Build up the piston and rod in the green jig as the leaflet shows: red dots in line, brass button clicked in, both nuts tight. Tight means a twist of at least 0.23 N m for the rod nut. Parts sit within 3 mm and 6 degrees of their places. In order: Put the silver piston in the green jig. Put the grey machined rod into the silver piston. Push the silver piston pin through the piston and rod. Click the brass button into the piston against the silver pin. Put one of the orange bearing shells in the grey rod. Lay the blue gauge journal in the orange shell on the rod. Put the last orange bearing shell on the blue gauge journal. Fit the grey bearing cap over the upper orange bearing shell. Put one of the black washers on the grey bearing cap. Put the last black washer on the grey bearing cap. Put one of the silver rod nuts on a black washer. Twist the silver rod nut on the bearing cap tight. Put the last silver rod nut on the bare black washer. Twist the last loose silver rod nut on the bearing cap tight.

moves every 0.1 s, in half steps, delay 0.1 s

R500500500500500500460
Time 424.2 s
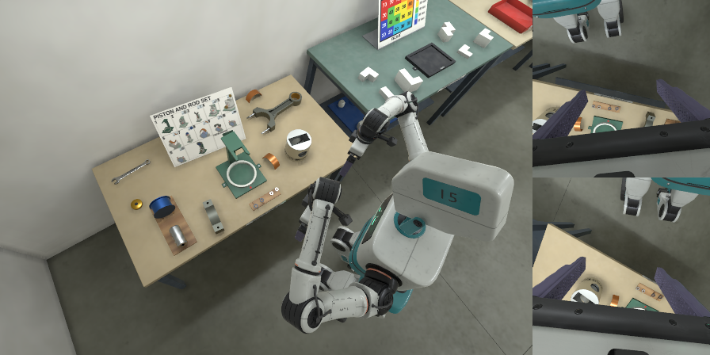C564 R590748391500600500444500417128e638714437 L541733323500600500444500417128e526693255

R489512512500502500460e508500502
R473528532500506500460e517498504
R459538550500512500500e524492504
R449544564500520500460e524484501
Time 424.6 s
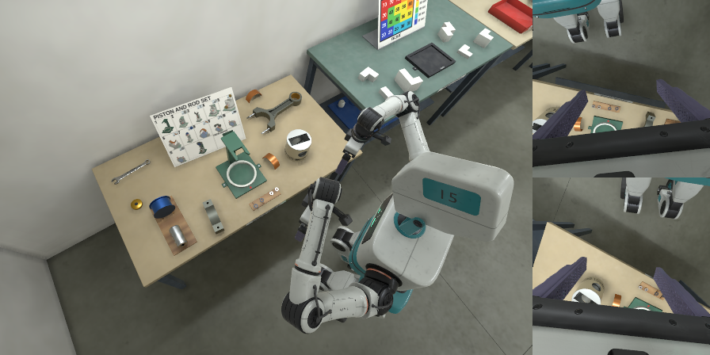C564 R586752396501600500441500419113e640714438 L541733323500600500444500417128e526693255

R445544574501524502463e515484497
R445540576501524502500e503500501
R446540575501524502500e489514502
R447542577501522502500e482518502
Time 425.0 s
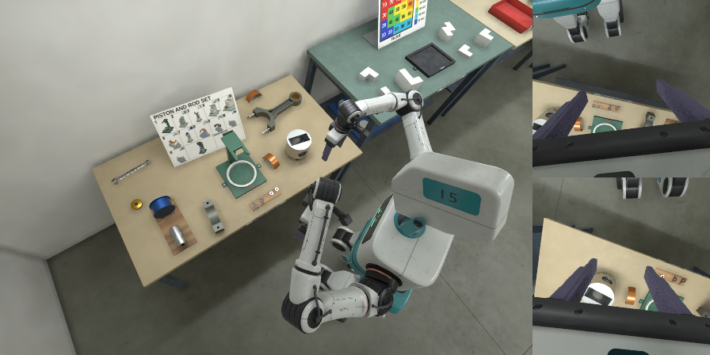C564 R574761412501600499428500431078e642712437 L541733323500600500444500417128e526693255

R448542579501522502500
R451542579501522502500
R453546578502520503500
R455550577504518502500
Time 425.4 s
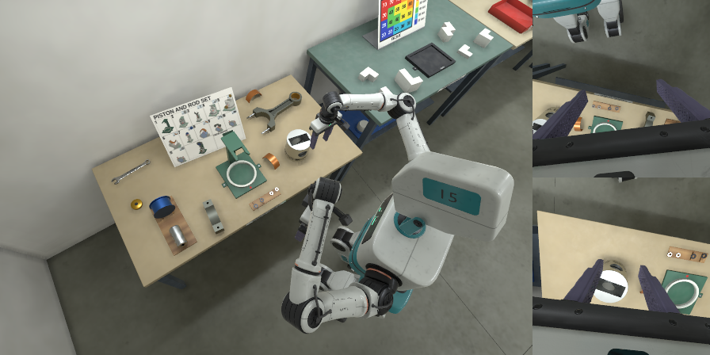C564 R563770429501600499417500443066e637717438 L541733323500600500444500417128e526693255

R458552575503518501500
R460556574501520502500
R463558572501518502500
R466560569501516502500
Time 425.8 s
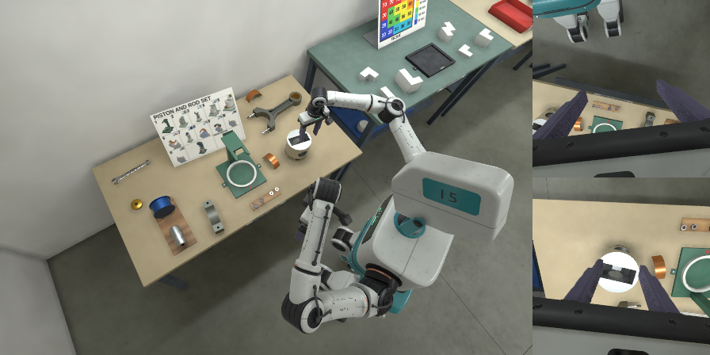C564 R555782446501600499410500456066e630722437 L541733323500600500444500417128e526693255

R473554558501512502500
R481542544503508501500
R487526528503506501500
hold
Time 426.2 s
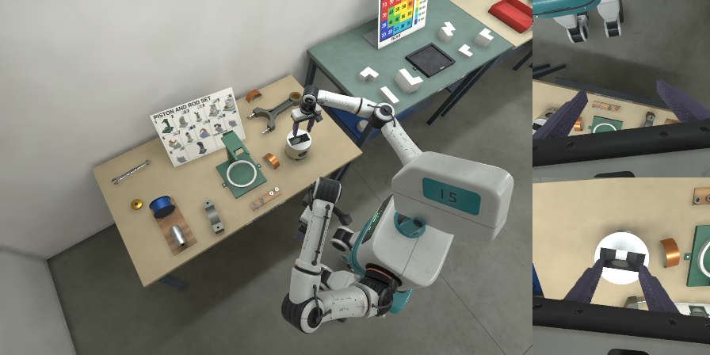C564 R550792457501600500407501463066e621728434 L541733323500600500444500417128e526693255

hold
hold
R499504498
R499526498
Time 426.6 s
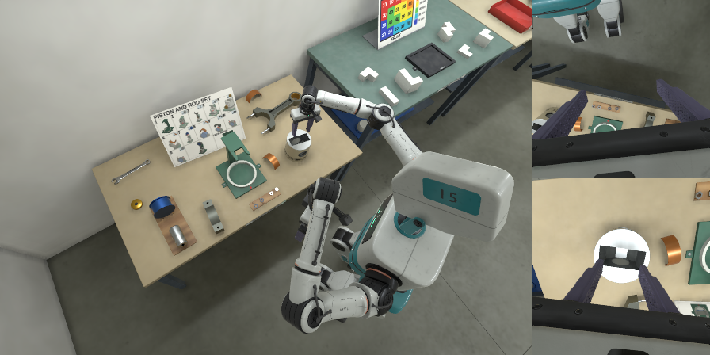C564 R549793458500600500407500464066e620728434 L541733323500600500444500417128e526693255

R499550498
R501558497
R501552497
R500546500
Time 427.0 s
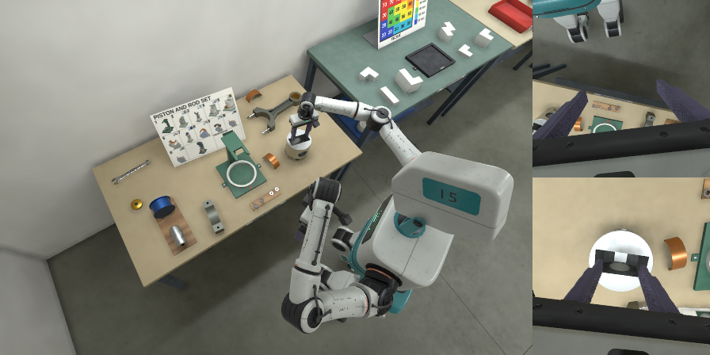C564 R549803457500600500407500464066e621732434 L541733323500600500444500417128e526693255

R500542500
R500538500
R499534498499502503500
R499520498499514503500
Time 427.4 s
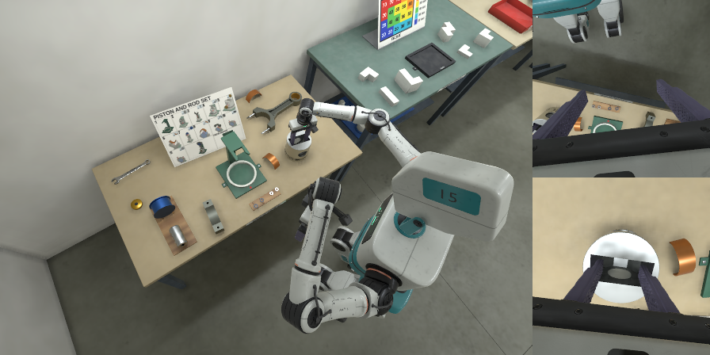C564 R549812457500600500407500464065e620737434 L541733323500600500444500417128e526693255

R500512500500528500500
R498512501501538497500
R498512501499540498500
R501512502499540498500e497496499
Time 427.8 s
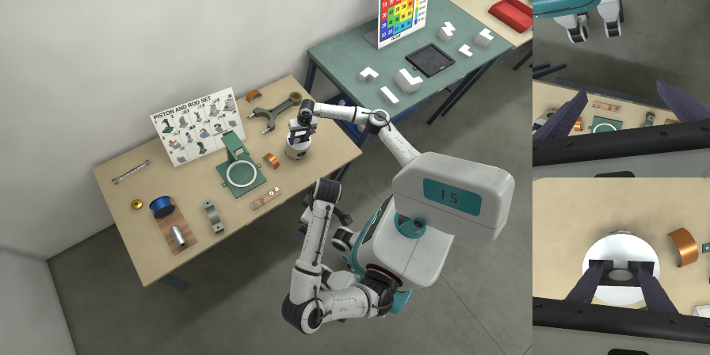C564 R549813457499600500401499484064e621738434 L541733323500600500444500417128e526693255

R503512501499542498500
R503512501499542498500
R503512501499542498500
R504512502499542498500
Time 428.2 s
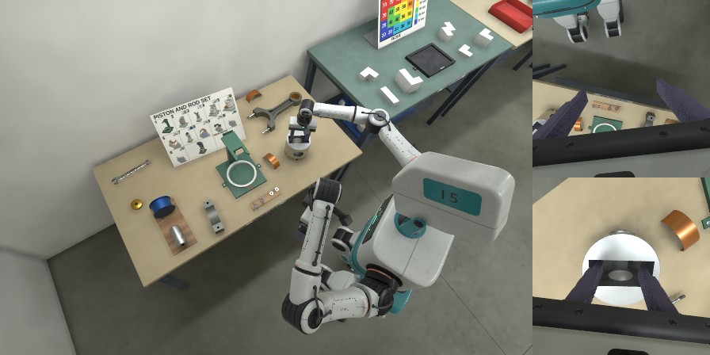C564 R549813457499600500401499512063e620737434 L541733323500600500444500417128e526693255

R504512502499542498500
R503512501499542498500
R503512501499542498500
R503512501499542498500
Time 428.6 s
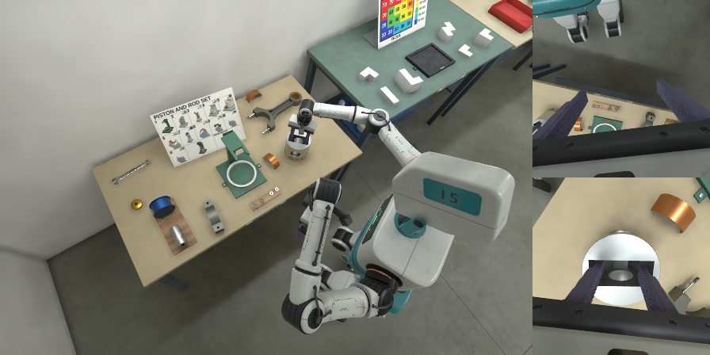C564 R549813457499600500410499543063e620737434 L541733323500600500444500417128e526693255

R503512501499542498500
R504512500499540498500
R506512501499540498500
R504512502499542498500
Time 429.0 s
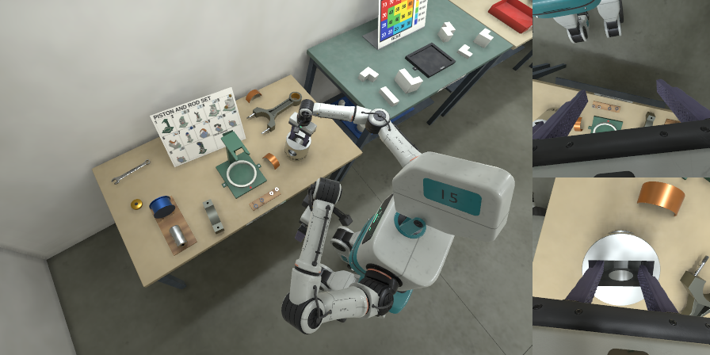C564 R549813457499600500423499563063e620737434 L541733323500600500444500417128e526693255

R503512501499542498500
R503512501499542498500
R503512501499542498500
R503512501499542498500
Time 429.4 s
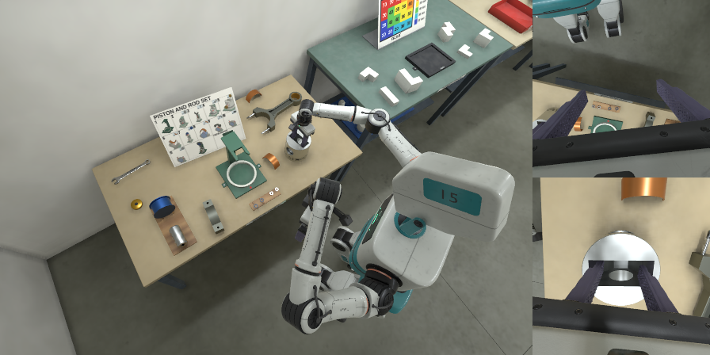C564 R549813457499600501444499583063e620736434 L541733323500600500444500417128e526693255

R504512500499542498500
R506512501499542498500
R504512502497542499500
R503512501497542499500
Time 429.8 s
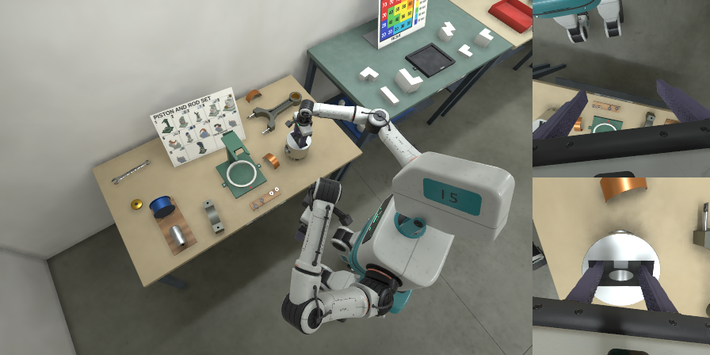C564 R549813457499600501469499595063e620736434 L541733323500600500444500417128e526693255

R504512500499542498500
R504512500499542498500
R504512502499542498500
R504512502499542498500
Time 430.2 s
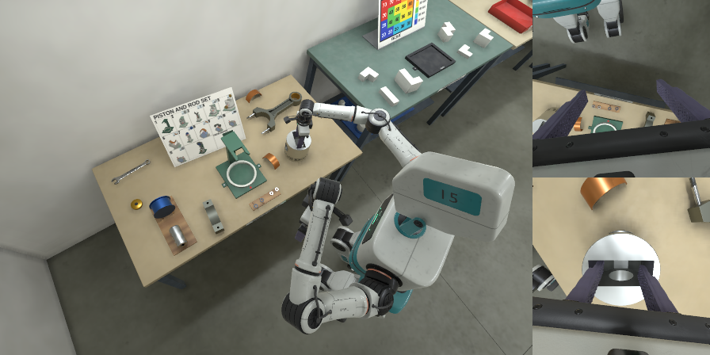C564 R549813457499600501498499600063e620736434 L541733323500600500444500417128e526693255

R504510500499540498500
R504510500499538498500
R503510501499532498500
R503500501499510498500
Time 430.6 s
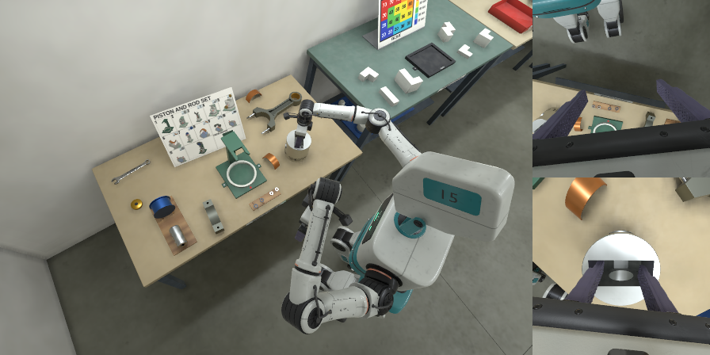C564 R549813457499600501526499597063e620736434 L541733323500600500444500417128e526693255

R503488501499490498500
R503466501497486499500
R503444501500492500500
R500446500
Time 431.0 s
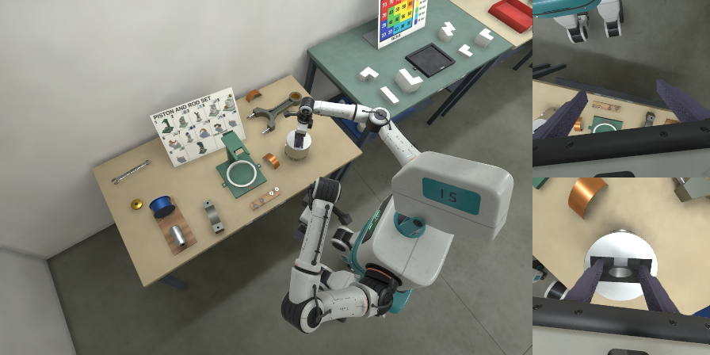C564 R549808457500600500520500598066e621735434 L541733323500600500444500417128e526693255

R500458500500498500500e499474498
R500476500
hold
hold
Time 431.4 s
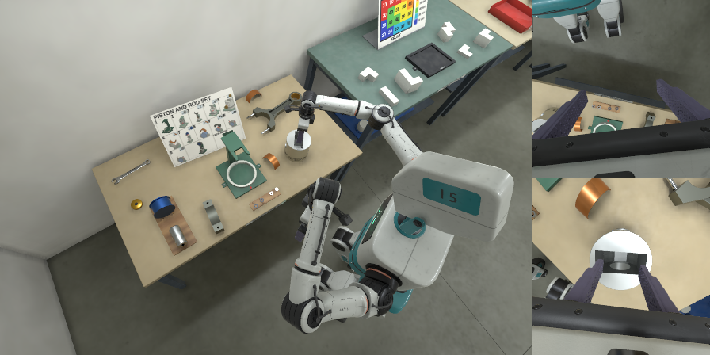C564 R550800457500600500519500598066e621730434 L541733323500600500444500417128e526693255

hold
hold
R505496497503488512478
R512492492505474526500
R518488491506466532500
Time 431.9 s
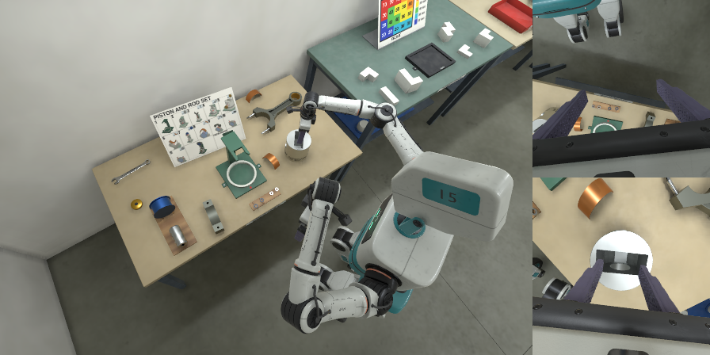C564 R550800457494600502512499599064e625729436 L541733323500600500444500417128e526693255

R518490491510464534500
R520494490513464535500
R522498490513464535500
R525502491515464533500
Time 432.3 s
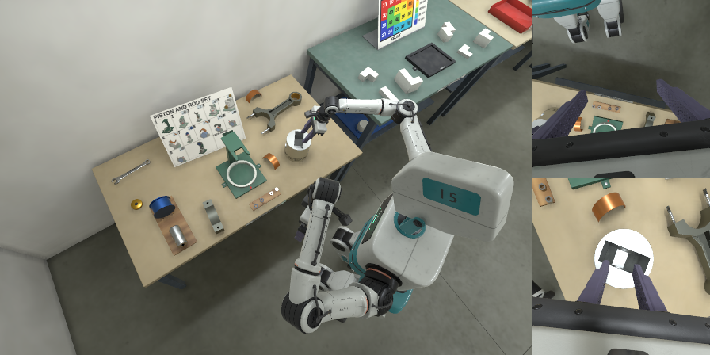C564 R554798454467594505486490599044e648731442 L541733323500600500444500417128e526693255

R525504491519466533500
R526506493521468532500
R526508493523468533500
R526512495526470533500
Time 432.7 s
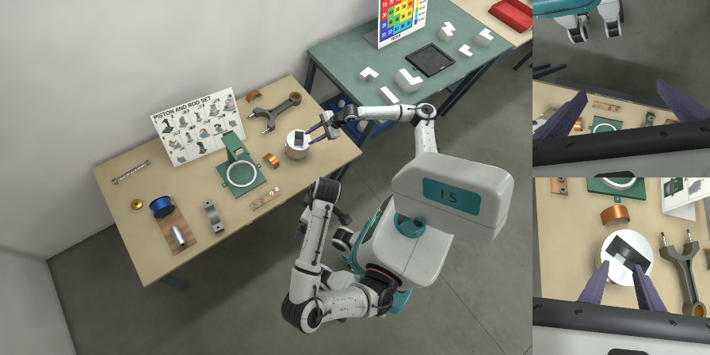C564 R560799453443582508467469589044e670736442 L541733323500600500444500417128e526693255

R526514495526472533500
R527514497528474532500
R527514497531476533500
R523514499533478533500
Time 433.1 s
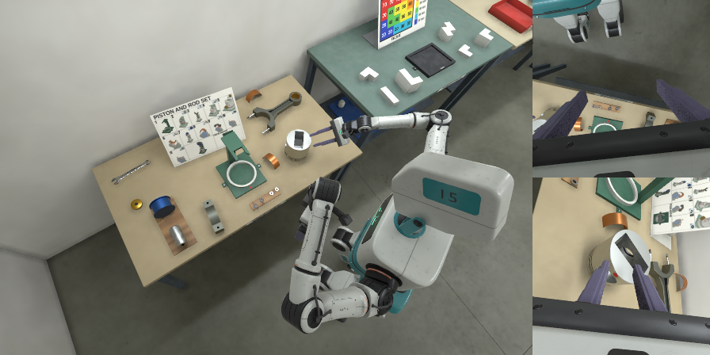C564 R566802452423564510461442571044e688739437 L541733323500600500444500417128e526693255

R522516498532480532500
R516512492524482523500
R510508501517490515500
R507506507515496512500
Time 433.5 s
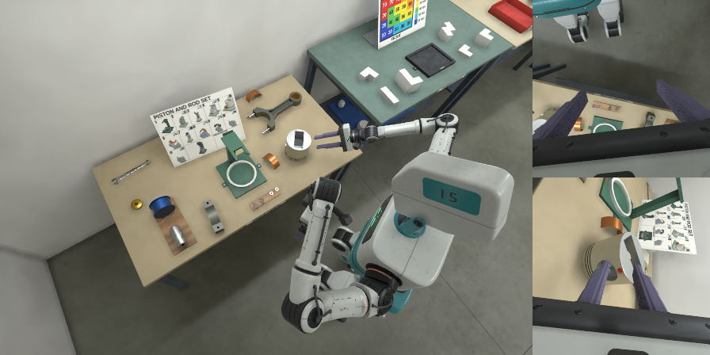C564 R570805451411545510466421551044e696740433 L541733323500600500444500417128e526693255

R507506503512498511500
R506506501512498511500
R508508502519494514500
R511512502530490524500
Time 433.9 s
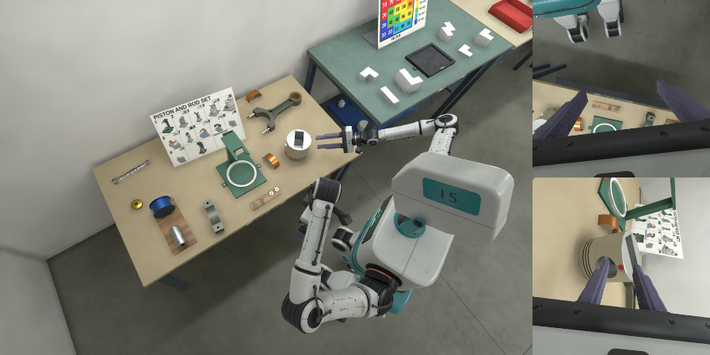C564 R572806452407535512472413541044e696740432 L541733323500600500444500417128e526693255

R514516503537490528500
R512514507539492532500
R509512506538496530500
R508510505530498524500
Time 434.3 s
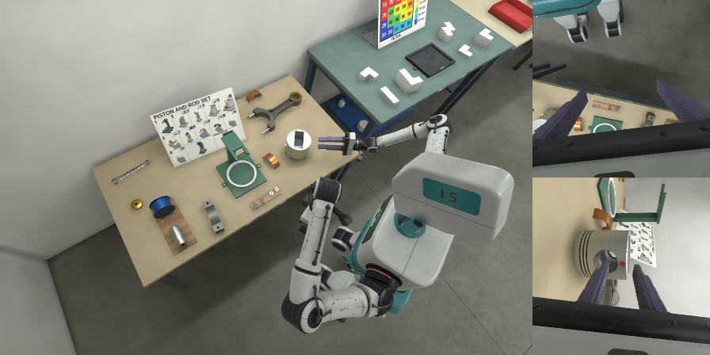C564 R575809453401511511490401513044e691744435 L541733323500600500444500417128e526693255

R503504505520500516500
R501502502510500508500
hold
hold
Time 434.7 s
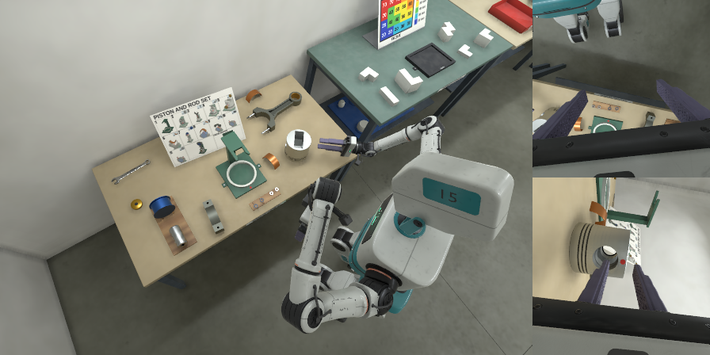C564 R575810454401500512500400500044e686750437 L541733323500600500444500417128e526693255

hold
R474498505
R449498506
R435500506500498500500
R433500507
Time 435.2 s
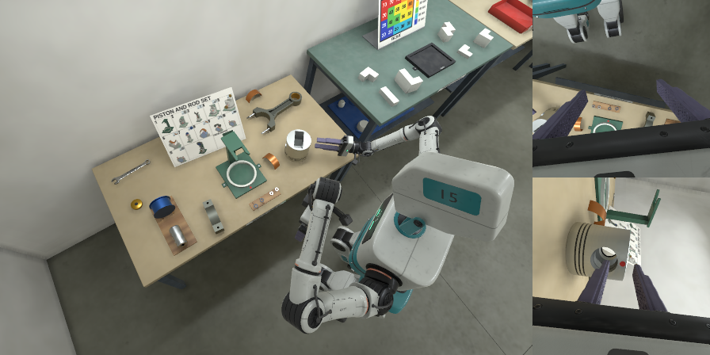C564 R570810454401500512500400500044e682751437 L541733323500600500444500417128e526693255

R435500506
R435500506499500498500
R433500507
R434500509
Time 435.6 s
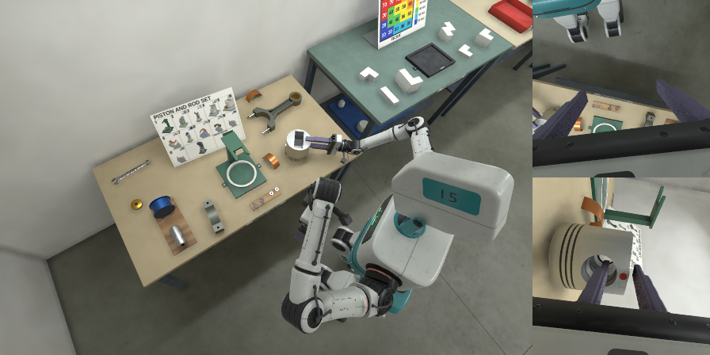C564 R555810456401500510500400500044e673755439 L541733323500600500444500417128e526693255

R442500506
R451500505500498500500
R462500503
R471500502
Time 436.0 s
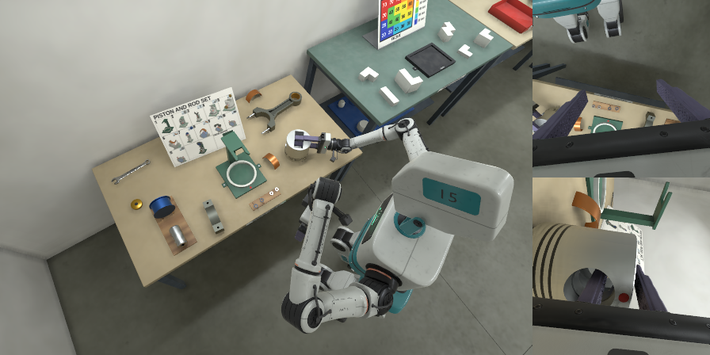C564 R542810458400500510500400500044e663759440 L541733323500600500444500417128e526693255

R485500503
hold
R500500500
R500500500500502500460
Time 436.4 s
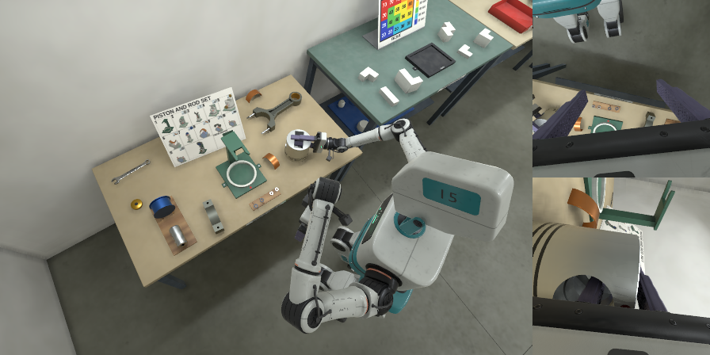C564 R538810458400500509500400500044e660760440 L541733323500600500444500417128e526693255

R500500500500500500460
R502500499500500500460
R500500500500500500464
hold
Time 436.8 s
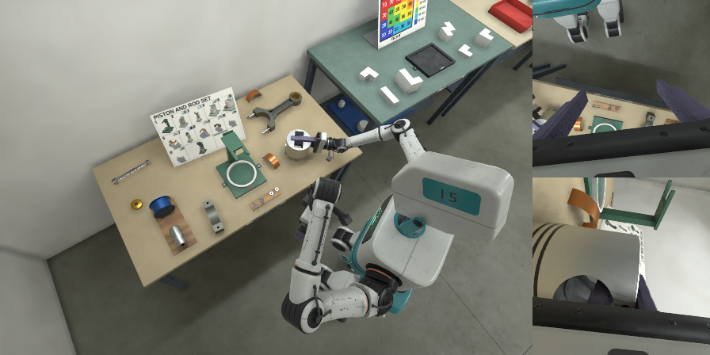C564 R538810458400500510500400501024e660760440 L541733323500600500444500417128e526693255

hold
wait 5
R500496500
R500492500502500499500
R500488500
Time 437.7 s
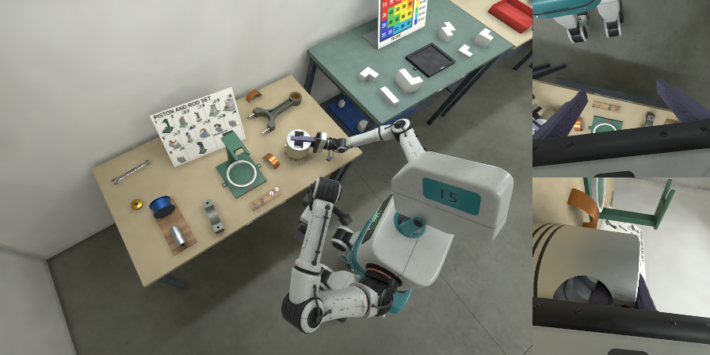C564 R538810458400500510500400501024e660760440 L541733323500600500444500417128e526693255

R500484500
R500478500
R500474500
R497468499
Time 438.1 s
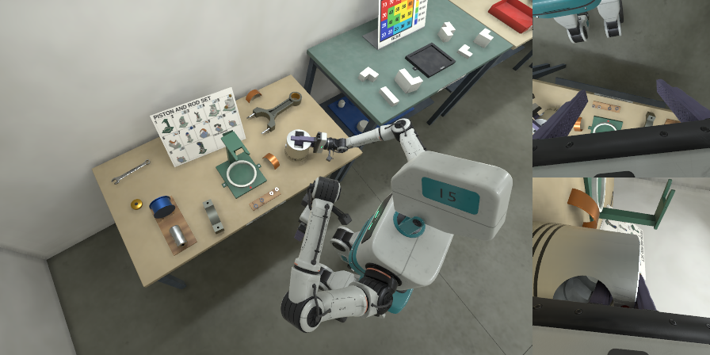C564 R539810458401501510499400501024e661760440 L541733324500600500444500417128e526693255

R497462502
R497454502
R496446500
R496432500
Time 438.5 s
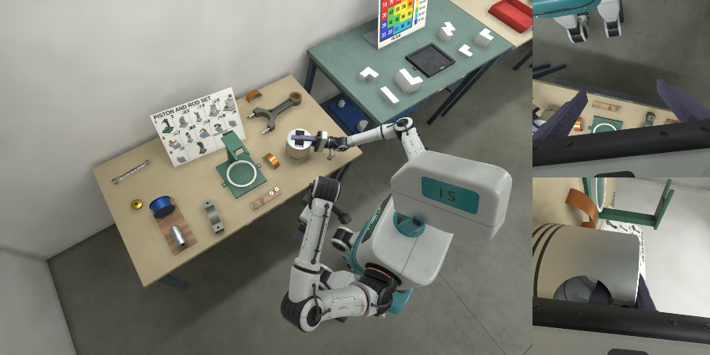C564 R539808458401502510498400501024e662758440 L541733324500600500444500417128e526693255

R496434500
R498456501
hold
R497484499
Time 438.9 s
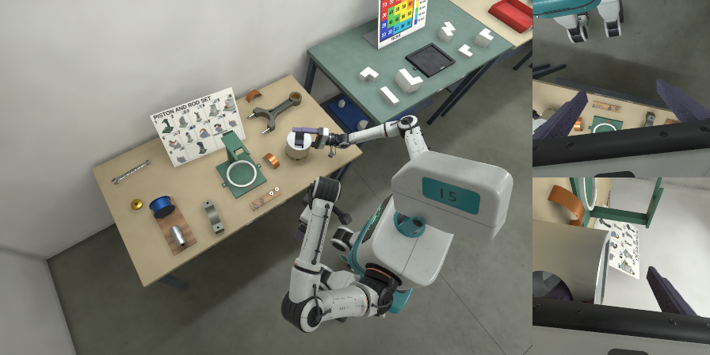C564 R539802458401502510498400501086e665755441 L541733324500600500444500417128e526693255

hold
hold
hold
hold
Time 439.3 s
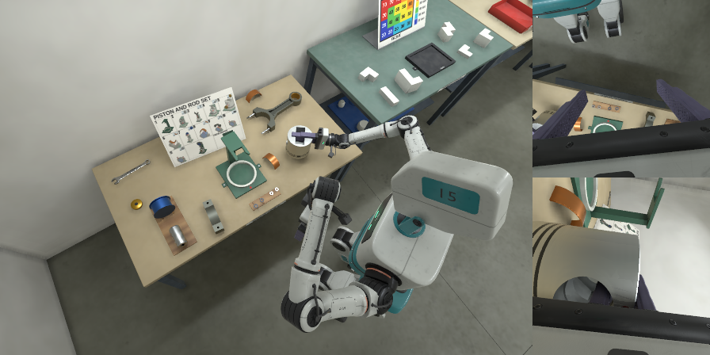C564 R539802458400501510499400501024e665755441 L541733324500600500444500417128e526693255

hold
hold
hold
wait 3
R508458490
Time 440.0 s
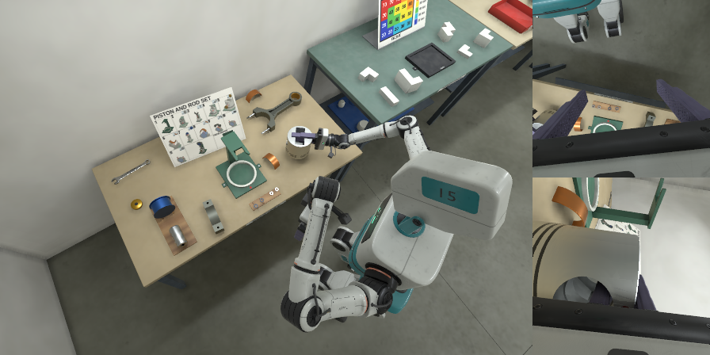C564 R539802458400502510498400501024e665755441 L541733324500600500444500417128e526693255

R519444478
R532432468
R541418464
R548418460502500506500
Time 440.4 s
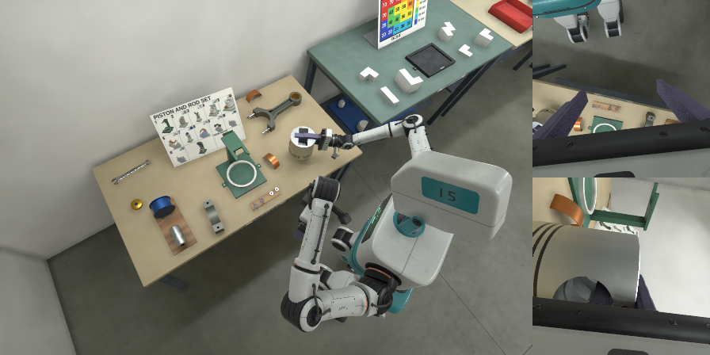C564 R543798454401502510498400501024e672752440 L541733324500600500444500417128e526693255

R550422460
R550430463504498507500
R547434470
R537434476
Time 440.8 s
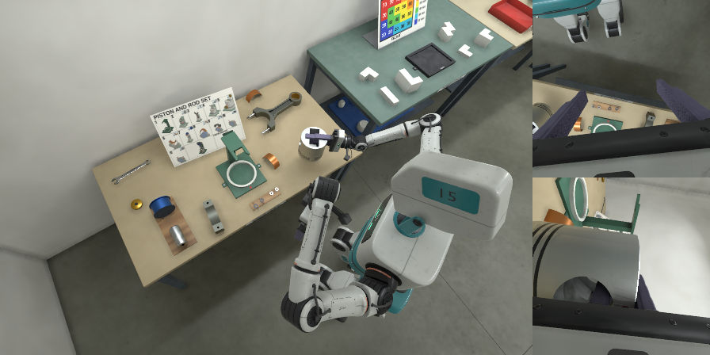C564 R555787446401502510498400501024e686746437 L541733324500600500444500417128e526693255

R529438482
R520444490
R513452494503500505500
R506464498
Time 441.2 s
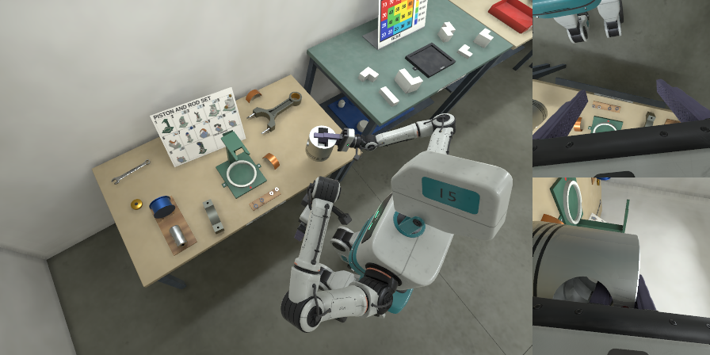C564 R562778442400501510499400500024e695741433 L541733324500600500444500417128e526693255

hold
R499476498
hold
hold
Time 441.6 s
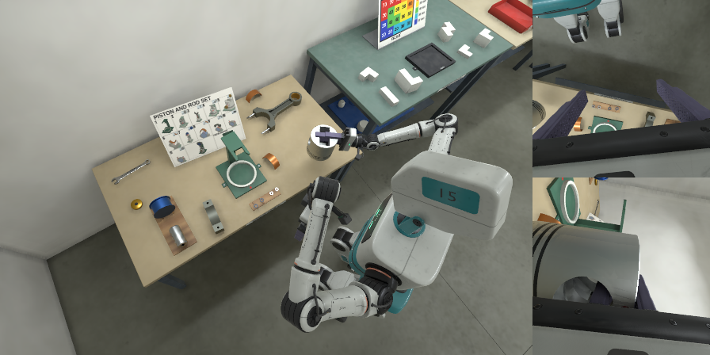C564 R563777441400500510500400500024e696741432 L541733324500600500444500417128e526693255

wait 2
R500474500
R500470500
R498468501
R498466501501500502500
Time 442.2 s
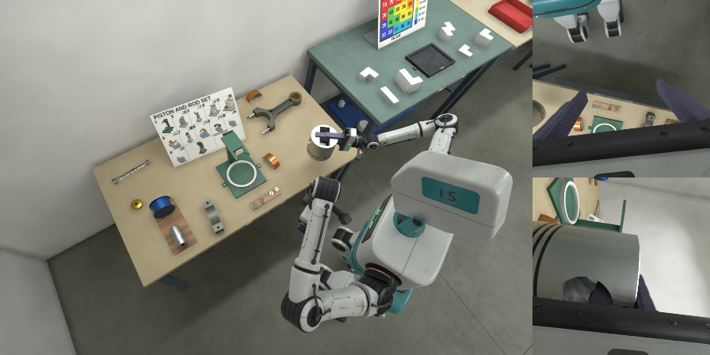C564 R563776441400500510500400500024e696740432 L541733324500600500444500417128e526693255

hold
hold
hold
B500500501
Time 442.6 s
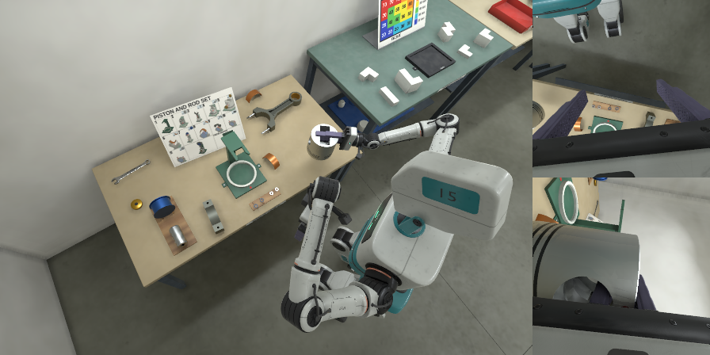C564 R563775441400500510500400500024e697740432 L541733324500600500444500417128e526693255

B500500509
B500500523
B500500539
R495474496 L500500493 B500500553
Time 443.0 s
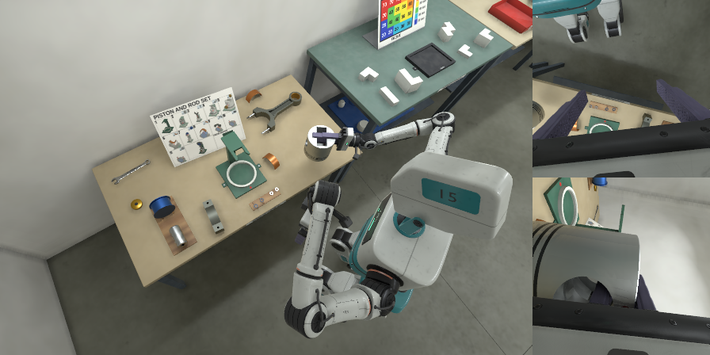C564 R557775438400500505500400500024e693740434 L540733320500600500448500415128e528693251

B500500562
R496476498 B500500566
B500500566
B500500562
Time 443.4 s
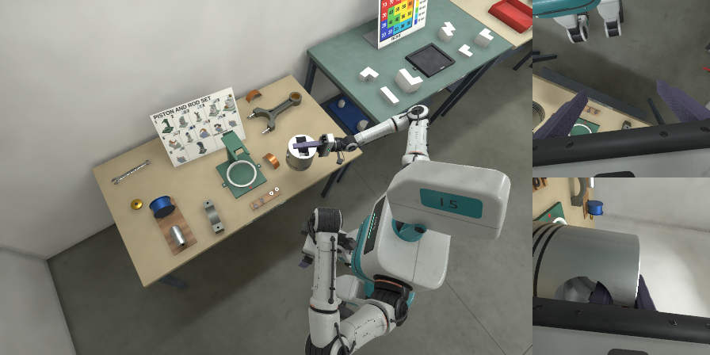C564 R533775421401500486500400500024e669740443 L540733301500600500465500406128e540693233

R503476501 B500500553
B500500540
B500500525
R503478505 L504498500
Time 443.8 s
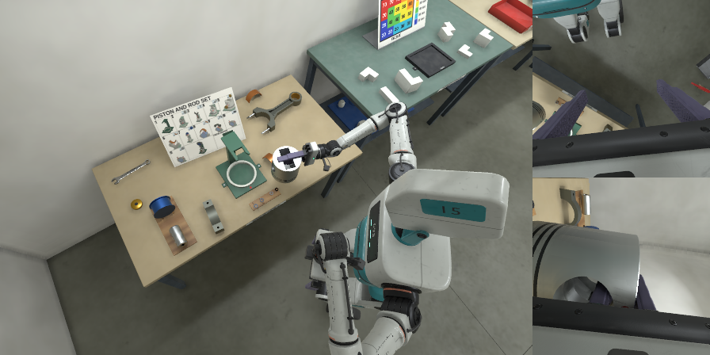C564 R517775404404500471500400501024e646740447 L542733287500600500479500402128e553693219

R504478507
hold
hold
R498474497
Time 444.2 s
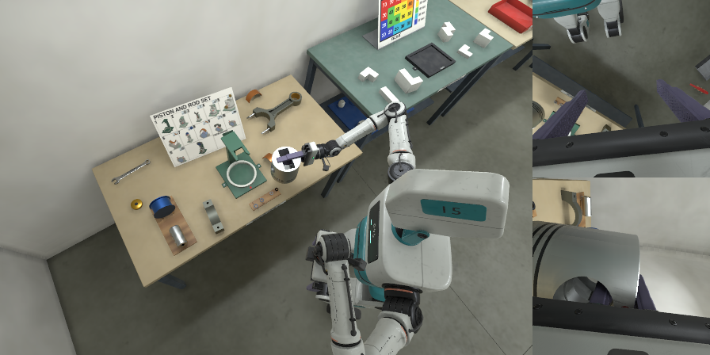C564 R518775405404500471500400500024e645740447 L542733287500600500480500402128e555693218

hold
hold
hold
R490494495500512500500
R477502494500526500500
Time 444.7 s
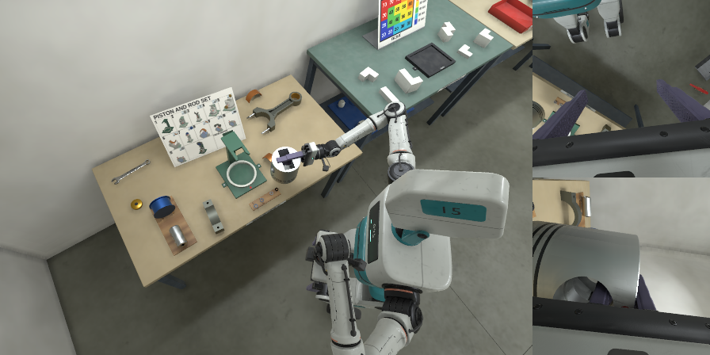C564 R517775404404500471500400500024e645740447 L542733287500600500480500402128e555693218

R472504487500532500500
R472498490503532501500
R473500491502532499500
R474500493500532500500
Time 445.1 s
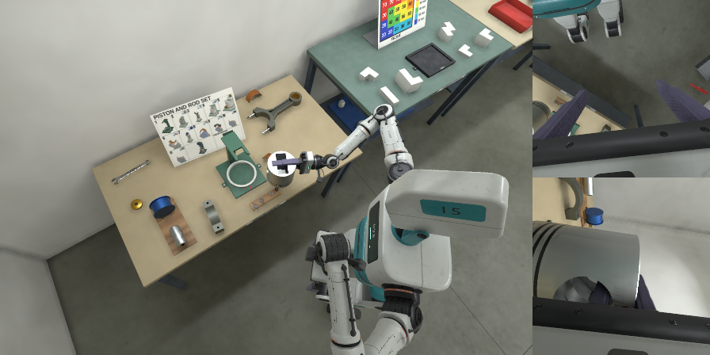C564 R512780403400501494499400500024e633746447 L542733287500600500480500402128e555693218

R475500490501532502500
R475498487501532502500
R476498489501532502500
R476498489501532502500
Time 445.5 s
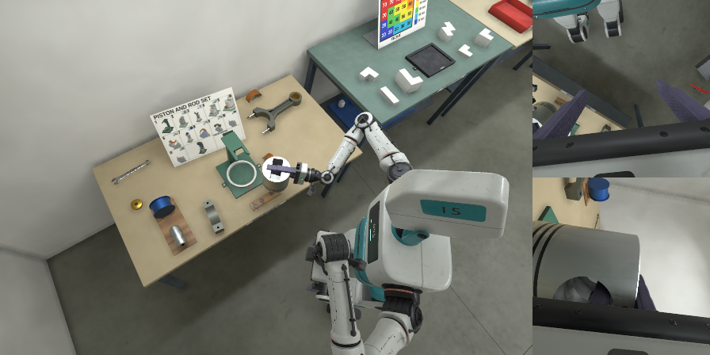C564 R506785401402502520498400499024e615756443 L542733287500600500480500402128e555693218

R476498492501534502500
R476498492499532503500
R475500495499532503500e429532441
R476500496500534500500e433530436
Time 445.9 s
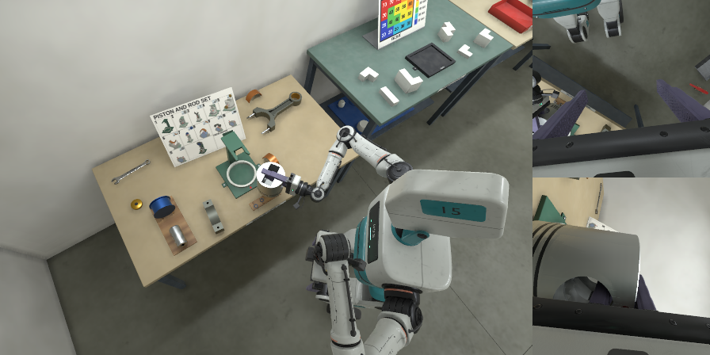C564 R501790399410501544498400498024e597767432 L542733287500600500480500402128e555693218

R475500497500534500500e440528434
R473500499498532501500e448526431
R472502501500532500500e452520429
R472504504500532500500e453516428
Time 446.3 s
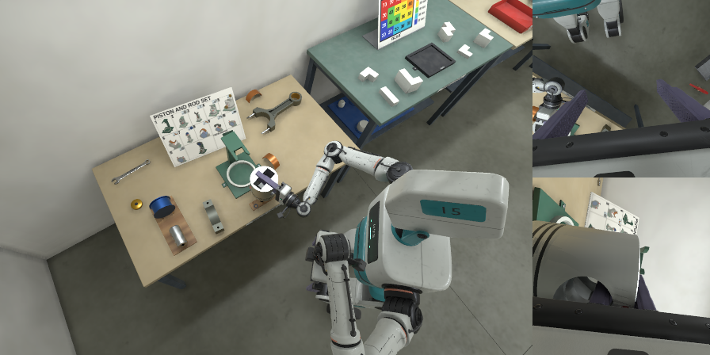C564 R495794399425500566498400498024e583775416 L542733287500600500480500402128e555693218

R467506512498530501500e460510431
R464504521498526501500e465502439
R461494539498516501500e478492469
R461486554497506499500e488486500
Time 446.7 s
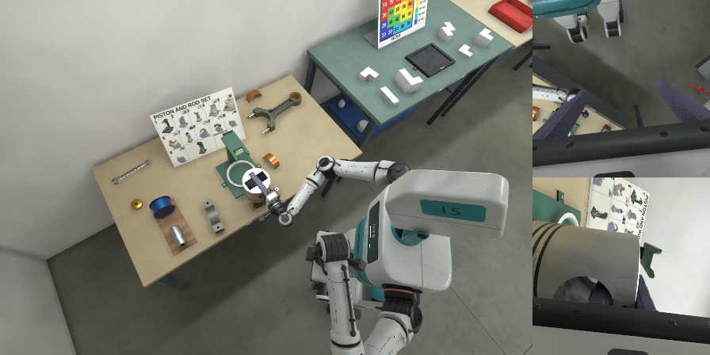C564 R488800402443499582498400498024e574779400 L542733287500600500480500402128e555693218

R463480560e493482514
R465480556e494482516
R468480549e493486512
R468480547e493488507
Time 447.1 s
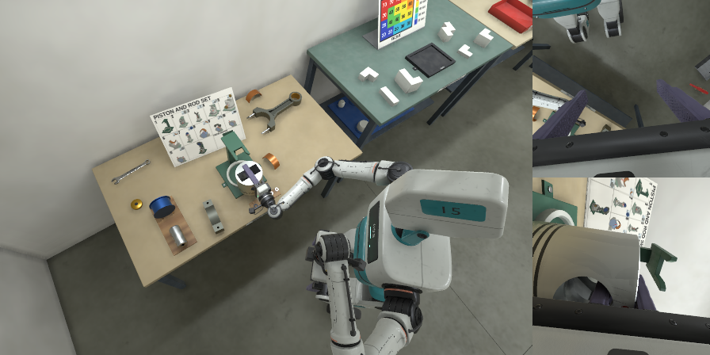C564 R478801415446501584497400499024e573777400 L542733287500600500480500402128e555693218

R469480544e491486504
R471480543e489486502
R474478538e489488502
R482478531e491488504
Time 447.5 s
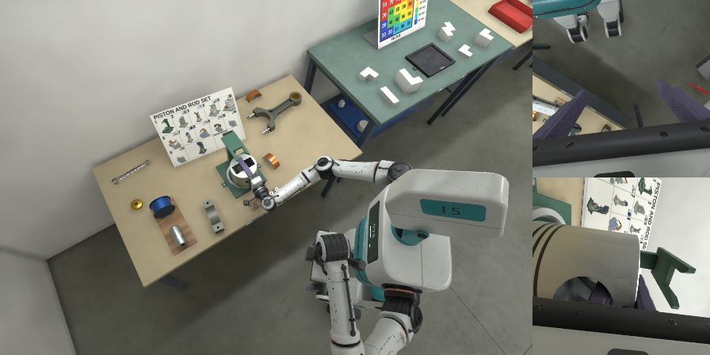C564 R472802424446501584497400499024e572775399 L542733287500600500480500402128e555693218

R489476516e492490505
Re495492508
R498474501
hold
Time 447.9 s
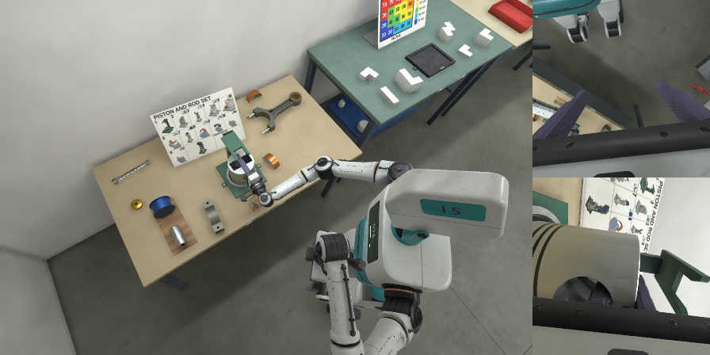C564 R470803427446501584497400499024e571775399 L542734287500600500480500402128e555693218

R499474503499500503500
R497474502
R497474502499500506500
R496472505497500507500
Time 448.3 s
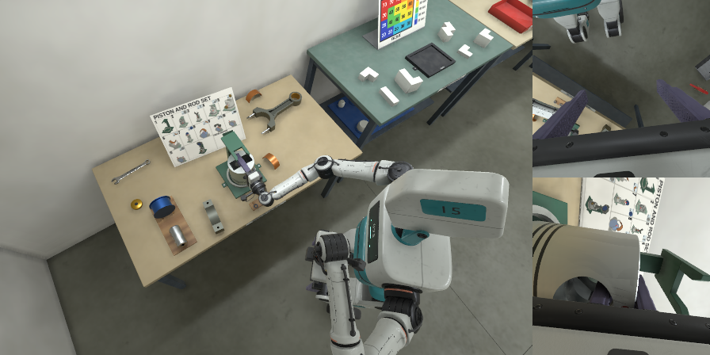C564 R470803428446502584498400500024e572775399 L542733287500600500480500402128e555693218

R496474505499500506500
R498472504500500504500
hold
R498478497
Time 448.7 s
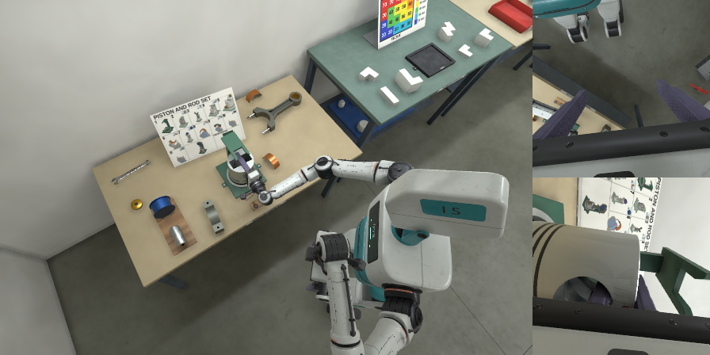C564 R470802429446501584501400501024e572775399 L542733287500600500480500402128e555693218

R499482498
R499484498
R500482496
R500478496499500503500
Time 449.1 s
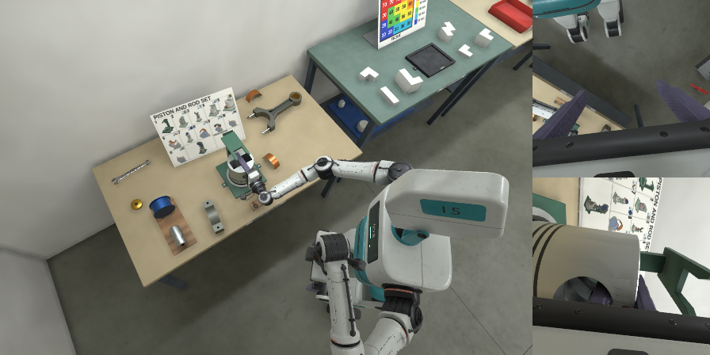C564 R470804429446501584501400502024e572775398 L542734287500600500480500402128e555693218

R498476497
hold
hold
R498474497501498502500
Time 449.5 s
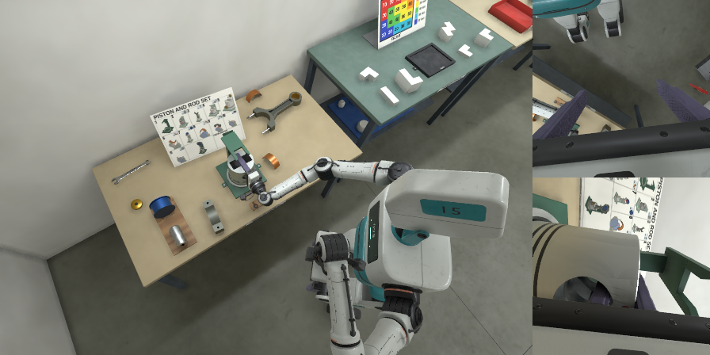C564 R470804429446501584501400502024e571775398 L542733287500600500480500402128e555693218

R497476495
R497478495503498501500
R496478493
R497480495
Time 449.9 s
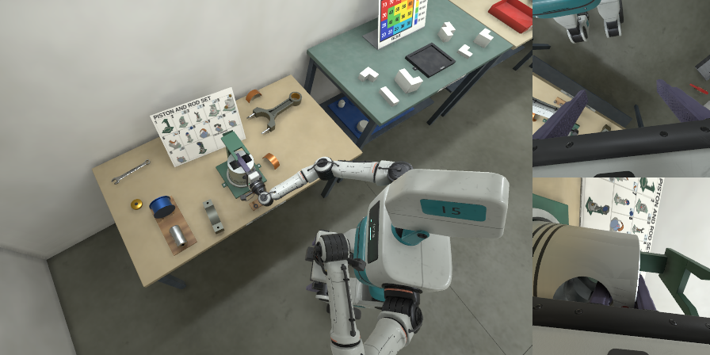C564 R470805429445501584501400501024e572776398 L542733287500600500480500402128e555693218

R498482497
R499486498
R499486498
R498486497
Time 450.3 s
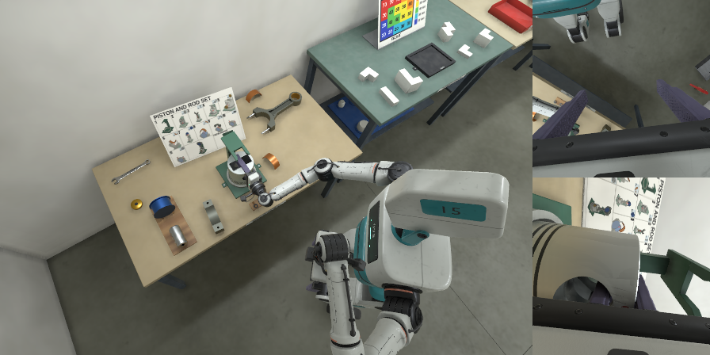C564 R469806428445500584501400501024e571776397 L542733287500600500480500402128e555693218

R498484497
hold
hold
R502488499499500498500
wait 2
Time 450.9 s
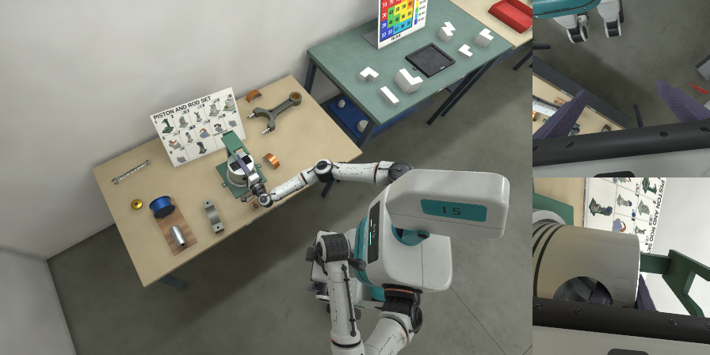C564 R470807428445500584501400500024e571777396 L542733287500600500480500402128e555693218

hold
R502496499500500500520
hold
hold
hold
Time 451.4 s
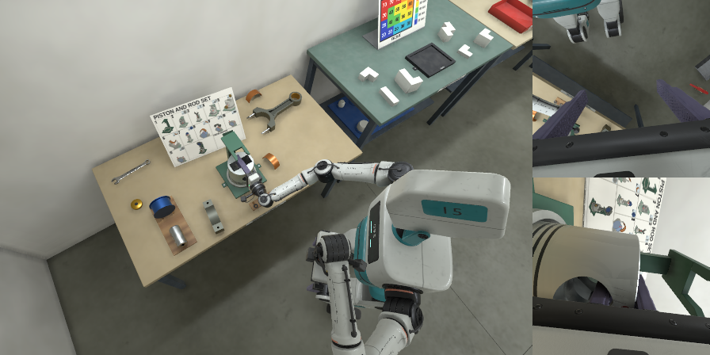C564 R470807428445500584501400500024e571777395 L542733287500600500480500402128e555693218

hold
hold
hold
hold
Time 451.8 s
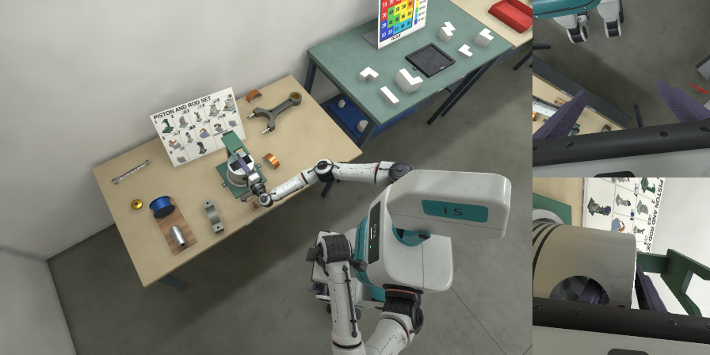C564 R470806428445500584501400500044e571777396 L543733287500600500480500402128e555693218

hold
R506500487501500502500
R513500472
R521500463
R529500460
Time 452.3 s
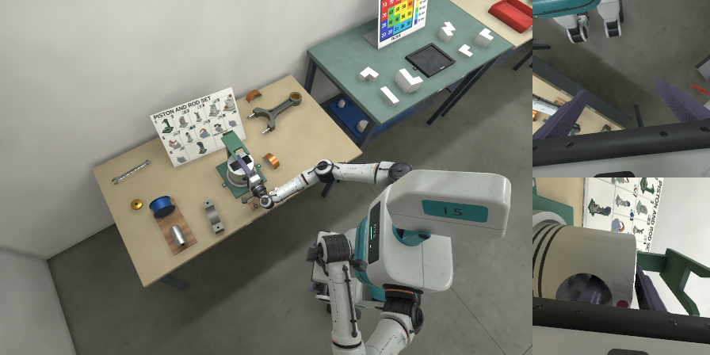C564 R471806425445499584502400500044e572777396 L543733287500600500480500402128e555693218

R533500452
R537498443
R541500438500500500500
R542502440
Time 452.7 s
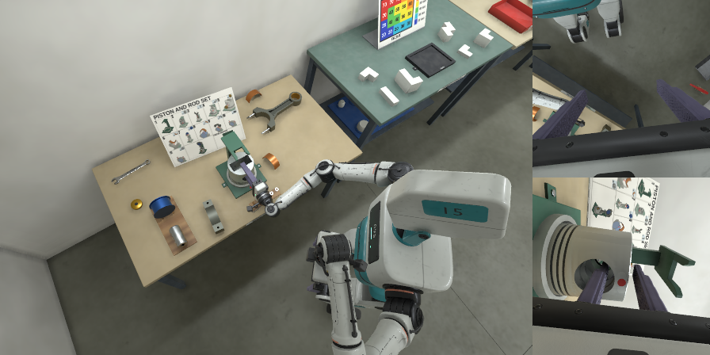C564 R478806414445499584502400500044e574780397 L543733287500600500480500402128e555693218

R534500449
R524500460
R515500479
R506498491
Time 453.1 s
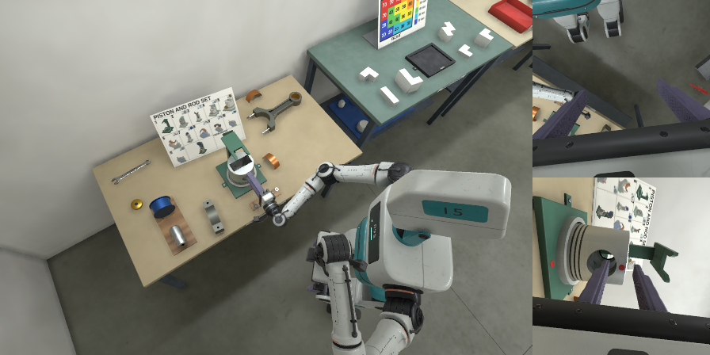C564 R486807403445499583501400500044e575782395 L543733287500600500480500402128e555693218

hold
hold
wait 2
R500502500
R500506500
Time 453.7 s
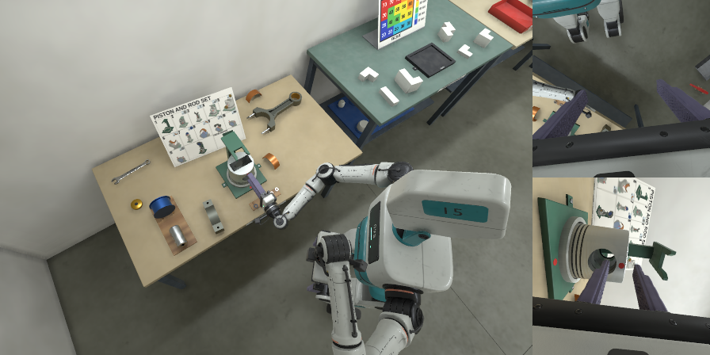C564 R486806402445499584502400500044e575783395 L543733287500600500480500402128e555693218

R500508500
R500508500
R500506500
hold
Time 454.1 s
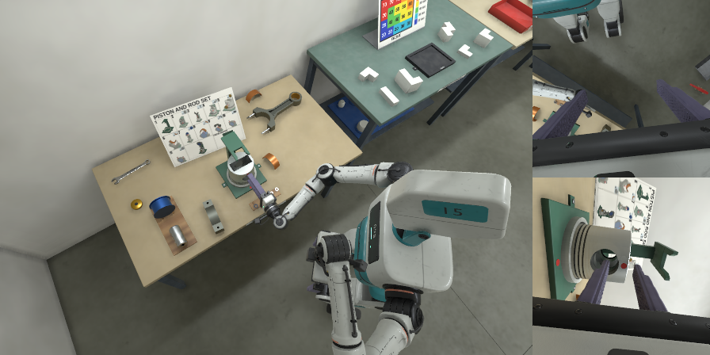C564 R486808402445499584502400500044e575783394 L543733287500600500480500402128e555693218

hold
R503484491484496501500
R509468480465492501500
R510454479455490500500
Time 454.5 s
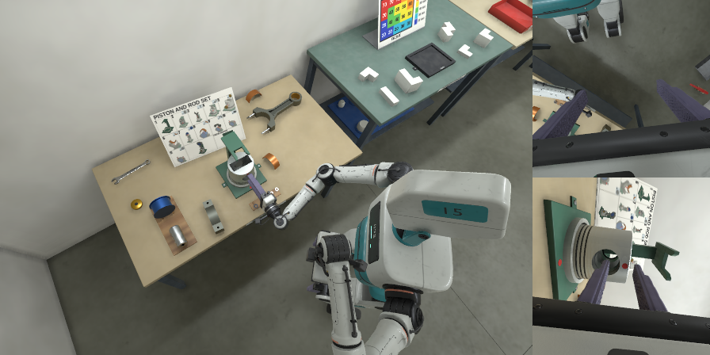C564 R487807401444503583502400505044e576783396 L543733287500600500480500402128e555693218

R508452483453490502500
R504452488452494500500
R502452489451496498500
R500450493451498498500e497462535
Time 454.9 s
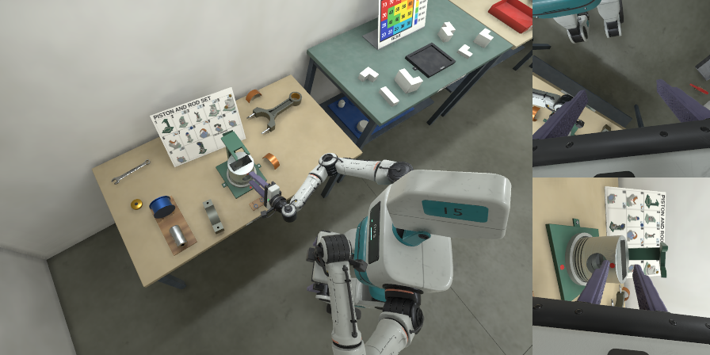C564 R489797397438531572501408540044e578778406 L543733287500600500480500402128e555693218

R498450497450498497500e492444539
R497450499450500497500e492438539
R496450500451502494500e493440533
R496450500451504491500e492438529
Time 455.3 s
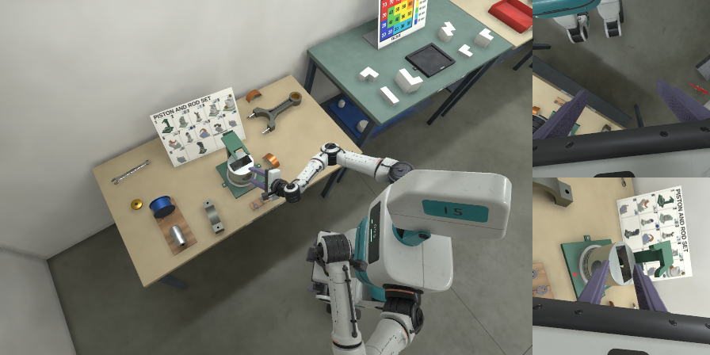C564 R488786396438556555499430571044e577768414 L543733287500600500480500402128e555693218

R496448500450506489500e493432526
R497448499452506488500e496432524
R497448499451506487500e498436518
R499448498452508485500e496434512
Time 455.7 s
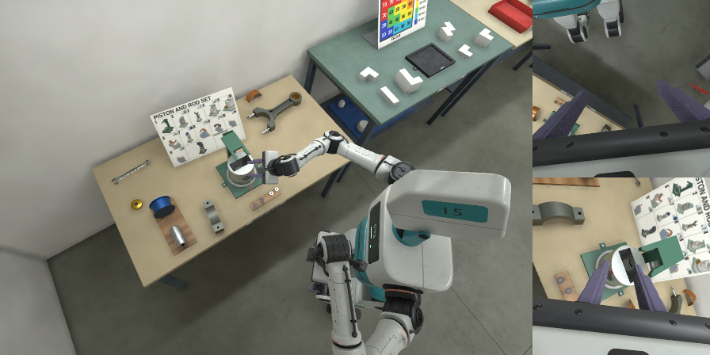C564 R487774396445577532498460592044e576754420 L543733287500600500480500402128e555693218

R501448494454508484500e492444503
R503454493462508486500e491454497
R503468493471506488500e497464499
R501482497e496478498
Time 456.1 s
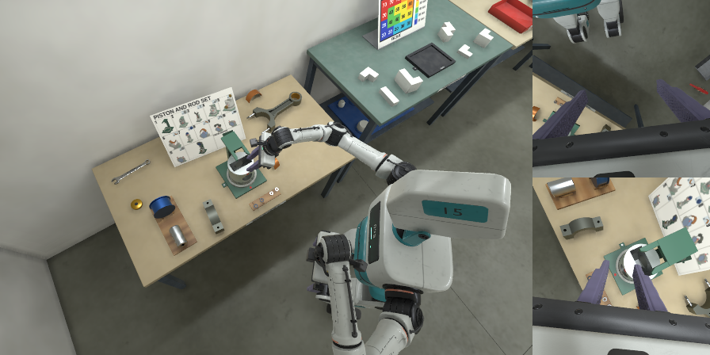C564 R487763395455589507502493600044e575742421 L543733287500600500480500402128e555693218

R500494500496500498500e500492500
hold
hold
hold
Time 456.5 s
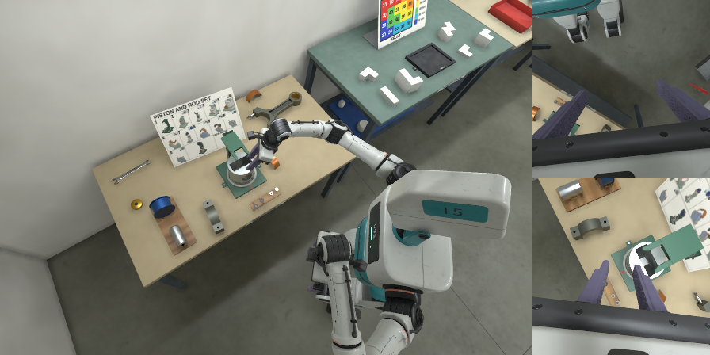C564 R488761395458591501502500600044e574738421 L543733287500600500480500402128e555693218

hold
R500502500
hold
R499502503
hold
R500500500
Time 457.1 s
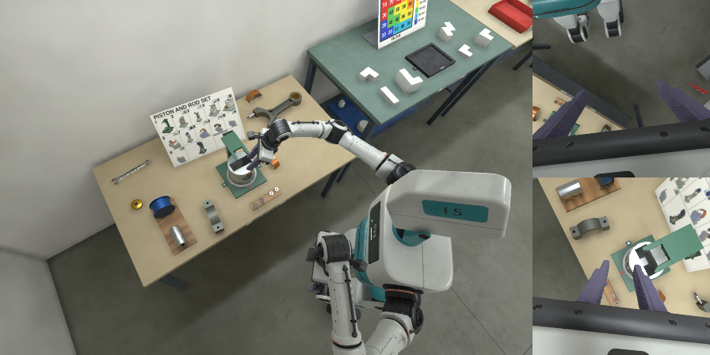C564 R488761395458591501502500600044e575739421 L543733287500600500480500402128e555693218

hold
B500500495
B500500481
R501500502 B500500464
R500500504500502500500 B500500455
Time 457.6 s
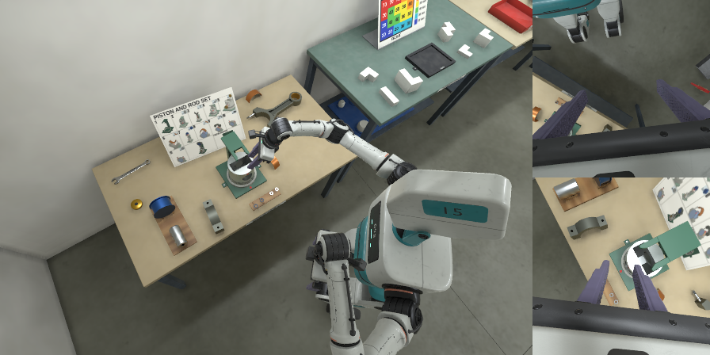C564 R490761398458591502505500600044e577739422 L542733289500600500477500403128e553693219

L499500503 B500500457
R500500500 B500500470
B500500488
R500500496 L501500497 B502500495
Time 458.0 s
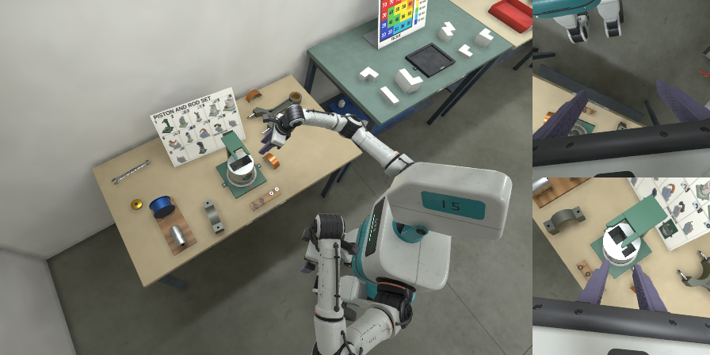C564 R502761416459591507518500598044e591739429 L540733301500600500466500406128e542693230

B504500490
B506500481
R499502503 B508500474
R501500502 B511500467
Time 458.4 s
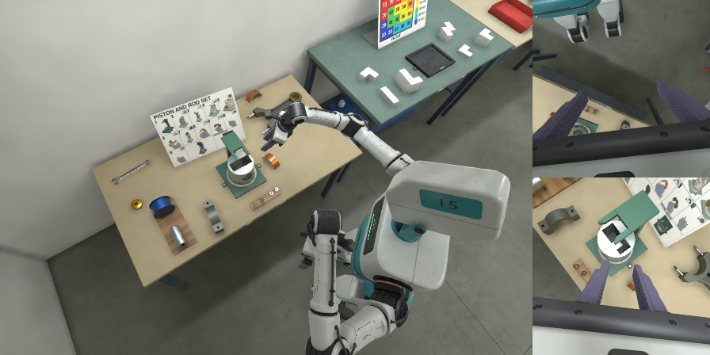C564 R504761420459591509521500598044e594739430 L539733304500600500463500407128e538693234

B513499460
R499502503 L499500503 B515499454
B517499448
R501500502 B519499442
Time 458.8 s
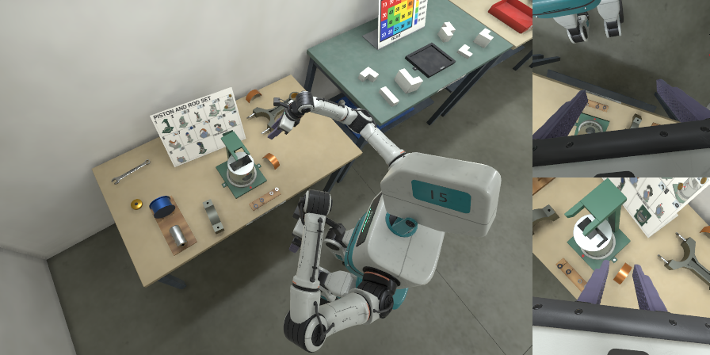C564 R513761437460591514533500595044e604739436 L534733317500600500452500412128e525693248

B520499437
B522499433
B523499429
B524498425
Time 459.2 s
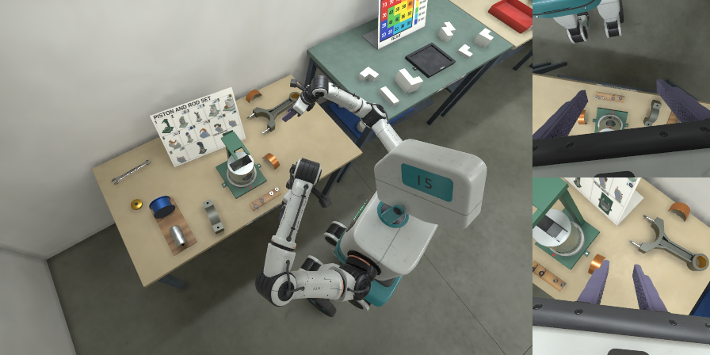C564 R532761462464591521550500587044e621739443 L529733340500600500436500423128e507693273

B525498422
R503500501 L501500502 B526498420
B526498419
B527498418
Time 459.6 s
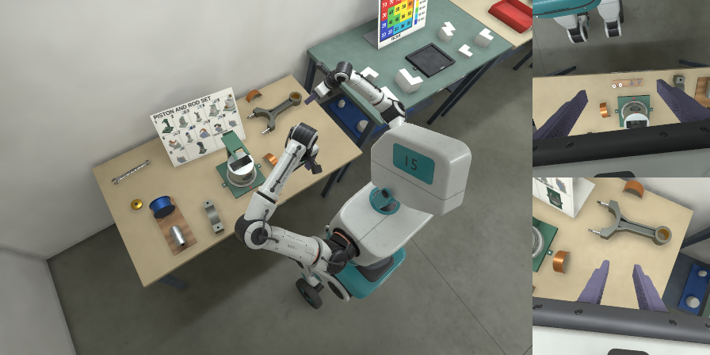C564 R561761486470591529569500572044e643739448 L530733369500600500420500440128e493693309

B527498418
B527498418
B526498419
B525498420
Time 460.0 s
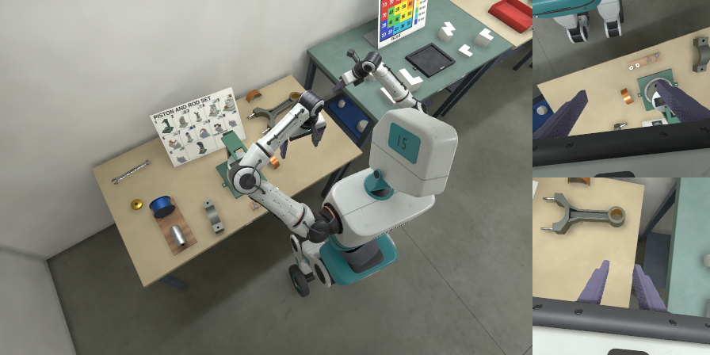C564 R597761504478591536585500553044e667739446 L538733399500600500407500462128e487693350

B525498423
B524498426
B523499429
R500500500 B521499433
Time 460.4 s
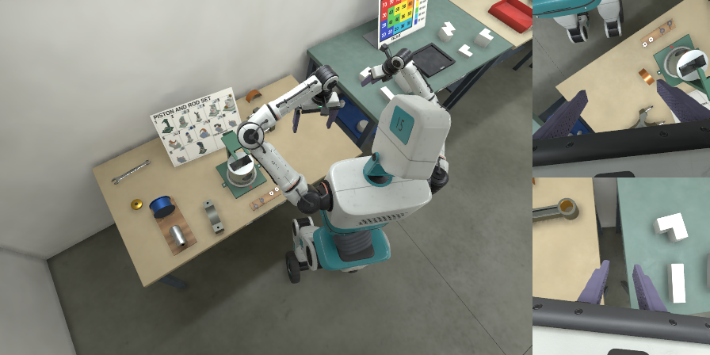C564 R635761512487591540595500531044e689739439 L552733424500600500401500486128e491693389

B520499438
B519499444
B517499449
B514499455
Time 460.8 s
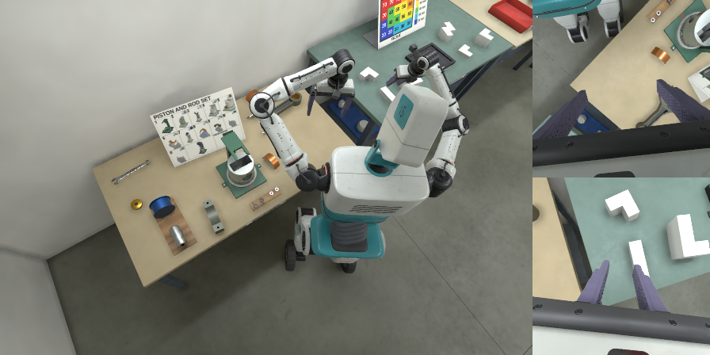C564 R666761512495591542599500512044e705739430 L567733441500600500400500505128e501693418

B512500461
R497500499 L499500498 B511500468
L497500499 B509500474
R498500501 B506500482
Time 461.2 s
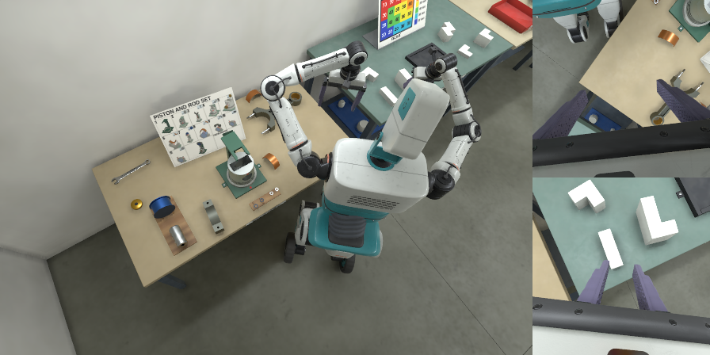C564 R686761508500591542600500500044e714739422 L579733450500600500401500517128e510693436

B503500489
R497498499
hold
hold
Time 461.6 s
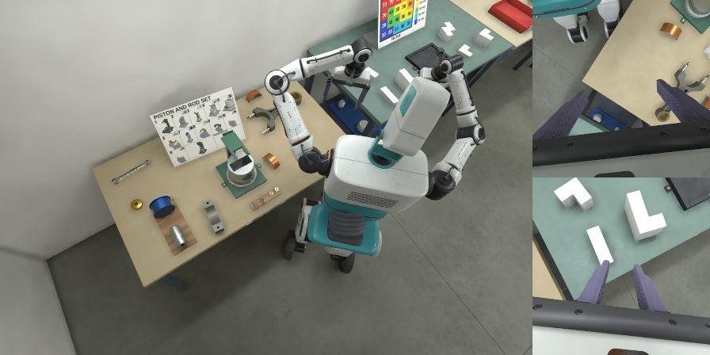C564 R691761507502591542600500496044e716739420 L583733453500600500402500521128e513693441

hold
L498504504500500500460
L485522517500500500460
L471544533500500500460
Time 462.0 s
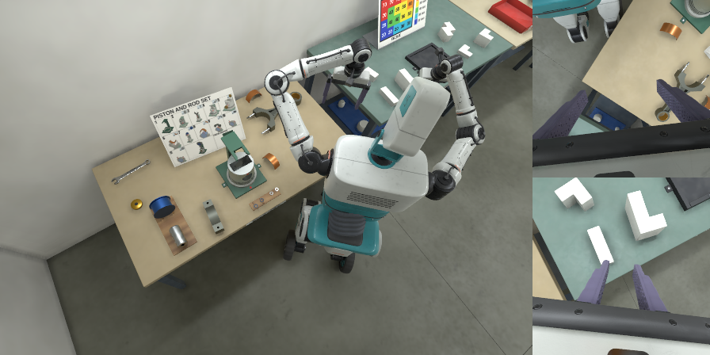C564 R691761507502591542600500496044e716739420 L582733453500600500402500521128e513693441

L460558549500502500500
L454564558500506500460
L449566561500512500471
L448564562500518500500
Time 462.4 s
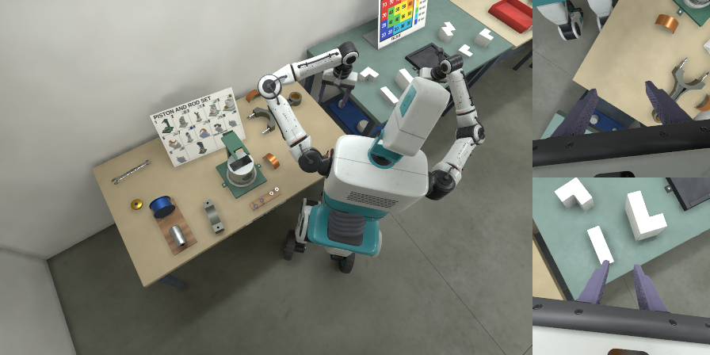C564 R691761507502591542600500496044e716739420 L574745463500600500403500523088e506702443

L448562562501520502500e469540496
L449560564503520501500e472536494
L449560564503520501500e476538496
L446560564501520502500e482534498
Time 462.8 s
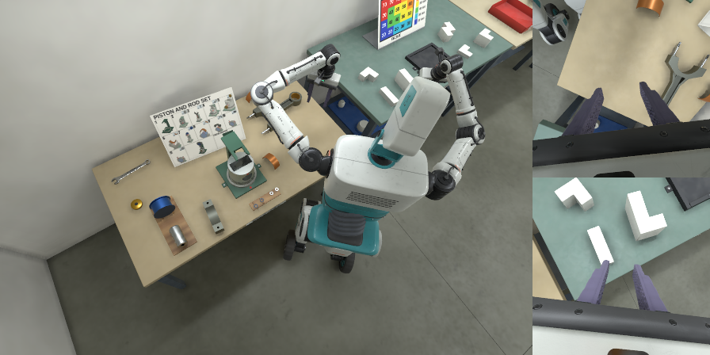C564 R691761507502591542600500496044e716739420 L563759477500600500407500537067e499712442

L446562564501520502500e483530496
L448562562502518499500
L449564561502518499500
L451566560501518502500
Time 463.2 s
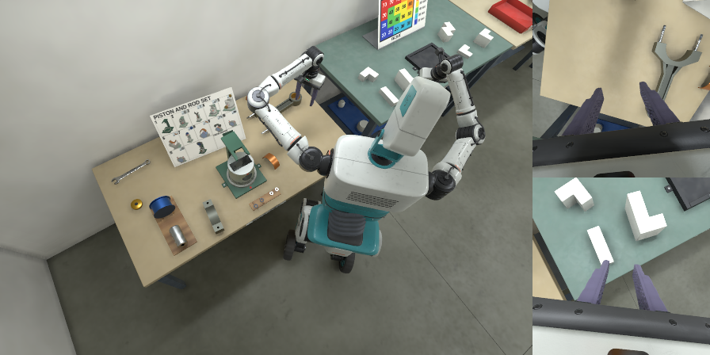C564 R691761507502591542600500496044e716738420 L551773491500600499414501550067e496719442

L451568560501518502500
L453568559503516501500
L453570556503516501500
L455572555503516501500e511522514
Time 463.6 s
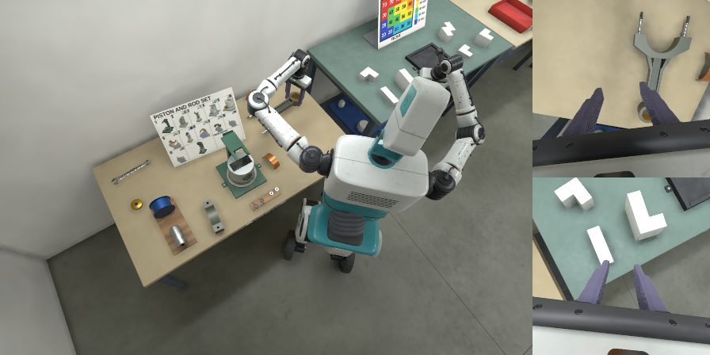C564 R691761507502591542600500496044e716739420 L540788504500600499421501561067e496726444

L457576554502516499500e515522516
L458576553502514499500
L462576551503514501500
L466572546503514501500
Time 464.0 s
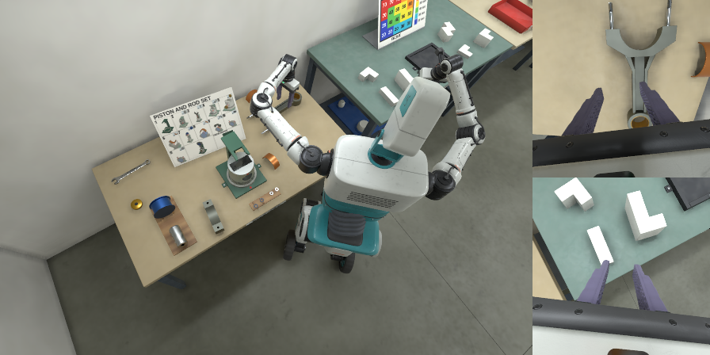C564 R691761507502591542600500496044e716739420 L530805516500600499429501570067e500732448

L472560537503510501500
L481544529503506501500
L492522517503504501500
hold
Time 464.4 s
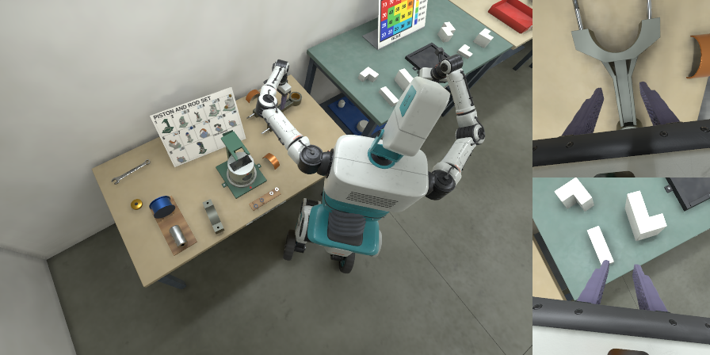C564 R691761507502591542600500496044e716739420 L523818524500600499435500576067e505738452

hold
hold
L503522501
L503544501
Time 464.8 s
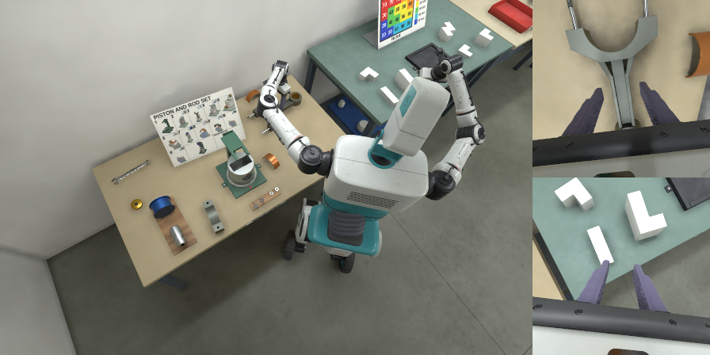C564 R691761507502591542600500496044e716739420 L523819525500600500436500577067e506739453

L503556501
L504554500e512522507
L504548500e512514504
L503540501
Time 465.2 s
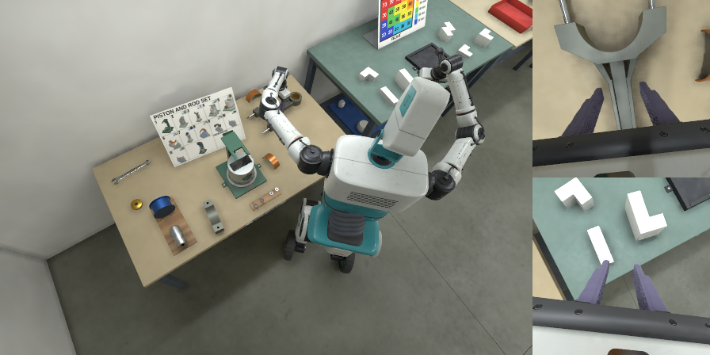C564 R691761507502591542600500496044e716739420 L524830525500600500436500576067e508744454

L501532502
L500524500
L500512500
L500504500
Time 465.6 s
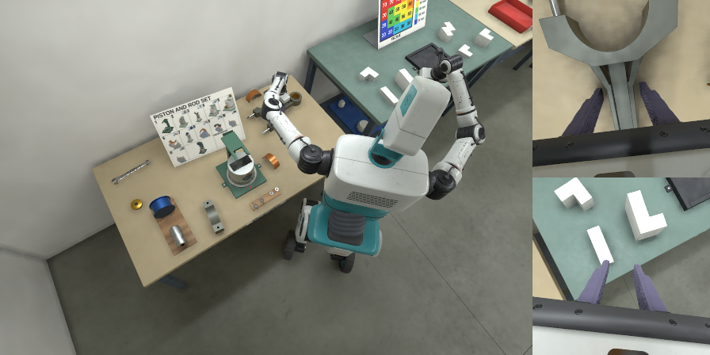C564 R691761507502591542600500496044e716738420 L524837525500600500436500576067e510747454

hold
L500500500500500500460
L500500500499500498460
L500500500499500498460
L500500500500500500500
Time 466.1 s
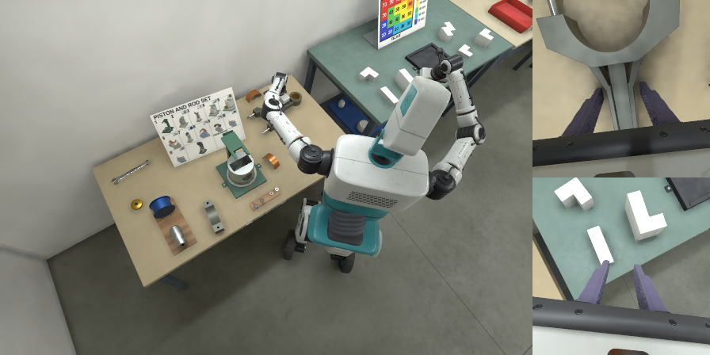C564 R691761507502591542600500496044e716738420 L524838525500600500435500576065e511747454

L500500500501500502460
L500500500500500500490
L500500500500500500490
L500500500500500500490
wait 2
L500498500
L500496500
L500490500
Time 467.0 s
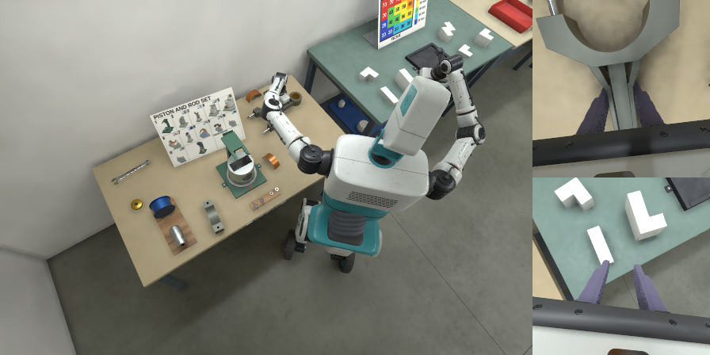C564 R691761507502591542600500496044e716738420 L524838525500600500435500576042e510747454

L500486500
L500482500
L500478500
L500474500
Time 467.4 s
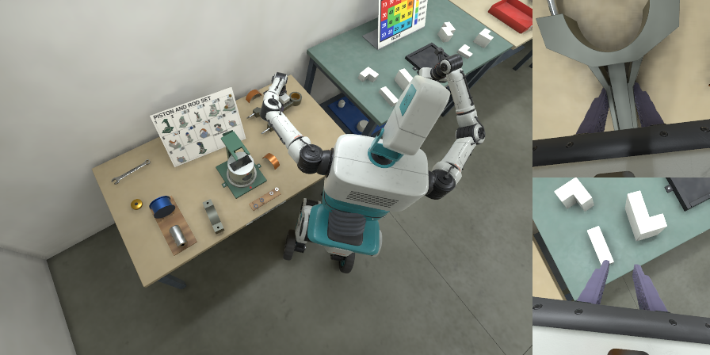C564 R691761507502591542600500496044e716738420 L524838525500600500436500576042e510747454

L501470502
L502464503
L505458504
L504454502
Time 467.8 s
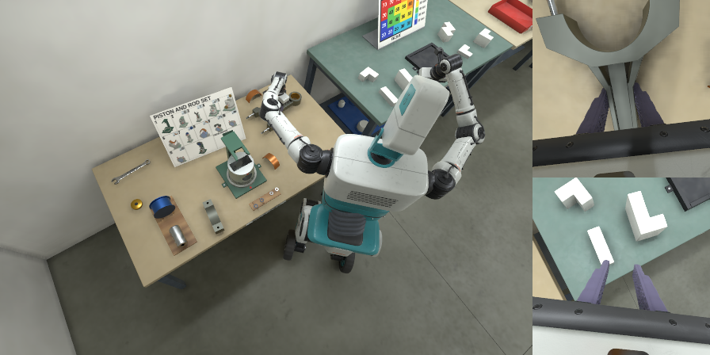C564 R691761508502591542600500496044e716738420 L523837524500600499435501576042e509746454

L502434499
L503428501
L502432503
L501446502
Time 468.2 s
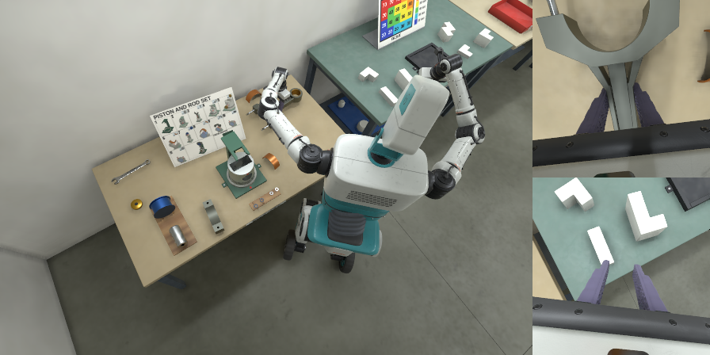C564 R691761507502591542600500496044e716738420 L524828525500600500435500576042e507743453

L501460502
hold
hold
L502478499
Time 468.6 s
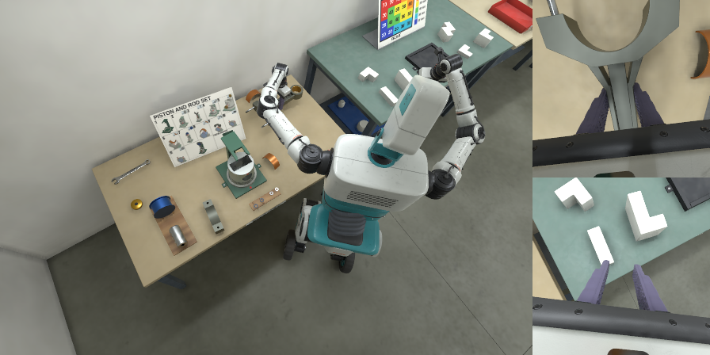C564 R691761507502591542600500496044e716738420 L524824525501600500435501576042e506741453

L502478499
L502474499501502502500
L509458499505508508500
L517438501510514515500
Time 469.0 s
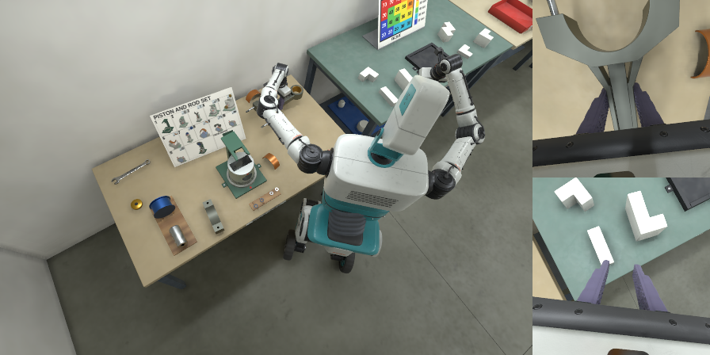C564 R691761508502591542600500496044e716738420 L524823525499600500437500577042e506741453

L524422501512520518500e492460495
L524416501513522520500e494452494
L524418501513524520500e496454493
L524420501513524520500e497468495
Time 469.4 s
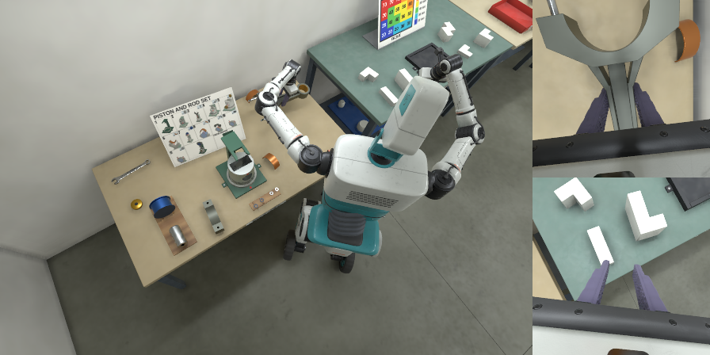C564 R691762507502591542600500496044e716739420 L528812525485598510450484585042e504734452

L527420501513524520500e500468496
L527424501515522519500e503464498
L527426501515522519500e502468496
L527426501514522522500e506470498
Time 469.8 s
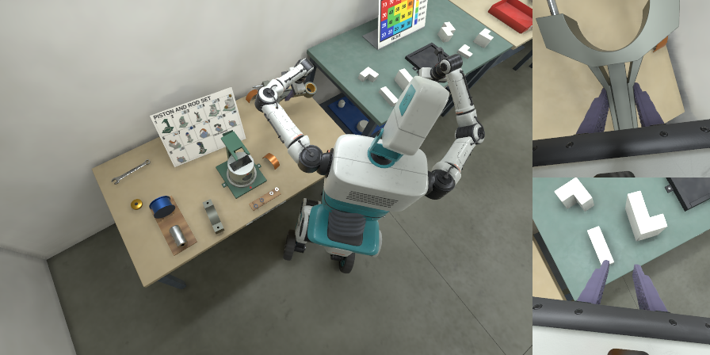C564 R691762507502591542600500496044e716739420 L533799525473593523470469590042e504727451

L527426501514524522500e510468501
L529428500514524522500e509470499
L526430500515522519500e509472499
L528432499516522521500e509474499
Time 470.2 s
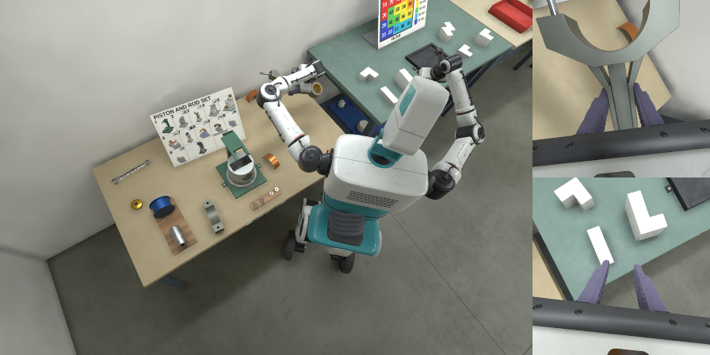C564 R691762507502591542600500496044e716739420 L539788525464585538494458590042e506722451

L528432499516522521500e512472500
L529434500516522521500e512472500
L527434501516522521500e512474500
L529436500515524524500e511474498
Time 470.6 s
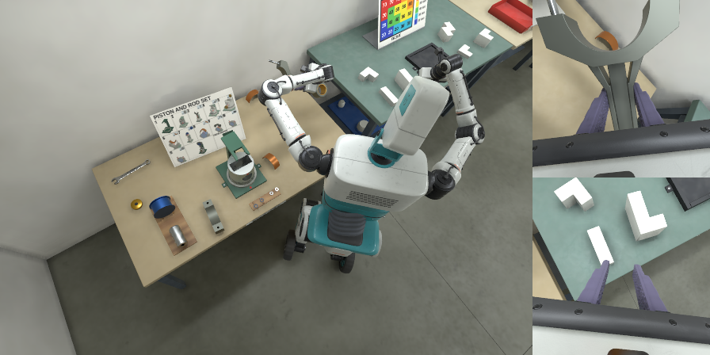C564 R691761507502591542600500496044e716738420 L544778526459575552516449585042e508718451

L531436499517524522500e511476498
L529436500516522521500e511476498
L529436500516522521500e509476496
L531436499517524522500e509478496
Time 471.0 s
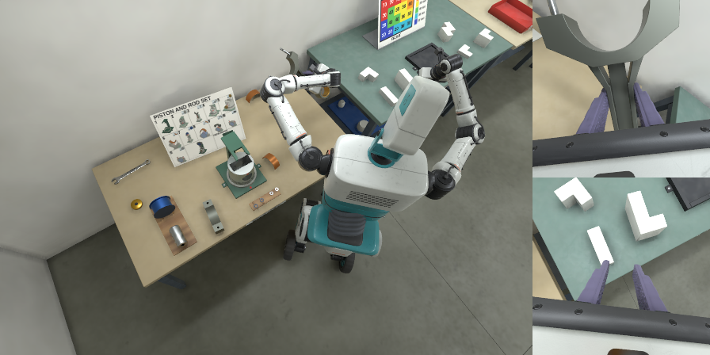C564 R691761507502591542600500496044e716738420 L550769526459563566539447575042e510714451

L532438498517524522500e509478496
L531438499517522522500e508476495
L531438499517522520500e506478494
L532440498517524520500e505480492
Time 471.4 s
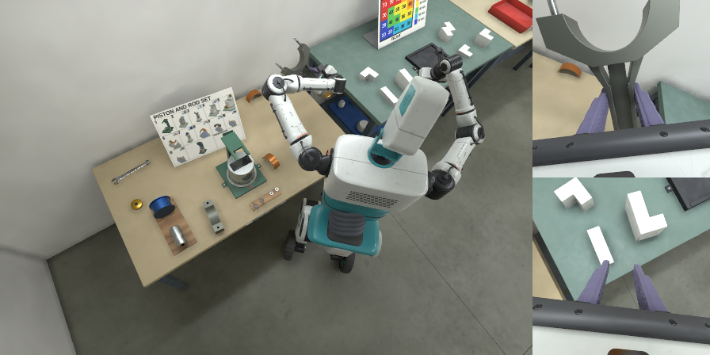C564 R691762507502591542600500496044e716739420 L556760526463549579561448561042e512710451

L532438498519524521500e505478492
L532440498517522522500e505480492
L532438498517522520500e501480490
L534438497517524520500e500480488
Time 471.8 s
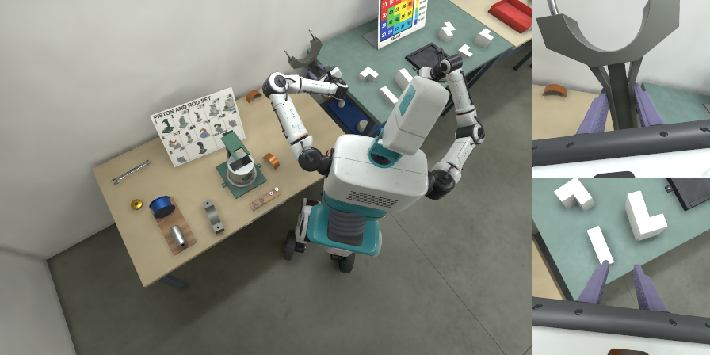C564 R691762507502591542600500496044e716739420 L563752527471536589578455543042e513706449

L534436497519524521500e497482488
L534438497519524521500e497482488
L533438495517522520500e493482485
L534436494517522520500e489486486
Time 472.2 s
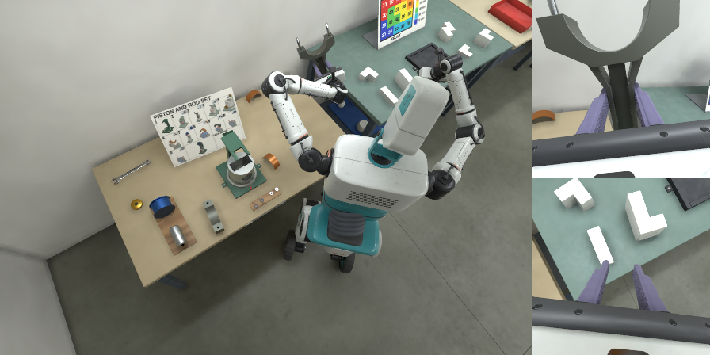C564 R691761508502591542600500496044e716739420 L570744527484523596591465523042e512703447

L534436494517524520500e484496486
L536436496520524520500e479504490
L534434494519524519500
L536436493517524520500
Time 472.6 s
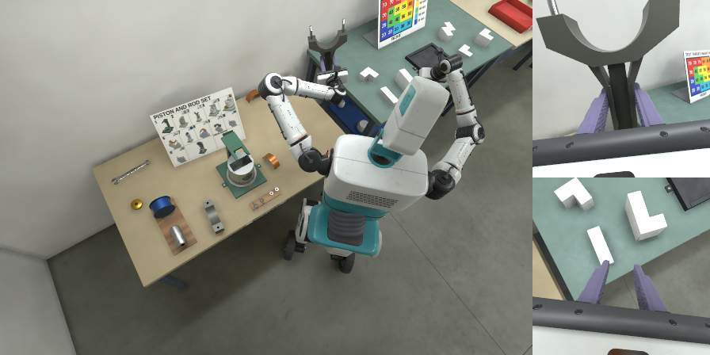C564 R691761507502591542600500496044e716739420 L577735526499512599598480503042e509703445

L538432492519524519500
L535434492519522519500e480502487
L531440492517518515500e477512491
L523448492514516510500e482508490
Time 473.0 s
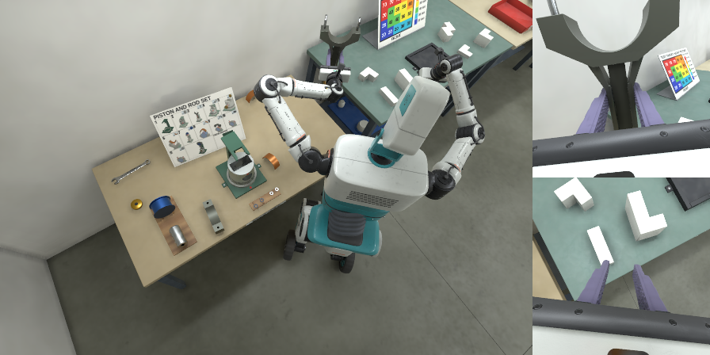C564 R691762507502591542600500496044e716739420 L584726526515504599599496485042e504702442

L515458493512510504500e490502492
Le498498497
hold
hold
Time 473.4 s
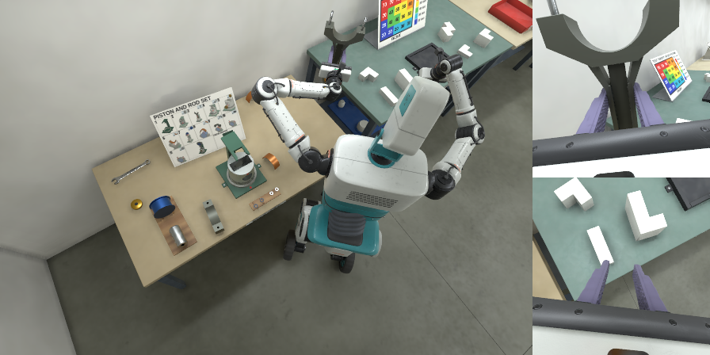C564 R691762507502591542600500496044e716739420 L586723526521501598598500479042e502704440

B499500501
B496500506
B490500516
B483500528
R497494495 L496474491 B476499539
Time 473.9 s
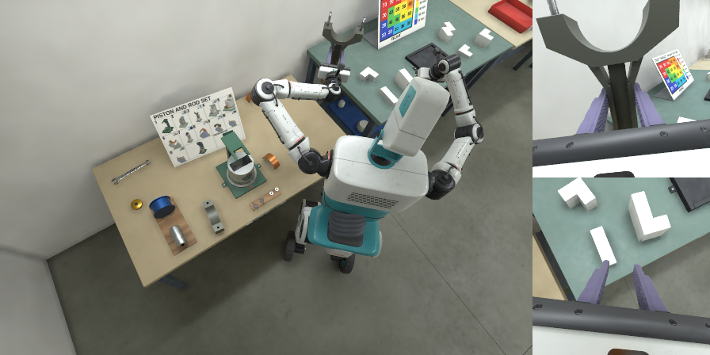C564 R688762508501591542600500498044e715739421 L583723524519502598598500481042e500703436

B470498549
B464498557
R500496496 B460498564
L502474492 B457498570
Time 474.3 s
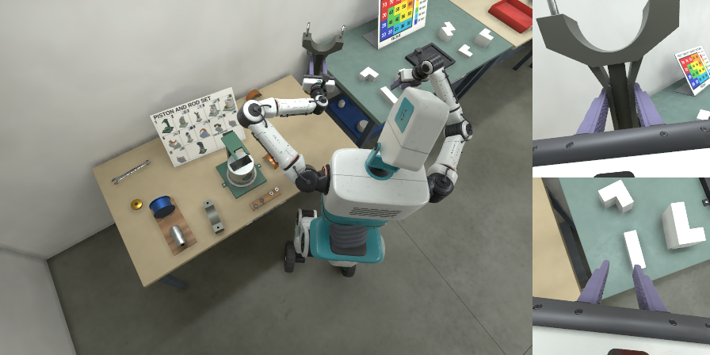C564 R664762506495591541599500513044e703738423 L557723506504502600600500496042e488704408

R500496496 B455497574
B453496576
R502496496 B453496577
B454497575
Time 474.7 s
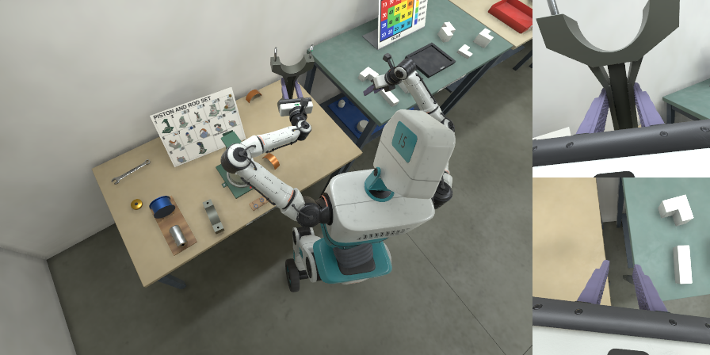C564 R627762496486591539594500534044e685738424 L524723472482502598598500518042e479704361

B456497572
B458497567
B462498560
B468499552
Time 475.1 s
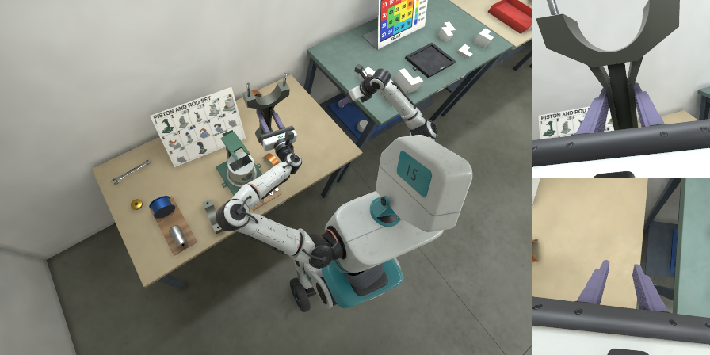C564 R595762478478591535584500554044e667738421 L500723432460502592592500540042e480704313

R504498500 B474499543
L507476503 B480499533
L509476503 B487499522
R506498498 B494500511
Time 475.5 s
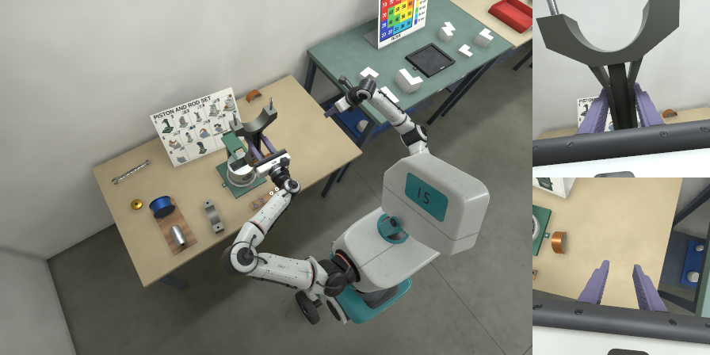C564 R578761463473591532576499565044e657738417 L490723405448501586586500552042e486704285

R506500501 L508478505
hold
R503498498
hold
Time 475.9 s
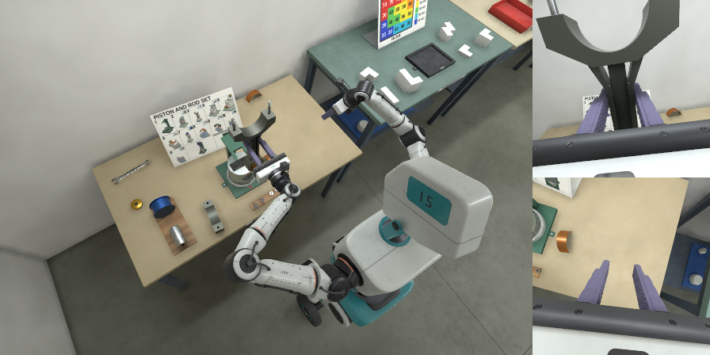C564 R576762462472591531574500567044e655739417 L489723402447502585585500553042e488704282

hold
hold
hold
L497506492503500501500
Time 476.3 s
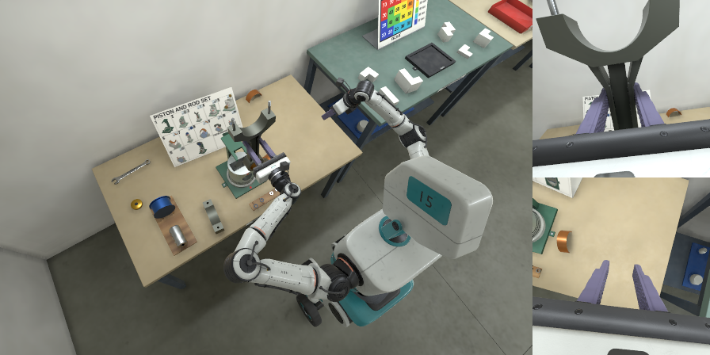C564 R576762462472591531574500567044e656739417 L489723402447502585585500553042e487704282

L492526488
L495548484502498503500
L505548482e484548508
L515558486e484550513
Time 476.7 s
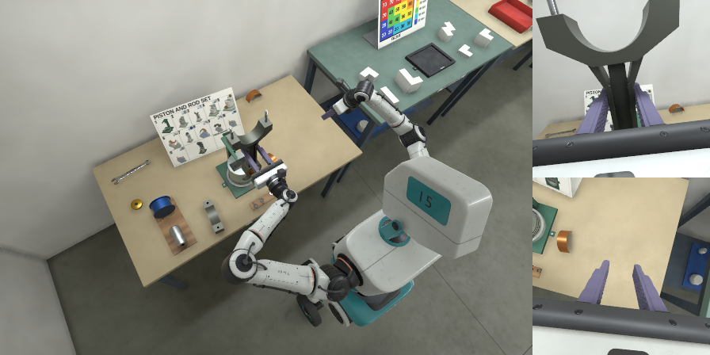C564 R576762462472591531574500567044e656739417 L487734399445501584584500555042e485709282

L512560492
L508550502504500502500e491546523
L507540507e492544522
L505524508
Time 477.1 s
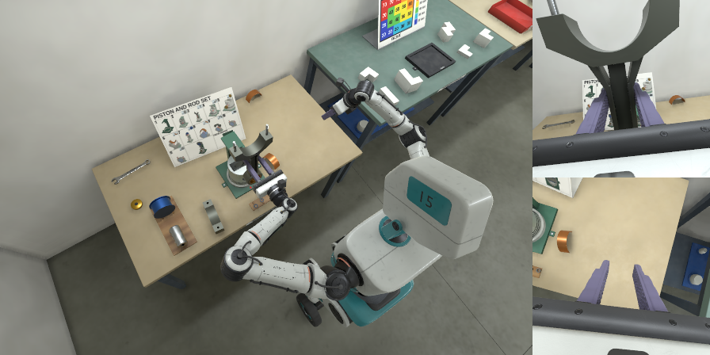C564 R576762462472591531574500567044e656739417 L488751398445501583583500555042e482720286

L504508507
L505494504
hold
hold
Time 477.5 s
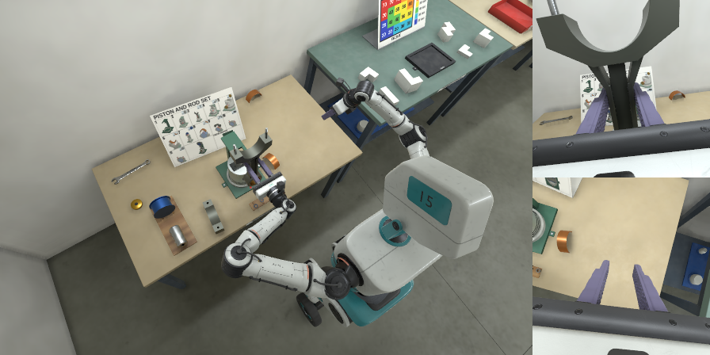C564 R576762462472591531574500567044e656738417 L487757400445502583583500555042e482725289

hold
L496474517
L486472533508500505500
L479470542
L482472538508502505500
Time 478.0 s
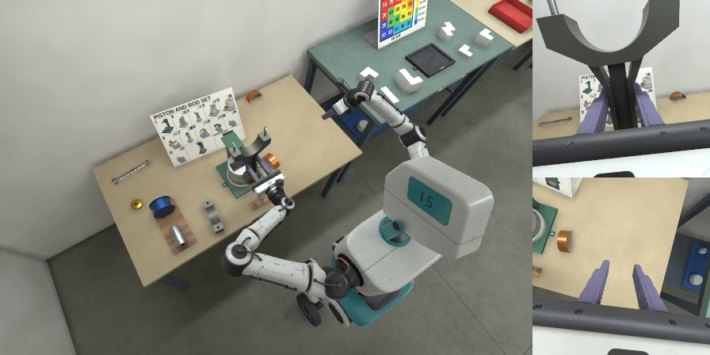C564 R576762462472591531574500567044e656738417 L485757403445501583583500555042e482725291

L482472535
L484472534
L487472528505500504500e507492519
L491472523e506494517
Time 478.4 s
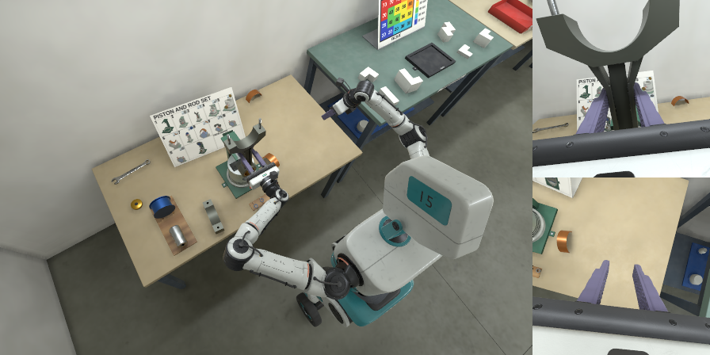C564 R576762462472591531574500567044e656738417 L480756411445500584584500555042e483726295

L491472520e505498516
L490474518e504496509
L491476520e505498511
L491474520e504498509
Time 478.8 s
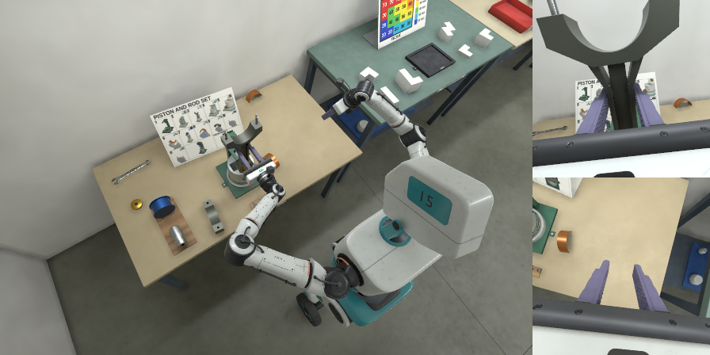C564 R576762462472591531574500567044e656739417 L477756416445499584584500555042e484725298

L491472520e504500514
L490472518e505500516
L493476519e505496511
L492474517e505498511
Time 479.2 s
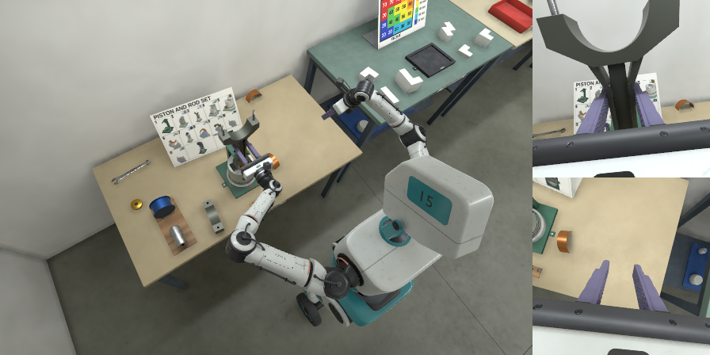C564 R576761462472591531574500567044e656738417 L474756421445499584584500555042e485726301

L497472509e504500509
Le501498502
L506472498
hold
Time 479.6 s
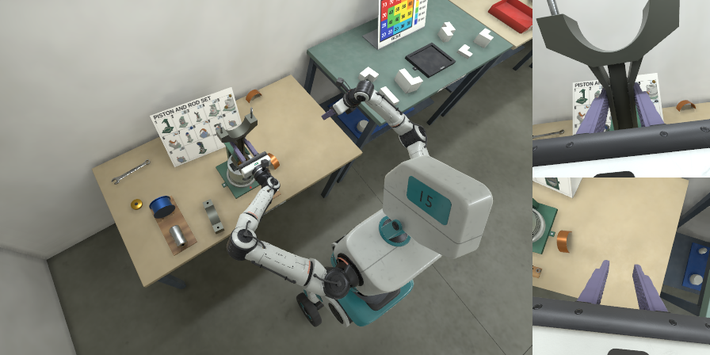C564 R576762462472591531574500567044e656739417 L473757423445499584584500555042e486726303

hold
L504472502508500505500
L502472503
hold
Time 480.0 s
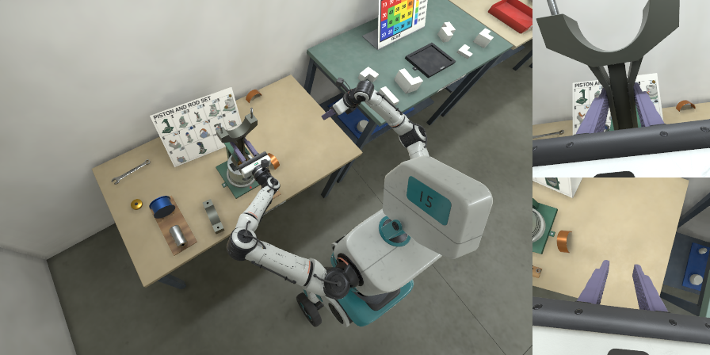C564 R576762462472591531574500567044e656739417 L473757423445499583583500555042e486726303

hold
L506476498
L504484500
L504490500
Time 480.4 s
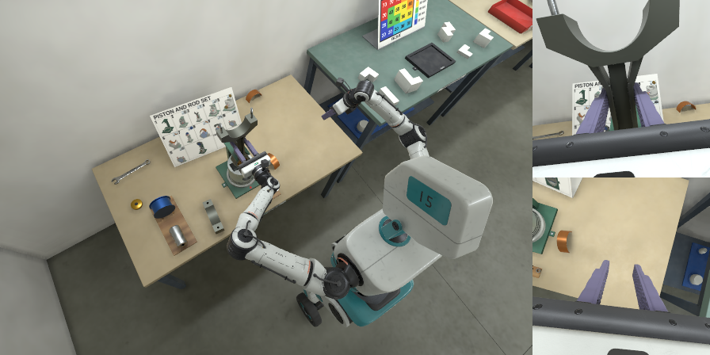C564 R576762462472591531574500567044e656739417 L472757424445498583583500555042e486727303

L504490500
L504490500
L503492501
L503496501
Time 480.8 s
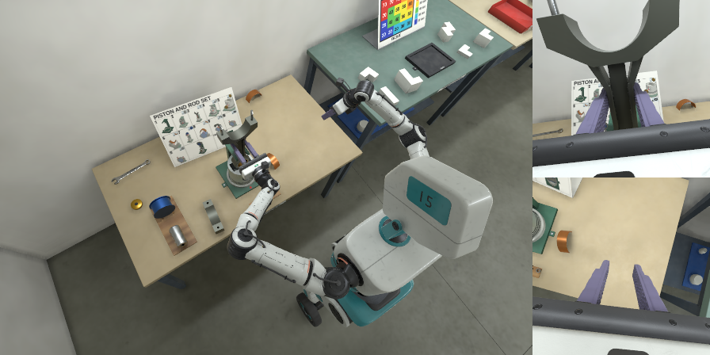C564 R576762462472591531574500567044e656739417 L473761424445498583583500555042e486729304

L504500500
L504502500e503508508
L503500501e503506508
L503490501e501502502
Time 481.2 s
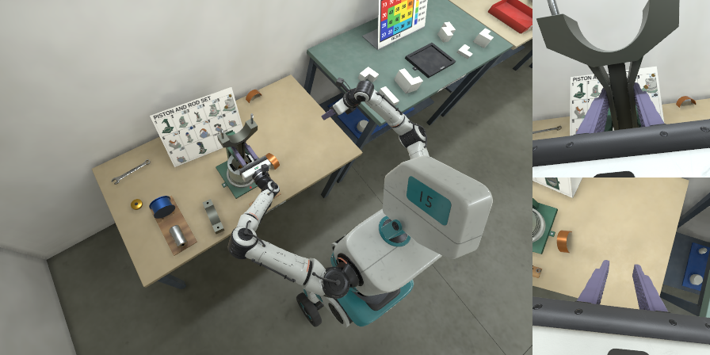C564 R576762462472591531574500567044e656739417 L473766423445498583584500555042e486732305

Le500498500
L504472500
hold
hold
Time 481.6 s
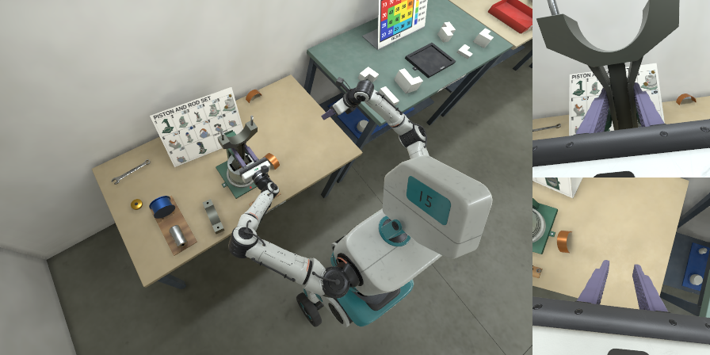C564 R576761462472591531574500567044e656738417 L473768424445498584584500555042e486733306

L503478501
L503478501
L504480500504500502500
L503480498
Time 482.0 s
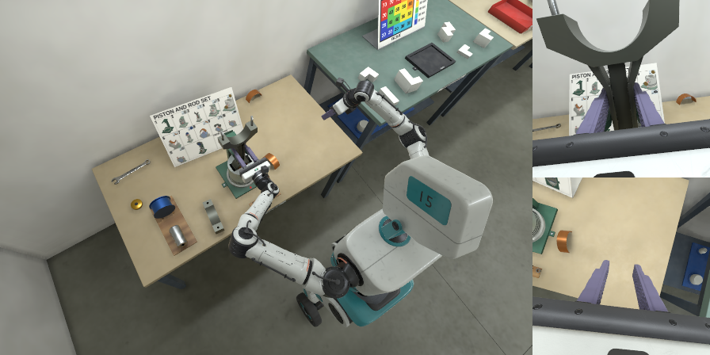C564 R576762462472591531574500567044e656739417 L473769424445498584584500555042e486733306

L502482499
L502486499
L503488501
L506486501
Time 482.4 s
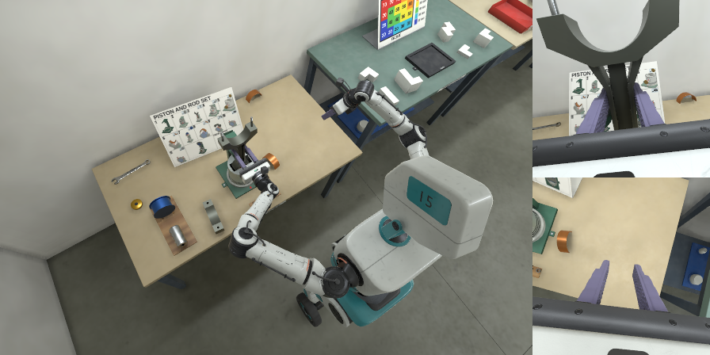C564 R576762462472591531574500567044e656739417 L472771423445499583583500555042e486734306

L503480501
hold
hold
hold
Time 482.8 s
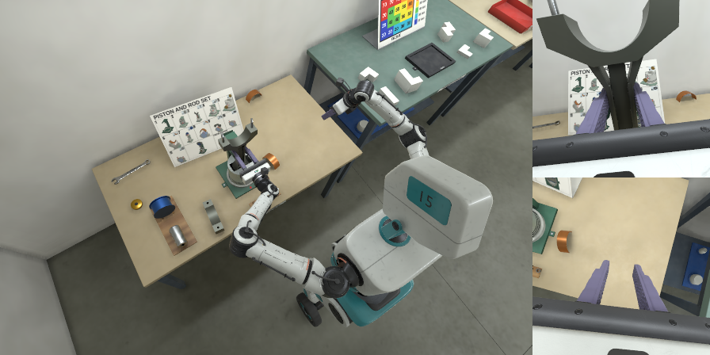C564 R576762462472591531574500567044e656739417 L473773424445499584584500555042e486735306

L504480500502500503514
hold
L504478500504502502506
hold
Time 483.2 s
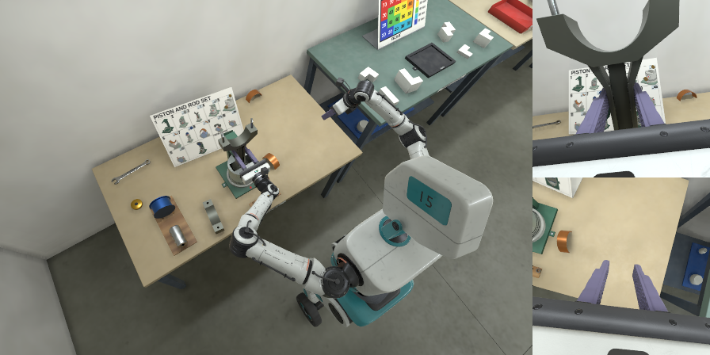C564 R576762462472591531574500567044e656739417 L473773423445500583583500555042e486735306

L504478500504500502500
hold
hold
hold
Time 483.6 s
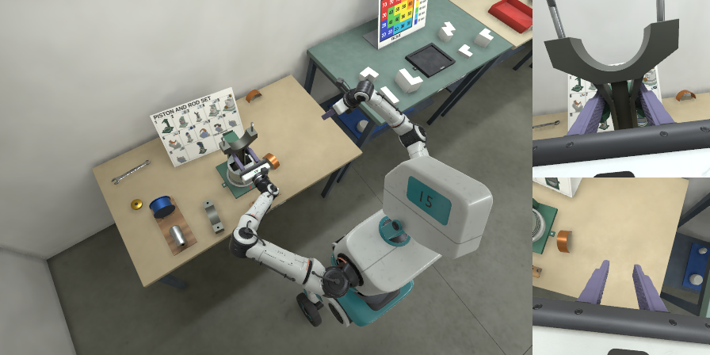C564 R576762462472591531574500567044e656739417 L473773424445499584584500555058e486735306

L502478499504500502504
hold
L502478499504500502508
hold
L503480498504500502515
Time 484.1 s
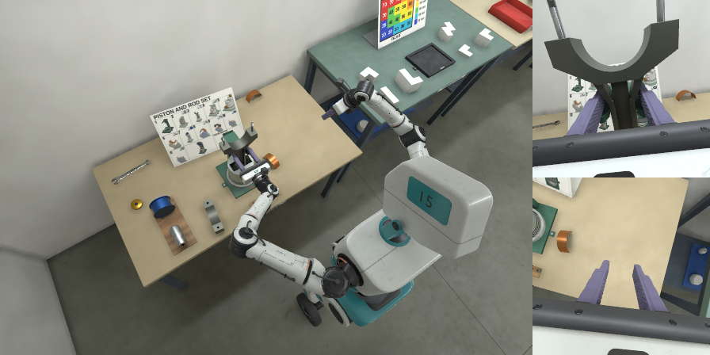C564 R576762462472591531574500567044e656739417 L473773424445499584584500555059e486735306

hold
L503514498497500499486
hold
L502508499
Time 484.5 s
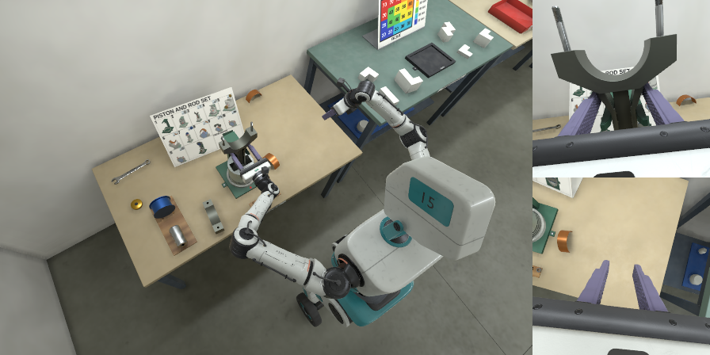C564 R577761461472591531574500567044e656739417 L473769423445497583583500555074e486734306

hold
L502504499500502500495
hold
L502502499500500500515
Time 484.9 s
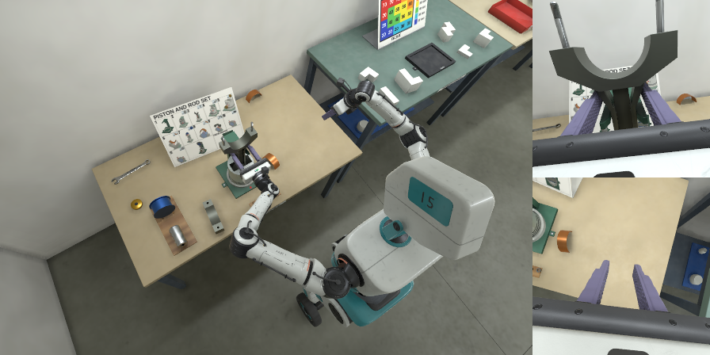C564 R577761461472591531574500567044e656739417 L473770423445497584584500555069e486735306

hold
hold
hold
L502500496
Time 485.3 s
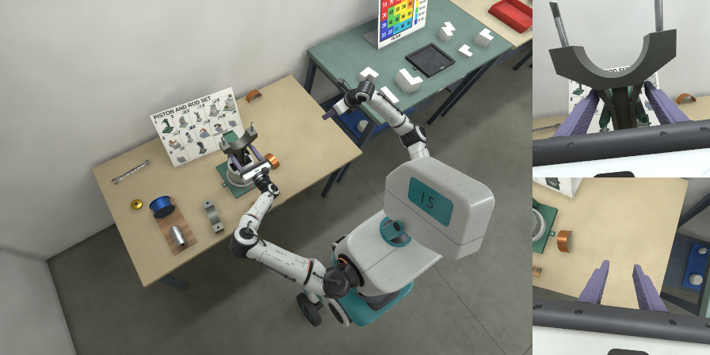C564 R577761461472591531574500567044e656739417 L473771423445497584584500555084e486735306

L515500476
L530498454e491490475
L538498445e490492473
L538498445e491496475
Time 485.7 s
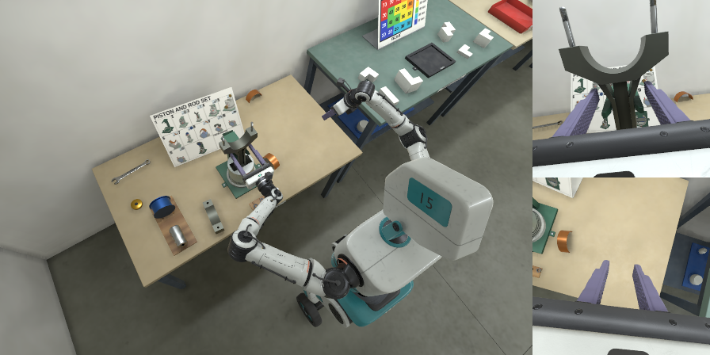C564 R577762461472591531574500567044e655739417 L478771416445497584584500555084e485734303

L536496448e492500477
L529502457e492510477
L515500476e495510484
Le497508492
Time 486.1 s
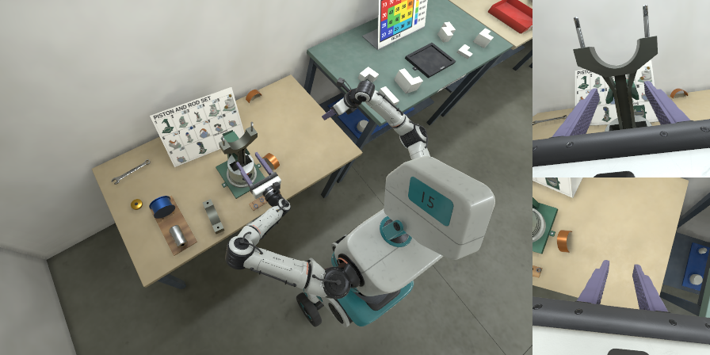C564 R577761461472591531574500567044e656739417 L485771406445498584584500555084e483735298

hold
hold
hold
hold
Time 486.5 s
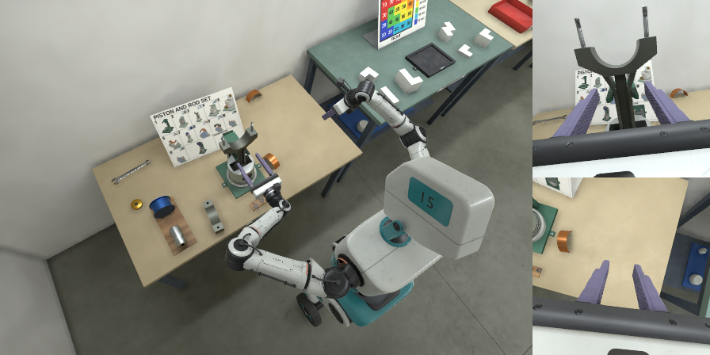C564 R577761461472591531574500567044e656739417 L485771406445497584584500555084e483736297

L487496473500500500488
L472492442e484502427
L460490419e483508392
L454492411e490508378
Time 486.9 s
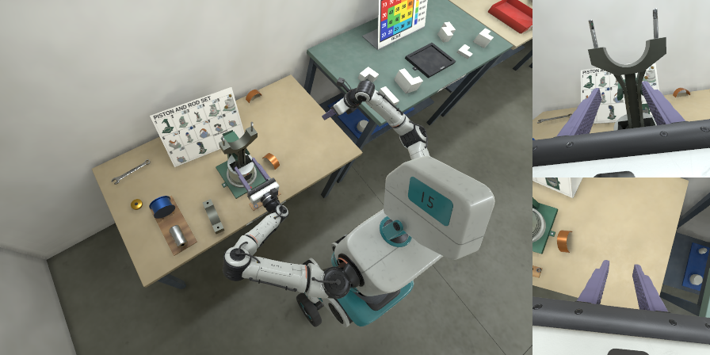C564 R577761461472591531574500567044e656739417 L481769397445497584584500555072e481736289

L453494409e501512369
L451496410499500498500e515510369
L447500410495498496500
L445502412494498494500
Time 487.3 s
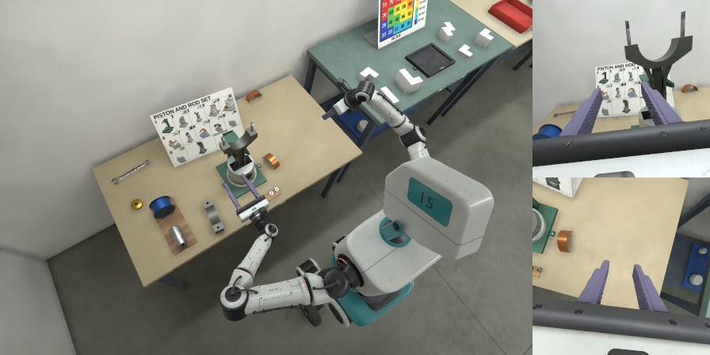C564 R577761461472591531574500567044e655739417 L470768377445499584584500555072e481738261

L444508413490496492500
L442514411485496488500
L441518412483496485500
L440522415483494485500
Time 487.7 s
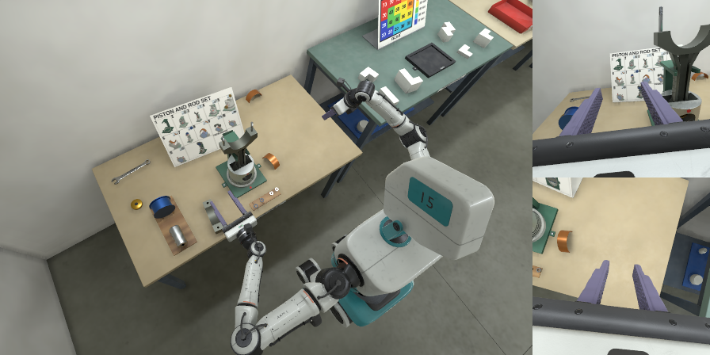C564 R577761461472591531574500567044e656739417 L457771358443511582582499557072e491740234

L440526415482494483500
L440528415480494484500
L440530415480494484500
L441532417482494483500
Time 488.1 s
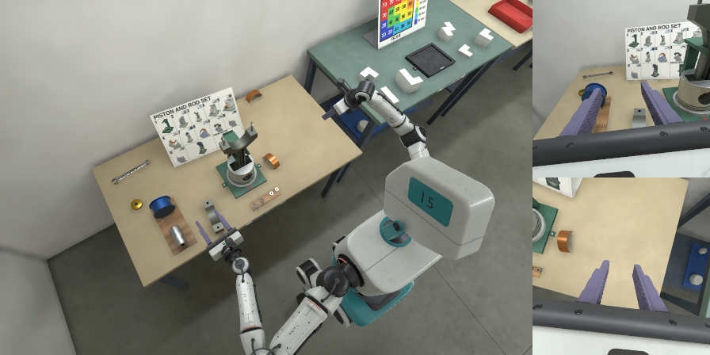C564 R577761461472591531574500567044e656739417 L444776339442529576579498561072e504738219

L445532422482494483500
L449534428481494486500
L453534435484494486500
L457532437484494486500
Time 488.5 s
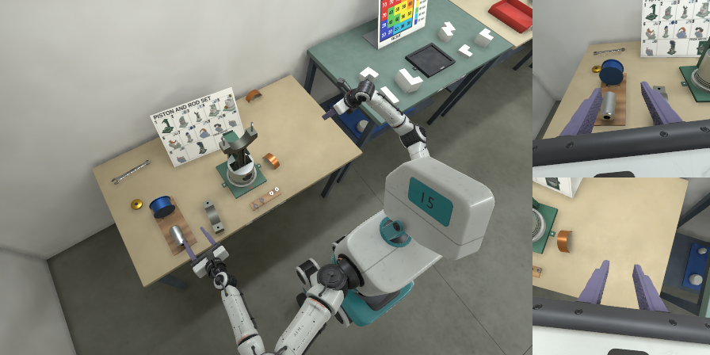C564 R577761461472591531574500567044e656739417 L432784322444546569577497564072e507725217

L458530439484494486500
L458532439484494486500
L461536440484494486500
L460538435482494488500
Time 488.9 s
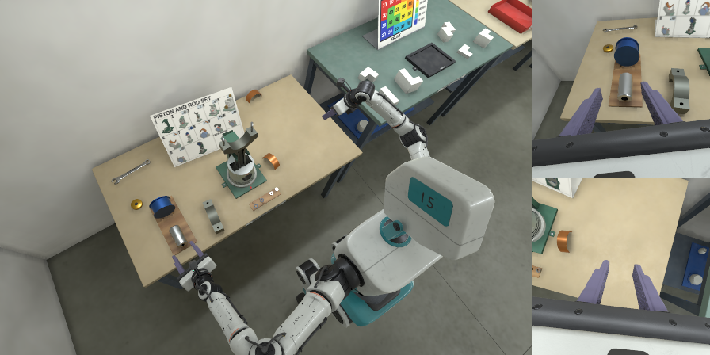C564 R577761461472591531574500567044e656739417 L422790309447559561574497568072e505709225

L455542427481494486500
L452548419479494483500
L455550415478494481500
L460546419479494483500
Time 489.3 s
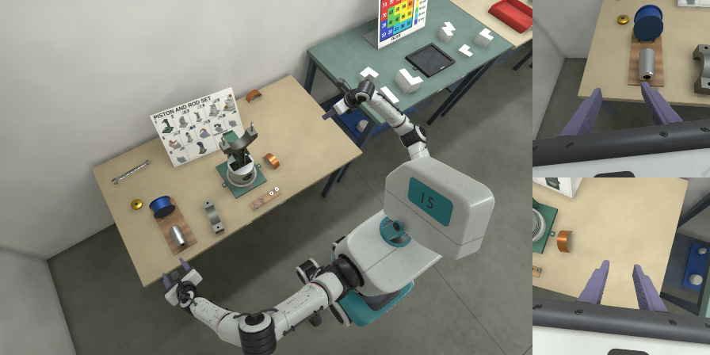C564 R577761461472591531574500567044e656739417 L412800293452573550571498571072e498700241

L469536434482494488500
L478528452487496491500
L488514474492498495500
hold
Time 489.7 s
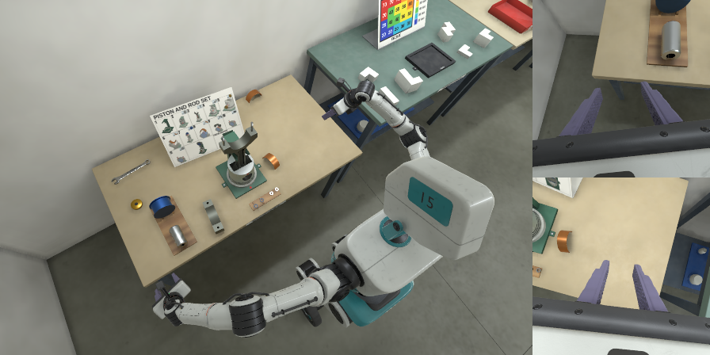C564 R577761461472591531574500567044e656739417 L406807280458582540568499573072e492703252

hold
hold
B500500498
B500500488
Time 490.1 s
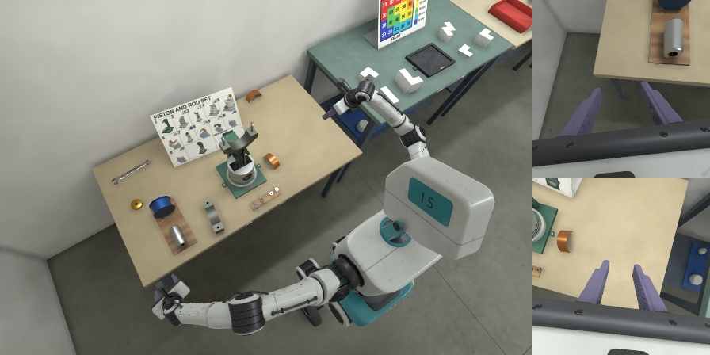C564 R577761461472591531574500567044e656739417 L406807280458582539568500573072e491703253

B500500471
R504500502 L500500504 B500500454
B500500444
R503500501 L501500502 B500500442
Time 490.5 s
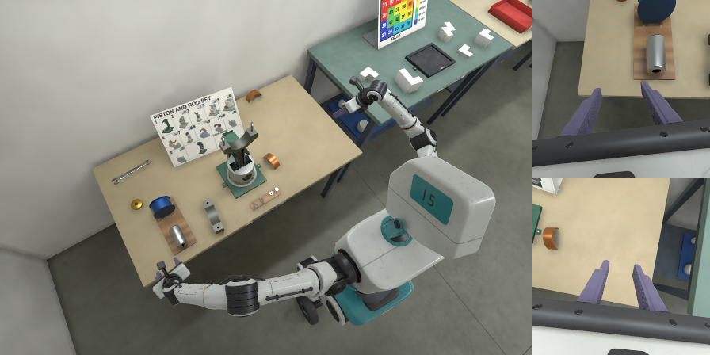C564 R594761465476591534581500559044e665739413 L405807302462582543575500566072e488703263

B500500449
B500500463
R497500499 B500500482
L500502496
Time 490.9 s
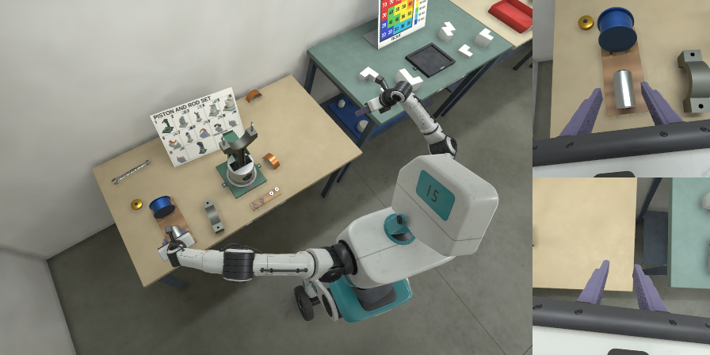C564 R618761466480591537588500547044e683739404 L408807331468582548584500555072e485703283

R496500498
R497500499 L499500498
hold
hold
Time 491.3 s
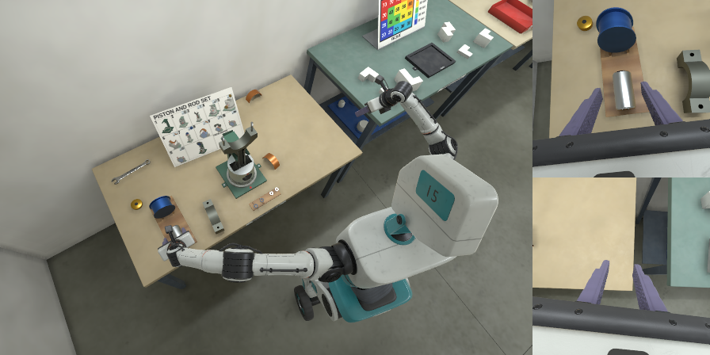C564 R617761466480591537588500547044e683739404 L408807330468582548584500555072e484703283

hold
L502516499
L503530501
L501532502
L498526501
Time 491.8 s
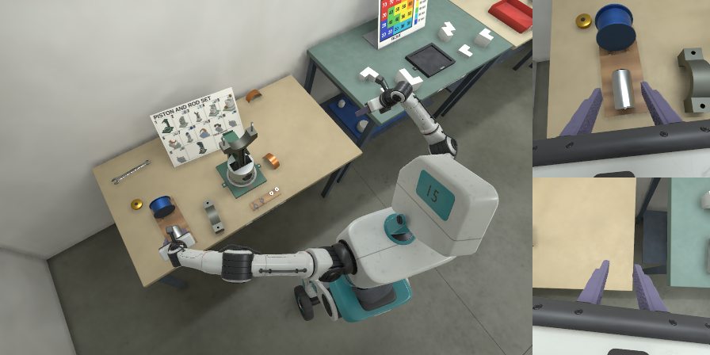C564 R617761466480591537588500547044e683739404 L408810330468582548584500555072e483705283

L500514500
L500504500
hold
hold
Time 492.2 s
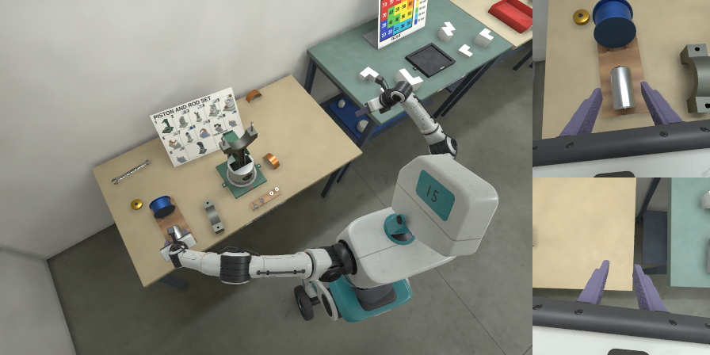C564 R617761466480591537588500547044e683739404 L408814331468582548584500555072e482708282

L495524508
L493548514
L491560515
L489554516
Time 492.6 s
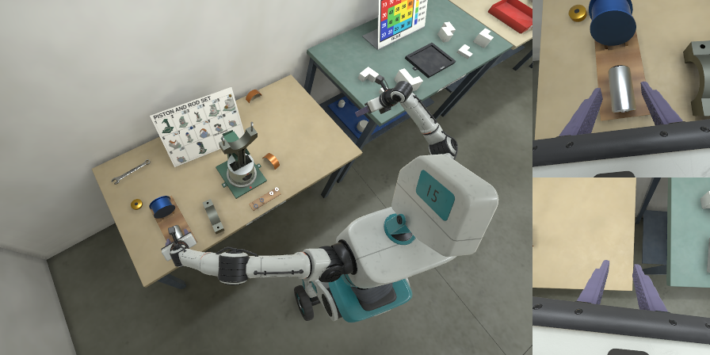C564 R617761466480591537588500547044e683739404 L407821333469582548584500555072e481712283

L491542513
L492530510
L493524512
L495522510
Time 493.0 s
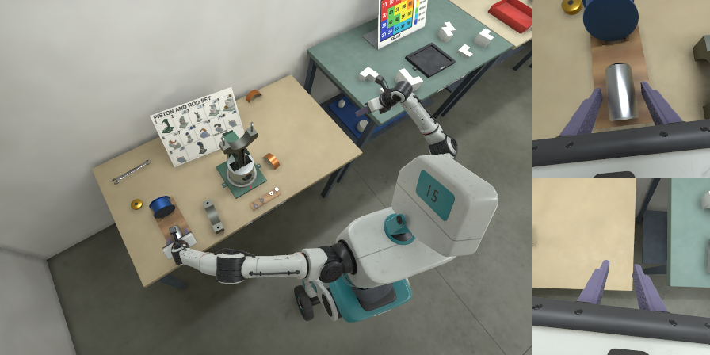C564 R617761466480591537588500547044e683739404 L405829336469582548584500555072e478722284

L494514506
hold
hold
L501500502500500500460
L501500502500500500460
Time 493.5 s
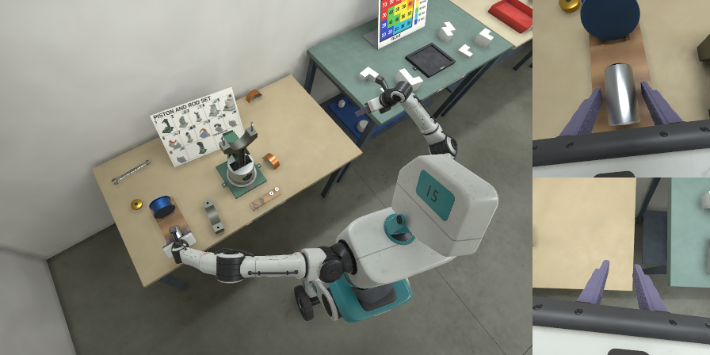C564 R617761466480591537588500547044e683739404 L404832337468582548584500555072e477726285

L500500500500500500460
L502500499500500500460
L503500501502500499490
L503500501500500500490
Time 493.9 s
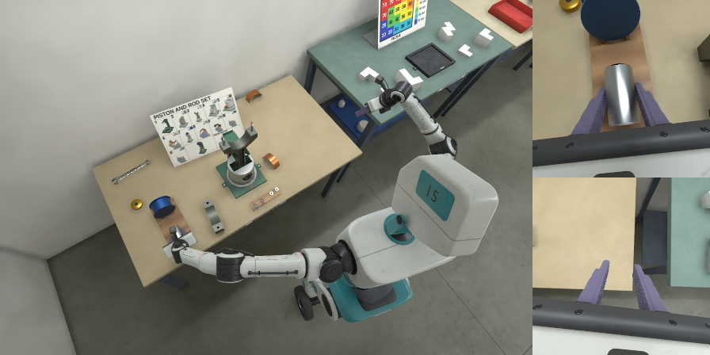C564 R617761466480591537588500547044e683739404 L404832337468582548583500555051e477725285

L503500501500500500490
hold
L503498501
L503492501
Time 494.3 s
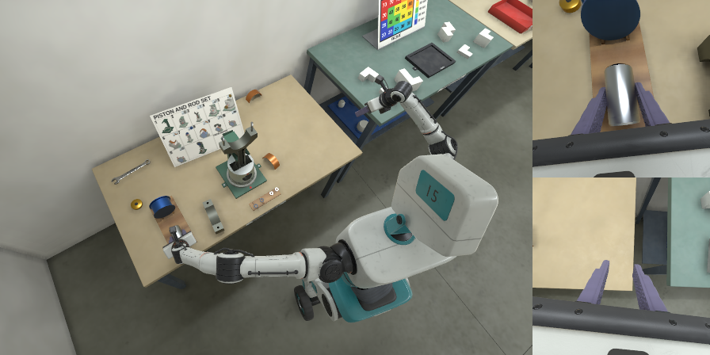C564 R617761466480591537588500547044e683739404 L404832337468582548583500555051e477726285

L503482501
L501464502
L496446505
L496442505e508458509
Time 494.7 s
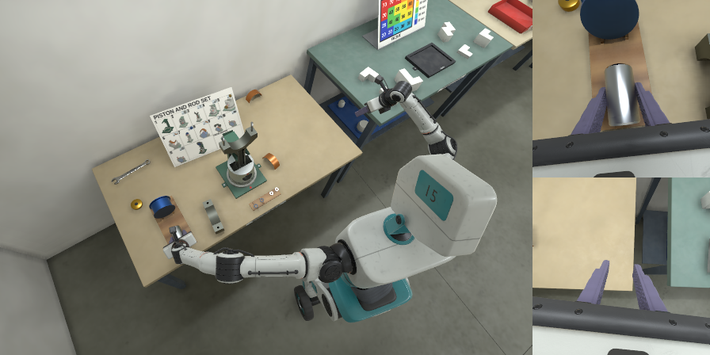C564 R617761466481591537588500547044e683739404 L405830336469582547583500555051e478723285

L500446500e509460506
L499462498e503478501
Le502492499
hold
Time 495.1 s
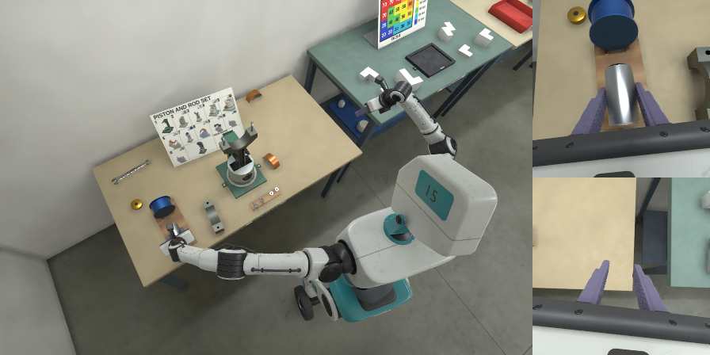C564 R617761466480591537588500547044e683739404 L404821336469582548583500555051e479716286

hold
hold
hold
L501490502
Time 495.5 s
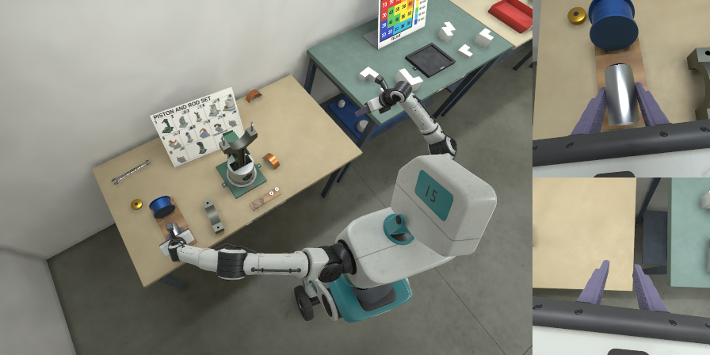C564 R617761466480591537588500547044e683739404 L404821336469582548583500555051e479716286

L501488502
hold
L502490499501500502500
L502492499
hold
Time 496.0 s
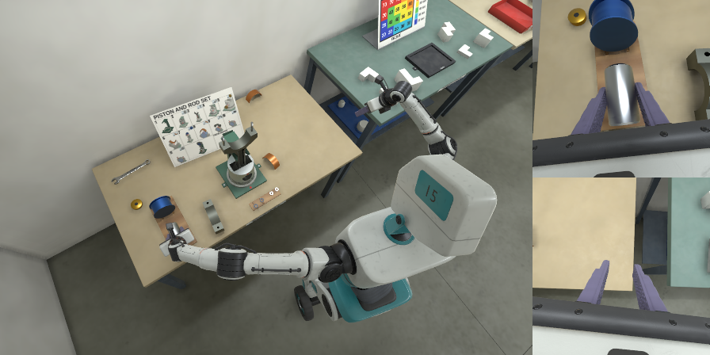C564 R617761466480591537588500547044e683739404 L404820337469582548583500555051e480715286

L516484495
L540468488
L566460481
L587466472
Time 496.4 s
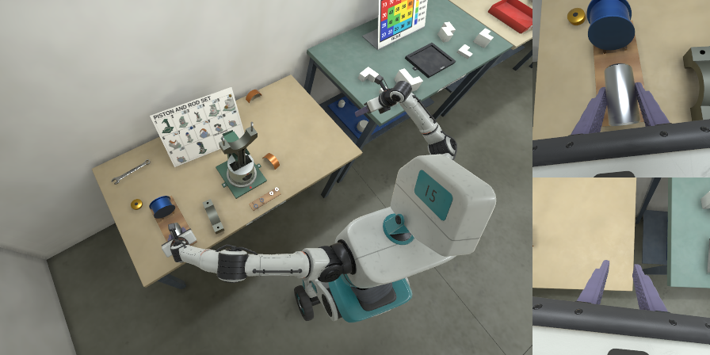C564 R617761466481591537588500547044e683739404 L408818336468582548583500555051e481711283

L598482468
L602494470
L602504474
L604512480
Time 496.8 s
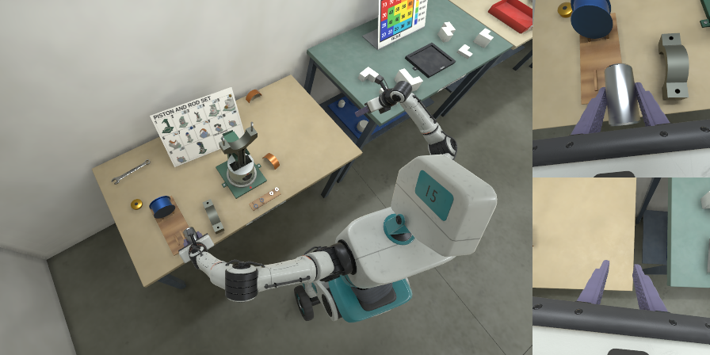C564 R617761466480591537588500547044e683739404 L428815329467582548583501556051e488701269

L604516488
L606518498
L605520511e512544442
L602520525
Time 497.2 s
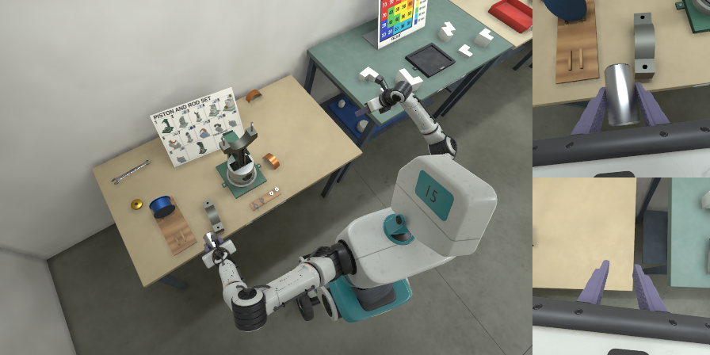C564 R617761466480591537588500547044e683739404 L450819326467582547583501556051e494704254

L596516538
L590514551
L583508566
L572502575
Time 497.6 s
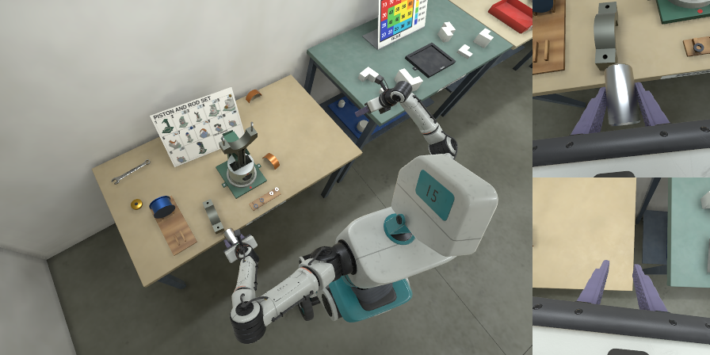C564 R617761466480591537588500547044e683739404 L470824333467582547583501556051e491715249

L560496585503502498500
L551492591
L542486594503502501500
L534482597
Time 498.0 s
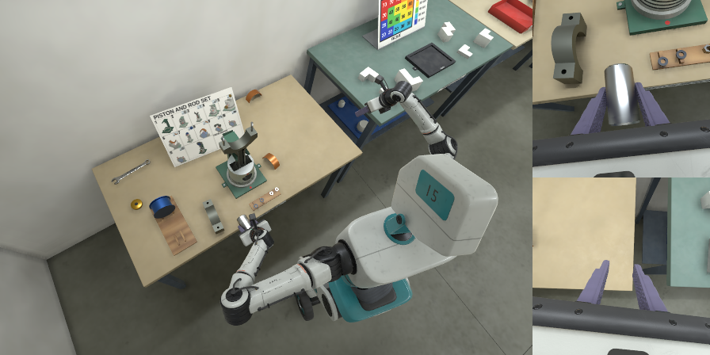C564 R617761466481591537588500547044e683739404 L484826351469582548583500555051e482729260

L526478600
L522476600
L518474598e494554587
L514472596e499540587
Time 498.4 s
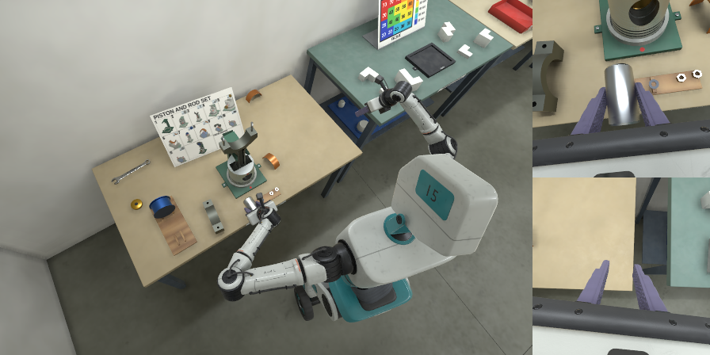C564 R617761466481591537588500547044e683739404 L490823373469582548583500555051e478746277

L510470586
L509476566
L504482540
L503488515
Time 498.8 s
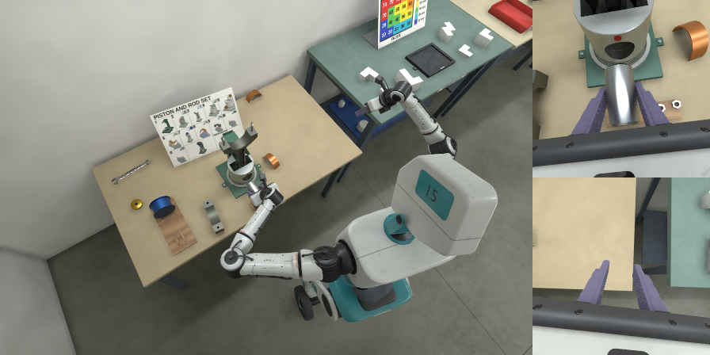C564 R617761466480591537588500547044e683739404 L492819391469582548584500555051e478754294

hold
hold
L502492499
L499492503
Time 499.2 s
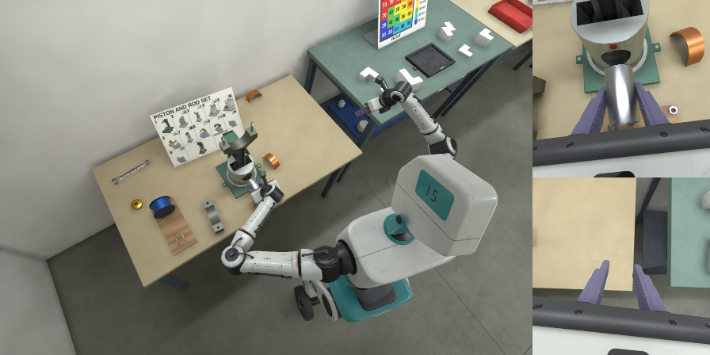C564 R617761466480591537588500547044e683739404 L493819394469582548584500555051e478755295

L491492513501500502500
L483494521
L484494523
L489492519501500502500
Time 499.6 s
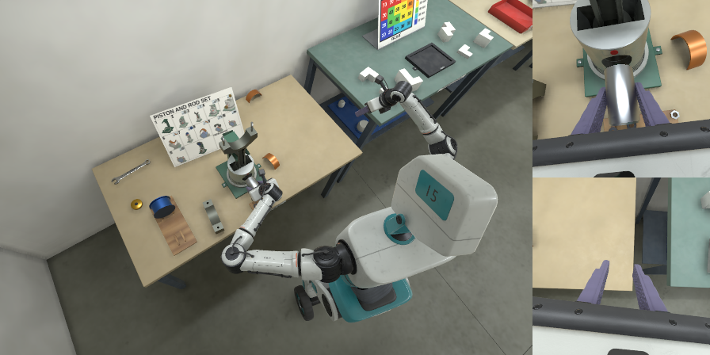C564 R617761466480591537588500547044e683739404 L490819396468582548584500555051e479755297

L491490515
L490490514
L491492515
L491492515
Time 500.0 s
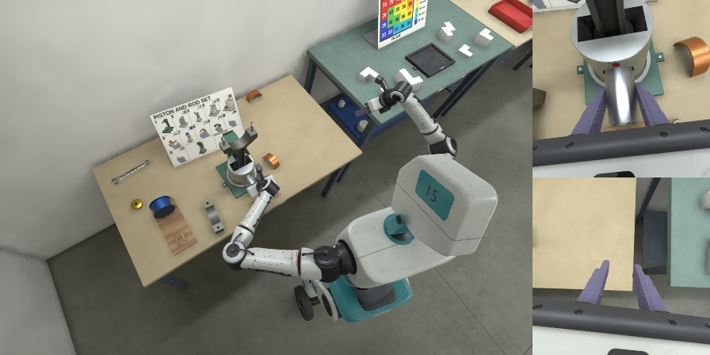C564 R617761466480591537588500547044e683739404 L488819400468582548584500555051e479756299

L490492514
L490490514
L494492509
L499492503
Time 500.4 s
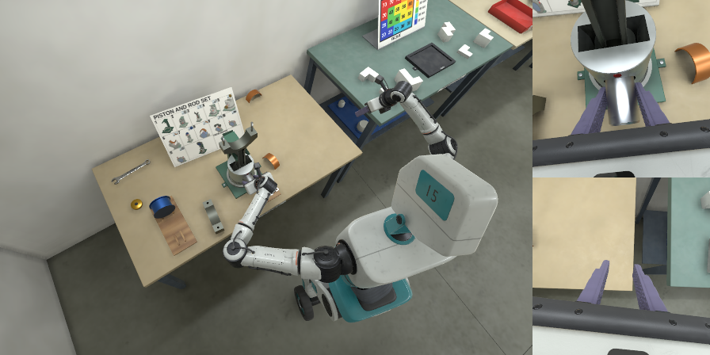C564 R617761466480591537588500547044e683739404 L485819404468582548584500555051e480756302

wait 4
L501492497
hold
hold
L502500499500500500514
L502500499500500500510
L501498497
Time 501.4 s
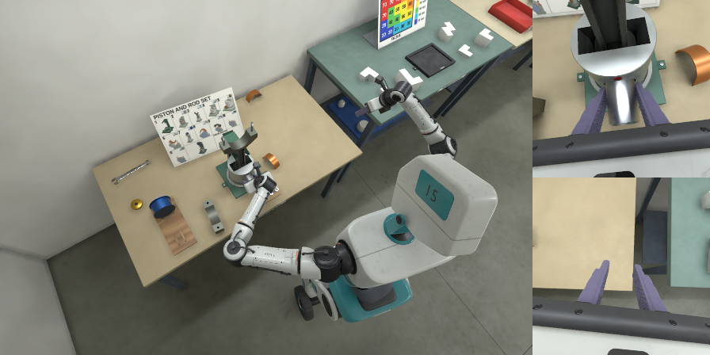C564 R617761466480591537588500547044e683739404 L485819405468581549584500555051e480757302

hold
hold
hold
L502506496501498502500
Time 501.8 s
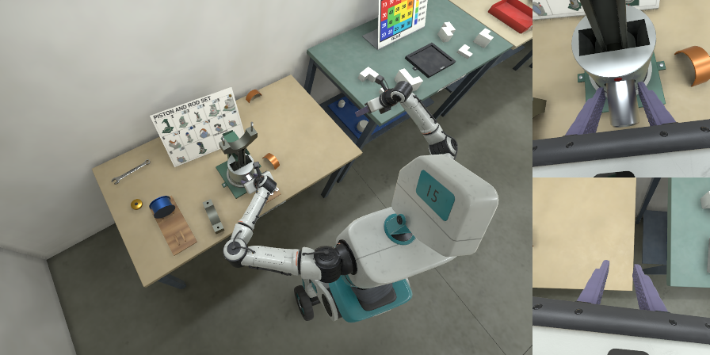C564 R617761466480591537588500547044e683739404 L485818404468581549584500555061e480756302

L507506486511498510500
L515506476523500516500
L521506470529502519500
L521504470532500520500
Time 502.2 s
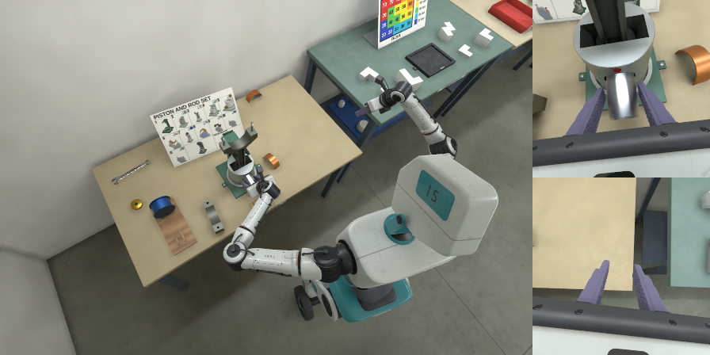C564 R617761466480591537588500547044e683739404 L487819402462574555583501555061e479757298

L519504471529500519500
L518502476525500517500
L510500486515500509500
hold
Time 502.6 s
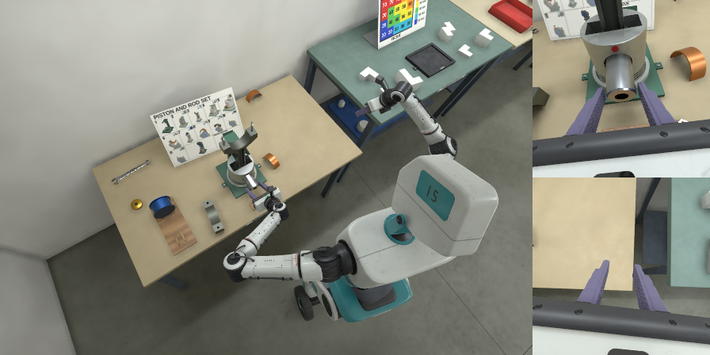C564 R617761466480591537588500547044e683739404 L491820395454555570583500555061e480761290

L498500501501500502500
L498500501501500502460
L500500500500500500460
L500500500500500500460
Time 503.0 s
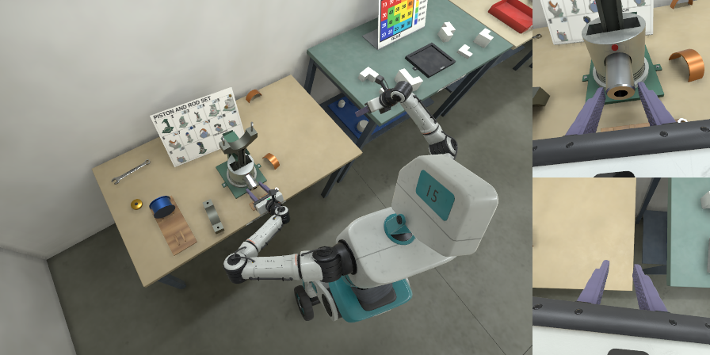C564 R617761466480591537588500547044e683739404 L491820395453552571583500555061e480762290

hold
hold
L500500500499500498460
L500500500497500499490
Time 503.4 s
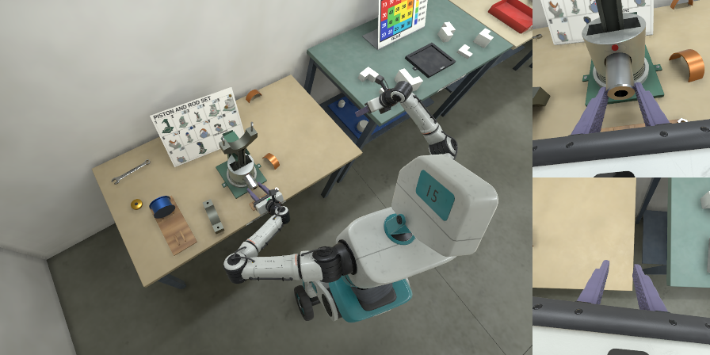C564 R617761466480591537588500547044e683739404 L491820395453552571583500555051e480762290

L498498501496500498490
L498494501492500495490
L497492502491500494500
L496490505492500495500
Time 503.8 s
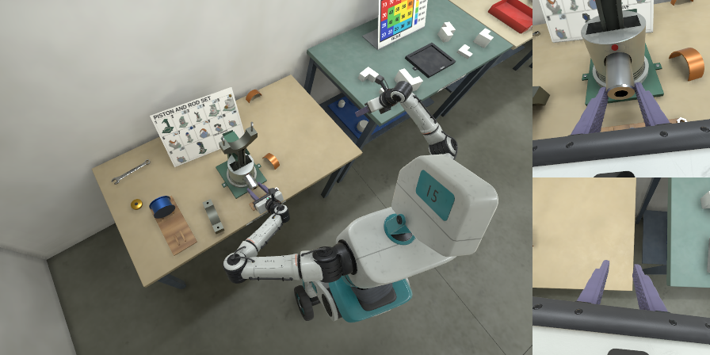C564 R617761466480591537588500547044e683739404 L491820395454556569583500555051e480761290

L494490509496500498500
L491492513499500498500
L489492516500500500500
L487494520
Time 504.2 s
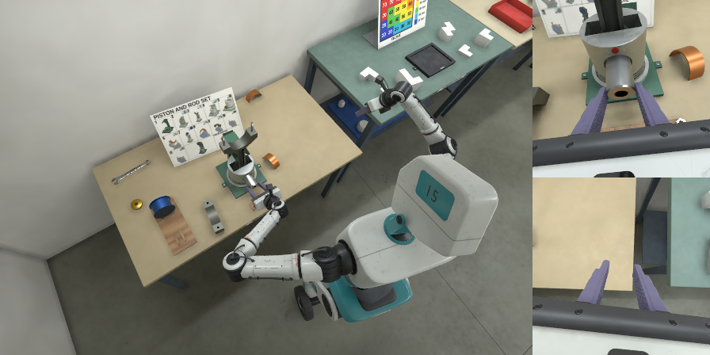C564 R617761466480591537588500547044e683739404 L490819396457561566584500555051e479759291

L485496521
L485496521
L481496526
L476496532
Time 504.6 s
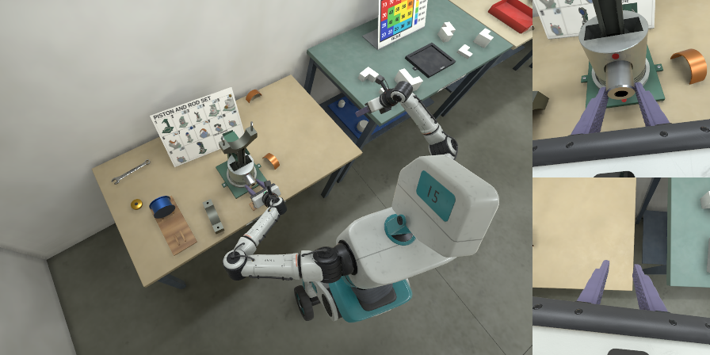C564 R617761465480591537588500547044e683739404 L489819398457562566584500555051e480759292

L473496536
L469496541504500502515
L472496537505500504510
L476496530
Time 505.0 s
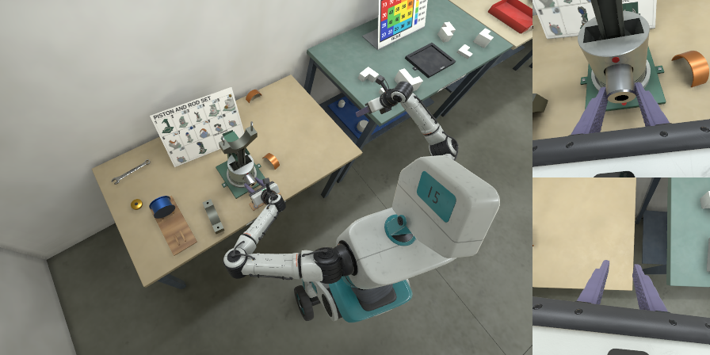C564 R617761465480591537588500547044e683739404 L488819401457563565583500555050e480760294

hold
L482498524506502501500
hold
R499498498 L503500493
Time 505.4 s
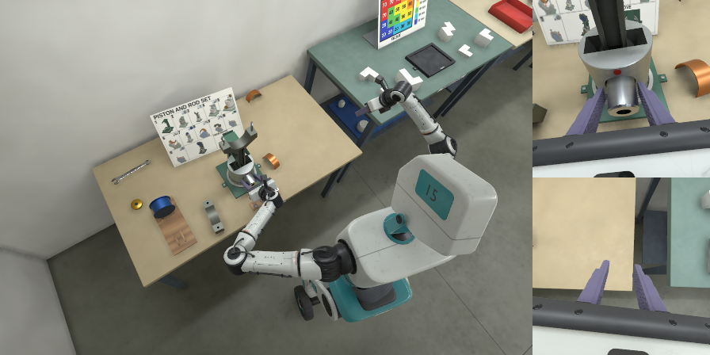C564 R617762466480591537588500547044e683739404 L485818405456561566583500555060e480760296

L510500482
L518500472
R503500501 L522498471
L518498476
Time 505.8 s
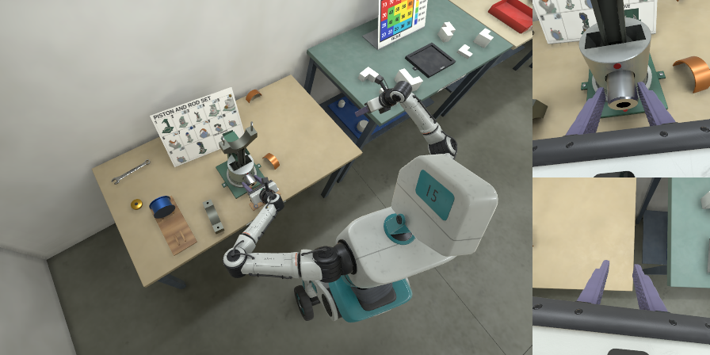C564 R617761466480591537588500547044e683739404 L487818402456560567583500555060e480760293

L510500486
L503502493
hold
L500500500500500500460
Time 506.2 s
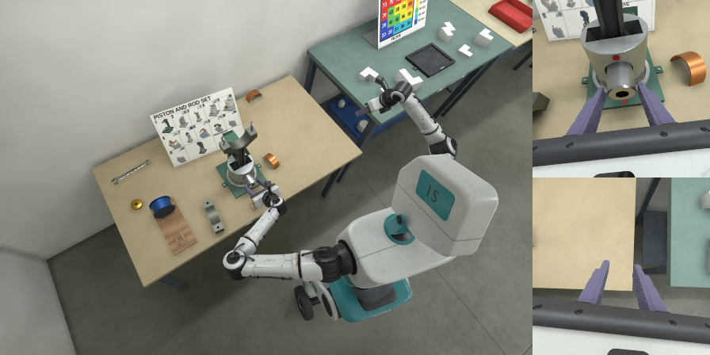C564 R617761466480591537588500547044e683739404 L489818398456560567583500555060e480759292

L500500500500500500460
L500500500500500500460
hold
L498500501500500500461
hold
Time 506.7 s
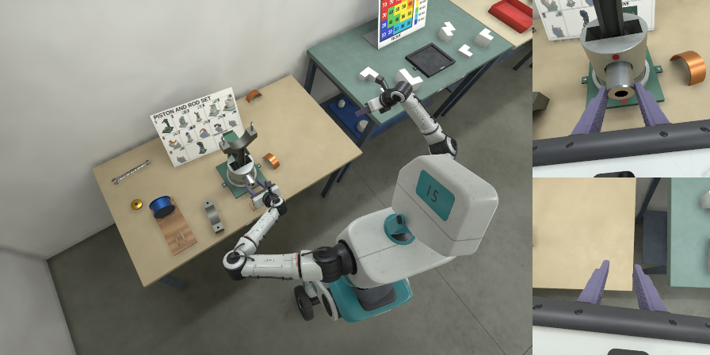C564 R617761466480591537588500547044e683739404 L489818398456560567583500555051e480759292

hold
L492500510
L486500519
L480500527
L473500536
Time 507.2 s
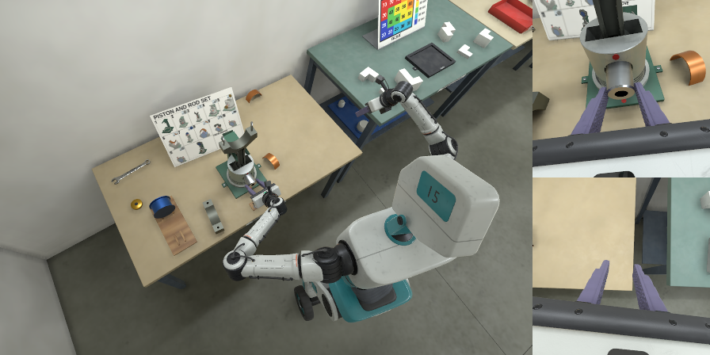C564 R617761465480591537588500547044e683739404 L489818398457561566584500555051e480759292

L469498541
L466498546
L465498549
L467496545
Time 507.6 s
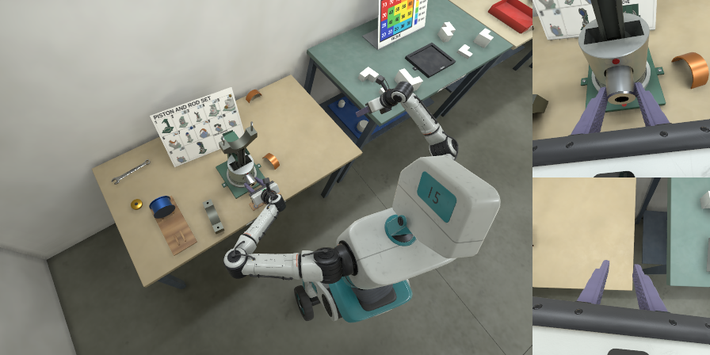C564 R617761465480591537588500547044e683739404 L487818401457562565583500556051e480760294

R497502502 L469494541
L469494541
L474494533
hold
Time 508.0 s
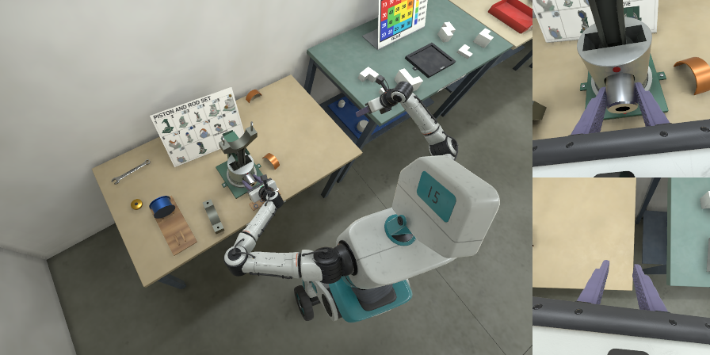C564 R617761465480591537588500547044e683739404 L485819405457562565583500555050e480761296

hold
L484494523
L486496516
L490496511
L494496506
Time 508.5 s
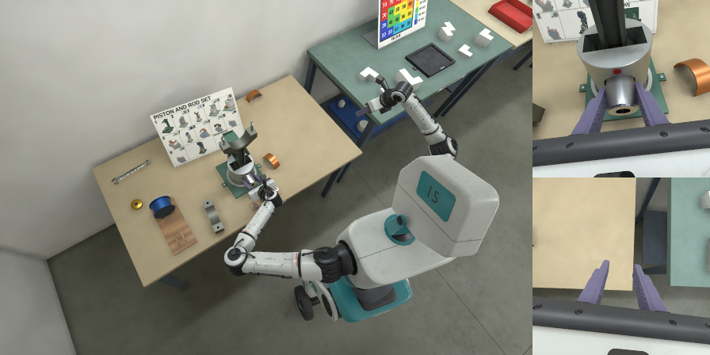C564 R617761465480591537588500547044e683739404 L485819405457562566584499555051e480760296

L498496501
L501498497503500505514
R500500500 L500498496503500505511
hold
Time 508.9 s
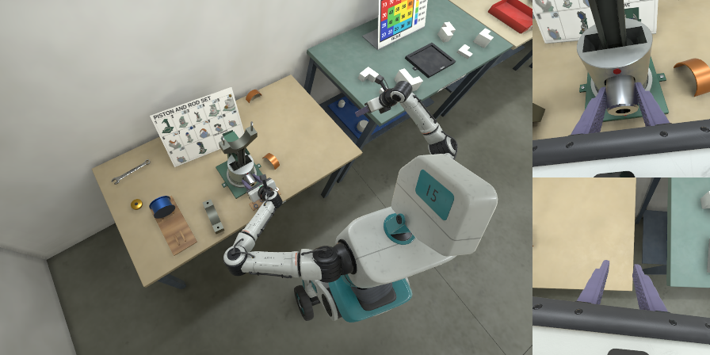C564 R617761466480591537588500547044e683739404 L485819405457562566583499555051e480760296

hold
L503498498
L503500501
L504500500
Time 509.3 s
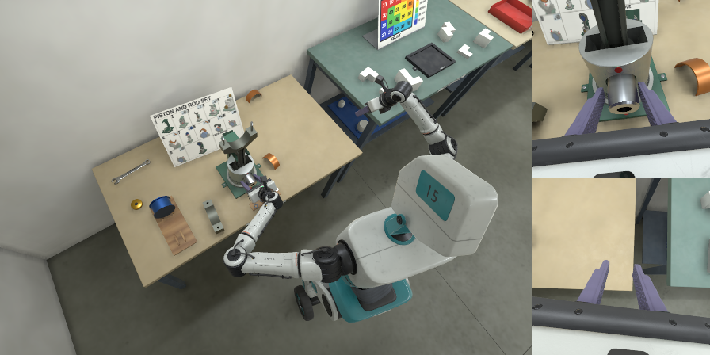C564 R617761466480591537588500547044e683739404 L485818404456561566583500555062e480760295

L512500485
L521498470
L524496460
L526498459e495486482
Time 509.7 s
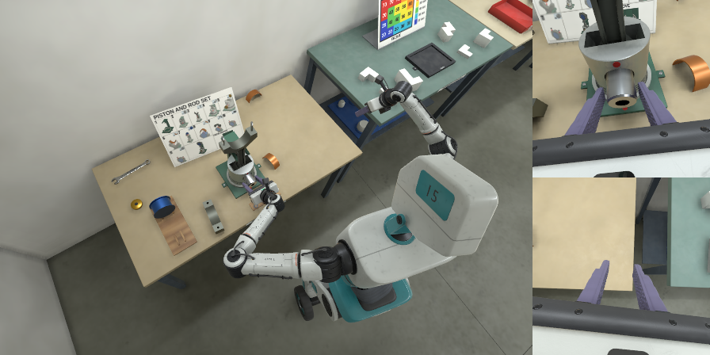C564 R617761466480591537588500547044e683739404 L487818401456560567583500555062e480760293

L526498462
L523498469
L513502480
hold
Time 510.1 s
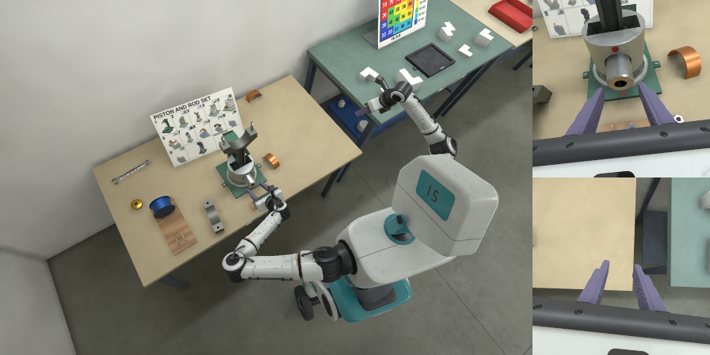C564 R617761466480591537588500547044e683739404 L493818393456560567584500555062e479758289

L500500500
L501500502499500498460
L500500500500500500460
L498500501500500500460
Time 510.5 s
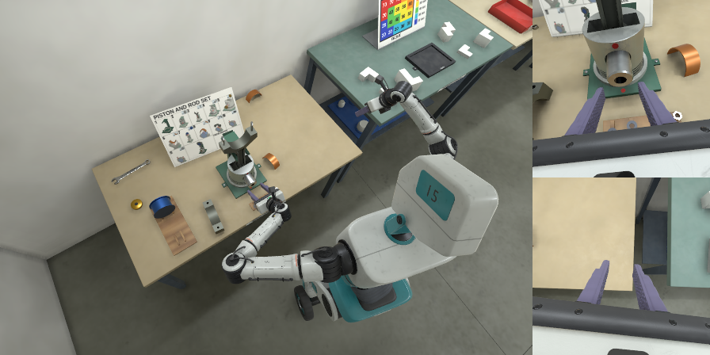C564 R617761466480591537588500547044e683739404 L493818392456561566583500555062e479758289

L500500500500500500465
hold
hold
hold
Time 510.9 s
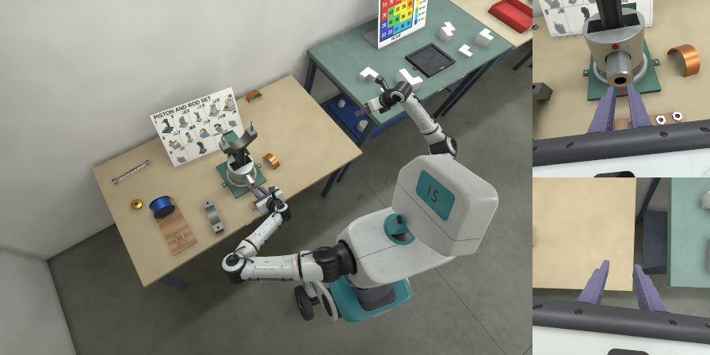C564 R617761466480591537588500547044e683739404 L493817392456560567583500555022e479758289

hold
L498500501
L495500508
L491500513
L494500509
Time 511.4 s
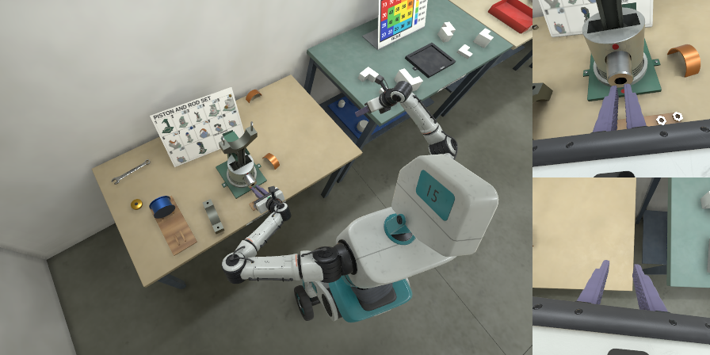C564 R617761466480591537588500547044e683739404 L493817393456560567583500555012e479758289

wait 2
L500500500
hold
L500502500
hold
L500502500
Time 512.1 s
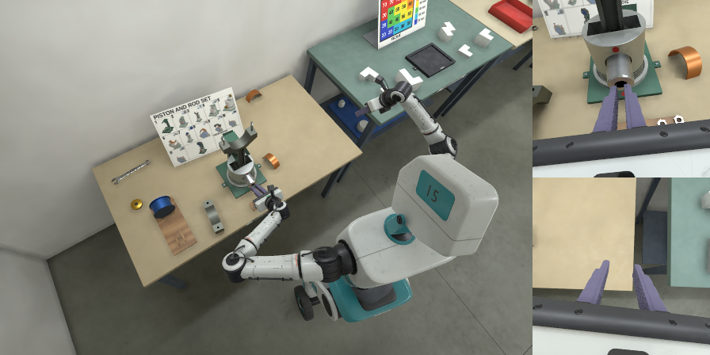C564 R617761466480591537588500547044e683739404 L492818394456560567583500555012e479758290

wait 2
L498500501
L498500504
L495496508
L494494509
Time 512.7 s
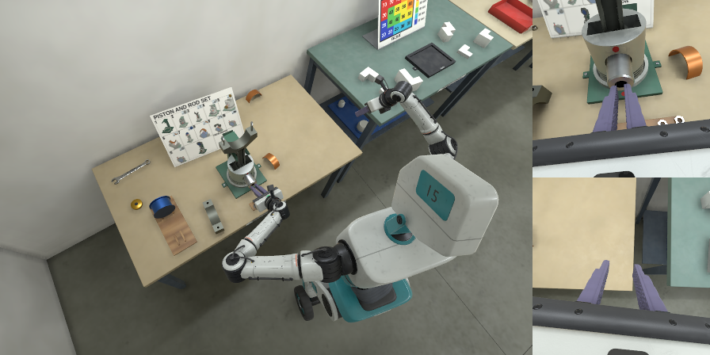C564 R617761466480591537588500547044e683739404 L492818394456560566583500555012e479758290

L495494508
L493492512
L490490514
L488488518
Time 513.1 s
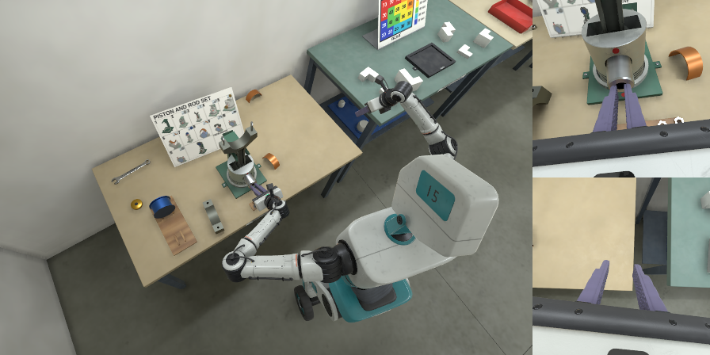C564 R617761466480591537588500547044e683739404 L491818395456561566583500555012e479758290

L485486521504502502500
L483486525
L498502501500500500500
hold
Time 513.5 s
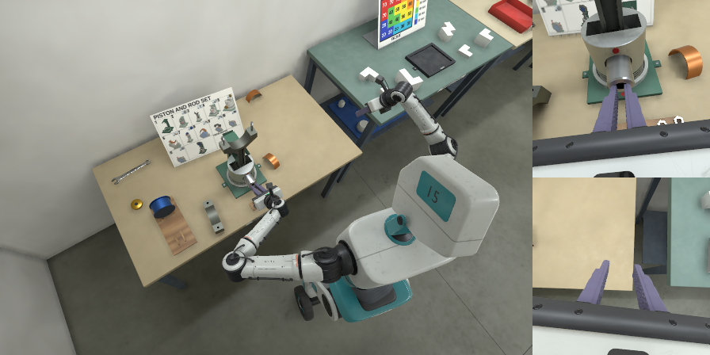C564 R617761465480591537588500547044e683739404 L491817395457563565584500555012e479758291

hold
hold
hold
hold
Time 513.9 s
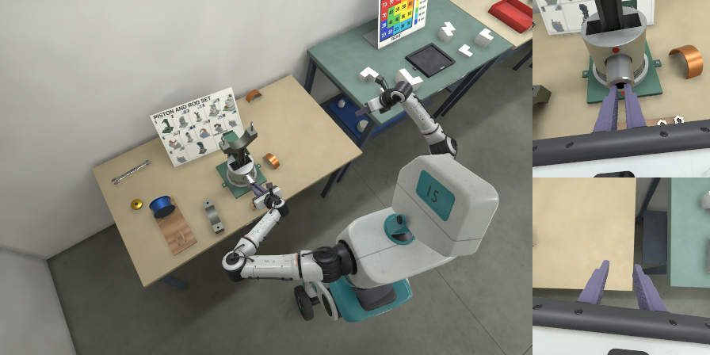C564 R617761466480591537588500547044e683739404 L491818394457563565583500555012e479758291

L501498502501500502540
L502496499501500502540
L502496499500500500540
L500498500500500500538
L500500500
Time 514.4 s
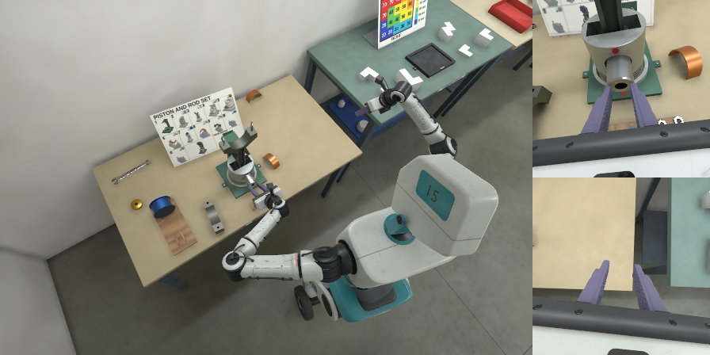C564 R617761466480591537588500547044e683739404 L492817394457563565583501555044e479758291

L500502500
L494504509504500502500
L489506519507502503500
L486506523508502505500
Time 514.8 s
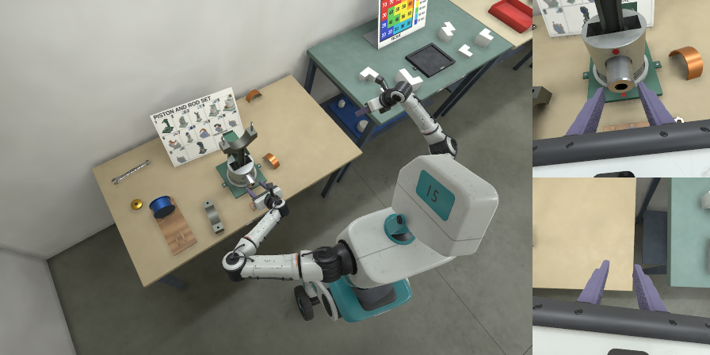C564 R617761466480591537588500547044e683739404 L491818396456561566583500555061e479759291

L487504520508500505500
L493504514507500503500
hold
L500500500
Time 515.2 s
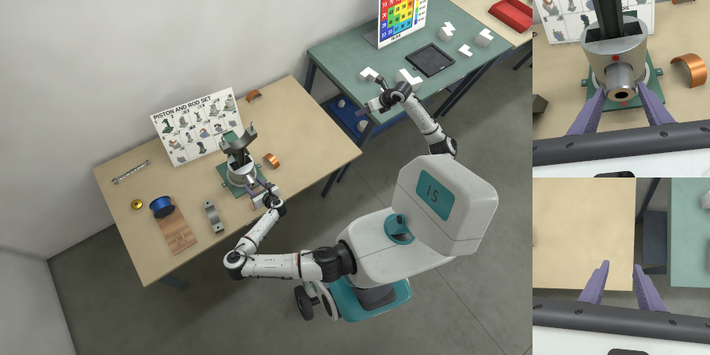C564 R617761466480591537588500547044e683739404 L489819400455556569584500555061e480760292

L501500497500500500460
L499500498500500500460
L500500500500500500460
L500500500498500501460
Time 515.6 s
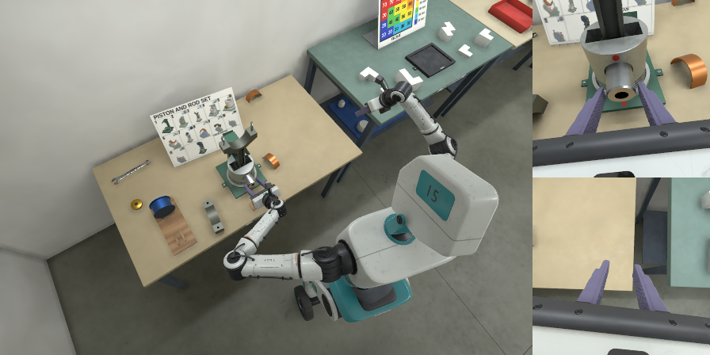C564 R617761466480591537588500547044e683739404 L489819399455556569584500555052e480760292

L500500500498500501490
L500500500500500500490
L500500500500500500490
L500498500499500498500
L500496500496500498500
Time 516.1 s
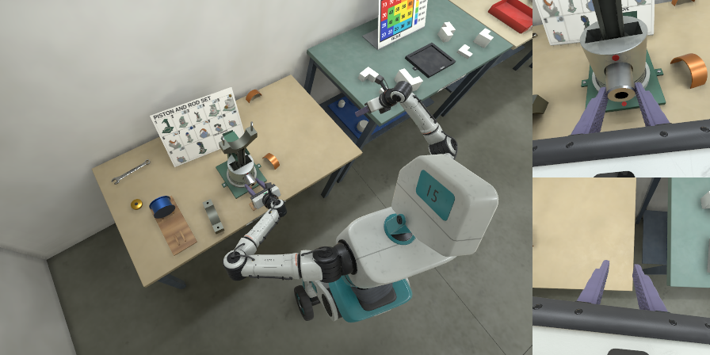C564 R617761466480591537588500547044e683739404 L489819399455556569584500555051e480760292

L500494500
L500492500498500497500
L500490500
L500490500499500498500
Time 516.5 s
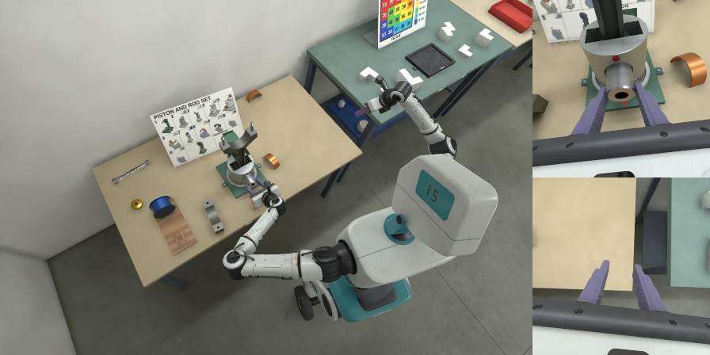C564 R617761466480591537588500547044e683739404 L488818399456560567584500554051e480759292

hold
L500490500501500502500
hold
hold
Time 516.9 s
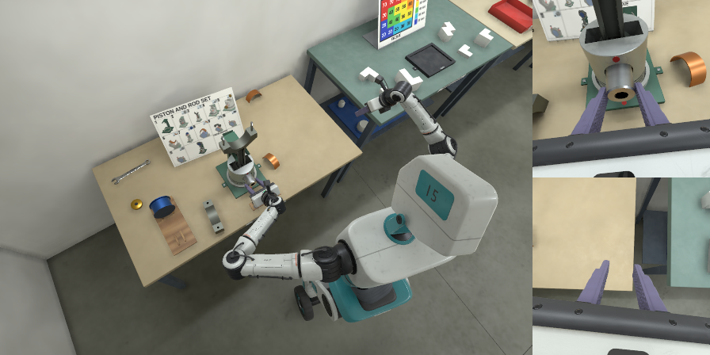C564 R617761466480591537588500547044e683739404 L488818399457561566584500554051e479759292

hold
L499494503
L498496504
L497496507
L495496508
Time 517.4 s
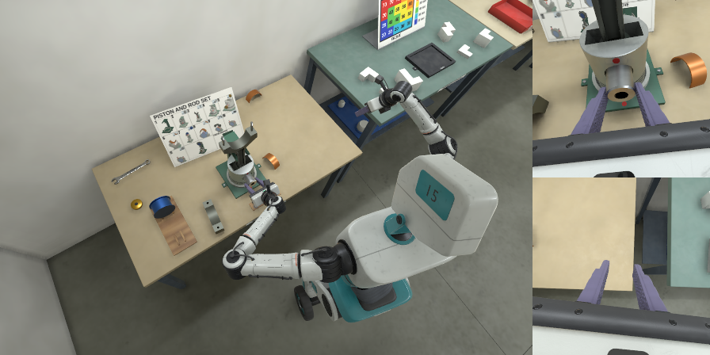C564 R617761466480591537588500547044e683739404 L488818400457561567584500555051e479759292

L495496510
L495496510
L495498508
L495494508
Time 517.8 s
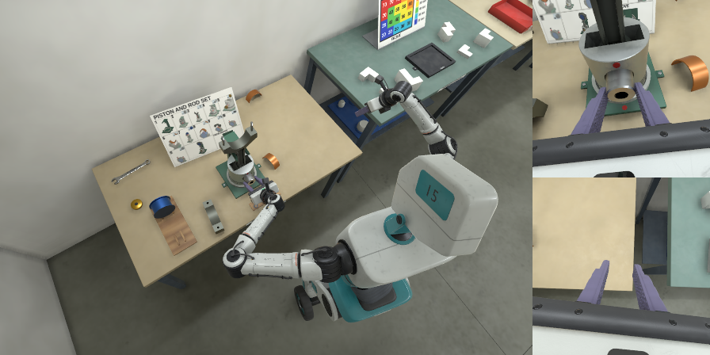C564 R617761466480591537588500547044e683739404 L487818402457561567584500555051e480759294

L495494508
L494496509
L494496509504500502500
L494496509
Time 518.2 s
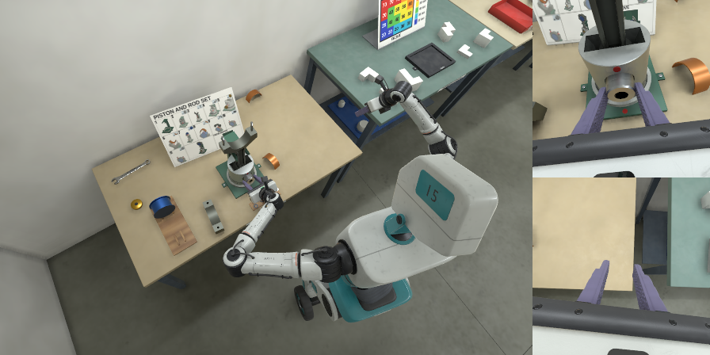C564 R617761466480591537588500547044e683739404 L486817404457560567584500554051e480759294

L497496507
L499496503
hold
hold
L500500500500500500514
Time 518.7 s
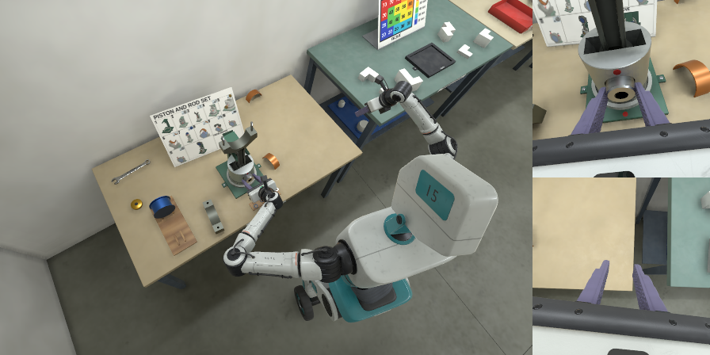C564 R617761466480591537588500547044e683739404 L485818405456560567584500555051e480760295

L500500500500500500510
L500502500
L502502499
L509504485
L518504472
L520504468
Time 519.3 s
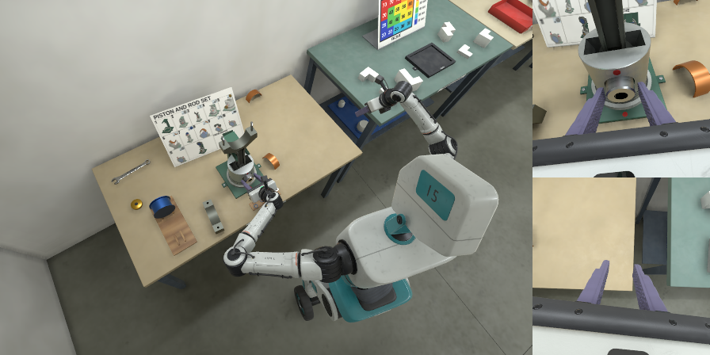C564 R617761466480591537588500547044e683739404 L486817404456560567584500555061e480760295

L518502472
L511502484
hold
hold
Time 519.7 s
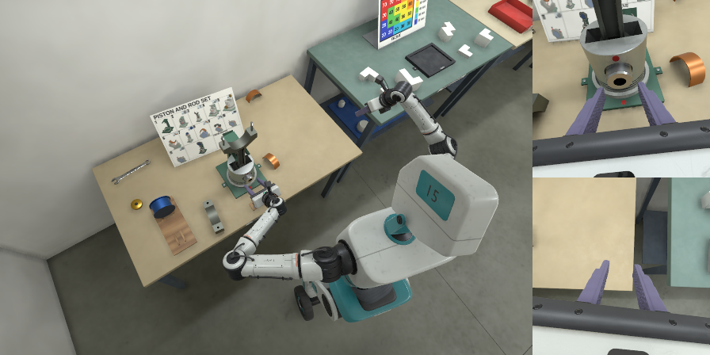C564 R617761466480591537588500547044e683739404 L489818399456560567584500555061e479759292

L500500500500500500460
L500500500500500500460
L500500500500500500460
L500500500500500500466
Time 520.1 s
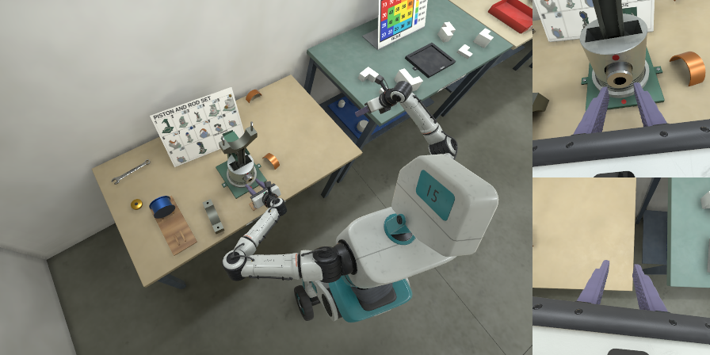C564 R617761466480591537588500547044e683739404 L489818398456560567584500555035e479759292

hold
hold
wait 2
L498500501
L494500509
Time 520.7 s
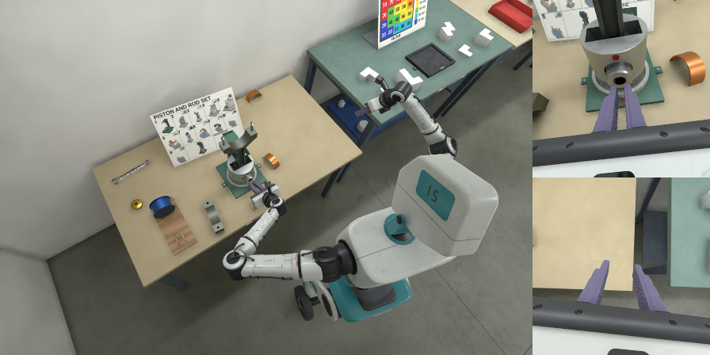C564 R617761466480591537588500547044e683739404 L489818398456560567584500555012e479759292

L491500515
L488500518
L488500518
L487500520
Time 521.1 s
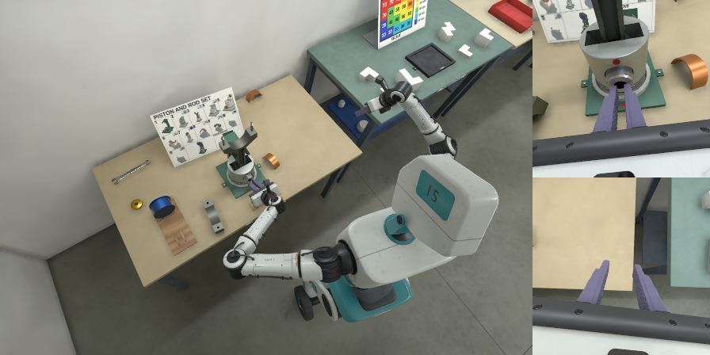C564 R617761466480591537588500547044e683739404 L487818401456560567584500555012e480759293

L487500520
L487500520
L487500520
L489500516
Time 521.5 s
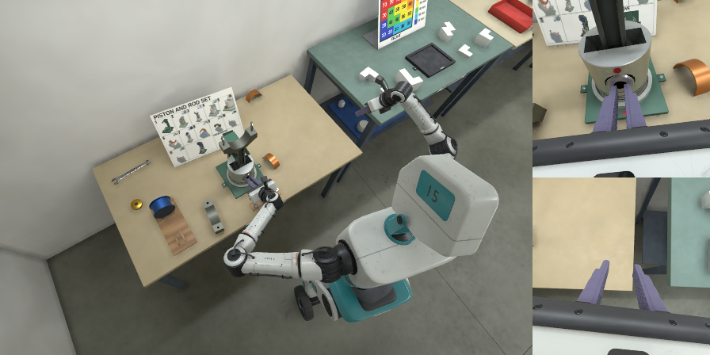C564 R617761466480591537588500547044e683739404 L485818405456560567584500555012e480760295

L493500514
L493500514
L491500513
L494500509
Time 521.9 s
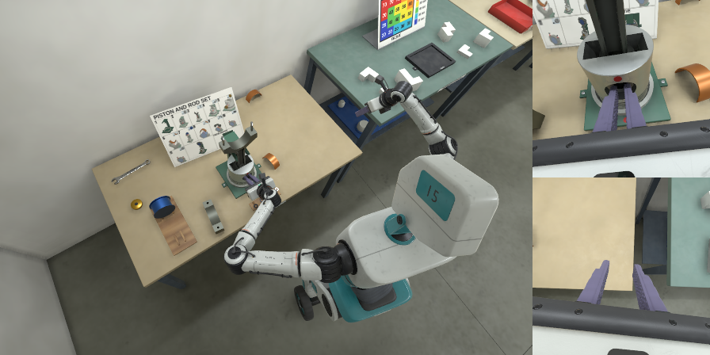C564 R617761466480591537588500547044e683739404 L483818408456560567584500555012e480761297

hold
hold
L512502482
L526502462500502500540
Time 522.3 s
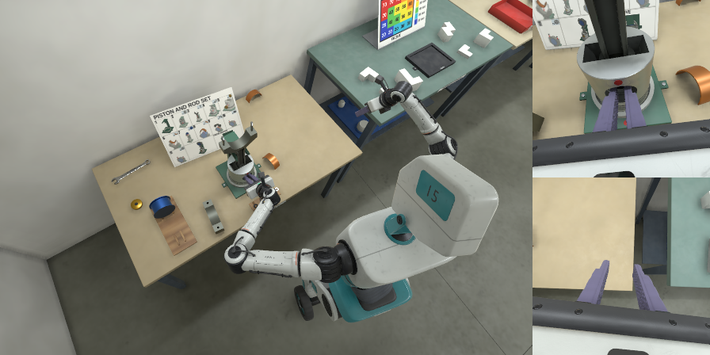C564 R617761466480591537588500547044e683739404 L482818409456560567584500555012e480761297

L531502452498502501540
L532502451498500501540
L528502455500500500540
L522502464500500500540
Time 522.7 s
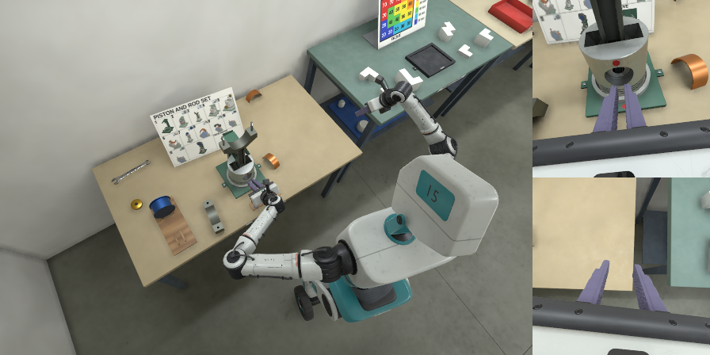C564 R617761466480591537588500547044e683739404 L488818400456560567584501554012e480759292

L510500482500500500540
L504500495499500498522
hold
hold
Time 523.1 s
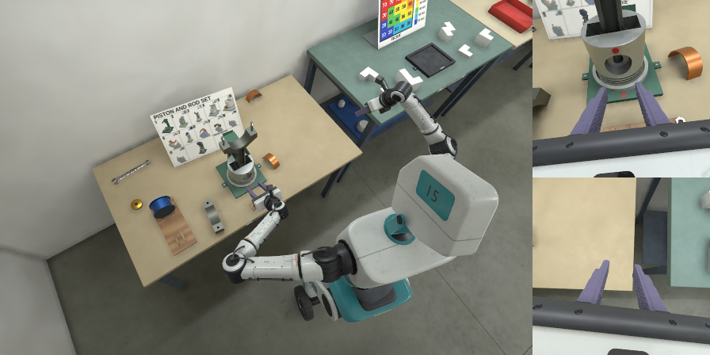C564 R617761466480591537588500547044e683739404 L491818395457560567584500554052e479759289

hold
hold
hold
hold
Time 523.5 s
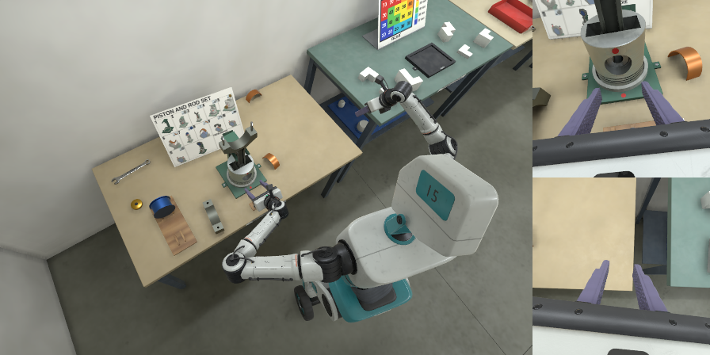C564 R617761466480591537588500547044e683739404 L491818395457560567584500554074e479759289

R486520485500512500530
R472540468500522500500
R463554457500530500500 L500502500
R462556456500532500500
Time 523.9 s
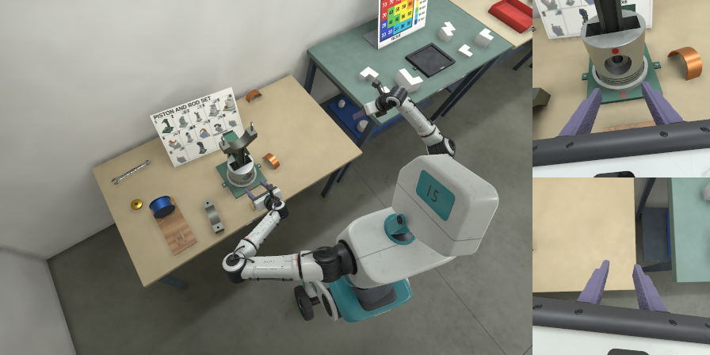C564 R614766462483591539592500540044e682741404 L491818395457560567584500554074e479759289

R466548462500526500500
R478534474500520500500
R489518486
hold
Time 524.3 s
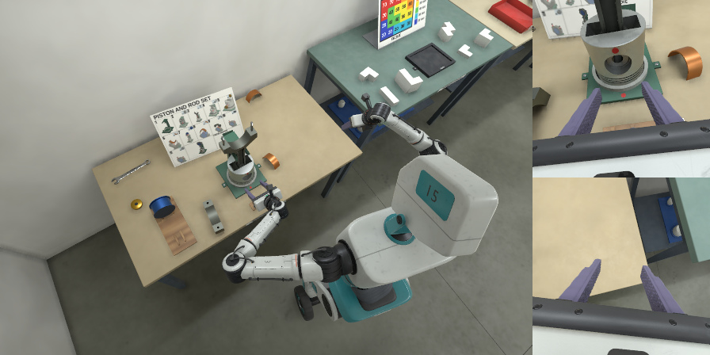C564 R607776454492591542598500520074e677747404 L491818395457560567584500554074e479759289

hold
hold
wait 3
R500498500
hold
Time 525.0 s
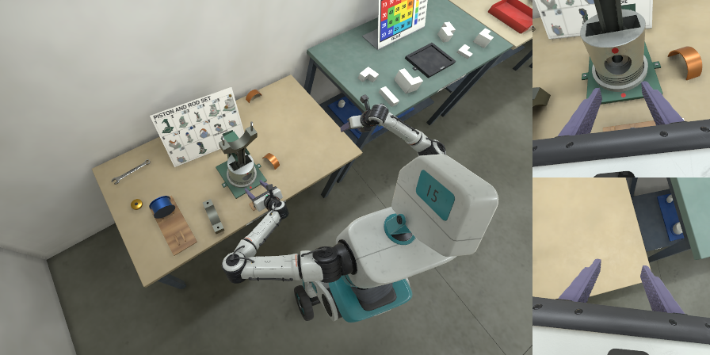C564 R606776454492591542598500519074e676747404 L491818395457560567584500554074e479759289

hold
hold
B500500502
B500500507
B500500515
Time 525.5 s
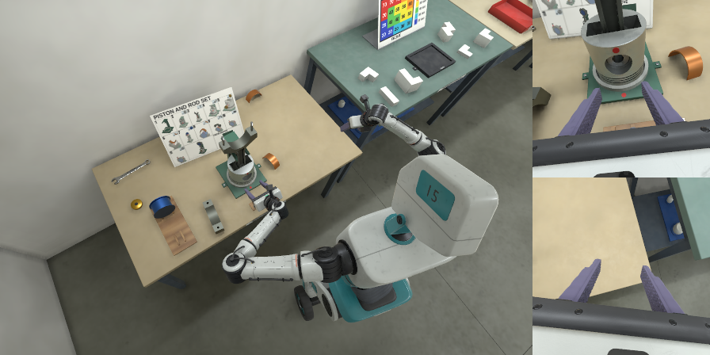C564 R606776454492591541598500520074e676747404 L491818394457560567584500554074e479759289

B500500523
R497500499 L499500498 B500500531
B500500538
B500500545
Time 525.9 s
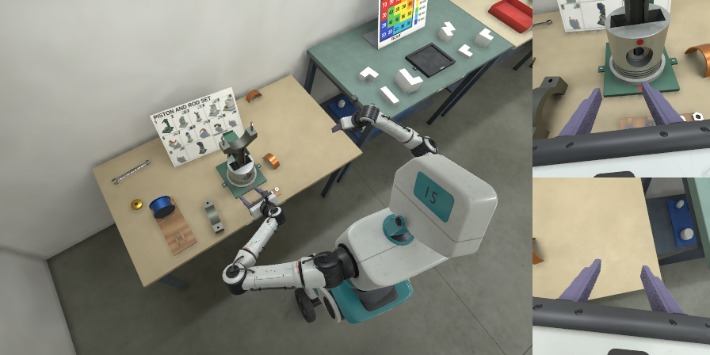C564 R591776452488591540596500529074e665747410 L482818382450560563578500562074e481758276

B500500551
R499500498 L499500498 B500500557
B500500562
L499500498500498500500 B500500567
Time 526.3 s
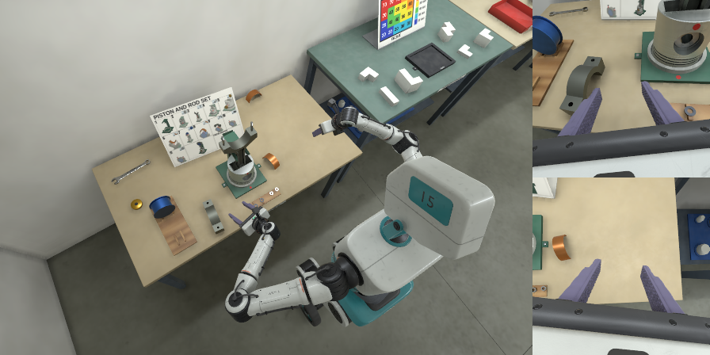C564 R568776447482591538590500543074e651747415 L471818361442560555568500573074e484758259

R498500501 B500500572
B500500575
R499500498 B500500578
B500500580
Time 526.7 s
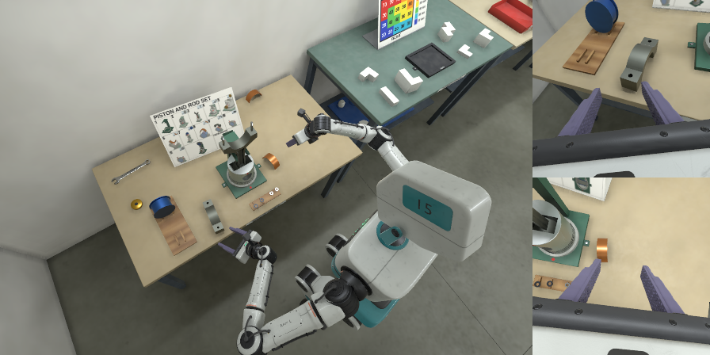C564 R535776433474591533579500562074e624747420 L460818327431560540550500587074e495758232

B500500581
B500500582
B500500582
B500500581
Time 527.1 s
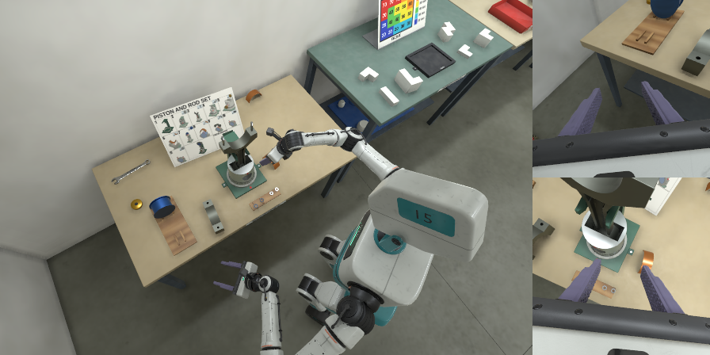C564 R504776408467591526561500579074e593747418 L457818288423560521527500596074e515758204

B500500579
B500500576
B500500573
B500500569
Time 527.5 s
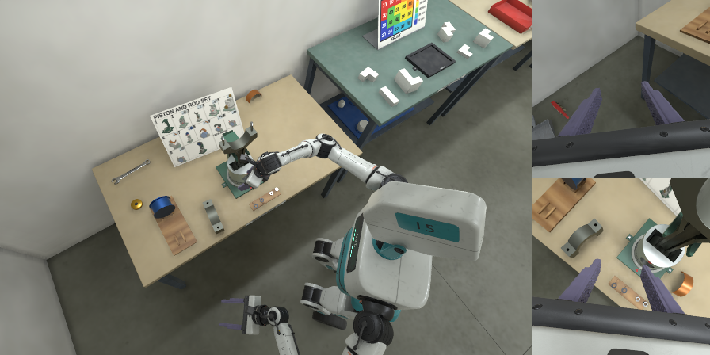C564 R480776378462591517540500592074e564747409 L464818250420560502503500600074e541758183

B500500565
B500500560
B500500554
R501500502 L498500501 B500500547
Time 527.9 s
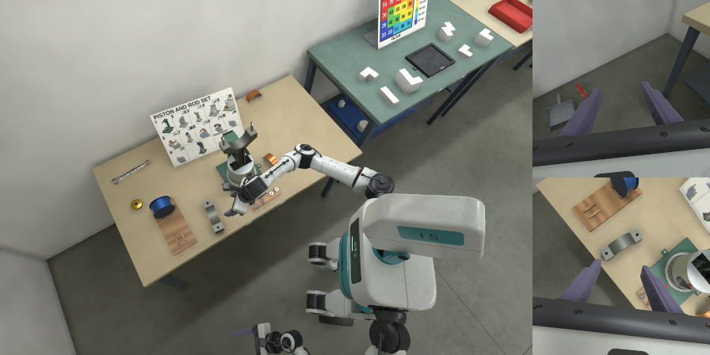C564 R467776350459591509521500598074e543747396 L476818222421560487483500599074e565758170

B500500541
B500500534
B500500526
R499500503 L499500503 B500500519
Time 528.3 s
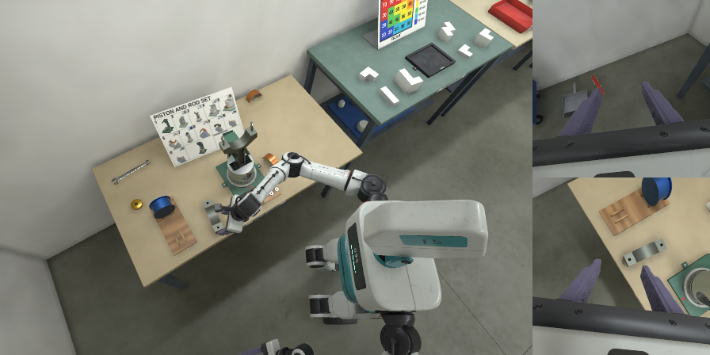C564 R462776333458591504510500600074e530747386 L485818206423560477472500596074e582759165

B500500511
B501500504
B506500500
B514500500
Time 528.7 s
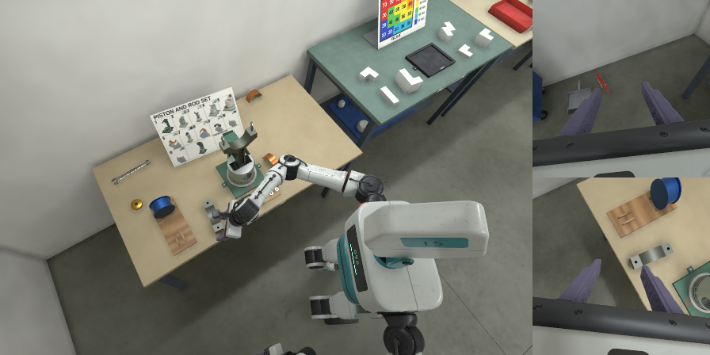C564 R460776329458591503507500600074e527747383 L488818202424560475469500595074e586759164

L497502499500502500500 B523500500
R498502501 B532500500
B540500500
B547500500
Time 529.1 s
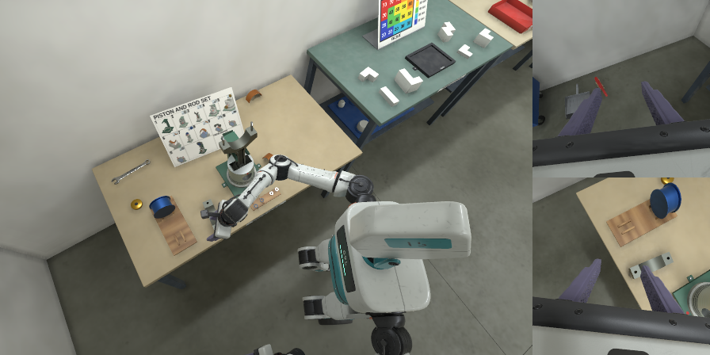C564 R449776328458590503507500600074e518747383 L476818202424560476470500595074e577759163

B553500500
B559500500
B563500500
B565500500
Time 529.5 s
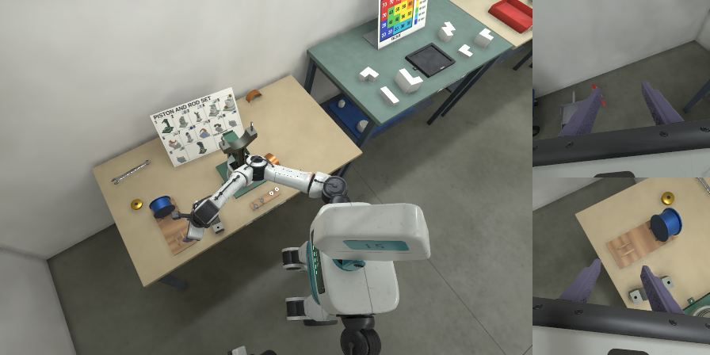C564 R425776327458591503507500600074e495747382 L452818200424560476470500595074e554759162

B567500500
B568500501
B568500501
B567500500
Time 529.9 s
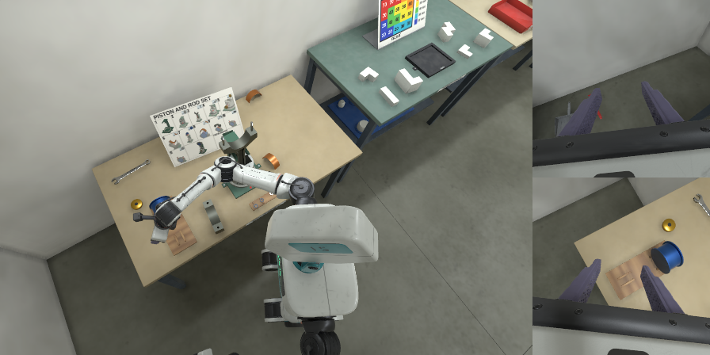C564 R395776325458591503507500600074e465747380 L422818198424560476470500595074e525759160

B564500500
B559500500
B554500500
B549500500
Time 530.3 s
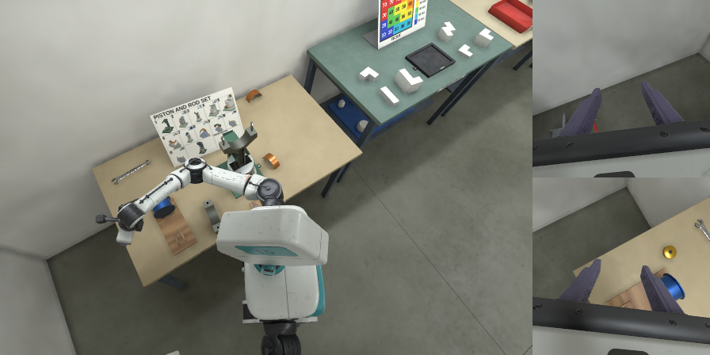C564 R367776323458591503507500600074e437747378 L394818197424560476470500595074e496759158

B542500500
B534500500
B526500500
B518500500
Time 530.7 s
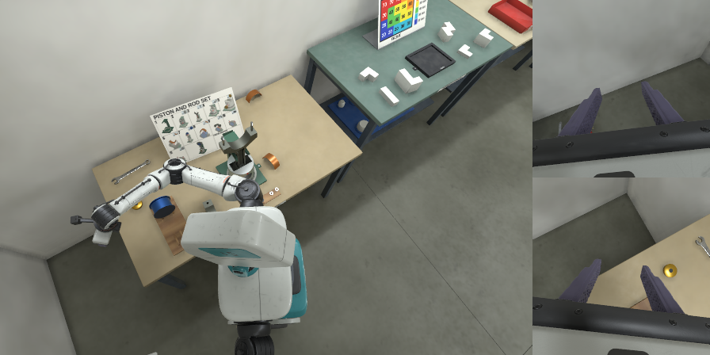C564 R350776322458591503507500600074e418747377 L377818196424560476470500595074e477759157

B509500500
hold
hold
hold
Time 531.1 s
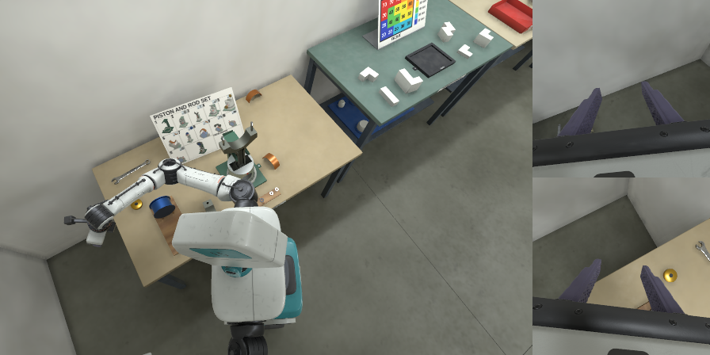C564 R346776322458591503507500600074e413747377 L374818196424560476470500595074e472759157

hold
hold
R500504504
R503524519500502496500
R509546540499502491500
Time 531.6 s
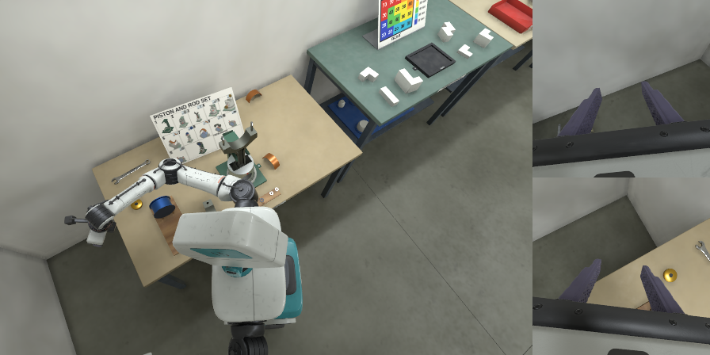C564 R347777322458591503507500600074e413747377 L374818196424560476470500595074e473759157

R510560560496504483500
R511564572498506478500
R508564578498506475500
R503564579498506478500
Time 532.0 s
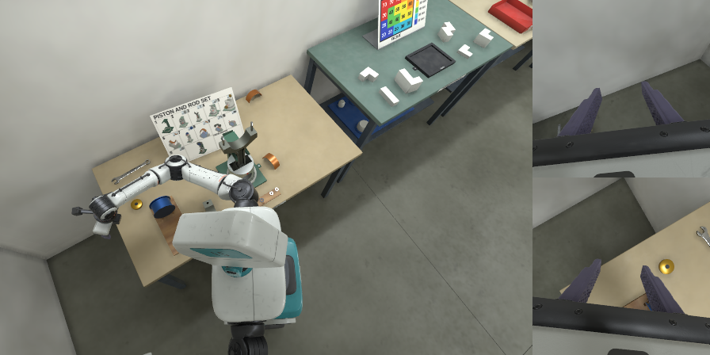C564 R349788335469595503510500600074e417752384 L374818196424560476470500595074e473759157

R499564579497506481500
R496564579497506481500
R494566575497506481500
R492566572499506484500
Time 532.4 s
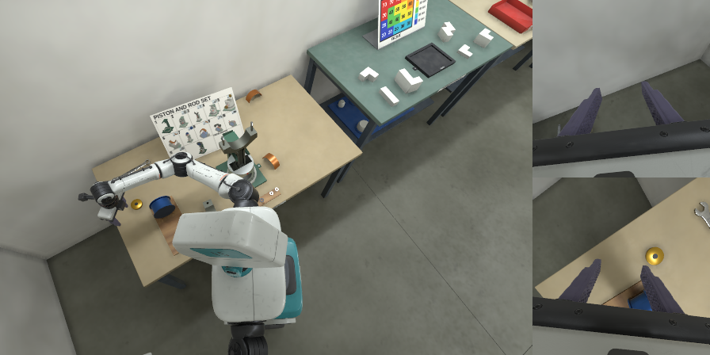C564 R349803352485599501514501599074e421755389 L374818196424560476470500595074e473759157

R490568566500504486500
R489568560500504488500
R490556547499502491500
R491540534501502494500
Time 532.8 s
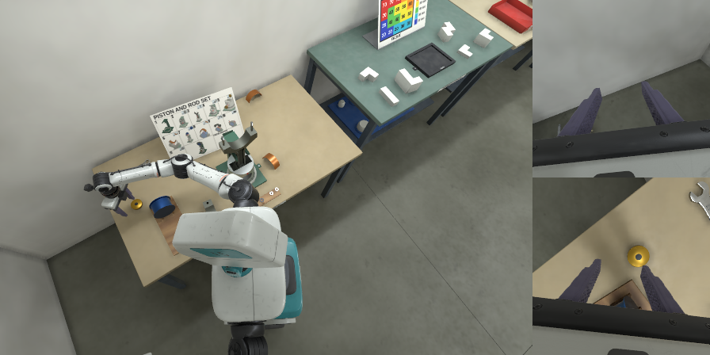C564 R347818367497600500518501598074e421758388 L374818195424560476470500595074e473759157

R495520518
hold
R500500500
R500500500500500500500
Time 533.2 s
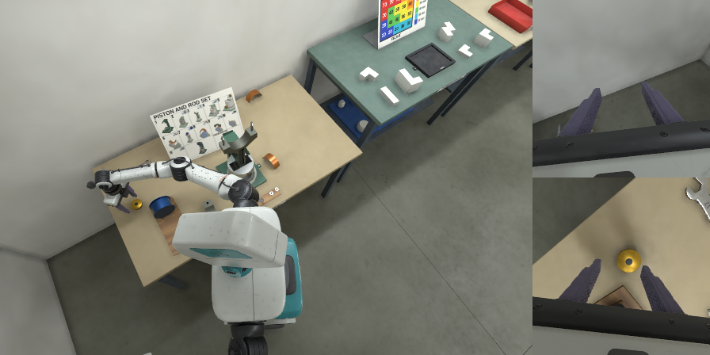C564 R346823372500600500519500598074e420758386 L374818195424560476470500595074e473759157

hold
hold
R503514515
R504530528
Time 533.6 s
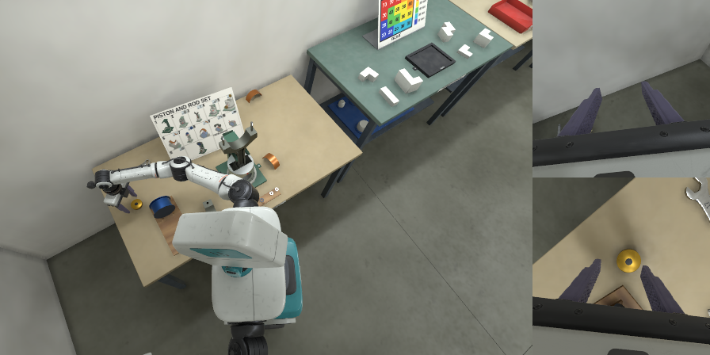C564 R346823372500600500519500598074e420758386 L374818196424560476470500595074e473759157

R504544524
R500546507
R500540500
R500530500
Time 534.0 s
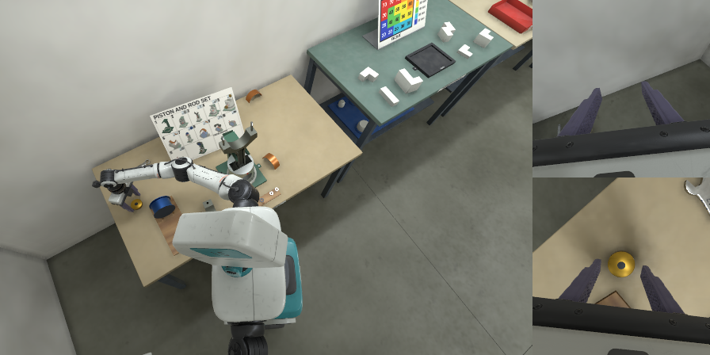C564 R346833376500600500519500598074e421762386 L374818196424560476470500595074e473759157

R500516500
R500506500
hold
R500500500500500500460
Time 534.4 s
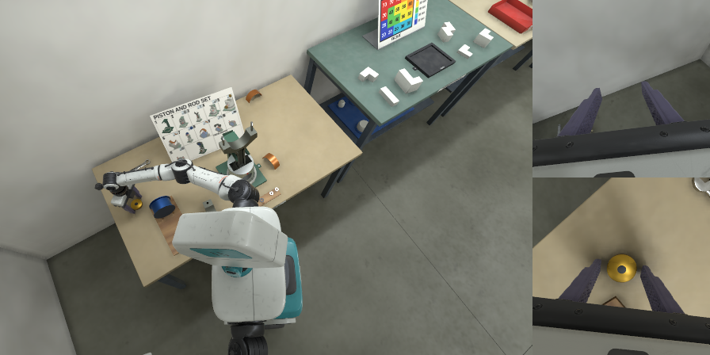C564 R346836376500600500519500598074e421763385 L374818195424560476470500595074e473759157

R500500500500500500460
R500500500500500500460
R500500500500500500460
R500500500500500500460
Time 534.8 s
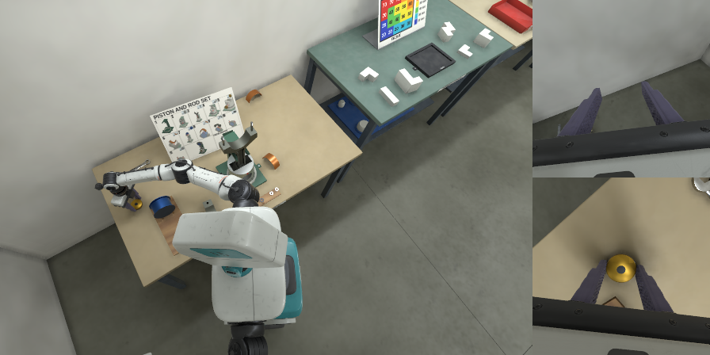C564 R346836376500600500519500598054e421763385 L374818195424560476470500595074e473759157

R500500500500500500490
R500498500500500500490
R500492500500500500490
R500482500
R499470498
R499462498
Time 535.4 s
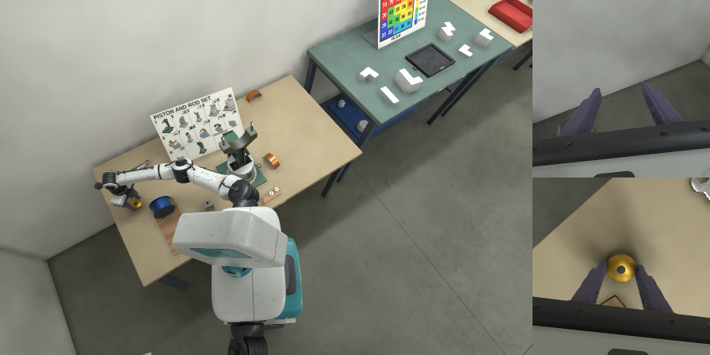C564 R346834376500600500519500598054e421762386 L373818196424560476470500595074e473759157

R500458500
R500464500
R500480500
hold
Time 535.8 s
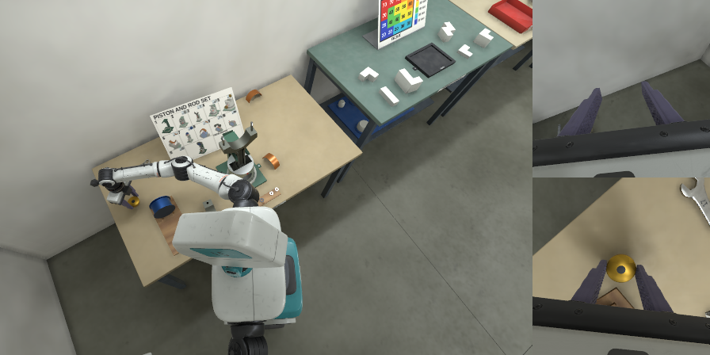C564 R346826376500600500519500598054e421760387 L374818196424560476470500595074e473759157

R500498500
hold
R500494496499500503500
R500478478502500511500
R502460456504500521500
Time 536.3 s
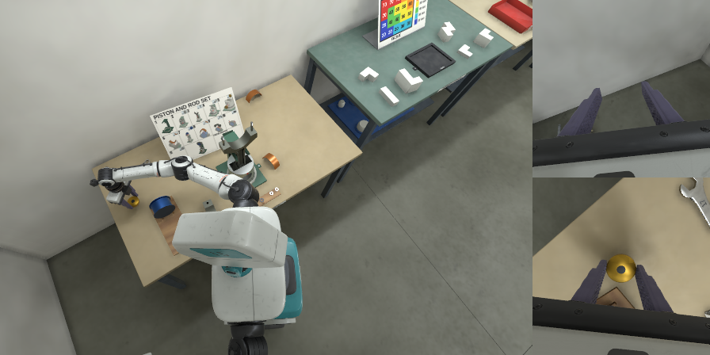C564 R346826375499600500519500598054e421759388 L373818196424560476470500595074e473759157

R505448437505500530500
R504444428505500533500e523498533
R504448426505500533500
R503452424506498534500
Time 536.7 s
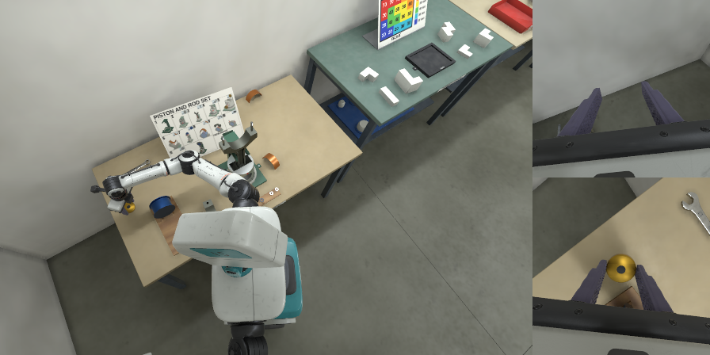C564 R347816363478597505519500598054e427761395 L374818196424560476470500595074e473759157

R505458423506498534500
R503460424506500534500
R504464426507500533500
R504468426507500533500
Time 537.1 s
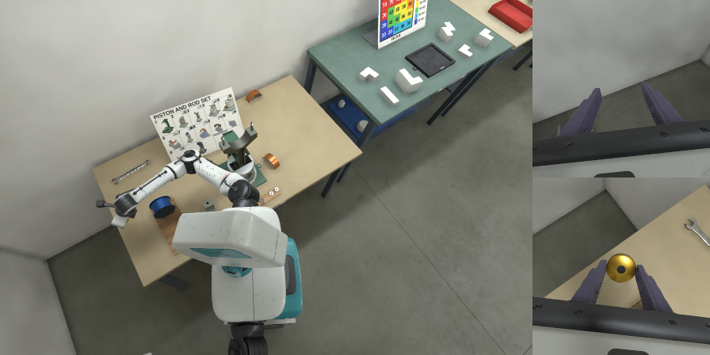C564 R347806346453588509519500598054e428762396 L374818196424560476470500595074e473759157

R504470426506500534500
R504470426506500534500
R504472426506500534500
R506474425507500536500
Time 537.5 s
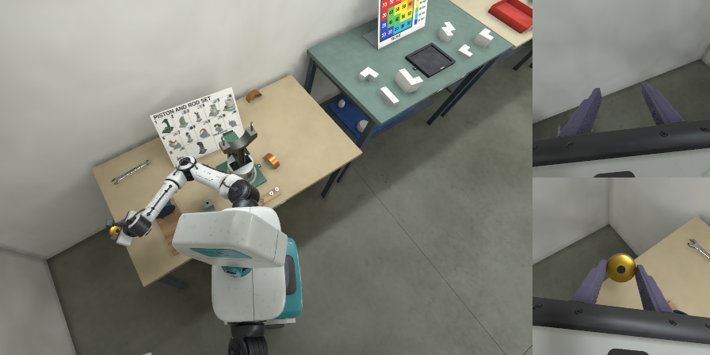C564 R348799330432572514519500598054e424765388 L374818196424560476470500595074e472759157

R506474425507498536500
R506474425507498536500
R507474426506500534500
R509474425506500534500
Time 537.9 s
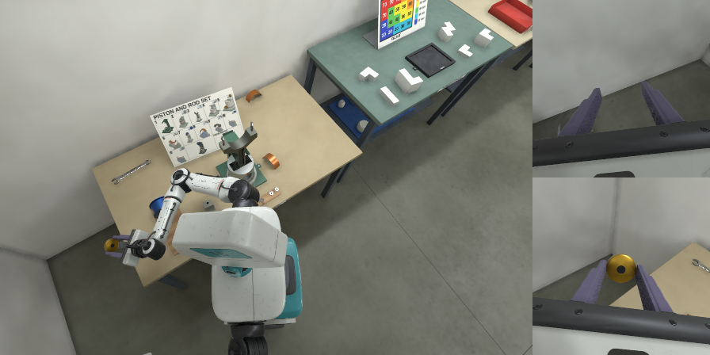C564 R349794313415550517519500598054e419770376 L374818196424560476470500595074e472759157

R509472425507500536500
R511470424507500536500
R511468424507500536500
R511468429506500534500
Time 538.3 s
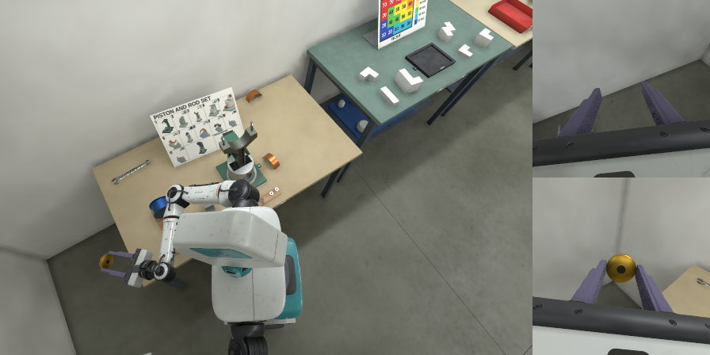C564 R351788297405524519520500598054e416773359 L374818196424560476470500595074e472759157

R510470439505498530500
R508474450505498523500
R506484472503500512500
R502494492
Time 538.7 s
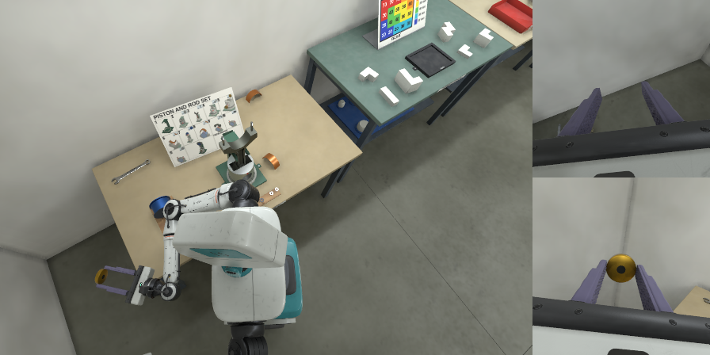C564 R353782283402502520520500598054e416773344 L374818196424560476470500595074e472759157

hold
hold
B499500500
B494500502
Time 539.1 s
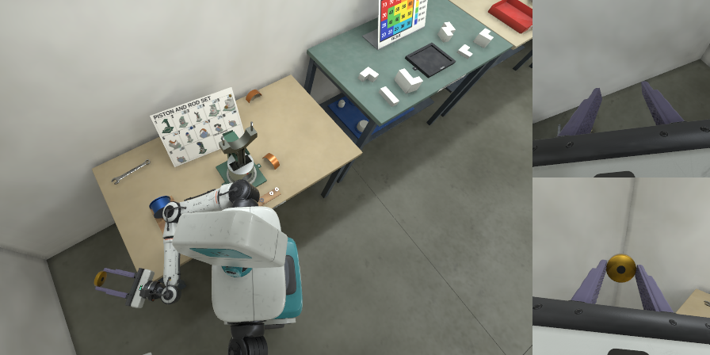C564 R354781282402500520520500598054e416773343 L373818196424560476470500595074e472759157

B486500504
B476500507
B467500510
B458499513
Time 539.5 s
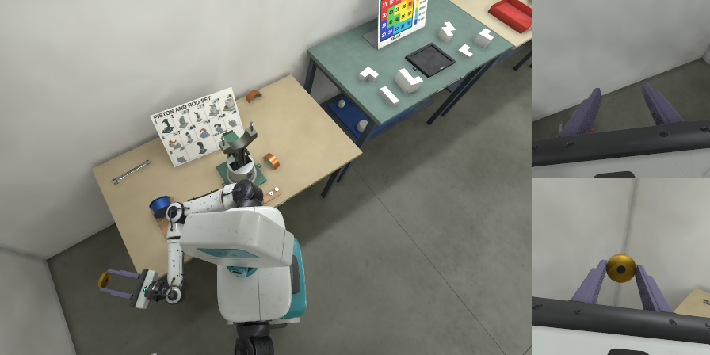C564 R359782281402500519519500598054e422773343 L380818194424560475468500595074e480759157

B450499515
B444499517
B439499519
B436499520
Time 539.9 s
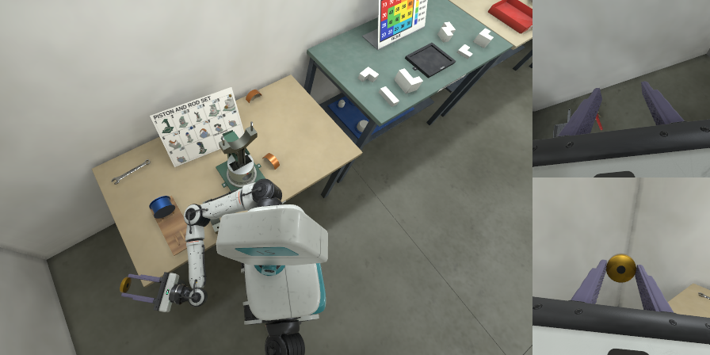C564 R381781276401500514514500599054e440773341 L406818191425560471464500593074e507758158

B434499520
R502498499 B433499520
B434499520
B436499520
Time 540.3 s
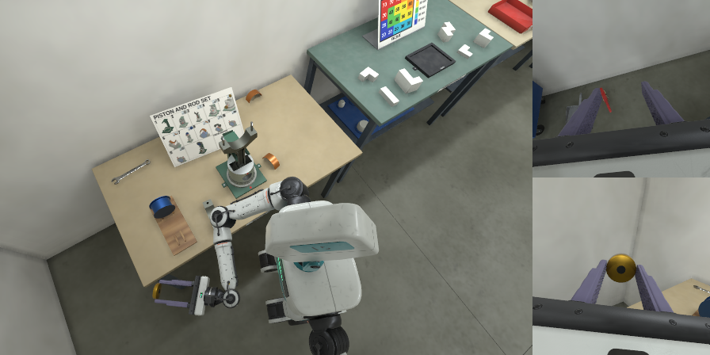C564 R411781271400500508508500600054e466773339 L441818188427560467459500591074e544758161

B440499518
R498500501 B445499517
B452499515
B459499513
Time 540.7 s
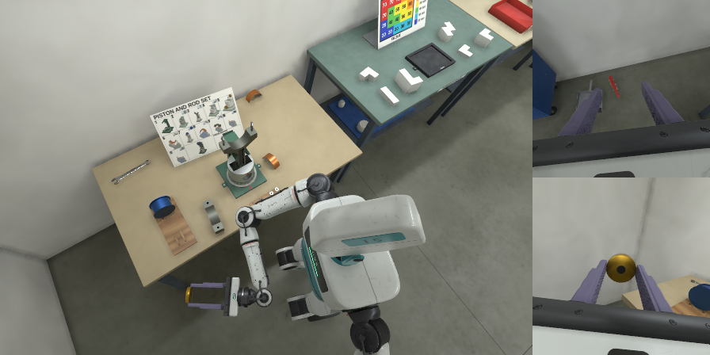C564 R440781268400500502502500600054e490773340 L474818187429560463453500589074e578758166

B467500510
B476500507
B487500504
B496500500
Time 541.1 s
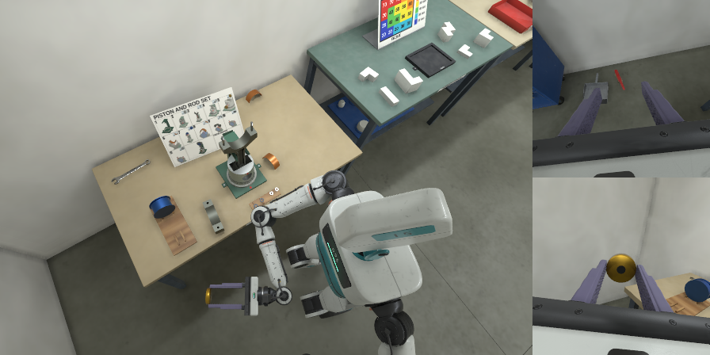C564 R455781267400500499499500600054e504773340 L493818187430560461451500587074e598758170

B500500494
B500500484
B500500474
R501498502 L499498503 B500500465
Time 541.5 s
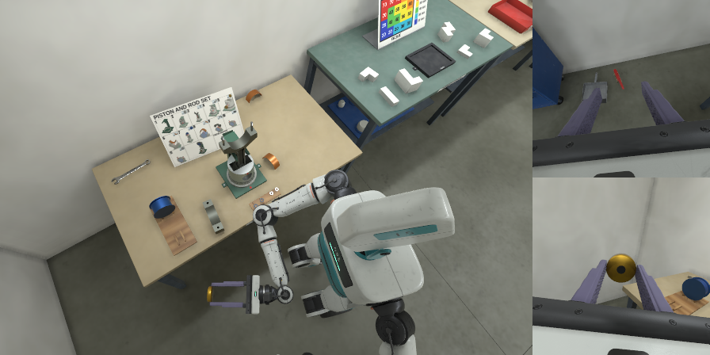C564 R455782270400500501501500600054e506773343 L491818189430560462452500588074e596758170

B500500457
R499498503 L498500501 B499500448
L498500501 B499500441
B500500435
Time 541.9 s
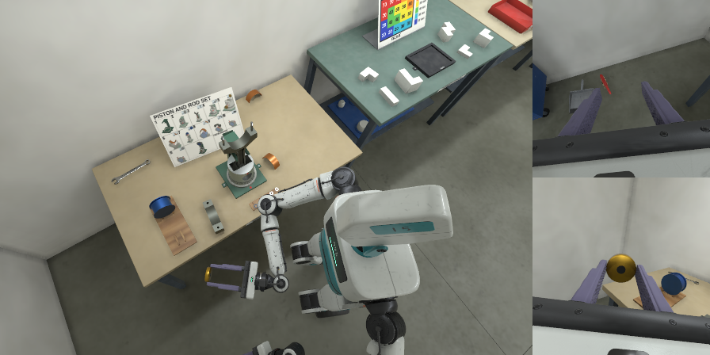C564 R452781290401500514514500599054e511773355 L477818205425560471464500593074e578759172

B500500430
B500500426
R501498502 L501500502 B500500423
R501498502501502502500 B500500421
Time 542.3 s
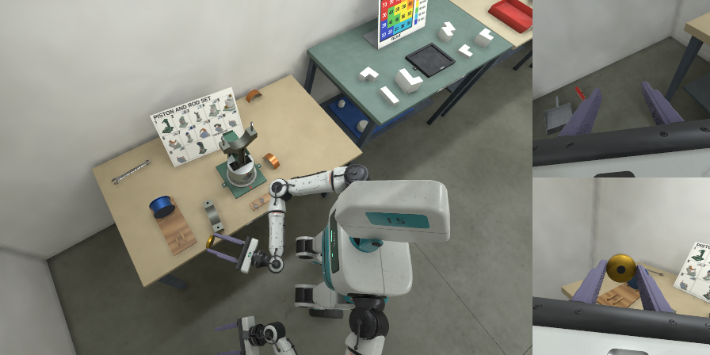C564 R452781321406500534534500594054e523773372 L458818233421560488485500599074e550759179

B500500421
B500500422
B500500424
R500500500 B500500427
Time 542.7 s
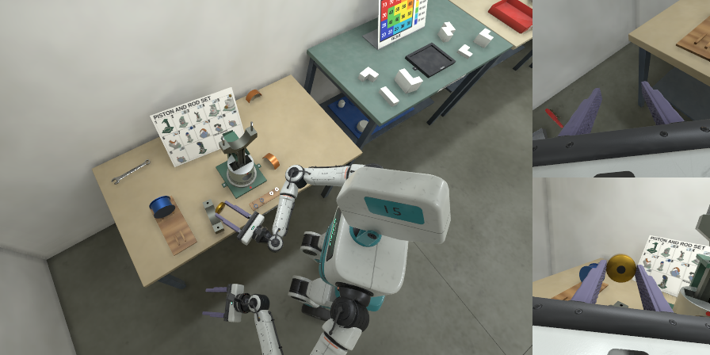C564 R460781356418500557557500582054e542773388 L444818269420560507509500600074e520759195

B500500432
B500500438
B500500444
B500500452
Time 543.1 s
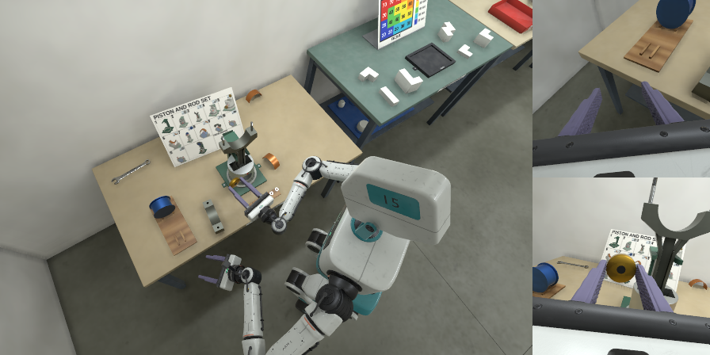C564 R474782384431500573573500569054e560774398 L440818302424560524530500596074e499759214

R499498498 L501498497 B500500460
B500500469
B500500478
R501498497 B500500488
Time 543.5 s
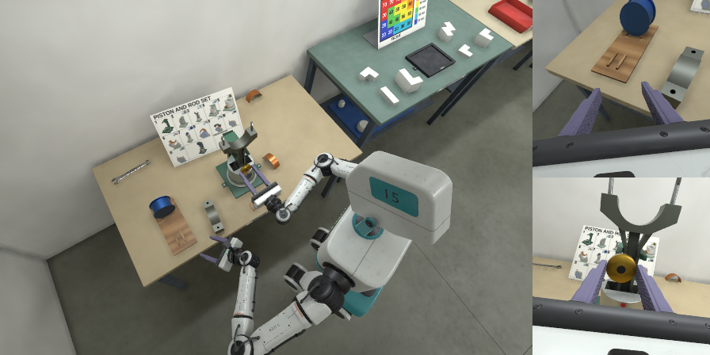C564 R485782400441500581581500559054e572774402 L441818322427560533542500591074e488759227

R500498496 L501500497
hold
L499500498
R500500500500498500500
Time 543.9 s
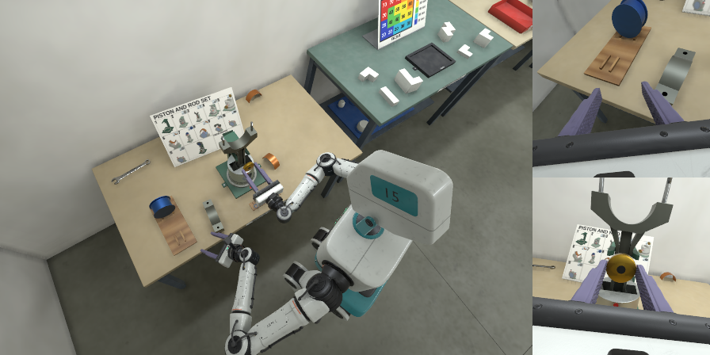C564 R486781401443500582582500557054e574774402 L441818325428560535544500590074e486759229

L500500500
hold
hold
R502524489
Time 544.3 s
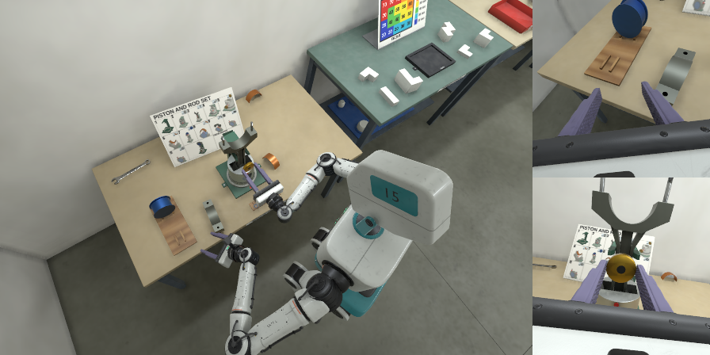C564 R486782401442500582582500558054e574774403 L441818325428560535544500590074e486759229

R506550477500502500500
R511572469
R511584474500504500500
R507592488
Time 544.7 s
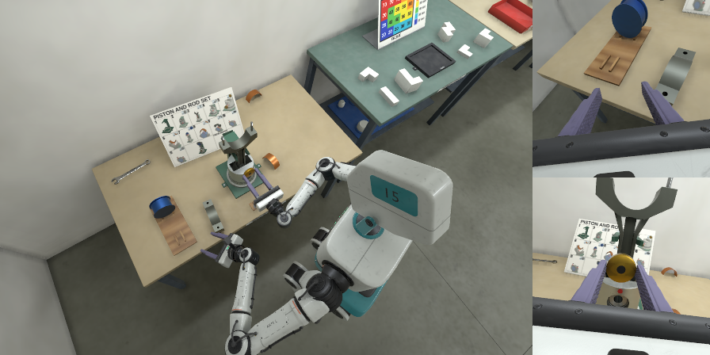C564 R488791397443500582582500557054e574779398 L441818325428560535544500590074e486759229

R502592506500502500500
R497578521
R494560528
R492532524
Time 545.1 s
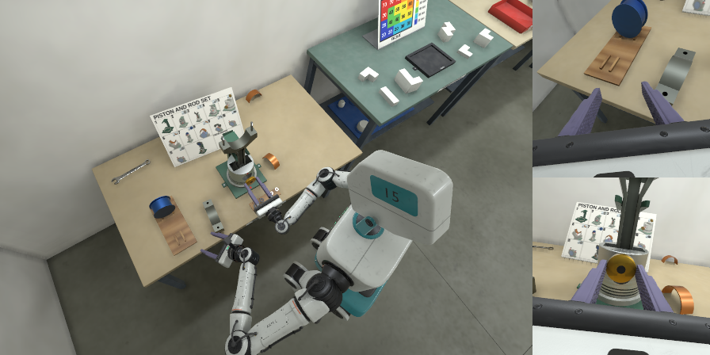C564 R488811398445500584584500555054e576787391 L441818325428560535544500590074e486759229

R491512520500500500500
hold
R498498504
hold
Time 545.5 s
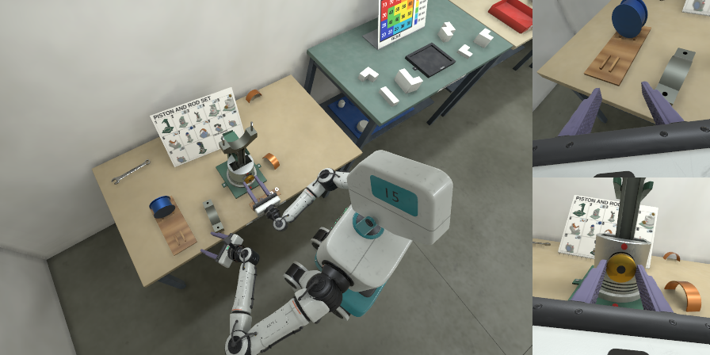C564 R487816402445500584584500555054e577787390 L441818325428560535544500590074e486759229

hold
R498500504
R495500508501502502500
R494500509
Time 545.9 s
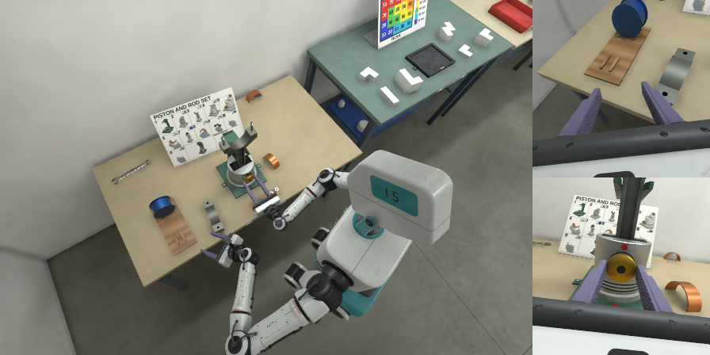C564 R486816403445500584584500555054e577787391 L441818325428560535544500590074e486759229

R495500508
R497498509
R495498510
R494500509
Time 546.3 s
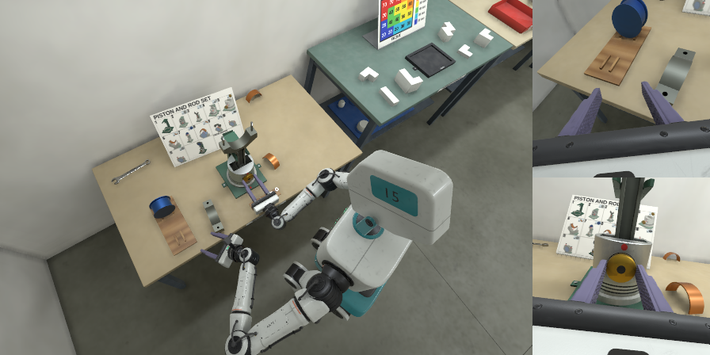C564 R485816405446500584584500554054e577787390 L441818325428560535544500590074e486759229

R493500507
R494500509
R495500508
R497500507
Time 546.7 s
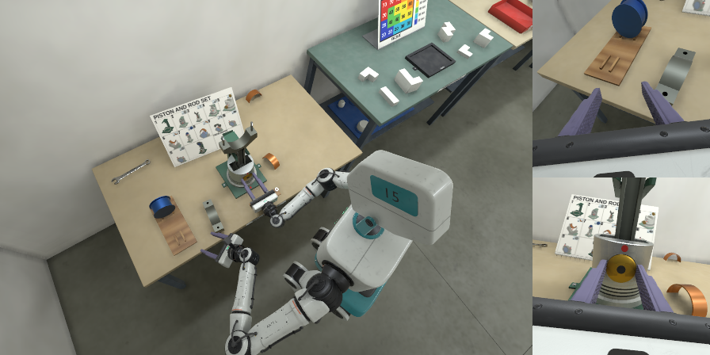C564 R484816407446499584584500554054e576787390 L441818325428560535544500590074e486759229

R499500503
hold
hold
R499502503500500500515
R499502503500500500513
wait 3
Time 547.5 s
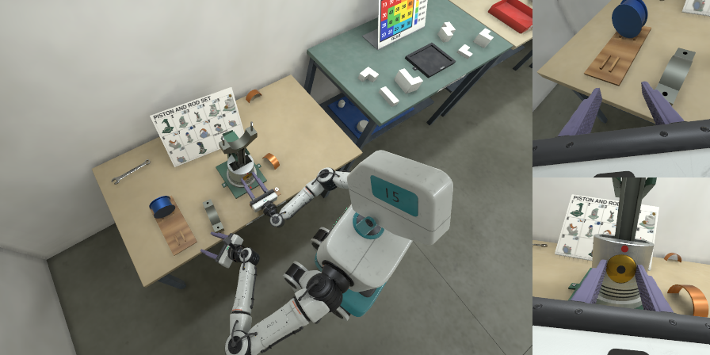C564 R483816407446499584584500554055e576787390 L441818325428560535544500590074e486759229

hold
R504500495
R509500487
R511500484
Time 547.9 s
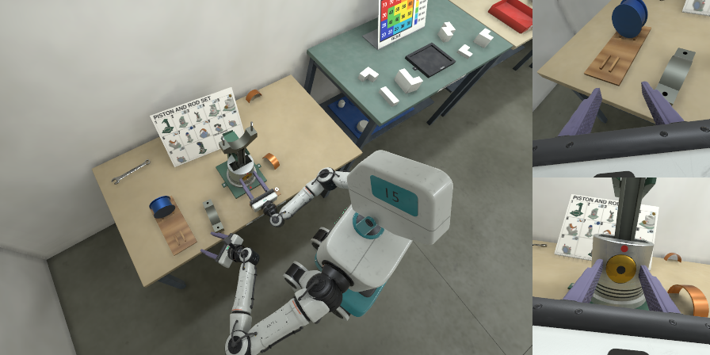C564 R484816407446499584584500554067e576787391 L441818325428560535544500590074e486759229

R512500482499500498500
R510502486
Re497496502
hold
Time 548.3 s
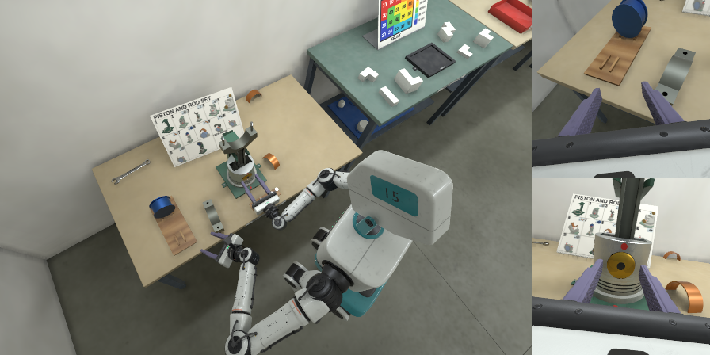C564 R486816404446501584584500554067e577788390 L441818325428560535544500590074e486759229

hold
hold
R500500500500500500460
R500500500500500500460
R500500500500500500460
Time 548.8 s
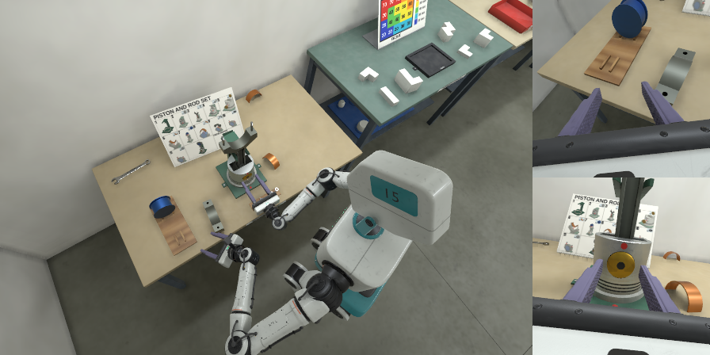C564 R486816404446500584584500554067e577787391 L441818325428560535544500590074e486759229

hold
R500500500500500500460
hold
hold
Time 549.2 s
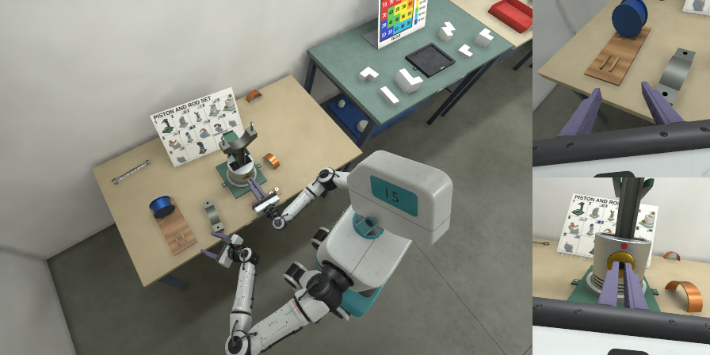C564 R486816404446500584584500554010e577787391 L441818325428560535544500590074e486759229

hold
R498500504
R491500513
R489500516
R491500513
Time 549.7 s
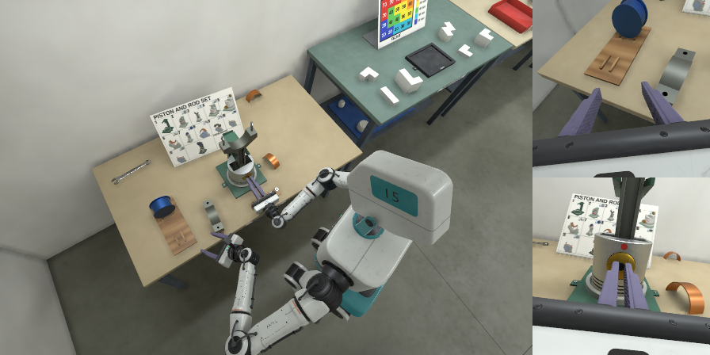C564 R485816405446500584584500554010e576787391 L441818325428560535544500590074e486759229

R494500509
R494500509
R494500509
R494500509
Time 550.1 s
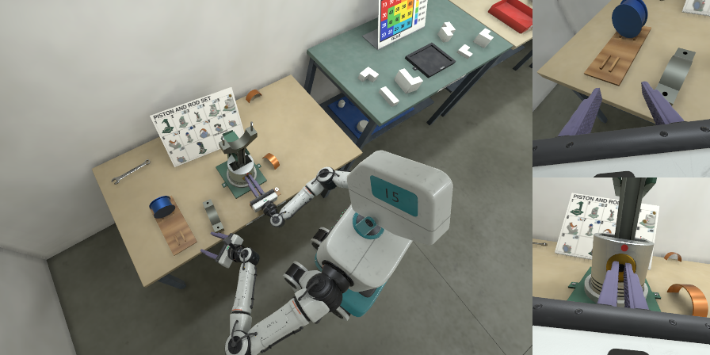C564 R484816407446500584584500554010e576786391 L441818325428560535544500590074e486759229

R492500510
hold
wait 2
R509500487500500500540
R523500466500498500540
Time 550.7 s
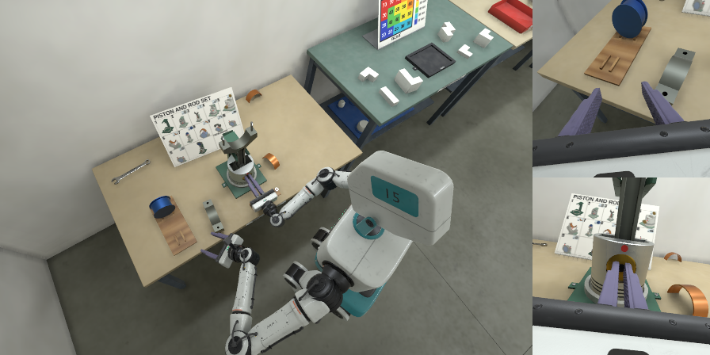C564 R483816407446500584584500554010e576786391 L442818325428560535544500590074e486759229

R531500452500498500540
R529500457500500500540
R517500475500500500540
R506500491500500500527
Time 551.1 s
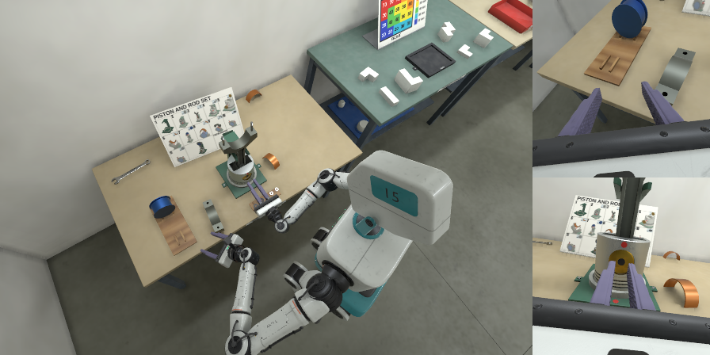C564 R489816398445500583583500555044e578789390 L441818325428560535544500590074e486759229

hold
hold
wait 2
R518484510500484500540
R539466520500468500540
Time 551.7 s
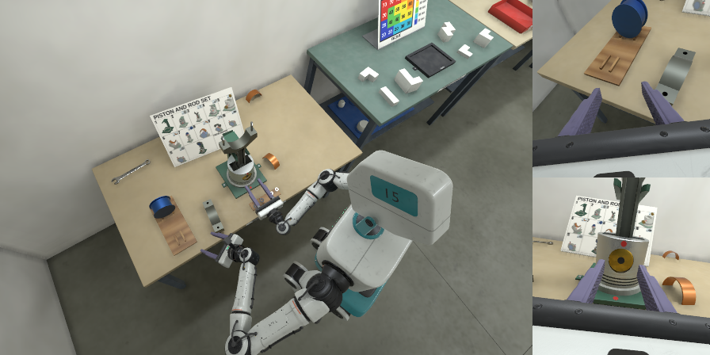C564 R490816398445500583583500555060e578789390 L441818325428560535544500590074e486759229

R563460531501462502537
R577460531501462502500e595444625
R587464535500464500500e602436610
R589466535500468500500e610434593 L500500500
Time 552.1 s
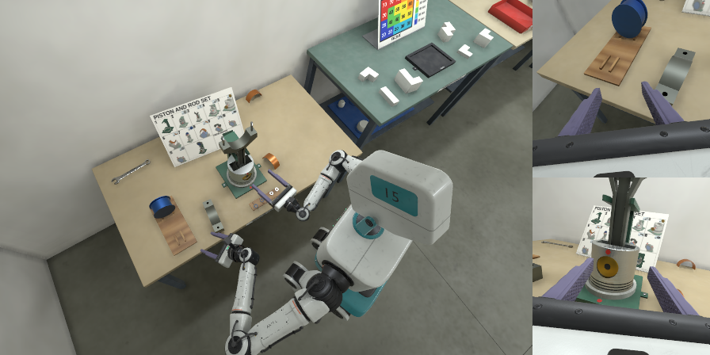C564 R502808403425500566566500575100e594781415 L441818325428560535544500590074e486758229

R591470534501472502500e617434574
R591470534501474502500e625428557
R593474533501474502500e646432539
R593474530501474502500e671442514
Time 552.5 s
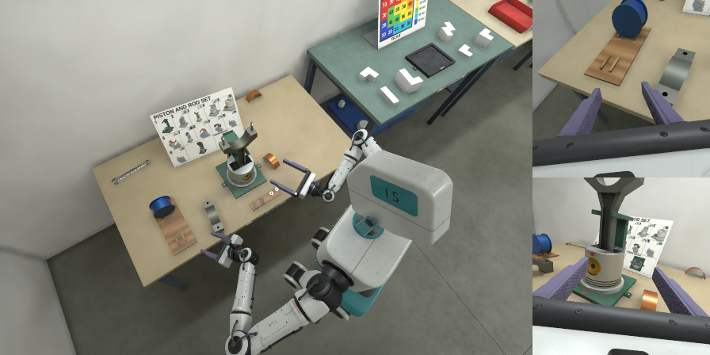C564 R522801410412501547547501588118e620765432 L441818325428560535544500590074e486758229

R595474529501474502500e676440489
R596474526501474502500e671432466
R597476525501474502500
R599480524502478499500
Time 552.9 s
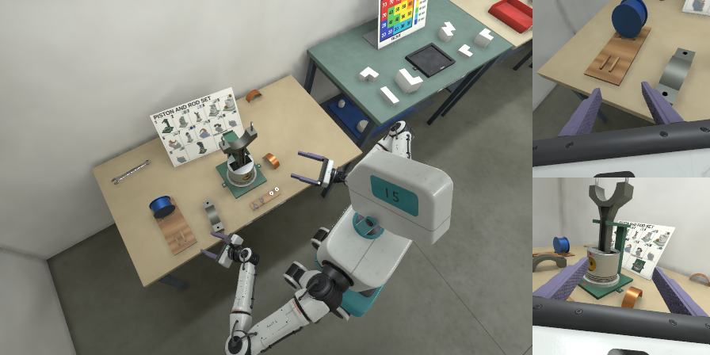C564 R543796416404500528528501596118e658751430 L441818325428560535544500590074e487758229

R599480524502484499500
R599480524501488502500
R598480522
R593480519
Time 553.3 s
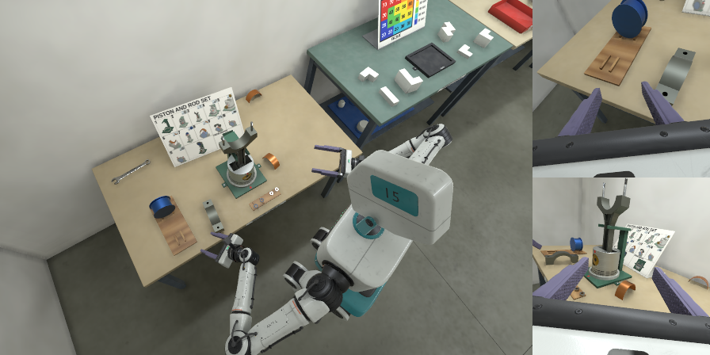C564 R565791421401500515515500599118e683736415 L441818325428560535544500590074e487758229

R578482514500498500500
R556486509e524472460
R529492505e510486482
Re501498497
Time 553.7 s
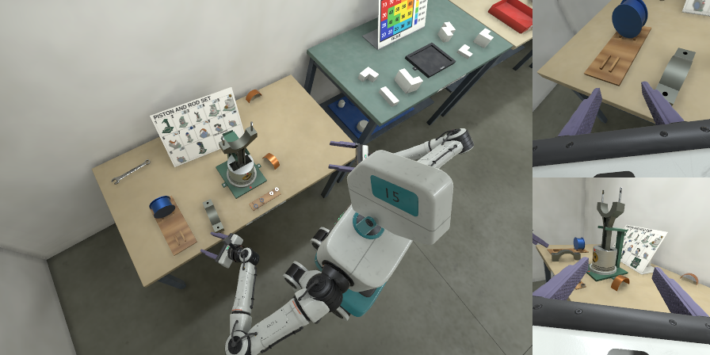C564 R582788424401501514514500599118e692726403 L441818325428560535544500590074e487758229

hold
hold
B501500501
B508500505
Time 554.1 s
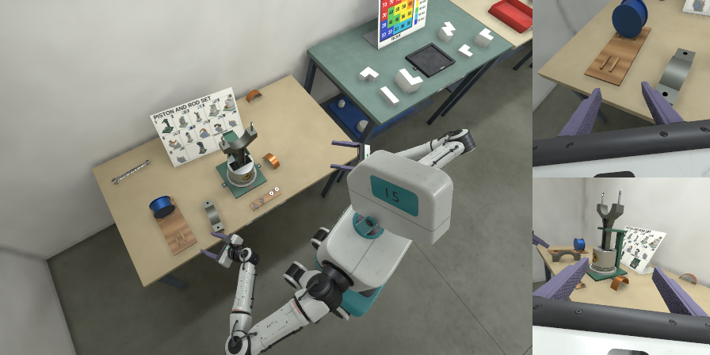C564 R584788424401500514514500599118e692726403 L441818325428560535544500590074e486758229

B521500514
B536501523
L497504499 B548501530
R496500500 B555502534
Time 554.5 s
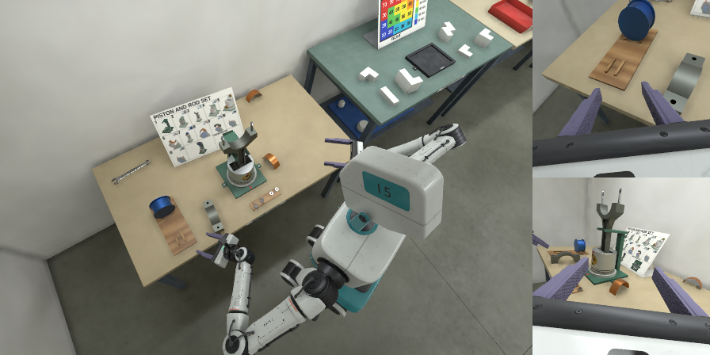C564 R572787429401500510510500599118e681726412 L434818324427560532540500592074e483758230

B557502536
B554502534
B546501530
B534501522
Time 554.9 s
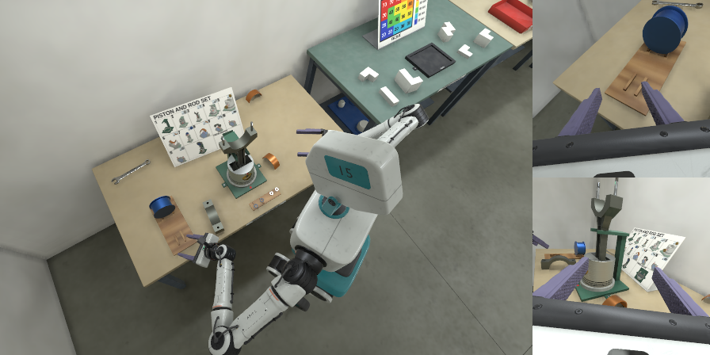C564 R539788440400500499499500600118e650726435 L413818321424560524530500595074e472758233

B520500513
R504500500 L501498502 B506500507
B499500514
L502498499 B498500531
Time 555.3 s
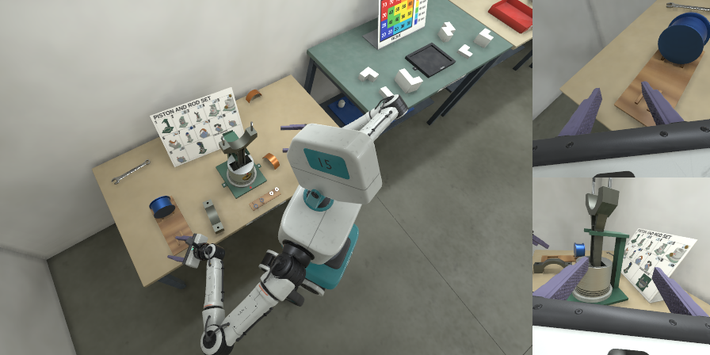C564 R525788444400500494494500600118e636726444 L405818319423560520525500597074e468758233

R497498499 L500500496 B499500548
B500500558
R499500498 B501500562
B501500560
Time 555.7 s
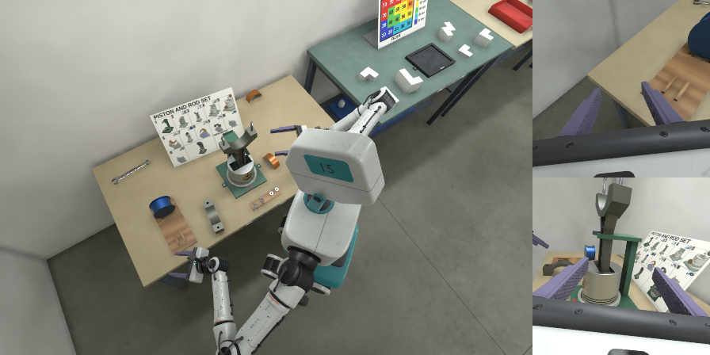C564 R511787438402500482482500598118e621726452 L409818298421560510512500599074e482758221

B501500552
B500500537
R501500502 B500500519
L499500503
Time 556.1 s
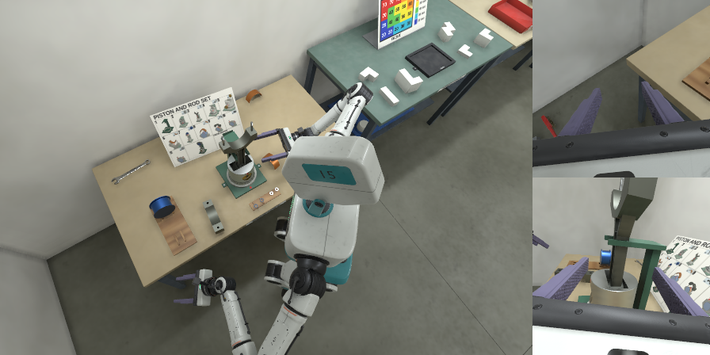C564 R495788428406500466466500594118e601726459 L415818274420560498497500600074e500758210

R502500503
hold
hold
hold
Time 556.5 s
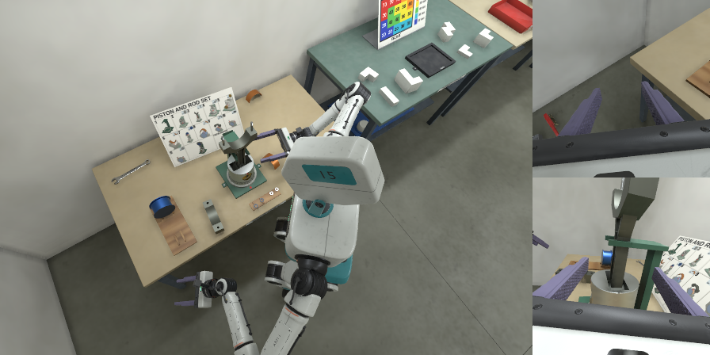C564 R494788428406500466466500594118e600726460 L416818273420560497496500600074e501758210

R498510534498508489500
R497520569497516481500
R498526589495522474500
R500530603493526471500
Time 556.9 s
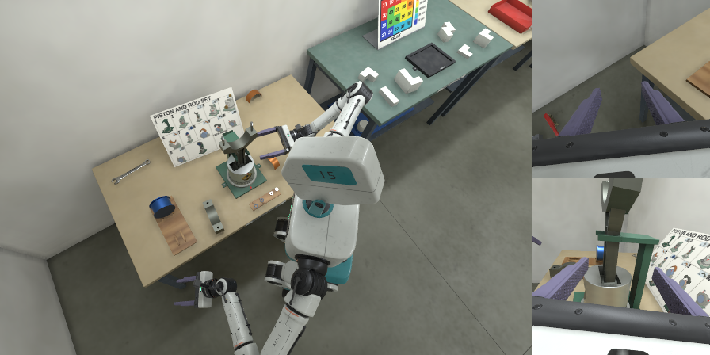C564 R494790435405507471471503596118e602724458 L416818273420560497496500600074e501758210

R501528609492528469500e518478484
R504526609492530469500
R504524609493532471500
R506526608493532471500
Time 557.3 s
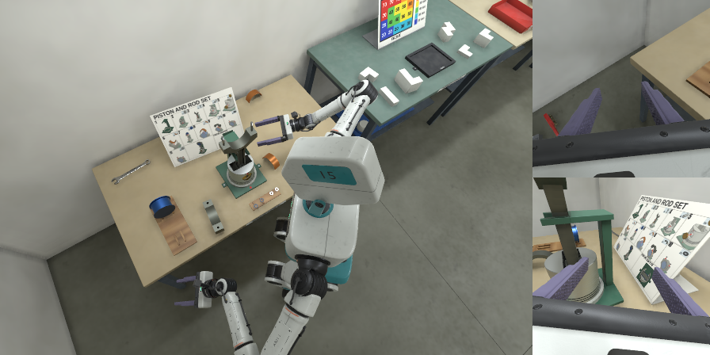C564 R494796458404528490493513599118e604718455 L416818273420560497496500600074e501758210

R506526608494532473500
R507526610495534474500e497500502
R506526608495534474500e494510506
R505526607496534476500e490516511
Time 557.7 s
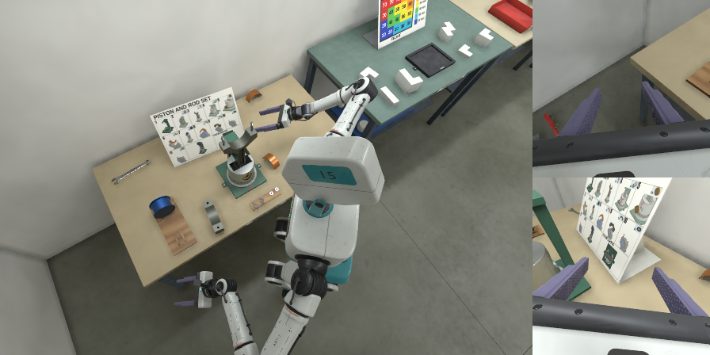C564 R496802482412547510521517596118e603716455 L416818273420560497496500600074e501758210

R505528607498534478500
R503530608498534478500
R502532606499532479500
R501534604500532481500
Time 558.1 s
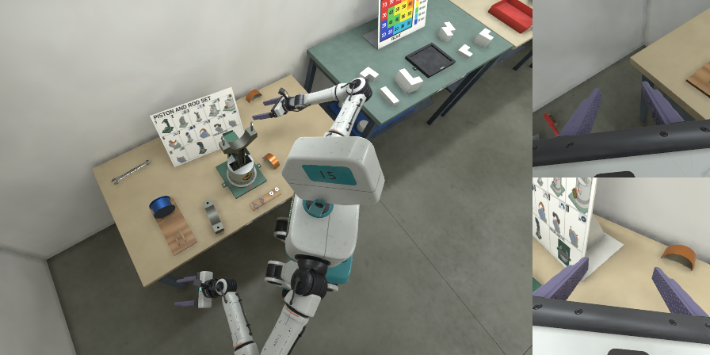C564 R497808506427562529547514587118e599720459 L416818273420560497496500600074e501758210

R499536605501532483500
R496536605502530484500
R493538600502528484500
R492538591503526486500
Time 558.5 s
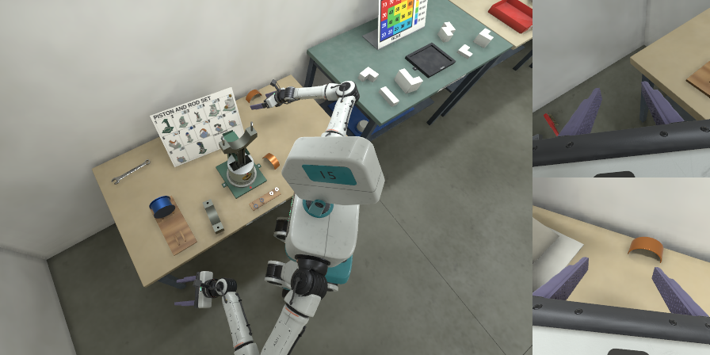C564 R497816528444571544567507573118e589731465 L416818273420560497496500600074e501758210

R493532574503520491500
R496524553503516493500
R497512528
hold
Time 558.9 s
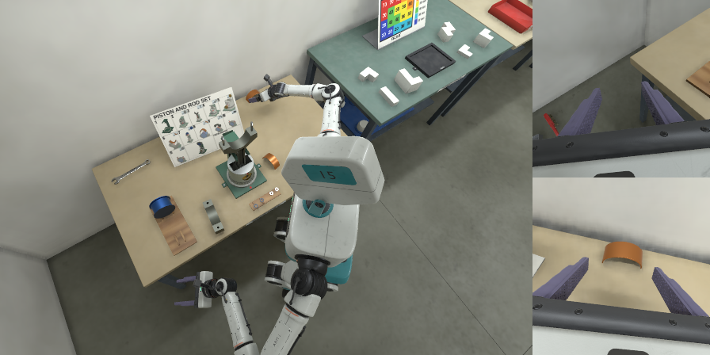C564 R496823544458574552579501562118e577739468 L416818273420560497496500600074e501758210

R499498503502500499500
hold
hold
R485520514
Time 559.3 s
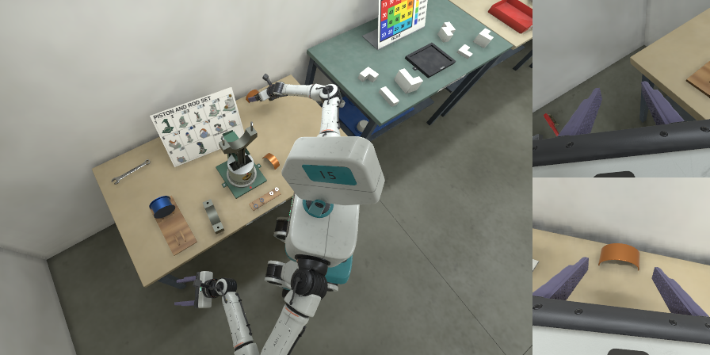C564 R495824546459574553579500561118e576739469 L416818273420560497496500600074e501758210

R474540529
R470548534
R473542532
R479532526
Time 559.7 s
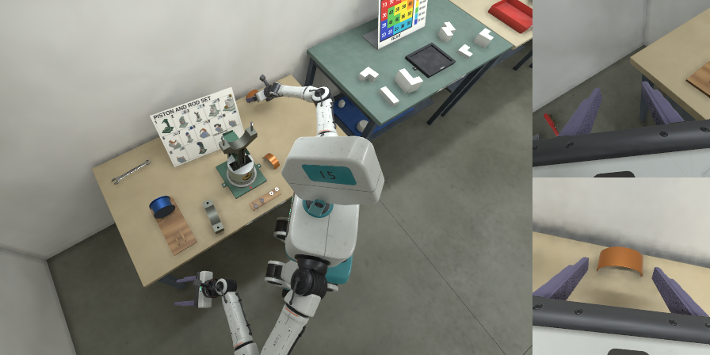C564 R491831551459574553579500561118e567745469 L416818273420560497496500600074e501758210

R486524519
R493512512
hold
hold
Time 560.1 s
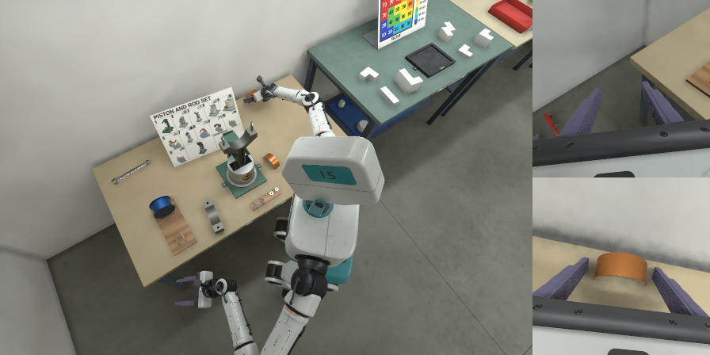C564 R487836554459574553579500561118e558751468 L416818273420560497496500600074e501758210

R500500500500498500460
R500500500500498500460
R500500500500500500460
R500500500
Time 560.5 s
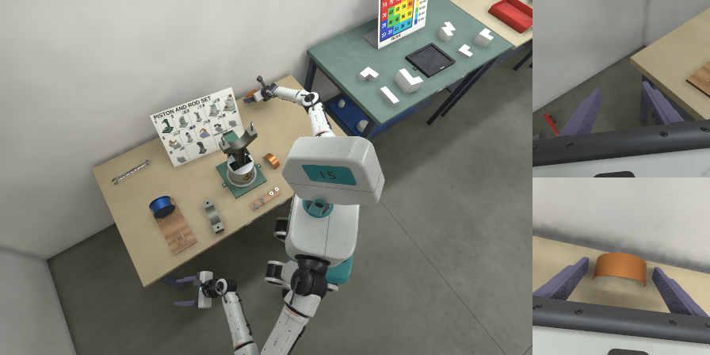C564 R487836555459574553579500562118e558752468 L416818273420560497496500600074e501758210

R500500500500500500460
R500500500500500500460
R500500500500500500490
R500494500500500500490
R500484500500500500490
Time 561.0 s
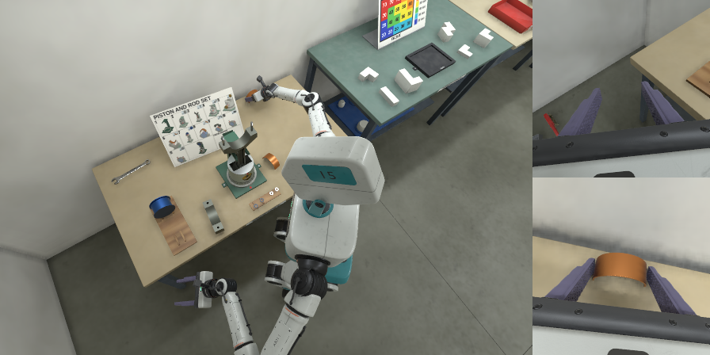C564 R487836555459574553579500561096e558752468 L416818273420560497496500600074e501758210

R500470500
R500462500
R500462500
R500466500500500500500
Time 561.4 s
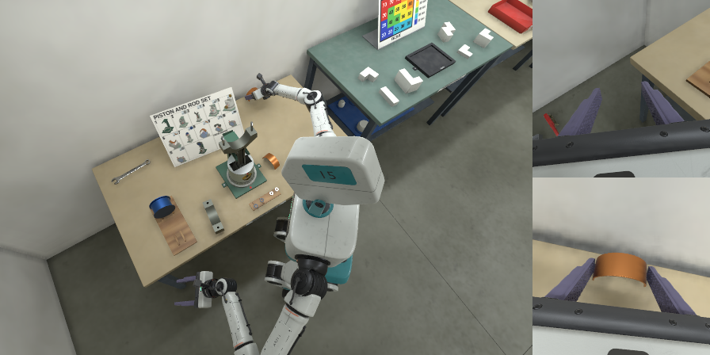C564 R487831555459574553579500561096e561749469 L416818273420560497496500600074e501758210

R500480500
R500492500
hold
hold
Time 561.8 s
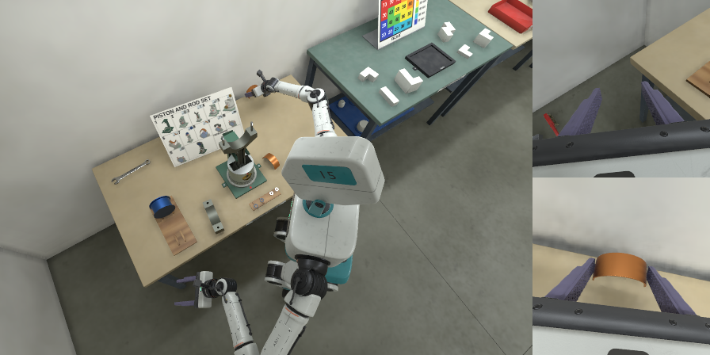C564 R487826555459574553579500561096e563746469 L416818273420560497496500600074e501758210

R522476500
R546454501
R566436503
R575434502
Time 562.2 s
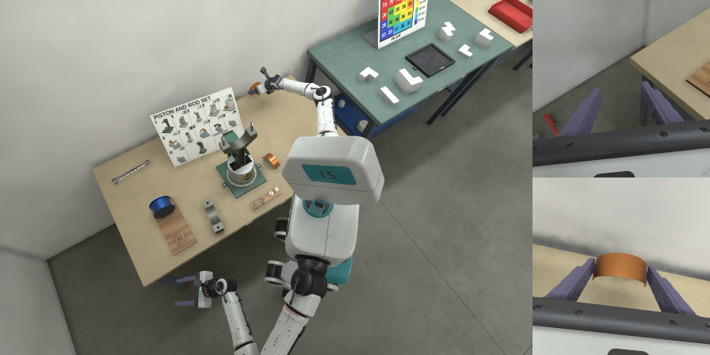C564 R494819555459574553579500561096e569743469 L416818273420560497496500600074e501758210

R580434506
R583436506e573468484
R586442508
R589448512
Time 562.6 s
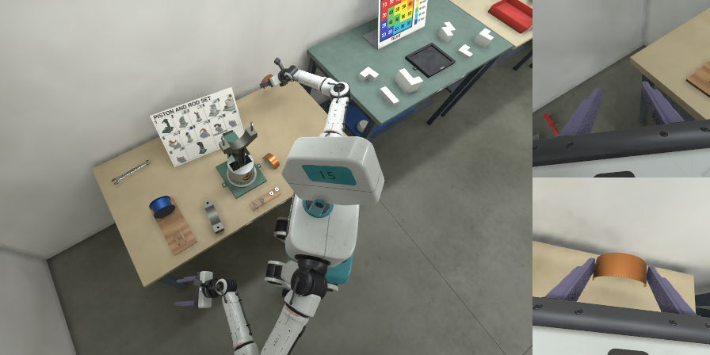C564 R512805556459574553579500561096e585734467 L416818273420560497496500600074e501759209

R591452515
R592458517
R591462520e544498479
R585464521e536506482
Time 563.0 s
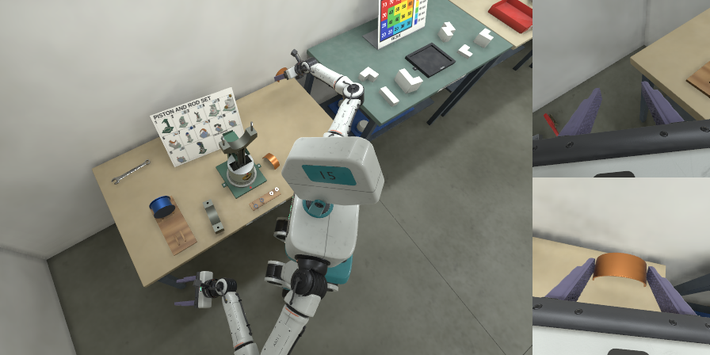C564 R532795559459574553579500561096e597729462 L416818273420560497496500600074e501759209

R567466519
R546470513
R522482508
R507494503
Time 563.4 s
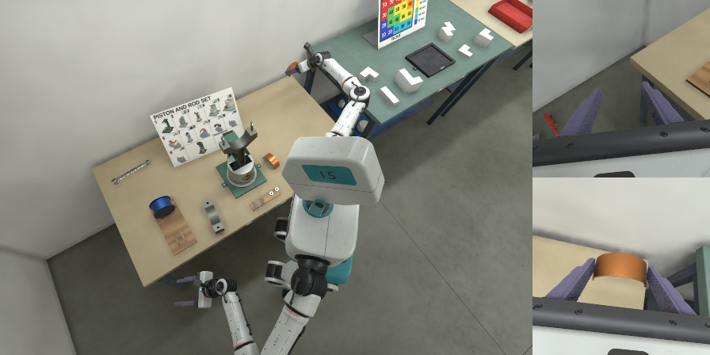C564 R545788563459574553579500561096e603730459 L416818273420560497496500600074e501759209

hold
hold
R500498500
R500492500e502492499 L500492500e500492500
R500478500e502478499 L500478500e500478500
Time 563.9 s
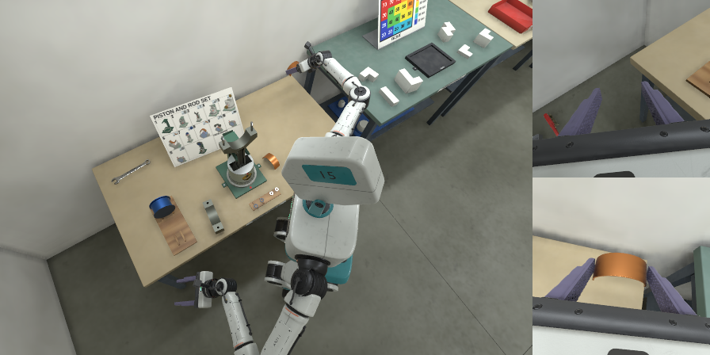C564 R545788563459574553579500561096e603730459 L416818273420560497496500600074e501759209

R502464499e502466499 L500464500e500464500
R502452499e502458499 L500454500e500456500
R500444500e502452499 L500446500e501452497
R499450498e500454500 L500452500e501454497
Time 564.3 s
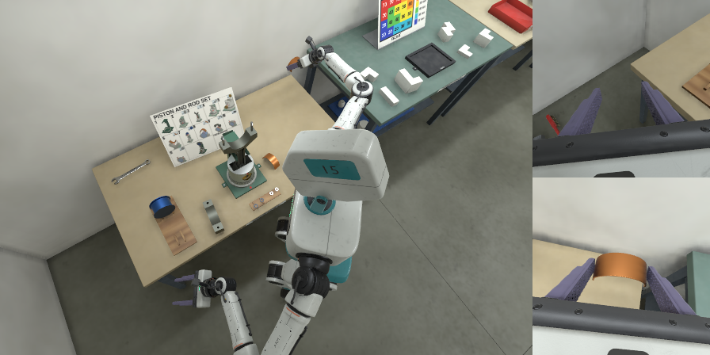C564 R545779563459574553579500561096e603723458 L416809273420560497496500600074e501751209

R499458498e502460499 L499460498e500458500
R500460500e500458500 L499460498e500458500
R500456500e500458500 L500458500e500458500
R500458500e500458500 L500458500e500460500
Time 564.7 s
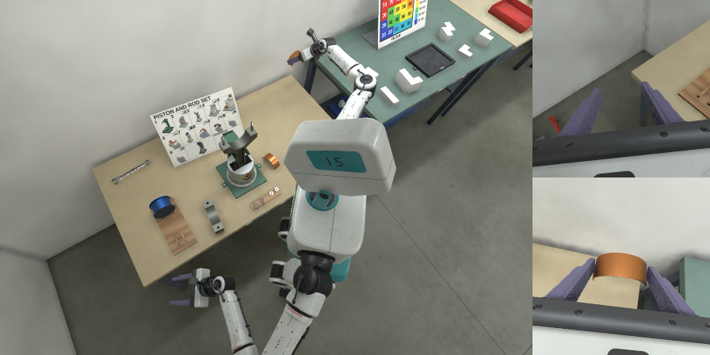C564 R545769563459574553579500561096e603714458 L416799273420560497496500600074e501742209

R498462501e500460500 L500462500e500462500
R500460500e500462500 L502462499e500460500
R500464500e502462499 L500466500e500462500
R500476500e500468500 L500478500e499470503
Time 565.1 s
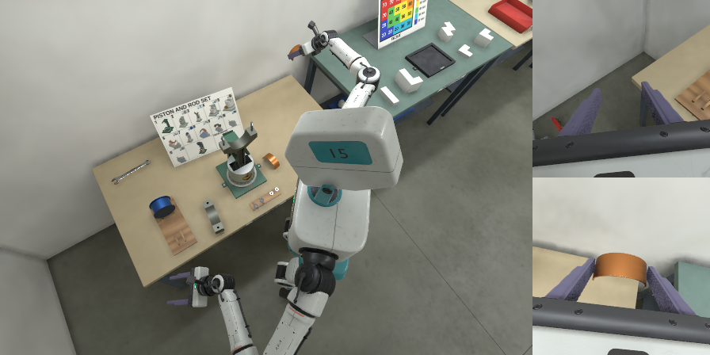C564 R545760563459574553579500561096e603705458 L416790273420560497496500600074e501733209

hold
hold
hold
hold
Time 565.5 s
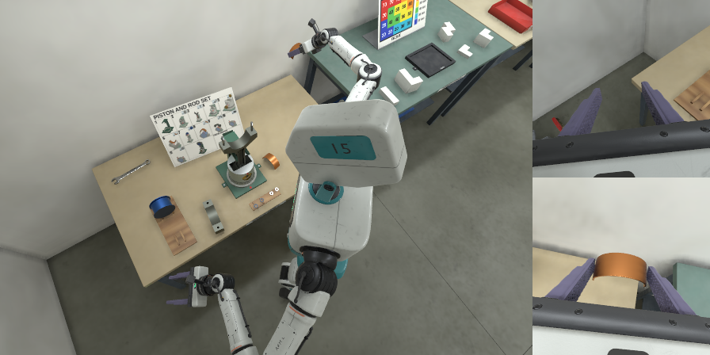C564 R545759563459574553579500561096e603701459 L416789273420560497496500600074e501729210

hold
B500500498
B500500492
B500500482
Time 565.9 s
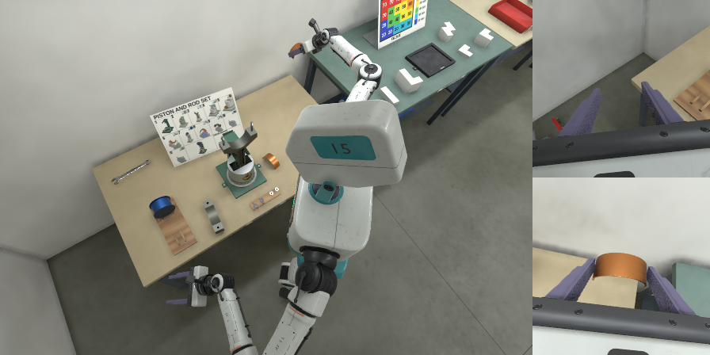C564 R546759563459574553579500561096e603701459 L415789274420560497496500600074e501729210

B500500471
R504500500 L499498503 B500500460
B500500450
R504498500 B500500441
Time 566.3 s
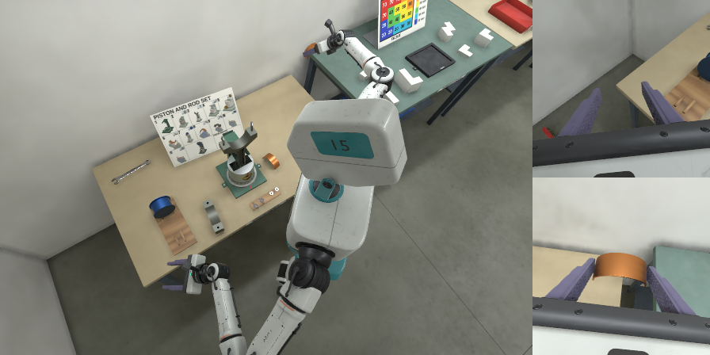C564 R570759563465574557585500553096e614701455 L410789289420560505507500600074e491729215

B500500435
L501500502 B500500429
B500500426
R502498499 B500500424
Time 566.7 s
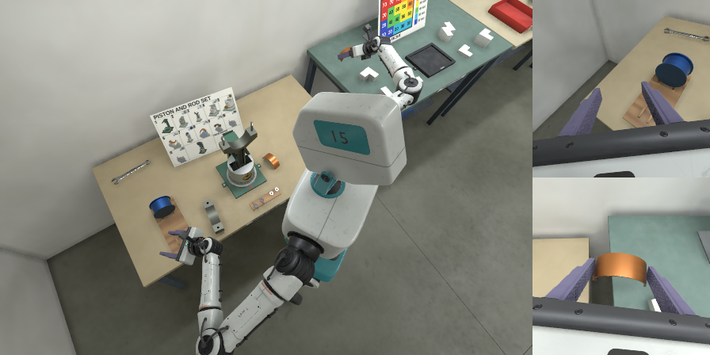C564 R618759557477574563594500534096e637701442 L405789322423560522527500596074e469729232

L500500500 B500500423
B500500424
R500500500 B500500428
B500500433
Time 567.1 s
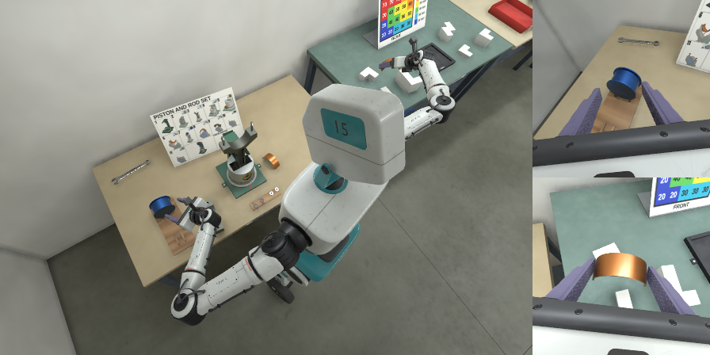C564 R670759538492574566599500511096e662701421 L408789359430560539549500587074e449729257

B500500439
R498498501 L499500498 B500500447
B500500456
L499500498 B500500467
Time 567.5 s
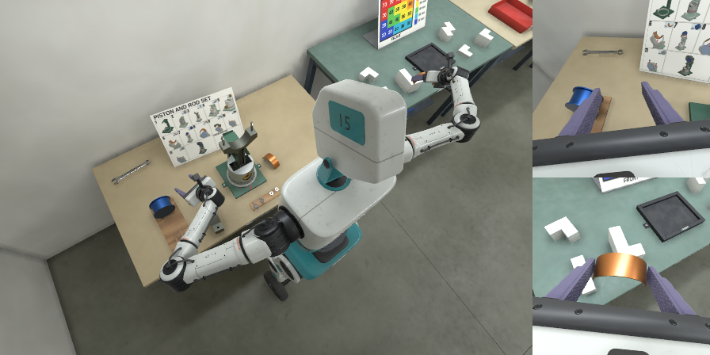C564 R705759516504574567600500493096e677701401 L415788386438560551563500577074e437729280

R498498501 B500500478
R497498502 L499500498 B500500489
R495500503 L498500497
hold
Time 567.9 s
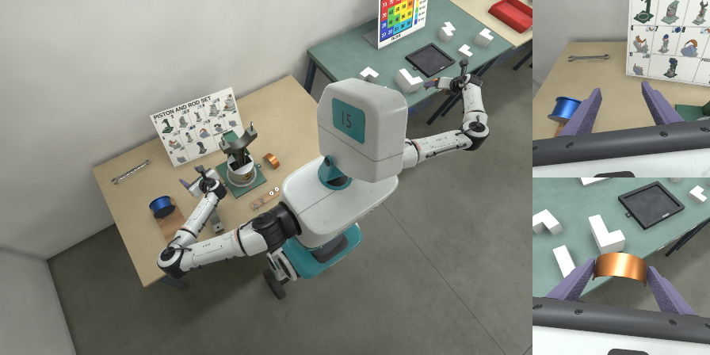C564 R715759507508574566599500488096e682701393 L418788394441560554568500574074e434729289

hold
R502498499
hold
hold
R493498497498500501500
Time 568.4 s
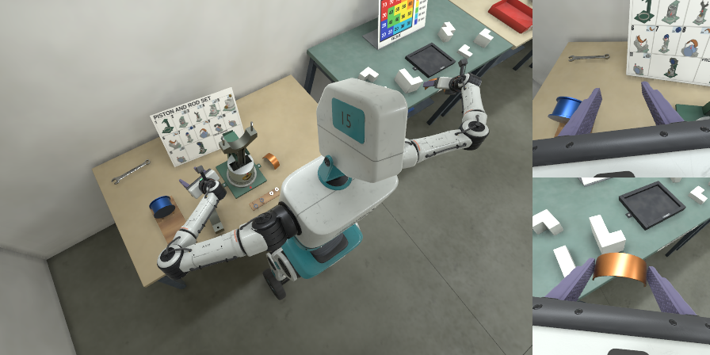C564 R715759508508574566599500488096e682701393 L418788394441560554568500574074e434729289

R468498487494496509500
R437498476490494518500
R411496469486492526500
R398496464483490530500
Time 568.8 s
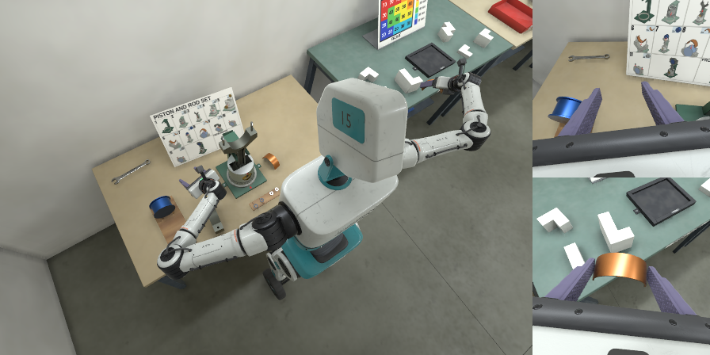C564 R708758505502577563599506490096e682699391 L418788394441560554568500574074e434729289

R393496460482488531500
R393496460482488531500e502504489
R393494460483488532500e503508493
R391494461483488532500e502506499
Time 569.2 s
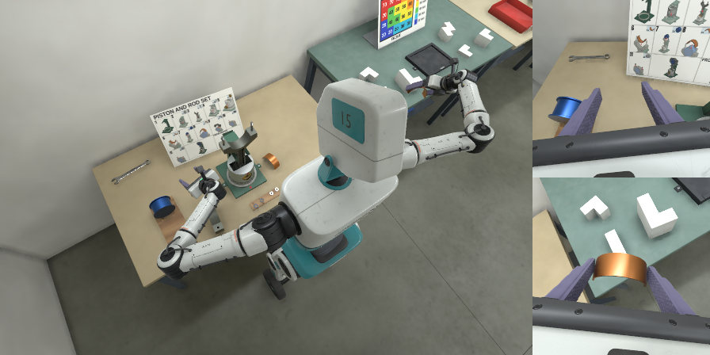C564 R685758497479583552596527495096e683698388 L418788394441560554568500574074e434729289

R390494459482488531500e501506502
R391494461482488531500
R391494461482488531500
R391494461482490531500
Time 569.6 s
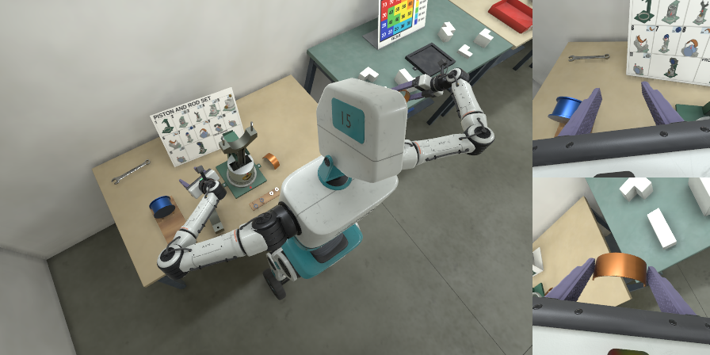C564 R661757488456581539588548498096e683699387 L418788394441560554568500574074e434729289

R391492461482490531500
R394490461485488531500
R394492461483488530500e499516510
R396492460483490530500e499516510
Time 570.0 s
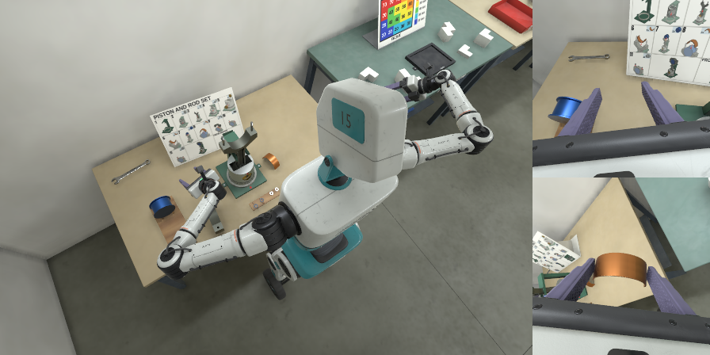C564 R637755480436573525574567497096e683700388 L418788394441560554568500574074e434729289

R396490460483490530500e498516516
R397492462483490530500
R395492463483490530500
R397492462483490530500
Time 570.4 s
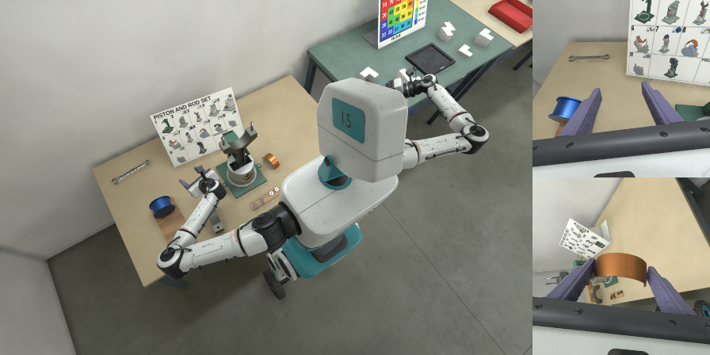C564 R614753472420559511558581492096e683703391 L418788394441560554568500574074e434729289

R398490464483488530500
R400490463483490530500
R400490463483490530500
R400490463483490530500
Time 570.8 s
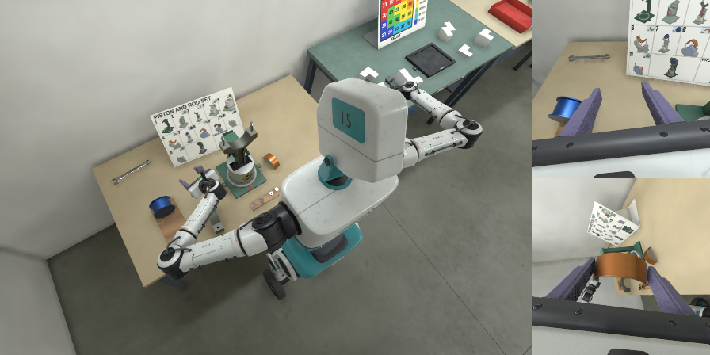C564 R591752464408539497539591485096e681705398 L418788394441560554568500574074e434729289

R401492464483490530500
R402492466483490530500
R402492466483490530500
R402492466483490530500
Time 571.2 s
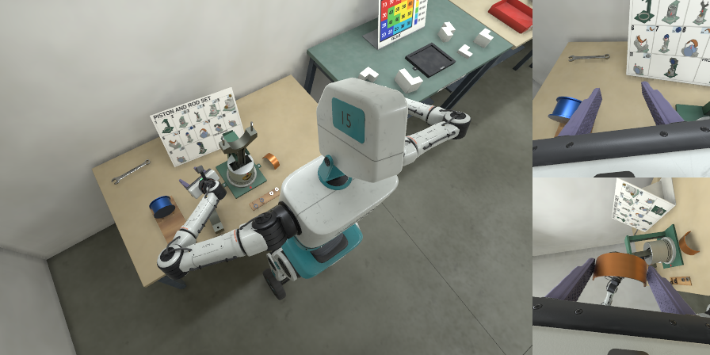C564 R569750456402516486519595475096e675708410 L418788394441560554568500574074e434729289

R402492466482490531500
R405492466481490529500
R408492469482490528500
R412492471485490529500e417532568
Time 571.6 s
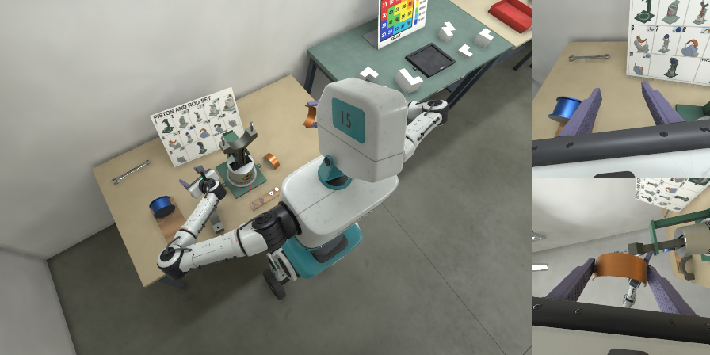C564 R547748448403490477499593463096e663712427 L418788394441560554568500574074e434729289

R428494477488494522500
R447496484491496515500
R475498490494498509500
R493498497
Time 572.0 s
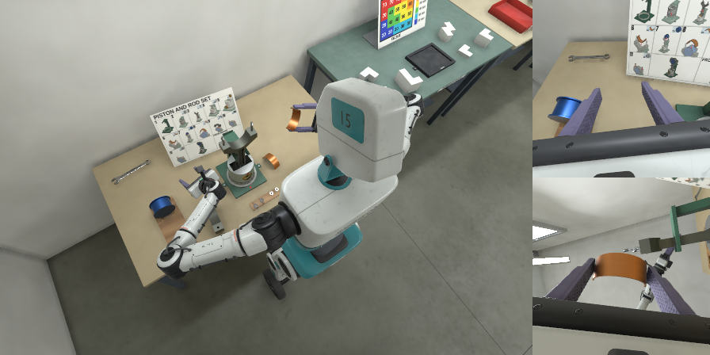C564 R531747443408471474486588454096e647719439 L418789394441560554568500574074e434729289

hold
hold
L491474504493512497480
L484442508487524494500
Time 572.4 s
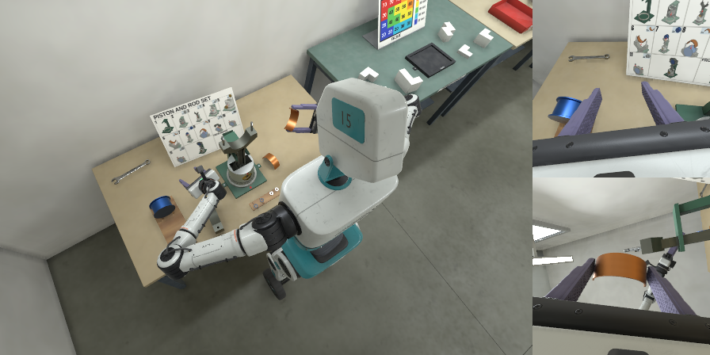C564 R530747443408470474485587453096e646720439 L418788394442561554569500573074e434729289

L489416512486532493500
L499404517487534491500
L511400521488532493500
L524402523490530495500
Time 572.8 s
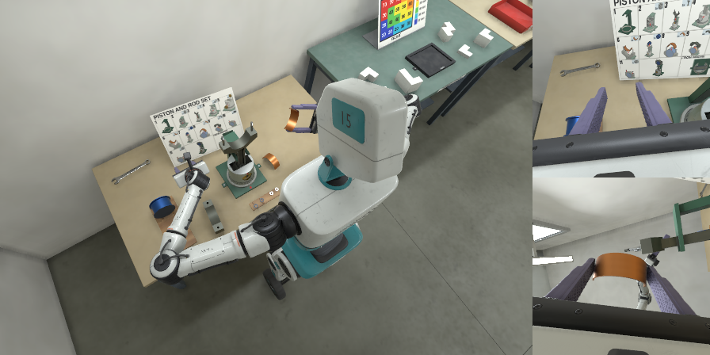C564 R530747443408470474485587453096e646720439 L416769397459569559584503555054e433717283

L535404525491530494500
L542406525491530494500
L551412527492528495500
L557416530494526494500
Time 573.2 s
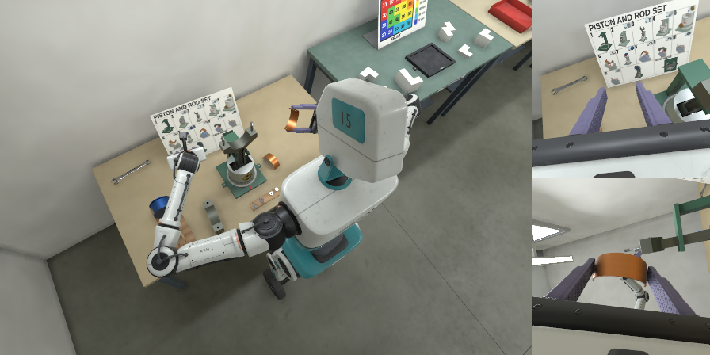C564 R530747443408470474485587453096e646720439 L424748402475574562594503534054e432713287

L566422531494526494500
L573428532495528496500
L579436534498526497500
L585444536498526497500e494478568
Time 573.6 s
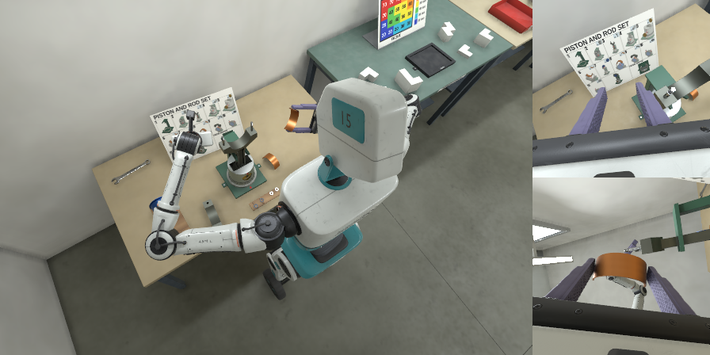C564 R530747443408470474485587453096e647720439 L440731409490577563599501514054e429711299

L592454536497526495500
L597464535500524496500
L599476536500522496500
L601486535500522496500
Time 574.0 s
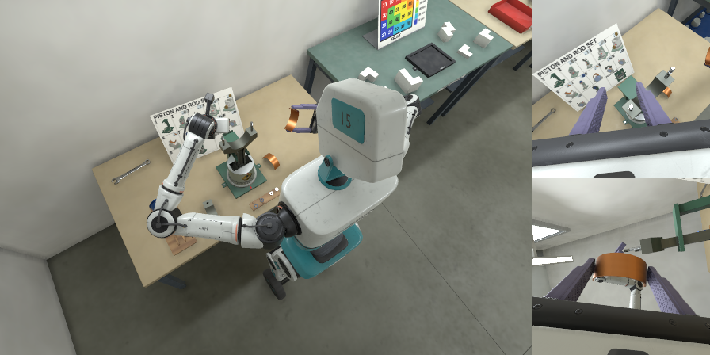C564 R530747443408470474485587453096e647720439 L460722417504579562600498496054e429707315

L602496536500522496500
L604506535502522496500
L603514534502520496500
L601522530502518496500e520502556
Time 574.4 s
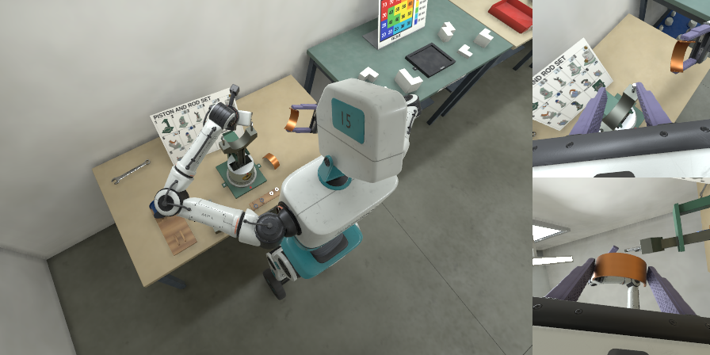C564 R530747443408470474485587453096e647720439 L483721424517578560598495479054e432706330

L599530531502518496500
L596536531502516496500
L594542527502516496500
L593544526502514496500
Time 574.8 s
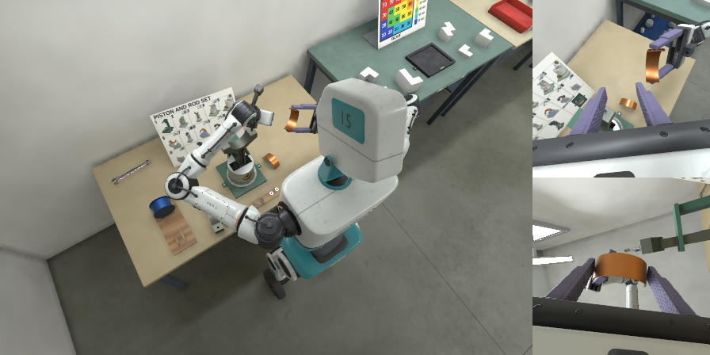C564 R530747443408470474485587453096e647720439 L505729431526577558594493467054e437707344

L590548525502514496500
L583546525502512496500
L567538519503510498500
L548528512502508499500
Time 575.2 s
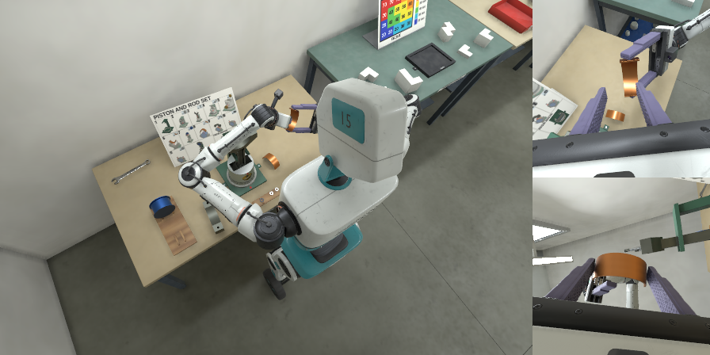C564 R530747443408470474485587453096e647720439 L524739437533576556590492458054e445713355

L525516505
L508504502502502499500
hold
hold
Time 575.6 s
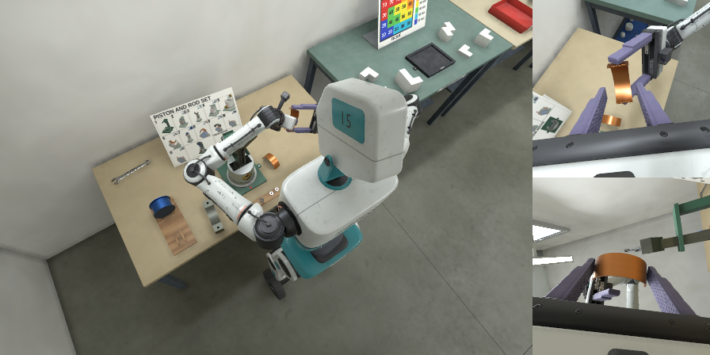C564 R530747443408470474485587453096e647720439 L529742438535575555589492455054e448715359

hold
hold
L507516510
L514530522
L519538526
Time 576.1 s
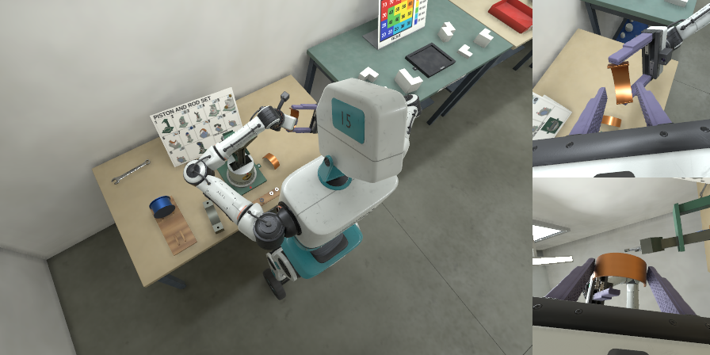C564 R530747443408470474485587453096e647720439 L529743438535575556589492455054e448716359

L519536526499500498500
L515534524
L514530522
L512526518
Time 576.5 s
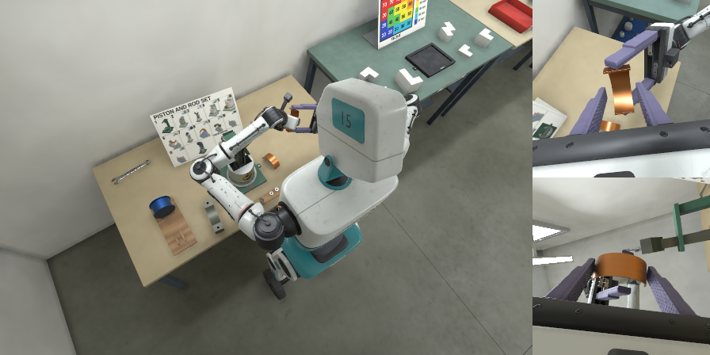C564 R530747443408470474485587453096e647720439 L533751444536576555589491455054e452720362

L509520513
L504510507
hold
hold
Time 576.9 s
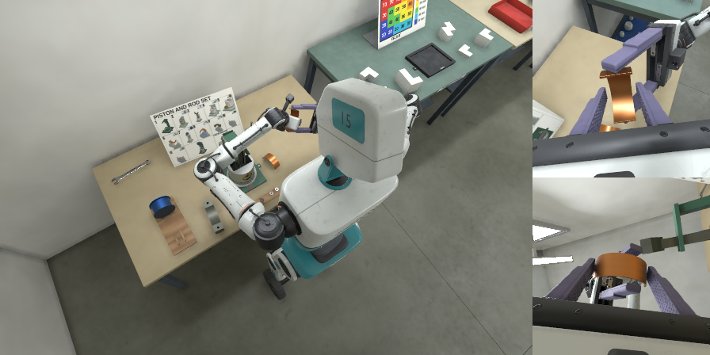C564 R530747443408470474485587453096e647720439 L535755447536575555589491455054e454722364

L500500500500500500460
L500500500500500500460
L500500500500500500460
hold
L500500500500500500460
L500500500500500500490
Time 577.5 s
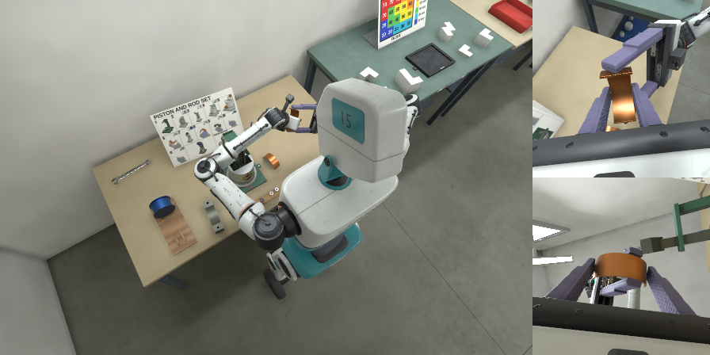C564 R530747443408470474485587453096e647720439 L535755447536575555589491455038e454722364

L500500500500500500490
L500498500500500500490
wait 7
L501498502
hold
hold
hold
R499500498500500500522
hold
hold
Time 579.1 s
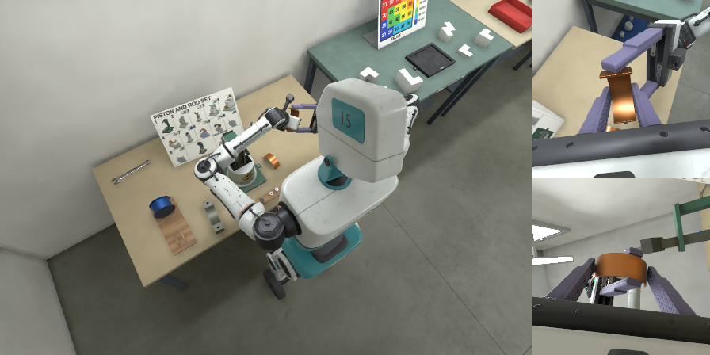C564 R530746443408470474485587453096e647720439 L535755447536576555589491455038e455722364

hold
hold
hold
R512504504
R533510510
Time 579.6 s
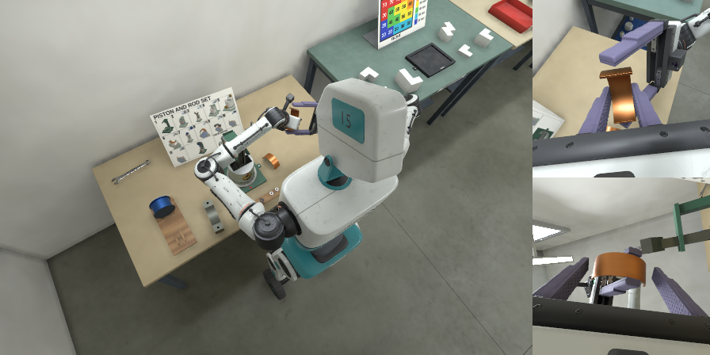C564 R530747443408470474485587453118e647720439 L535755448536575555589491455038e455722364

R549516513
R557518518
R553518516
R544516512
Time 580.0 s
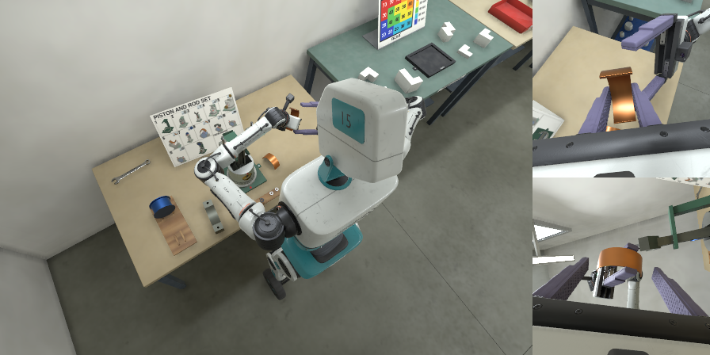C564 R541750446408470474485587453118e651720437 L535755447536575555589491455038e455722364

R529510508
hold
R501500502
hold
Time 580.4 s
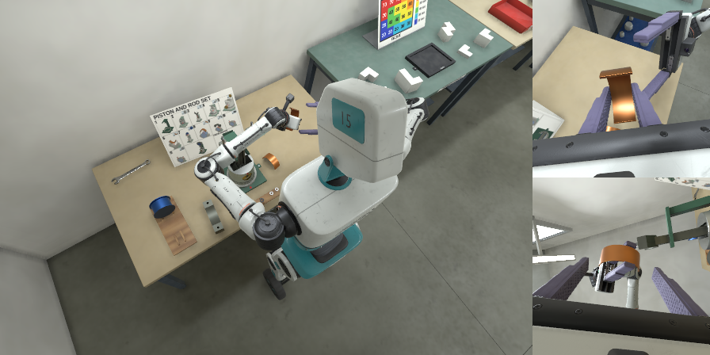C564 R546752447408470474485587453118e653720435 L535755447536575555589491455038e455722364

hold
L492496488495486496500
L484492479489474490500
L480490477487470487500
L479490478487470487500
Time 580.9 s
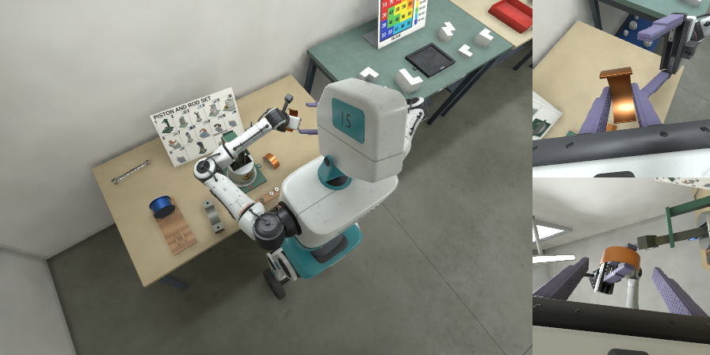C564 R546752448408470474485587453118e653720435 L534754445533576555592486464038e454722363

L479492475485468488500
L481492474484468486500
L481490474486470485500
L478492474487470487500
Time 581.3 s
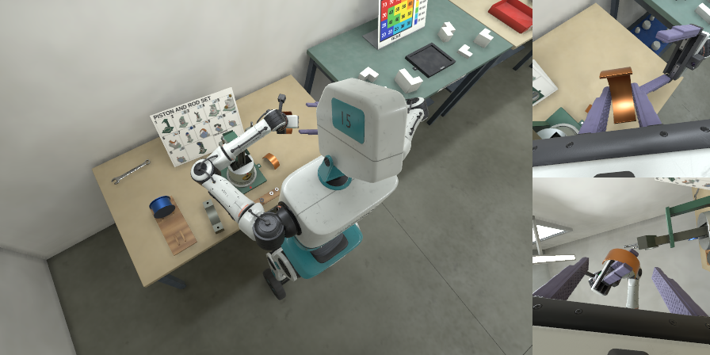C564 R546752448408470474485587453118e652720435 L529752440528579554596474489038e452721362

L480492473485468488500
L483492473485468488500
L481490474485470488500
L481490474487470487500
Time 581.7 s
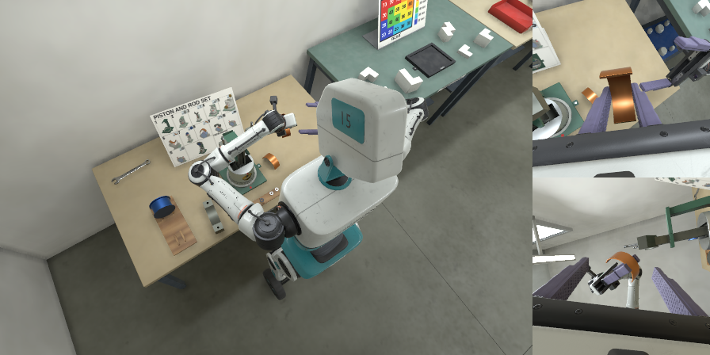C564 R546752448408470474485587453118e652720435 L525750434523582552592464516038e450721360

L480492473487470487500
L480492473487468487500
L483492473485468488500
L481492474485470488500
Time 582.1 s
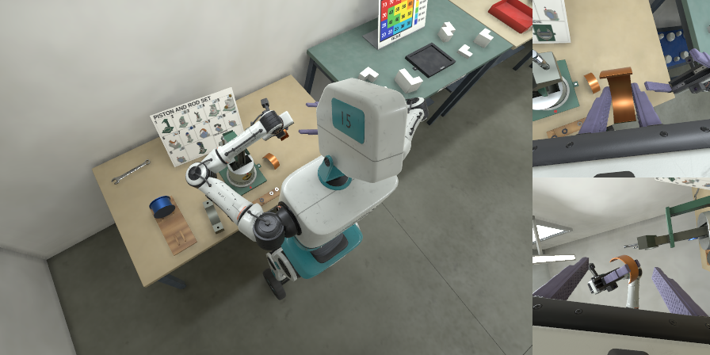C564 R546752447408470474485587453118e652720435 L520748428520585548581458541038e448720358

L481492474485470488500
L479494475487468487500
L479494475487470487500
L481494474485470488500
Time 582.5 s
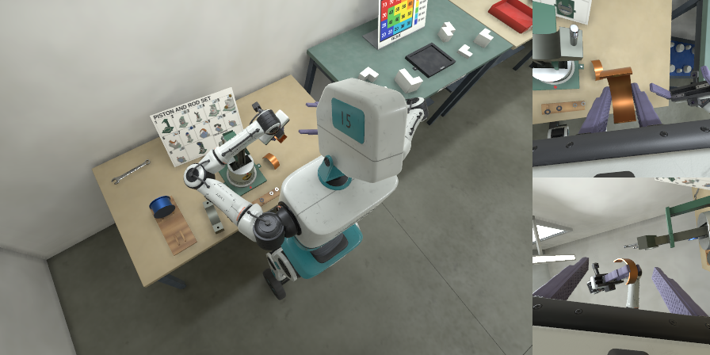C564 R546752448408470474485587453118e653720435 L516747422517588543564457563038e447720357

L480492477485468488500
L480494477487468487500
L479494478487470487500
L479496478487470487500
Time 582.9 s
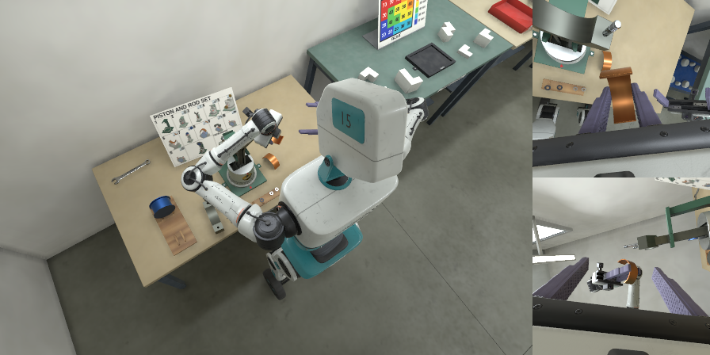C564 R546752448408470474485587453118e653720435 L512746417517591538543459581038e445719355

L478496481484470486500
L479496483484470486500e483486480
L477498484487468487500e479474475
Re494492506 L476496485488468489500
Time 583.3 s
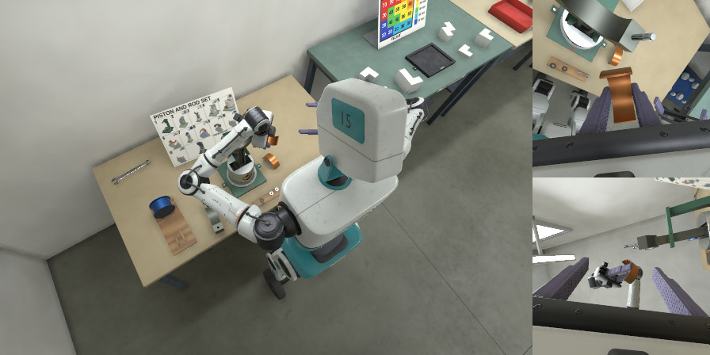C564 R546752448408470474485587453118e653720435 L507745413518593531518465592038e442718351

L476496485487470487500
L475498487485470488500
L475498490485470488500
L473498491487468487500
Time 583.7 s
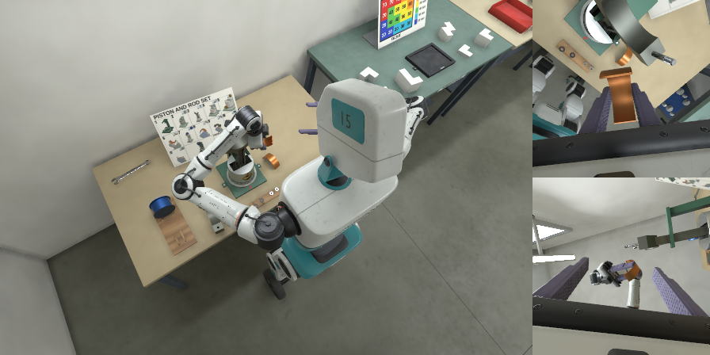C564 R546752448408470474484587453118e652719436 L501744410520594526493475596038e439717347

L473500491487468487500
L472502494487470487500
L472502497487470487500
L470502498487470487500
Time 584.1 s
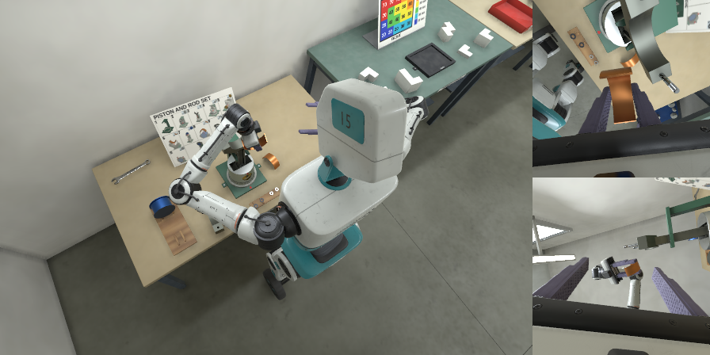C564 R546752447408470474485587453118e652719436 L495744408524595522468487594038e437717343

L471502500488472489500
L477502501489474490500
L487502501494484494500
hold
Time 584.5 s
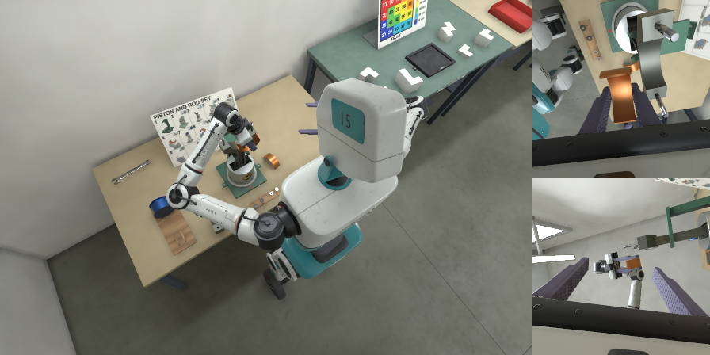C564 R546752447408470474485587453118e652719436 L489745408528594519447499585038e436718340

hold
hold
L487508520
L473518539
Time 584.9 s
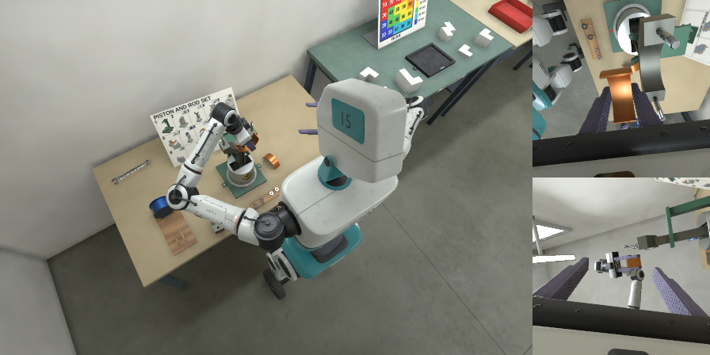C564 R546752447408470474485587453118e652719436 L488745408529594519446500584038e436719339

L468522547
L468524547
L472528542
L478532533
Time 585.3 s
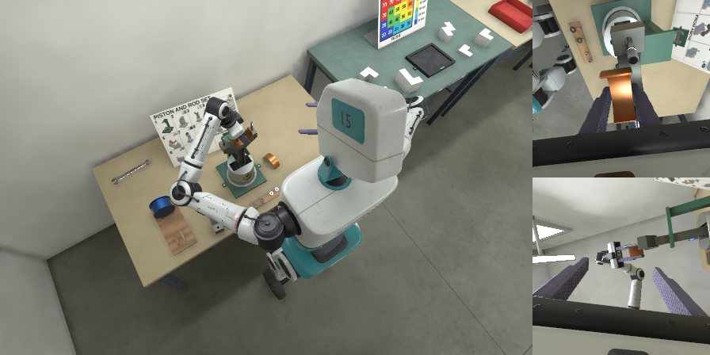C564 R546752448408470474485587453118e652719436 L482751419529594518446501584038e438720343

L488534518
L496534505
L500530500
L500522500
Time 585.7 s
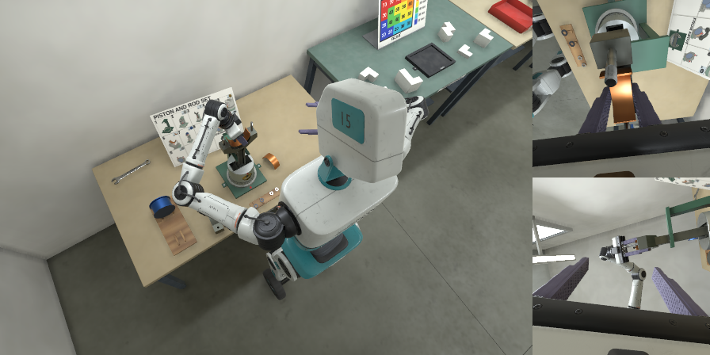C564 R546752447408470474485587453118e652719436 L480758422529594519446500584038e439723343

hold
L499502498
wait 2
L500500500500500500500
L500502500500500500525
hold
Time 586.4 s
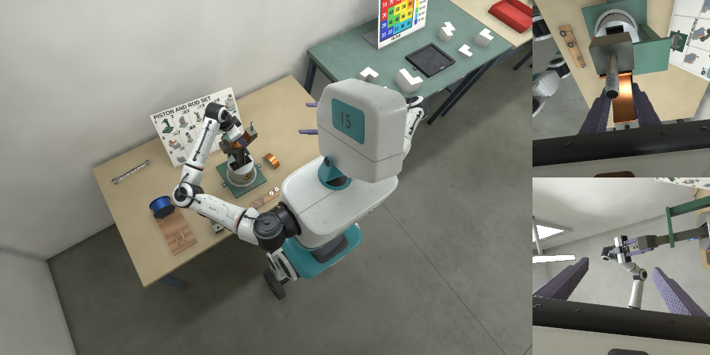C564 R546752448408470474485587453118e652719436 L479760422529594519445499584038e439724342

hold
hold
hold
hold
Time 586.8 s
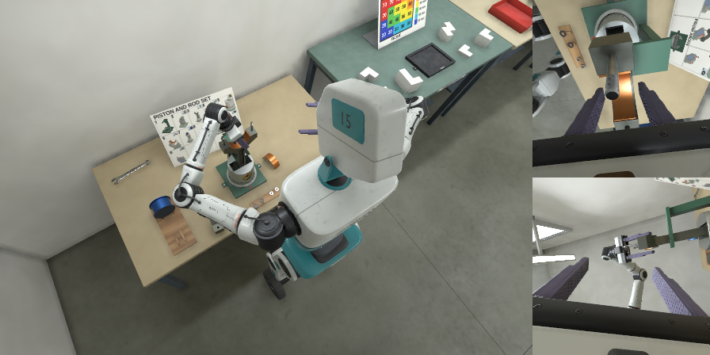C564 R546752448408470474485587453118e652719436 L479761422529594519445500584063e439725342

L500494500
L495476496
L487454491
L482442488e491468494
L481442486e491466494
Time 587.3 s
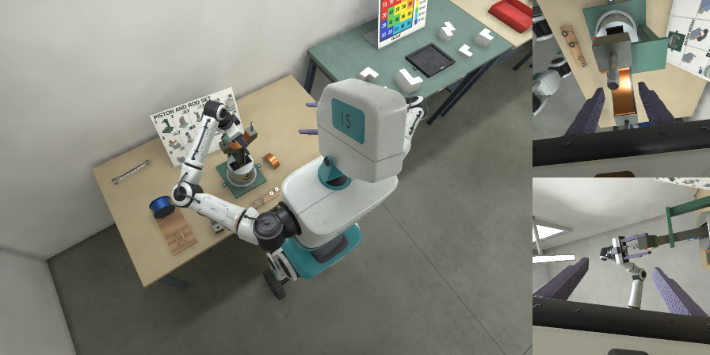C564 R546752448408470474485587453118e652719436 L478755421528594519445499584063e438722342

L482448488
L486458493
L493474497
L499492498
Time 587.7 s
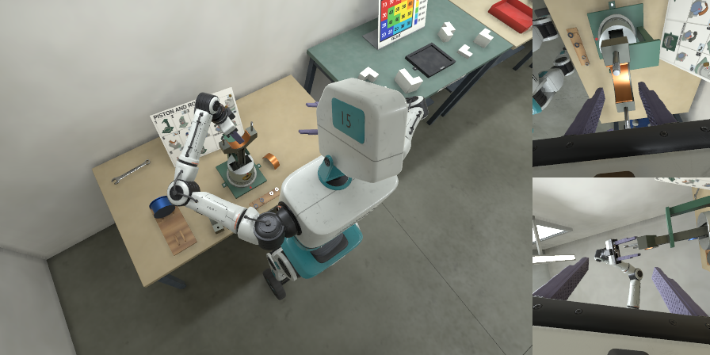C564 R546752447408470474485587453118e652719436 L474744419529594519445499584063e437716342

hold
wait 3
L500502500
hold
hold
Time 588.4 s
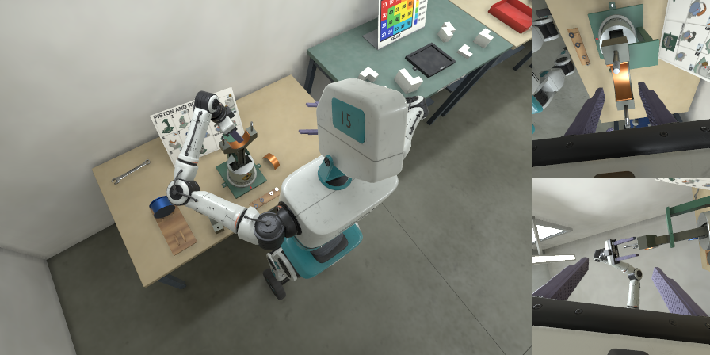C564 R546752448408470474485587453118e652719436 L474743418529594519446500584063e437715342

hold
L473504480499500503517
L442510459496500505500e477488450
L423516447495500508500e474484438
L415522443494500509500e478490436
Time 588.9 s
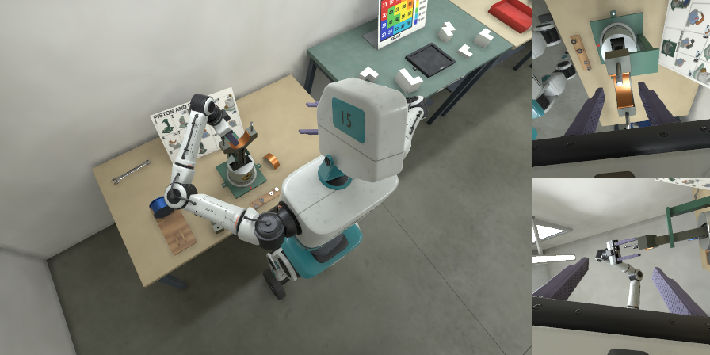C564 R546752448408470474485587453118e652719436 L468744414527595518446500584063e434714337

L414530444494500509500
L412534445494500509500
L413540447492500510500
L413544449492500510500
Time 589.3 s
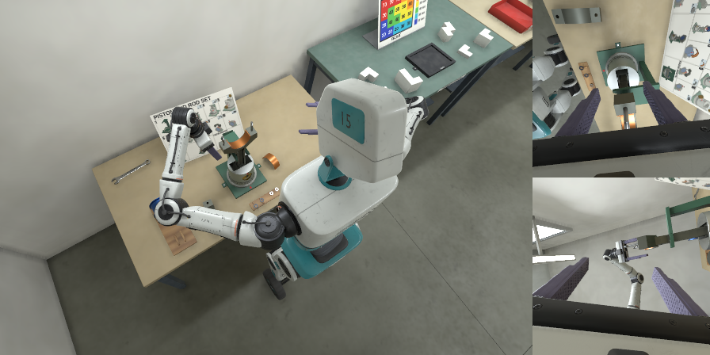C564 R546752448408470474485587453118e652719436 L449750402521597514446499584080e430714323

L415548450494500509500
L416550452494500509500
L417552453494500509500
L418554458495500510500
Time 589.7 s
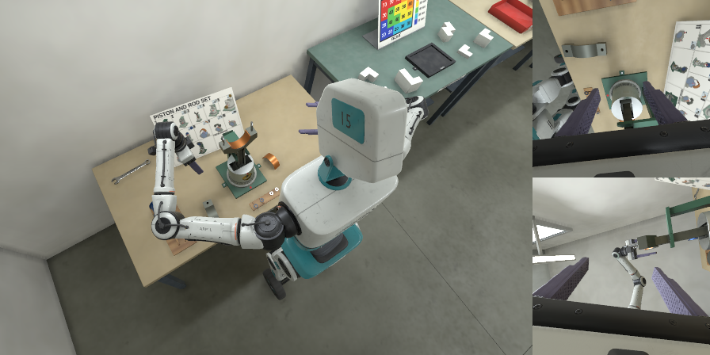C564 R546752447408470474485587453118e652719436 L430761391514599509446500584080e429716313

L418558458495500510500
L421560458494500509500e501502476
L422562460495498508500
L423564462497498509500
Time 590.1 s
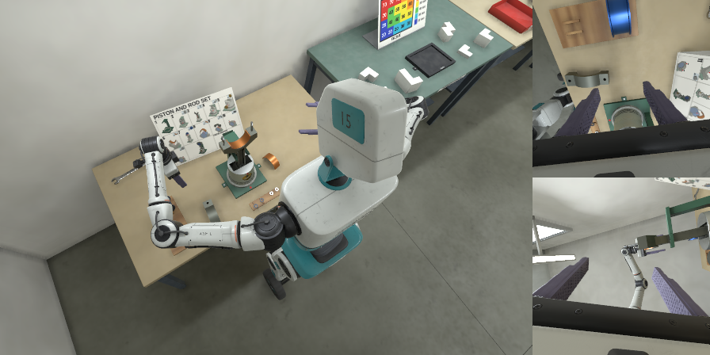C564 R546752447408470474485587453118e652719436 L412773381508600505446500584080e429718307

L424568463494500509500
L425568465495500508500
L430570469497500507500
L436568470497500507500
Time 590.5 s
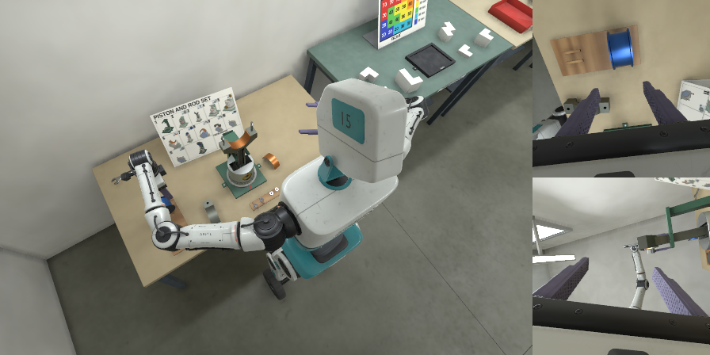C564 R546752448408470474485587453118e652719436 L395788373503600501445500584080e430721307

L448556479
L462542486
L481522493
hold
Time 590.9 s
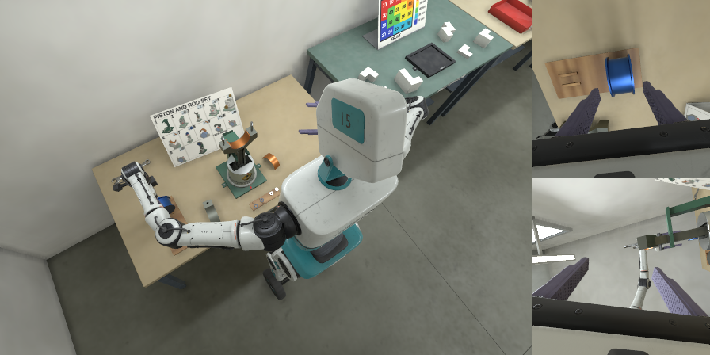C564 R546752447408470474485587453118e652719436 L383801368501600500446500584080e430725311

hold
hold
R500500500 L501526502
L501554502
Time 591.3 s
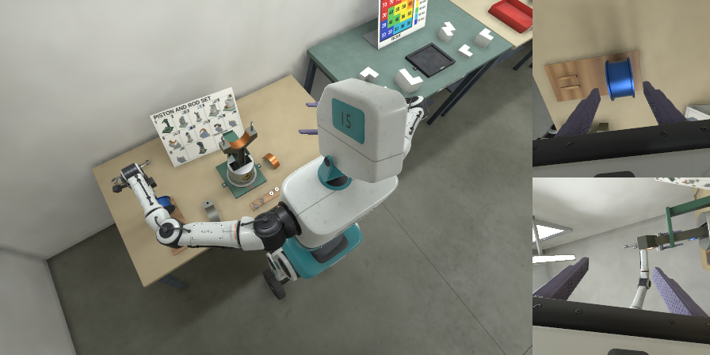C564 R546752448408470474485587453118e652719436 L383801368500600500445500584080e430725310

L501568502
L502568499
L503562501
L500554500
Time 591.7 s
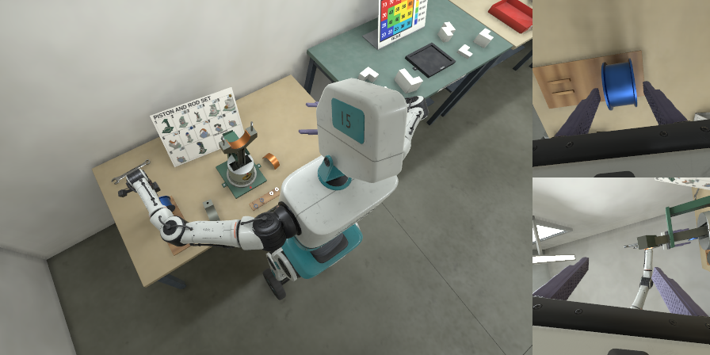C564 R546752447408470474485587453118e652719436 L383815368500600500445500584080e432731314

L500542500
L500530500
L500516500
hold
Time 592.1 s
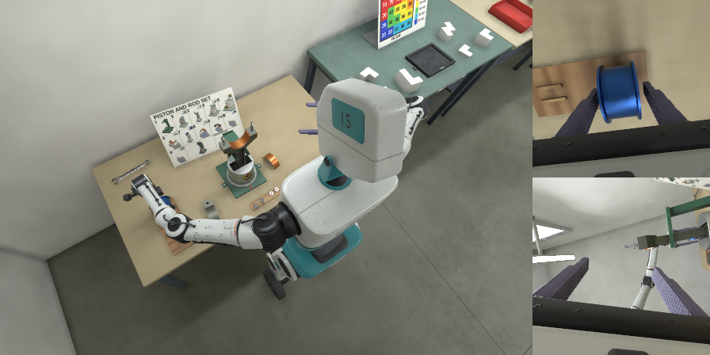C564 R546752448408470474485587453118e652719436 L383825368500600500445500584080e434735317

hold
L500500500498500501460
L499500498498500501460
L500500500500500500460
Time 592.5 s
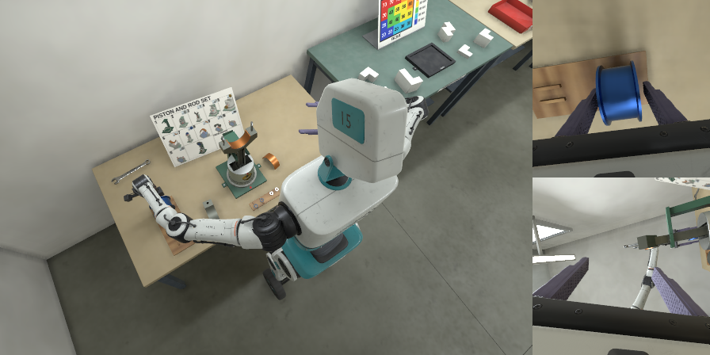C564 R546752447408470474485587453118e652719436 L383825368500600500445500584080e434735318

hold
L500500500500500500460
L498500501500500500490
L498500501500500500490
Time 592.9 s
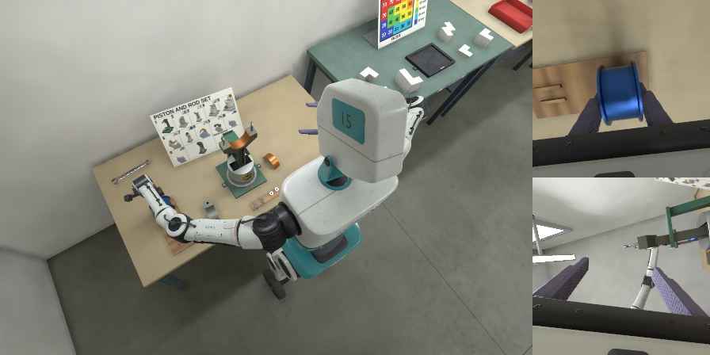C564 R546752447408470474485587453118e652719436 L383825368500600500445500584056e434735317

L498500501500500500490
L498498501
L498492501
L498482501
L498464501
L499448503
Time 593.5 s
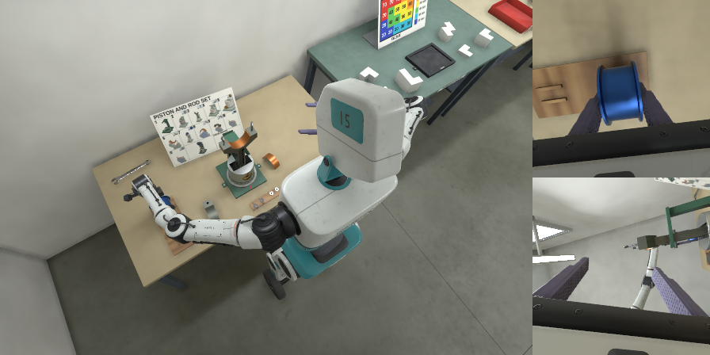C564 R546752448408470474485587453118e652719436 L383824368500600499445501584056e434735317

L501440502
L501450502
L500468500
hold
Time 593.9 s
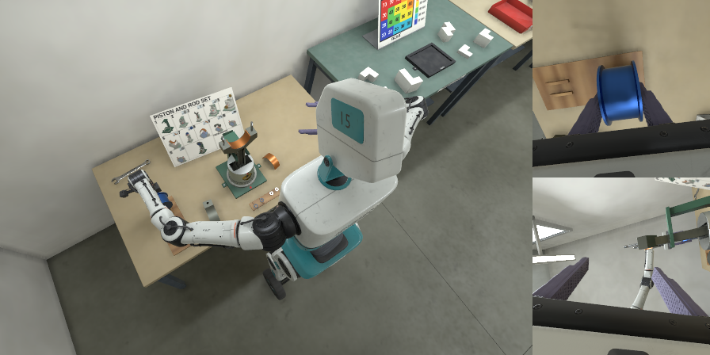C564 R546752448408470474485587453118e652719436 L383814368500600500445500584056e432731313

hold
L501494502
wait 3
L503490501
hold
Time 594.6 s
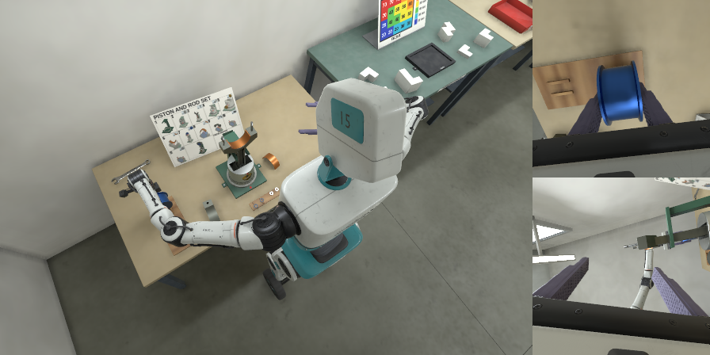C564 R546752448408470474485587453118e652719436 L383814368500600500445500584056e432731313

L500492500
hold
hold
L520468506503500498500
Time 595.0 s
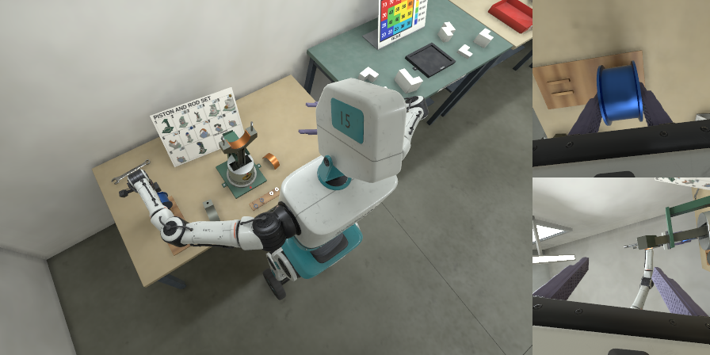C564 R546752448408470474485587453118e652719436 L383814368500600500445500584056e432731313

L541442509506500494500
L556426509506500491500
L566420510505500490500
L571418511507500488500e496472460
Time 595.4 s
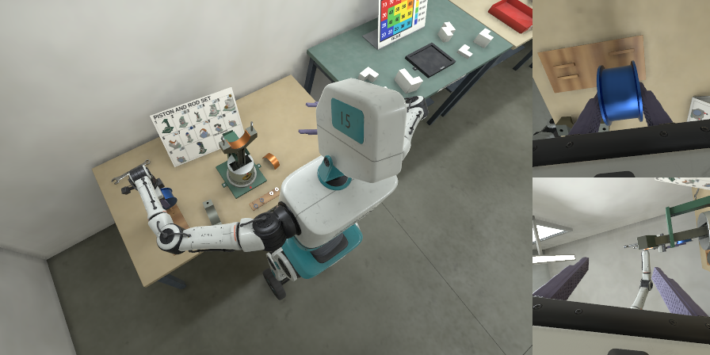C564 R546752447408470474485587453118e652719436 L393803370504600504445499584056e431728306

L574420512507500488500e496470464
L576422511507498488500e498474468
L579424511509500487500e500480471
L581426512509500487500e501482476
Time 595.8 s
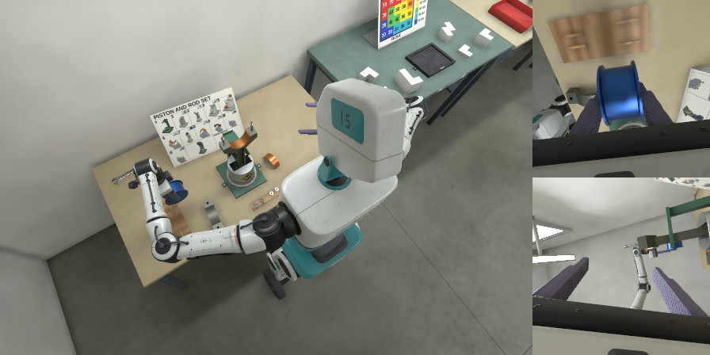C564 R546752448408470474485587453118e652719436 L409787372512599509445499583056e430722298

L584430512507500486500e500480481
L585430514507500486500e501484483
L585432514509500487500
L586434516509500487500
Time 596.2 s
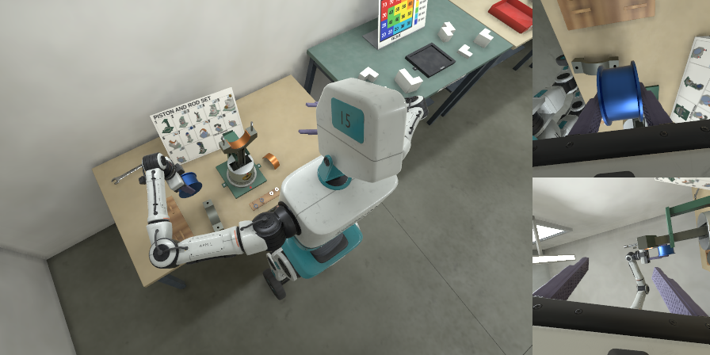C564 R546752448408470474485587453118e652719436 L427773375521597514445500583056e431718293

L587436517509500485500
L590438521509500485500
L589440523510500486500
L588440526510500486500
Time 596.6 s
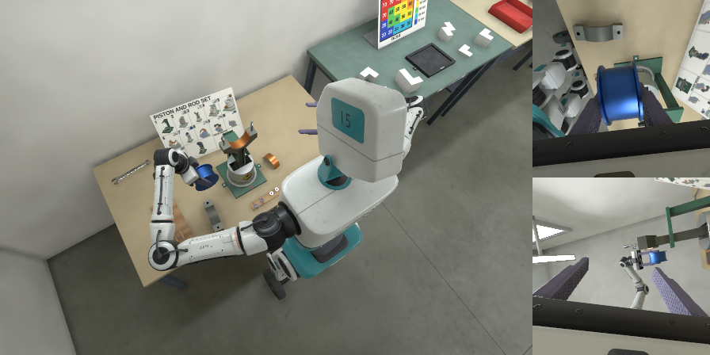C564 R546752448408470474485587453118e652719436 L446761379530593520445500583056e431717292

L588442529509500485500
L587444535509502485500
L585444540509500485500e493496538
L583444547511500484500
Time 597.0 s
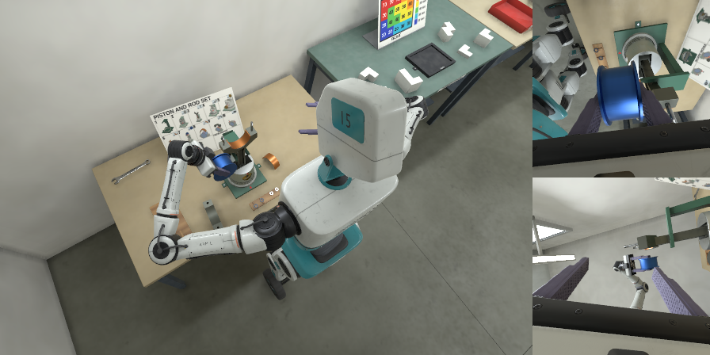C564 R546752448408470474485587453118e652719436 L465750385540588526445500583056e430717297

L578444550512500485500
L571446554512500485500
L563450557510500486500
L550458551509500487500
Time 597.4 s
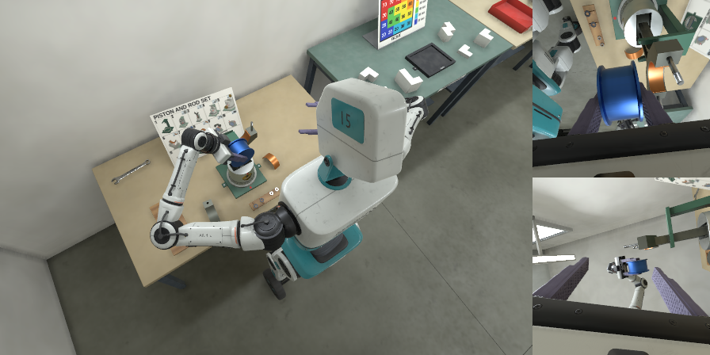C564 R546752448408470474485587453118e652719436 L481739396549581533445500583056e429717308

L534468538506500491500
L516480521504500495500
hold
hold
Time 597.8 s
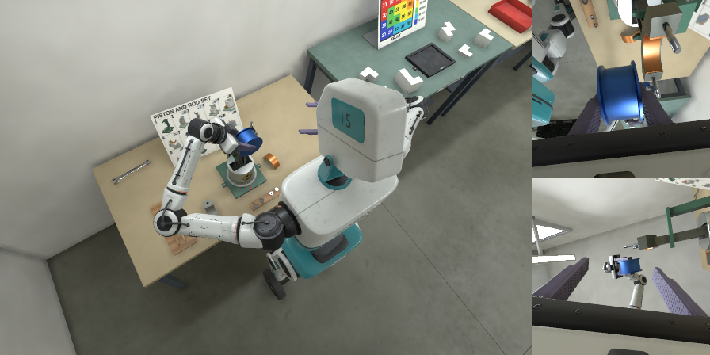C564 R546752448408470474485587453118e652719436 L488734404553578535445500583056e430718318

hold
L501494497502500499500
hold
L492496510
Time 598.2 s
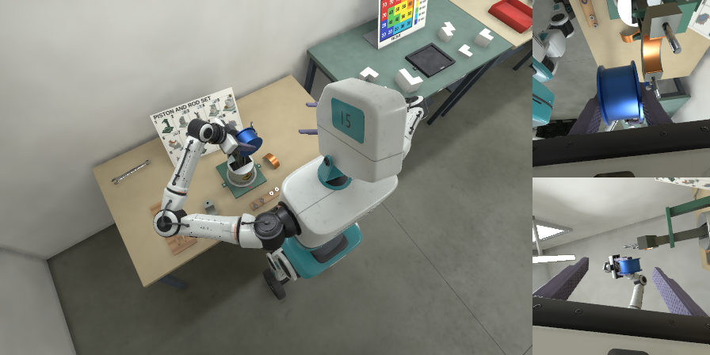C564 R546752448408470474485587453118e652719436 L488734403553577535445500583056e430718318

L481498529501500497500
L472500542
L469500548502500499500
L469500548e505494530
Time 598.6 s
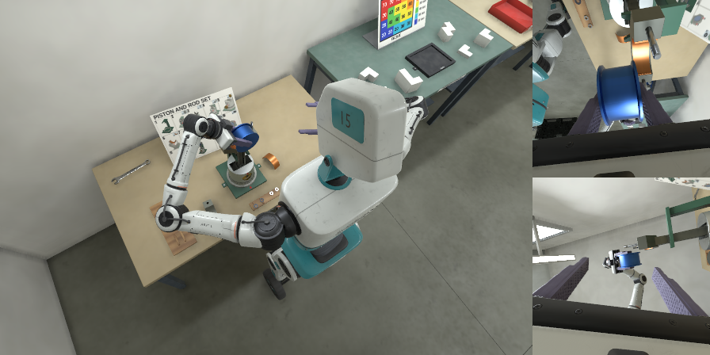C564 R546752448408470474485587453118e652719436 L483735410554577535445501584056e430719321

L470502546502500499500
L476510537
L484524523
L492534510
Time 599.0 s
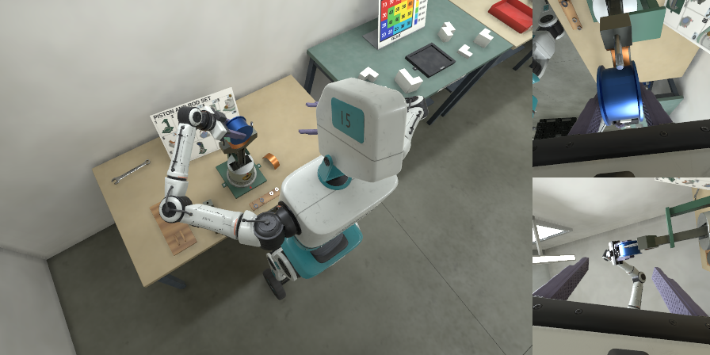C564 R546752448408470474485587453118e652719436 L478738420554576535445501584056e432719329

L498536501
L501534497
L501528497502502499500
L499522498
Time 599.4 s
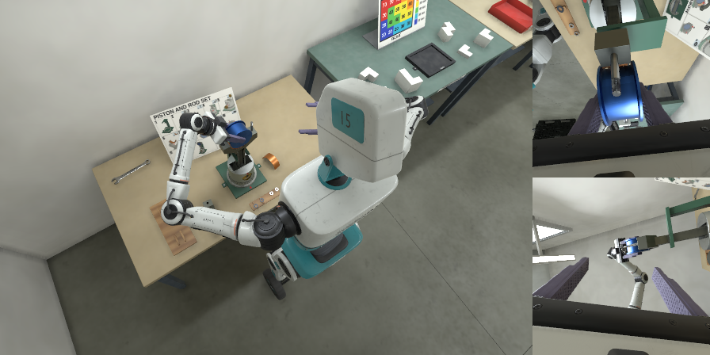C564 R546752448408470474485587453118e652719436 L477747421554576535445500584056e432723327

L499516498
L501510497
L501500497
hold
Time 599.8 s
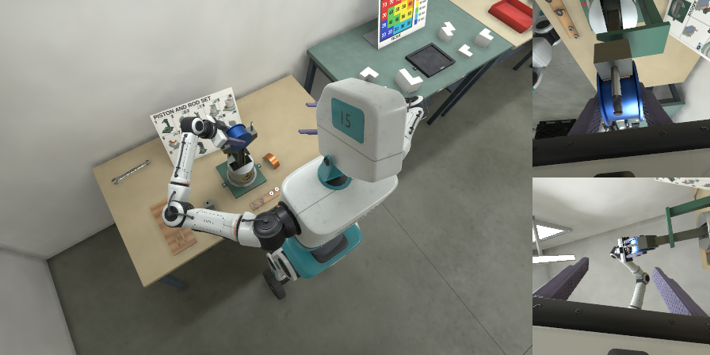C564 R546752448408470474485587453118e652719436 L477752421554576535446500584056e433725326

hold
L502500499500500500522
hold
hold
hold
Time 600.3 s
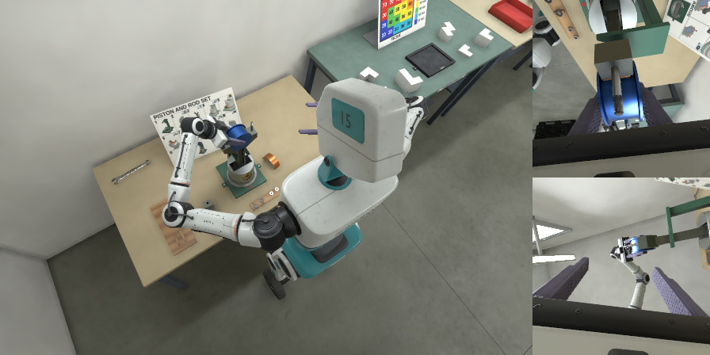C564 R546752447408470474485587453118e652719436 L477752420554576535446500584056e433725326

hold
hold
L496498498
L485480491
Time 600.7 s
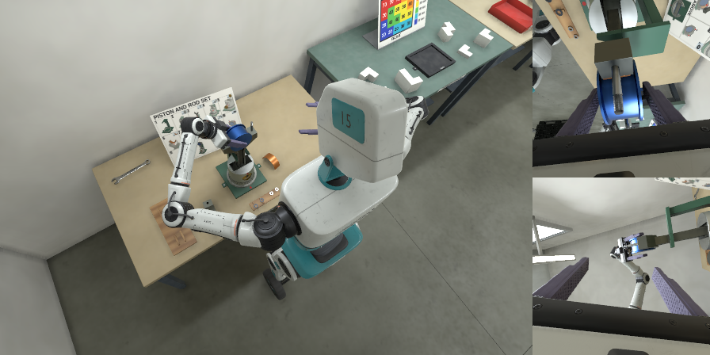C564 R546752447408470474485587453118e652719436 L477751420554576535446500584078e433725326

L472462482
L466452477
L465450475
L467452478
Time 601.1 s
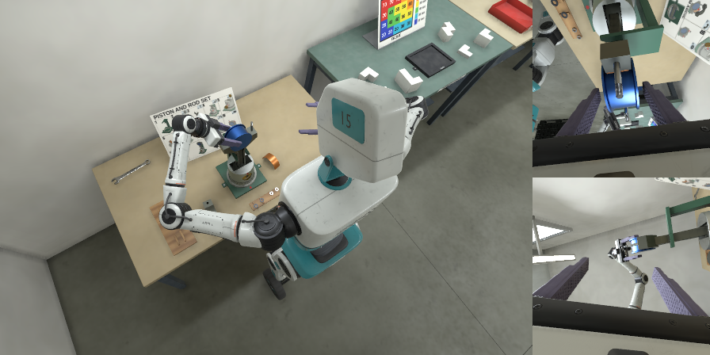C564 R546752447408470474485587453118e652719436 L471743416554576535446500584078e432722324

L472462482e495478492
L485480491e497486495
L495494496e499494498
hold
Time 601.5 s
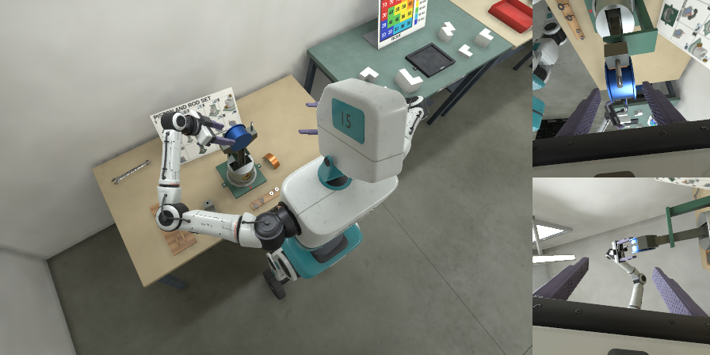C564 R546752447408470474485587453118e652719436 L466736413554576535446500584078e430718322

hold
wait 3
L500502500
hold
hold
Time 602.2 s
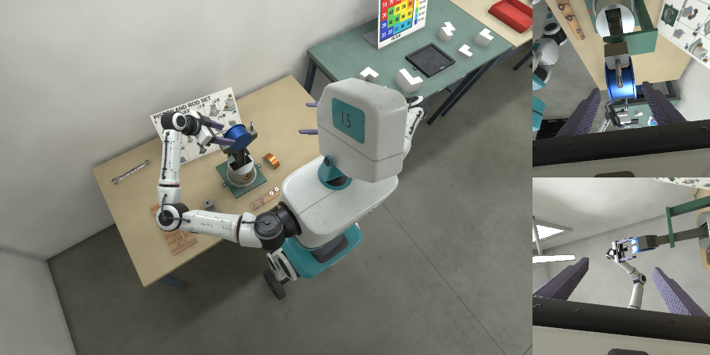C564 R546752447408470474485587453118e652719436 L466737413554576535446500584078e430718322

hold
R489512498490500485460 L483472496
R477522494478502469460 L466446491
R473526491471506459460 L460430493
R473530491467508457500 L460430500
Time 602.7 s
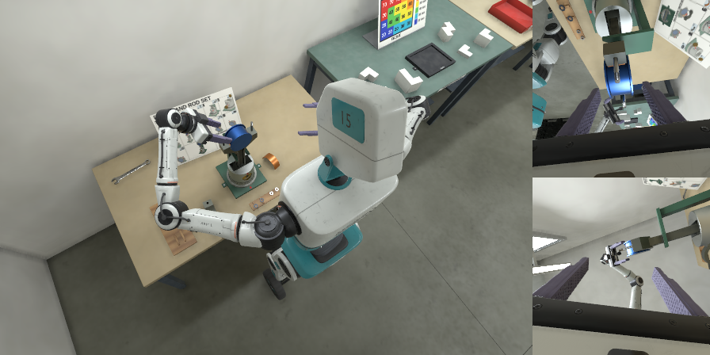C564 R543754447405478477494584446118e654717435 L462731412554576535446500584078e430715323

R475534490467510457460 L467446512
R476534489467514460472 L479468519
R478534488467516460500 L490488514
R478536488467518460500
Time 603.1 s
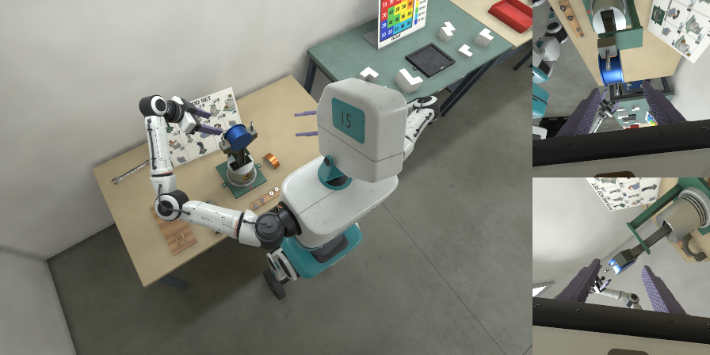C564 R538761445401504487513566426070e659713431 L455719414555576535446500584078e431709329

R480538487468522461500 L500500500
R481540486466524462500
R482540488467526464500
R481544486470528465500
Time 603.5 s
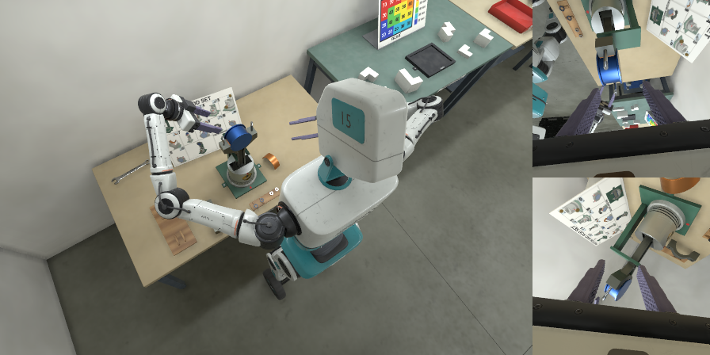C564 R533770442405531498515540409060e661711430 L455719415554576535446500584078e431708330

R484548482470530465500
R486550483471534466500
R486550485474536467500
R485552488475538469500e435532540
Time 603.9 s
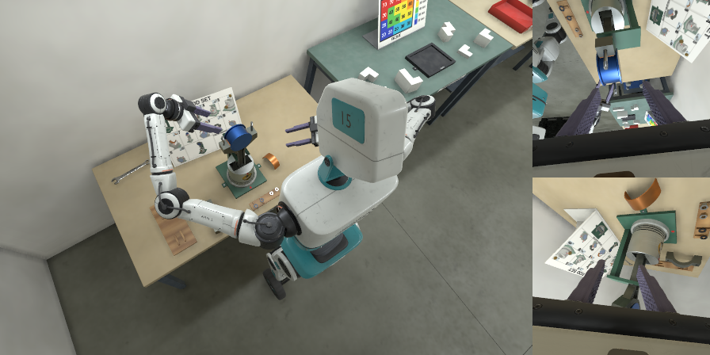C564 R529780438417555508500515401060e655715434 L455718415554576535446500584078e431708330

R487556487476542470500e425532542
R488560489480544473500e412538538
R488564489482544471500
R488566489483544473500
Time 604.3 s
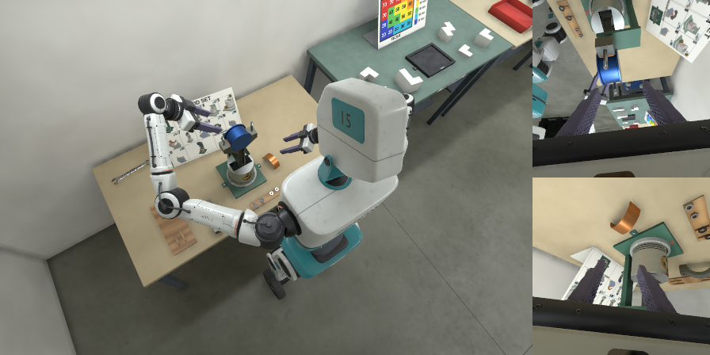C564 R526792435436574519471500404060e639723442 L455718415554576535446500584078e431708330

R490570488485546474500
R491570489489546476500
R491562494491540479500
R492548495493532485500
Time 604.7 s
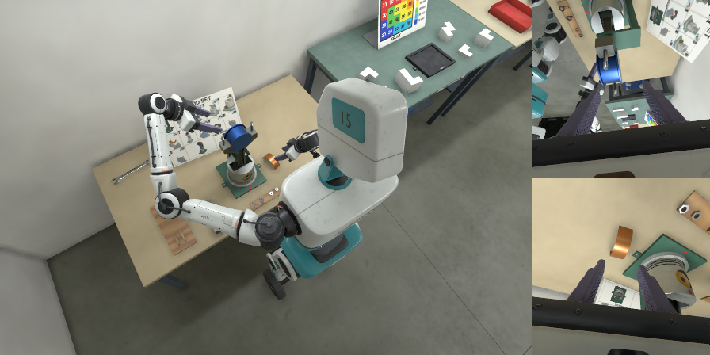C564 R523807433460587528440498420060e617735446 L455719415554576535446500584078e431708330

R498528497497518492500
hold
hold
hold
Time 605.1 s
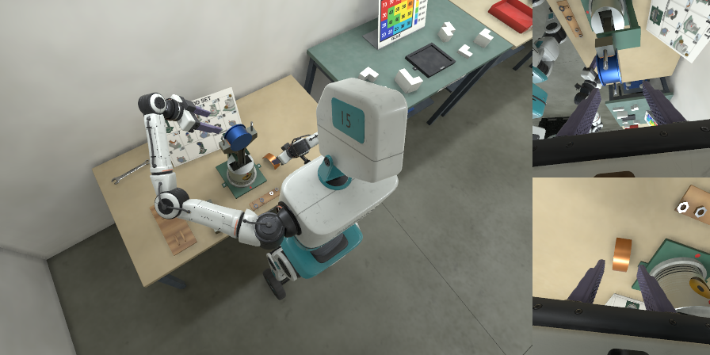C564 R522814432471590531428501430060e609740444 L455719415554576535446500584078e431708330

R491524508e493502500
R482546516
R480552517498500501500
R484548515
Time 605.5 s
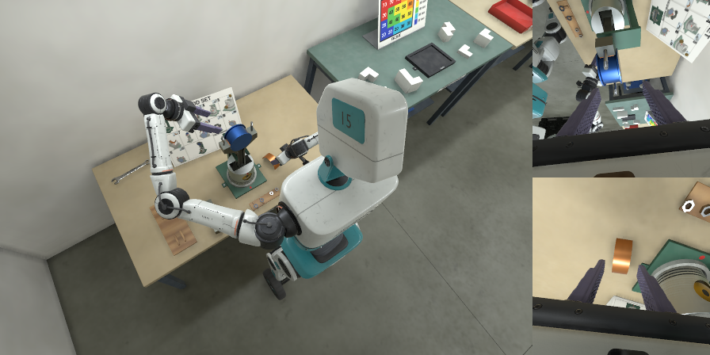C564 R521819434471590531428501430060e607741444 L455719415554576535446500584078e431708330

R486540511
R491528508
R496514505
R498504501
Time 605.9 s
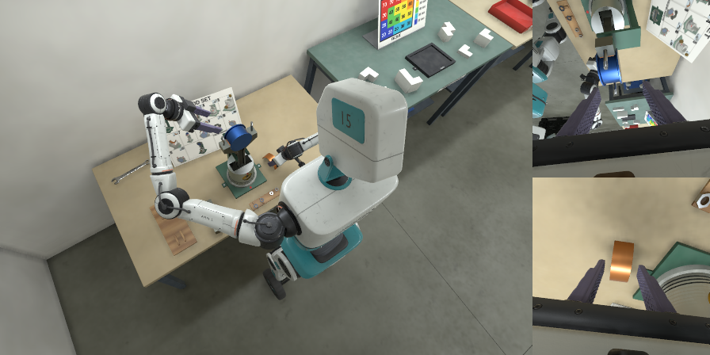C564 R518828437470591530428500430060e605745442 L455719415554576535446500584078e431708330

hold
R500500500500500500460
R500500500500500500460
R500500500500500500460
hold
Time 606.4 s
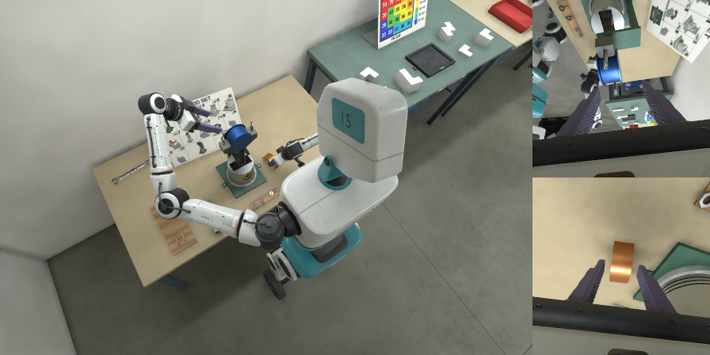C564 R517828437470591530428500430058e605745441 L455719415554576535446500584078e431708330

R500500500500500500460
R500500500500500500490
R500498500500500500490
R500492500500500500490
R500484500
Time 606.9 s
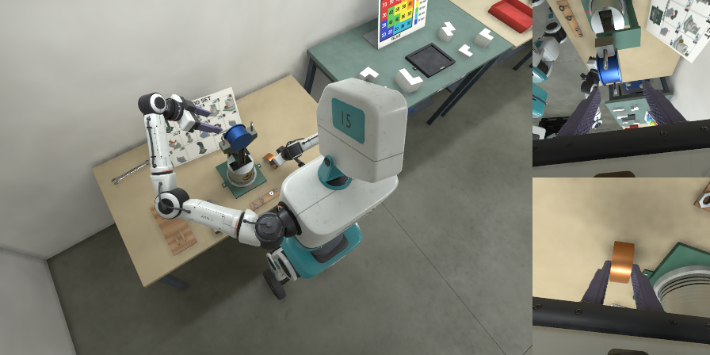C564 R518828437470591530428500430038e605745441 L455719415554576535446500584078e431708330

R500472500
R500462500e500478512
R500462500
R500468500
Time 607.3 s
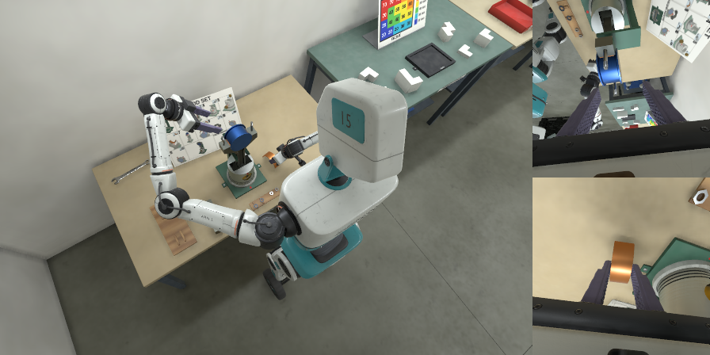C564 R517822437470590530428500430038e605742443 L455719415554576535446500584078e431708330

R498480501
hold
hold
R497468488499492498500
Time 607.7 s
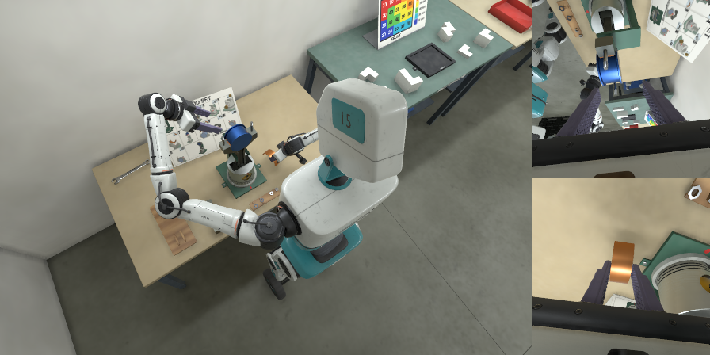C564 R517818437470591530428500430038e605740444 L455719415554576535446500584078e431708330

R494436473498484497500
R492416465500478496500
R490408459498474494500e480450517 L500500500
R488402455497472495500e478444517
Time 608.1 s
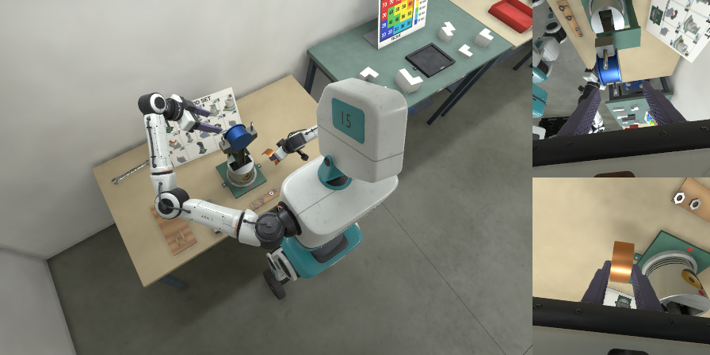C564 R516807432469591526436501423038e604735446 L455718415554576535446500584078e431708330

R488402453498472497500e477448512
R490404452500472496500e476452511
R490404452500470496500e472446508
R487404451498468497500
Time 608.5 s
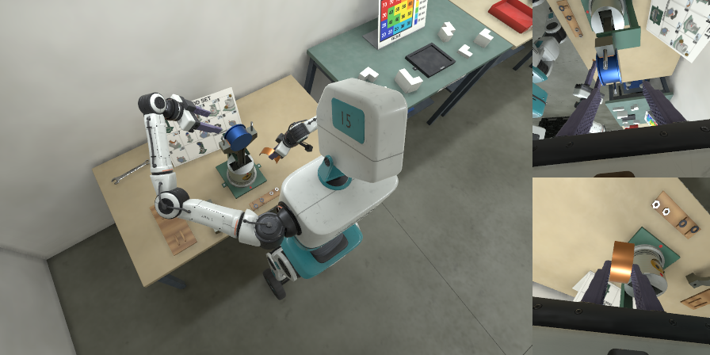C564 R514785422468593518454502411038e599723449 L455718415554576535446500584078e432708330

R486406449496468498500
R486406449496466498500
R485408450499464498500
R484412453498462501500
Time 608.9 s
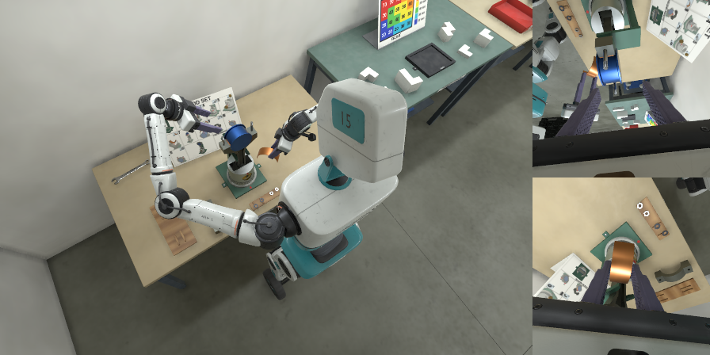C564 R511764411467594508478501403038e593712450 L455719415554576535446500584078e431708330

R482418457498462501500
R481424463497464502500
R479430468498464504500
R478436476499464506500
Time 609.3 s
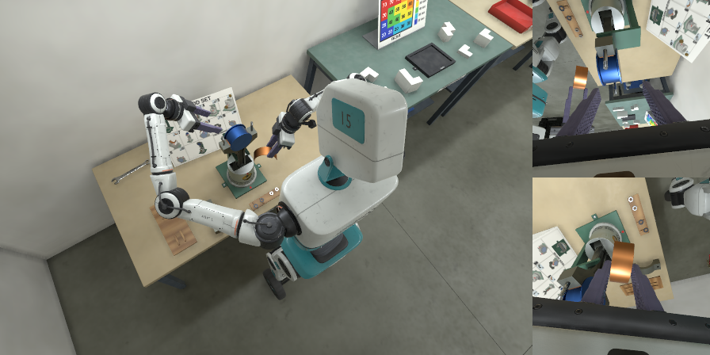C564 R508746401466594497506499400038e587704449 L455719415554576535446500584078e432708330

R476442485499464506500
R473448491499464506500
R469454501498464508500
R464458511498464508500
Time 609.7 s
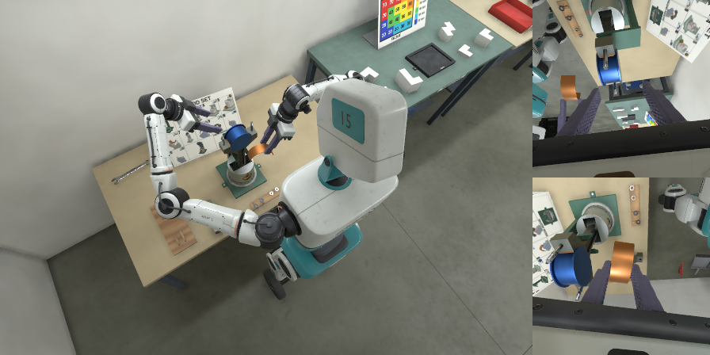C564 R502733397465593486534499406038e582700447 L455719415554576535446500584078e431708330

R459462524500468507500
R450468544499480506500
R446472561500492504500e482484490
R454480558e485482491
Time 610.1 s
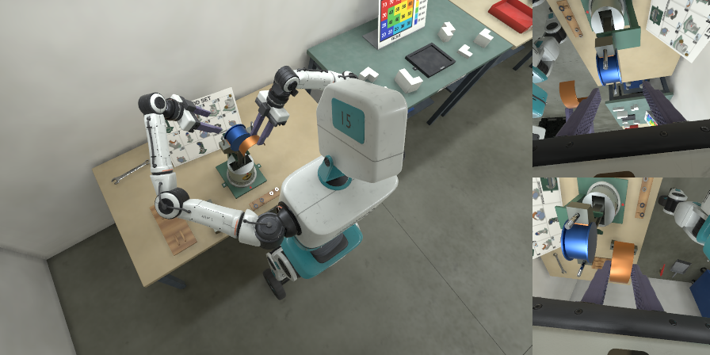C564 R493725403465591476555499416038e577699445 L455719415554576535446500584078e432708330

R466488546
R480496525
hold
hold
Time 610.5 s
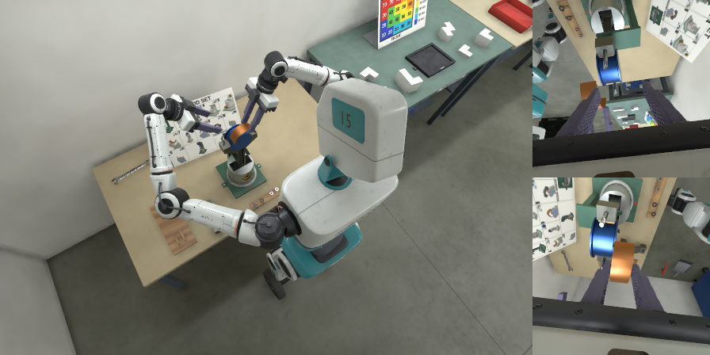C564 R486722413465590476555500417038e574696443 L455719415554576535446500584078e431708330

hold
R487506520
R476516540498502501500
R472524542
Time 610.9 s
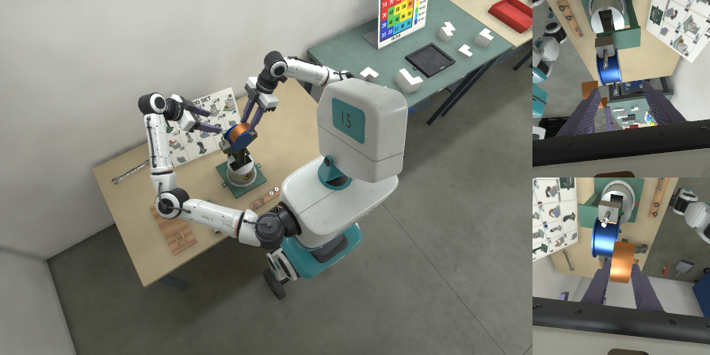C564 R484722414464590477555501417038e574696443 L455718415554576535446500584078e431708330

R478528536
R485534521
R494540509
R499538503
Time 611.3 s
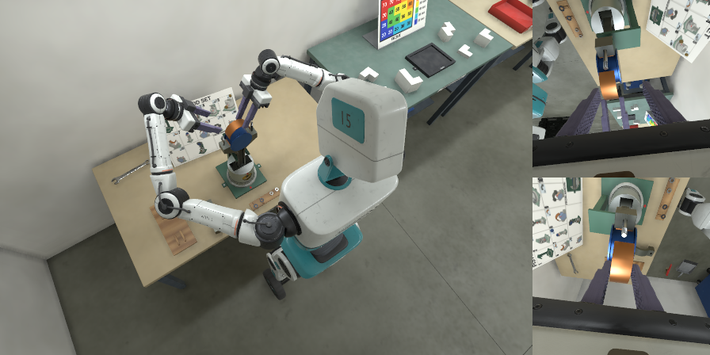C564 R480729422464590476555500416038e572700443 L455719415554576535446500584078e431708330

R501532502
R500526500
R500520500
R500512500
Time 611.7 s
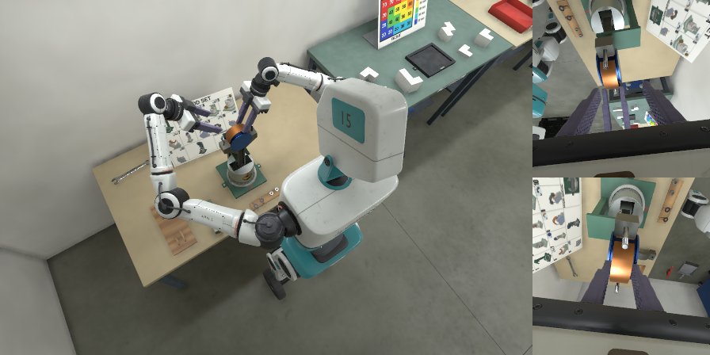C564 R479736422464590477554500416038e573705443 L455719415554576535446500584078e431708330

hold
hold
hold
R500498500500500500536
hold
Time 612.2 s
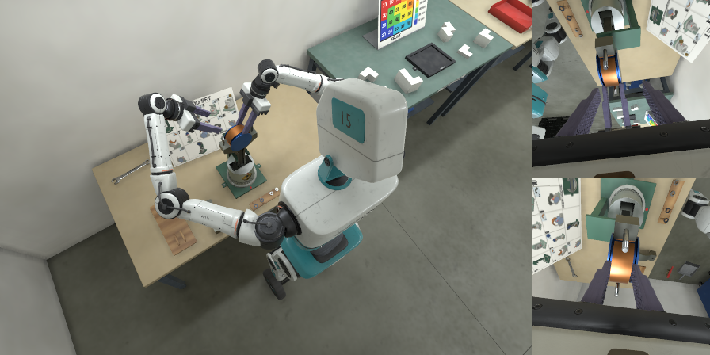C564 R479738422464590477554500416038e573706444 L455719415554576535446500584078e431708330

hold
hold
hold
hold
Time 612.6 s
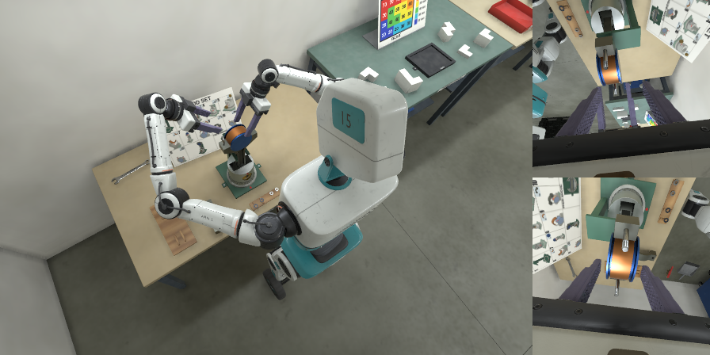C564 R479737422464590477554500416074e573705444 L455719415554576535446500584078e431708330

R504492502
R512474507
R515464509
R513466509e508476502
R509476506 Le499496498
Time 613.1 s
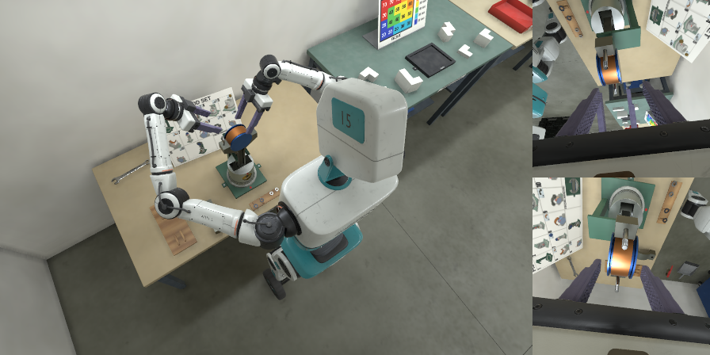C564 R481733423463590477554500416074e574703444 L455718415554576535446500584078e431708330

hold
hold
R500502500
hold
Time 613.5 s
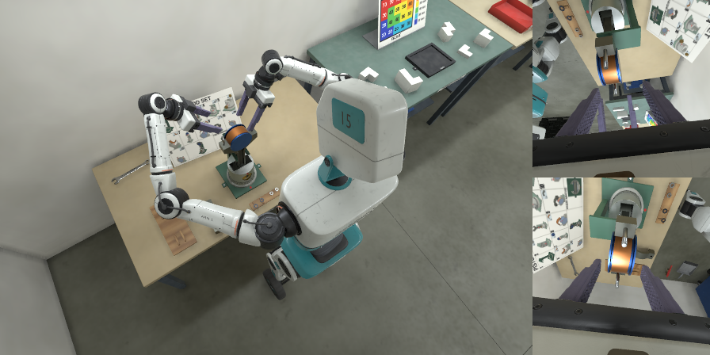C564 R483730424464590477554500416074e575701444 L455718415554576535446500584078e431708329

R513490501 L496508486501502502488
R534474502 L487522461500504504500
R555460500 L482536443505512511500
R570454498 L483548433510526522500
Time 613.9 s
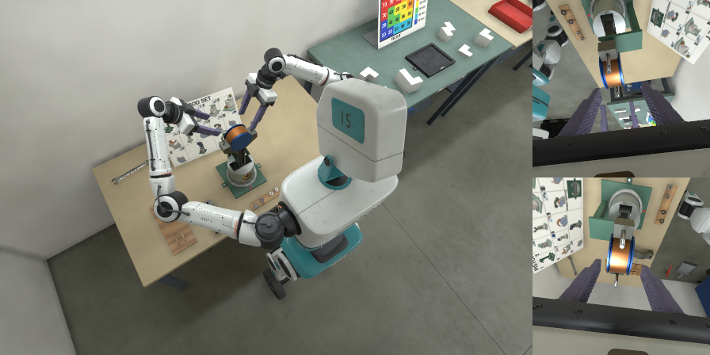C564 R486727424463590477554500416074e578700445 L454721411554577535447499585065e430709326

R579454497 L484556432511536528500
R585460495499500498500 L487562435511540531500
R589468490 L489566435508542531500
R589474487 L491570439507542529500
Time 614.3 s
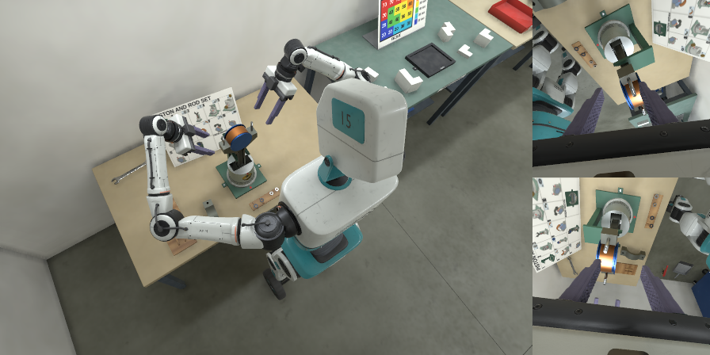C564 R503718424463590477554501416074e590698449 L450733397545584530471482594066e429714312

R588478486 L494574442507542529500e503508438
R584480486 L495578444506544527500
R573480488 L495584444503544527500
R557482492 L495588448503544527500
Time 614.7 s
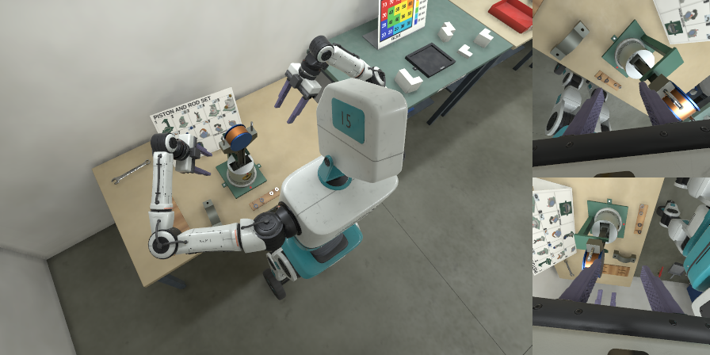C564 R522712421463590477554501416074e604698451 L448749384534592522507474596066e429716300

R536488496 L496590453502546525500
R515494497 L497590454501546523500
L494592458500544522500
R500502500 L492594462497544521500
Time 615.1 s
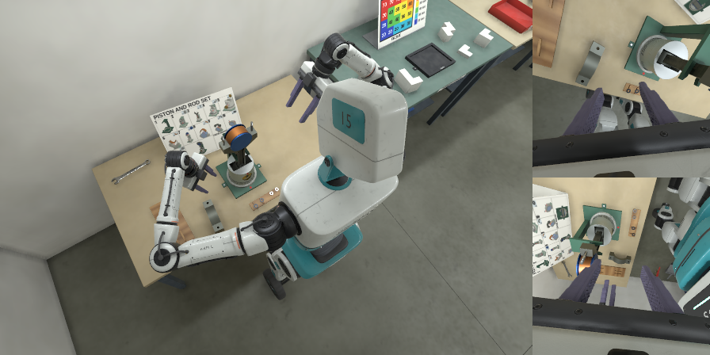C564 R530709419463590477554500416074e610697451 L447769373521597514544478587066e431718290

L492594465496544519500
L491594468496544519500
L489594472495542518500
L486592475494538516500
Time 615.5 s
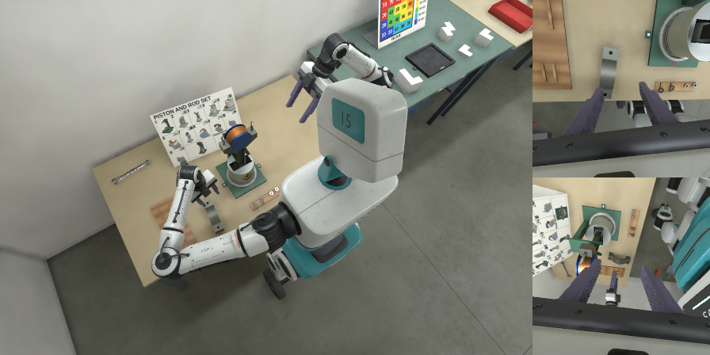C564 R530710419464590477554500416074e610697451 L446790365510599506573489567066e433721286

L487580480494532513500
L490562485497524509500
L492538491497514507500
L495516496499506503500
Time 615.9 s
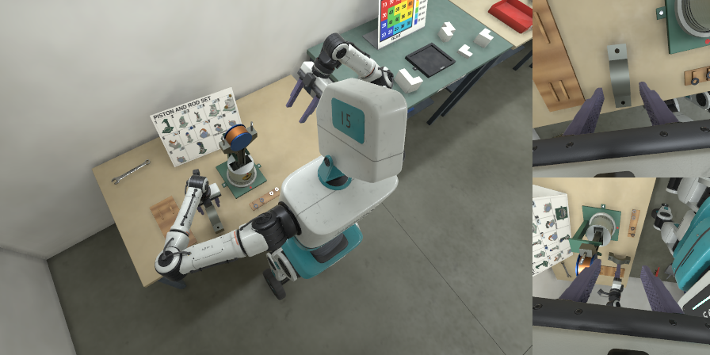C564 R530710419464590477554500416074e610697451 L443808360501600501588499547066e434726287

hold
hold
hold
L501524502
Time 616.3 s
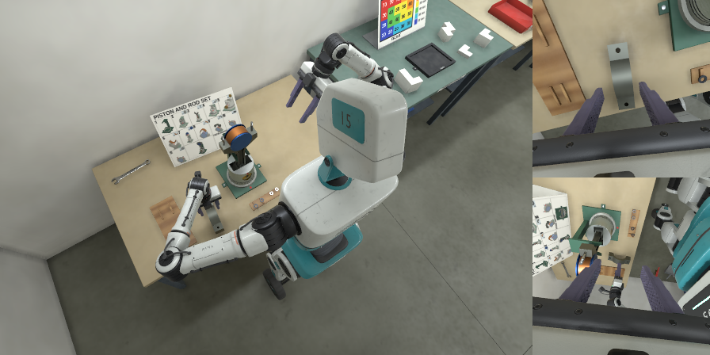C564 R530710419464590477554500416074e610697451 L442810360500600500590500544066e434727287

L504548502
L506554501e501516516
L504548502500498500500
L501538502
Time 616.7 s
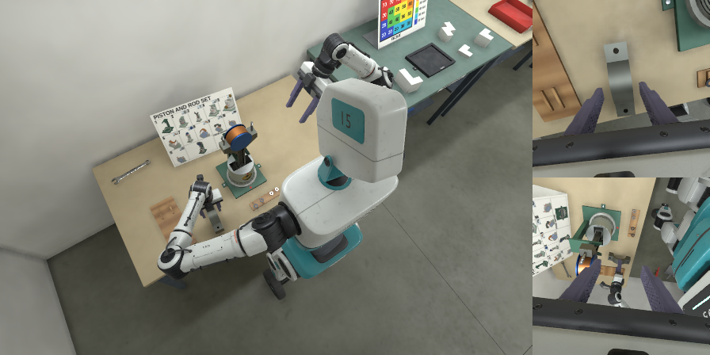C564 R530710419464590477554500416074e610697451 L443819360500600500590500544066e434729289

L502530499
L499516498
L500504500
hold
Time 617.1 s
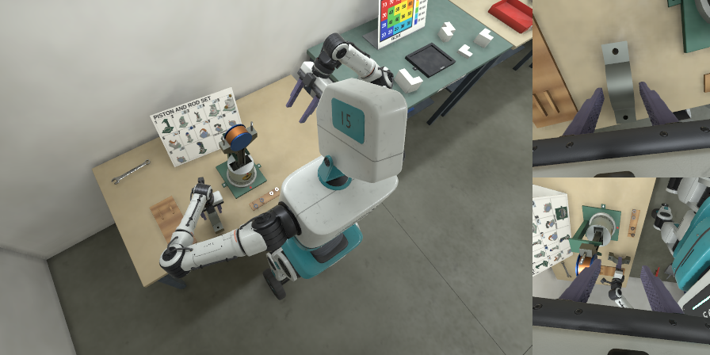C564 R530710419464590477554500416074e610697451 L443825360500600500589500545066e435732290

L500500500500500500460
L500500500500500500460
L500500500500500500460
hold
L500500500500500500460
L501500502500500500460
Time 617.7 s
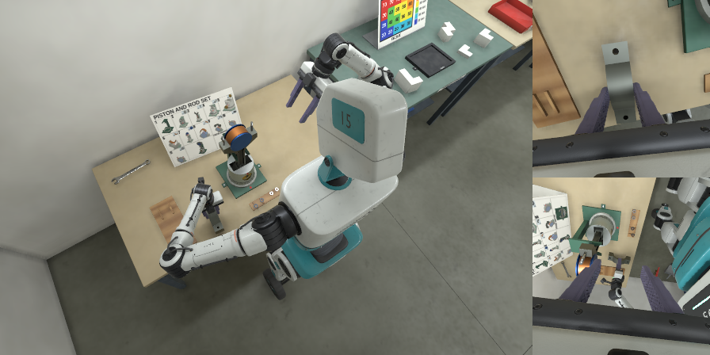C564 R530710419464590477554500416074e610697451 L443825360500600500589500545044e435732290

L501500502500500500490
L500500500500500500490
L500498500500500500490
L501492502
L501484502
L499468503
L497454502
L498448501
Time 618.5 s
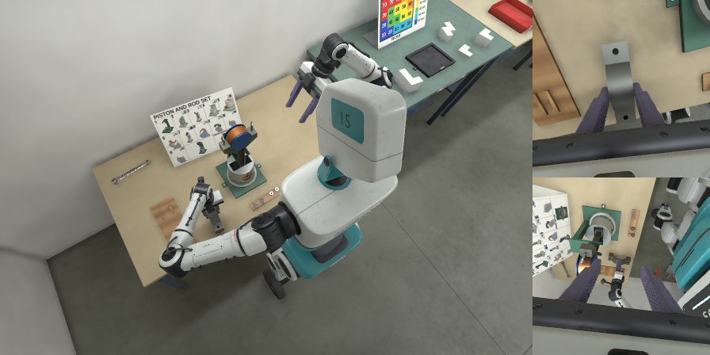C564 R530710419464590477554500416074e610697451 L443822360500600500589500545044e434731290

L501456502
L501474502
hold
hold
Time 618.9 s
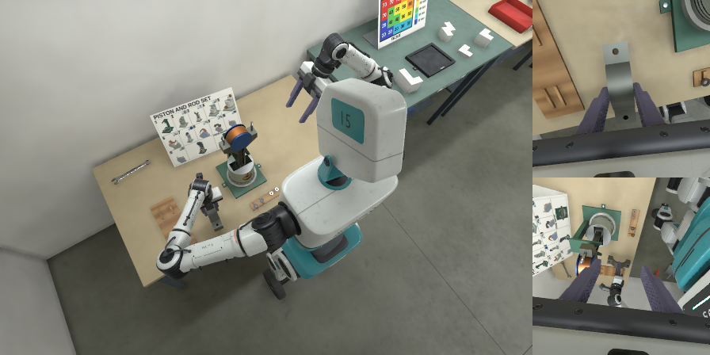C564 R530710419464590477554500416074e610697451 L443815361500600500589500545044e434728288

L512464504
L528434510500498500500
L541414512501490502500
L552408507500482500500
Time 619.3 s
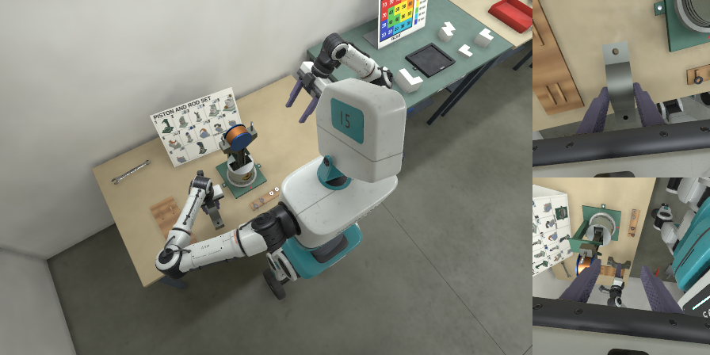C564 R530710419464590477554500416074e610697451 L446808361500600500589500546044e433727289

L556406502500476500500
L560408497500472500500
L562412493500470500500
L565412494500470500500
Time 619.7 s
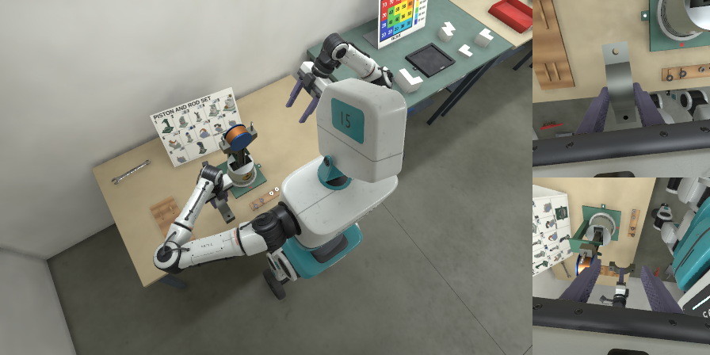C564 R530710419464590477554500416074e610697451 L458789362500600500579501561044e432724292

L565412498500470500500
L564414504500468500500e487482561
L561416510502466499500e487458568
Re502500499 L557420515500464500500e488438574
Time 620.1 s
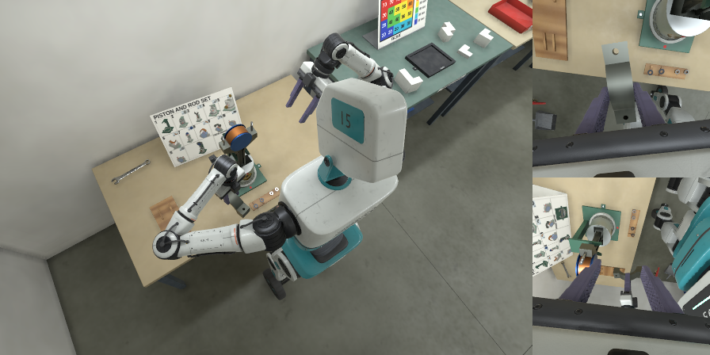C564 R530710419464590477554500416074e610697451 L472770361499600499562501578044e430722302

L550424522500464500500e494430575
Re500500500 L541428531500464500500e502428565
L534434538502462499500e509424558
L527438542502462499500e510424546
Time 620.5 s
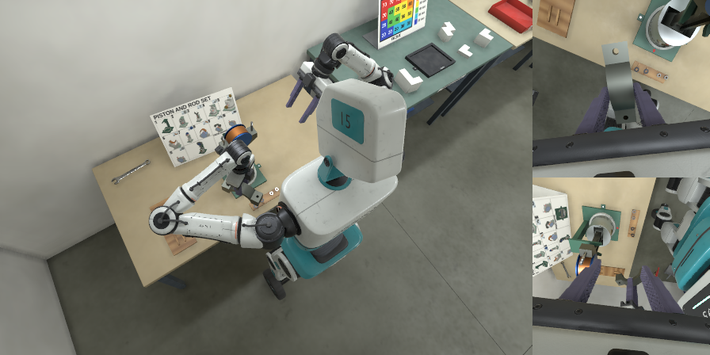C564 R530710419464590477554500416074e610697451 L483755365499600499539501592044e429708318

L520440546501464502500e513430542
L515442550501464502500e518440543
L510446553500464500500e521442536
L505448556502464499500e522446531
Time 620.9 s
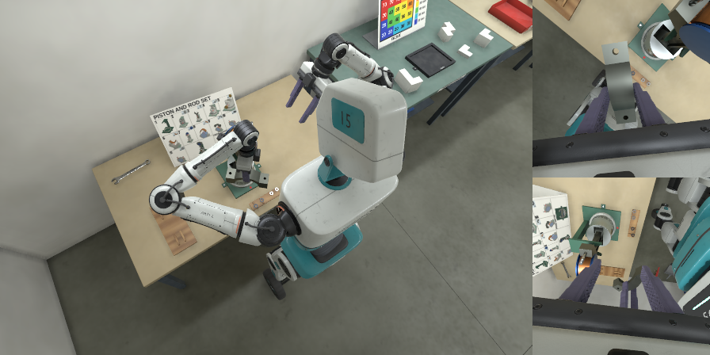C564 R530710419464590477554500416074e610697451 L487743375499600499511501599044e432693329

L500448559503464501500e523456533
L499450560501464502500e524462534
L494450561501464502500e528454529
L492448562503464501500e530452524
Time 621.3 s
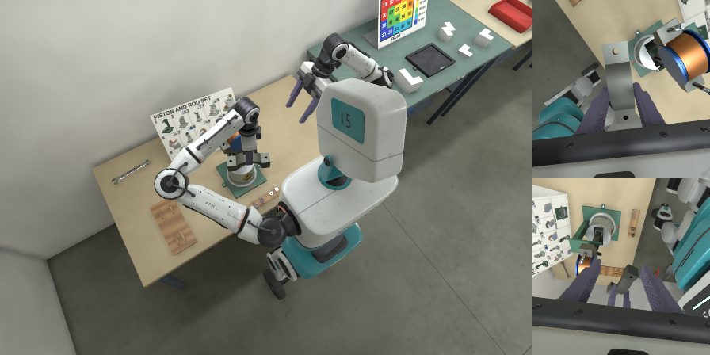C564 R530710419464590477554500416074e610697451 L488732388500600499482501598044e438683336

L490448561503464501500e531460525
L488450558501464502500e531468530
L488454551501468502500e531464523
L490462540503476501500e528462510
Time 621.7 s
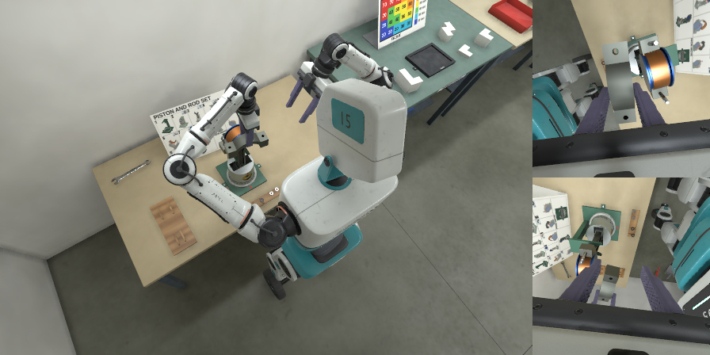C564 R530710419464590477554500416074e610697451 L485722401499600498456501590044e445675343

L494476520503488501500e517476504
L499488506501496502500e507490500
Le502496499
hold
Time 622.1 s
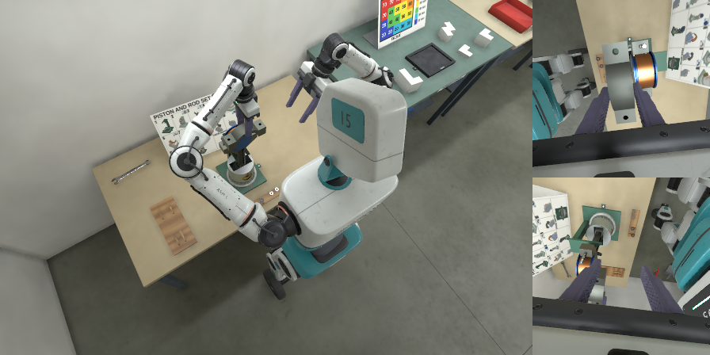C564 R530710419464590477554500416074e610697451 L484718407499600499445500584044e449670344

L498494501
L490494514
L481496529
L476498537502500499500
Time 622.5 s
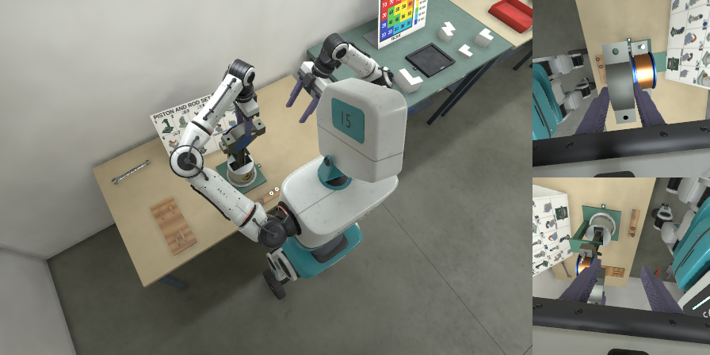C564 R530710419464590477554500416074e610697451 L483718408499600499445500584044e449670345

L476498540
L476496537502498499500
L480498532e513502516
L487502520e507500507
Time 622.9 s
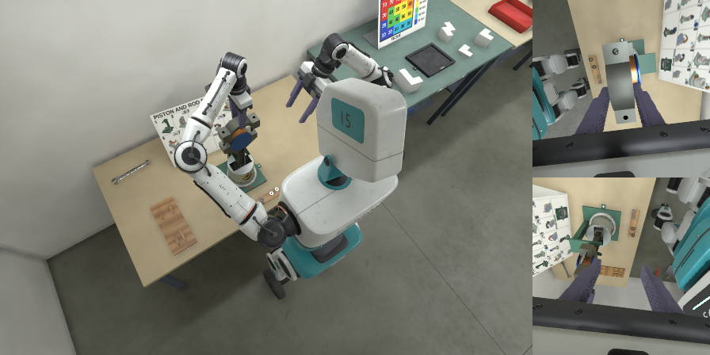C564 R530710420464590477554500416074e610697451 L478719417500600499445501584044e451672350

L494506509e501502502
L499502503e500502500
hold
hold
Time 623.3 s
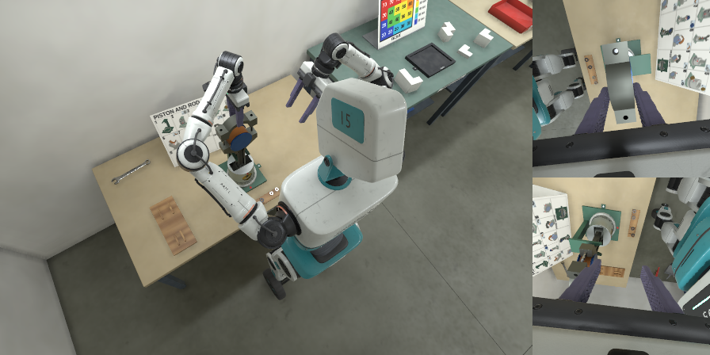C564 R530710419464590477554500416074e610697451 L476721420500600500445500583044e451673351

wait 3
L501492497
L502492496
hold
hold
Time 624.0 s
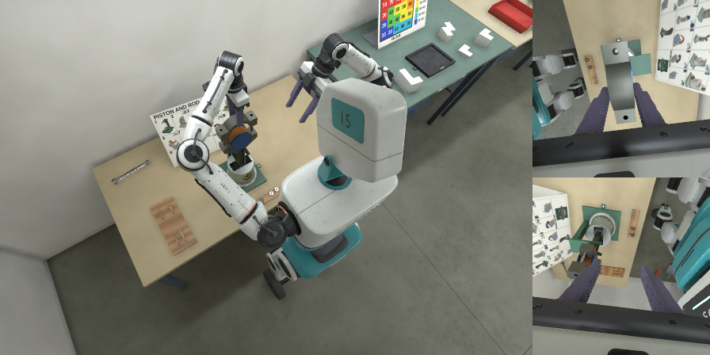C564 R530710420464590477554500416074e610697451 L476721420500600500445500583044e451673351

hold
L500496500
L500498500
L500502500
L500502500
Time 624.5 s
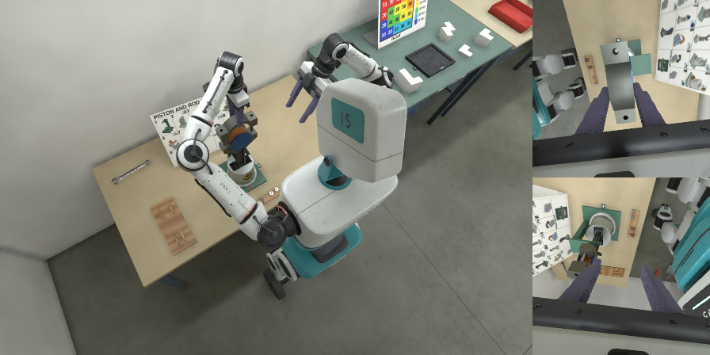C564 R530710420464590477554500416074e610697451 L476721420500600500445500583044e451673351

L500502500
L500502500503500501500
L500500500
hold
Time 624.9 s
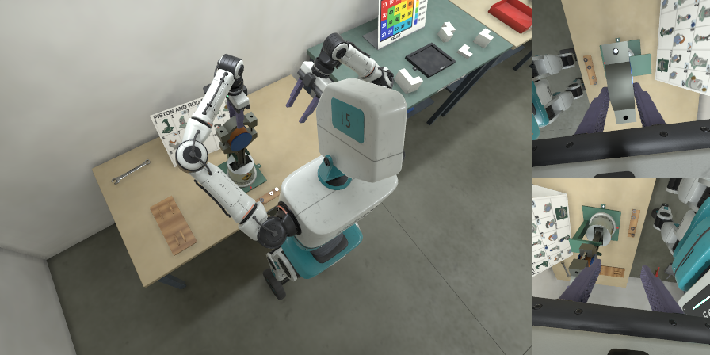C564 R530710420464590477554500416074e610697451 L476724420500600501445499583044e450674351

hold
hold
hold
L503504501
L503516501
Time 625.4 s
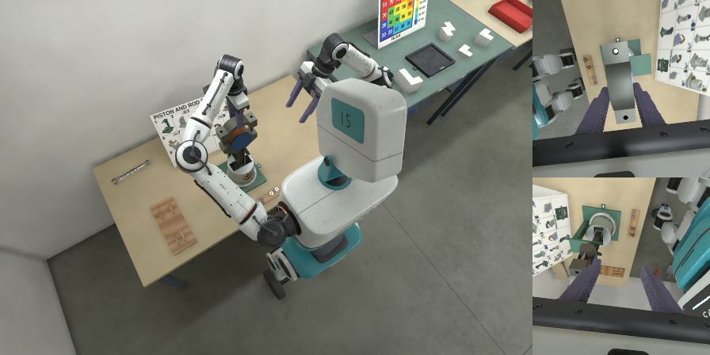C564 R530710419464590477554500416074e610697451 L476724420500600501445500583044e450674351

L500522500
L500520500
L500528500e493510497
L500540500e492514498
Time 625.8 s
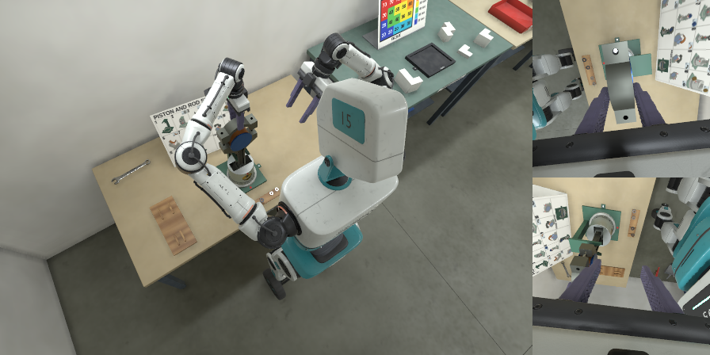C564 R530710419464590477554500416074e610697451 L476726420500600501445499583044e449676351

L500550500e490520499
L500560500e489524502
L500568500e489524502
hold
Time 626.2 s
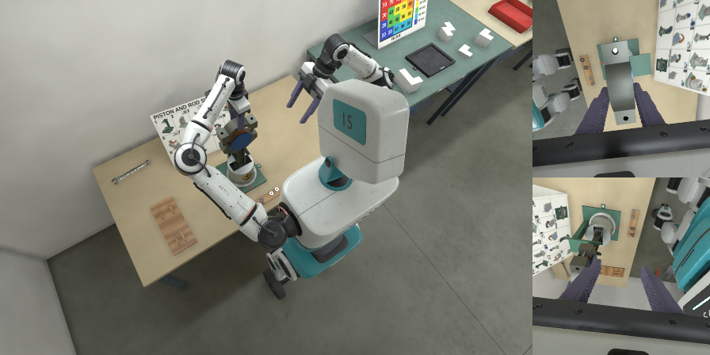C564 R531710419464590477554500416074e610697451 L476728420499600503445497583043e449676350

L499552498
hold
L496546498
L496540498
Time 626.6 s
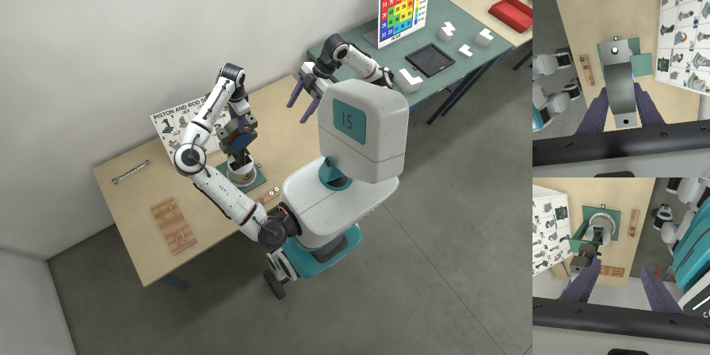C564 R531710419464590477554500416074e610697451 L476731420500600503445498583044e448677350

L496536498496500500500
L499528498
L499522498
L499514498498500501500
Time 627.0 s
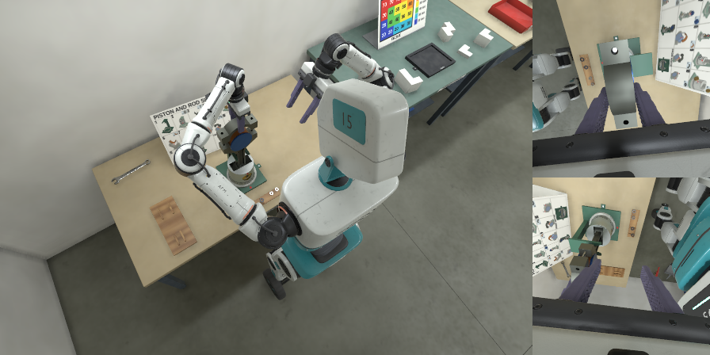C564 R531710419464590477554500416074e610697451 L476731420500600502445498583044e448677350

L501508497
L502500499
L502502499500500500514
L502500499501500502509
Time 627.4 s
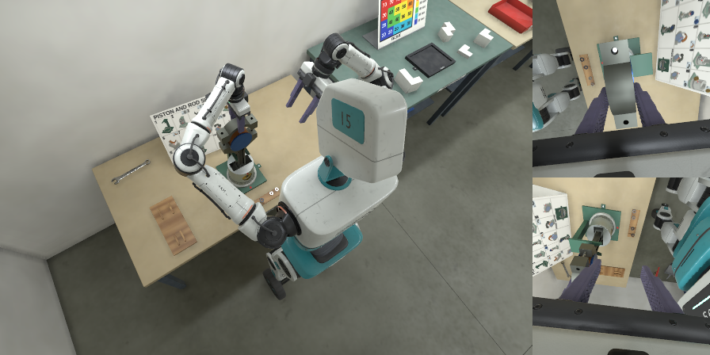C564 R530710419464590477554500416074e610697451 L476731420500600502445498583044e448677350

hold
R500500500
hold
L500500500
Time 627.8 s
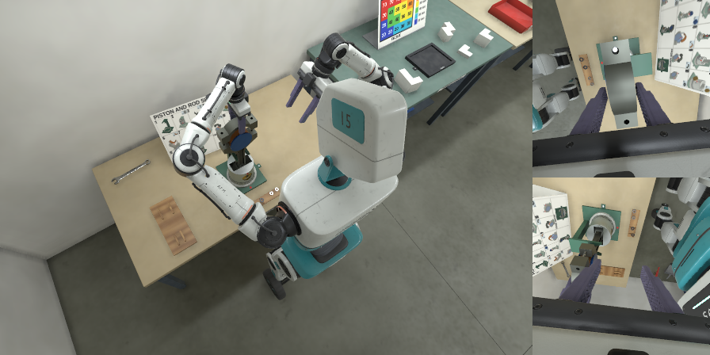C564 R530710419464590477554500416074e610697451 L476731420499600503445497583053e448677350

hold
L499492498
L499482498498500501500
L499478498
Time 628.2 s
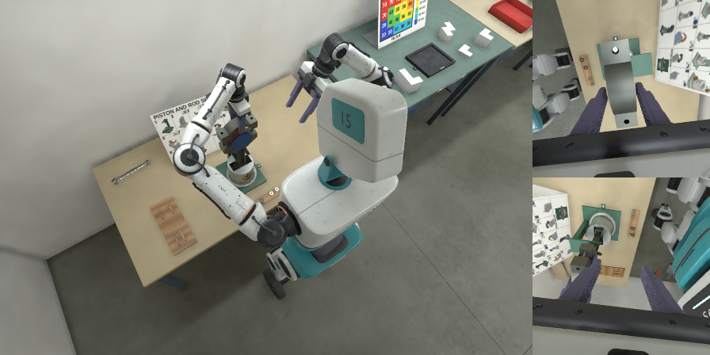C564 R530710419464590477554500416074e610697451 L476730420499600503445497583053e448677350

L497480499498500501500
L497488499
hold
hold
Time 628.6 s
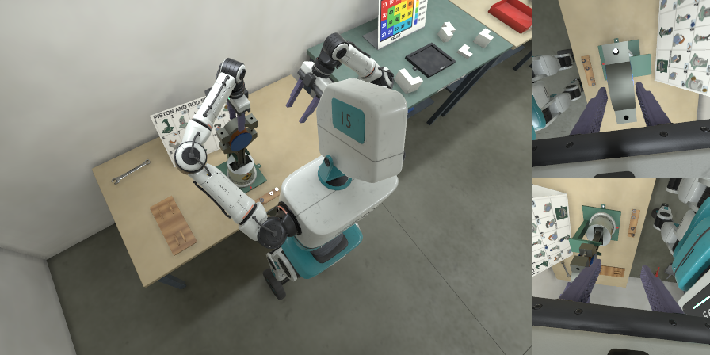C564 R530710419464590477554500416074e610697451 L476726420499600502445498584053e450675351

L502500499500500500460
L502500499500500500460
L500500500500500500460
hold
L500502500498500501460
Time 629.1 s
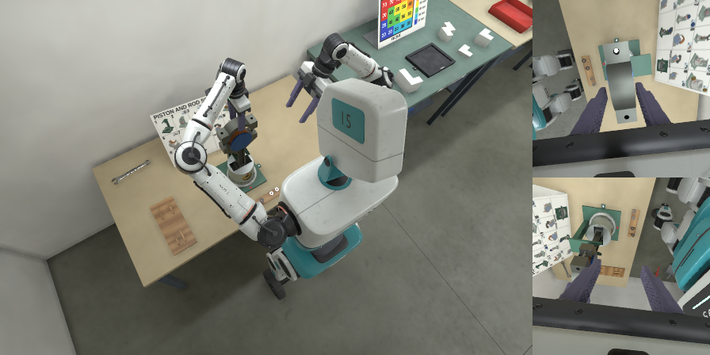C564 R530710419464590477554500416074e610697451 L476726420498600502445498584045e450675351

L500502500500500500490
L500502500500500500490
L500502500500500500490
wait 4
L500498500
L500494500
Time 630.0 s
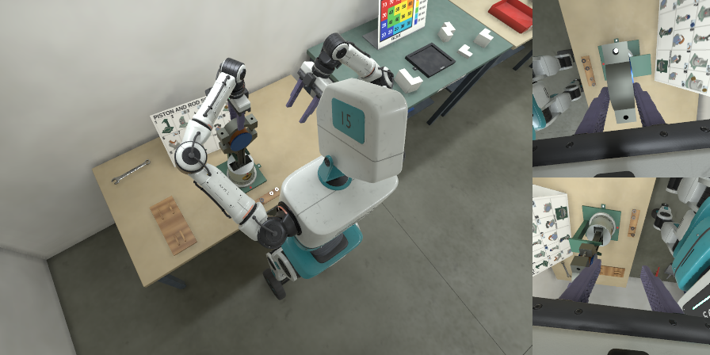C564 R530710419464590477554500416074e610697451 L476726420498600502445498584044e450675351

L498490501499500498500
L498488501497500499500
L500486500499500498500
L500486500499500498500
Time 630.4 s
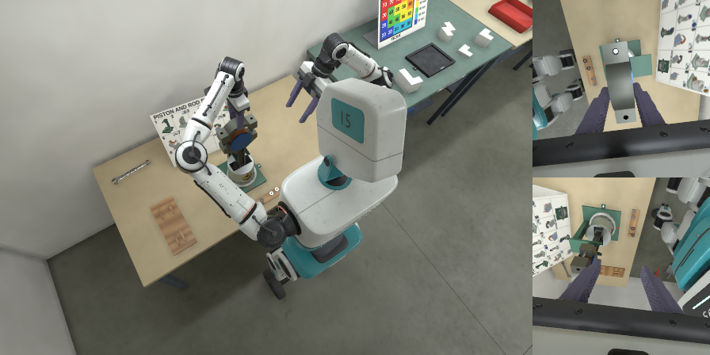C564 R530710420464590477554500416074e610697451 L476726420499600500445500584044e450675351

hold
hold
L500486500
hold
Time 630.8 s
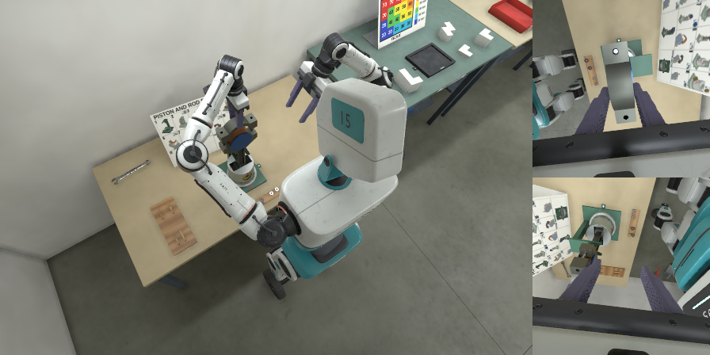C564 R530710419464590477554500416074e610697451 L475725420500600499445501584044e451675352

hold
hold
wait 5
L500498500
L500502500
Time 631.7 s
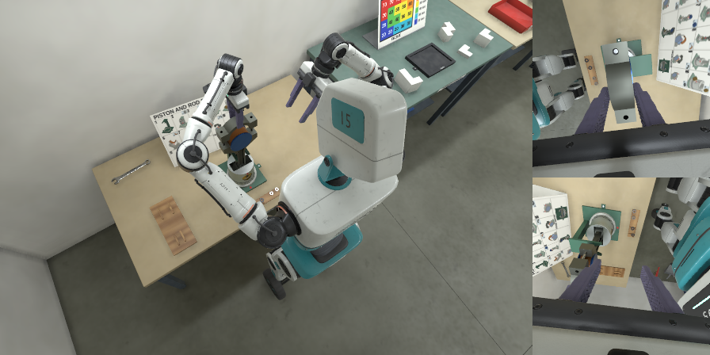C564 R530710419464590477554500416074e610697451 L475724420500600499445501584044e451675352

L500504500e498498497
L500506500e498498497
L500506500e499500498
L500506500e499502498
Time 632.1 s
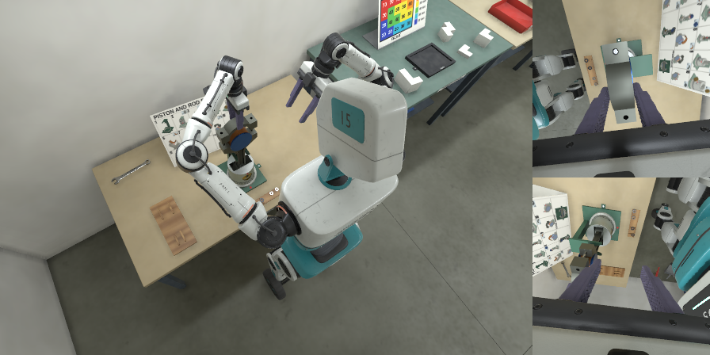C564 R530710419464590477554500416074e610697451 L475726420500600499445501584044e450675352

L500508500e497506499
L502512499e498504501
L503508501
L502502499
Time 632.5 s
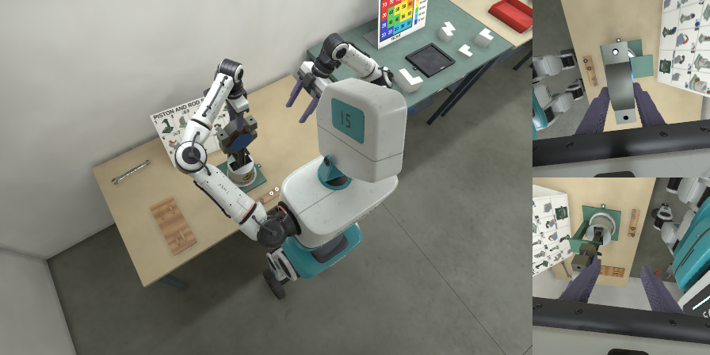C564 R530710420464590477554500416074e610697451 L475729420500600499445501584044e449676351

L500504500
L500504500
L500504500
L502504499
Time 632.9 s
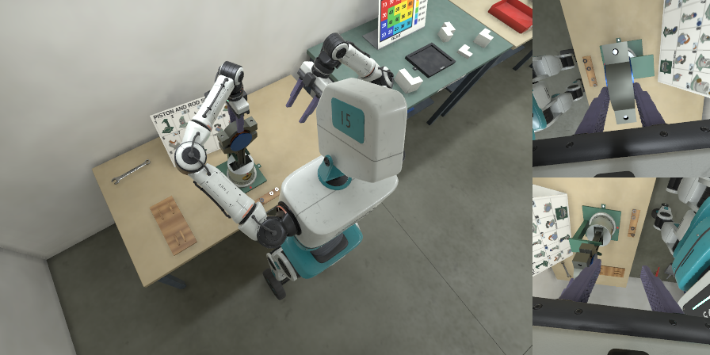C564 R530710419464590477554500416074e610697451 L475731420500600499445501583044e449677352

L502506499
L500506500
L500504500
L500504500
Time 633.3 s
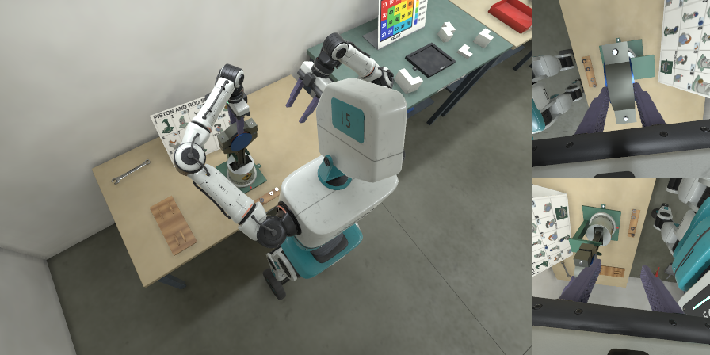C564 R530710419464590477554500416074e610697451 L475734420500600499445501583044e448679351

L502504499
L500504500
L500504500
hold
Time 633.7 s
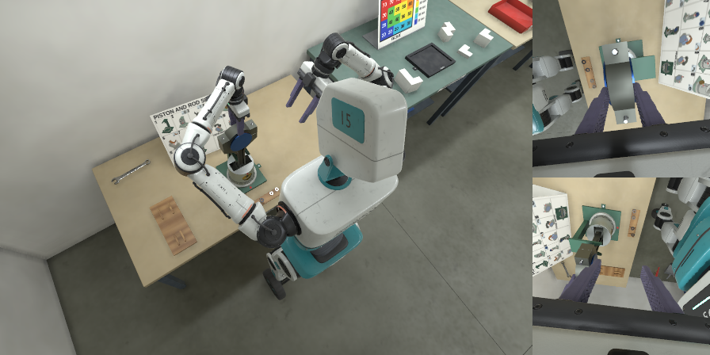C564 R530710419464590477554500416074e610697451 L475735420499600499445500583044e448679352

hold
hold
L500494500500500500500
hold
hold
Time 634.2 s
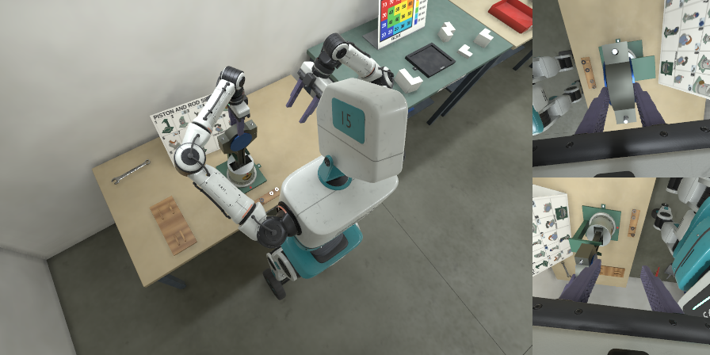C564 R530710419464590477554500416074e610697451 L475736420499600499445500583044e448679352

hold
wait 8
L500500500500500500528
hold
hold
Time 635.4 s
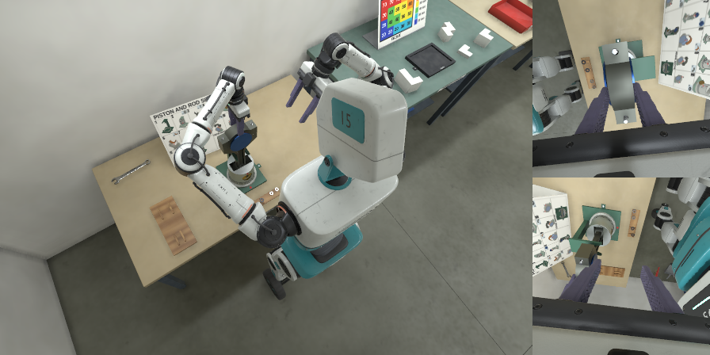C564 R530710419464590477554500416074e610697451 L475736420499600499445500583044e448680352

hold
L502500499
L502488499499500498500
L499472498
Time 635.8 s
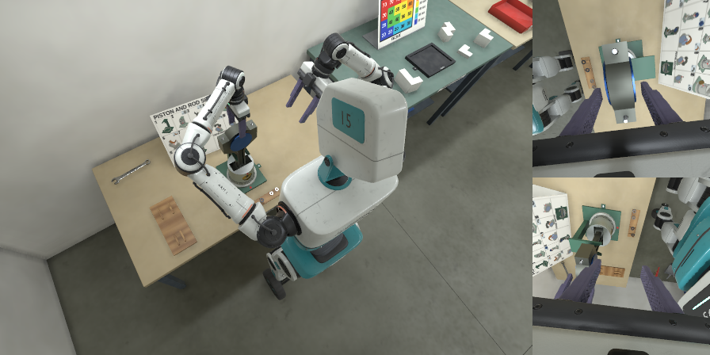C564 R530710419464590477554500416074e610697451 L475735420499600499445500583072e448679352

L499466498
L500466500
L501478502
hold
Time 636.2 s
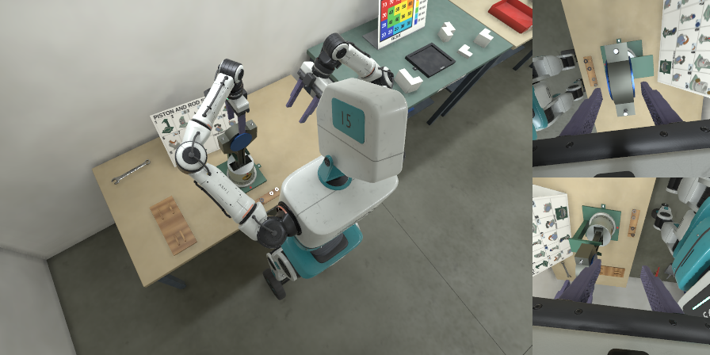C564 R530710419464590477554500416074e610697451 L475728420500600499445501583072e449677352

hold
hold
L530492495500496500460
L562488489502494499460
L580500477500492500460e513480501
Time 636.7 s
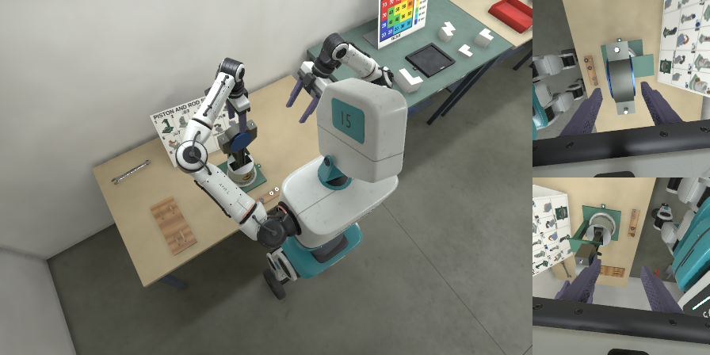C564 R530710419464590477554500416074e610697451 L478727419500600499444501583072e450676352

L584520467500490500500e508488502
L574546459500492500500e496504498
L556566454501492497472
L539580453501492497500
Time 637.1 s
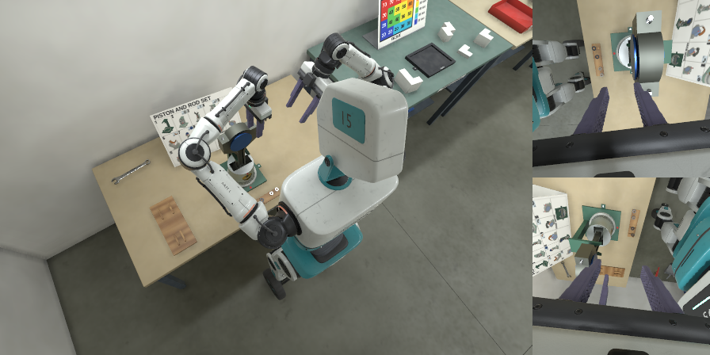C564 R530710419464590477554500416074e610697451 L495731413499600500439499579036e452674353

L527586454499492498500
L518590455499494498500e480528491
L512592456499494498500
L506594458499494498500
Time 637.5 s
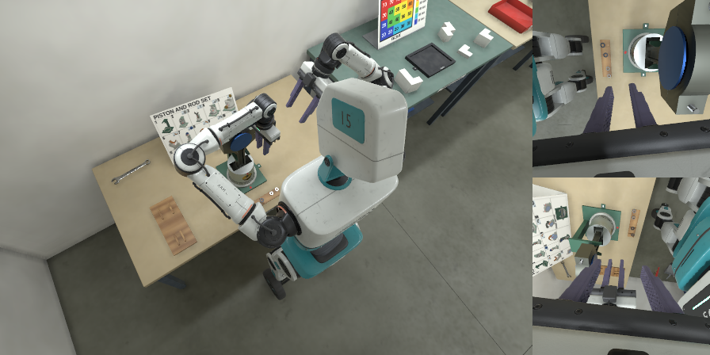C564 R530710419464590476554500416074e610697451 L502750402499600500434500575029e447680351

L501594461499494498500
L497594462500496500500
L497594462502496499500e482542490
L495594463502496499500e485540491
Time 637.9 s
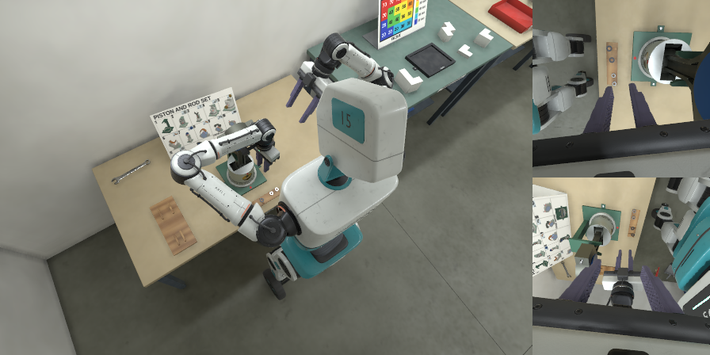C564 R530710419464590477554500416074e610697451 L502771394500600500431500573029e443689350

L491594463500496500500e490544495
L487594465500496500500
L485594467500494500500
L485594467
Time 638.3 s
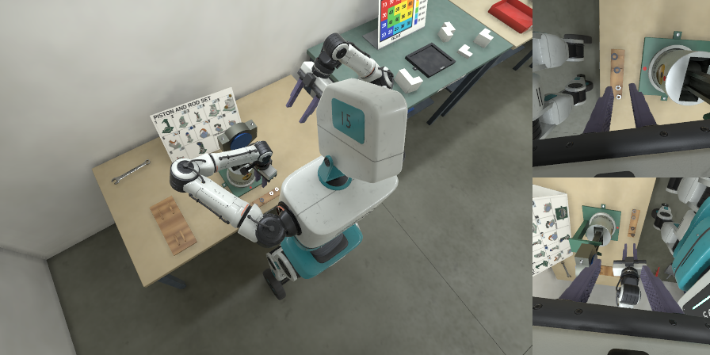C564 R530710419464590477554500416074e610697451 L500792386500600500429500570029e440700348

L487594468500496500500
L485592469e494552487
L484588472502496499500e497544488
L486572478e501540490
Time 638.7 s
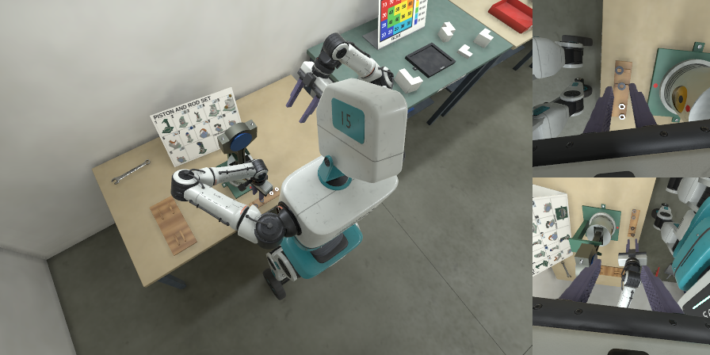C564 R530710419464590477554500416074e610697451 L497813378500600500427500568029e438712346

L490550485501498502500
L495526492
hold
hold
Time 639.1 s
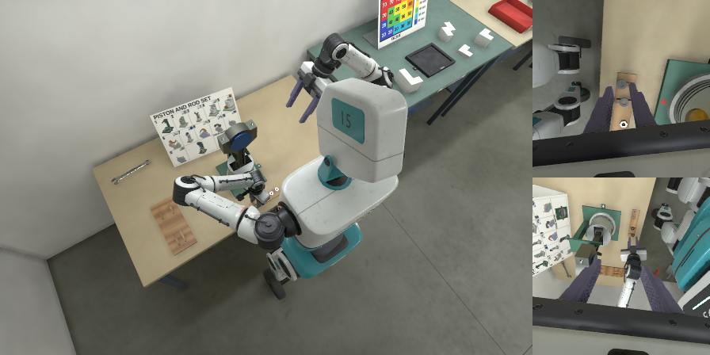C564 R530710419464590477554500416074e610697451 L495825375500600500425500567029e438719344

hold
hold
hold
L499500503
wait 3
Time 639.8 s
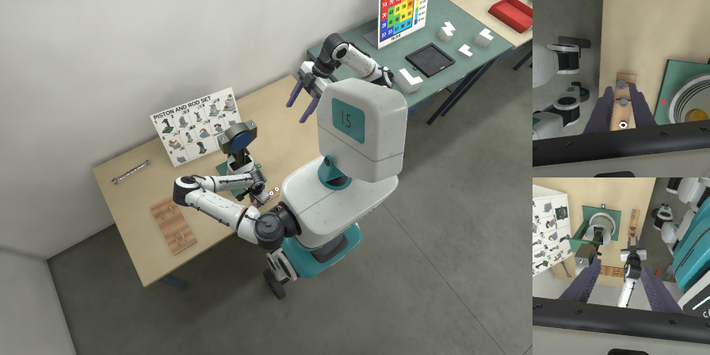C564 R530710419464590477554500416074e610697451 L495825375500600500425500567029e438719344

L500516500
L500532500
L500536500499500498500
L500530500
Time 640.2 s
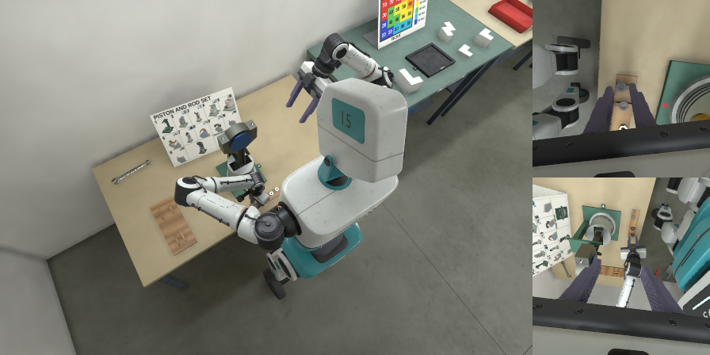C564 R530710419464590477554500416074e610697451 L495830375500600500425500567029e439721345

L500524500
L500520500
hold
L500504500
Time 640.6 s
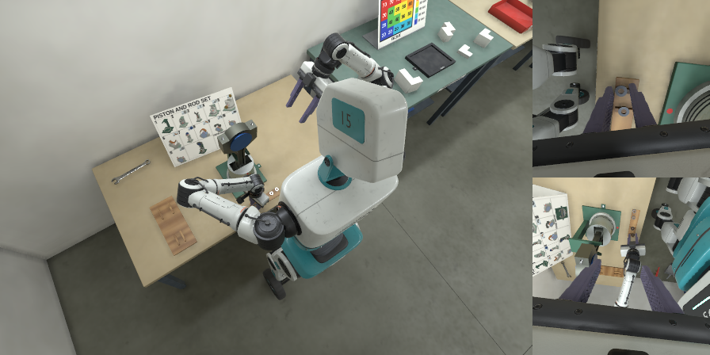C564 R530710419464590477554500416074e610697451 L494835375501600500425501567029e440725345

hold
L500500500500500500471
hold
hold
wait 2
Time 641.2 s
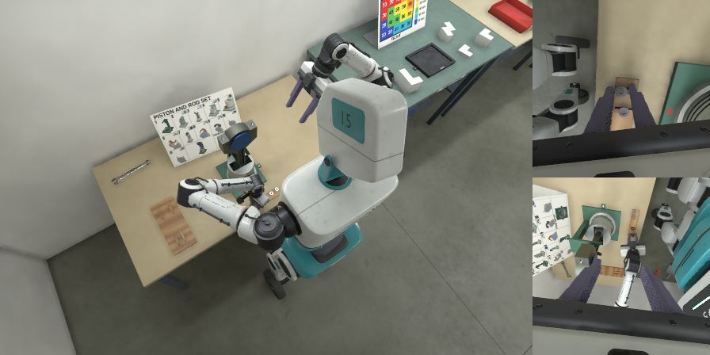C564 R530710419464590477554500416074e610697451 L494835375501600500425500567021e440725345

hold
L500494500
L500482500
L500468500
L500456500
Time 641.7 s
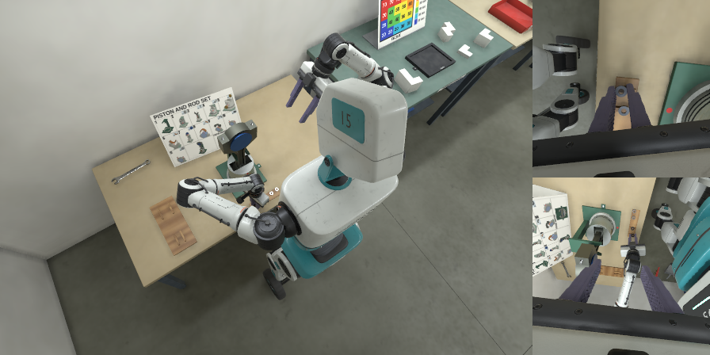C564 R530710419464590477554500416074e610697451 L494833375501600500425500567021e440724345

L500462500
hold
L500498500
hold
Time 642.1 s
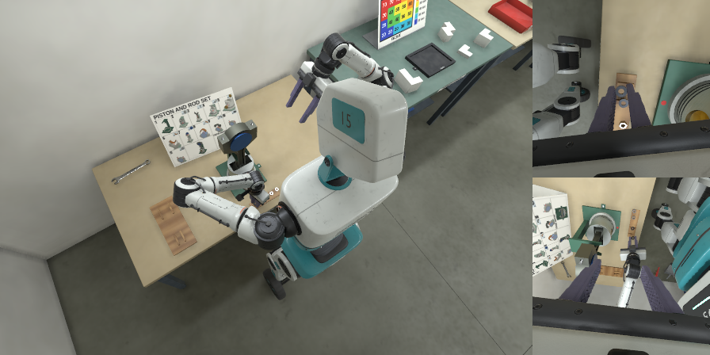C564 R530710419464590477554500416074e610697451 L495826375501600500425500567021e438720343

hold
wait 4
L492472503
L484440508500502500500e489452490
L477418512500504500500
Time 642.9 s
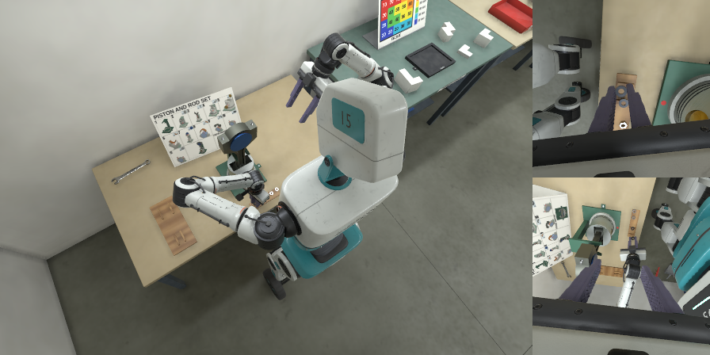C564 R530710419464590477554500416074e610697451 L494824375501600500425500567021e438718343

L473408513498504501500
L473404513498504501500
L474404515500504500500
L474404515500504500500e494440468
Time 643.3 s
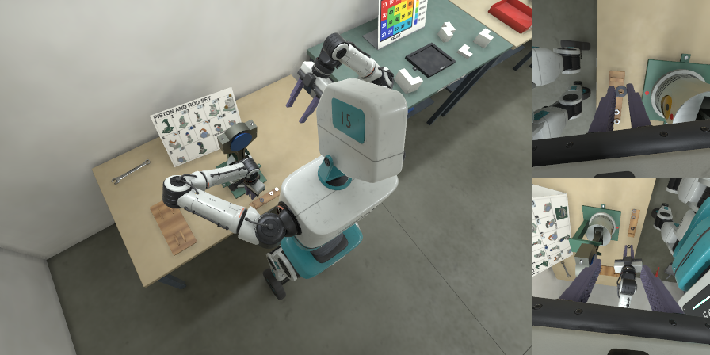C564 R530710419464590477554500416074e610697451 L488804378500600500427500569021e434704337

L475404516498504501500
L475404516498504501500
L473404517498506501500
L474404519500506500500
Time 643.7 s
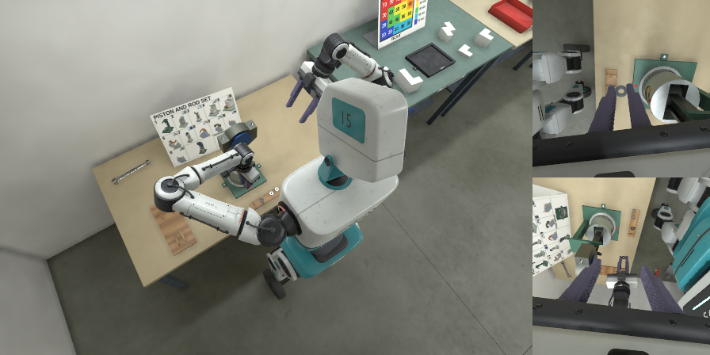C564 R530710419464590477554500416074e610697451 L483783382500600500430500571021e433693330

L475406521500506500500e507458481
L475406523498506501500
L474406526498504501500
L474408529500506500500
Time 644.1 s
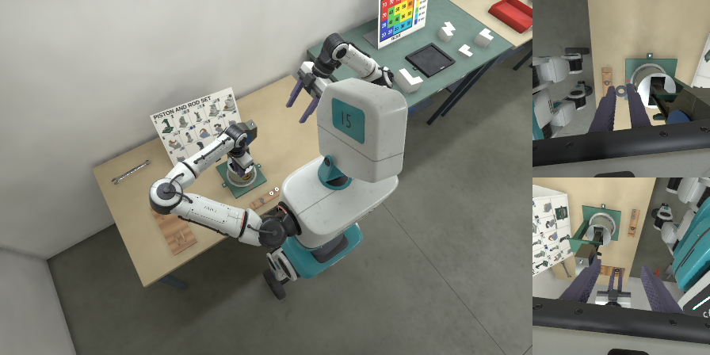C564 R530710419464590477554500416074e610697451 L477761386500600500433500574021e434684325

L473410532500508500500
L470414538498508501500e517466515
L466420546498508501500e521466525
L461436558501510502500e520478535
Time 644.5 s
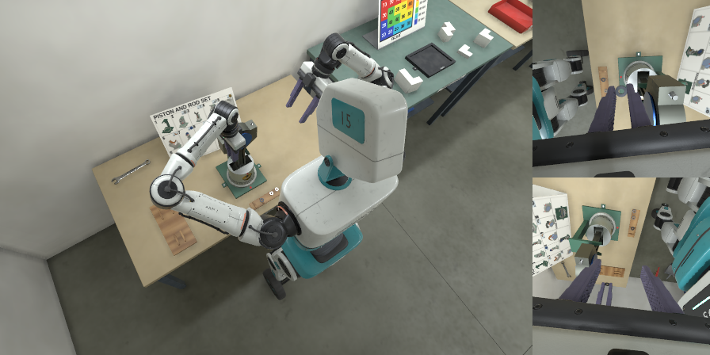C564 R530710419464590477554500416074e610697451 L471741393500600500437500578021e437677327

L458458568501510502500e521490544
L463484560501508502500e518498543
L471500547501506502500
L484504527501504502500
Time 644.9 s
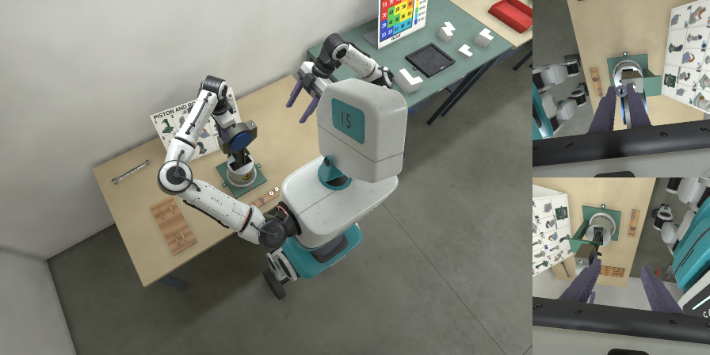C564 R530710419464590477554500416074e610697451 L463731406500600499443501582021e441674336

L494502509
L498502501
hold
hold
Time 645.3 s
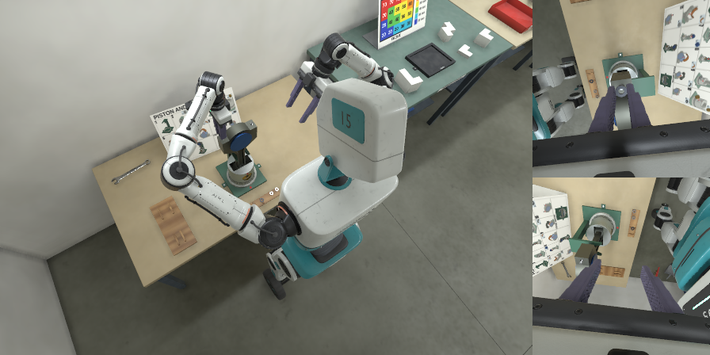C564 R530710419464590477554500416074e610697451 L461731410500600500445500583021e442675338

L500504500
L501508502
L501510502502500499500
L500510500
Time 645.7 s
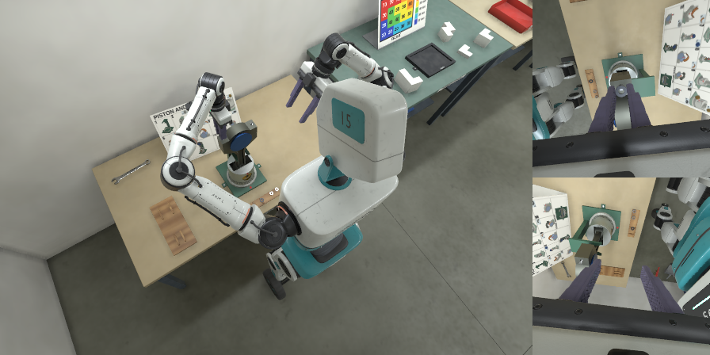C564 R530710419464590477554500416074e610697451 L461733410500600500445500583021e442675338

L500510500
L500510500
L500510500
L500510500
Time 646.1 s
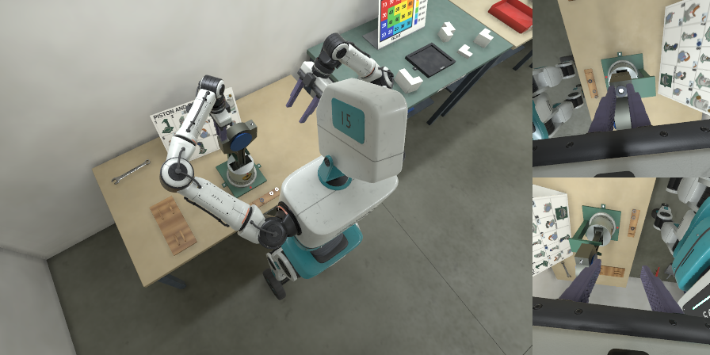C564 R530710419464590477554500416074e610697451 L461735410500600501445500583021e441677338

L500510500
L500508500
L500508500
L500510500
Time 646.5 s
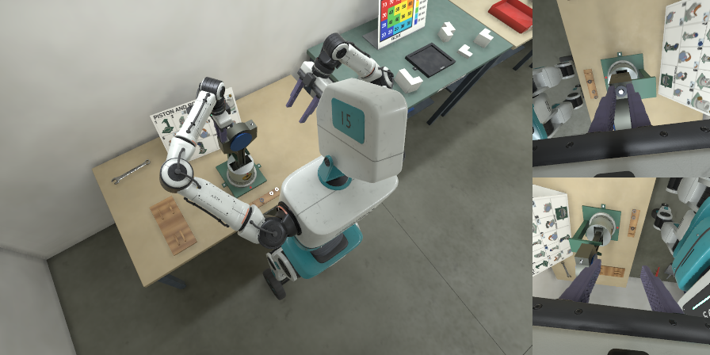C564 R530710419464590477554500416074e610697451 L461737410500600501445500583021e441677338

L500510500
L500508500
L500506500
hold
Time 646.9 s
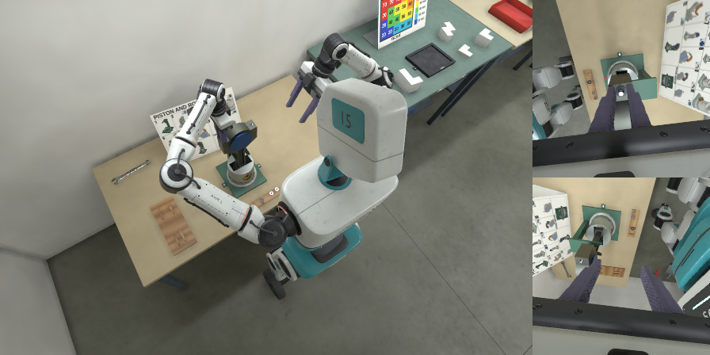C564 R530710419464590477554500416074e610697451 L461739410500600500445500583021e440678338

hold
L500500500500500500514
L500500500500500500508
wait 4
L500490500
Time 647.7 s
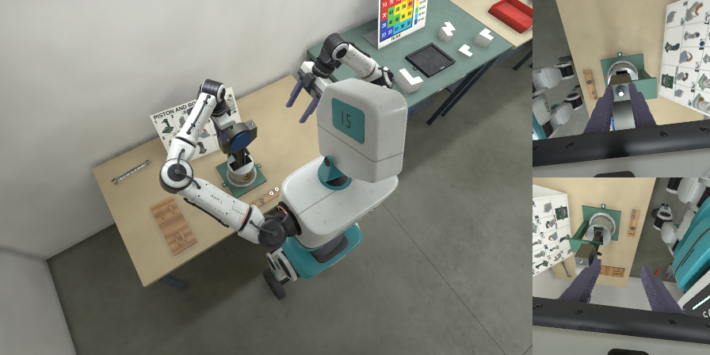C564 R530710419464590477554500416074e610697451 L461739410500600500445500583029e440679338

L500472500
L500460500
L500462500e510478501
L500474500
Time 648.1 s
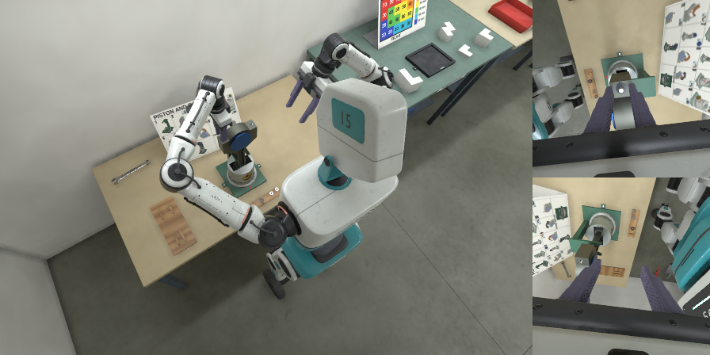C564 R530710419464590477554500416074e610697451 L461734410500600501445500583029e441677338

L500488500
hold
hold
hold
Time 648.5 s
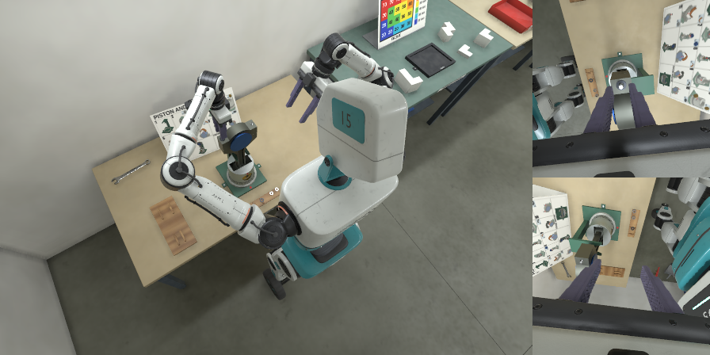C564 R530710419464590477554500416074e610697451 L461730410500600500445500583029e442674338

R519516507e537500498 L521494477
R538534514e566508495 L541490452
R546550520 L557494437
R545566526 L565510432
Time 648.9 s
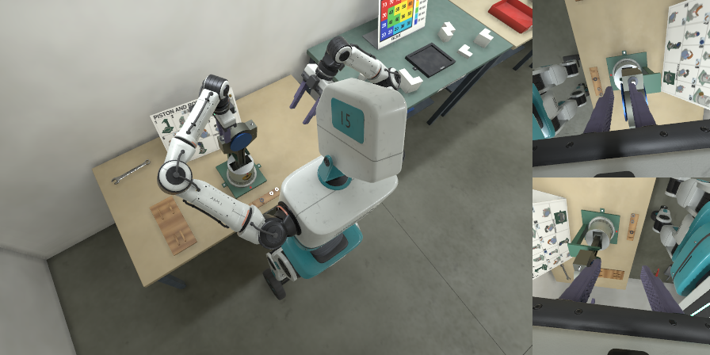C564 R536715421464590477554500416074e617698450 L467729403500600501445499583029e441674334

R542576532 L563532435e489500469
R539574534 L560550442e490504478
R538570537 L557566449e491512489
R534562538 L553576456
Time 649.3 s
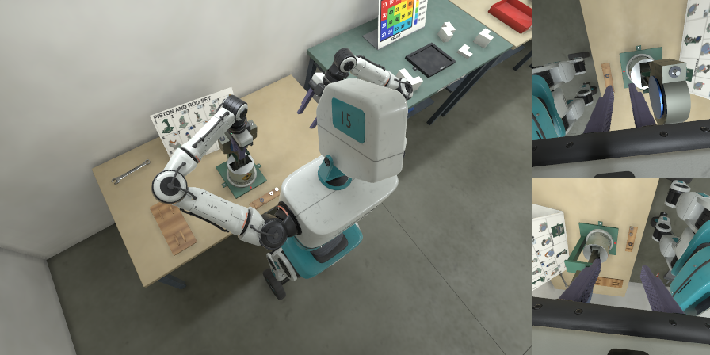C564 R545731428464590476554500416074e632707447 L480737390499600501445499583029e439673327

R526546533 L545584466499502498500
R520528527 L539588472
R511512517 L535590477e501524528
L534592483
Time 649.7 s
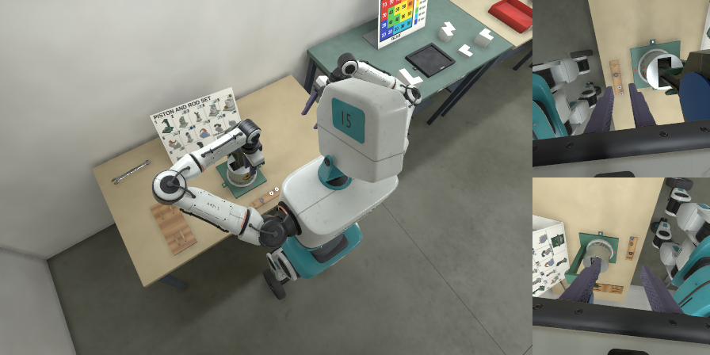C564 R550740435464590476554500416074e641712443 L490756383500600501445499584029e437679329

L530594488
L525596491
L522598493500500500500
L519598497e510546546
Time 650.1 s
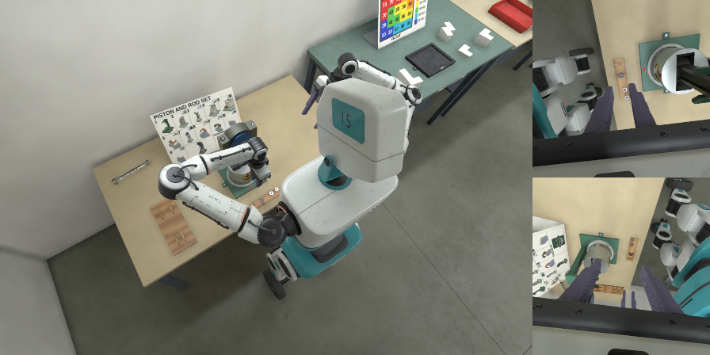C564 R550740435464590477554500416074e642712443 L496777380500600500445500584029e437686338

L518598502e512548545
L515598505e512556540
L512598507
R500502500 L510598508
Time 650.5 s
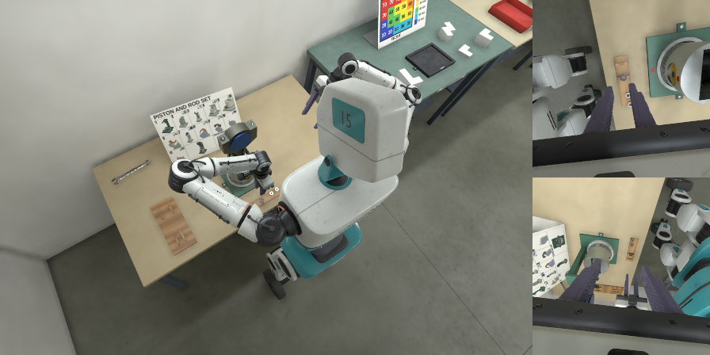C564 R550740435464590477554500416074e642712443 L500800380500600500445500584029e440698348

L509596511
L506588513
L504572509
L502552506e512530511
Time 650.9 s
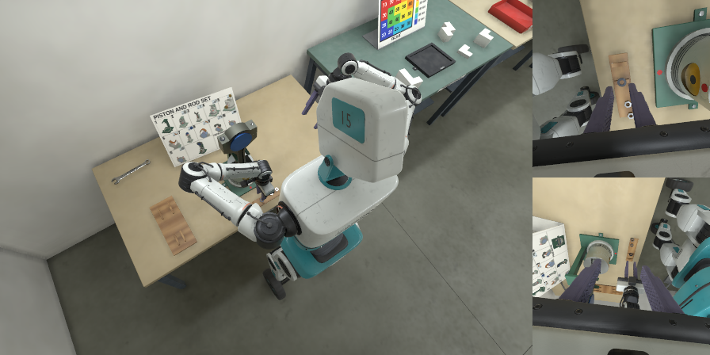C564 R550740435464590477554500416074e642712443 L502820383500600500445500584029e444713354

L500526504
hold
L500500500
hold
L500502500
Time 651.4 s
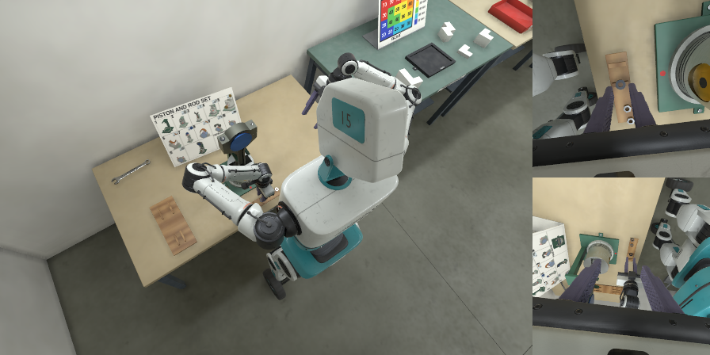C564 R550740435464590477554500416074e642712443 L502825384500600500445500584029e445717356

L502518499
L502532499
L502534499
L500528500
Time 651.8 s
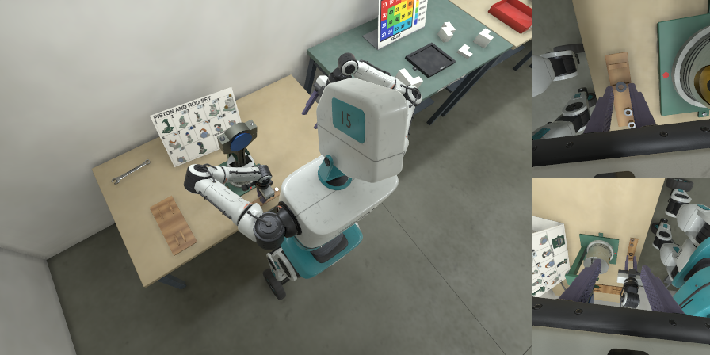C564 R550740435464590477554500416074e642712443 L502830383500600500445500584029e446719356

L500524500
L500520500
L500512500
hold
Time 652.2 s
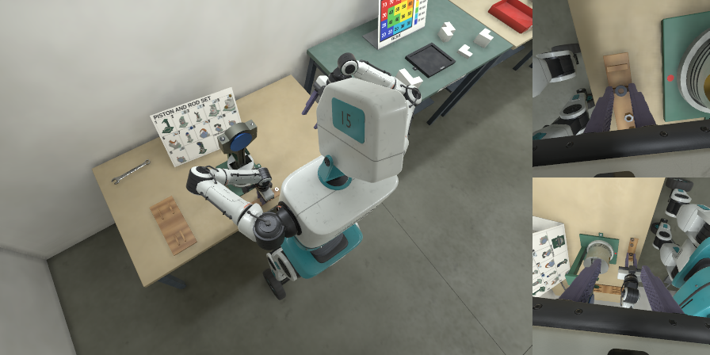C564 R550740435464590477554500416074e642712443 L502835383500600500445500584029e447723356

hold
L500500500499500498471
hold
L500500500500500500500
hold
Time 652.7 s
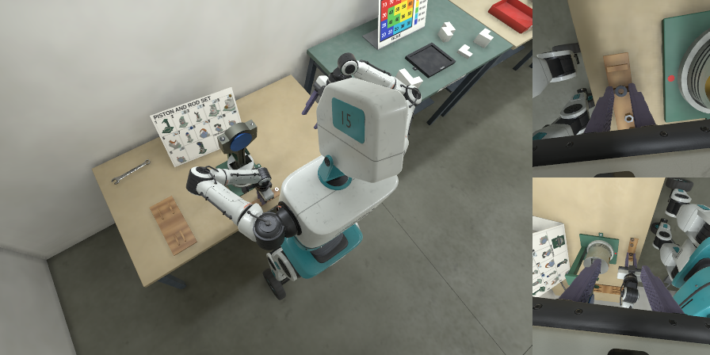C564 R550740435464590477554500416074e642712443 L502835383500600500445501584021e447724356

hold
L500488500
L500474500
L500462500
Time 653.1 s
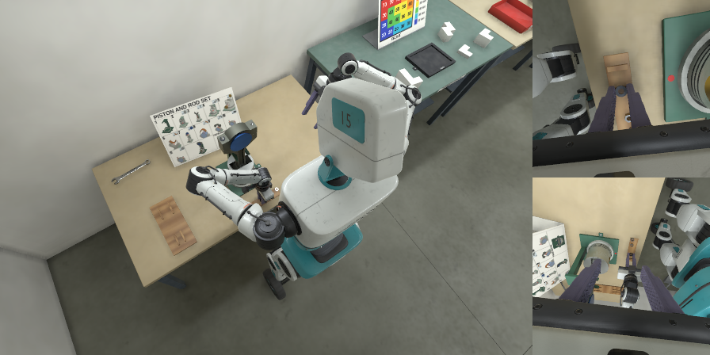C564 R550740435464590477554500416074e642712443 L502834383500600500445500584021e447723356

L500458500
L500472500
hold
hold
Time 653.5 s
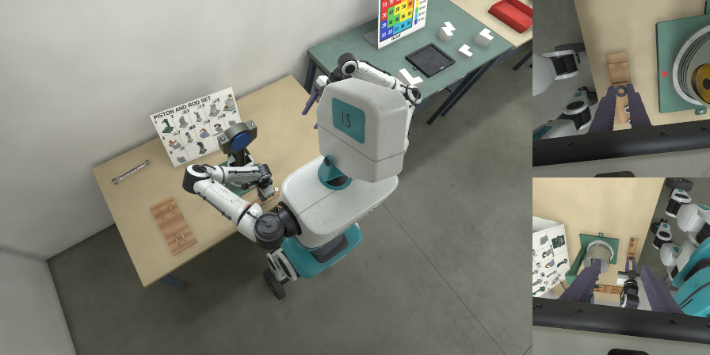C564 R550740435464590477554500416074e642712443 L502826383500600500445500584021e445718355

L500500500
L500494500e499488503
L502468506
L503438512
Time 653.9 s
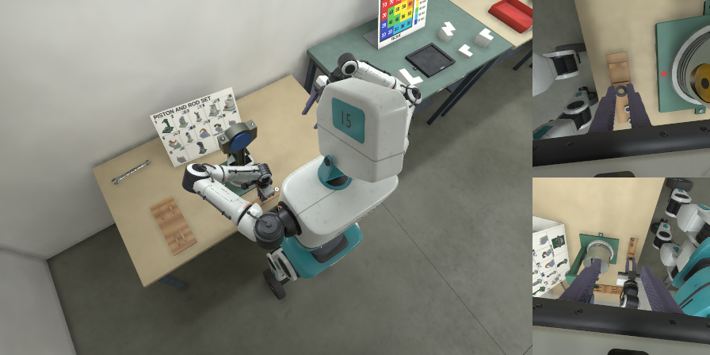C564 R550740435464590477554500416074e642712443 L502825383500600500445500584021e445717355

L504414517
L505402518
L505398518e501434497
L506398520
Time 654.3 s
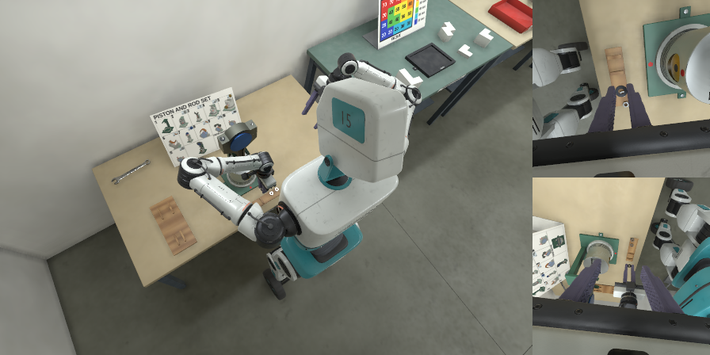C564 R550740435464590477554500416074e642712443 L503805387500600500445500584021e444706355

L507398522
L504398521
L504398524
L505398526e509444492
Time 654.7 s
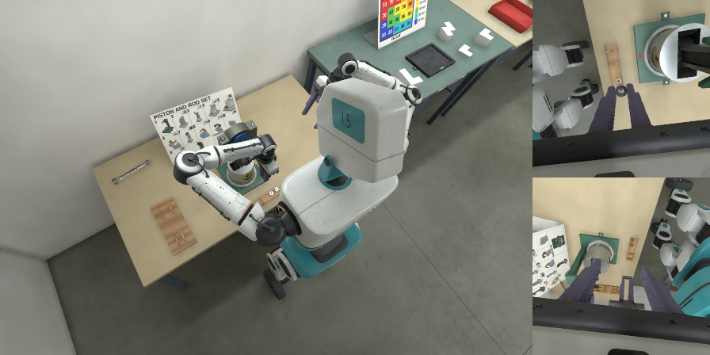C564 R550740435464590477554500416074e642712443 L504783392500600500445500584021e444693353

L504400528e513446494
L501400531e514454496
L498402534e515460497
L496404538e520462501
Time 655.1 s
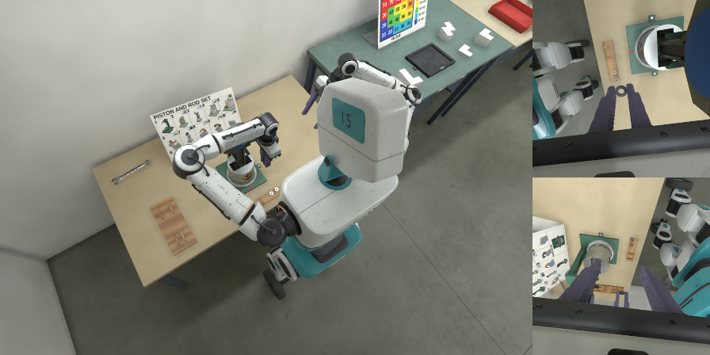C564 R550740435464590477554500416074e642712443 L505760398500600500445500584021e447682351

L492406543e522466505
L485410550e523470509
L475422561e526476514
L466434569
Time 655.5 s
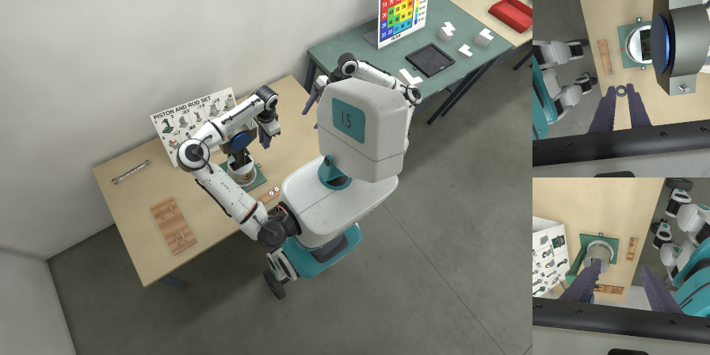C564 R550740435464590477554500416074e642712443 L502739408501600500445501584021e451674352

L456456576
L450476578
L454494565
L462504548
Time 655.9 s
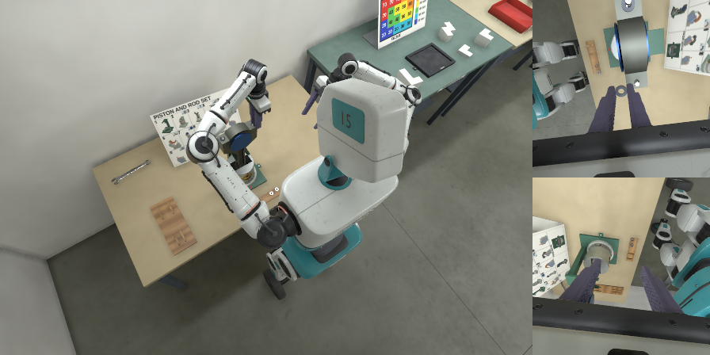C564 R550740435464590477554500416074e642712443 L493731424501600499446502584021e457674358

L479506526
hold
hold
hold
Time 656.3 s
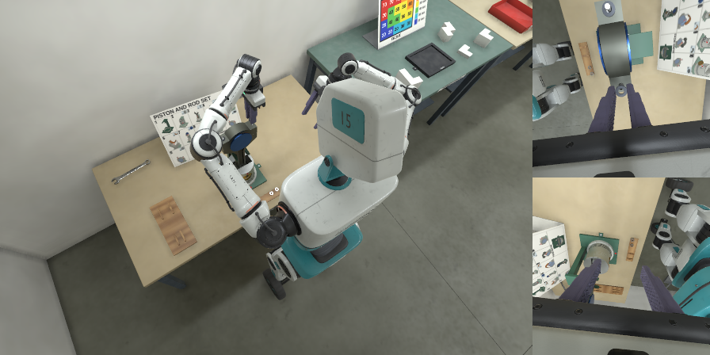C564 R550740435464590477554500416074e642712443 L489731429500600500445500584021e459676361

hold
L500504500e501494497
L500508500
L500510500501498502500
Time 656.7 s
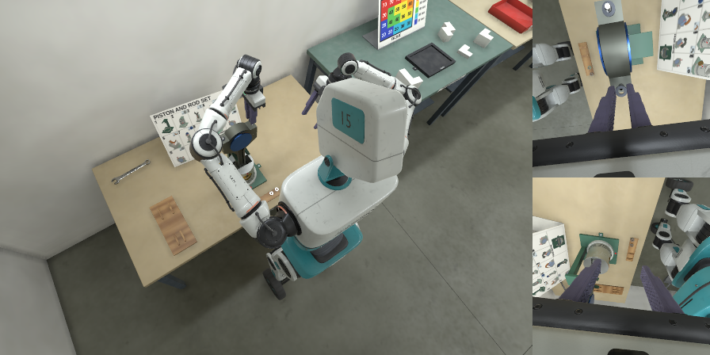C564 R550740435464590477554500416074e642712443 L489732429500600500445500584021e459675361

L500510500
L500510500
L500510500
L500510500
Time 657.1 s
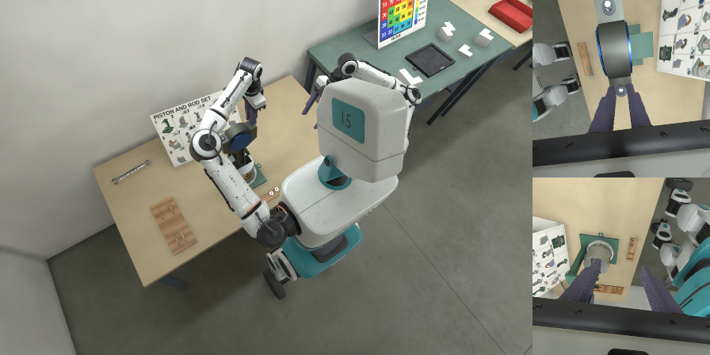C564 R550740435464590477554500416074e642712443 L489734429499600500445499583021e459675361

L500510500
L500510500
L500510500
L500510500
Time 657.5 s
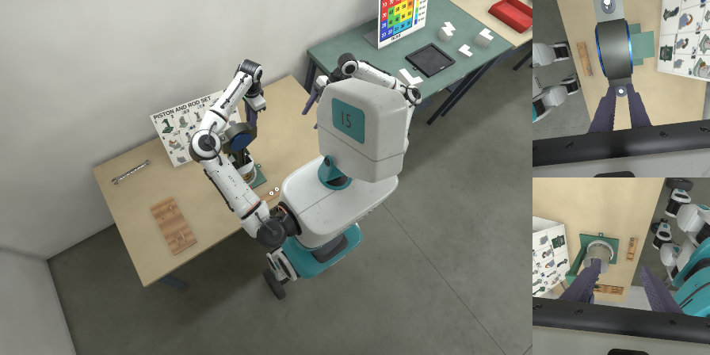C564 R550740435464590477554500416074e642712443 L489736429499600500445499583021e458676361

L500510500
L500510500
L500508500
L500504500
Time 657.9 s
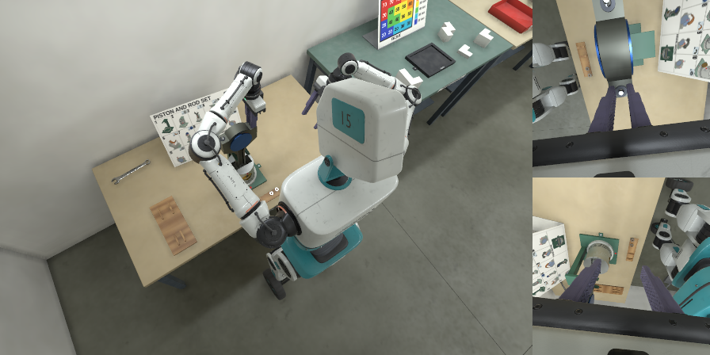C564 R550740435464590477554500416074e642712443 L489739429499600500445500583021e458678361

hold
L500500500
hold
L500500500500500500515
L500500500500500500508
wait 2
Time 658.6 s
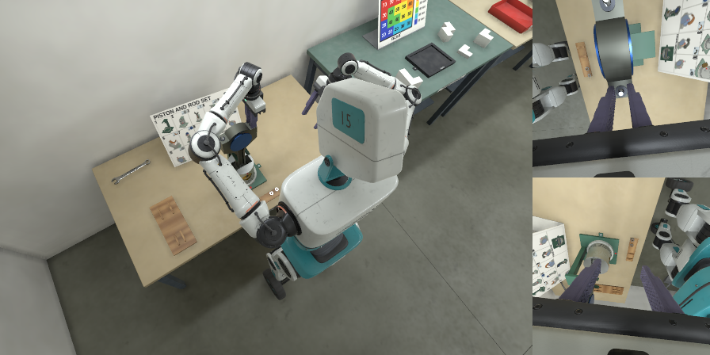C564 R550740435464590477554500416074e642712443 L489739429499600500445499583033e458678361

hold
hold
L500496500
L500480500
L500464500
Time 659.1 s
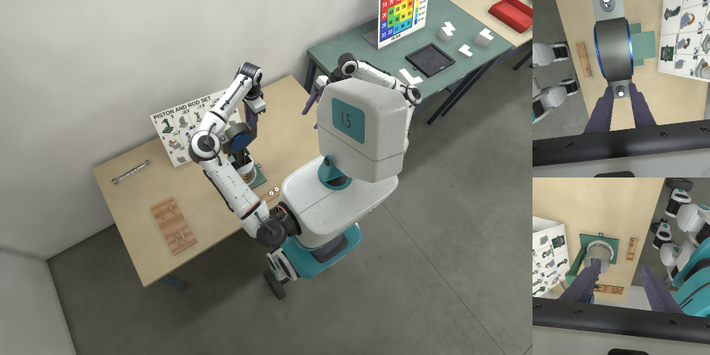C564 R550740435464590477554500416074e642712443 L489739429499600500445500583029e458678361

L500460500
L500466500
L500480500
hold
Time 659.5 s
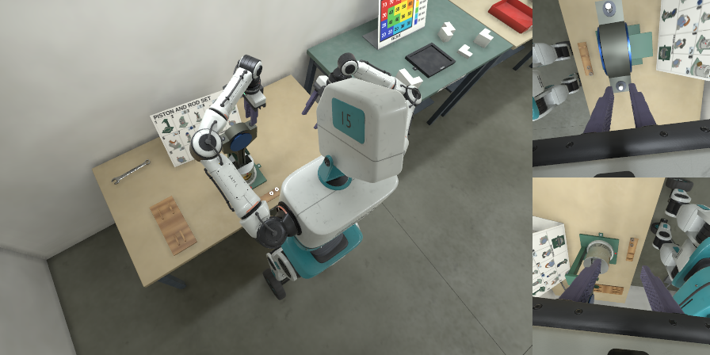C564 R550740435464590477554500416074e642712443 L489731429500600500445499583029e459675361

hold
hold
L531500489500502500496e506490498
L561502477500506500500e510486501
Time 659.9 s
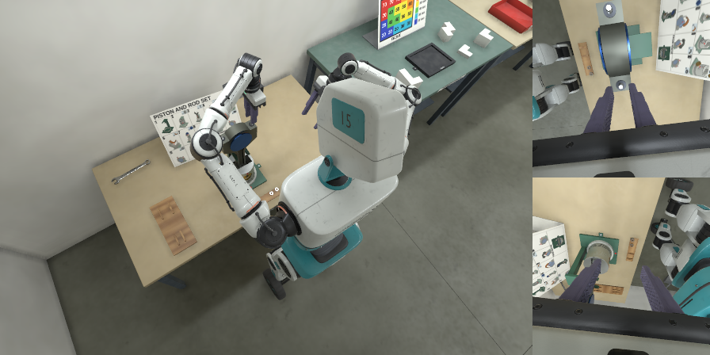C564 R550740435464590477554500416074e642712443 L490730429500600500445499583029e460675361

L575518466500510500500e506494501
L577542460499512498506e499504503
L566562458499512498500e493516504
L553576456499512498500e491520504
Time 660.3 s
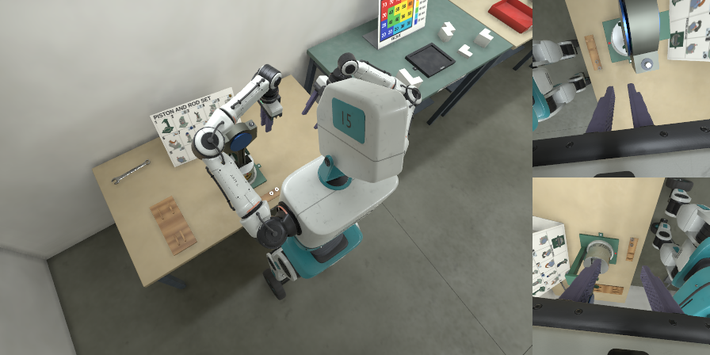C564 R550740435464590477554500416074e642712443 L506736421499600500451499587025e461673361

L542586458499510498500
L534590461499508498500
L528592463499508498500
L522594464499508498500e492536510
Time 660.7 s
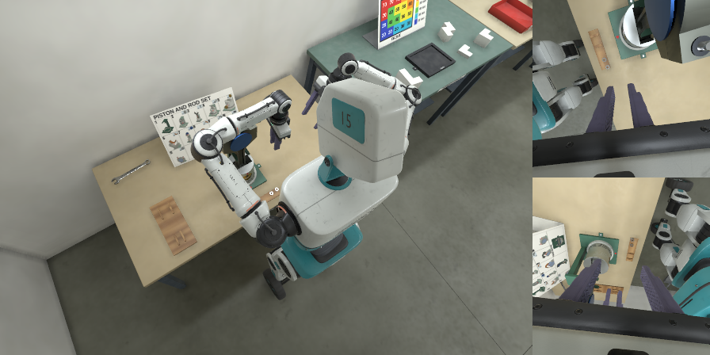C564 R550740435464590477554500416074e642712443 L515756412499600500458500591025e459679363

L518596465501508497500e494536509
L514598467502508499500
L508600468500508500500
L505600471500506500500
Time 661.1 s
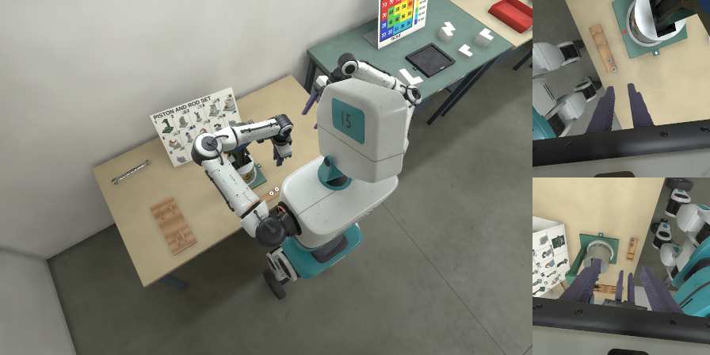C564 R550740435464590477554500416074e642712443 L519777404500600500463500593025e458688365

L500600474500506500500e500548512
L497600473e502550511
L494600476e500552507
L490600478
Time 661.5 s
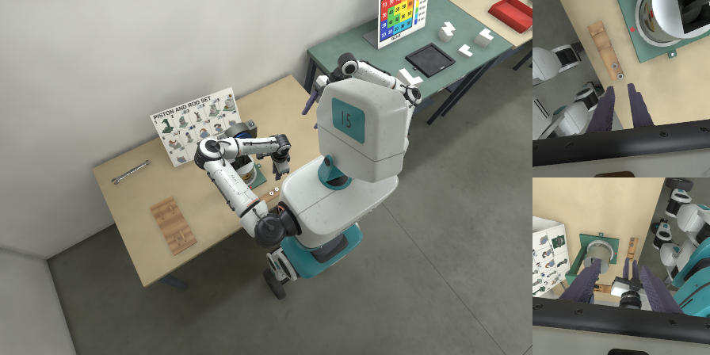C564 R550740435464590477554500416074e642712443 L519800398500600500467500594025e458699368

L487598480
L485592481
L487574487
L489554490
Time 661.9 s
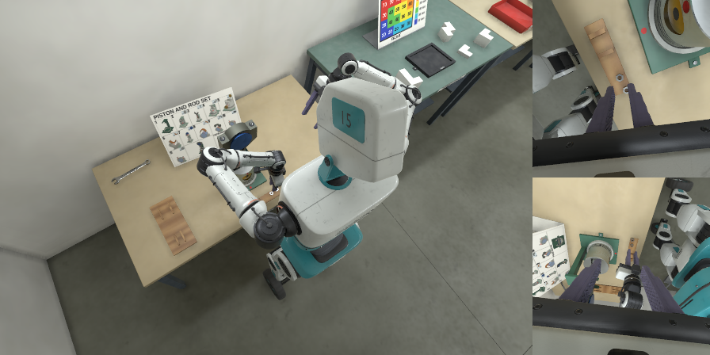C564 R550740435464590477554500416074e642712443 L516821394500600500467500594025e458712368

L492528495500502500500
L497508499
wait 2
L500500500
L500502500
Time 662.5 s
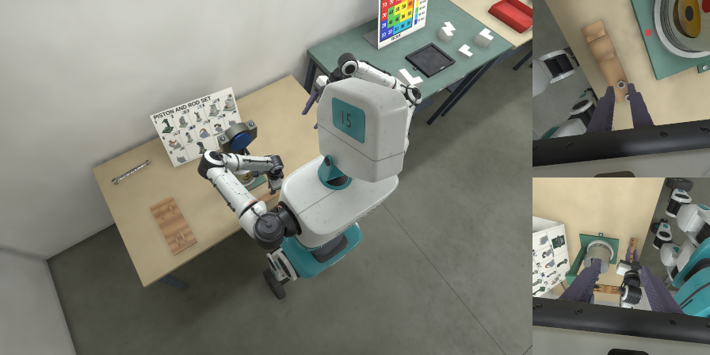C564 R550740435464590477554500416074e642712443 L514826393500600500468500595025e458717368

L500512500500508500500
L501524502502514499500e509508506
L500532500502510499500
L500534500
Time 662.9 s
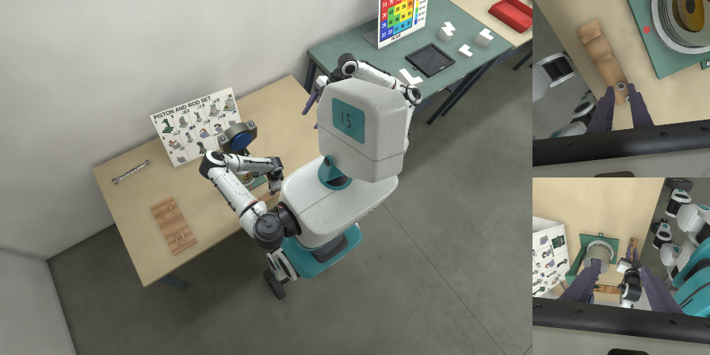C564 R550740435464590477554500416074e642712443 L515830393500600500474500596025e458718368

L500530500
L500524500
L500514500
hold
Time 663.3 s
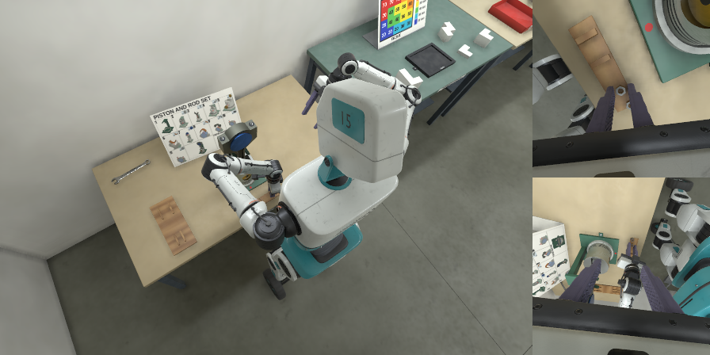C564 R550740435464590477554500416074e642712443 L514836393500600500474500597025e460722368

hold
L500498500500500500475
hold
hold
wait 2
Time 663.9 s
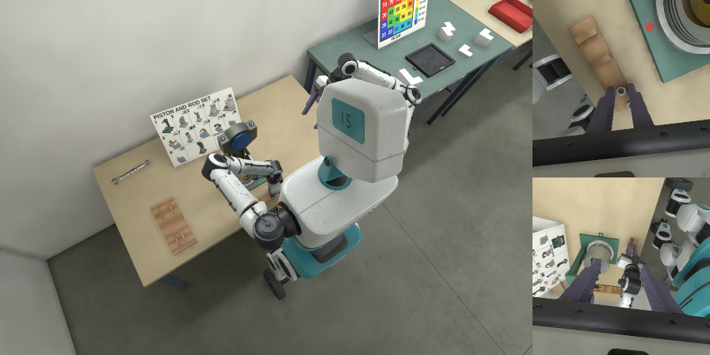C564 R550740435464590477554500416074e642712443 L515836393500600500474500597018e460723368

hold
hold
L500488500
L500474500
L500462500
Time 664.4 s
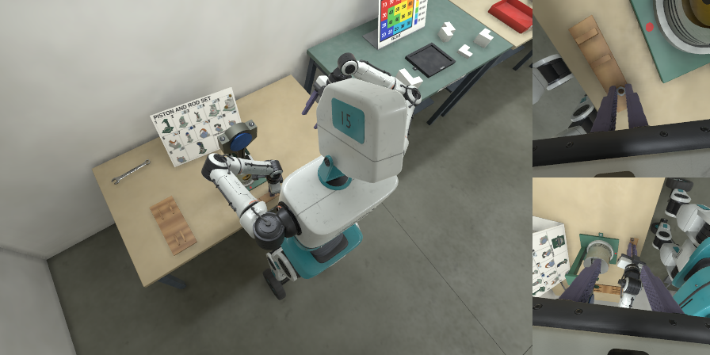C564 R550740435464590477554500416074e642712443 L514835393500600501474500597016e460722368

L500458500
L500472500
hold
hold
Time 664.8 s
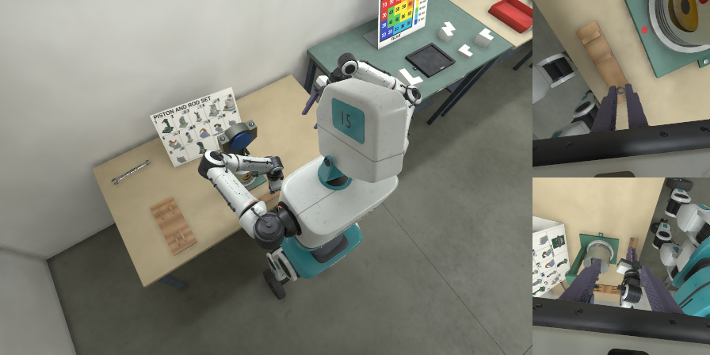C564 R550740435464590477554500416074e642712443 L514827393500600501474500597016e458717368

hold
L496468493500498500500
L490432488500496500500e481450489
L485408484498494501500e475432483
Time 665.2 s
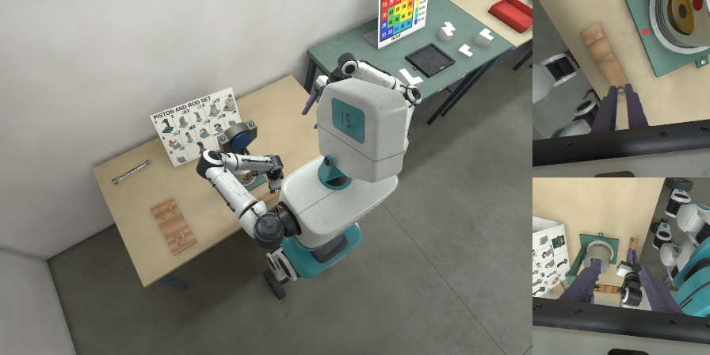C564 R550740435464590477554500416074e642712443 L514822392500600501473499596016e457715367

L485400481498494501500e471430474
L483398480498494501500e472426468
L481396481497494499500
L477396484497494499500
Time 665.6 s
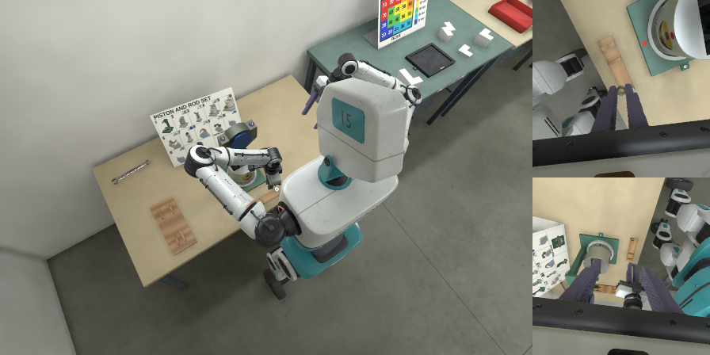C564 R550740435464590477554500416074e642712443 L510800389500600501469499595016e450700362

L476396485498492501500
L474396486498492501500
L472398487497492499500e482442443
L470398491497492499500
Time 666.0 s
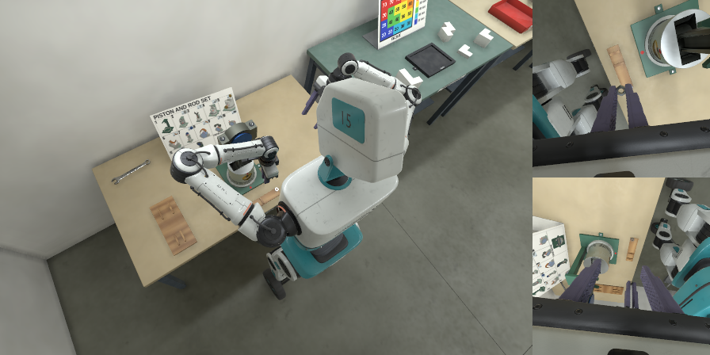C564 R550740435464590476554500416074e642712443 L504774385500600500463500593016e443683347

L468398495498492501500
L463398498498492501500
L458400501498492501500e490466444
L452404507499490498500e496470450
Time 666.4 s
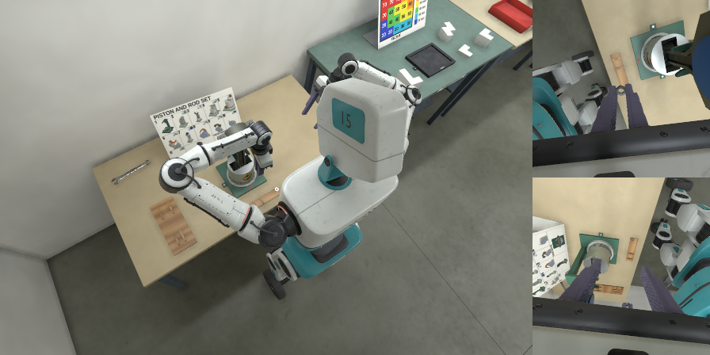C564 R550740435464590476554500416074e642712443 L497755384500600500458500591016e441676337

L446408516500488500500
L438418526498488501500
L432428535498488501500
L426444548498488501500
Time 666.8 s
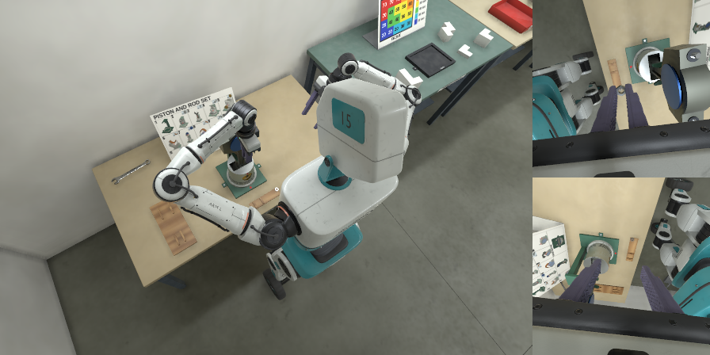C564 R550740435464590477554500416074e642712443 L485735388501600500450501587016e440671328

L422462560499490503500e509494518
L425484568e511498531
L430498572e511506538
L442508561e509510537
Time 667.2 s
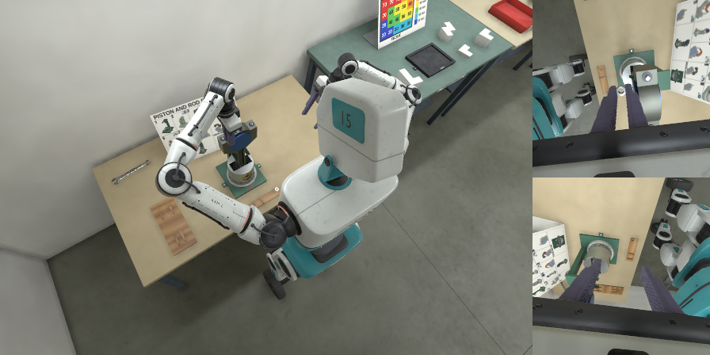C564 R550740435464590477554500416074e642712443 L466728403501600498445502584016e442671334

L457512547
L479510526
L494504509
hold
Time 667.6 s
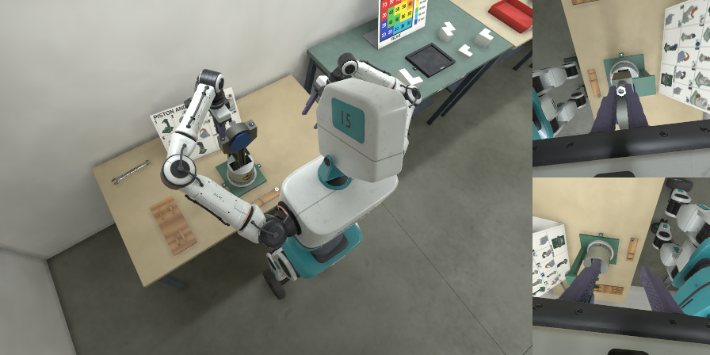C564 R550740435464590477554500416074e642712443 L461730410500600499445501584016e443673338

hold
L501502502
L501506502
L501508502502498499500
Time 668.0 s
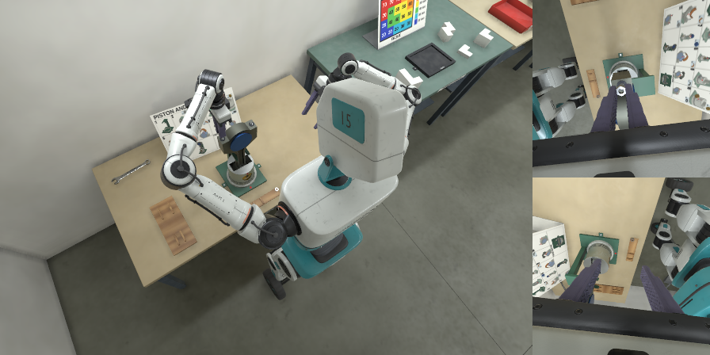C564 R550740435464590477554500416074e642712443 L461730410500600499445500584016e443673338

L501510502
L501510502
L501510502
L501510502
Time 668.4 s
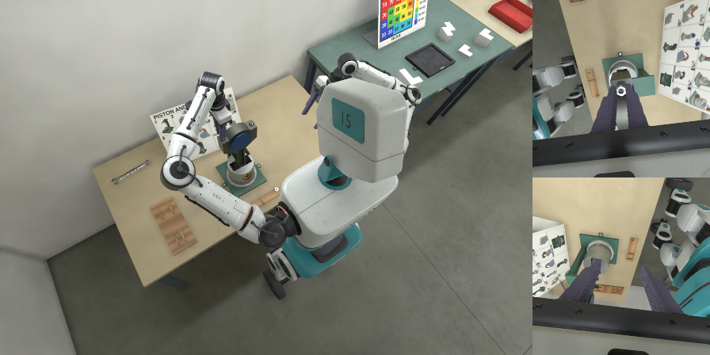C564 R550740435464590477554500416074e642712443 L461732410500600500445500583016e443674338

L501510502
L501510502
L500512500
L500512500
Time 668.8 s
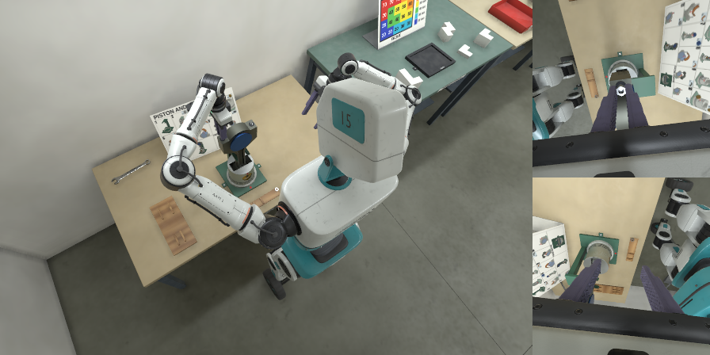C564 R550740435464590477554500416074e642712443 L461734411500600500445500583016e442675338

L500512500
L500500500
hold
hold
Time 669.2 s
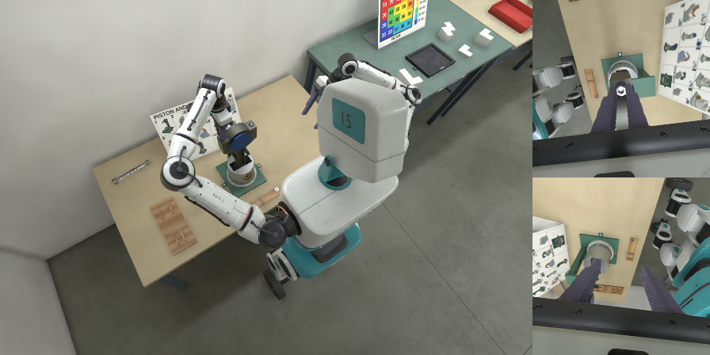C564 R550740435464590477554500416074e642712443 L461734411500600500445500583016e442675338

hold
hold
hold
hold
L500502500
L500504500
L500506500
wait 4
L501508502
L501506502
L502506499
hold
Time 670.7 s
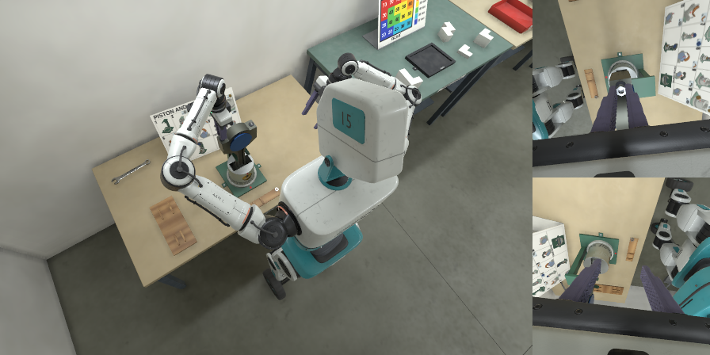C564 R550740435464590477554500416074e642712443 L461734411500600500445500583016e442675338

hold
L499506498
hold
L497506499
hold
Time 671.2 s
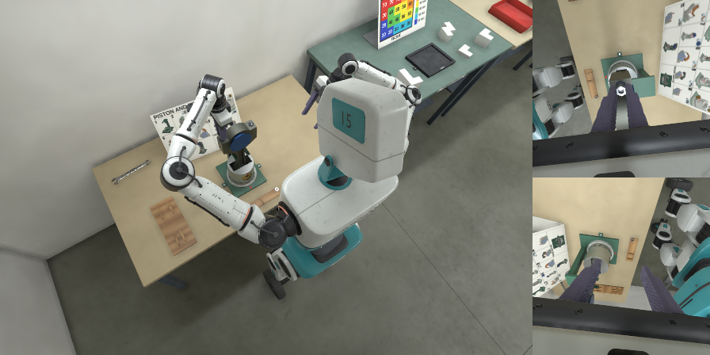C564 R550740435464590477554500416074e642712443 L461734410500600500445500583016e442675338

L499506503
L498506504
hold
L502506503
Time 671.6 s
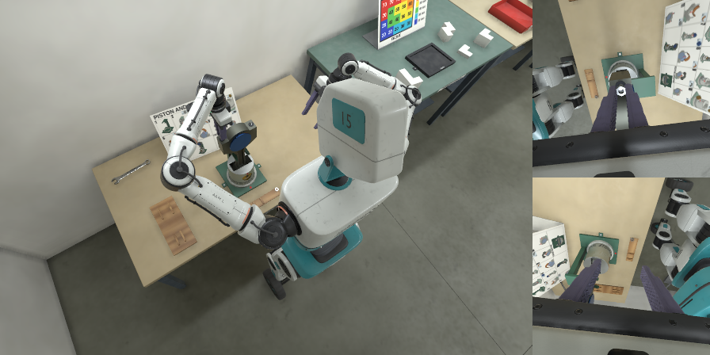C564 R550740435464590477554500416074e642712443 L461734411500600500445500583016e442675339

L503506505
hold
L503506501502500499500
L504506500
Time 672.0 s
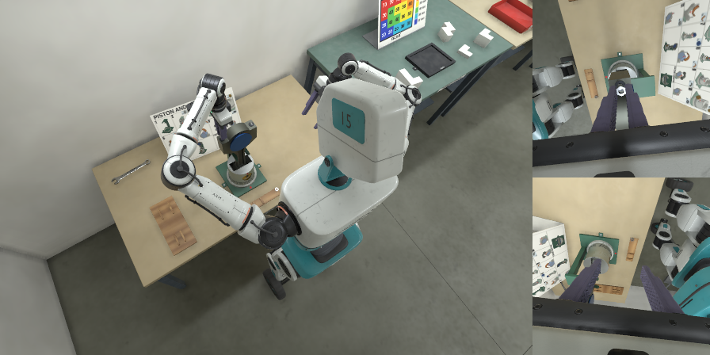C564 R550740435464590477554500416074e642712443 L461734411500600500445500583016e442675339

L502506496
L503506493
hold
L500504496
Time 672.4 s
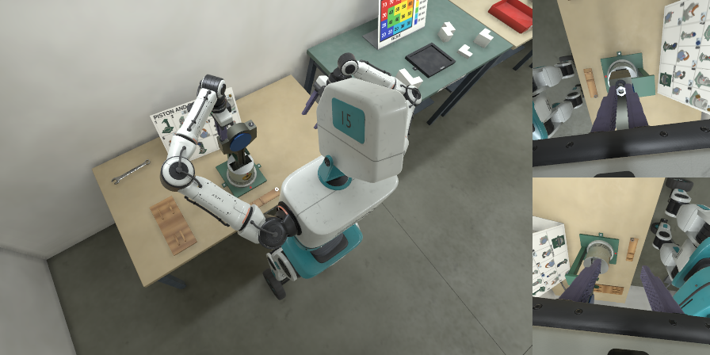C564 R550740435464590477554500416074e642712443 L462734411500600501445499583016e442675338

L497506495
hold
L495506496
L493506497
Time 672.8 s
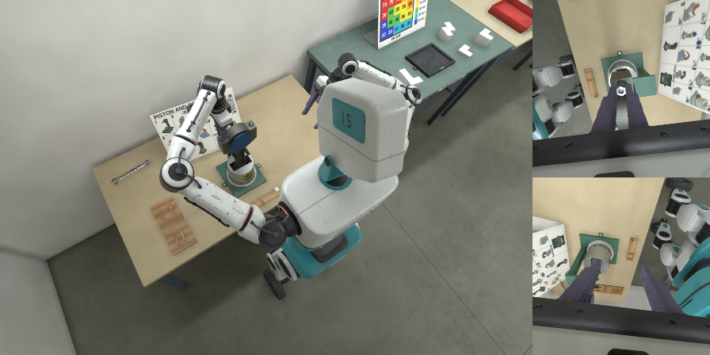C564 R550740435464590477554500416074e642712443 L462734410500600501445499583016e441676337

L493506500
L494506502
L494506502
L498502501
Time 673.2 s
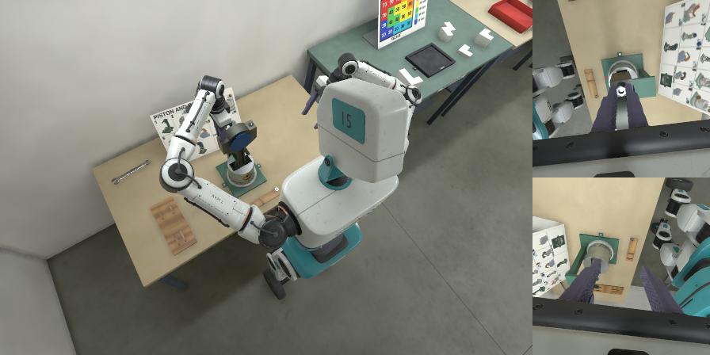C564 R550740435464590477554500416074e642712443 L461735410500600501445500583016e441676337

L500502500
L500504500
L500506500
L500506500
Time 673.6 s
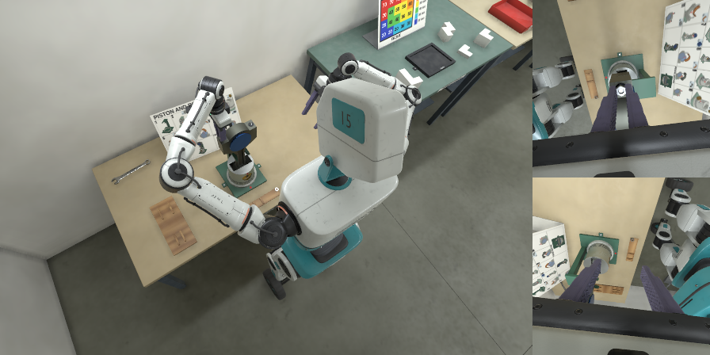C564 R550740435464590477554500416074e642712443 L461736410500600501445500583016e441676337

L498506501
L500508500
hold
L500508500499500498500
hold
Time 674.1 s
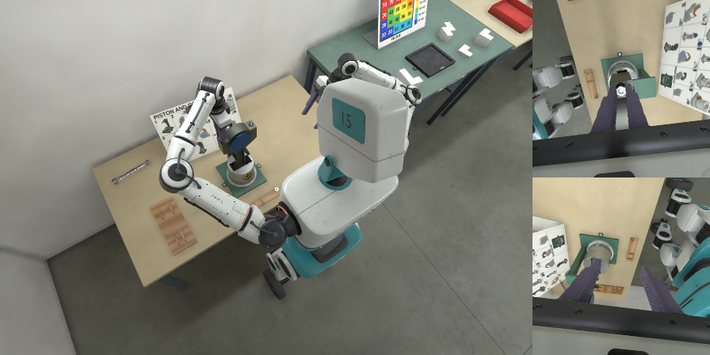C564 R550740435464590477554500416074e642712443 L461736410500600501445500583016e441676337

hold
L500506500497500499500
L498500501500500500500
hold
hold
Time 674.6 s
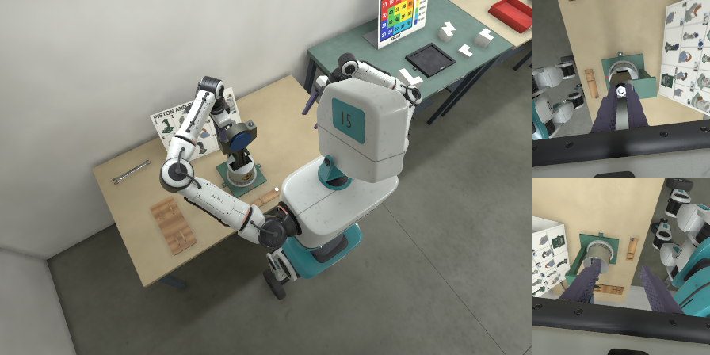C564 R550740435464590477554500416074e642712443 L461736410501600500445500583016e441677338

hold
hold
L500500500500500500515
L500500500500500500508
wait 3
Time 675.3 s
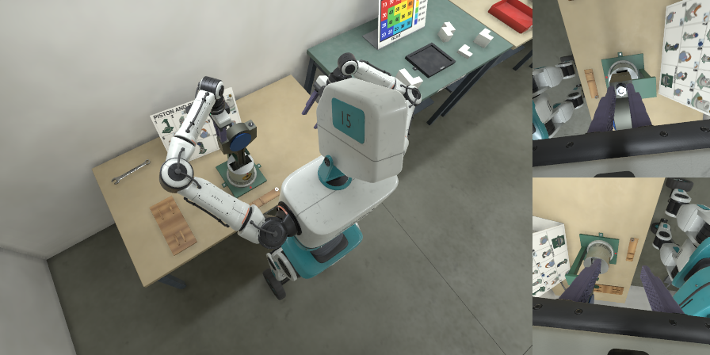C564 R550740435464590477554500416074e642712443 L461736410501600500445500583031e441677338

hold
hold
hold
L500500500500456500500
L500500500500412500500e505488497
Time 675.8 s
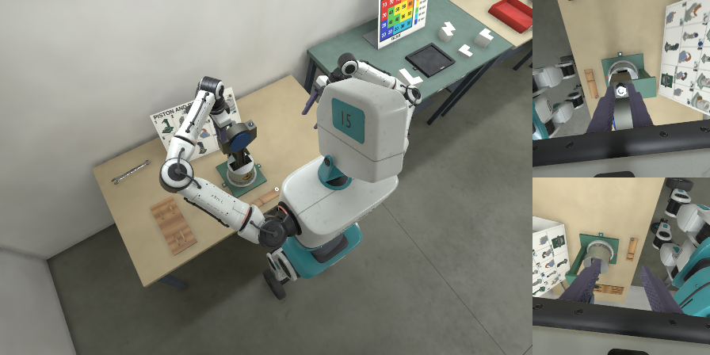C564 R550740435464590477554500416074e642712443 L461736410501600500441500581024e441677338

L500500500500398500500
L501500502500398500500e508482497
L500500500499398498500
L500500500499398498500
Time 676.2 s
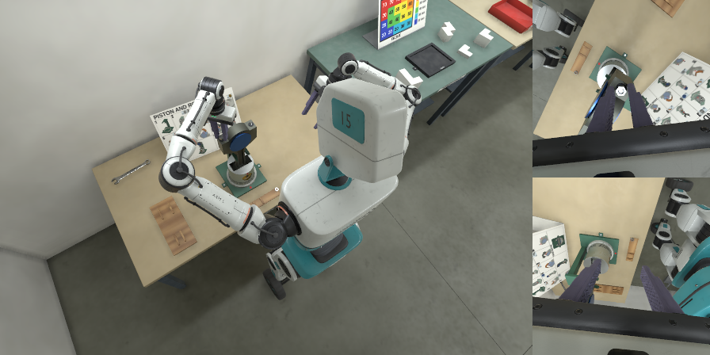C564 R550740435464590477554500416074e642712443 L461736410500600501401500517024e442674337

L500500500500398500500e509482499
L500500500500396500500
L500500500499396498500e511480498
L500500500499398498500
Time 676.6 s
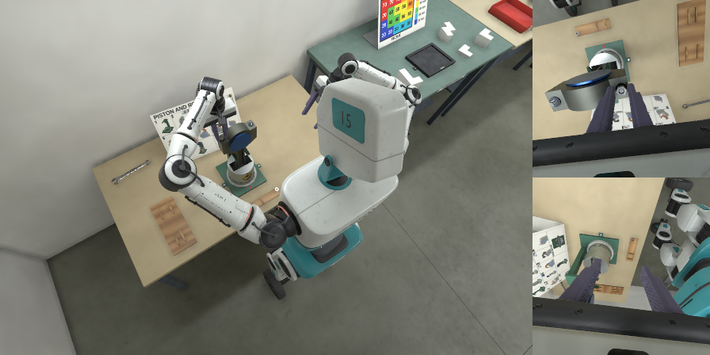C564 R550740435464590477554500416074e642712443 L461736410501600501419501442024e444670336

L500500500500398500500e513478499
L500500500500398500500
L500500500499398498500
L500500500499396498500e514480500
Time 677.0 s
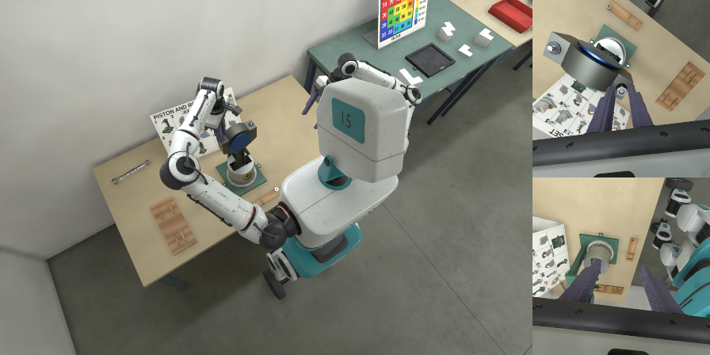C564 R550740435464590477554500416074e642712443 L461736410501600501483501401024e446666336

L500500500500396500500e512484500
L500500500500404500500
L500500500500442500500
L500500500500480500500
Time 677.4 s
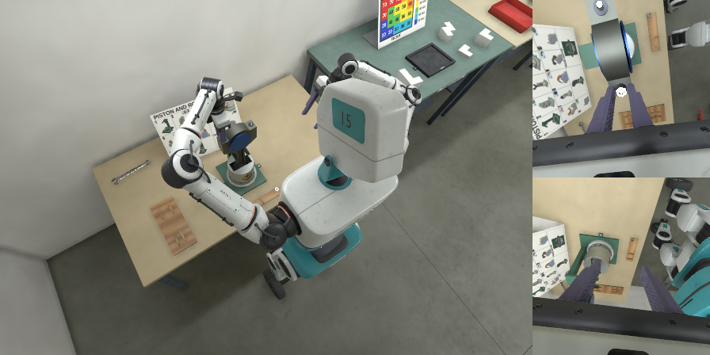C564 R550740435464590477554500416074e642712443 L461736410501600501552500415024e449663335

L500500500
L500500500500500500476
hold
hold
hold
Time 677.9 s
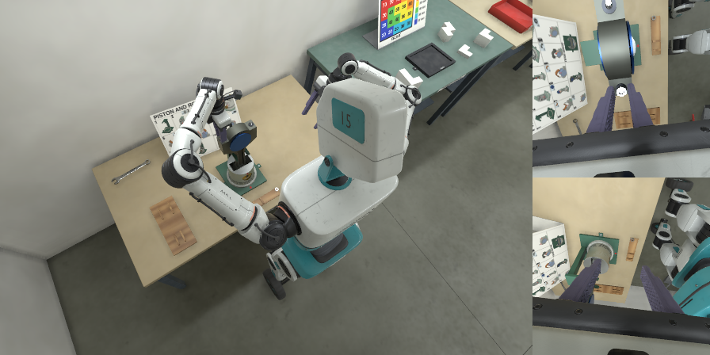C564 R550740435464590477554500416074e642712443 L461736410501600501556500417024e449662336

hold
hold
L498500501500508500500
L498500501500544500500
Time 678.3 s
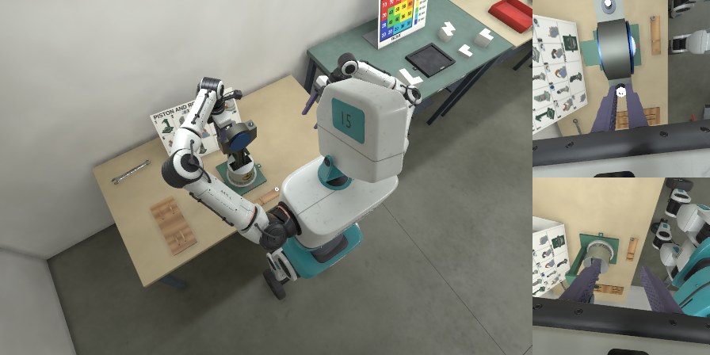C564 R550740435464590477554500416074e642712443 L461736410501600501556500417016e449662336

L498500501500582500500
L498500501500598500500
L498500501500602500500
L498500501502602499500e488518500
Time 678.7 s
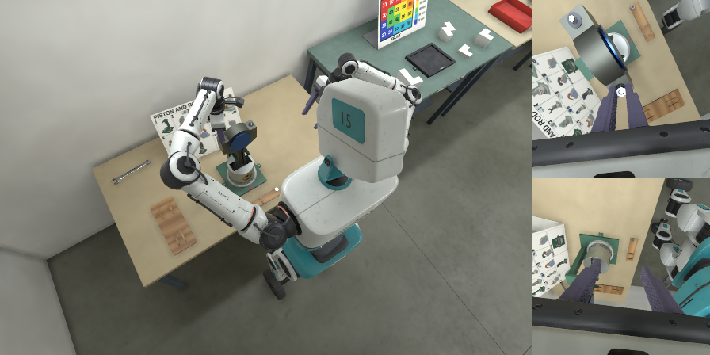C564 R550740435464590477554500416074e642712443 L461736410501600500507500400016e446666336

L498500501502602499500
L498500501501602502500
L499500503501602502500e492516503
L499500503500602500500
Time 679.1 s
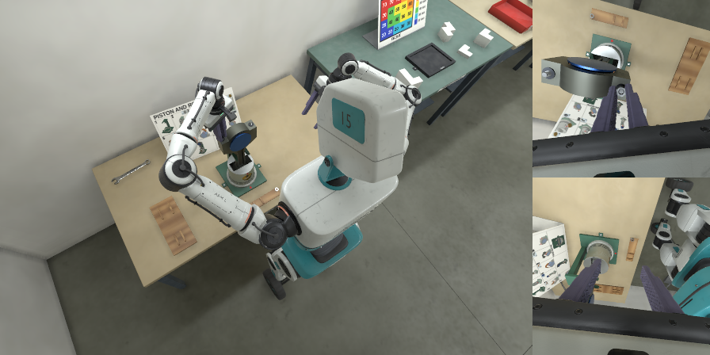C564 R550740435464590477554500416074e642712443 L461736410501600500435501424016e444671336

L499500503502602499500e492514503
L499500503502602499500
L499500503503602501500
L499500503503602501500e494514502
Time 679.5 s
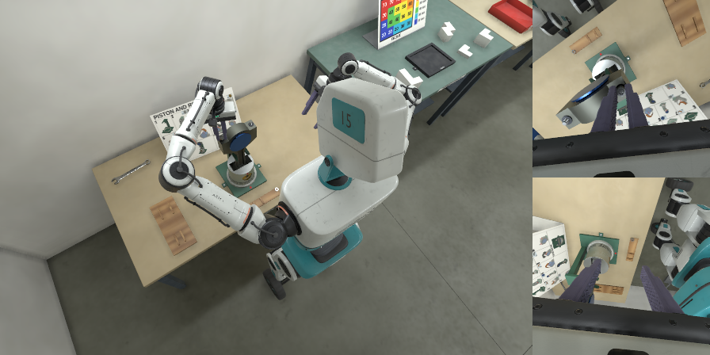C564 R550740435464590477554500416074e642712443 L461736410501600500400501492016e442674337

L499500503503602501500
L501500502503602501500
L501500502502602499500e497512502
L501500502502602499500
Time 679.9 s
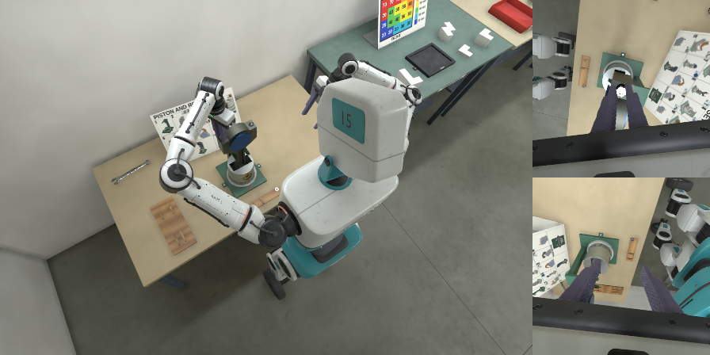C564 R550740435464590477554500416074e642712443 L460736410500600500423500564016e440678338

L501500502500602500500
L501500502500602500500e497510502
L500500500502602499500
L500500500502602499500
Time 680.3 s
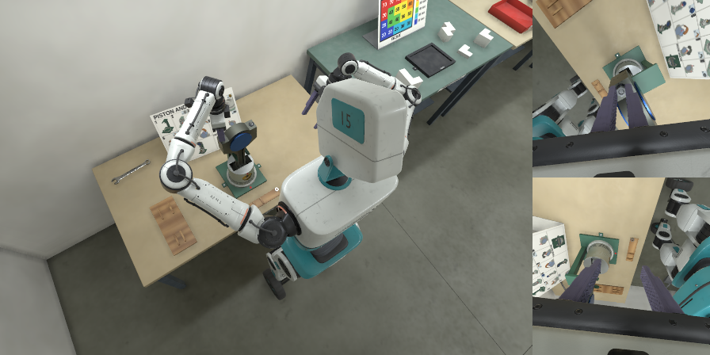C564 R550740435464590477554500416074e642712443 L461736410501600500490500600016e440680339

L500500500502602499500e497512502
L500500500502602499500
L500500500503602501500
L500500500501602502500e498510504
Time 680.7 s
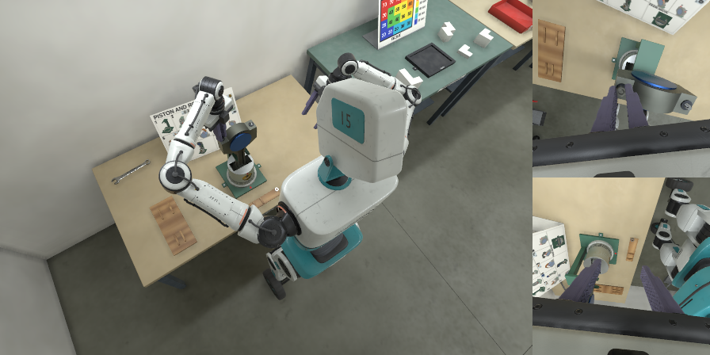C564 R550740435464590477554500416074e642712443 L460736410501600500563499578016e439683339

L500500500500596500500
L500500500500560500500
L500500500
hold
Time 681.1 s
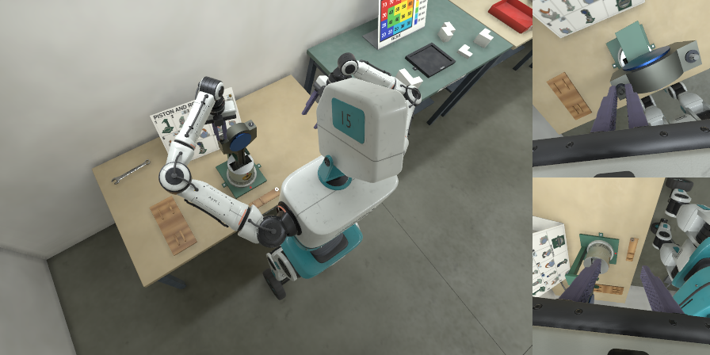C564 R550740435464590477554500416074e642712443 L460736410501600501597499524016e438686340

L500500500500500500500
L500500500500500500515
L500500500500500500508
hold
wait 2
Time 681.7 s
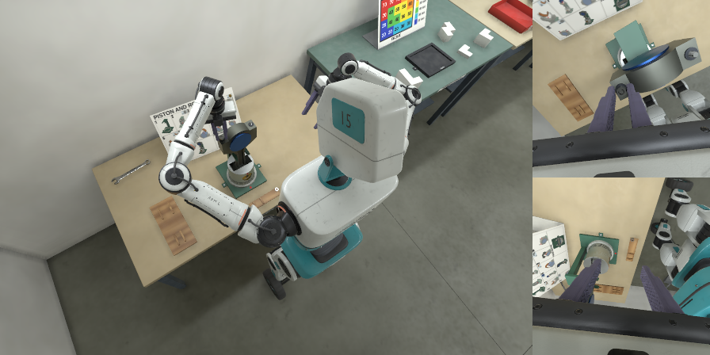C564 R550740435464590477554500416074e642712443 L460736410501600501597499523031e438686340

hold
L500500500500492500500
L500500500500456500500e502488496
L500500500500416500500
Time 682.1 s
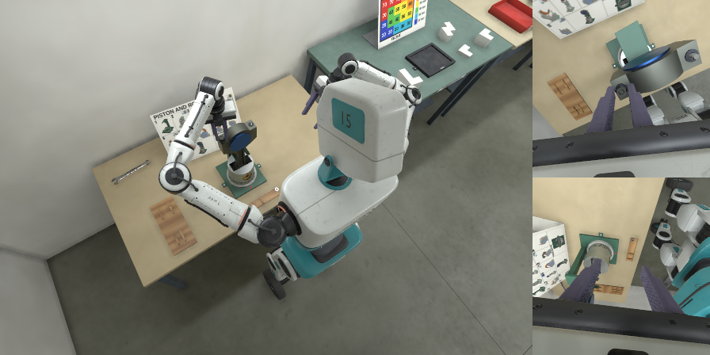C564 R550740435464590477554500416074e642712443 L460736410501600501595499530024e438686340

L500500500500398500500
L502500499499394498500e503488498
L500500500499394498500
L500500500500394500500e503484498
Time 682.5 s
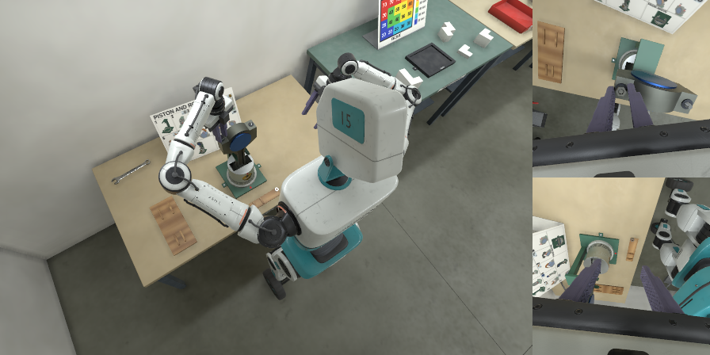C564 R550740435464590477554500416074e642712443 L460736410501600501539499592024e439682339

L500500500498394501500
L500500500499394498500
L501500502499394498500e505486497
L500500500500396500500
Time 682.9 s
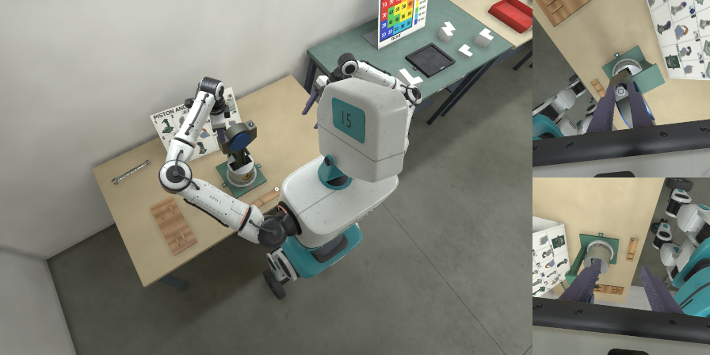C564 R550740435464590477554500416074e642712443 L461736410501600501469500595024e439681338

L500498500498396501500
L500500500499394498500e505486497
L500500500499394498500
L499500498500394500500e507482496
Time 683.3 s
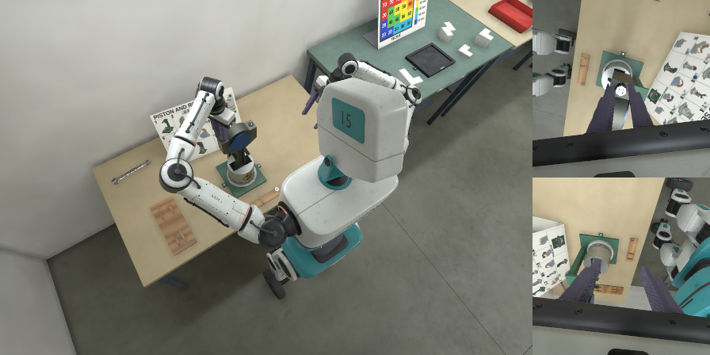C564 R550740435464590477554500416074e642712443 L461736410501600501410501544024e441677338

L500500500500394500500
L500500500499396498500
L500500500499396498500e509482499
L500500500497394499500
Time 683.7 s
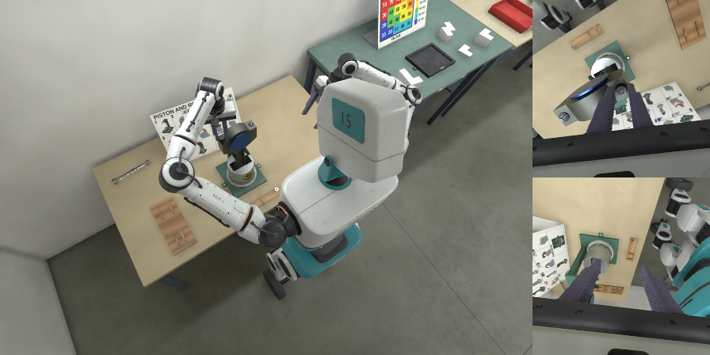C564 R550740435464590477554500416074e642712443 L460736410501600501406501466024e442674337

L500498500498394501500
L500500500500394500500e509480496
L500500500500394500500
L500500500499394498500e512478497
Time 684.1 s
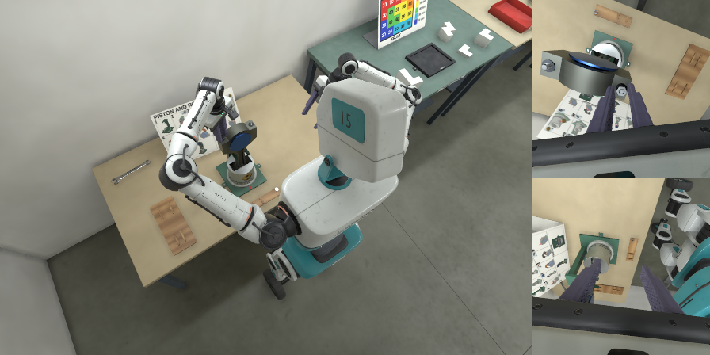C564 R550740435464590477554500416074e642712443 L460736410500600500460501408024e444670336

L500500500499396498500
L500500500500396500500
L500500500500394500500e514478496
L500500500500402500500
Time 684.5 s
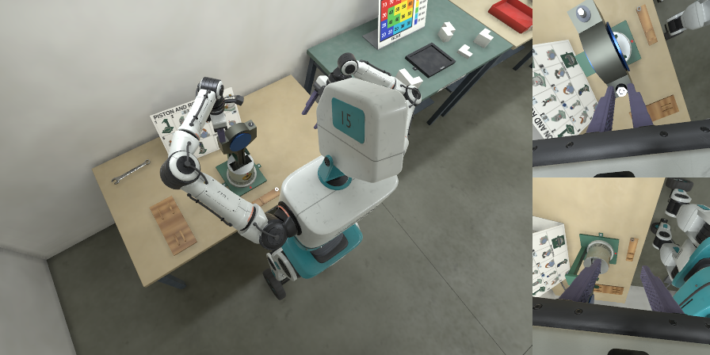C564 R550740435464590477554500416074e642712443 L460736410501600500538500407024e447666336

L500498500500440500500
L500500500500478500500
hold
L500500500500502500476
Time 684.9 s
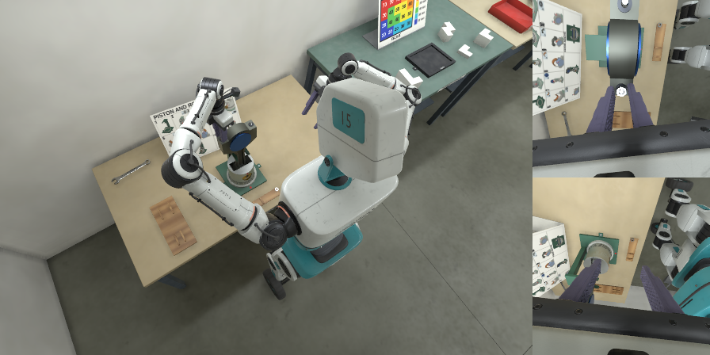C564 R550740435464590477554500416074e642712443 L460736410501600501570500428024e449663336

L500500500500502500500
L500500500
hold
hold
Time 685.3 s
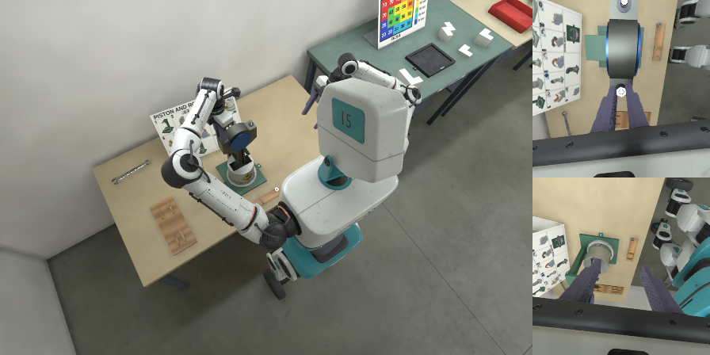C564 R550740435464590477554500416074e642712443 L461736410501600501569500428016e449663336

hold
L500500500500508500500
L500500500500544500500
L500500500500584500500e488516500
L500500500500602500500
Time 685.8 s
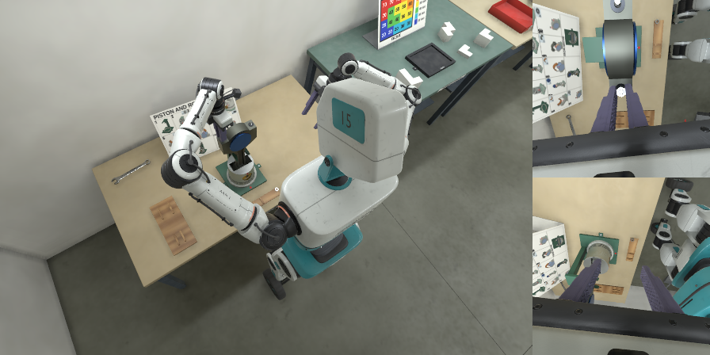C564 R550740435464590477554500416074e642712443 L461736410501600500558500418016e448664336

L498500501500606500500e488518500
L498500501500606500500
L498500501500604500500
L498500501502604499500e489518502
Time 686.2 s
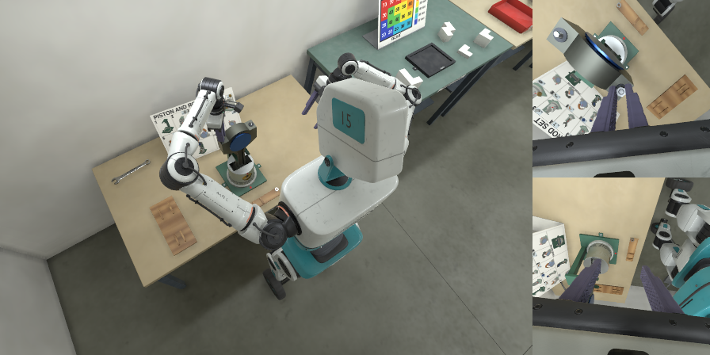C564 R550740435464590477554500416074e642712443 L461736410501600500482500402016e445668336

L498500501502606499500
L499500503501606502500
L499500503501606502500e494514502
L499500503502606499500
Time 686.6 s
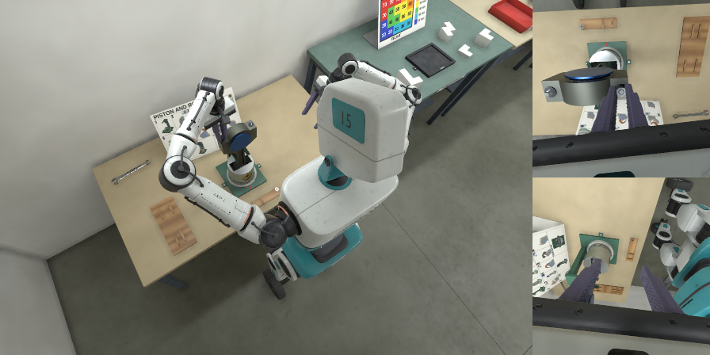C564 R550740435464590477554500416074e642712443 L461736410501600500417501444016e443673337

L499500503502606499500
L499500503503604501500e494514502
L499500503503604501500
L501500502502606499500e494514502
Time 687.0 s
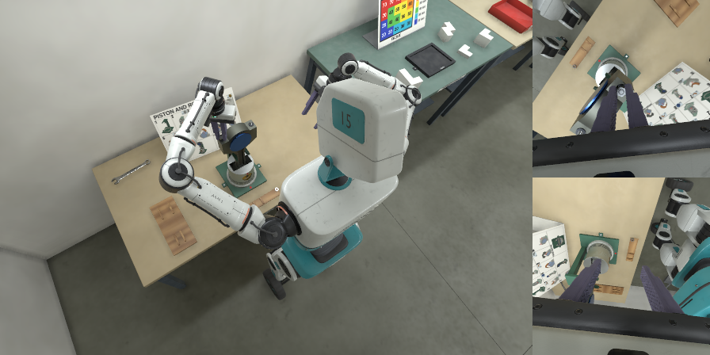C564 R550740435464590477554500416074e642712443 L460736410501600500402501521016e441676337

L501500502502606499500
L501500502503606501500e496510500
L501500502502606499500
L501500502500606500500
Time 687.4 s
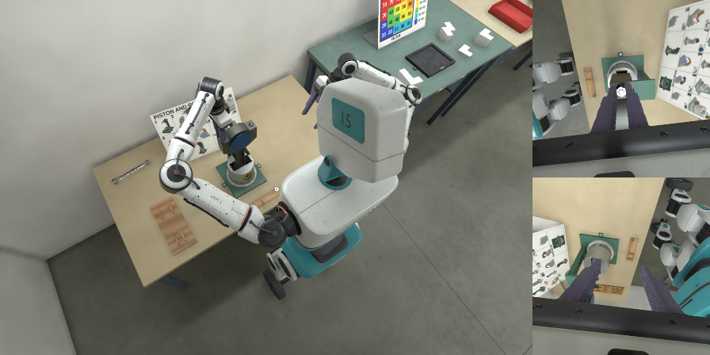C564 R550740435464590477554500416074e642712443 L460736410501600500448500585016e440679338

L500500500501606502500e497512502
L500500500502604499500
L500500500502604499500
L500500500502606499500e497510502
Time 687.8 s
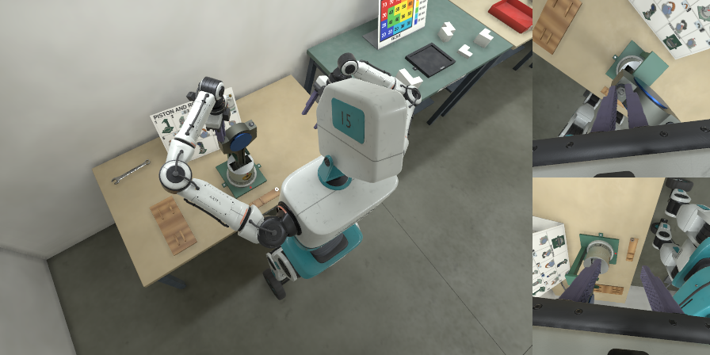C564 R550740435464590477554500416074e642712443 L461736410501600500525500597016e439682339

L500500500500606500500
L500500500501606502500
L500500500502598499500e497508499
L500500500502560499500
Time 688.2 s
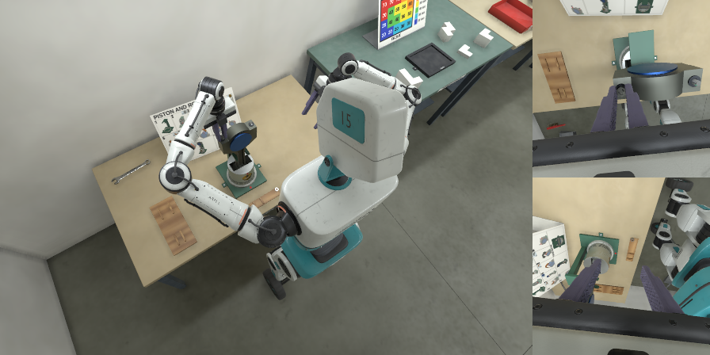C564 R550740435464590477554500416074e642712443 L461737410500600500587499549016e439685340

L500500500500522500500
L500500500500504500500
hold
L500500500500500500515
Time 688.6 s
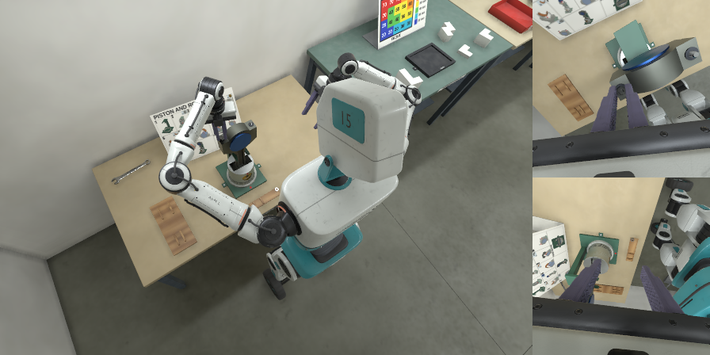C564 R550740435464590477554500416074e642712443 L460737410501600500597499523016e438685340

L500500500500500500508
hold
hold
L500500500500492500500
L500500500500454500500
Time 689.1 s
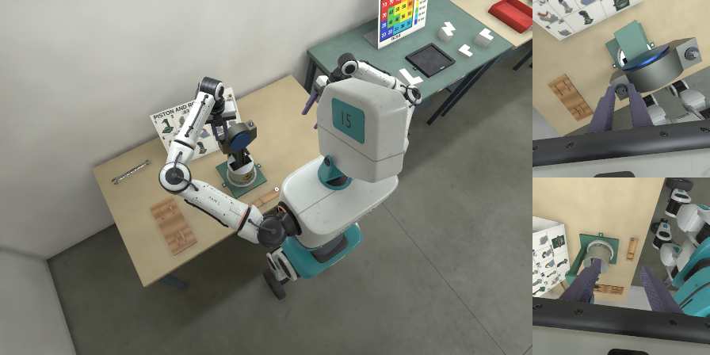C564 R550740435464590477554500416074e642712443 L460737410501600500597499523024e438685340

L500500500500416500500
L500500500500398500500e502486496
L500500500500394500500
L502500499499394498500
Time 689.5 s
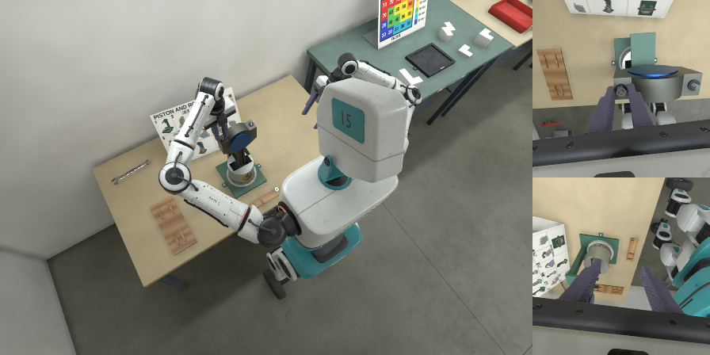C564 R550740435464590477554500416074e642712443 L460737410501600501572499570024e439684339

L500500500499394498500e505484497
L498500501498394501500
L502498499498396501500
L502500499499396498500e503486498
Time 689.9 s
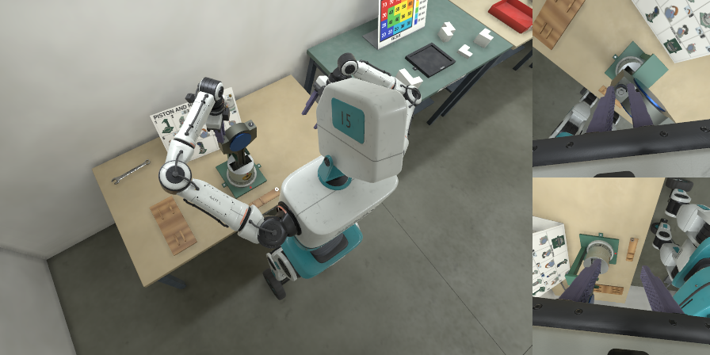C564 R550740435464590477554500416074e642712443 L460737410501600501499499600024e439681338

L500500500499394498500
L498500501500394500500
L500500500500394500500e505486497
L500500500499394498500
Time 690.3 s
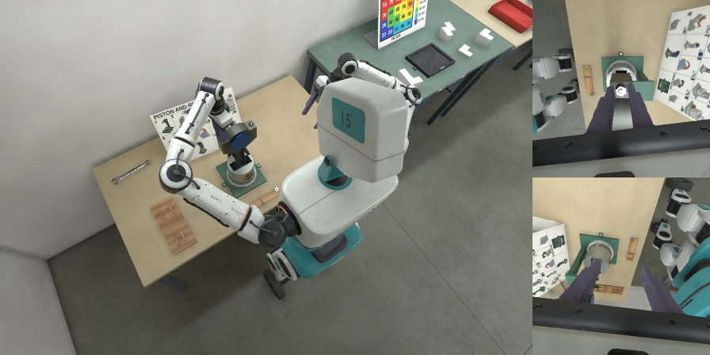C564 R550740435464590477554500416074e642712443 L460737410501600501428500569024e440678338

L500500500499396498500e508482497
L500500500498394501500
L502498499498394501500
L500500500499396498500e508484497
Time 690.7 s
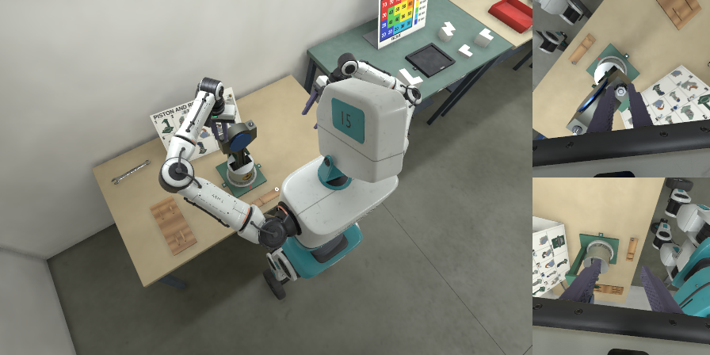C564 R550740435464590477554500416074e642712443 L460737410500600501400500495024e442675337

L500500500499396498500
L500500500500394500500
L500500500500394500500e509480496
L500500500500394500500
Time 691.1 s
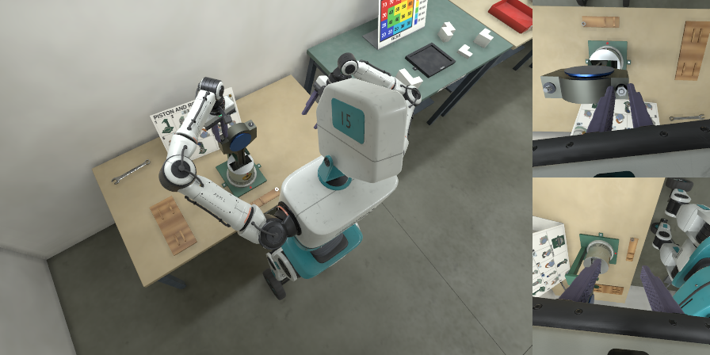C564 R550740435464590477554500416074e642712443 L461737410501600500434501425024e443671337

L500498500500394500500
L500500500499394498500e511480498
L500500500499394498500
L500500500500396500500
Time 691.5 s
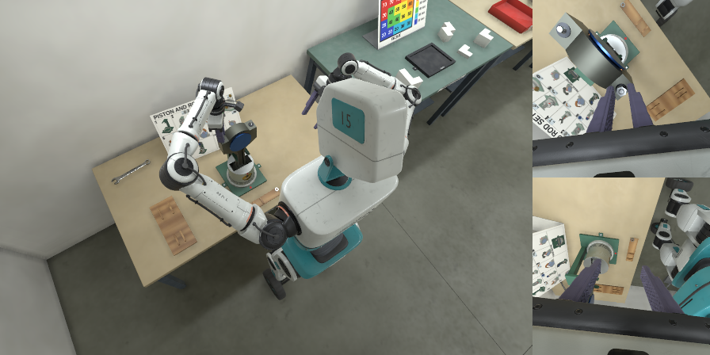C564 R550740435464590477554500416074e642712443 L461737410501600500509500400024e446667336

L500500500500402500500e515478497
L500500500500440500500
L500500500500480500500
L500500500
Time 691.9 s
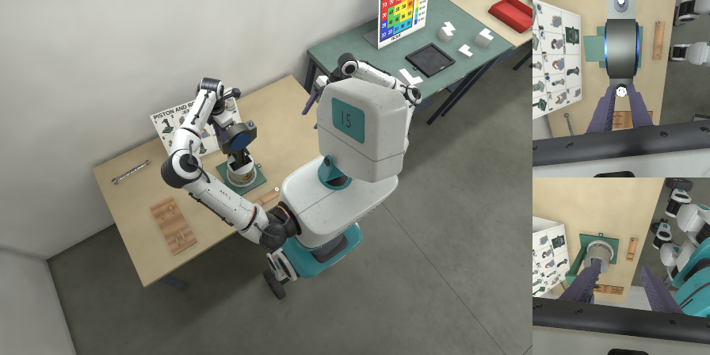C564 R550740435464590477554500416074e642712443 L461737410501600500568500427024e448663336

L500500500500500500476
hold
L500500500
hold
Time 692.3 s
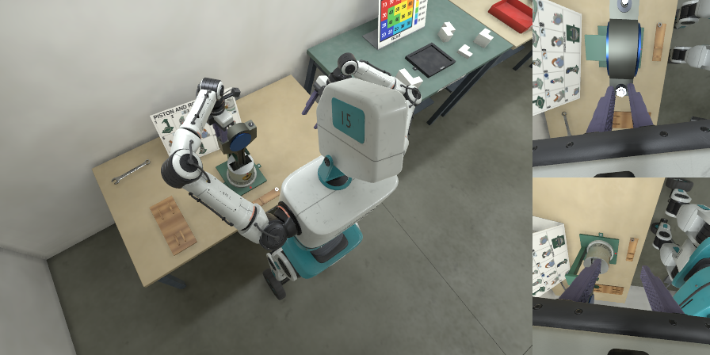C564 R550740435464590477554500416074e642712443 L461737410501600501569500428016e448663336

L500500500500508500500
L500500500500544500500
L500500500500584500500
L500500500500602500500e488520500
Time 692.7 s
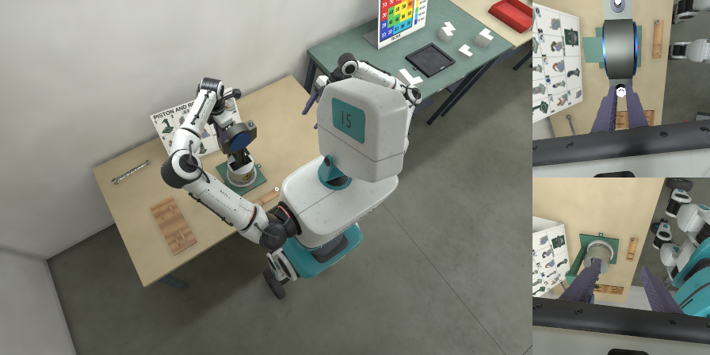C564 R550740435464590477554500416074e642712443 L461737410501600500558500418016e448664336

L498500501502606499500
L498500501502606499500e488518500
L498500501500606500500
L498500501501606502500
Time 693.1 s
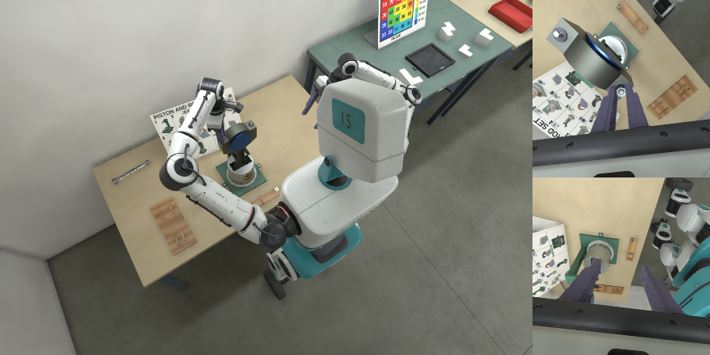C564 R550740435464590477554500416074e642712443 L461737410501600500482501402016e445668336

L498500501503604501500e491516501
L499500503500604500500
L499500503501606502500
L499500503503606501500e491516501
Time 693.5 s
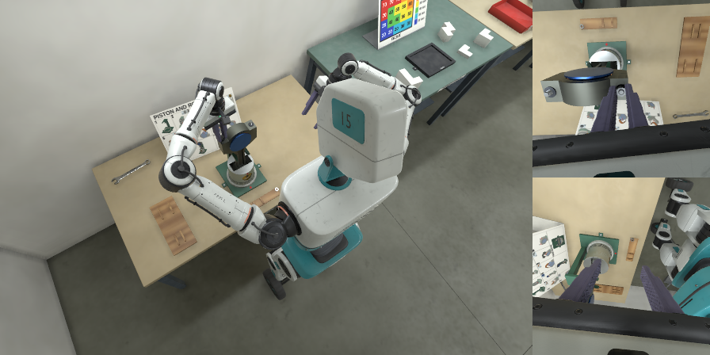C564 R550740435464590477554500416074e642712443 L461737410501600500417501444016e443673337

L499500503502606499500
L499500503502606499500e494514502
L499500503502606499500
L499500503503604501500
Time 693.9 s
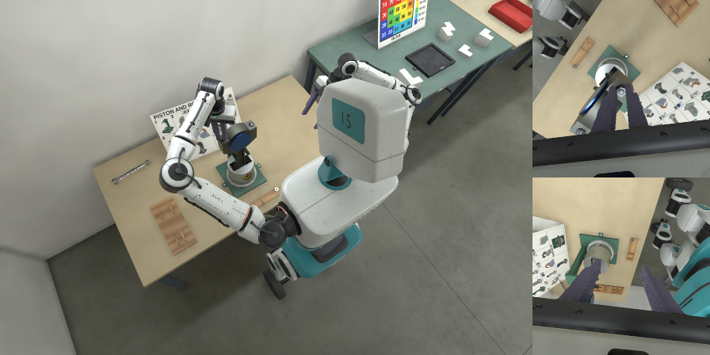C564 R550740435464590477554500416074e642712443 L461737410501600500402501522016e441676337

L501500502503604501500e494512502
L501500502502606499500
L501500502502606499500e497512502
L500500500502606499500
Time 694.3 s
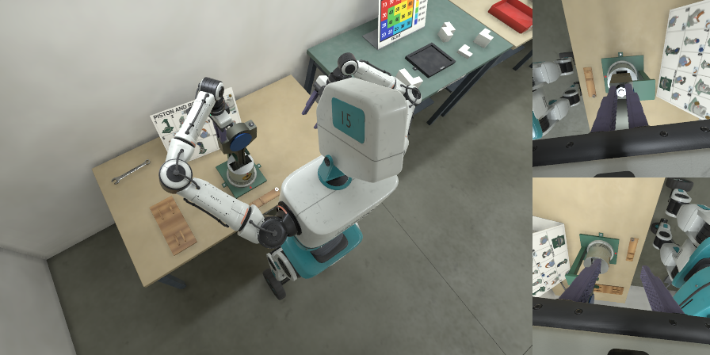C564 R550740435464590477554500416074e642712443 L461737410501600500448500585016e440680338

L500500500501606502500
L500500500501606502500e497510502
L500500500502606499500
L500500500502606499500e497510502
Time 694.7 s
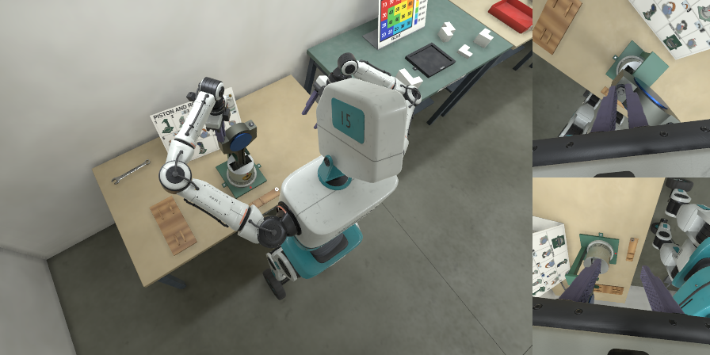C564 R550740435464590477554500416074e642712443 L460737410500600500526500597016e439682339

L500500500500604500500
L503500501500604500500
L500500500502598499500e498508501
L500500500502562499500
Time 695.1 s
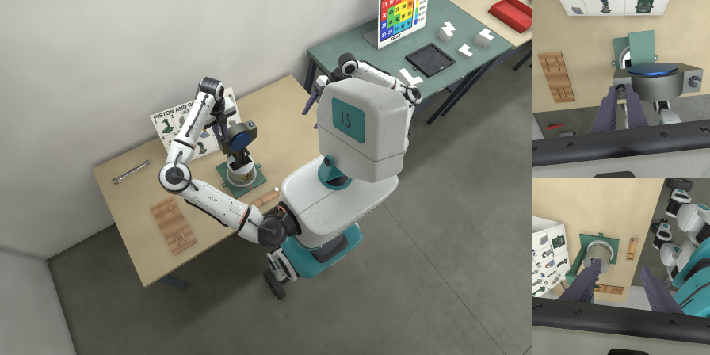C564 R550740435464590477554500416074e642712443 L461737410501600500587499549016e439685340

L500500500500522500500
hold
hold
L500500500500498500515
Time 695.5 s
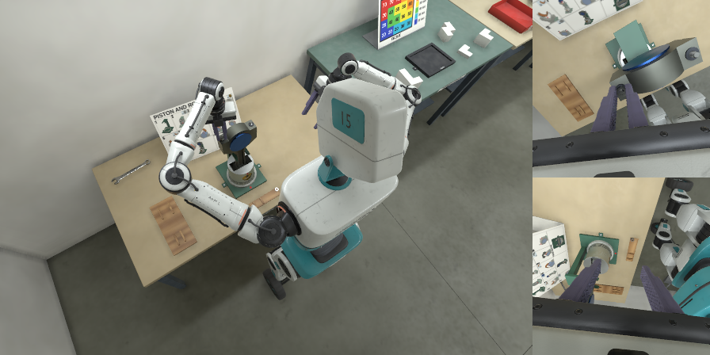C564 R550740435464590477554500416074e642712443 L460737410501600500597499523016e439685340

L500500500500500500507
L500500500500500500500
hold
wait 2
L500500500500492500500
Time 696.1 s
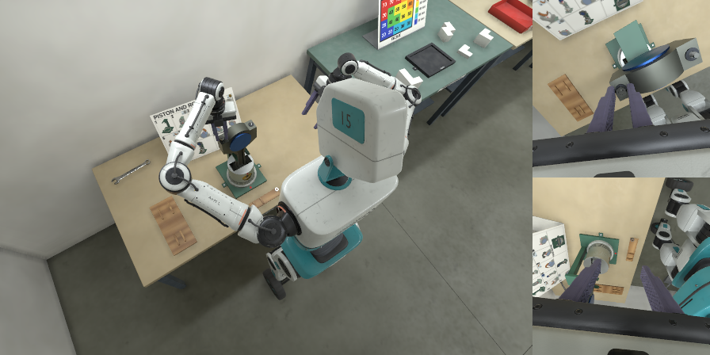C564 R550740435464590477554500416074e642712443 L461737410501600500597499523023e439686340

L500500500500456500500
L500500500500416500500
L500500500500398500500e502486496
L500500500499394498500
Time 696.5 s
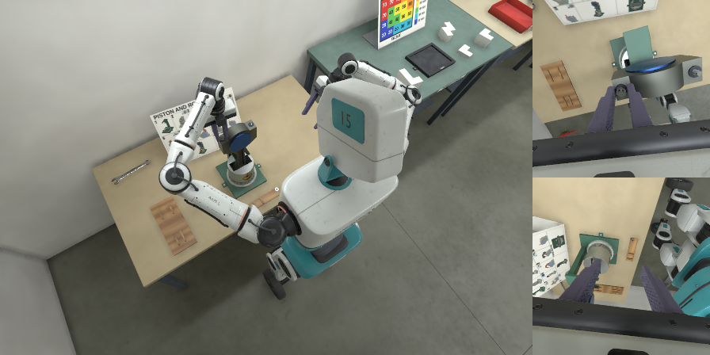C564 R550740435464590477554500416074e642712443 L460737410500600501584499554023e439685339

L502500499499394498500
L500500500500394500500e504484495
L500500500498394501500
L502498499499396498500
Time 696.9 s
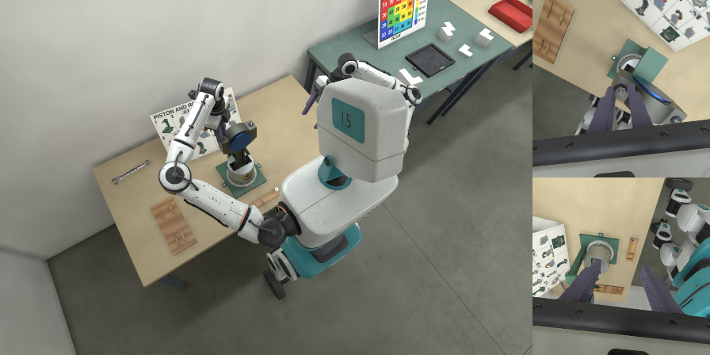C564 R550740435464590477554500416074e642712443 L460737410501600501509499600023e439681338

L500500500500396500500e503488498
L497500499500394500500
L500500500499394498500e506484498
L500500500499394498500
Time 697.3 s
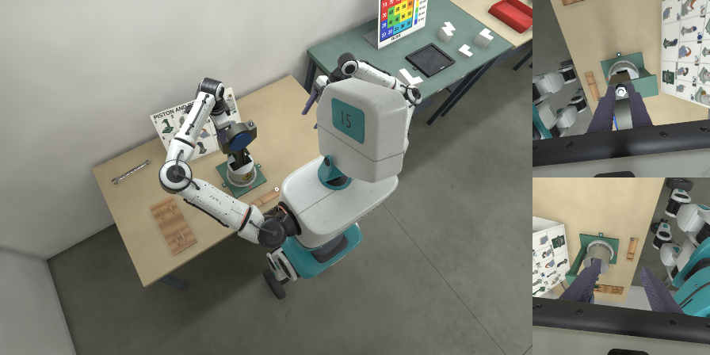C564 R550740435464590477554500416074e642712443 L460737410500600501443499582023e440680338

L500500500497394499500
L500500500497394499500e507482496
L500500500500396500500
L502498499500396500500
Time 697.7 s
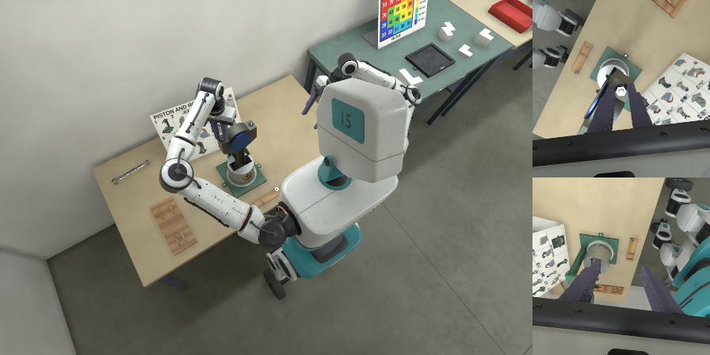C564 R550740435464590477554500416074e642712443 L460737410501600500401501515023e441676337

L500500500500394500500e508482497
L498500501499394498500
L500500500499394498500
L500500500500394500500e511480498
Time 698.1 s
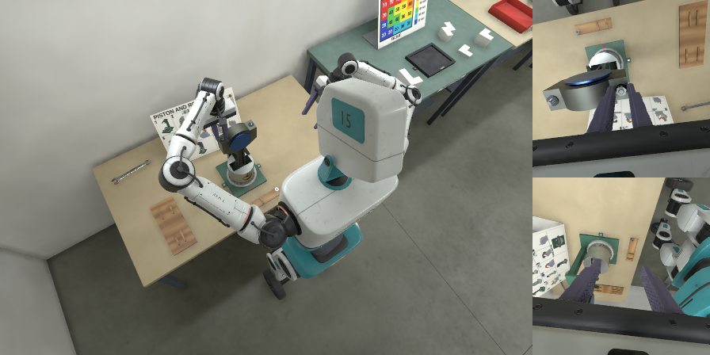C564 R550740435464590477554500416074e642712443 L460737410501600501420501439023e443673337

L502500499500396500500
L502498499499396498500
L500500500499394498500e512480500
L498500501500394500500
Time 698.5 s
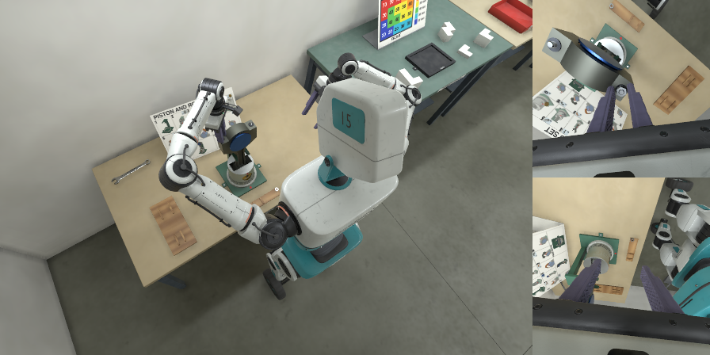C564 R550740435464590477554500416074e642712443 L461737410501600501488501401023e444669336

L500500500500394500500e516476499
L500500500499402498500
L500500500500440500500
L500500500500480500500
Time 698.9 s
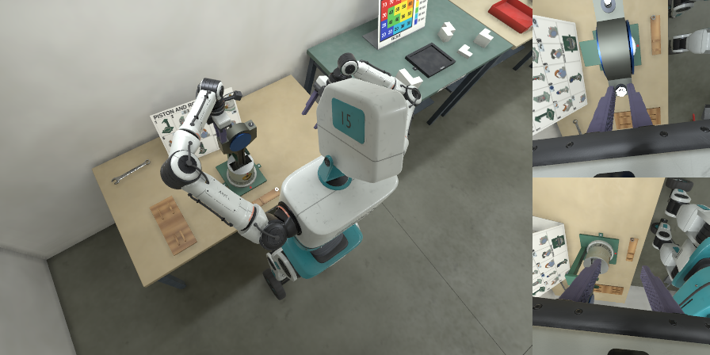C564 R550740435464590477554500416074e642712443 L461737410501600501562500422023e448664336

hold
L500500500500500500477
hold
hold
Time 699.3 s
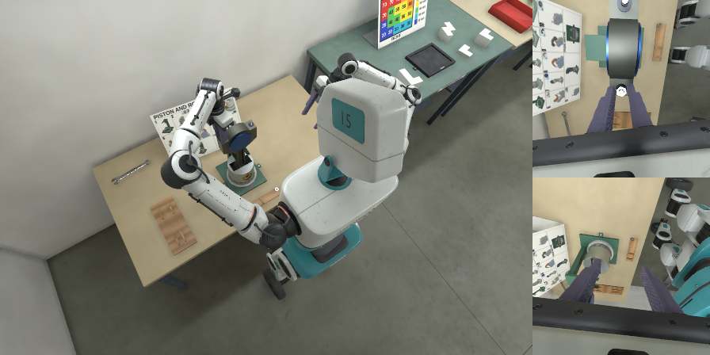C564 R550740435464590477554500416074e642712443 L460737410501600501569500428023e448664336

hold
L500500500500508500500
L500500500500546500500
L500500500500584500500e489514502
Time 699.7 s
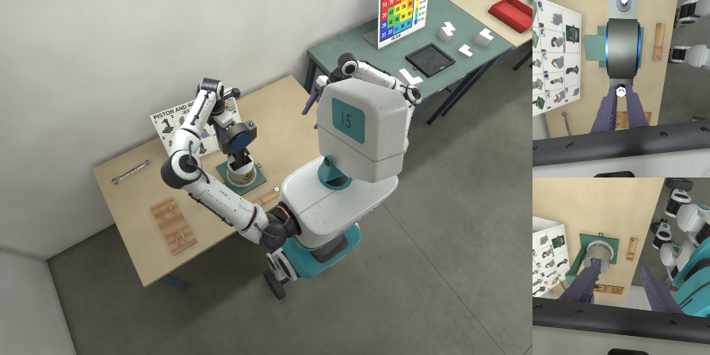C564 R550740435464590477554500416074e642712443 L461737410501600501567500426016e448664336

L500500500500602500500
L500500500500606500500
L500500500500606500500e489518502
L500500500502604499500
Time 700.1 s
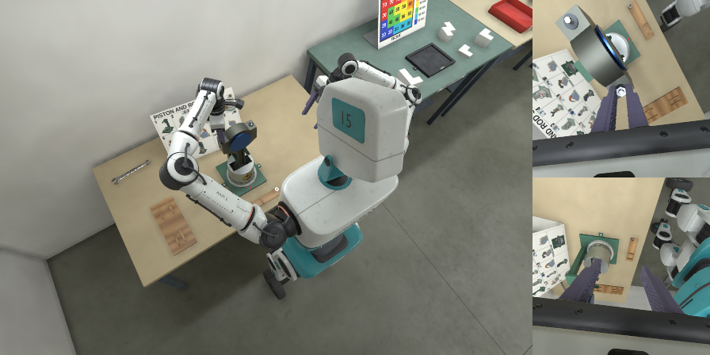C564 R550740435464590477554500416074e642712443 L461737410501600500502500400016e445668336

L500500500502604499500
L500500500500606500500e492516503
L500500500500606500500
L501498502500606500500
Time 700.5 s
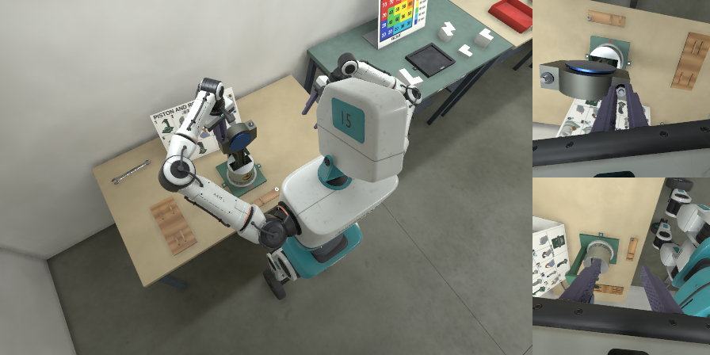C564 R550740435464590477554500416074e642712443 L461737410501600500430501429016e443672337

L501498502500606500500e495514503
L500498500502606499500
L500498500503606501500
L500498500502604499500e496512500
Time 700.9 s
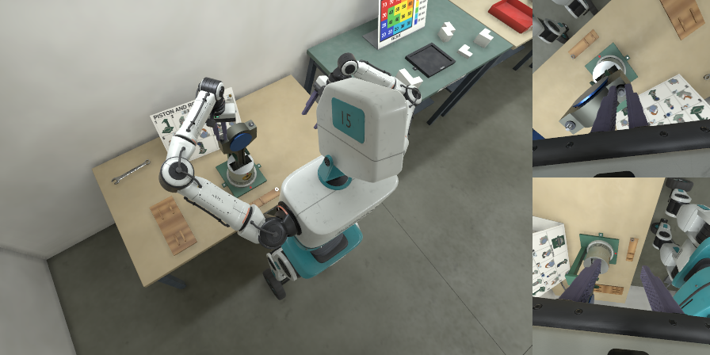C564 R550740435464590477554500416074e642712443 L461737410501600500400501502016e441676337

L500498500502604499500
L500498500501606502500
L500498500501606502500e497510502
L500498500502606499500
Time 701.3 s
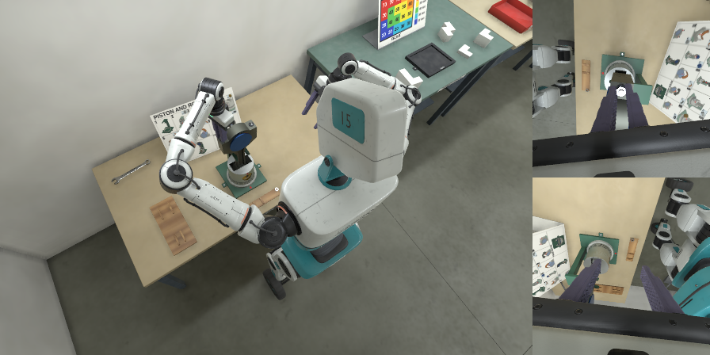C564 R550740435464590477554500416074e642712443 L461737410501600500432500573016e440679338

L500498500502606499500
L500498500503606501500e497510502
L500498500503606501500
L500498500501604502500
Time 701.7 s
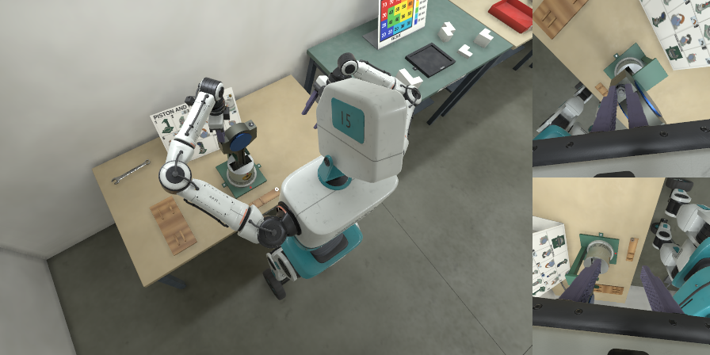C564 R550740435464590477554500416074e642712443 L461737410501600500506500600016e439682339

L500498500500604500500e499510506
L500498500502606499500
L500498500502606499500e498506501
L500498500500598500500
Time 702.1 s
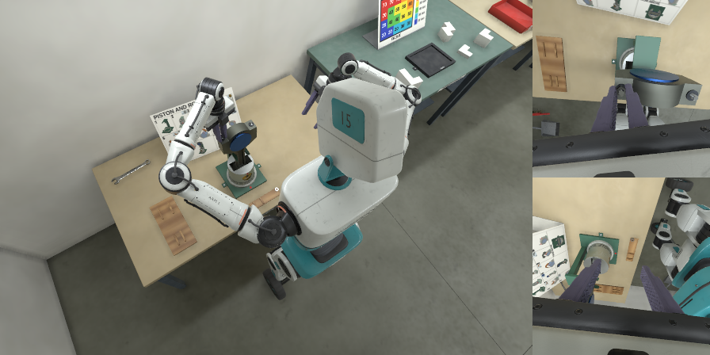C564 R550740435464590477554500416074e642712443 L460737410501600500576499565016e438685339

L501498502500562500500
hold
hold
hold
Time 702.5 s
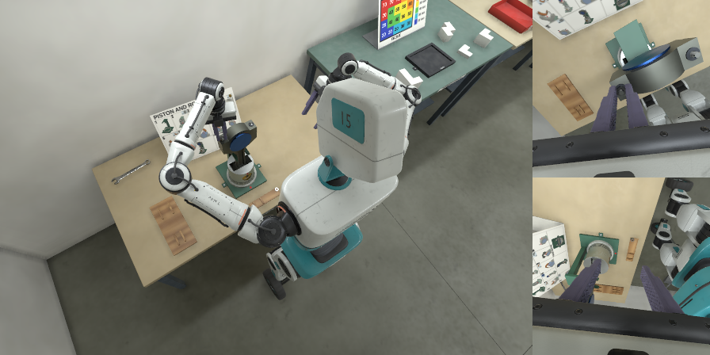C564 R550740435464590477554500416074e642712443 L461737410501600500597499523016e438686340

L500498500502500499515
L500498500502500499507
L500498500500500500500
hold
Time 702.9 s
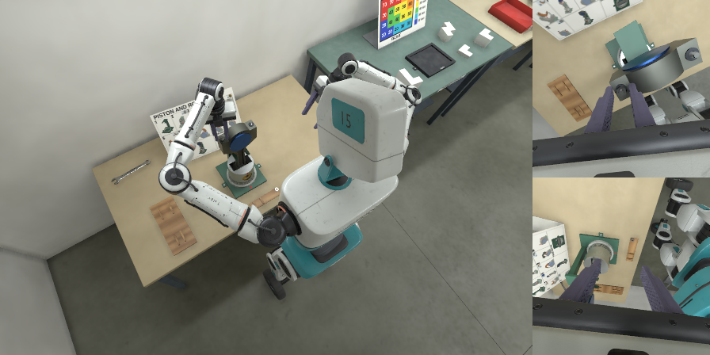C564 R550740435464590477554500416074e642712443 L460737410501600501597499523031e438686339

hold
hold
L500500500500476500500
L500500500500434500500e502492499
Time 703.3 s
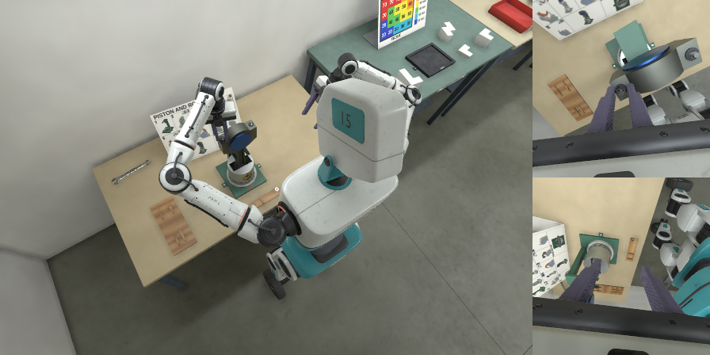C564 R550740435464590477554500416074e642712443 L461737410501600500597499526023e438686340

L500500500500404500500
L500500500500394500500e502486496
L500500500499394498500
L500500500499394498500
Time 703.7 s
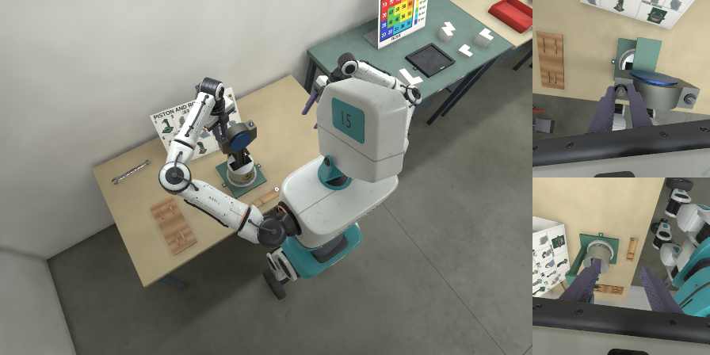C564 R550740435464590477554500416074e642712443 L461737410501600501556499583023e439684339

L500500500498394501500e505486497
L500500500498396501500
L500498500500396500500e504484495
L500500500500394500500
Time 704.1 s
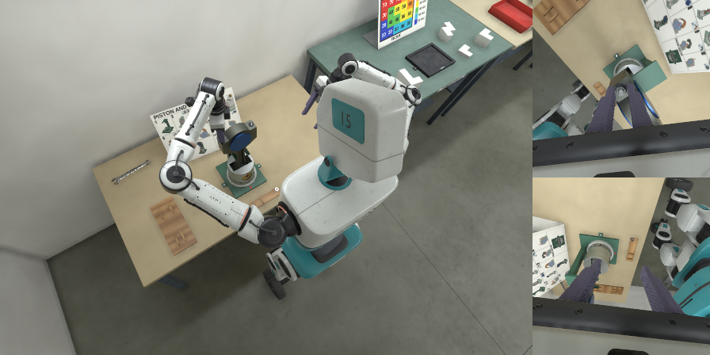C564 R550740435464590477554500416074e642712443 L461737410500600500480500598023e439682339

L499500498499394498500
L500500500499394498500e505484497
L500500500500394500500
L502500499500394500500
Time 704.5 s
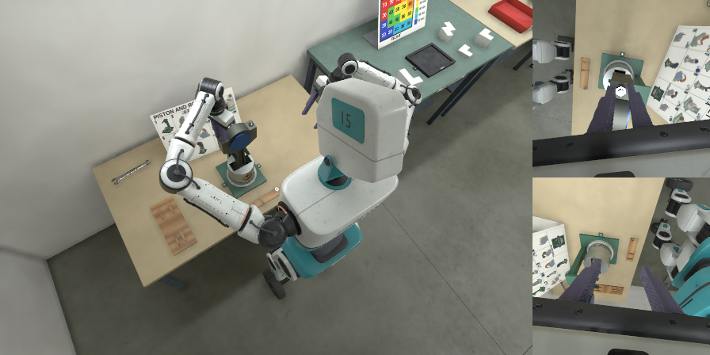C564 R550740435464590477554500416074e642712443 L460737410501600501415500553023e440678338

L500500500499394498500e506484498
L498500501499396498500
L500498500499396498500
L502500499499394498500e509480496
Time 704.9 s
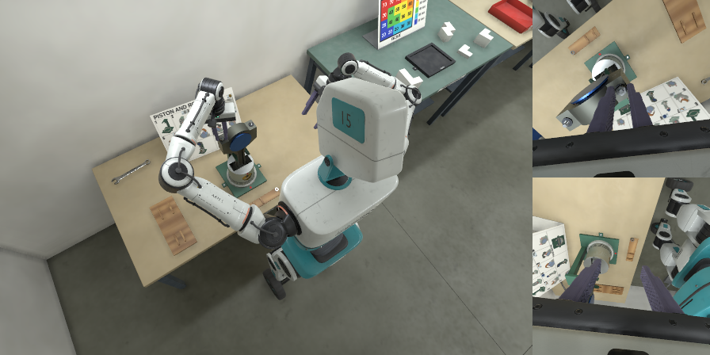C564 R550740435464590477554500416074e642712443 L460737410501600501403501476023e441675337

L500500500498394501500
L500498500498394501500
L500500500500394500500e508484497
L500500500500396500500
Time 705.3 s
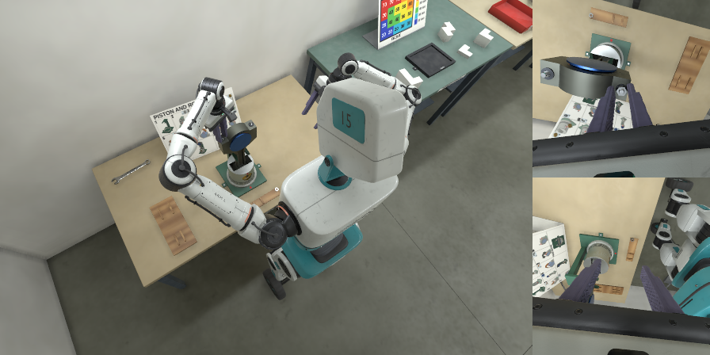C564 R550740435464590477554500416074e642712443 L461737410500600500451501413023e443671337

L500500500499396498500e511480498
L500500500499394498500
L500500500500394500500
L500500500500394500500e514478496
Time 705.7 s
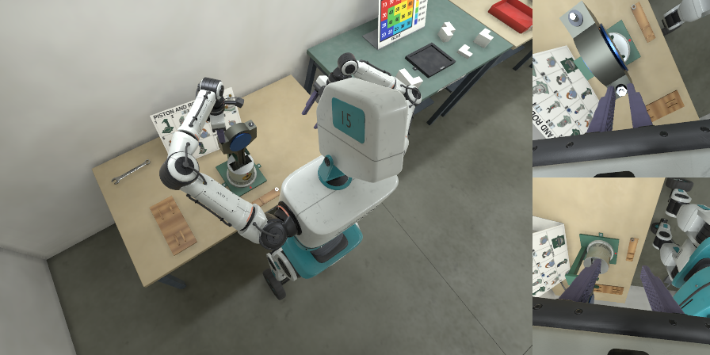C564 R550740435464590477554500416074e642712443 L461737410501600500529500404023e446667336

L500500500500418500500
L500500500500462500500
L500500500
hold
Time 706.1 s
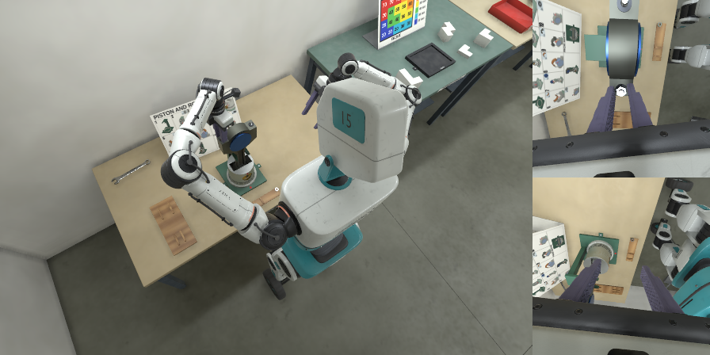C564 R550740435464590477554500416074e642712443 L461737410501600500569500428023e448664336

L500500500500500500477
hold
hold
hold
hold
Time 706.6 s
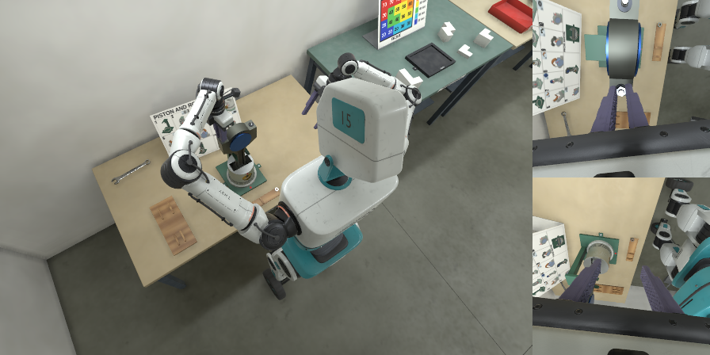C564 R550740435464590477554500416074e642712443 L461737410501600500569500428016e448664336

hold
L500500500500524500500
L500500500500564500500
L500500500500590500500e490516499
L500500500502598499500
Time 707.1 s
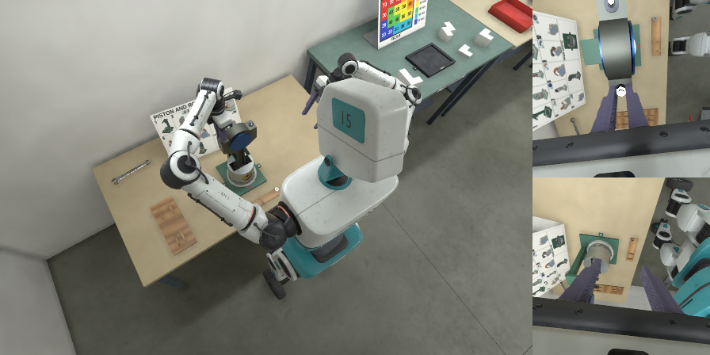C564 R550740435464590477554500416074e642712443 L461737410501600500551500414016e447666336

L500500500502598499500
L500500500500598500500e489516502
L500500500500600500500
L498500501500600500500e492516503
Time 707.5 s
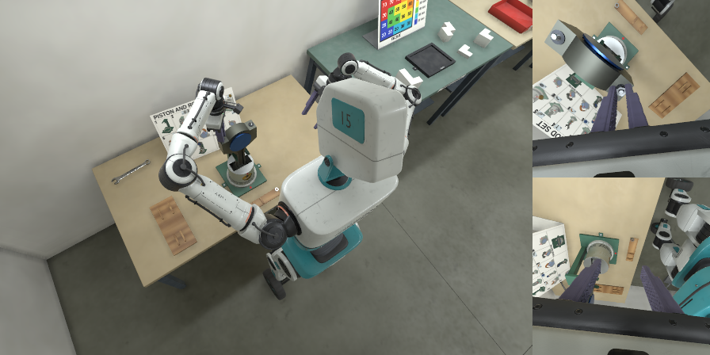C564 R550740435464590477554500416074e642712443 L461737410501600500479501402016e444669336

L498500501502600499500
L498500501502600499500
L501500502501598502500e494514502
L501500502501598502500
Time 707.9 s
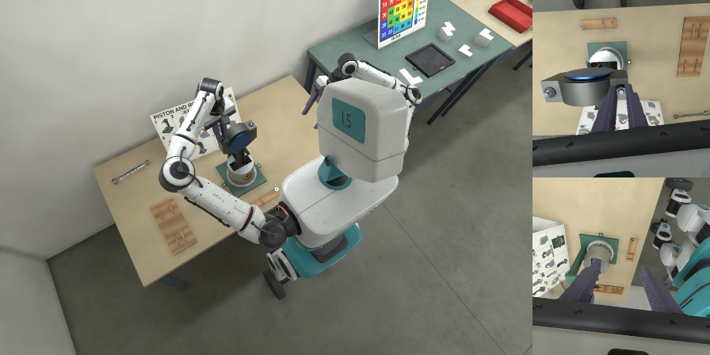C564 R550740435464590477554500416074e642712443 L461737410501600500417501444016e442674337

L501500502502600499500e496512500
L498500501502600499500
L498500501502598499500
L498500501503598501500e494512502
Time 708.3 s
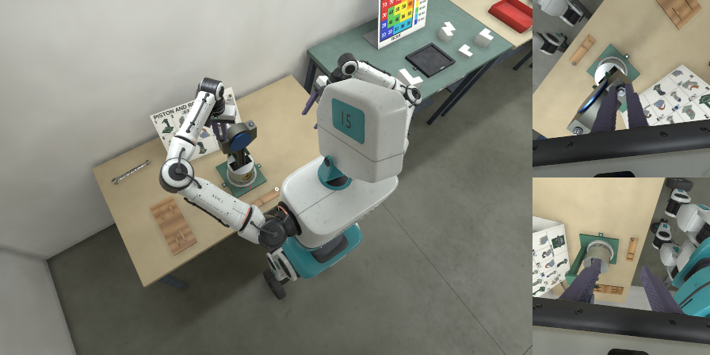C564 R550740435464590477554500416074e642712443 L461737410501600500401501516016e441677337

L500500500501600502500
L500500500501600502500
L500500500500600500500e497510502
L500500500502600499500
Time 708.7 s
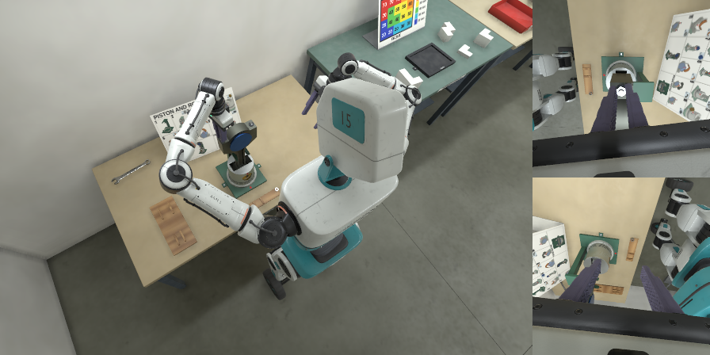C564 R550740435464590477554500416074e642712443 L461737410501600500440500580016e440680338

L500500500502598499500
L500500500500598500500e498508501
L501500502500588500500
L501500502500570500500
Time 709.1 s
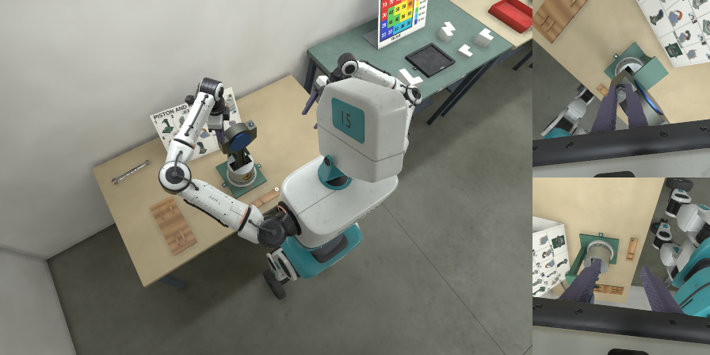C564 R550740435464590477554500416074e642712443 L460737410501600500510500599016e439682339

L500500500500556500500
L500500500502552499500
L500500500502552499500e499502498
L500500500500552500500
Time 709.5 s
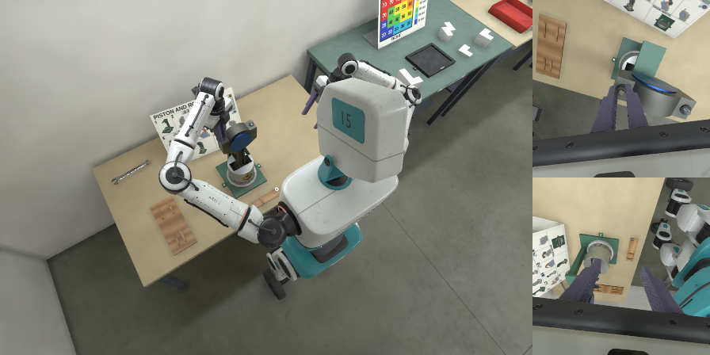C564 R550740435464590477554500416074e642712443 L460737410501600500554499584016e439684339

L500500500501554502500
L500500500501554502500
L502500499500544500500
hold
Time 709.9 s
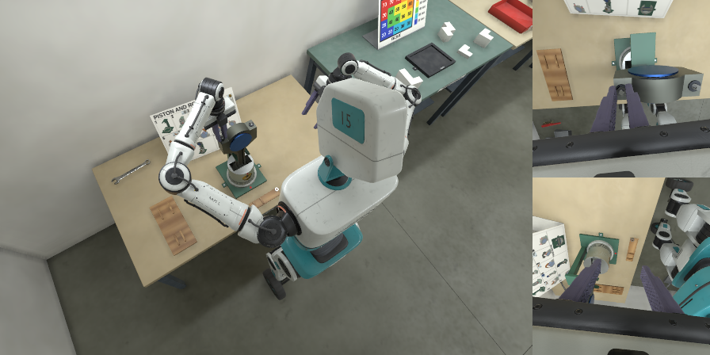C564 R550740435464590477554500416074e642712443 L460737410501600501582499558017e438685339

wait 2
L500500500500502500514
L500500500500502500504
L500490500
L500472500
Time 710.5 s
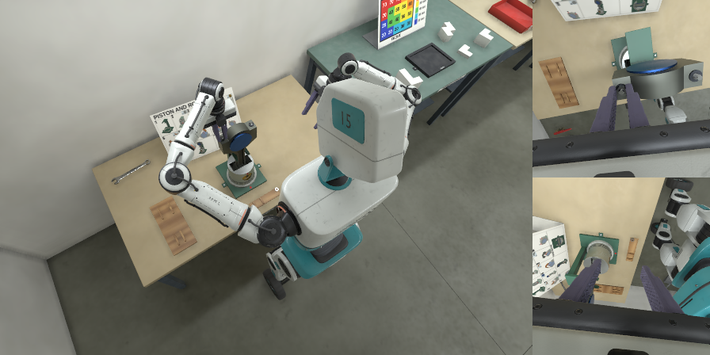C564 R550740435464590477554500416074e642712443 L461737410501600500586499550018e438686339

L500456500
L500460500e509476503
L500474500
L500488500
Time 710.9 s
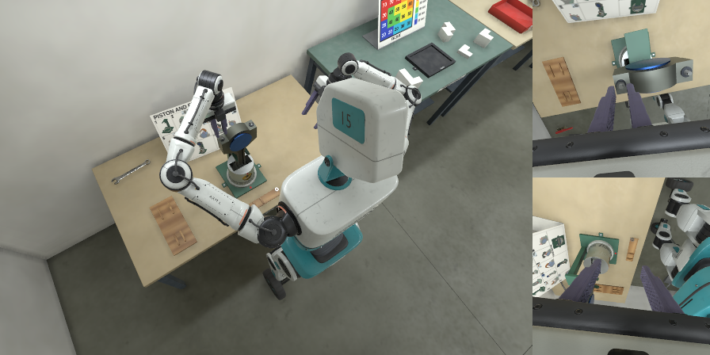C564 R550740435464590477554500416074e642712443 L460729410501600501587499550022e440682340

hold
hold
L527504483500500500503
L554510465
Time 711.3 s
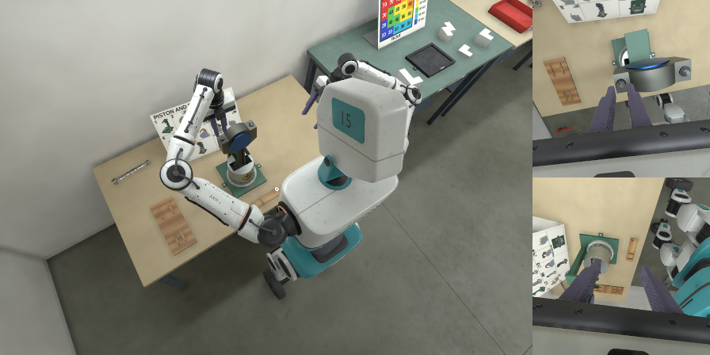C564 R550740435464590477554500416074e642712443 L461728410501600500587499550022e440681340

L571522459
L577538460e495504492
L575554466499498498500e497508499
L571562471e498516508
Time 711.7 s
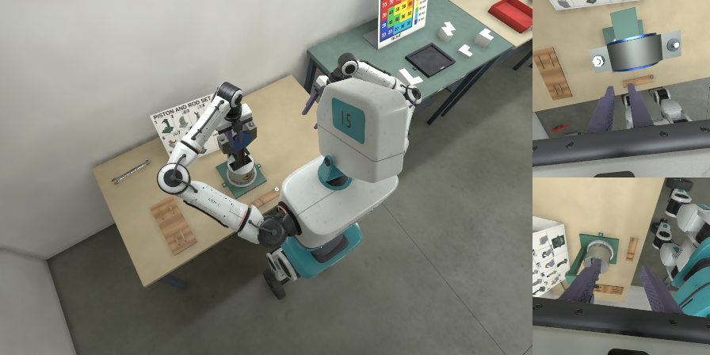C564 R550740435464590477554500416074e642712443 L477735401500600501587499550025e439682337

L567570475499498498500e501520516
L562576481e504524524
L558582486500498500500e508524531
L555584489
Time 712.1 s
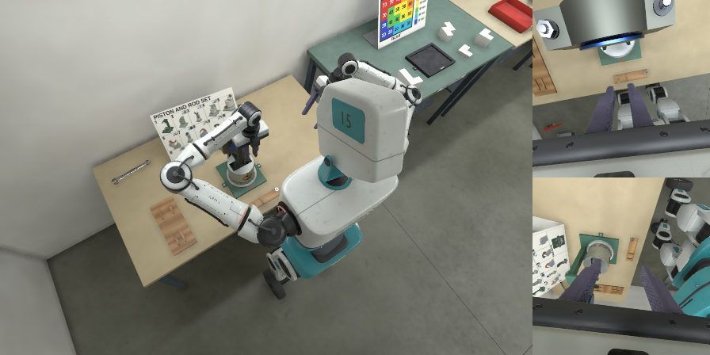C564 R550740435464590477554500416074e642712443 L491751396500600500586500551025e439686341

L551586491499498498500
L549586495
L546588497
L542590499502498499500e521542539
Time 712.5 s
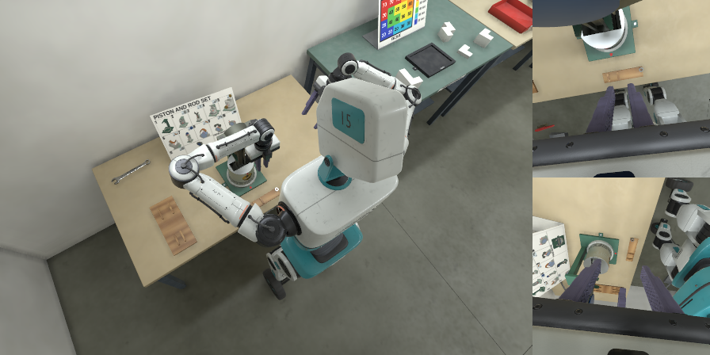C564 R550740435464590477554500416074e642712443 L502770394500600500585500552025e442694349

L540592503e522542538
L538592504e528548539
L535592506500498500500
L533592507
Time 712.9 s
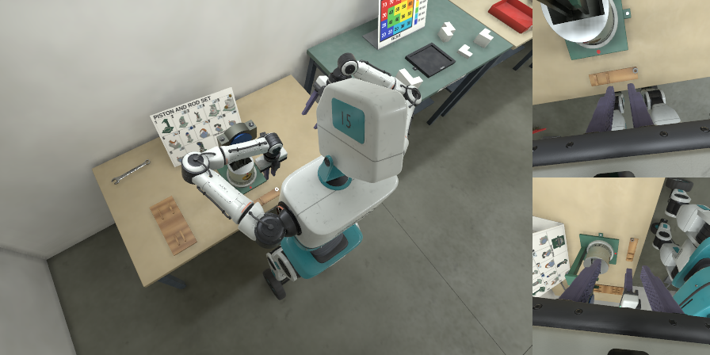C564 R550740435464590477554500416074e642712443 L511791395500600500585500553025e447704358

L530594509
L528594510
L525592513
L523586514502498499500
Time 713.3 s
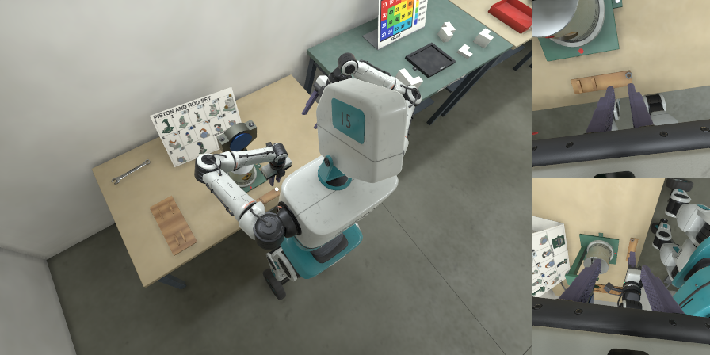C564 R550740435464590477554500416074e642712443 L518812397500600499584500554025e454717365

L518570510e530540514
L512550507
L506526506
hold
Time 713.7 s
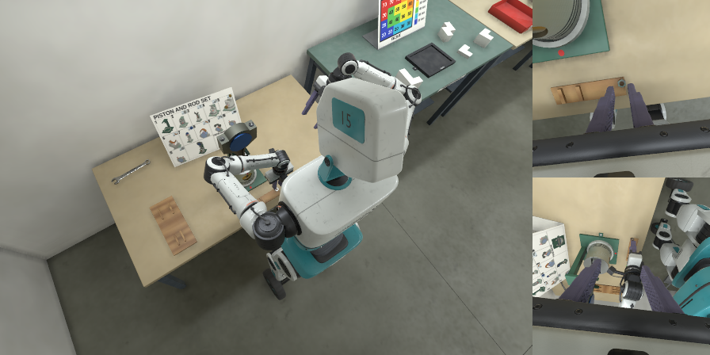C564 R550740435464590477554500416074e642712443 L521826399500600499584500555025e460726368

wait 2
L500500500
L500504500
L500518500
L500532500501500502500
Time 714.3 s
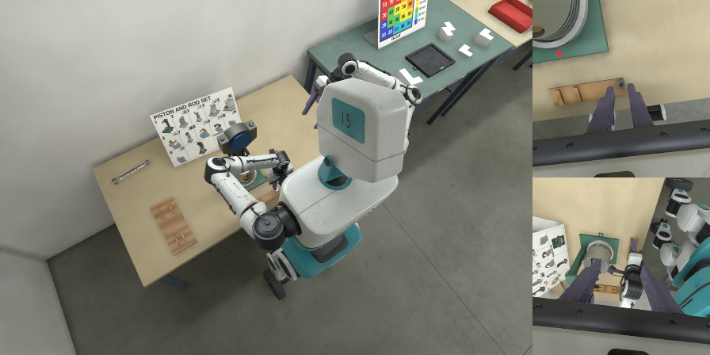C564 R550740435464590477554500416074e642712443 L521826399501600500584500555025e460727367

L500536500
L500530500
L500526500
L498520501
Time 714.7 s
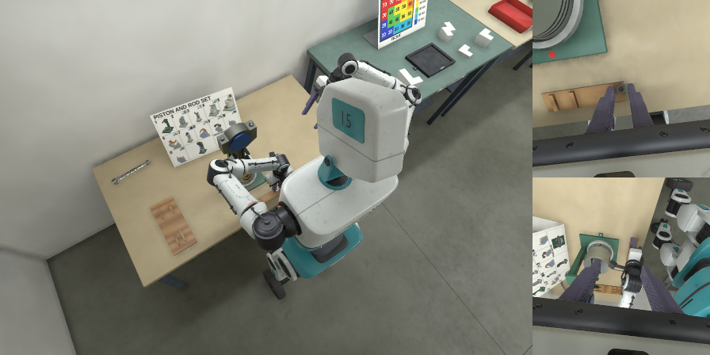C564 R550740435464590477554500416074e642712443 L521833399500600500584500555025e462732367

L500512500
hold
hold
L500498500500500500475
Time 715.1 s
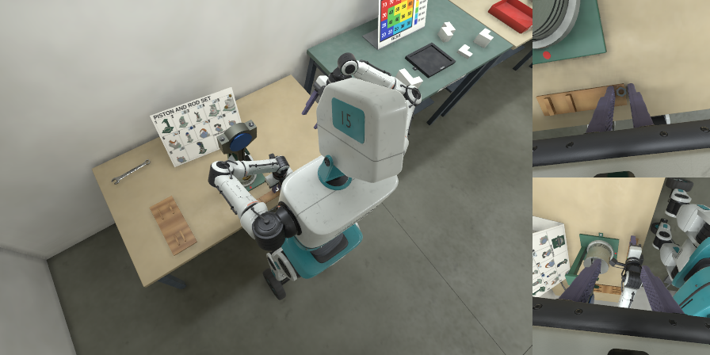C564 R550740435464590477554500416074e642712443 L521836399500600500584500555025e463733367

hold
L500500500
hold
hold
hold
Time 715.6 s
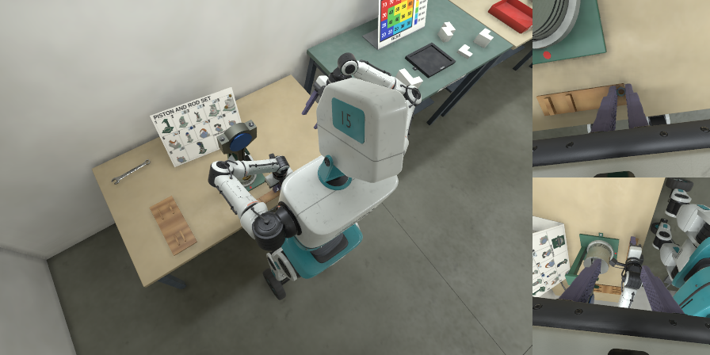C564 R550740435464590477554500416074e642712443 L521836399500600500584500555016e463733367

L500498500
L500488500
L500476500
L500462500
L500456500
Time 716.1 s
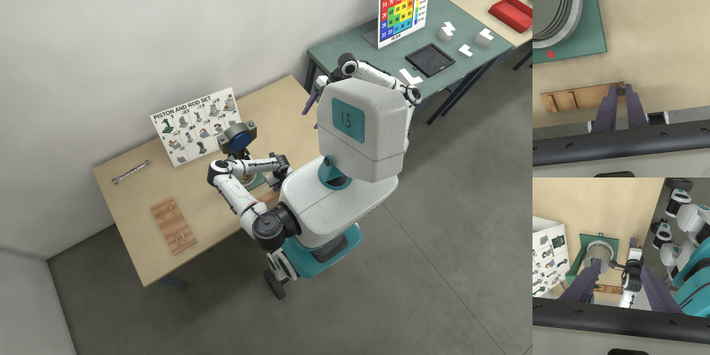C564 R550740435464590477554500416074e642712443 L521832399500600500584500555016e462732367

L500472500
hold
hold
L500500500
L500494500
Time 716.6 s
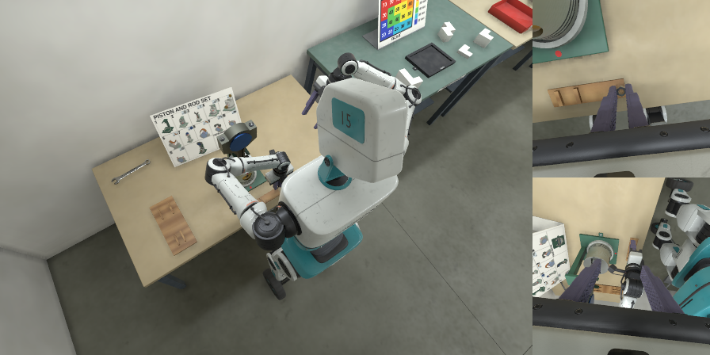C564 R550740435464590477554500416074e642712443 L521827399500600500584500555016e461728367

L498466504
L496436505
L494412506e482440502
L493400507
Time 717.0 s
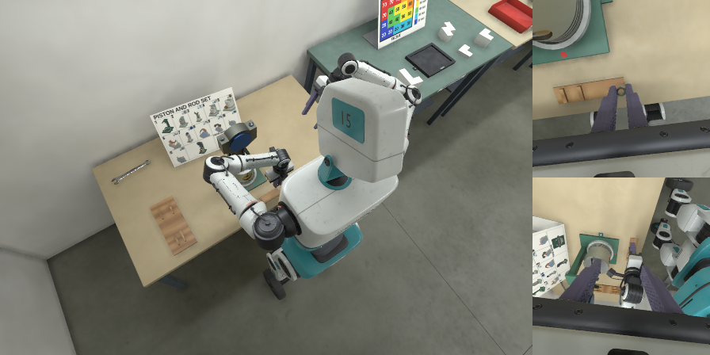C564 R550740435464590477554500416074e642712443 L521820399500600501584500555016e459724367

L493394507498496501500
L493394507498494501500
L491396508497490499500
L489396509499486498500
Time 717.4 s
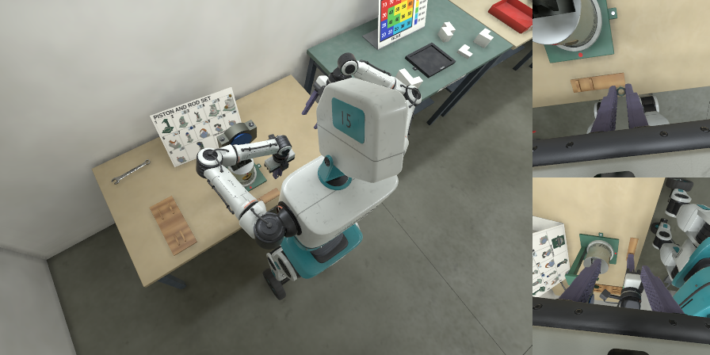C564 R550740435464590477554500416074e642712443 L519797401500600501582500557016e455710367

L488396510500482500500e493440490
L488396510498480501500
L486396511498478501500
L483398514500478500500
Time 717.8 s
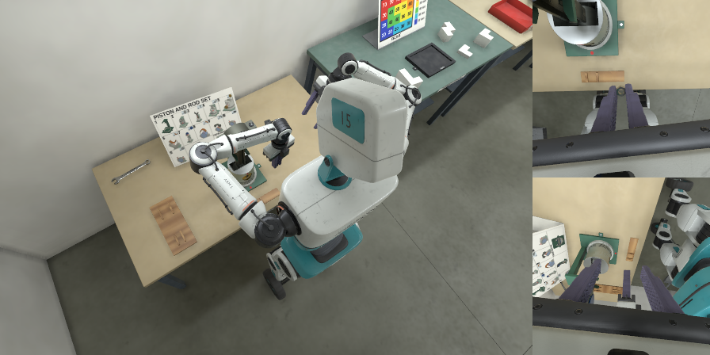C564 R550740435464590477554500416074e642712443 L517774403500600501575500567016e453698364

L479398516500476500500
L477400520499474498500e501446483
L471402526499472498500
L464406533500472500500
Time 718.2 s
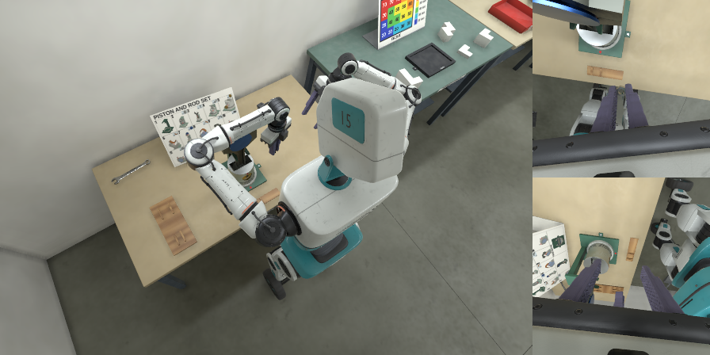C564 R550740435464590477554500416074e642712443 L513751407501600500561499579016e453687360

L453418542500468500500
L443432551500466500500
L435454558501466502500e514480503
L433474562501470502500e515488509
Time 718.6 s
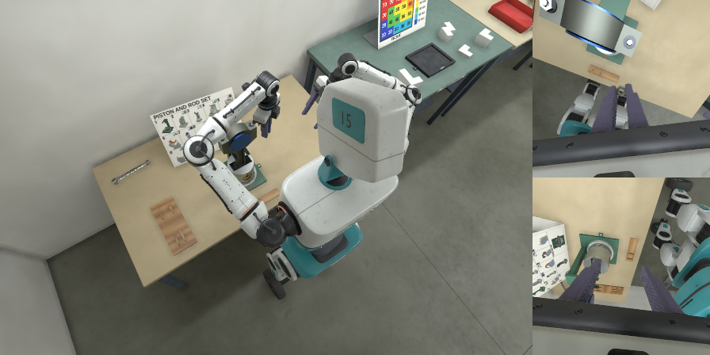C564 R550740435464590477554500416074e642712443 L503732416502600500540499592016e454679359

L442490554501476502500e513500513
L456500543501482502500e512500511
L476504522e506500506
L493502507
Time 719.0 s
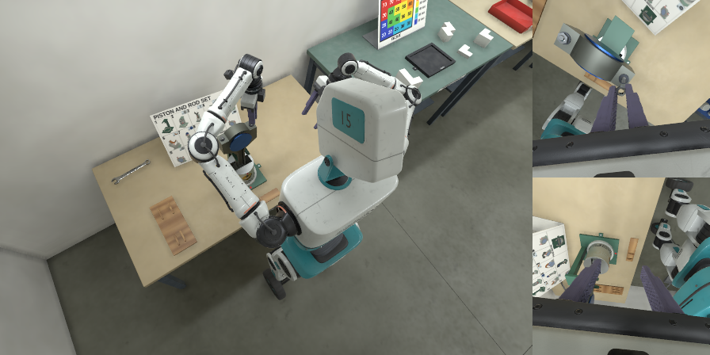C564 R550740435464590477554500416074e642712443 L490729427501600500522500598016e457678361

hold
L500500500
hold
L501504502
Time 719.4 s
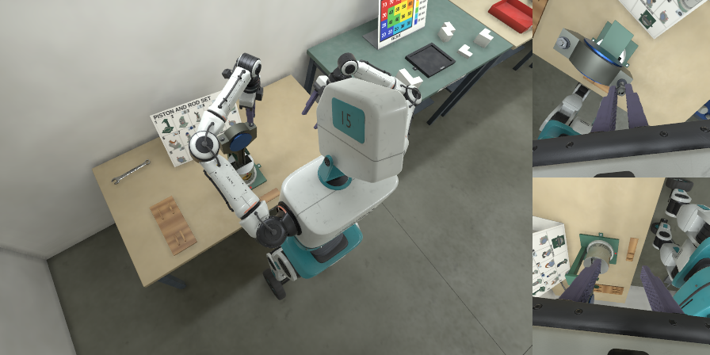C564 R550740435464590477554500416074e642712443 L489729428501600501521499598016e458678361

L501510502
L501512502
L498510501
L498510501500498500500
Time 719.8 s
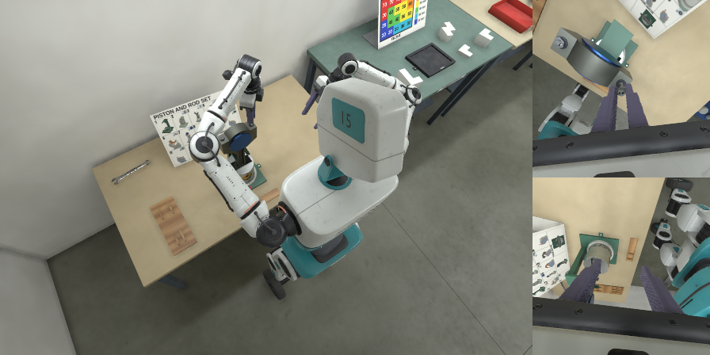C564 R550740435464590477554500416074e642712443 L489731428501600501521499598016e457679362

L500510500
L500510500
L500512500
L500512500
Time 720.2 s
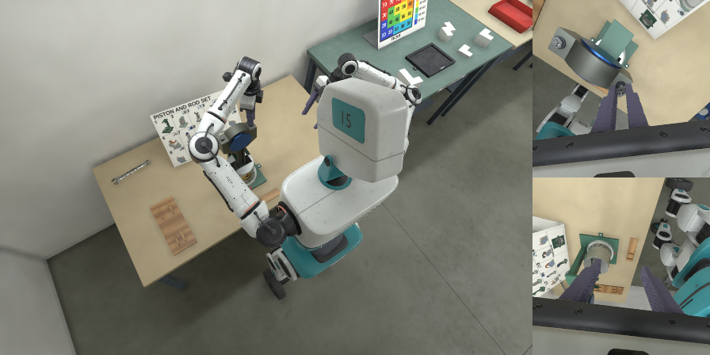C564 R550740435464590477554500416074e642712443 L489733429501600501520499598016e457680362

L500510500
L500510500
L500510500
L501506502
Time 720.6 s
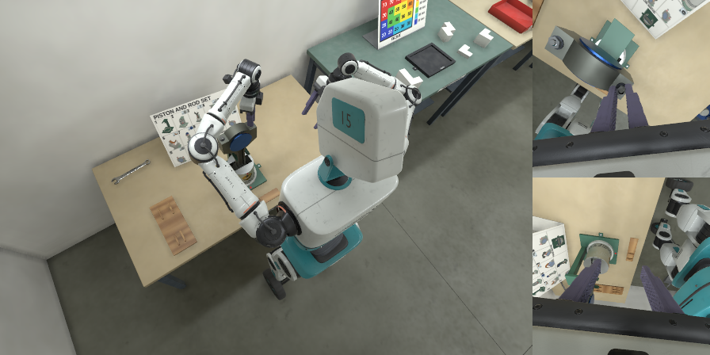C564 R550740435464590477554500416074e642712443 L489736428501600501520499598016e456681362

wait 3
L500504500500500500515
L500504500500500500507
hold
hold
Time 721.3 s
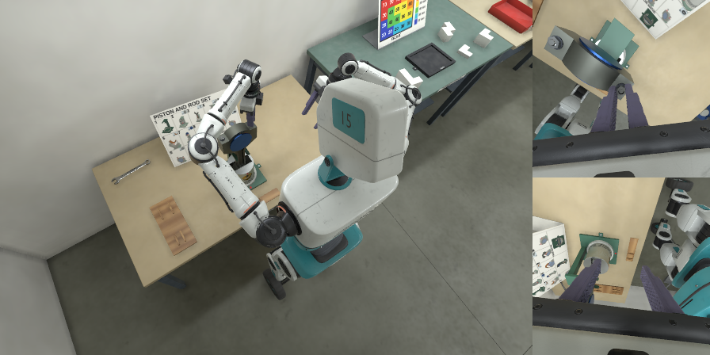C564 R550740435464590477554500416074e642712443 L489736429501600501520499598016e456682362

hold
L500498500
hold
L501494497
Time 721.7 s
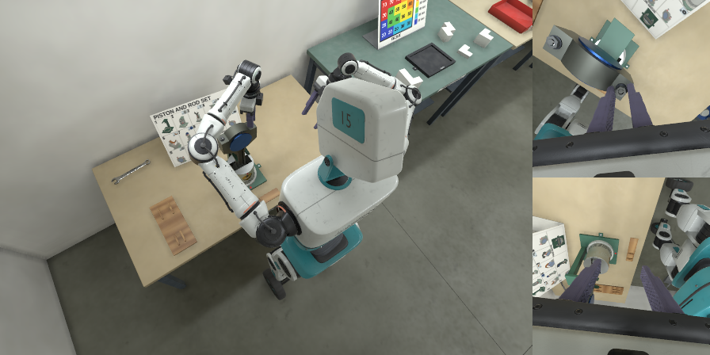C564 R550740435464590477554500416074e642712443 L489736429501600500520499598023e456682362

L501494497499478503500
L502496499499438503500e506486498
L502500499500410500500
L500500500500402500500
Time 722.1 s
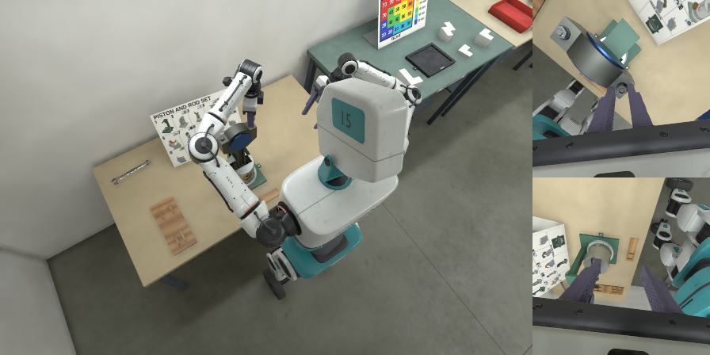C564 R550740435464590477554500416074e642712443 L489735428499600500499500600023e457680362

L498500501500400500500e506482494
L500500500500400500500
L502500499500400500500
L500500500500400500500
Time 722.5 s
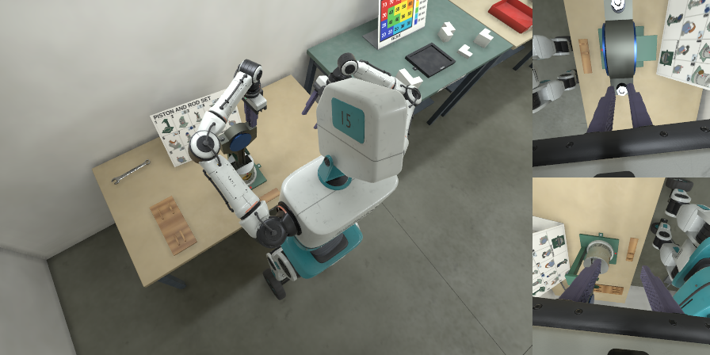C564 R550740435464590477554500416074e642712443 L489735428499600500430499572023e458677361

L500500500502400499500e504482495
L500500500502400499500
L499500498500400500500
L499500498500400500500e509482496
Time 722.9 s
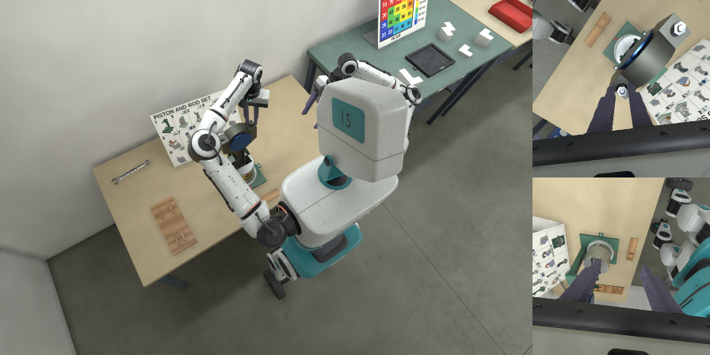C564 R550740435464590477554500416074e642712443 L490735428500600501400500503023e458674360

L500500500500400500500
L502498499500402500500
L500500500502402499500e508482495
L500500500502400499500
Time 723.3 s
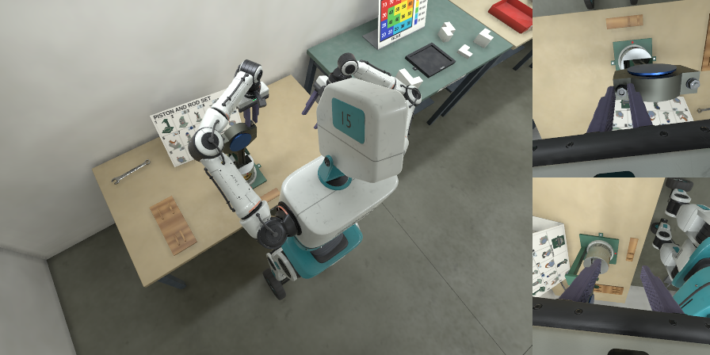C564 R550740435464590477554500416074e642712443 L489735428499600500425499434023e460671359

L500500500500400500500
L501500502500400500500e514480496
L501500502502400499500
L500498500502400499500
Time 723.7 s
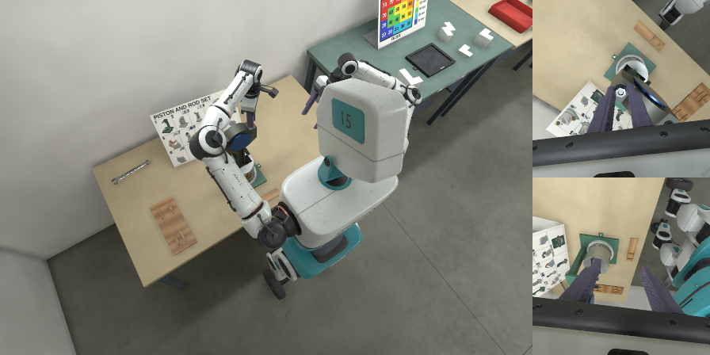C564 R550740435464590477554500416074e642712443 L490736428499600500492500400023e463667358

L499500498500402500500e516478495
L500500500500402500500
L500500500500422500500
L500500500500462500500
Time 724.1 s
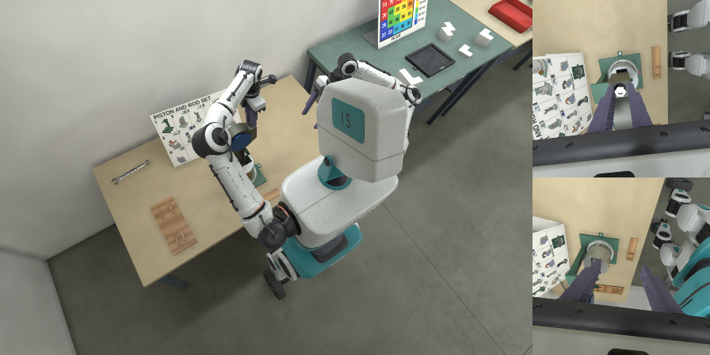C564 R550740435464590477554500416074e642712443 L490735428500600500562500422023e466662357

L500500500
hold
L500500500500502500477
hold
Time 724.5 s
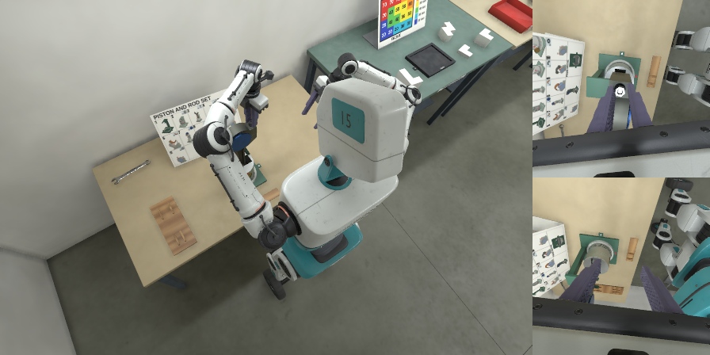C564 R550740435464590477554500416074e642712443 L490736428500600500575500434023e467662357

hold
hold
hold
hold
L502500499500524500500
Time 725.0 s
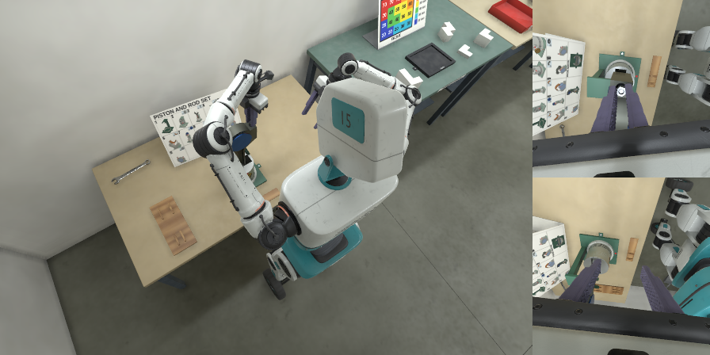C564 R550740435464590477554500416074e642712443 L489736428500600500574500433016e466662357

L502500499500566500500e491510501
L502500499500596500500
L502500499499604498500e484520505
L500500500497606499500
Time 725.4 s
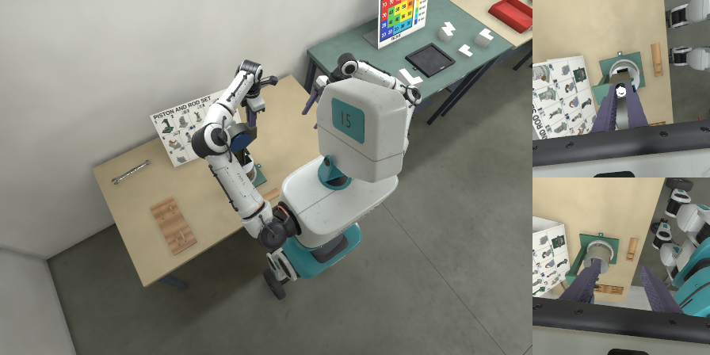C564 R550740435464590477554500416074e642712443 L489736428499600501539501408016e465664357

L502500499498606501500
L502500499499604498500e488518503
L502500499499604498500
L502500499497606499500
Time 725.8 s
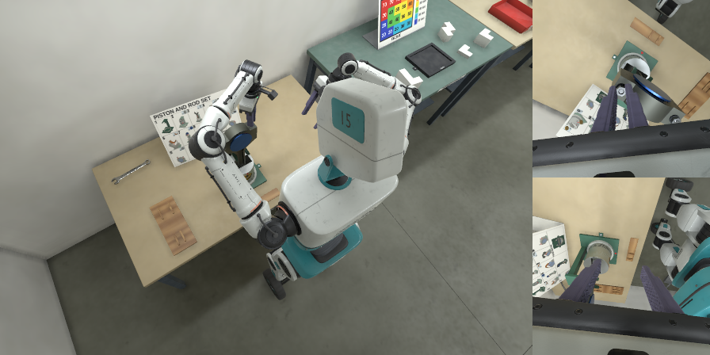C564 R550740435464590477554500416074e642712443 L489736428499600501461500408016e461668358

L502500499498606501500e493518507
L502500499500606500500
L502500499500606500500
L502500499497606499500e496516505
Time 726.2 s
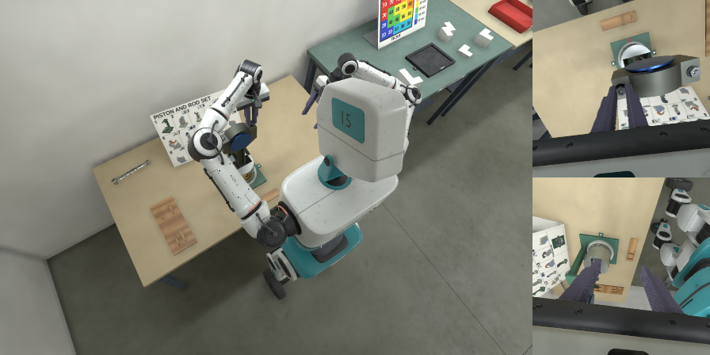C564 R550740435464590477554500416074e642712443 L489736428499600501407500464016e459672359

L502500499497606499500
L502500499498606501500
L502500499500606500500e496514505
L502500499500604500500
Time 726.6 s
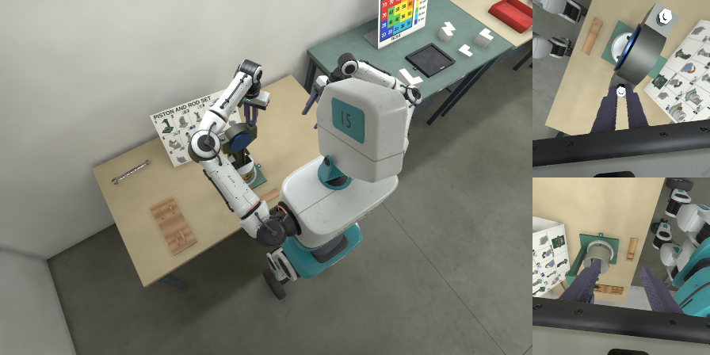C564 R550740435464590477554500416074e642712443 L489736428499600500410499543016e458677361

L502500499500604500500
L503500501498606501500e499512506
L502500499497606499500
L503500498499606498500
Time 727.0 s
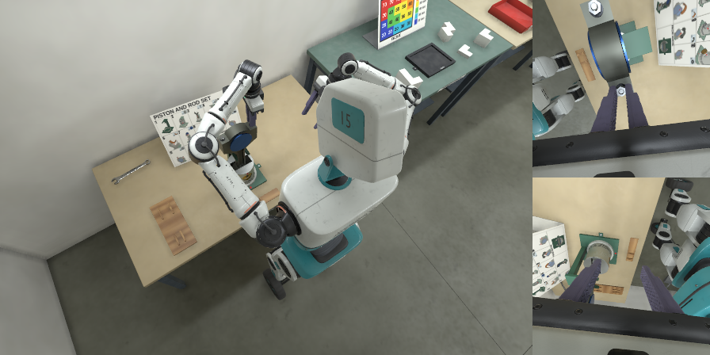C564 R550740435464590477554500416074e642712443 L489736428499600501468499595016e457680361

L503500498499606498500e498510504
L503500501500606500500
L503500501500606500500
L502500499498606501500e500510504
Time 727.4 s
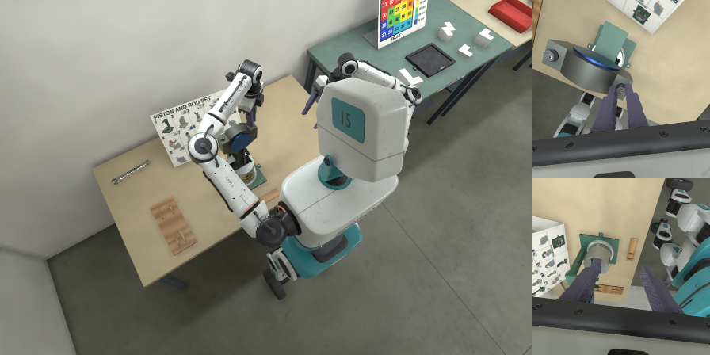C564 R550740435464590477554500416074e642712443 L489736428500600501546500589016e456682362

L502500499498606501500
L502500499497582499500
L502500499499538498500
L502500499500510500500
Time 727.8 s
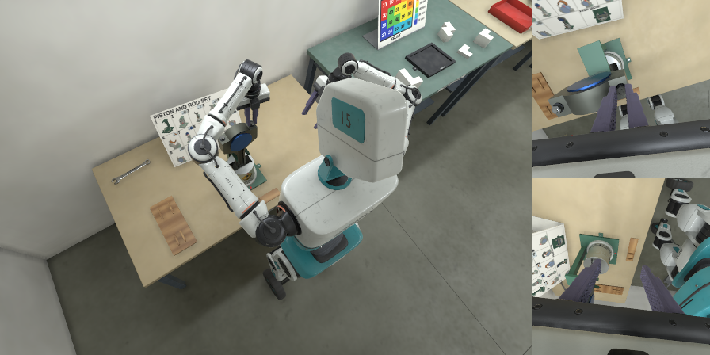C564 R550740435464590477554500416074e642712443 L490736429499600500594500535016e456685363

hold
hold
hold
L502500499500498500515
L502500499500498500508
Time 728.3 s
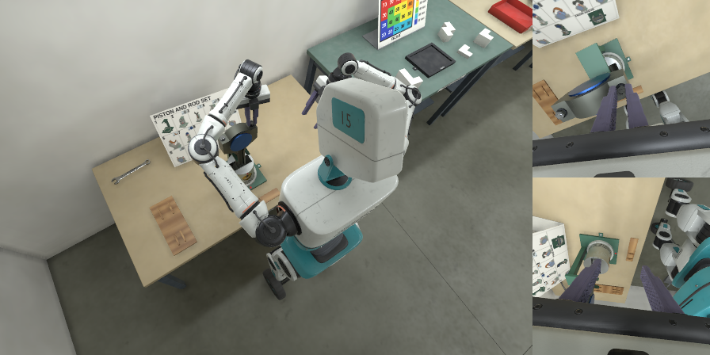C564 R550740435464590477554500416074e642712443 L490736429499600500595500530016e456685363

hold
hold
L498500501500476500500e501492497
L498500501500434500500
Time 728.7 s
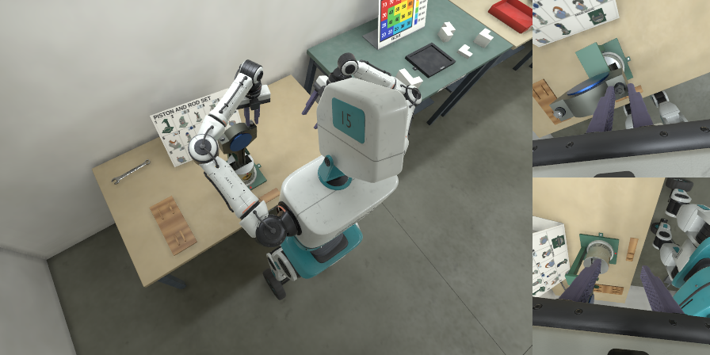C564 R550740435464590477554500416074e642712443 L490736428499600500595500531024e456685363

L500498500500404500500
L500500500500396500500e501490494
L500500500502394499500
L500500500502394499500e501484494
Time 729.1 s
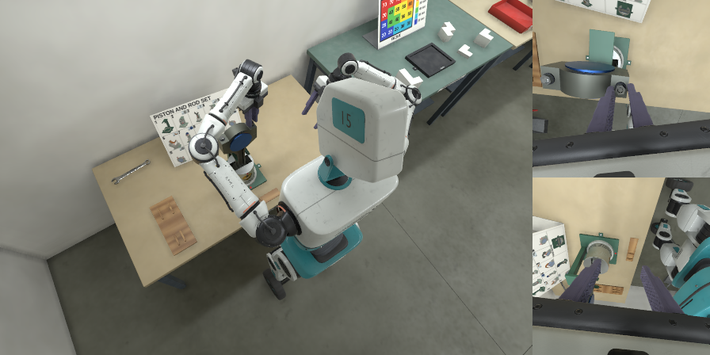C564 R550740435464590477554500416074e642712443 L490736428499600500559500581024e457683363

L499500498500394500500
L500498500500394500500
L500500500500394500500e505486497
L500500500500394500500
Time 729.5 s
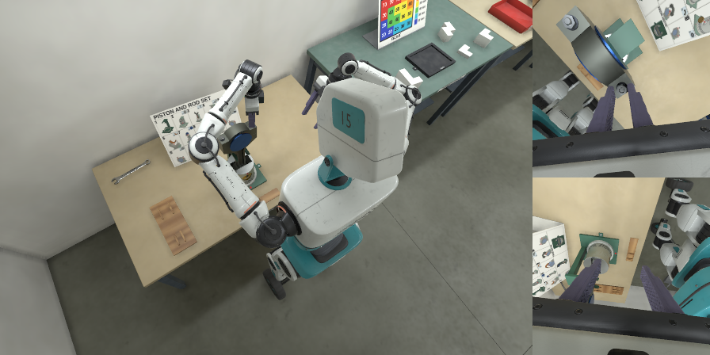C564 R550740435464590477554500416074e642712443 L490736428500600501482499598024e457680362

L500500500500396500500
L500500500500396500500e505484497
L500500500500394500500
L500500500502394499500e506480494
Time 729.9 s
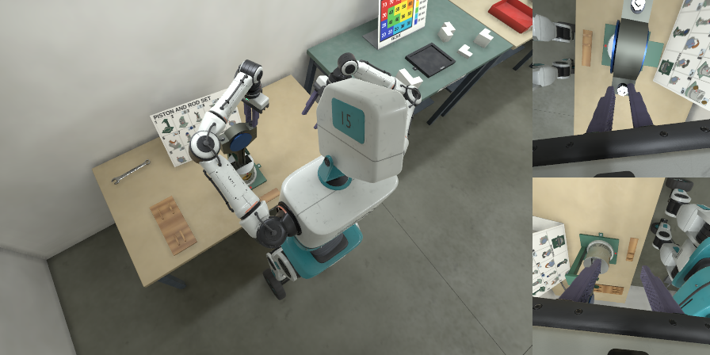C564 R550740435464590477554500416074e642712443 L490736428499600500417499555024e458677361

L500502500500394500500
L500498500500394500500
L500498500500396500500e507484496
L500500500502396499500
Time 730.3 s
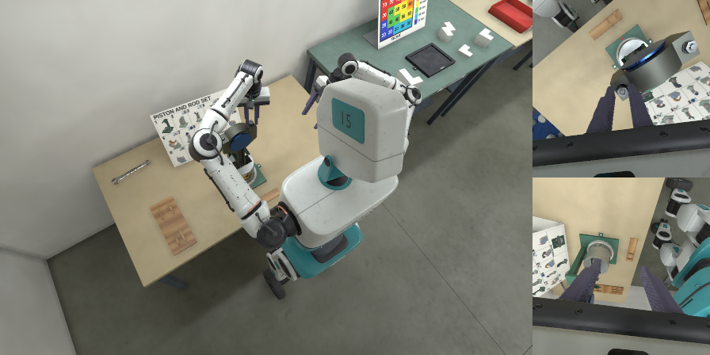C564 R550740435464590477554500416074e642712443 L490736428499600500403499477024e459674360

L500500500502394499500e508480495
L500500500500394500500
L500500500500394500500
L500500500500394500500e513478494
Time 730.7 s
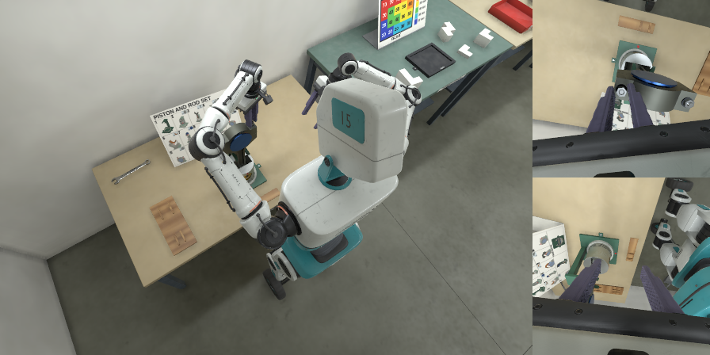C564 R550740435464590477554500416074e642712443 L490736428499600500449500414024e461669359

L500500500502396499500
L500498500502396499500
L500500500500394500500e516478495
L500500500500394500500
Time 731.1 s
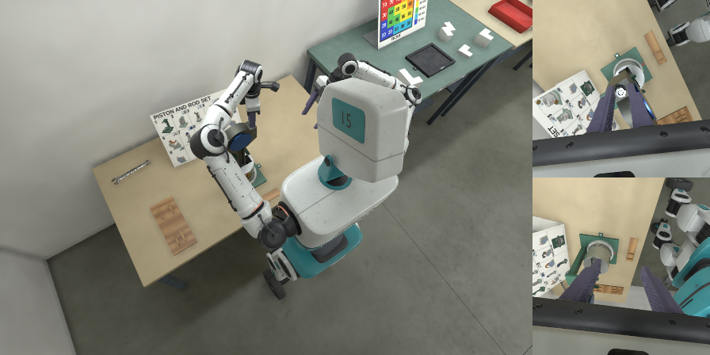C564 R550740435464590477554500416074e642712443 L490736428500600500526500403024e463665358

L500500500500418500500
L500500500500462500500
hold
hold
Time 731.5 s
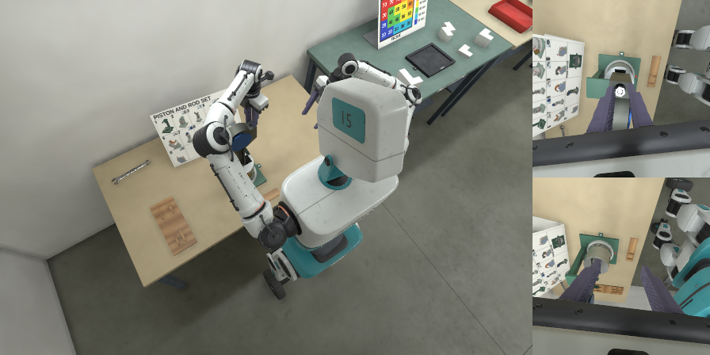C564 R550740435464590477554500416074e642712443 L490736428500600500574500433024e466662357

L500500500500500500476
hold
L500500500
hold
hold
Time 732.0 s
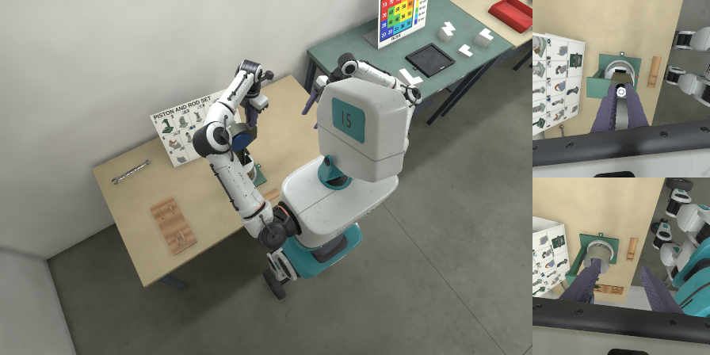C564 R550740435464590477554500416074e642712443 L490736429500600500575500433016e466662357

hold
L502500499500524500500
L502500499500568500500e493510500
L502500499500596500500
L502500499500604500500
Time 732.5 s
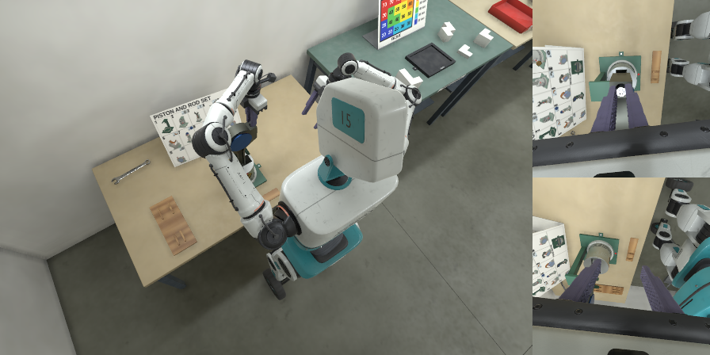C564 R550740435464590477554500416074e642712443 L490736429499600500557501418016e465663358

L502500499499606498500e486518504
L502500499497606499500
L502500499498606501500
L502500499499606498500e489520505
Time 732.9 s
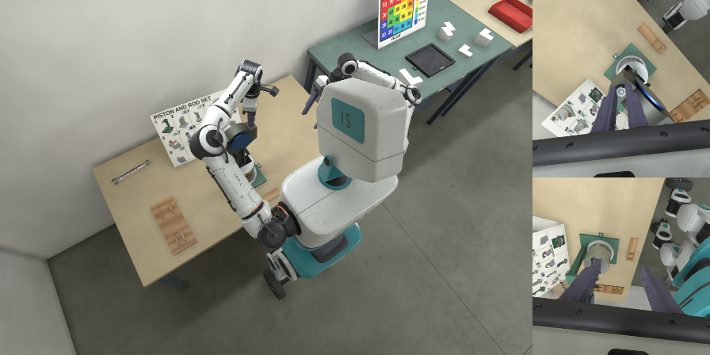C564 R550740435464590477554500416074e642712443 L490736428499600500480500402016e462668358

L500500500499604498500
L502500499500604500500
L502500499498606501500e492518505
L502500499498606501500
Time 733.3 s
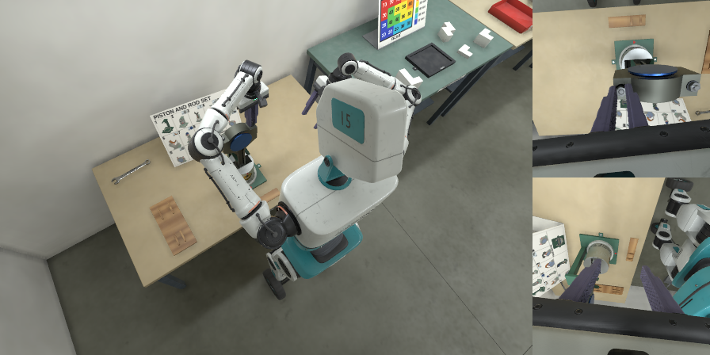C564 R550740435464590477554500416074e642712443 L490736428500600501416500446016e459672359

L502500499500606500500e494514506
L500500500499606498500
L500500500497606499500
L502500499498604501500e498512504
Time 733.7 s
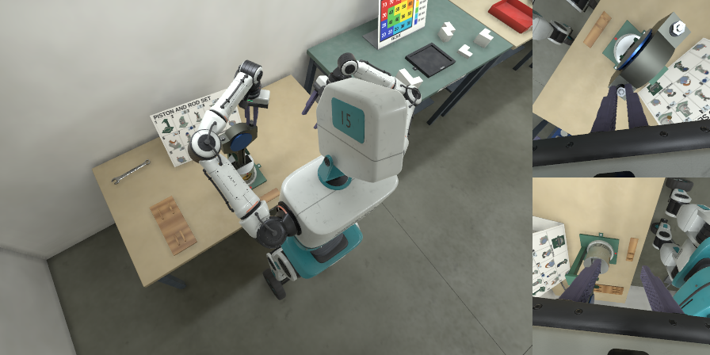C564 R550740435464590477554500416074e642712443 L490736428500600501403500524016e458676360

L502500499500604500500
L502500499500606500500
L502500499500606500500e498510504
L502500499500606500500
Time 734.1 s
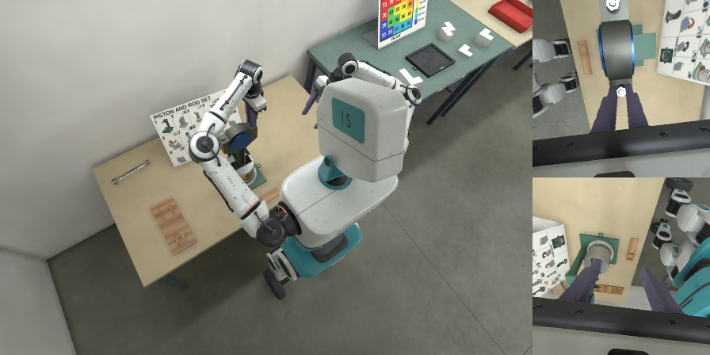C564 R550740435464590477554500416074e642712443 L490736429499600501450499586016e457680361

L502500499498606501500
L502500499497606499500e500510504
L502500499499606498500
L501500497500606500500
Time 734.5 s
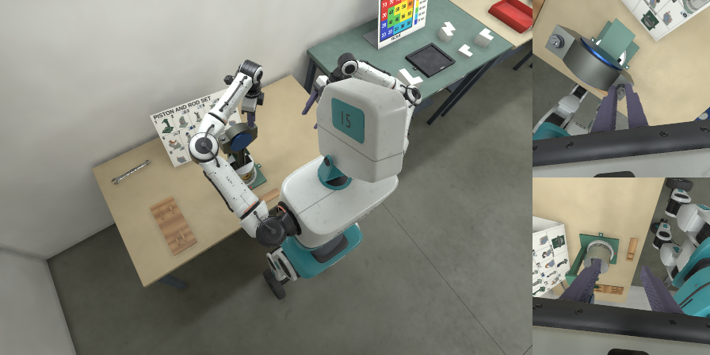C564 R550740435464590477554500416074e642712443 L490736429499600500527500596016e457682362

L501500497500606500500
L502500499498606501500e500508504
L502500499498582501500
L502500499498538501500
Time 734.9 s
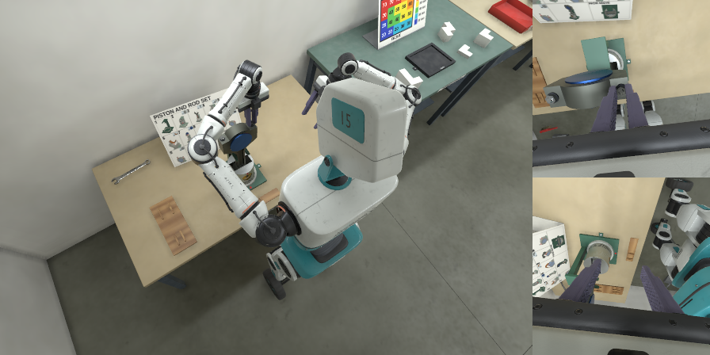C564 R550740435464590477554500416074e642712443 L490736429500600501588500547016e456685363

hold
hold
L502500499500500500515
L502500499500500500508
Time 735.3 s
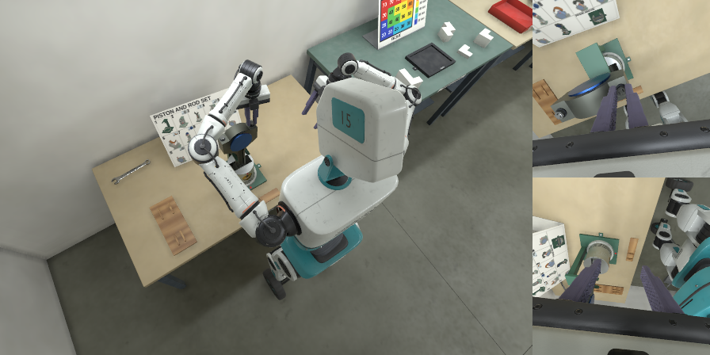C564 R550740435464590477554500416074e642712443 L490736429499600500595500531016e456685363

hold
hold
hold
hold
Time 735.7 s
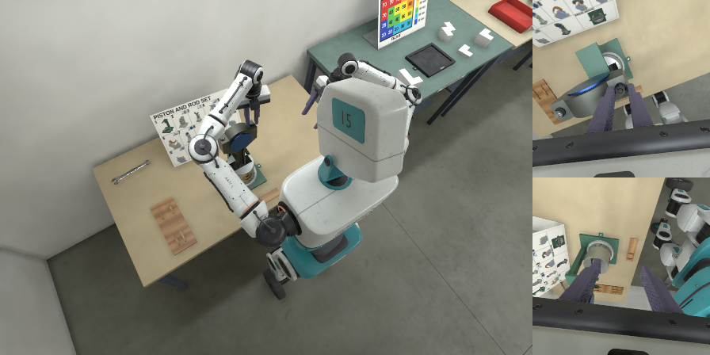C564 R550740435464590477554500416074e642712443 L490736428499600500595500531024e456685363

L500500500500492500500
L500500500500456500500
L500500500500416500500e502488496
L500500500500398500500
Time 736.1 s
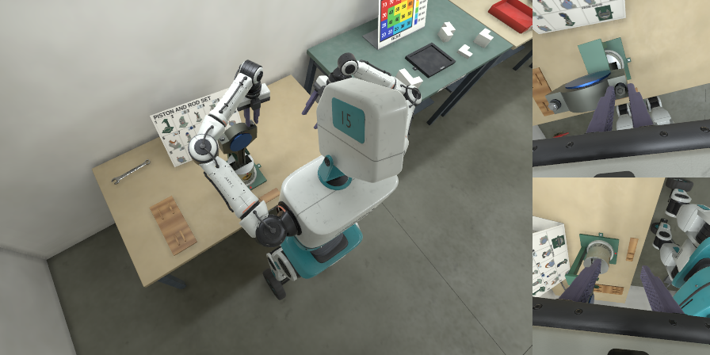C564 R550740435464590477554500416074e642712443 L490736428499600500585500552024e456685363

L500498500500394500500
L500500500502394499500e501484494
L500500500502394499500
L499500498500394500500
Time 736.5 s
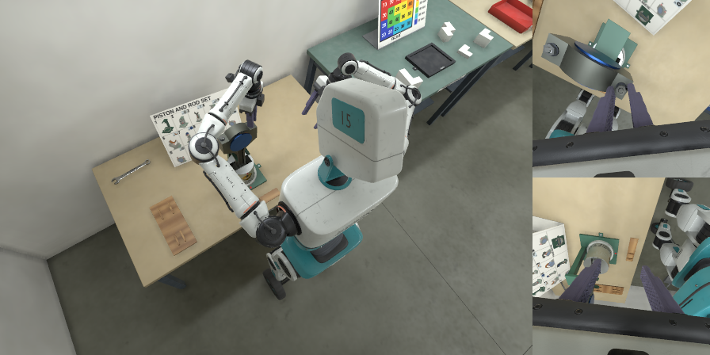C564 R550740435464590477554500416074e642712443 L490736428500600501522500598024e457682362

L500500500500396500500
L500500500500396500500e505484497
L500500500500394500500
L500498500500394500500
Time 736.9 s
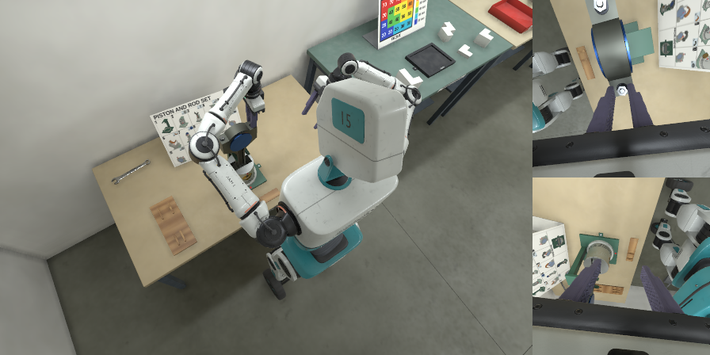C564 R550740435464590477554500416074e642712443 L490736428499600500445499583024e457679361

L500500500500394500500e505484497
L500500500500394500500
L500500500500396500500e506482494
L500500500500396500500
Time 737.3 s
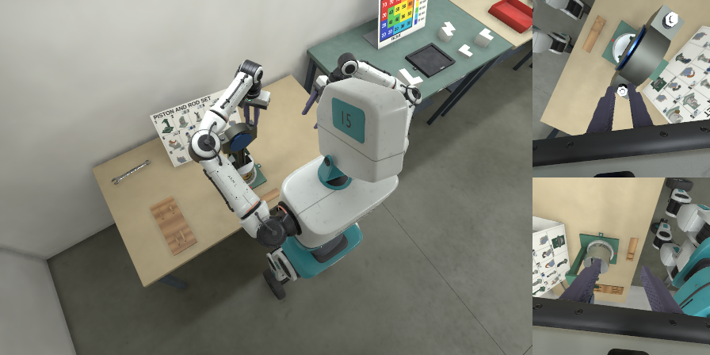C564 R550740435464590477554500416074e642712443 L490736428499600500402499518024e458676361

L500498500502394499500
L500500500502394499500e507480493
L500500500500394500500
L500500500500394500500
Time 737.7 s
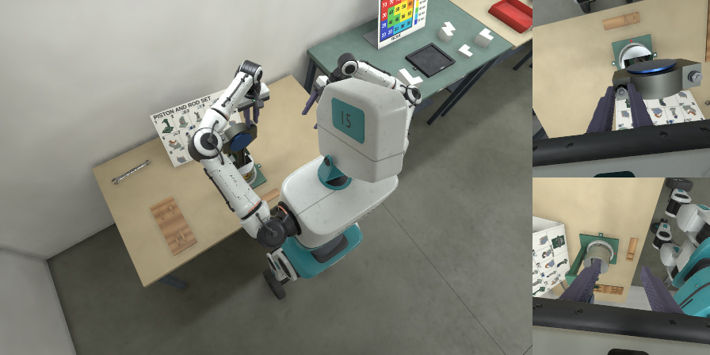C564 R550740435464590477554500416074e642712443 L490736428500600500419500441024e460672359

L500500500500394500500e508482495
L500500500500396500500
L500500500502396499500e511480495
L500500500502394499500
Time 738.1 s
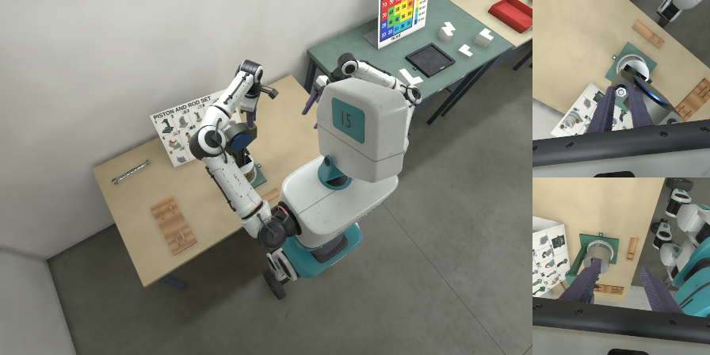C564 R550740435464590477554500416074e642712443 L490736428500600500486500401024e462668359

L500498500500394500500
L500500500500394500500e518476495
L500500500500402500500
L500500500500440500500
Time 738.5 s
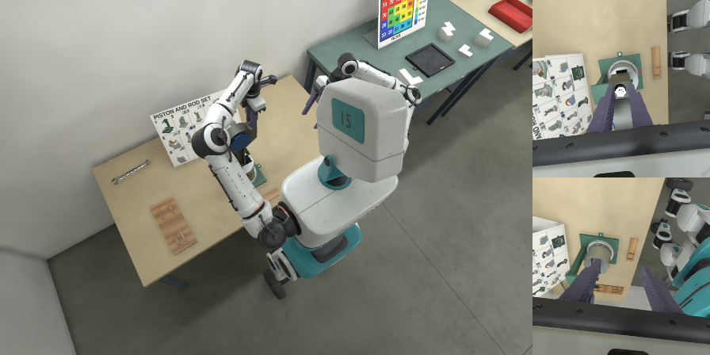C564 R550740435464590477554500416074e642712443 L490736428500600500562500421024e465664358

L500500500500480500500
L500500500
L500500500500500500476
hold
hold
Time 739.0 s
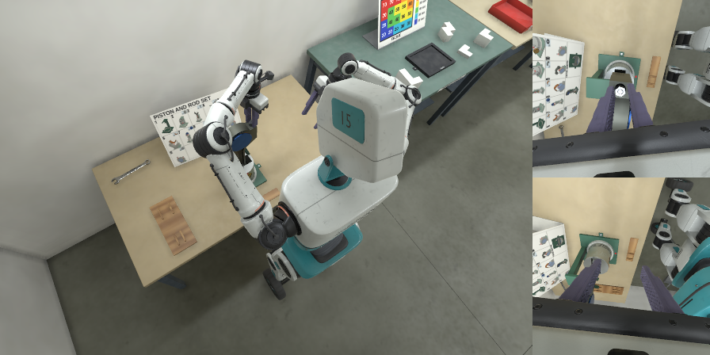C564 R550740435464590477554500416074e642712443 L490736428500600500575500433024e466662357

hold
L502500499500508500500
L502500499500546500500
L502500499500586500500e487514501
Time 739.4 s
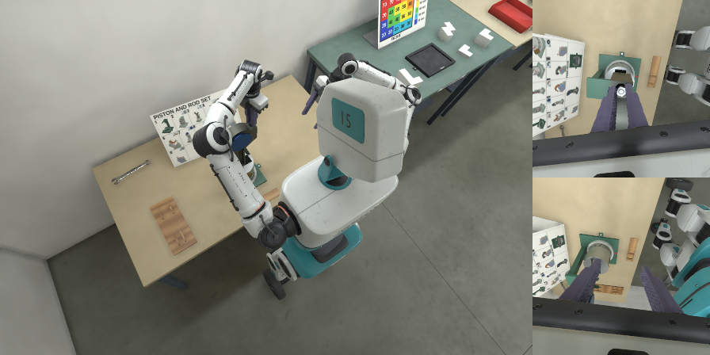C564 R550740435464590477554500416074e642712443 L490736429500600500570500428016e465664358

L502500499500602500500
L502500499500604500500
L502500499499606498500e486520504
L502500499499606498500
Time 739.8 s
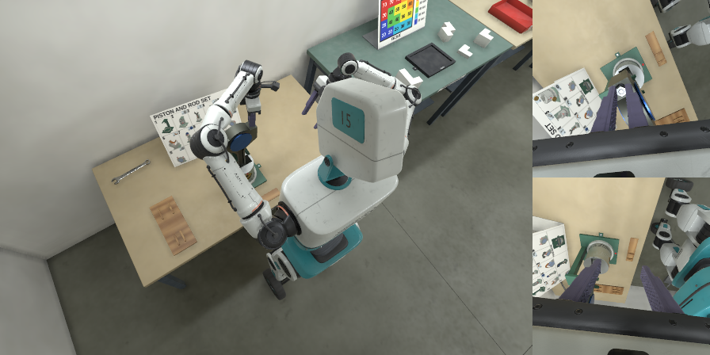C564 R550740435464590477554500416074e642712443 L490736429499600501510501401016e463667358

L502500499500604500500
L502500499498604501500e492518505
L502500499498606501500
L502500499497606499500e495516503
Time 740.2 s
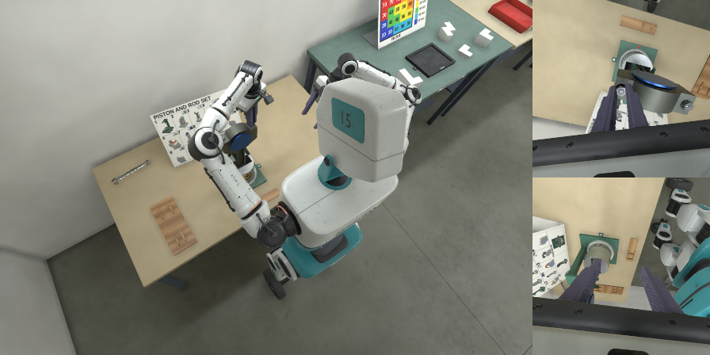C564 R550740435464590477554500416074e642712443 L490736428499600501436500423016e460671359

L502500499497606499500
L502500499500606500500
L502500499500606500500e492516503
L500500500499606498500
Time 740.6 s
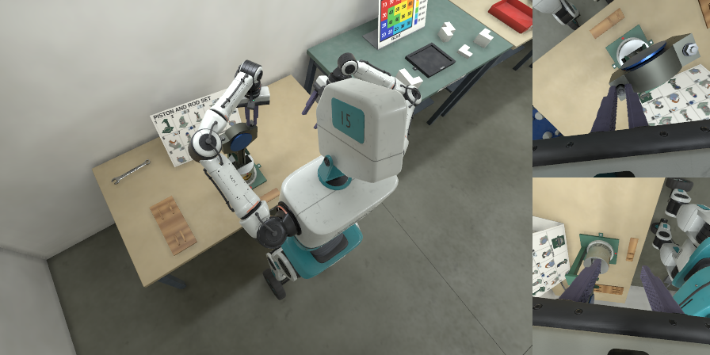C564 R550740435464590477554500416074e642712443 L490736428499600501400499494016e458675360

L502500499497606499500
L502500499498604501500e498512504
L502500499500604500500
L502500499500606500500e495512503
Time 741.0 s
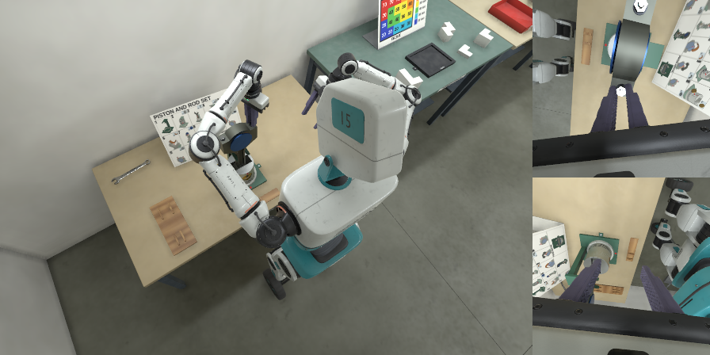C564 R550740435464590477554500416074e642712443 L490736429499600500426499567016e457678361

L502500499500606500500
L502500499499606498500e498512504
L502500499497606499500
L502500499498606501500
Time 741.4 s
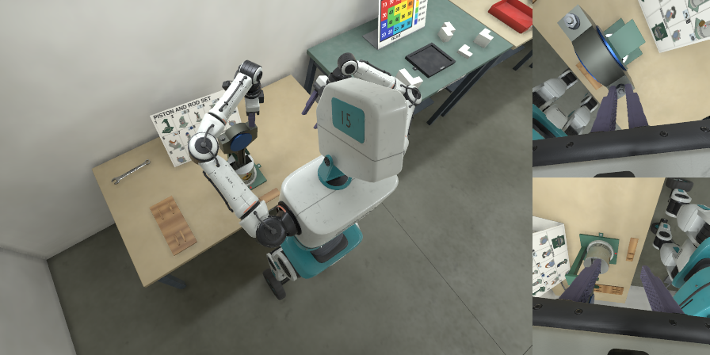C564 R550740435464590477554500416074e642712443 L490736429500600501497499600016e456681362

L502500499500606500500e498512504
L502500499500606500500
L501500497500606500500e498510504
L502500499497598499500
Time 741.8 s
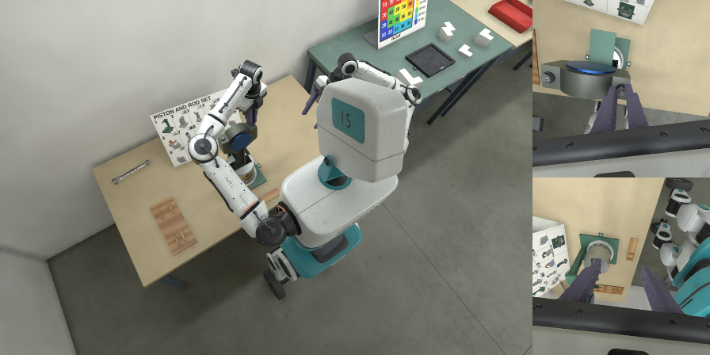C564 R550740435464590477554500416074e642712443 L490736429499600501571500571016e456684363

L502500499497560499500
L502500499500520500500
L501500497500504500500
hold
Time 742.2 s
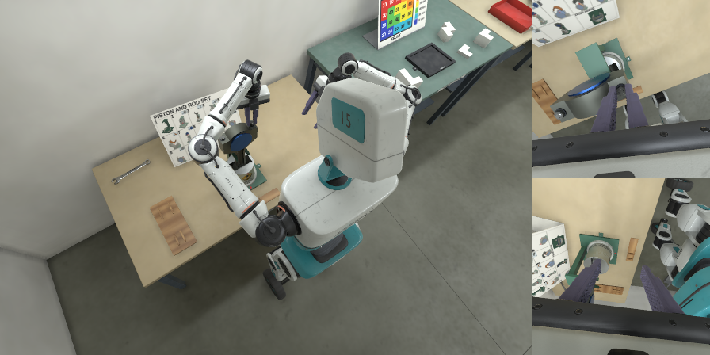C564 R550740435464590477554500416074e642712443 L490736429500600500595500531016e456686363

hold
L502500499500500500515
L502500499500500500508
hold
hold
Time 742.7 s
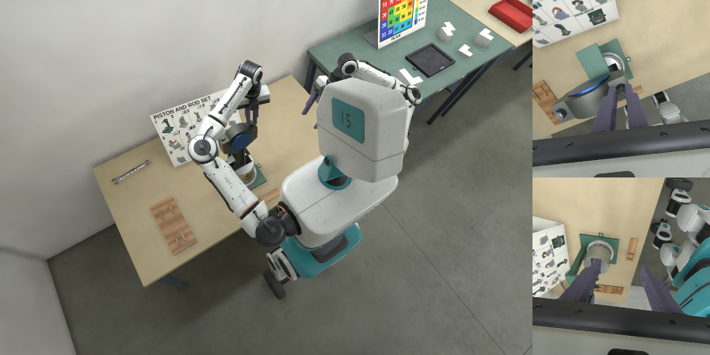C564 R550740435464590477554500416074e642712443 L490736428500600501595500530019e456686363

L500500500500492500500
L498500501500454500500e501492497
L498500501500414500500
L500500500500398500500e502486496
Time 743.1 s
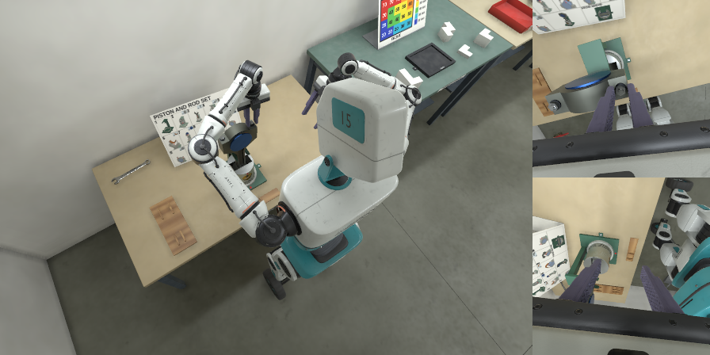C564 R550740435464590477554500416074e642712443 L490736428499600500585500552024e456685363

L500500500500394500500
L500500500500394500500
L500500500500394500500e503484493
L500500500500394500500
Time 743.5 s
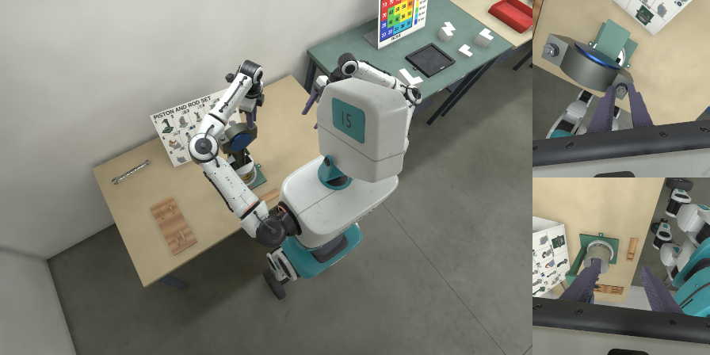C564 R550740435464590477554500416074e642712443 L490737428500600500522500598024e456683363

L500498500500394500500
L500500500500396500500e501488494
L500502500500396500500
L500500500500394500500
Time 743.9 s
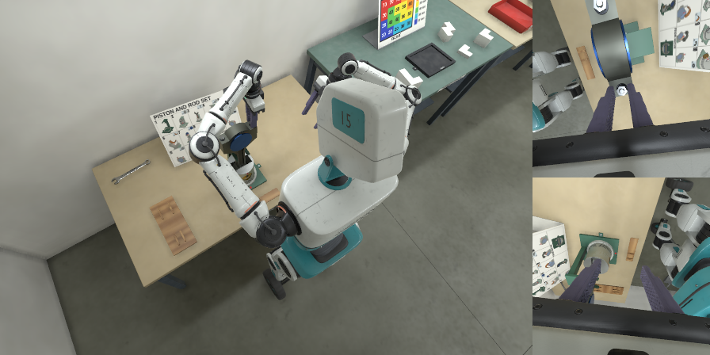C564 R550740435464590477554500416074e642712443 L490737428500600500445500583024e457680362

L500500500500394500500e506482494
L500500500501394502500
L502498499500394500500
L500500500502396499500e504484495
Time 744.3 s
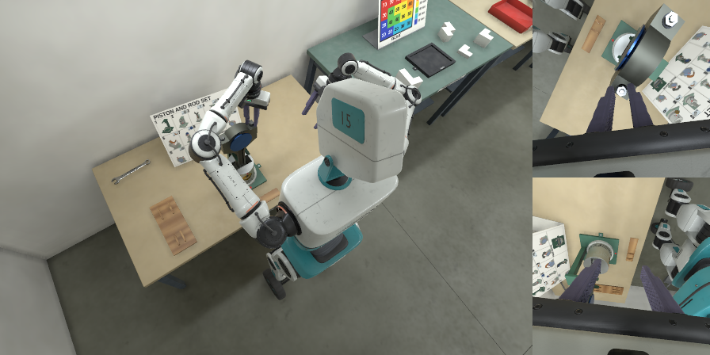C564 R550740435464590477554500416074e642712443 L490737428499600500402499517024e458676361

L500500500502396499500
L499500498500394500500
L500500500500394500500e509480496
L500500500500394500500
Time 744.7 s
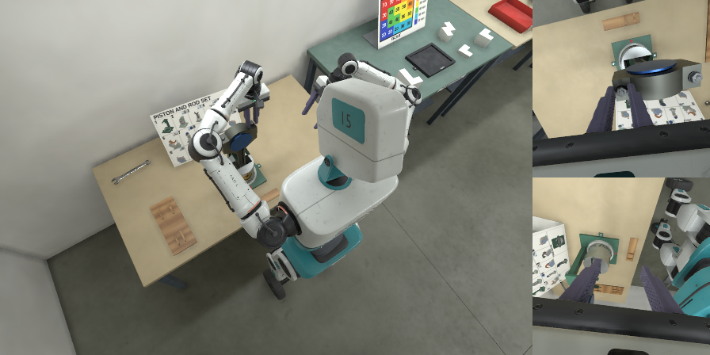C564 R550740435464590477554500416074e642712443 L490737428499600500419500441024e459673360

L500500500500394500500
L500500500502394499500e511480495
L500500500502396499500
L500498500500396500500
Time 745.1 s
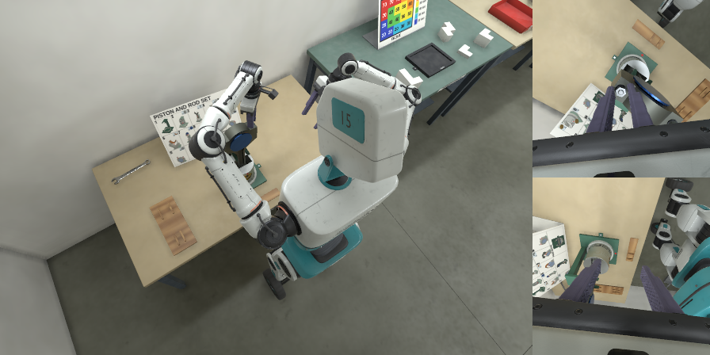C564 R550740435464590477554500416074e642712443 L490737428500600500487500401024e461669359

L500498500500394500500e517478496
L500500500500394500500
L500500500500402500500
L500500500502440499500
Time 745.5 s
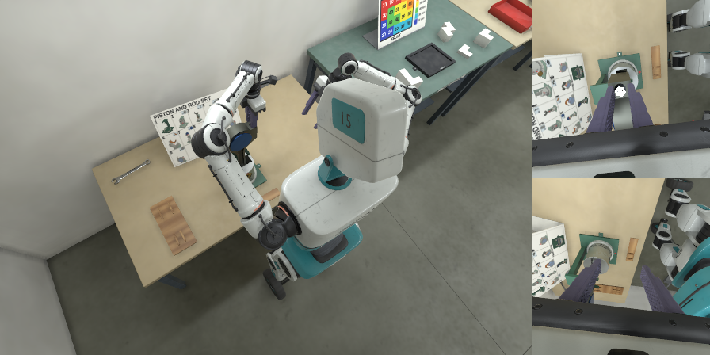C564 R550740435464590477554500416074e642712443 L490737428500600500561500421024e465665358

L500500500501480502500
hold
L500500500500500500476
hold
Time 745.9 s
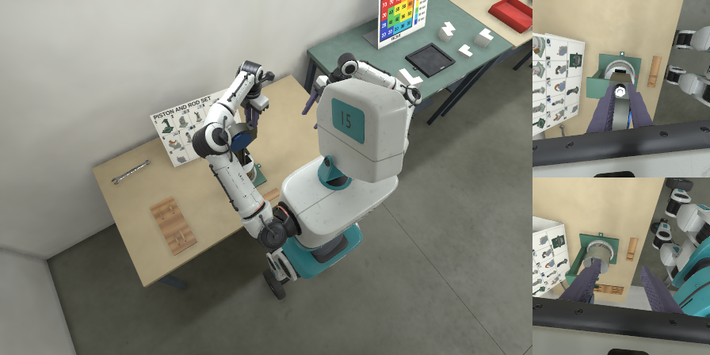C564 R550740435464590477554500416074e642712443 L490736428499600500574501433024e466663358

hold
hold
hold
hold
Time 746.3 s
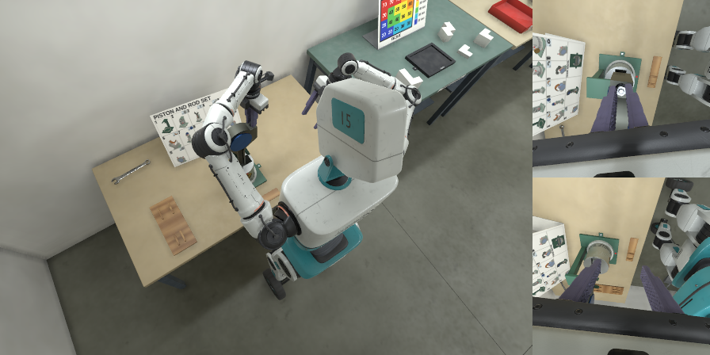C564 R550740435464590477554500416074e642712443 L490737428499600500575501433016e465663357

L502500499500508500500e503496501
L502500499500546500500e497504502
L502500499500584500500
L502500499499602498500e486520504
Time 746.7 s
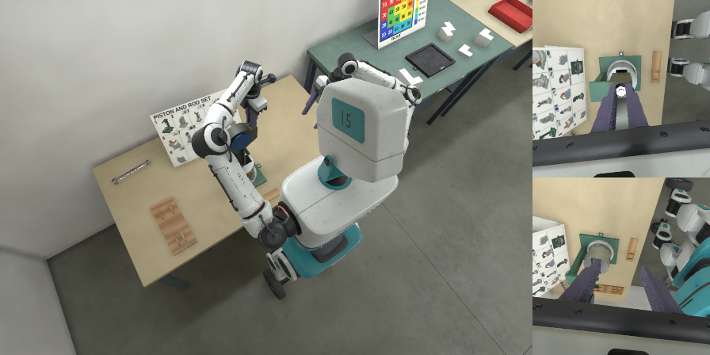C564 R550740435464590477554500416074e642712443 L490737428499600501557501418016e465664358

L502500499499606498500
L502500499500606500500
L502500499498604501500e487520506
L502500499497604499500
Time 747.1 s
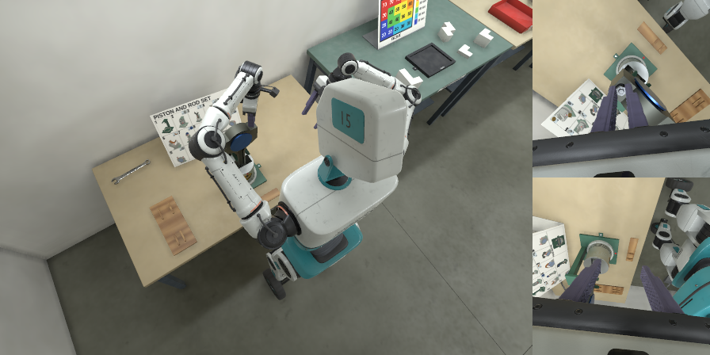C564 R550740435464590477554500416074e642712443 L490737428499600501480501402016e462668358

L502500499497606499500e492518505
L502500499497606499500
L501498497500606500500
L501498497500606500500e493516504
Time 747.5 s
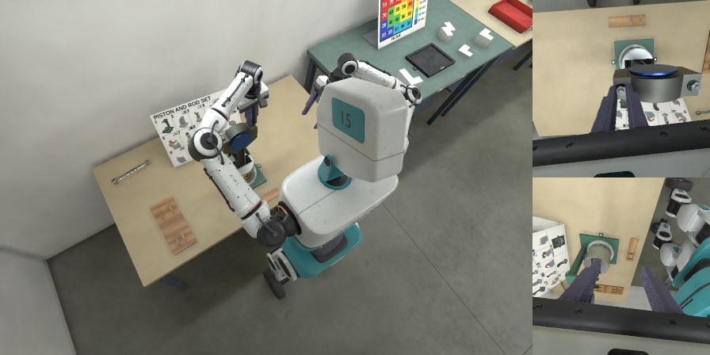C564 R550740435464590477554500416074e642712443 L490737429499600501416500446016e459672360

L502498499497606499500
L502500499498604501500e497514507
L500498500500604500500
L500498500500606500500e495514503
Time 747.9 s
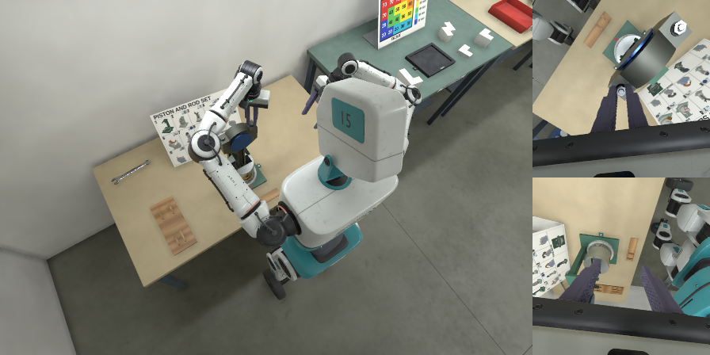C564 R550740435464590477554500416074e642712443 L490737428500600500403500523016e458676361

L502498499500606500500
L502498499500606500500e498512504
L502498499500606500500
L502498499498606501500
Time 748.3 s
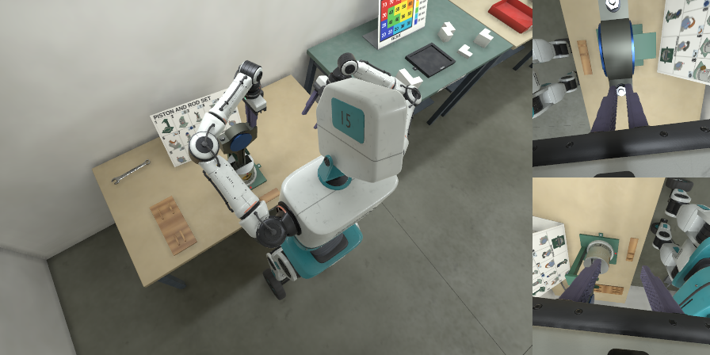C564 R550740435464590477554500416074e642712443 L490737428500600501450499586016e457680361

L502498499498606501500e499508503
L502498499500606500500
L502498499499604498500
L502498499499604498500e498512504
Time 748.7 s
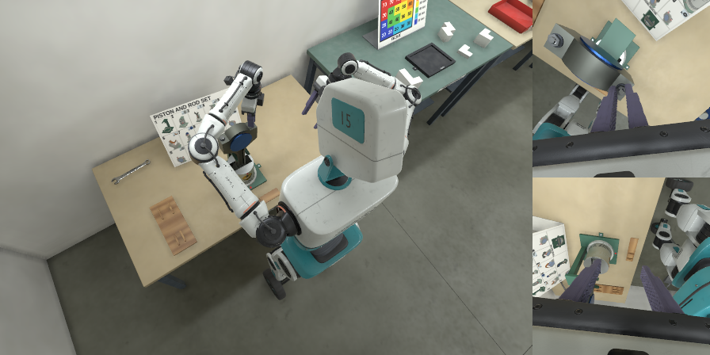C564 R550740435464590477554500416074e642712443 L490737428499600501528500596016e456682362

L502498499500606500500
L502498499500606500500e499506503
L502498499500598500500
L502498499500562500500
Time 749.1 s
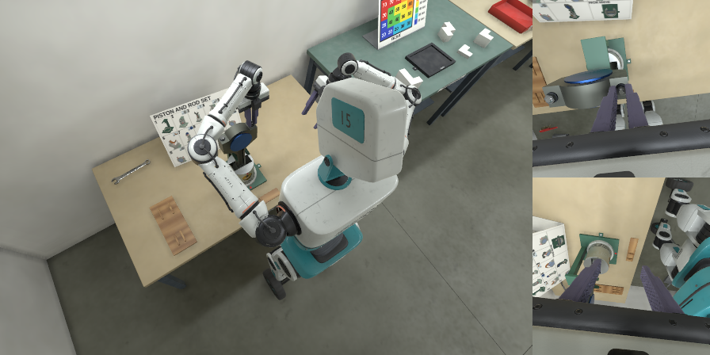C564 R550740435464590477554500416074e642712443 L490737428500600501588500548016e456685363

hold
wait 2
L502498499500500500514
L502498499500500500508
hold
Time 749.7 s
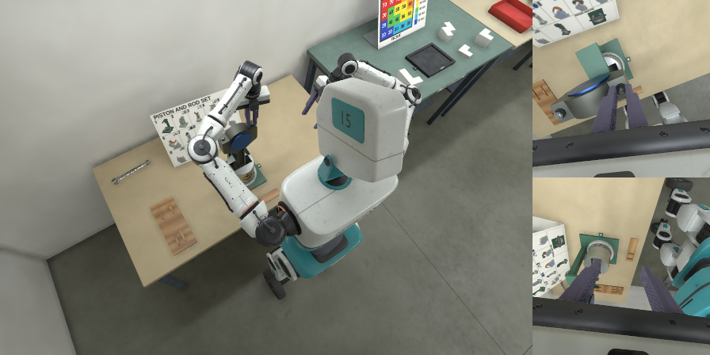C564 R550740435464590477554500416074e642712443 L490737428500600501595500531016e456686363

hold
hold
L498500501
L498500501500476500500
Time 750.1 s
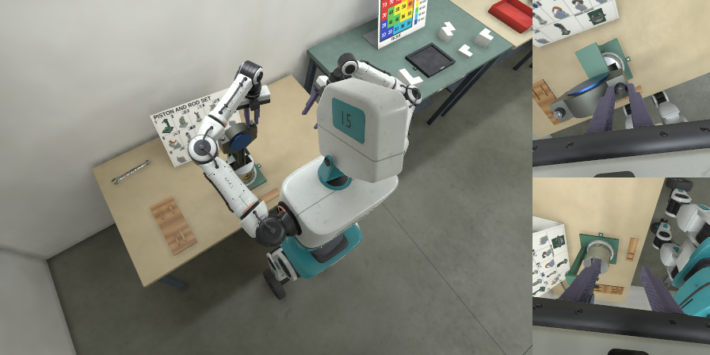C564 R550740435464590477554500416074e642712443 L490736428500600501595500531024e456686363

L500500500500434500500e503488498
L500500500500404500500
L500500500500396500500
L500500500500394500500
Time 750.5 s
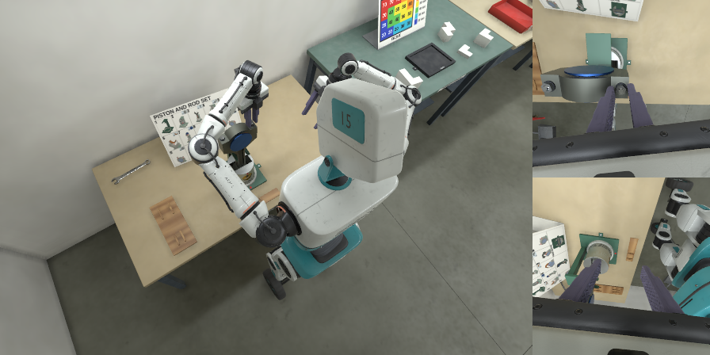C564 R550740435464590477554500416074e642712443 L490736428499600500566500575024e456684363

L500500500500394500500e502486496
L500500500500394500500
L500500500500394500500
L500500500502394499500e501486494
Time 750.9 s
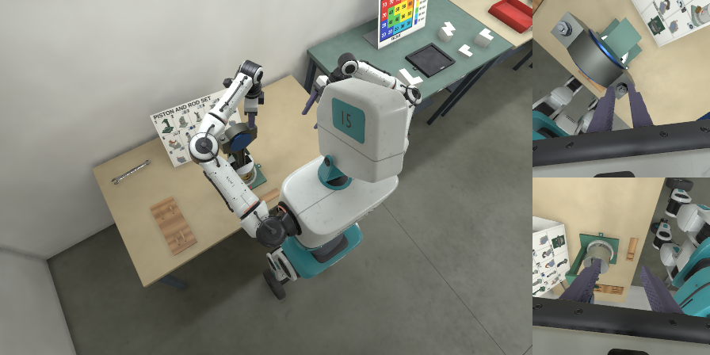C564 R550740435464590477554500416074e642712443 L490736428499600500492500600024e457682362

L498500501502394499500
L499500498500394500500e504484495
L500500500500396500500
L500500500500396500500
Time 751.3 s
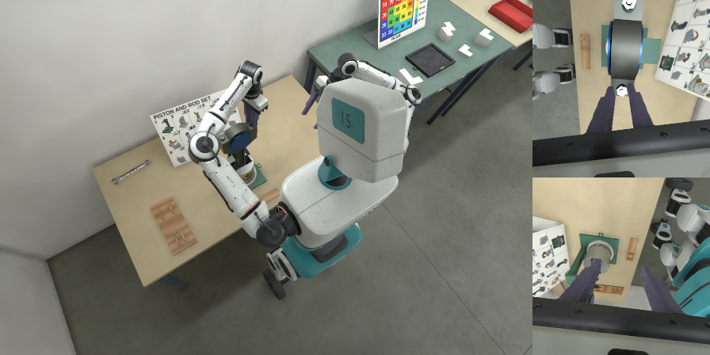C564 R550740435464590477554500416074e642712443 L490737428499600500422499563024e457679361

L500500500500394500500e507482496
L500500500500394500500
L500498500500394500500
L500500500502394499500e506482494
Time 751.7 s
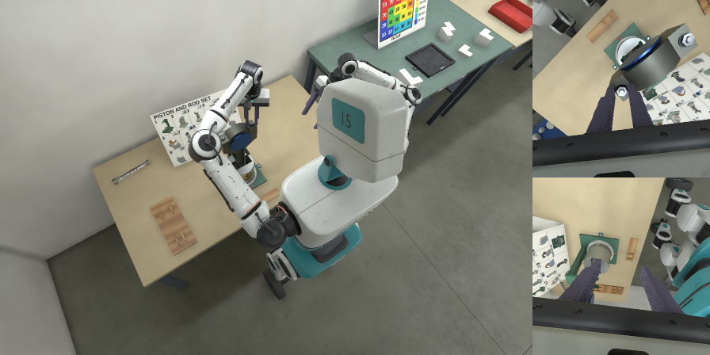C564 R550740435464590477554500416074e642712443 L490737428499600500401499488024e458675360

L500500500502396499500
L500500500500396500500
L500500500500394500500e509480496
L500500500500394500500
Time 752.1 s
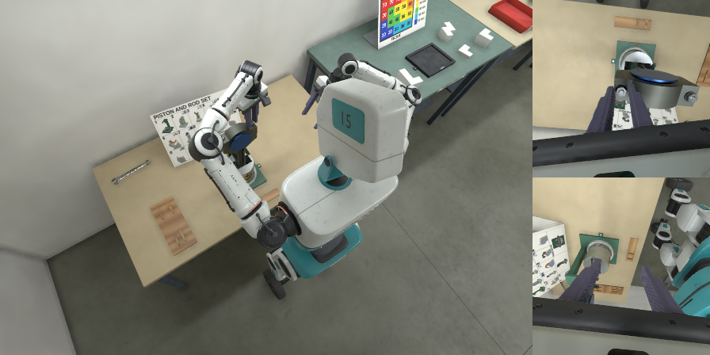C564 R550740435464590477554500416074e642712443 L490737428499600500440500420024e460672360

L502500499502394499500
L500500500502394499500e513480494
L498498501500396500500
L500498500500396500500
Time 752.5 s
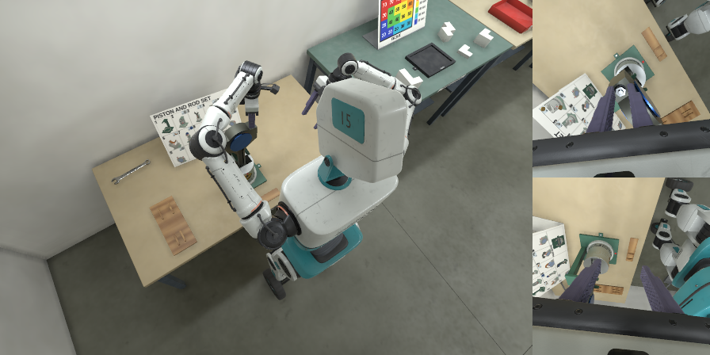C564 R550740435464590477554500416074e642712443 L490737428499600500517500401024e462668358

L500500500502394499500e515476493
L500500500502418499500
L502500499500462500500
hold
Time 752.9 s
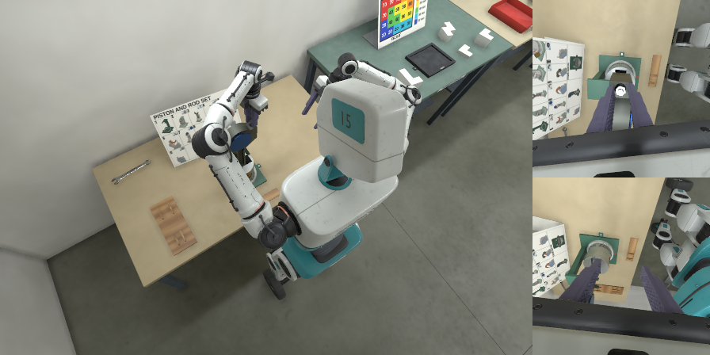C564 R550740435464590477554500416074e642712443 L490736428500600500574500432024e465663357

hold
L498500501500500500476
hold
hold
hold
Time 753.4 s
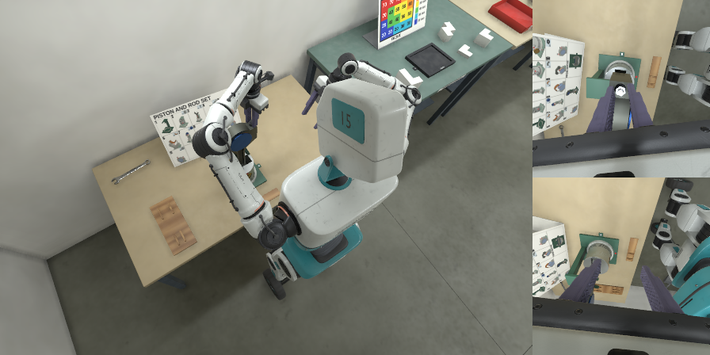C564 R550740435464590477554500416074e642712443 L490736428500600500575500433024e466663357

hold
hold
L502500499500524500500
L502500499500566500500
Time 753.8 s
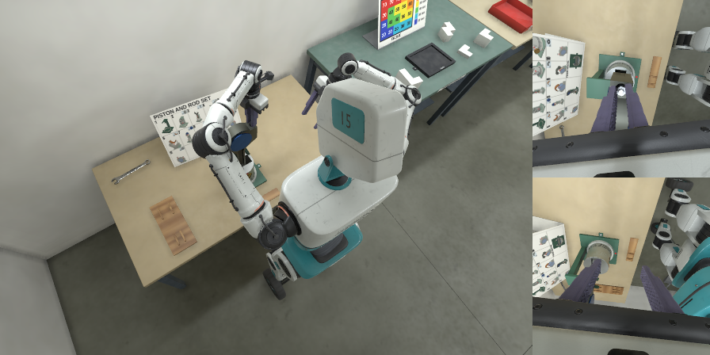C564 R550740435464590477554500416074e642712443 L490736429500600500573501432016e466663357

L502500499500596500500e485518503
L502500499500604500500
L502500499497604499500
L501500497497604499500e489518505
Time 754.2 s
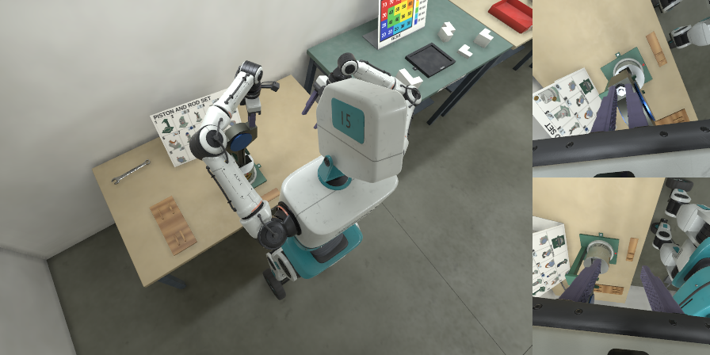C564 R550740435464590477554500416074e642712443 L490736429499600501511501401016e463667358

L501500497499604498500
L502500499500606500500
L502500499500606500500e493514504
L502500499497604499500
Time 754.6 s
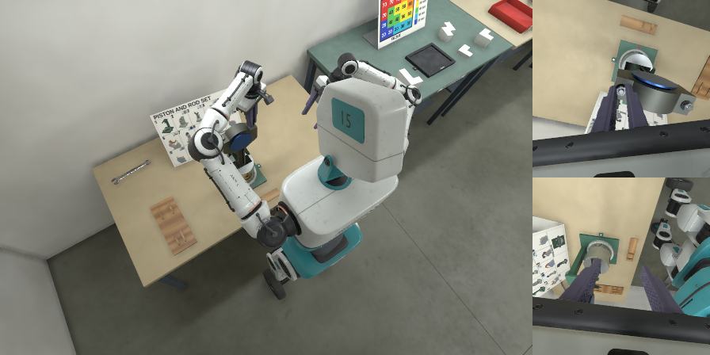C564 R550740435464590477554500416074e642712443 L490737428499600501436500423016e460672359

L502500499498604501500
L502500499500604500500e493516504
L500500500499604498500
L502500499499606498500
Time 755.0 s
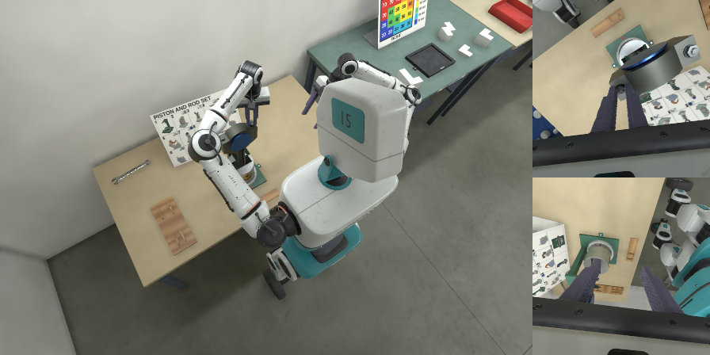C564 R550740435464590477554500416074e642712443 L490737428499600501400499492016e458675360

L502500499500606500500e495514503
L502500499500604500500
L502500499498604501500
L502500499498604501500e498512504
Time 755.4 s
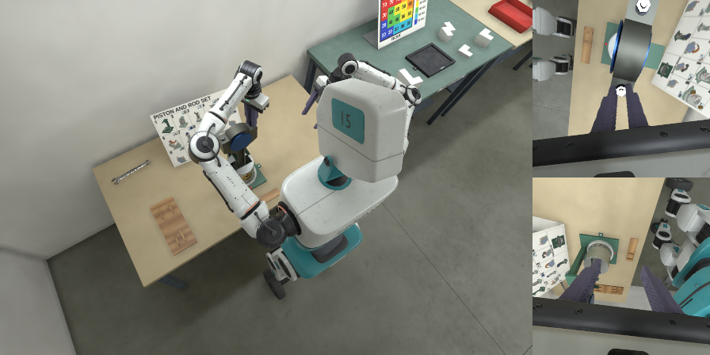C564 R550740435464590477554500416074e642712443 L490737428500600500424499566016e457679361

L502500499500604500500
L502500499500606500500e497510502
L502500499499594498500
L502500499499572498500
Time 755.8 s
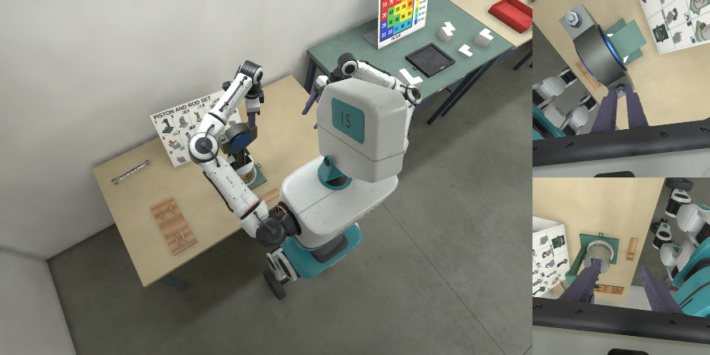C564 R550740435464590477554500416074e642712443 L490737428499600501493499600016e457681362

L502500499500556500500
L502500499500552500500
L502500499500552500500e501500502
L502500499500552500500
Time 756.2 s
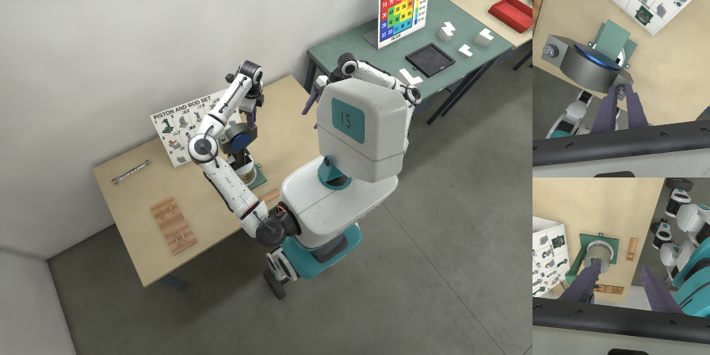C564 R550740435464590477554500416074e642712443 L490737428500600501536500593016e456684363

L502500499500554500500
L500500500498554501500
L502500499498542501500
hold
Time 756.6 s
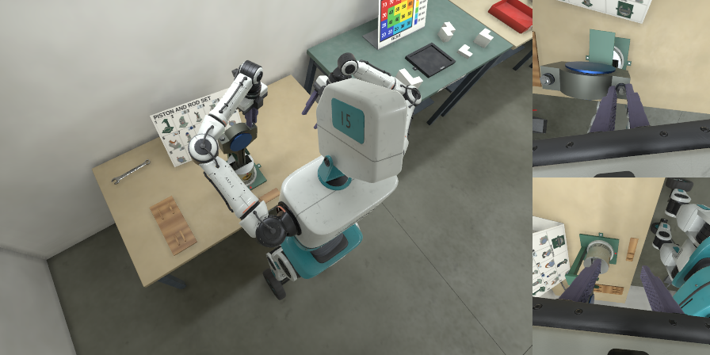C564 R550740435464590477554500416074e642712443 L490737428499600500568501573018e456684363

L500500500
hold
hold
L500500500499502498514
L500500500499502498504
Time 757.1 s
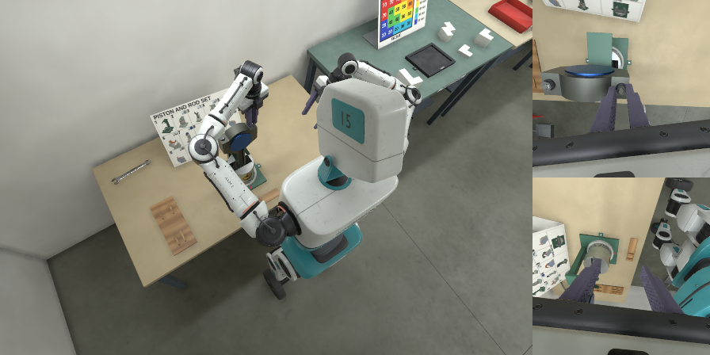C564 R550740435464590477554500416074e642712443 L490737428499600500571500570018e456685363

L500486500500500500500
L500460500
L502434499500500500540e515464497
L502424499500500500540e522454498
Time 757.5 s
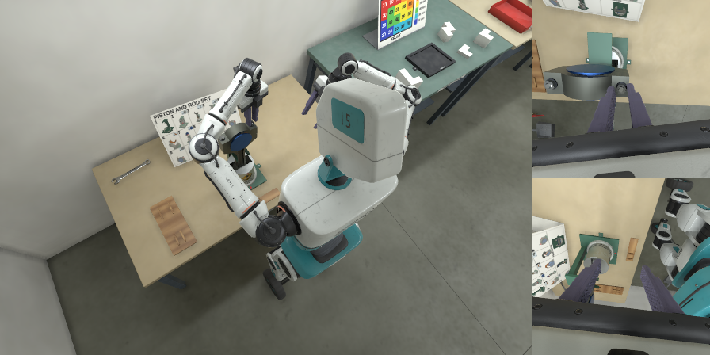C564 R550740435464590477554500416074e642712443 L490733428500600500572500570022e457683363

L500428500500500500540e526450495
L500442500500500500540e523460495
L500460500500500500540e517474496
L500484500500500500520
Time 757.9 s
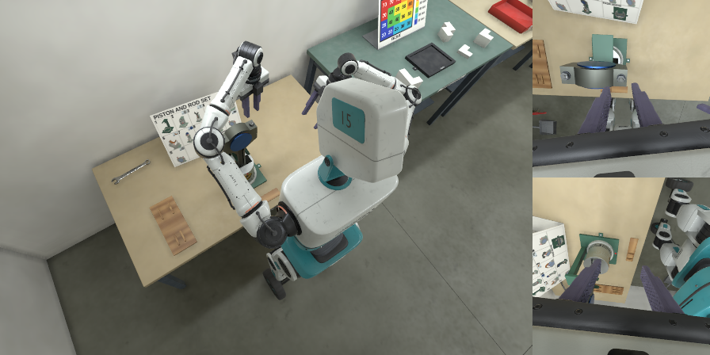C564 R550740435464590477554500416074e642712443 L490718428500600500572500570049e462673362

hold
hold
L500500500
hold
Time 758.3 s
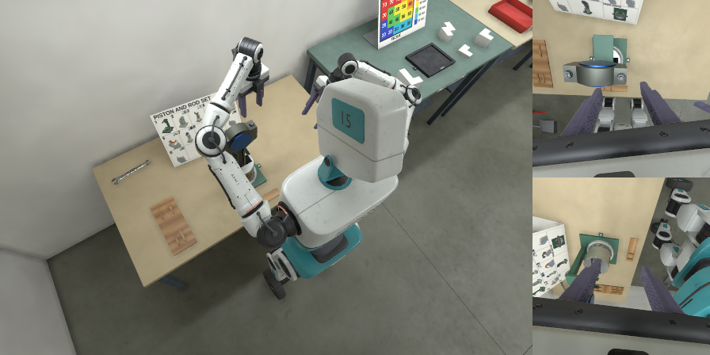C564 R550740435464590477554500416074e642712443 L490716428500600500572500570069e463672362

hold
hold
hold
hold
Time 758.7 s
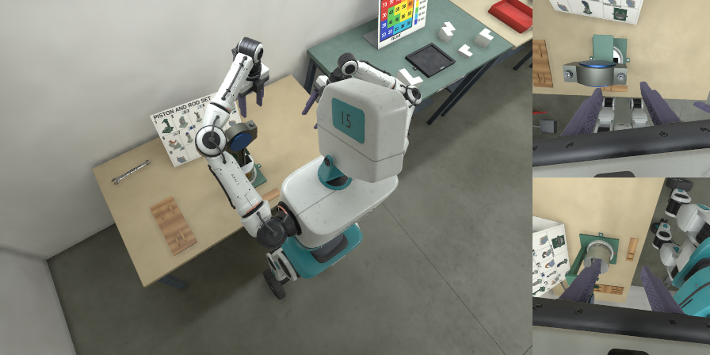C564 R550740435464590477554500416074e642712443 L490716428500600500572500570069e463672362

hold
hold
hold
hold
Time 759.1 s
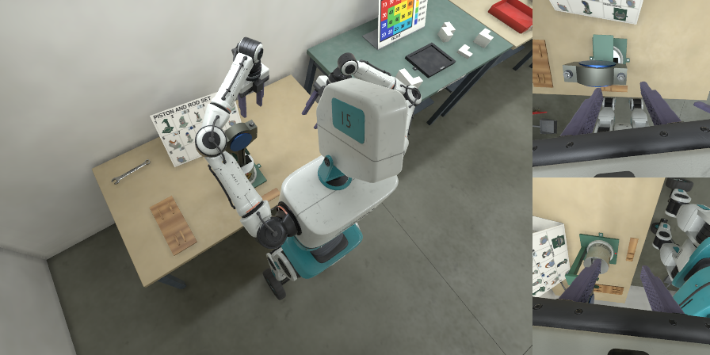C564 R550740435464590477554500416074e642712443 L490716428500600500572500570069e463672362

done
